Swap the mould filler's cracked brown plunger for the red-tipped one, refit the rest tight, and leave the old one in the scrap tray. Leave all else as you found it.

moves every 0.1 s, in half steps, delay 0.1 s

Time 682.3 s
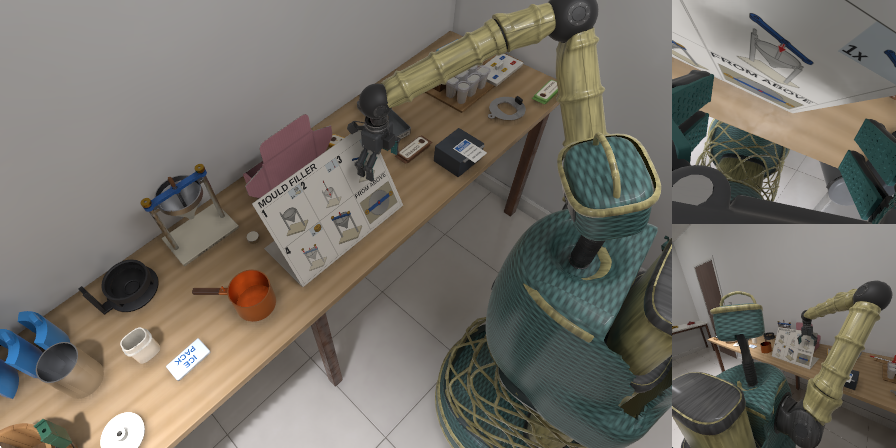C554 R506757489501600500562500579112e619664509

hold
R500498500
R500492500e500492500
R500482500e500482500
R499474497e500474500
R499468497e500466500
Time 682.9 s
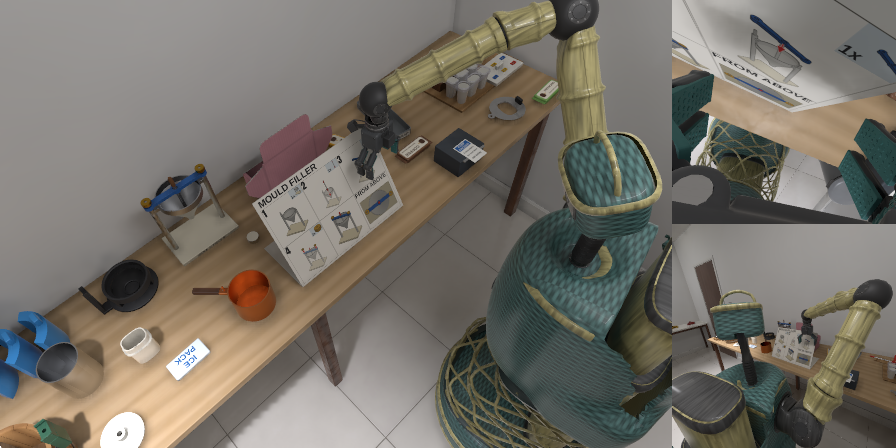C554 R506754489501600499562500579112e619660509

R500460500e500460500
R500452500e501456498
R500446500e504456498
R500450500e501458498
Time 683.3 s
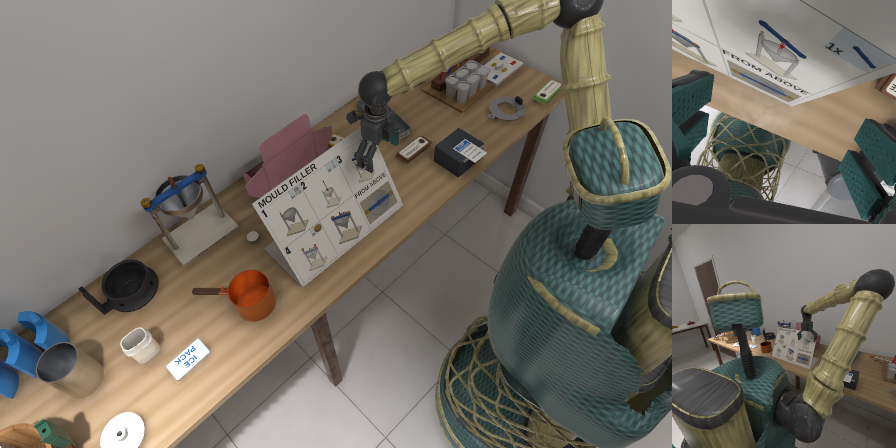C554 R506745489501600499562500579112e619651509

R500458500e500458500
R498460499e500458500
R498458499e500458500
R501458498e500458500
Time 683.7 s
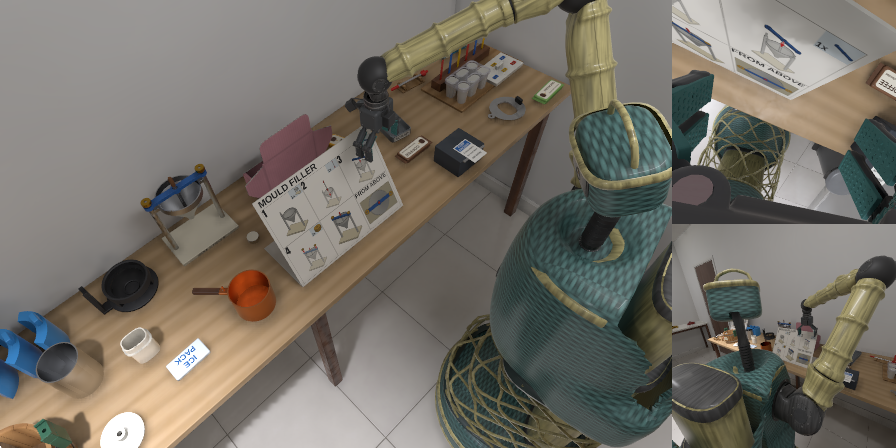C554 R506735489501600499562500579112e619642509

R501458498e500458500
R500460500e500458500
R500458500e500458500
R500458500e500458500
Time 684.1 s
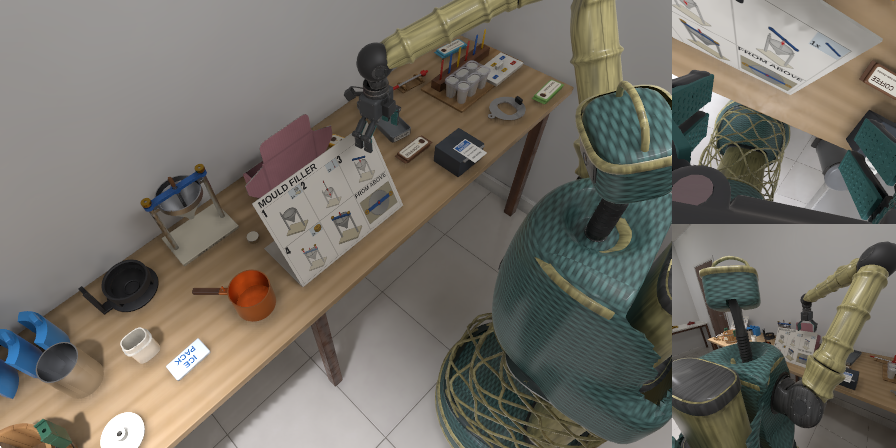C554 R506726489501600500562500579112e619633509

R500456500e500458500
R498458499e500458500
R498458499e500458500
R501460498e500458500
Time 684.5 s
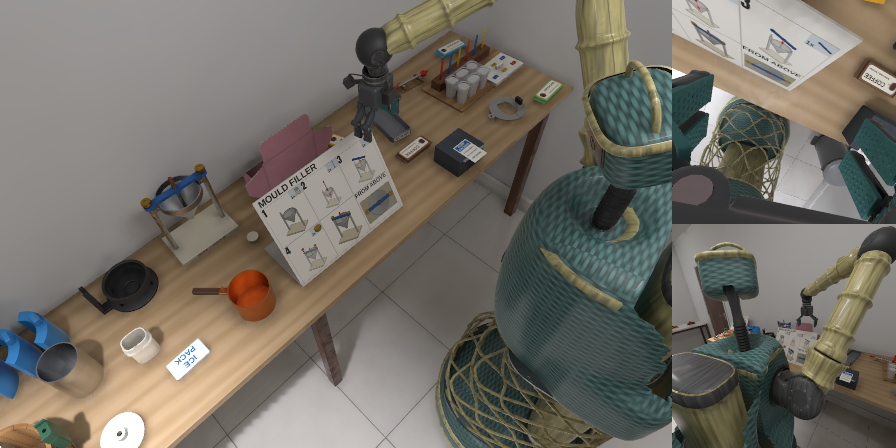C554 R506717489501600499562500579112e619624509

R501458498e500458500
R500458500e500458500
R498458499e500458500
R498458499e500458500
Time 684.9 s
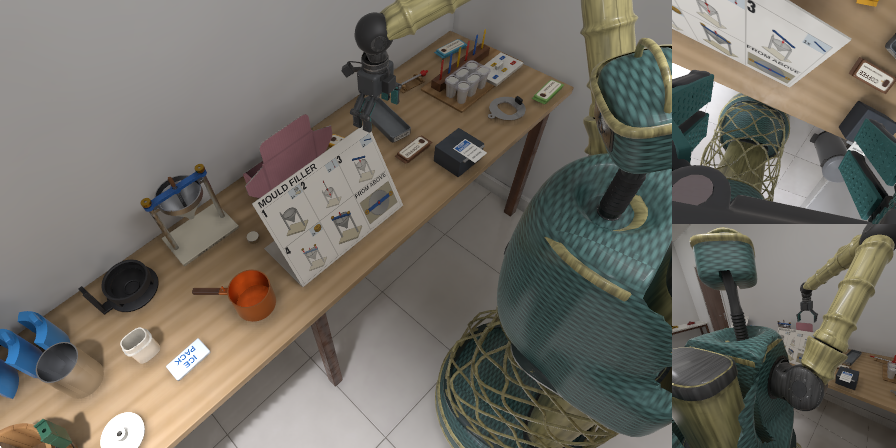C554 R506708489501600500562500579112e619614509

R500458500e500458500
R500456500e500458500
R501458498e500458500
R501460498e500458500
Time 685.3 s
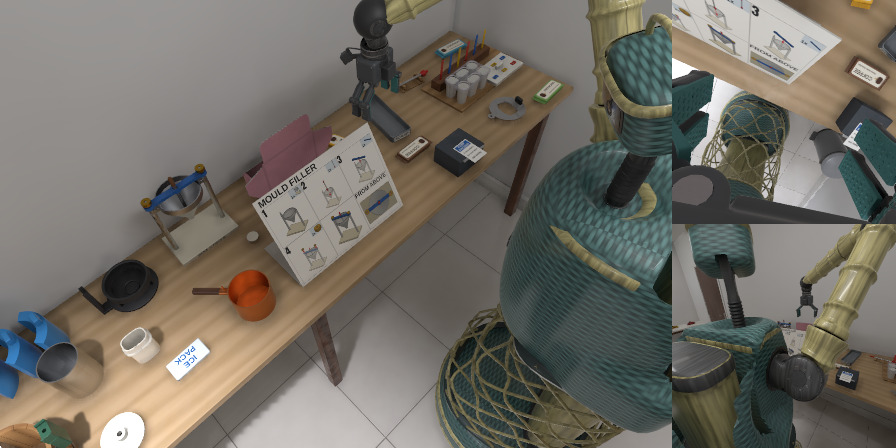C554 R506698490501600499562500579112e619605509

R500458500e500458500
R500458500e500458500
R498458499e500458500
R498460499e499460502
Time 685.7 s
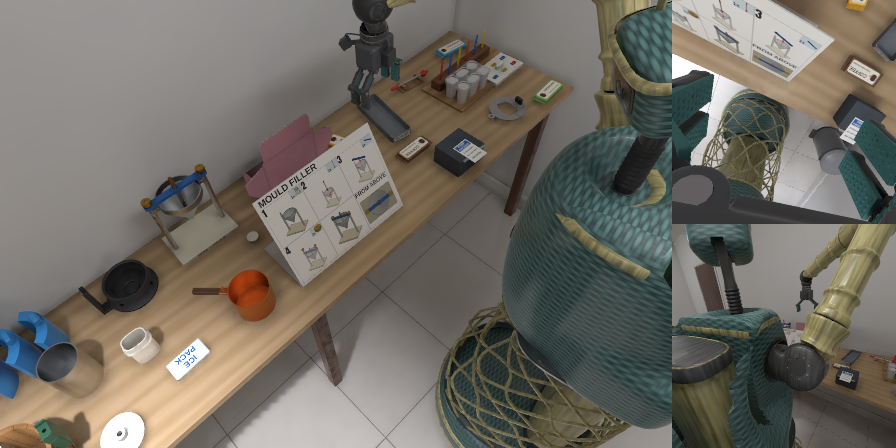C554 R506689489501600499562500579112e619596509

R500466500e498460503
R501474498e498466503
R500482500e499478502
R500490500e500490500
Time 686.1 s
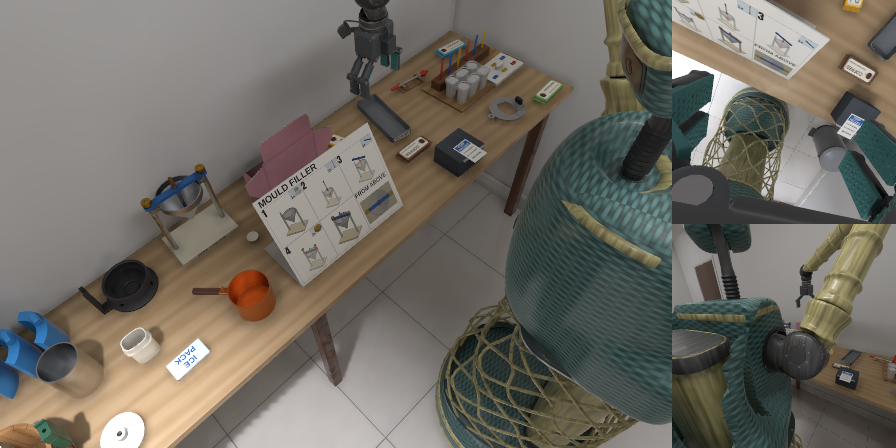C554 R506683489501600500562500579112e619589509

hold
hold
hold
B500500502
B500500508
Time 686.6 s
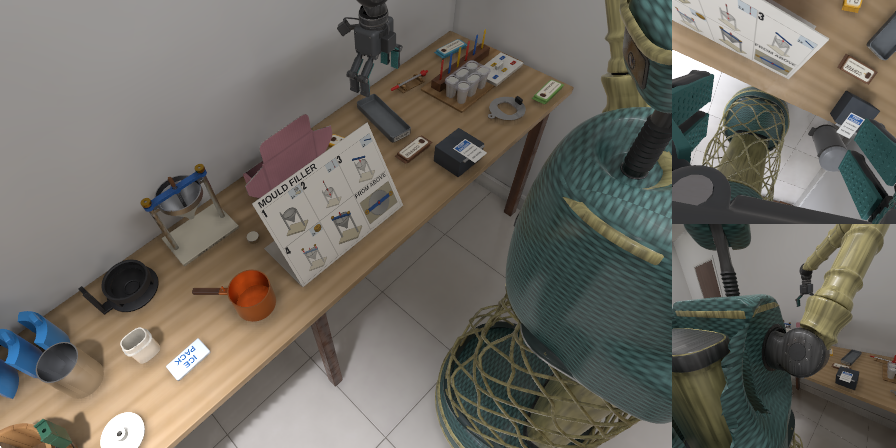C554 R506682489501600500562500579112e619589509

R498500499 B500500516
B500500523
R498500496 B500500531
B500500539
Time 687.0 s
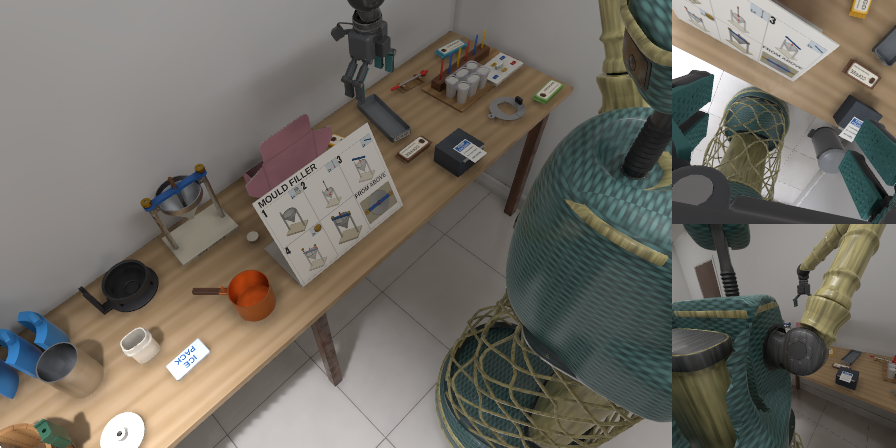C554 R500682483501600499557500582112e610589509

B500500545
R497500498 B500500551
B500500558
B500500564
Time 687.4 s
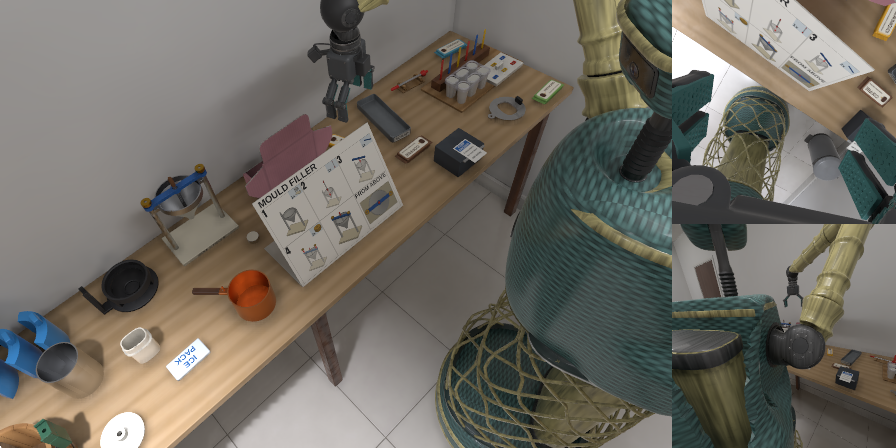C554 R487682464501600500545500589112e590589505

R499498497 B500500568
B500500572
B500500576
R499500497 B500500579
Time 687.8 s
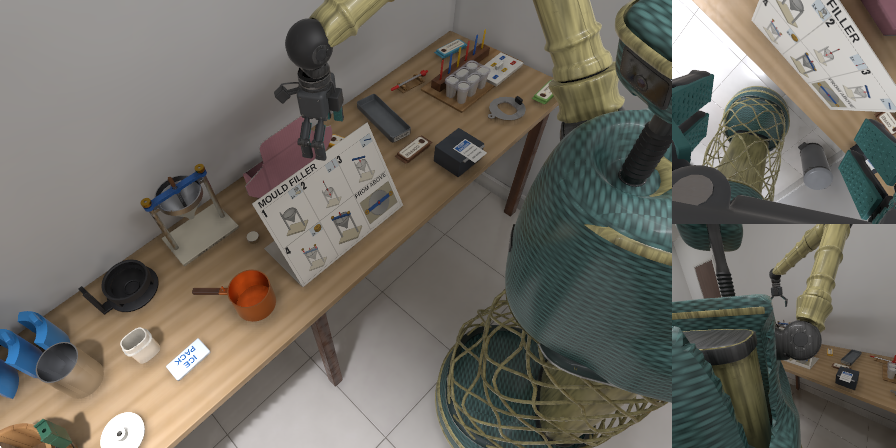C554 R472682434501600500525500597112e564589495

B500500581
B500500583
B500500584
B500500583
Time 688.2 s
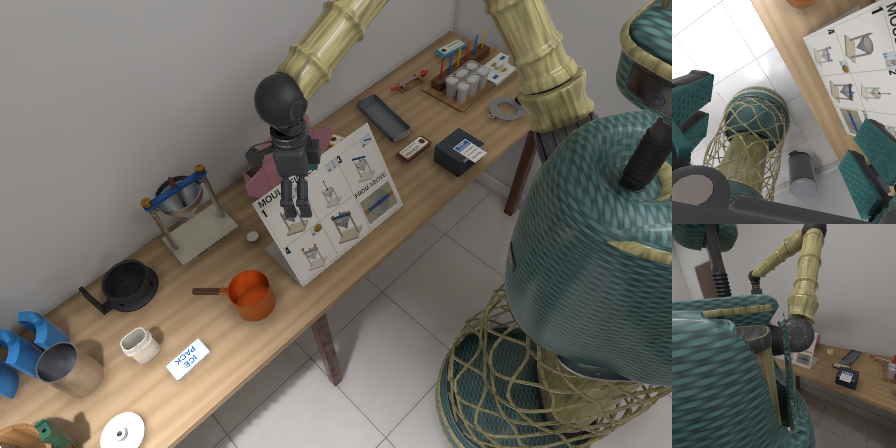C554 R464682396501600500501500600112e538589477

B500500582
B500500581
B500500579
B500500576
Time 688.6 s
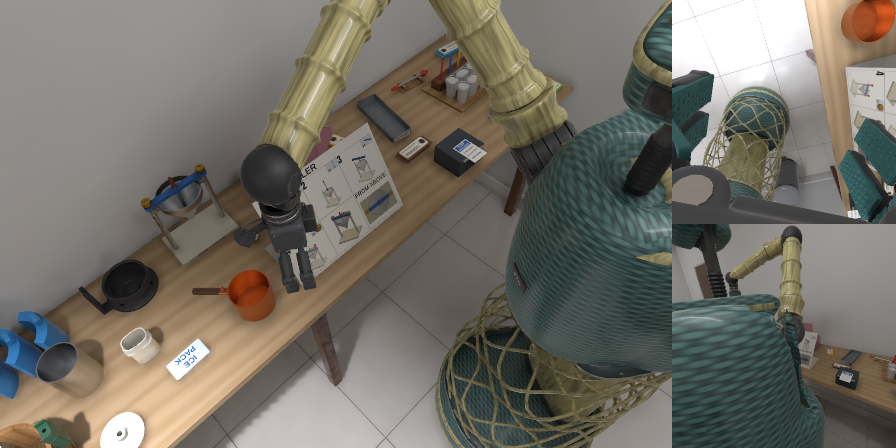C554 R465682356501600501476500597112e517589454

B500500572
B500500567
B500500562
B500500556
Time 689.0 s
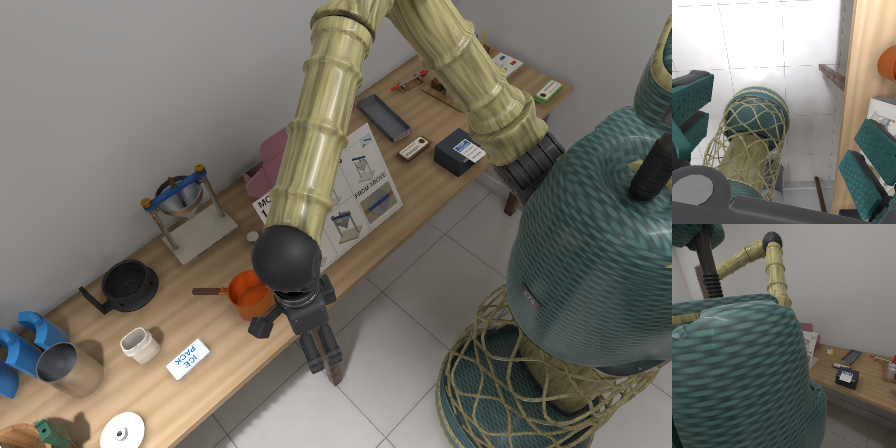C554 R473682327501600501458500591112e506589436

B500500551
R501498503 B500500544
B500500537
B500500530
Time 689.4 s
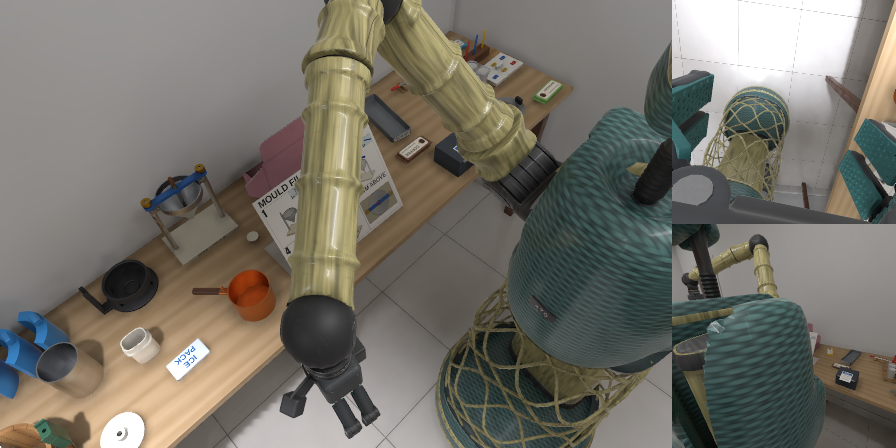C554 R484682303501600501443500582112e498588415

R499500502 B500500522
B500500514
R501500503 B500500507
B504500502
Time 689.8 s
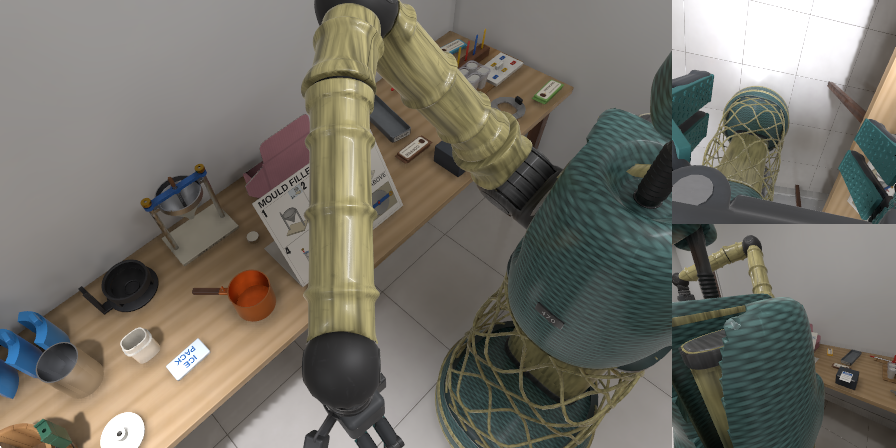C554 R489682295501600501438500579112e497589409

B512500500
B521500499
B530500499
R495502497 B539500500
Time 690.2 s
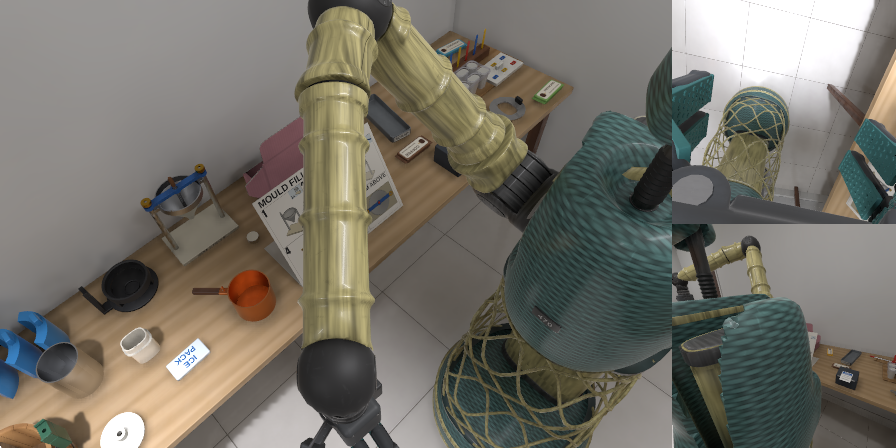C554 R484682291500600501438500579112e490588404

B547500501
B554500501
B559500501
B562500501
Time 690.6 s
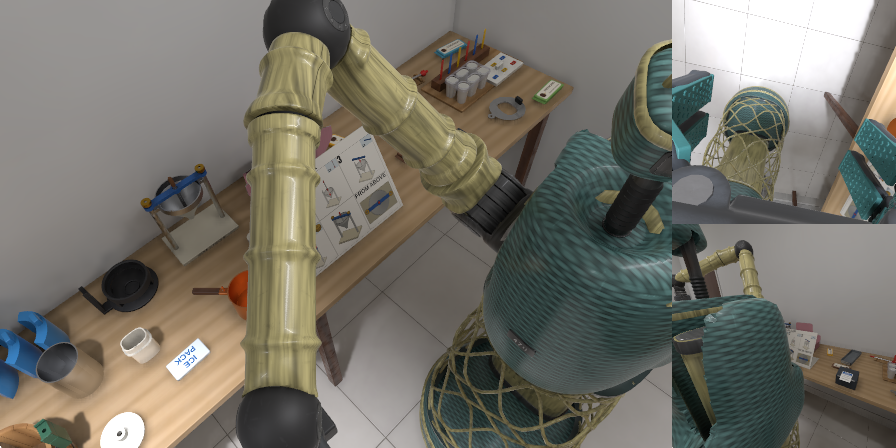C554 R467682278501600501438500578112e472589390

B565500501
B566500501
B564500501
B562500501
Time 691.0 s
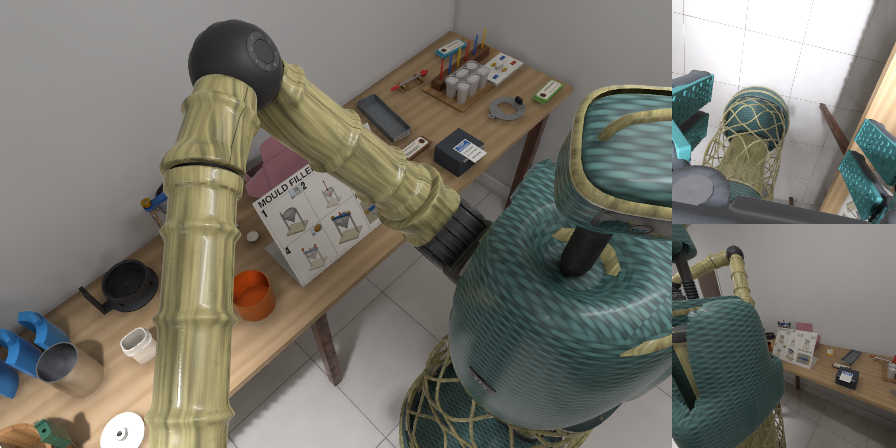C554 R445682260501600501438500578112e450589372

B558500501
B552500501
B546500501
B538500500
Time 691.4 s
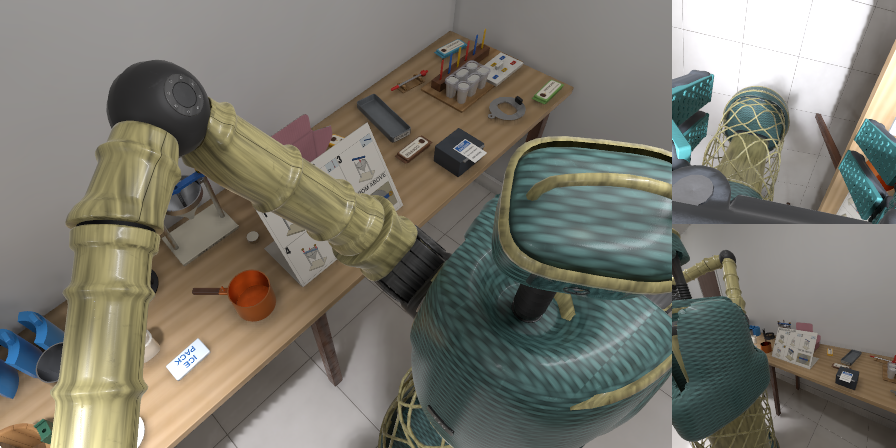C554 R426682244501600501438500578112e432589357

B529500500
B519500500
B510500500
B503500497
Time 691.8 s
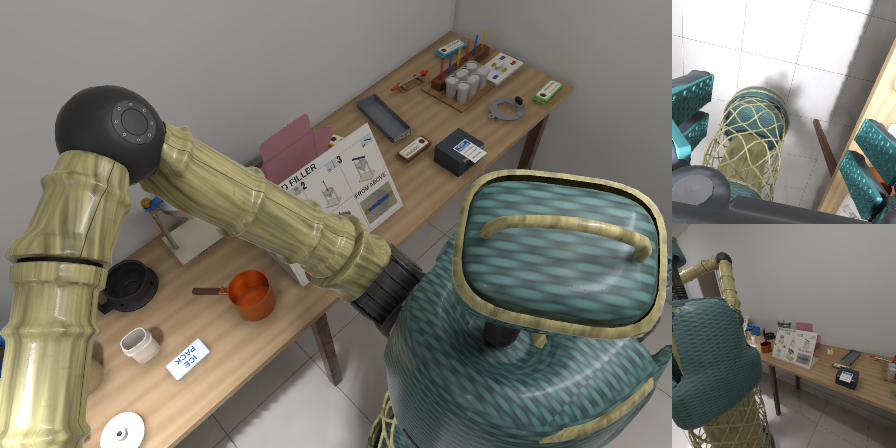C554 R417682237501600501438500578112e425589352

B500500488
B499500477
B499500466
R499500504 B499500455
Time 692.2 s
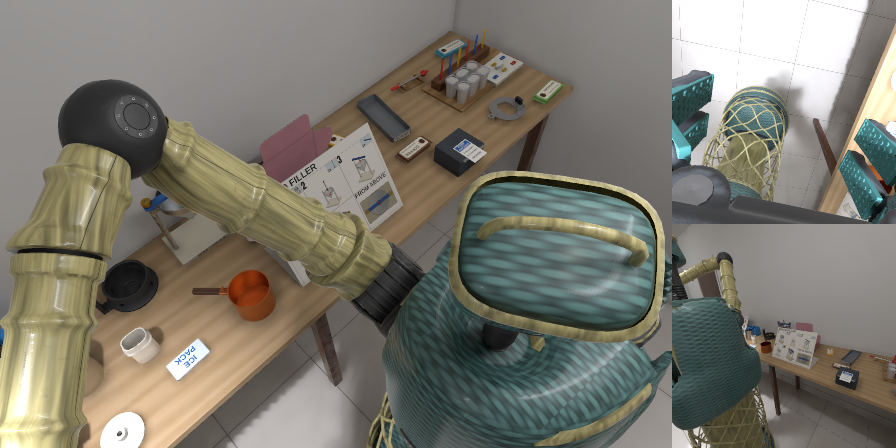C554 R414682244501600501441500581112e427589359

B500500446
R501498503 B500500438
B499500432
B500500427
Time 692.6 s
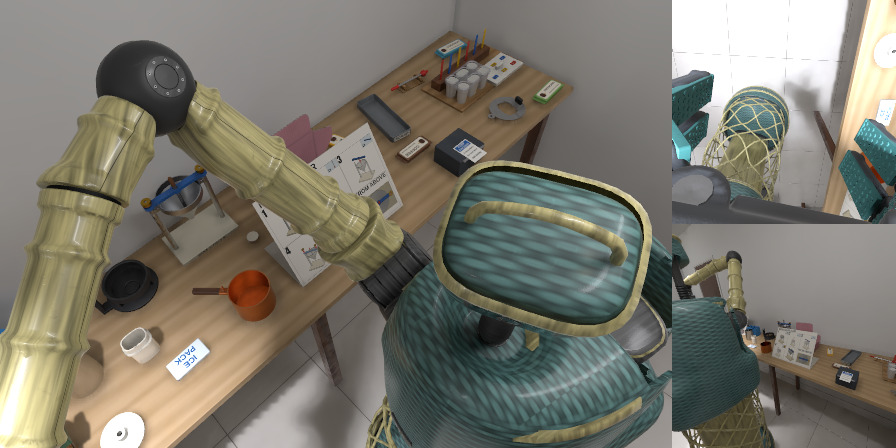C554 R402682269501600501456500590112e435589382

B500500423
B500500421
R502500501 B500500421
B500500423
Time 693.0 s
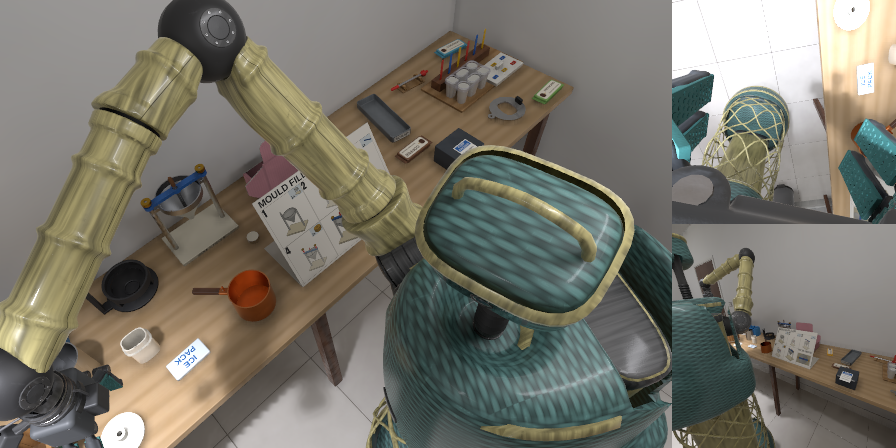C554 R393682304501600500478500598112e452589407

B500500426
B500500430
B500500436
B500500443
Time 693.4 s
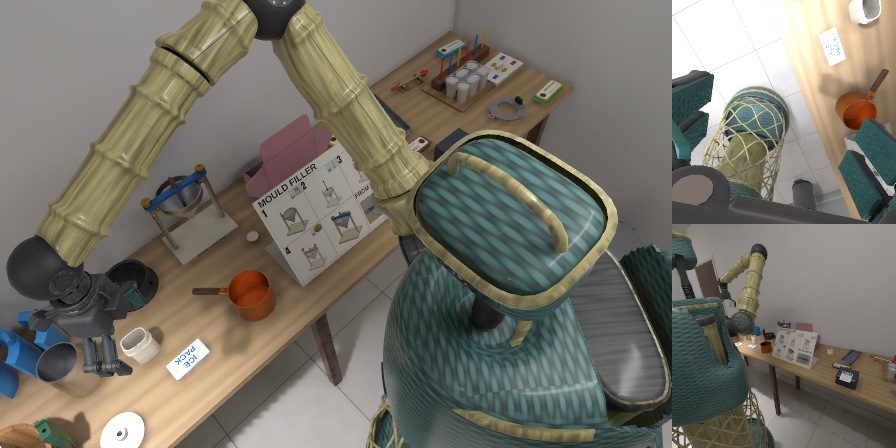C554 R392682339501600500500500600112e471589426

R499500497 B500500452
B500500462
R499500494 B500500473
B500500484
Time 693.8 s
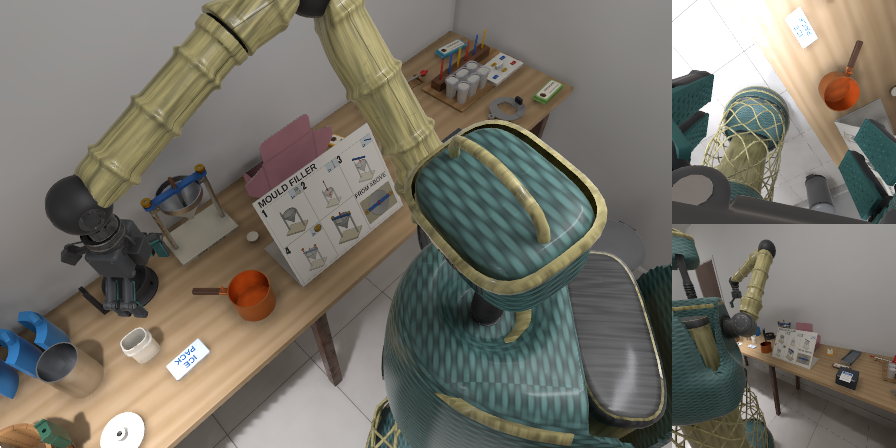C554 R396682360501600500513500599112e484589434

R499500494
hold
hold
hold
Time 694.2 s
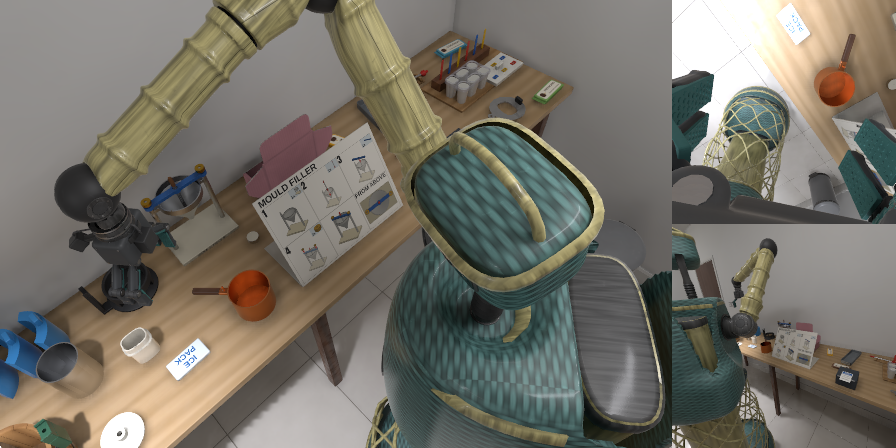C554 R396682363501600500515500599112e485588435

hold
R495504511500508500500
R489510527500518500500
R478518550500534500500
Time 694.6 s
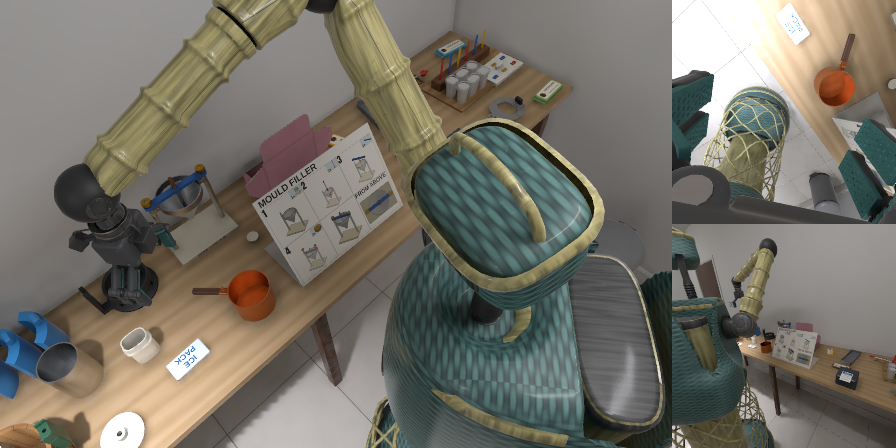C554 R395683364501600500519500598112e485588435

R469524571499548502500e505502511
R463530586499556502500e502504511
R460534594500562500500e498504506
R459534596502564501500e494504501
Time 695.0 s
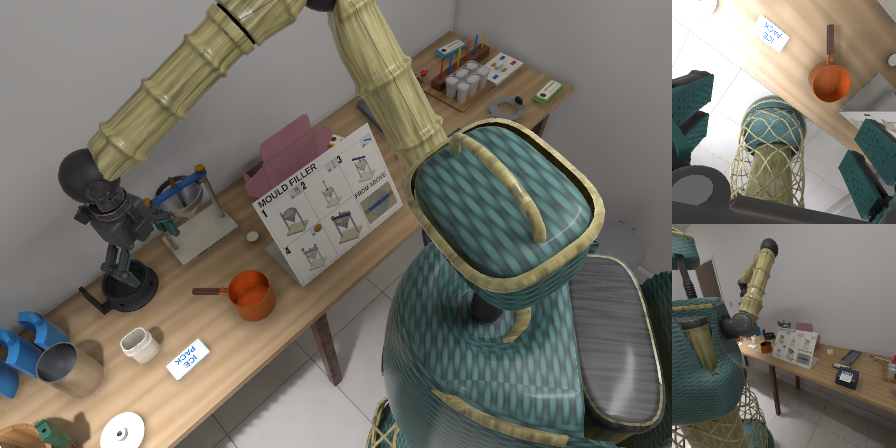C554 R388689380501600499554500584112e485589437

R458534597502564501500
R460534598502564501500
R460534598502564501500e483506496
R458534597501564503500e479512498
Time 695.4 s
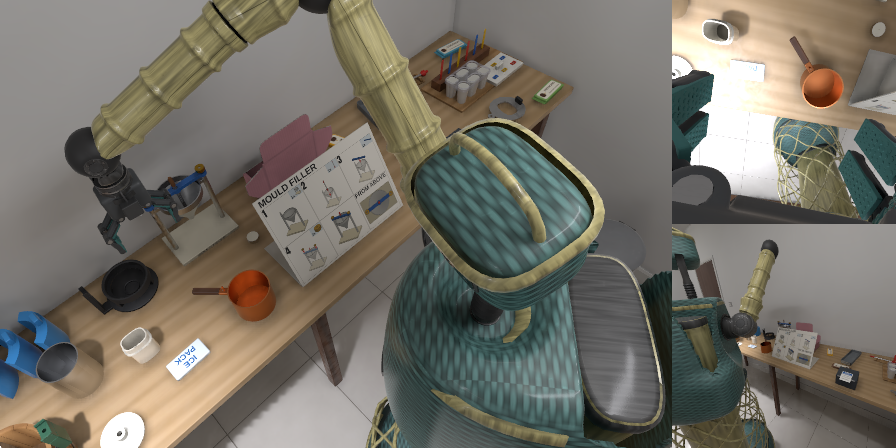C554 R379697401501600499587500549112e483591437

R458536597502564501500e475514495
R458534595502564501500e470514491
R458532595502564501500e466516494
R459534596502564501500e463520494
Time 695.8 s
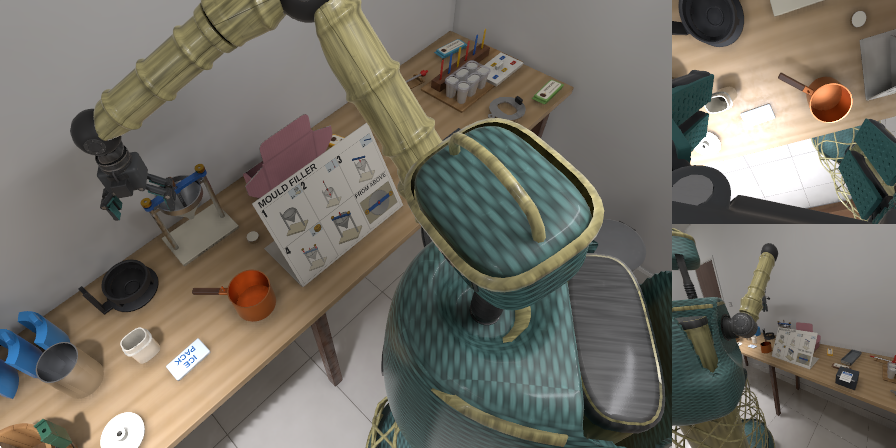C554 R369704422501600499600499502112e476594436

R458534597502564501500e460526495
R457536596502564501500e456530497
R457536592502562501500e453534497
R460532587502558504500e456534497
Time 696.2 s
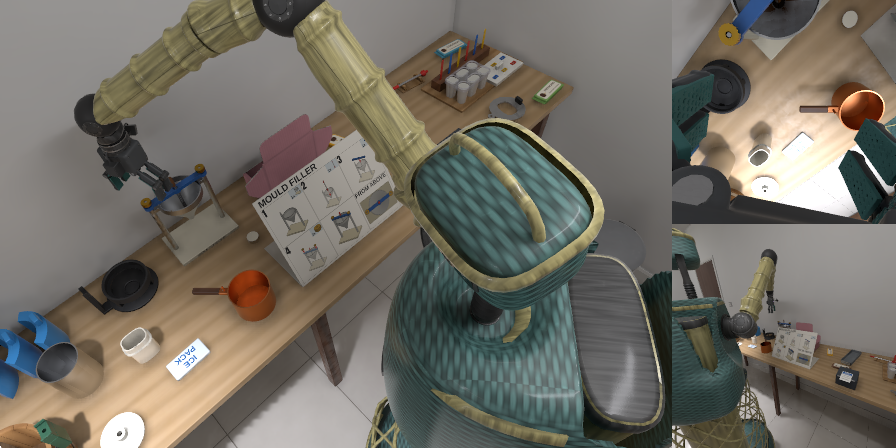C554 R360712443501600499589499455112e466601436

R464528577502552504500e461534500
R476518556502538501500
R485512533502524501500
R493506514502512501500
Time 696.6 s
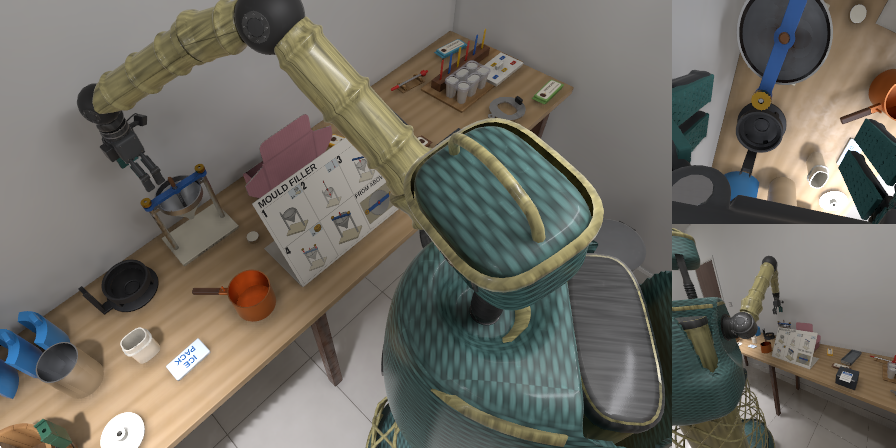C554 R354718458500600499569499427112e460607436

hold
hold
hold
hold
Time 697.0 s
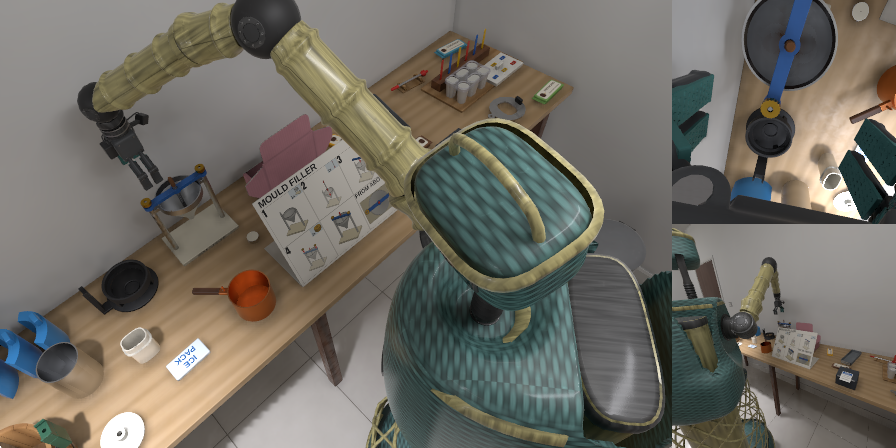C554 R353718459500600500566500425112e459608436

R493512496500504500460
R487528491500512500460
R479548488500518500460
R473560486500524500461
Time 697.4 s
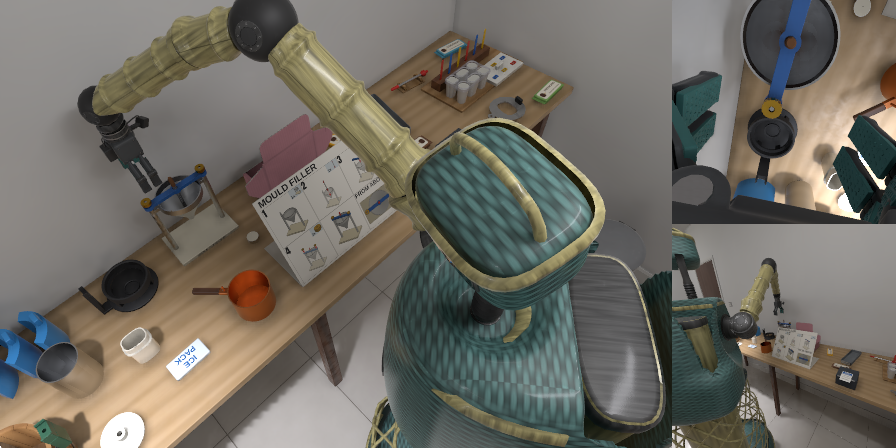C554 R351723458500600500562500421081e455611434

R472564488499526502500e459536486
R476560489501522503500e463534490
R484552492502516501500e471528493
R492544494500508500500e479524498
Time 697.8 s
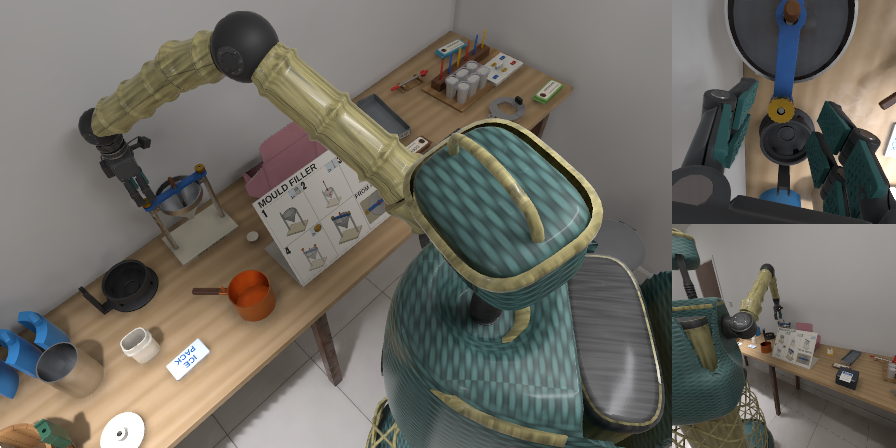C554 R346736456500600500547500412055e446618431

R498532496
R499520497
R501508498
R501502498
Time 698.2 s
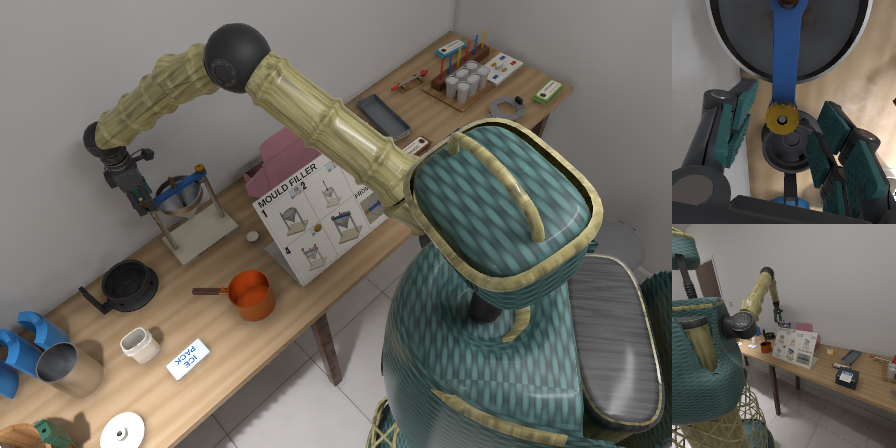C554 R345743455500600500545500411055e444621431

hold
R500500500500500500460
R502500501500500500460
R502498501500500500461
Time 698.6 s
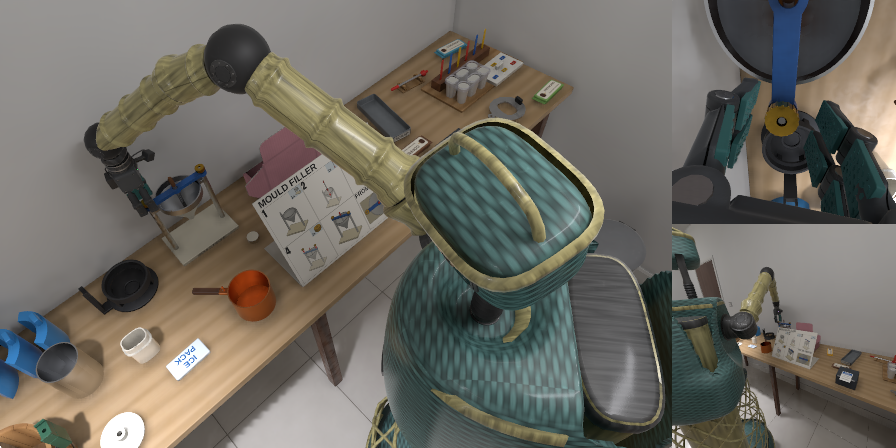C554 R345743455500600500545500411032e444621431

R501498498
hold
hold
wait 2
R502498497500458500500
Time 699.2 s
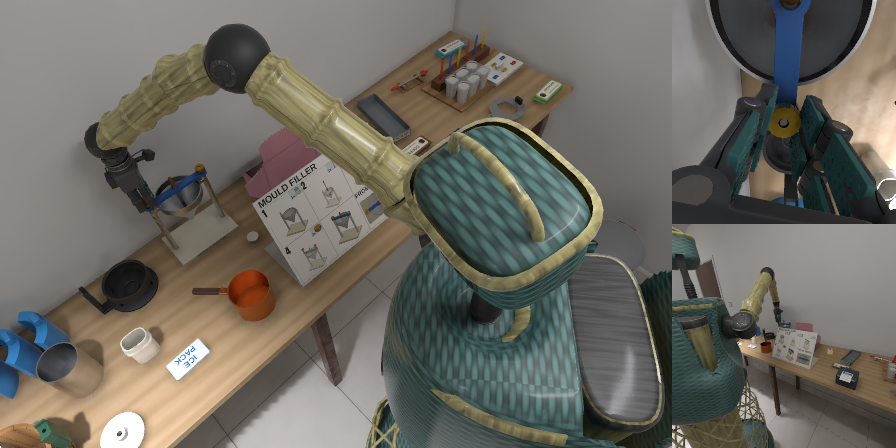C554 R345743456500600500545500411023e444621431

R502500497501414498500e517510546
R501500496501398498500
R502500494501396498500e520518552
R502502494501396498500
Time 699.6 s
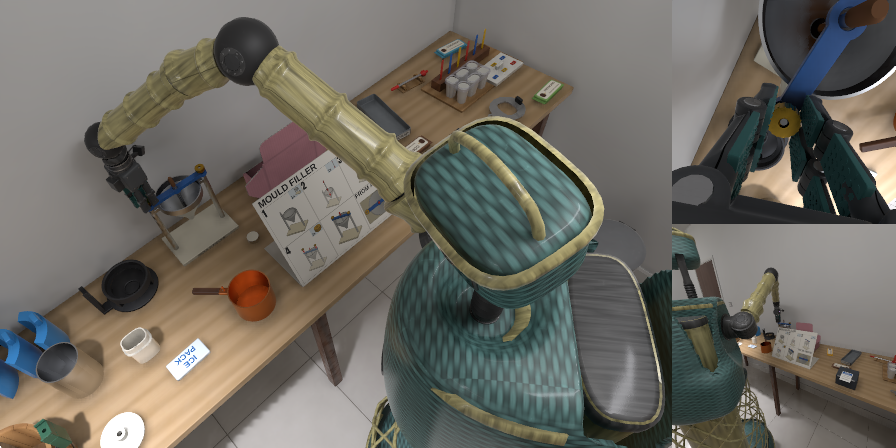C554 R345743456500600500592500461023e448624441

R502502494501396498500e518524551
R502502494501396498500
R503502492501396498500e516526547
R501504491499394497500e515532546
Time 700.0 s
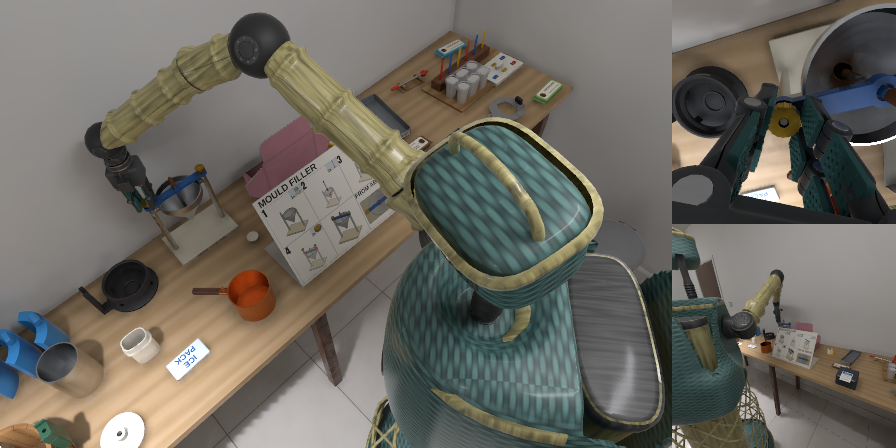C554 R345742456499600501593501536023e452628452

R501504491499394497500e512532542
R501504491501396496500e510534538
R501504491502396497500e510532536
R501504491501396498500e509530533
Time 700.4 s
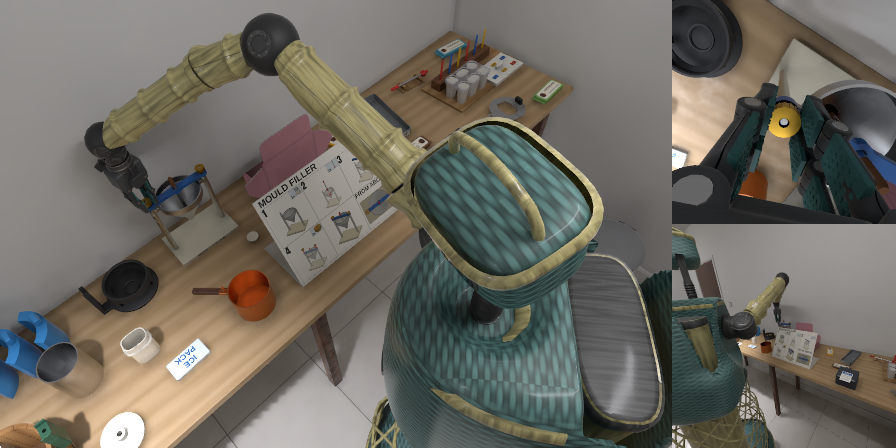C554 R345742456499600501541500591023e455635460

R502506489499396497500e508532532
R502506489499394497500e505532528
R502506489501394498500e505532525
R502506489502396497500e504532522
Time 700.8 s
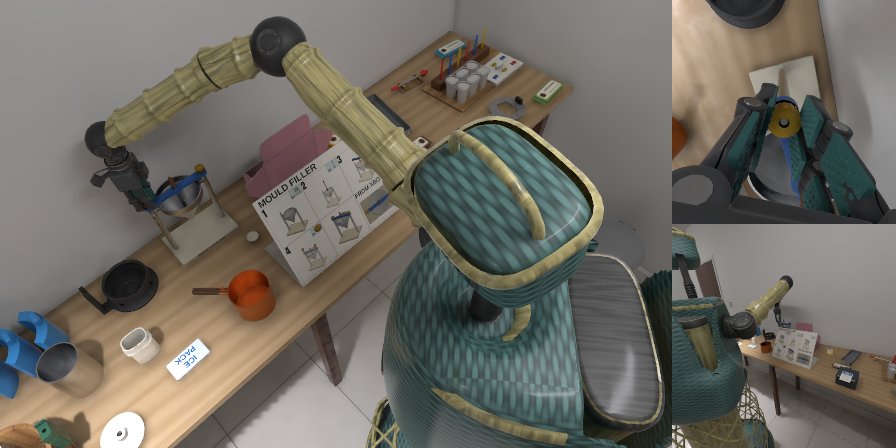C554 R345742456499600500474500596023e456639465

R502506489501396498500e501528520
R501506488499396497500e504528519
R502506487501400498500e504530519
R502508487501422498500
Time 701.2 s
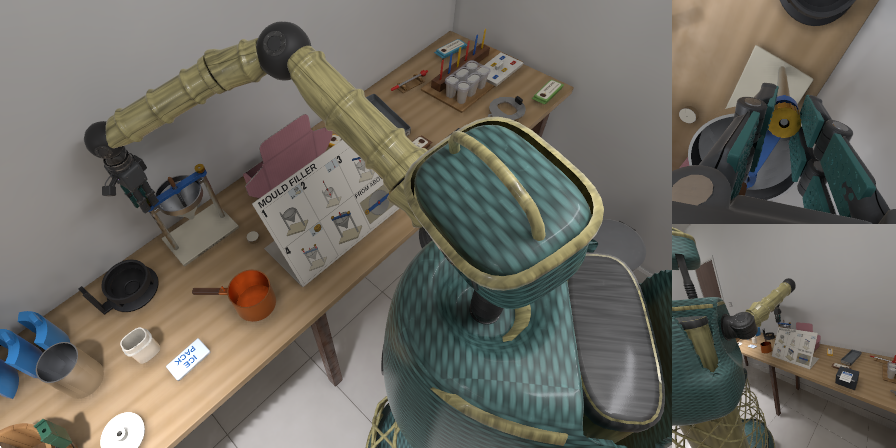C554 R345742457500600501414499551023e458645470

R501508488498450499519
R501508488498476499500
hold
R503498499
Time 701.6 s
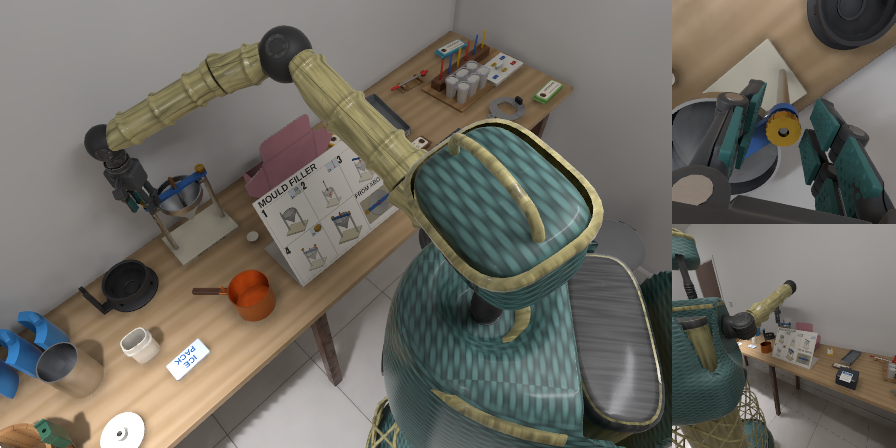C554 R344743455500600500402500521042e458648472

R503498502500506500500
R503498502500544500500
R500498500499586502500e496482488
R499498497499604502500
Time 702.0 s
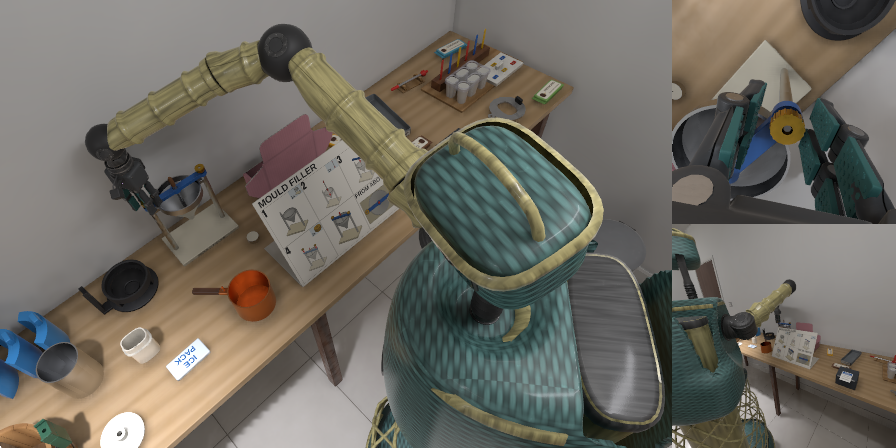C554 R345743456500600500415500552042e458646471

R501498498499608502500
R500498500499608502500e493474478
R498498499499608502500
R500500500498608499500e491474474
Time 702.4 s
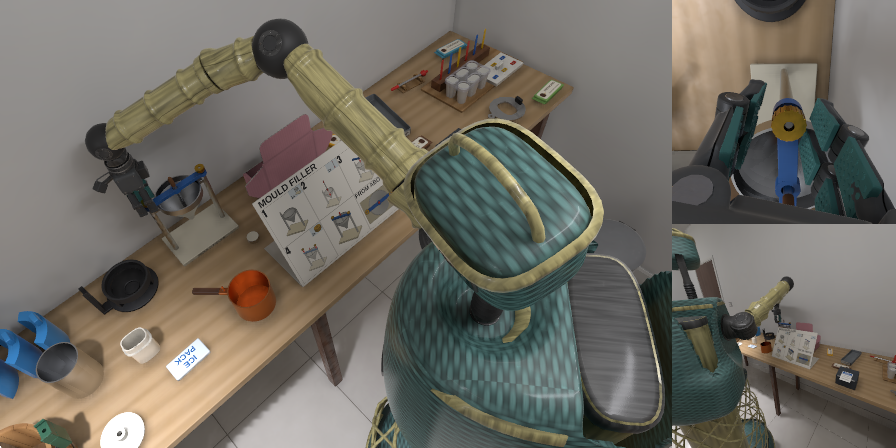C554 R345743456499600500479500598042e456640466

R501498498498608499500
R501498498499608502500e491470470
R500498500501608503500
R500498500499606502500e488472465
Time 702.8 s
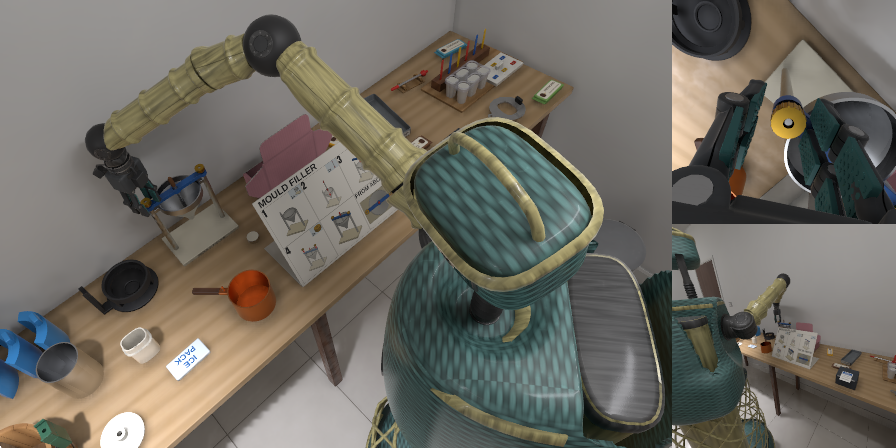C554 R345743456500600500557500582042e454633459

R498498499499606502500
R500498500499608502500e486474459
R500496500499608502500
R500496500499608502500e484476456
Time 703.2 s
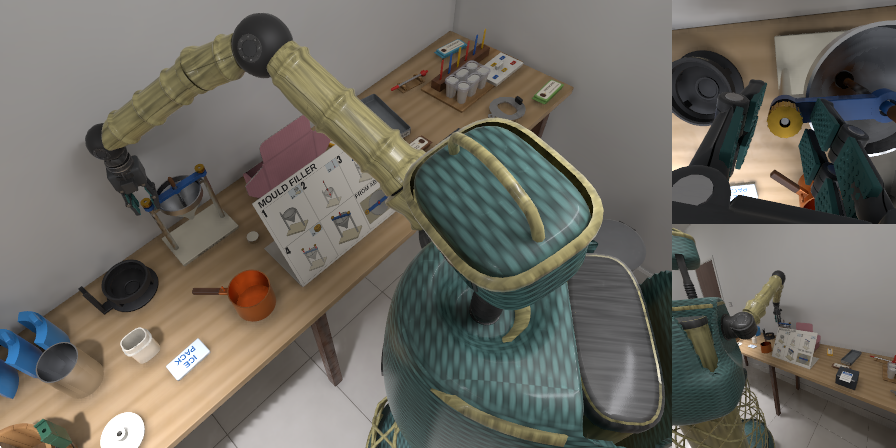C554 R345743455499600500599501515042e451628450

R501498498500602500500
R500500500500576500500
R500498500499548502500
R500498500499524502500
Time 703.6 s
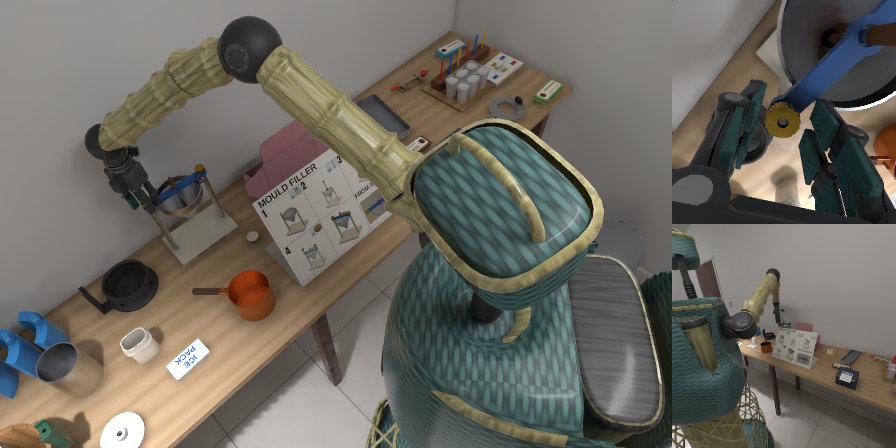C554 R345743455500600500590500457042e448624441

R501498498
hold
R499498497500498500471
hold
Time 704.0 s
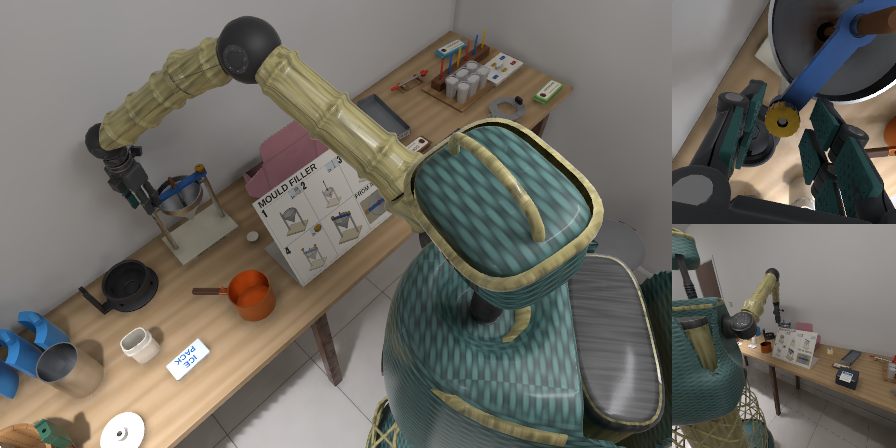C554 R345743455500600500589500455042e448623441

hold
R502500501
hold
hold
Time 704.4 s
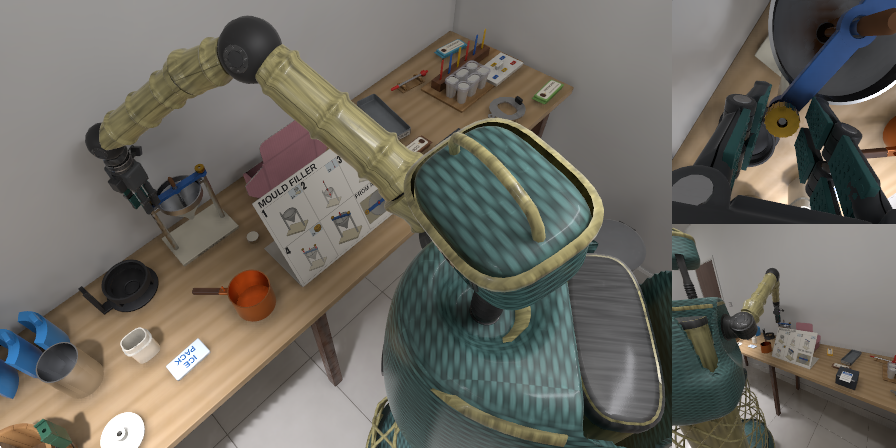C554 R345743456500600500589500455023e448624441

hold
hold
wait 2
R502500497501456498500e508510524
R502500497501410498500
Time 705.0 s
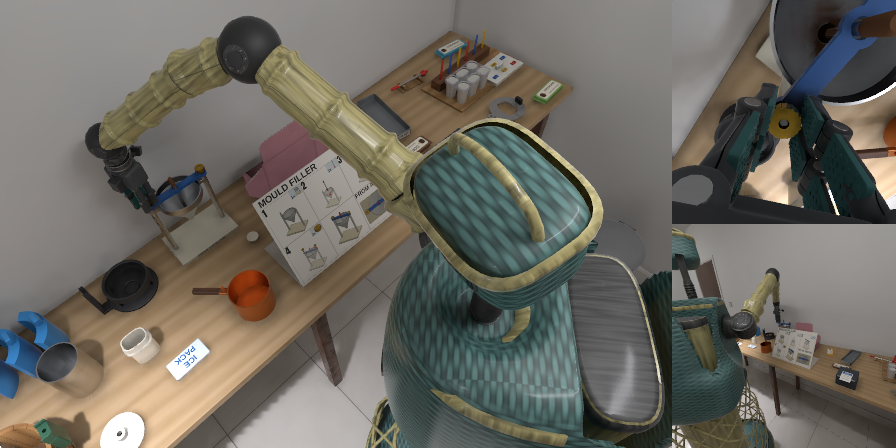C554 R345743456500600500591500458023e448624441

R502500497501392498500e518526551
R502502494501390498500
R502502494502390497500e515530546
R502502494502392497500
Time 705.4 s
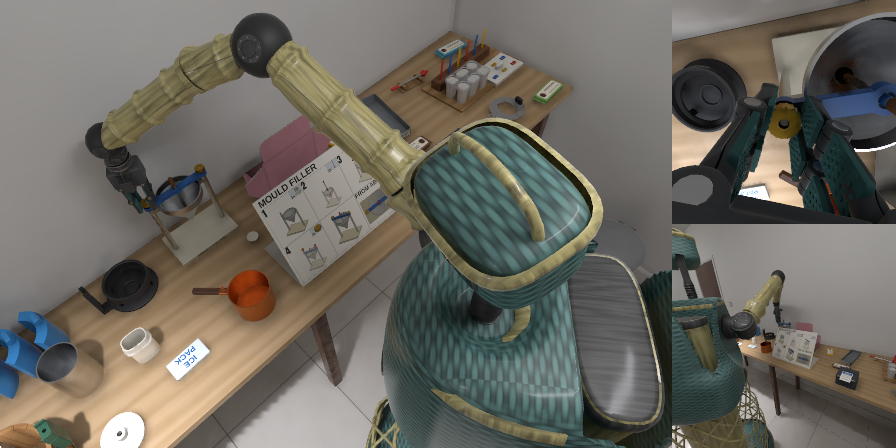C554 R345743456499600500593501536023e452628451

R502502494501392498500
R500504493501390498500e512534539
R501504491502390497500
R501504491502390497500
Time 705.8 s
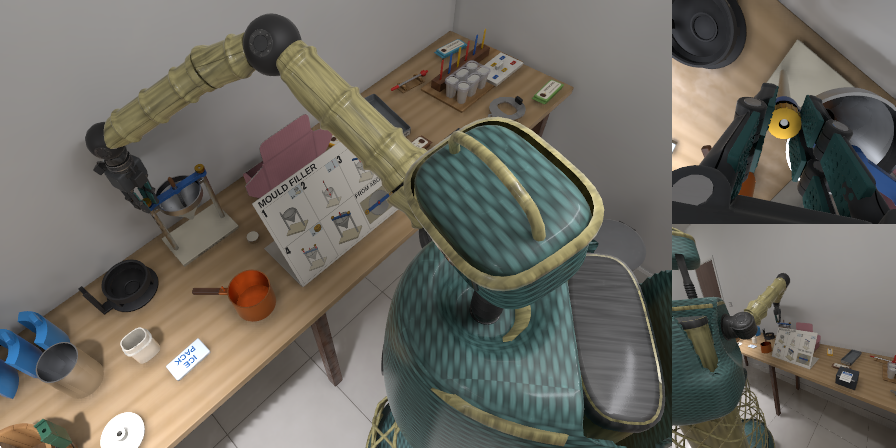C554 R345743456499600500529500596023e455636462

R501504491502390497500e508536532
R501504491501390498500
R501504491501390498500
R502506489501390498500e503530521
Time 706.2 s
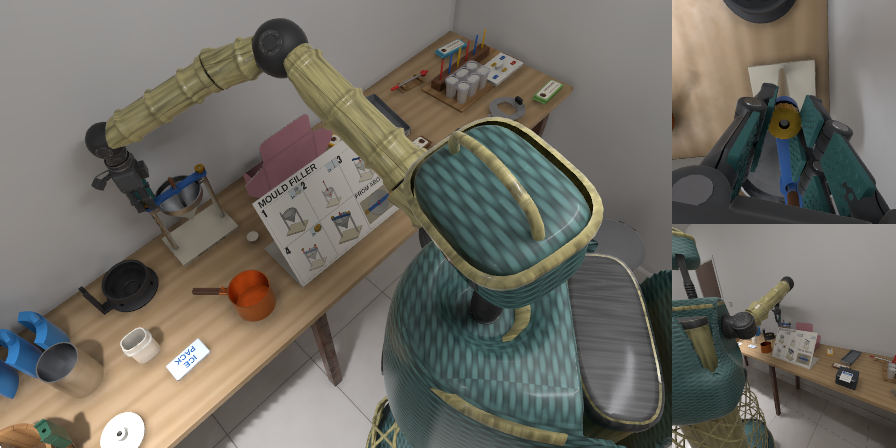C554 R345742456499600500450500587023e457642468

R501506488501390498500e504532522
R501506488501396498500e502530518
R501506488501420498500e501522513
R501506488501448498519
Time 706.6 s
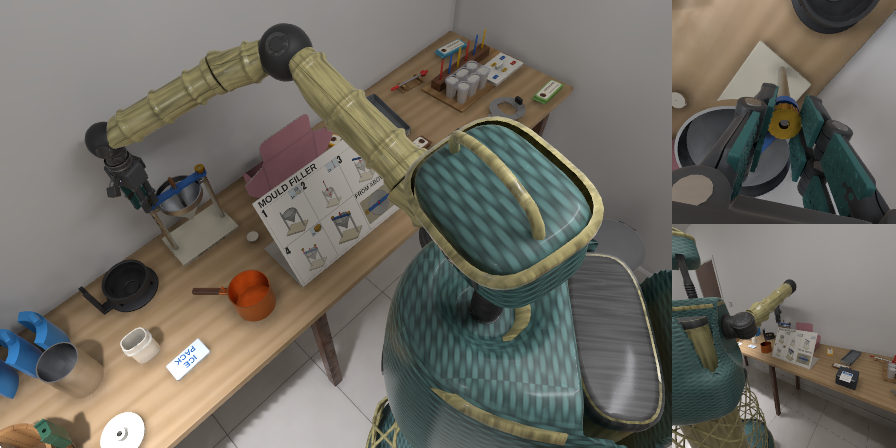C554 R345742457499600500405499532023e458648472

R501506488500474500500
hold
R504500501
R503500502498508499500
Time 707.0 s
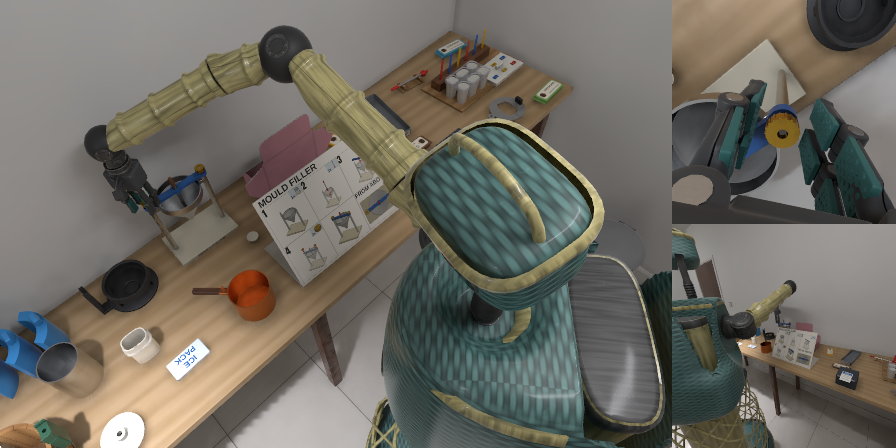C554 R345743455499600500402499521042e458648472

R502500504498544499500
R500500500500582500500e495484487
R499500497500602500500
R499496497499608502500
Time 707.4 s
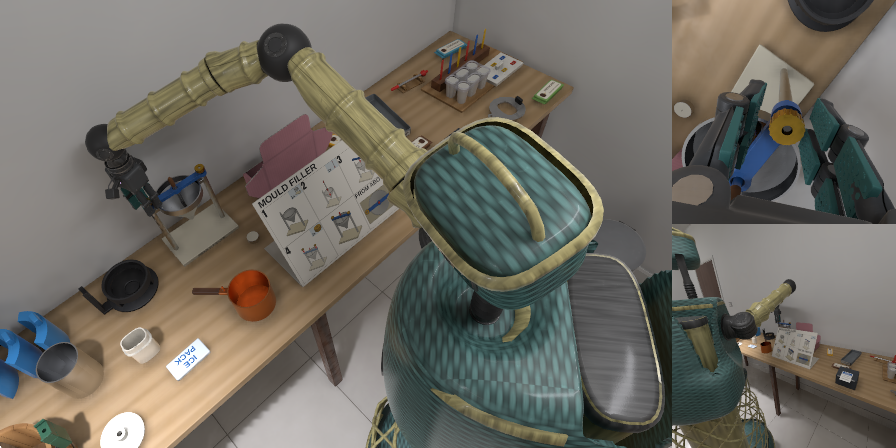C554 R345743455500600500426500567042e457645470

R500496500499608502500e495472479
R500496500499608502500
R500498500500610500500e492472473
R500498500500610500500
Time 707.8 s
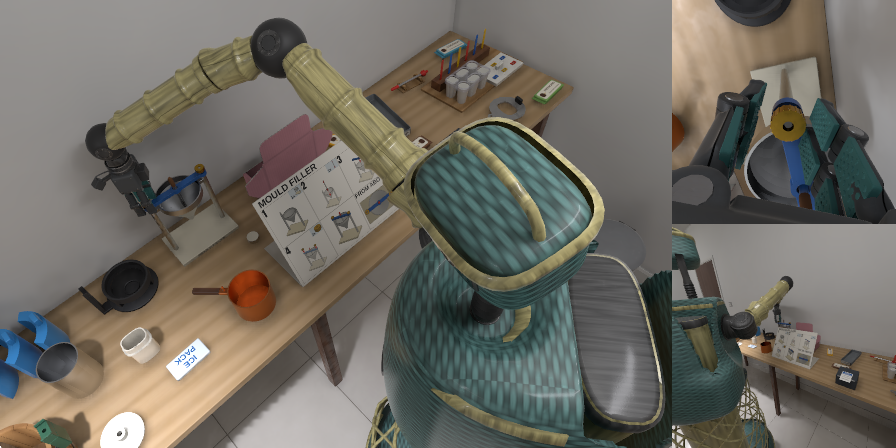C554 R345743456500600500499500600042e456639465

R501498498499608502500
R501498498499608502500e490472469
R500498500499608502500
R499498502499608502500e487472462
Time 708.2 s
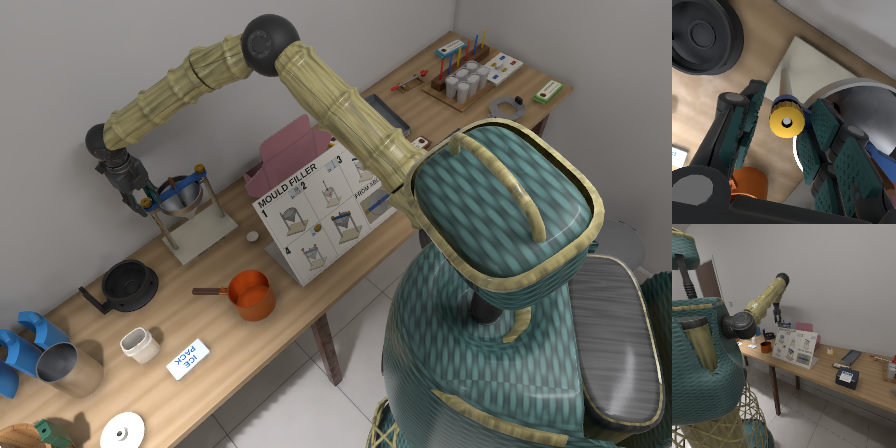C554 R345743455500600500565500576042e454634459

R500496500499610502500
R501496498499610502500e486472457
R501496498499608502500
R500498500499608502500e482478452
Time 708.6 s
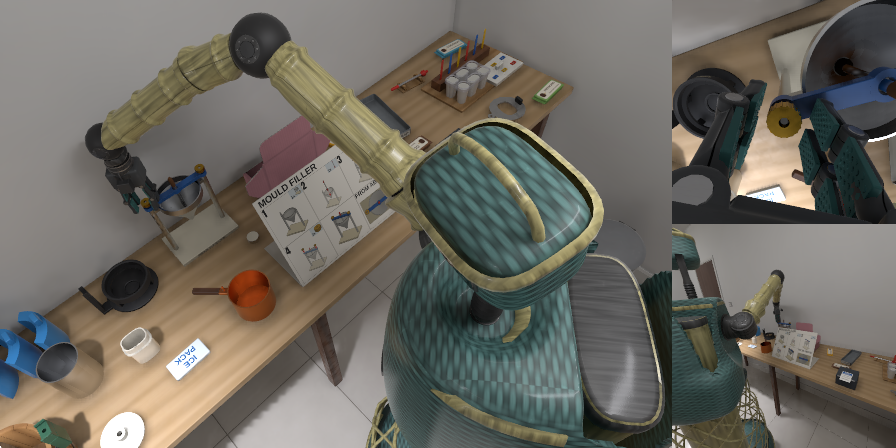C554 R345743455500600500600500503042e451628450

R500498500499608502500
R500498500499604502500
R500496500499582502500e484486460
R499496497500552500500
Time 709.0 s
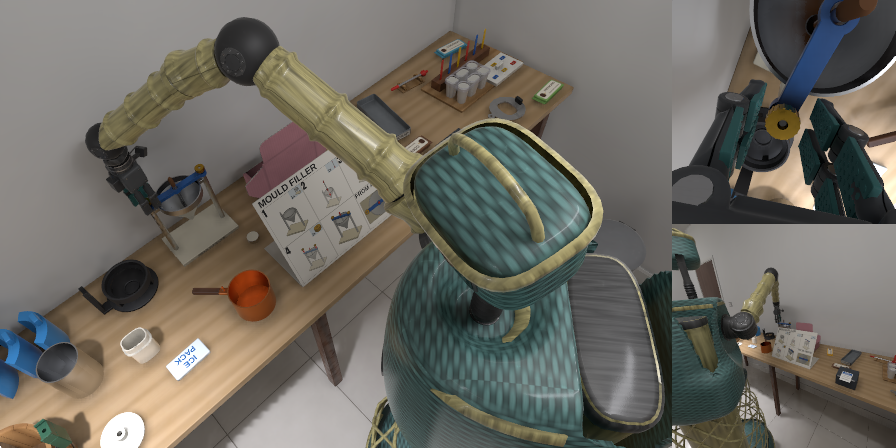C554 R345743455499600500569500428042e447622437

R500500500500524500500
R499500497
hold
R501498498500500500471
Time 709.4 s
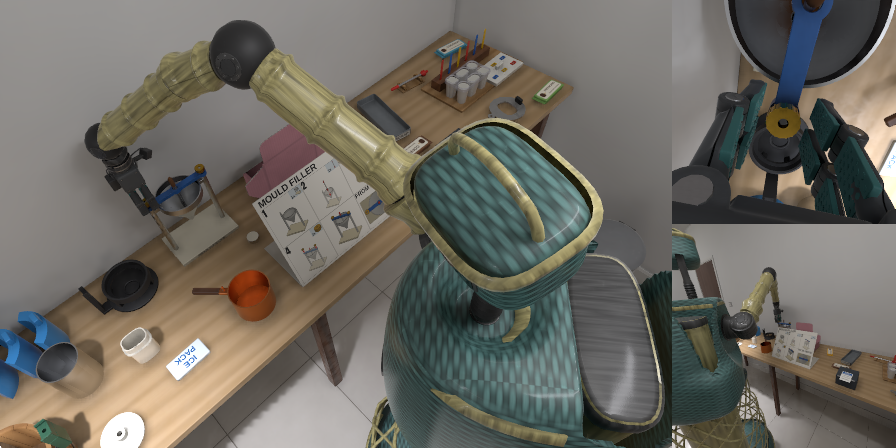C554 R345743455500600500561500420042e446622435

hold
hold
hold
R503500499
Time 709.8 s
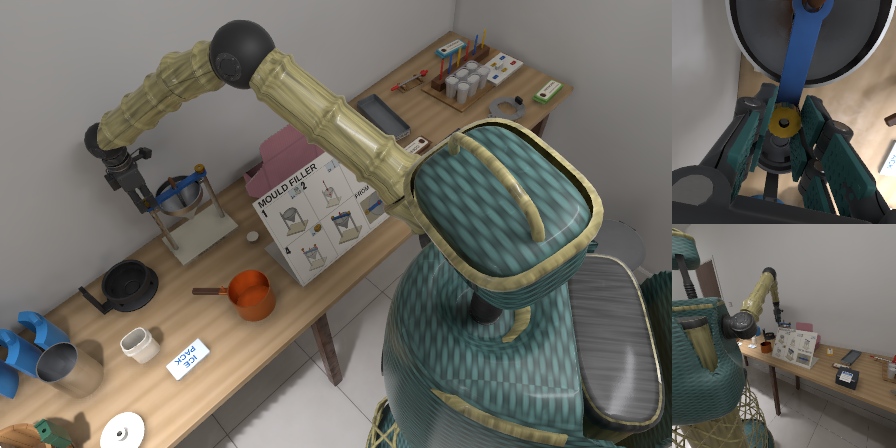C554 R345743455500600500561500420023e446621435

hold
hold
R503502499501454498500
R502502497501408498500e517518550
R504502498501392498500
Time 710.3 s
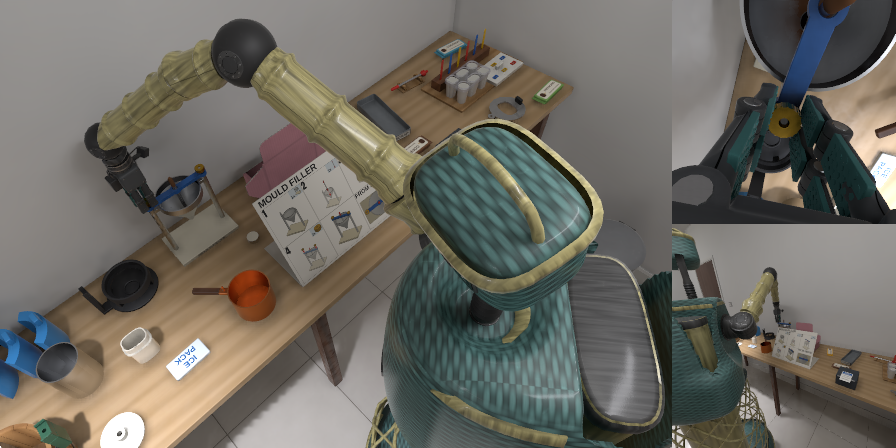C554 R345743455500600500583501444023e448623440

R504504498501390498500e520524557
R502504497502390497500
R502504497502390497500e516532552
R502504497501390496500
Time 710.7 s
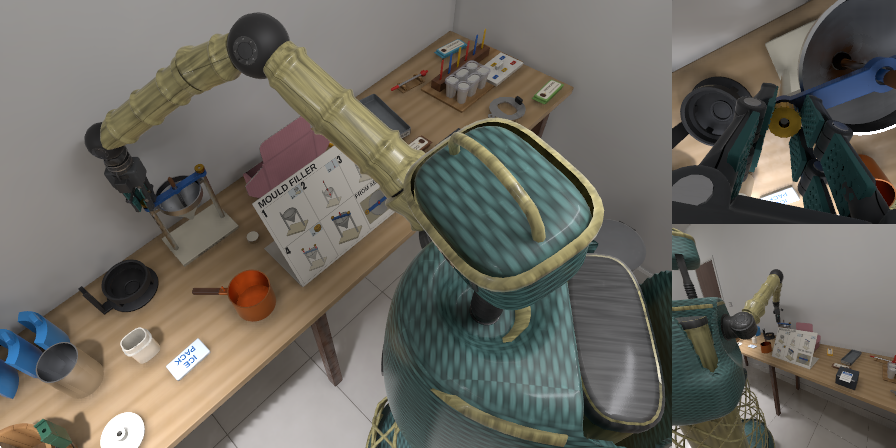C554 R345742456499600501597500523023e452628451

R502506497499388497500
R502506497501388496500e511536544
R502506494502390497500
R500506493501390496500
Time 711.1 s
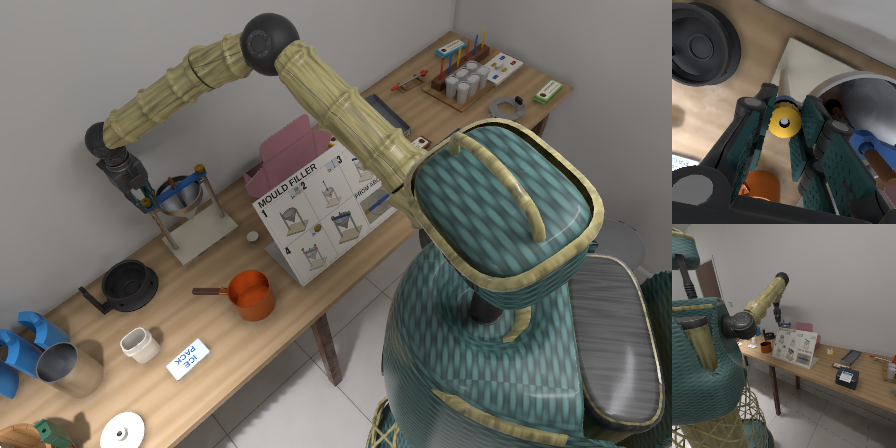C554 R345742456499600500549500587023e455634460

R500506493501388496500e506538533
R500506493501388498500
R501506491501390498500
R501508491501390498500e505534525
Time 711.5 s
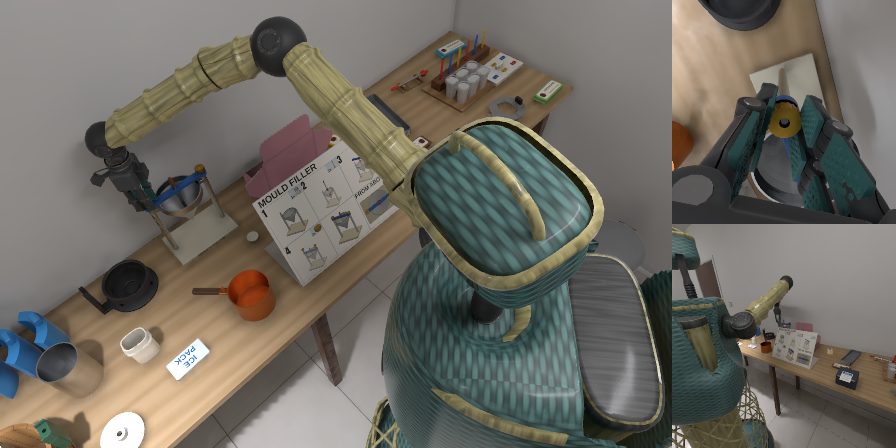C554 R345742456499600500480500598023e457639466

R500508490501390498500e505536525
R500508490501390498500e503532521
R501508488501396498500e500528517
R501508488501420498500e501522513
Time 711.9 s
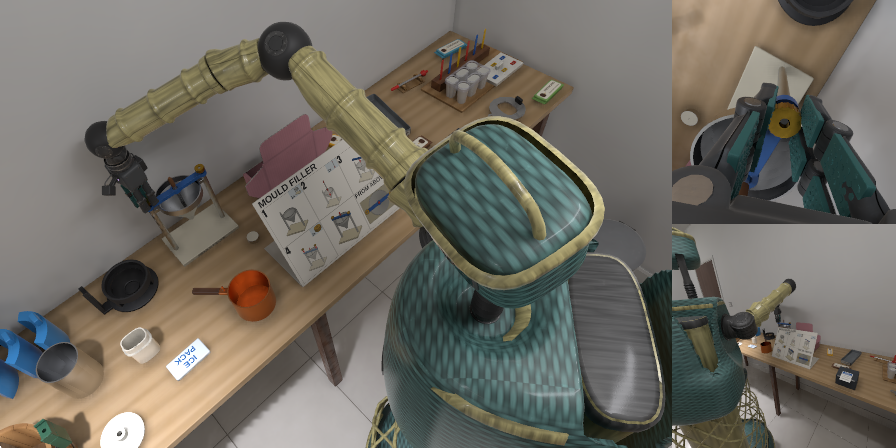C554 R345742457499600500411499545023e458647472

R501508488501446498519e500516507
R501508488500472500500
R500504493500490500500
R503498499
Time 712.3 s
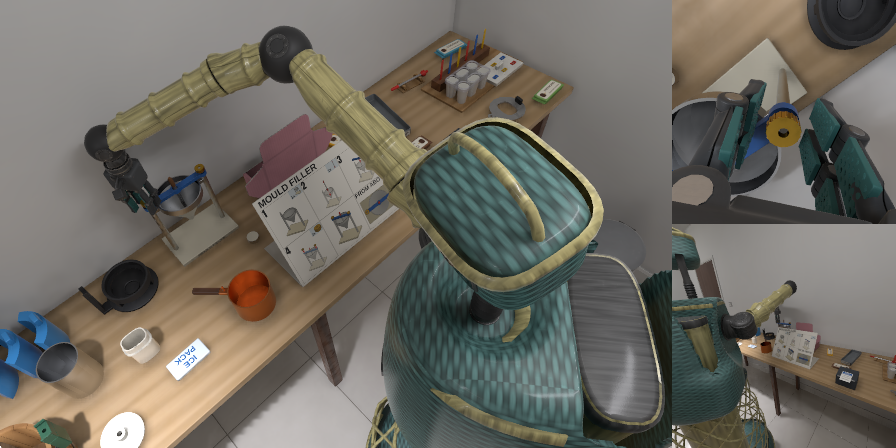C554 R345743455500600501402500521042e458649472

R503500502498506499500
R501498503499540502500
R500498500499580502500
R499498497500600500500e493478481
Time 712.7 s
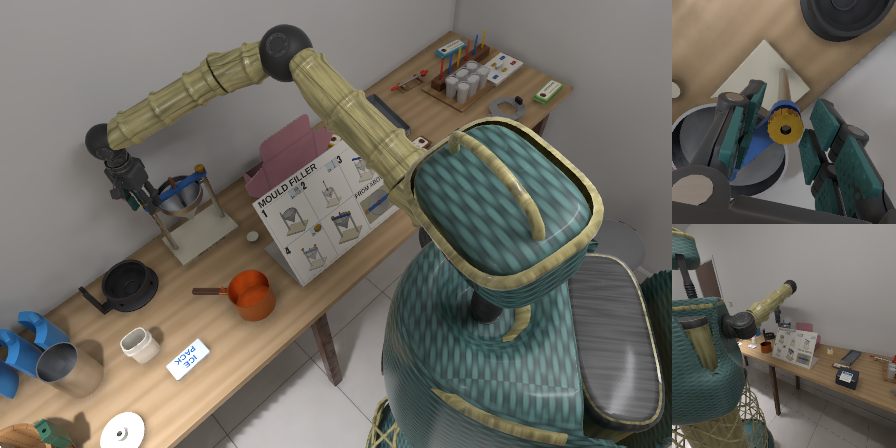C554 R345743456500600500413500549042e458646471

R499496497500606500500
R501498498499608502500e492476480
R500498500499610502500
R500498500499610502500
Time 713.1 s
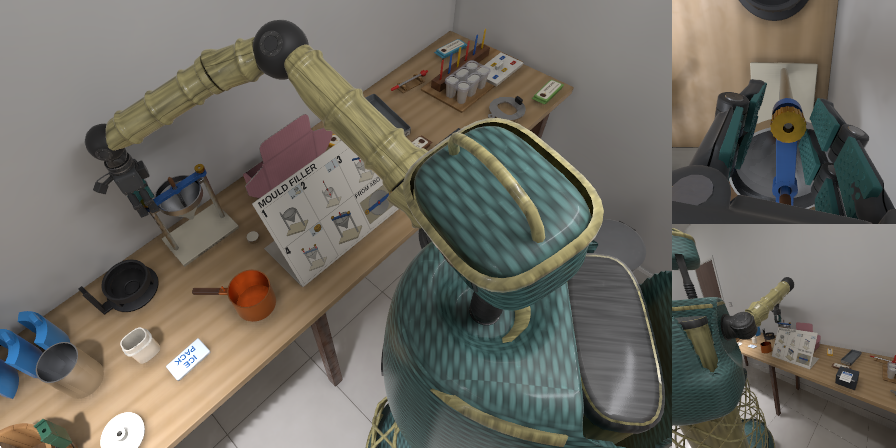C554 R345743456500600500476500597042e456641466

R498498499499610502500e492472473
R499496497499608502500
R502498501499608502500e489474471
R500498500499608502500
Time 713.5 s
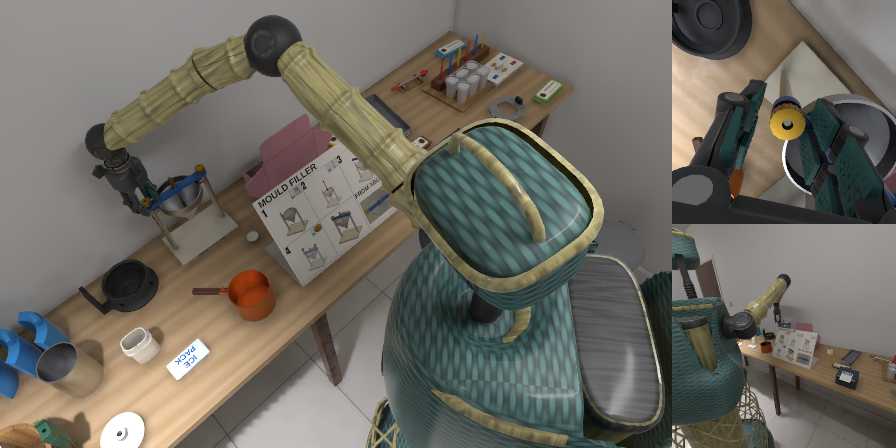C554 R345743455500600500555500583042e454634460

R500496500499608502500
R501496498497608501500e486472459
R501496498499608502500e485476461
R500498500499610502500
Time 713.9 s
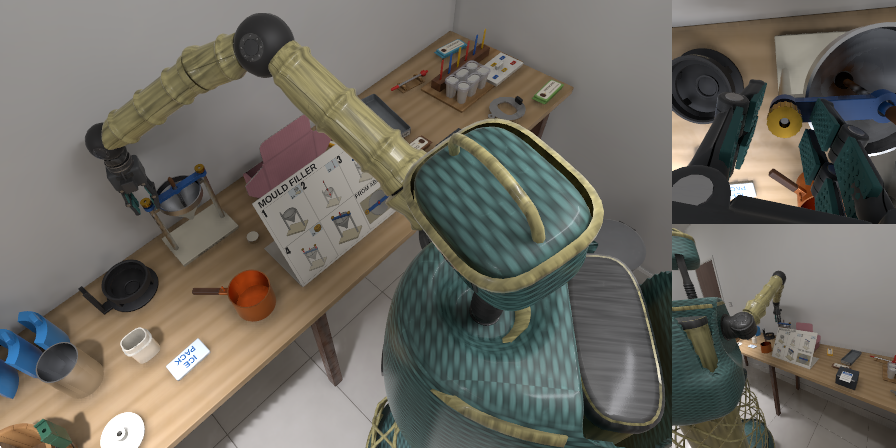C554 R345743455500600500599500516042e452628451

R500498500499610502500e482474452
R501498498499608502500
R500496500499606502500e482480449
R500496500500584500500
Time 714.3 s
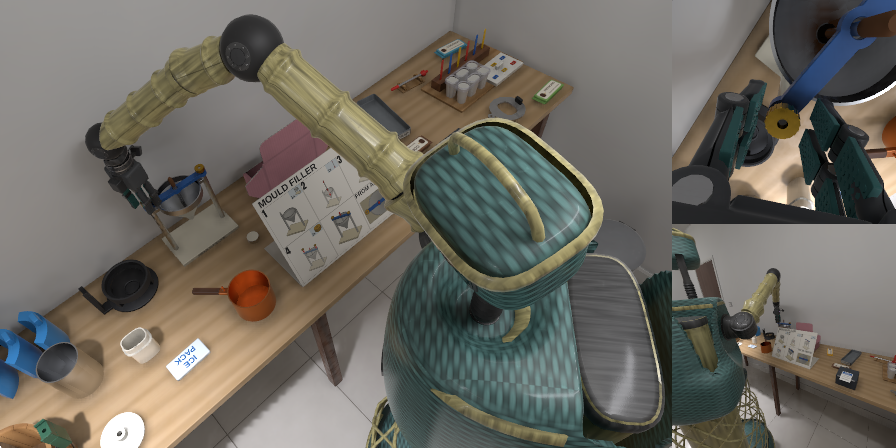C554 R345743455500600500579500438042e448623440

R500498500500554500500
R500500500500526500500
R500500500500508500500
R499500497
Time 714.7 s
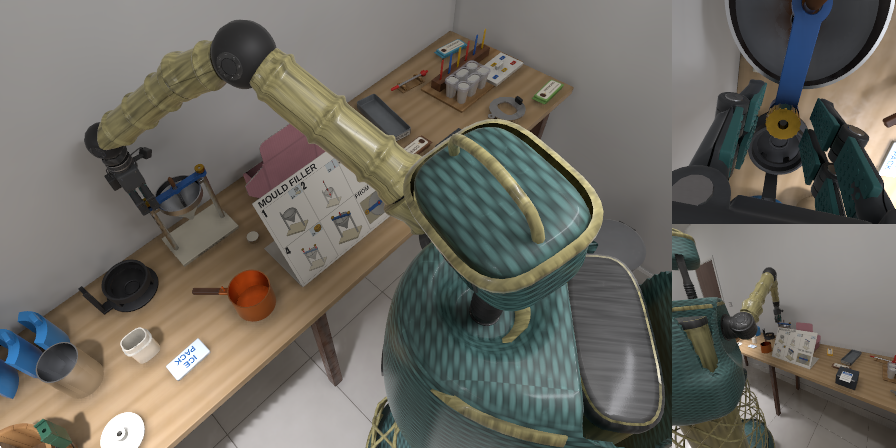C554 R345743456500600500560500420042e446622436

R499498497500500500471
R499498497
hold
hold
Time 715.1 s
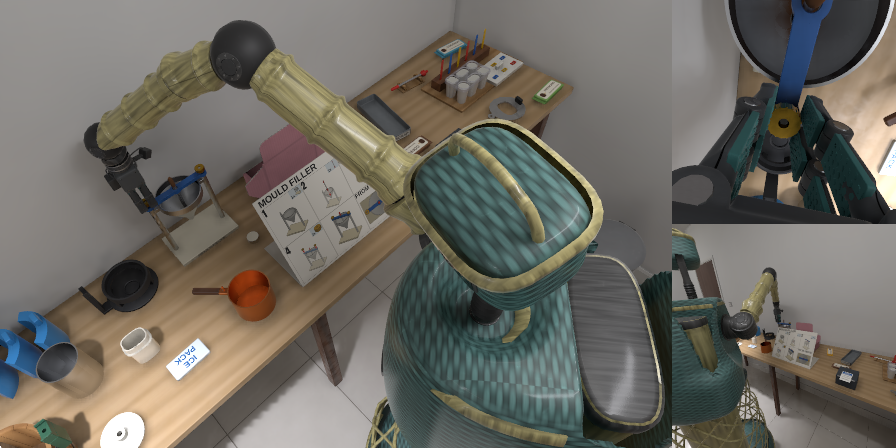C554 R345743455500600500560500420023e446622436

R501500498
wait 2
R501500498500454500500e511506529
R501500498501408498500
R502502497501392498500e521522555
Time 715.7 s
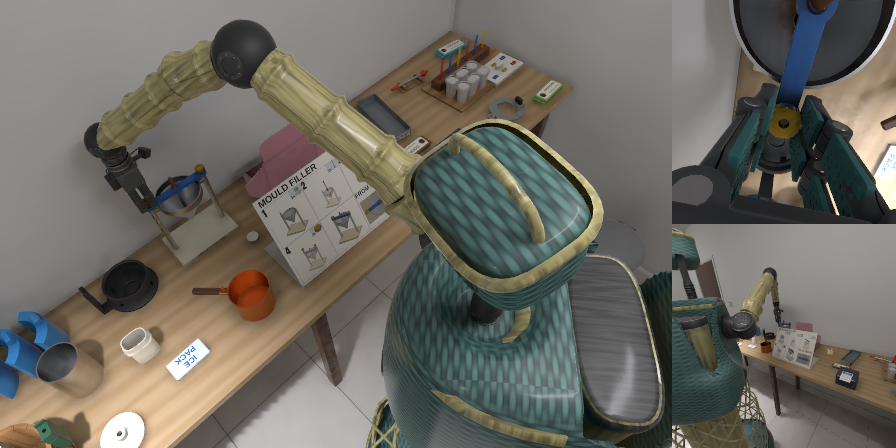C554 R345743455500600500570500429023e447622438

R501502496501390498500
R501502496501390498500e517528553
R502504497501390498500
R502504494501390498500e513532548
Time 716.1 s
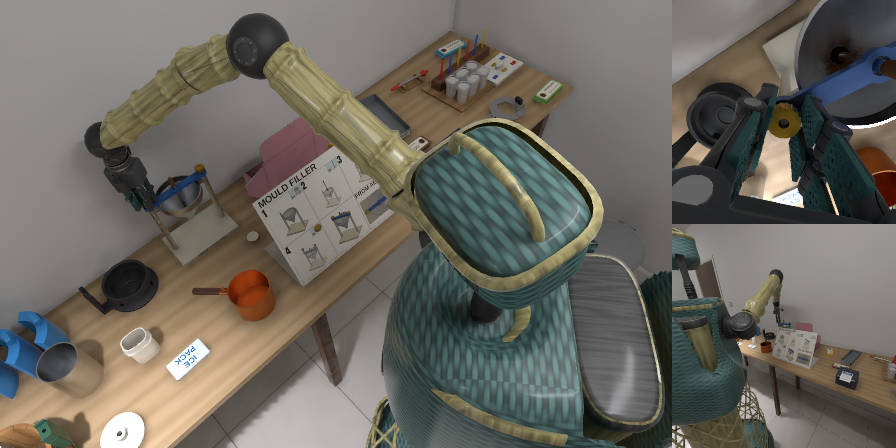C554 R345742456499600500599501513023e452628452

R502504494502388497500
R500504493502388497500
R500504493502390497500e510534538
R501506491501390498500
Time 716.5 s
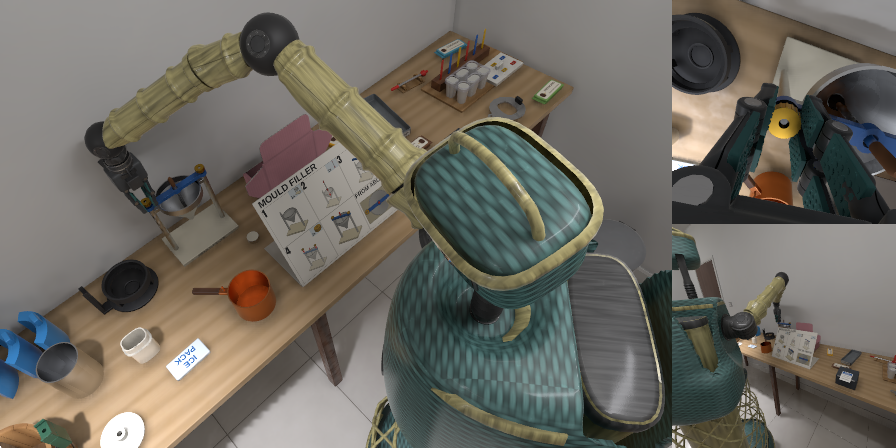C554 R345742456499600500558500582023e455635461

R501506491501390498500
R501506491502390497500e507536529
R501506491502390497500
R501506491501388498500
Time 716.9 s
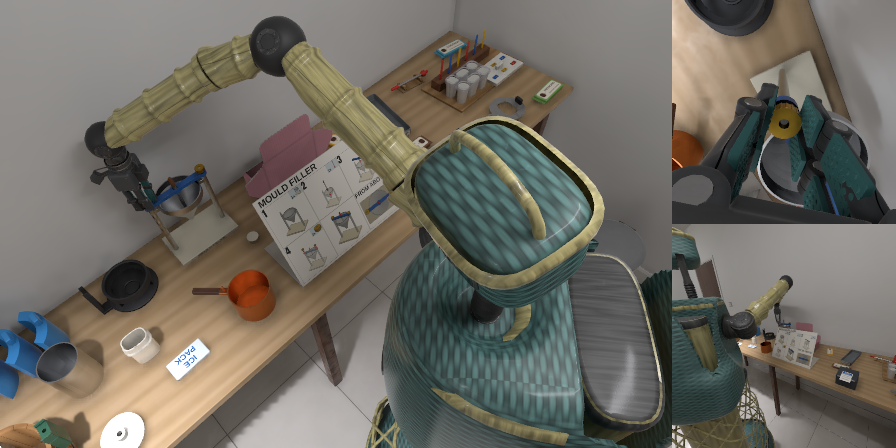C554 R345742456500600500480499598023e457642467

R502506489501388498500
R501506488501392498500e503532521
R501508488501398498500e504534522
R502508489499420497500
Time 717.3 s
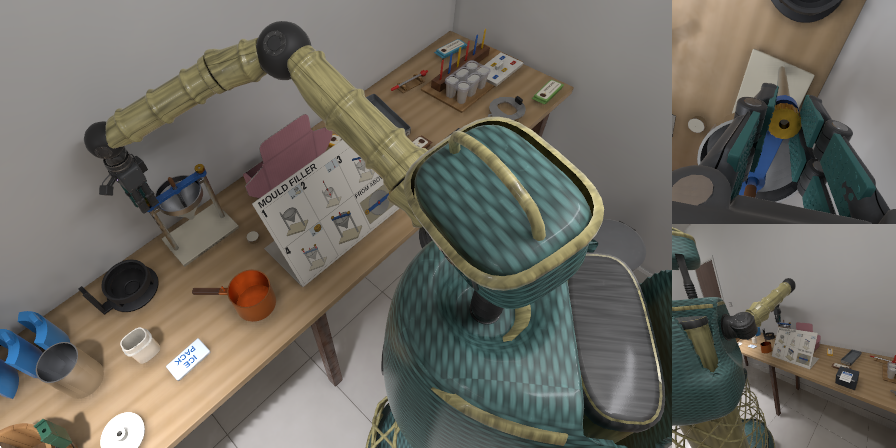C554 R345742456500600501415499553023e458647472

R502508489498446499519
R501508488498472499500
R501504491
R502498501
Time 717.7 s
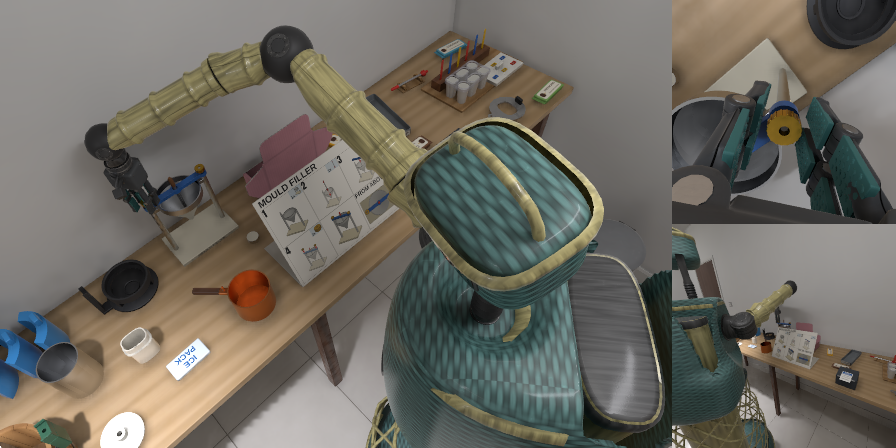C554 R345743455500600500402500521042e458649473

R504498505500506500500
R503500502500540500500
R501498498500580500500e498484489
R499496497499600502500
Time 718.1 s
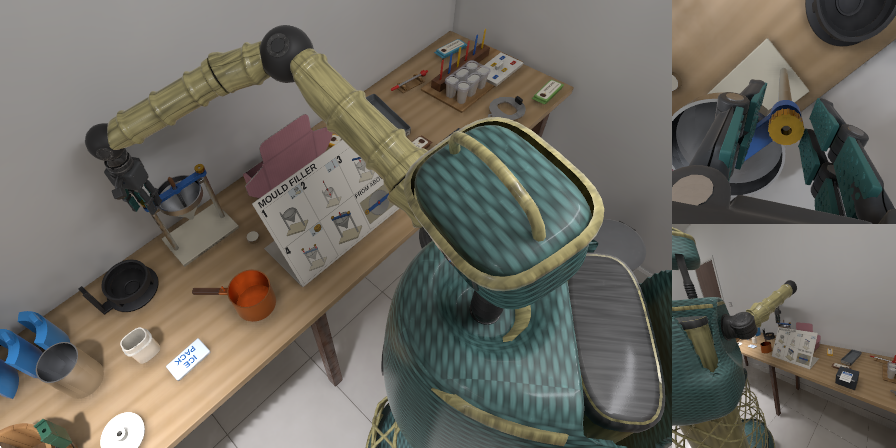C554 R345743456500600500409500541042e458647472

R498496499499602502500
R500498500499604502500e493472478
R501498498500608500500
R499498497500608500500e492474476
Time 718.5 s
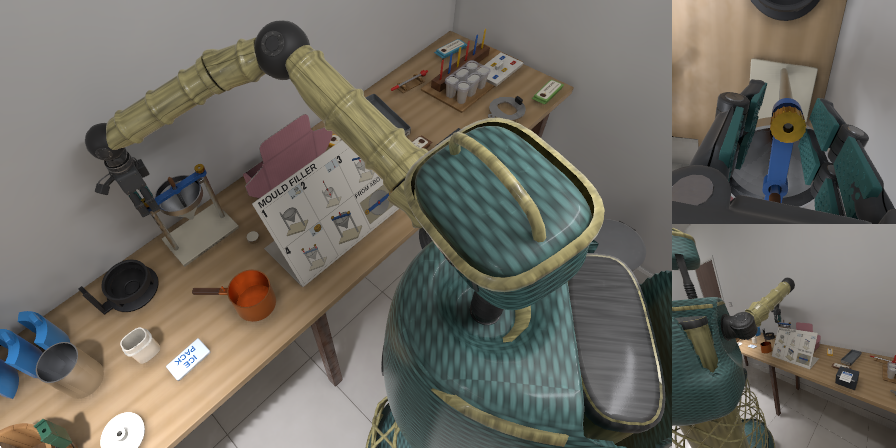C554 R345743456500600500465500594042e457641467

R498498499499608502500
R500498500499610502500
R500496500499610502500e490470469
R501498498499608502500
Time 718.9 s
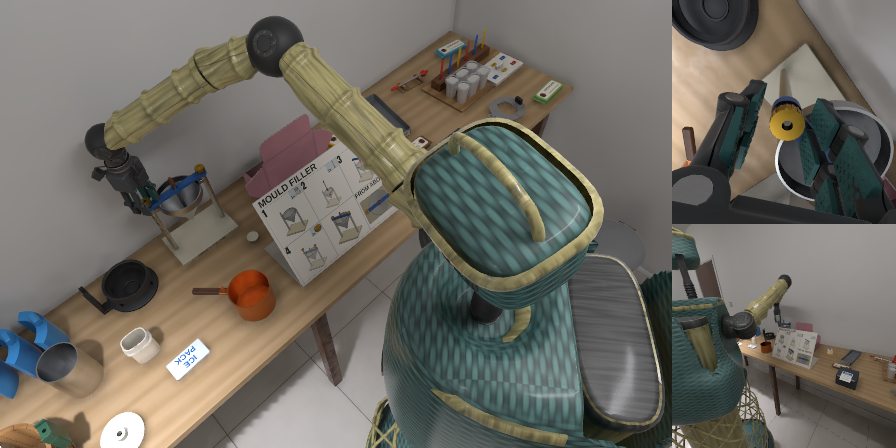C554 R345743455500600500545500589042e455635460

R502498501499608502500
R500496500499608502500e485472461
R500496500499608502500
R500496500499608502500e486474457
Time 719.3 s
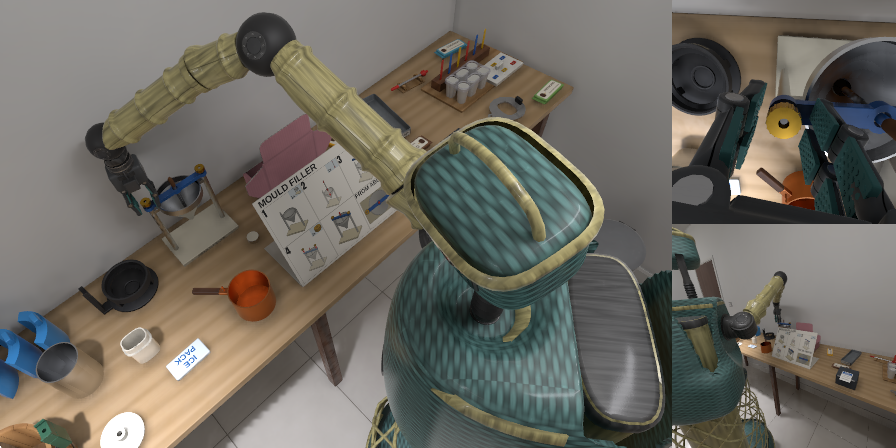C554 R345743455500600500596500528042e452628452

R500498500499608502500
R500498500497610501500
R500496500499608502500e482478449
R501496498500586500500
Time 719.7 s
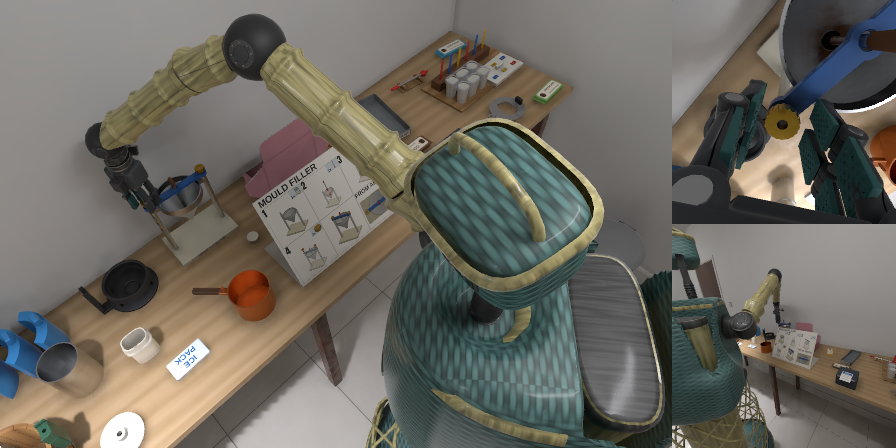C554 R345743455500600500590500457042e449624444

R501498498500558500500
R500500500500530500500
hold
R498500499
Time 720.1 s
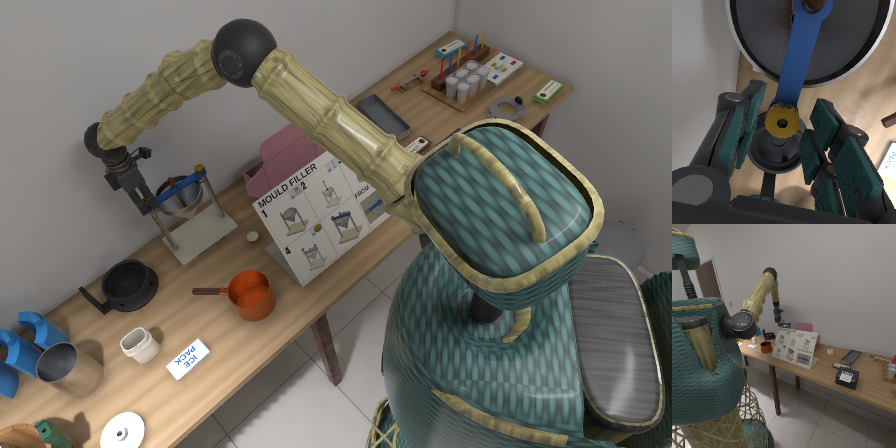C554 R345743455500600500560500420042e447622437

R499498497502500501471
hold
hold
R503500499
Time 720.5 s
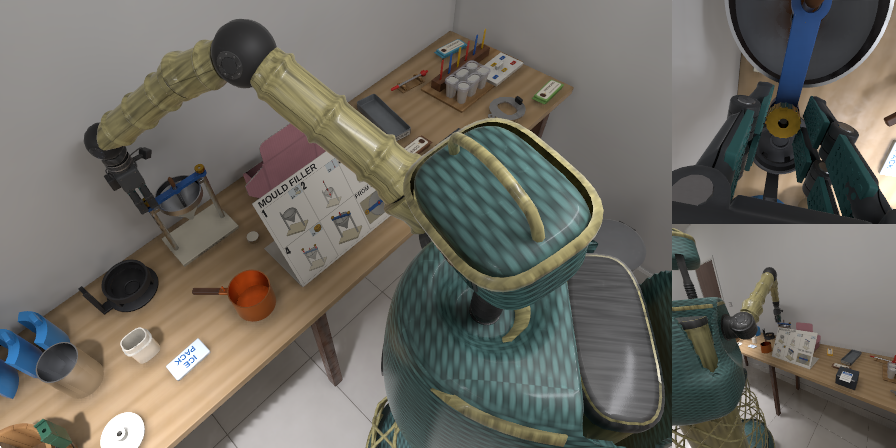C554 R345743455500600500560500420024e446622436

hold
hold
R503500499500454500500e512510532
R503500499501408498500
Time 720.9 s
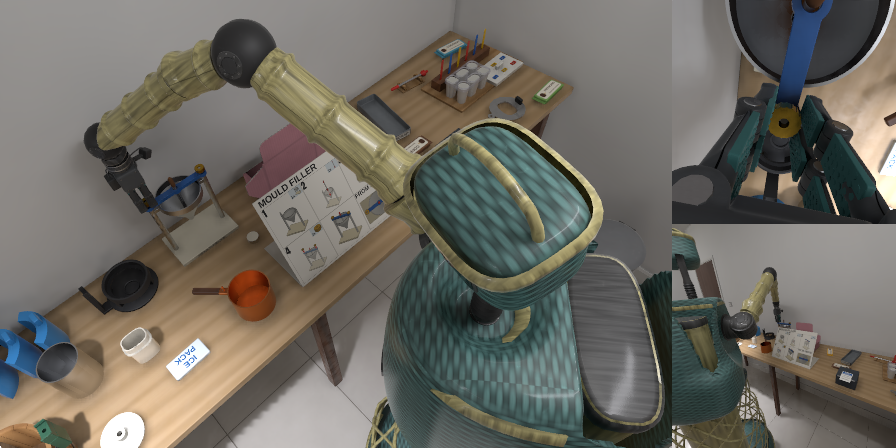C554 R345743455500600500570501429023e448622439

R503502499501390498500e518524558
R502502497502390497500
R502502497502390497500e517528553
R502504497499390497500
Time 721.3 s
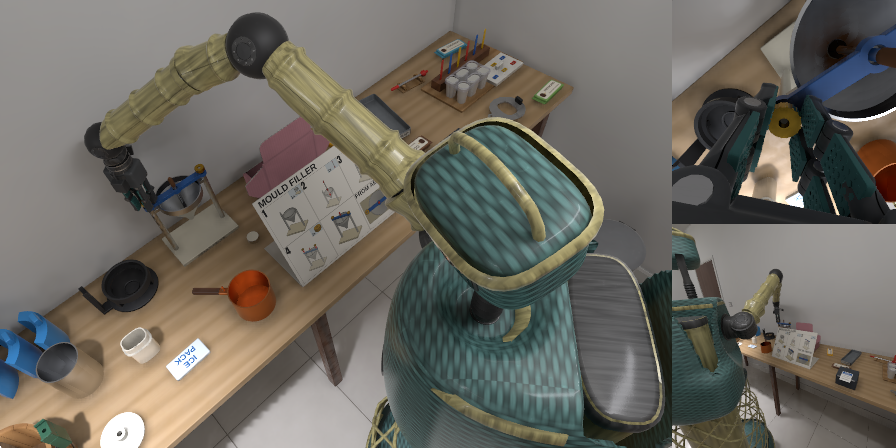C554 R345742456499600501600501503023e452627450

R502504497499390497500
R501504496502390497500e511534541
R500504493502390497500
R500504493501390498500
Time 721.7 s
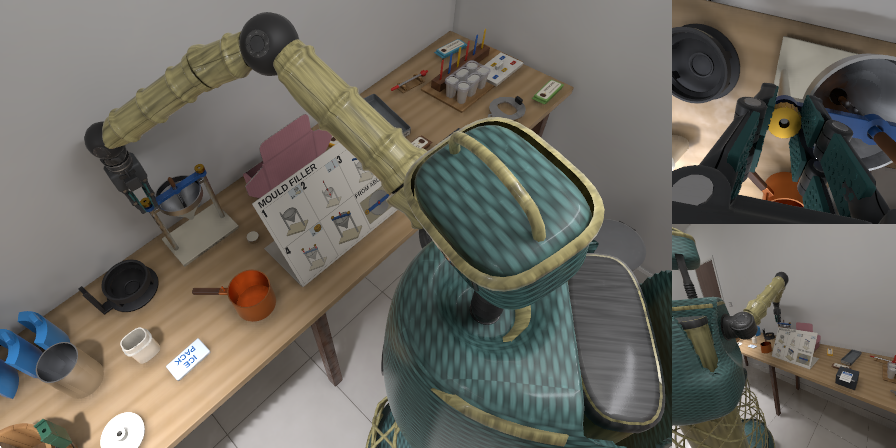C554 R345742456500600500566500575023e455634459

R500504493501388498500e510536536
R500506493501390498500
R500506493501390498500
R501506491502390497500e505532525
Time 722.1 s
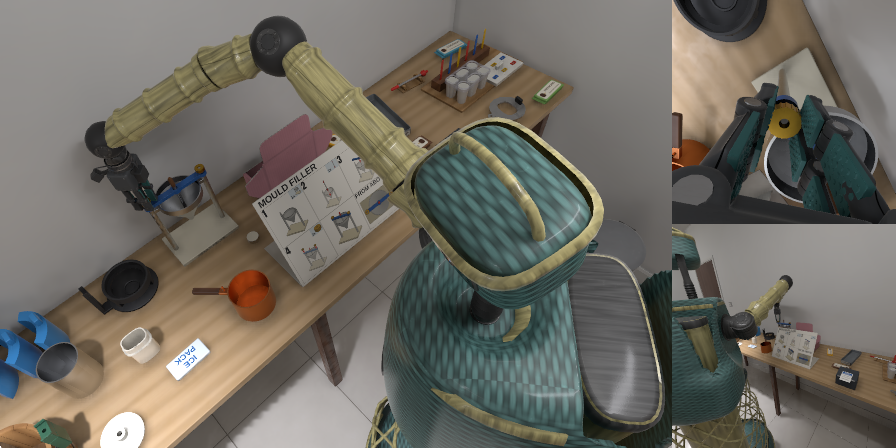C554 R345742456499600500490500599023e457640466

R501506491502390497500e505534525
R501506491501390498500e504530522
R500506490501390498500e504530519
R501506488501396498500e503526517
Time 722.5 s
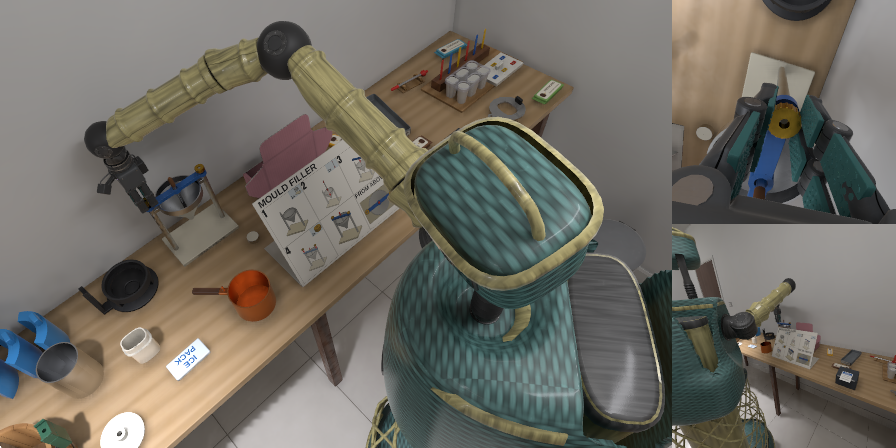C554 R345742456499600501420499560023e458646471

R501506488499420497500e501524513
R501506488499448497519
R501506488498472499500
hold
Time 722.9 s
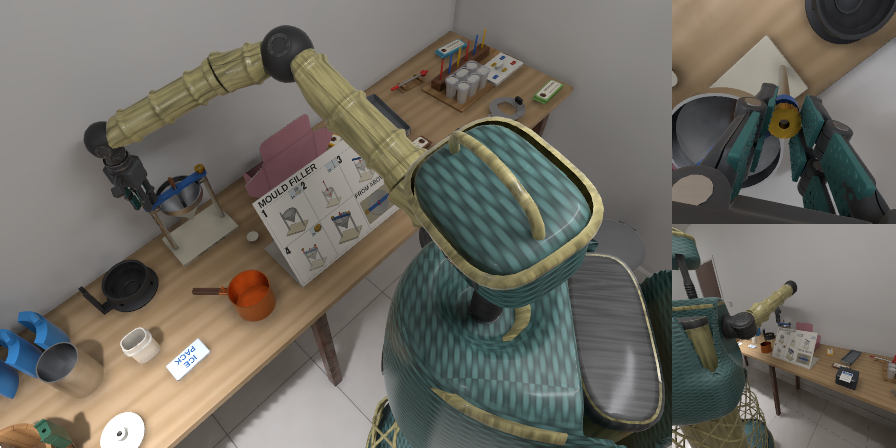C554 R345742455500600500402500522035e458649473

hold
R503500502500506500500
R504500505500540500500
R502498501500580500500
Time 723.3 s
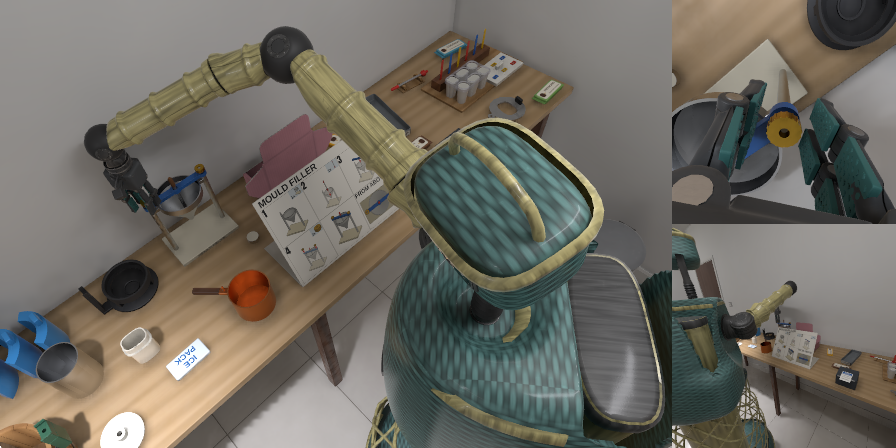C554 R345743455500600500404500526042e458649473

R499496497499600502500e496478485
R499496497499602502500
R500498500499604502500e493476481
R500498500500608500500
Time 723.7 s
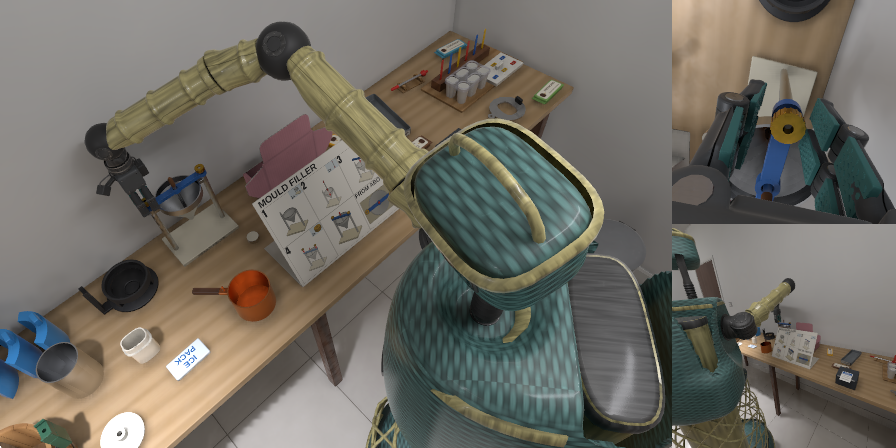C554 R345742456500600500455500589042e457643469

R500498500500608500500e492472476
R499496497499608502500
R501498498499610502500
R501498498499610502500e490472469
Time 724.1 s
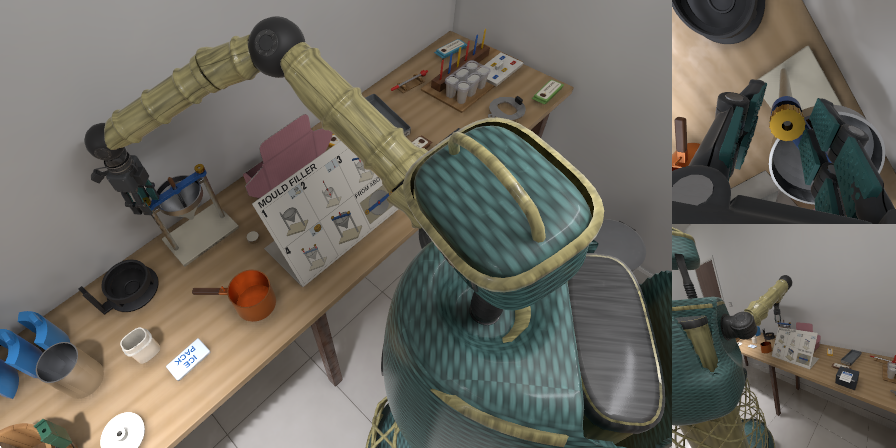C554 R345742455500600500535500594042e455636462

R500498500499608502500
R500496500499608502500e489472466
R500496500499608502500
R502498501499608502500
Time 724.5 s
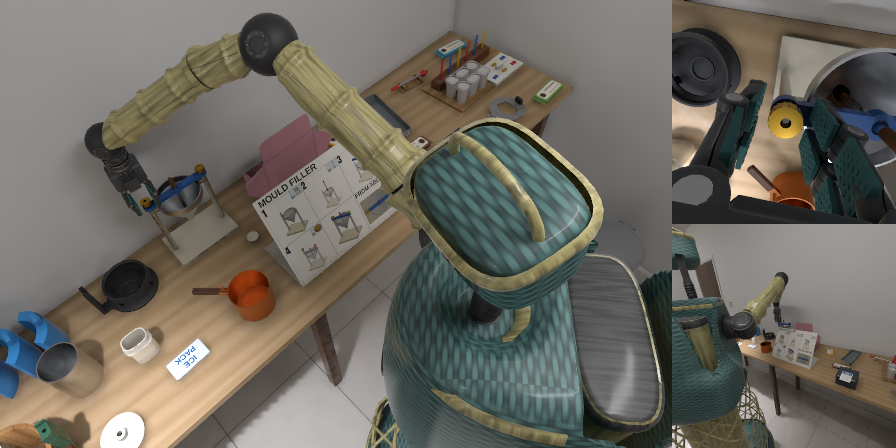C554 R345743455500600500593500538042e453630455

R500496500499608502500e485474458
R500498500499608502500
R500500500497610501500
R500496500499608502500e482478449
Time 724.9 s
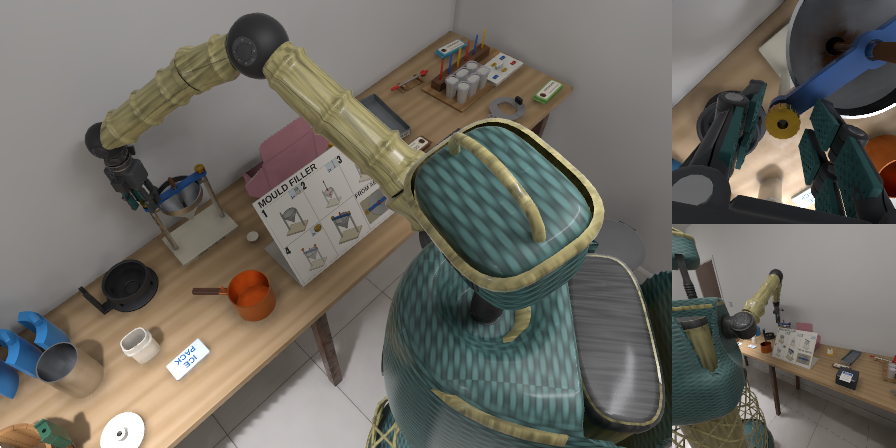C554 R345743456500600500590500457042e449625444

R499496497499586502500
R501496498500558500500
R500498500500530500500
R500500500
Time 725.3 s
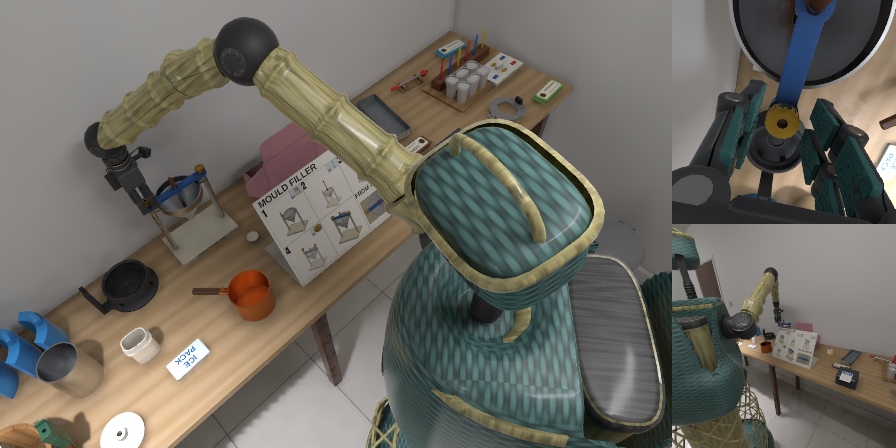C554 R345742455500600500561500421042e447622438

hold
R499500497500500500471
hold
hold
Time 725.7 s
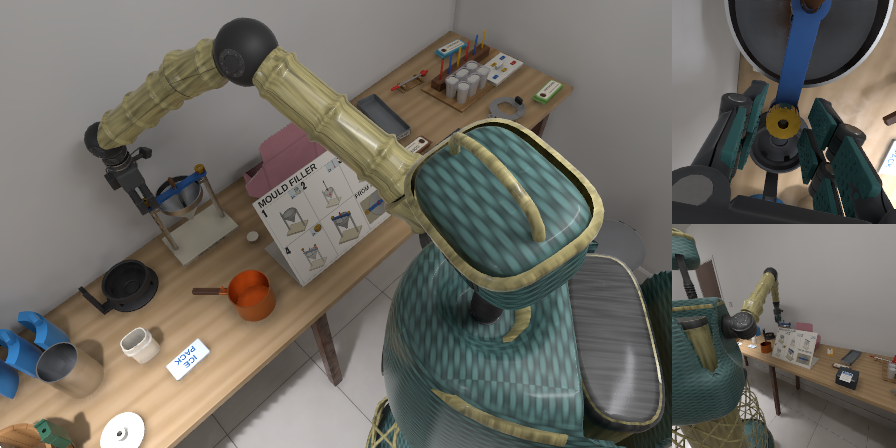C554 R345742455500600500560500420024e447622437

R503498499
R501498498
hold
R503498499
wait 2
R503500499501454498500e511508527
R503500499501408498500
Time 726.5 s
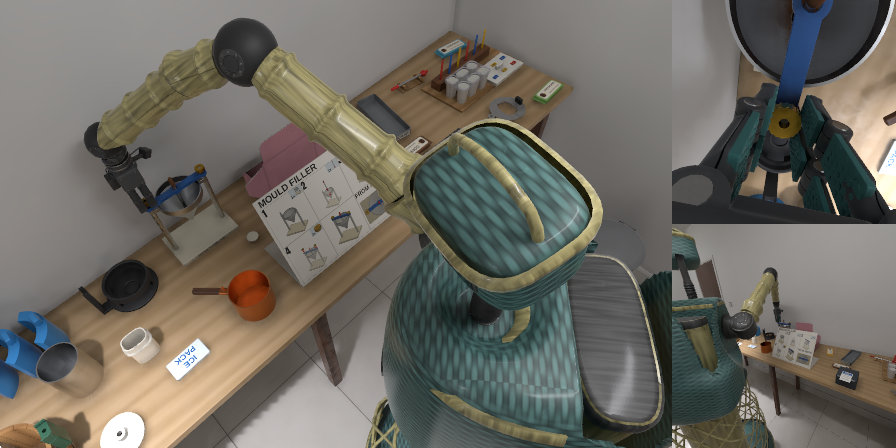C554 R345742455500600500564500423023e448623440

R504500498501392498500e521522555
R504502498501390498500
R502502497501390498500
R502502497501390498500e517530550
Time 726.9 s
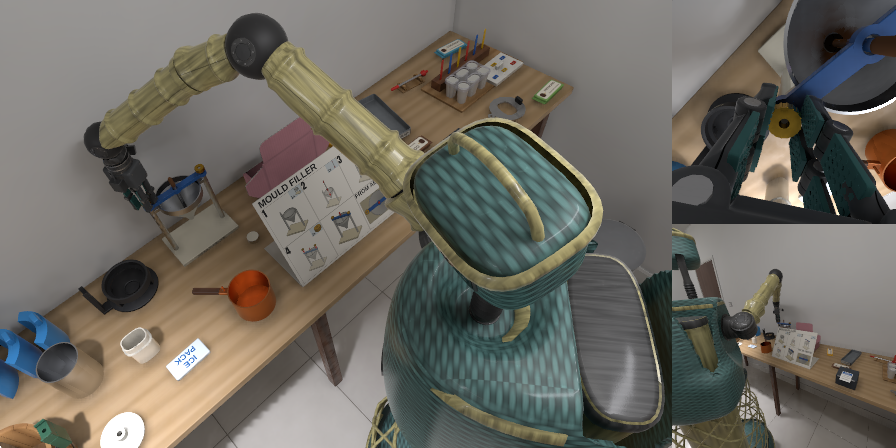C554 R345742455500600500600500492023e451628450

R502502497501390498500
R502504497501388498500e515534546
R502504494501388498500
R502504494501390498500
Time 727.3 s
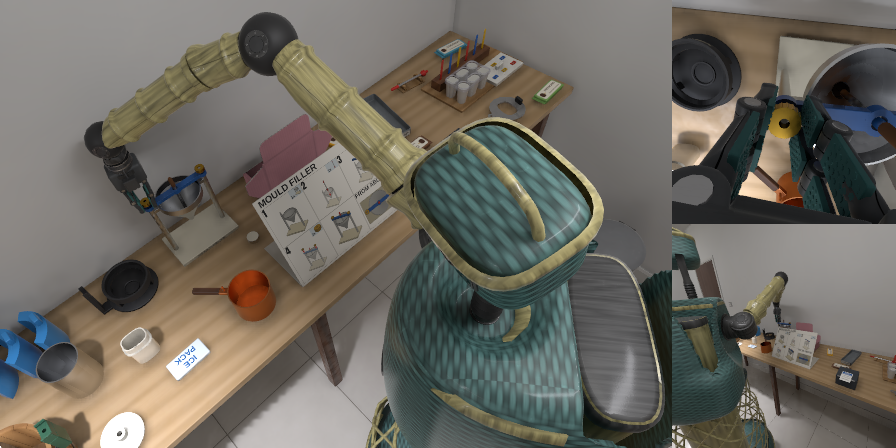C554 R345742456499600500573500568023e455634460

R500504493502390497500e508534532
R500504493502388497500
R500504493501388498500
R500506493501390498500e506534526
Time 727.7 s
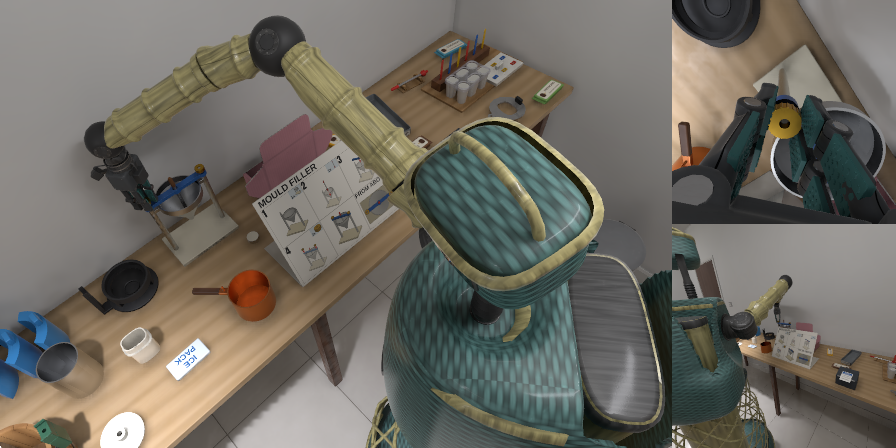C554 R345742456499600500500500600023e457640466

R501506491501390498500
R501506491501390498500
R500506490501390498500e502530518
R500506490501396498500e502530518
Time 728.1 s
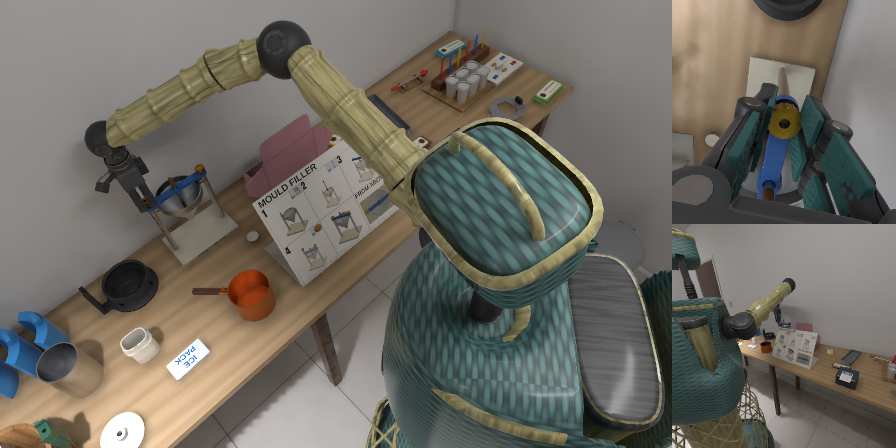C554 R345741456499600500427500568023e458646471

R501506488501418498500e501522513
R501506488501446498519e502516508
R501506488500472500500e499510504
hold
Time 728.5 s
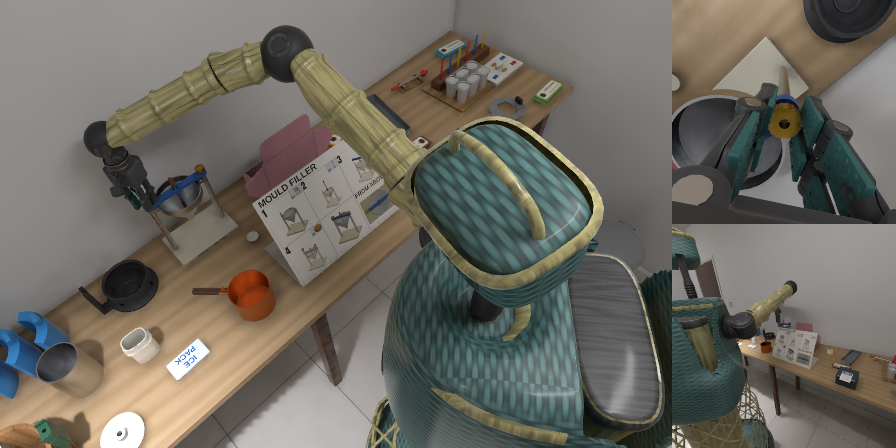C554 R345742456500600500403500523034e458650473

R501498498
R502498504500506500500
R502500504500540500500
R500498500499580502500e498482489
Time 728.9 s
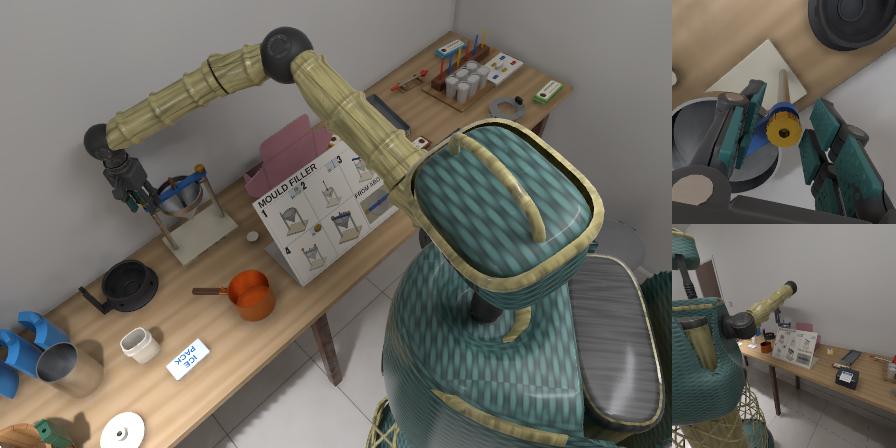C554 R345742456500600500404500526042e458649473

R499496497499600502500
R501496498500604500500e495476482
R501498498500604500500
R500500500499606502500
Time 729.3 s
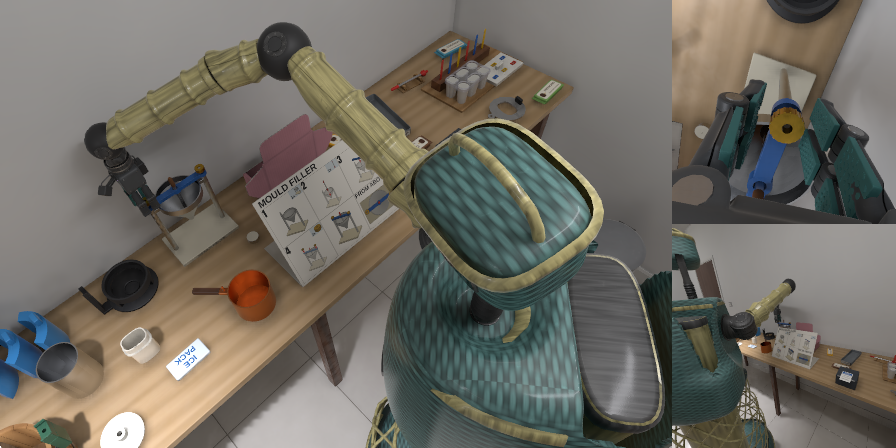C554 R345742455500600500439500579042e458645470

R500498500499608502500e493474478
R501496498499608502500
R501498498499610502500e489474473
R499496497500610500500
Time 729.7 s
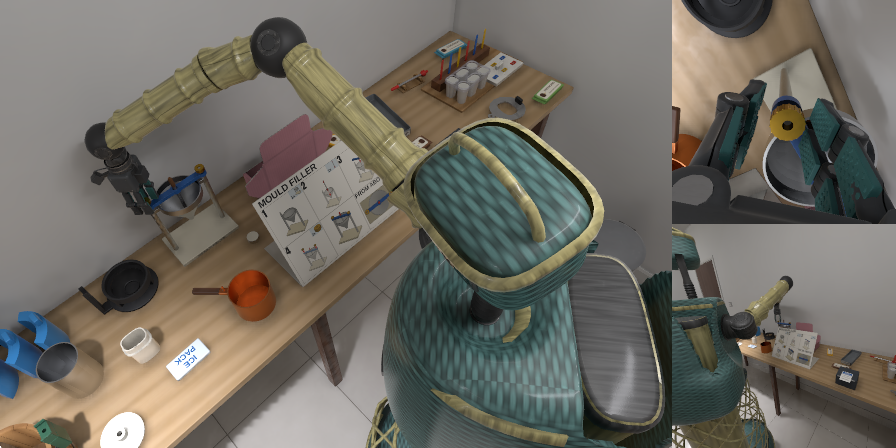C554 R345742456499600500525500597042e456637463

R500498500497608501500
R500496500499608502500e489472466
R500498500499608502500
R500498500499608502500e485472461
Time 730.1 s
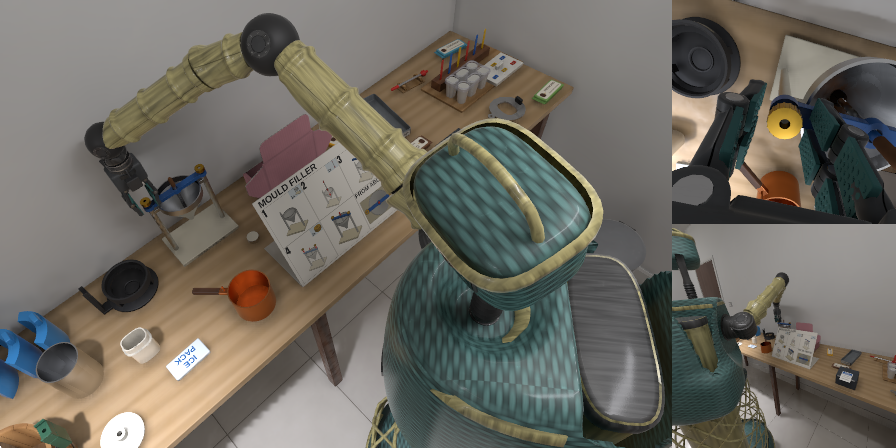C554 R345742455500600500583500556042e454632458

R500496500499610502500
R501496498499608502500e484474456
R501498498500586500500
R500498500500558500500
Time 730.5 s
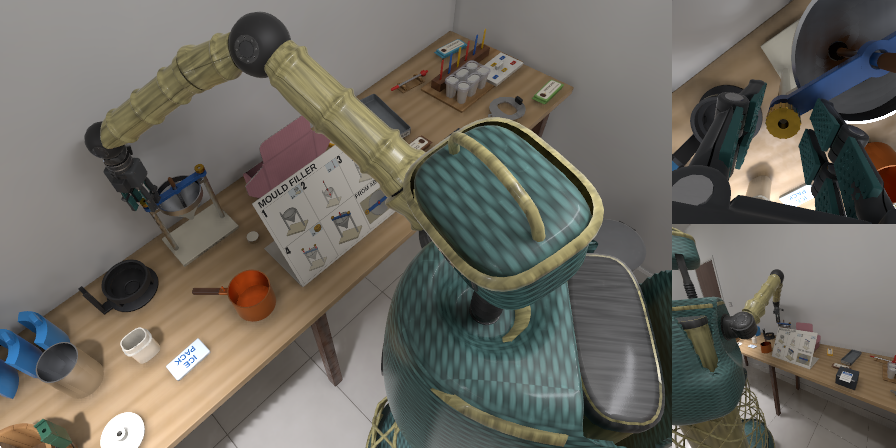C554 R345742455500600500595500469042e450626446

R499498502500530500500
hold
hold
R499500497500500500471
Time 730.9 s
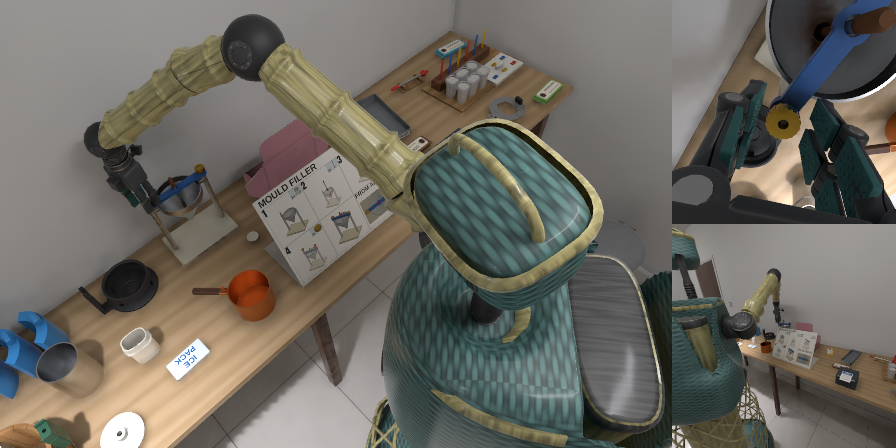C554 R345742456500600500587500451042e449625444

hold
hold
R503498499
hold
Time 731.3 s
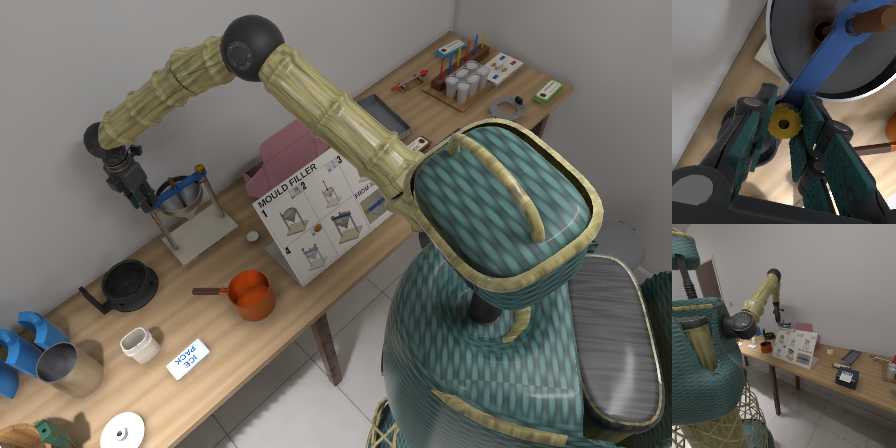C554 R345742455500600500587500451023e449625444

hold
R501498498500454500500e511510527
R501498498501408498500
R504500498501392498500e520526550
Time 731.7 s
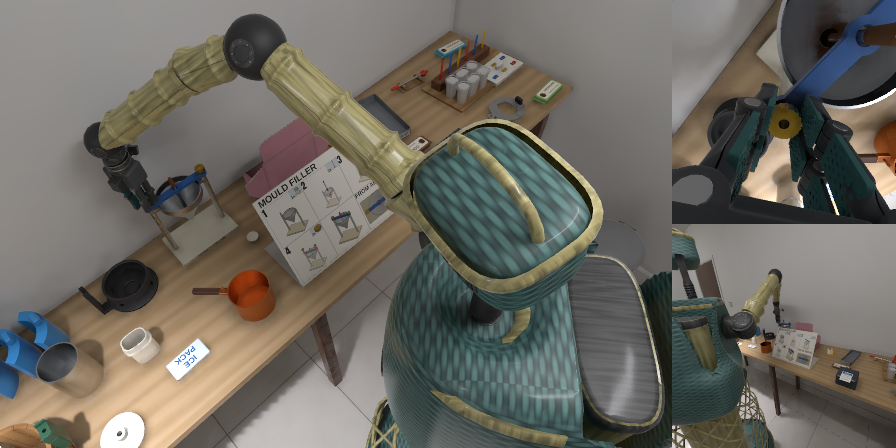C554 R345742455500600500598500482023e451627449

R502500497501390498500
R502500497501390498500
R502500497501390498500e512532542
R501500496501390498500
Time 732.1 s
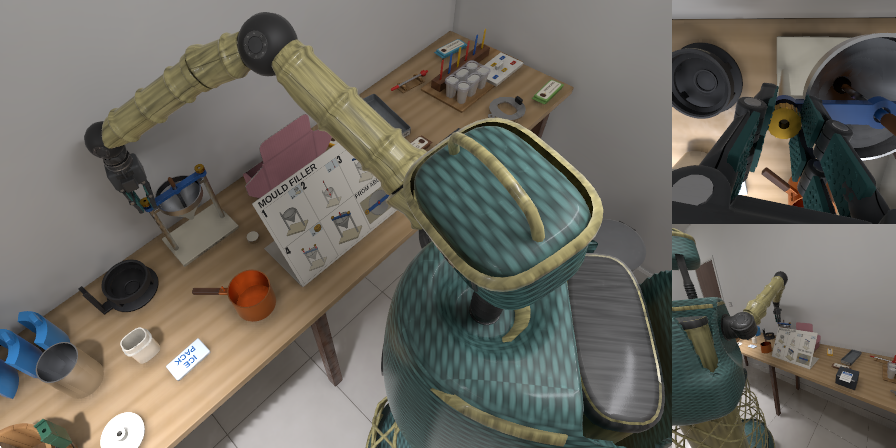C554 R345742456499600500580500560023e454633458

R501500496501390498500e510532536
R500502493502390497500
R500502493504390498500e507532529
R501502491501390498500
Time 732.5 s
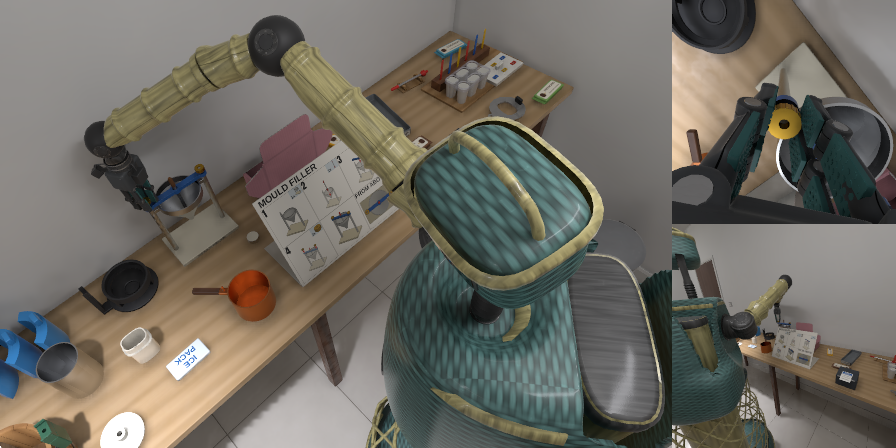C554 R345742456500600500510500600023e457639466

R501502491501390498500
R501502491501390498500e505528521
R501502491501392498500e506532523
R501502491499394497500e505530521
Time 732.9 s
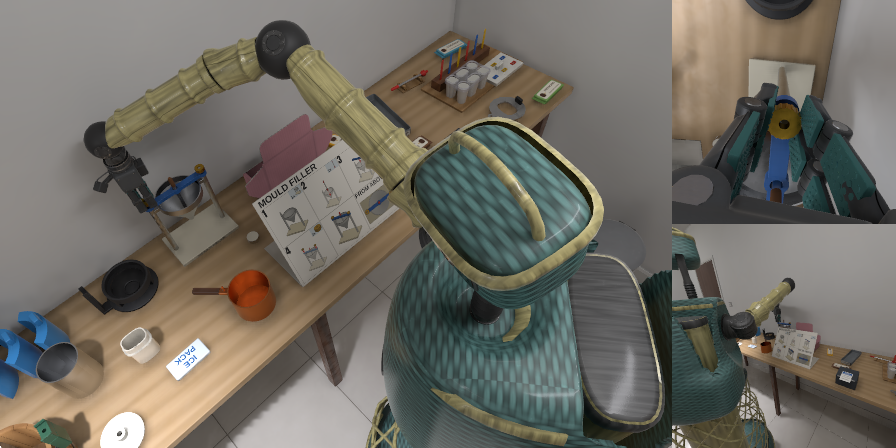C554 R345741456500600501434499575023e458645471

R501502491499398497500e503528517
R500502490500420500500
R500502490500448500500
R502496489498474499500
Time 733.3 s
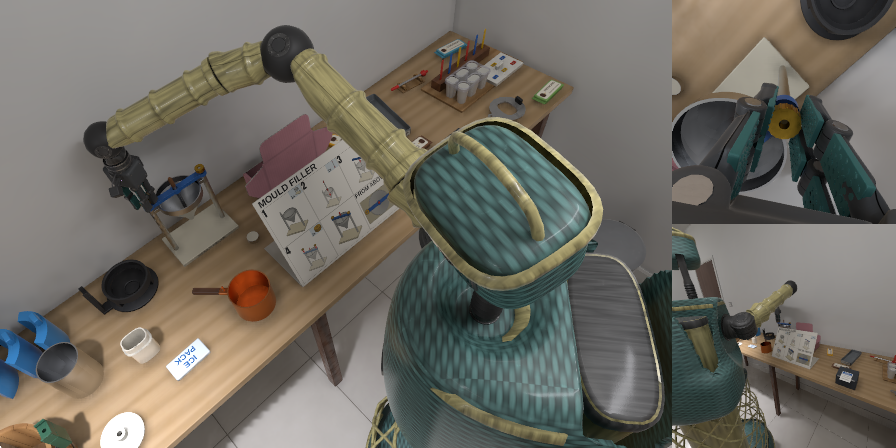C554 R345741456500600501403499525023e459649473

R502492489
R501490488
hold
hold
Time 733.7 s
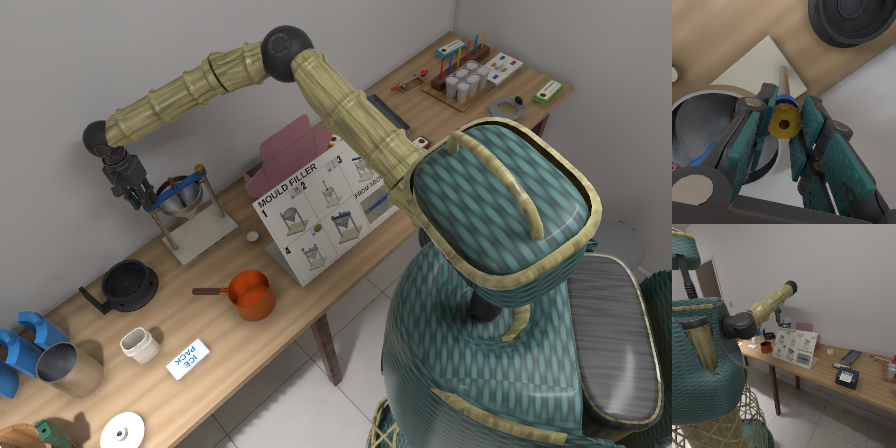C554 R345741456500600500402500521023e459649473

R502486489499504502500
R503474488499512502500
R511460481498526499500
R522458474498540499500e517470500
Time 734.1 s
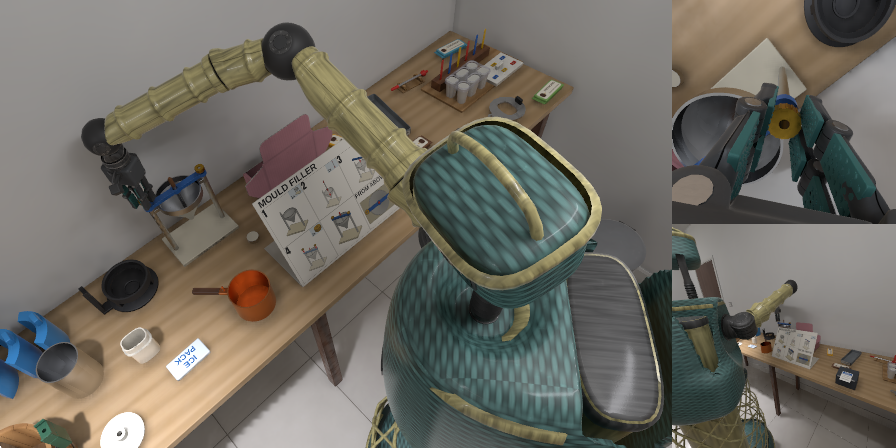C554 R346736454500600500405500531024e460646473

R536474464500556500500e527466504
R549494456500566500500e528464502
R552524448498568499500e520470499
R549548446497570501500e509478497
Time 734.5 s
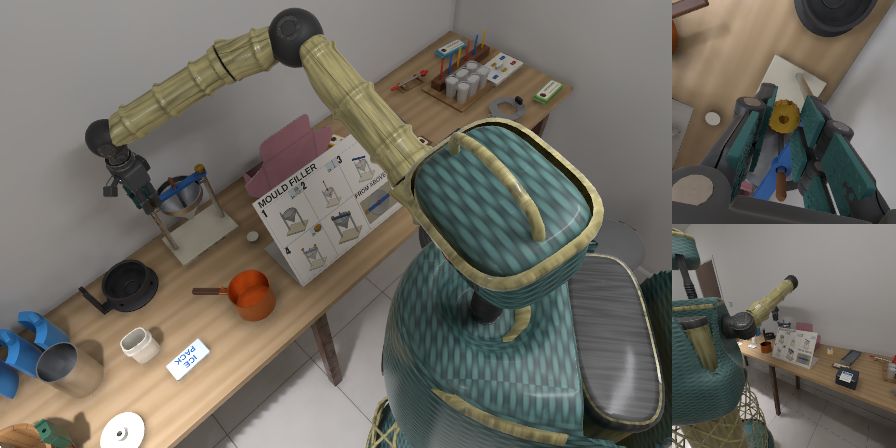C554 R354734447499600501424499565024e465640473

R543570452498570499500e498488492
R541582458498570499500e489494488
R539588461498570499500e484496484
R536586464497570501500e479496478
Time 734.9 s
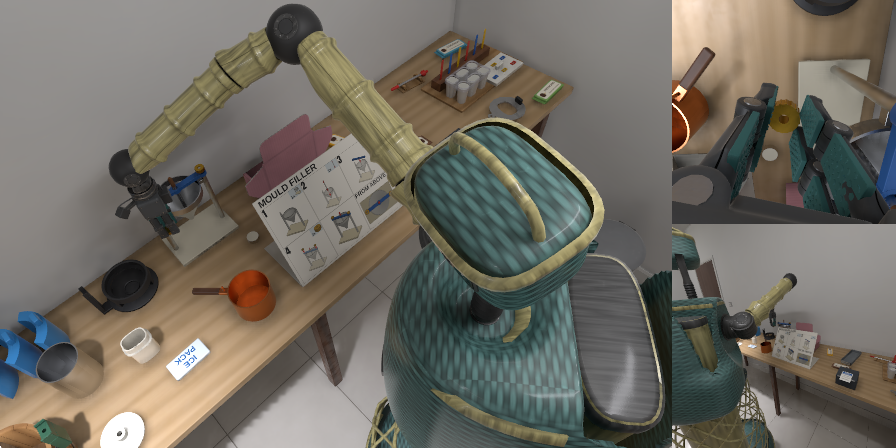C554 R363750437500600500467500595023e465637471

R530588470499570502500e472502474
R521590476499570502500e464508471
R513596485500570500500e455518470
R506598495500570500500
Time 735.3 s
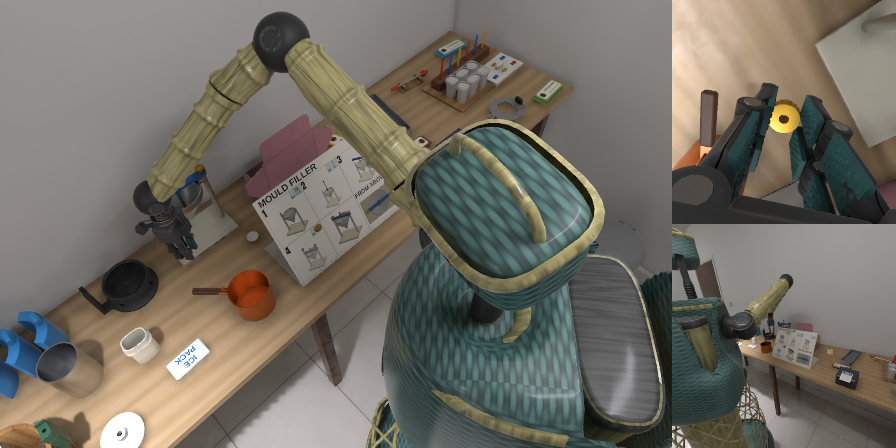C554 R369773430500600500526500596023e456638464

R501596498499564502500
R500590500499558502500
R500578500499544502500e461534476
R498564499502528501500e468536483
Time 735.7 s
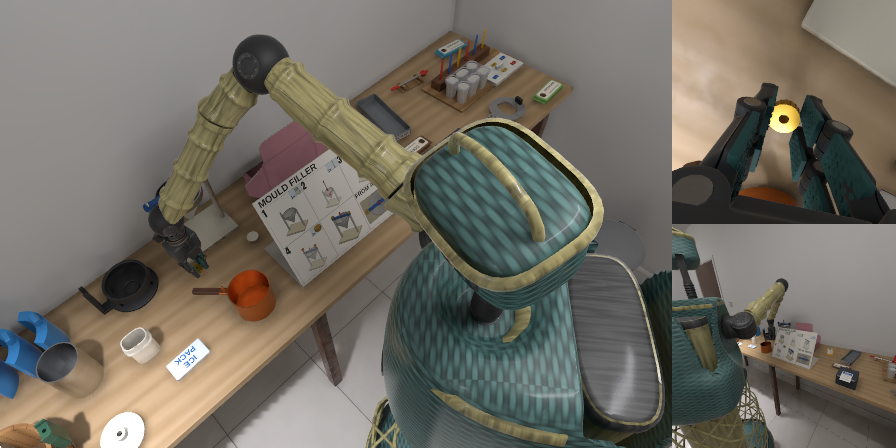C554 R369793430500600500564500577023e445645457

R498548499502514501500e477528487
R501534498e484520492
R501522498e492512497
R502524497498500499536e491518499
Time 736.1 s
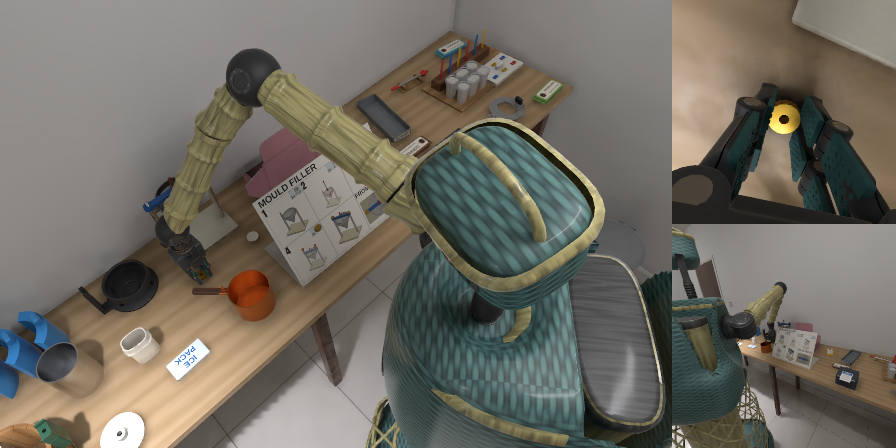C554 R369799430499600501569500572023e442649455

R502526497
hold
hold
R503502502
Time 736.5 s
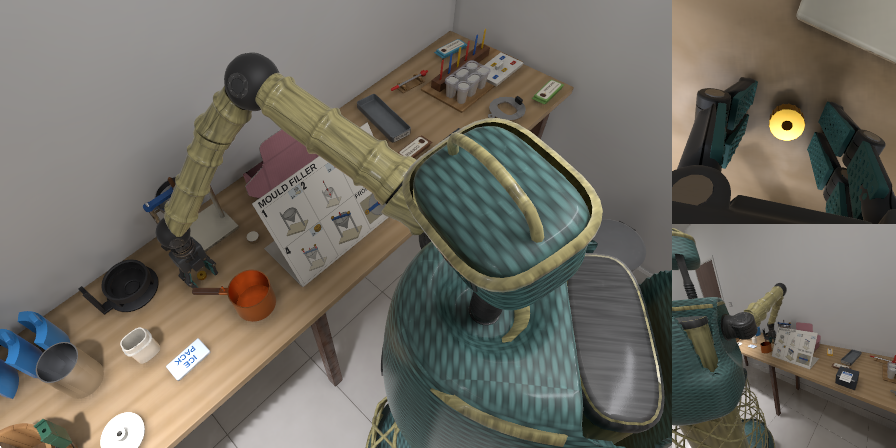C554 R369802430500600500569500572059e441651455

hold
hold
R501494503
R502482501
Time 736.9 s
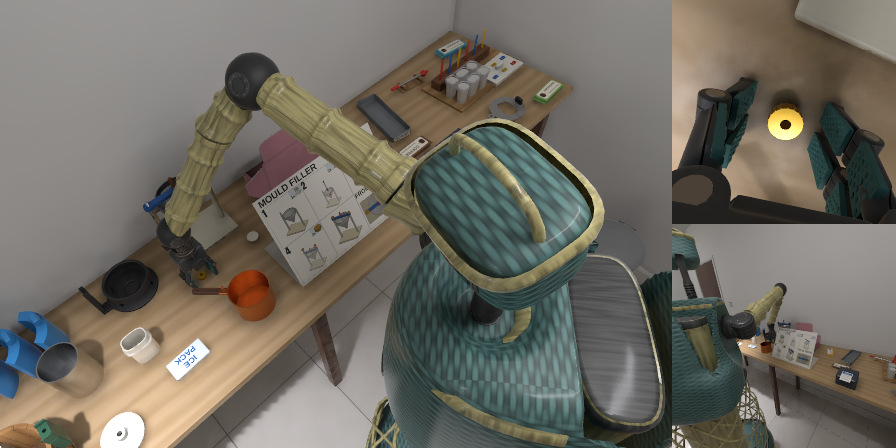C554 R369802430500600500569500572059e442651455

R500456500502508501500
R500432500502518501500
R501410498500532500500e530440499
R500398500500544500500e537432496
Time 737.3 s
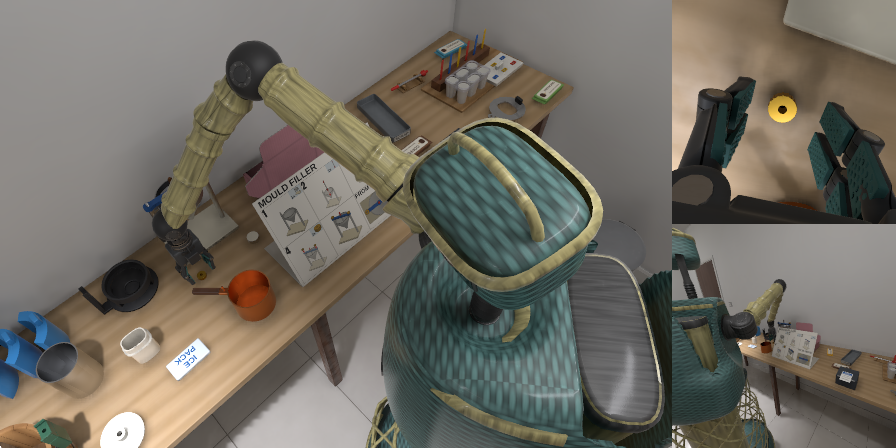C554 R370791430500600500576500565060e444644454

R500394507499552502500
R503392514498558499500
R506392523498560499500e546428490
R508392532498560499500e549432492
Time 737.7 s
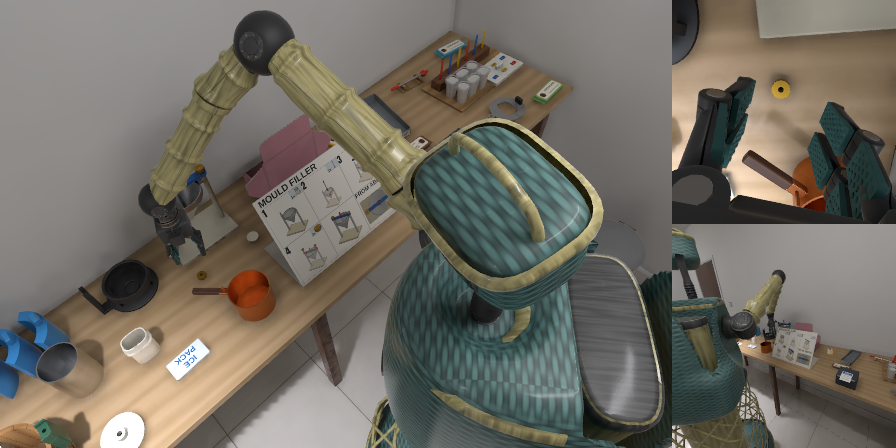C554 R370765433499600500597501524060e456624452

R508394534498560499500e549434488
R505394535500560500500e547438484
R506394533500558500500e545440480
R507398536500558500500e543444479
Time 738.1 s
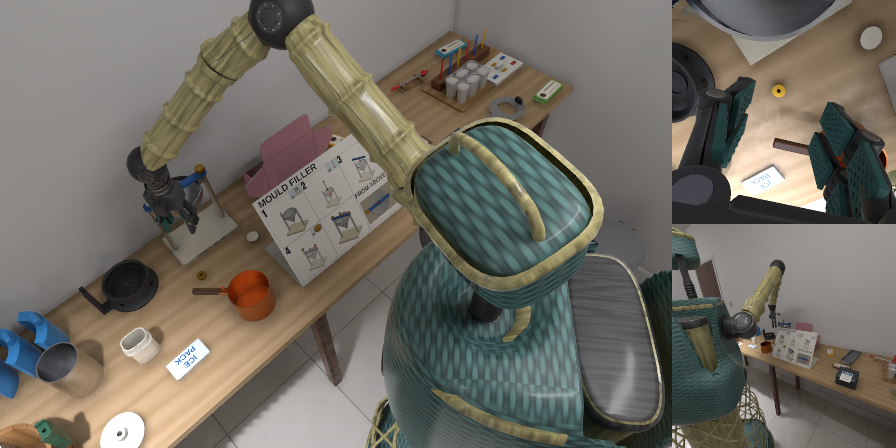C554 R371742441499600500598501480060e467610449

R511412548501560498500e537456481
R512432561499560497500e531468487
R514458579498558499500e524480497
R517480596500558500500e517492504
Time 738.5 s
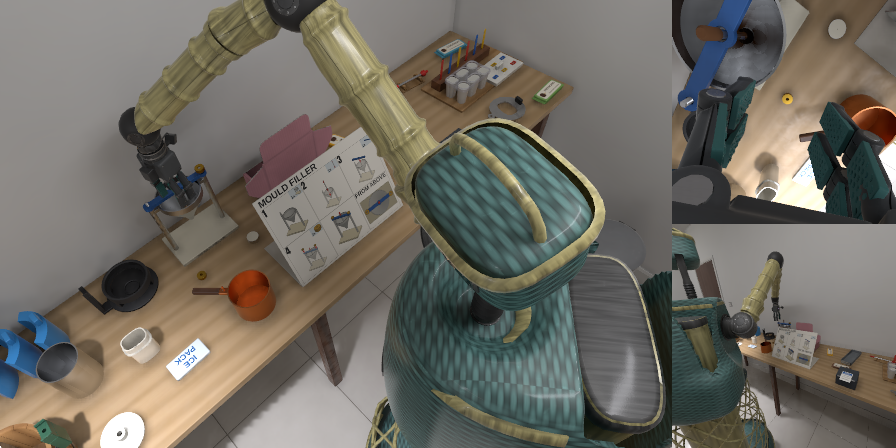C554 R374727454500600499579500439060e474602447

R519492604500560500500e509500511
R518498602500558500500e504506512
R518506592502554501500e499508509
R514514575502548501500
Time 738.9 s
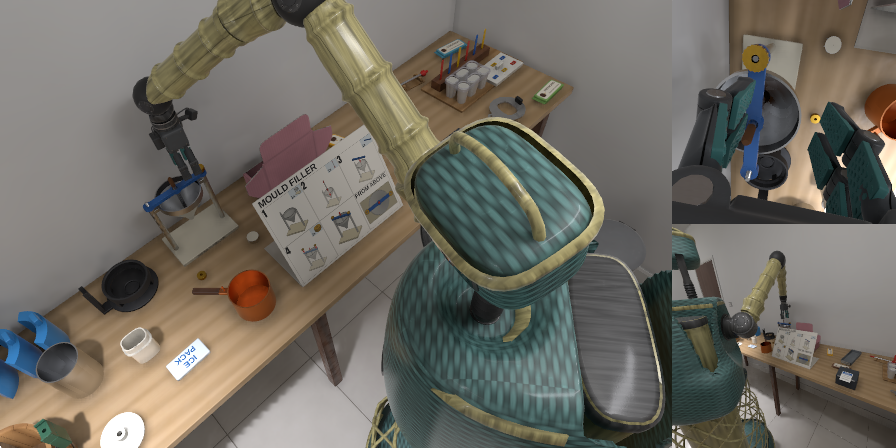C554 R377727476500600499546499411060e475603450

R511516548502534501500
R505514525500522500500
R503508507501510498500
hold
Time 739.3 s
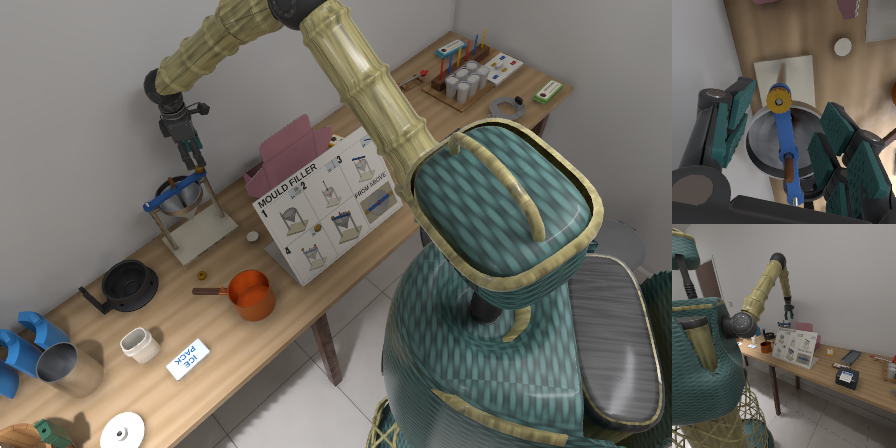C554 R379731483500600499528499404060e474605450

hold
hold
hold
hold
R498498496
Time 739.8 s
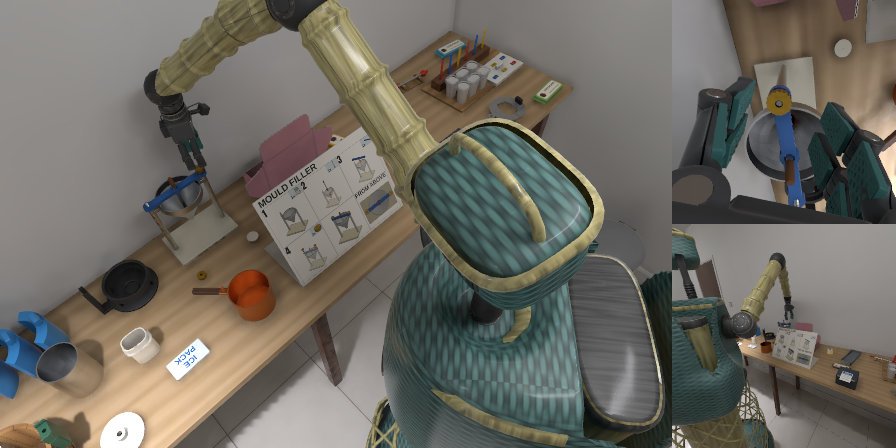C554 R379730483500600500528500404060e473605449

hold
hold
R501500498
hold
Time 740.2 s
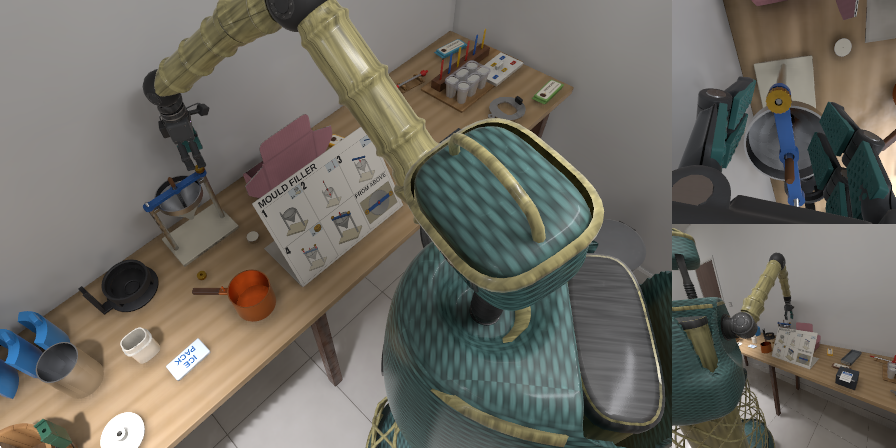C554 R379730483500600500528500404060e473605449

R502504501500506500495
R501514503500518500500
R498528503501528503500
R495538504501534503500
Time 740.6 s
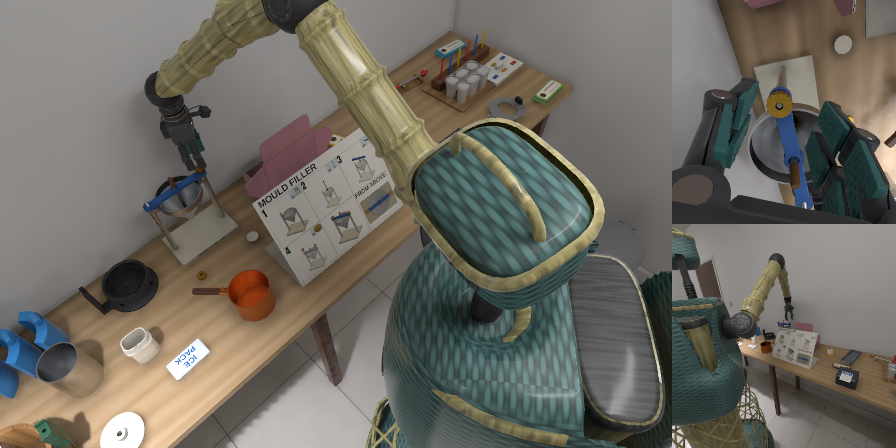C554 R378734484500600500516500401055e471606448

R498542503500530500500e461514476
R499536502500516500500e465512476
R498528499
R501518498
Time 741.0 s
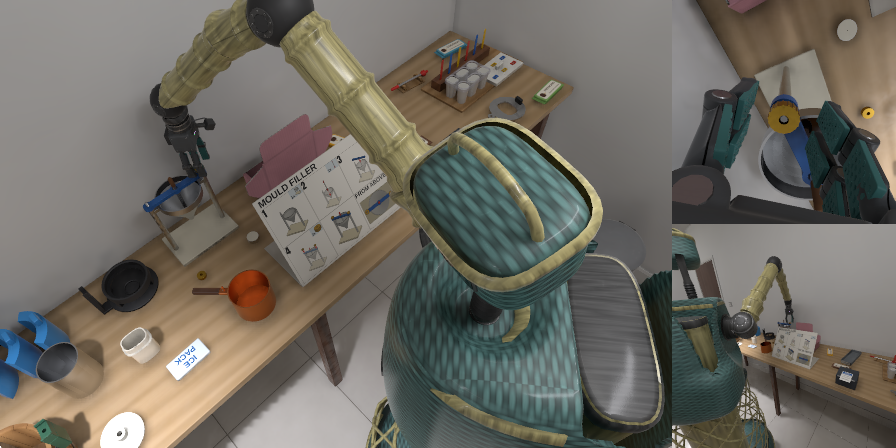C554 R378742484500600500502500400055e464609444

R501510498
R499504497
hold
R499498497500500500460
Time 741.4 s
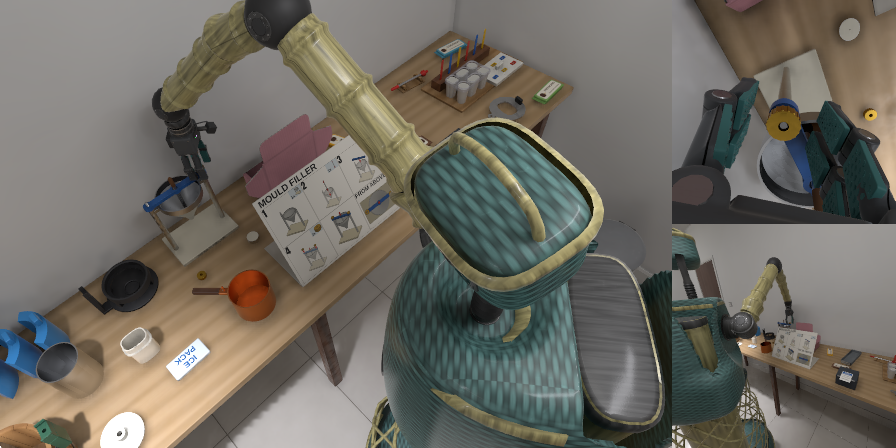C554 R378744484500600500503500400055e463609444

R501498498500500500460
R502498501500502500462
hold
hold
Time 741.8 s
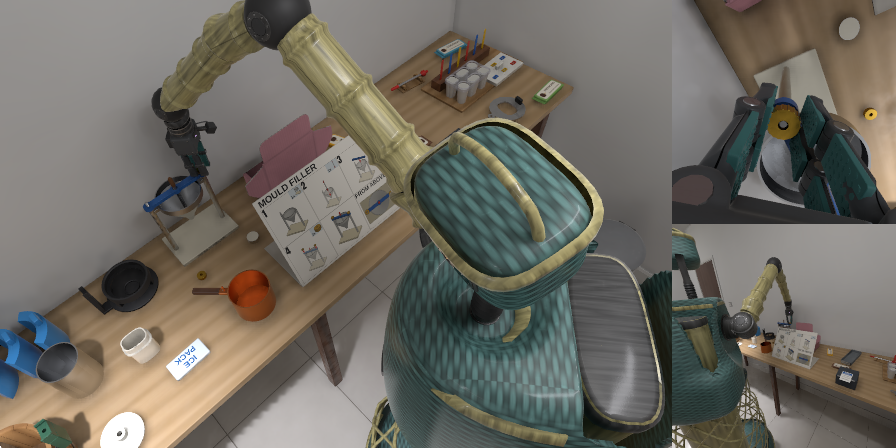C554 R378743484500600500502500400024e463609444

hold
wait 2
R501500498501456498500
R501500498501410498500e535512555
R504502498501394498500
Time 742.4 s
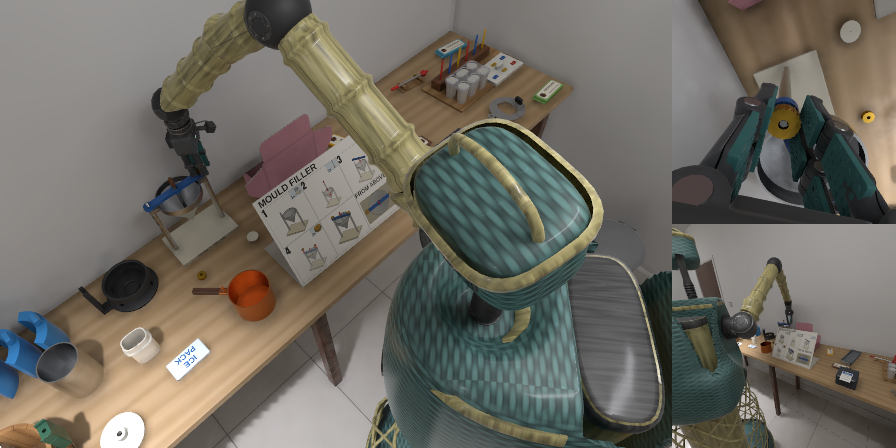C554 R378743484500600500515500401024e464610446

R502502497501392498500e542522567
R501502496501392498500
R503504495501392498500e540532566
R503504495499392497500
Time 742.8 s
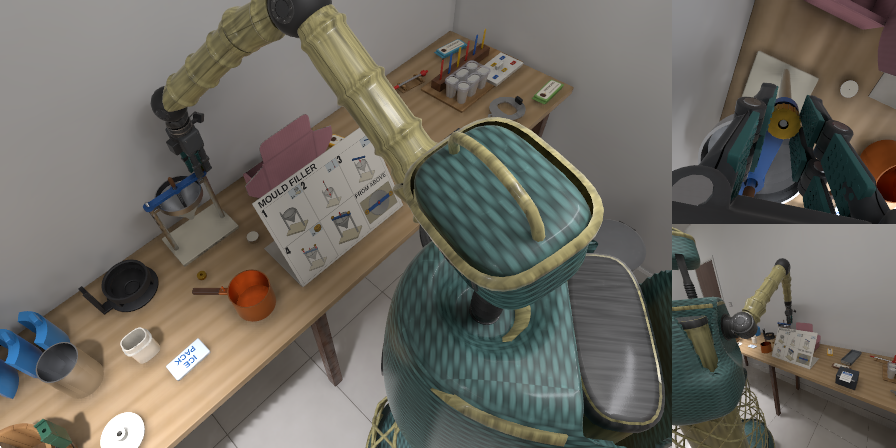C554 R378743484500600501587501450023e475615463

R503504492499392497500
R503506492499392497500e531540557
R504506493499392497500e533546559
R503506492499390497500e528546551
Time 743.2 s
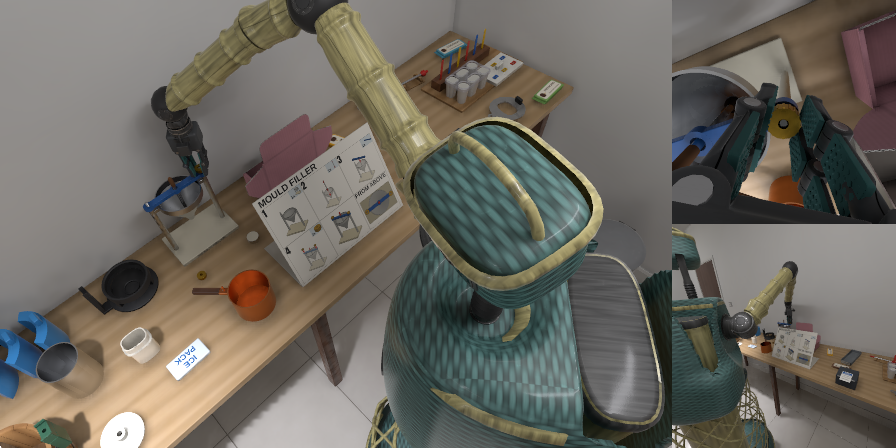C554 R377743485499600501596501528023e481623474

R504506491499390497500e523544545
R504508491499392497500e519542540
R504508491501392496500e516542537
R504508491501392496500e514542533
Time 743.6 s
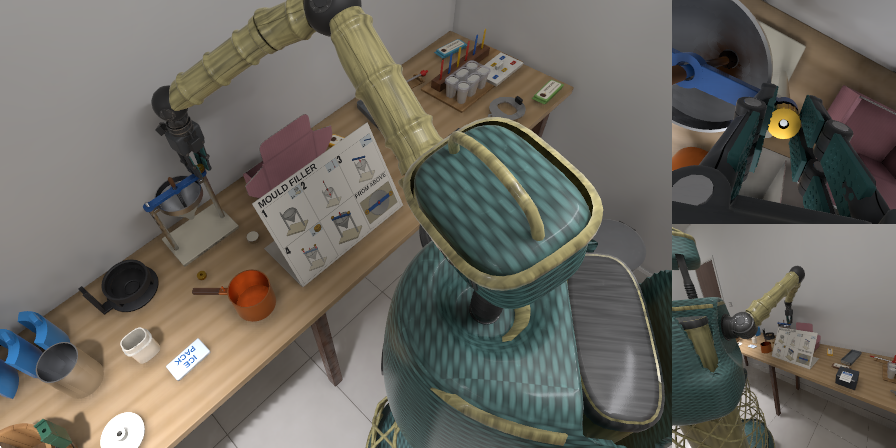C554 R377742485498600501546500589023e486631483

R504508491501392496500e513540531
R504508491501392496500e511540527
R504508491499392497500e510536524
R504508491499390497500e510534521
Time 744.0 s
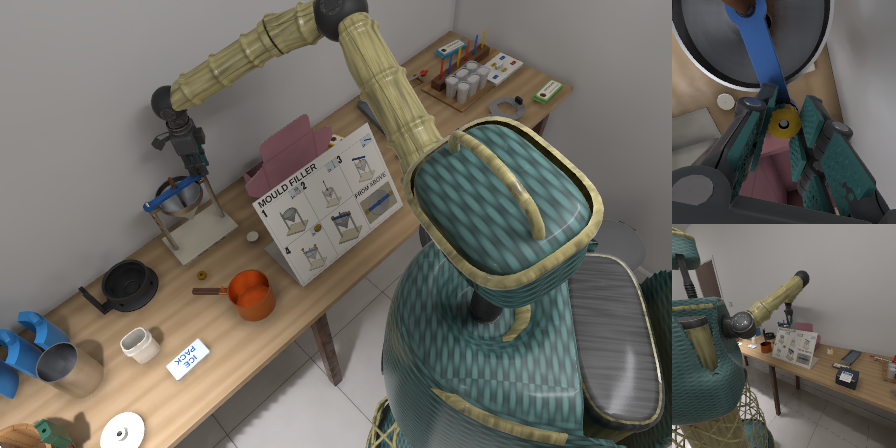C554 R377742485499600500468499595023e489639489

R505510489501390498500e508532520
R504510491501392498500e507532519
R502510489501398498500e506530516
R502510489499420497500e504526512
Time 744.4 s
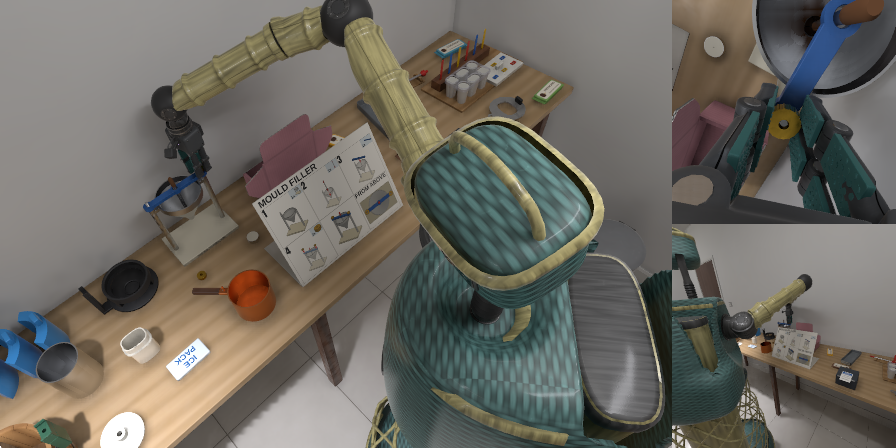C554 R378742485499600500410499543023e491645492

R502510489499448497519
R502510489498474499500
hold
R503502499
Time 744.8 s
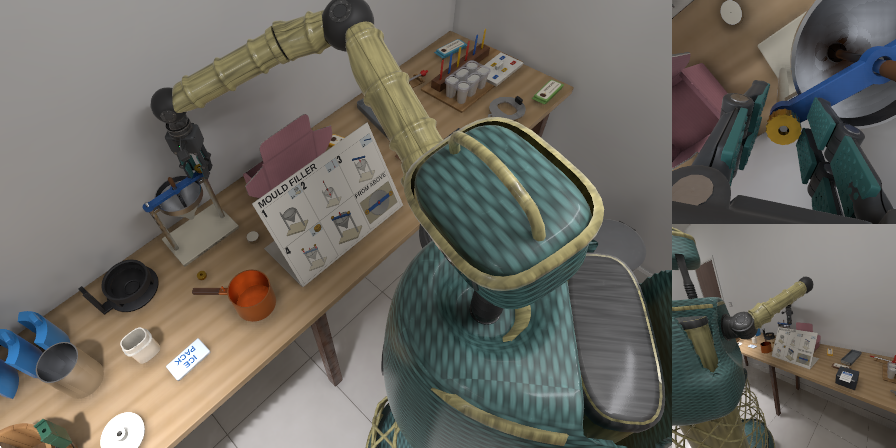C554 R378743484500600500401500511042e492647493

R502502501500508500500
R502502501500544500500
R501502498500582500500e492480487
R501502498498598499500
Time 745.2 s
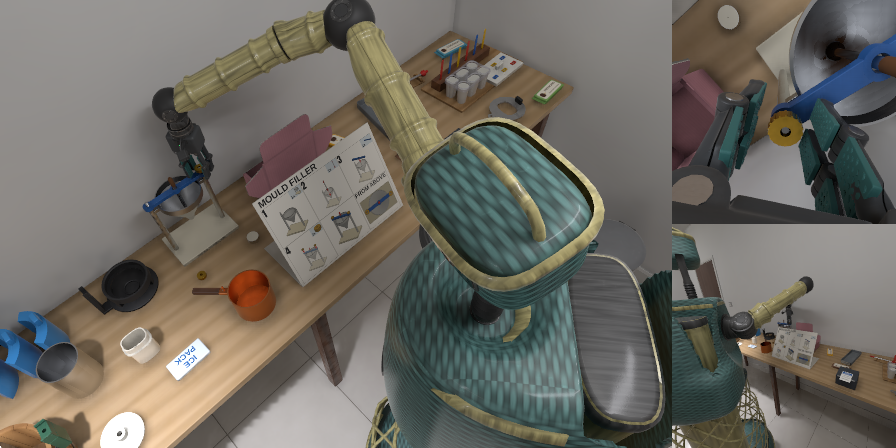C554 R378743484499600500406499533042e491644492

R501502503498602499500e488476485
R501500503500604500500
R500498500500602500500e489472480
R499496497499602502500
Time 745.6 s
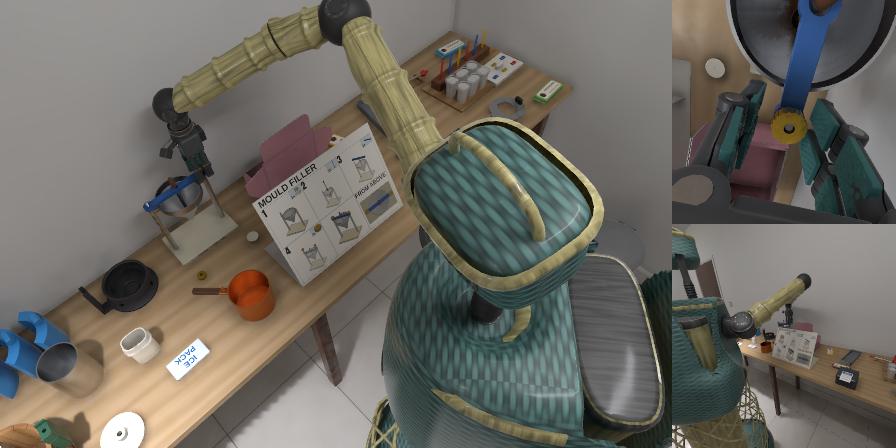C554 R378744484500600500447500585042e490640490

R499496497499602502500e487470477
R499496497500602500500
R498502499498602499500e480468472
R497500501499602502500
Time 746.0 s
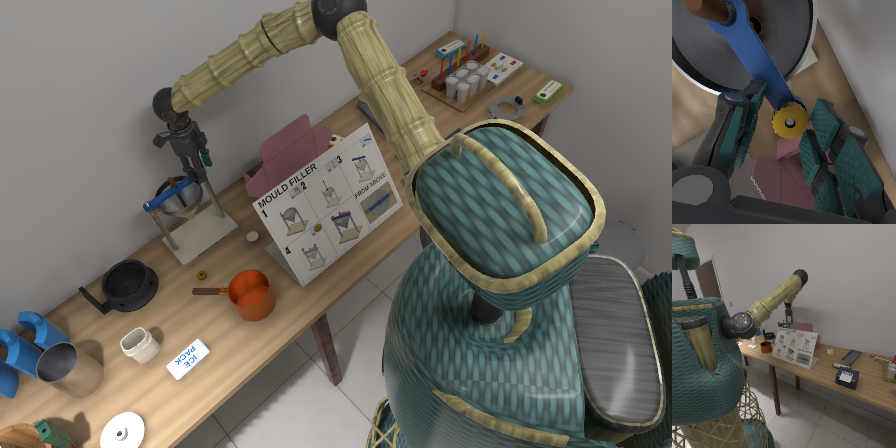C554 R378743484500600500530500595042e486631483

R500500500499602502500e481468468
R500500500500602500500
R502500501500602500500e477466463
R501500503499602502500
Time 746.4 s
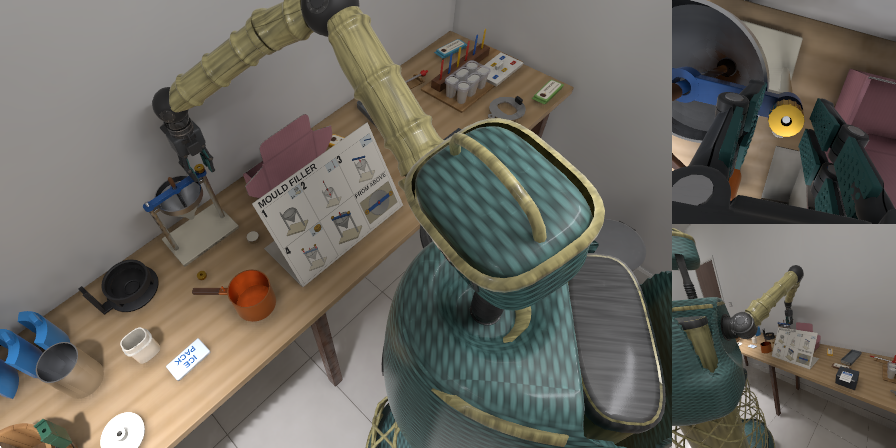C554 R378743484500600500588500547042e482624475

R501500503499602502500e474466456
R500498500500602500500
R498498499500598500500e469470450
R498498499500574500500
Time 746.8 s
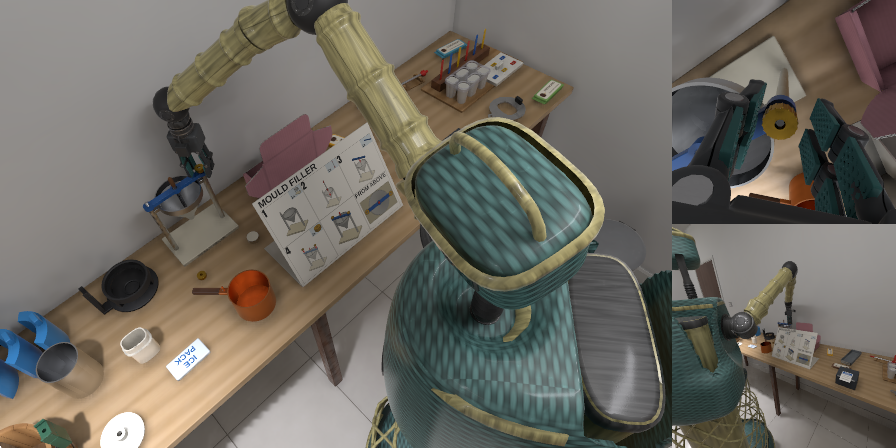C554 R378744484500600500596500472042e476617465

R502498501499548502500
R502498501499524502500
R499498497500506500500
hold
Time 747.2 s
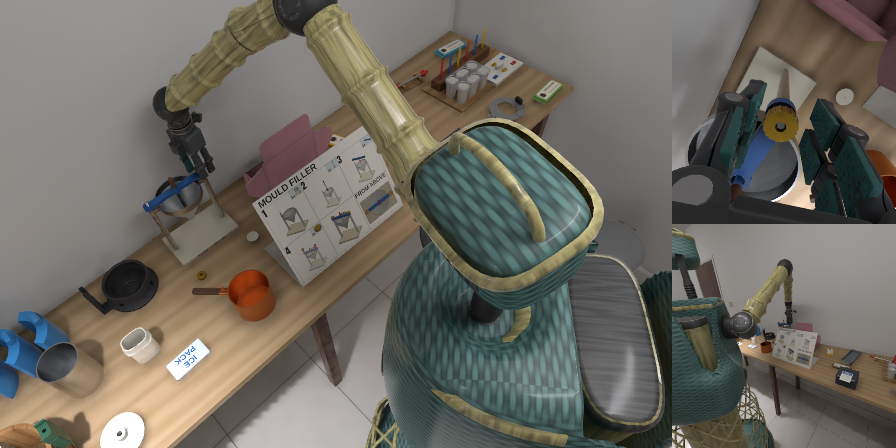C554 R378744484499600499583500444042e474615461

R499498497501498498471
hold
R501500498
R503500499500500500500
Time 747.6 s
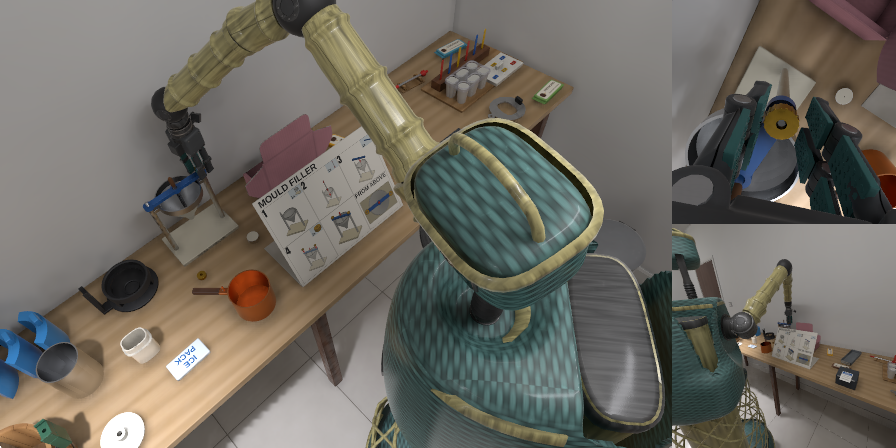C554 R378743484500600500583500444023e473615461

hold
hold
R504500498500492500500
R505500496500454500500e520512528
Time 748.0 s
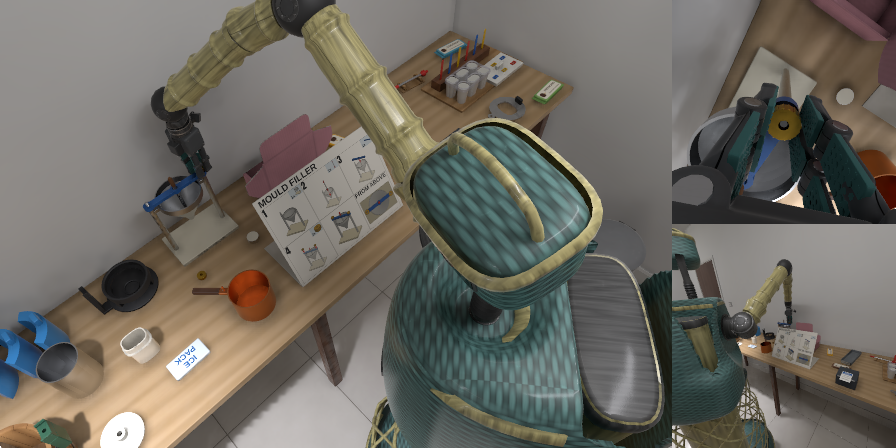C554 R378743484500600500583500444023e473615461

R505502496501412498500
R505502496501392498500e534536557
R504502493501388498500
R504504493501388498500e532542553
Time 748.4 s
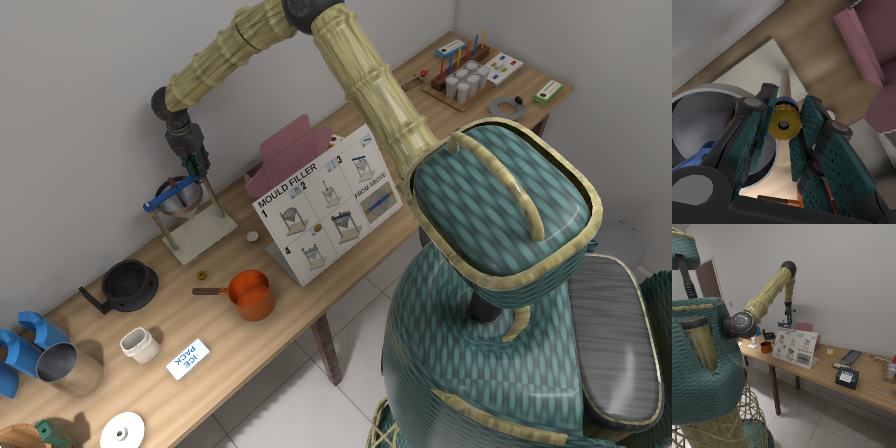C554 R377743485499600500600501506023e480621472

R504504493501388498500e528544551
R504504493501388498500e525544546
R504504491502388497500e519542540
R504506491502388497500e515542535
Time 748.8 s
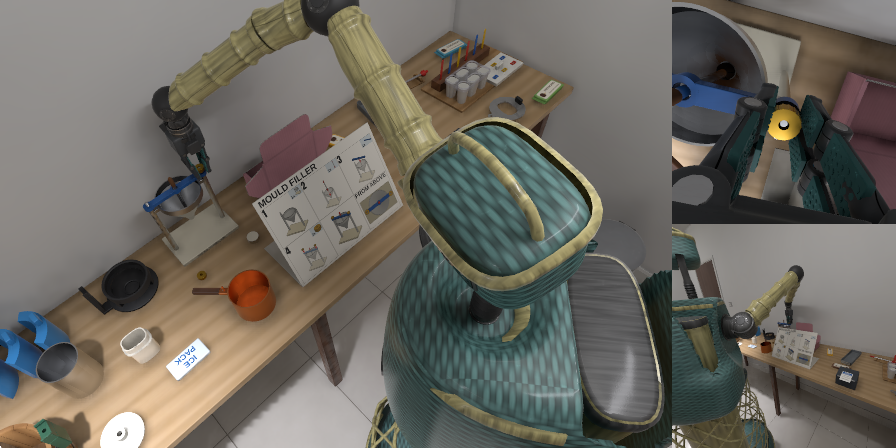C554 R377743485499600500563501578023e486630482

R504506491501388496500e513540531
R504506491501390496500e513538528
R504506491501392498500e512534525
R504506491501392498500e509534523
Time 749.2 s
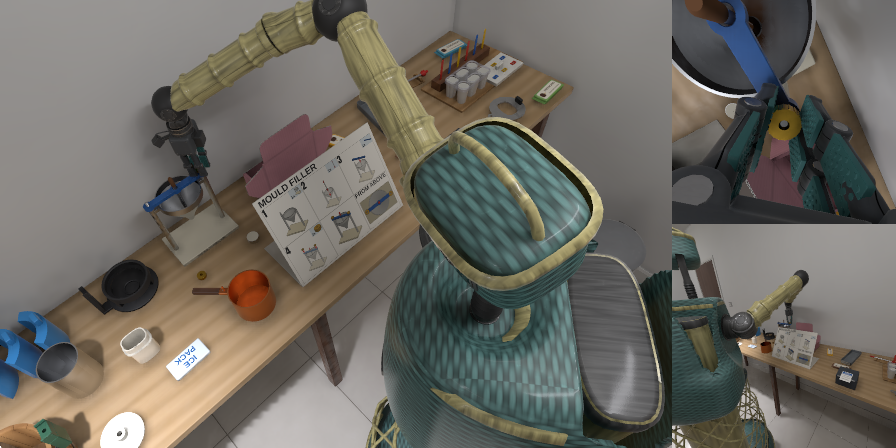C554 R378743485499600500496500600023e488636487

R504506491501392498500e508532520
R502508489501394498500e507532519
R502508489501394498500e505532518
R502508489501412498500e504524512
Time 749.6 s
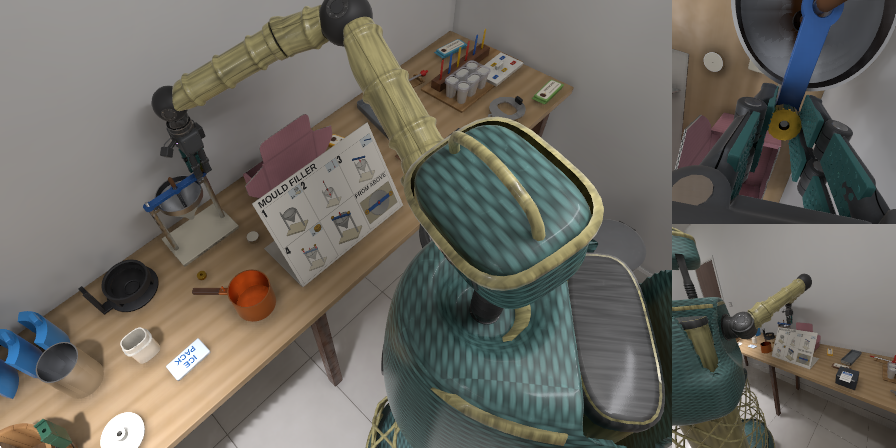C554 R378742485499600500420499560023e491644492

R502508489501442498519e502518508
R502508489501468498500
hold
R501502498
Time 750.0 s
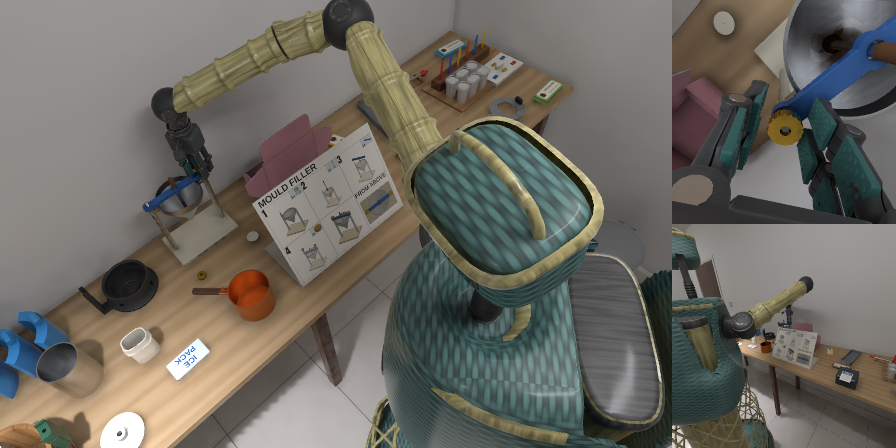C554 R378743484500600500403500526042e492646493

hold
R501504503500530500500
R500502500500572500500
R500502500498596499500e495478487
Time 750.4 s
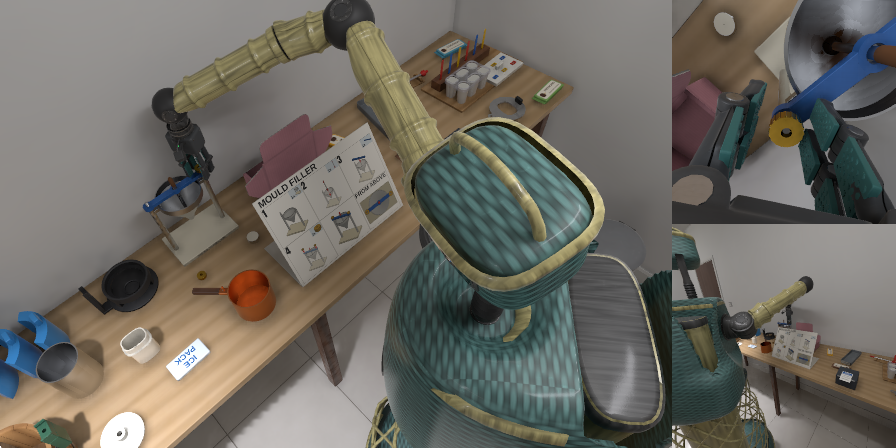C554 R378743484499600500406499534042e492646493

R501502503498602499500
R501500503500602500500e490474483
R501496498500602500500
R501496496499602502500
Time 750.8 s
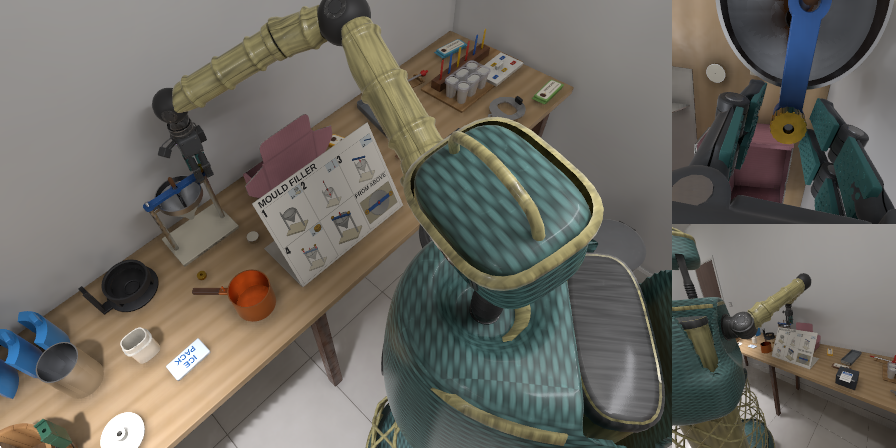C554 R378744485500600500462500593042e489639489

R499496497499602502500e487468477
R500500500500602500500
R497500501500602500500e483470472
R497500501500602500500
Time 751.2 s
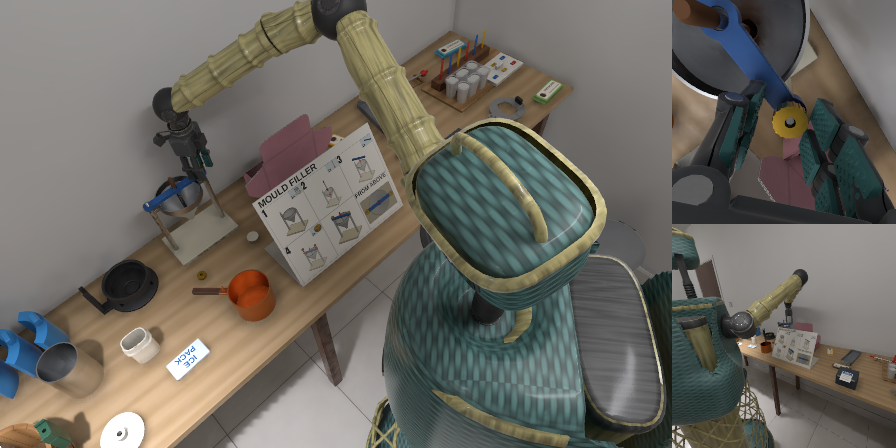C554 R378743484500600500538500593042e486631483

R500500500499602502500
R499500502499602502500e480466465
R499500502500602500500
R502498501500602500500e475464459
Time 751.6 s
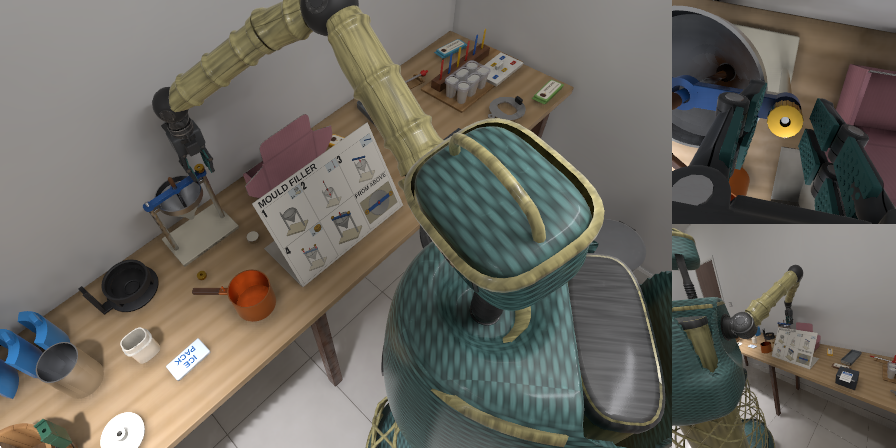C554 R378743484499600500587501549042e483626477

R500498500499602502500
R500498500499602502500e472468452
R500496500499600502500
R501496498500582500500e476474457
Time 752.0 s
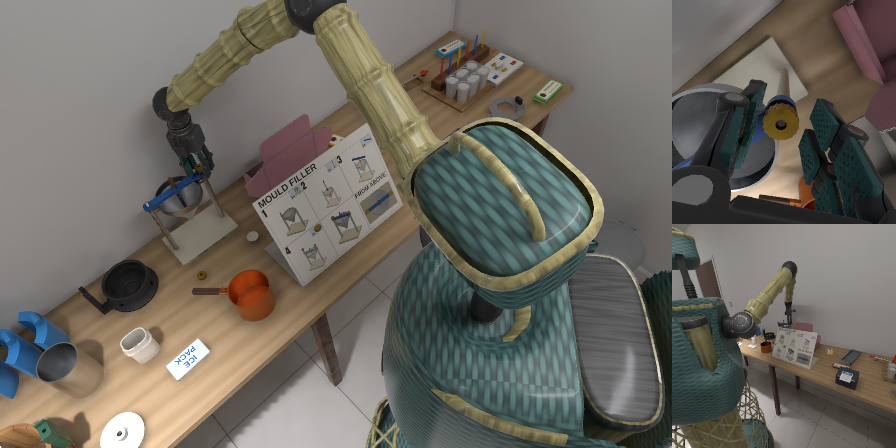C554 R378744484500600500594500465042e476617464

R499496497500554500500
R500500500500528500500
R500500500500510500500
hold
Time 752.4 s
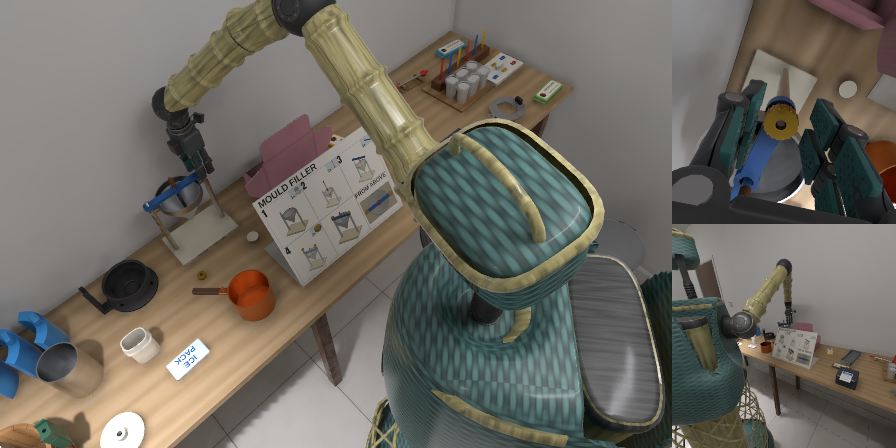C554 R378743484500600500575500434042e473614460

R499498497500500500471
hold
hold
hold
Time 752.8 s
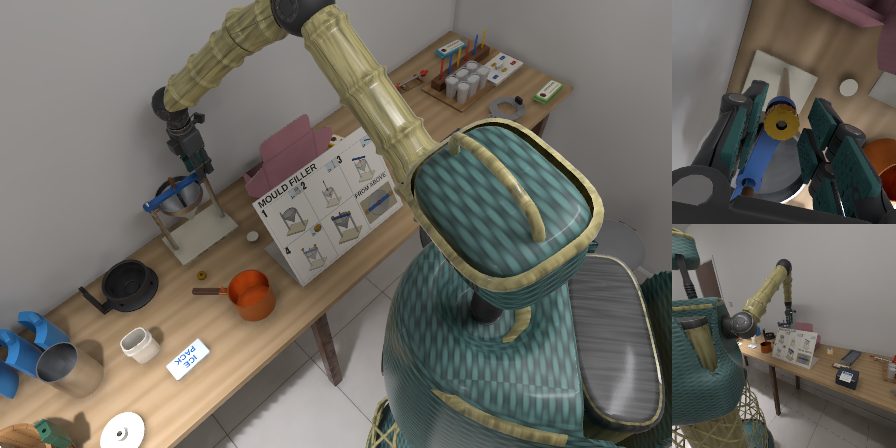C554 R378743484500600500575500434030e473614460

R504500498
hold
hold
hold
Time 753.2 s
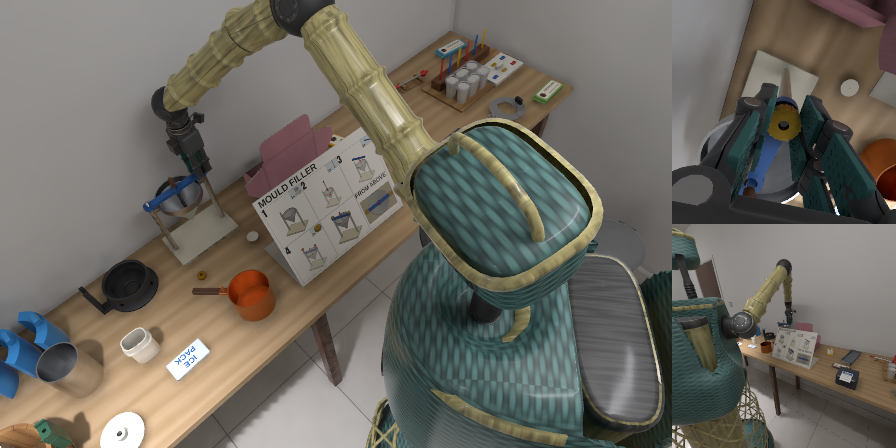C554 R378743484500600500575500434023e473615460

R505500496501454498500
R505500496501406498500e531526550
R505502496501390498500
R505502496501388498500e534540560
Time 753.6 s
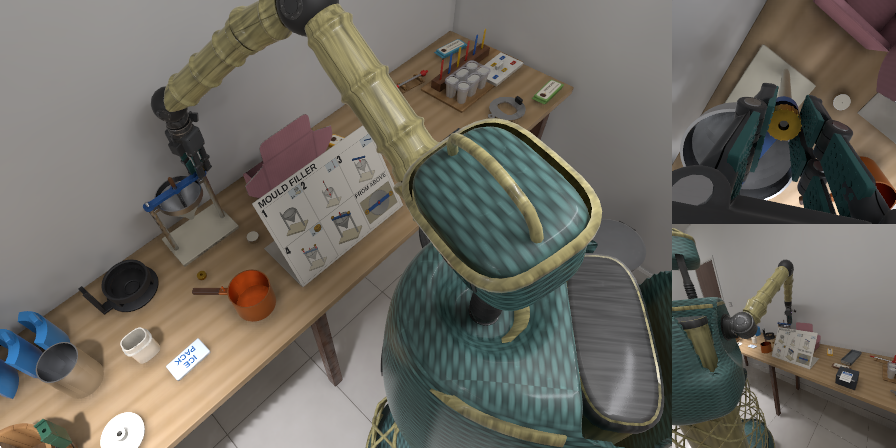C554 R377743484500600500596501472023e478618468

R504502493501388498500
R504504493499388497500e528544551
R504504493501388496500e525546546
R504504493502388497500e522544542
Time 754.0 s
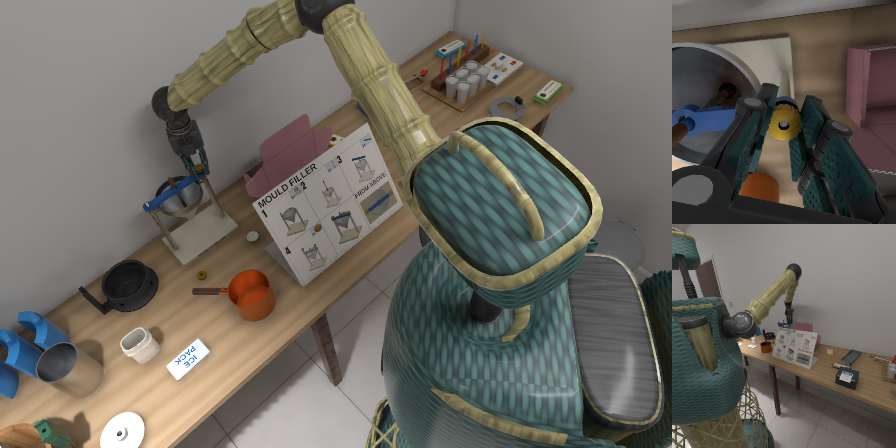C554 R377743485499600500585501552023e484627479

R504504493501388498500e520542538
R506506492499388497500e516540533
R504506491502388497500e511540529
R504506491502388497500e511538527
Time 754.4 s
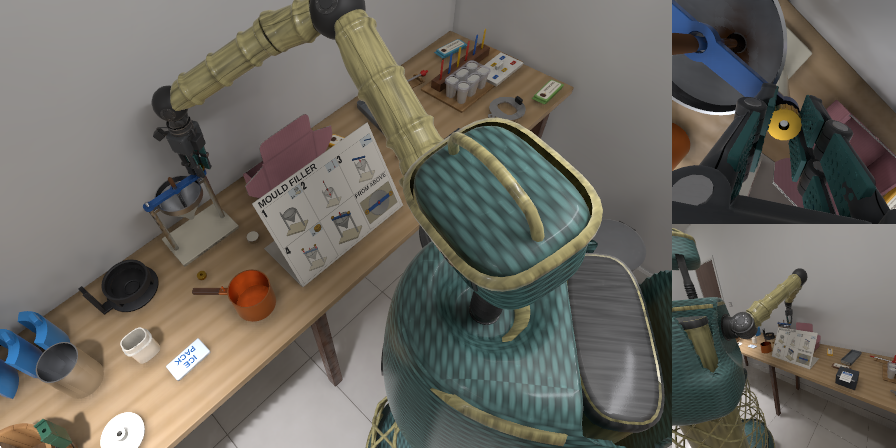C554 R378742485499600500519500598023e488635486

R502506489501390498500e510534524
R502506489501390498500e509534523
R502506489501392498500e508534520
R502508489501394498500e506530516
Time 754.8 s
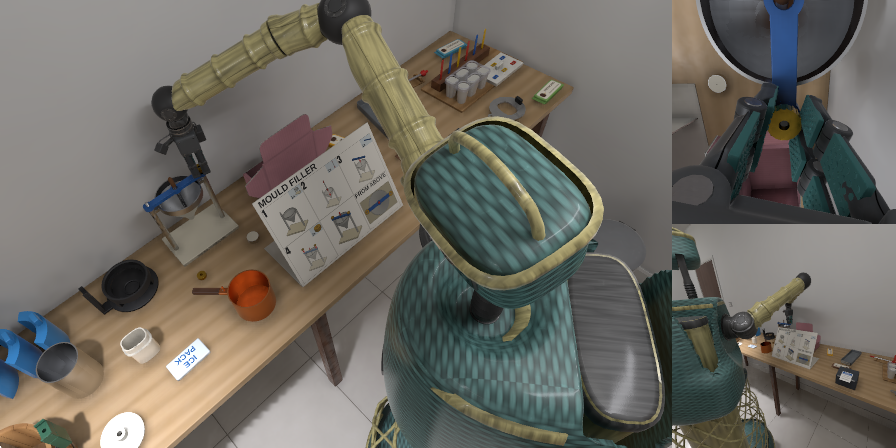C554 R378742485499600500442499581023e491642491

R502508489501416498500e504524512
R502508489501444498519e502516508
R502508489499470497500
hold
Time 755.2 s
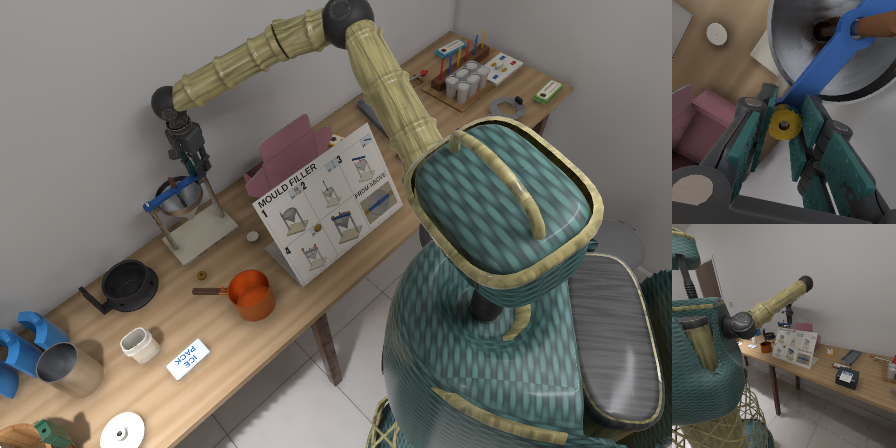C554 R378743485500600500408499540033e491645493

R501502496500498500500
R503502502500502500500
R503502502499536502500
R502502501499578502500e497482491
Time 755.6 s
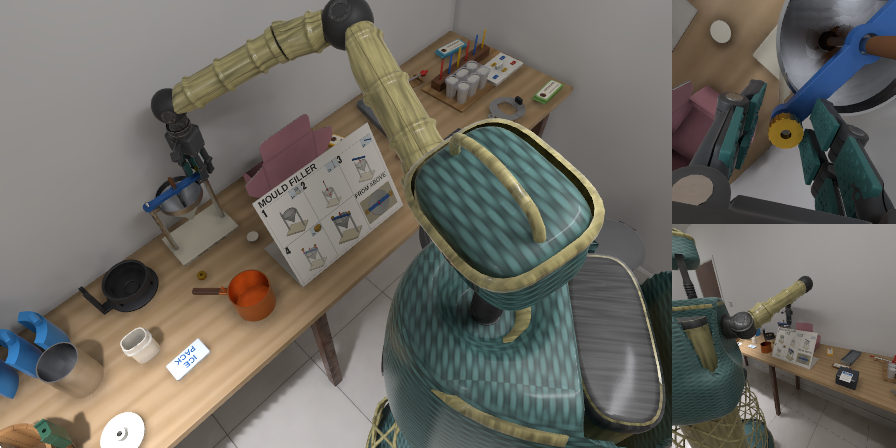C554 R378743484500600500408500538042e491646493

R502500501498600499500
R500498500498606499500e488474482
R500496500500604500500
R500498500500604500500e487470479
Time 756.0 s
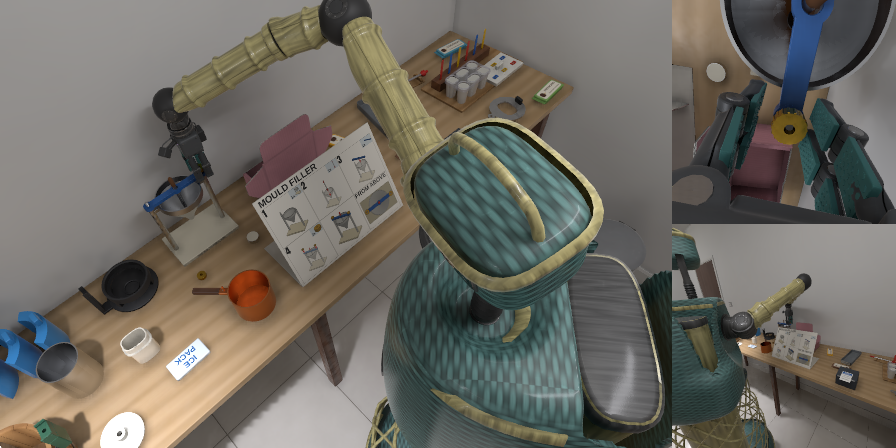C554 R378743484500600500461500592042e489639489

R499496497499606502500
R500500500499608502500e485468475
R500500500500610500500
R498500499498610499500e479466467
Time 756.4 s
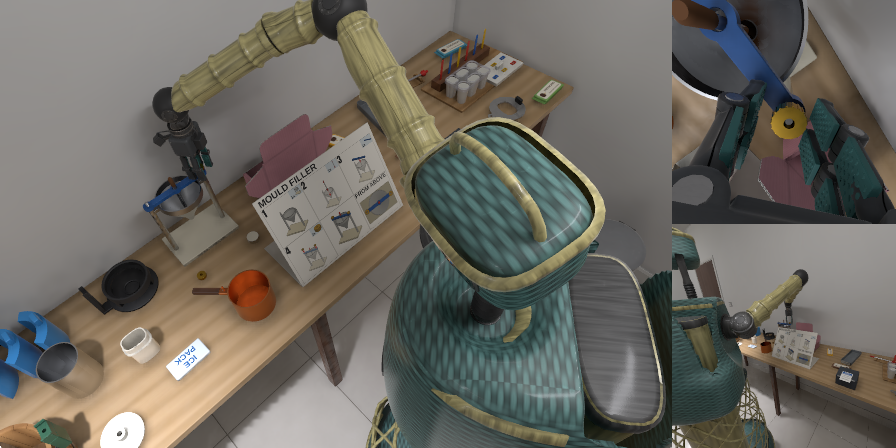C554 R378743484499600500539500592042e486631483

R497498498499610502500
R500498500499610502500e480462462
R502498501499610502500
R502498501500610500500e473464455
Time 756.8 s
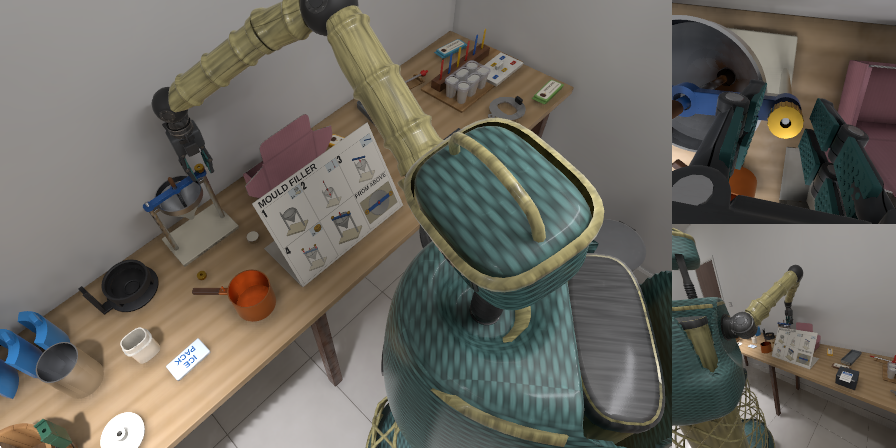C554 R378743484499600500595501532042e482623474

R500496500500610500500
R500496500499610502500e468464447
R500496500499610502500
R501498498499610502500e466470443
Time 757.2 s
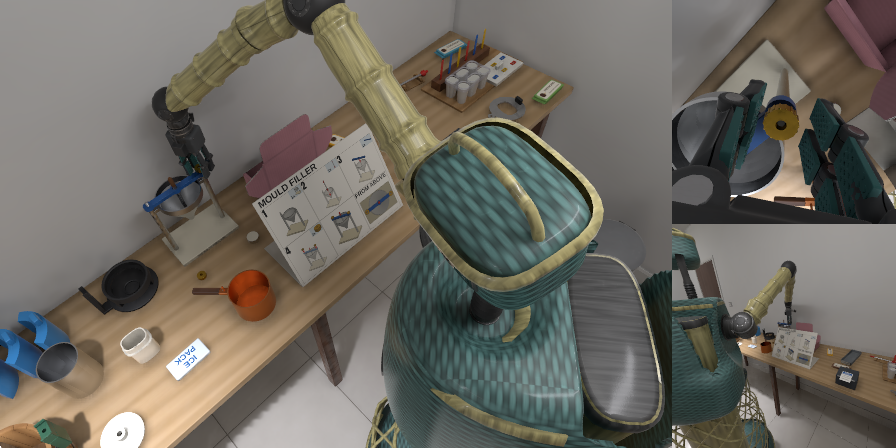C554 R378743484500600500587500452042e475615463

R498496499499594502500
R500498500500564500500
R500498500500534500500
R499498497500512500500
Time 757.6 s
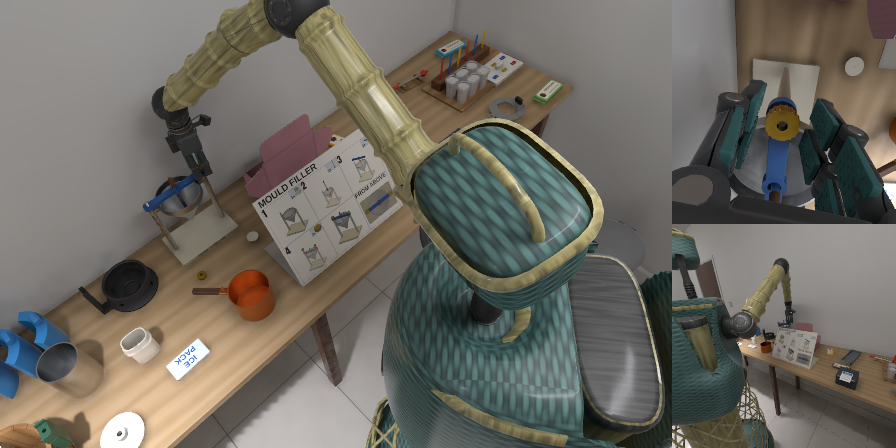C554 R378743484500600500547500412042e470612455

hold
hold
R501500498500500500471
hold
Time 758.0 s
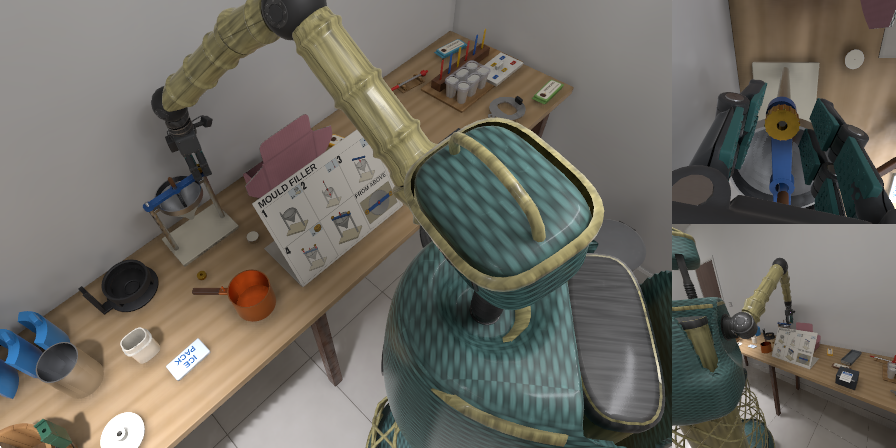C554 R378743484500600500542500409042e469612454

hold
R503500499
hold
hold
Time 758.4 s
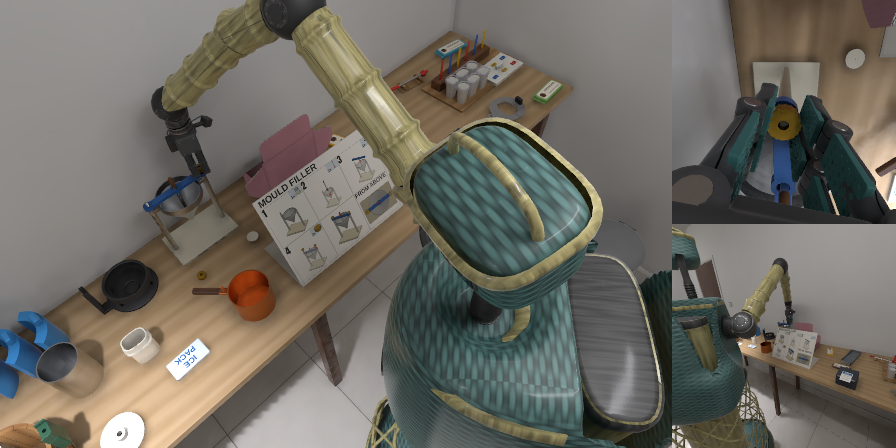C554 R378743484500600500542500409023e469612454

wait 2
R504500498503454499500e520510531
R504500498503406499500
R504502498501390498500
R505502496501388498500e536534561
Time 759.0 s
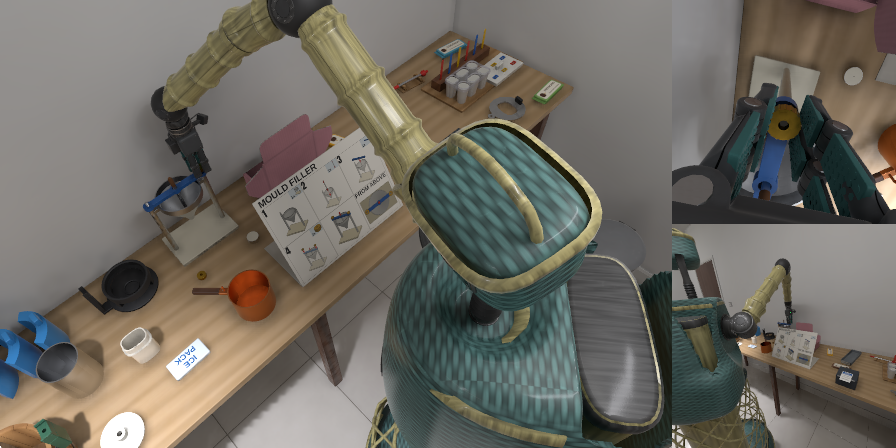C554 R378743484500600500577500436023e475615463

R503502495501388498500
R503504495501388498500e534540557
R504504493501388498500
R504504493501388498500e527544550
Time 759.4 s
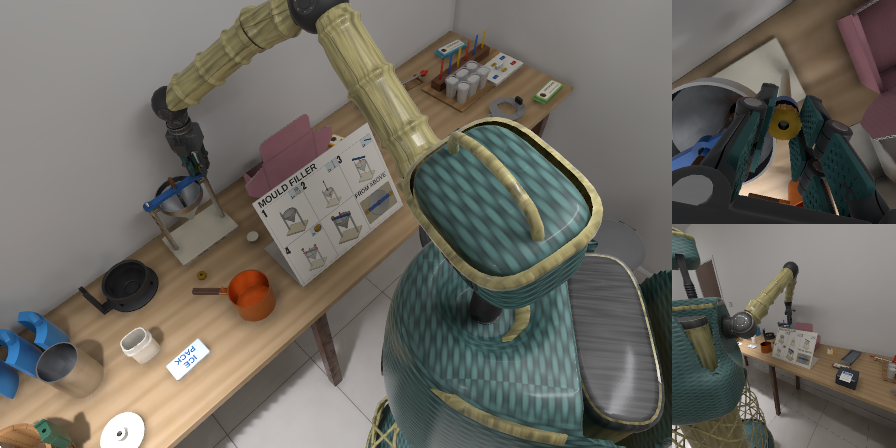C554 R378743485499600500599501513023e482623475

R504504493501388496500e525546546
R504506493501388496500e521546541
R504506491499388497500e517542536
R504506491501388498500e515538532
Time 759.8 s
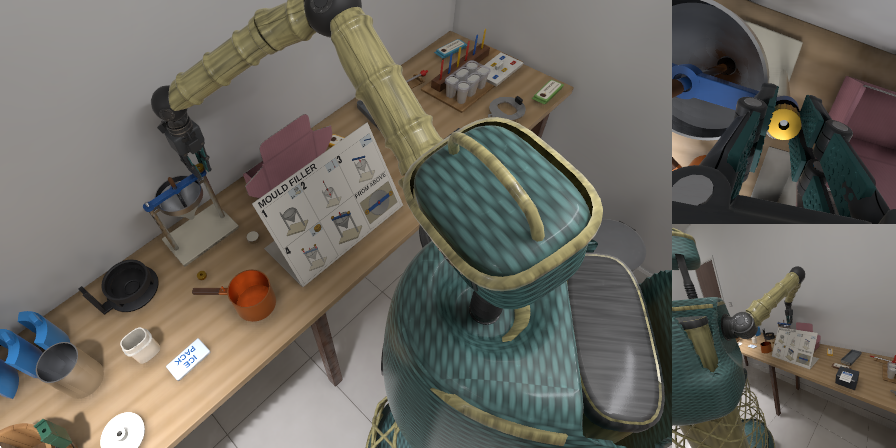C554 R378742485499600500565500576023e486630482

R504506491501390498500e513540531
R504506491502392497500e511538527
R504508491502394497500e509536523
R502508489499394497500e507532519
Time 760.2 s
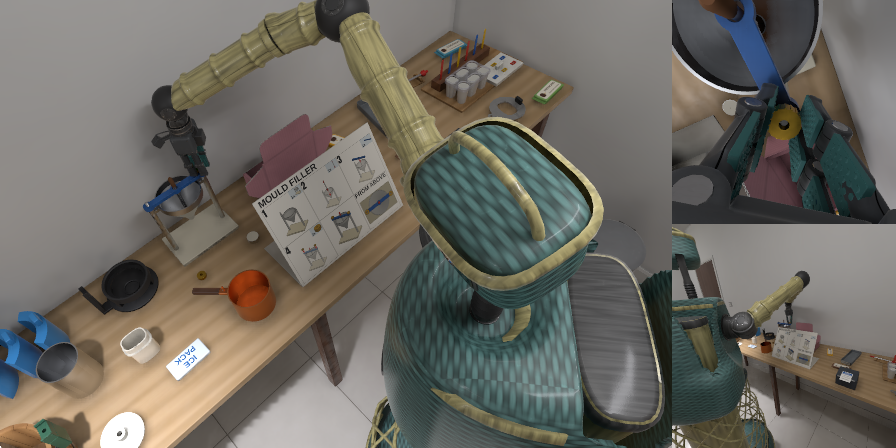C554 R378742485499600501479499598023e490639489

R502508489499392497500e505532518
R502508489501394498500e506530516
R502508489501414498500e505526513
R502508489501442498519
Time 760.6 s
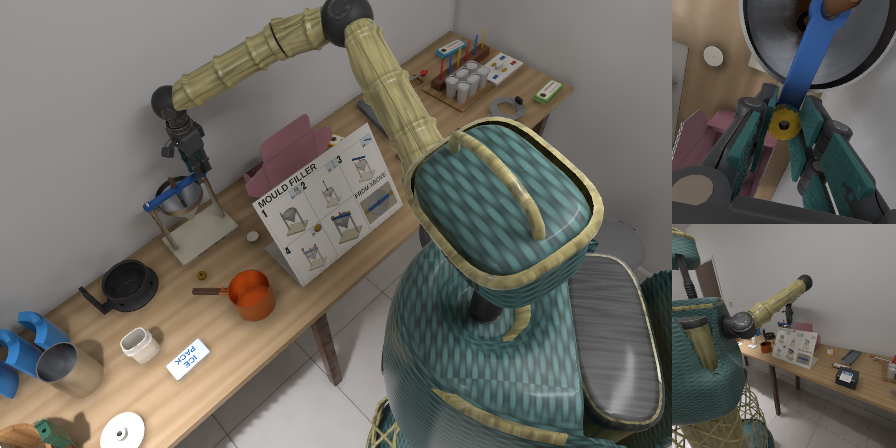C554 R378742485499600500417499556023e492645492

R502508489498468499500
R501506491498486499500
R501500498
R502500501500502500500
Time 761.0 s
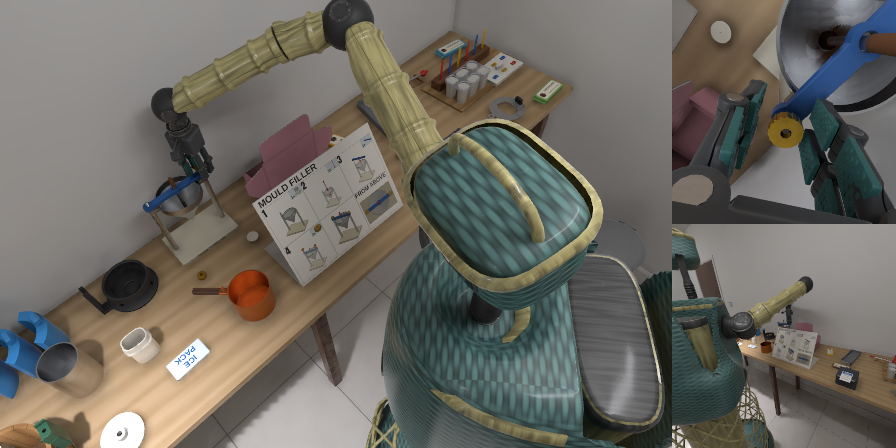C554 R378743484500600500407500537042e491646493

R502500501500532500500
R501500498500574500500e494484491
R501500498500598500500
R502498501500606500500e491474484
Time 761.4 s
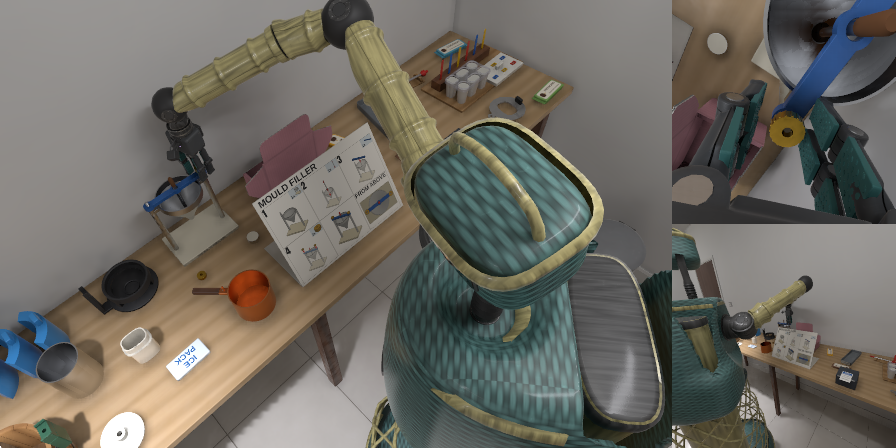C554 R378743484500600500427500568042e491643491

R500496500500606500500
R501498498500604500500
R499498497499606502500e489470478
R500498500499608502500
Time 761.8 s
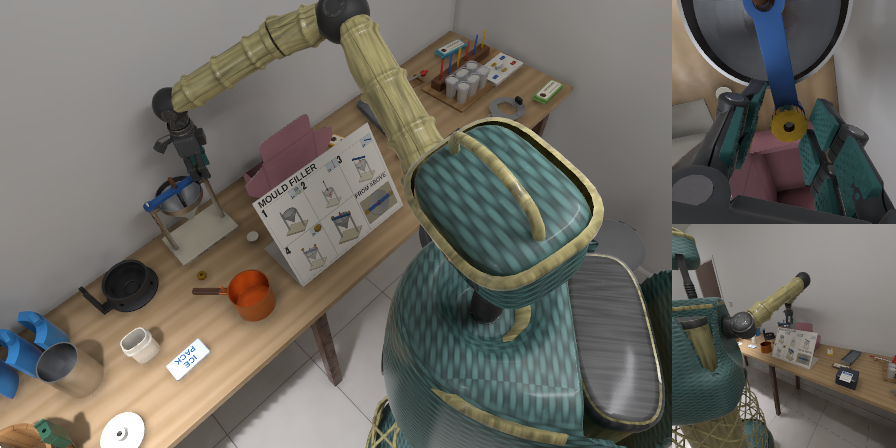C554 R378743484500600500497500600042e488636487

R499498502499610502500e485466473
R498498499500610500500
R501498498500610500500e479464467
R501496498499610502500
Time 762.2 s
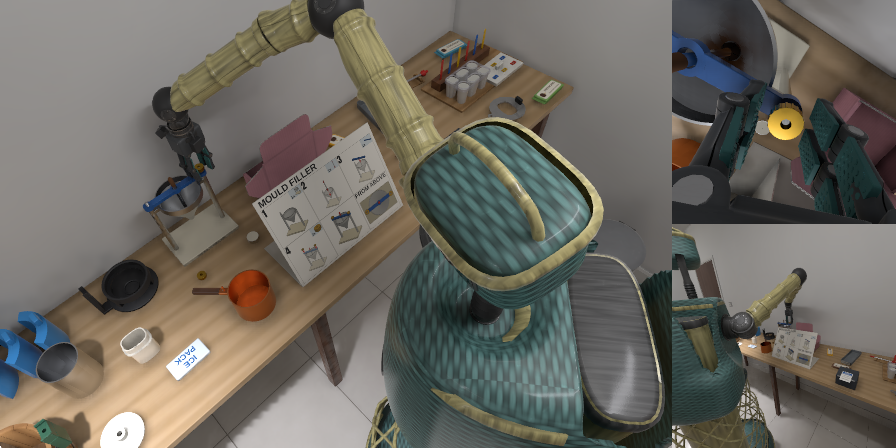C554 R378743484500600500572500569042e485628480

R502498501499610502500e478464461
R500498500499610502500
R500498500499610502500e472462452
R500494500499610502500
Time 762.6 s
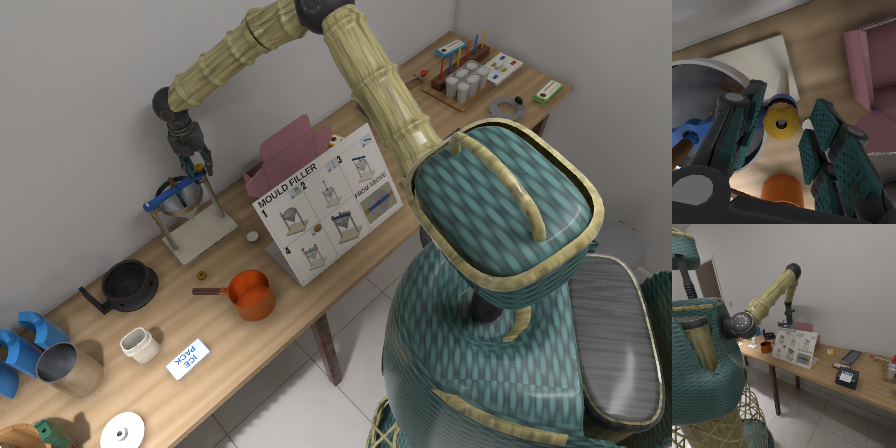C554 R378743484499600500600501493042e479620470

R500496500499608502500e467466446
R500496500499608502500
R500498500499596502500e469474450
R499498497500568500500
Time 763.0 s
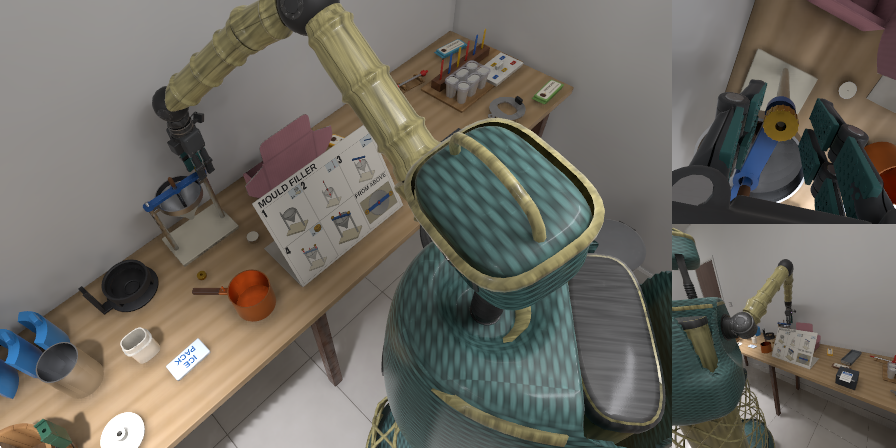C554 R378743484499600500563500422042e472613458

R501498498500538500500
R500498500
R499498497500502500500
R499500497500500500471
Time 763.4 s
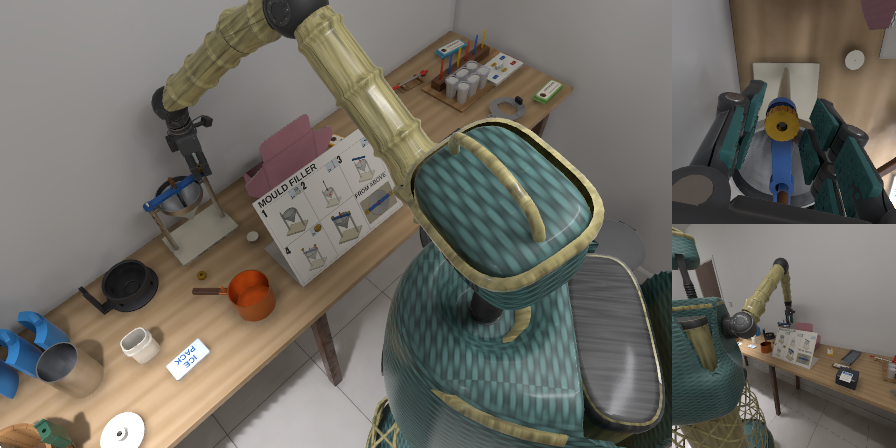C554 R378743484500600500542500409042e470612455

hold
hold
hold
R504498498
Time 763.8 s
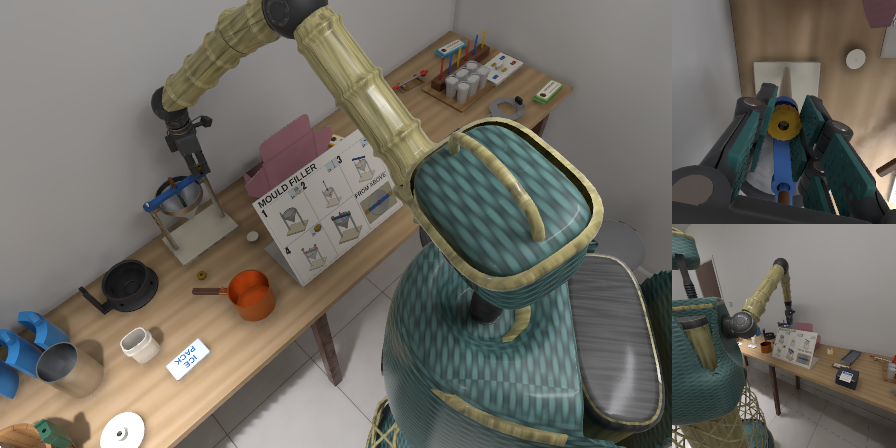C554 R378743484500600500542500409023e470612455

hold
hold
R504500498501454498500e520514531
R504500498501406498500
R504500498501390498500
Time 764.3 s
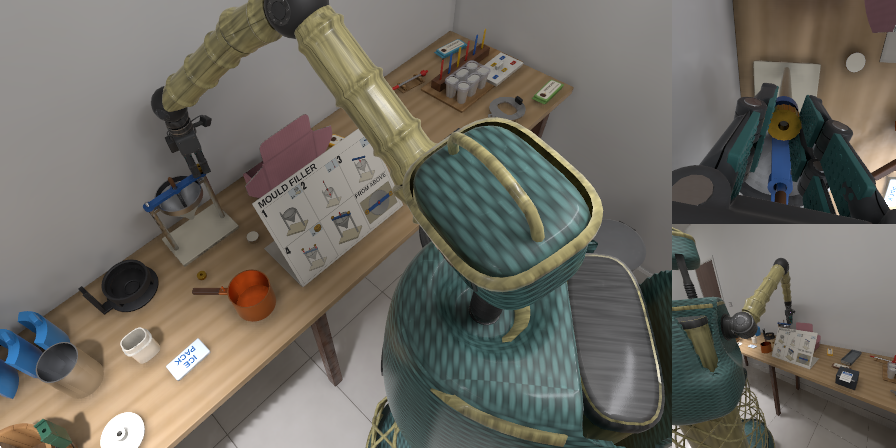C554 R378743484500600500562501421023e474615461

R505502496501388498500e534534560
R503502495501388498500
R503502495502388497500e531542557
R504504493502388497500
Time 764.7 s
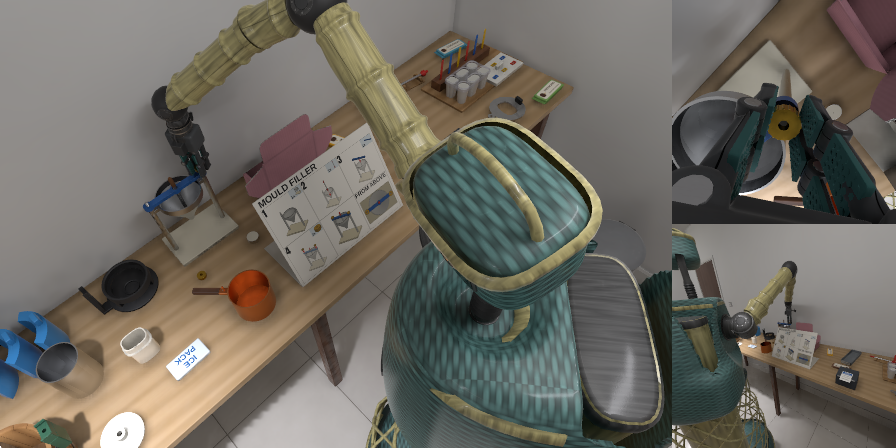C554 R378743485499600500600501492023e481622473

R504504493499388497500
R504504493499388497500e523546545
R504504493501388496500e521546541
R504506491502388497500e515544535
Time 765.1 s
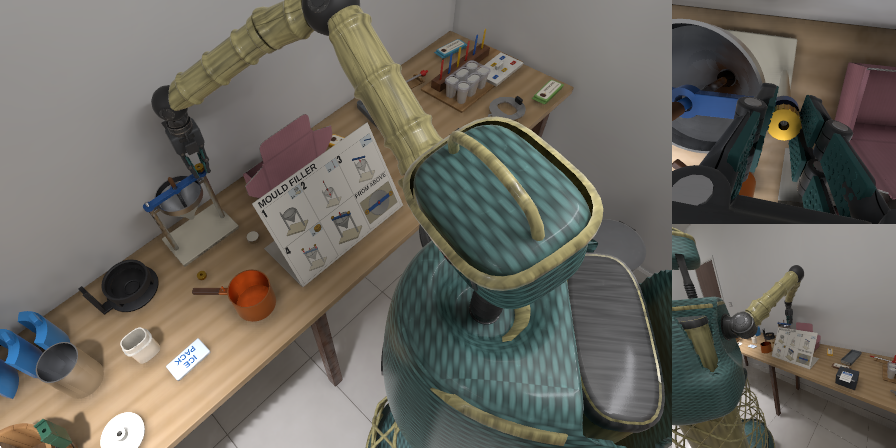C554 R378742485499600500573501568023e486631482

R504506491502388497500e513540531
R504506491501388498500e513538528
R503506492499390497500e510536524
R504506491502392497500e507534522
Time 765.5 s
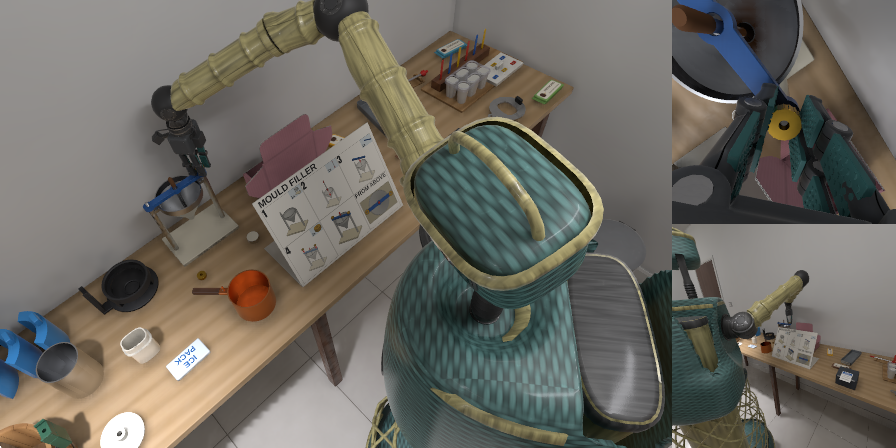C554 R378742485499600500499500600023e490638488

R502506489502394497500e508532520
R502506489501394498500e506528516
R502508489501394498500e506530516
R502508489501412498500
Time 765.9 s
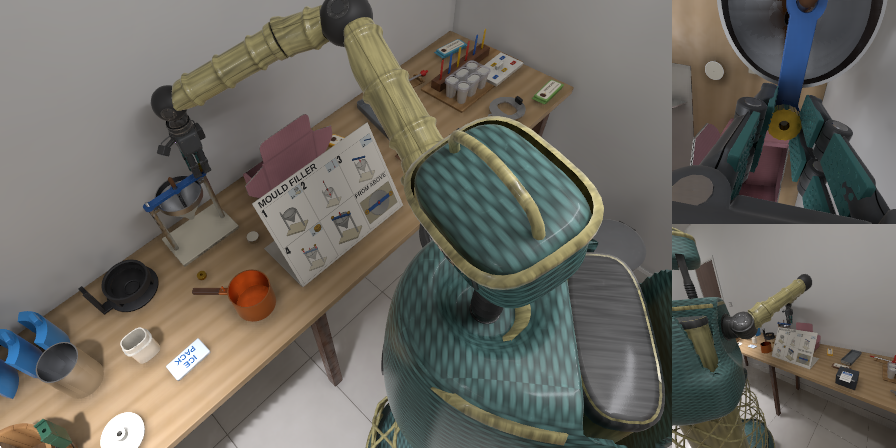C554 R378742485499600500428499570023e491644492

R502508489501440498519
R502508489498468499500
hold
R503498499500498500500
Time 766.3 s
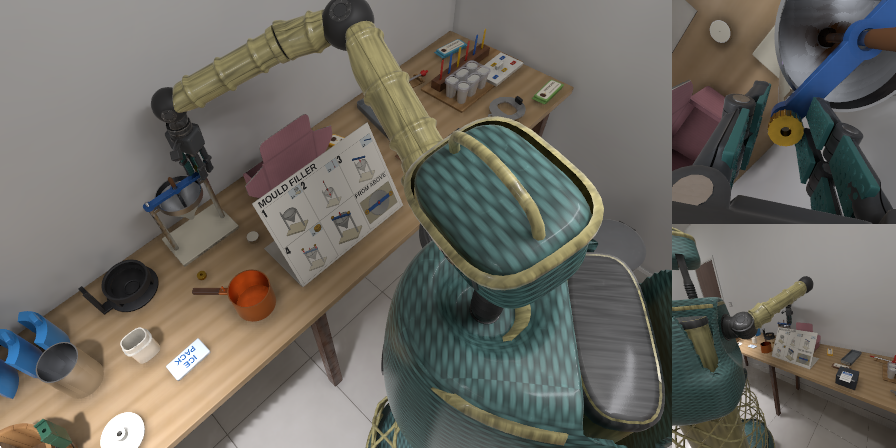C554 R378743484500600500407500538042e492646493

hold
R500500500500532500500
R499498497500574500500e496486492
R501498498500598500500
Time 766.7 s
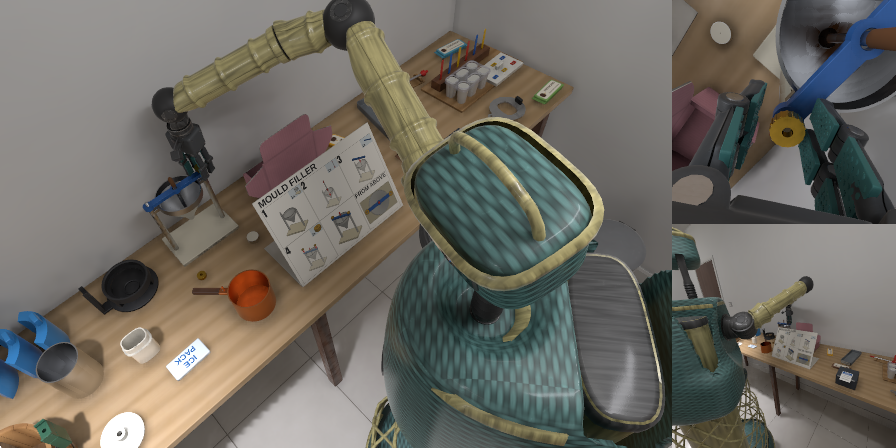C554 R378743484500600500415500553042e491645492

R502498501499604502500
R500498500499606502500e491472482
R501498498500606500500
R498496499500606500500e487472479
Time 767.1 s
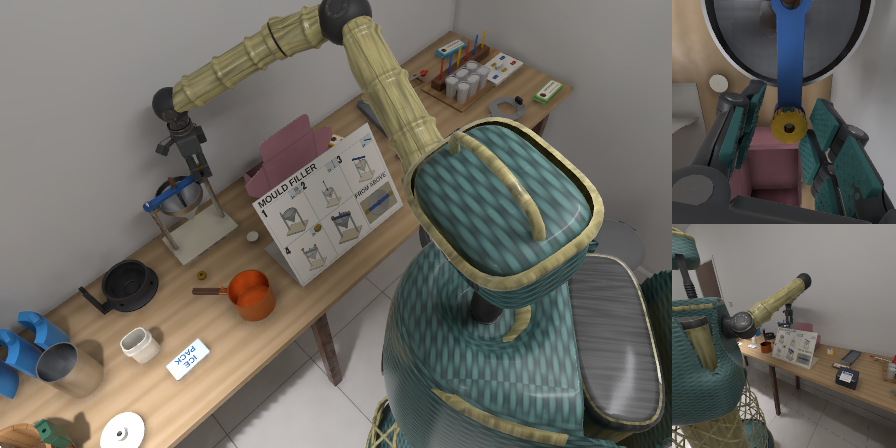C554 R378743484500600500478500597042e489638488

R498496499499608502500
R500500500499610502500
R500498500499610502500e484464470
R501496498499610502500
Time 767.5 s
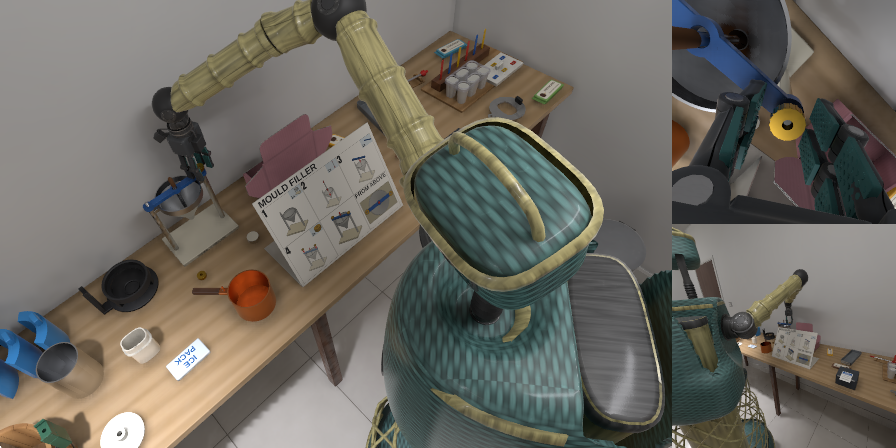C554 R378743484499600500556500583042e486631483

R501496498497610501500e480464465
R500496500497610501500
R500498500500610500500e473462458
R500498500500608500500
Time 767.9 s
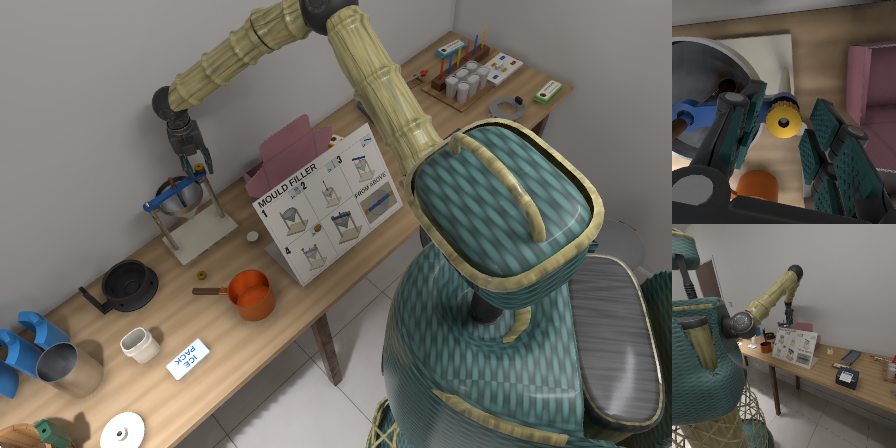C554 R378743484500600500599500514042e481623474

R500496500499608502500e470464451
R500496500499596502500
R501496498500568500500e482478466
R501498498500538500500
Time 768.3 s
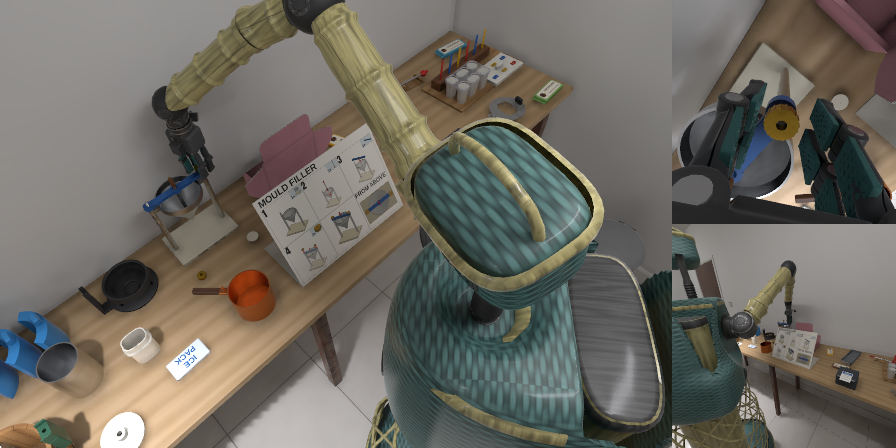C554 R378743484500600500582500443042e476616464

hold
R498500499500502500500
R499500497500500500471
R499498497
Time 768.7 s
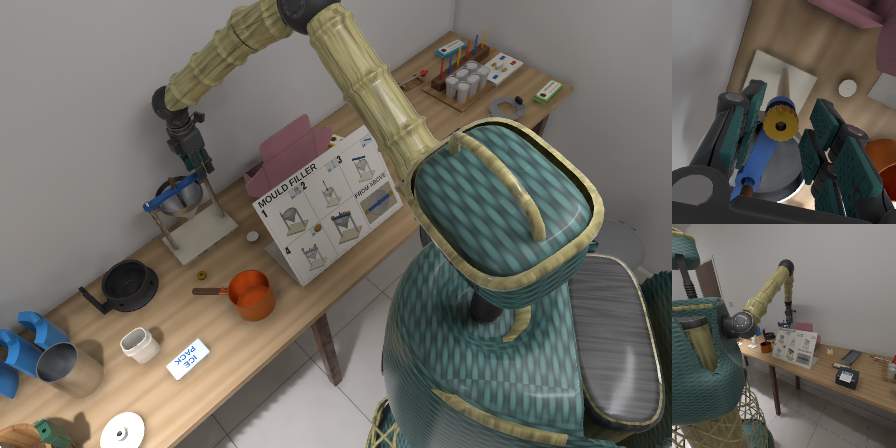C554 R378743484500600500575500434042e475616464

hold
R504498498
R504498498
hold
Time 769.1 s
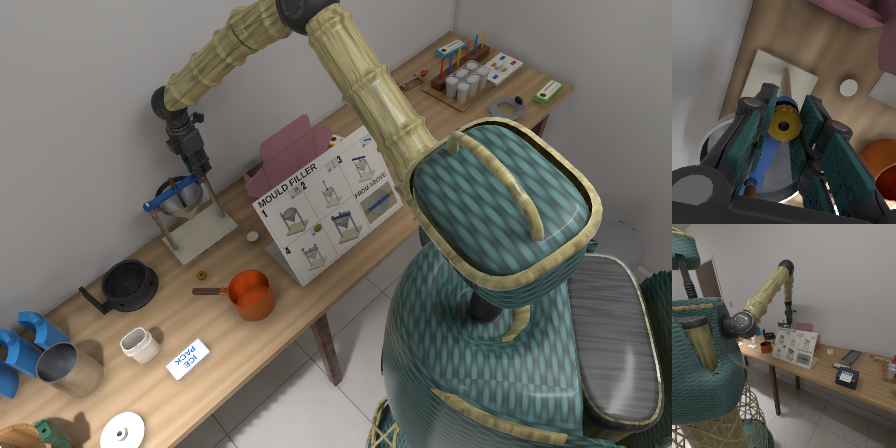C554 R378743484500600500575500434023e475616464

hold
R504498498500492500500
R505498496501454498500
R505500496503412499500e529526543
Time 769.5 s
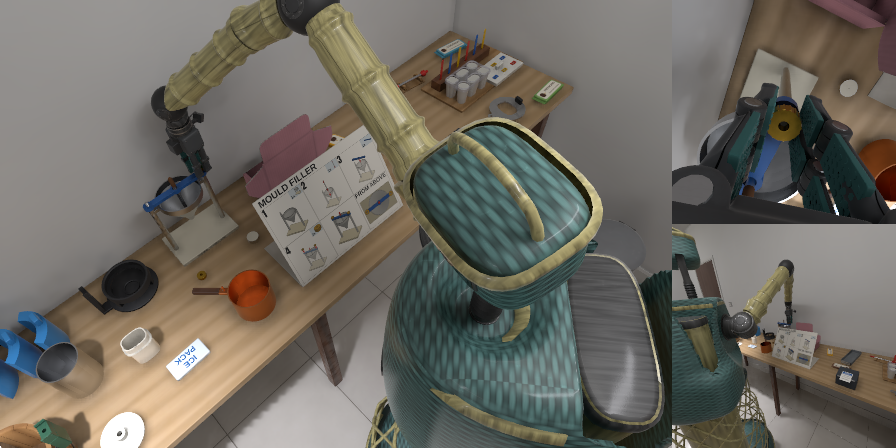C554 R378743484500600500579500439023e476617465

R505500496501392498500
R505500496501388498500e532540553
R504500493501388498500
R504502493501388498500e526542547
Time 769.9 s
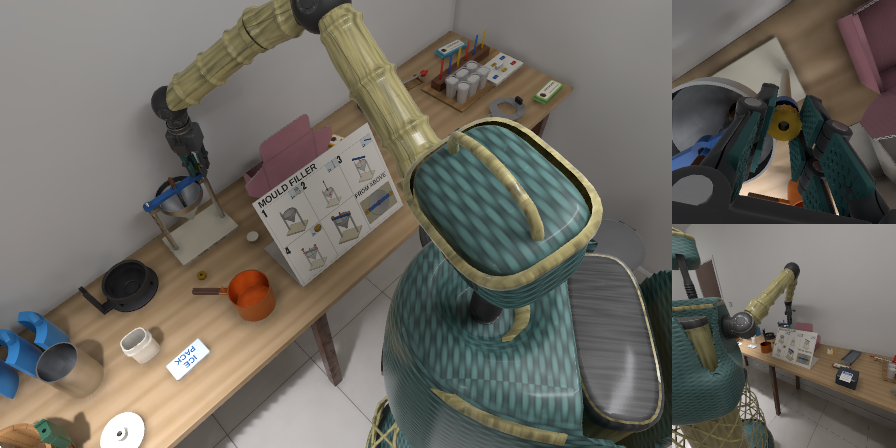C554 R378743485499600500599501514022e483625476

R504502493501388498500e523544545
R504502493502388497500e520542538
R503502492502388497500e516540533
R502504489502388497500e514538529
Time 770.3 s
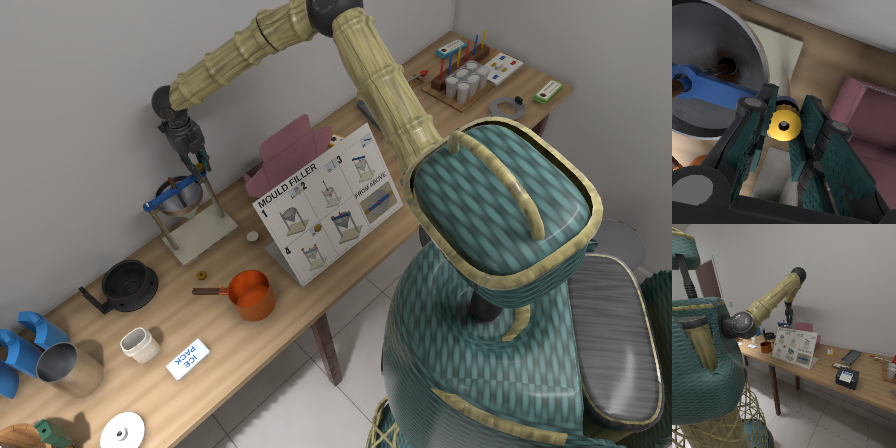C554 R378742485499600500557500582023e488633485

R502504489501388498500e512536525
R504504491501390498500e511532522
R504504491502392497500e508532520
R502504489502394497500e507532519
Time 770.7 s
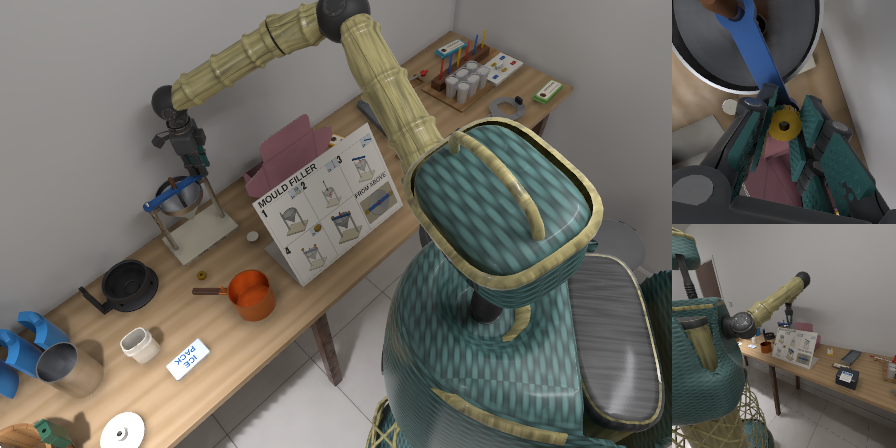C554 R378742485499600500479500598022e490640490

R501504491501394498500e506530516
R501504491501394498500e506528516
R502504489501412498500
R502504489500440500519
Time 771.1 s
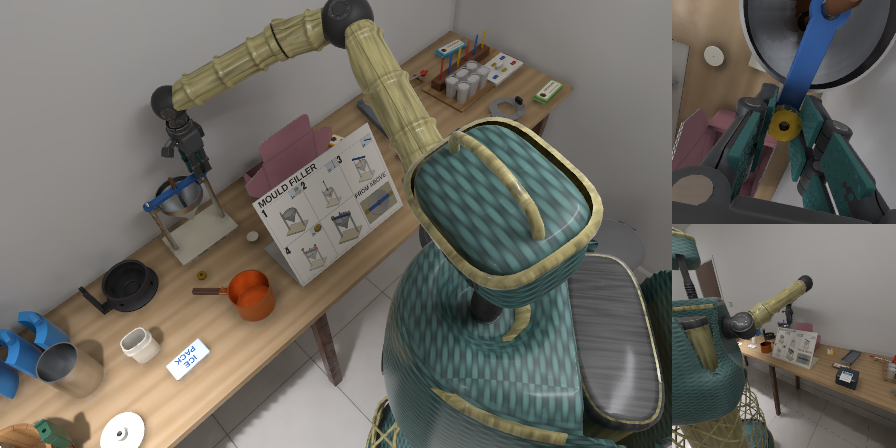C554 R378742485500600500417499555022e492646493

R502504489500468500500
R501502491
R501498498
hold
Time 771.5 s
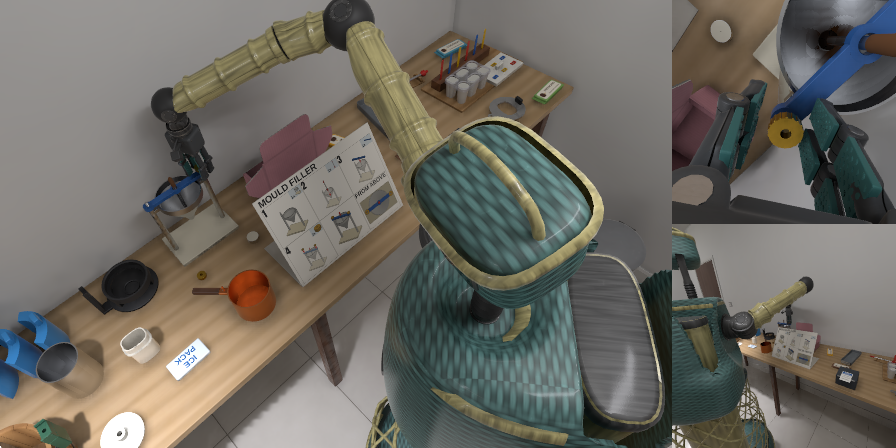C554 R378742484500600500407499538042e492647493

R503500502500530500500
R500500500500574500500e496488492
R498498496499598502500
R501498496499604502500
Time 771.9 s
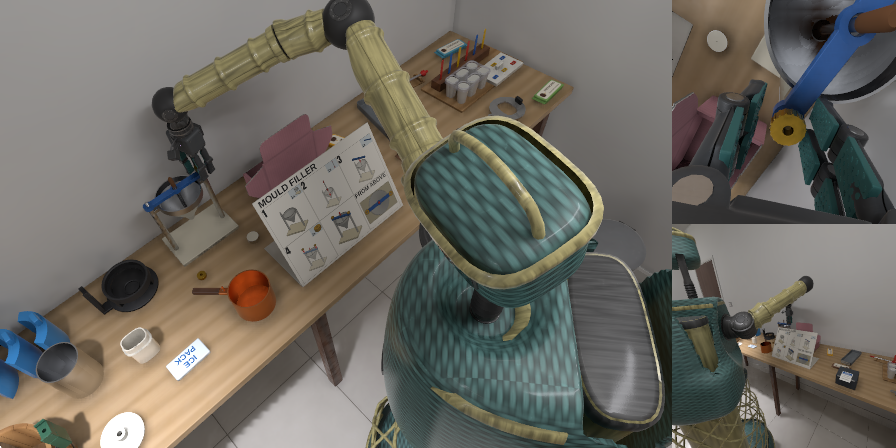C554 R378743484500600500426500568042e491644492

R501494498499606502500e492470483
R500498500497606501500
R500498500497606501500e489472480
R500498500500608500500
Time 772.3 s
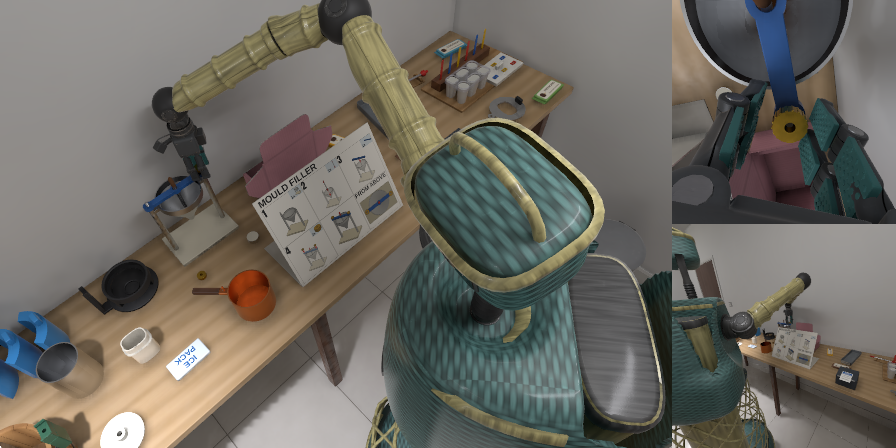C554 R378743484499600500487500599042e490639489

R501498498500608500500e485466473
R501496498499610502500
R501498498499610502500e484466470
R500496500497610501500
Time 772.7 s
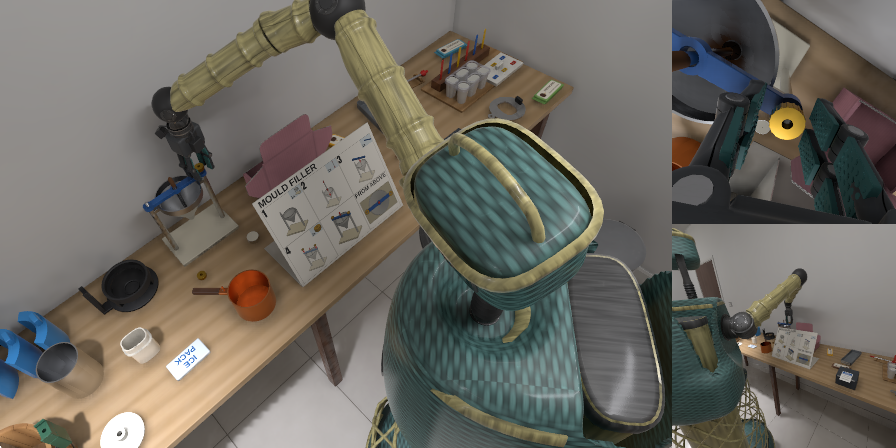C554 R378743484499600500572501570042e486630481

R500496500497610501500e477464463
R500496500500610500500
R501498498500610500500e473462455
R499496497499610502500
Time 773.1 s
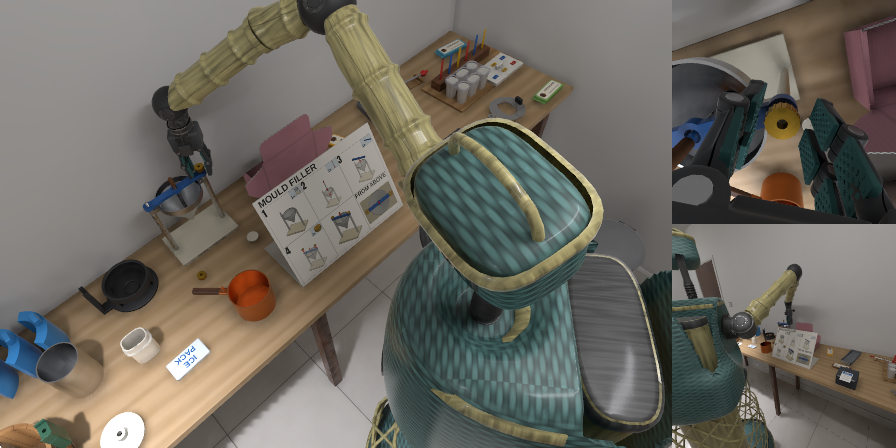C554 R378743484500600500600500494042e480621472

R502498501499594502500e476470457
R502496501500566500500
R500498500500538500500
hold
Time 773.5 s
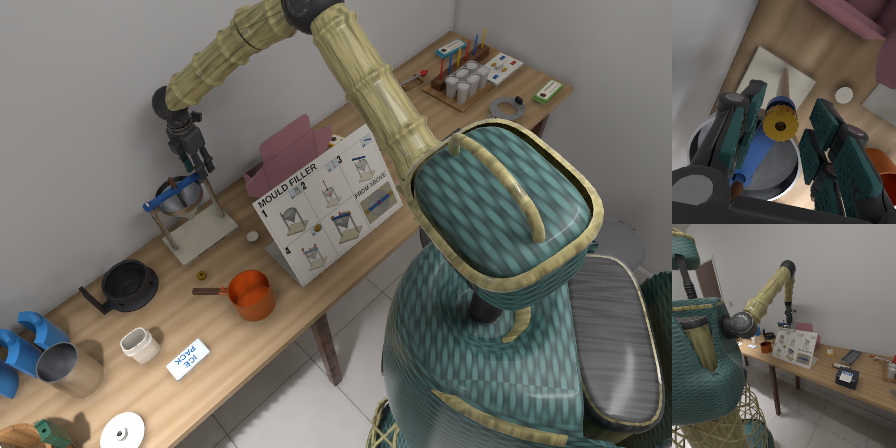C554 R378742484500600500578500437042e476616464

R499500497
R499500497500500500471
hold
hold
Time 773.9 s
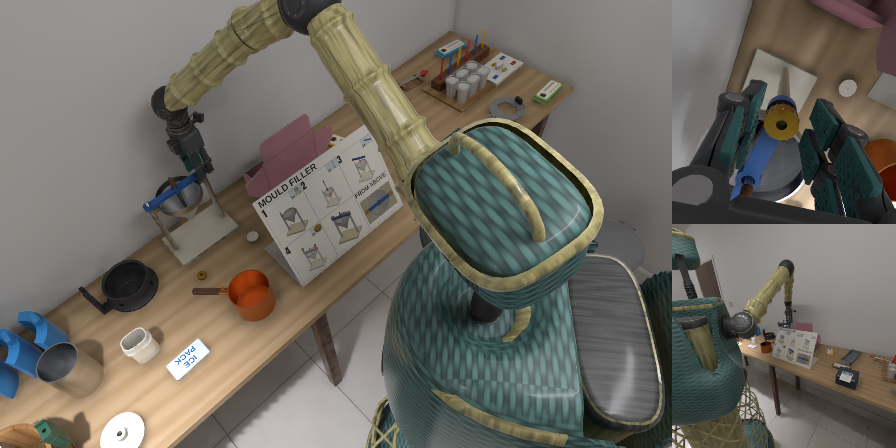C554 R378743484500600500576500435034e476616464

hold
R504498498
hold
hold
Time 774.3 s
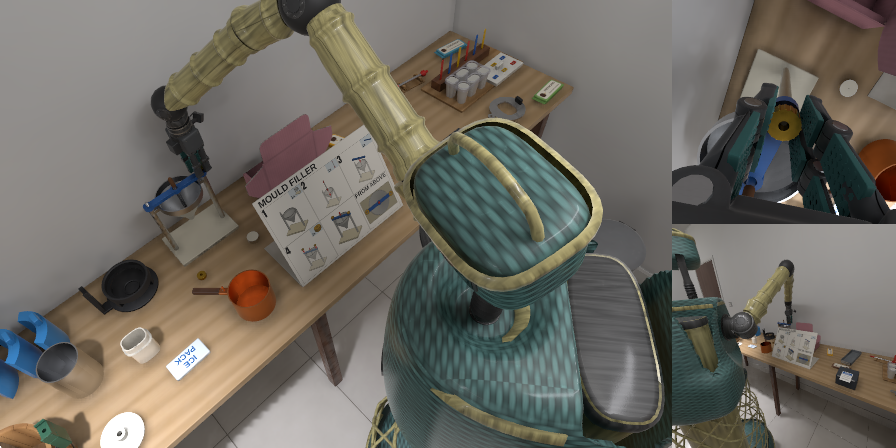C554 R378743484500600500576500435023e475616464

R505498496500454500500e519514530
R505498496501408498500
R505500496501390498500e533538554
R503500495501388498500
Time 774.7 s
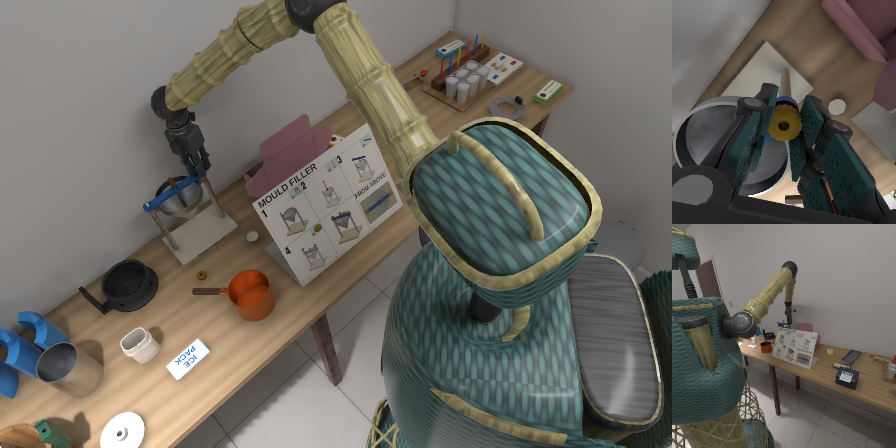C554 R378742484500600500599500483023e480621472

R503500495501388498500e530542549
R504500493501388498500
R504500493501388498500e524540540
R504500493501388498500e520542538
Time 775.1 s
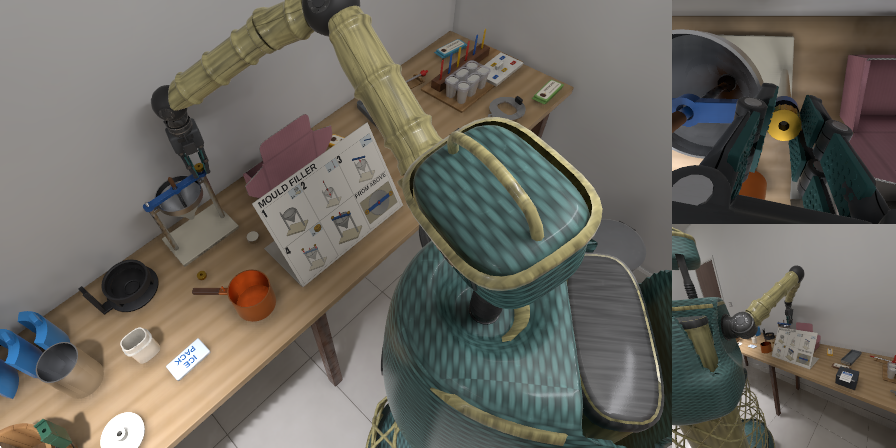C554 R378742485499600500579501561023e486630481

R504502493501388498500e518540534
R503502492502388497500e514538529
R502502489502390497500e509538526
R502502489501392498500e507534522
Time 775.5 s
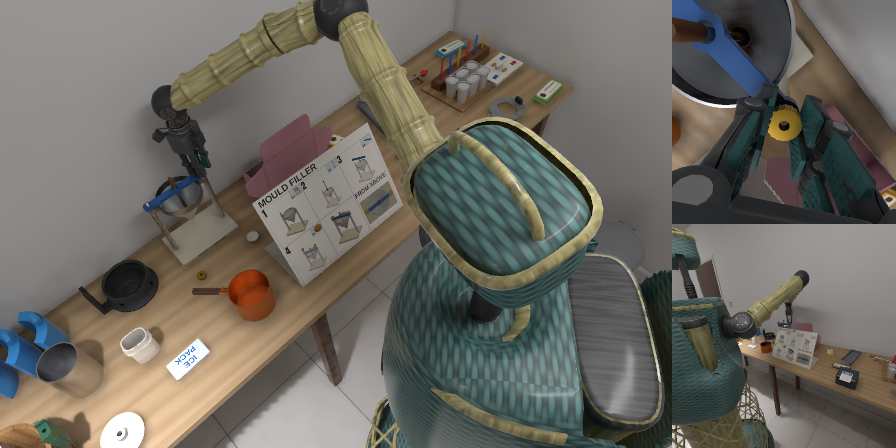C554 R378742485499600500509500600023e489638488

R502502489501392498500e508532520
R502502489501392498500e508530517
R502502489501392498500e506528516
R502502489501394498500e506528516
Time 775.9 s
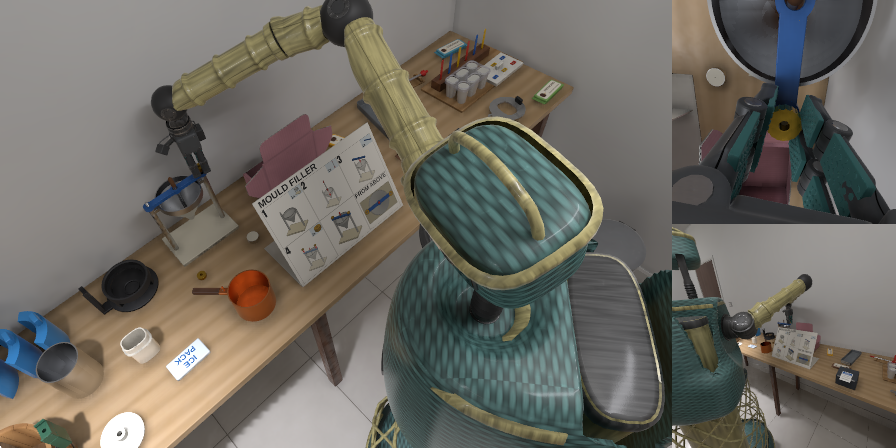C554 R378742485499600500435499576023e491644492

R502502489499414497500e504524512
R502502489498442499500
R502498489498468499500
R502492489
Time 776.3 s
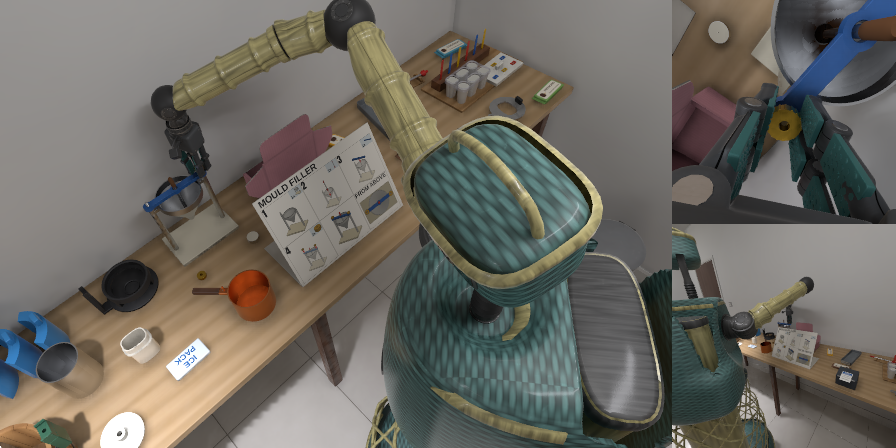C554 R378742485499600500408499539023e492647494

R502490489500496500500
R502490489500498500500
hold
hold
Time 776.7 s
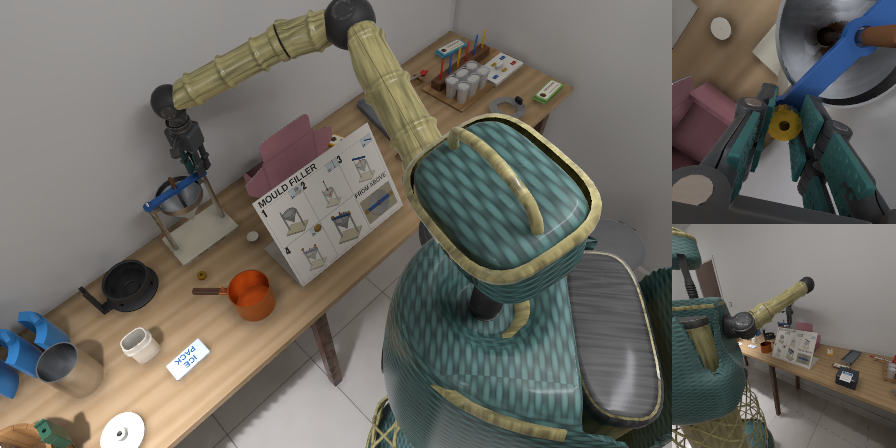C554 R378741485499600500407499538023e492646493

R502484489
R503472488500502500500
R507464476500506500500
R510466461500510500500
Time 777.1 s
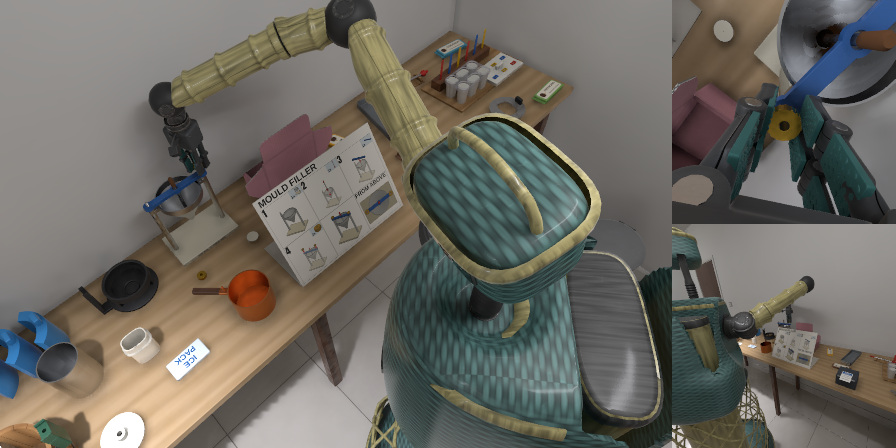C554 R378736483499600500408499540023e493644493

R516488441498514499500e508488498
R521508423498516499500e504490498
R525526413498516499500e497488493
R526534404498516499500e491486489
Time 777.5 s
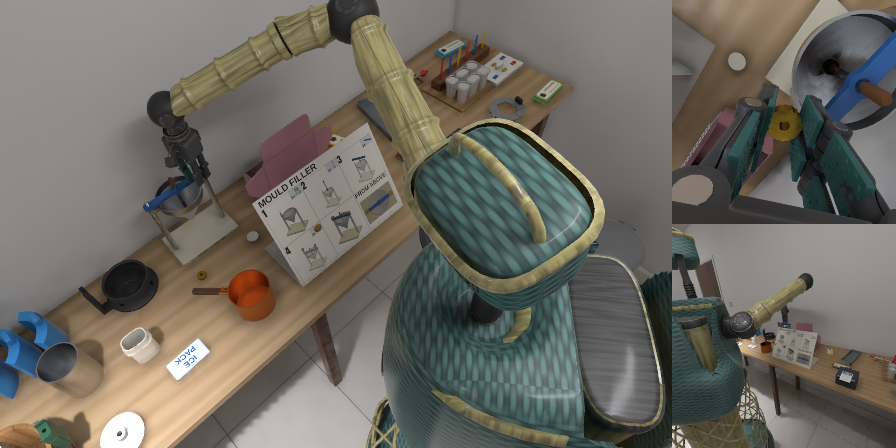C554 R383737467500600500413500550023e494641492

R526534397500516500500e486486485
R526530394500516500500e478486483
R526532394498516499500
R525534399497516501500
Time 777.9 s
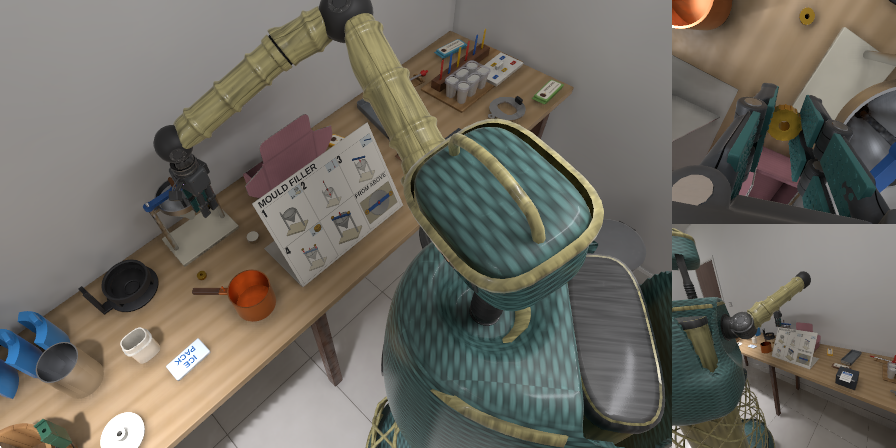C554 R389745445500600501420499560023e489637488

R527536400497516501500e466482472
R528534398498516499500e460484470
R527534395498516499500e453484463
R525534396500516500500e449482458
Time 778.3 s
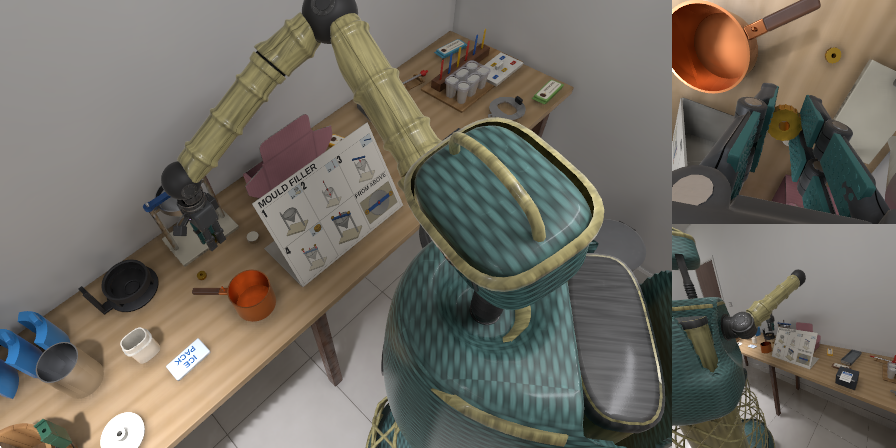C554 R395752423500600500428500569023e480632480

R525534399500516500500
R525534399497516501500
R526534397497516501500e442486444
R526532397499514502500e439488440
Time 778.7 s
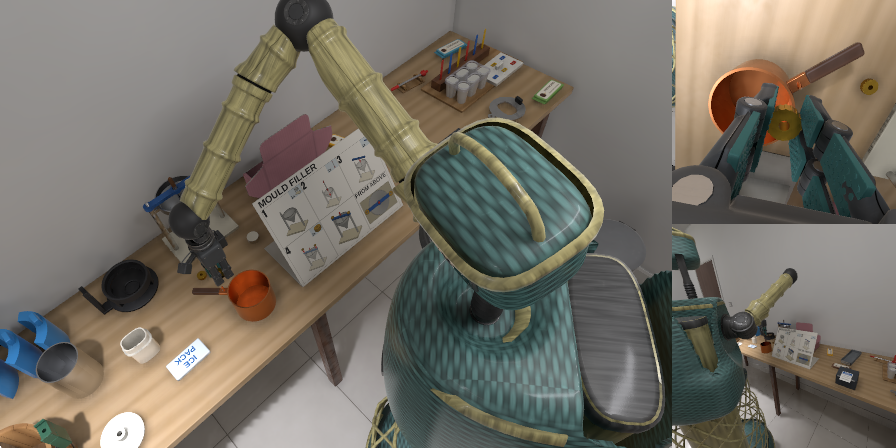C554 R400760401500600500437500578023e467628468

R525534399500514500500e437490433
R525534399498516499500e434492426
R525534399498516499500e436494420
R525536403497516501500e436500416
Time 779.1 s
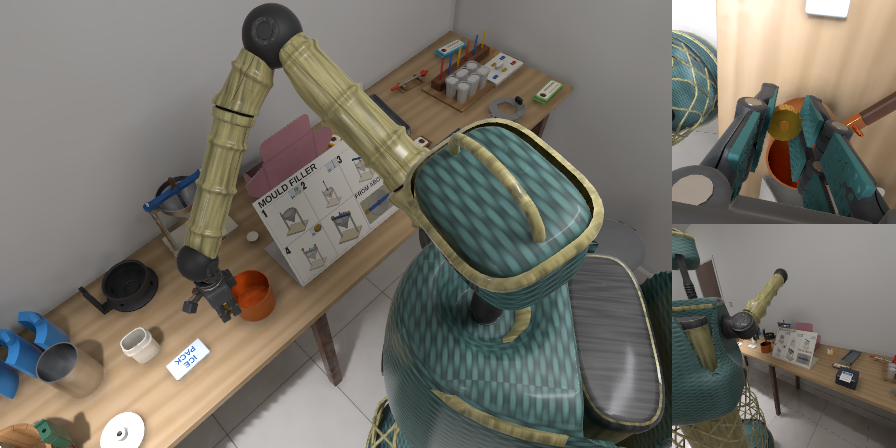C554 R406768379500600501447499585023e453626451

R520548417499516502500e437508421
R515562435499516502500e439522430
R510578461498516499500e443536442
R502588482498514499500e447548454
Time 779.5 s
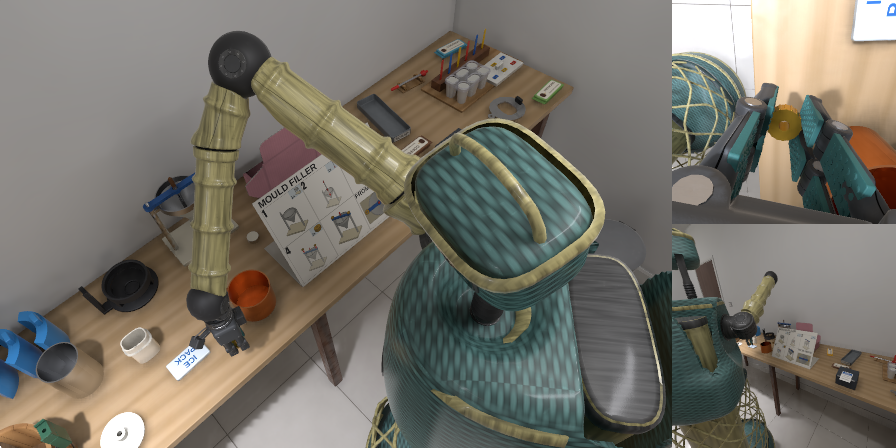C554 R410781364500600500457500590023e440630434

R499584494499510502500e455550467
R500572500499506502500e464546475
R501554503500504500500e474536482
R500540500e480528487
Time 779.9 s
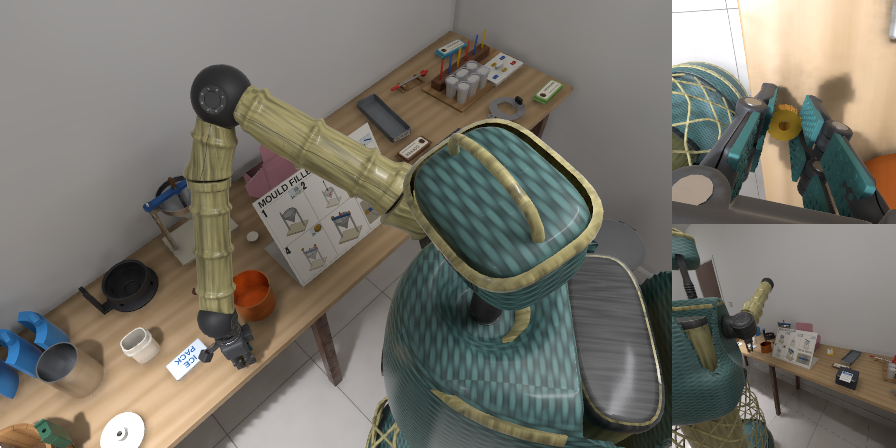C554 R410797364500600500463500593023e431640429

R500528500e487520491
R499516502501500503537e493510496
Re497504498
R500506500
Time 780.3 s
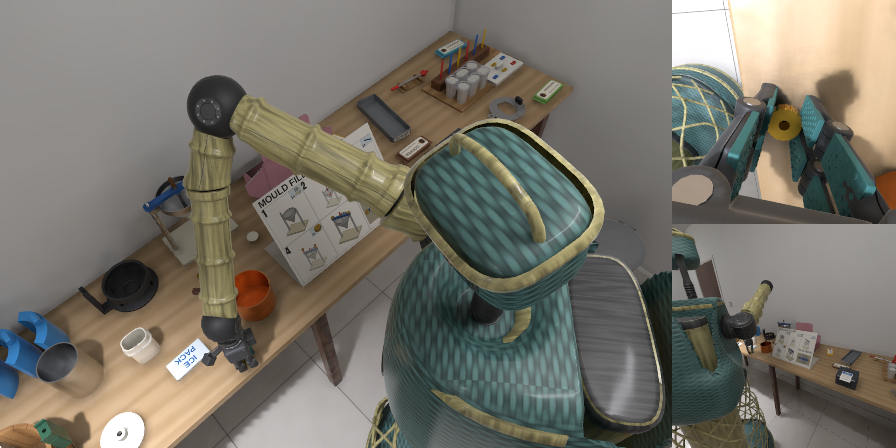C554 R410801364499600500463500593040e430643428

R501506498
hold
R500502500500500500500
hold
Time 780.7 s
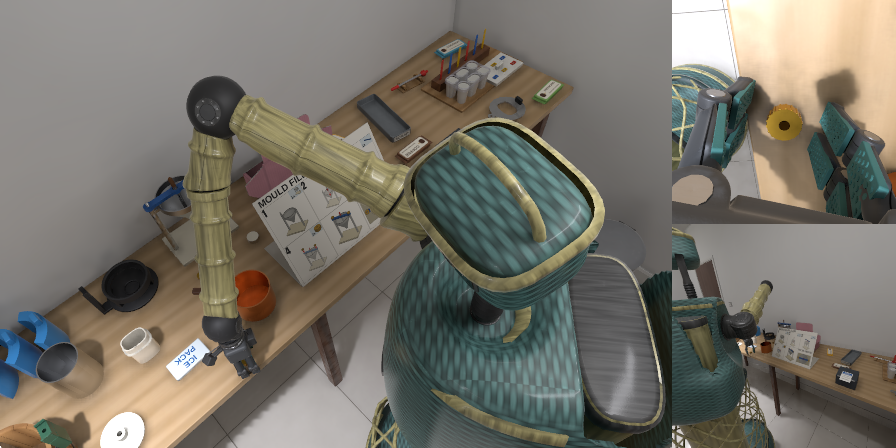C554 R410801364499600500463500593060e429643428

hold
R500492500
R500480500
R500456500
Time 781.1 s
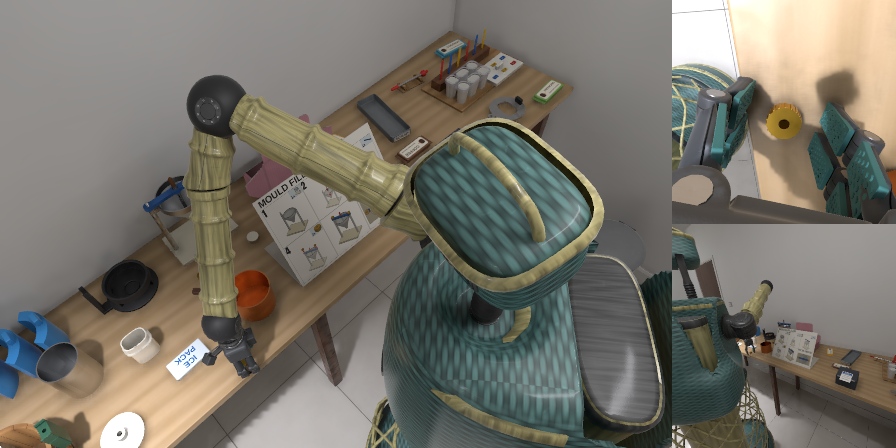C554 R410800364500600500463500593060e430643428

R501434498500498500500e533456520
R501412498500496500500e545446530
R500400500500496500500e553442536
R498394503500494500500e558442539
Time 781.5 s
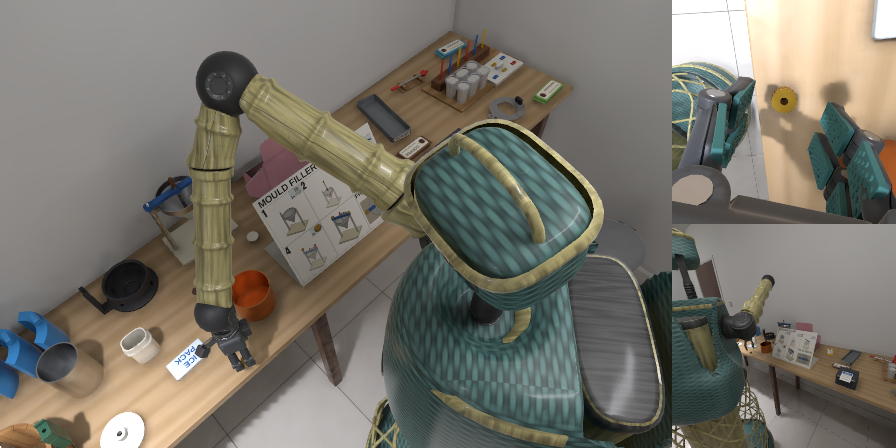C554 R410782364499600500461500592060e439630434

R495398511501492498500e561450546
R489408531501494498500e561464556
R482422551500494500500e563476567
R475436572498492499500e565490575
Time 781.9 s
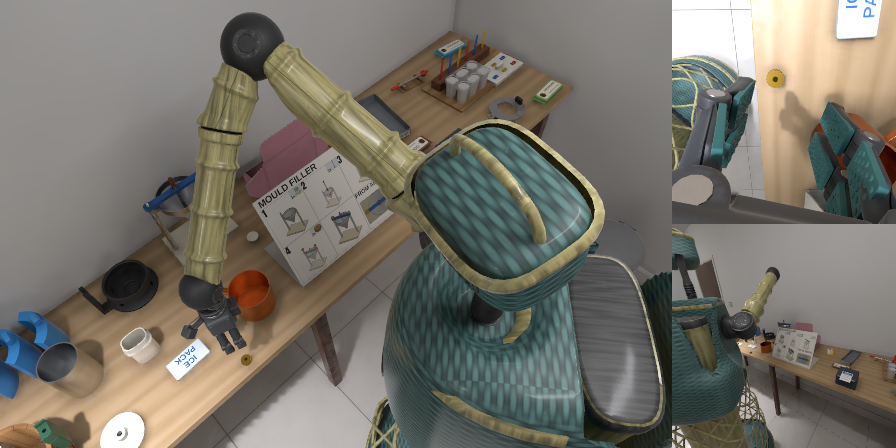C554 R408761370499600500456499590060e453621446

R472446587499492497500e565502578
R468448594501494498500e565506575
R468450594502494501500e562508569
R468450594502494501500e559508562
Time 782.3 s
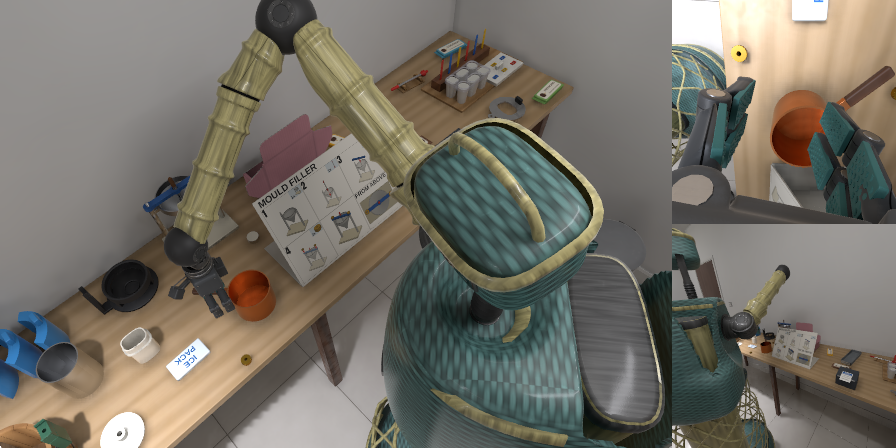C554 R401750390499600499451500587060e467622463

R468450594503494499500e557510555
R466448593503494499500
R468450594501492498500
R468448594500492500500e548512540
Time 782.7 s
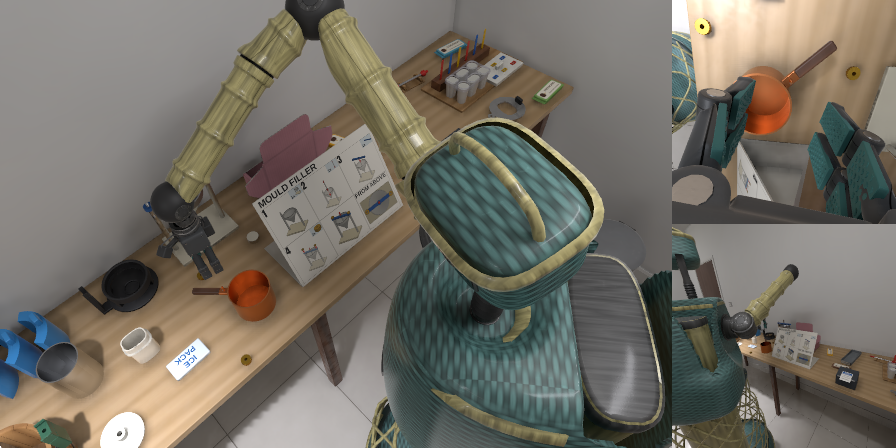C554 R395740408500600500448500585060e477624472

R468450594502494501500e541516535
R467456596503494499500e533516530
R465462597503492499500e526516525
R464474599503492499500e519518522
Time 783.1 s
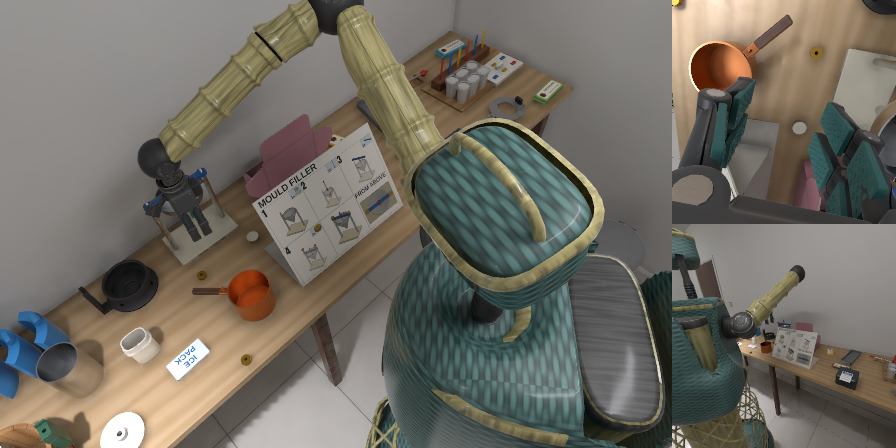C554 R387729432500600499442501582060e488629482

R465486602502494501500e513522521
R464496603502494501500e505526518
R463500605502494501500e499526516
R463500605504494501500e494526513
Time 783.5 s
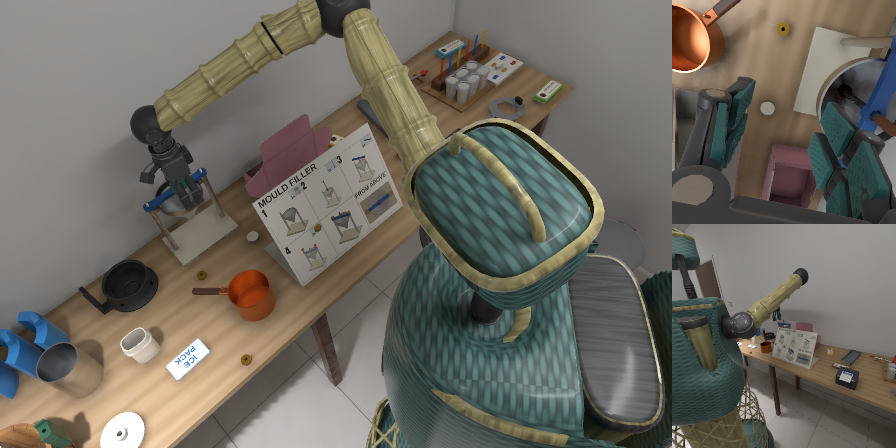C554 R379727454500600499438501579060e489634486

R462500602504494501500e490526510
R468506590502494501500
R474514574502494501500
R482516548
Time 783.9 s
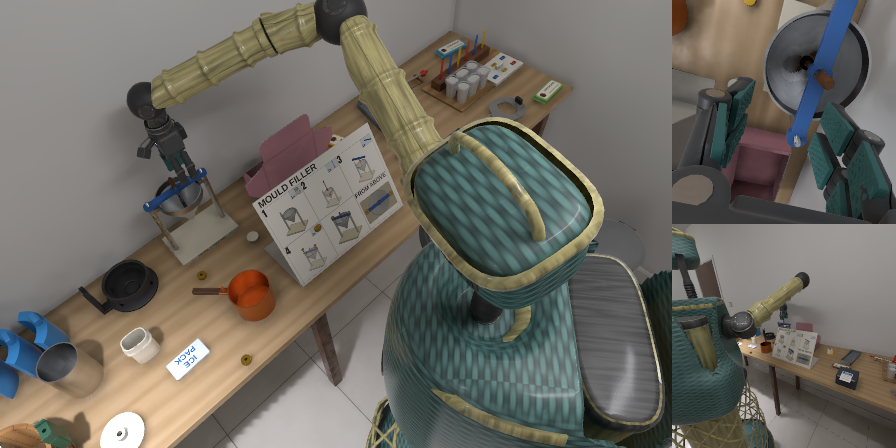C554 R372729474500600499435501576060e487640488

R490516522503498502500
R497508505
hold
hold
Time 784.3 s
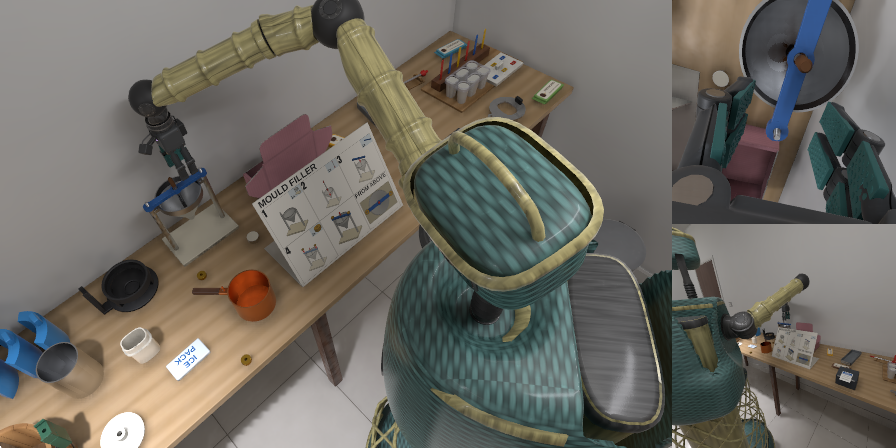C554 R371731477499600500434500575060e486641488

R497512501501500498490
R497526501
R499540502
R498546503500502500500e491524506
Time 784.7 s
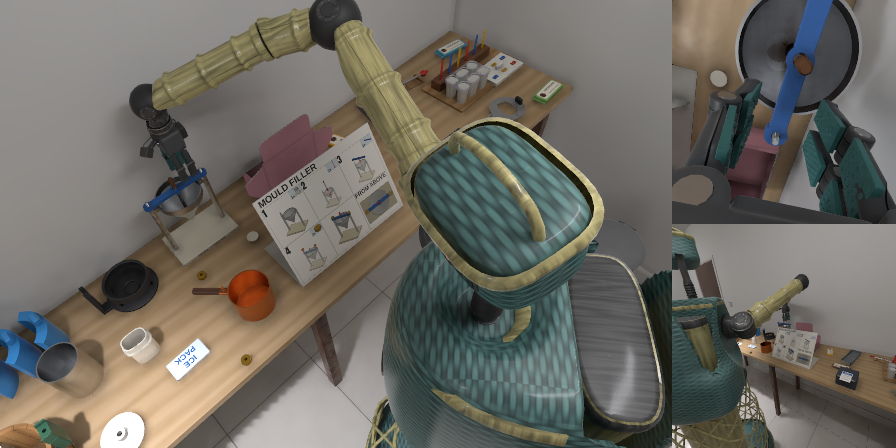C554 R370736478500600500434500575050e484642488

R499544502
R500538500
R499526497
R499516497
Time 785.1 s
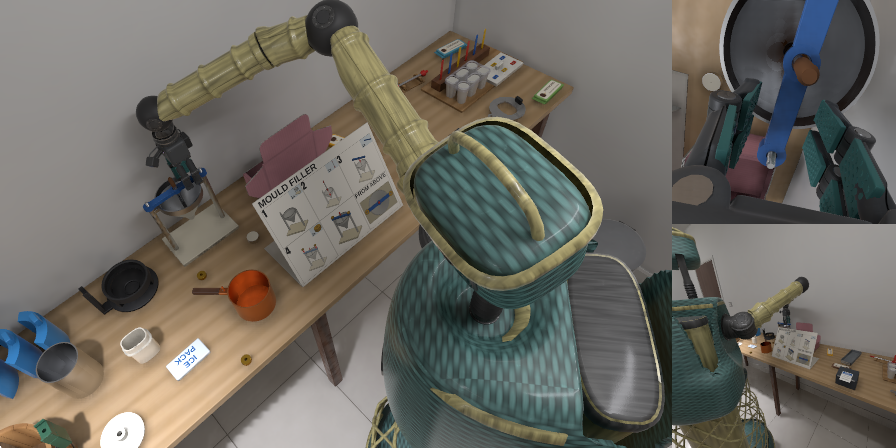C554 R370744478500600500435500576050e483646489

R501508498
hold
hold
R501498498500500500460
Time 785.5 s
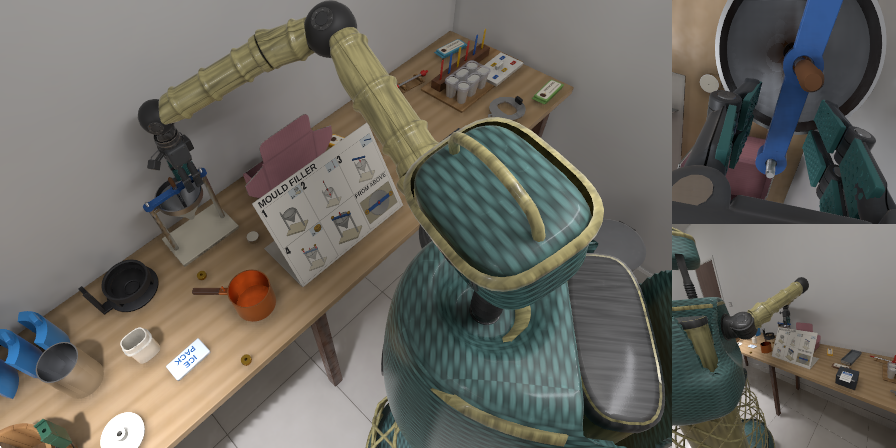C554 R370746478500600500435500576050e482646489

R501498498500500500460
R501498498500500500462
hold
R499498497
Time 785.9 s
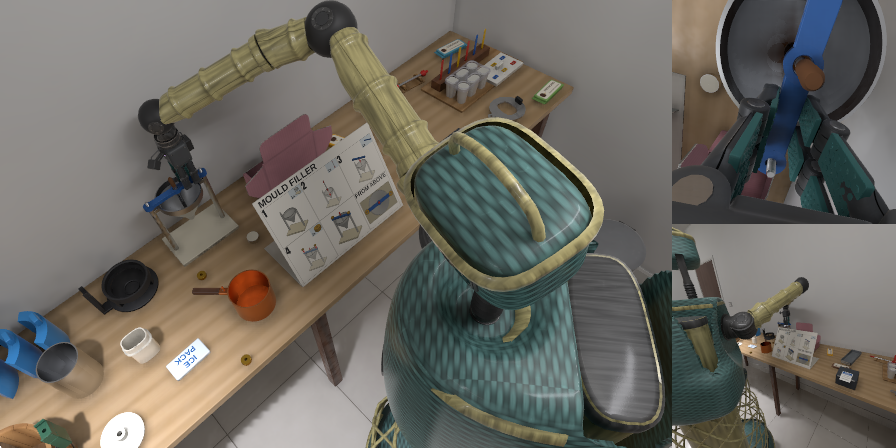C554 R370746478500600500435500576019e482646489

hold
hold
hold
R501488498
R501476498
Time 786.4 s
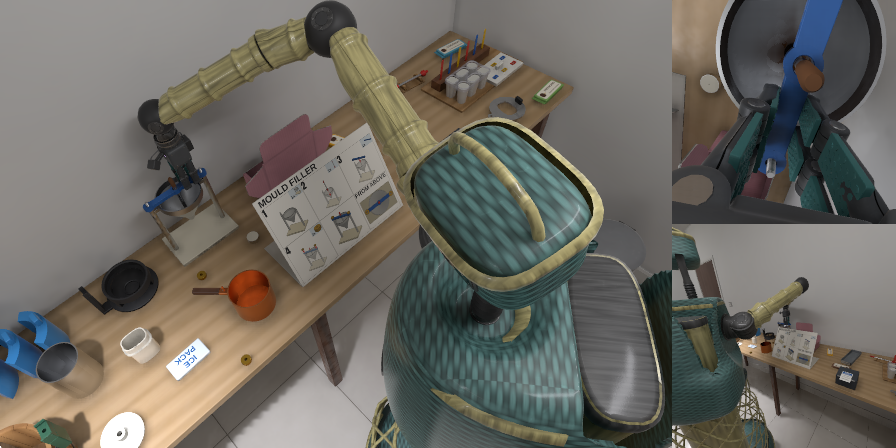C554 R370746478500600500435500576019e482646489

R501460498
R499444497
R499426497e516480498
R502420494
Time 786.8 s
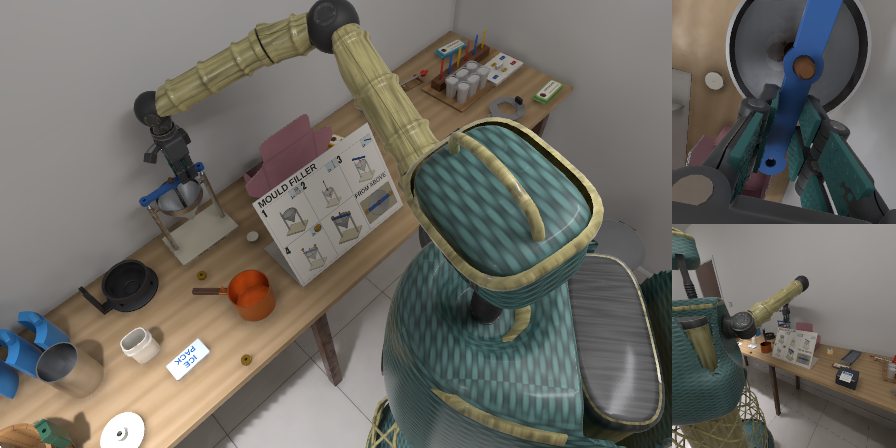C554 R370736478500600500435500576019e485642488

R502430482
R505450465
R508486438
R512518419e494490491
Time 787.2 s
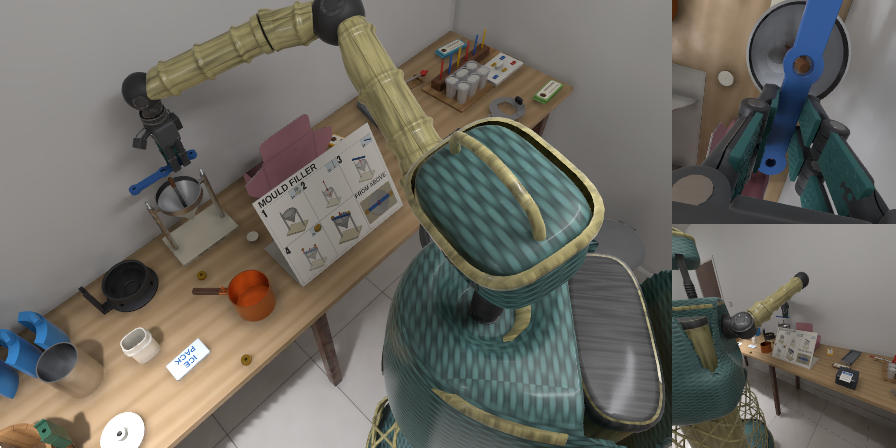C554 R371723473500600500435500576019e486636486

R514538408e487496491
R515546404e482496488
R514548401e477496484
R514548398e472496481
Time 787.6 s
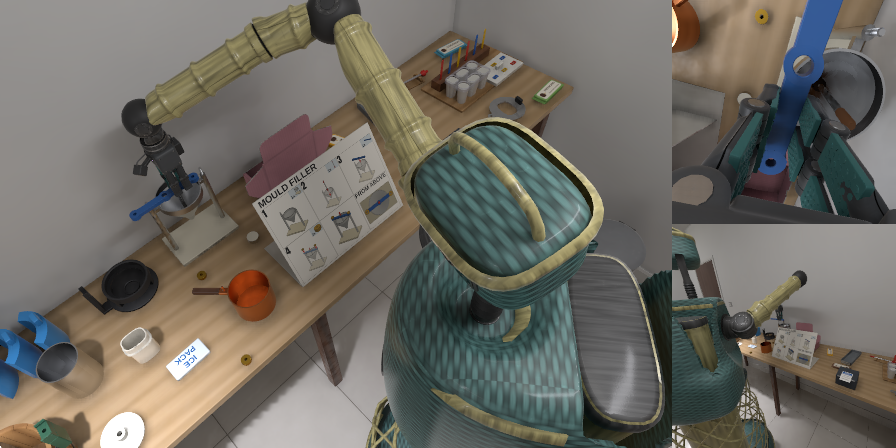C554 R374732453500600501435500576019e482635483

R514548398e467494478
R514550401e462494474
R514550401e460496470
R515550399e456498468
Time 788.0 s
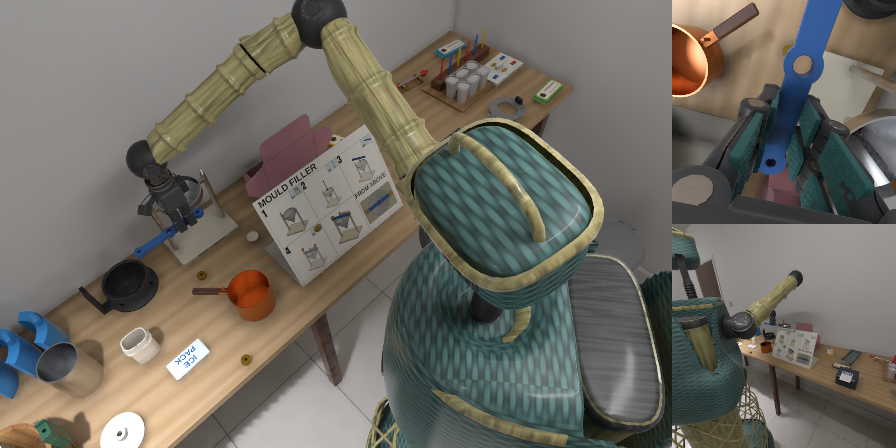C554 R377743431500600501435499576019e474633476

R515548399e453498463
R514546401e450496459
R514548401e447500454
R514548401e444502450
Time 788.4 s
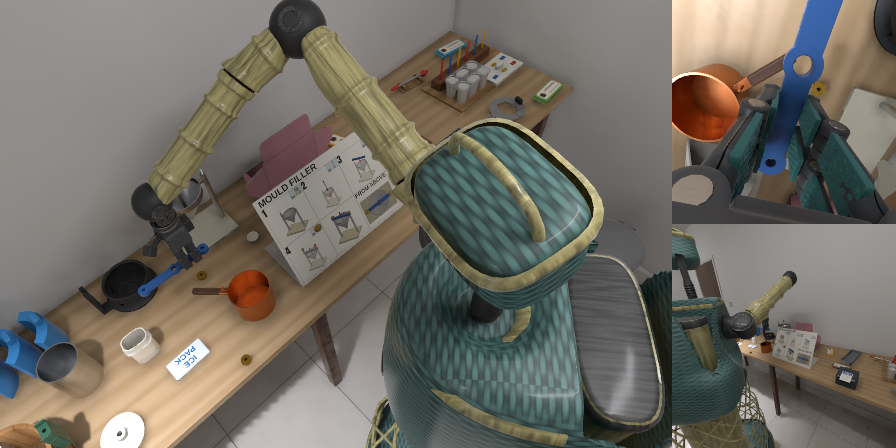C554 R380754410500600501435499576019e462633467

R514550401e442504446
R514550401e441504441
R514548401e441508438
R514548401e443510435
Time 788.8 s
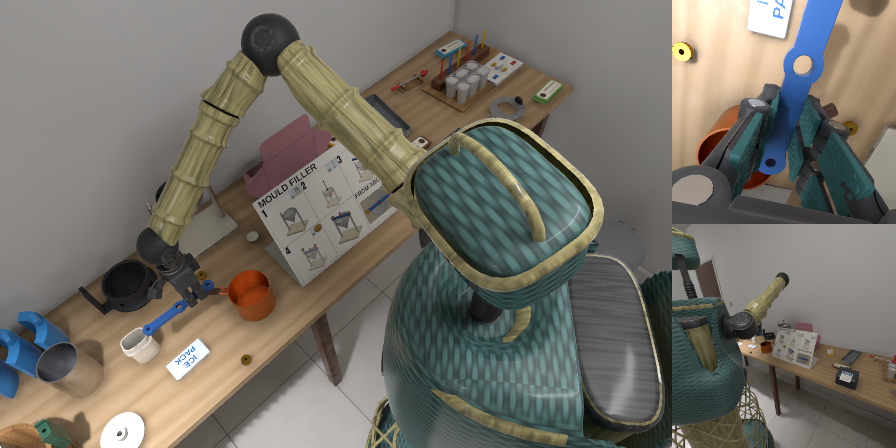C554 R384765388500600501435499576019e449634453

R514548401e443512430
R514548401e443516427
R514548401e443518423
R515550404e447520421
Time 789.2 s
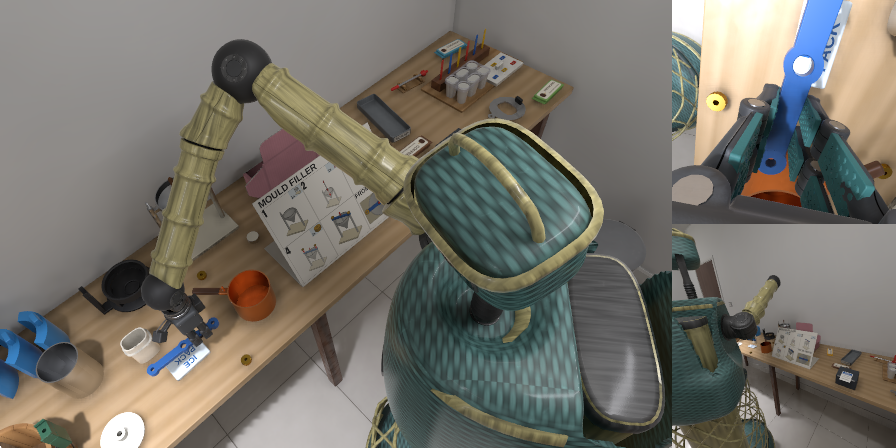C554 R387775366500600501435499576019e436637436

R513554412e451526423
R510558425e455532431
R507564447
R505566467
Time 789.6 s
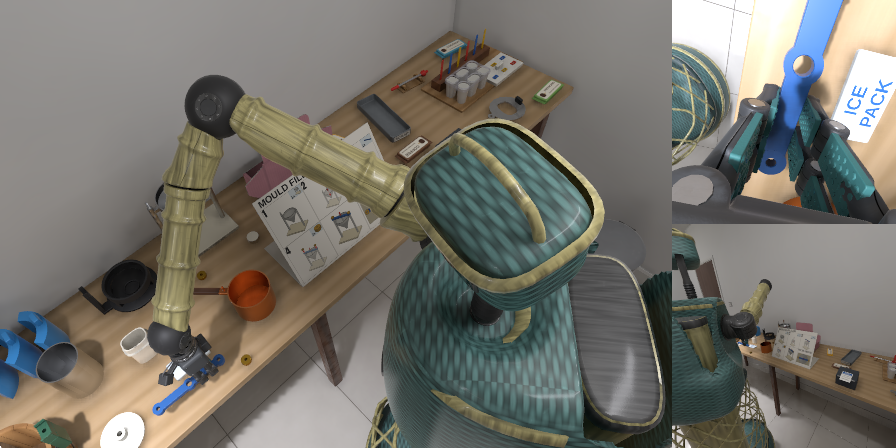C554 R390788348501600501435500576019e426644420

R502556487
R502544497e485530490
R499528502
R501516503499498502540
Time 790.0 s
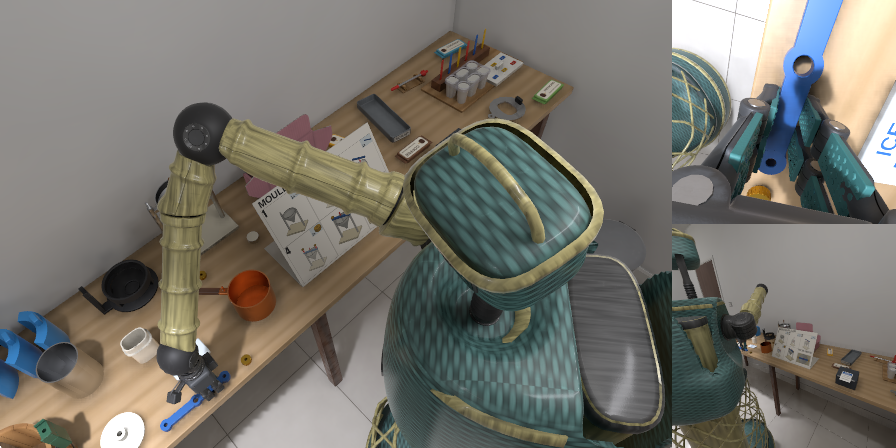C554 R390798345500600501435500576019e423650416

R500506500
R501502498500500500500
R500500500
hold
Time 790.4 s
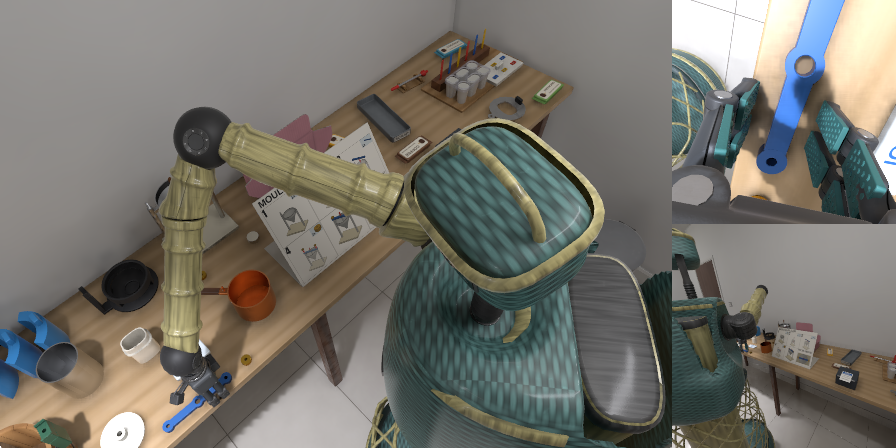C554 R390801346500600500434500575060e422651416

hold
hold
hold
R500492500
R500478500
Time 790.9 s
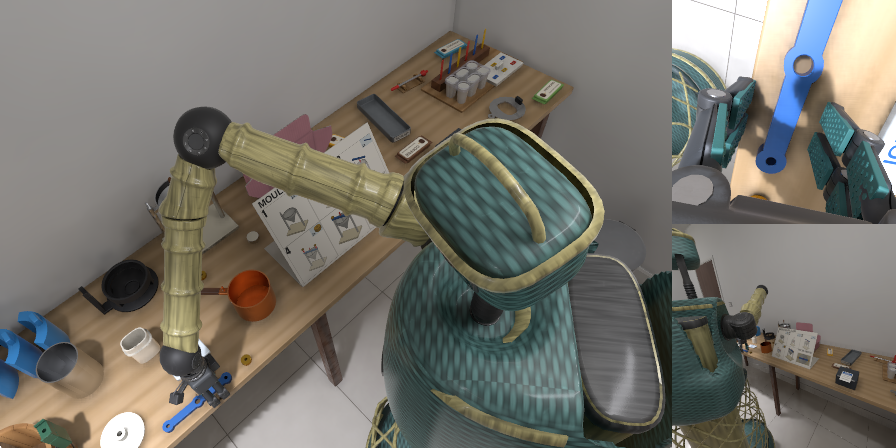C554 R390801346500600500434500575060e423651416

R500458500
R503440499e521462519
R503422499e526456525
R499408497e533448527
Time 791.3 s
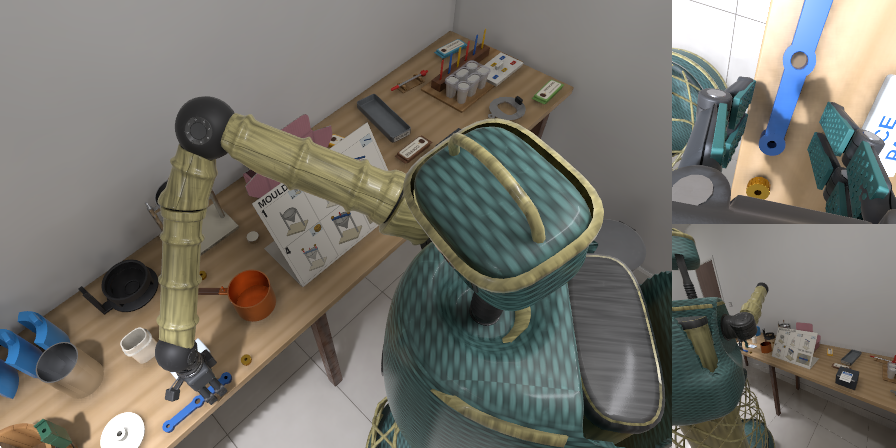C554 R390790346500600500434500575060e427643420

R499398497e538444526
R501392498e541444528
R500390500e543446529
R500390500e543448526
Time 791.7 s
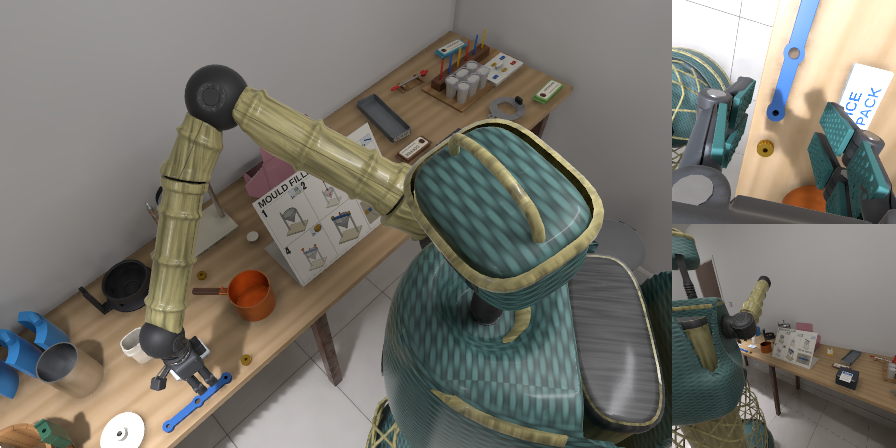C554 R390767346499600500434499575060e436630426

R499390497e544452525
R499390497e543454522
R499390497e543456519
R498390499e544458518
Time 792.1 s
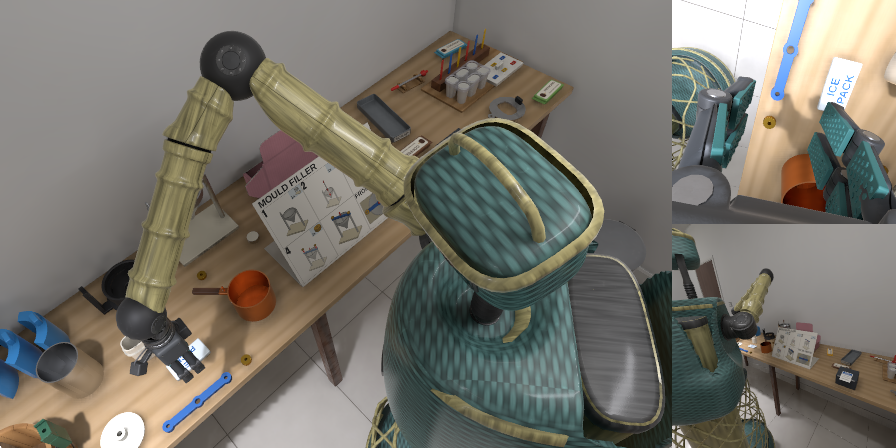C554 R390743346499600500434499575060e446619431

R499398497e539464514
R499410497e533470512
R498434499e523478506
R498460499e515488503
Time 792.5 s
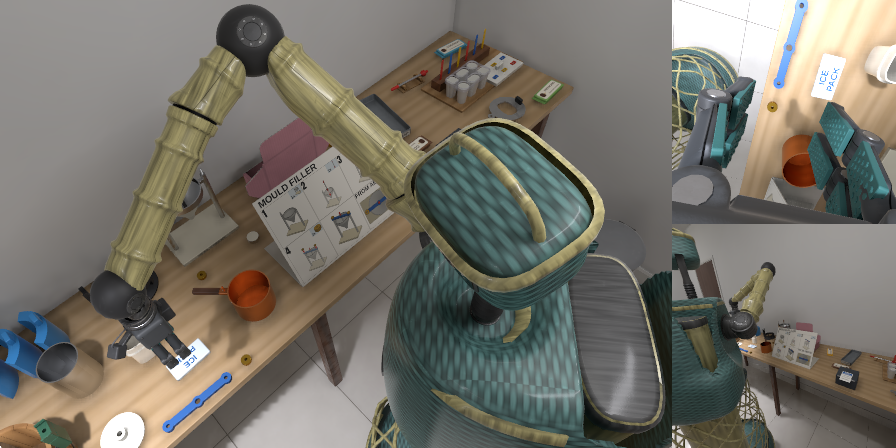C554 R390722346499600500434500575059e453612434

R500482500e506496502
hold
hold
hold
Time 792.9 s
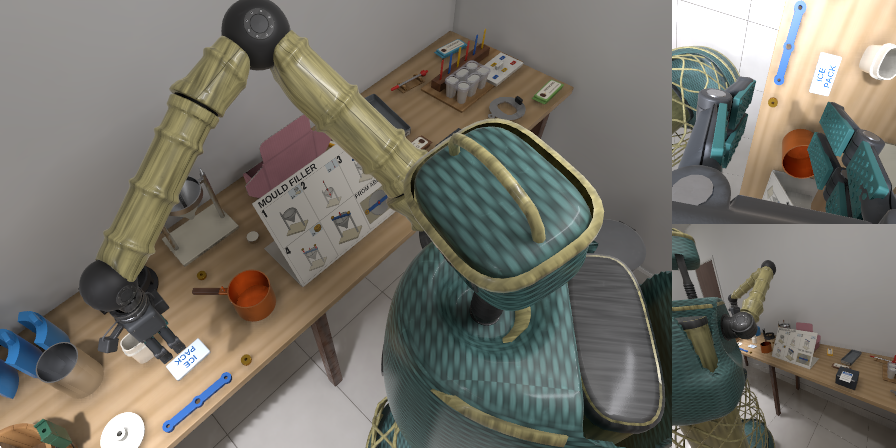C554 R390719346500600500434500575059e454612434

hold
R499500497 B500500498
B500500490
B500500476
R503500502500502500500 B500500461
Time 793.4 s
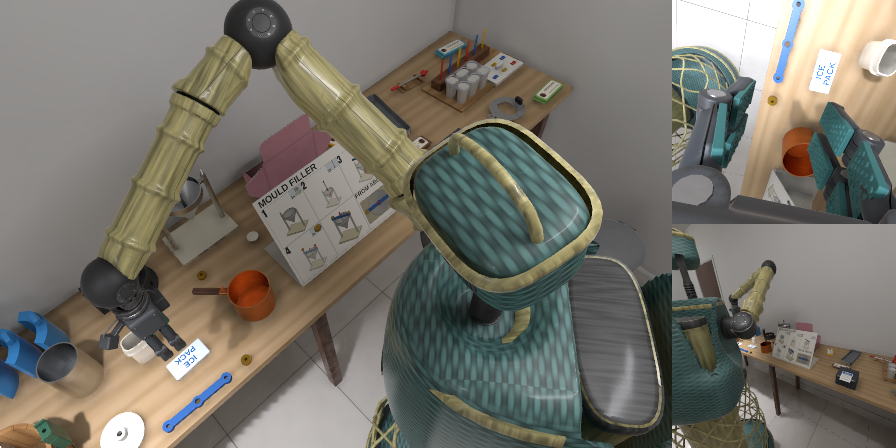C554 R391719351500600501437500577060e458612437

R502498504 B500500447
R502498504 B500500437
B500500433
B500500433
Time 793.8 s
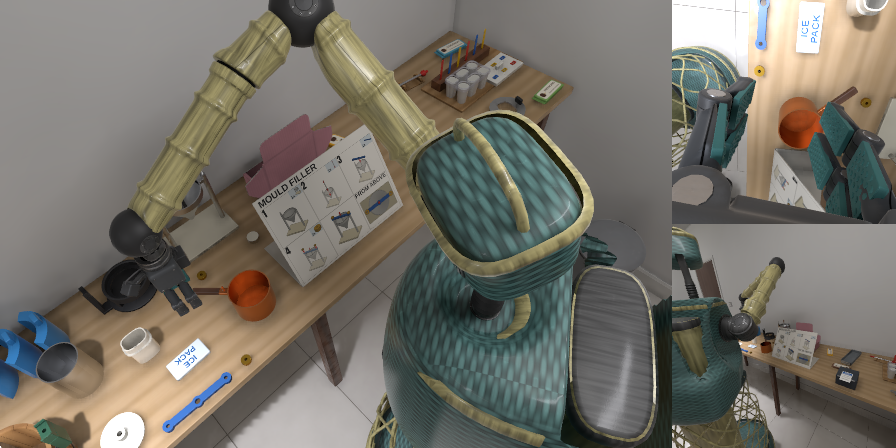C554 R398719379500600500452500588060e480611452

B500500438
B500500448
B500500461
R498500496 B500500477
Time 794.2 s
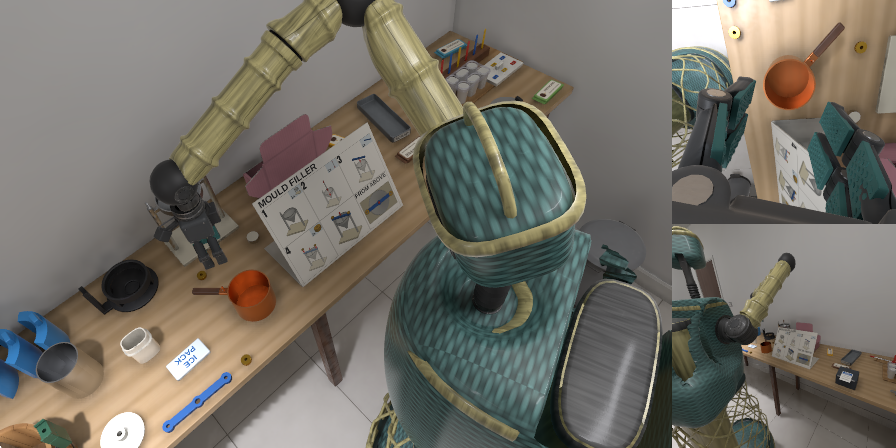C554 R408719401500600500465500594060e497611460

hold
R496500495
hold
hold
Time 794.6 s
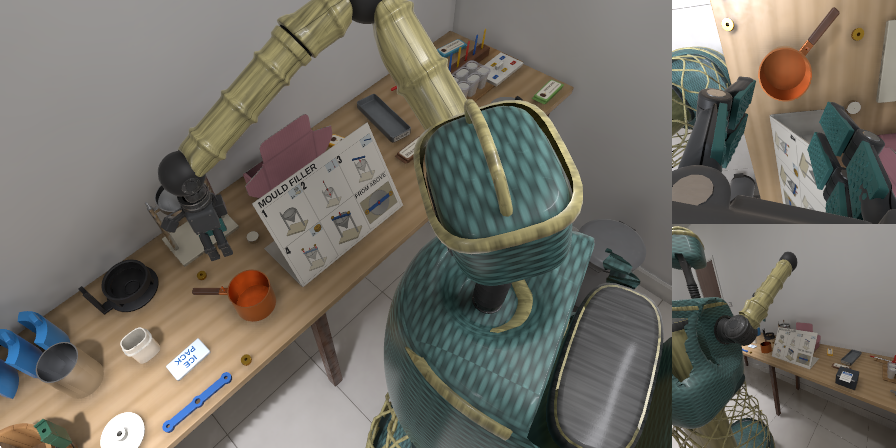C554 R410719404500600500468500595060e502611462

hold
R500490500500502500500
R498480499500506500500
R500464500501522496500
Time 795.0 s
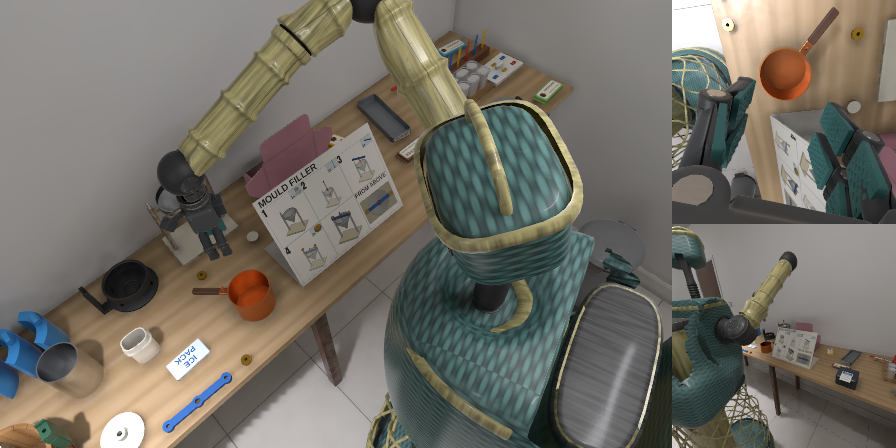C554 R410717404500600500470500595060e503610461

R499454504501542491500
R493458514501564484500e494476469
R486474527499582477500e482488473
R479496541492590473500e474506485
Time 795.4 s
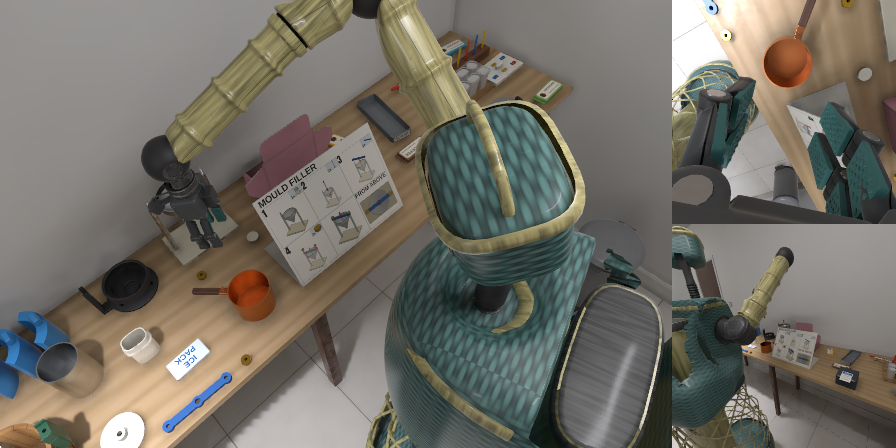C554 R408708407512599498515500599060e502605455

R474514552489592471500e470524501
R473522557481592470500e474540524
R471524557475592473500e485548540
R471524557470594477500e503552555
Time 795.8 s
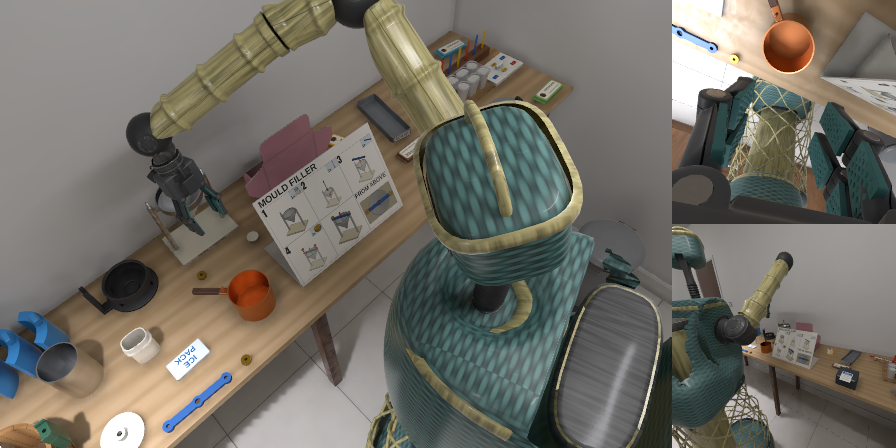C554 R403712417524594476569501572060e498610457

R469524556466594482500e523552566
R468522558465592491500e543548572
R468522558465592498500e560544575
R468522558466594504500e576538573
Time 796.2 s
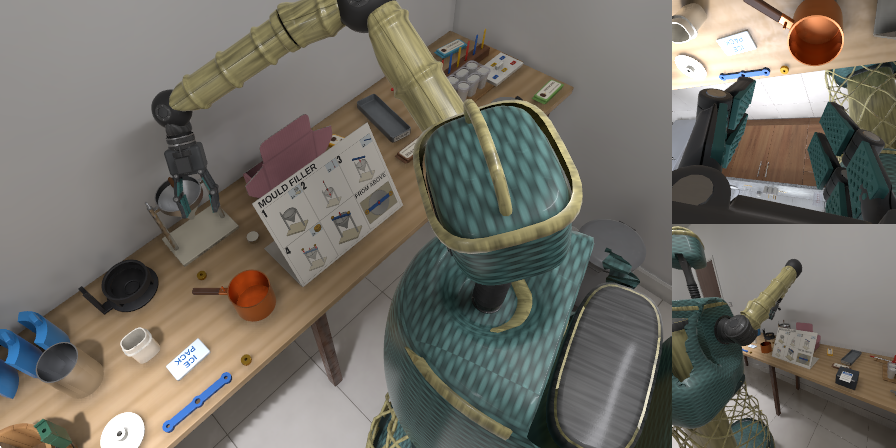C554 R395717431501579439600500501059e505623474

R467522560470596509500e585530567
R467522562477596513500
R469522564483594515500
R469522564492594512500
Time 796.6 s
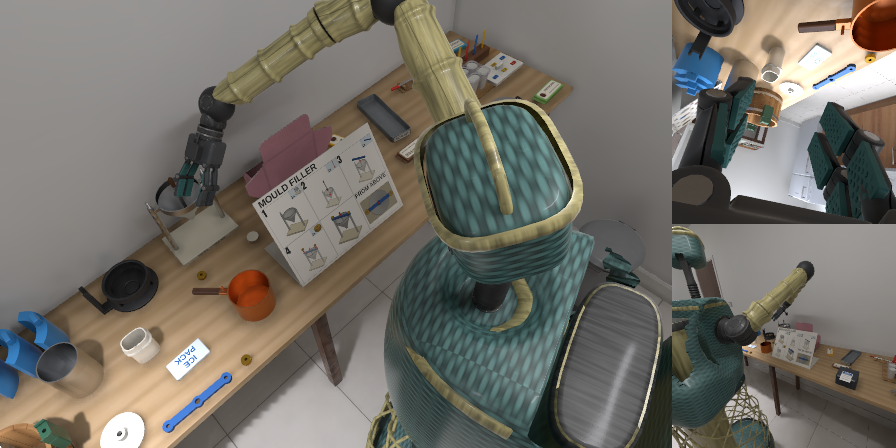C554 R387723444452566442576499435059e520627485

R469520564500596507500
R470518562503596502500
R473518561503594502500
R475516558505588503500
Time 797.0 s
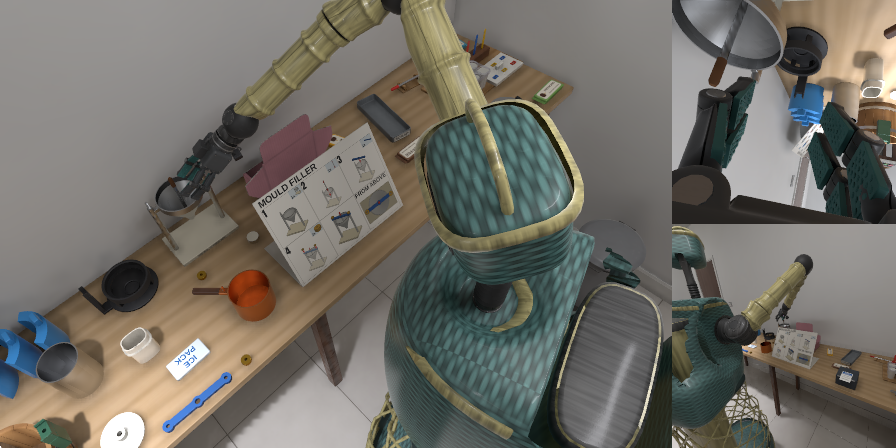C554 R380728458425564487516498401059e518617476

R481516553506578502500e414442398
R486508539504558501500e423454407
R489502519504538501500e444472433
R496500507504518501500
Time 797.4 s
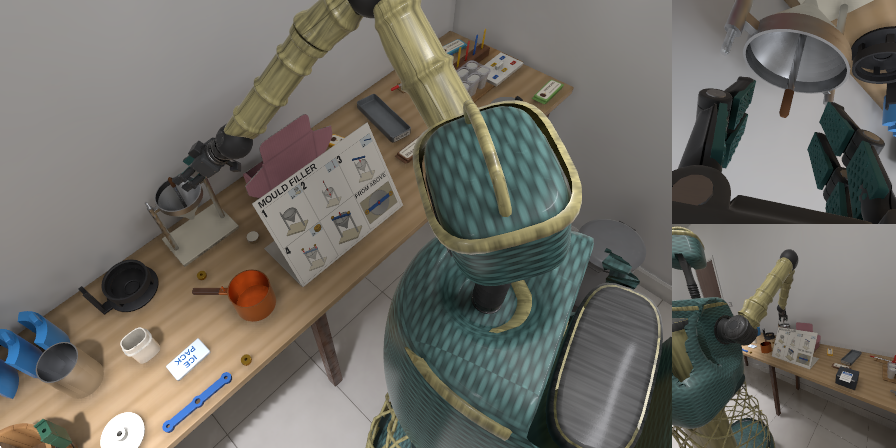C554 R376731467426564521471499404060e504608460

R498500499
hold
R498498496501500498500
hold
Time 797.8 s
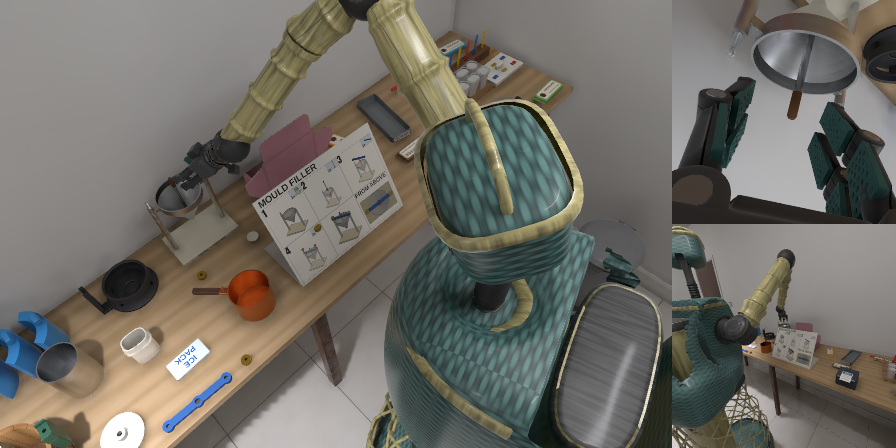C554 R376731467427564523469500405060e502608458

hold
R503500502
R503500502
R497504498500500500485
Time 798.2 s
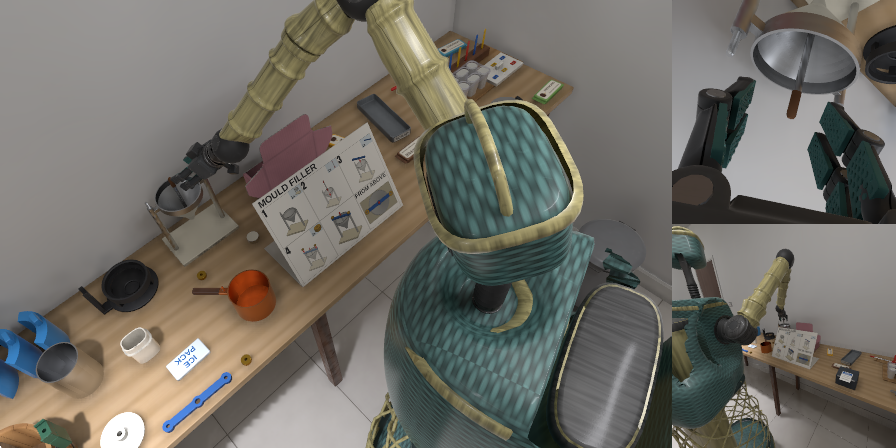C554 R376731467427564524469500405060e502607457

R489514495
R478526493
R468538493502500501500
R466540494
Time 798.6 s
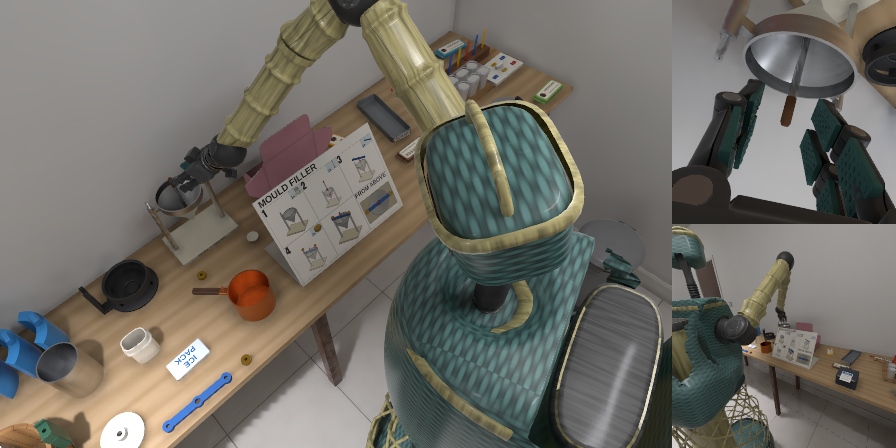C554 R372736466427564524469500405044e497612458

R470538499
R474526502
R482516502
R490508500
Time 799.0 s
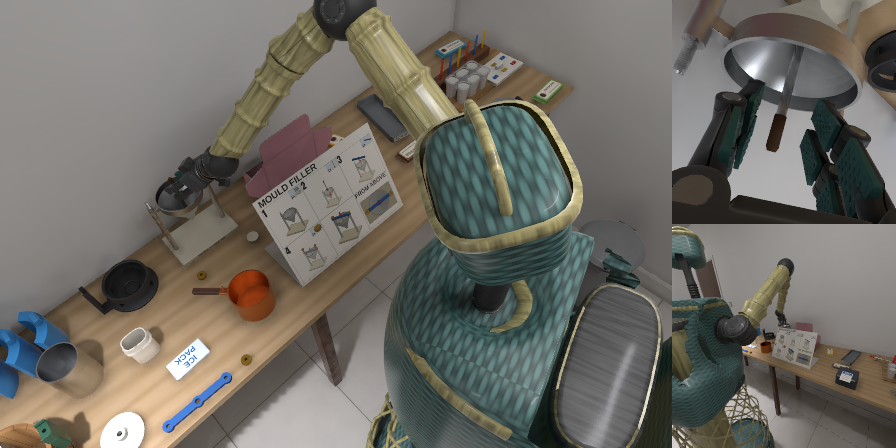C554 R366743466427564524469500405045e491618459

hold
hold
R500500500500500500460
R500500500500500500460
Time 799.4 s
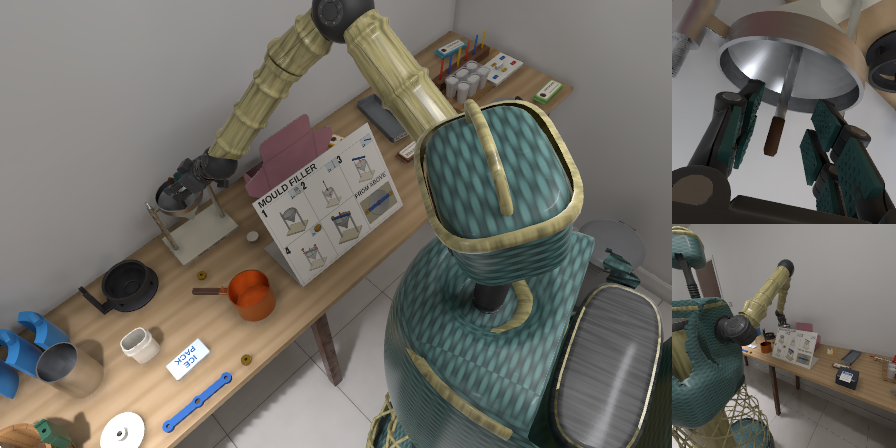C554 R366743466427564524469500405045e491619460

R500500500500500500460
R500498500500500500469
hold
hold
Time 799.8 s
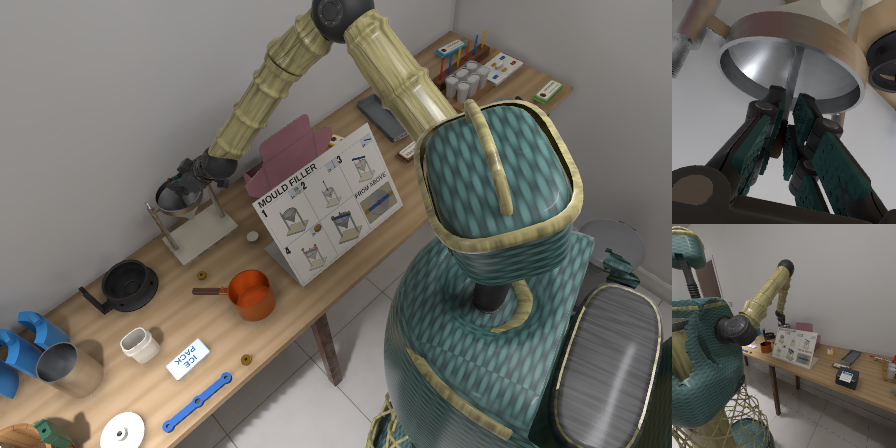C554 R365743467427564524469500405011e491619460

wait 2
R501488498
R501472498e503476481
R500450500e509458465
R501430498
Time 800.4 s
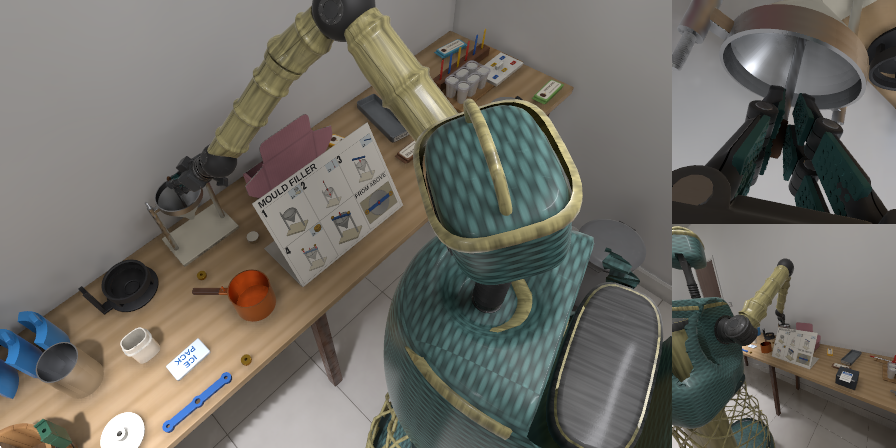C554 R366739467427564524469500405011e492614456

R501418498
R501410498
R500406500499498497500
R500402500499494494500
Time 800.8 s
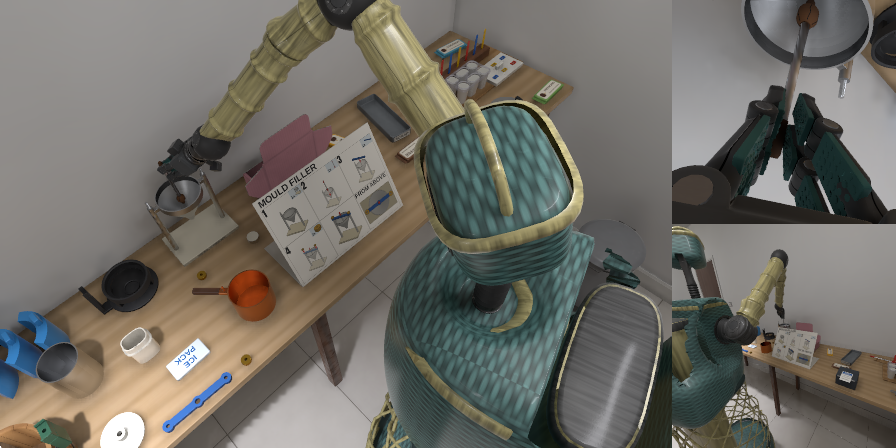C554 R366721466427564523469500405011e497600443

R499398497498488492500
R499394497498482489500
R501392498497476483500e502454397
R504396501496472481500e504468423
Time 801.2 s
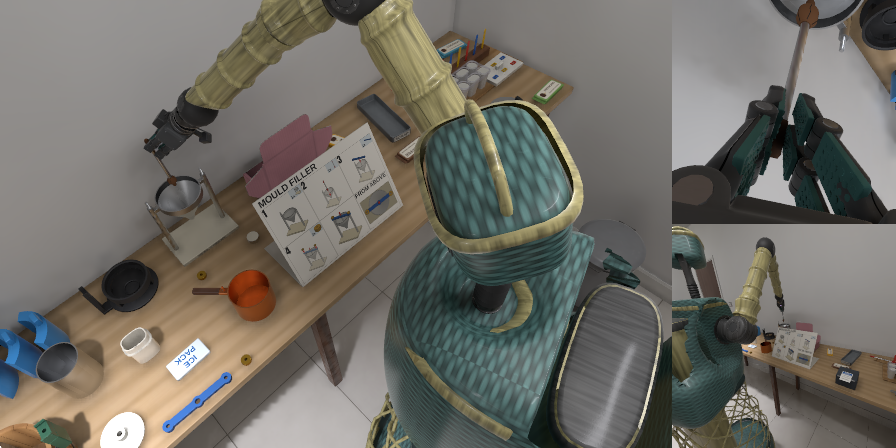C554 R366700466430570514481500402011e499588421

R522416510499470480500e511478459
R540438523499468480500
R565466539499468480500
R583488552500470478500
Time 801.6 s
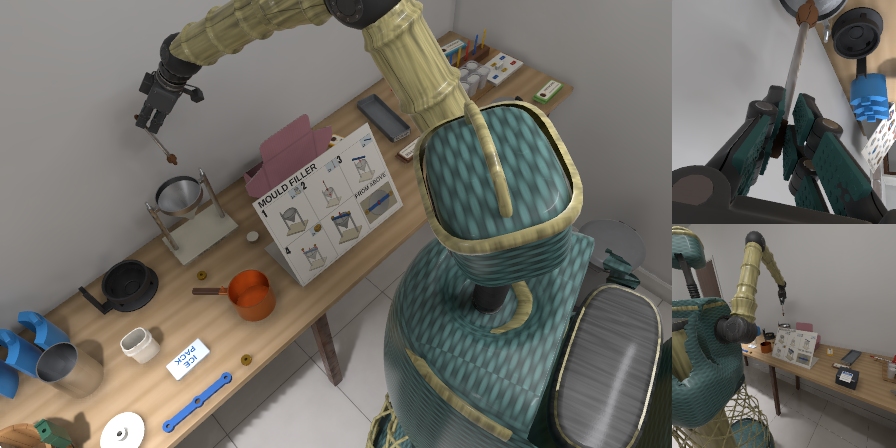C554 R370684468438578500501501400011e501584416

R592502557502470479500
R596504558505470479500
R596504558505470479500
R598504559506470477500
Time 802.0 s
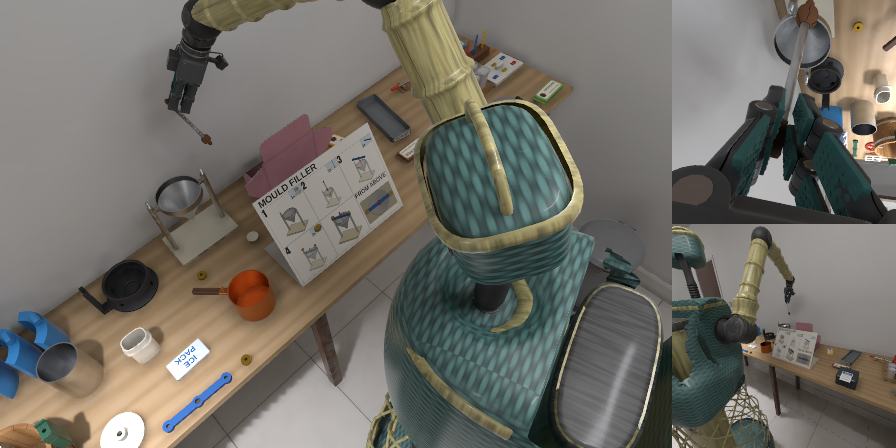C554 R392682482453587488526501403011e512583427

R598506559507468478500
R596504558509468480500
R596504558509470480500e534502532
R598504559509470480500
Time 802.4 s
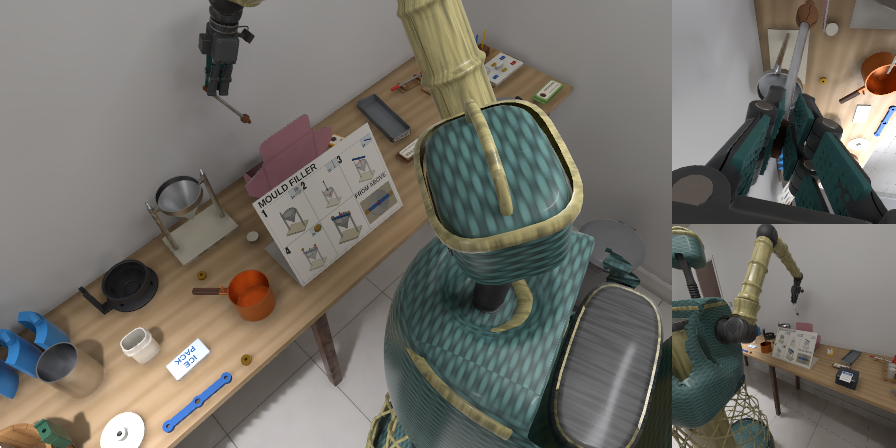C554 R413682495469594484548501412011e520583434

R598504559511468481500
R598504559512470482500
R596504558514470483500
R596504558514468483500
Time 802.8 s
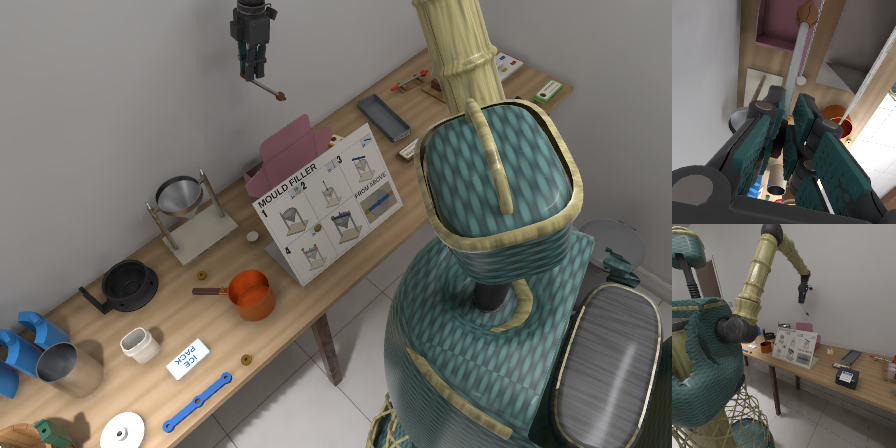C554 R434682508484598487566501425011e527582438

R596502558516468484500e534498514
R596504558516470484500e538496511
R595512560517470485500e537496510
R588520555519468486500e534496511
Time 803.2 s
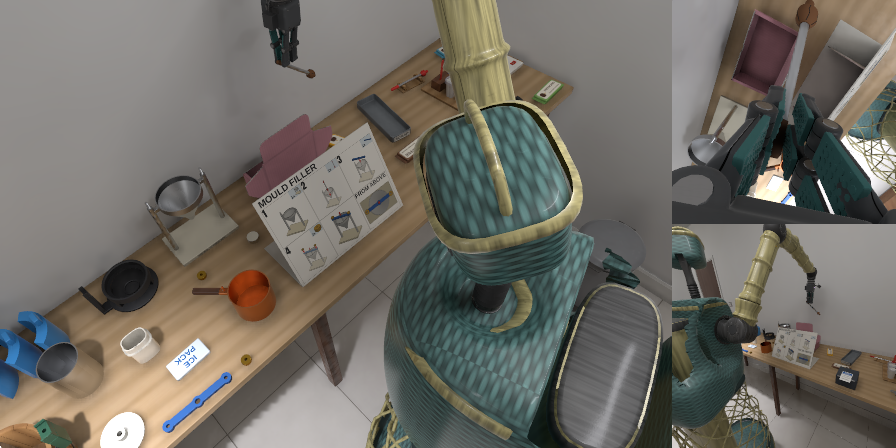C554 R455682520496600495582500443011e535581441

R580540549519468486500
R571560545520470489500
R565576544520470492500
R561584539520468492500
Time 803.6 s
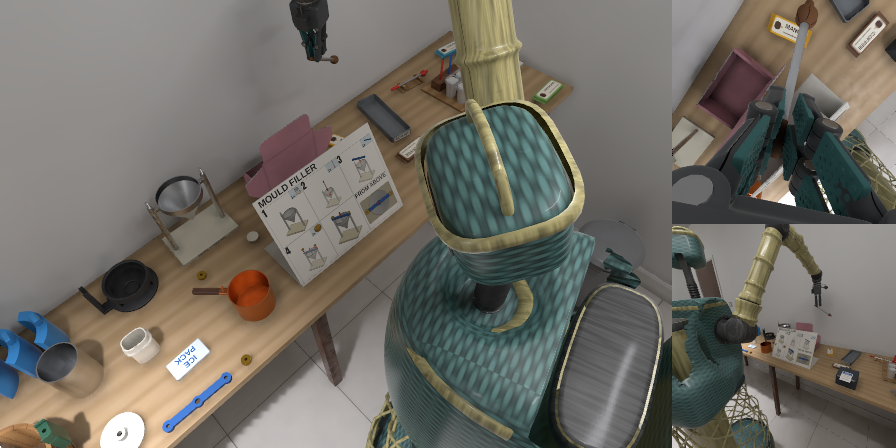C554 R471692531503600509593500463011e541582444

R559588538520468492500e510512521
R557590537521468495500e509514526
R557590537522468496500e506514526
R557590537521470497500
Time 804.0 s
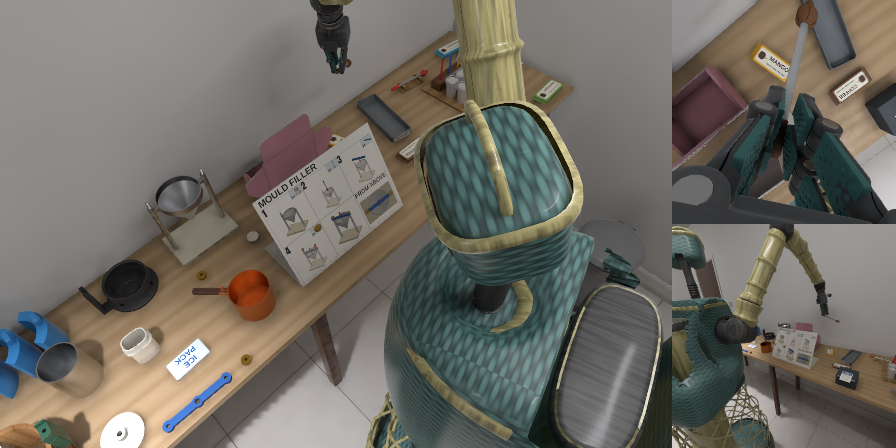C554 R484710540503597524599500486011e543584449

R556590535521470497500
R556590535521468497500
R557588534522468500500
R555590533521468502500
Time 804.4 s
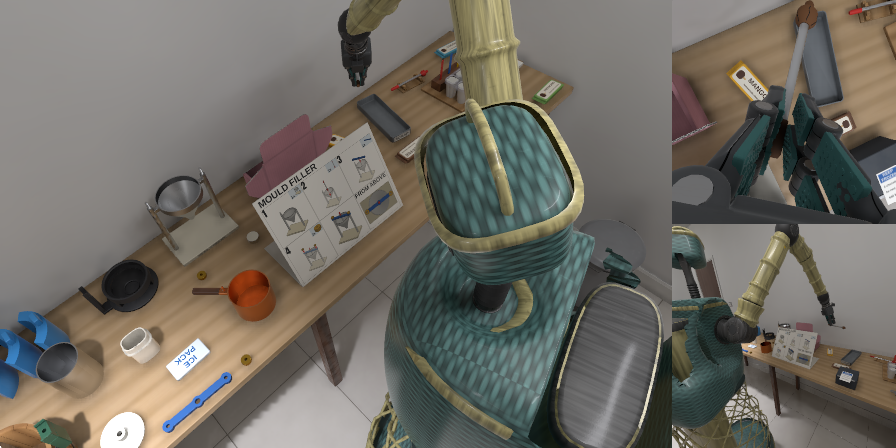C554 R496729549497592538600500509011e541589455

R544592528521468505500
R531596521521468505500
R517602511521468505500
R505606503520468506500e387584542
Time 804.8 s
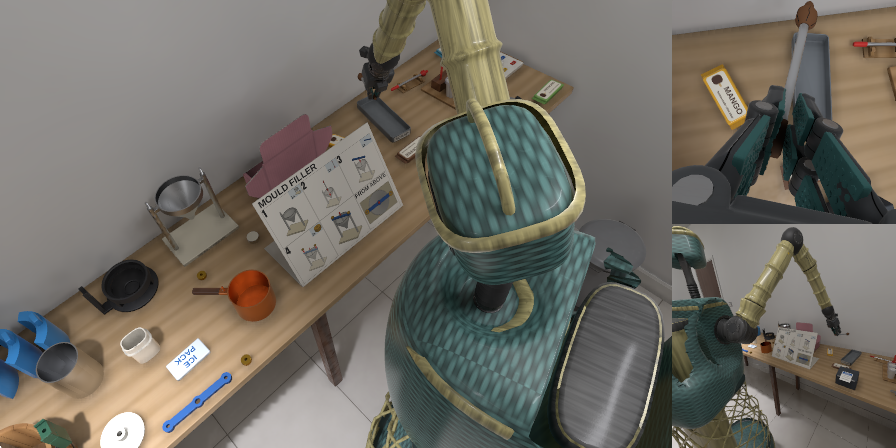C554 R506749555484586549595500531011e525600463

R498604499517470507500e407592548
R499594497515474506500e429590548
R499570497513480506500e454572539
R499546494508488506500
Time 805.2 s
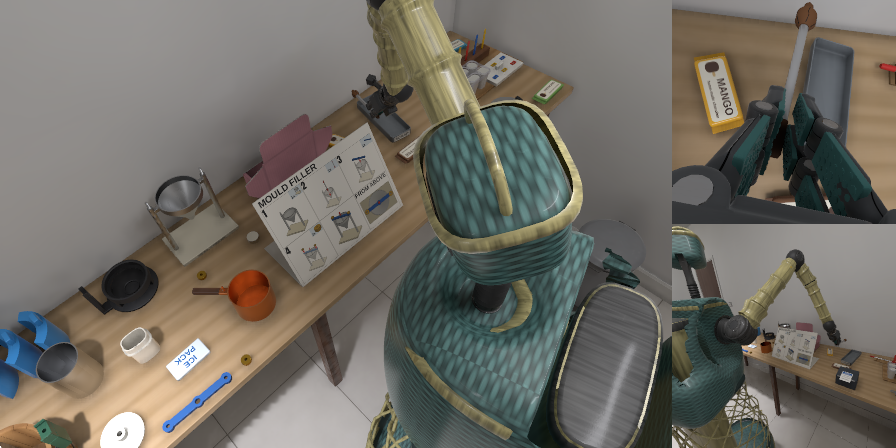C554 R506770556470578554587499550011e510617472

R498522492503494502500
R497506493
hold
hold
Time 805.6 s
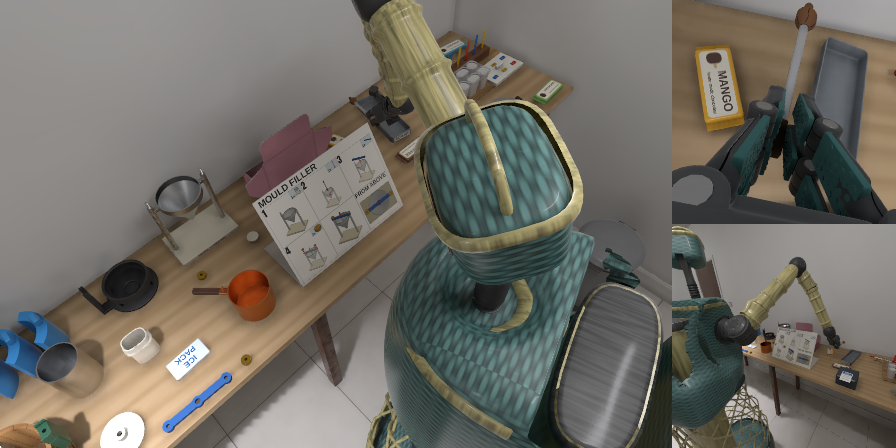C554 R506774555466577555585500553011e509620474

R509504504
R522508510
R541514518
R555522525
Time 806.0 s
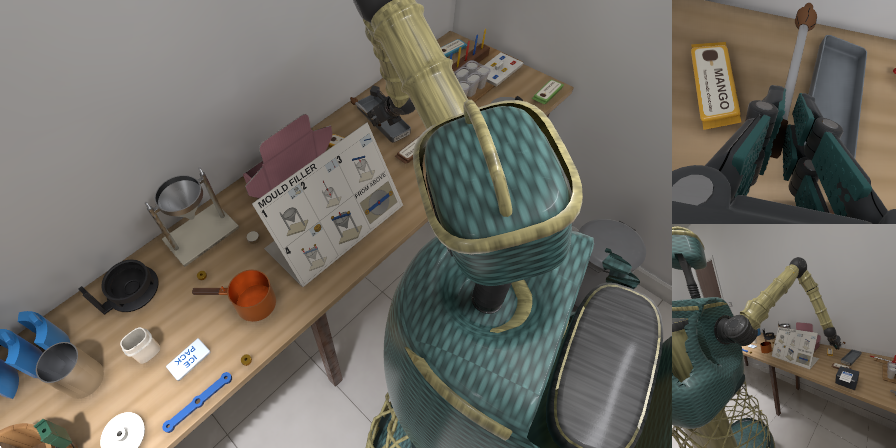C554 R509775557466577555585500553011e512622477

R564530531
R564538531
R549542524
R532544517
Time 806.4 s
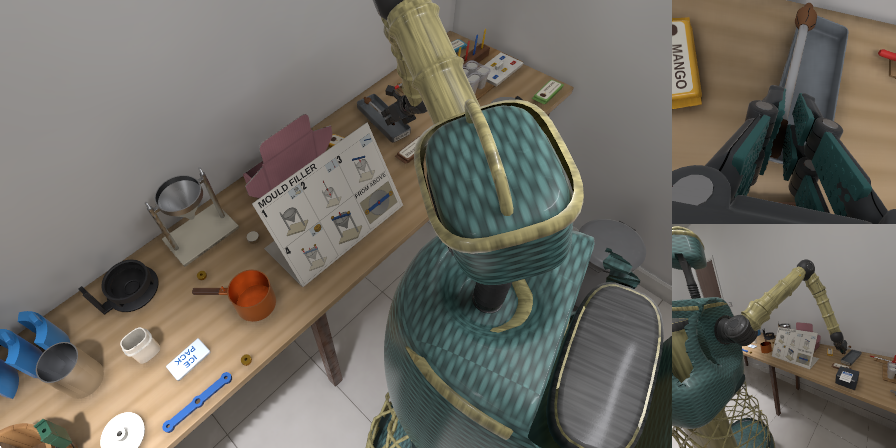C554 R522783564466577554585500553011e522629487

R514542507e494544523
R504540501e486540517
R499536497e488534514
R501530498e492528512
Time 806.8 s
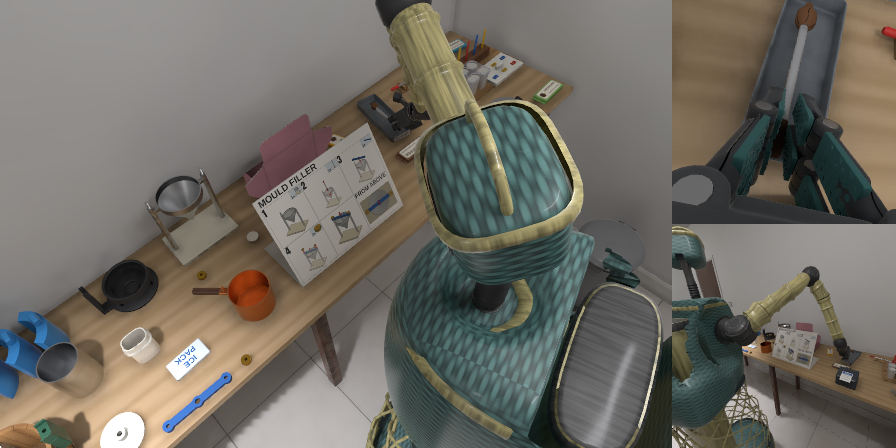C554 R525793565466577555585500553011e520638491

R501520498e494520508
R501516496500500500519e497512505
Re499506502
hold
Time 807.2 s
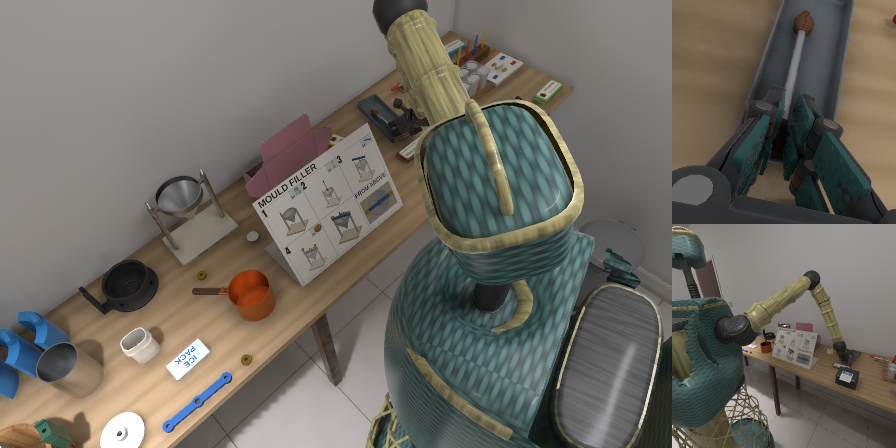C554 R525797565466576555585500553025e519641492

R499498497
hold
hold
hold
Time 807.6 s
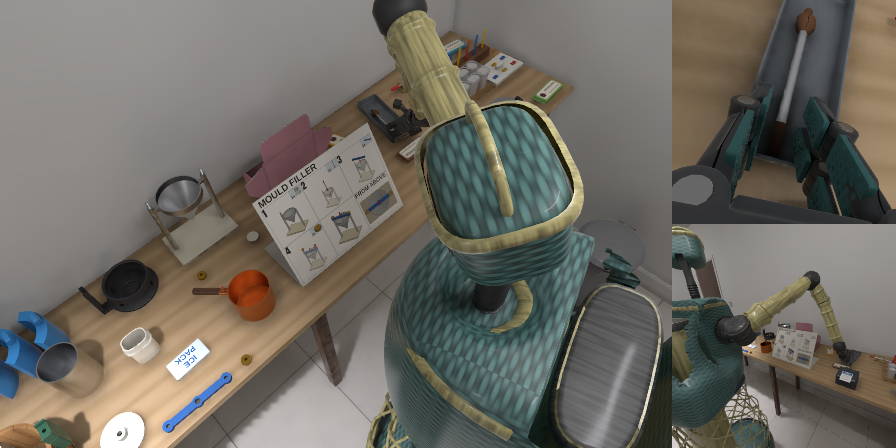C554 R525797565466576555585500553030e519641492

R501488498
R501476498498502499500
R501458498498506499500
R501442503499514502520
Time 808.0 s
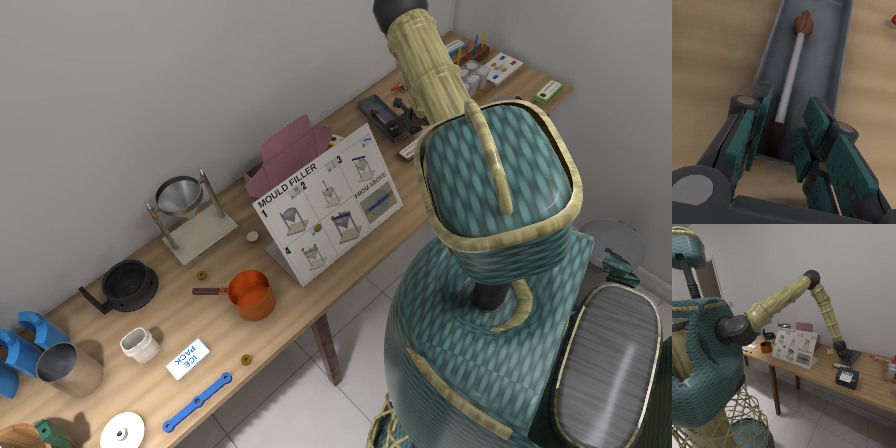C554 R525795565466577555585500552030e520639491

R500436517498532506500
R504442534497550508500
R505462561498568511500
R505480585498580513500e425526483
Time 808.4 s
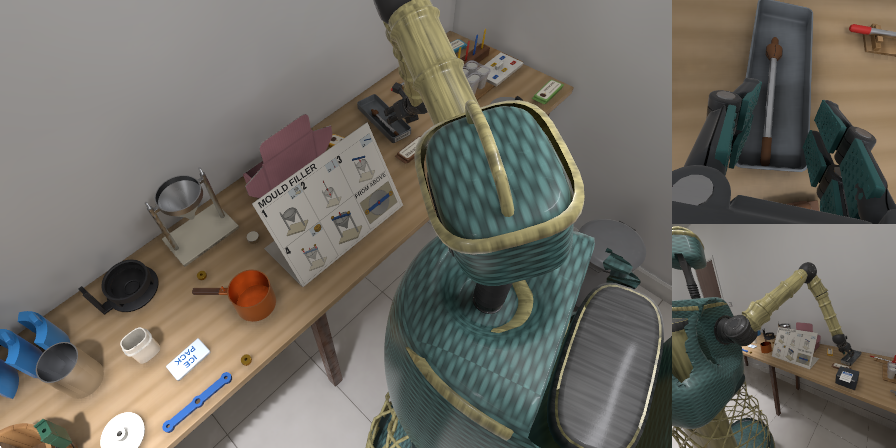C554 R526781571480577561597505526050e516629484

R506496601502584516500
R505504607504586515500
R503506603505584513500
R500506597507578512500
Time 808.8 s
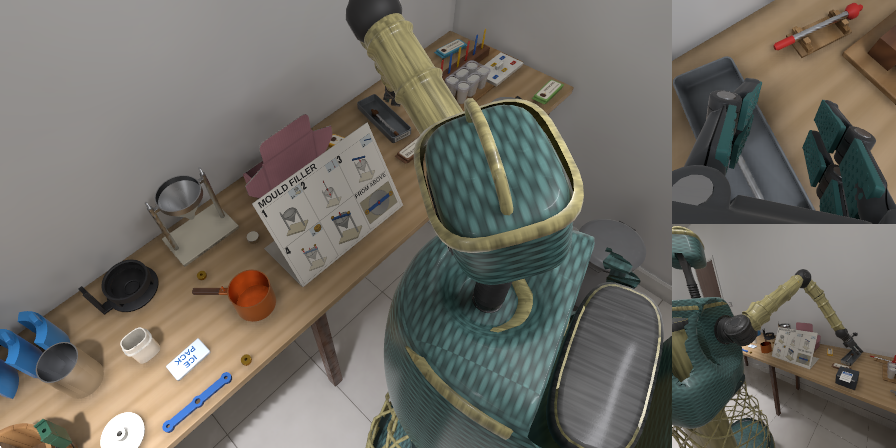C554 R528781593513576564592515464050e497645483

R495512586509574511500e410646494
R494520573510570510500
R495522550508554506500
R496520527507536504500
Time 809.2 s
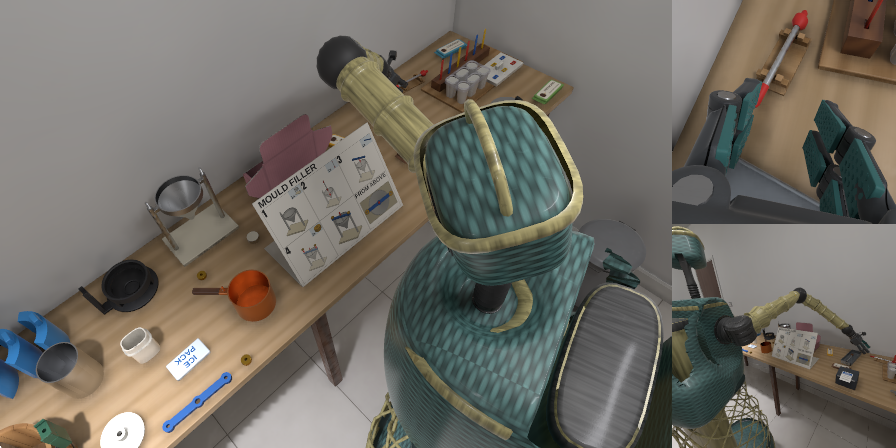C554 R528785610540575553559523422050e484674483

R499510509504518501500
R500502500503506499500
R501498498
hold
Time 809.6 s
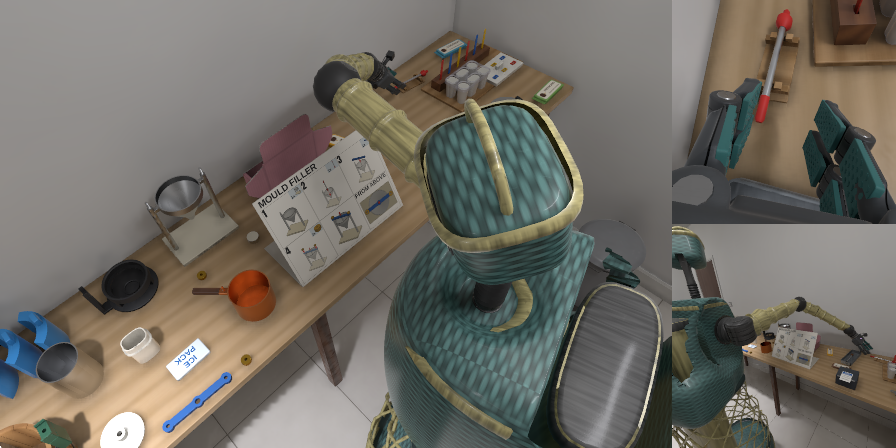C554 R528787613546574549548526416050e482680483

R503500499
hold
R501500506
R504508522
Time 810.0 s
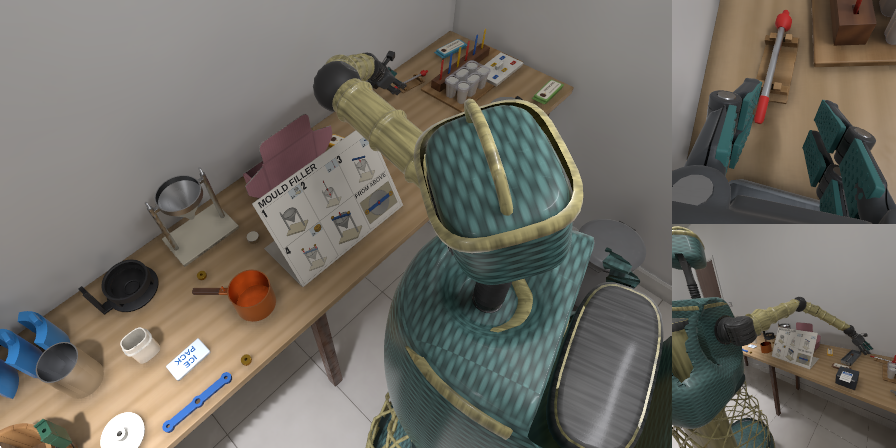C554 R529787613546574549548526416050e483680483

R510520538500498500482
R513534552
R514540551500498500500
R512540532
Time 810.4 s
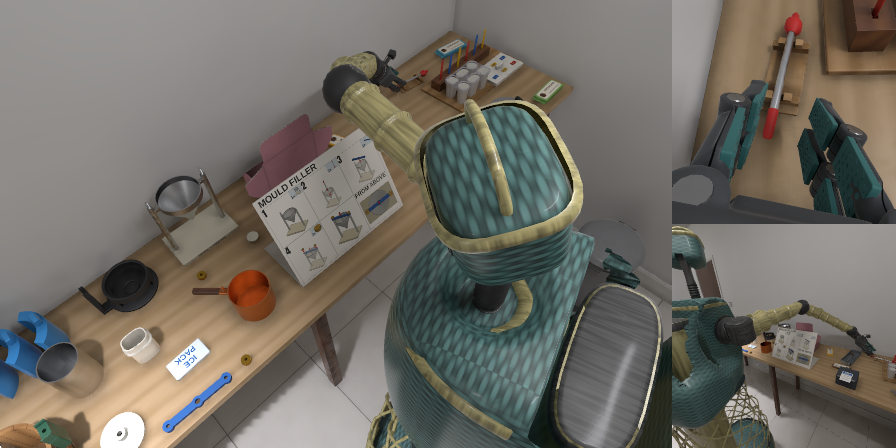C554 R531793622546574549549525417032e491691490

R507534514
R505524503
R504514501
hold
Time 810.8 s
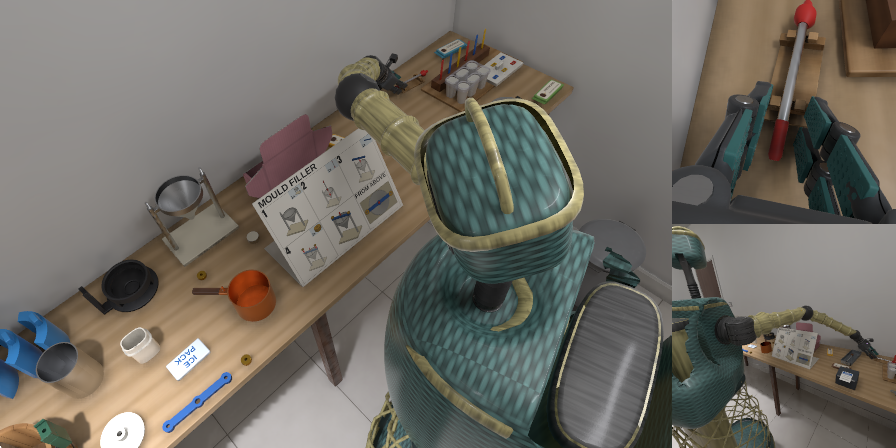C554 R533799626546574549549525417032e494697492

R502504501500500500468
hold
hold
hold
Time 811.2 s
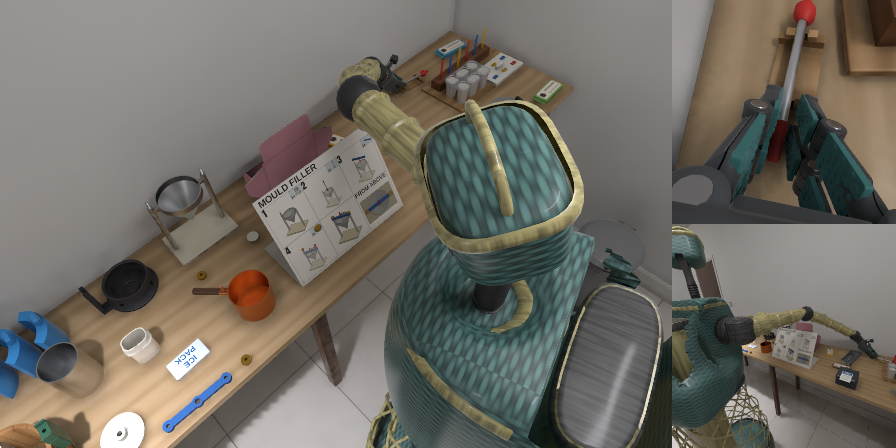C554 R533800626546574550549525417010e495698492

hold
hold
R499488497
R499476497
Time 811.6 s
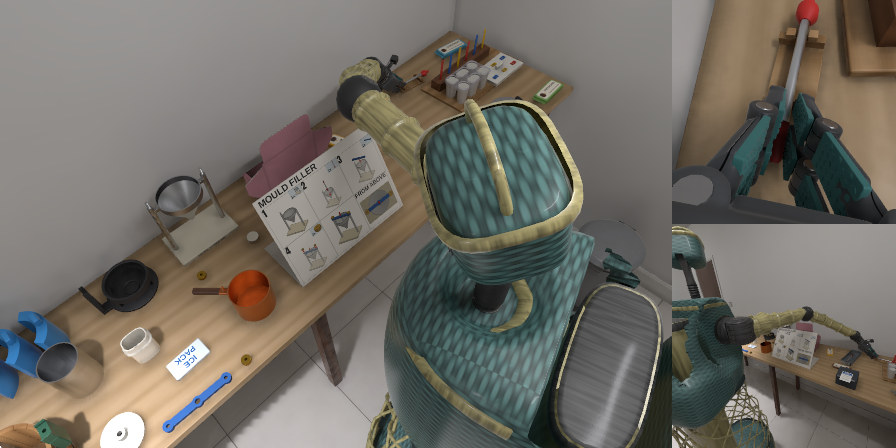C554 R533800626545574550549525417010e494697492

R496456495499498502500
R489440488498498503500
R475430473494498508500
R459428460490498510500
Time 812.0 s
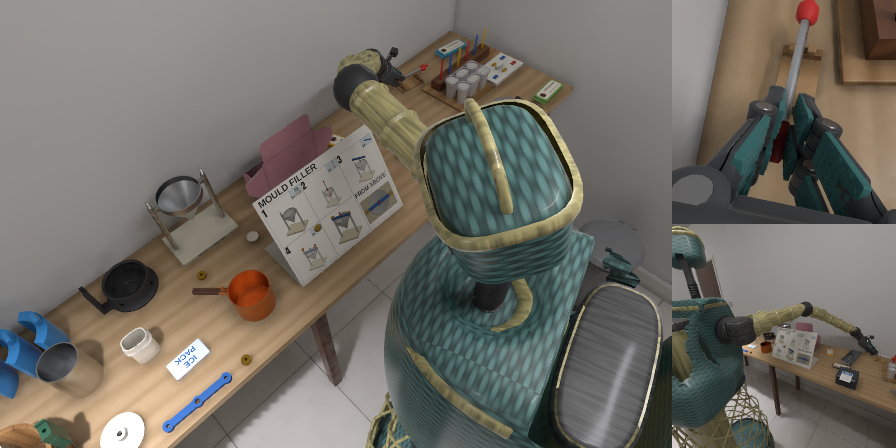C554 R530789623542577549550526417010e493684491

R445428449489498512500
R438432441489498512500
R433436438487498513500
R432438437487498513500
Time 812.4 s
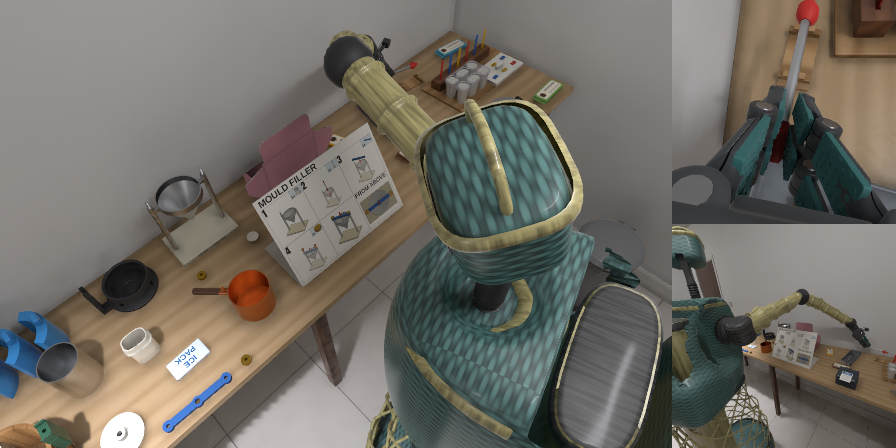C554 R517775611533584543550524416010e490661484

R433438438487496513500
R432438437488496514500
R432436437488498514500
R430436436487498515500
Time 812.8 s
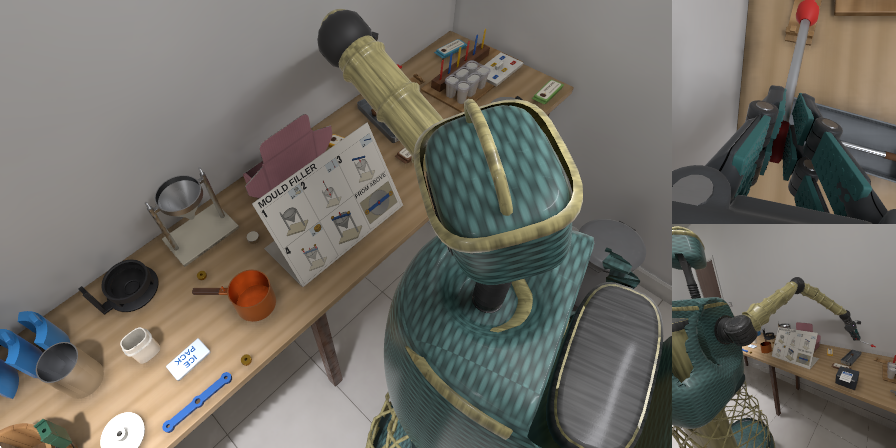C554 R504763599524590537550522416010e490646478

R430438436485498514500
R430440436485498514500
R431438438488498514500
R431438438488496514500
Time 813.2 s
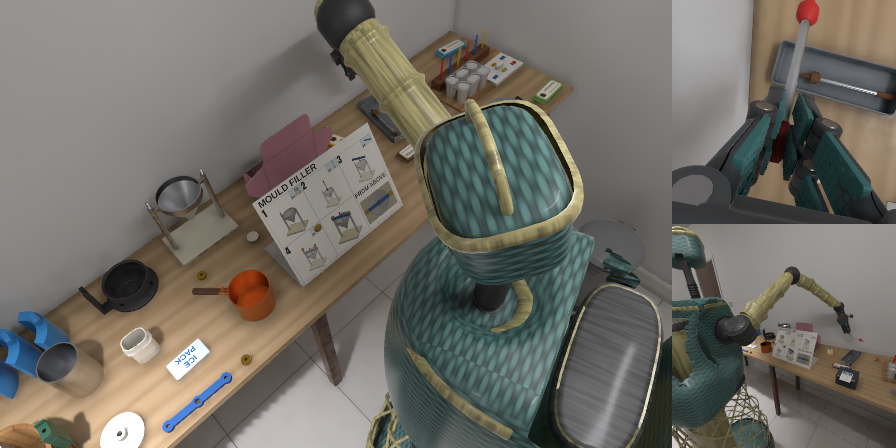C554 R487748584512595528549519415010e492626467

R430438436487496515500
R430438436487498515500
R430438436485498514500e521448469
R429438437485498514500
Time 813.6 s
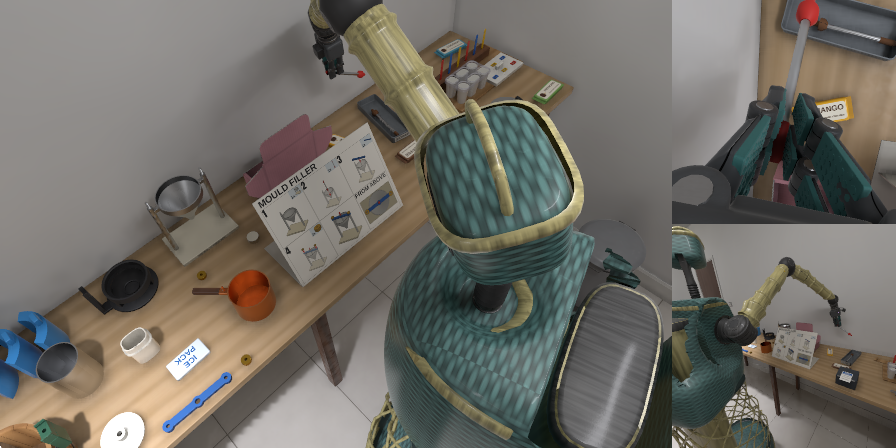C554 R474737572503598521549517415010e494617461

R431438438487498515500
R429438437487498515500
R430438436488498514500
R428438435488498514500
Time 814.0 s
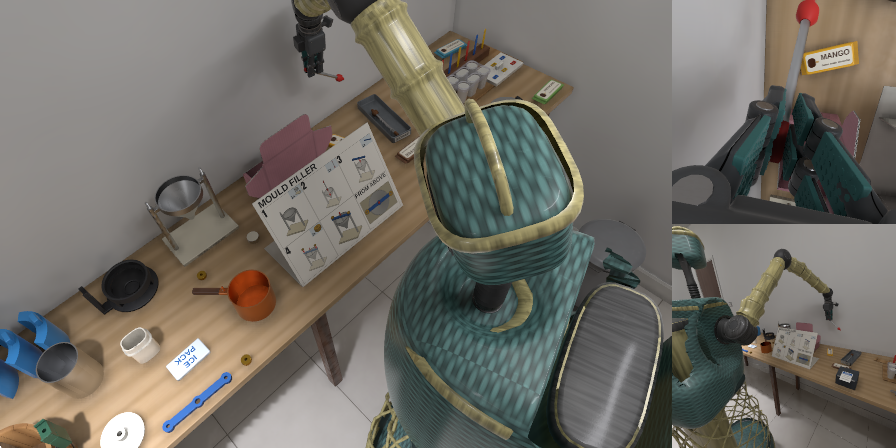C554 R457721557491599511549514414010e499604451

R429440437487498515500
R429440437487498515500
R429438437487498515500
R427440436487498515500
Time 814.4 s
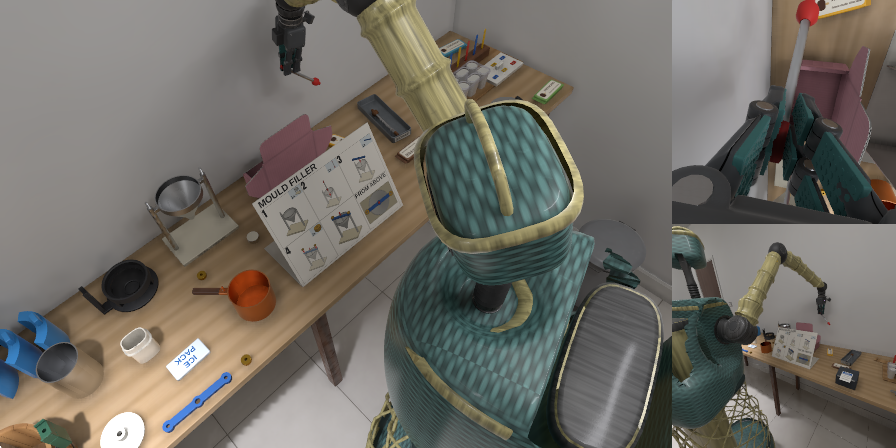C554 R442708543480598502549512413010e502598445

R427448433487498515500
R425462432487498515500
R419476431487498515500
R416490428487500515500
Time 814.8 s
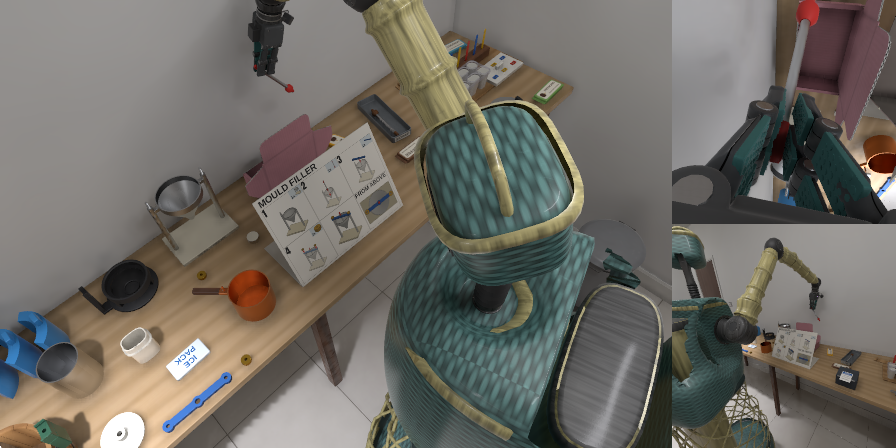C554 R426699528469595493549509413010e504594440

R415496426487500515500
R416498424489498517500
R416500424489498517500
R415500426486500517500
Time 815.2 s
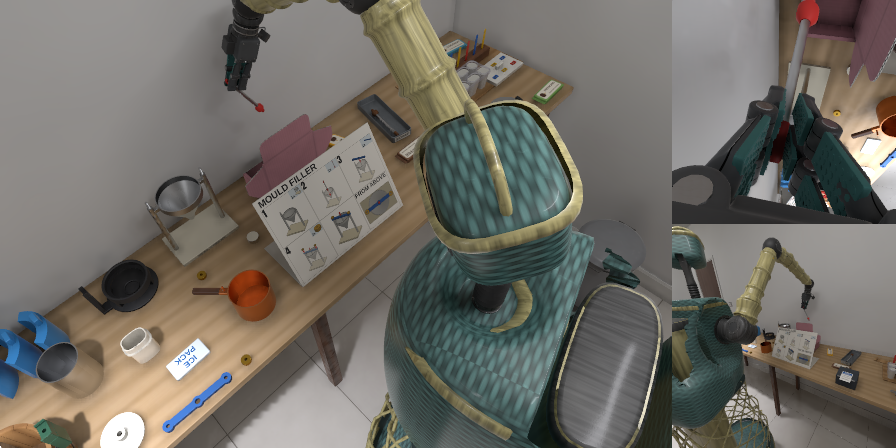C554 R408699512459590485548507413010e502594438

R412500426486500517500
R412502426489500517500
R415502426489500517500
R416500424487500515500
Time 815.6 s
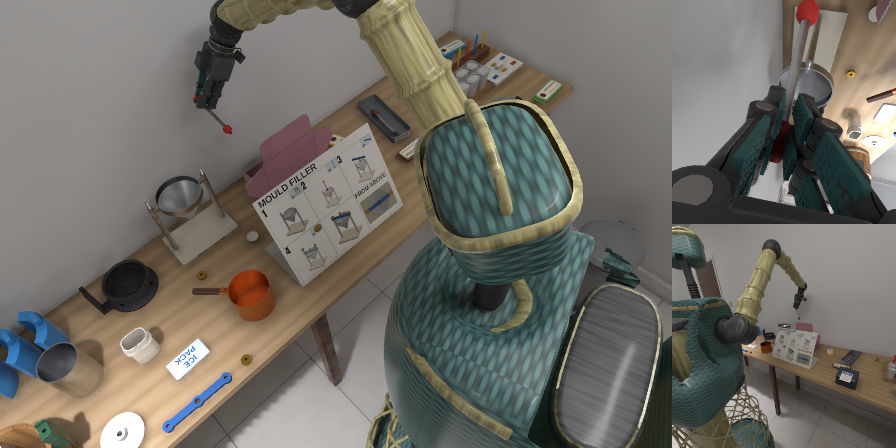C554 R389699496449583477548505412010e499595438

R415500426487500515500
R415502426489500517500
R419508431489500517500
R429518437489500517500
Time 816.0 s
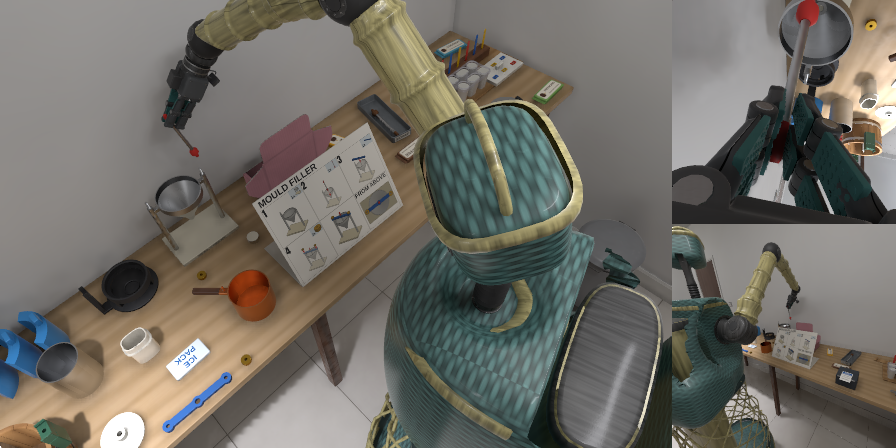C554 R372699480441575470547502412010e495598438

R447538454487500515500
R465560469488500514500
R481578485492500512500e493546556
R493584496494500508500e493548553
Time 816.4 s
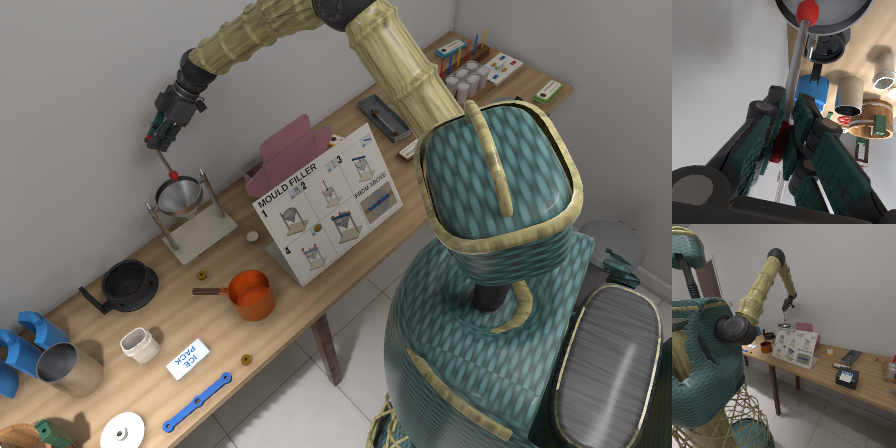C554 R364710472434567465547501412010e493606447

R498582499
R502576501
R503568499
R501558498
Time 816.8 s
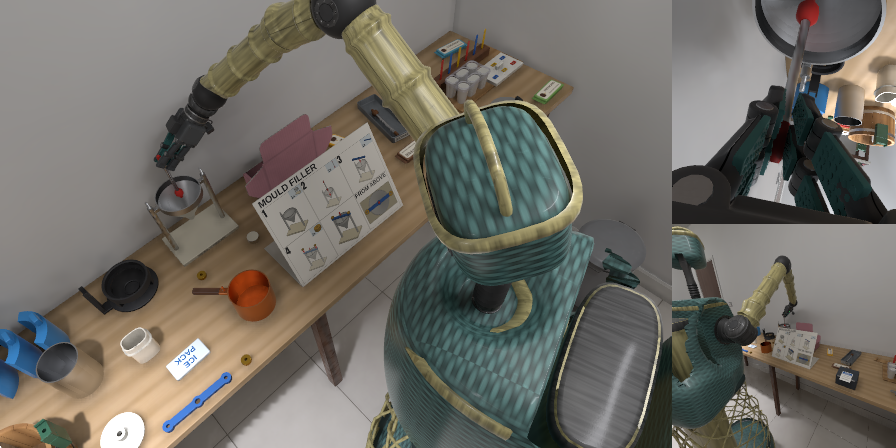C554 R363727472433565464547500412010e491616456

R500542500
R500526500
R501510498
R501502498
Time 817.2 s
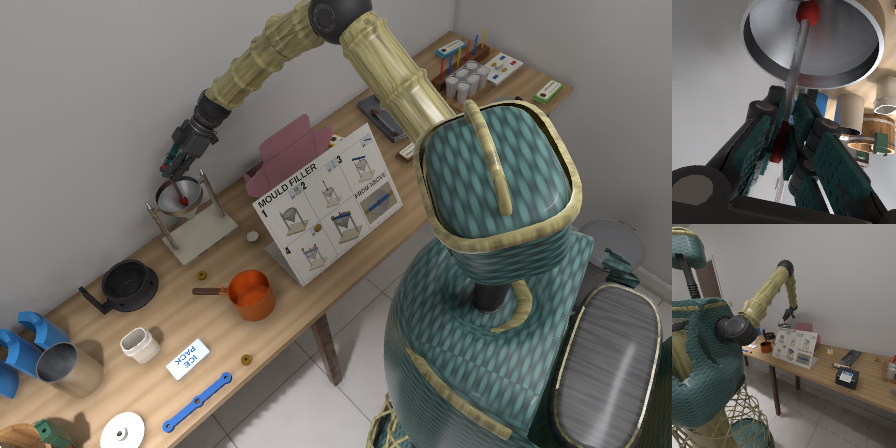C554 R363733472433565464547500412010e490619459

hold
hold
R503506495
R505514489
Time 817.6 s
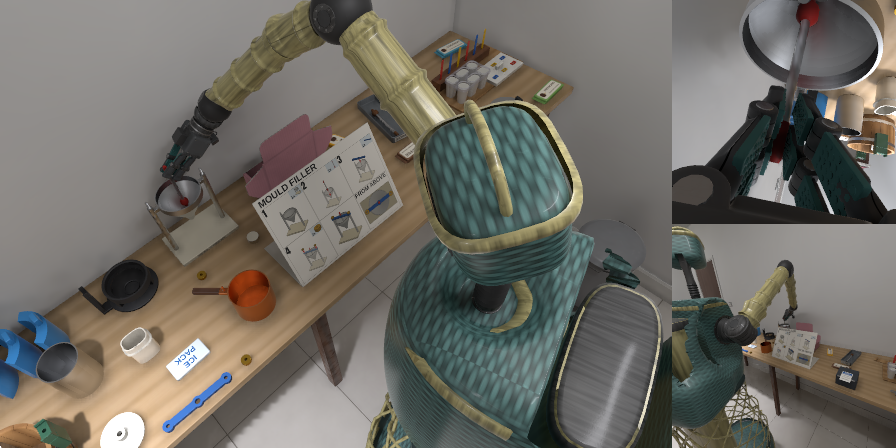C554 R364734472433565464547500412010e490620459

R505522489
R504528493
R502528497
R501520498
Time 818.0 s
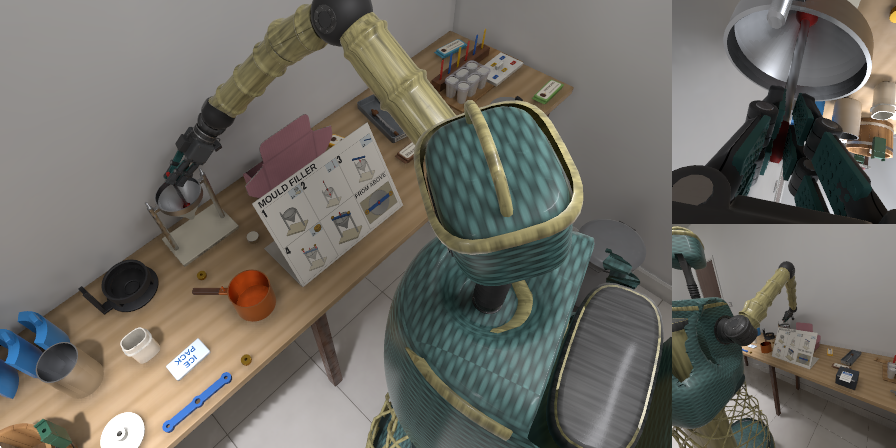C554 R364739470432564464547500412010e490622462

R500512500
hold
hold
R500504500
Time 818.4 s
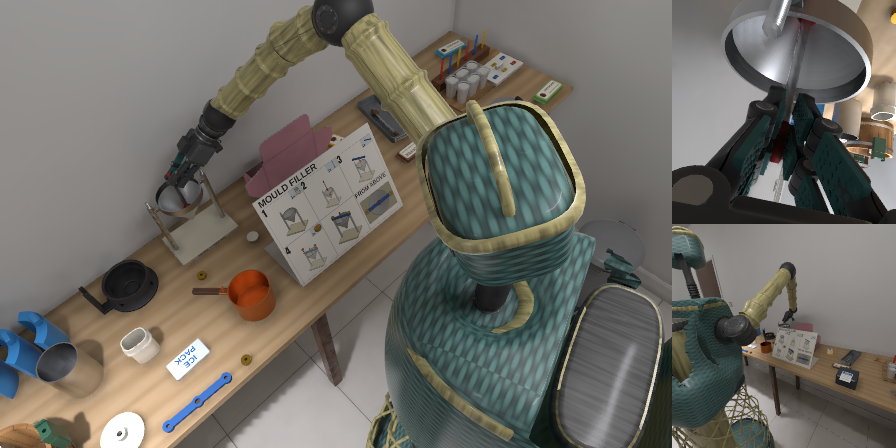C554 R364739470432564464547500412010e490623462

R500496500
R502488501
R504486501
R504496498
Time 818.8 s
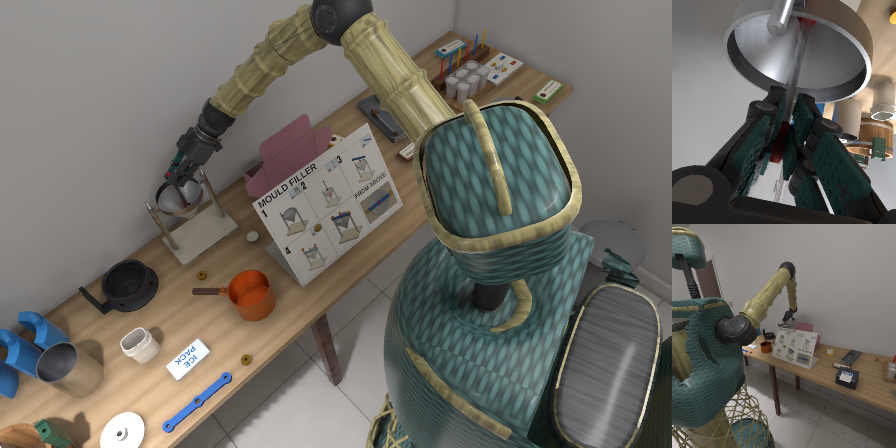C554 R365738471433565464547500412010e490621461

R503510499
R501516503
R499514502
R500512500
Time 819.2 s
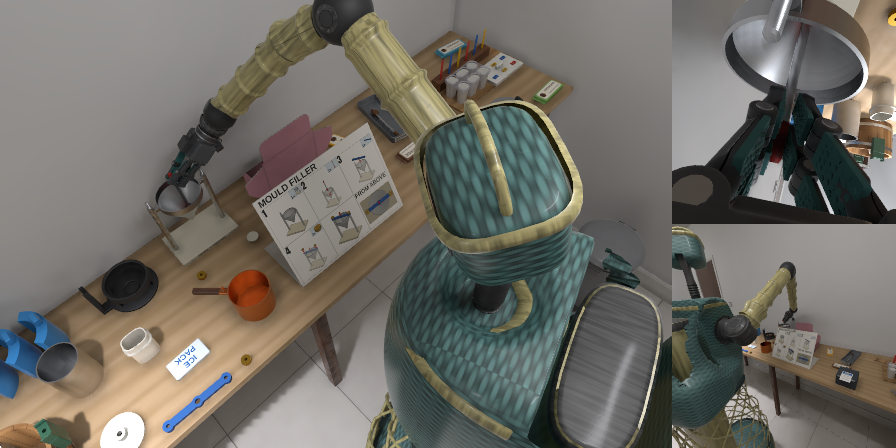C554 R365739471432564464547500412010e490623463

hold
hold
R498502499
R498492499
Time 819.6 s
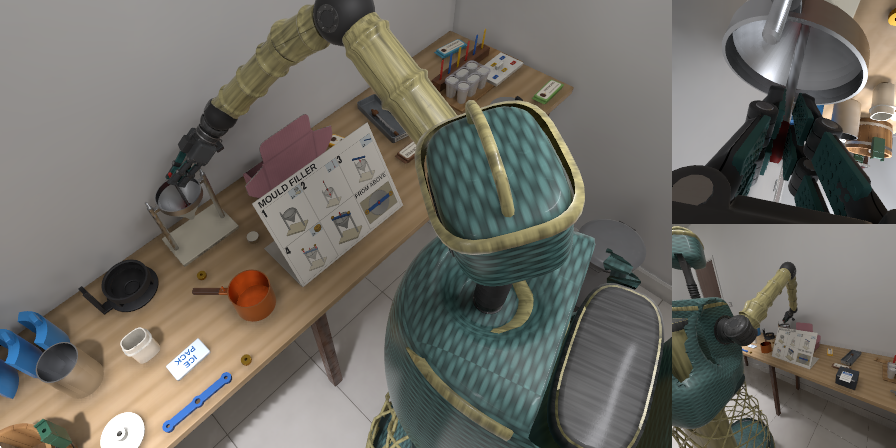C554 R365739471432564464547500412010e491622463

R495486497
R493486496
R493498496
R493510496
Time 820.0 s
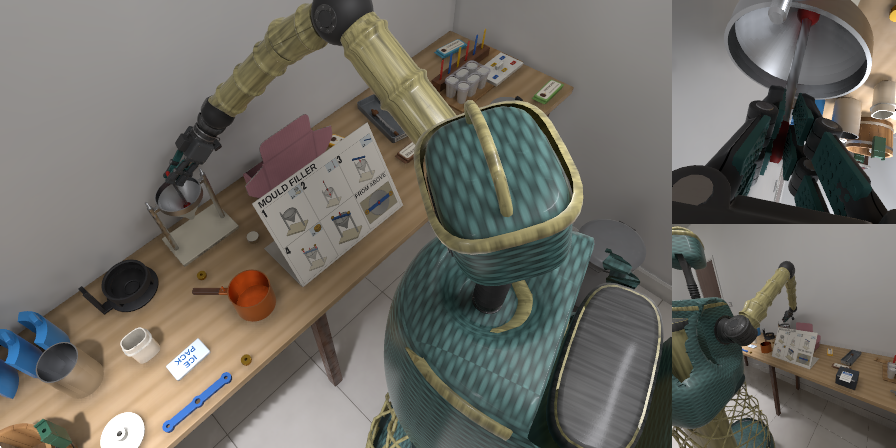C554 R364737470433565464547500412010e490621461

R497518498
R498516499
R501510498
hold
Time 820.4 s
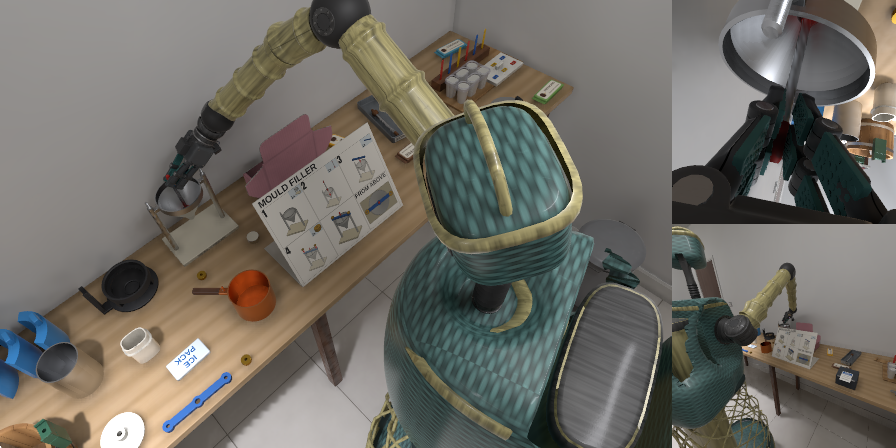C554 R363740470432564464547500412010e489623462

hold
hold
hold
hold
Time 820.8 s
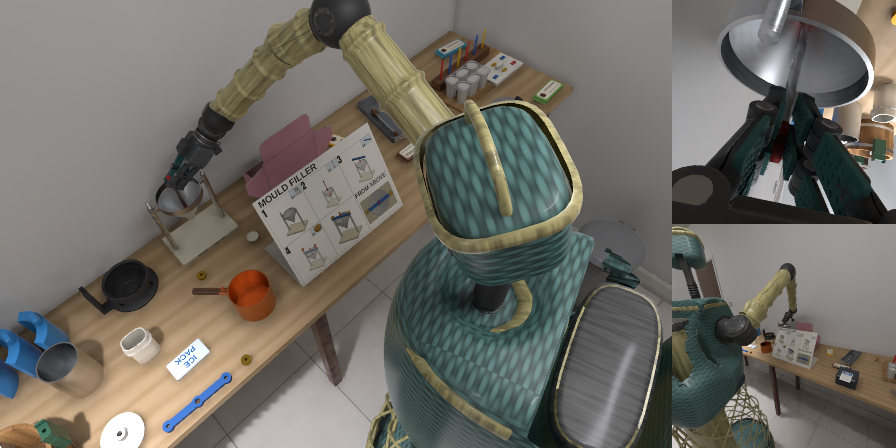C554 R364741470432564464547500412010e489624463

R502500501
R502504501
R503510502
R504512501
R504510501
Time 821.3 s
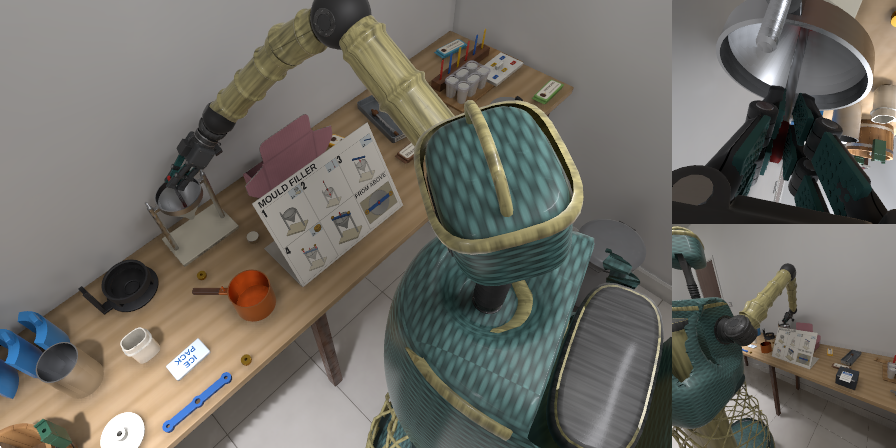C554 R364742470432564464547500412010e489625463

R504506501501500498535
hold
hold
R498500499
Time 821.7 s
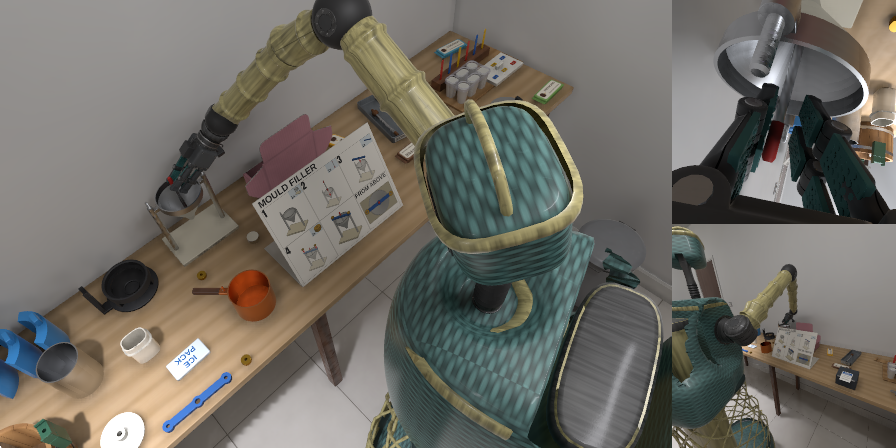C554 R365744471432564464547500412034e489626464

R498500499
hold
hold
hold
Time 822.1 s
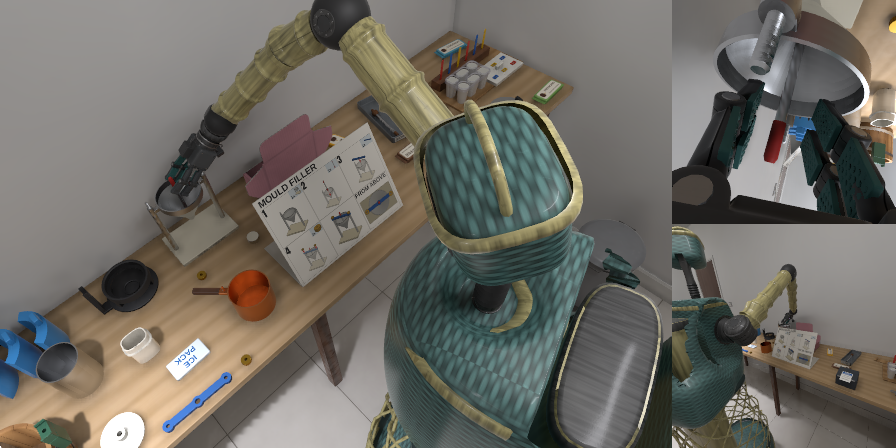C554 R364744470433565464547500412045e489625464

hold
hold
hold
hold
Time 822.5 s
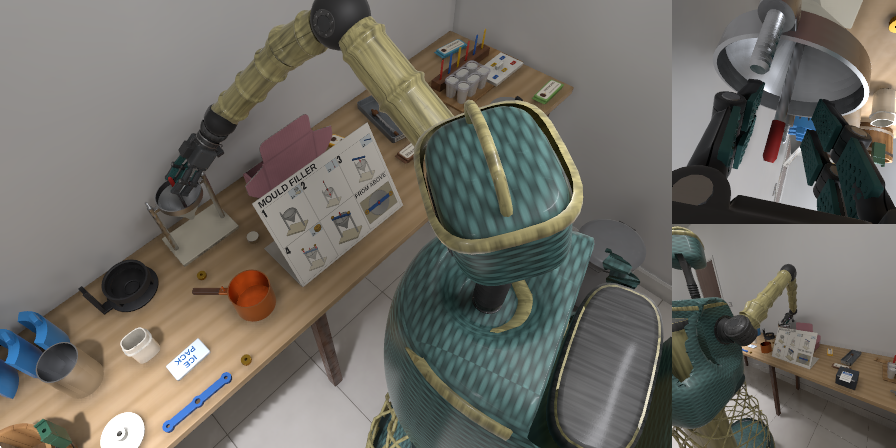C554 R364744470433565464547500412045e489625464

R500490500
R500478500
R501460498500496500500
R501442496501490498520
R500428490503476495500e484460448
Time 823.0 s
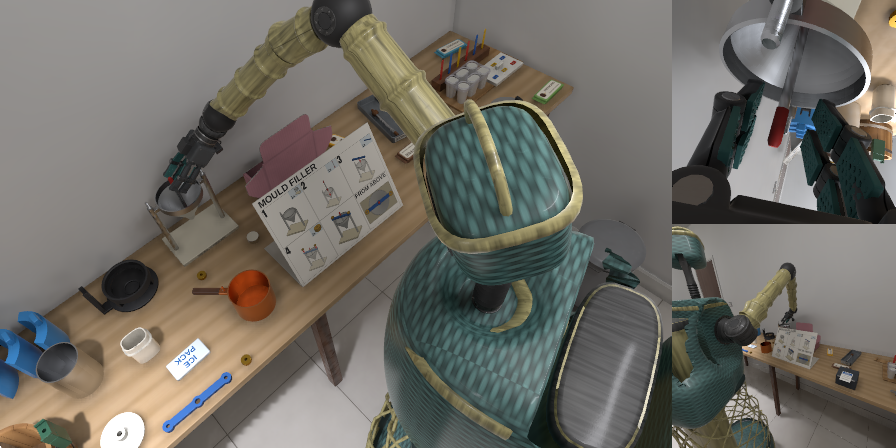C554 R365737471433565463549500413045e490621460

R502422479506464492500
R505436457508450488500
R512456436512440486500
R517480415513436487500
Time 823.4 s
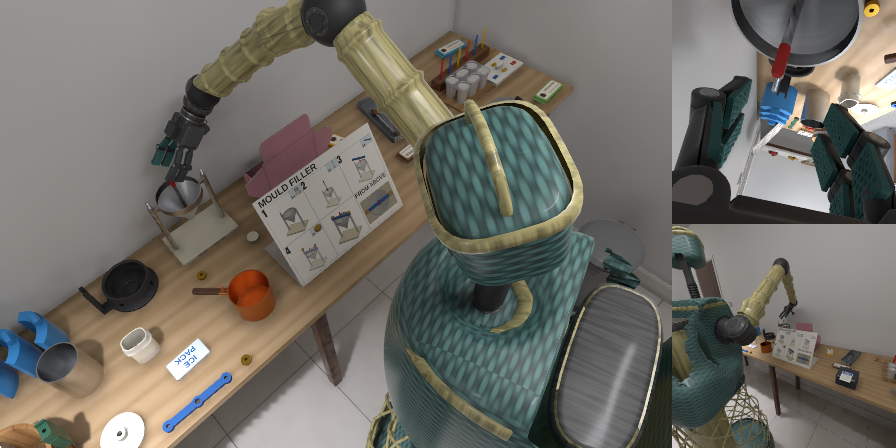C554 R366723464451571449573501431065e484615448

R519494397514434490500
R520500388514434490500
R520502388516434491500
R520504388516434494500
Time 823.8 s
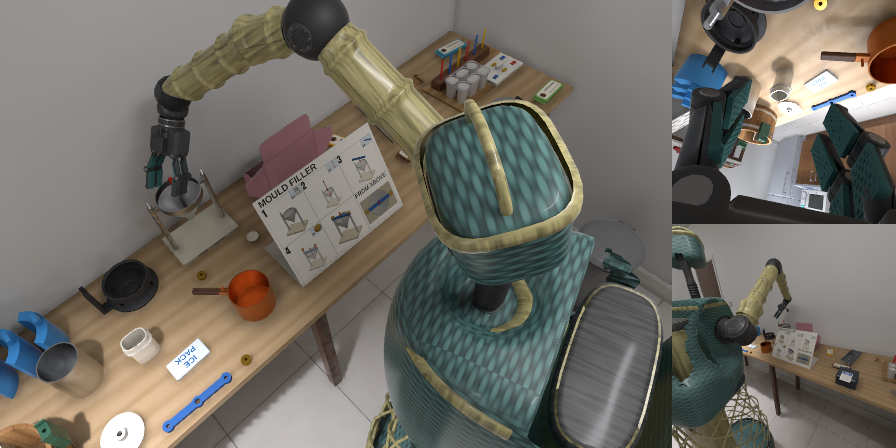C554 R370721446479578441595501467065e478614439

R521506391517434497500
R520514395517434500500
R520528400516436501500
R518546406516436501500
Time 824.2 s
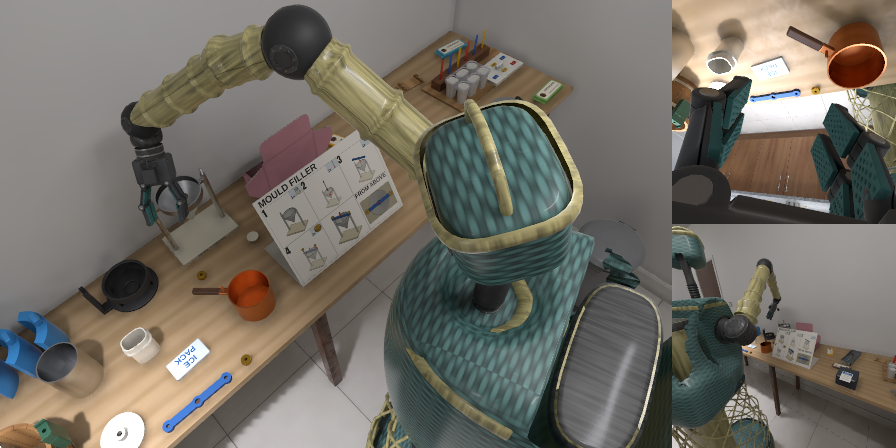C554 R376723420510586450598501521065e469612420

R518558413517434504500
R516566416514436507500
R517568417513436509500e474514449
R516568419512436511500e480516469
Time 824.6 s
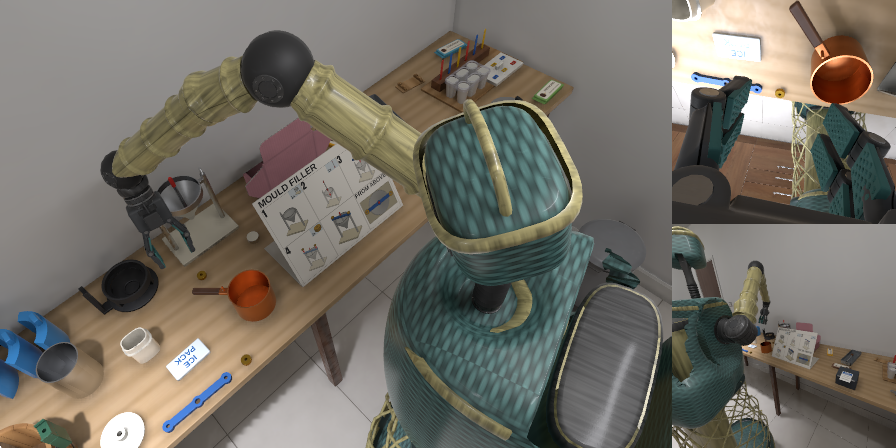C554 R380736402525592469576500565065e463615407

R516568419511436512500e483518489
R515568418510436514500e481518485
R515568418507438514500e480520487
R514568415505438513500e480522484
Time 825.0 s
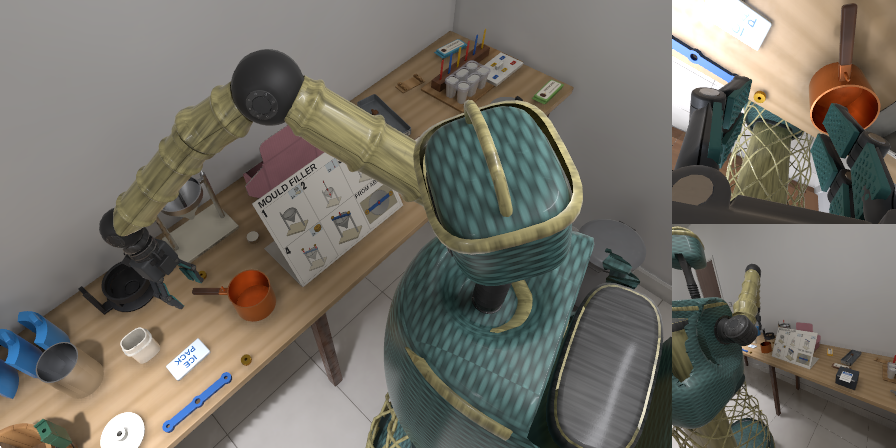C554 R384752384526596490537500593065e459619404

R515568418504436515500e480526491
R515570418500436517500e479534503
R516568416498438518500e478534500
R516568416497438515500e476540500
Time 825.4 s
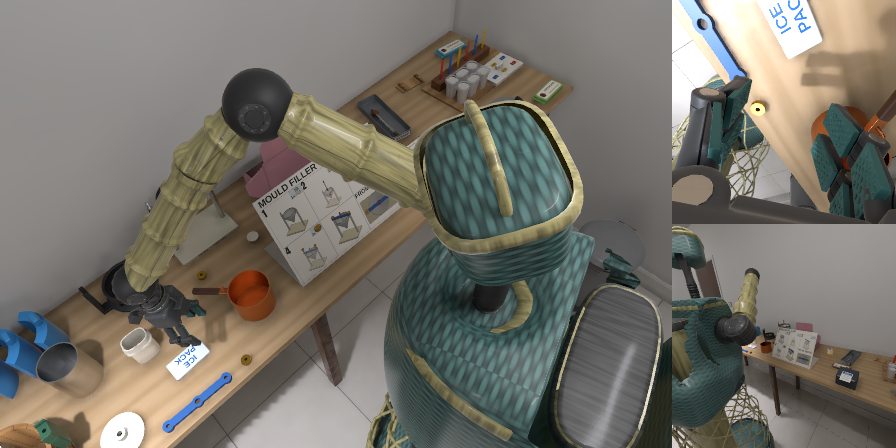C554 R387767366516599501489500599065e454626402

R516566416496438517500e474544499
R514564422493442514500e474548506
R513556434492448512500e476550510
R510540453494462508500e484536506
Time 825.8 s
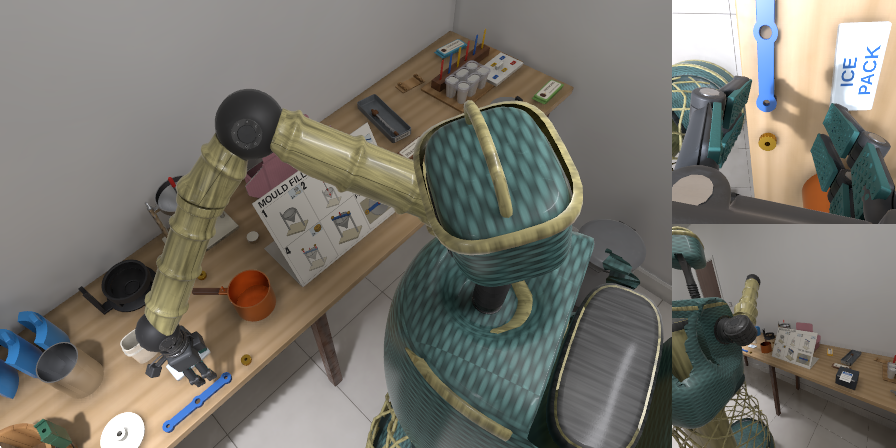C554 R390780349504600502447500584065e448636403

R506524470497478505500e491518499
R503510485498490503500e496508499
Re499502502
hold
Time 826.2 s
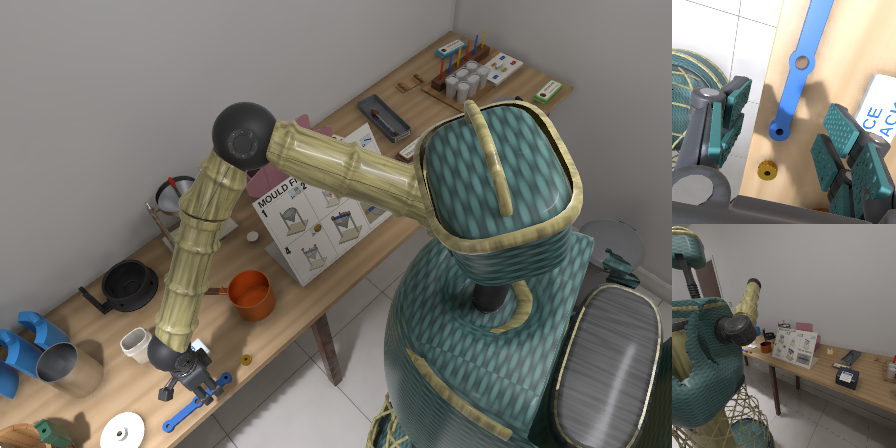C554 R391785343500600500434500575065e447639402

hold
hold
hold
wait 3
R501512503500500500485e494518515
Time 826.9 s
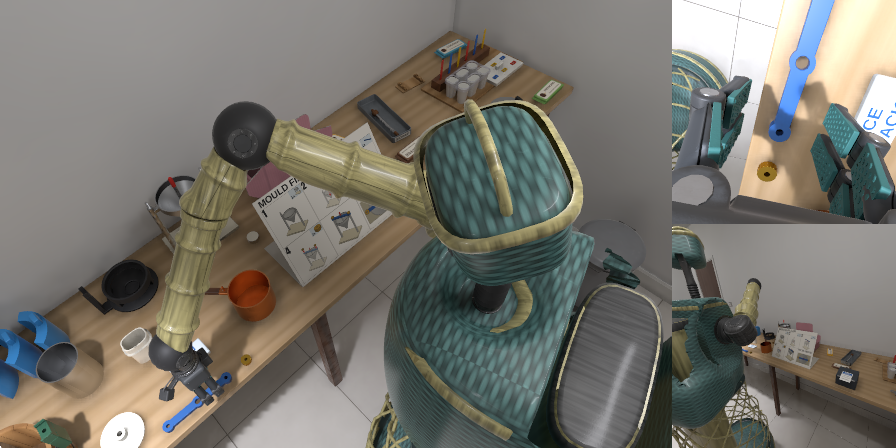C554 R391785343500600500434500575065e447639402

R500528507e490536529
R498544511e487542520
R498550511500502500500e485540504
R499548504e486542510
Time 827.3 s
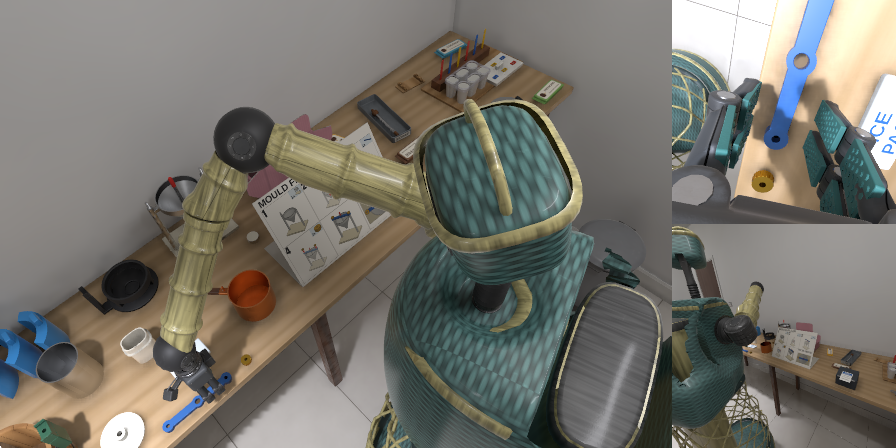C554 R390794345500600500435500576050e444647406

R502540501e488546521
R501528503e492534516
R499518502
R499508497
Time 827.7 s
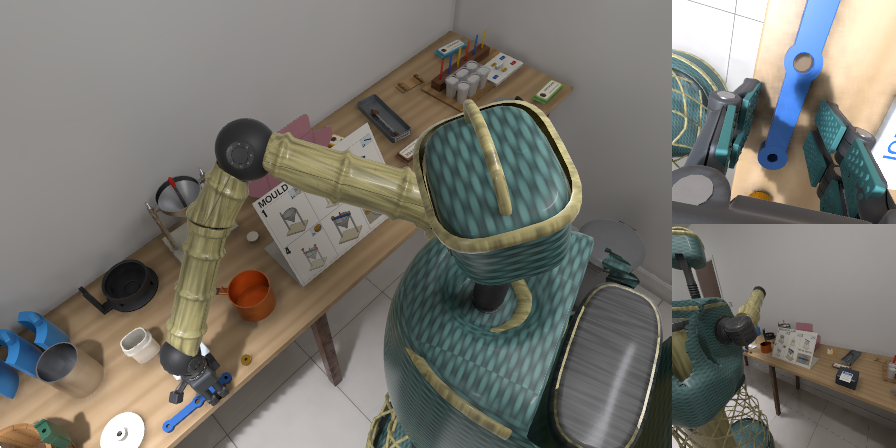C554 R390800346500600500435500576050e442655409

hold
hold
R501500503500500500460
R502500501500500500460
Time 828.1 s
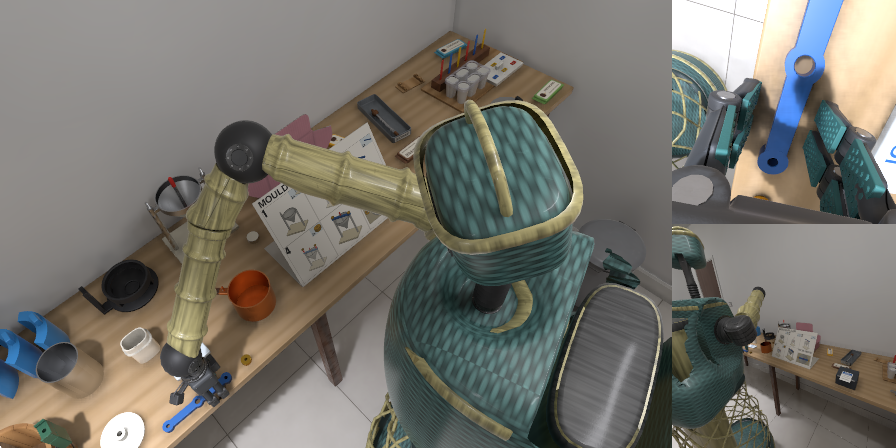C554 R390801345500600500435500576050e442655409

R500500500500500500460
R493500507502500501468
hold
hold
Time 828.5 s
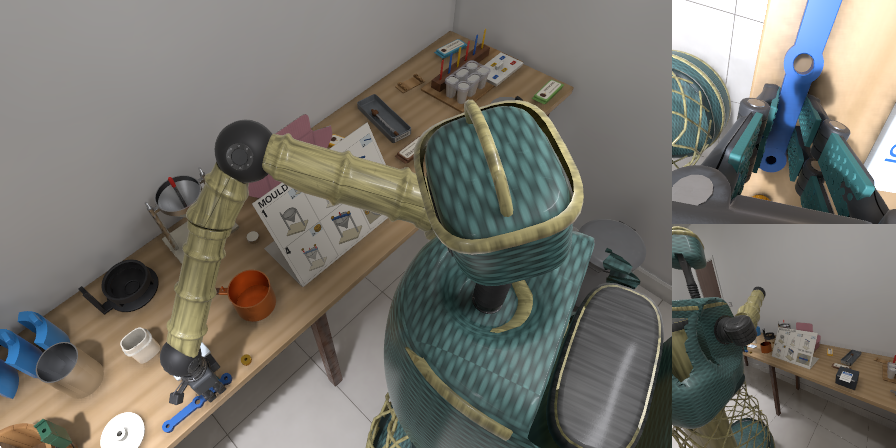C554 R390800346500600500435500576019e442655409

hold
hold
R501492498
R501480498
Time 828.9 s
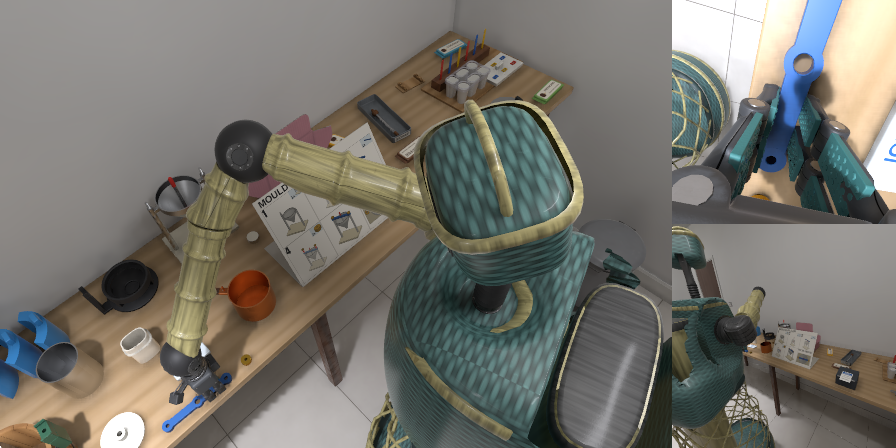C554 R390800345500600500435500576019e442654409

R502456501
R501434506
R497422522e527454538
R495424540
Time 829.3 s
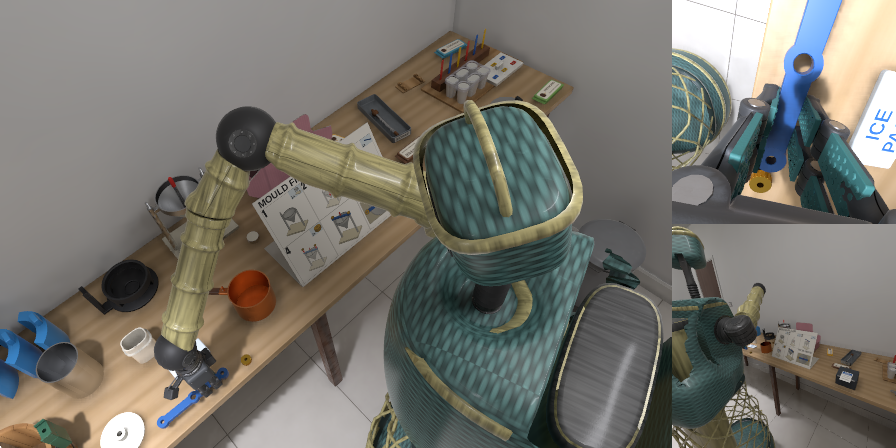C554 R390787347500600500435499576019e446645413

R491436566
R492446584
R489452594e539482577
R487454598e542486577
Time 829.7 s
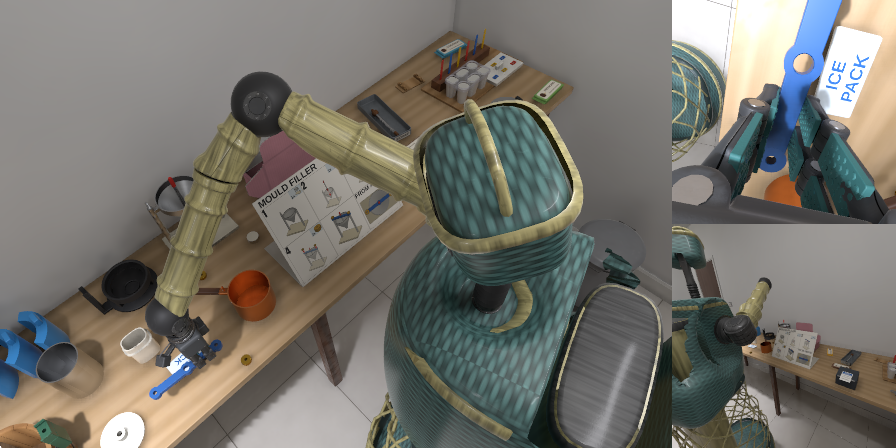C554 R388775364500600500435500576019e454639427

R488454600e544484571
R489454599e544486566
R489454599e544488564
R489456599e542492560
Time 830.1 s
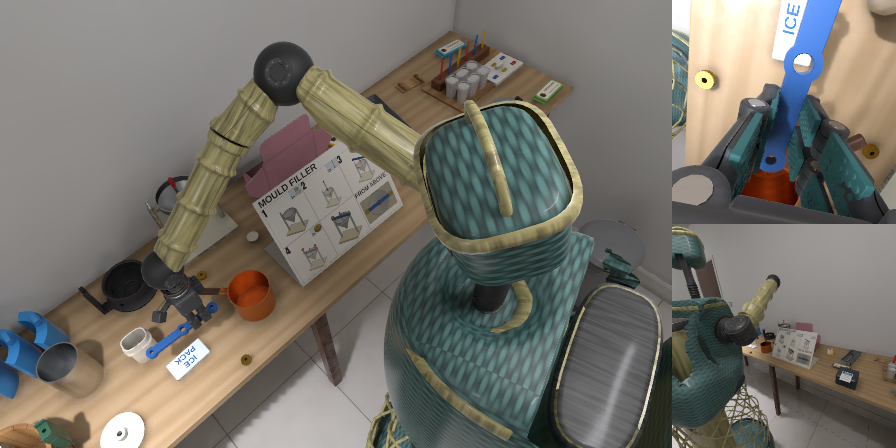C554 R385765386500600500435500576019e464636443

R487456598
R487456598
R487454598
R489454599e542498548
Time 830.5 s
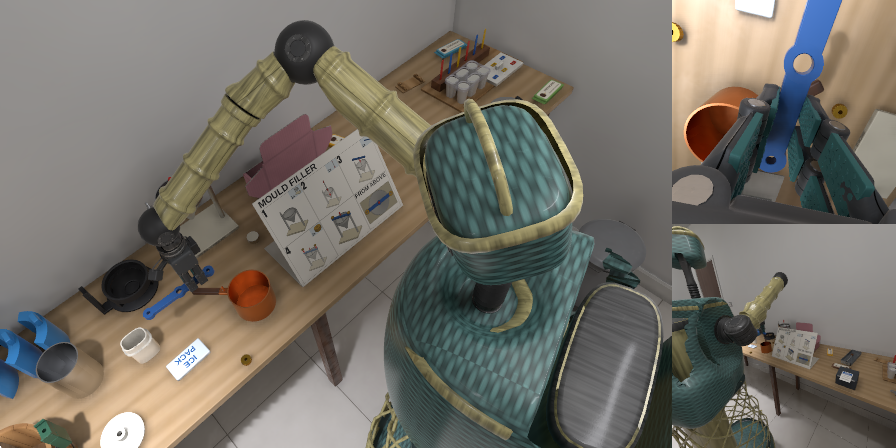C554 R382755408500600500435500576019e473634454

R489456599e541502547
R489456599500498500500e537502542
R487454598e536502536
R488454596e532502531
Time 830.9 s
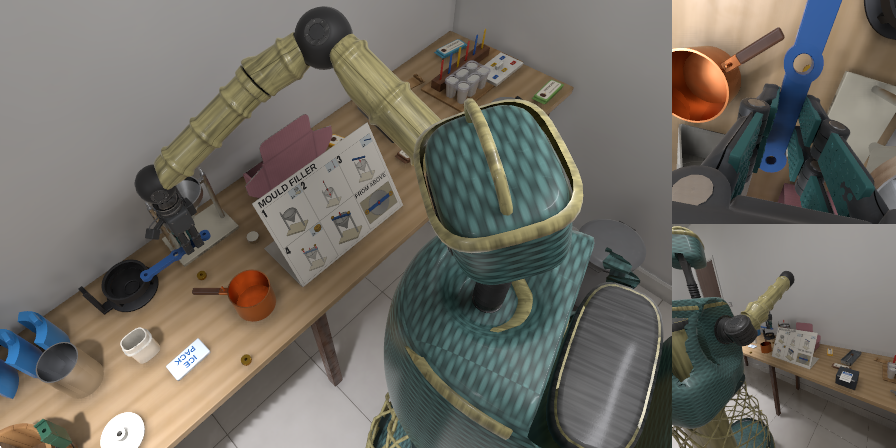C554 R379745430500600499434501575019e482635464

R489456599e529504529
R489454599e525504527
R487456598e522508525
R488456596e518508520
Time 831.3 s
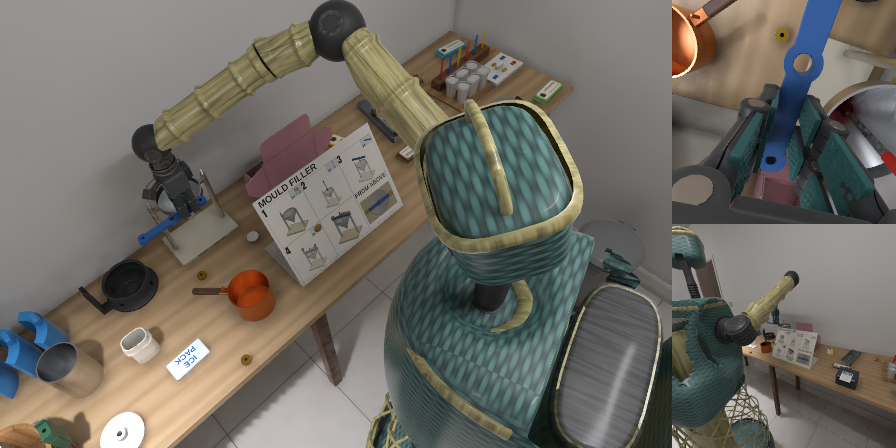C554 R377737449500600499434501575019e486635469

R488458589503500499500e514508515
R491462578
R492472558
R494482534
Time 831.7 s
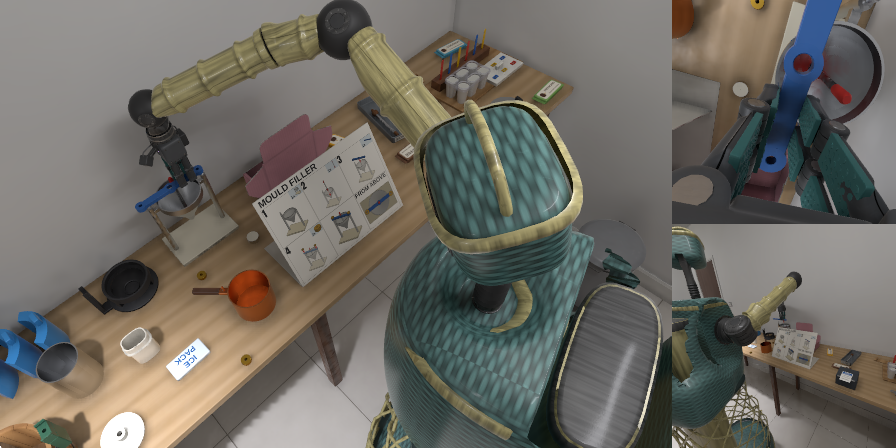C554 R375728469500600499434501575019e490638473

R497492515
hold
hold
hold
hold
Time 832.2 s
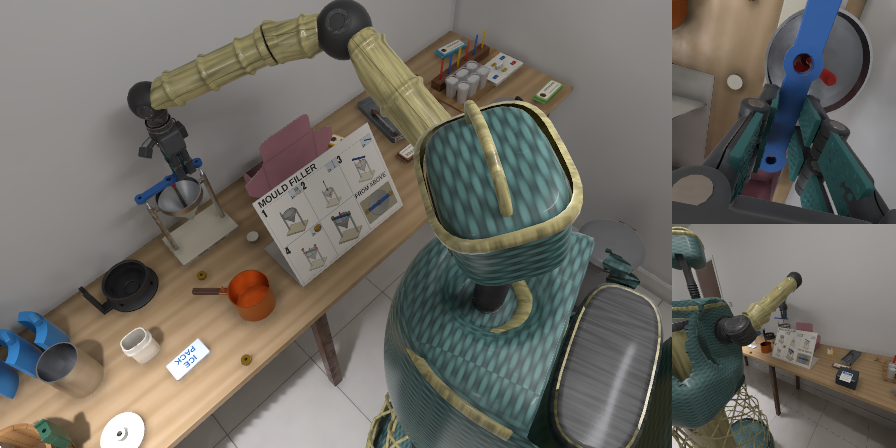C554 R374727471500600500434500575019e490638473

R497500505
R493502514499498502500
R486506527
R484508535
R488516528502500501500
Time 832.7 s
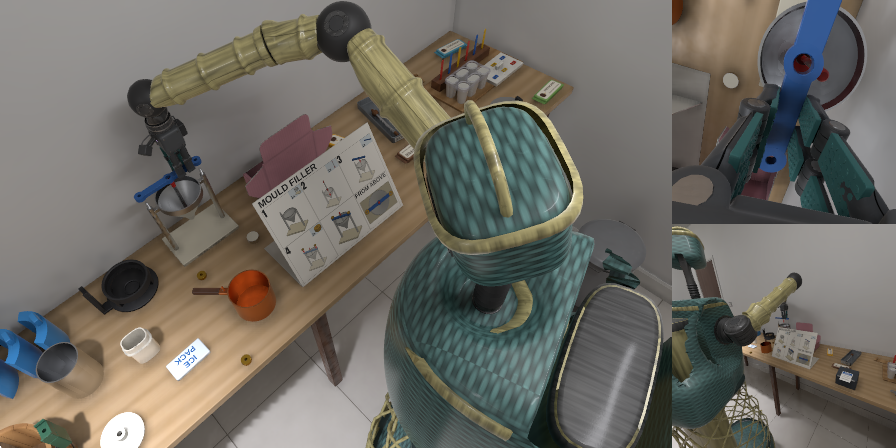C554 R372728475500600499434501575019e488641473

R493522517
R497526508
R499530502e494520508
R500536500
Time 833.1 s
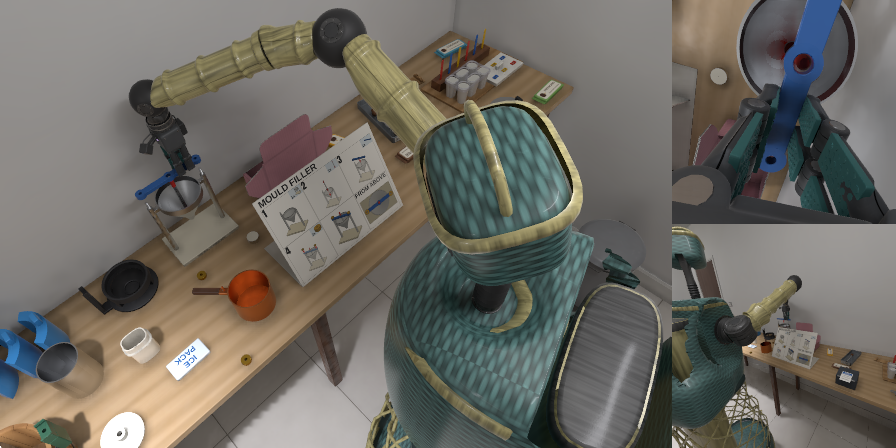C554 R371733478499600500434500575019e486644474

R500538500
R500528500
R499518497
R501510498
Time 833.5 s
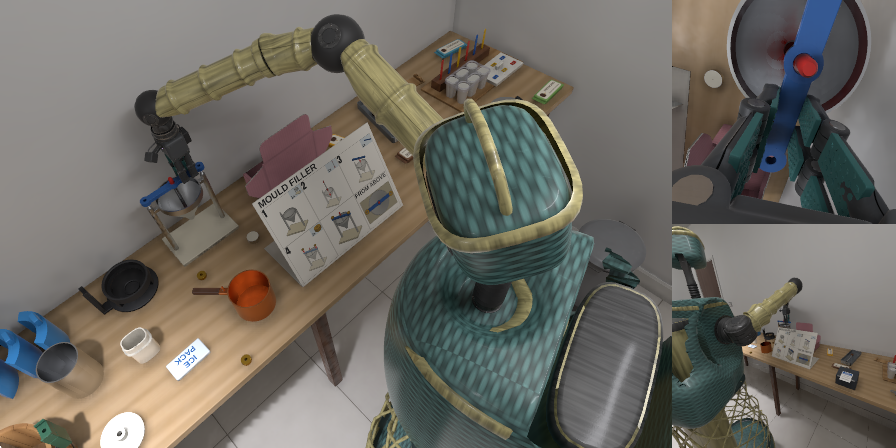C554 R370740479499600500434500575019e486647475

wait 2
R501498498
hold
R501498498
hold
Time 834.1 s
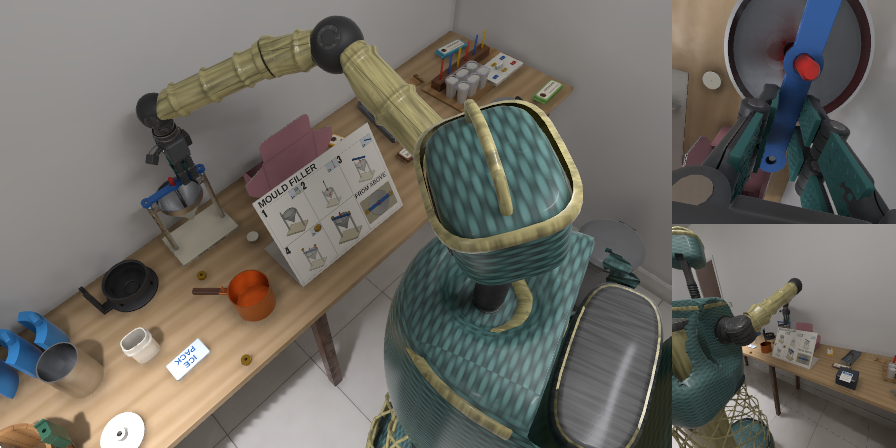C554 R370741478500600500434499575019e485647475

R501498498
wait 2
R501502498
R501506498
R501514498
R501520498
R501518498
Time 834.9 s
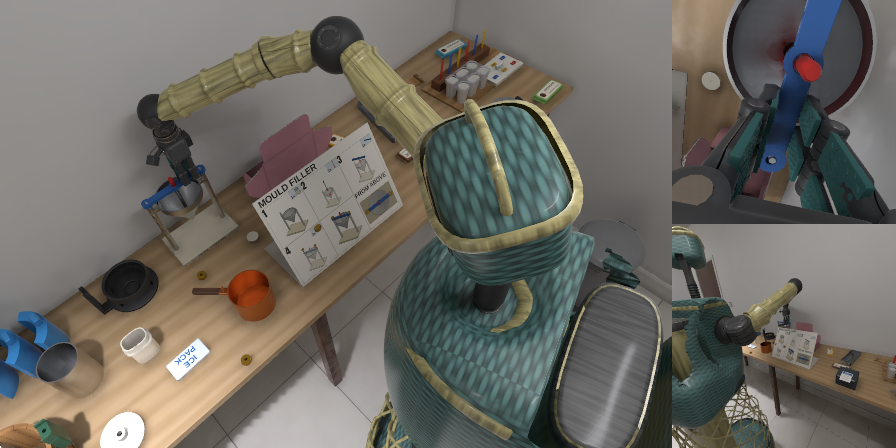C554 R370743478499600500434499575019e485648475

R501512498500498500540
hold
R501500498
hold
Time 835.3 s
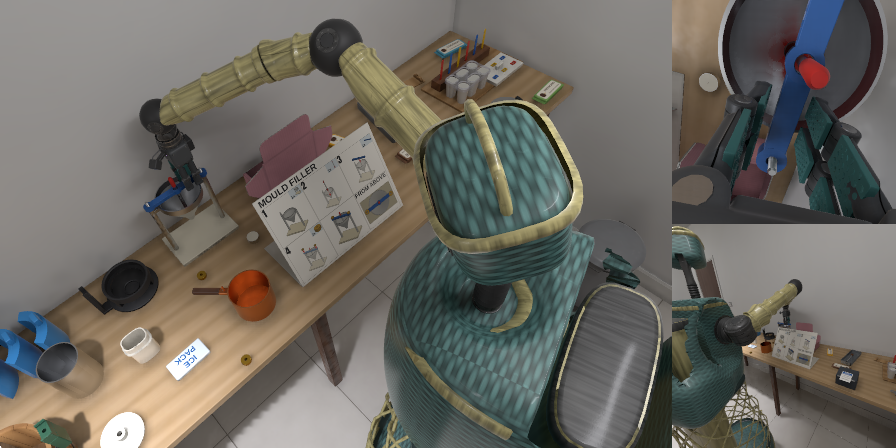C554 R371746478499600500434499575058e485649475

hold
hold
R501490498
R501478498
R499454497
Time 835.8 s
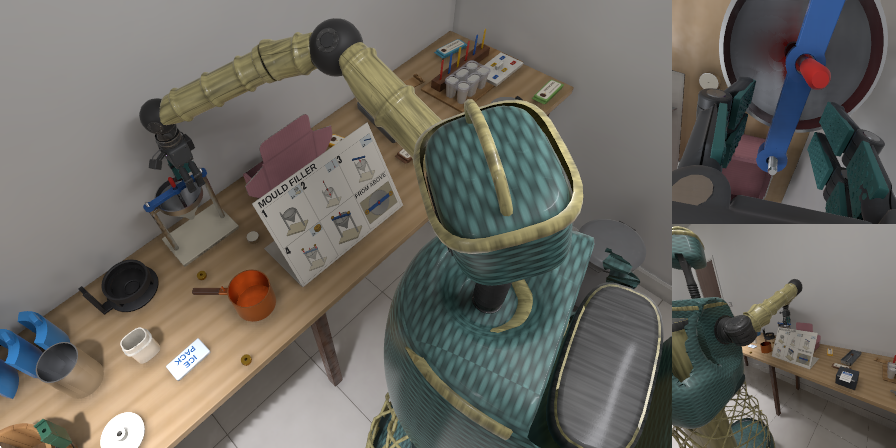C554 R371744478499600500434499575060e485648475

R501436496500498500500e509476497
R503430481500496500500e514472497
R510438463499496497500
R515458435499496497500
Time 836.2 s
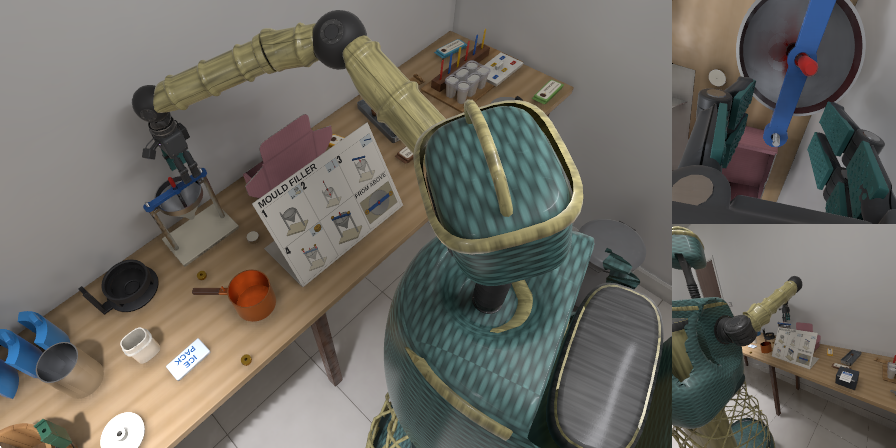C554 R371731476499600500432499573060e488641474

R519480411500496500500
R520496400500496500500
R518508399498496499500e500478486
R506528405498496499500e484496484
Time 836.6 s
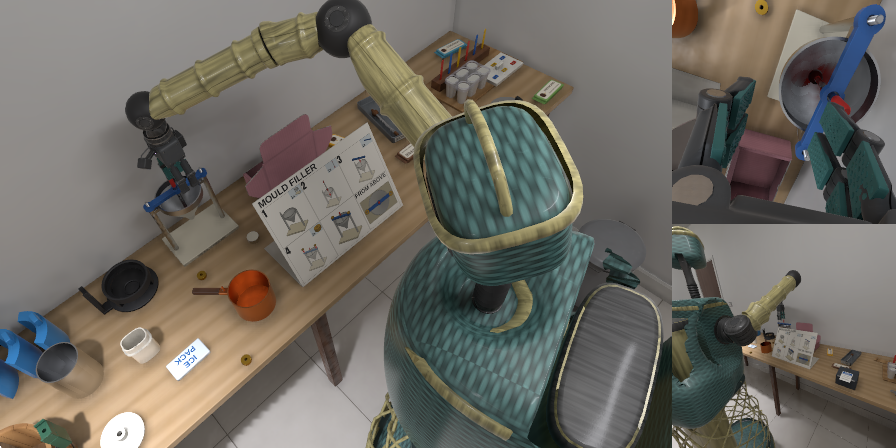C554 R376727457499600501430499571059e489633470

R492544412498494499500e470506477
R478560418500494500500e454518471
R473570426500496500500e447530471
R474582442498496499500e448540477
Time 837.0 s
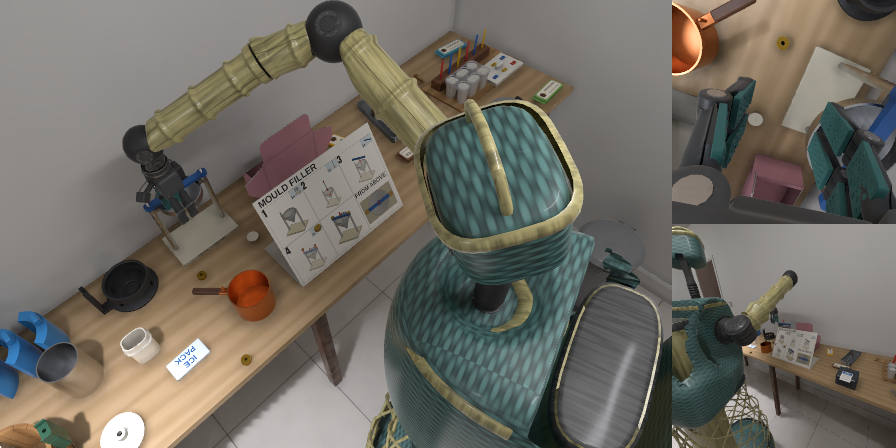C554 R373738438500600501427499568059e480637464

R479588457499494502500e455542481
R488598475499494502500e462550491
R496604488500496500500e468556498
R499608494500496500500e471558500
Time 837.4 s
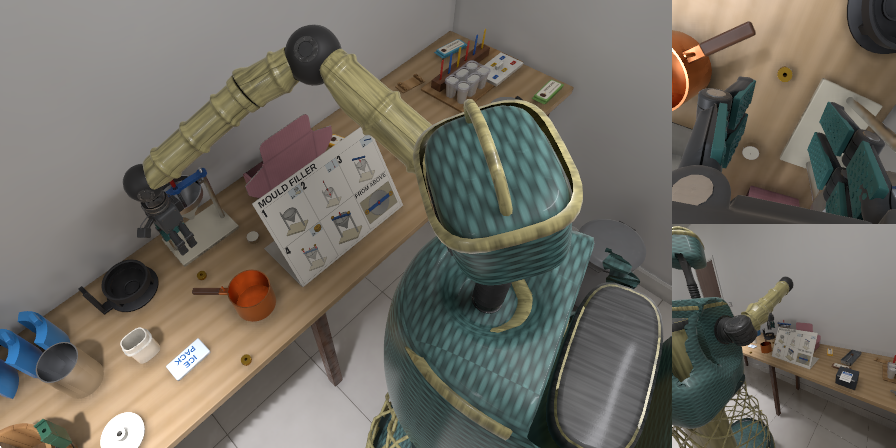C554 R370758430500600500425500566060e471648461

R499608497499494502500e473560501
R500600500e476558500
R502588504502496501500e480554501
R501564503e487540501
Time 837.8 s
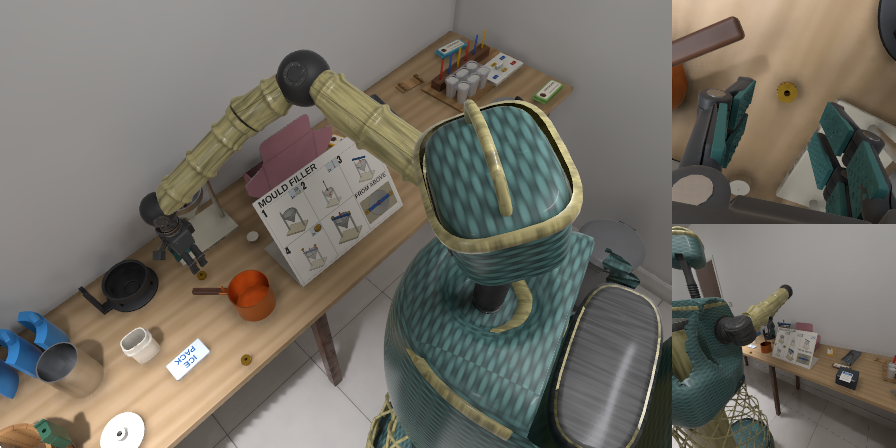C554 R369781429500600500423501563060e465660461

R500540500e491524499
R500518500e498506499
hold
hold
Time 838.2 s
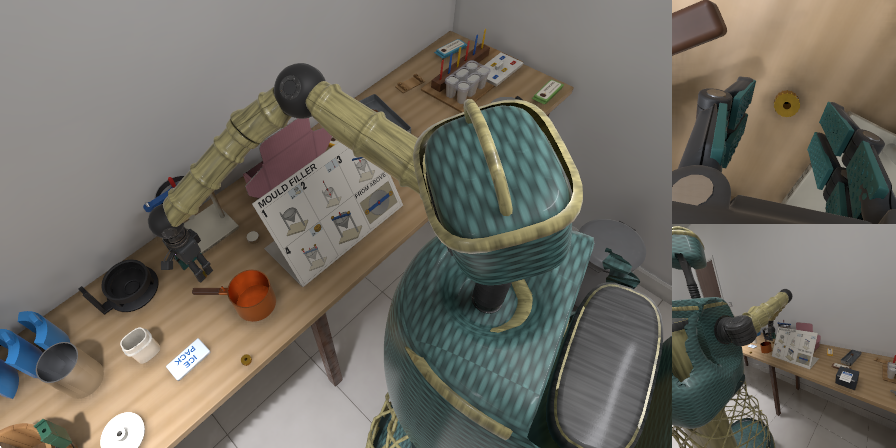C554 R370789430500600500422500563060e464664461

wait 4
R500500500
hold
hold
hold
R499514502500500500490
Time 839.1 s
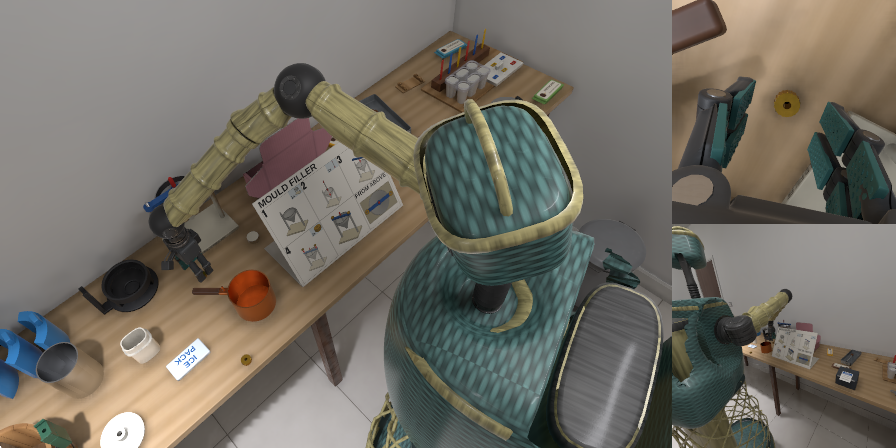C554 R370789430500600500422500563060e464664461

R497530505
R497540505
R498542503
R500534500499498502500
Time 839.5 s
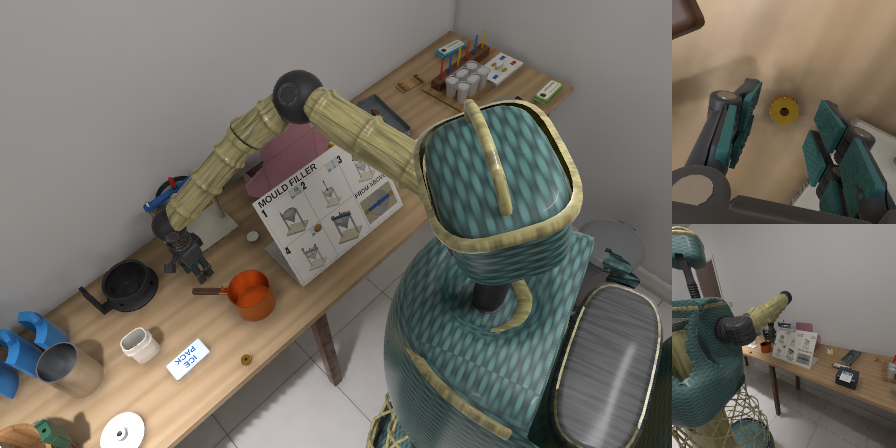C554 R369797431500600500422500563050e462669460

R500522500
R500510500
hold
hold
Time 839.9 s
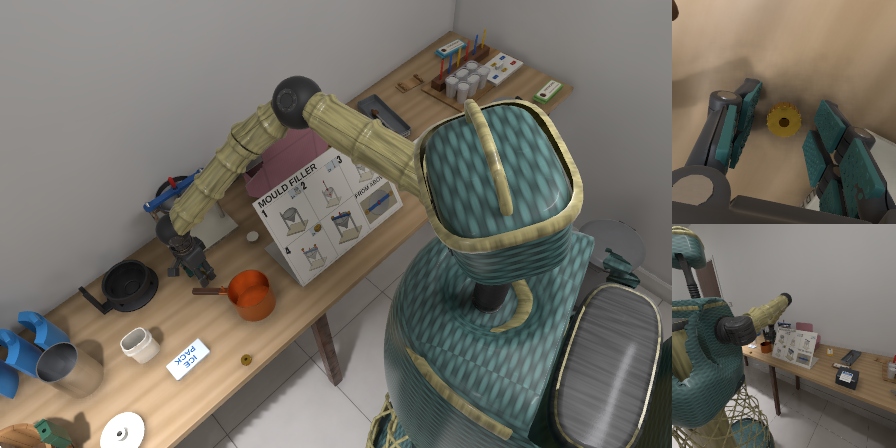C554 R369800431500600500422500562050e462671460

R500498500500500500463
hold
hold
hold
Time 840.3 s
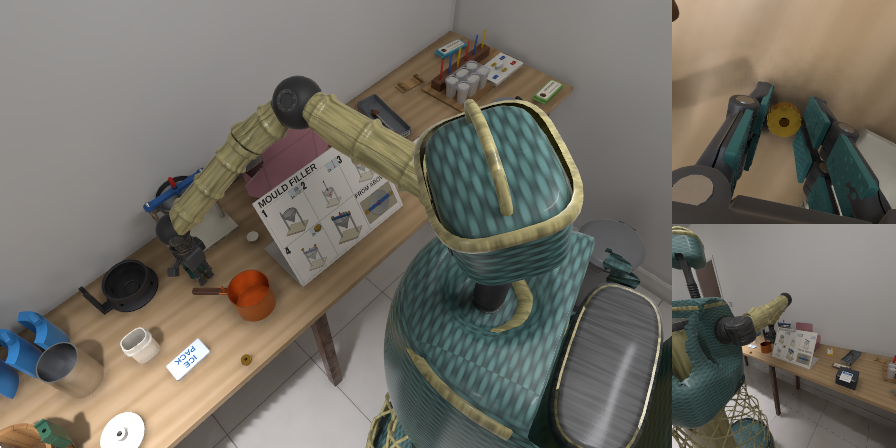C554 R369800431500600500422500562024e462671460

hold
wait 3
R500490500
R499478497
R497454493e508476503
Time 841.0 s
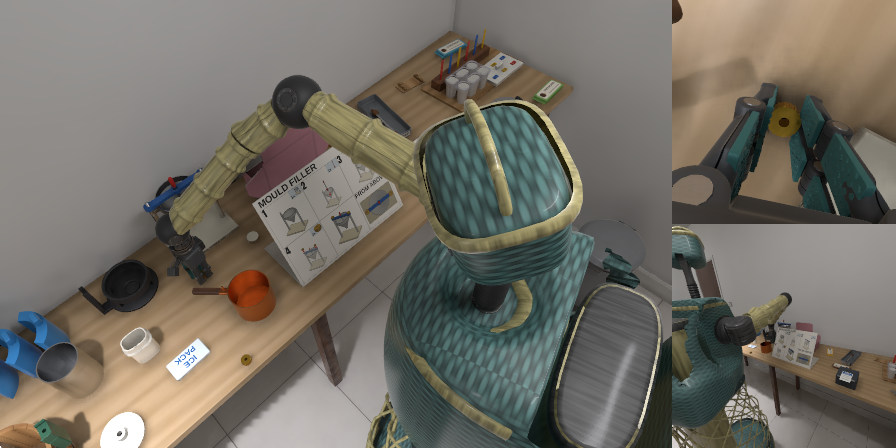C554 R369798430500600500422500562024e462669460

R495432487e512462501
R492414480e511450495
R491404474e511444491
R489396473e511442488
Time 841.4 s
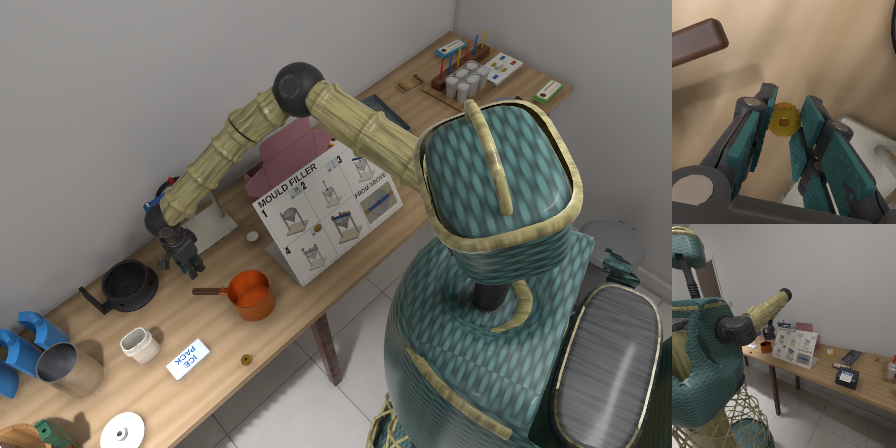C554 R367780427499600500422499562023e465659459

R489394471e512444486
R489396471e508448484
R489396471e511448483
R489396471e510450482
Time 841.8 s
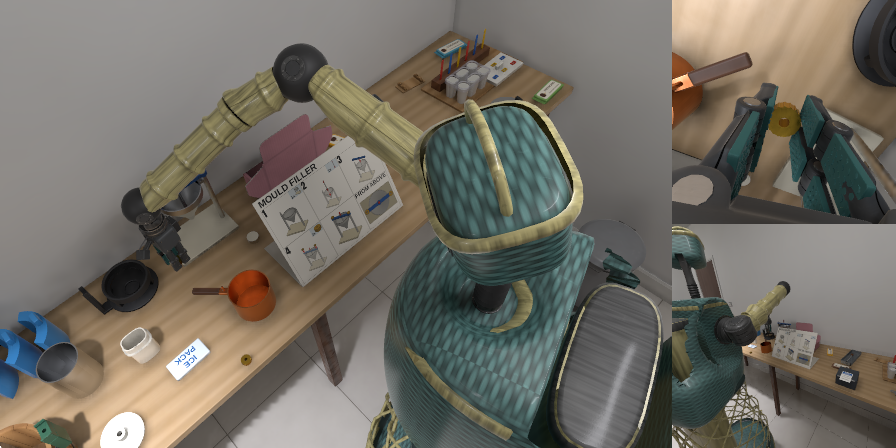C554 R365757421499600500421499562023e467647456

R489396471e511452481
R486402478500502500500e508458481
R482412490e506470485
R476434518
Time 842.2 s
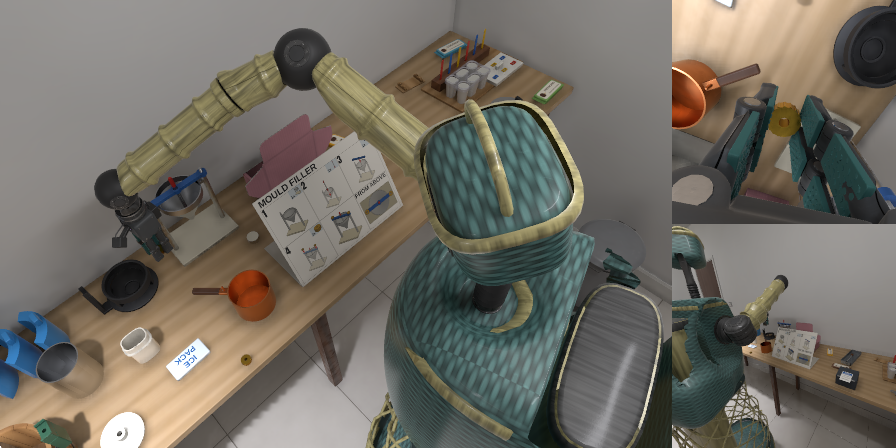C554 R363738416499600500422499562023e469639453

R468456544
R462478571
R457494589
R454498597e480546511
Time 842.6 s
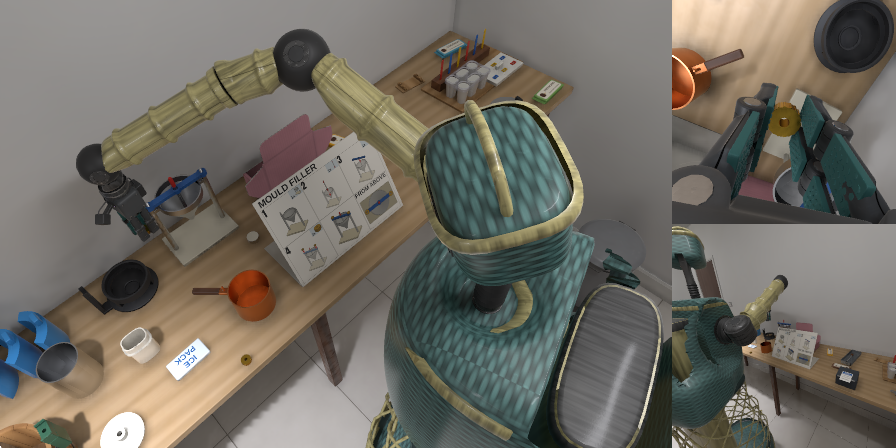C554 R354730430500600499422501562023e468641453

R454500597e479548505
R458500590e477544499
R463498579e477538494
R473498557e482530495
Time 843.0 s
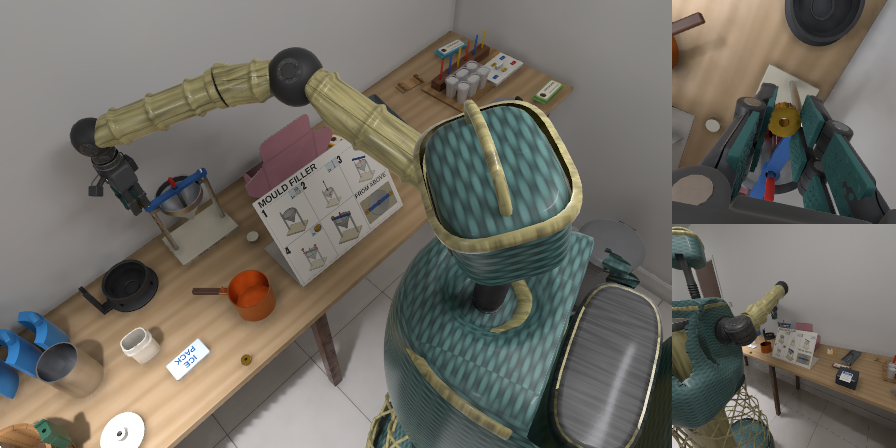C554 R345730450500600498422501563023e463651453

R484500535
R492500516
hold
hold
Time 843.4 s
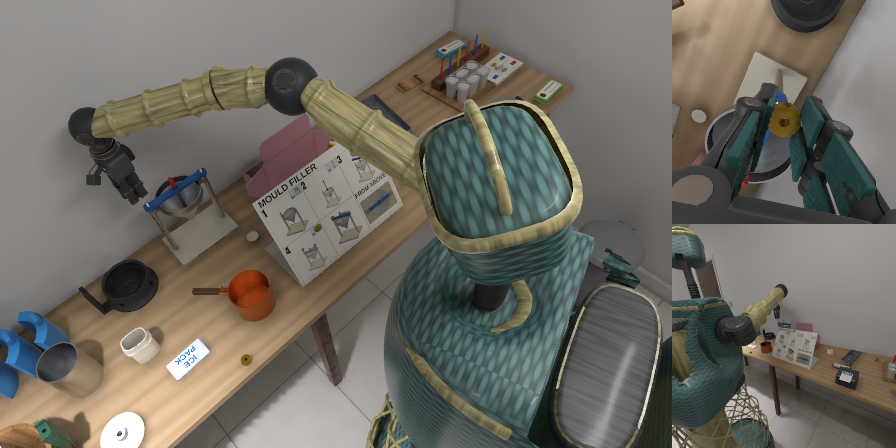C554 R342730455500600499422500563023e461654452

hold
R504510501503486499500
R508524503503472499500
R511534505501466498500
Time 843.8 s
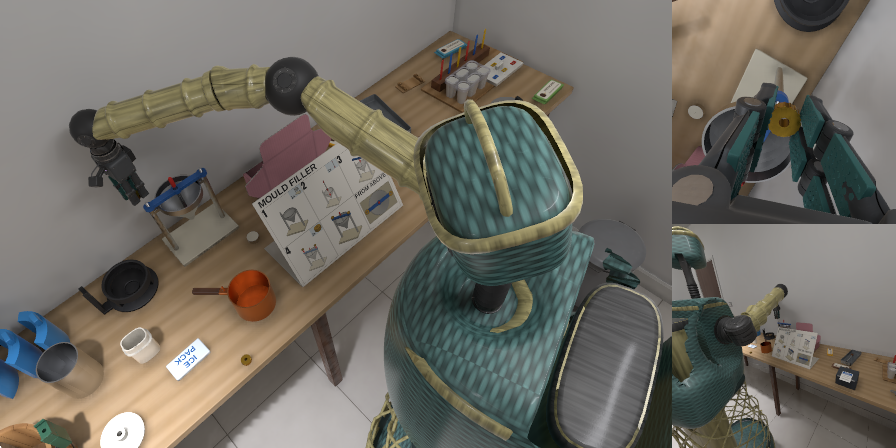C554 R343733455500600500416499554023e462654453

R512540503501468498500
R509536501500478500500
R502528501
R500524500
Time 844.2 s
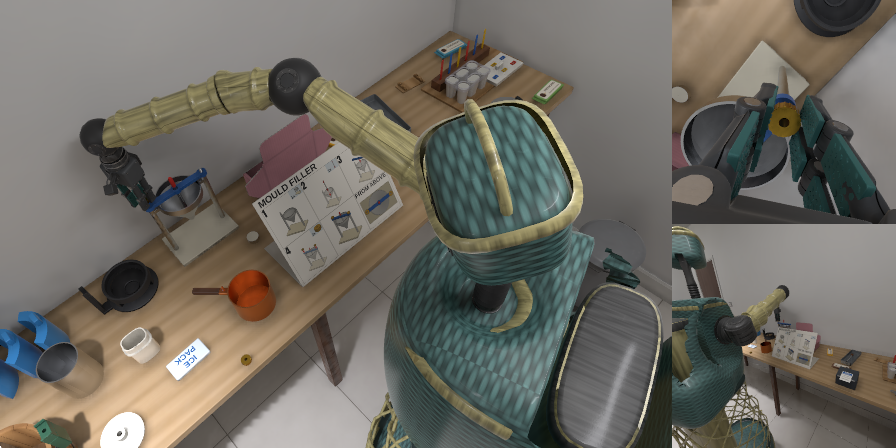C554 R345738456499600501408499540023e463657456

R500528500
hold
hold
R498506499e498510503
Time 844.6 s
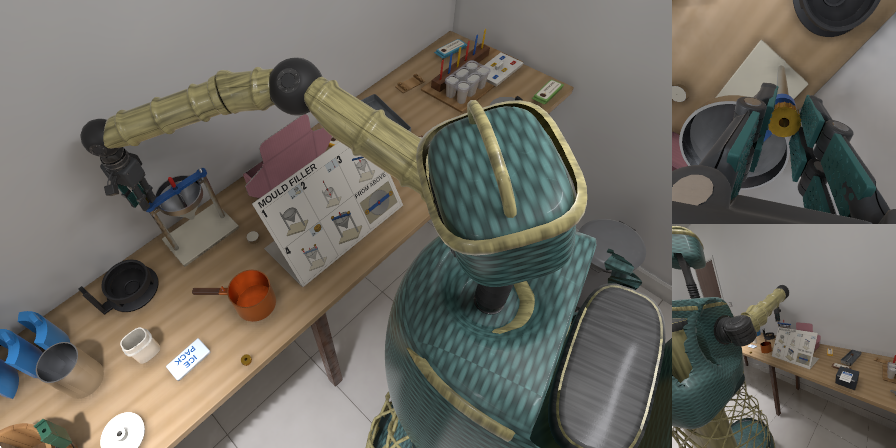C554 R345738456499600501408499540023e463656456

R495484497
R490462493
R489448488
R495462489
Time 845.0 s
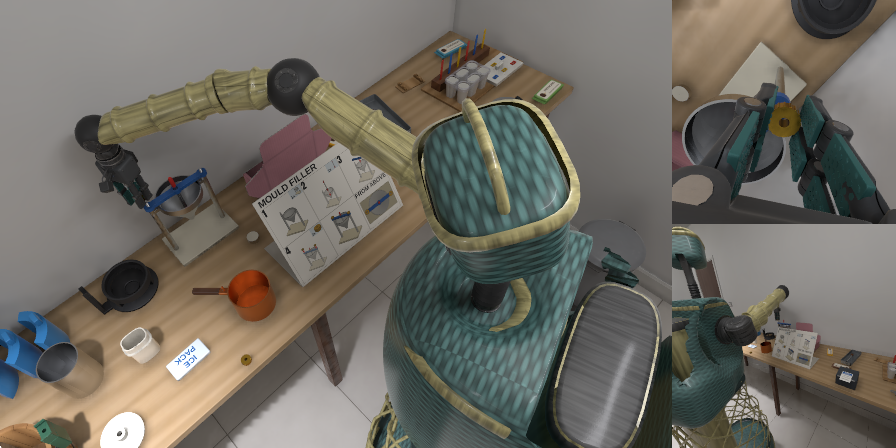C554 R343732454500600500408500540023e462655454

hold
hold
R499502502
R499500497
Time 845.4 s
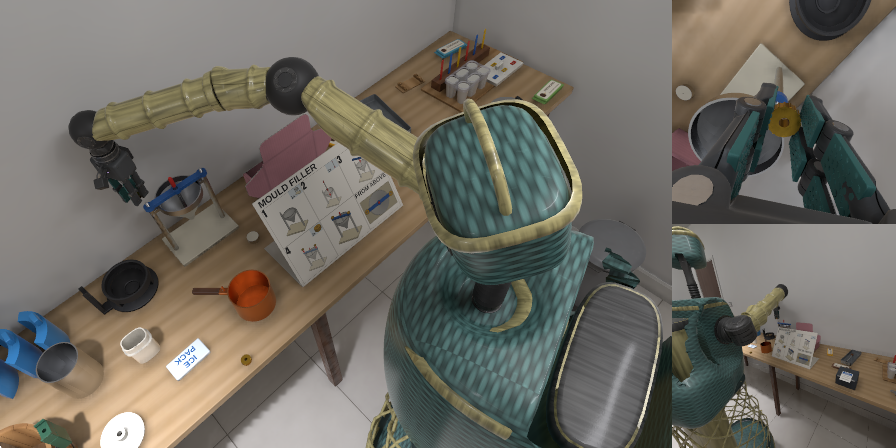C554 R343731454500600500408500540023e462654453

R503508499
R507520507
R511532512
R512538511
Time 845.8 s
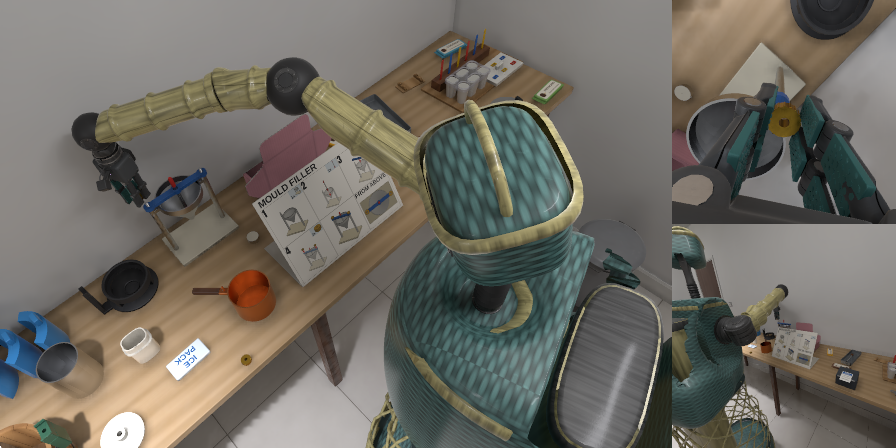C554 R344735455500600500408500540023e462655455

R507534507
R502526501
R499518497e499514504
R501512498
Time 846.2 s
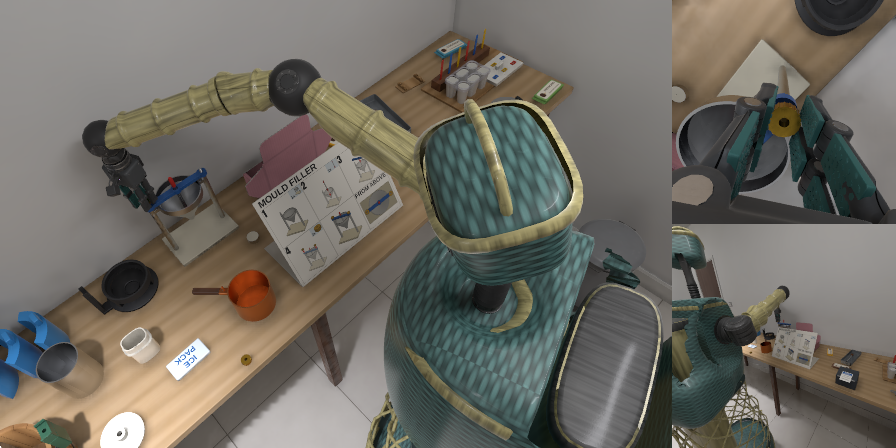C554 R345741456500600500408500540023e463658456

hold
hold
R496488495
R494466491
R489444488
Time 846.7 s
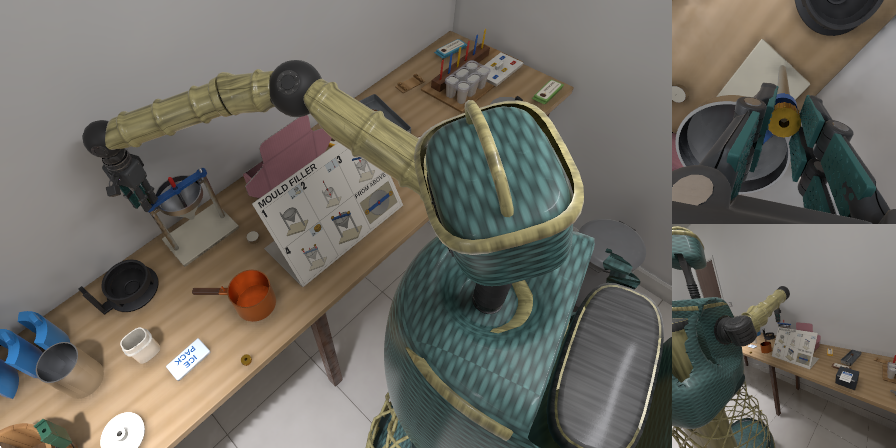C554 R345741456501600500408500540023e462658456

R484426482
R489430480
R500478490
R499508504
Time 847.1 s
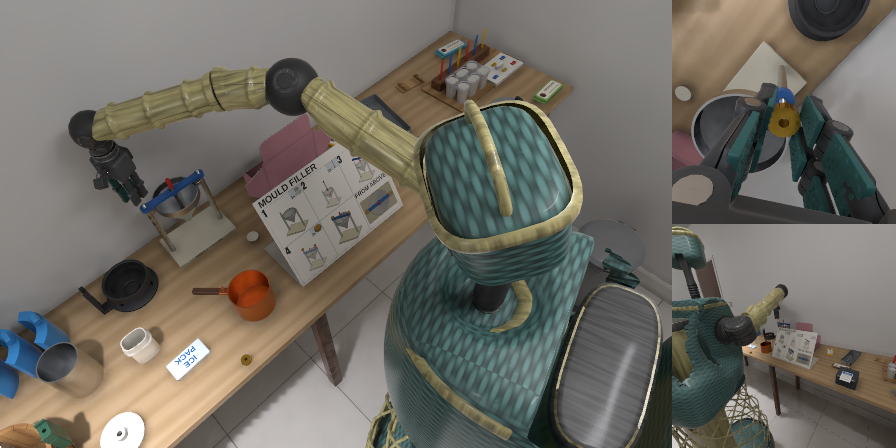C554 R343729453500600501408499540023e461654452

hold
hold
R502504497
R501520498
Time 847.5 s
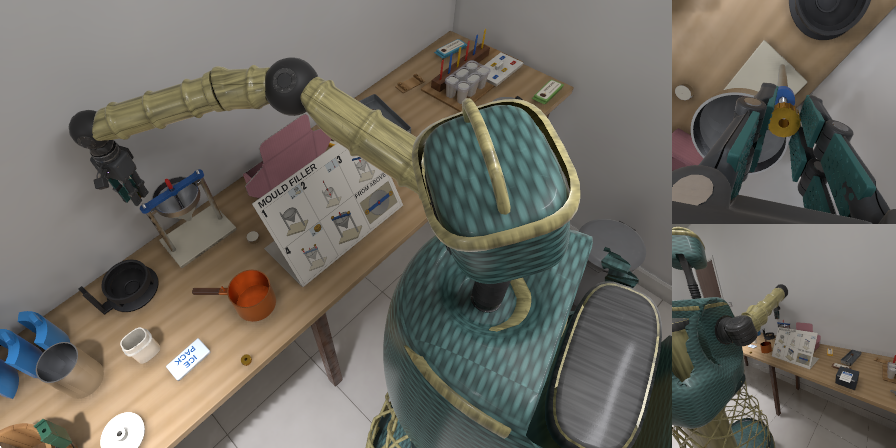C554 R343731454500600500408500540023e461655453

R501536503
R499538504e499522509
R502530501
R501524498
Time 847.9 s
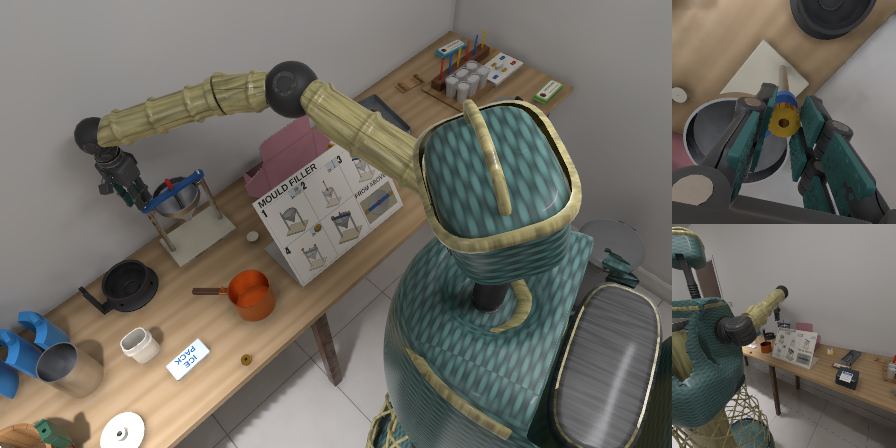C554 R343738455500600500408500540023e461658454

R501522498
R501526498
hold
hold
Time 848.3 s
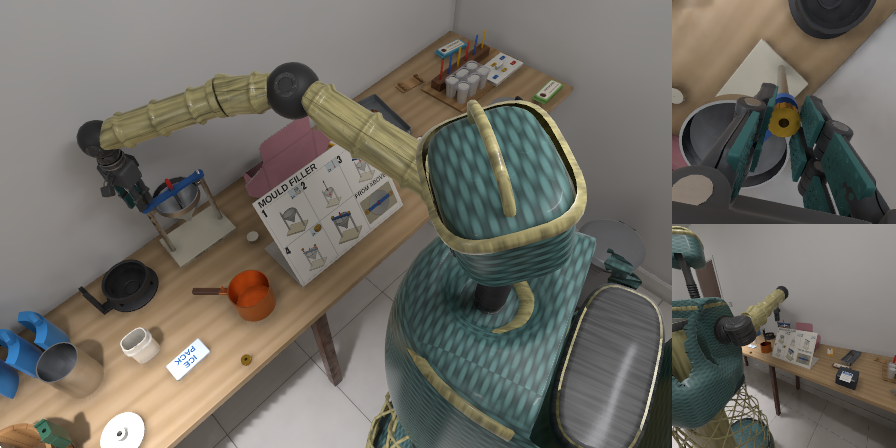C554 R343738455499600501408499540023e461658454

R500506500
R500486500
R500464500
R501450498
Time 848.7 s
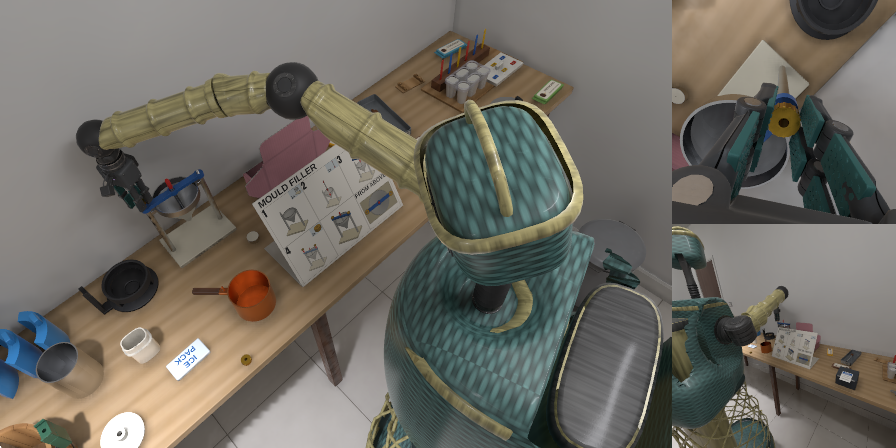C554 R343737455500600500408500540023e461656454

R502464497
hold
R499502502
hold
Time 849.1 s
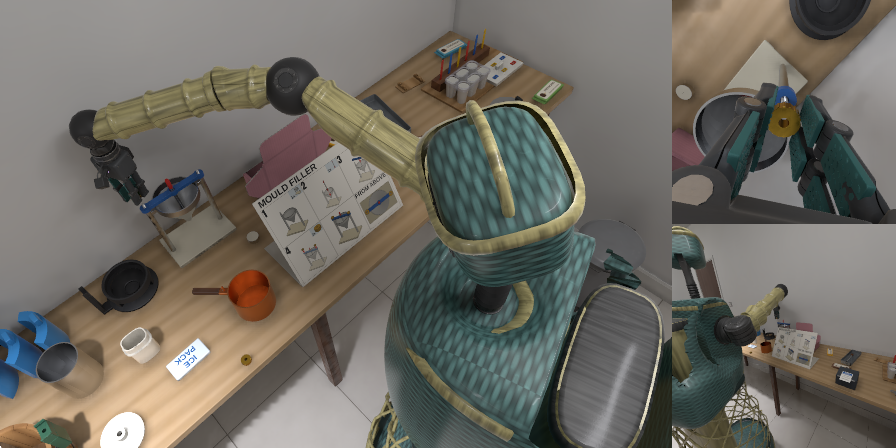C554 R343731455500600500408500540023e462654453

hold
hold
hold
R500500500
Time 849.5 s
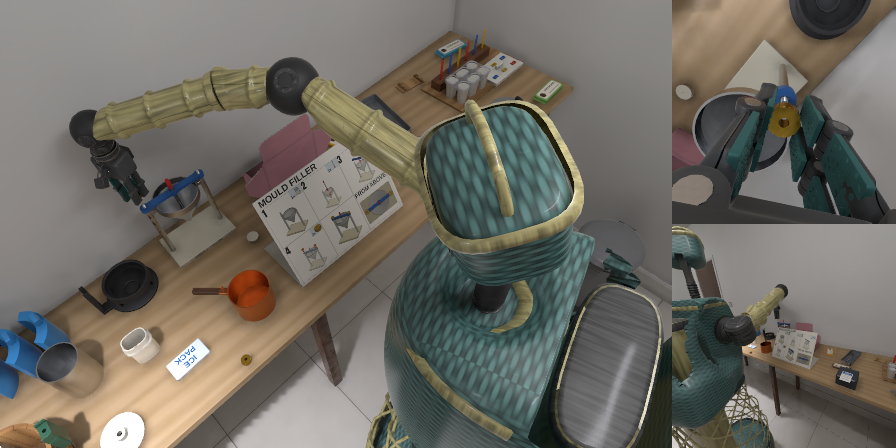C554 R343731455500600500408500540023e462654453

hold
hold
R502508501
R502520504
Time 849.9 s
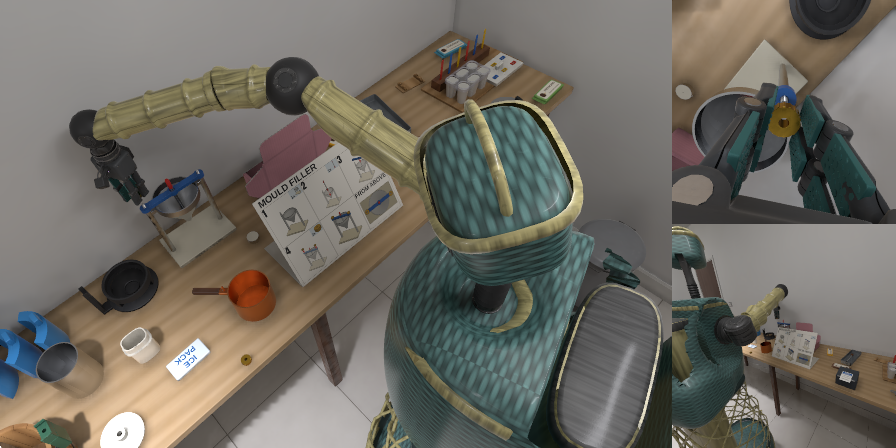C554 R343731455500600500408500540023e462654453

R501530506e499520509
R501532506
R502530504
R502524501
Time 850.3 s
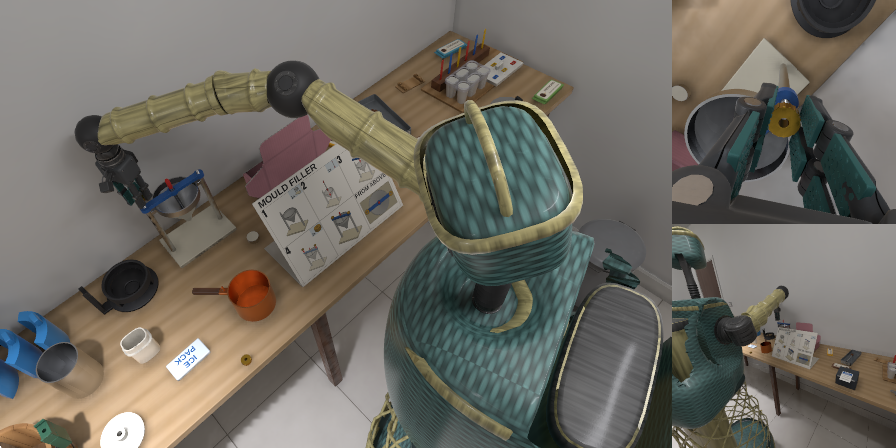C554 R343738456500600500408500540023e461658455

R501518498
R501522498
hold
hold
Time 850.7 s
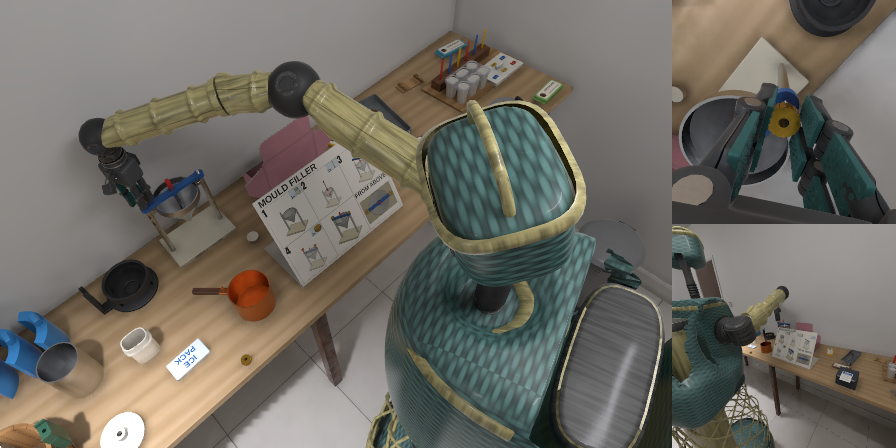C554 R343738456499600500408499540023e462658455

R499502497499500497500
R499480494
R498460489
R499448487
R501466491
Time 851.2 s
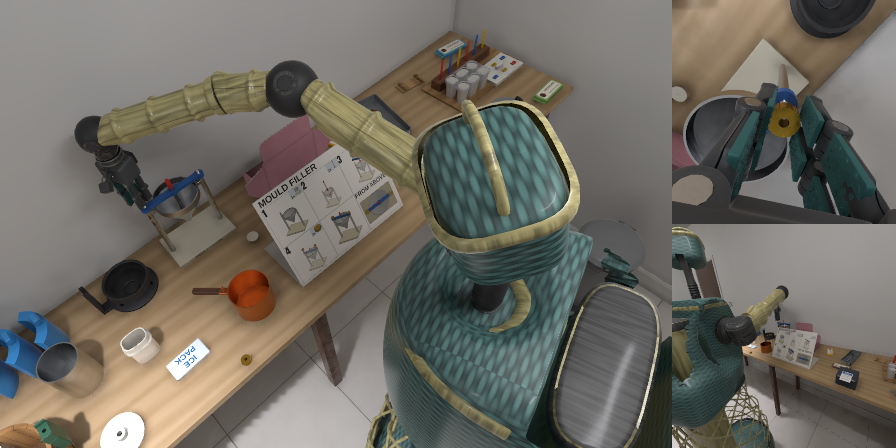C554 R343733455500600500408500540023e462654453

R499490497
hold
hold
R500506500
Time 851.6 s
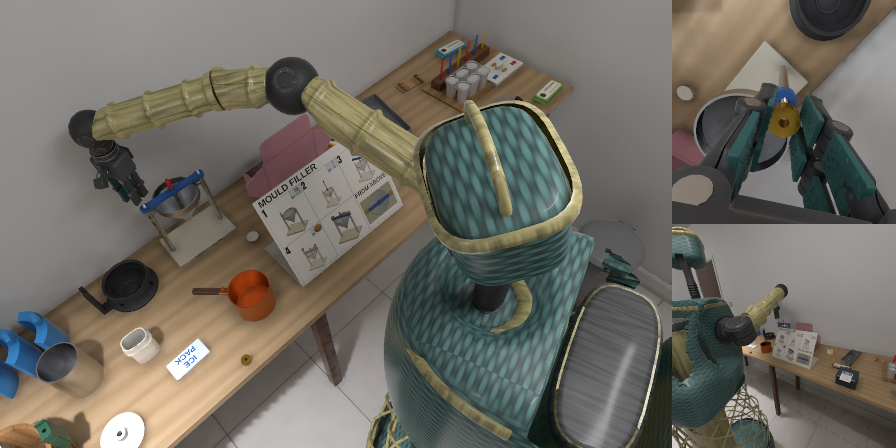C554 R343731454500600500408500540023e462654453

R501518503e499516509
R499530504
R498536506
R499530502
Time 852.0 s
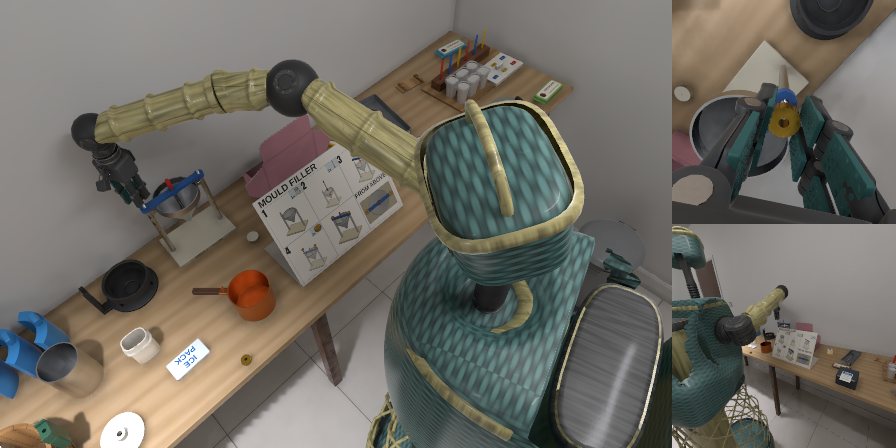C554 R343735455500600500408500540023e461658454

R501522498
R501516498
R500514500
R500508500
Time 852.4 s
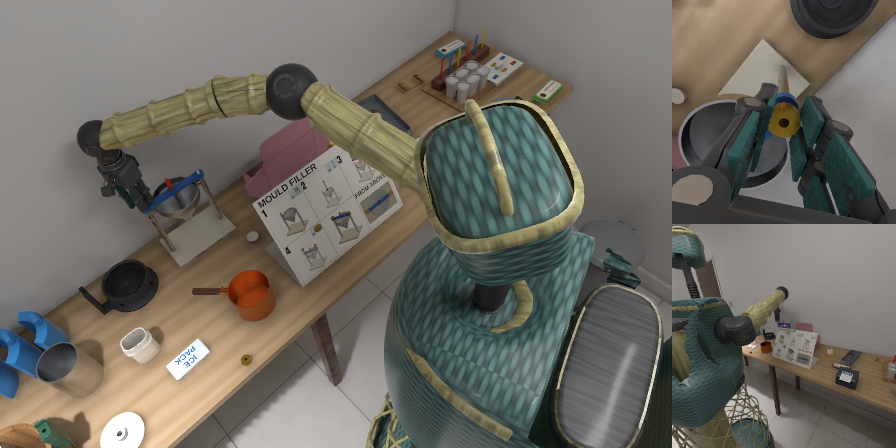C554 R343740455500600500408500540023e461659454

hold
hold
R499500497499544502500
R501500498499590502500e498488492
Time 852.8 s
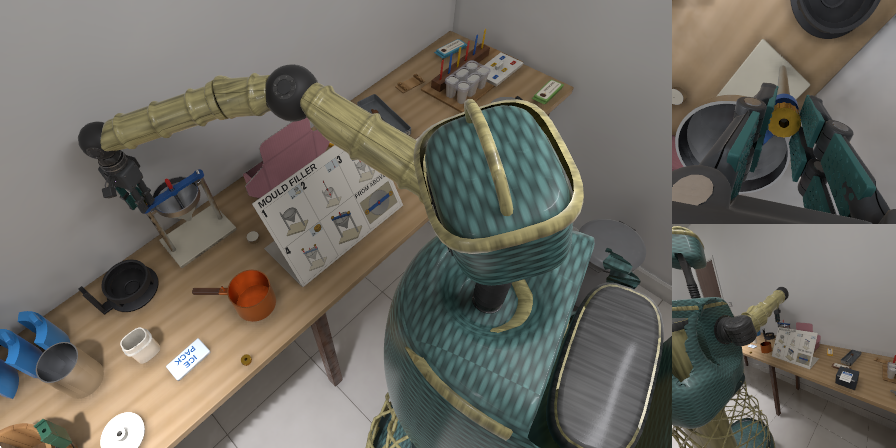C554 R343741455500600500410500544023e460659454

R501500498499606502500
R501500498499606502500
R501500498499606502500e496480485
R501500498499606502500
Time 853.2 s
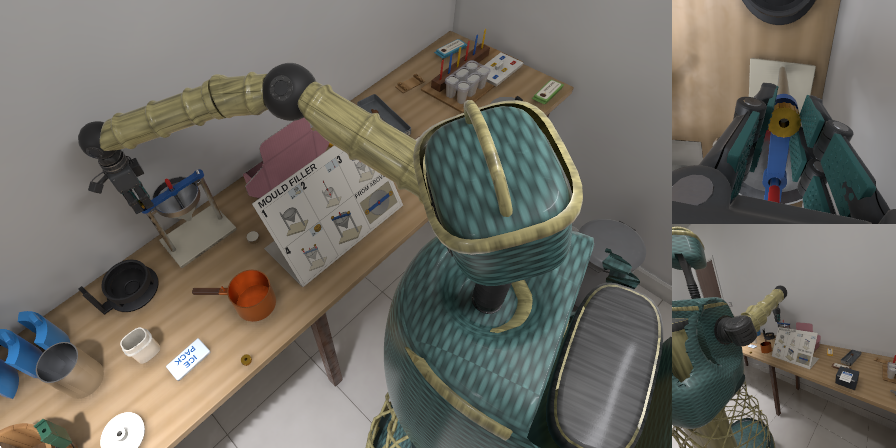C554 R343741455500600500468500595023e459655450

R500500500499608502500e497484486
R500498500499608502500
R500498500499606502500
R500498500499606502500e497484483
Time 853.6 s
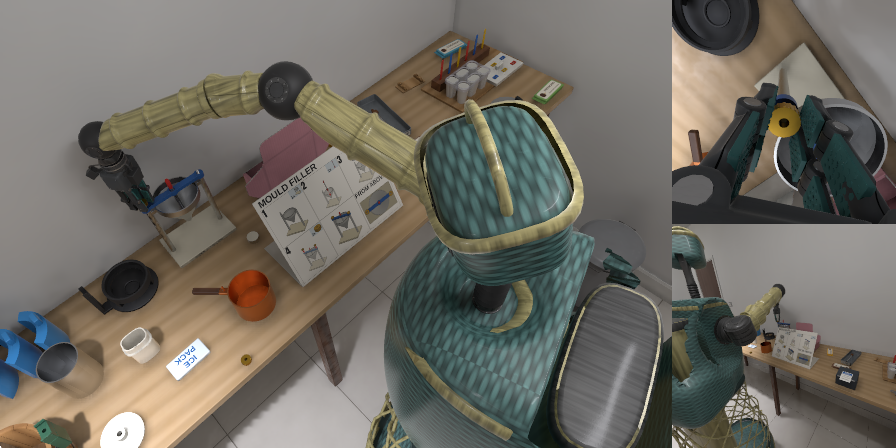C554 R343741455500600500546500589023e458651446

R500498500499606502500
R500498500498606503500
R500498500499606504500e496480481
R500498500499606504500
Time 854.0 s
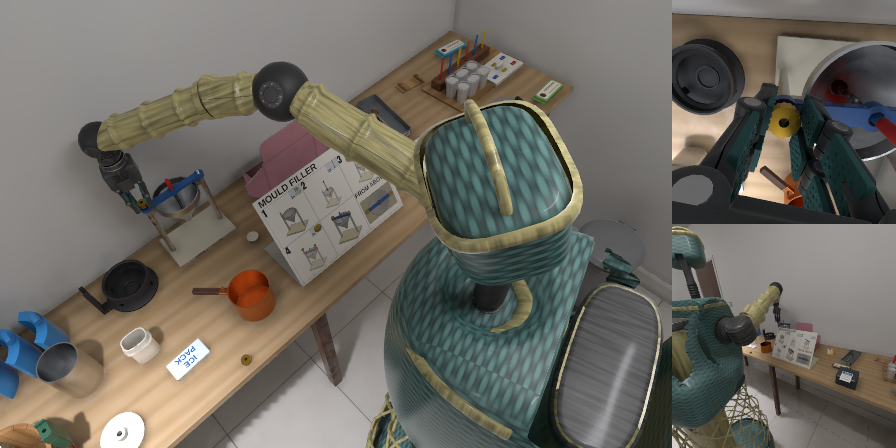C554 R343741455501600500593500538023e457649443

R500496500498606503500
R500496500499606504500e494480477
R500496500501606503500
R499496502499606504500
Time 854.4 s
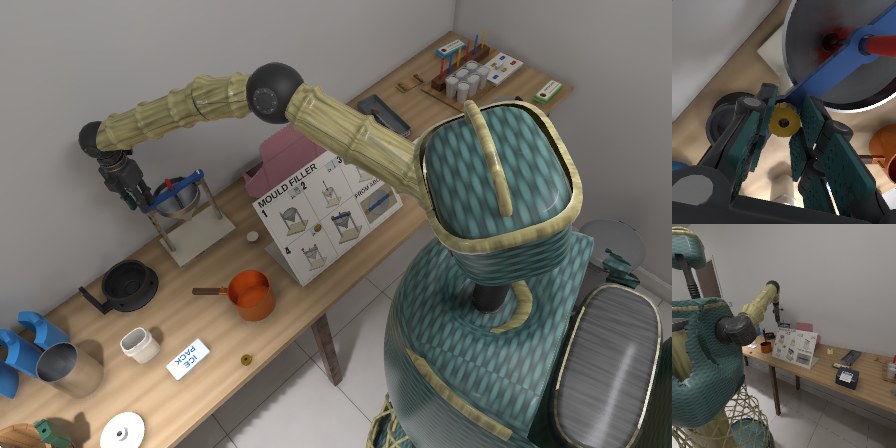C554 R343741455501600499587499451023e455645436

R499496502499606504500e492484476
R499494502501602503500
R499494502501578503500
R499494502501548503518
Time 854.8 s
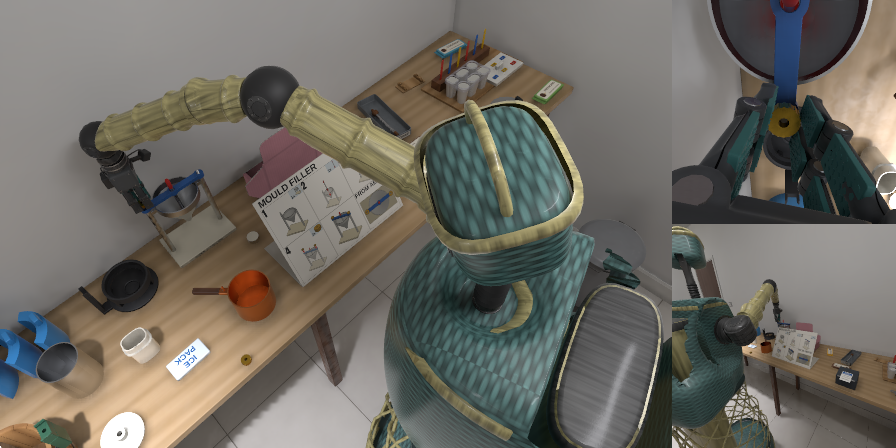C554 R343741455501600499529499404023e453643430

R499494502502522501500
R499496502502506501500
hold
R499502497500494500500
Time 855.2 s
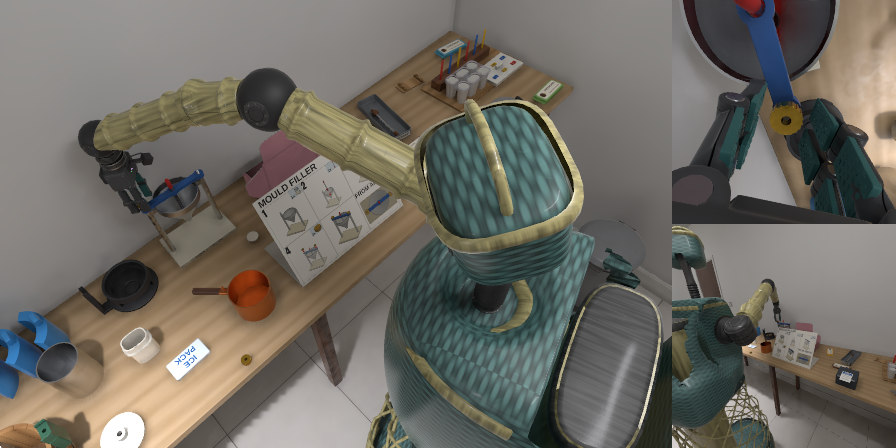C554 R343741455500600500514500401042e453642429

R499500497500458500500e506504516
R501500498501420498500
R502500501501404498500
R500502500501400498500e512512532
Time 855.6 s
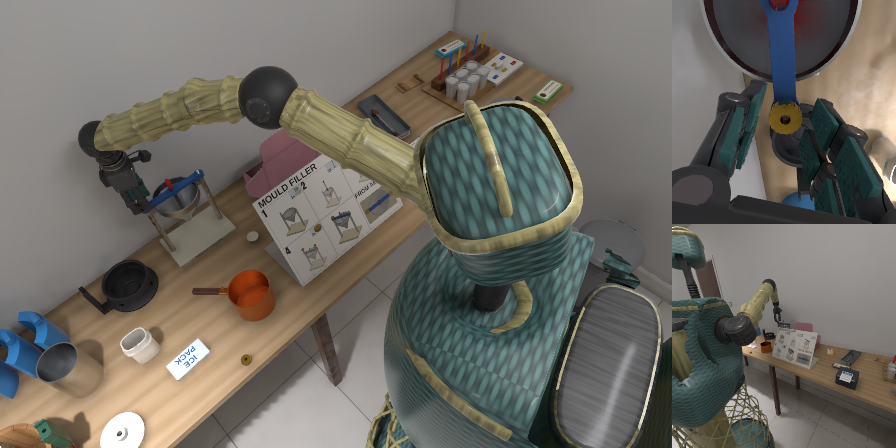C554 R343741455500600500551500414041e454644433

R501500498501400498500
R500500500501400498500
R501500498501400498500e508514527
R501502498501400498500
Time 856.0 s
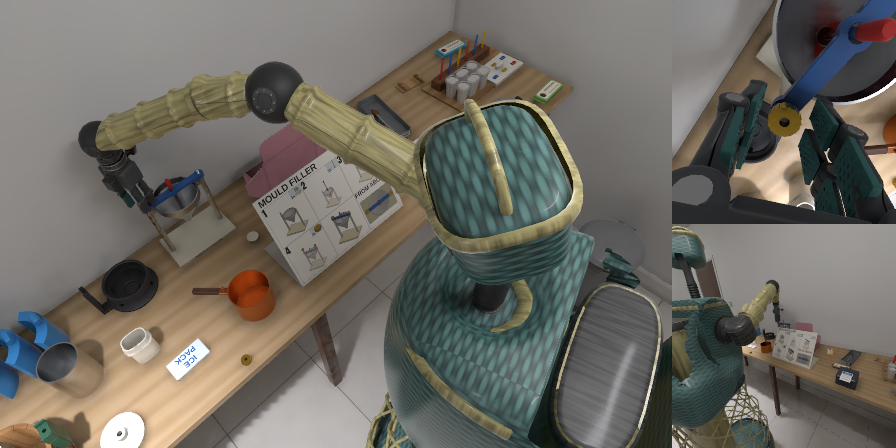C554 R343741455500600500596500473041e456646439

R500500500501400498500
R498500499501402498500e509518523
R499500497500402500500
R501502498501400498500
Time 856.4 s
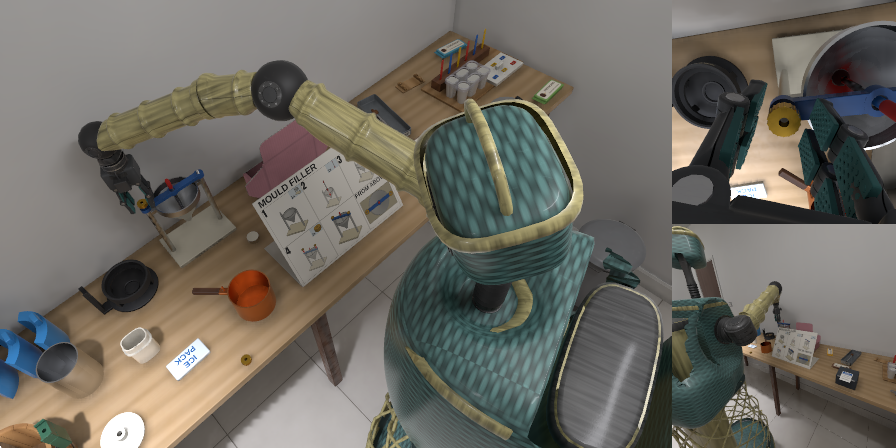C554 R343741455500600500589500546041e458650445

R500500500501400498500
R499500497501400498500e506520523
R501500498501400498500
R503502499501400498500
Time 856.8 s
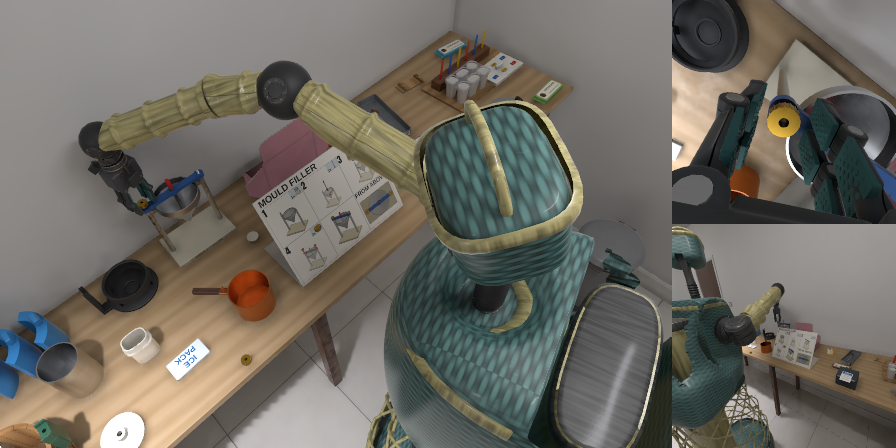C554 R343741455500600500532500595041e459653449

R500500500500400500500
R499500497501400498500e503520517
R499500497501402498500
R500502500501406498500
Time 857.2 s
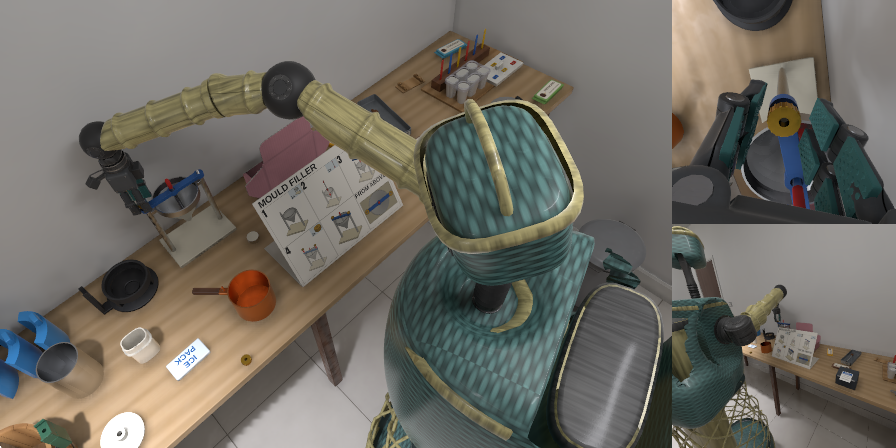C554 R343741455500600500458500591041e460657452

R500498500500426500500
R501498498500454500500
R499500497500478500500
hold
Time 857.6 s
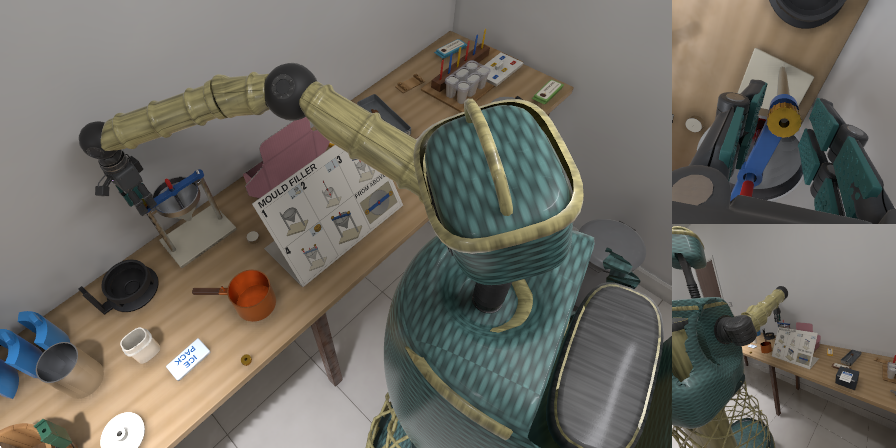C554 R343741455500600500421500562041e460658453

hold
R500498500500500500471
hold
hold
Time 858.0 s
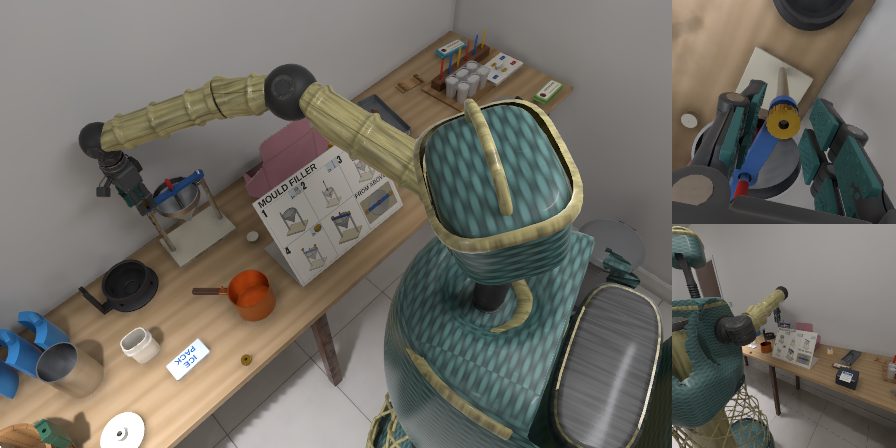C554 R343741455500600499421500561041e460658453

hold
hold
hold
R501500498
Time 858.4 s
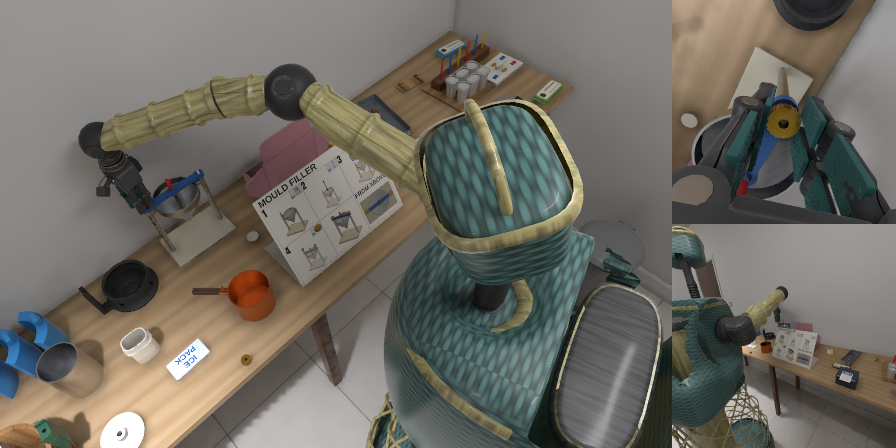C554 R343741455500600499421500561024e460658453

hold
hold
hold
R501500498500542500500e499498497
R501500498500584500500
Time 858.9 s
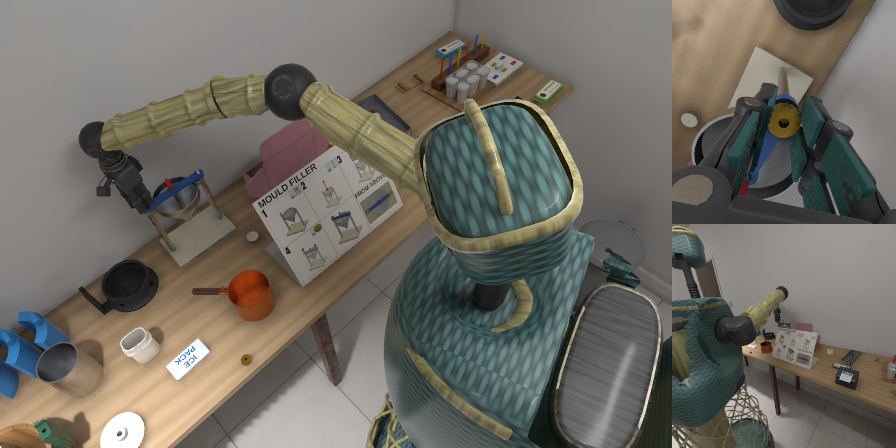C554 R343741455500600500429500570023e460658453

R501500498499600502500
R501500498499602502500e498484489
R501500498499602502500
R501500498499600502500
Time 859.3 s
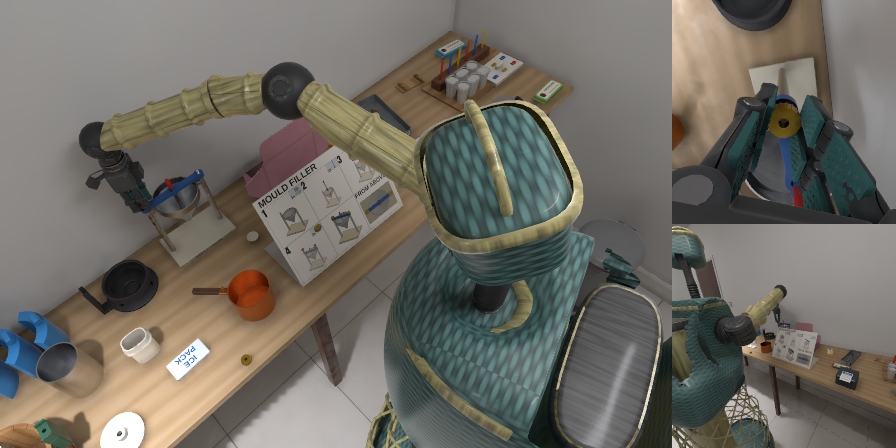C554 R343741455500600500496500600023e459654450

R501498498499600502500e496486488
R501498498499600502500
R500498500499602502500
R500498500499602502500
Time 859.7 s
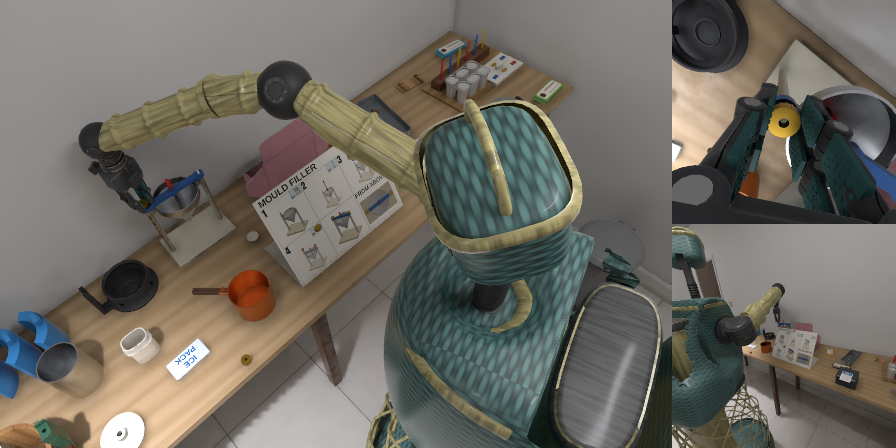C554 R343741455500600500558500581023e459652447

R500498500498600503500e497482483
R500498500498600503500
R500496500498600503500e497484483
R500496500501600503500
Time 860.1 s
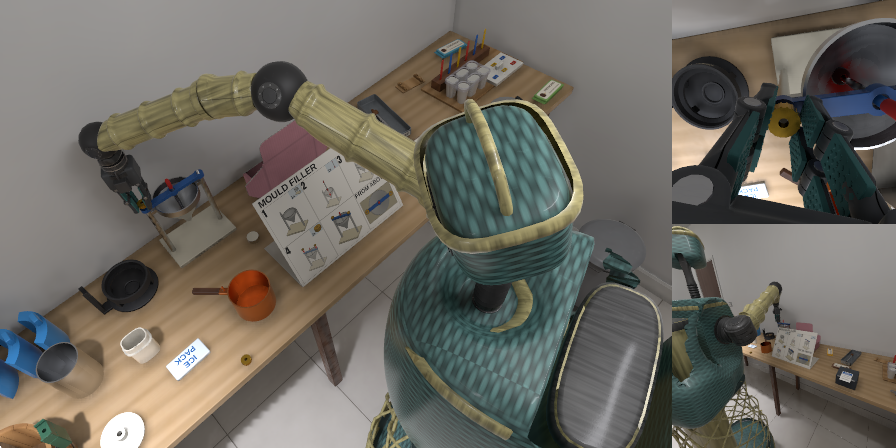C554 R343741455501600500600499509023e457648441

R500496500501600503500
R500496500499600504500e495482479
R500496500499600504500
R499496502501600503500
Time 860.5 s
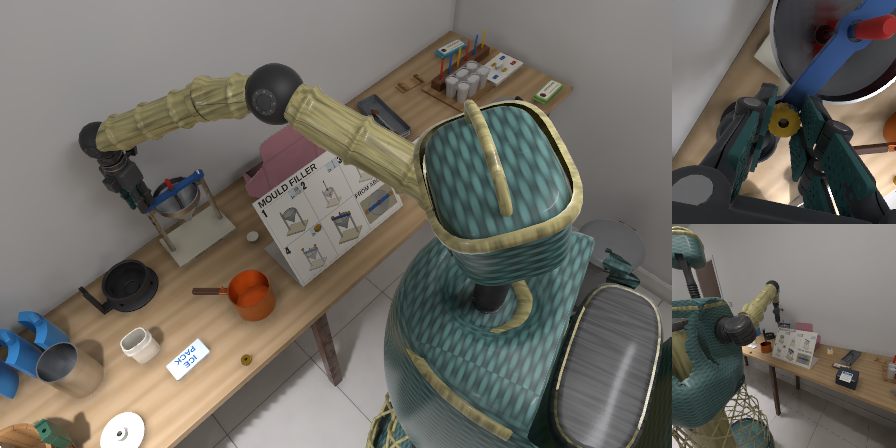C554 R343742455501600499584499446023e456646437

R497494501501600503500e492486473
R497494501501596503500
R499494502501574503500
R499494502501546503518
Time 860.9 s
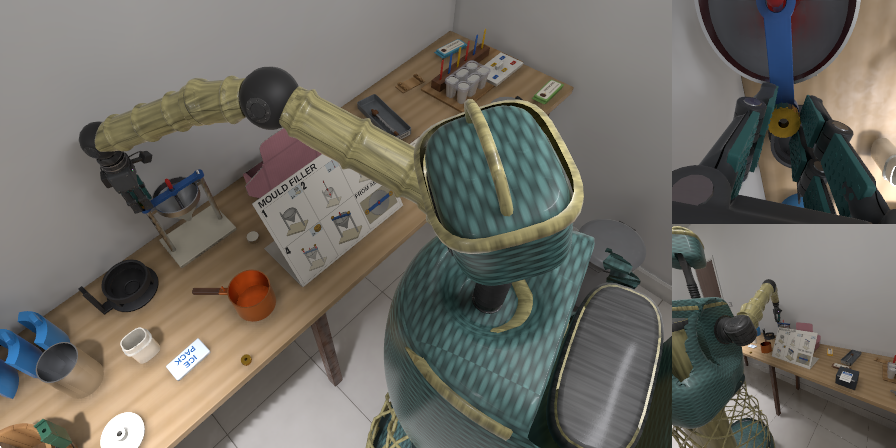C554 R343742455501600499523499403023e453643430

R498494503502522501500
hold
hold
R501502498502492501500
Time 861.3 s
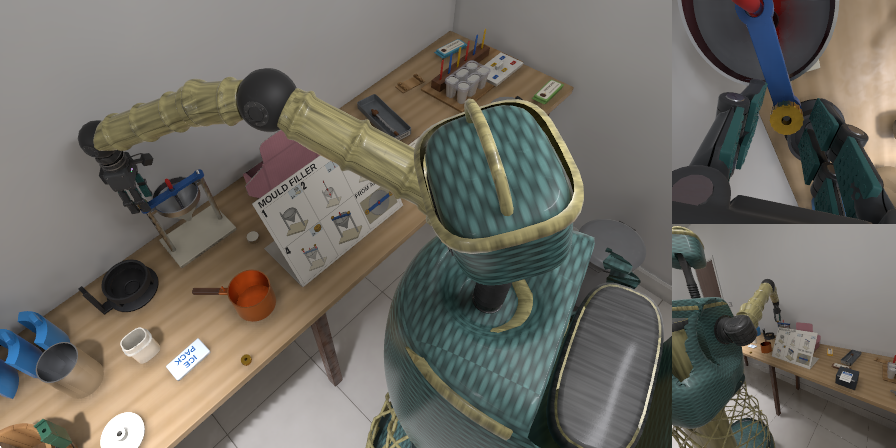C554 R343741455500600500513500401042e453643429

R501500498500458500500
R501500498501422498500e510510528
R500502500501404498500
R500502500501400498500
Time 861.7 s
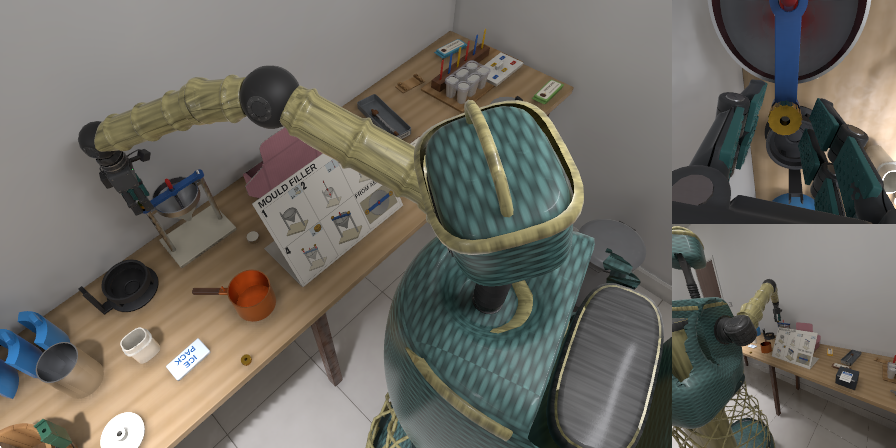C554 R343741455500600500550500414042e454643432

R499498497501400498500
R501498498501402498500e510512531
R501500498501402498500
R502502501501400498500
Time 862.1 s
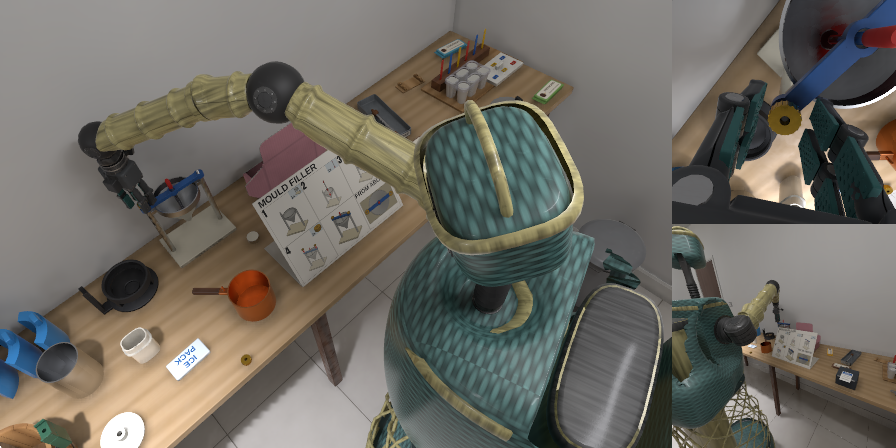C554 R343741455500600500598500481042e456646440

R499502497501400498500
R499500497501400498500e508520527
R501500498501400498500
R502502501499402497500
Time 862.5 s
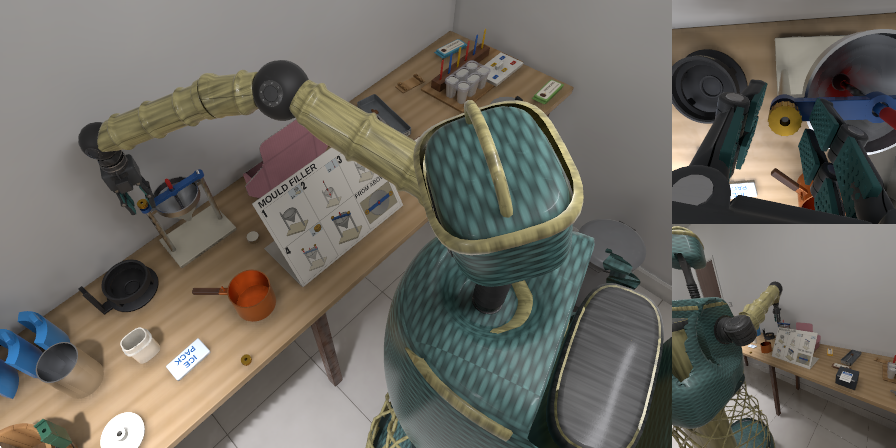C554 R343741455500600500584500554042e458650445

R500500500501402498500
R498500496500400500500e507518522
R499500497501400498500
R502502501501400498500
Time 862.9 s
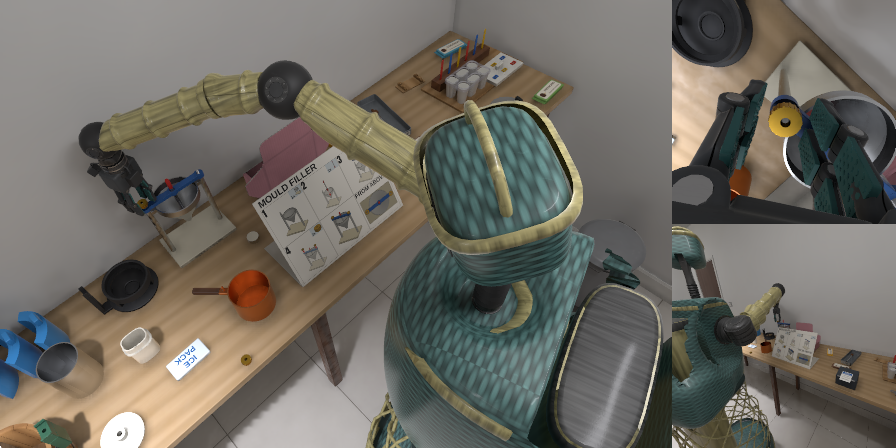C554 R343741455500600500534500594042e459652448

R500500500501402498500e507518519
R499498497501402498500
R499500497501400498500
R500500500500404500500
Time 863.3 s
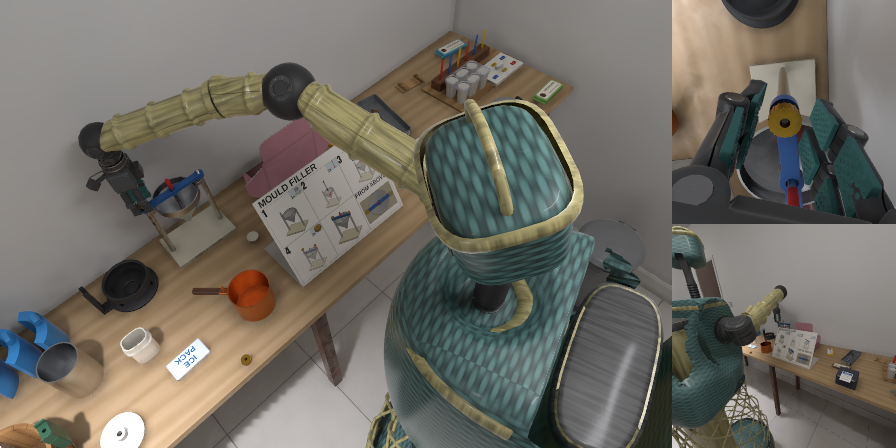C554 R343741455500600500452500588042e460657452

R500500500500426500500e505514513
R502500501500454500500
R501500498500478500500
R499500497
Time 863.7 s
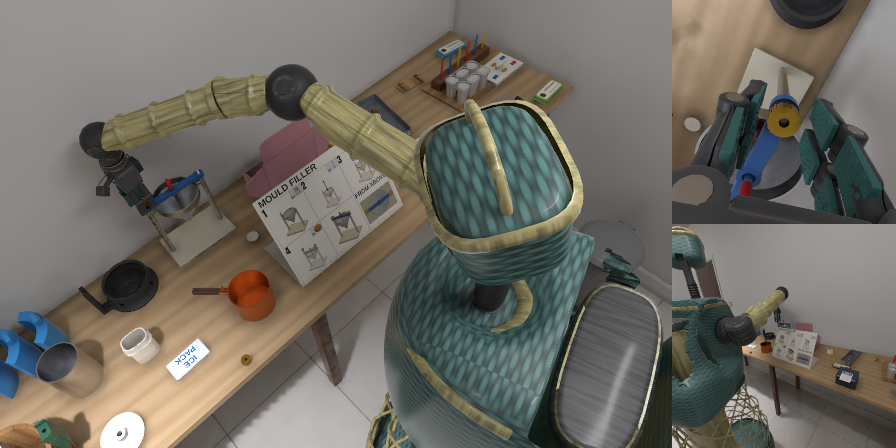C554 R343741455500600499422500562042e461659454

hold
R501500498500500500471
hold
hold
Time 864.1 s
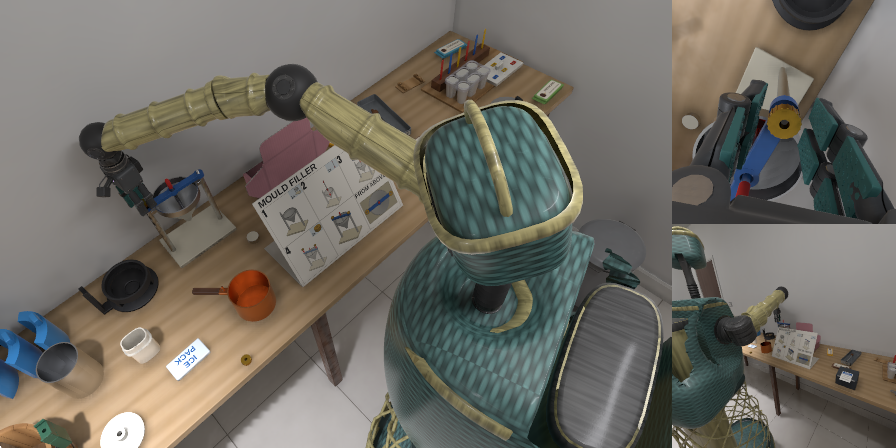C554 R343741455500600500421500562033e461659454

hold
hold
hold
R500500500500544500500
R500498500500588500500e496488488
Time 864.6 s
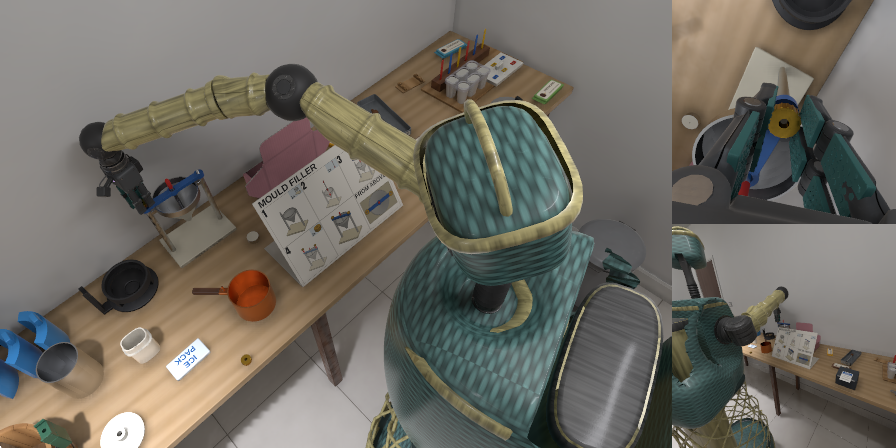C554 R343741455500600499430500572023e460658453

R500498500500604500500
R500498500499606502500
R500498500499606502500e497482486
R500498500499604502500
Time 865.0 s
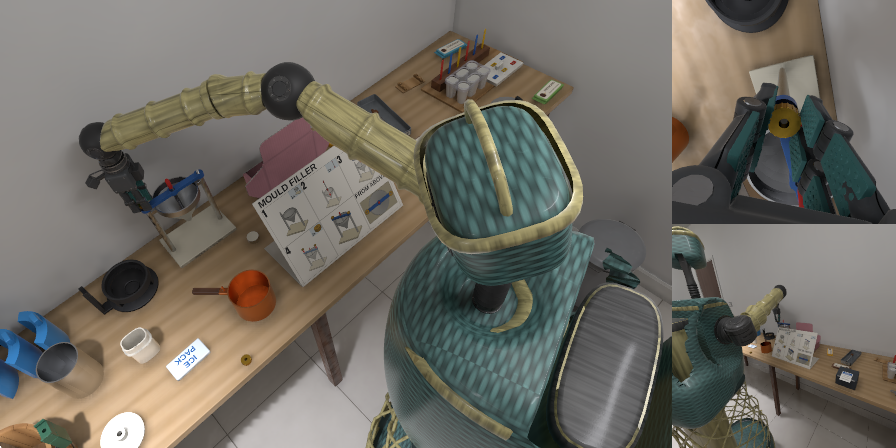C554 R343741455500600500502500600023e459655450

R500498500499604502500
R500498500499606502500e497484483
R500498500499608502500
R500496500499608502500
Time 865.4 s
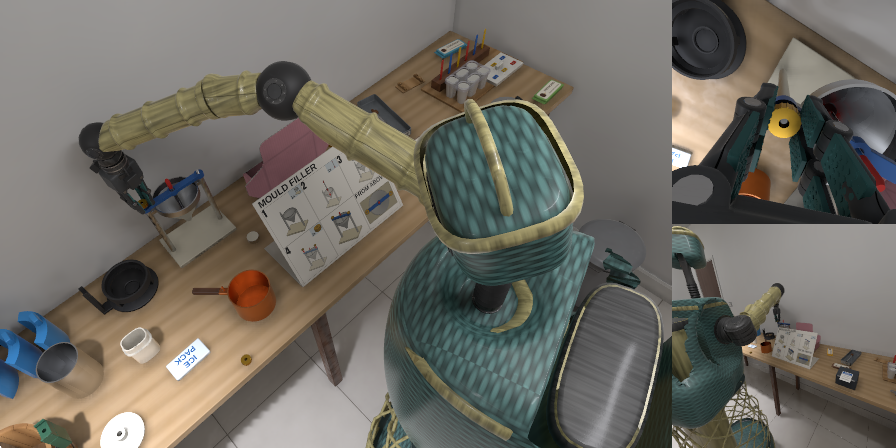C554 R343741455501600500573500568023e458651446

R500496500498610503500e496482481
R500496500498610503500
R500496500499610504500e495480479
R500496500501612503500
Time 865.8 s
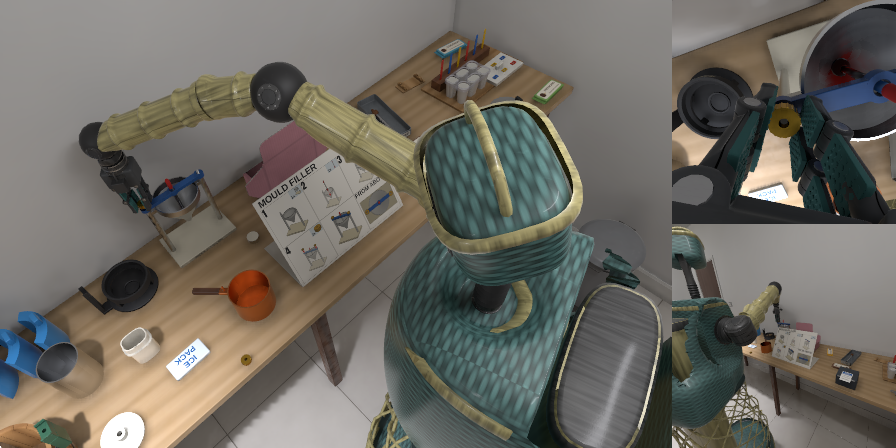C554 R343742455501600500600499492023e456648440

R500496500501610503500
R500496500499610504500e492482476
R499494502499610504500
R499494502499610504500
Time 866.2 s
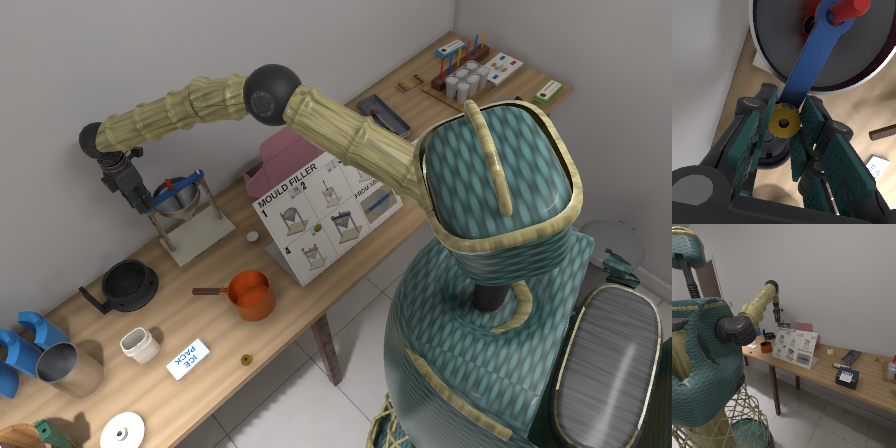C554 R343742455501600499561499421023e455645434

R499494502501592503500
R497494501502562501518e497492483
R499494502502532501500
R499494502501512503500
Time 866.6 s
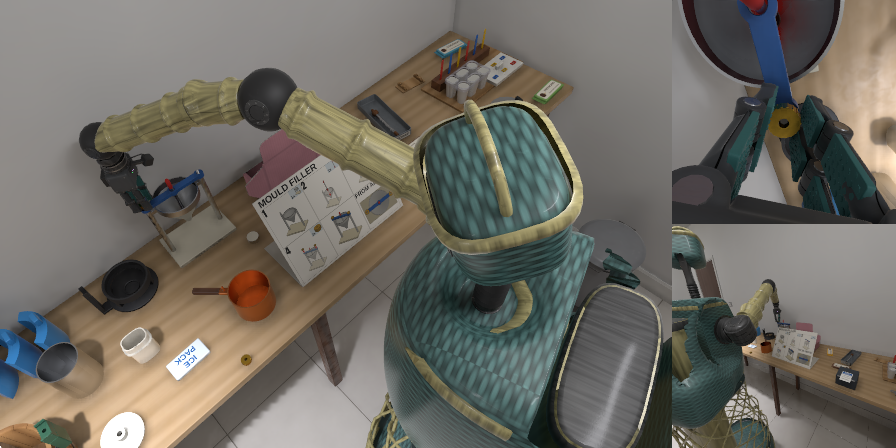C554 R343741455500600499515499401038e453643430

hold
hold
R500500500501472498500
R500500500501432498500
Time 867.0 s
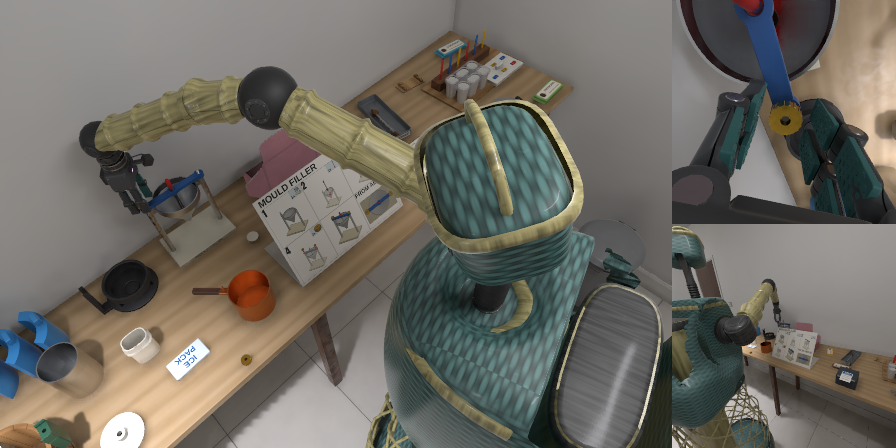C554 R343741455500600500522500402042e454643431

R500502500501408498500
R500500500501402498500e510514531
R501500498503400499500
R500500500501400498500
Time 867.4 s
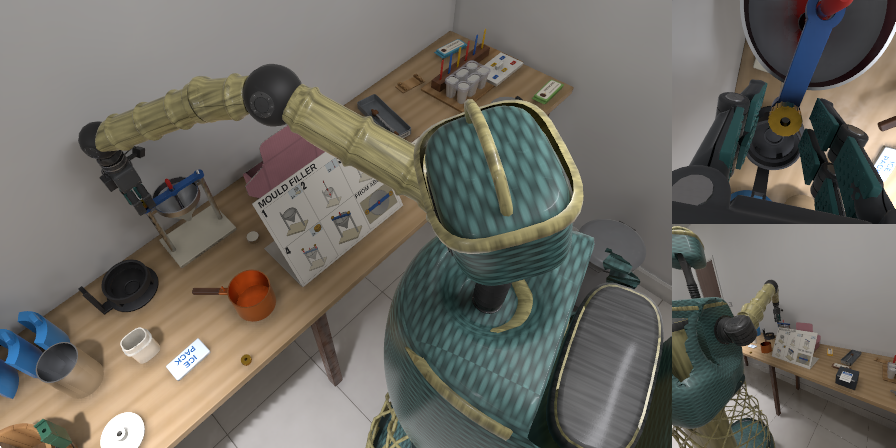C554 R343741455500600500581500441042e456645437

R501500498501400498500
R501502498501402498500e509516530
R501500498501402498500
R500500500501400498500
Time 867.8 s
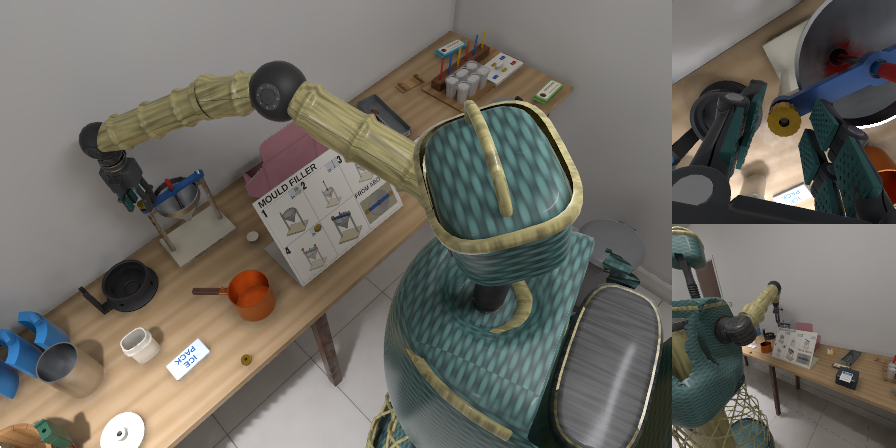C554 R343741455500600500599500512042e457648442

R498500499501400498500
R501502496501402498500e505520525
R501502498501402498500
R502500501501400498500
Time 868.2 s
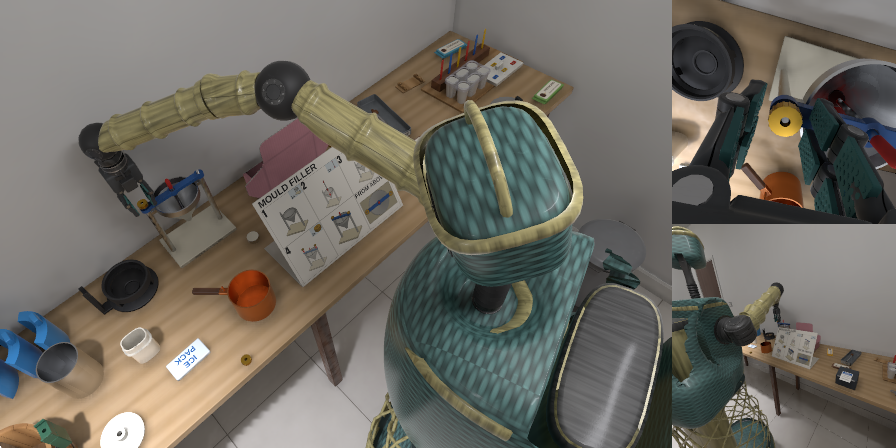C554 R343741455500600500564500577042e459651447

R499500497501400498500
R499500497501400498500e505520521
R500500500501400498500
R500500500501402498500
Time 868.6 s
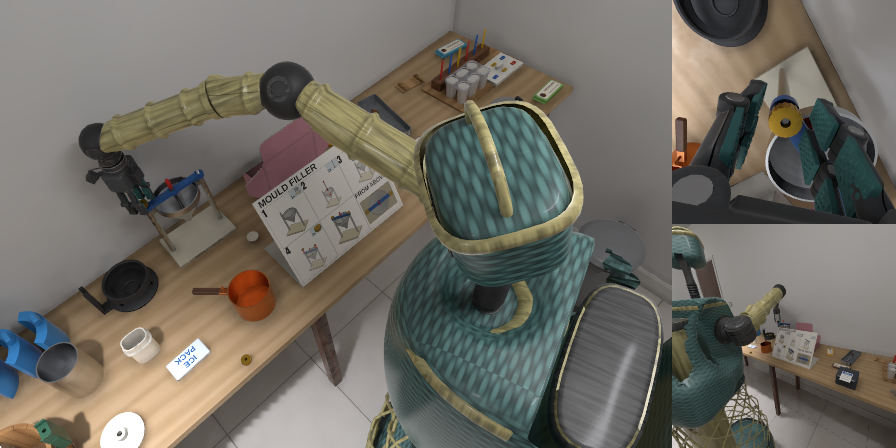C554 R343741455500600500493500600042e460655451

R501500498501402498500
R499500497501400498500e508520517
R501500498500416500500
R500502500500442500500
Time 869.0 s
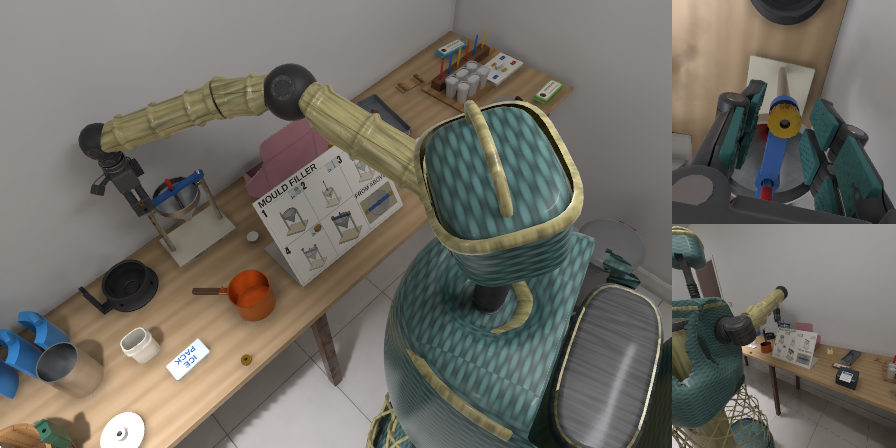C554 R343741455500600500430500572042e461658454

R500500500500468500500
hold
hold
R501500498500500500471
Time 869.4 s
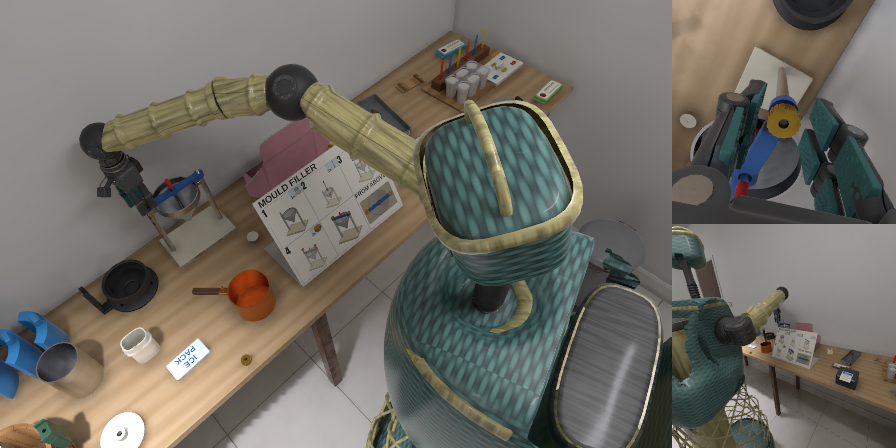C554 R343741455500600500421500561042e461659454

hold
hold
hold
hold
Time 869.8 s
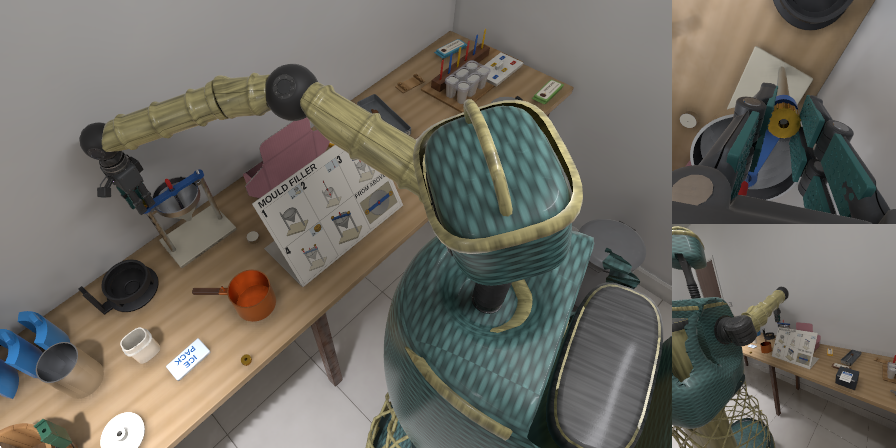C554 R343741455500600500421500561024e461659454

hold
R501498498500546500500
R500498500500590500500e496488488
R500498500499604502500
R500498500499604502500
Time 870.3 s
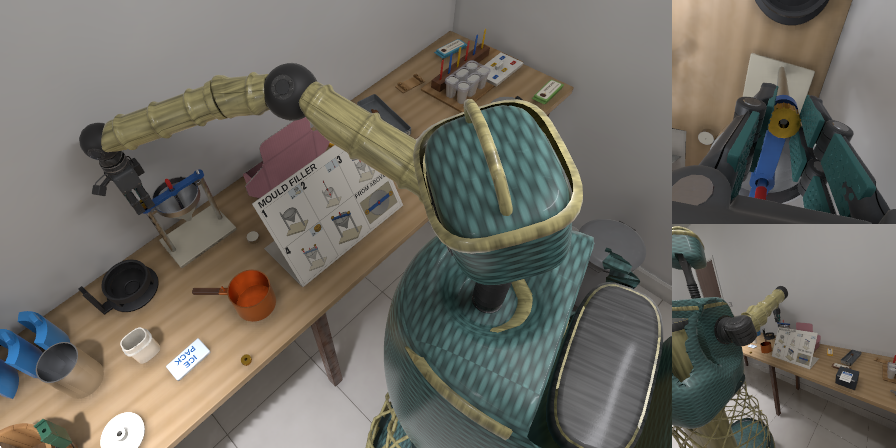C554 R343741455500600500445500583023e460658453

R500498500499604502500e494484484
R500498500497606501500
R500498500499606502500
R500496500499604502500e497482483
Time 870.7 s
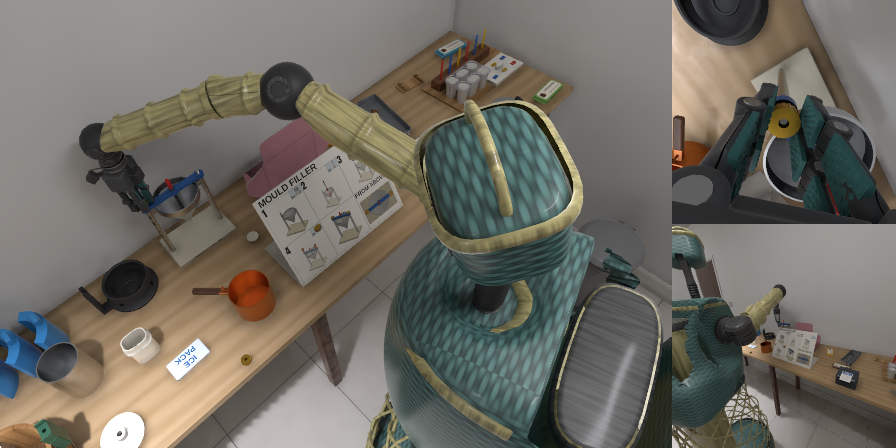C554 R343742455500600500530500595023e459653448

R500496500499606502500
R500496500498608503500
R500496500498610503500e498482482
R500496500499610504500
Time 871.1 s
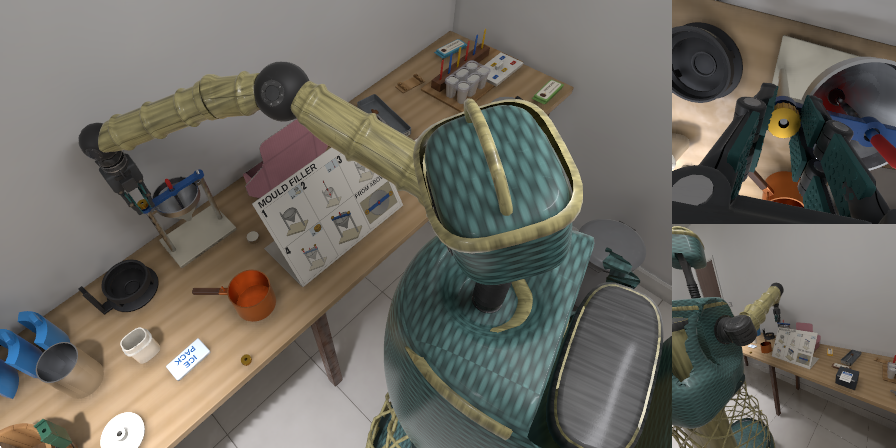C554 R343742455501600500590499544023e457650443

R500496500499610504500
R500494500499610504500e495480479
R499494502501610503500
R499494502501610503500
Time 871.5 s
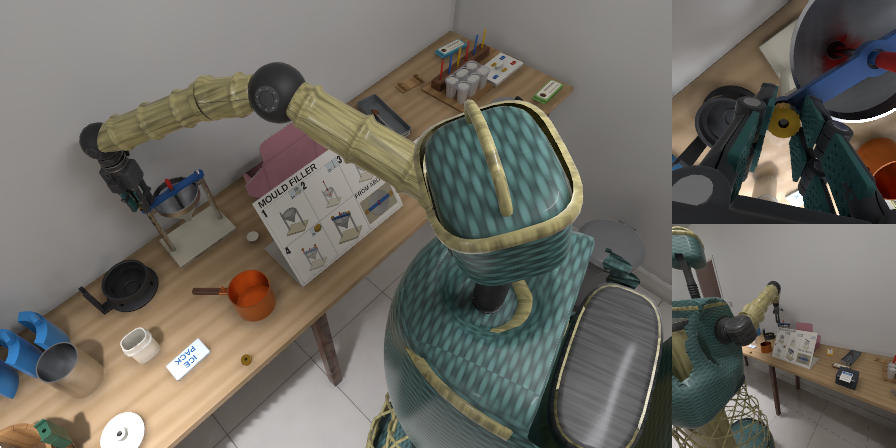C554 R343742455501600499593499463023e456646438

R499494502501612503500e493482471
R499494502501610503500
R499492502501590503500
R498492503501562503518
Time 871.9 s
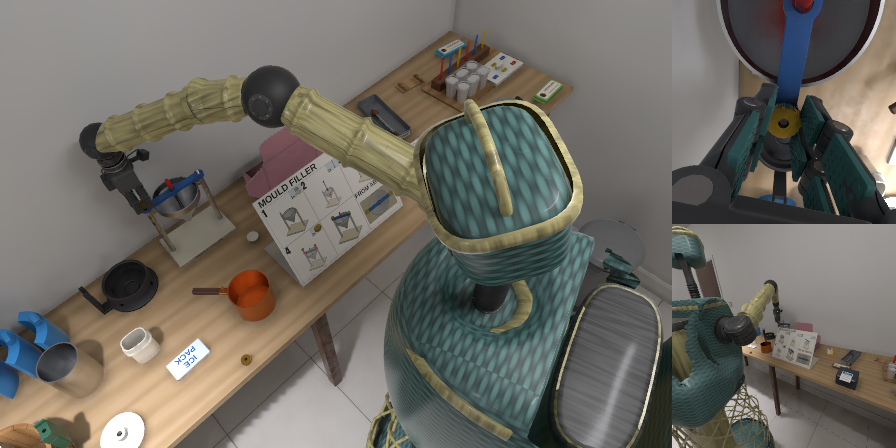C554 R343742455501600499537499407023e454644432

R498492503501534503500
R501496503502512501500
R501502498
hold
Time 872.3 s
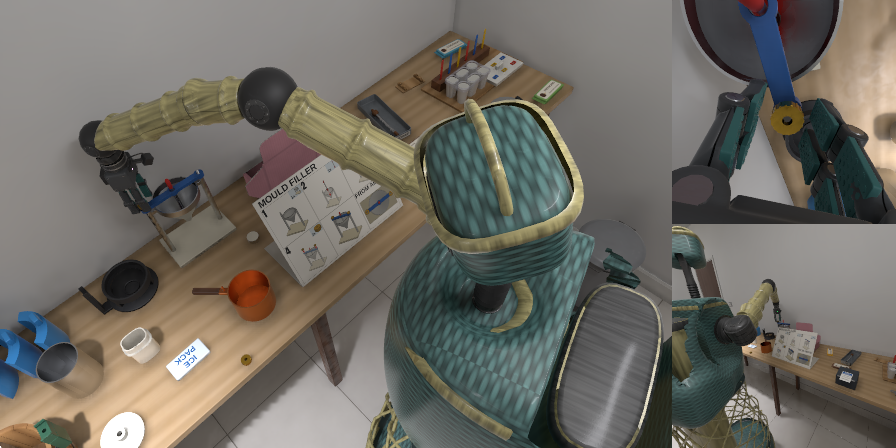C554 R343741455500600500516500401042e453643430

R499500497500470500500
R501500498501426498500e509508526
R502502501503398499500
R502502501501390498500
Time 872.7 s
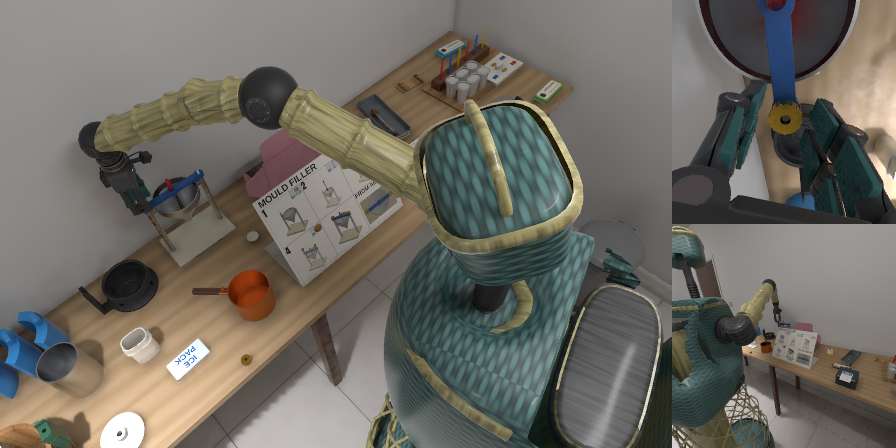C554 R343741455500600500550500413042e455644434

R501500498501390498500e510514531
R499500497501390498500
R501500498501390498500e509518530
R500500500501390498500
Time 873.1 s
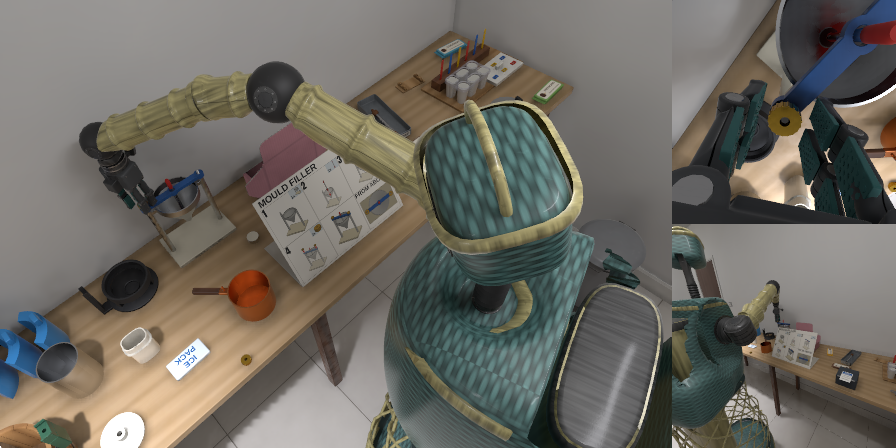C554 R343741455500600500598500479042e457647441

R500500500501390498500
R501500498501390498500e507520529
R499502497501392498500
R500502500501394498500
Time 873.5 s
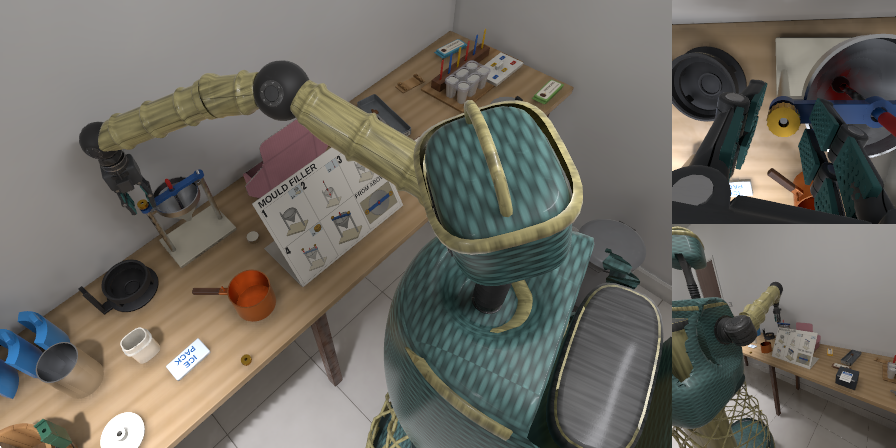C554 R343741455500600500587500550042e458650445

R500500500501394498500
R499500497501394498500e509522523
R499500497501396498500
R500500500501396498500
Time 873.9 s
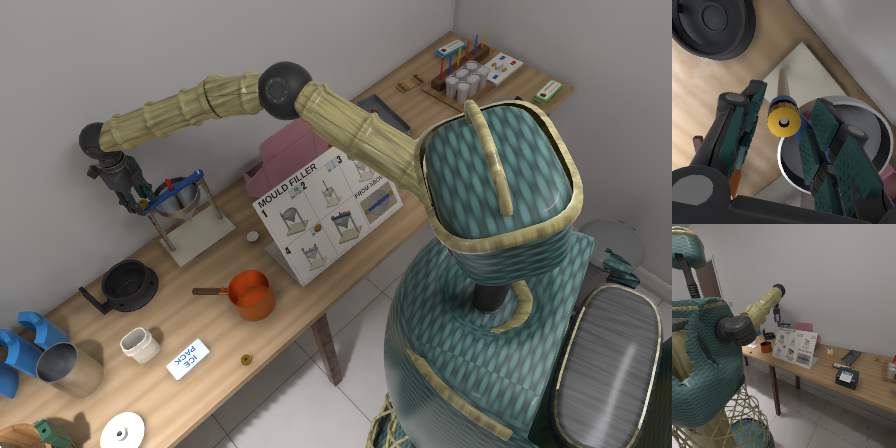C554 R343741455500600500515500599042e459655450

R501500498501394498500
R501500498500396500500e507518519
R500500500500404500500
R500500500500430500500
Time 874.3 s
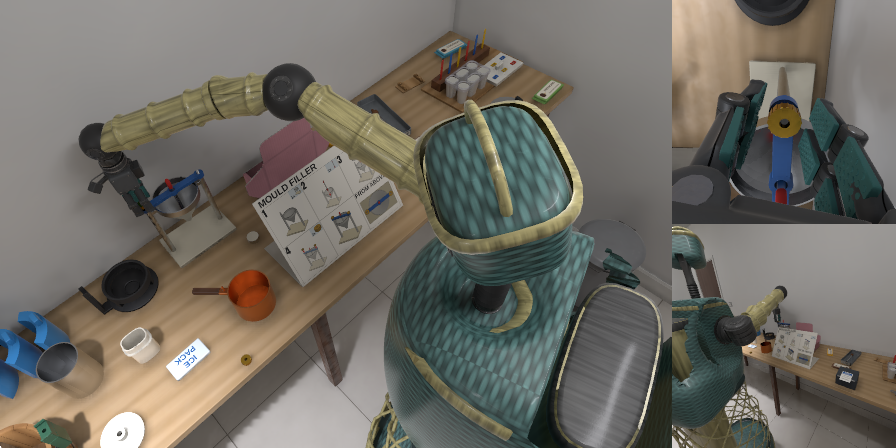C554 R343741455500600500441500580042e460659453

R499500497501458498500
R499500497501480498500
hold
hold
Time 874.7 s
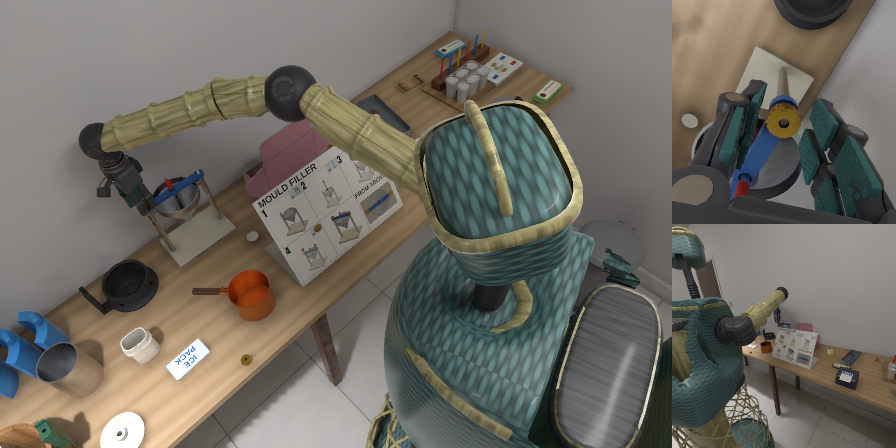C554 R343741455501600500420501560042e460659453

R502500501499500502471
hold
hold
hold
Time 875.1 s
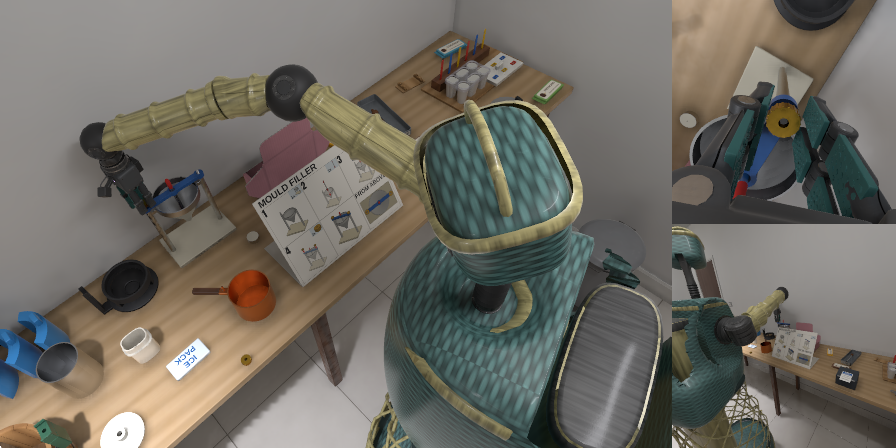C554 R343742455500600499420500560023e461659454

hold
hold
hold
R499498497500544500500e498496496
R499498497500590500500
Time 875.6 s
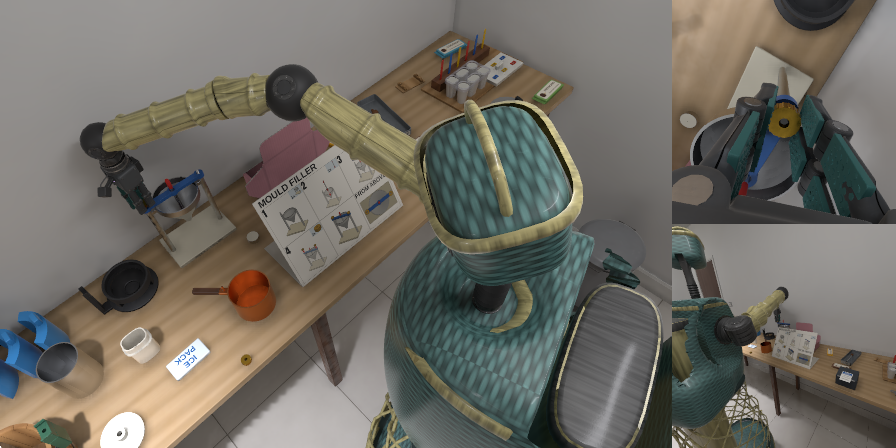C554 R343742455500600500429500570023e460659454

R499498497500604500500
R498498499499604502500e496486488
R500498500499606502500
R500498500499606502500
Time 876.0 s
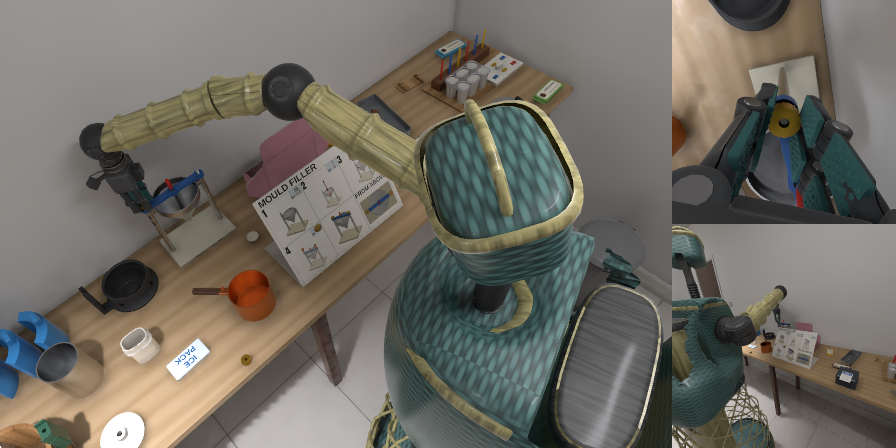C554 R343742455500600500500500600023e459655450

R500498500499604502500e497482483
R500498500499604502500
R500496500499606502500e498482484
R500496500498610503500
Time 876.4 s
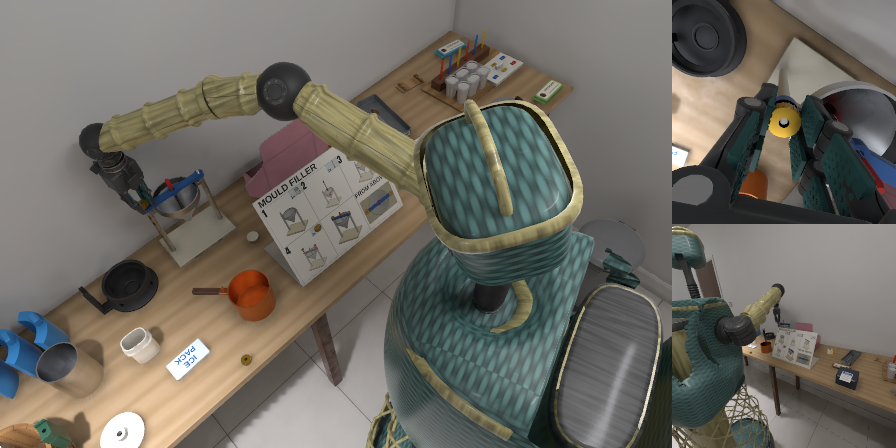C554 R343742455501600500571499570023e458652446

R500496500499610504500
R500496500499610504500e496480481
R499496502499610502500
R499496502498610503500
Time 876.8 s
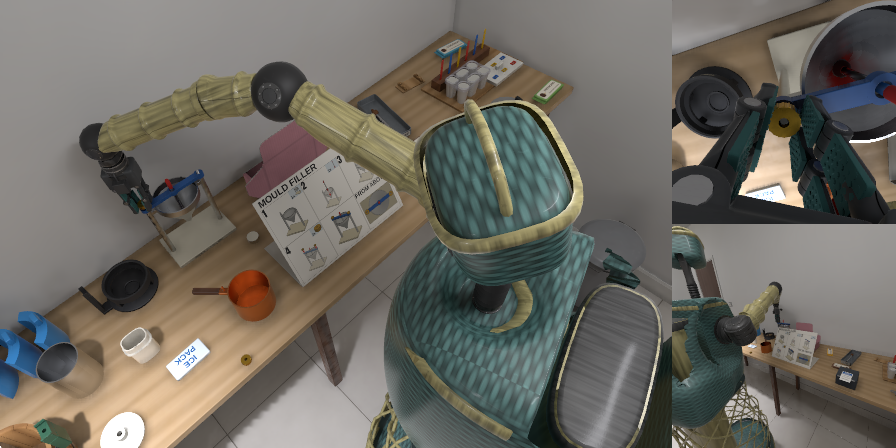C554 R343742455501600500600499494023e456648441

R499494502499610504500e494480477
R499494502501610503500
R499494502501612503500
R499494502501610503500e493484471
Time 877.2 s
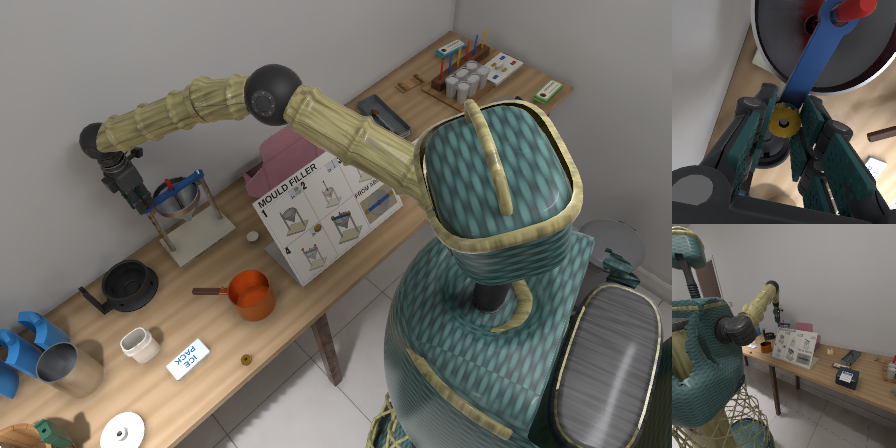C554 R343742455501600499562499422023e454645435

R499494502501590503500
R499492502502562504519
R499492502502534504500
hold
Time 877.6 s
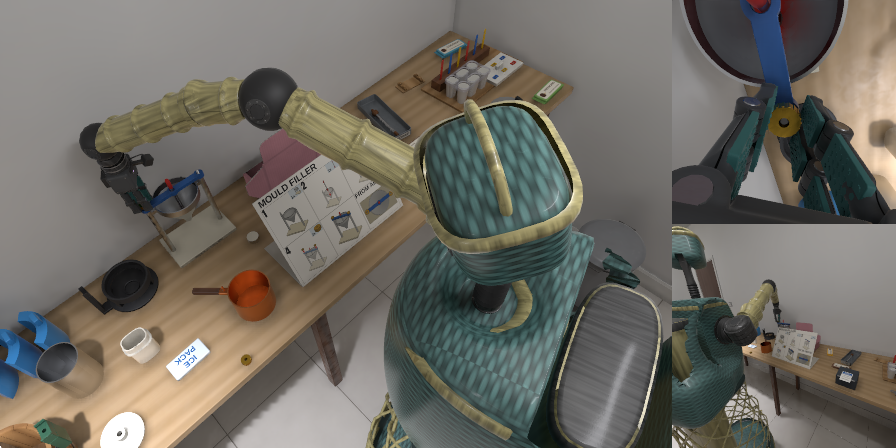C554 R343741455500600500517500401040e454643431

R502502501
hold
R500502500501472498500
R501500498501426498500e508510524
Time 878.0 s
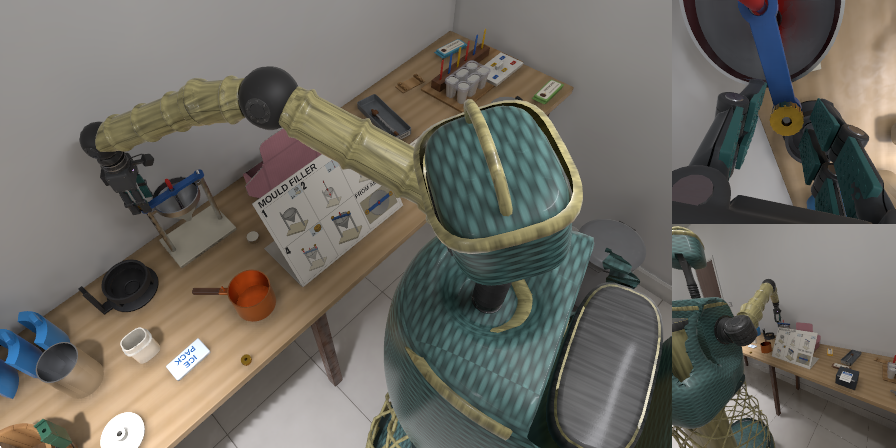C554 R343742455500600500525500403042e454643431

R501500498501398498500
R500500500501390498500
R500500500501390498500e509516533
R499500497501390498500
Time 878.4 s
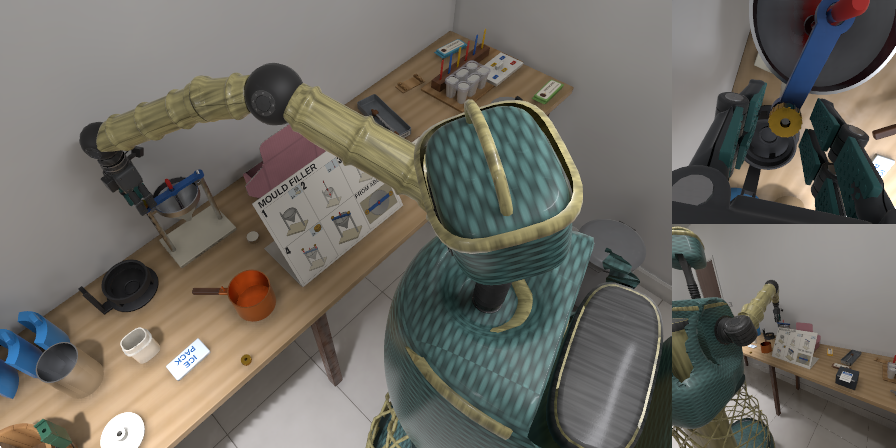C554 R343742455500600500587500450042e456646438

R501502498501390498500
R501502498501390498500e507518529
R501500498501390498500
R500500500501390498500
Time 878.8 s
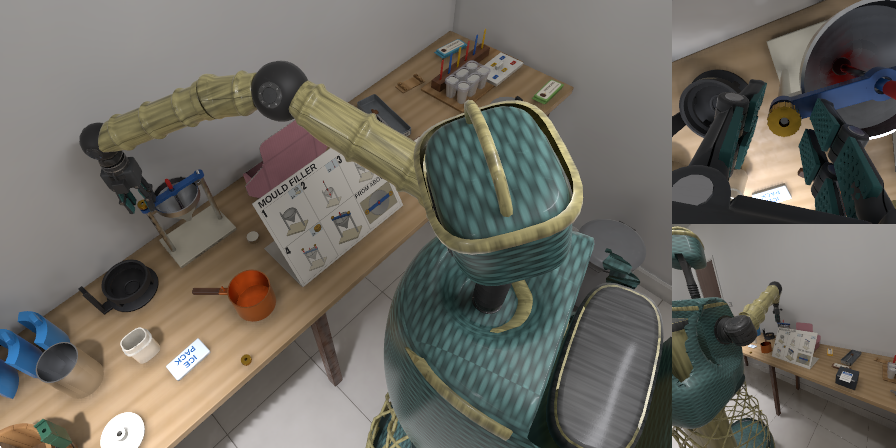C554 R343742455500600500595500531042e458649444

R501500498501392498500e506518523
R499500497501394498500
R500500500501396498500
R501502498501396498500e505522521
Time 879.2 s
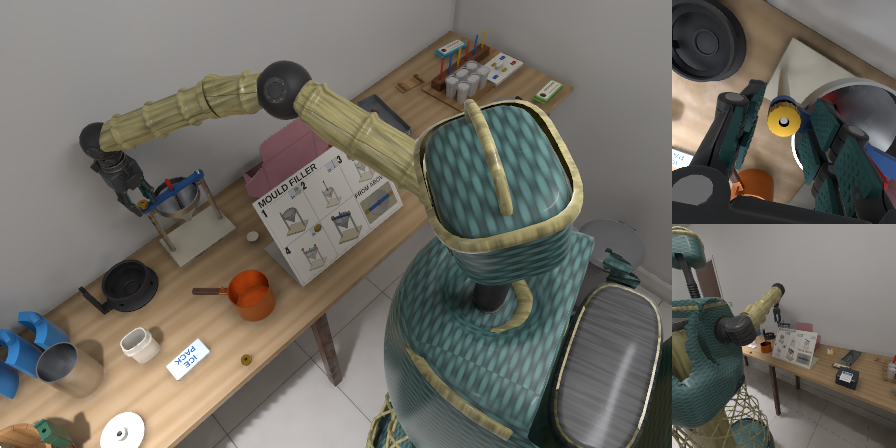C554 R343742455500600500543500590042e459653448

R499500497501396498500
R500500500501396498500
R498500499501396498500e506520516
R499500497500394500500
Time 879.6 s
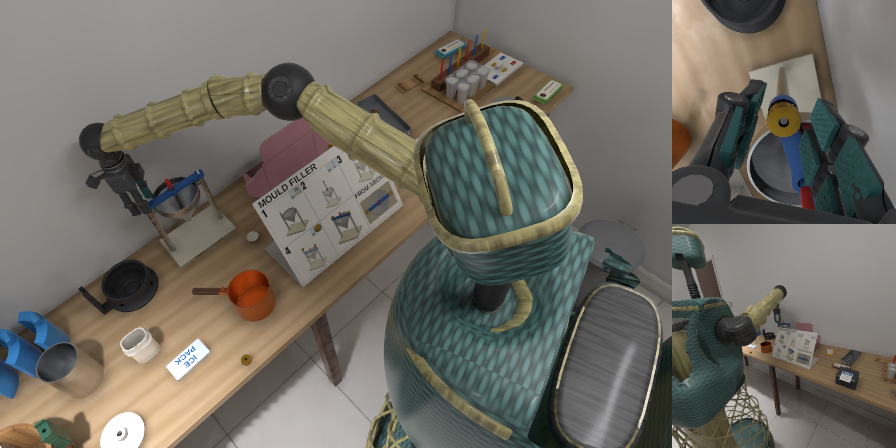C554 R343742455500600500467500594042e460657452

R500500500500404500500
R501500498500430500500
R501500498501456498500
hold
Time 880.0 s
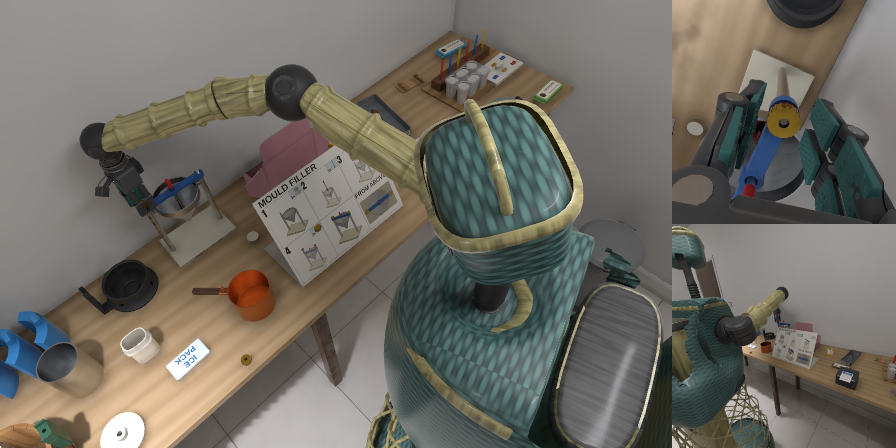C554 R343742455500600500422500563042e460659454

R498500499500496500500
R500500500499500502471
R501500498
hold
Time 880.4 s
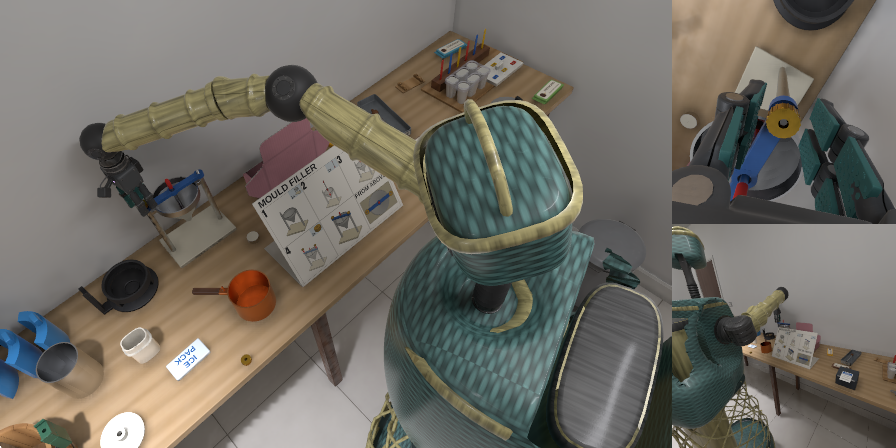C554 R343742455500600499421500561028e461659454

hold
hold
hold
R499498497500544500500e498498496
R499498497500588500500
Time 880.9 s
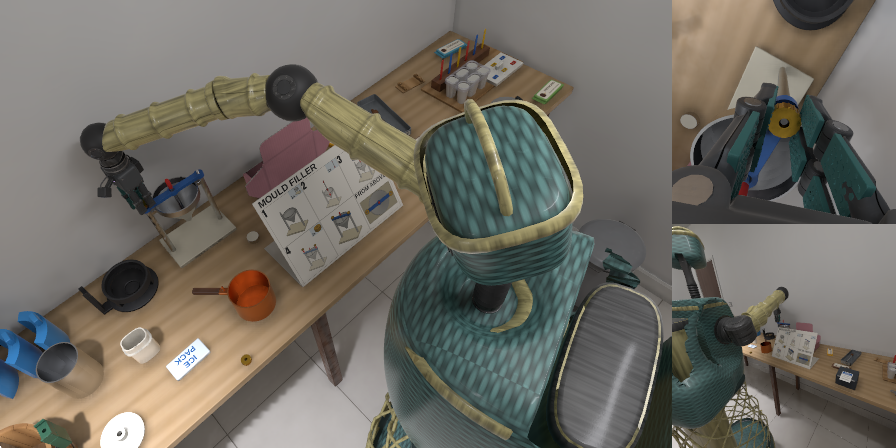C554 R343742455500600499423500564023e460659454

R498498499499604502500
R498498499499604502500e498486489
R500498500499604502500
R499498497499604502500
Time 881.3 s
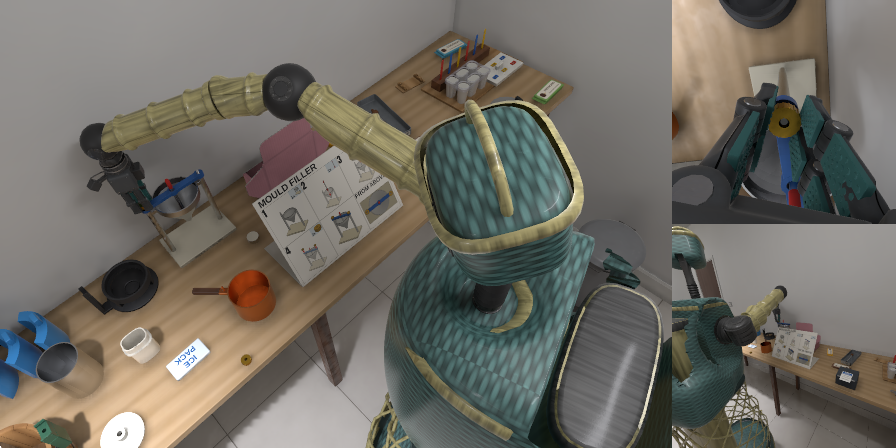C554 R343742455500600500490500600023e459656451

R500498500499606502500
R500498500499606502500e496484485
R500496500499606502500
R500496500499608502500
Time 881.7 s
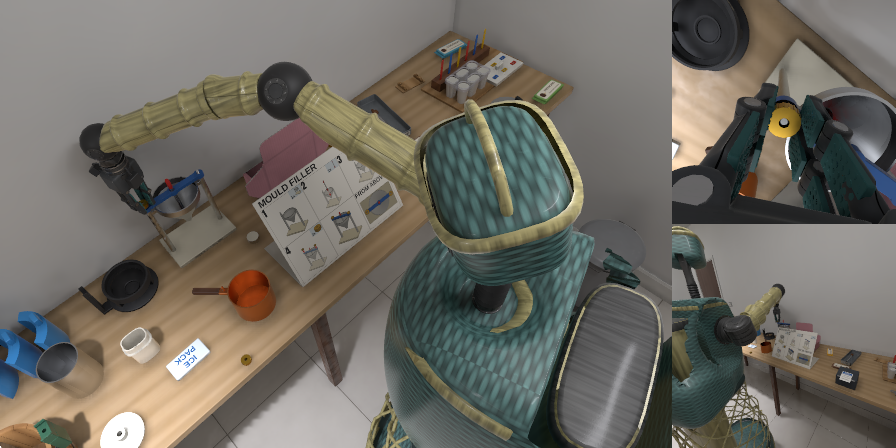C554 R343742455501600500564500576023e458652446

R500496500498610503500e496480481
R500496500499610504500
R499496502499610504500e496482481
R499496502501610503500
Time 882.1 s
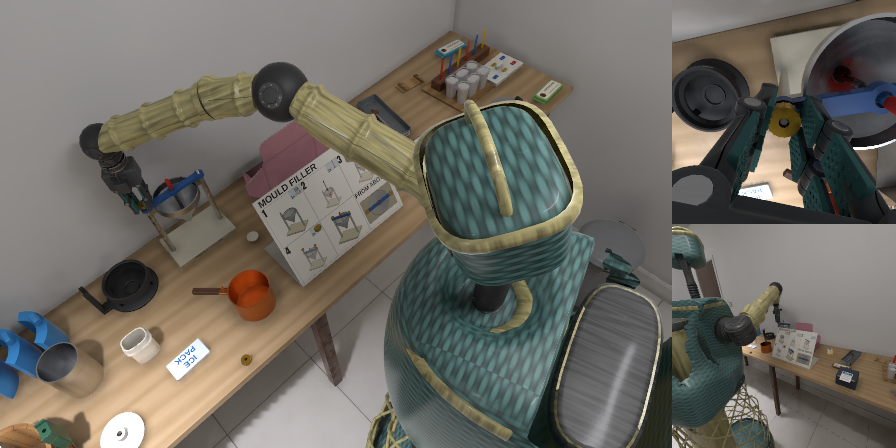C554 R343742455501600500600499504023e457648441

R499496502499612504500
R499494502499612504500e494480477
R499494502501610503500
R499494502501610503500
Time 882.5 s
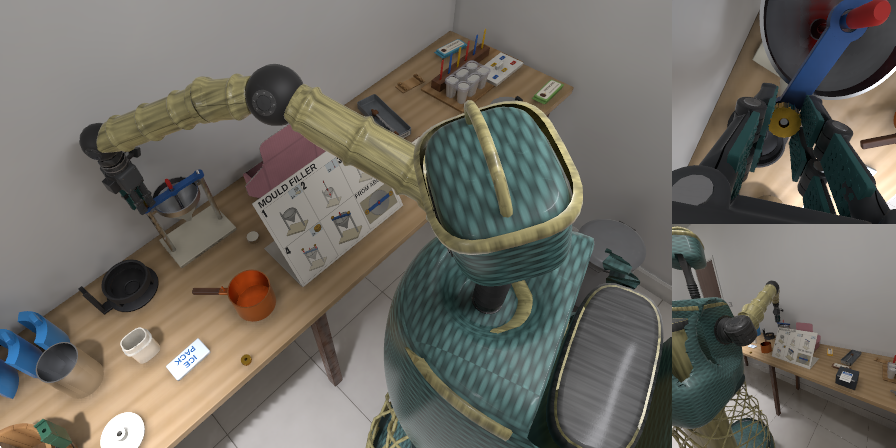C554 R343742455501600499570499428023e455645435

R499494502501590503500e497486479
R499494502501560503519
R499494502501534503500
hold
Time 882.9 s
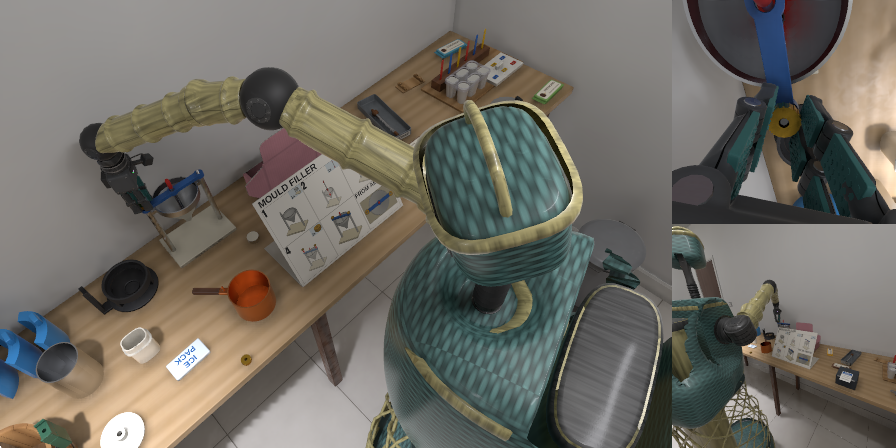C554 R343742455501600499519499402030e454644432

R500498500502502501500
R500500500
R501500498500470500500
R501500498501426498500
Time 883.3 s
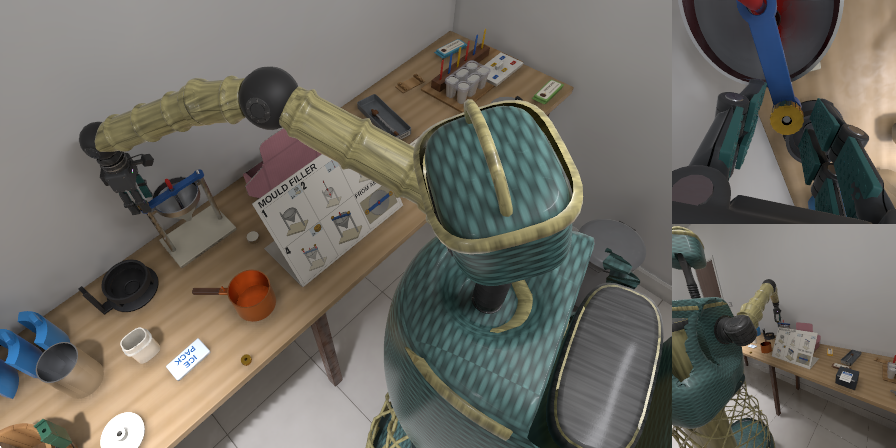C554 R343742455500600500518500402042e454643432

R502502501501398498500
R501502498501390498500e511514534
R500500500501390498500
R500500500501390498500
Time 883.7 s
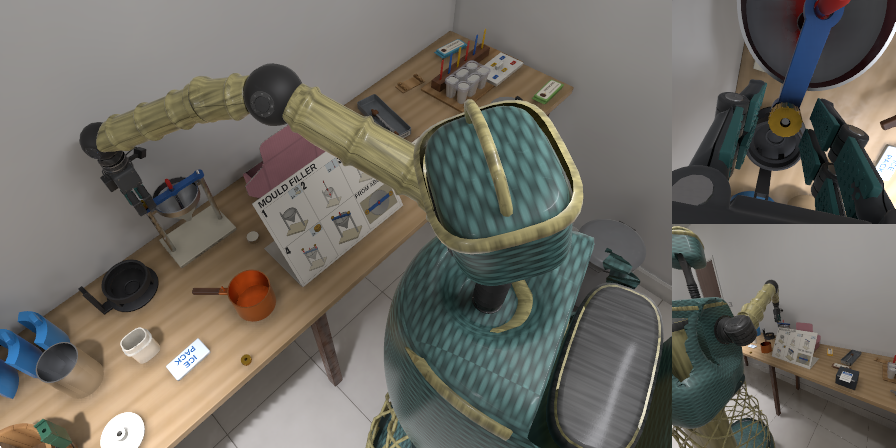C554 R343742455500600500581500441042e456646438

R501502498501390498500e510516528
R499500497501390498500
R500500500501390498500
R500502500501390498500e509520526
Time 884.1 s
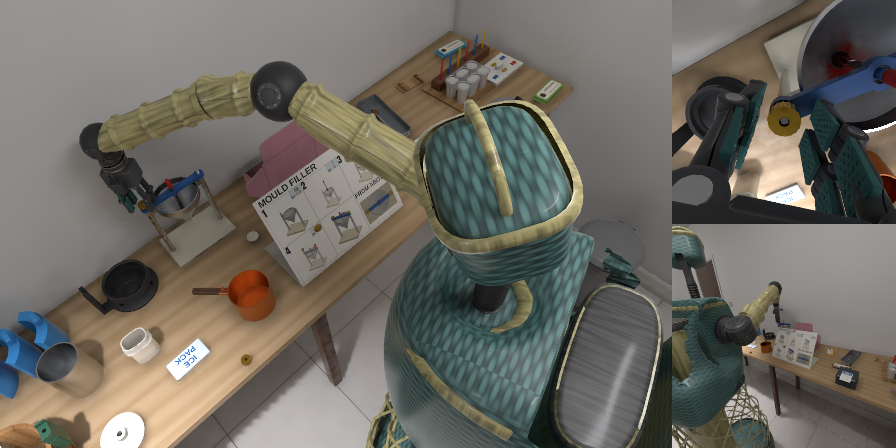C554 R343742455500600500598500520042e457649444

R499502497501392498500
R501500498501394498500
R501500498501396498500e507518522
R501500498501396498500
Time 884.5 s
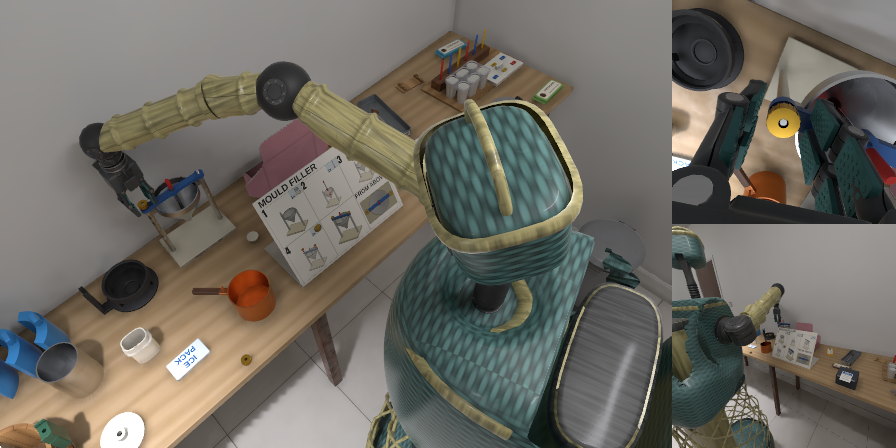C554 R343742455500600500552500585042e459653448

R500500500500396500500
R498500499500396500500e507520519
R499500497501406498500
R501502498501432498500
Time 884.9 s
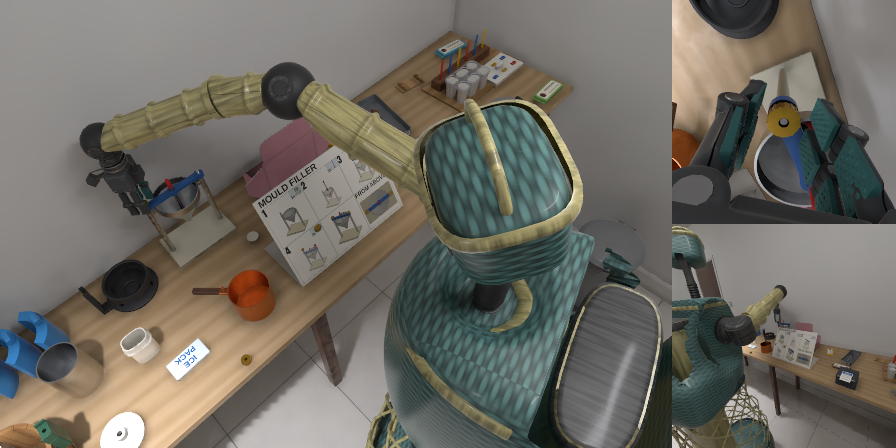C554 R343742455500600500477500597042e460657452

R500500500500460500500
R500500500500482500500
R500498500
hold
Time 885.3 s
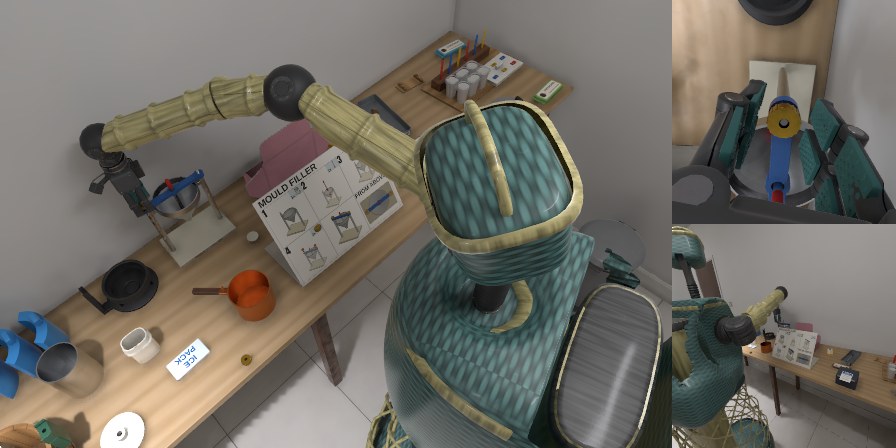C554 R343742455500600500452501588042e460658453

R501500498502502501471
hold
R500498500500500500500
hold
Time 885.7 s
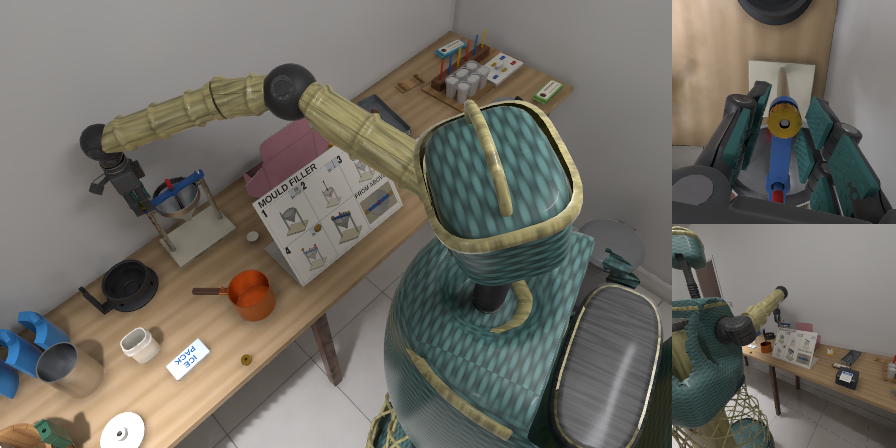C554 R343742455500600500453500588024e460658453

hold
hold
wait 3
R500498500499542502500
R500498500499584502500e498488492
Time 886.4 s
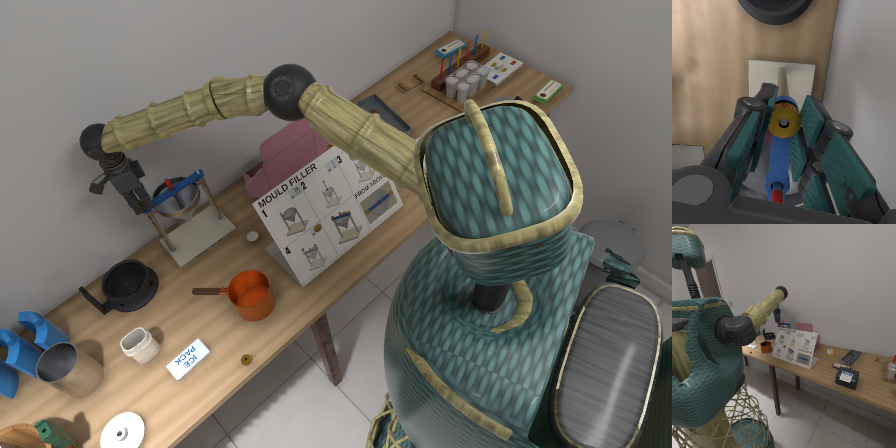C554 R343742455500600500456500590023e460658453

R500498500499600502500
R500498500499600502500
R500498500499600502500e497486486
R500498500499600502500
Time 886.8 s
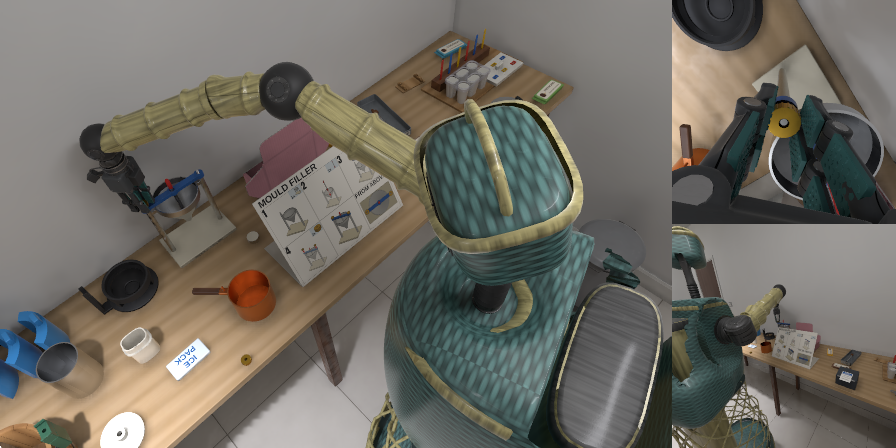C554 R343742455500600500538500593023e459654449

R500498500498602503500
R500496500498602503500e497482486
R500496500499600502500
R500496500499600502500
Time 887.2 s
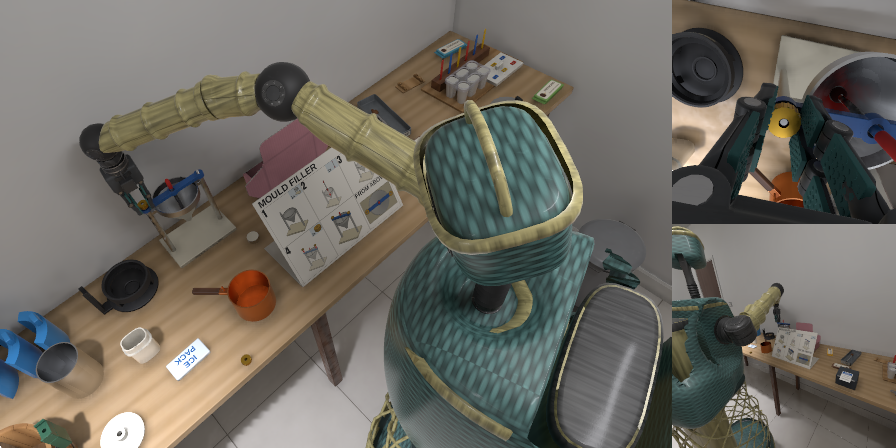C554 R343742455501600500591499541023e457651445

R500496500499600504500e497480483
R500496500499598504500
R499496502501576503500
R499496502500550500500
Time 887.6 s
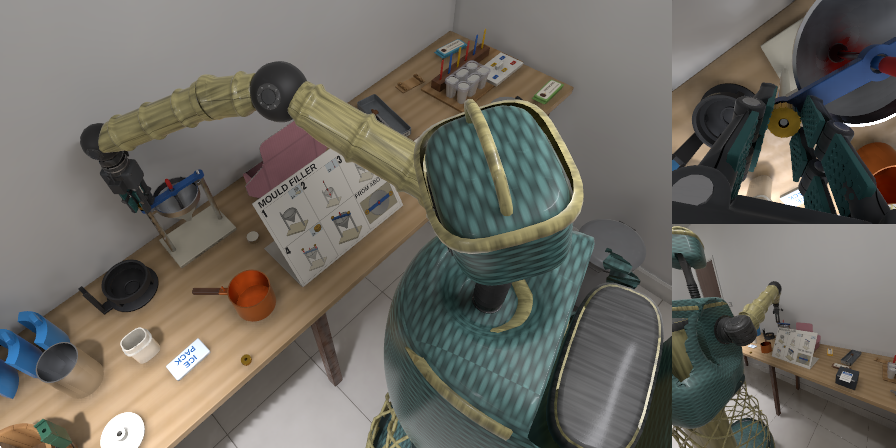C554 R343742455500600499598500481024e457648441

R499496502502526501500
hold
hold
R499496502499518502500
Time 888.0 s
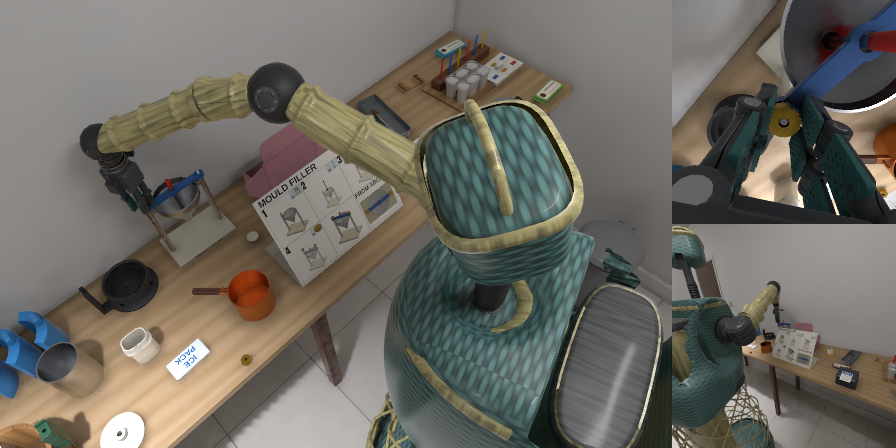C554 R343742455501600500594499466023e456647439

R499496502499532502500
R499496502502538501500e501496496
R499496502502538501500
R499496502501526503500
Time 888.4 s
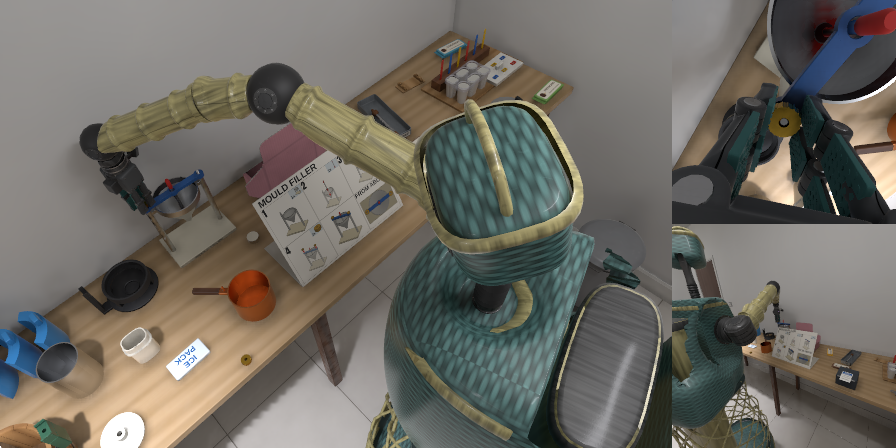C554 R343742455501600500584499446023e456647438

hold
hold
R499496502502504501519
hold
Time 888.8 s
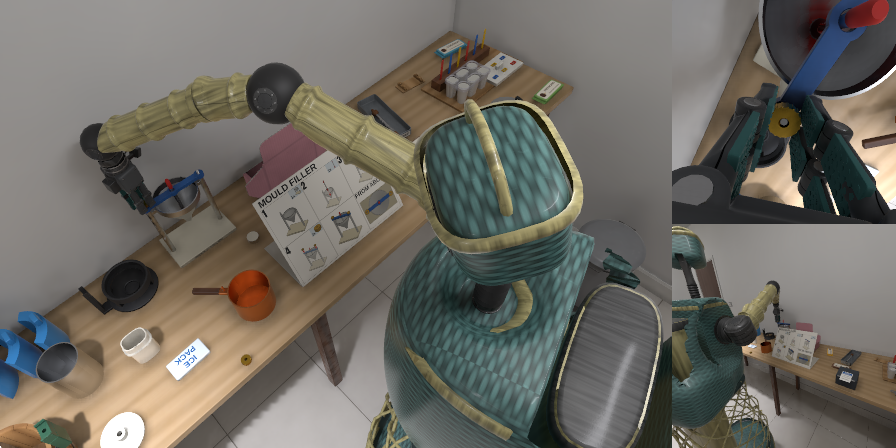C554 R343742455500600500582499443023e456646438

hold
hold
R501498498500502500500
R500492500
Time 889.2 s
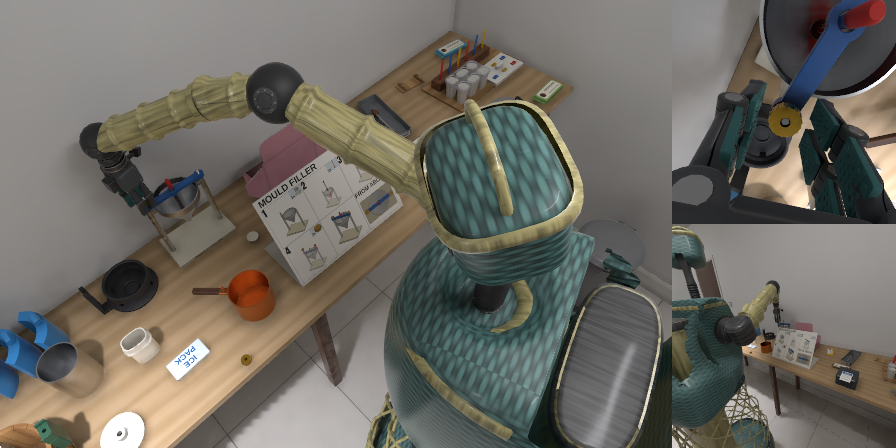C554 R343742455500600500581500442042e456646438

R500480500500498500518
R501460498500492500500
R502442497500484500500
R511438488500474500500
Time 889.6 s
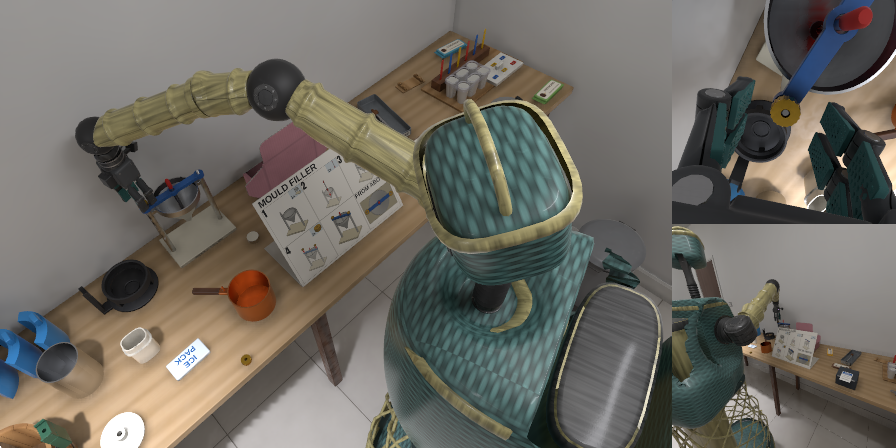C554 R343734455500600500585500447060e457642438

R520448475500464500500
R533476455501458498500
R543504440501456498500e532456510
R551524428499456497500
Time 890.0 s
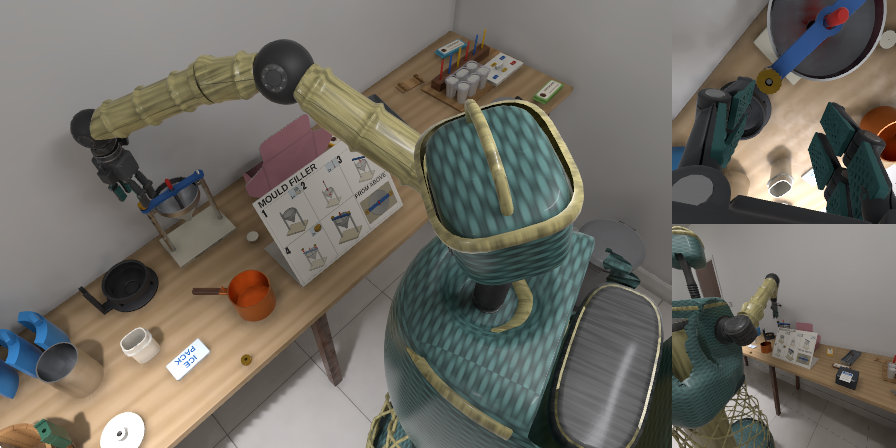C554 R349728446500600501597501475060e464632439

R556534424498456499500
R559540419498454499500
R559538419501454498500e523476509
R558538418499456497500
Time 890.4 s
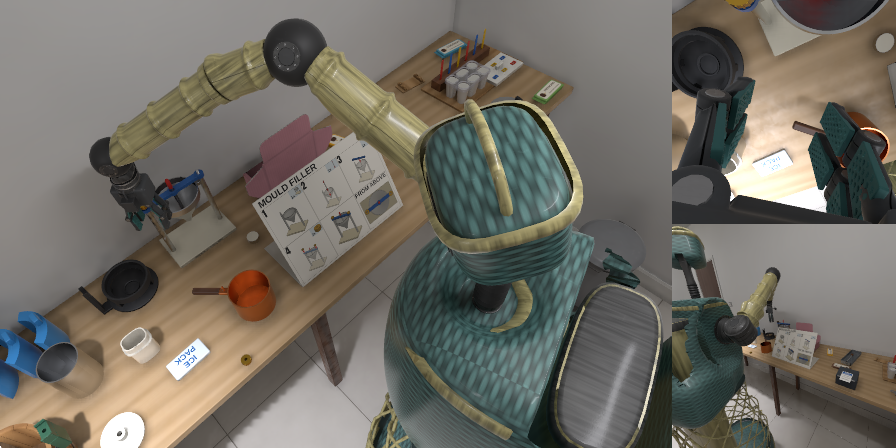C554 R362736429500600501600500509060e470624440

R557538420498456499500
R558540421498454499500
R558540418498454499500e506492502
R558538418499456497500e503496502
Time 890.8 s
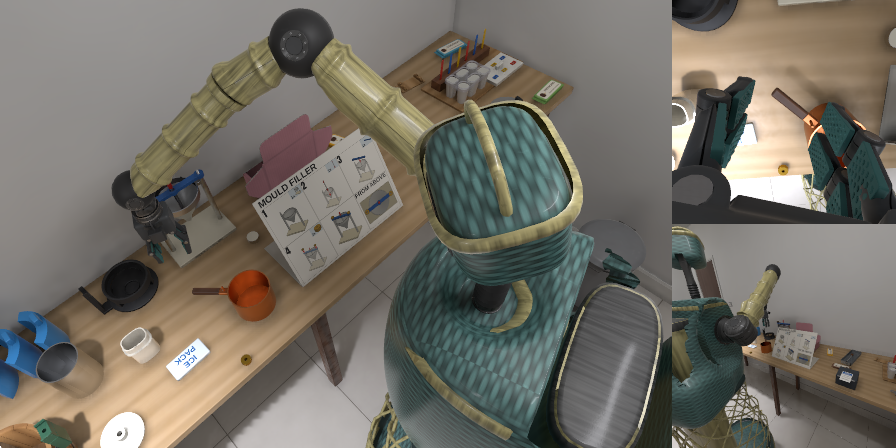C554 R373743414499600500592500538060e472621439

R558540421499456497500e499498497
R558540421498454499500e497498491
R558538418498454499500e493500488
R558536418500454500500e490502486
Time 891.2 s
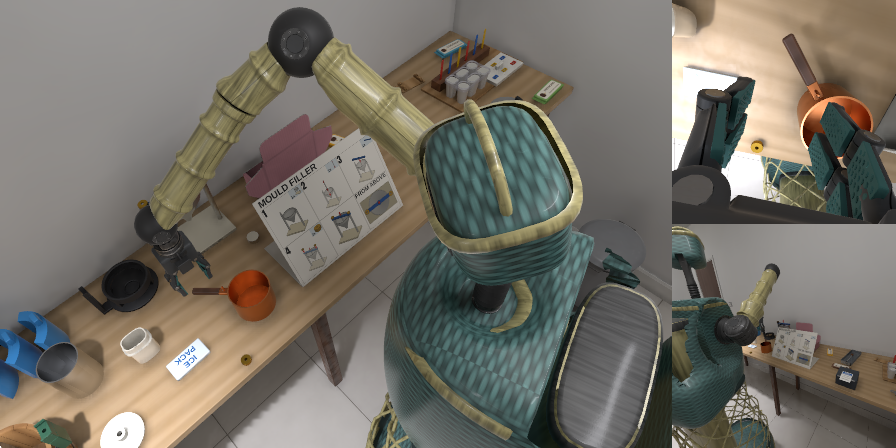C554 R386752396500600500574500568060e472620438

R558538418500456500500e487504484
R558540418498456499500e482506480
R558540421499454497500e480508477
R556542424501454498500e477512473
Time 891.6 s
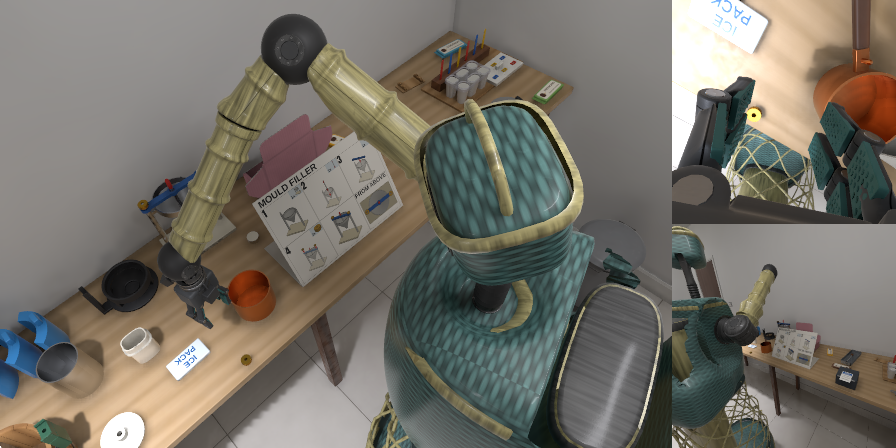C554 R401761377500600500542500591060e468621432

R551546428500456500500e473518472
R541558443498454499500
R530572460498454499500
R516580480500460500500e460552487
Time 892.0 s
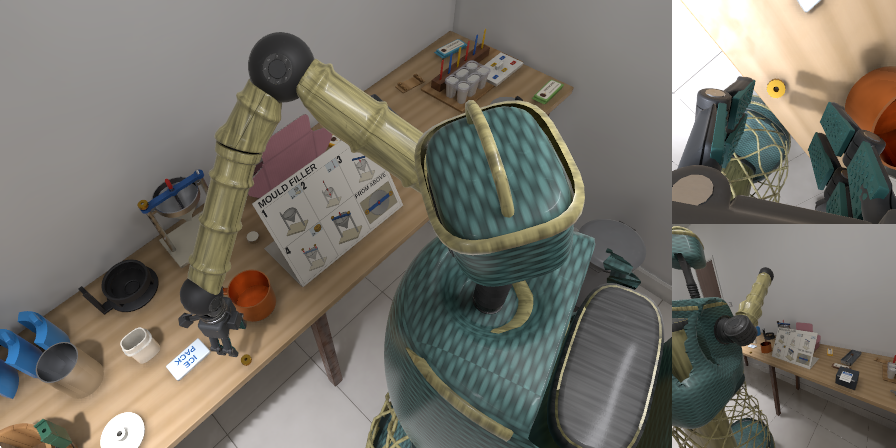C554 R409772365500600500513500599060e463624428

R506576492500464500500
R501558498500474500500
R500538500500484500500
R502516501500492500500
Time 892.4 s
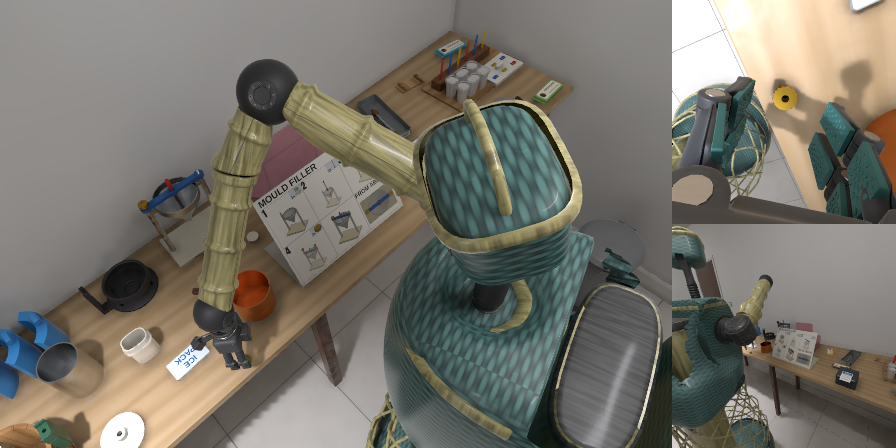C554 R410787363500600500489500599060e455636425

R502504501
hold
hold
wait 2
R500500500
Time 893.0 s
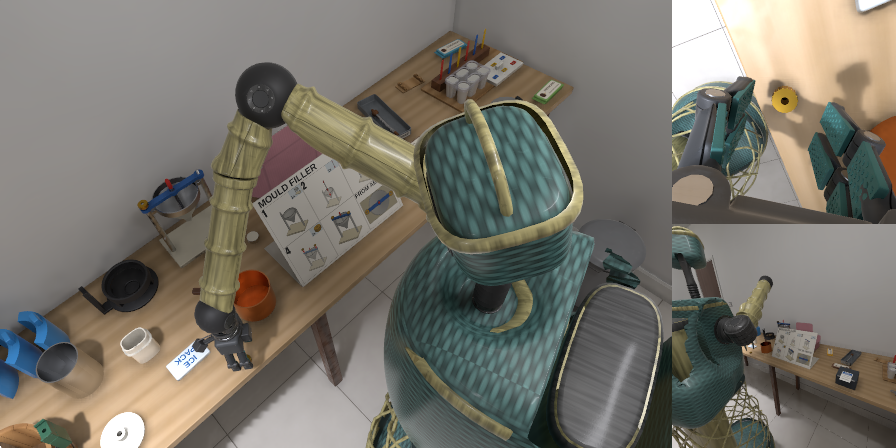C554 R411788364500600500488500599060e454637425

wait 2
R500516500500500500490
R499530502e487522494
R498540499e483528493
R498542499e482528490
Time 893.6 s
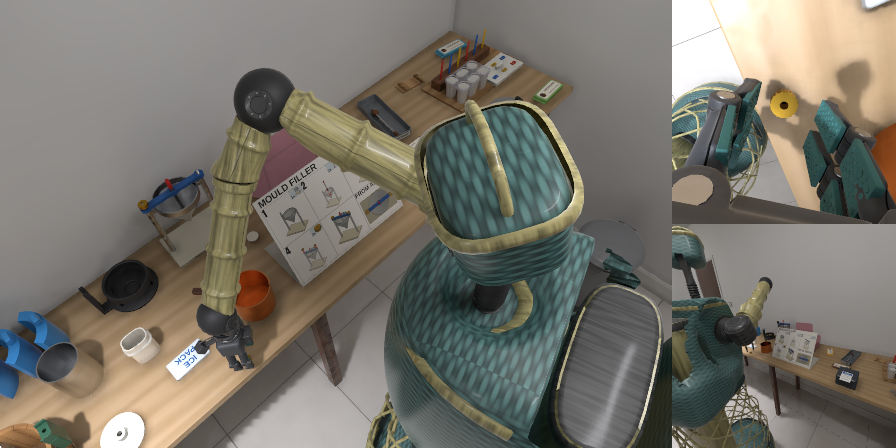C554 R410794364500600500488500599050e452641424

R500534500e485522490
R500522500e491514492
R500510500e496506495
Re498504499
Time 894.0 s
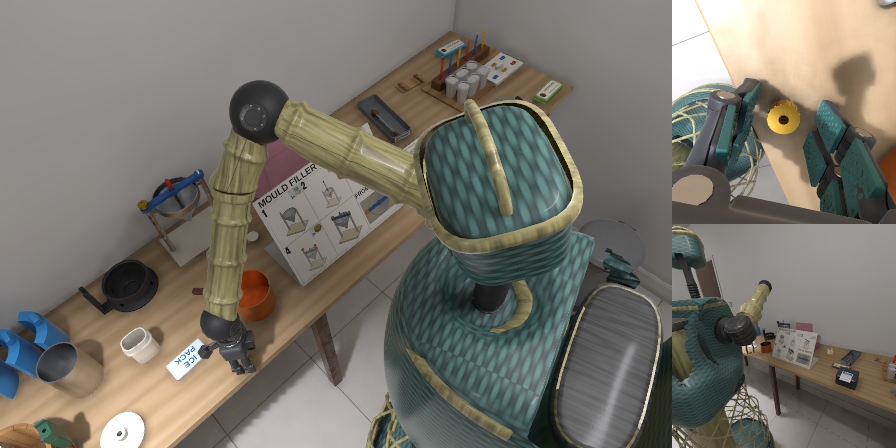C554 R410799364500600500488500599050e450644423

hold
R500500500500500500463
hold
hold
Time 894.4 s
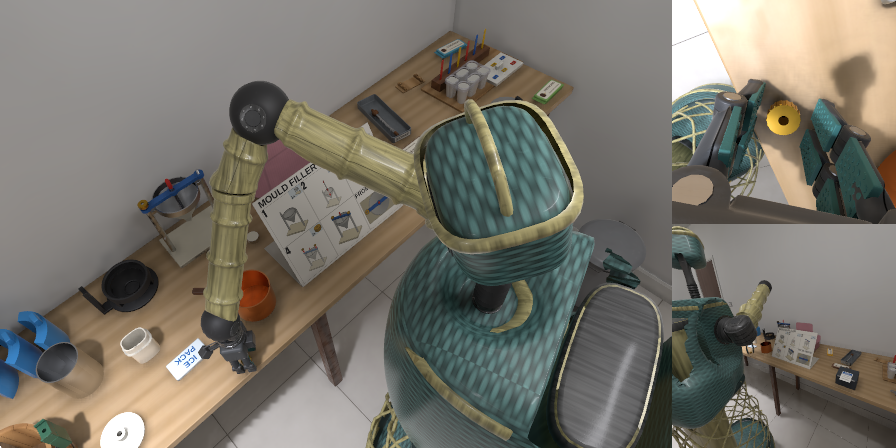C554 R410799364500600500488500599034e450644423

hold
hold
hold
R501488498
R501474498500498500500
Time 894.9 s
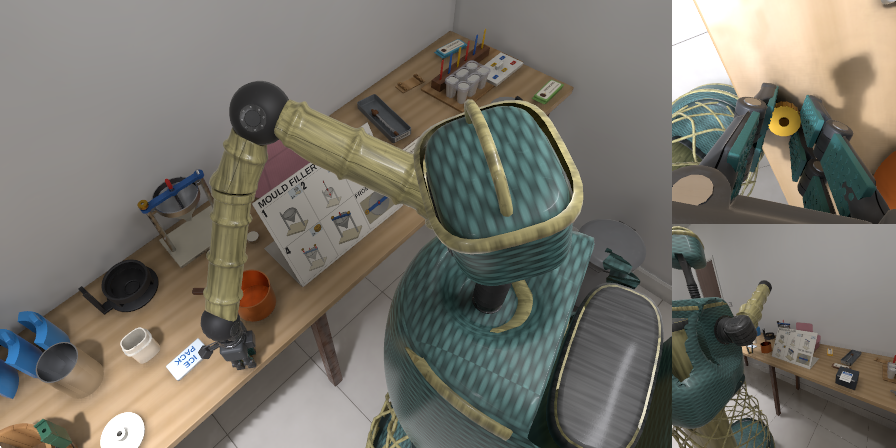C554 R410798364500600500488500599023e450644423

R500450500500494500500
R499430502500490500500e531460526
R498412506500486500500e539456539
R495404514500482500500e547456549
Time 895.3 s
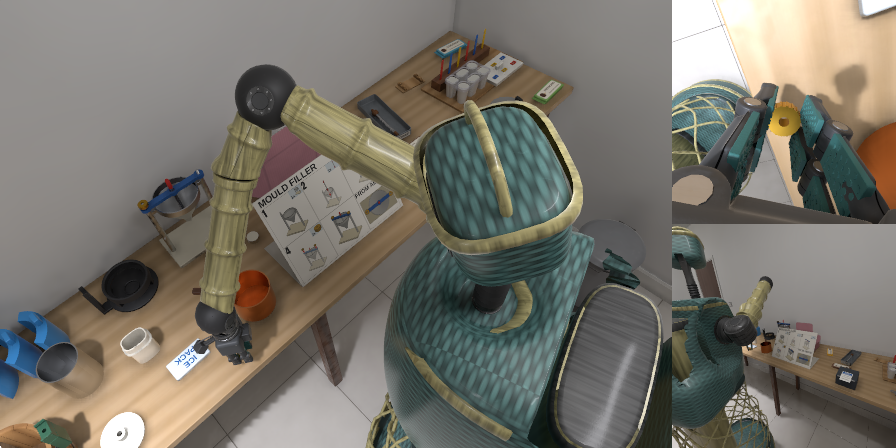C554 R410787364500600500482500598023e454638426

R488410535500480500500e551466561
R483424556501478498500e551480571
R477434576501478498500
R474440589498478499500
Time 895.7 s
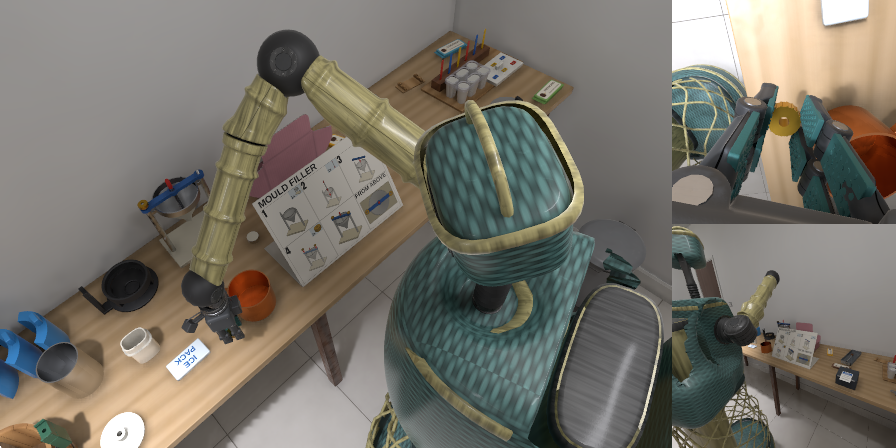C554 R407766376500600500465500594023e467629442

R473442593500478500500
R474444591501478498500e552502566
R473444590503478499500e549506563
R472444592502480501500
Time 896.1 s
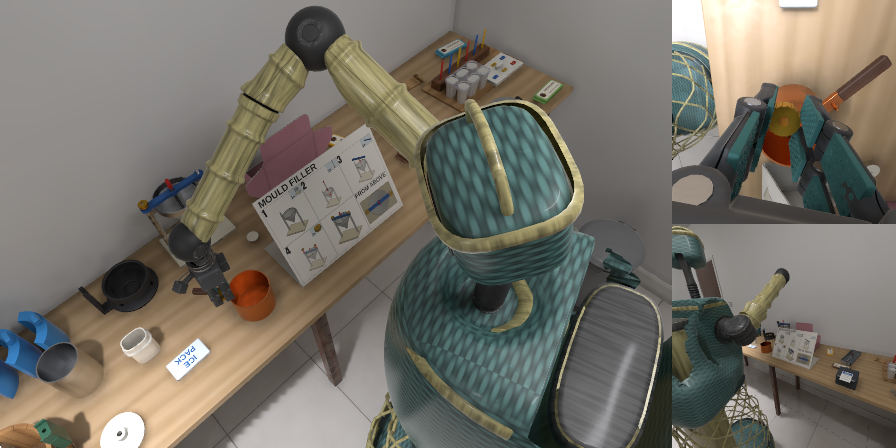C554 R401754396500600500450500586023e479630458

R472442592500480500500
R474442591501478498500
R473442590503478499500e541506540
R471442589502478501500e537510537
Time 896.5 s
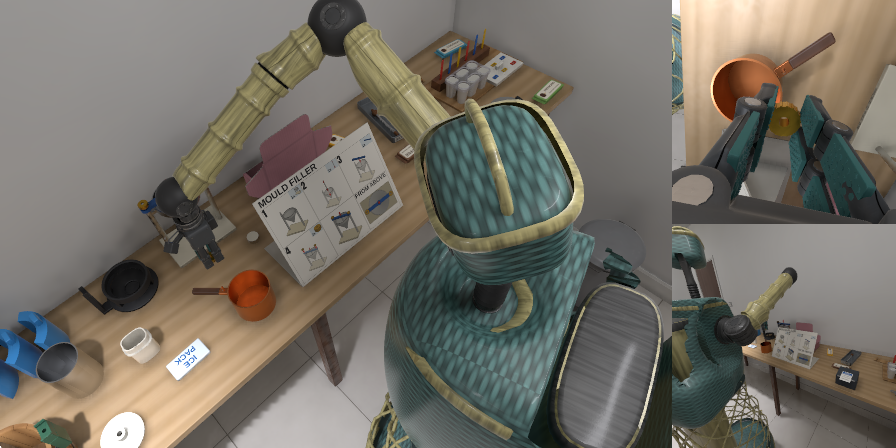C554 R394741416500600500436500577023e489631468

R472446592500478500500e531512533
R472454595500478500500e526514530
R470466598502478501500e518520527
R469478600503480499500e512526525
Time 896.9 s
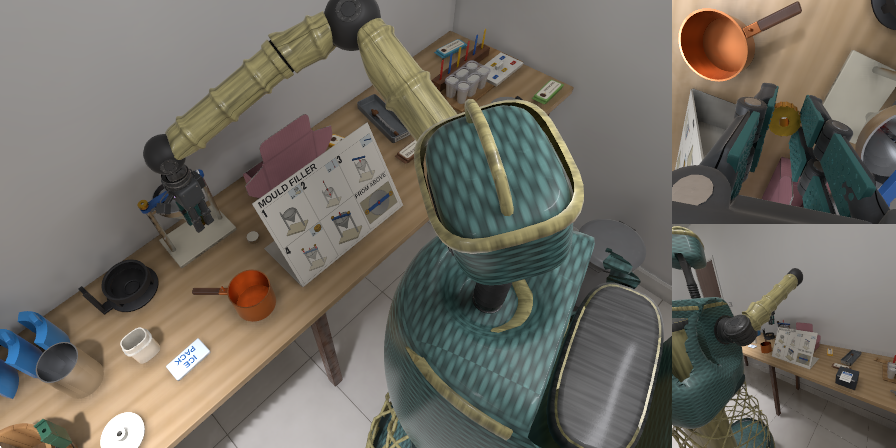C554 R389732434500600499426501567023e494633474

R469490602503480499500
R469498607502478501500
R469500607502478501500
R468498604502478501500e493536514
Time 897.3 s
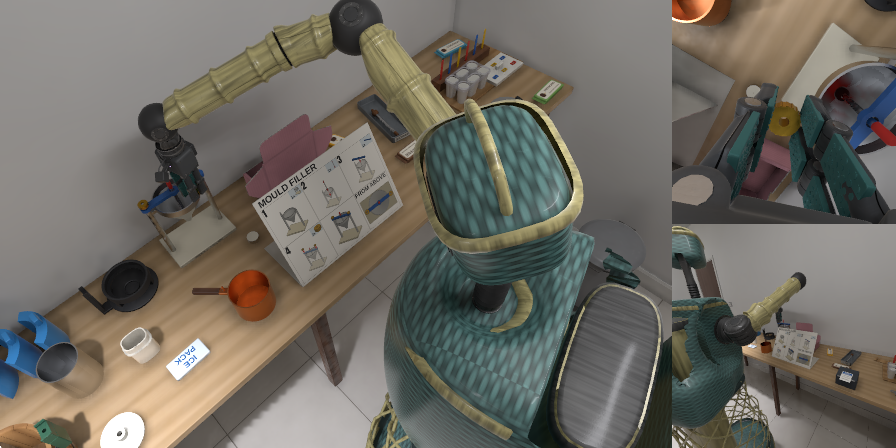C554 R381730460500600499415501552023e495641480

R468498597502480501500e489538512
R472500587503482502500e488532507
R481500564503488502500
R489500538502492501500
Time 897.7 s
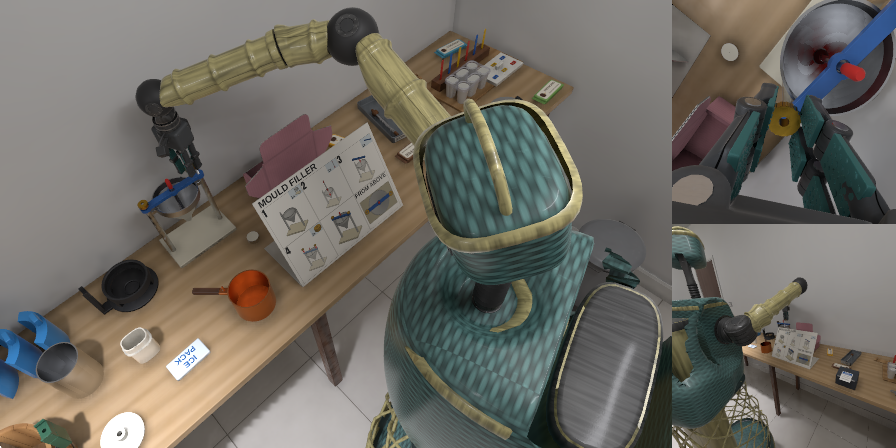C554 R375730479500600499409500541023e493648481

R494496515
R496498502
hold
hold
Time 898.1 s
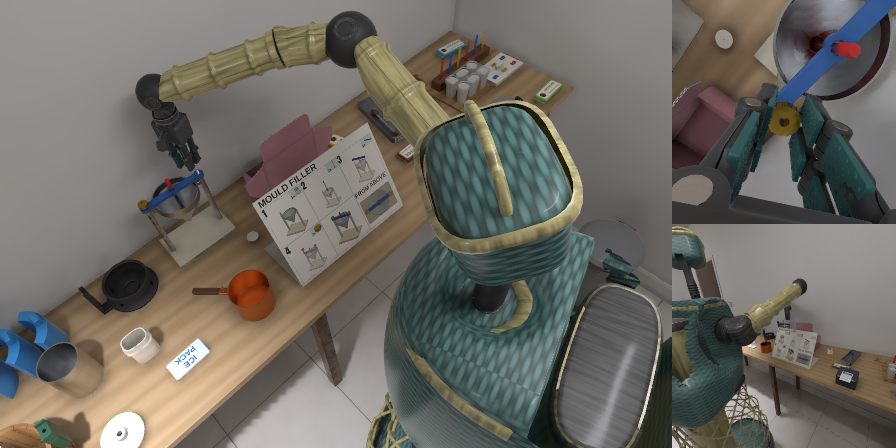C554 R375730481500600500408500539023e493649481

R503508502
R505520506
R506530509
R506536509
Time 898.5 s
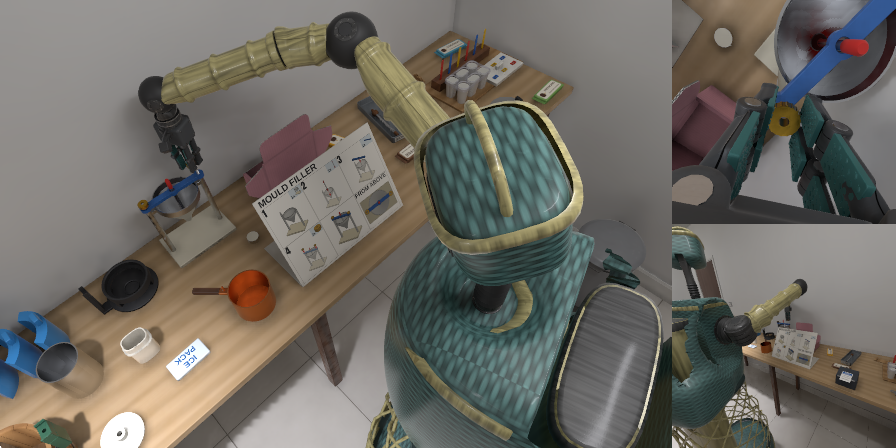C554 R375734483500600500408500539023e493650482

R505534506
R503526502e498514506
R500520500e497514505
R500524500501500498500e496512502
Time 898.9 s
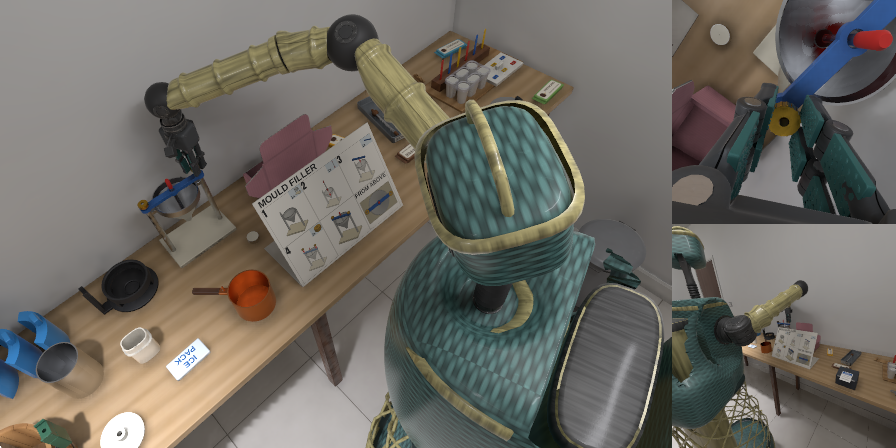C554 R376738483499600500408499539023e493652483

hold
hold
R502512501
R501500503
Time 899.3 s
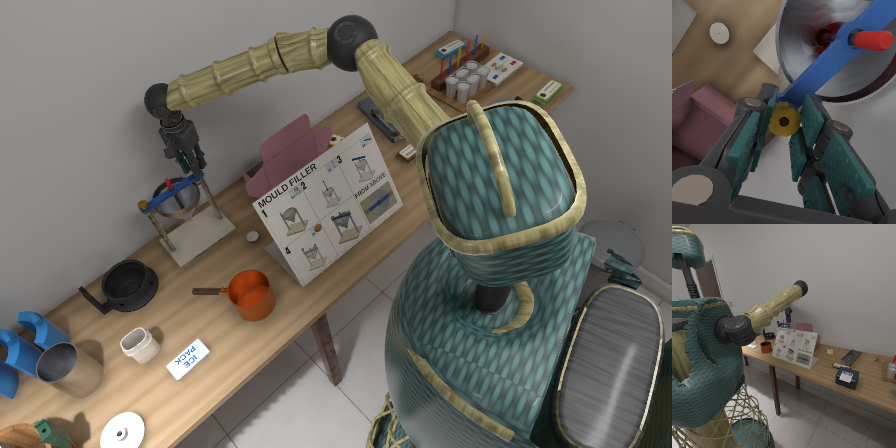C554 R376738483499600501408499539023e493652483

R501496503
R500494500
hold
R499498497
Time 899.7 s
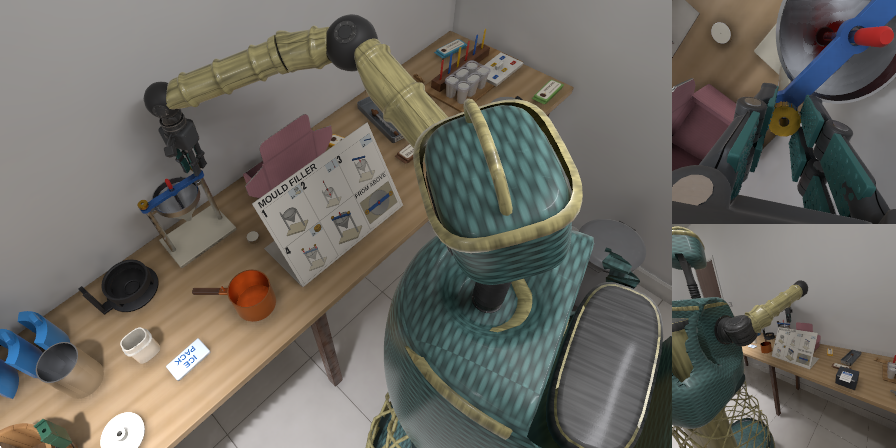C554 R376737484500600500408500539023e493652483

R500506500
R500512500
R500514500
R501514498
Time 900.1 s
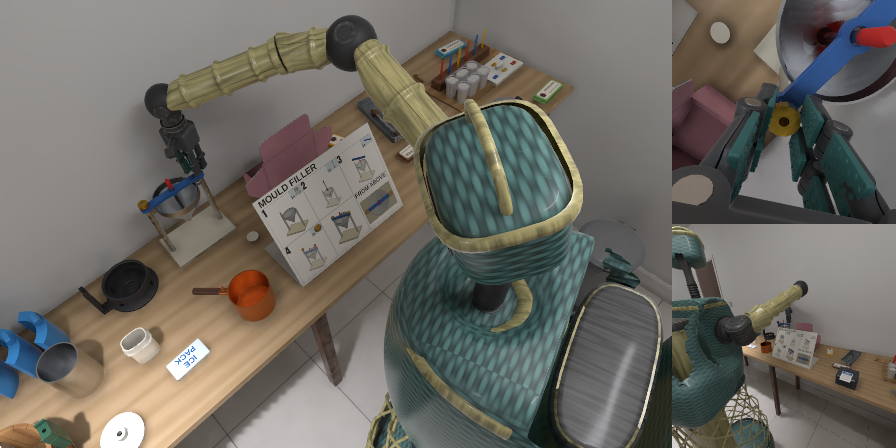C554 R376740484500600500408500539023e492653483

R499508497
hold
hold
R498504496499544502500e498498499
R498504496499588502500
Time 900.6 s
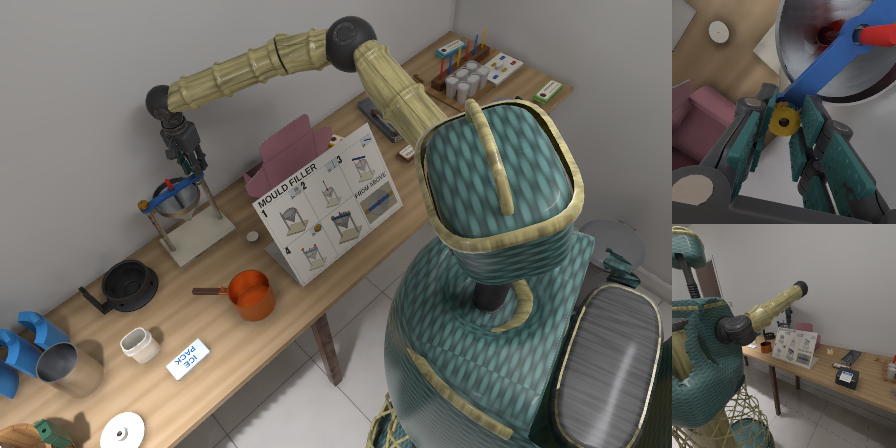C554 R376740484500600500410500543023e492653483

R499504497499604502500e495480487
R499504497499606502500
R501502498499606502500e495478487
R501502498499606502500
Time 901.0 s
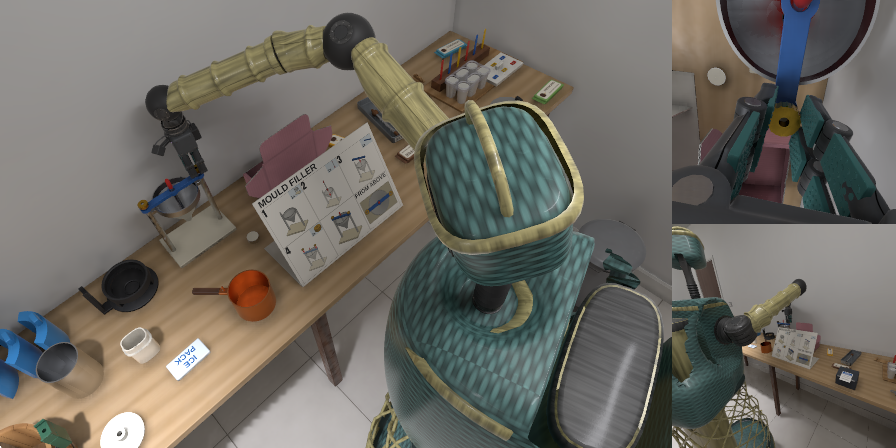C554 R376740484500600500465500594023e491648479

R500502500499606502500e492476483
R500502500499606502500
R500502500499606502500e490474479
R500502500499608502500
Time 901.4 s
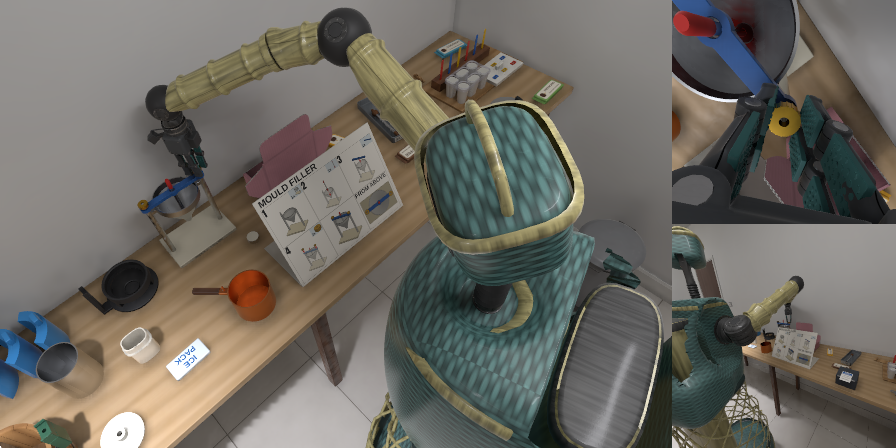C554 R376740484500600500543500590023e489642475

R500500500499610502500e490472476
R502500501501610503500
R501500503501610503500e487472472
R501500503501612503500
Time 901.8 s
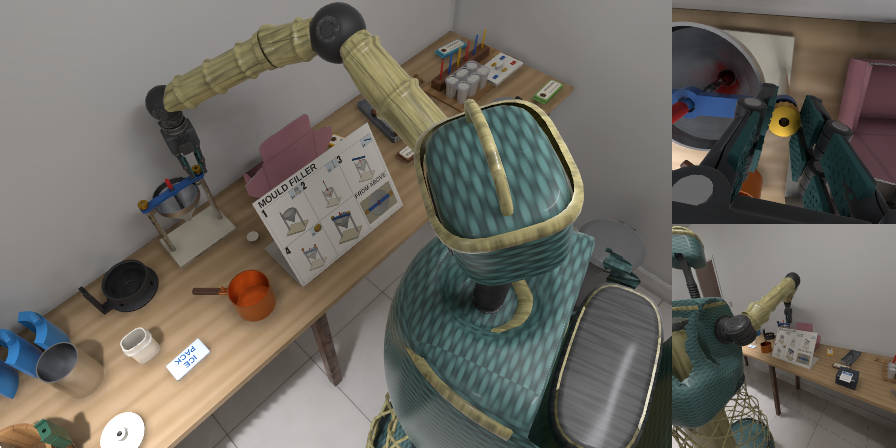C554 R376741483500600500592500539023e486637470

R501500503501612503500e485472465
R501498503501610503500
R501498503501610503500
R501498503501610503500e484472460
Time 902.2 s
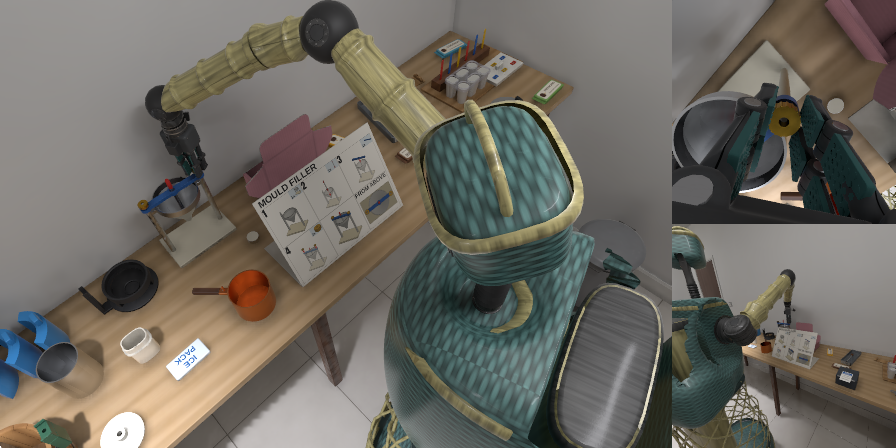C554 R376741483501600499586499449023e481630460

R501496506502590504500
R501496506502562504519
R501496506502534501500
hold
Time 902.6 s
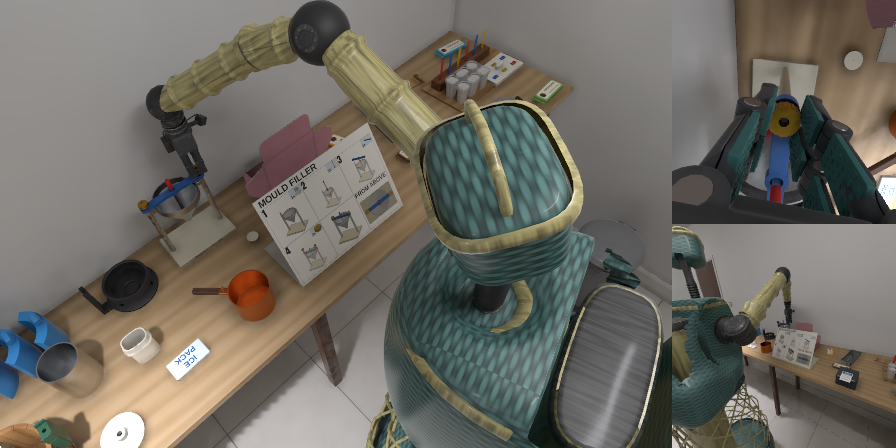C554 R376741483500600499543499410028e479627455

hold
hold
R496500495502470501500
R498500496503426499500e518516531
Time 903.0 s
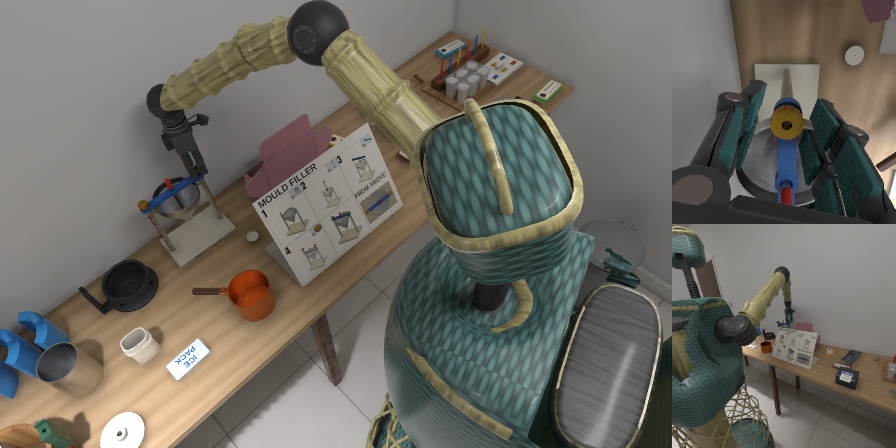C554 R376741484500600500543500410042e479627455

R501502498501400498500
R503502499499392497500
R499502497499390497500e520530542
R499500497501392498500
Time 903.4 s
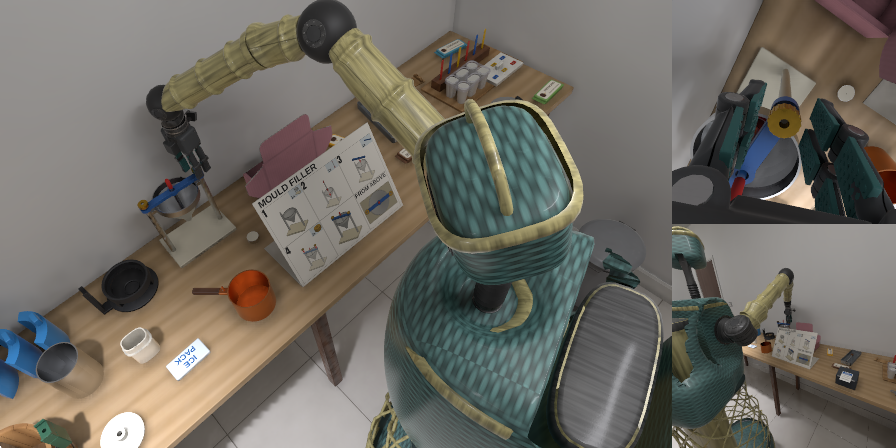C554 R376741484500600500593500463042e483632464

R500500500501392498500e520528538
R503500499501392498500
R502502501501392498500e518530534
R499502497501390498500
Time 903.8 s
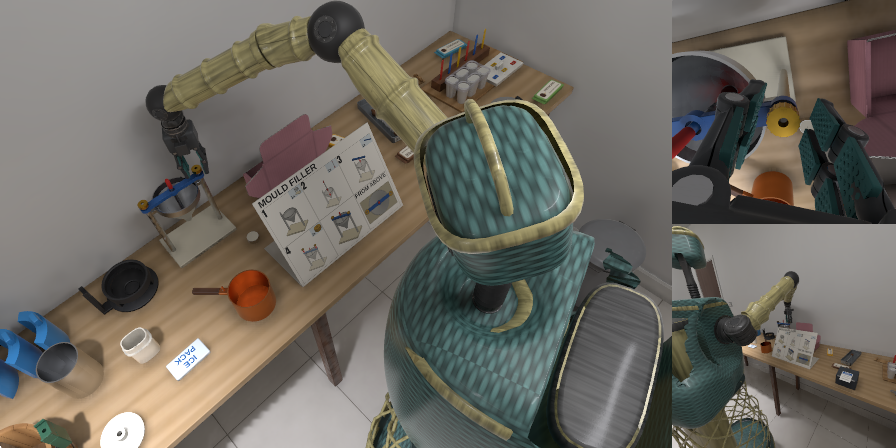C554 R376741484500600501590500543042e487638472

R499500497499390497500
R499500497499392497500e512532525
R499502497501392498500
R498500499500390500500e510530524
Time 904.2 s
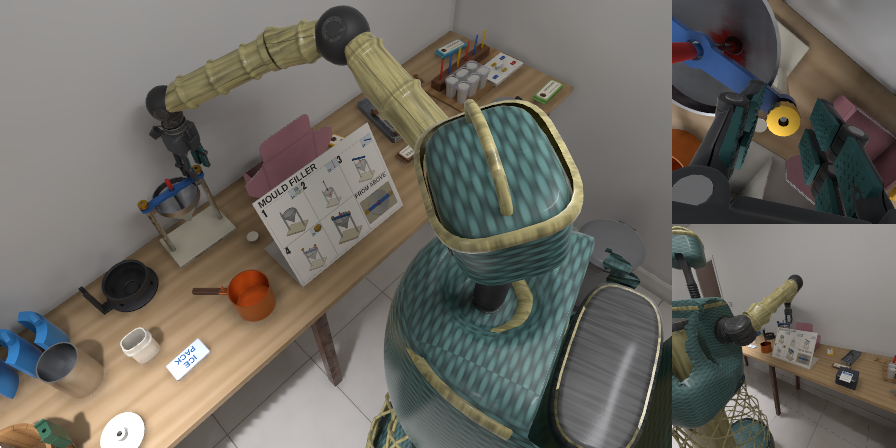C554 R376741484500600500530500596042e490645477

R499500497500392500500
R501500498501396498500e509526518
R499500497501396498500
R498500499501396498500e507524514
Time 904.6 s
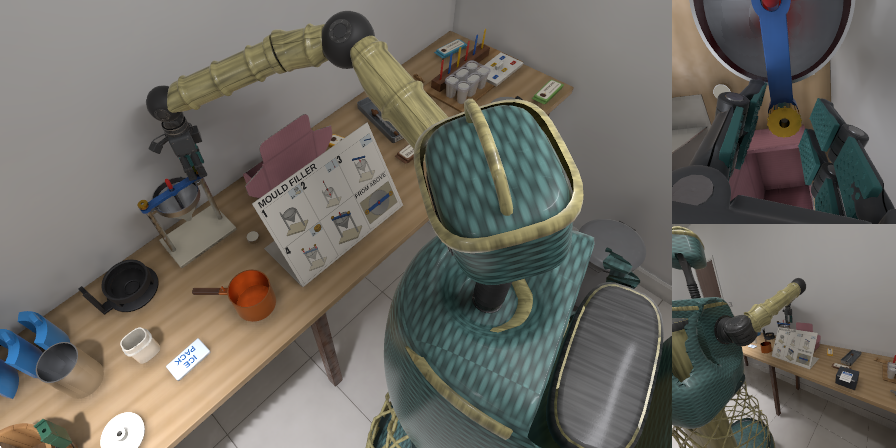C554 R376741484500600500451500587042e492650481

R499500497501396498500
R501502498501396498500e507524514
R501500498500406500500
R500500500500432500500
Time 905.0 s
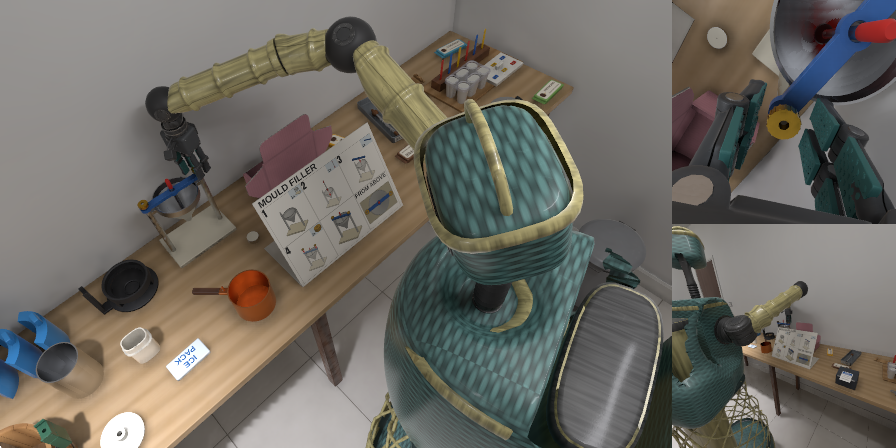C554 R376741484500600500404500528042e493655484

R498500499500460500500
R499498497500484500500
R499498497
R501498498500500500500
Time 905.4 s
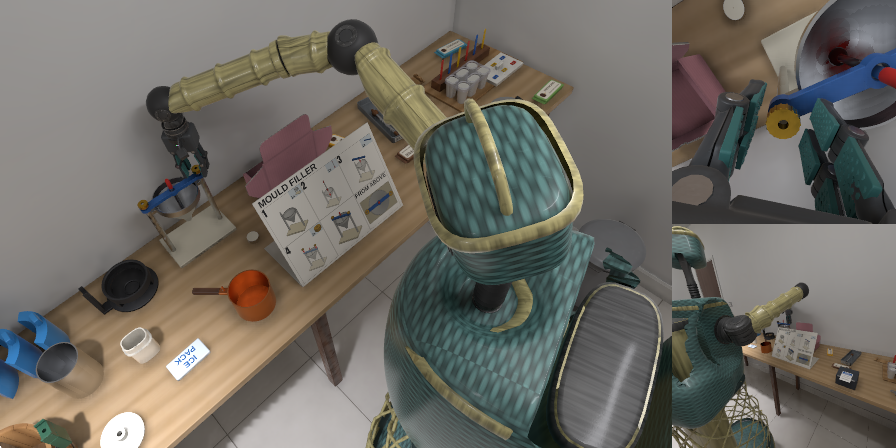C554 R376741484500600500400500502042e493656484

R501500498500500500471
hold
R498498499
hold
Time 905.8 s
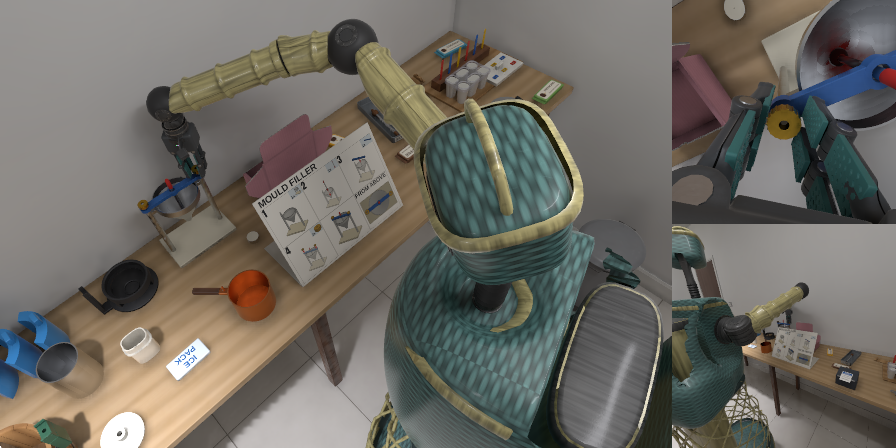C554 R376741484500600500400500502024e493656484

hold
hold
R499498497500544500500e499498497
R499498497499586502500
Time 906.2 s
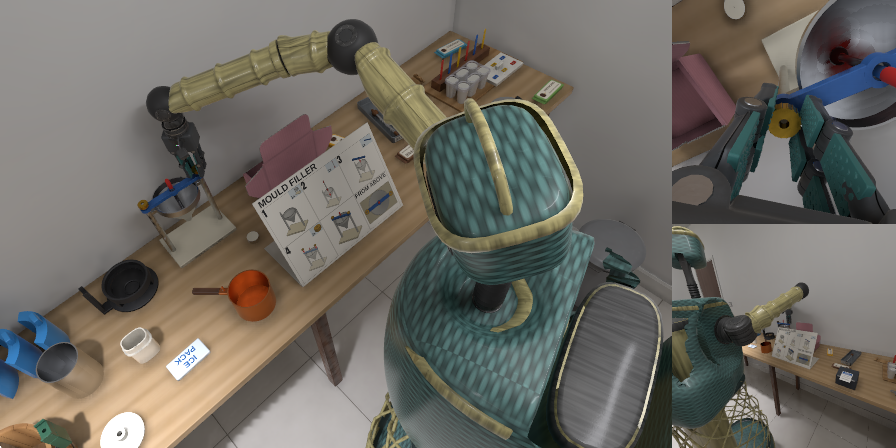C554 R376741484500600500401500515023e493655484

R499498497499602502500e495480489
R499498497499602502500
R499498497499604502500e496478488
R499496497499606502500
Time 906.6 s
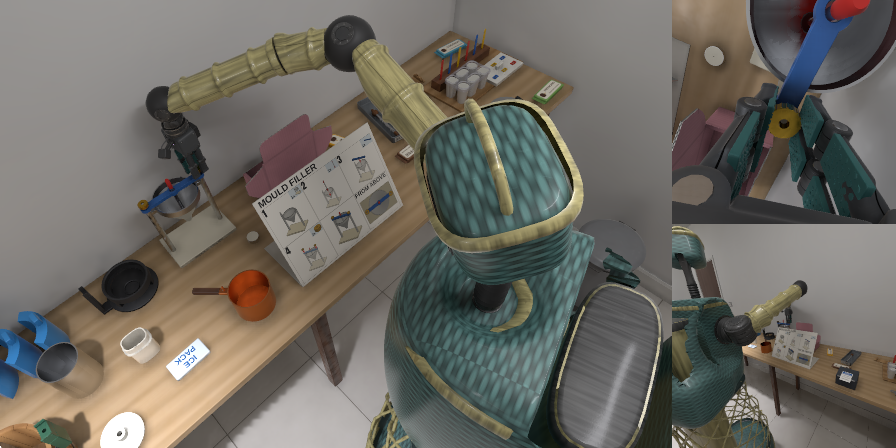C554 R376741484501600500440500580023e491651481

R501496498501608503500e495476487
R501496498501608503500
R500496500501608503500
R500496500501608503500e492472480
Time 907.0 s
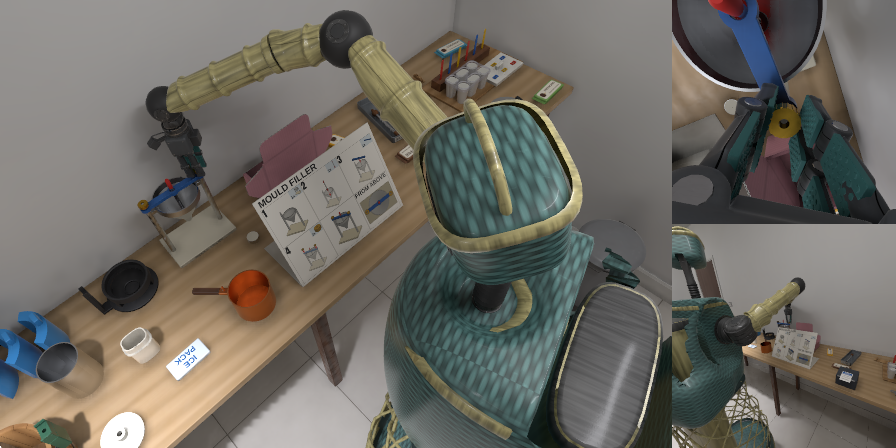C554 R376741484501600500517500599023e489645477

R500496500501608503500
R500496500501608503500e493470478
R500494500501608503500
R502494501501608503500e491470474
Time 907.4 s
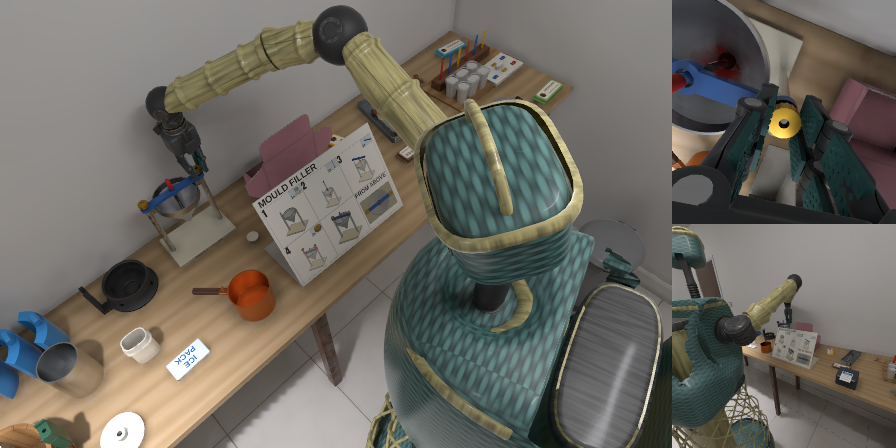C554 R376741484501600500583499555023e487639472

R502494501501608503500
R501494503501608503500e490468469
R501492503502608504500
R501492503502608504500e488468465
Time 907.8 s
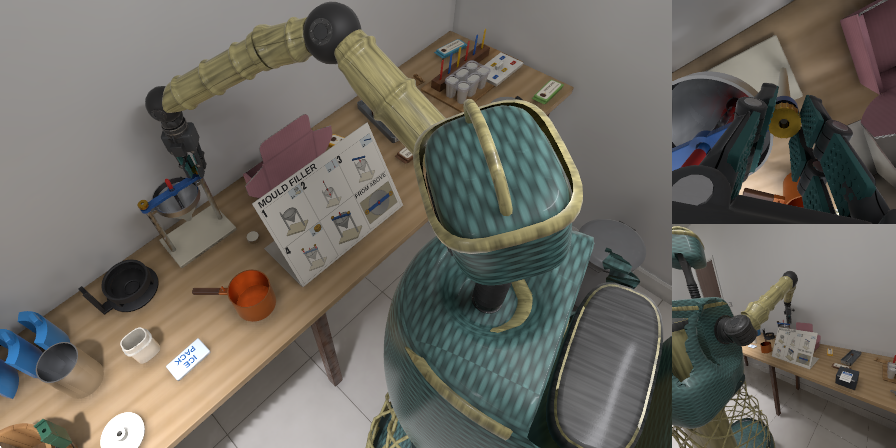C554 R376742483501600499599499487023e484635467

R501492503502608504500e488470465
R501492503502608504500e486468459
R501490506502608504500e483468454
R501490506502606504500e481470453
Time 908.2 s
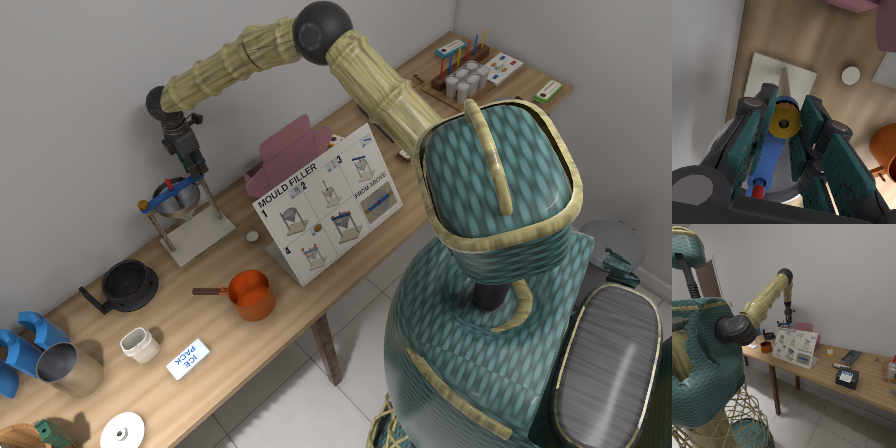C554 R376742483501600499550498413023e479629457

R501490506503584502500e485476461
R501490506503556502519e490482472
R501490506503528502500e497488483
hold
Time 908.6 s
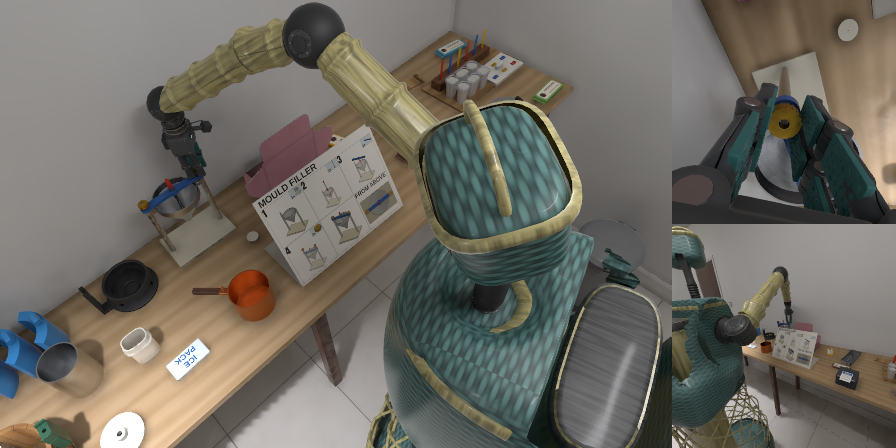C554 R376742484500600499507499400040e477626452

hold
R499500494
R498502496501466498500
R498502499501424498500e516514533
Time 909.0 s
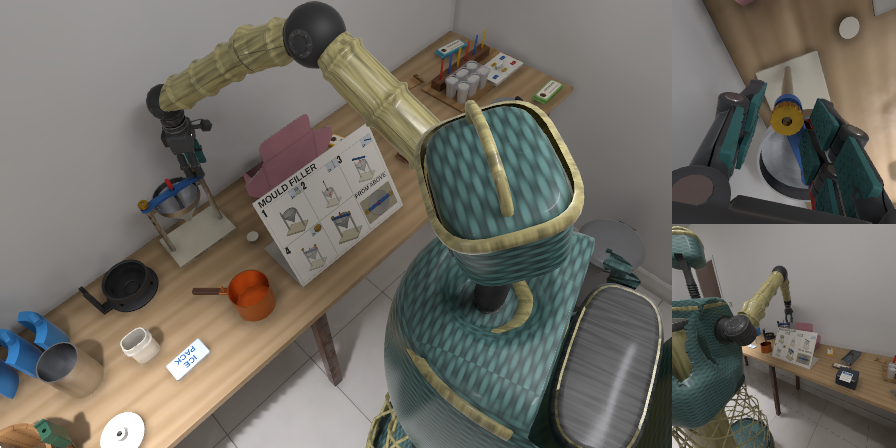C554 R376741483500600500516500401042e477626452

R502502501501404498500
R501502498501400498500e521522543
R501500498501400498500
R501500498499400497500
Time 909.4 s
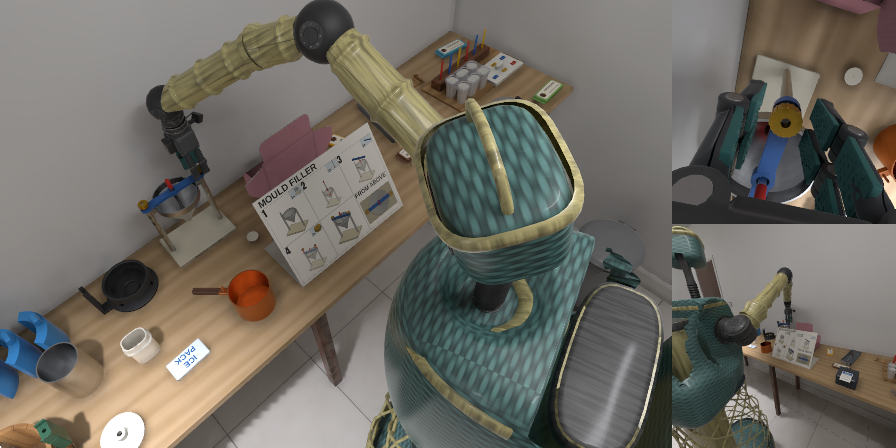C554 R376741484500600501579500438042e482630461

R501500498499400497500e519528540
R500502500501400498500
R500502500501402498500
R499500497501400498500e516528533
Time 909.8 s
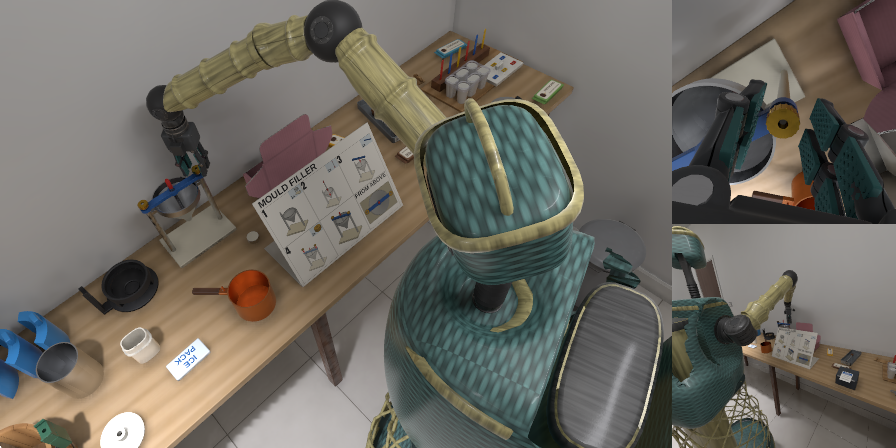C554 R376741484500600500600500509042e485635468

R499500497501400498500
R501502498498400499500
R499500497498400499500e514528526
R499500497501400498500
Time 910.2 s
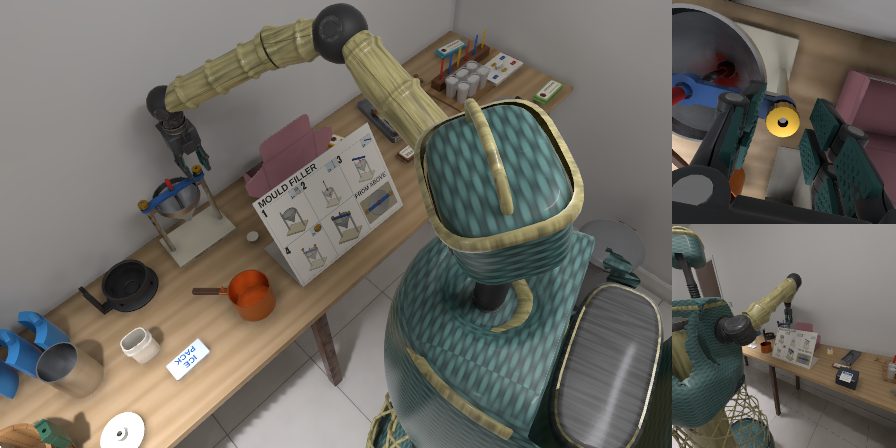C554 R376741484500600500566500575042e488641474

R501500498501400498500e511528522
R499500497501400498500
R500502500501400498500e510528521
R498500499500400500500
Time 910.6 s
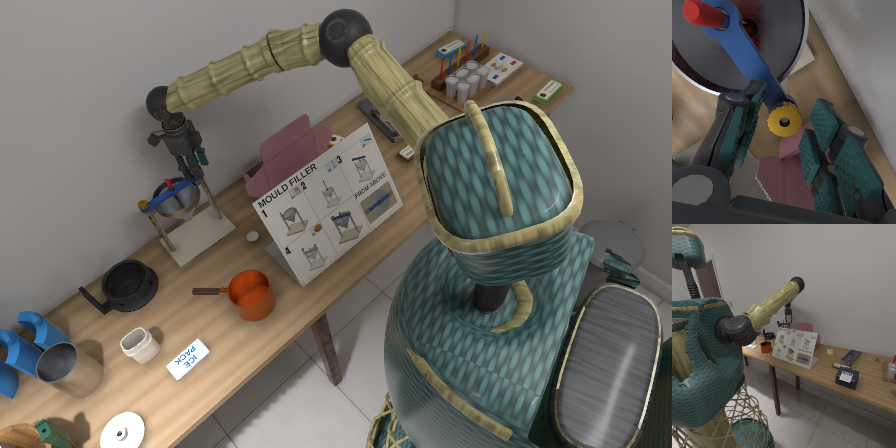C554 R376741484500600500496500600042e490647479

R499500497500400500500
R501500498501402498500e507524514
R499498497501422498500
R498502499500448500500
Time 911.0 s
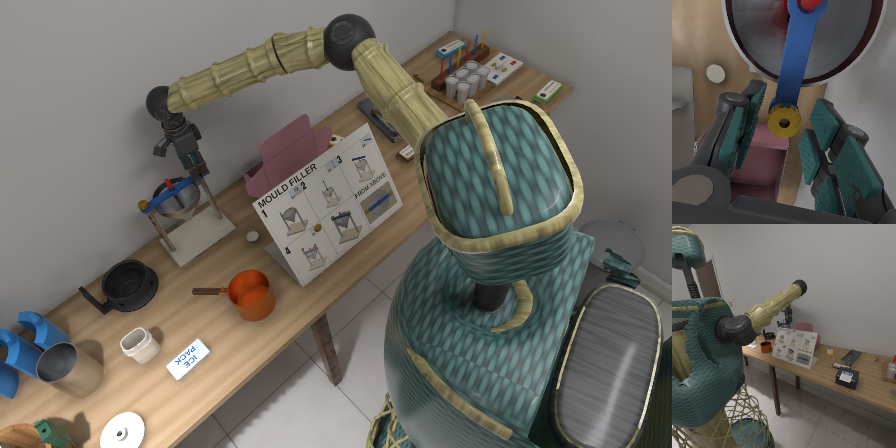C554 R376741484500600500433500574042e492652482

R500500500500472500500
hold
hold
R499500497500502500471
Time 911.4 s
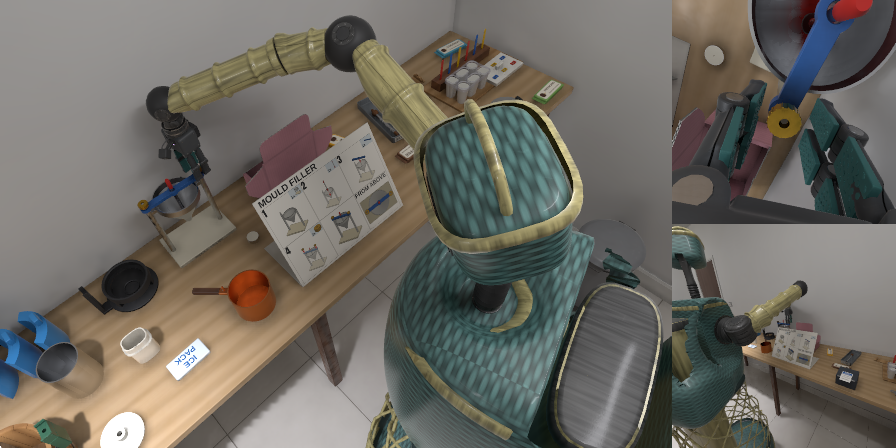C554 R376741484500600500424500565042e492652482

hold
R500500500500500500500
hold
hold
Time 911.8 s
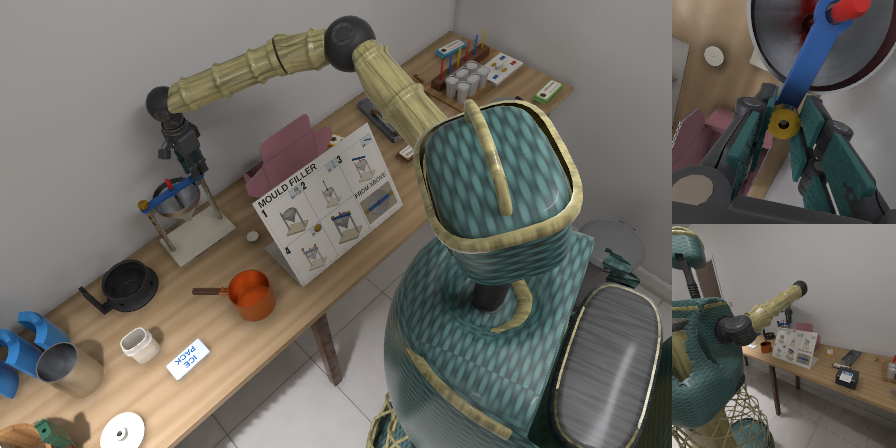C554 R376741484500600500424500565023e492652482

hold
R501498498500544500500e499494497
R500498500499588502500
R500498500499604502500e495478487
R503498499500606500500
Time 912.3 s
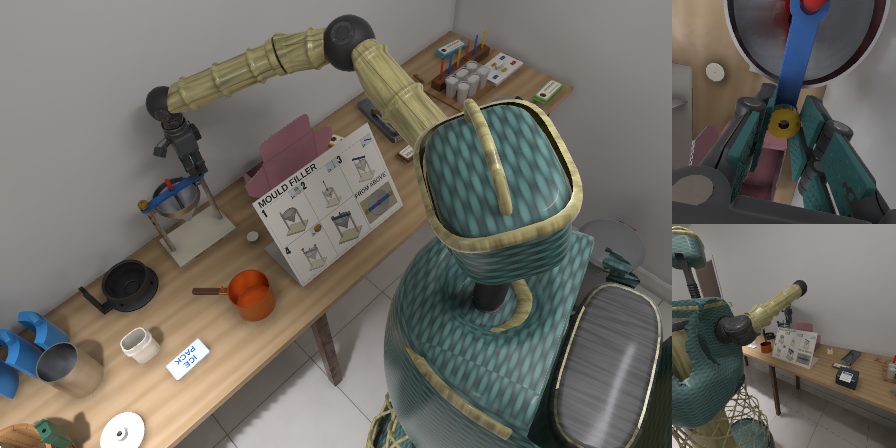C554 R376741484500600500449500586023e491650481

R503498499500606500500e492472480
R503498499500606500500
R503498499499608502500e489474480
R503496499499610502500
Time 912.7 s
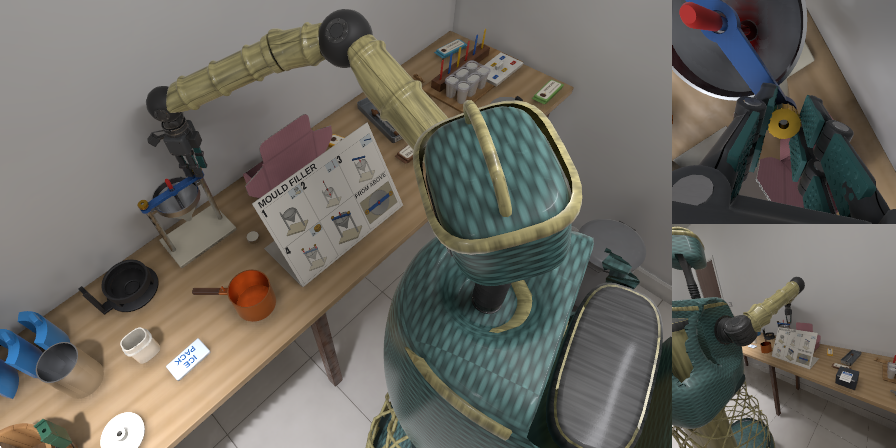C554 R376741484500600500535500594023e489643476

R503496499499610502500e490470476
R502496501499610502500
R502496501499612502500e487472472
R500496500499612502500
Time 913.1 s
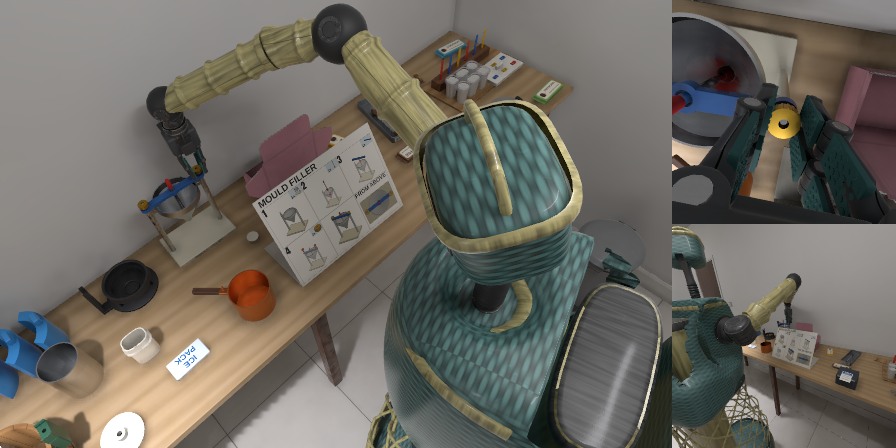C554 R376741484500600500593500537023e486637470

R502496501499610502500e487470469
R500494500501610503500
R501494503501610503500e484470463
R499494502501610503500
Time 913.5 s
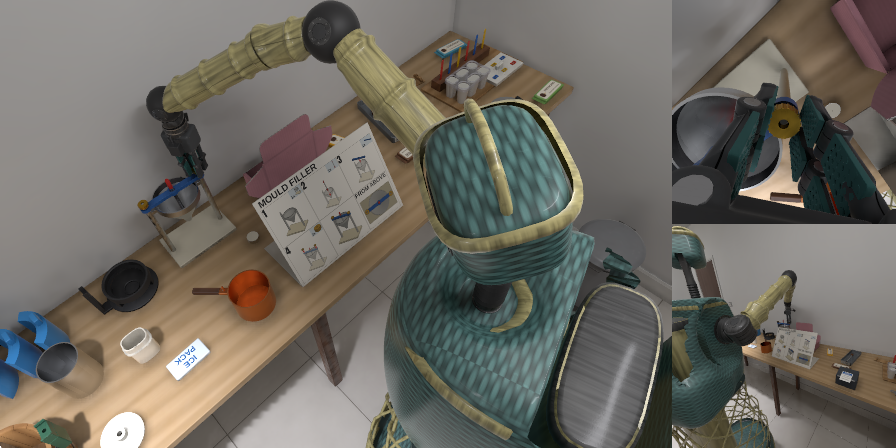C554 R376742483501600499590499456023e482632463

R501492503502610504500e482472459
R498492503502610504500e481472456
R499492504502588504500e483476462
R499492504503558502518e487482472
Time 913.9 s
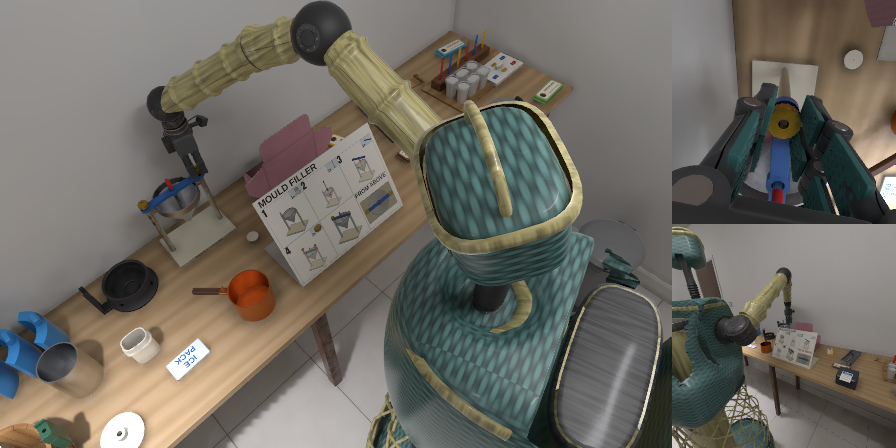C554 R376742483501600499530499405023e478627454

R499492504502532501500
hold
hold
hold
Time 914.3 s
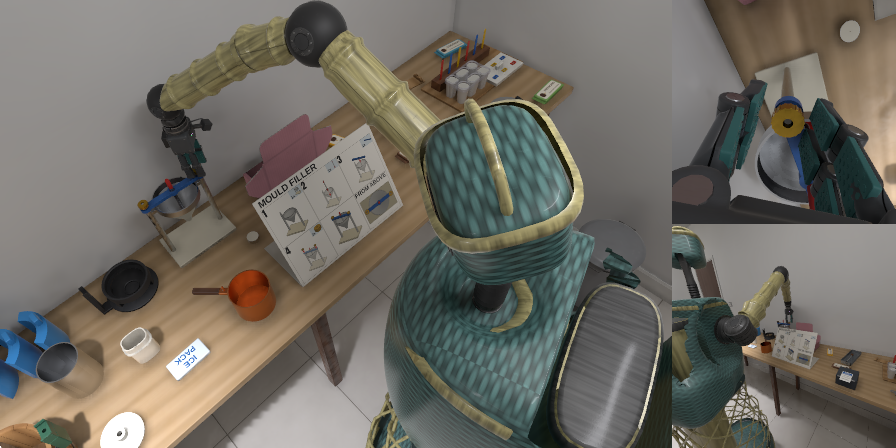C554 R376741484500600500510500400042e478626453

R498500496503470499500
R498500496501428498500
R501500498501406498500e521520541
R502502501501402498500
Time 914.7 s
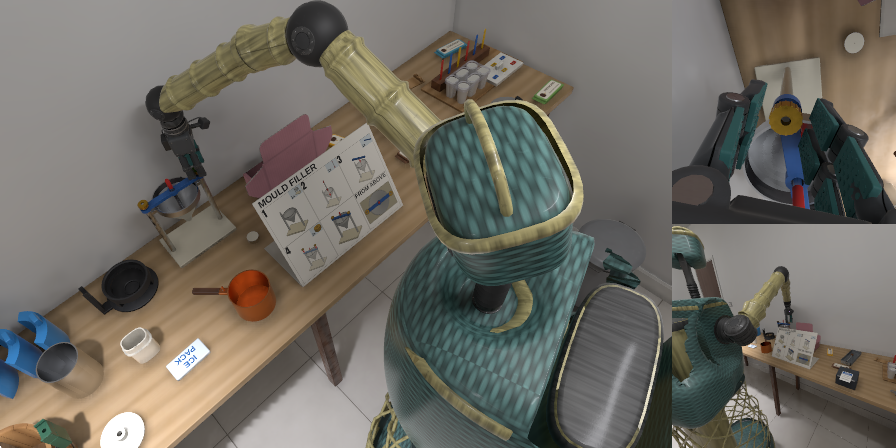C554 R376741483500600500544500410042e480628457

R502502501501400498500e521526543
R501500498499400497500
R499500497499402497500
R498500499501402498500e517528536
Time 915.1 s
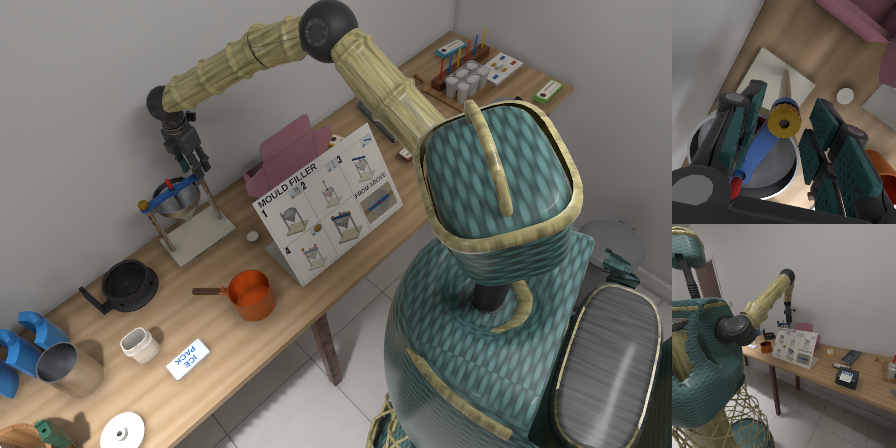C554 R376741484500600500593500464042e484633465

R500502500500400500500
R501502498498400499500
R499502497501402498500e513528528
R499500497501402498500
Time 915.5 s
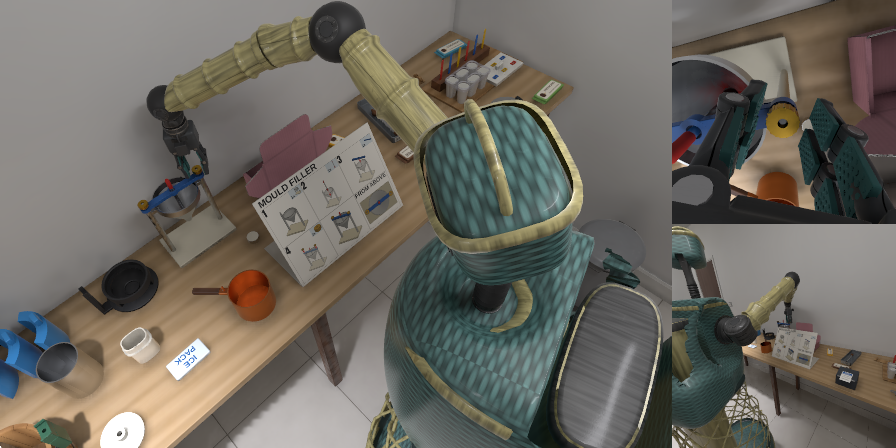C554 R376741484500600500593500538042e487639472

R499500497501400498500
R501500498501400498500e511526522
R499500497501400498500
R498500499501402498500
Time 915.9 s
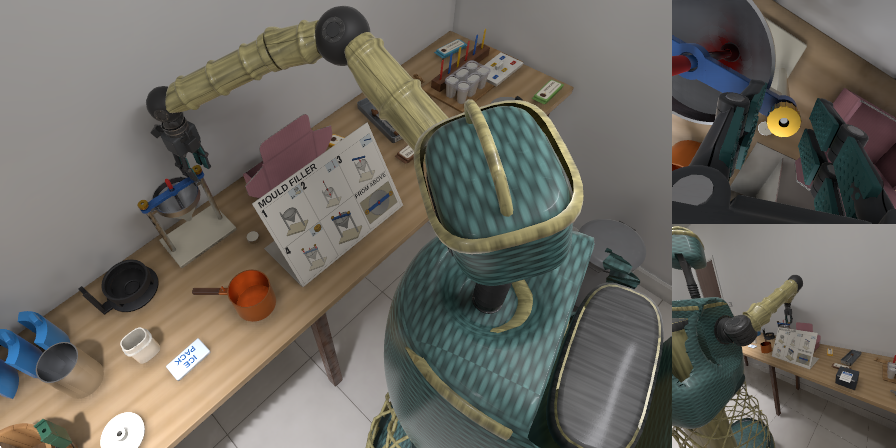C554 R376741484500600500542500591042e490645477

R499500497500402500500e509528523
R501500498500400500500
R503502499501400498500
R500502500501402498500e504526515
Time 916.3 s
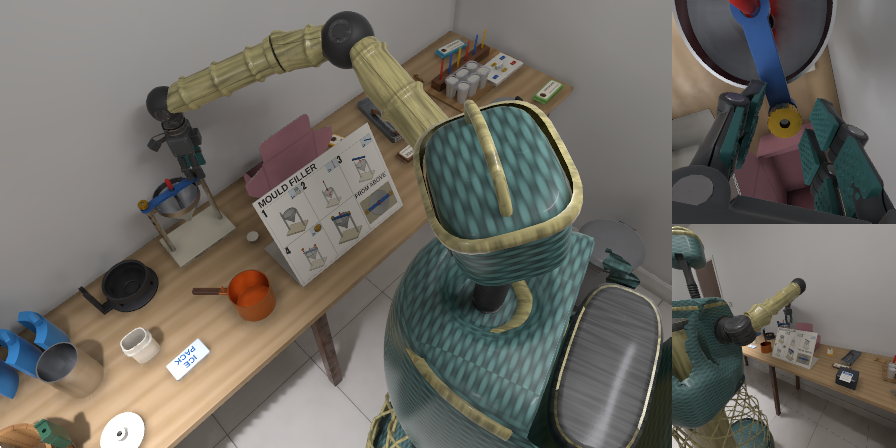C554 R376741484500600500468500595042e491649481

R498498496501420498500
R499500497501446498500
R501498498500470500500
R500498500
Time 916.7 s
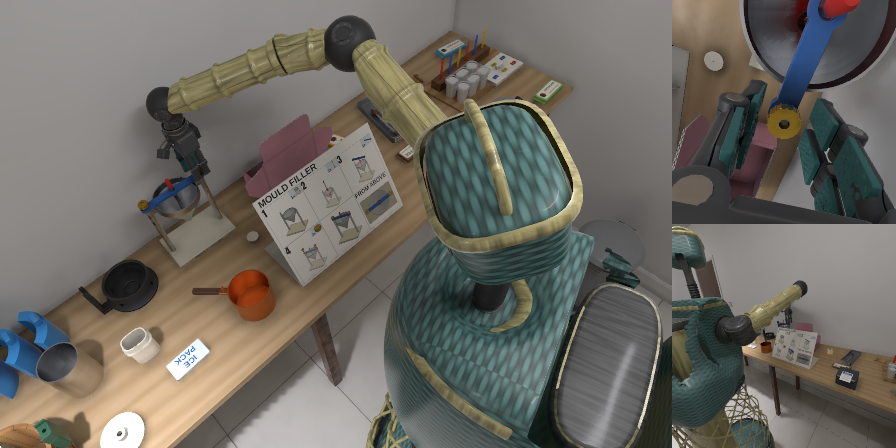C554 R376741484500600501427500568041e492652482

hold
R498500499500500500471
hold
hold
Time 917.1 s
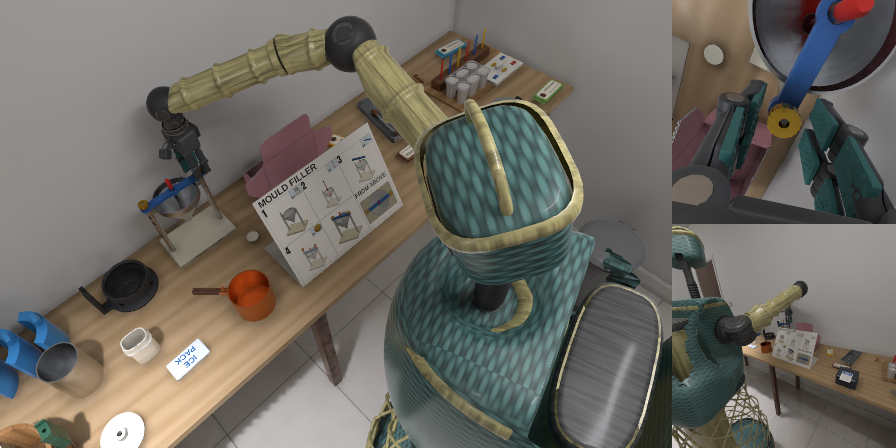C554 R376741484500600500423500564035e492653482

hold
hold
hold
R501498498500544500500e499494497
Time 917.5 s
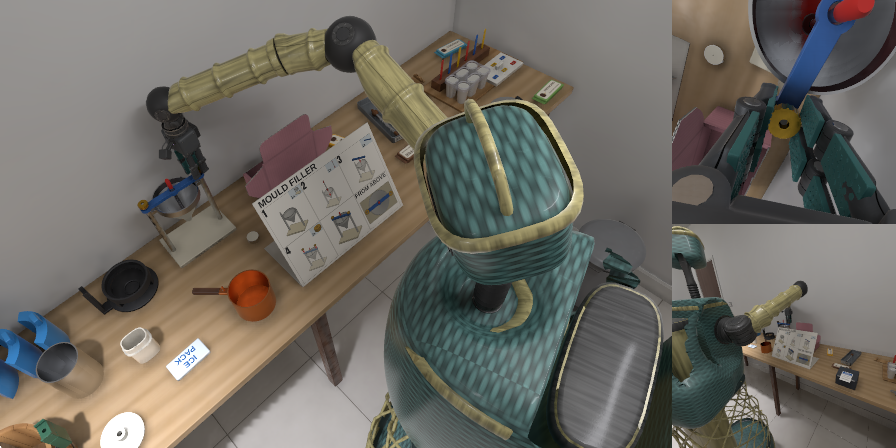C554 R376741484500600500423500564023e492653482

R501498498499588502500
R500498500499604502500e495478487
R501498498500606500500
R500498500500606500500e493474481
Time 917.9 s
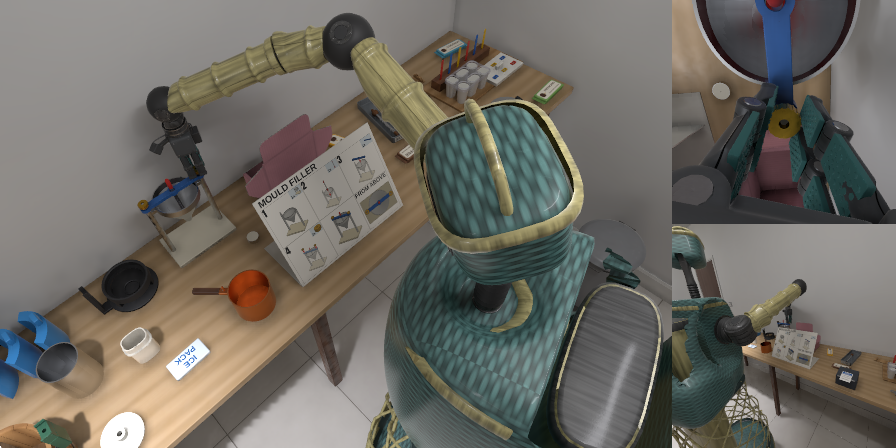C554 R376741484500600500475500597023e491650481

R500498500499604502500
R502498501499606502500e493474481
R500496500499610502500
R502496501499610502500e491470477
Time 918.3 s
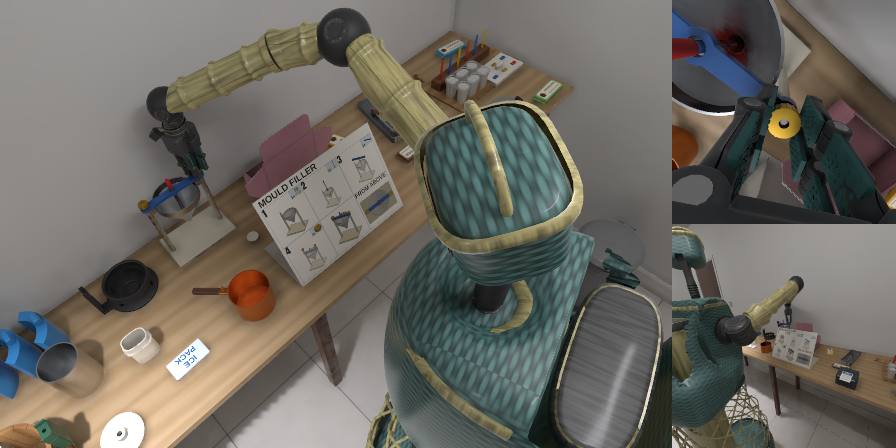C554 R376741484500600500561500579023e488642475

R500496500499610502500e491472477
R502496501499610502500
R502496501501610503500e487470472
R502496501501610503500
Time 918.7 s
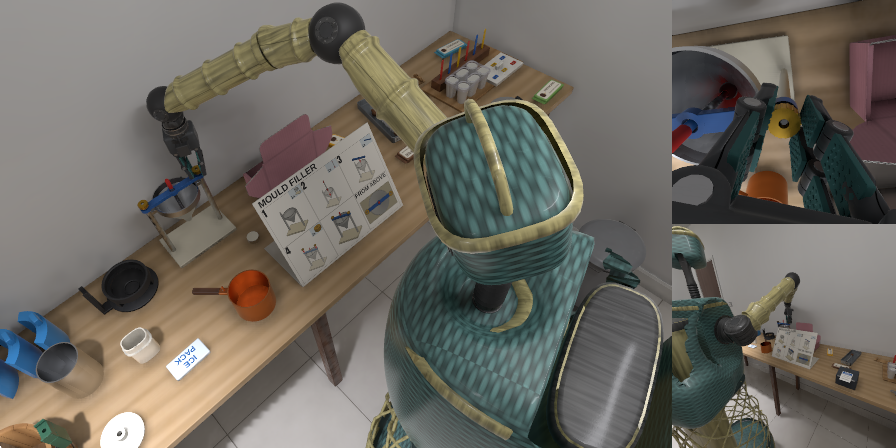C554 R376742484500600500600500508023e486636469

R502494501501610503500e485470465
R501494503501610503500
R501494503501610503500e483470462
R501494503501610503500
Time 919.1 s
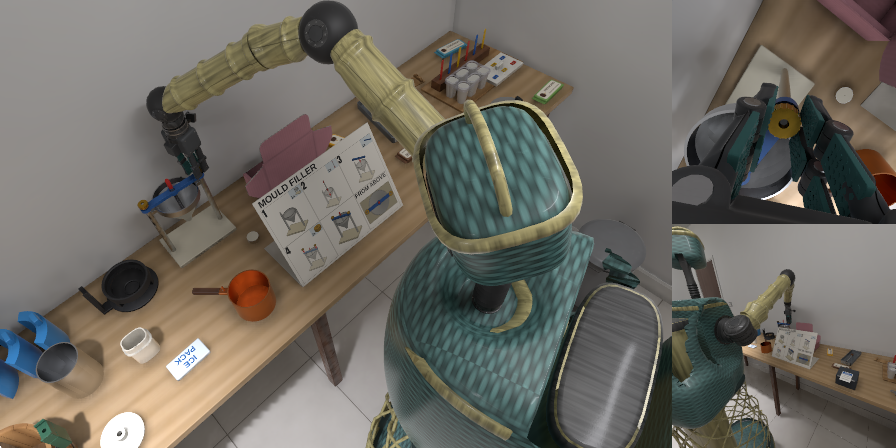C554 R376742483501600499580499440023e483632463

R501492503501610503500e480472455
R499492504502590504500e484478463
R499492504503558502518e489484473
R499492504502530501500
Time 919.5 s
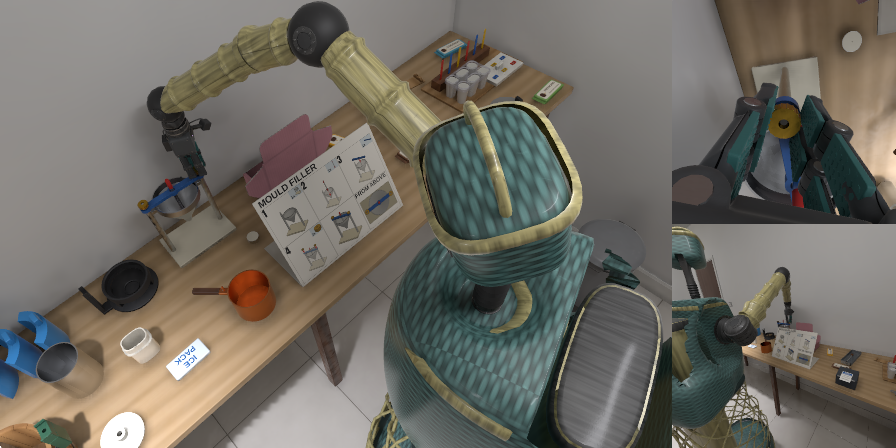C554 R376742483501600499517499401025e478627454

hold
R500498500502502501500
R498500496502498501500
R498500496501466498500
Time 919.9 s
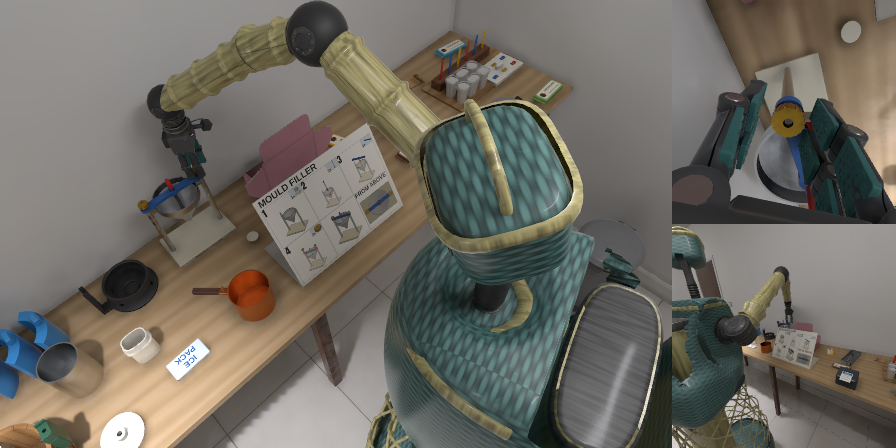C554 R376741484500600500512500401042e478626453

R499502497501422498500
R500502500501396498500e525522546
R502502501501390498500
R503500499501390498500e525528546
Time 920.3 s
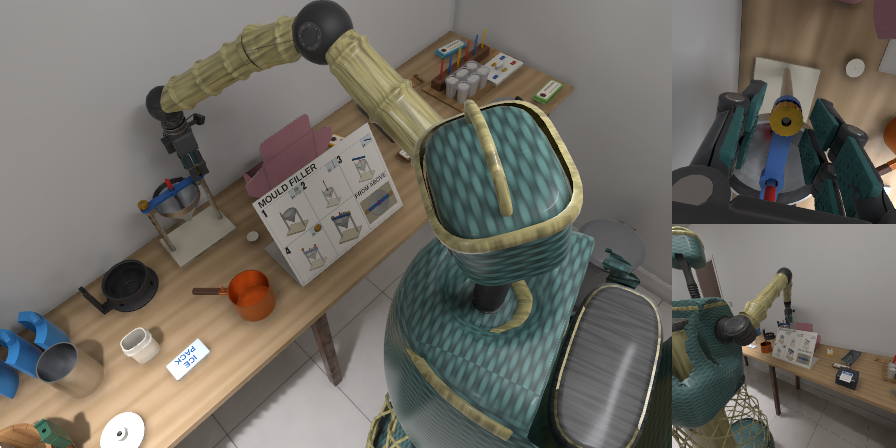C554 R376741484500600500573500431042e482630461

R501500498501390498500
R501500498499390497500
R499502497499390497500e517530536
R499502497501390498500
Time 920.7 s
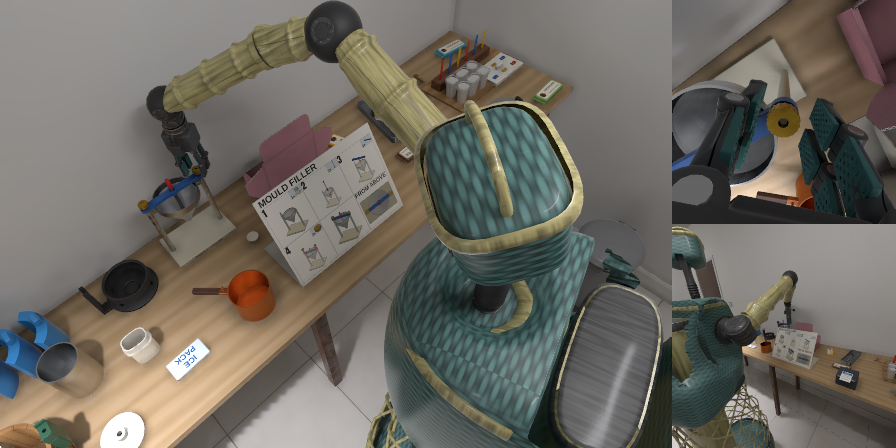C554 R376741484500600500600500508042e486636469

R500502500501390498500e516530533
R501500498501390498500
R499500497501390498500e514532529
R499500497501392498500
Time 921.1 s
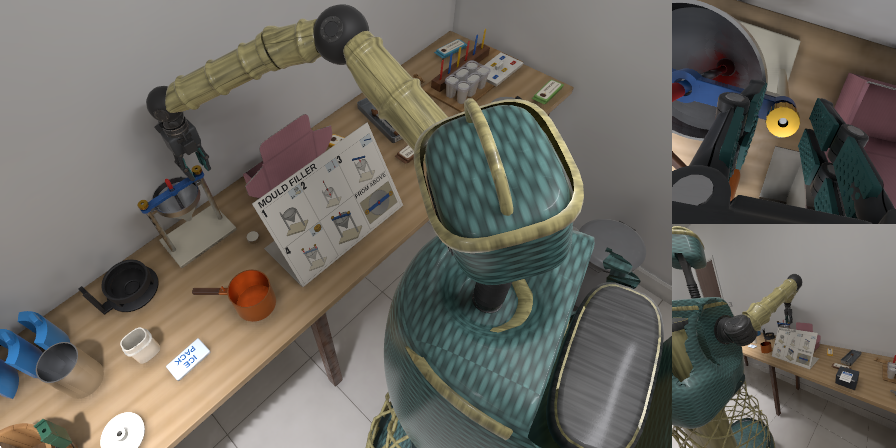C554 R376741484500600501561499579042e489643476

R498500499500394500500
R501500498499394497500e510530521
R501500498501394498500
R499502497501396498500
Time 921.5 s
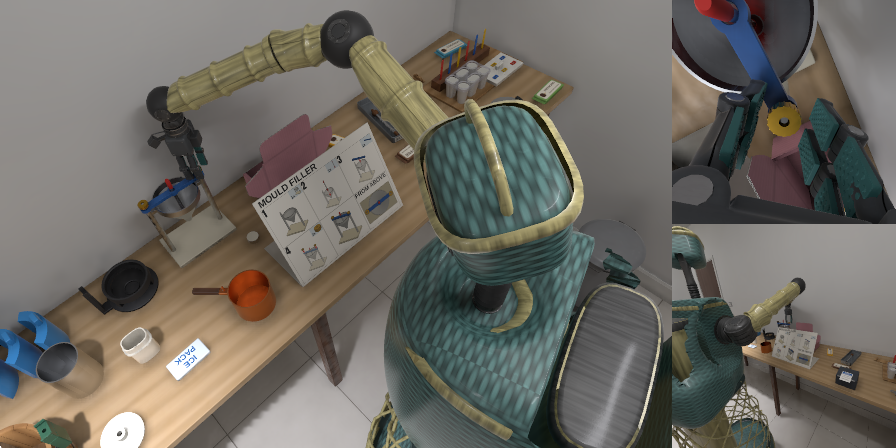C554 R376741484500600500485500599042e491649480

R499502497501396498500e506526516
R499500497500408500500
R500500500500434500500
R500498500500462500500
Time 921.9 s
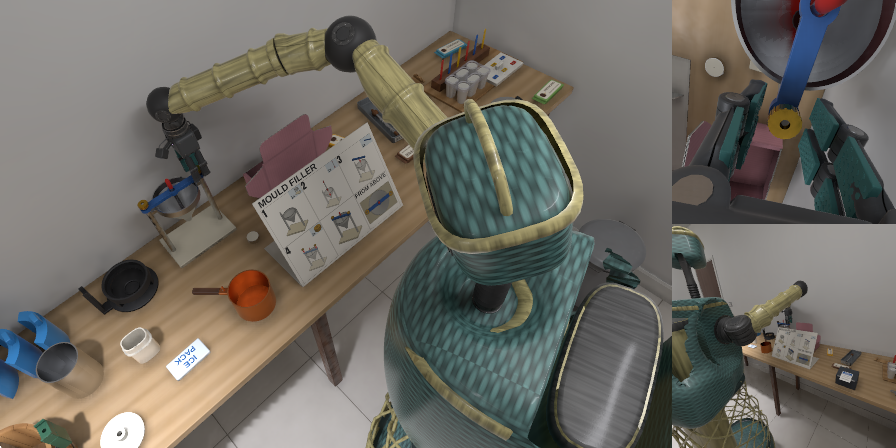C554 R376741484500600500428500569042e492653483

hold
R499500497500498500500
R500500500500500500471
R500500500
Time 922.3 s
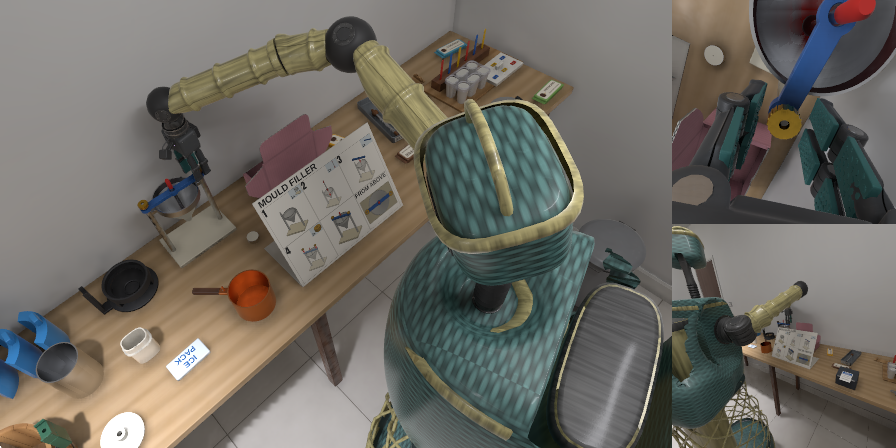C554 R376741484500600500423500564042e492653483

hold
hold
hold
hold
R499498497500544500500e498494496
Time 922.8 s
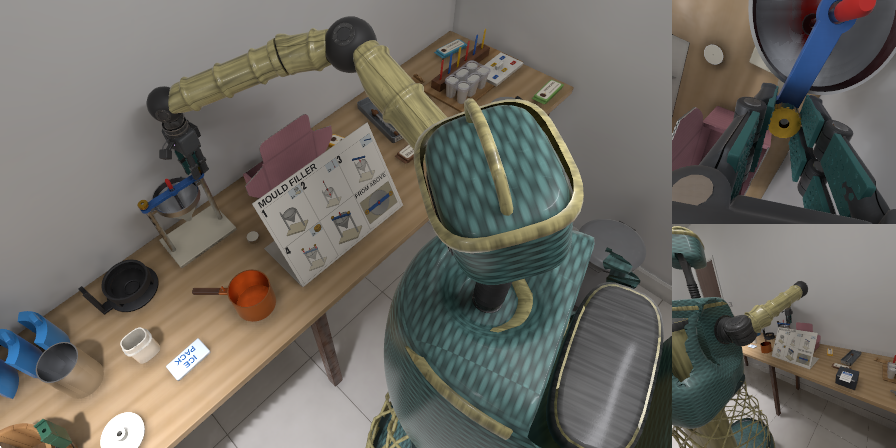C554 R376741484500600500423500564023e492653483

R499498497500588500500
R499498497499604502500e493478486
R499498497499604502500
R501498498499604502500e494474484
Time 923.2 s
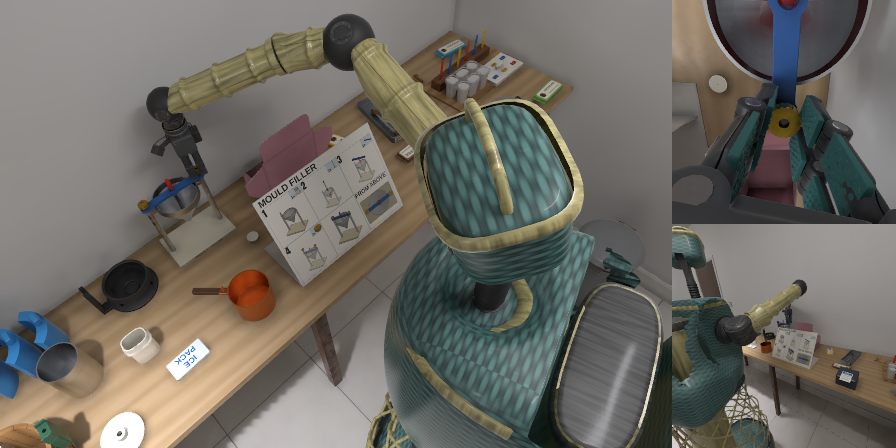C554 R376741484500600500475500597023e491649480

R500498500499606502500e494476484
R500498500499606502500
R500496500499604502500e492474480
R500496500501606503500
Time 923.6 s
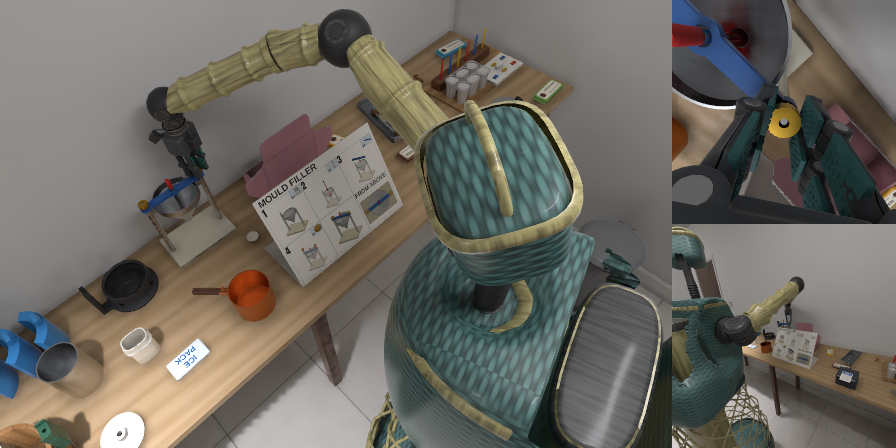C554 R376742484500600500551500586023e489643475

R500496500501608503500e491470477
R500496500501610503500
R501496503501612503500e489470473
R501496503499610504500
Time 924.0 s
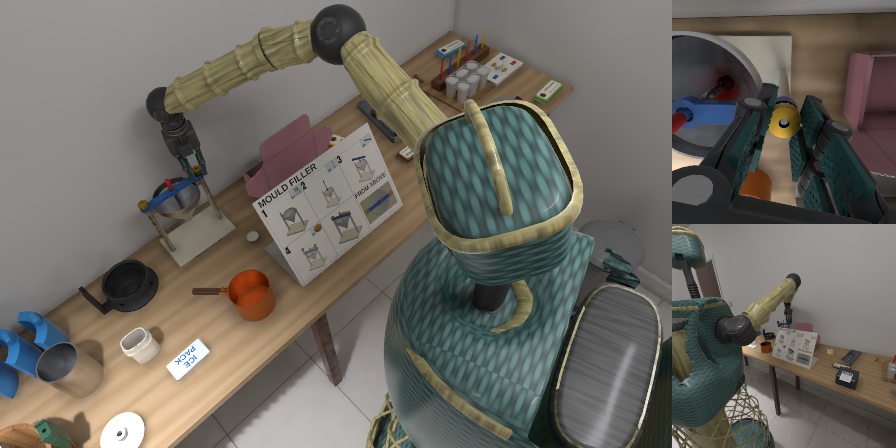C554 R376742483501600500598499521023e485637470

R501494503499610504500e490470469
R501494503501610503500
R501494503502610504500e484468463
R501494503502610504500
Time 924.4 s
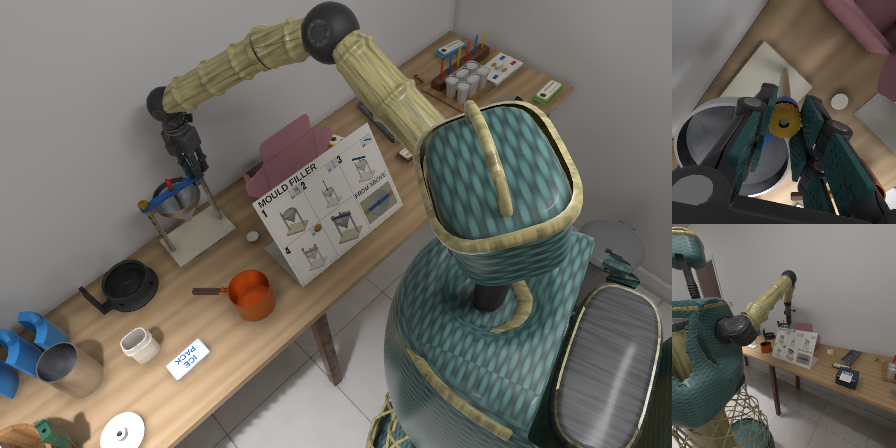C554 R376742483501600499581499442023e482632462

R499492504502610504500e480470455
R499492504502592501500e483478462
R499492504502562501519
R499492504502532501500
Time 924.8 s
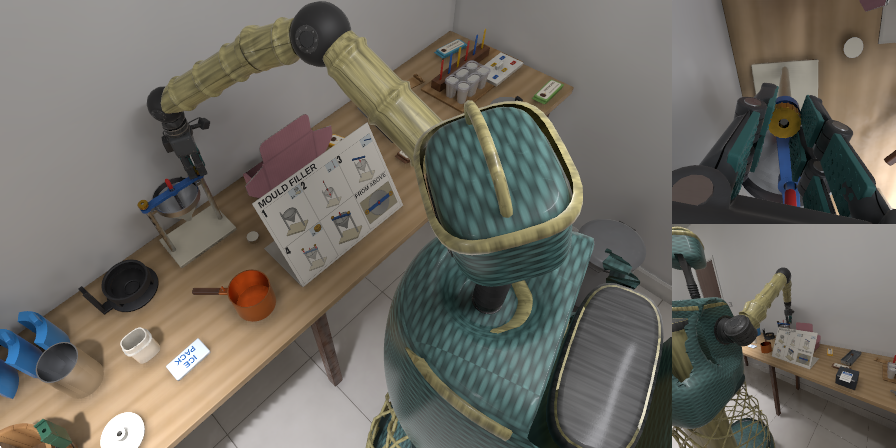C554 R376742483500600499522499402023e478627455

R501494503502512501500
hold
R498500496
R499500497501470498500
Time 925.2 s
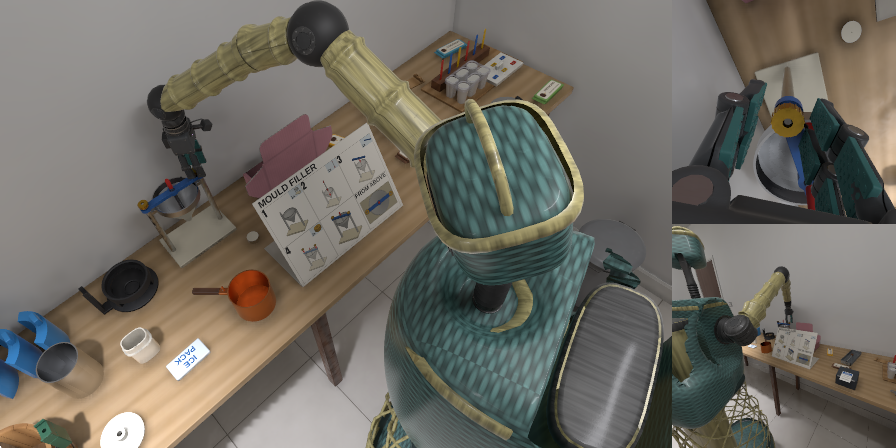C554 R376742484500600500512500401042e478627454

R499500497501424498500e516516530
R501500498501398498500
R502502501501390498500e525526546
R503502499501390498500
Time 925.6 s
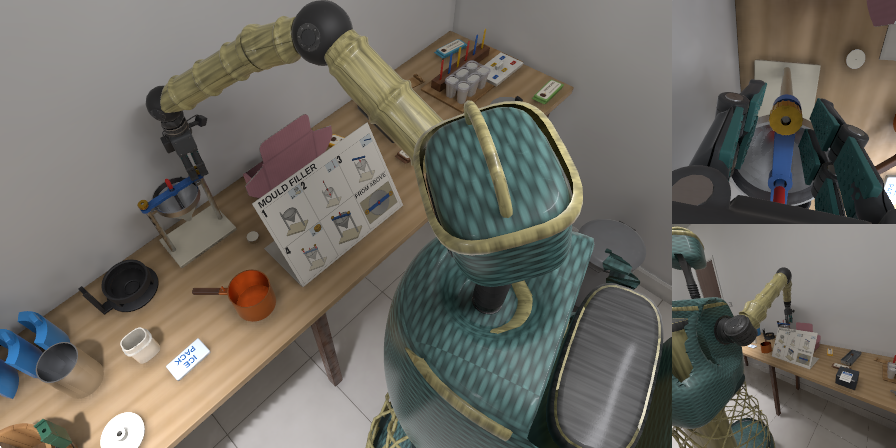C554 R376741484500600500564500423042e482631461

R501502498501390498500e521530543
R499500497499390497500
R500502500499390497500
R500500500501390498500e518528534
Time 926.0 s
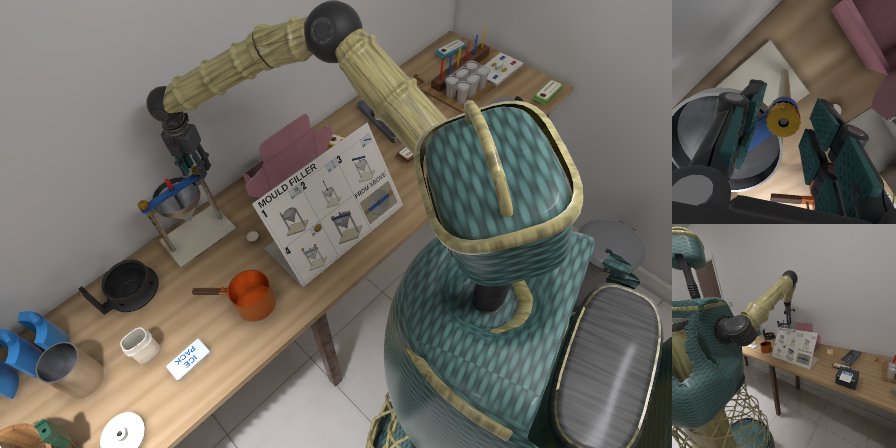C554 R376741484500600500600500496042e486637469

R499500497501390498500
R501500498501390498500e514530529
R499502497501390498500
R499502497501392498500e512530525
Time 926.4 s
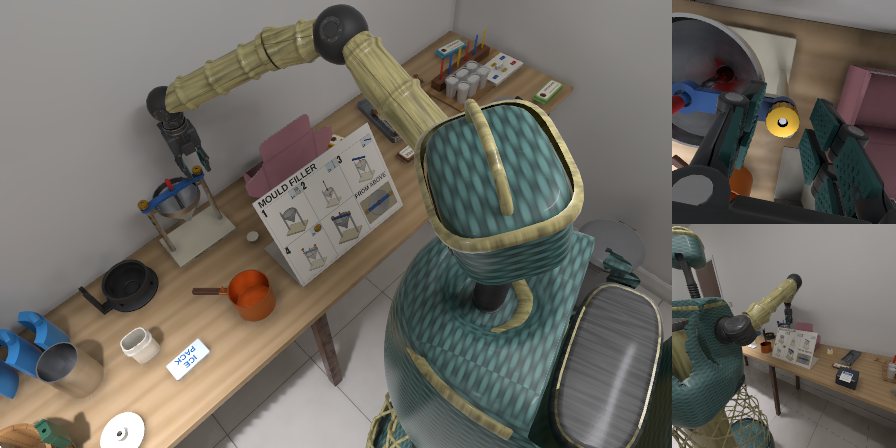C554 R376741484500600500570500572042e489643476

R499500497500394500500
R501500498499396497500e510530521
R499500497501394498500
R498502499501408498500
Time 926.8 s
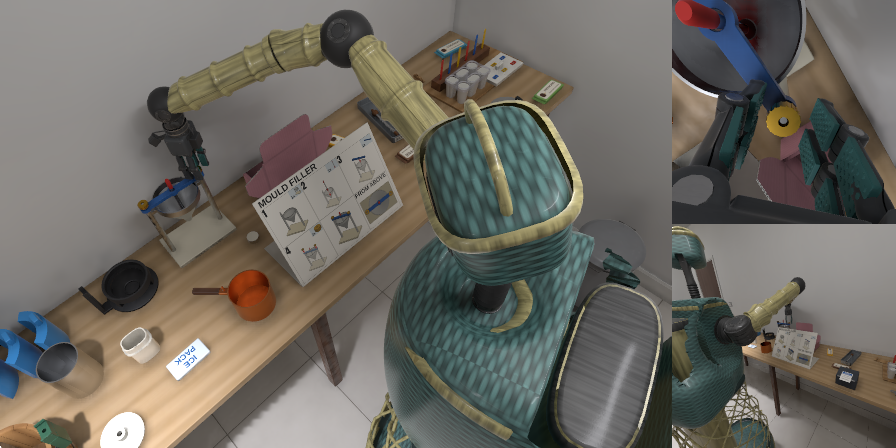C554 R376741484500600500507500600042e491648479

R500500500500436500500e505514511
R499498497500462500500
R501500498
hold
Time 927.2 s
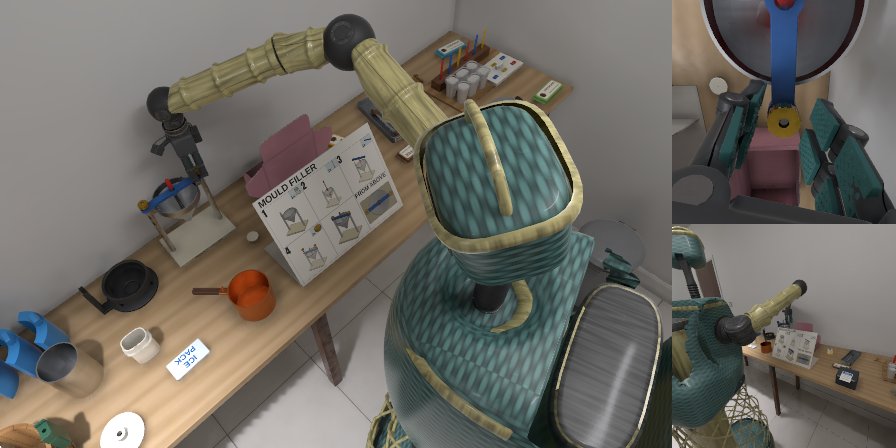C554 R376741484500600500455500589042e491651481

R498500499500500500500
R501498498500500500471
R501498498
hold
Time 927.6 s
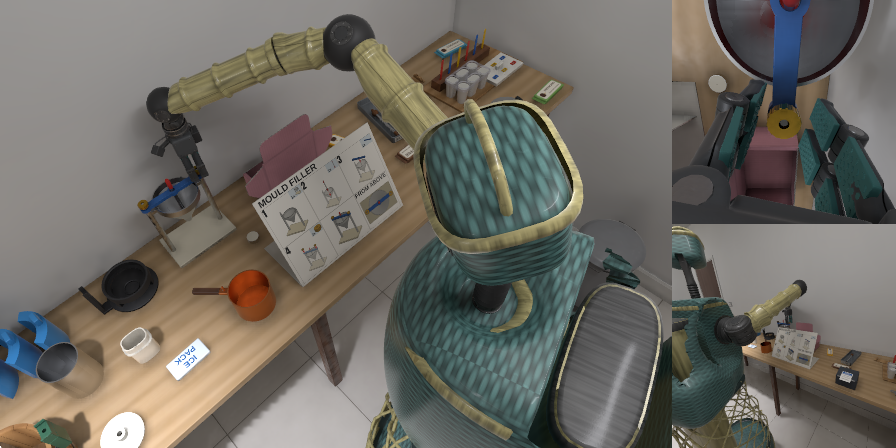C554 R376741484500600500455500589034e492651481

hold
hold
hold
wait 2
R499500497500544500500e498496496
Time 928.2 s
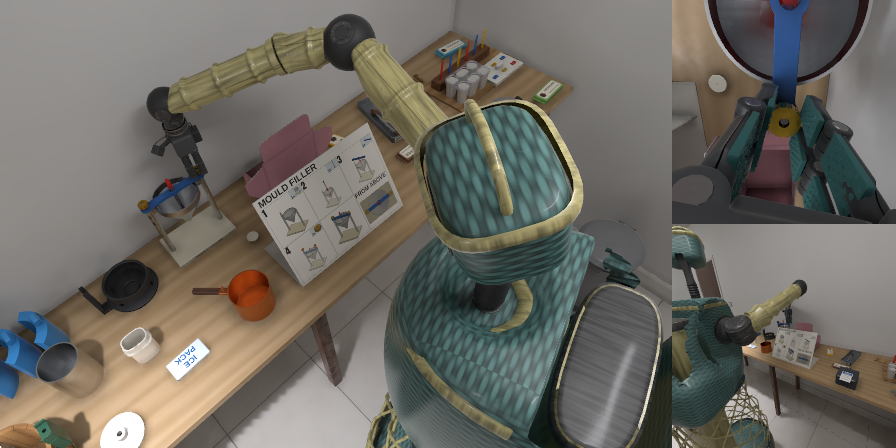C554 R376741484500600500455500589023e492651481

R499500497499588502500
R500500500499604502500
R500500500499604502500e492476483
R500500500499606502500
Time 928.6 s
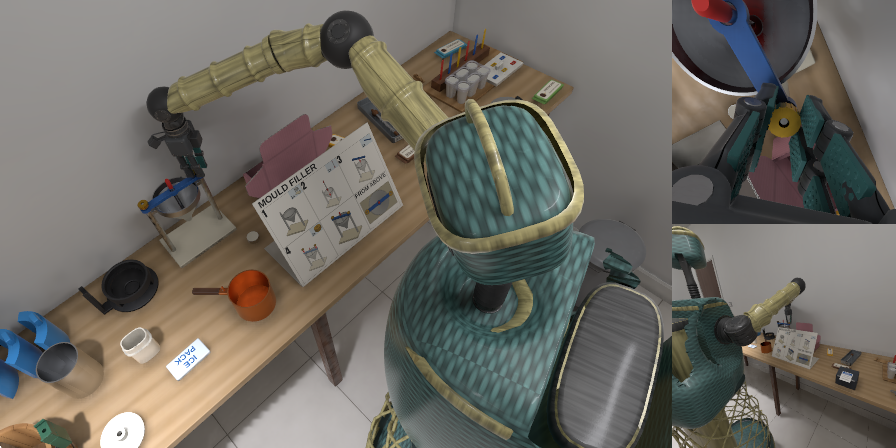C554 R376742484500600500525500597023e490646478

R500498500499606502500e491476482
R500498500499606502500
R500498500499608502500e491472477
R500498500501610503500
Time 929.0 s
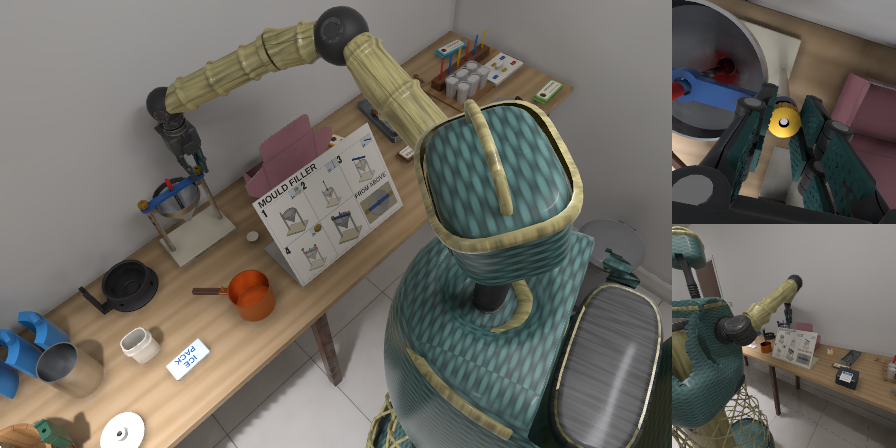C554 R376742484501600500587499549023e487640473

R502498501501610503500e489472473
R501496503501610503500
R501496503499610504500e487470469
R501496503499612504500
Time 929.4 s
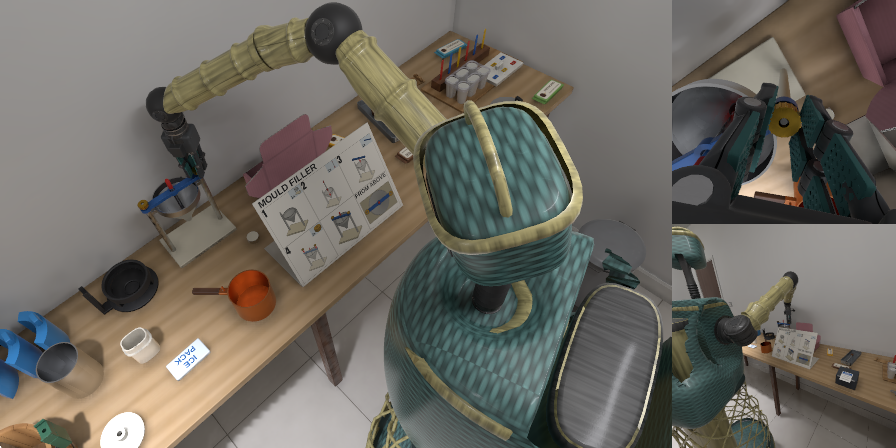C554 R376742483501600500595499468023e484635466

R501496503501612503500e484470463
R501494503501610503500
R499494504502608504500e479472459
R499494504503588502500
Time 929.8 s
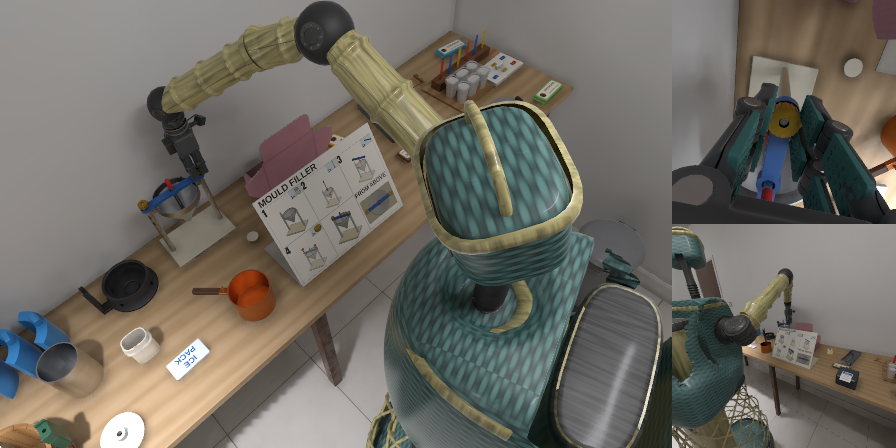C554 R376742483500600499540499408023e480629458

R499494504503558502519
R499494504503530502500
hold
R501498498500502500500
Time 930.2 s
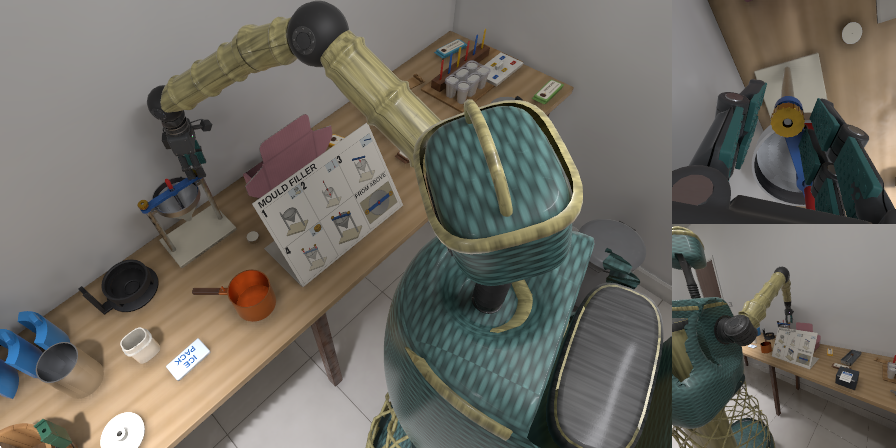C554 R376742484500600500513500401042e478627454

R498498496500498500500
R498500496501466498500e507508514
R499500497501422498500
R502502501501398498500e523524545
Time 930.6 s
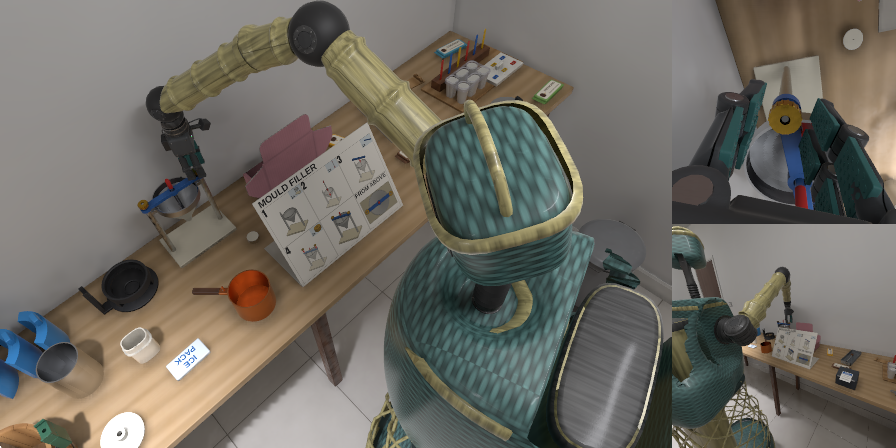C554 R376741483500600500540500408042e480628457

R502502501501392498500
R502502501501390498500e522528542
R499500497501390498500
R499502497501390498500e517530538
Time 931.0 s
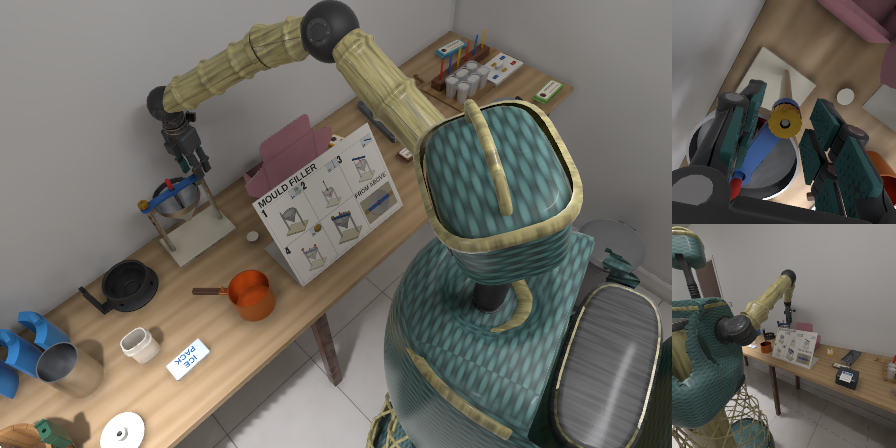C554 R376742484500600500594500467042e484634466

R499500497501390498500
R502500501499390497500e518532534
R501502498499390497500
R499502497501390498500e514532529
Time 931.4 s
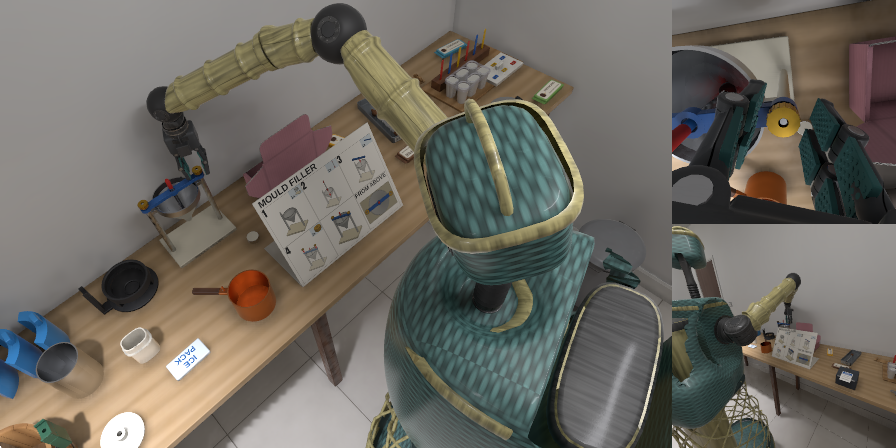C554 R376742484500600500588500548042e488641473

R499500497501390498500
R501500498501392498500
R499500497500394500500e511528522
R499500497500396500500
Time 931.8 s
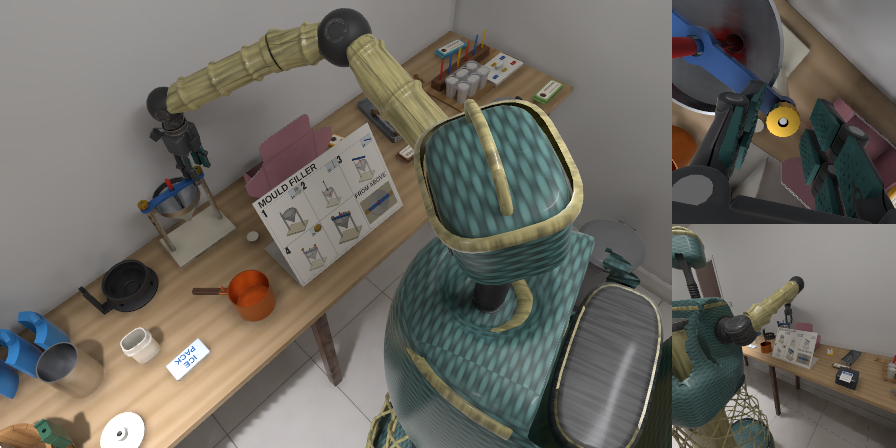C554 R376742484500600500525500597042e490647478

R498500499501396498500e507528519
R499500497501410498500
R501502498501438498500
R501500498500466500500
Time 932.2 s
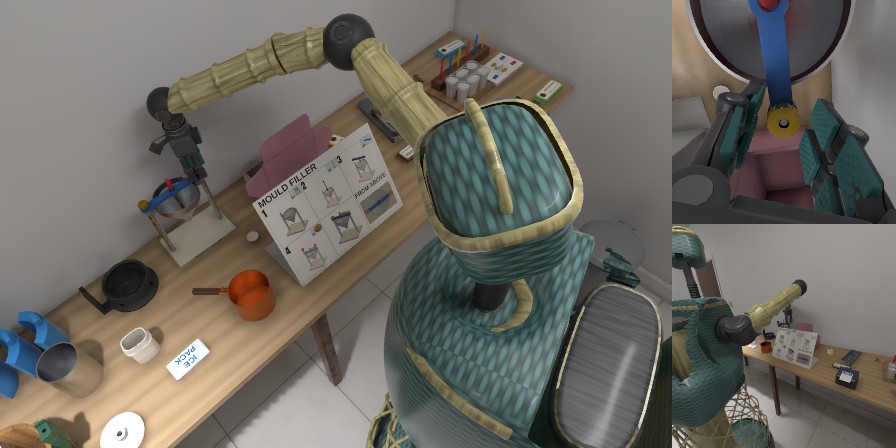C554 R376742484500600500461500592042e491651481

R499500497500486500500
hold
hold
R500498500500502500471
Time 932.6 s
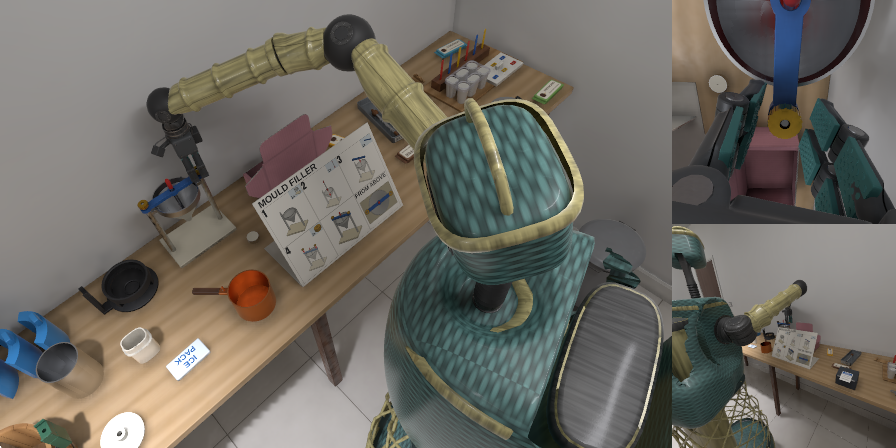C554 R376742484500600500456500590042e491651482

hold
R500498500500500500500
hold
hold
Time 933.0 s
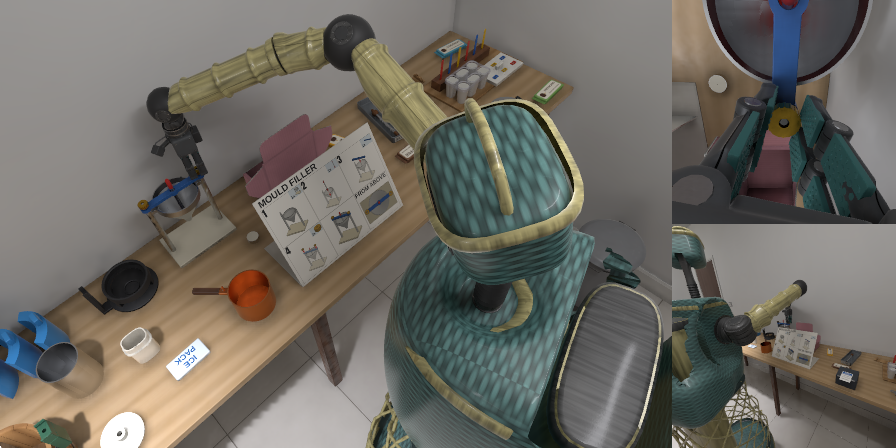C554 R376742484500600500456500590023e491651482

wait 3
R499500497500542500500e499498497
R499500497499584502500
R498500499499598502500
R500500500499600502500e492474483
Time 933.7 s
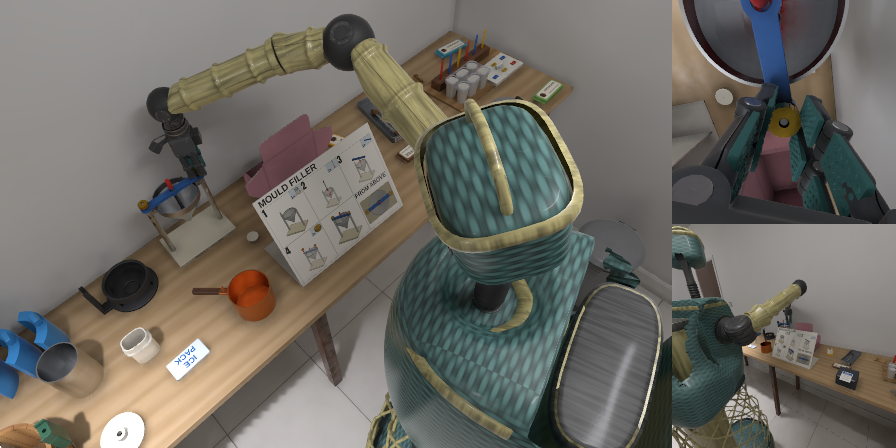C554 R376742484500600500495500600023e490648479

R500498500499600502500
R500498500499600502500e494476484
R500498500499600502500
R500498500501600503500e493476481
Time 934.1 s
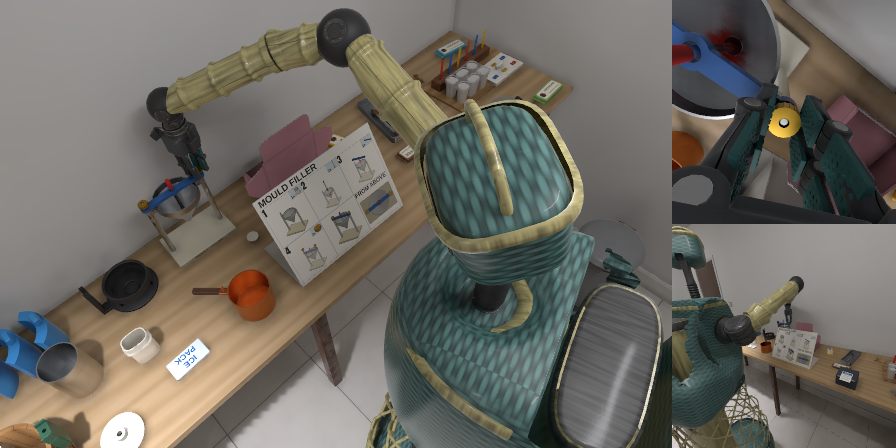C554 R376742484501600500565500576023e488643475

R500498500501600503500
R500498500501600503500
R499496502501600503500e491472474
R501496503501596503500
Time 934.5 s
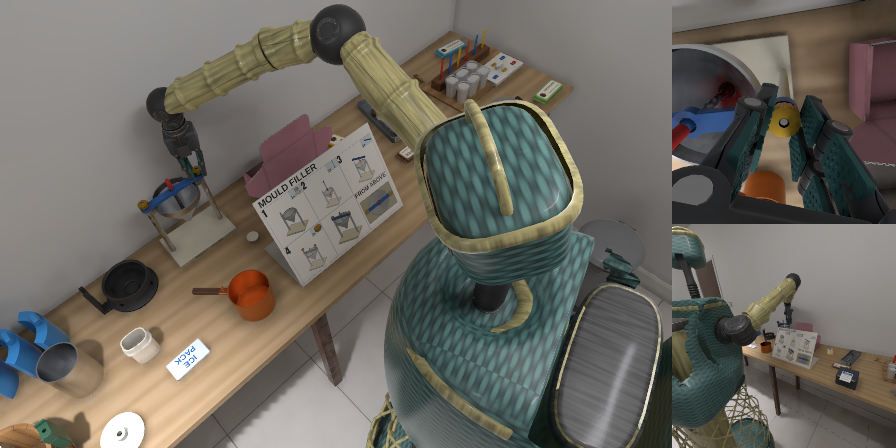C554 R376742483501600500599499511023e485637470

R501496503501574503500
R501496503501548503500
R501496503501526503500
hold
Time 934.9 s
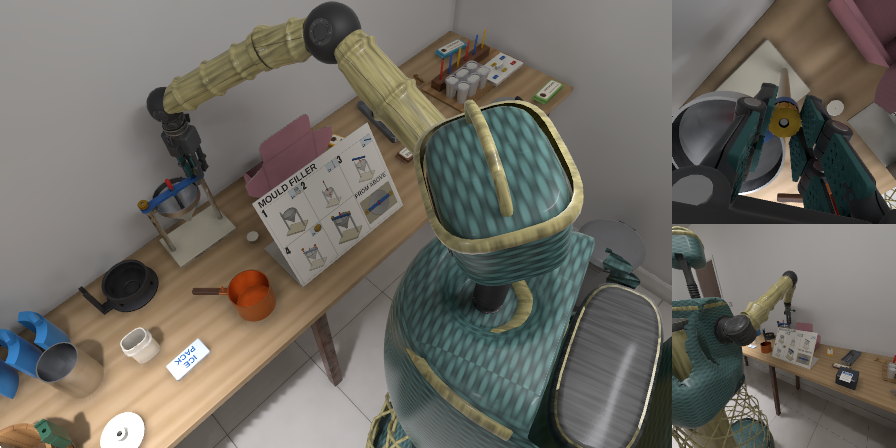C554 R376742483500600500594499465023e484634466

hold
R501496503502518501500e499496497
R501496503502532501500
R501496503502538501500
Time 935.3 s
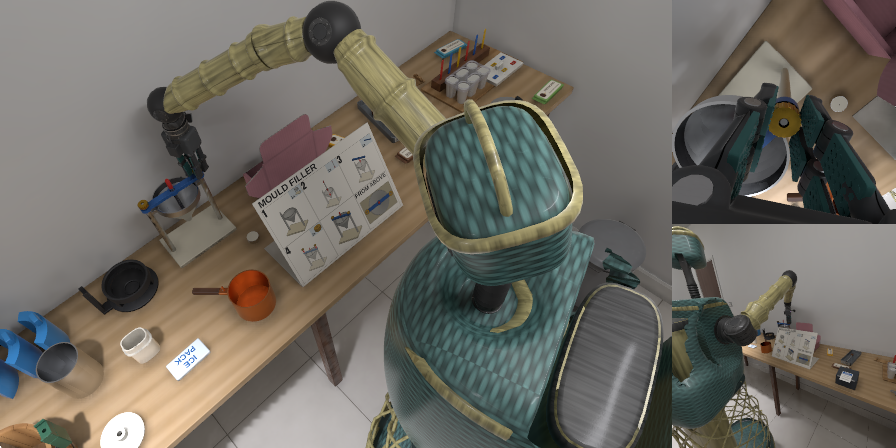C554 R376742483500600500590500457023e484634466

R501496503502536501500
R501496503502524501500
hold
hold
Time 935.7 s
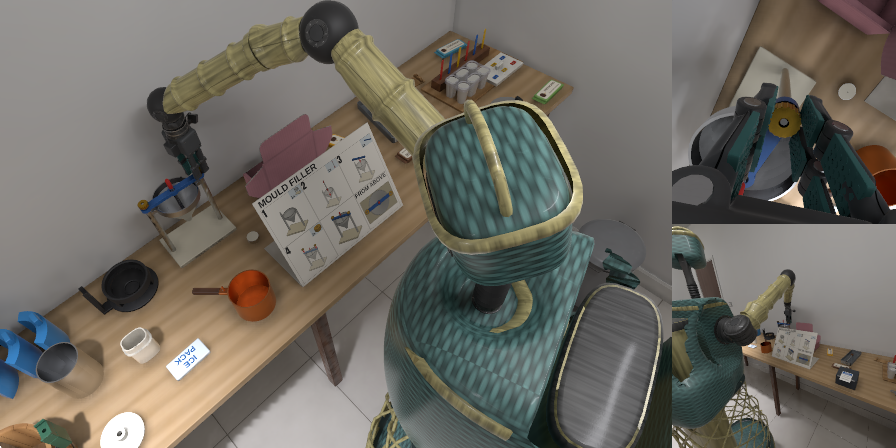C554 R376742483500600500582500442023e483632464

R501496503500506500519
hold
hold
hold
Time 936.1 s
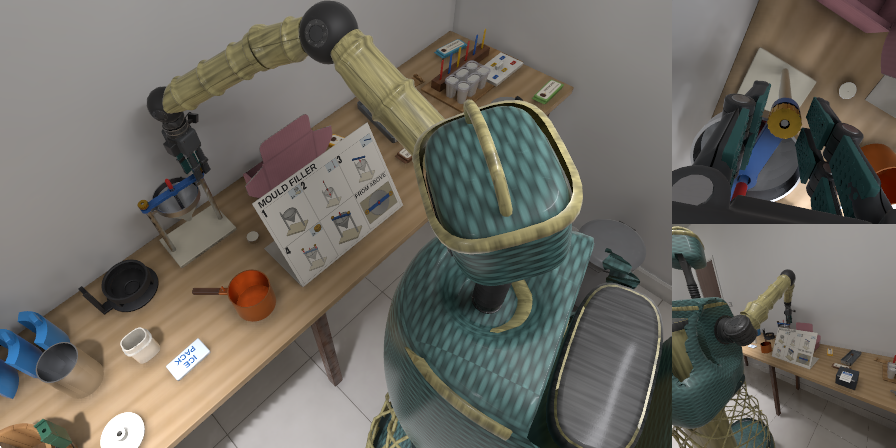C554 R376742484500600500580500440042e483632464

R498498496
R497492498
R498482499e506494502
R501464498e513486502
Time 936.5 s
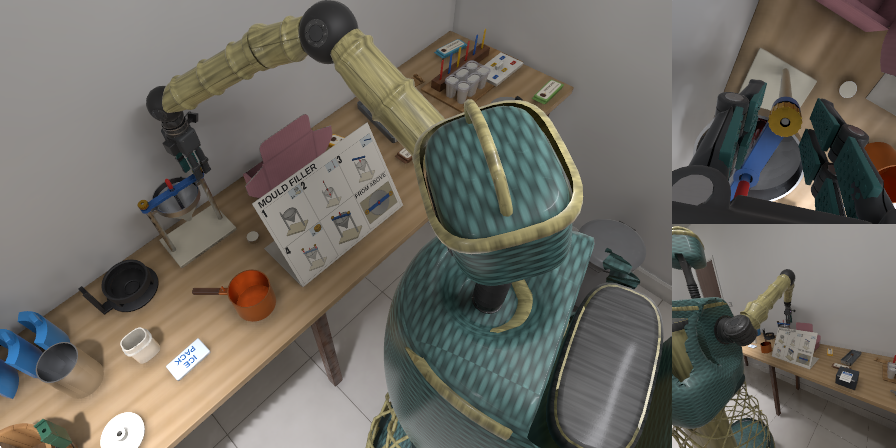C554 R376741484500600500580500440042e483632463

R503448495500500500528e517476497
R512436486e524464492
R524432475
R539436461
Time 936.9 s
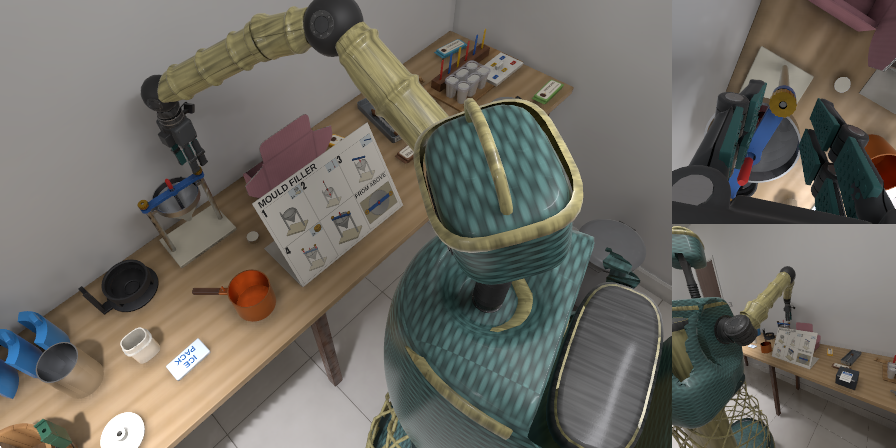C554 R377729482500600500580500440042e488624462

R548442450500500500500
R550452447e549444488
R544460450e546454490
R532474464e530468491
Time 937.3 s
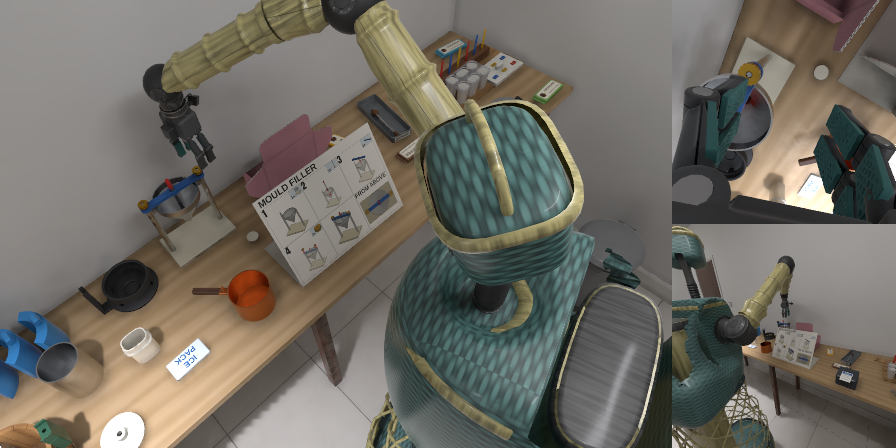C554 R388717471499600501580501440070e499611459

R520484477e519480493
R511494488
hold
hold
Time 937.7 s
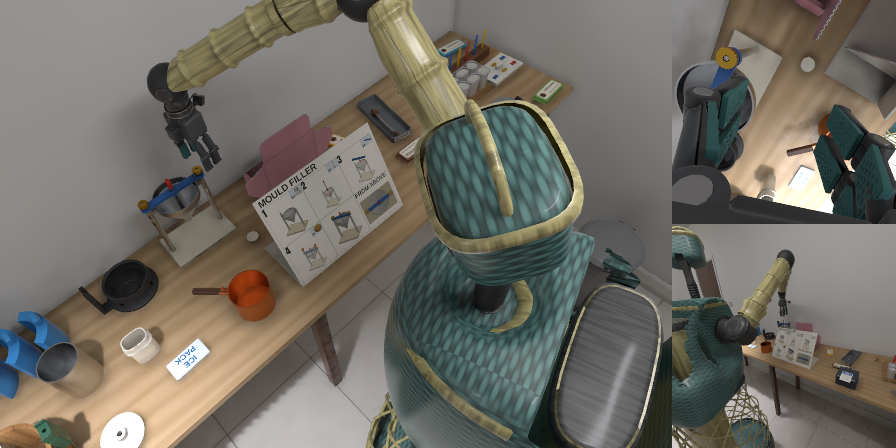C554 R391714467500600501580501440070e502608458

hold
hold
hold
hold
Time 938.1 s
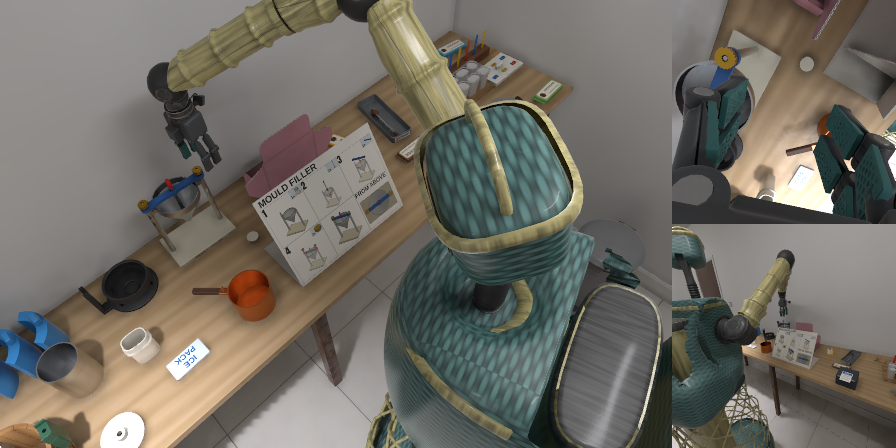C554 R391714467500600500580500440070e502608458

hold
hold
hold
hold
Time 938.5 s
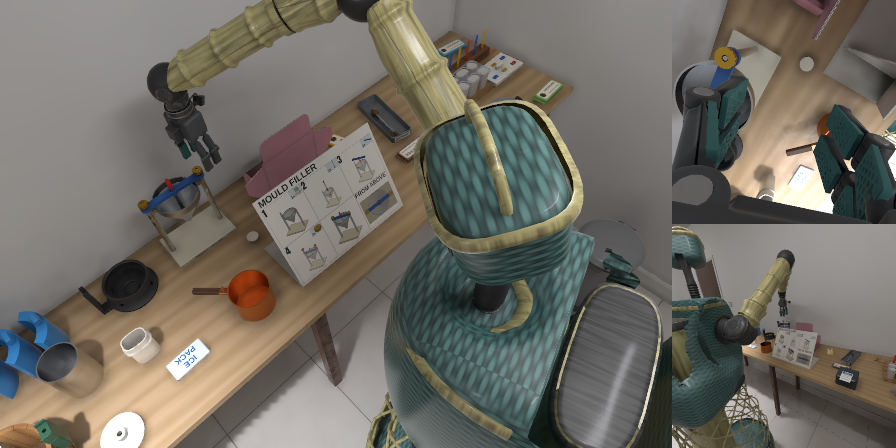C554 R391714467500600500580500440070e502608458

hold
hold
hold
hold
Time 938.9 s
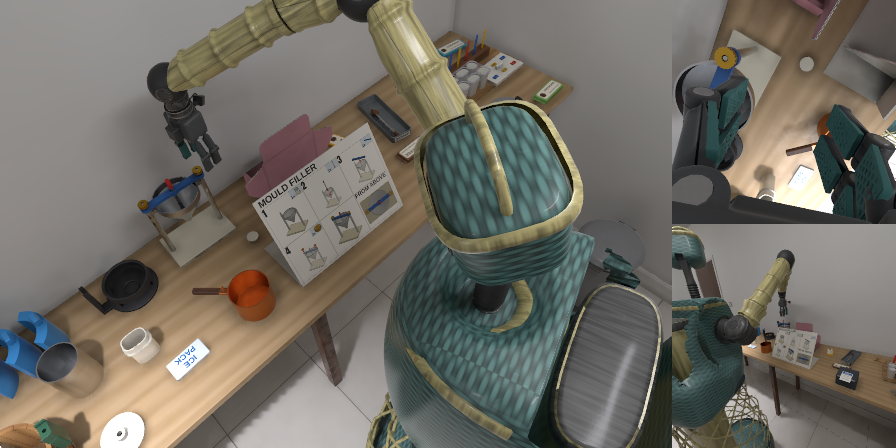C554 R391714467500600500580500440070e502608458

done
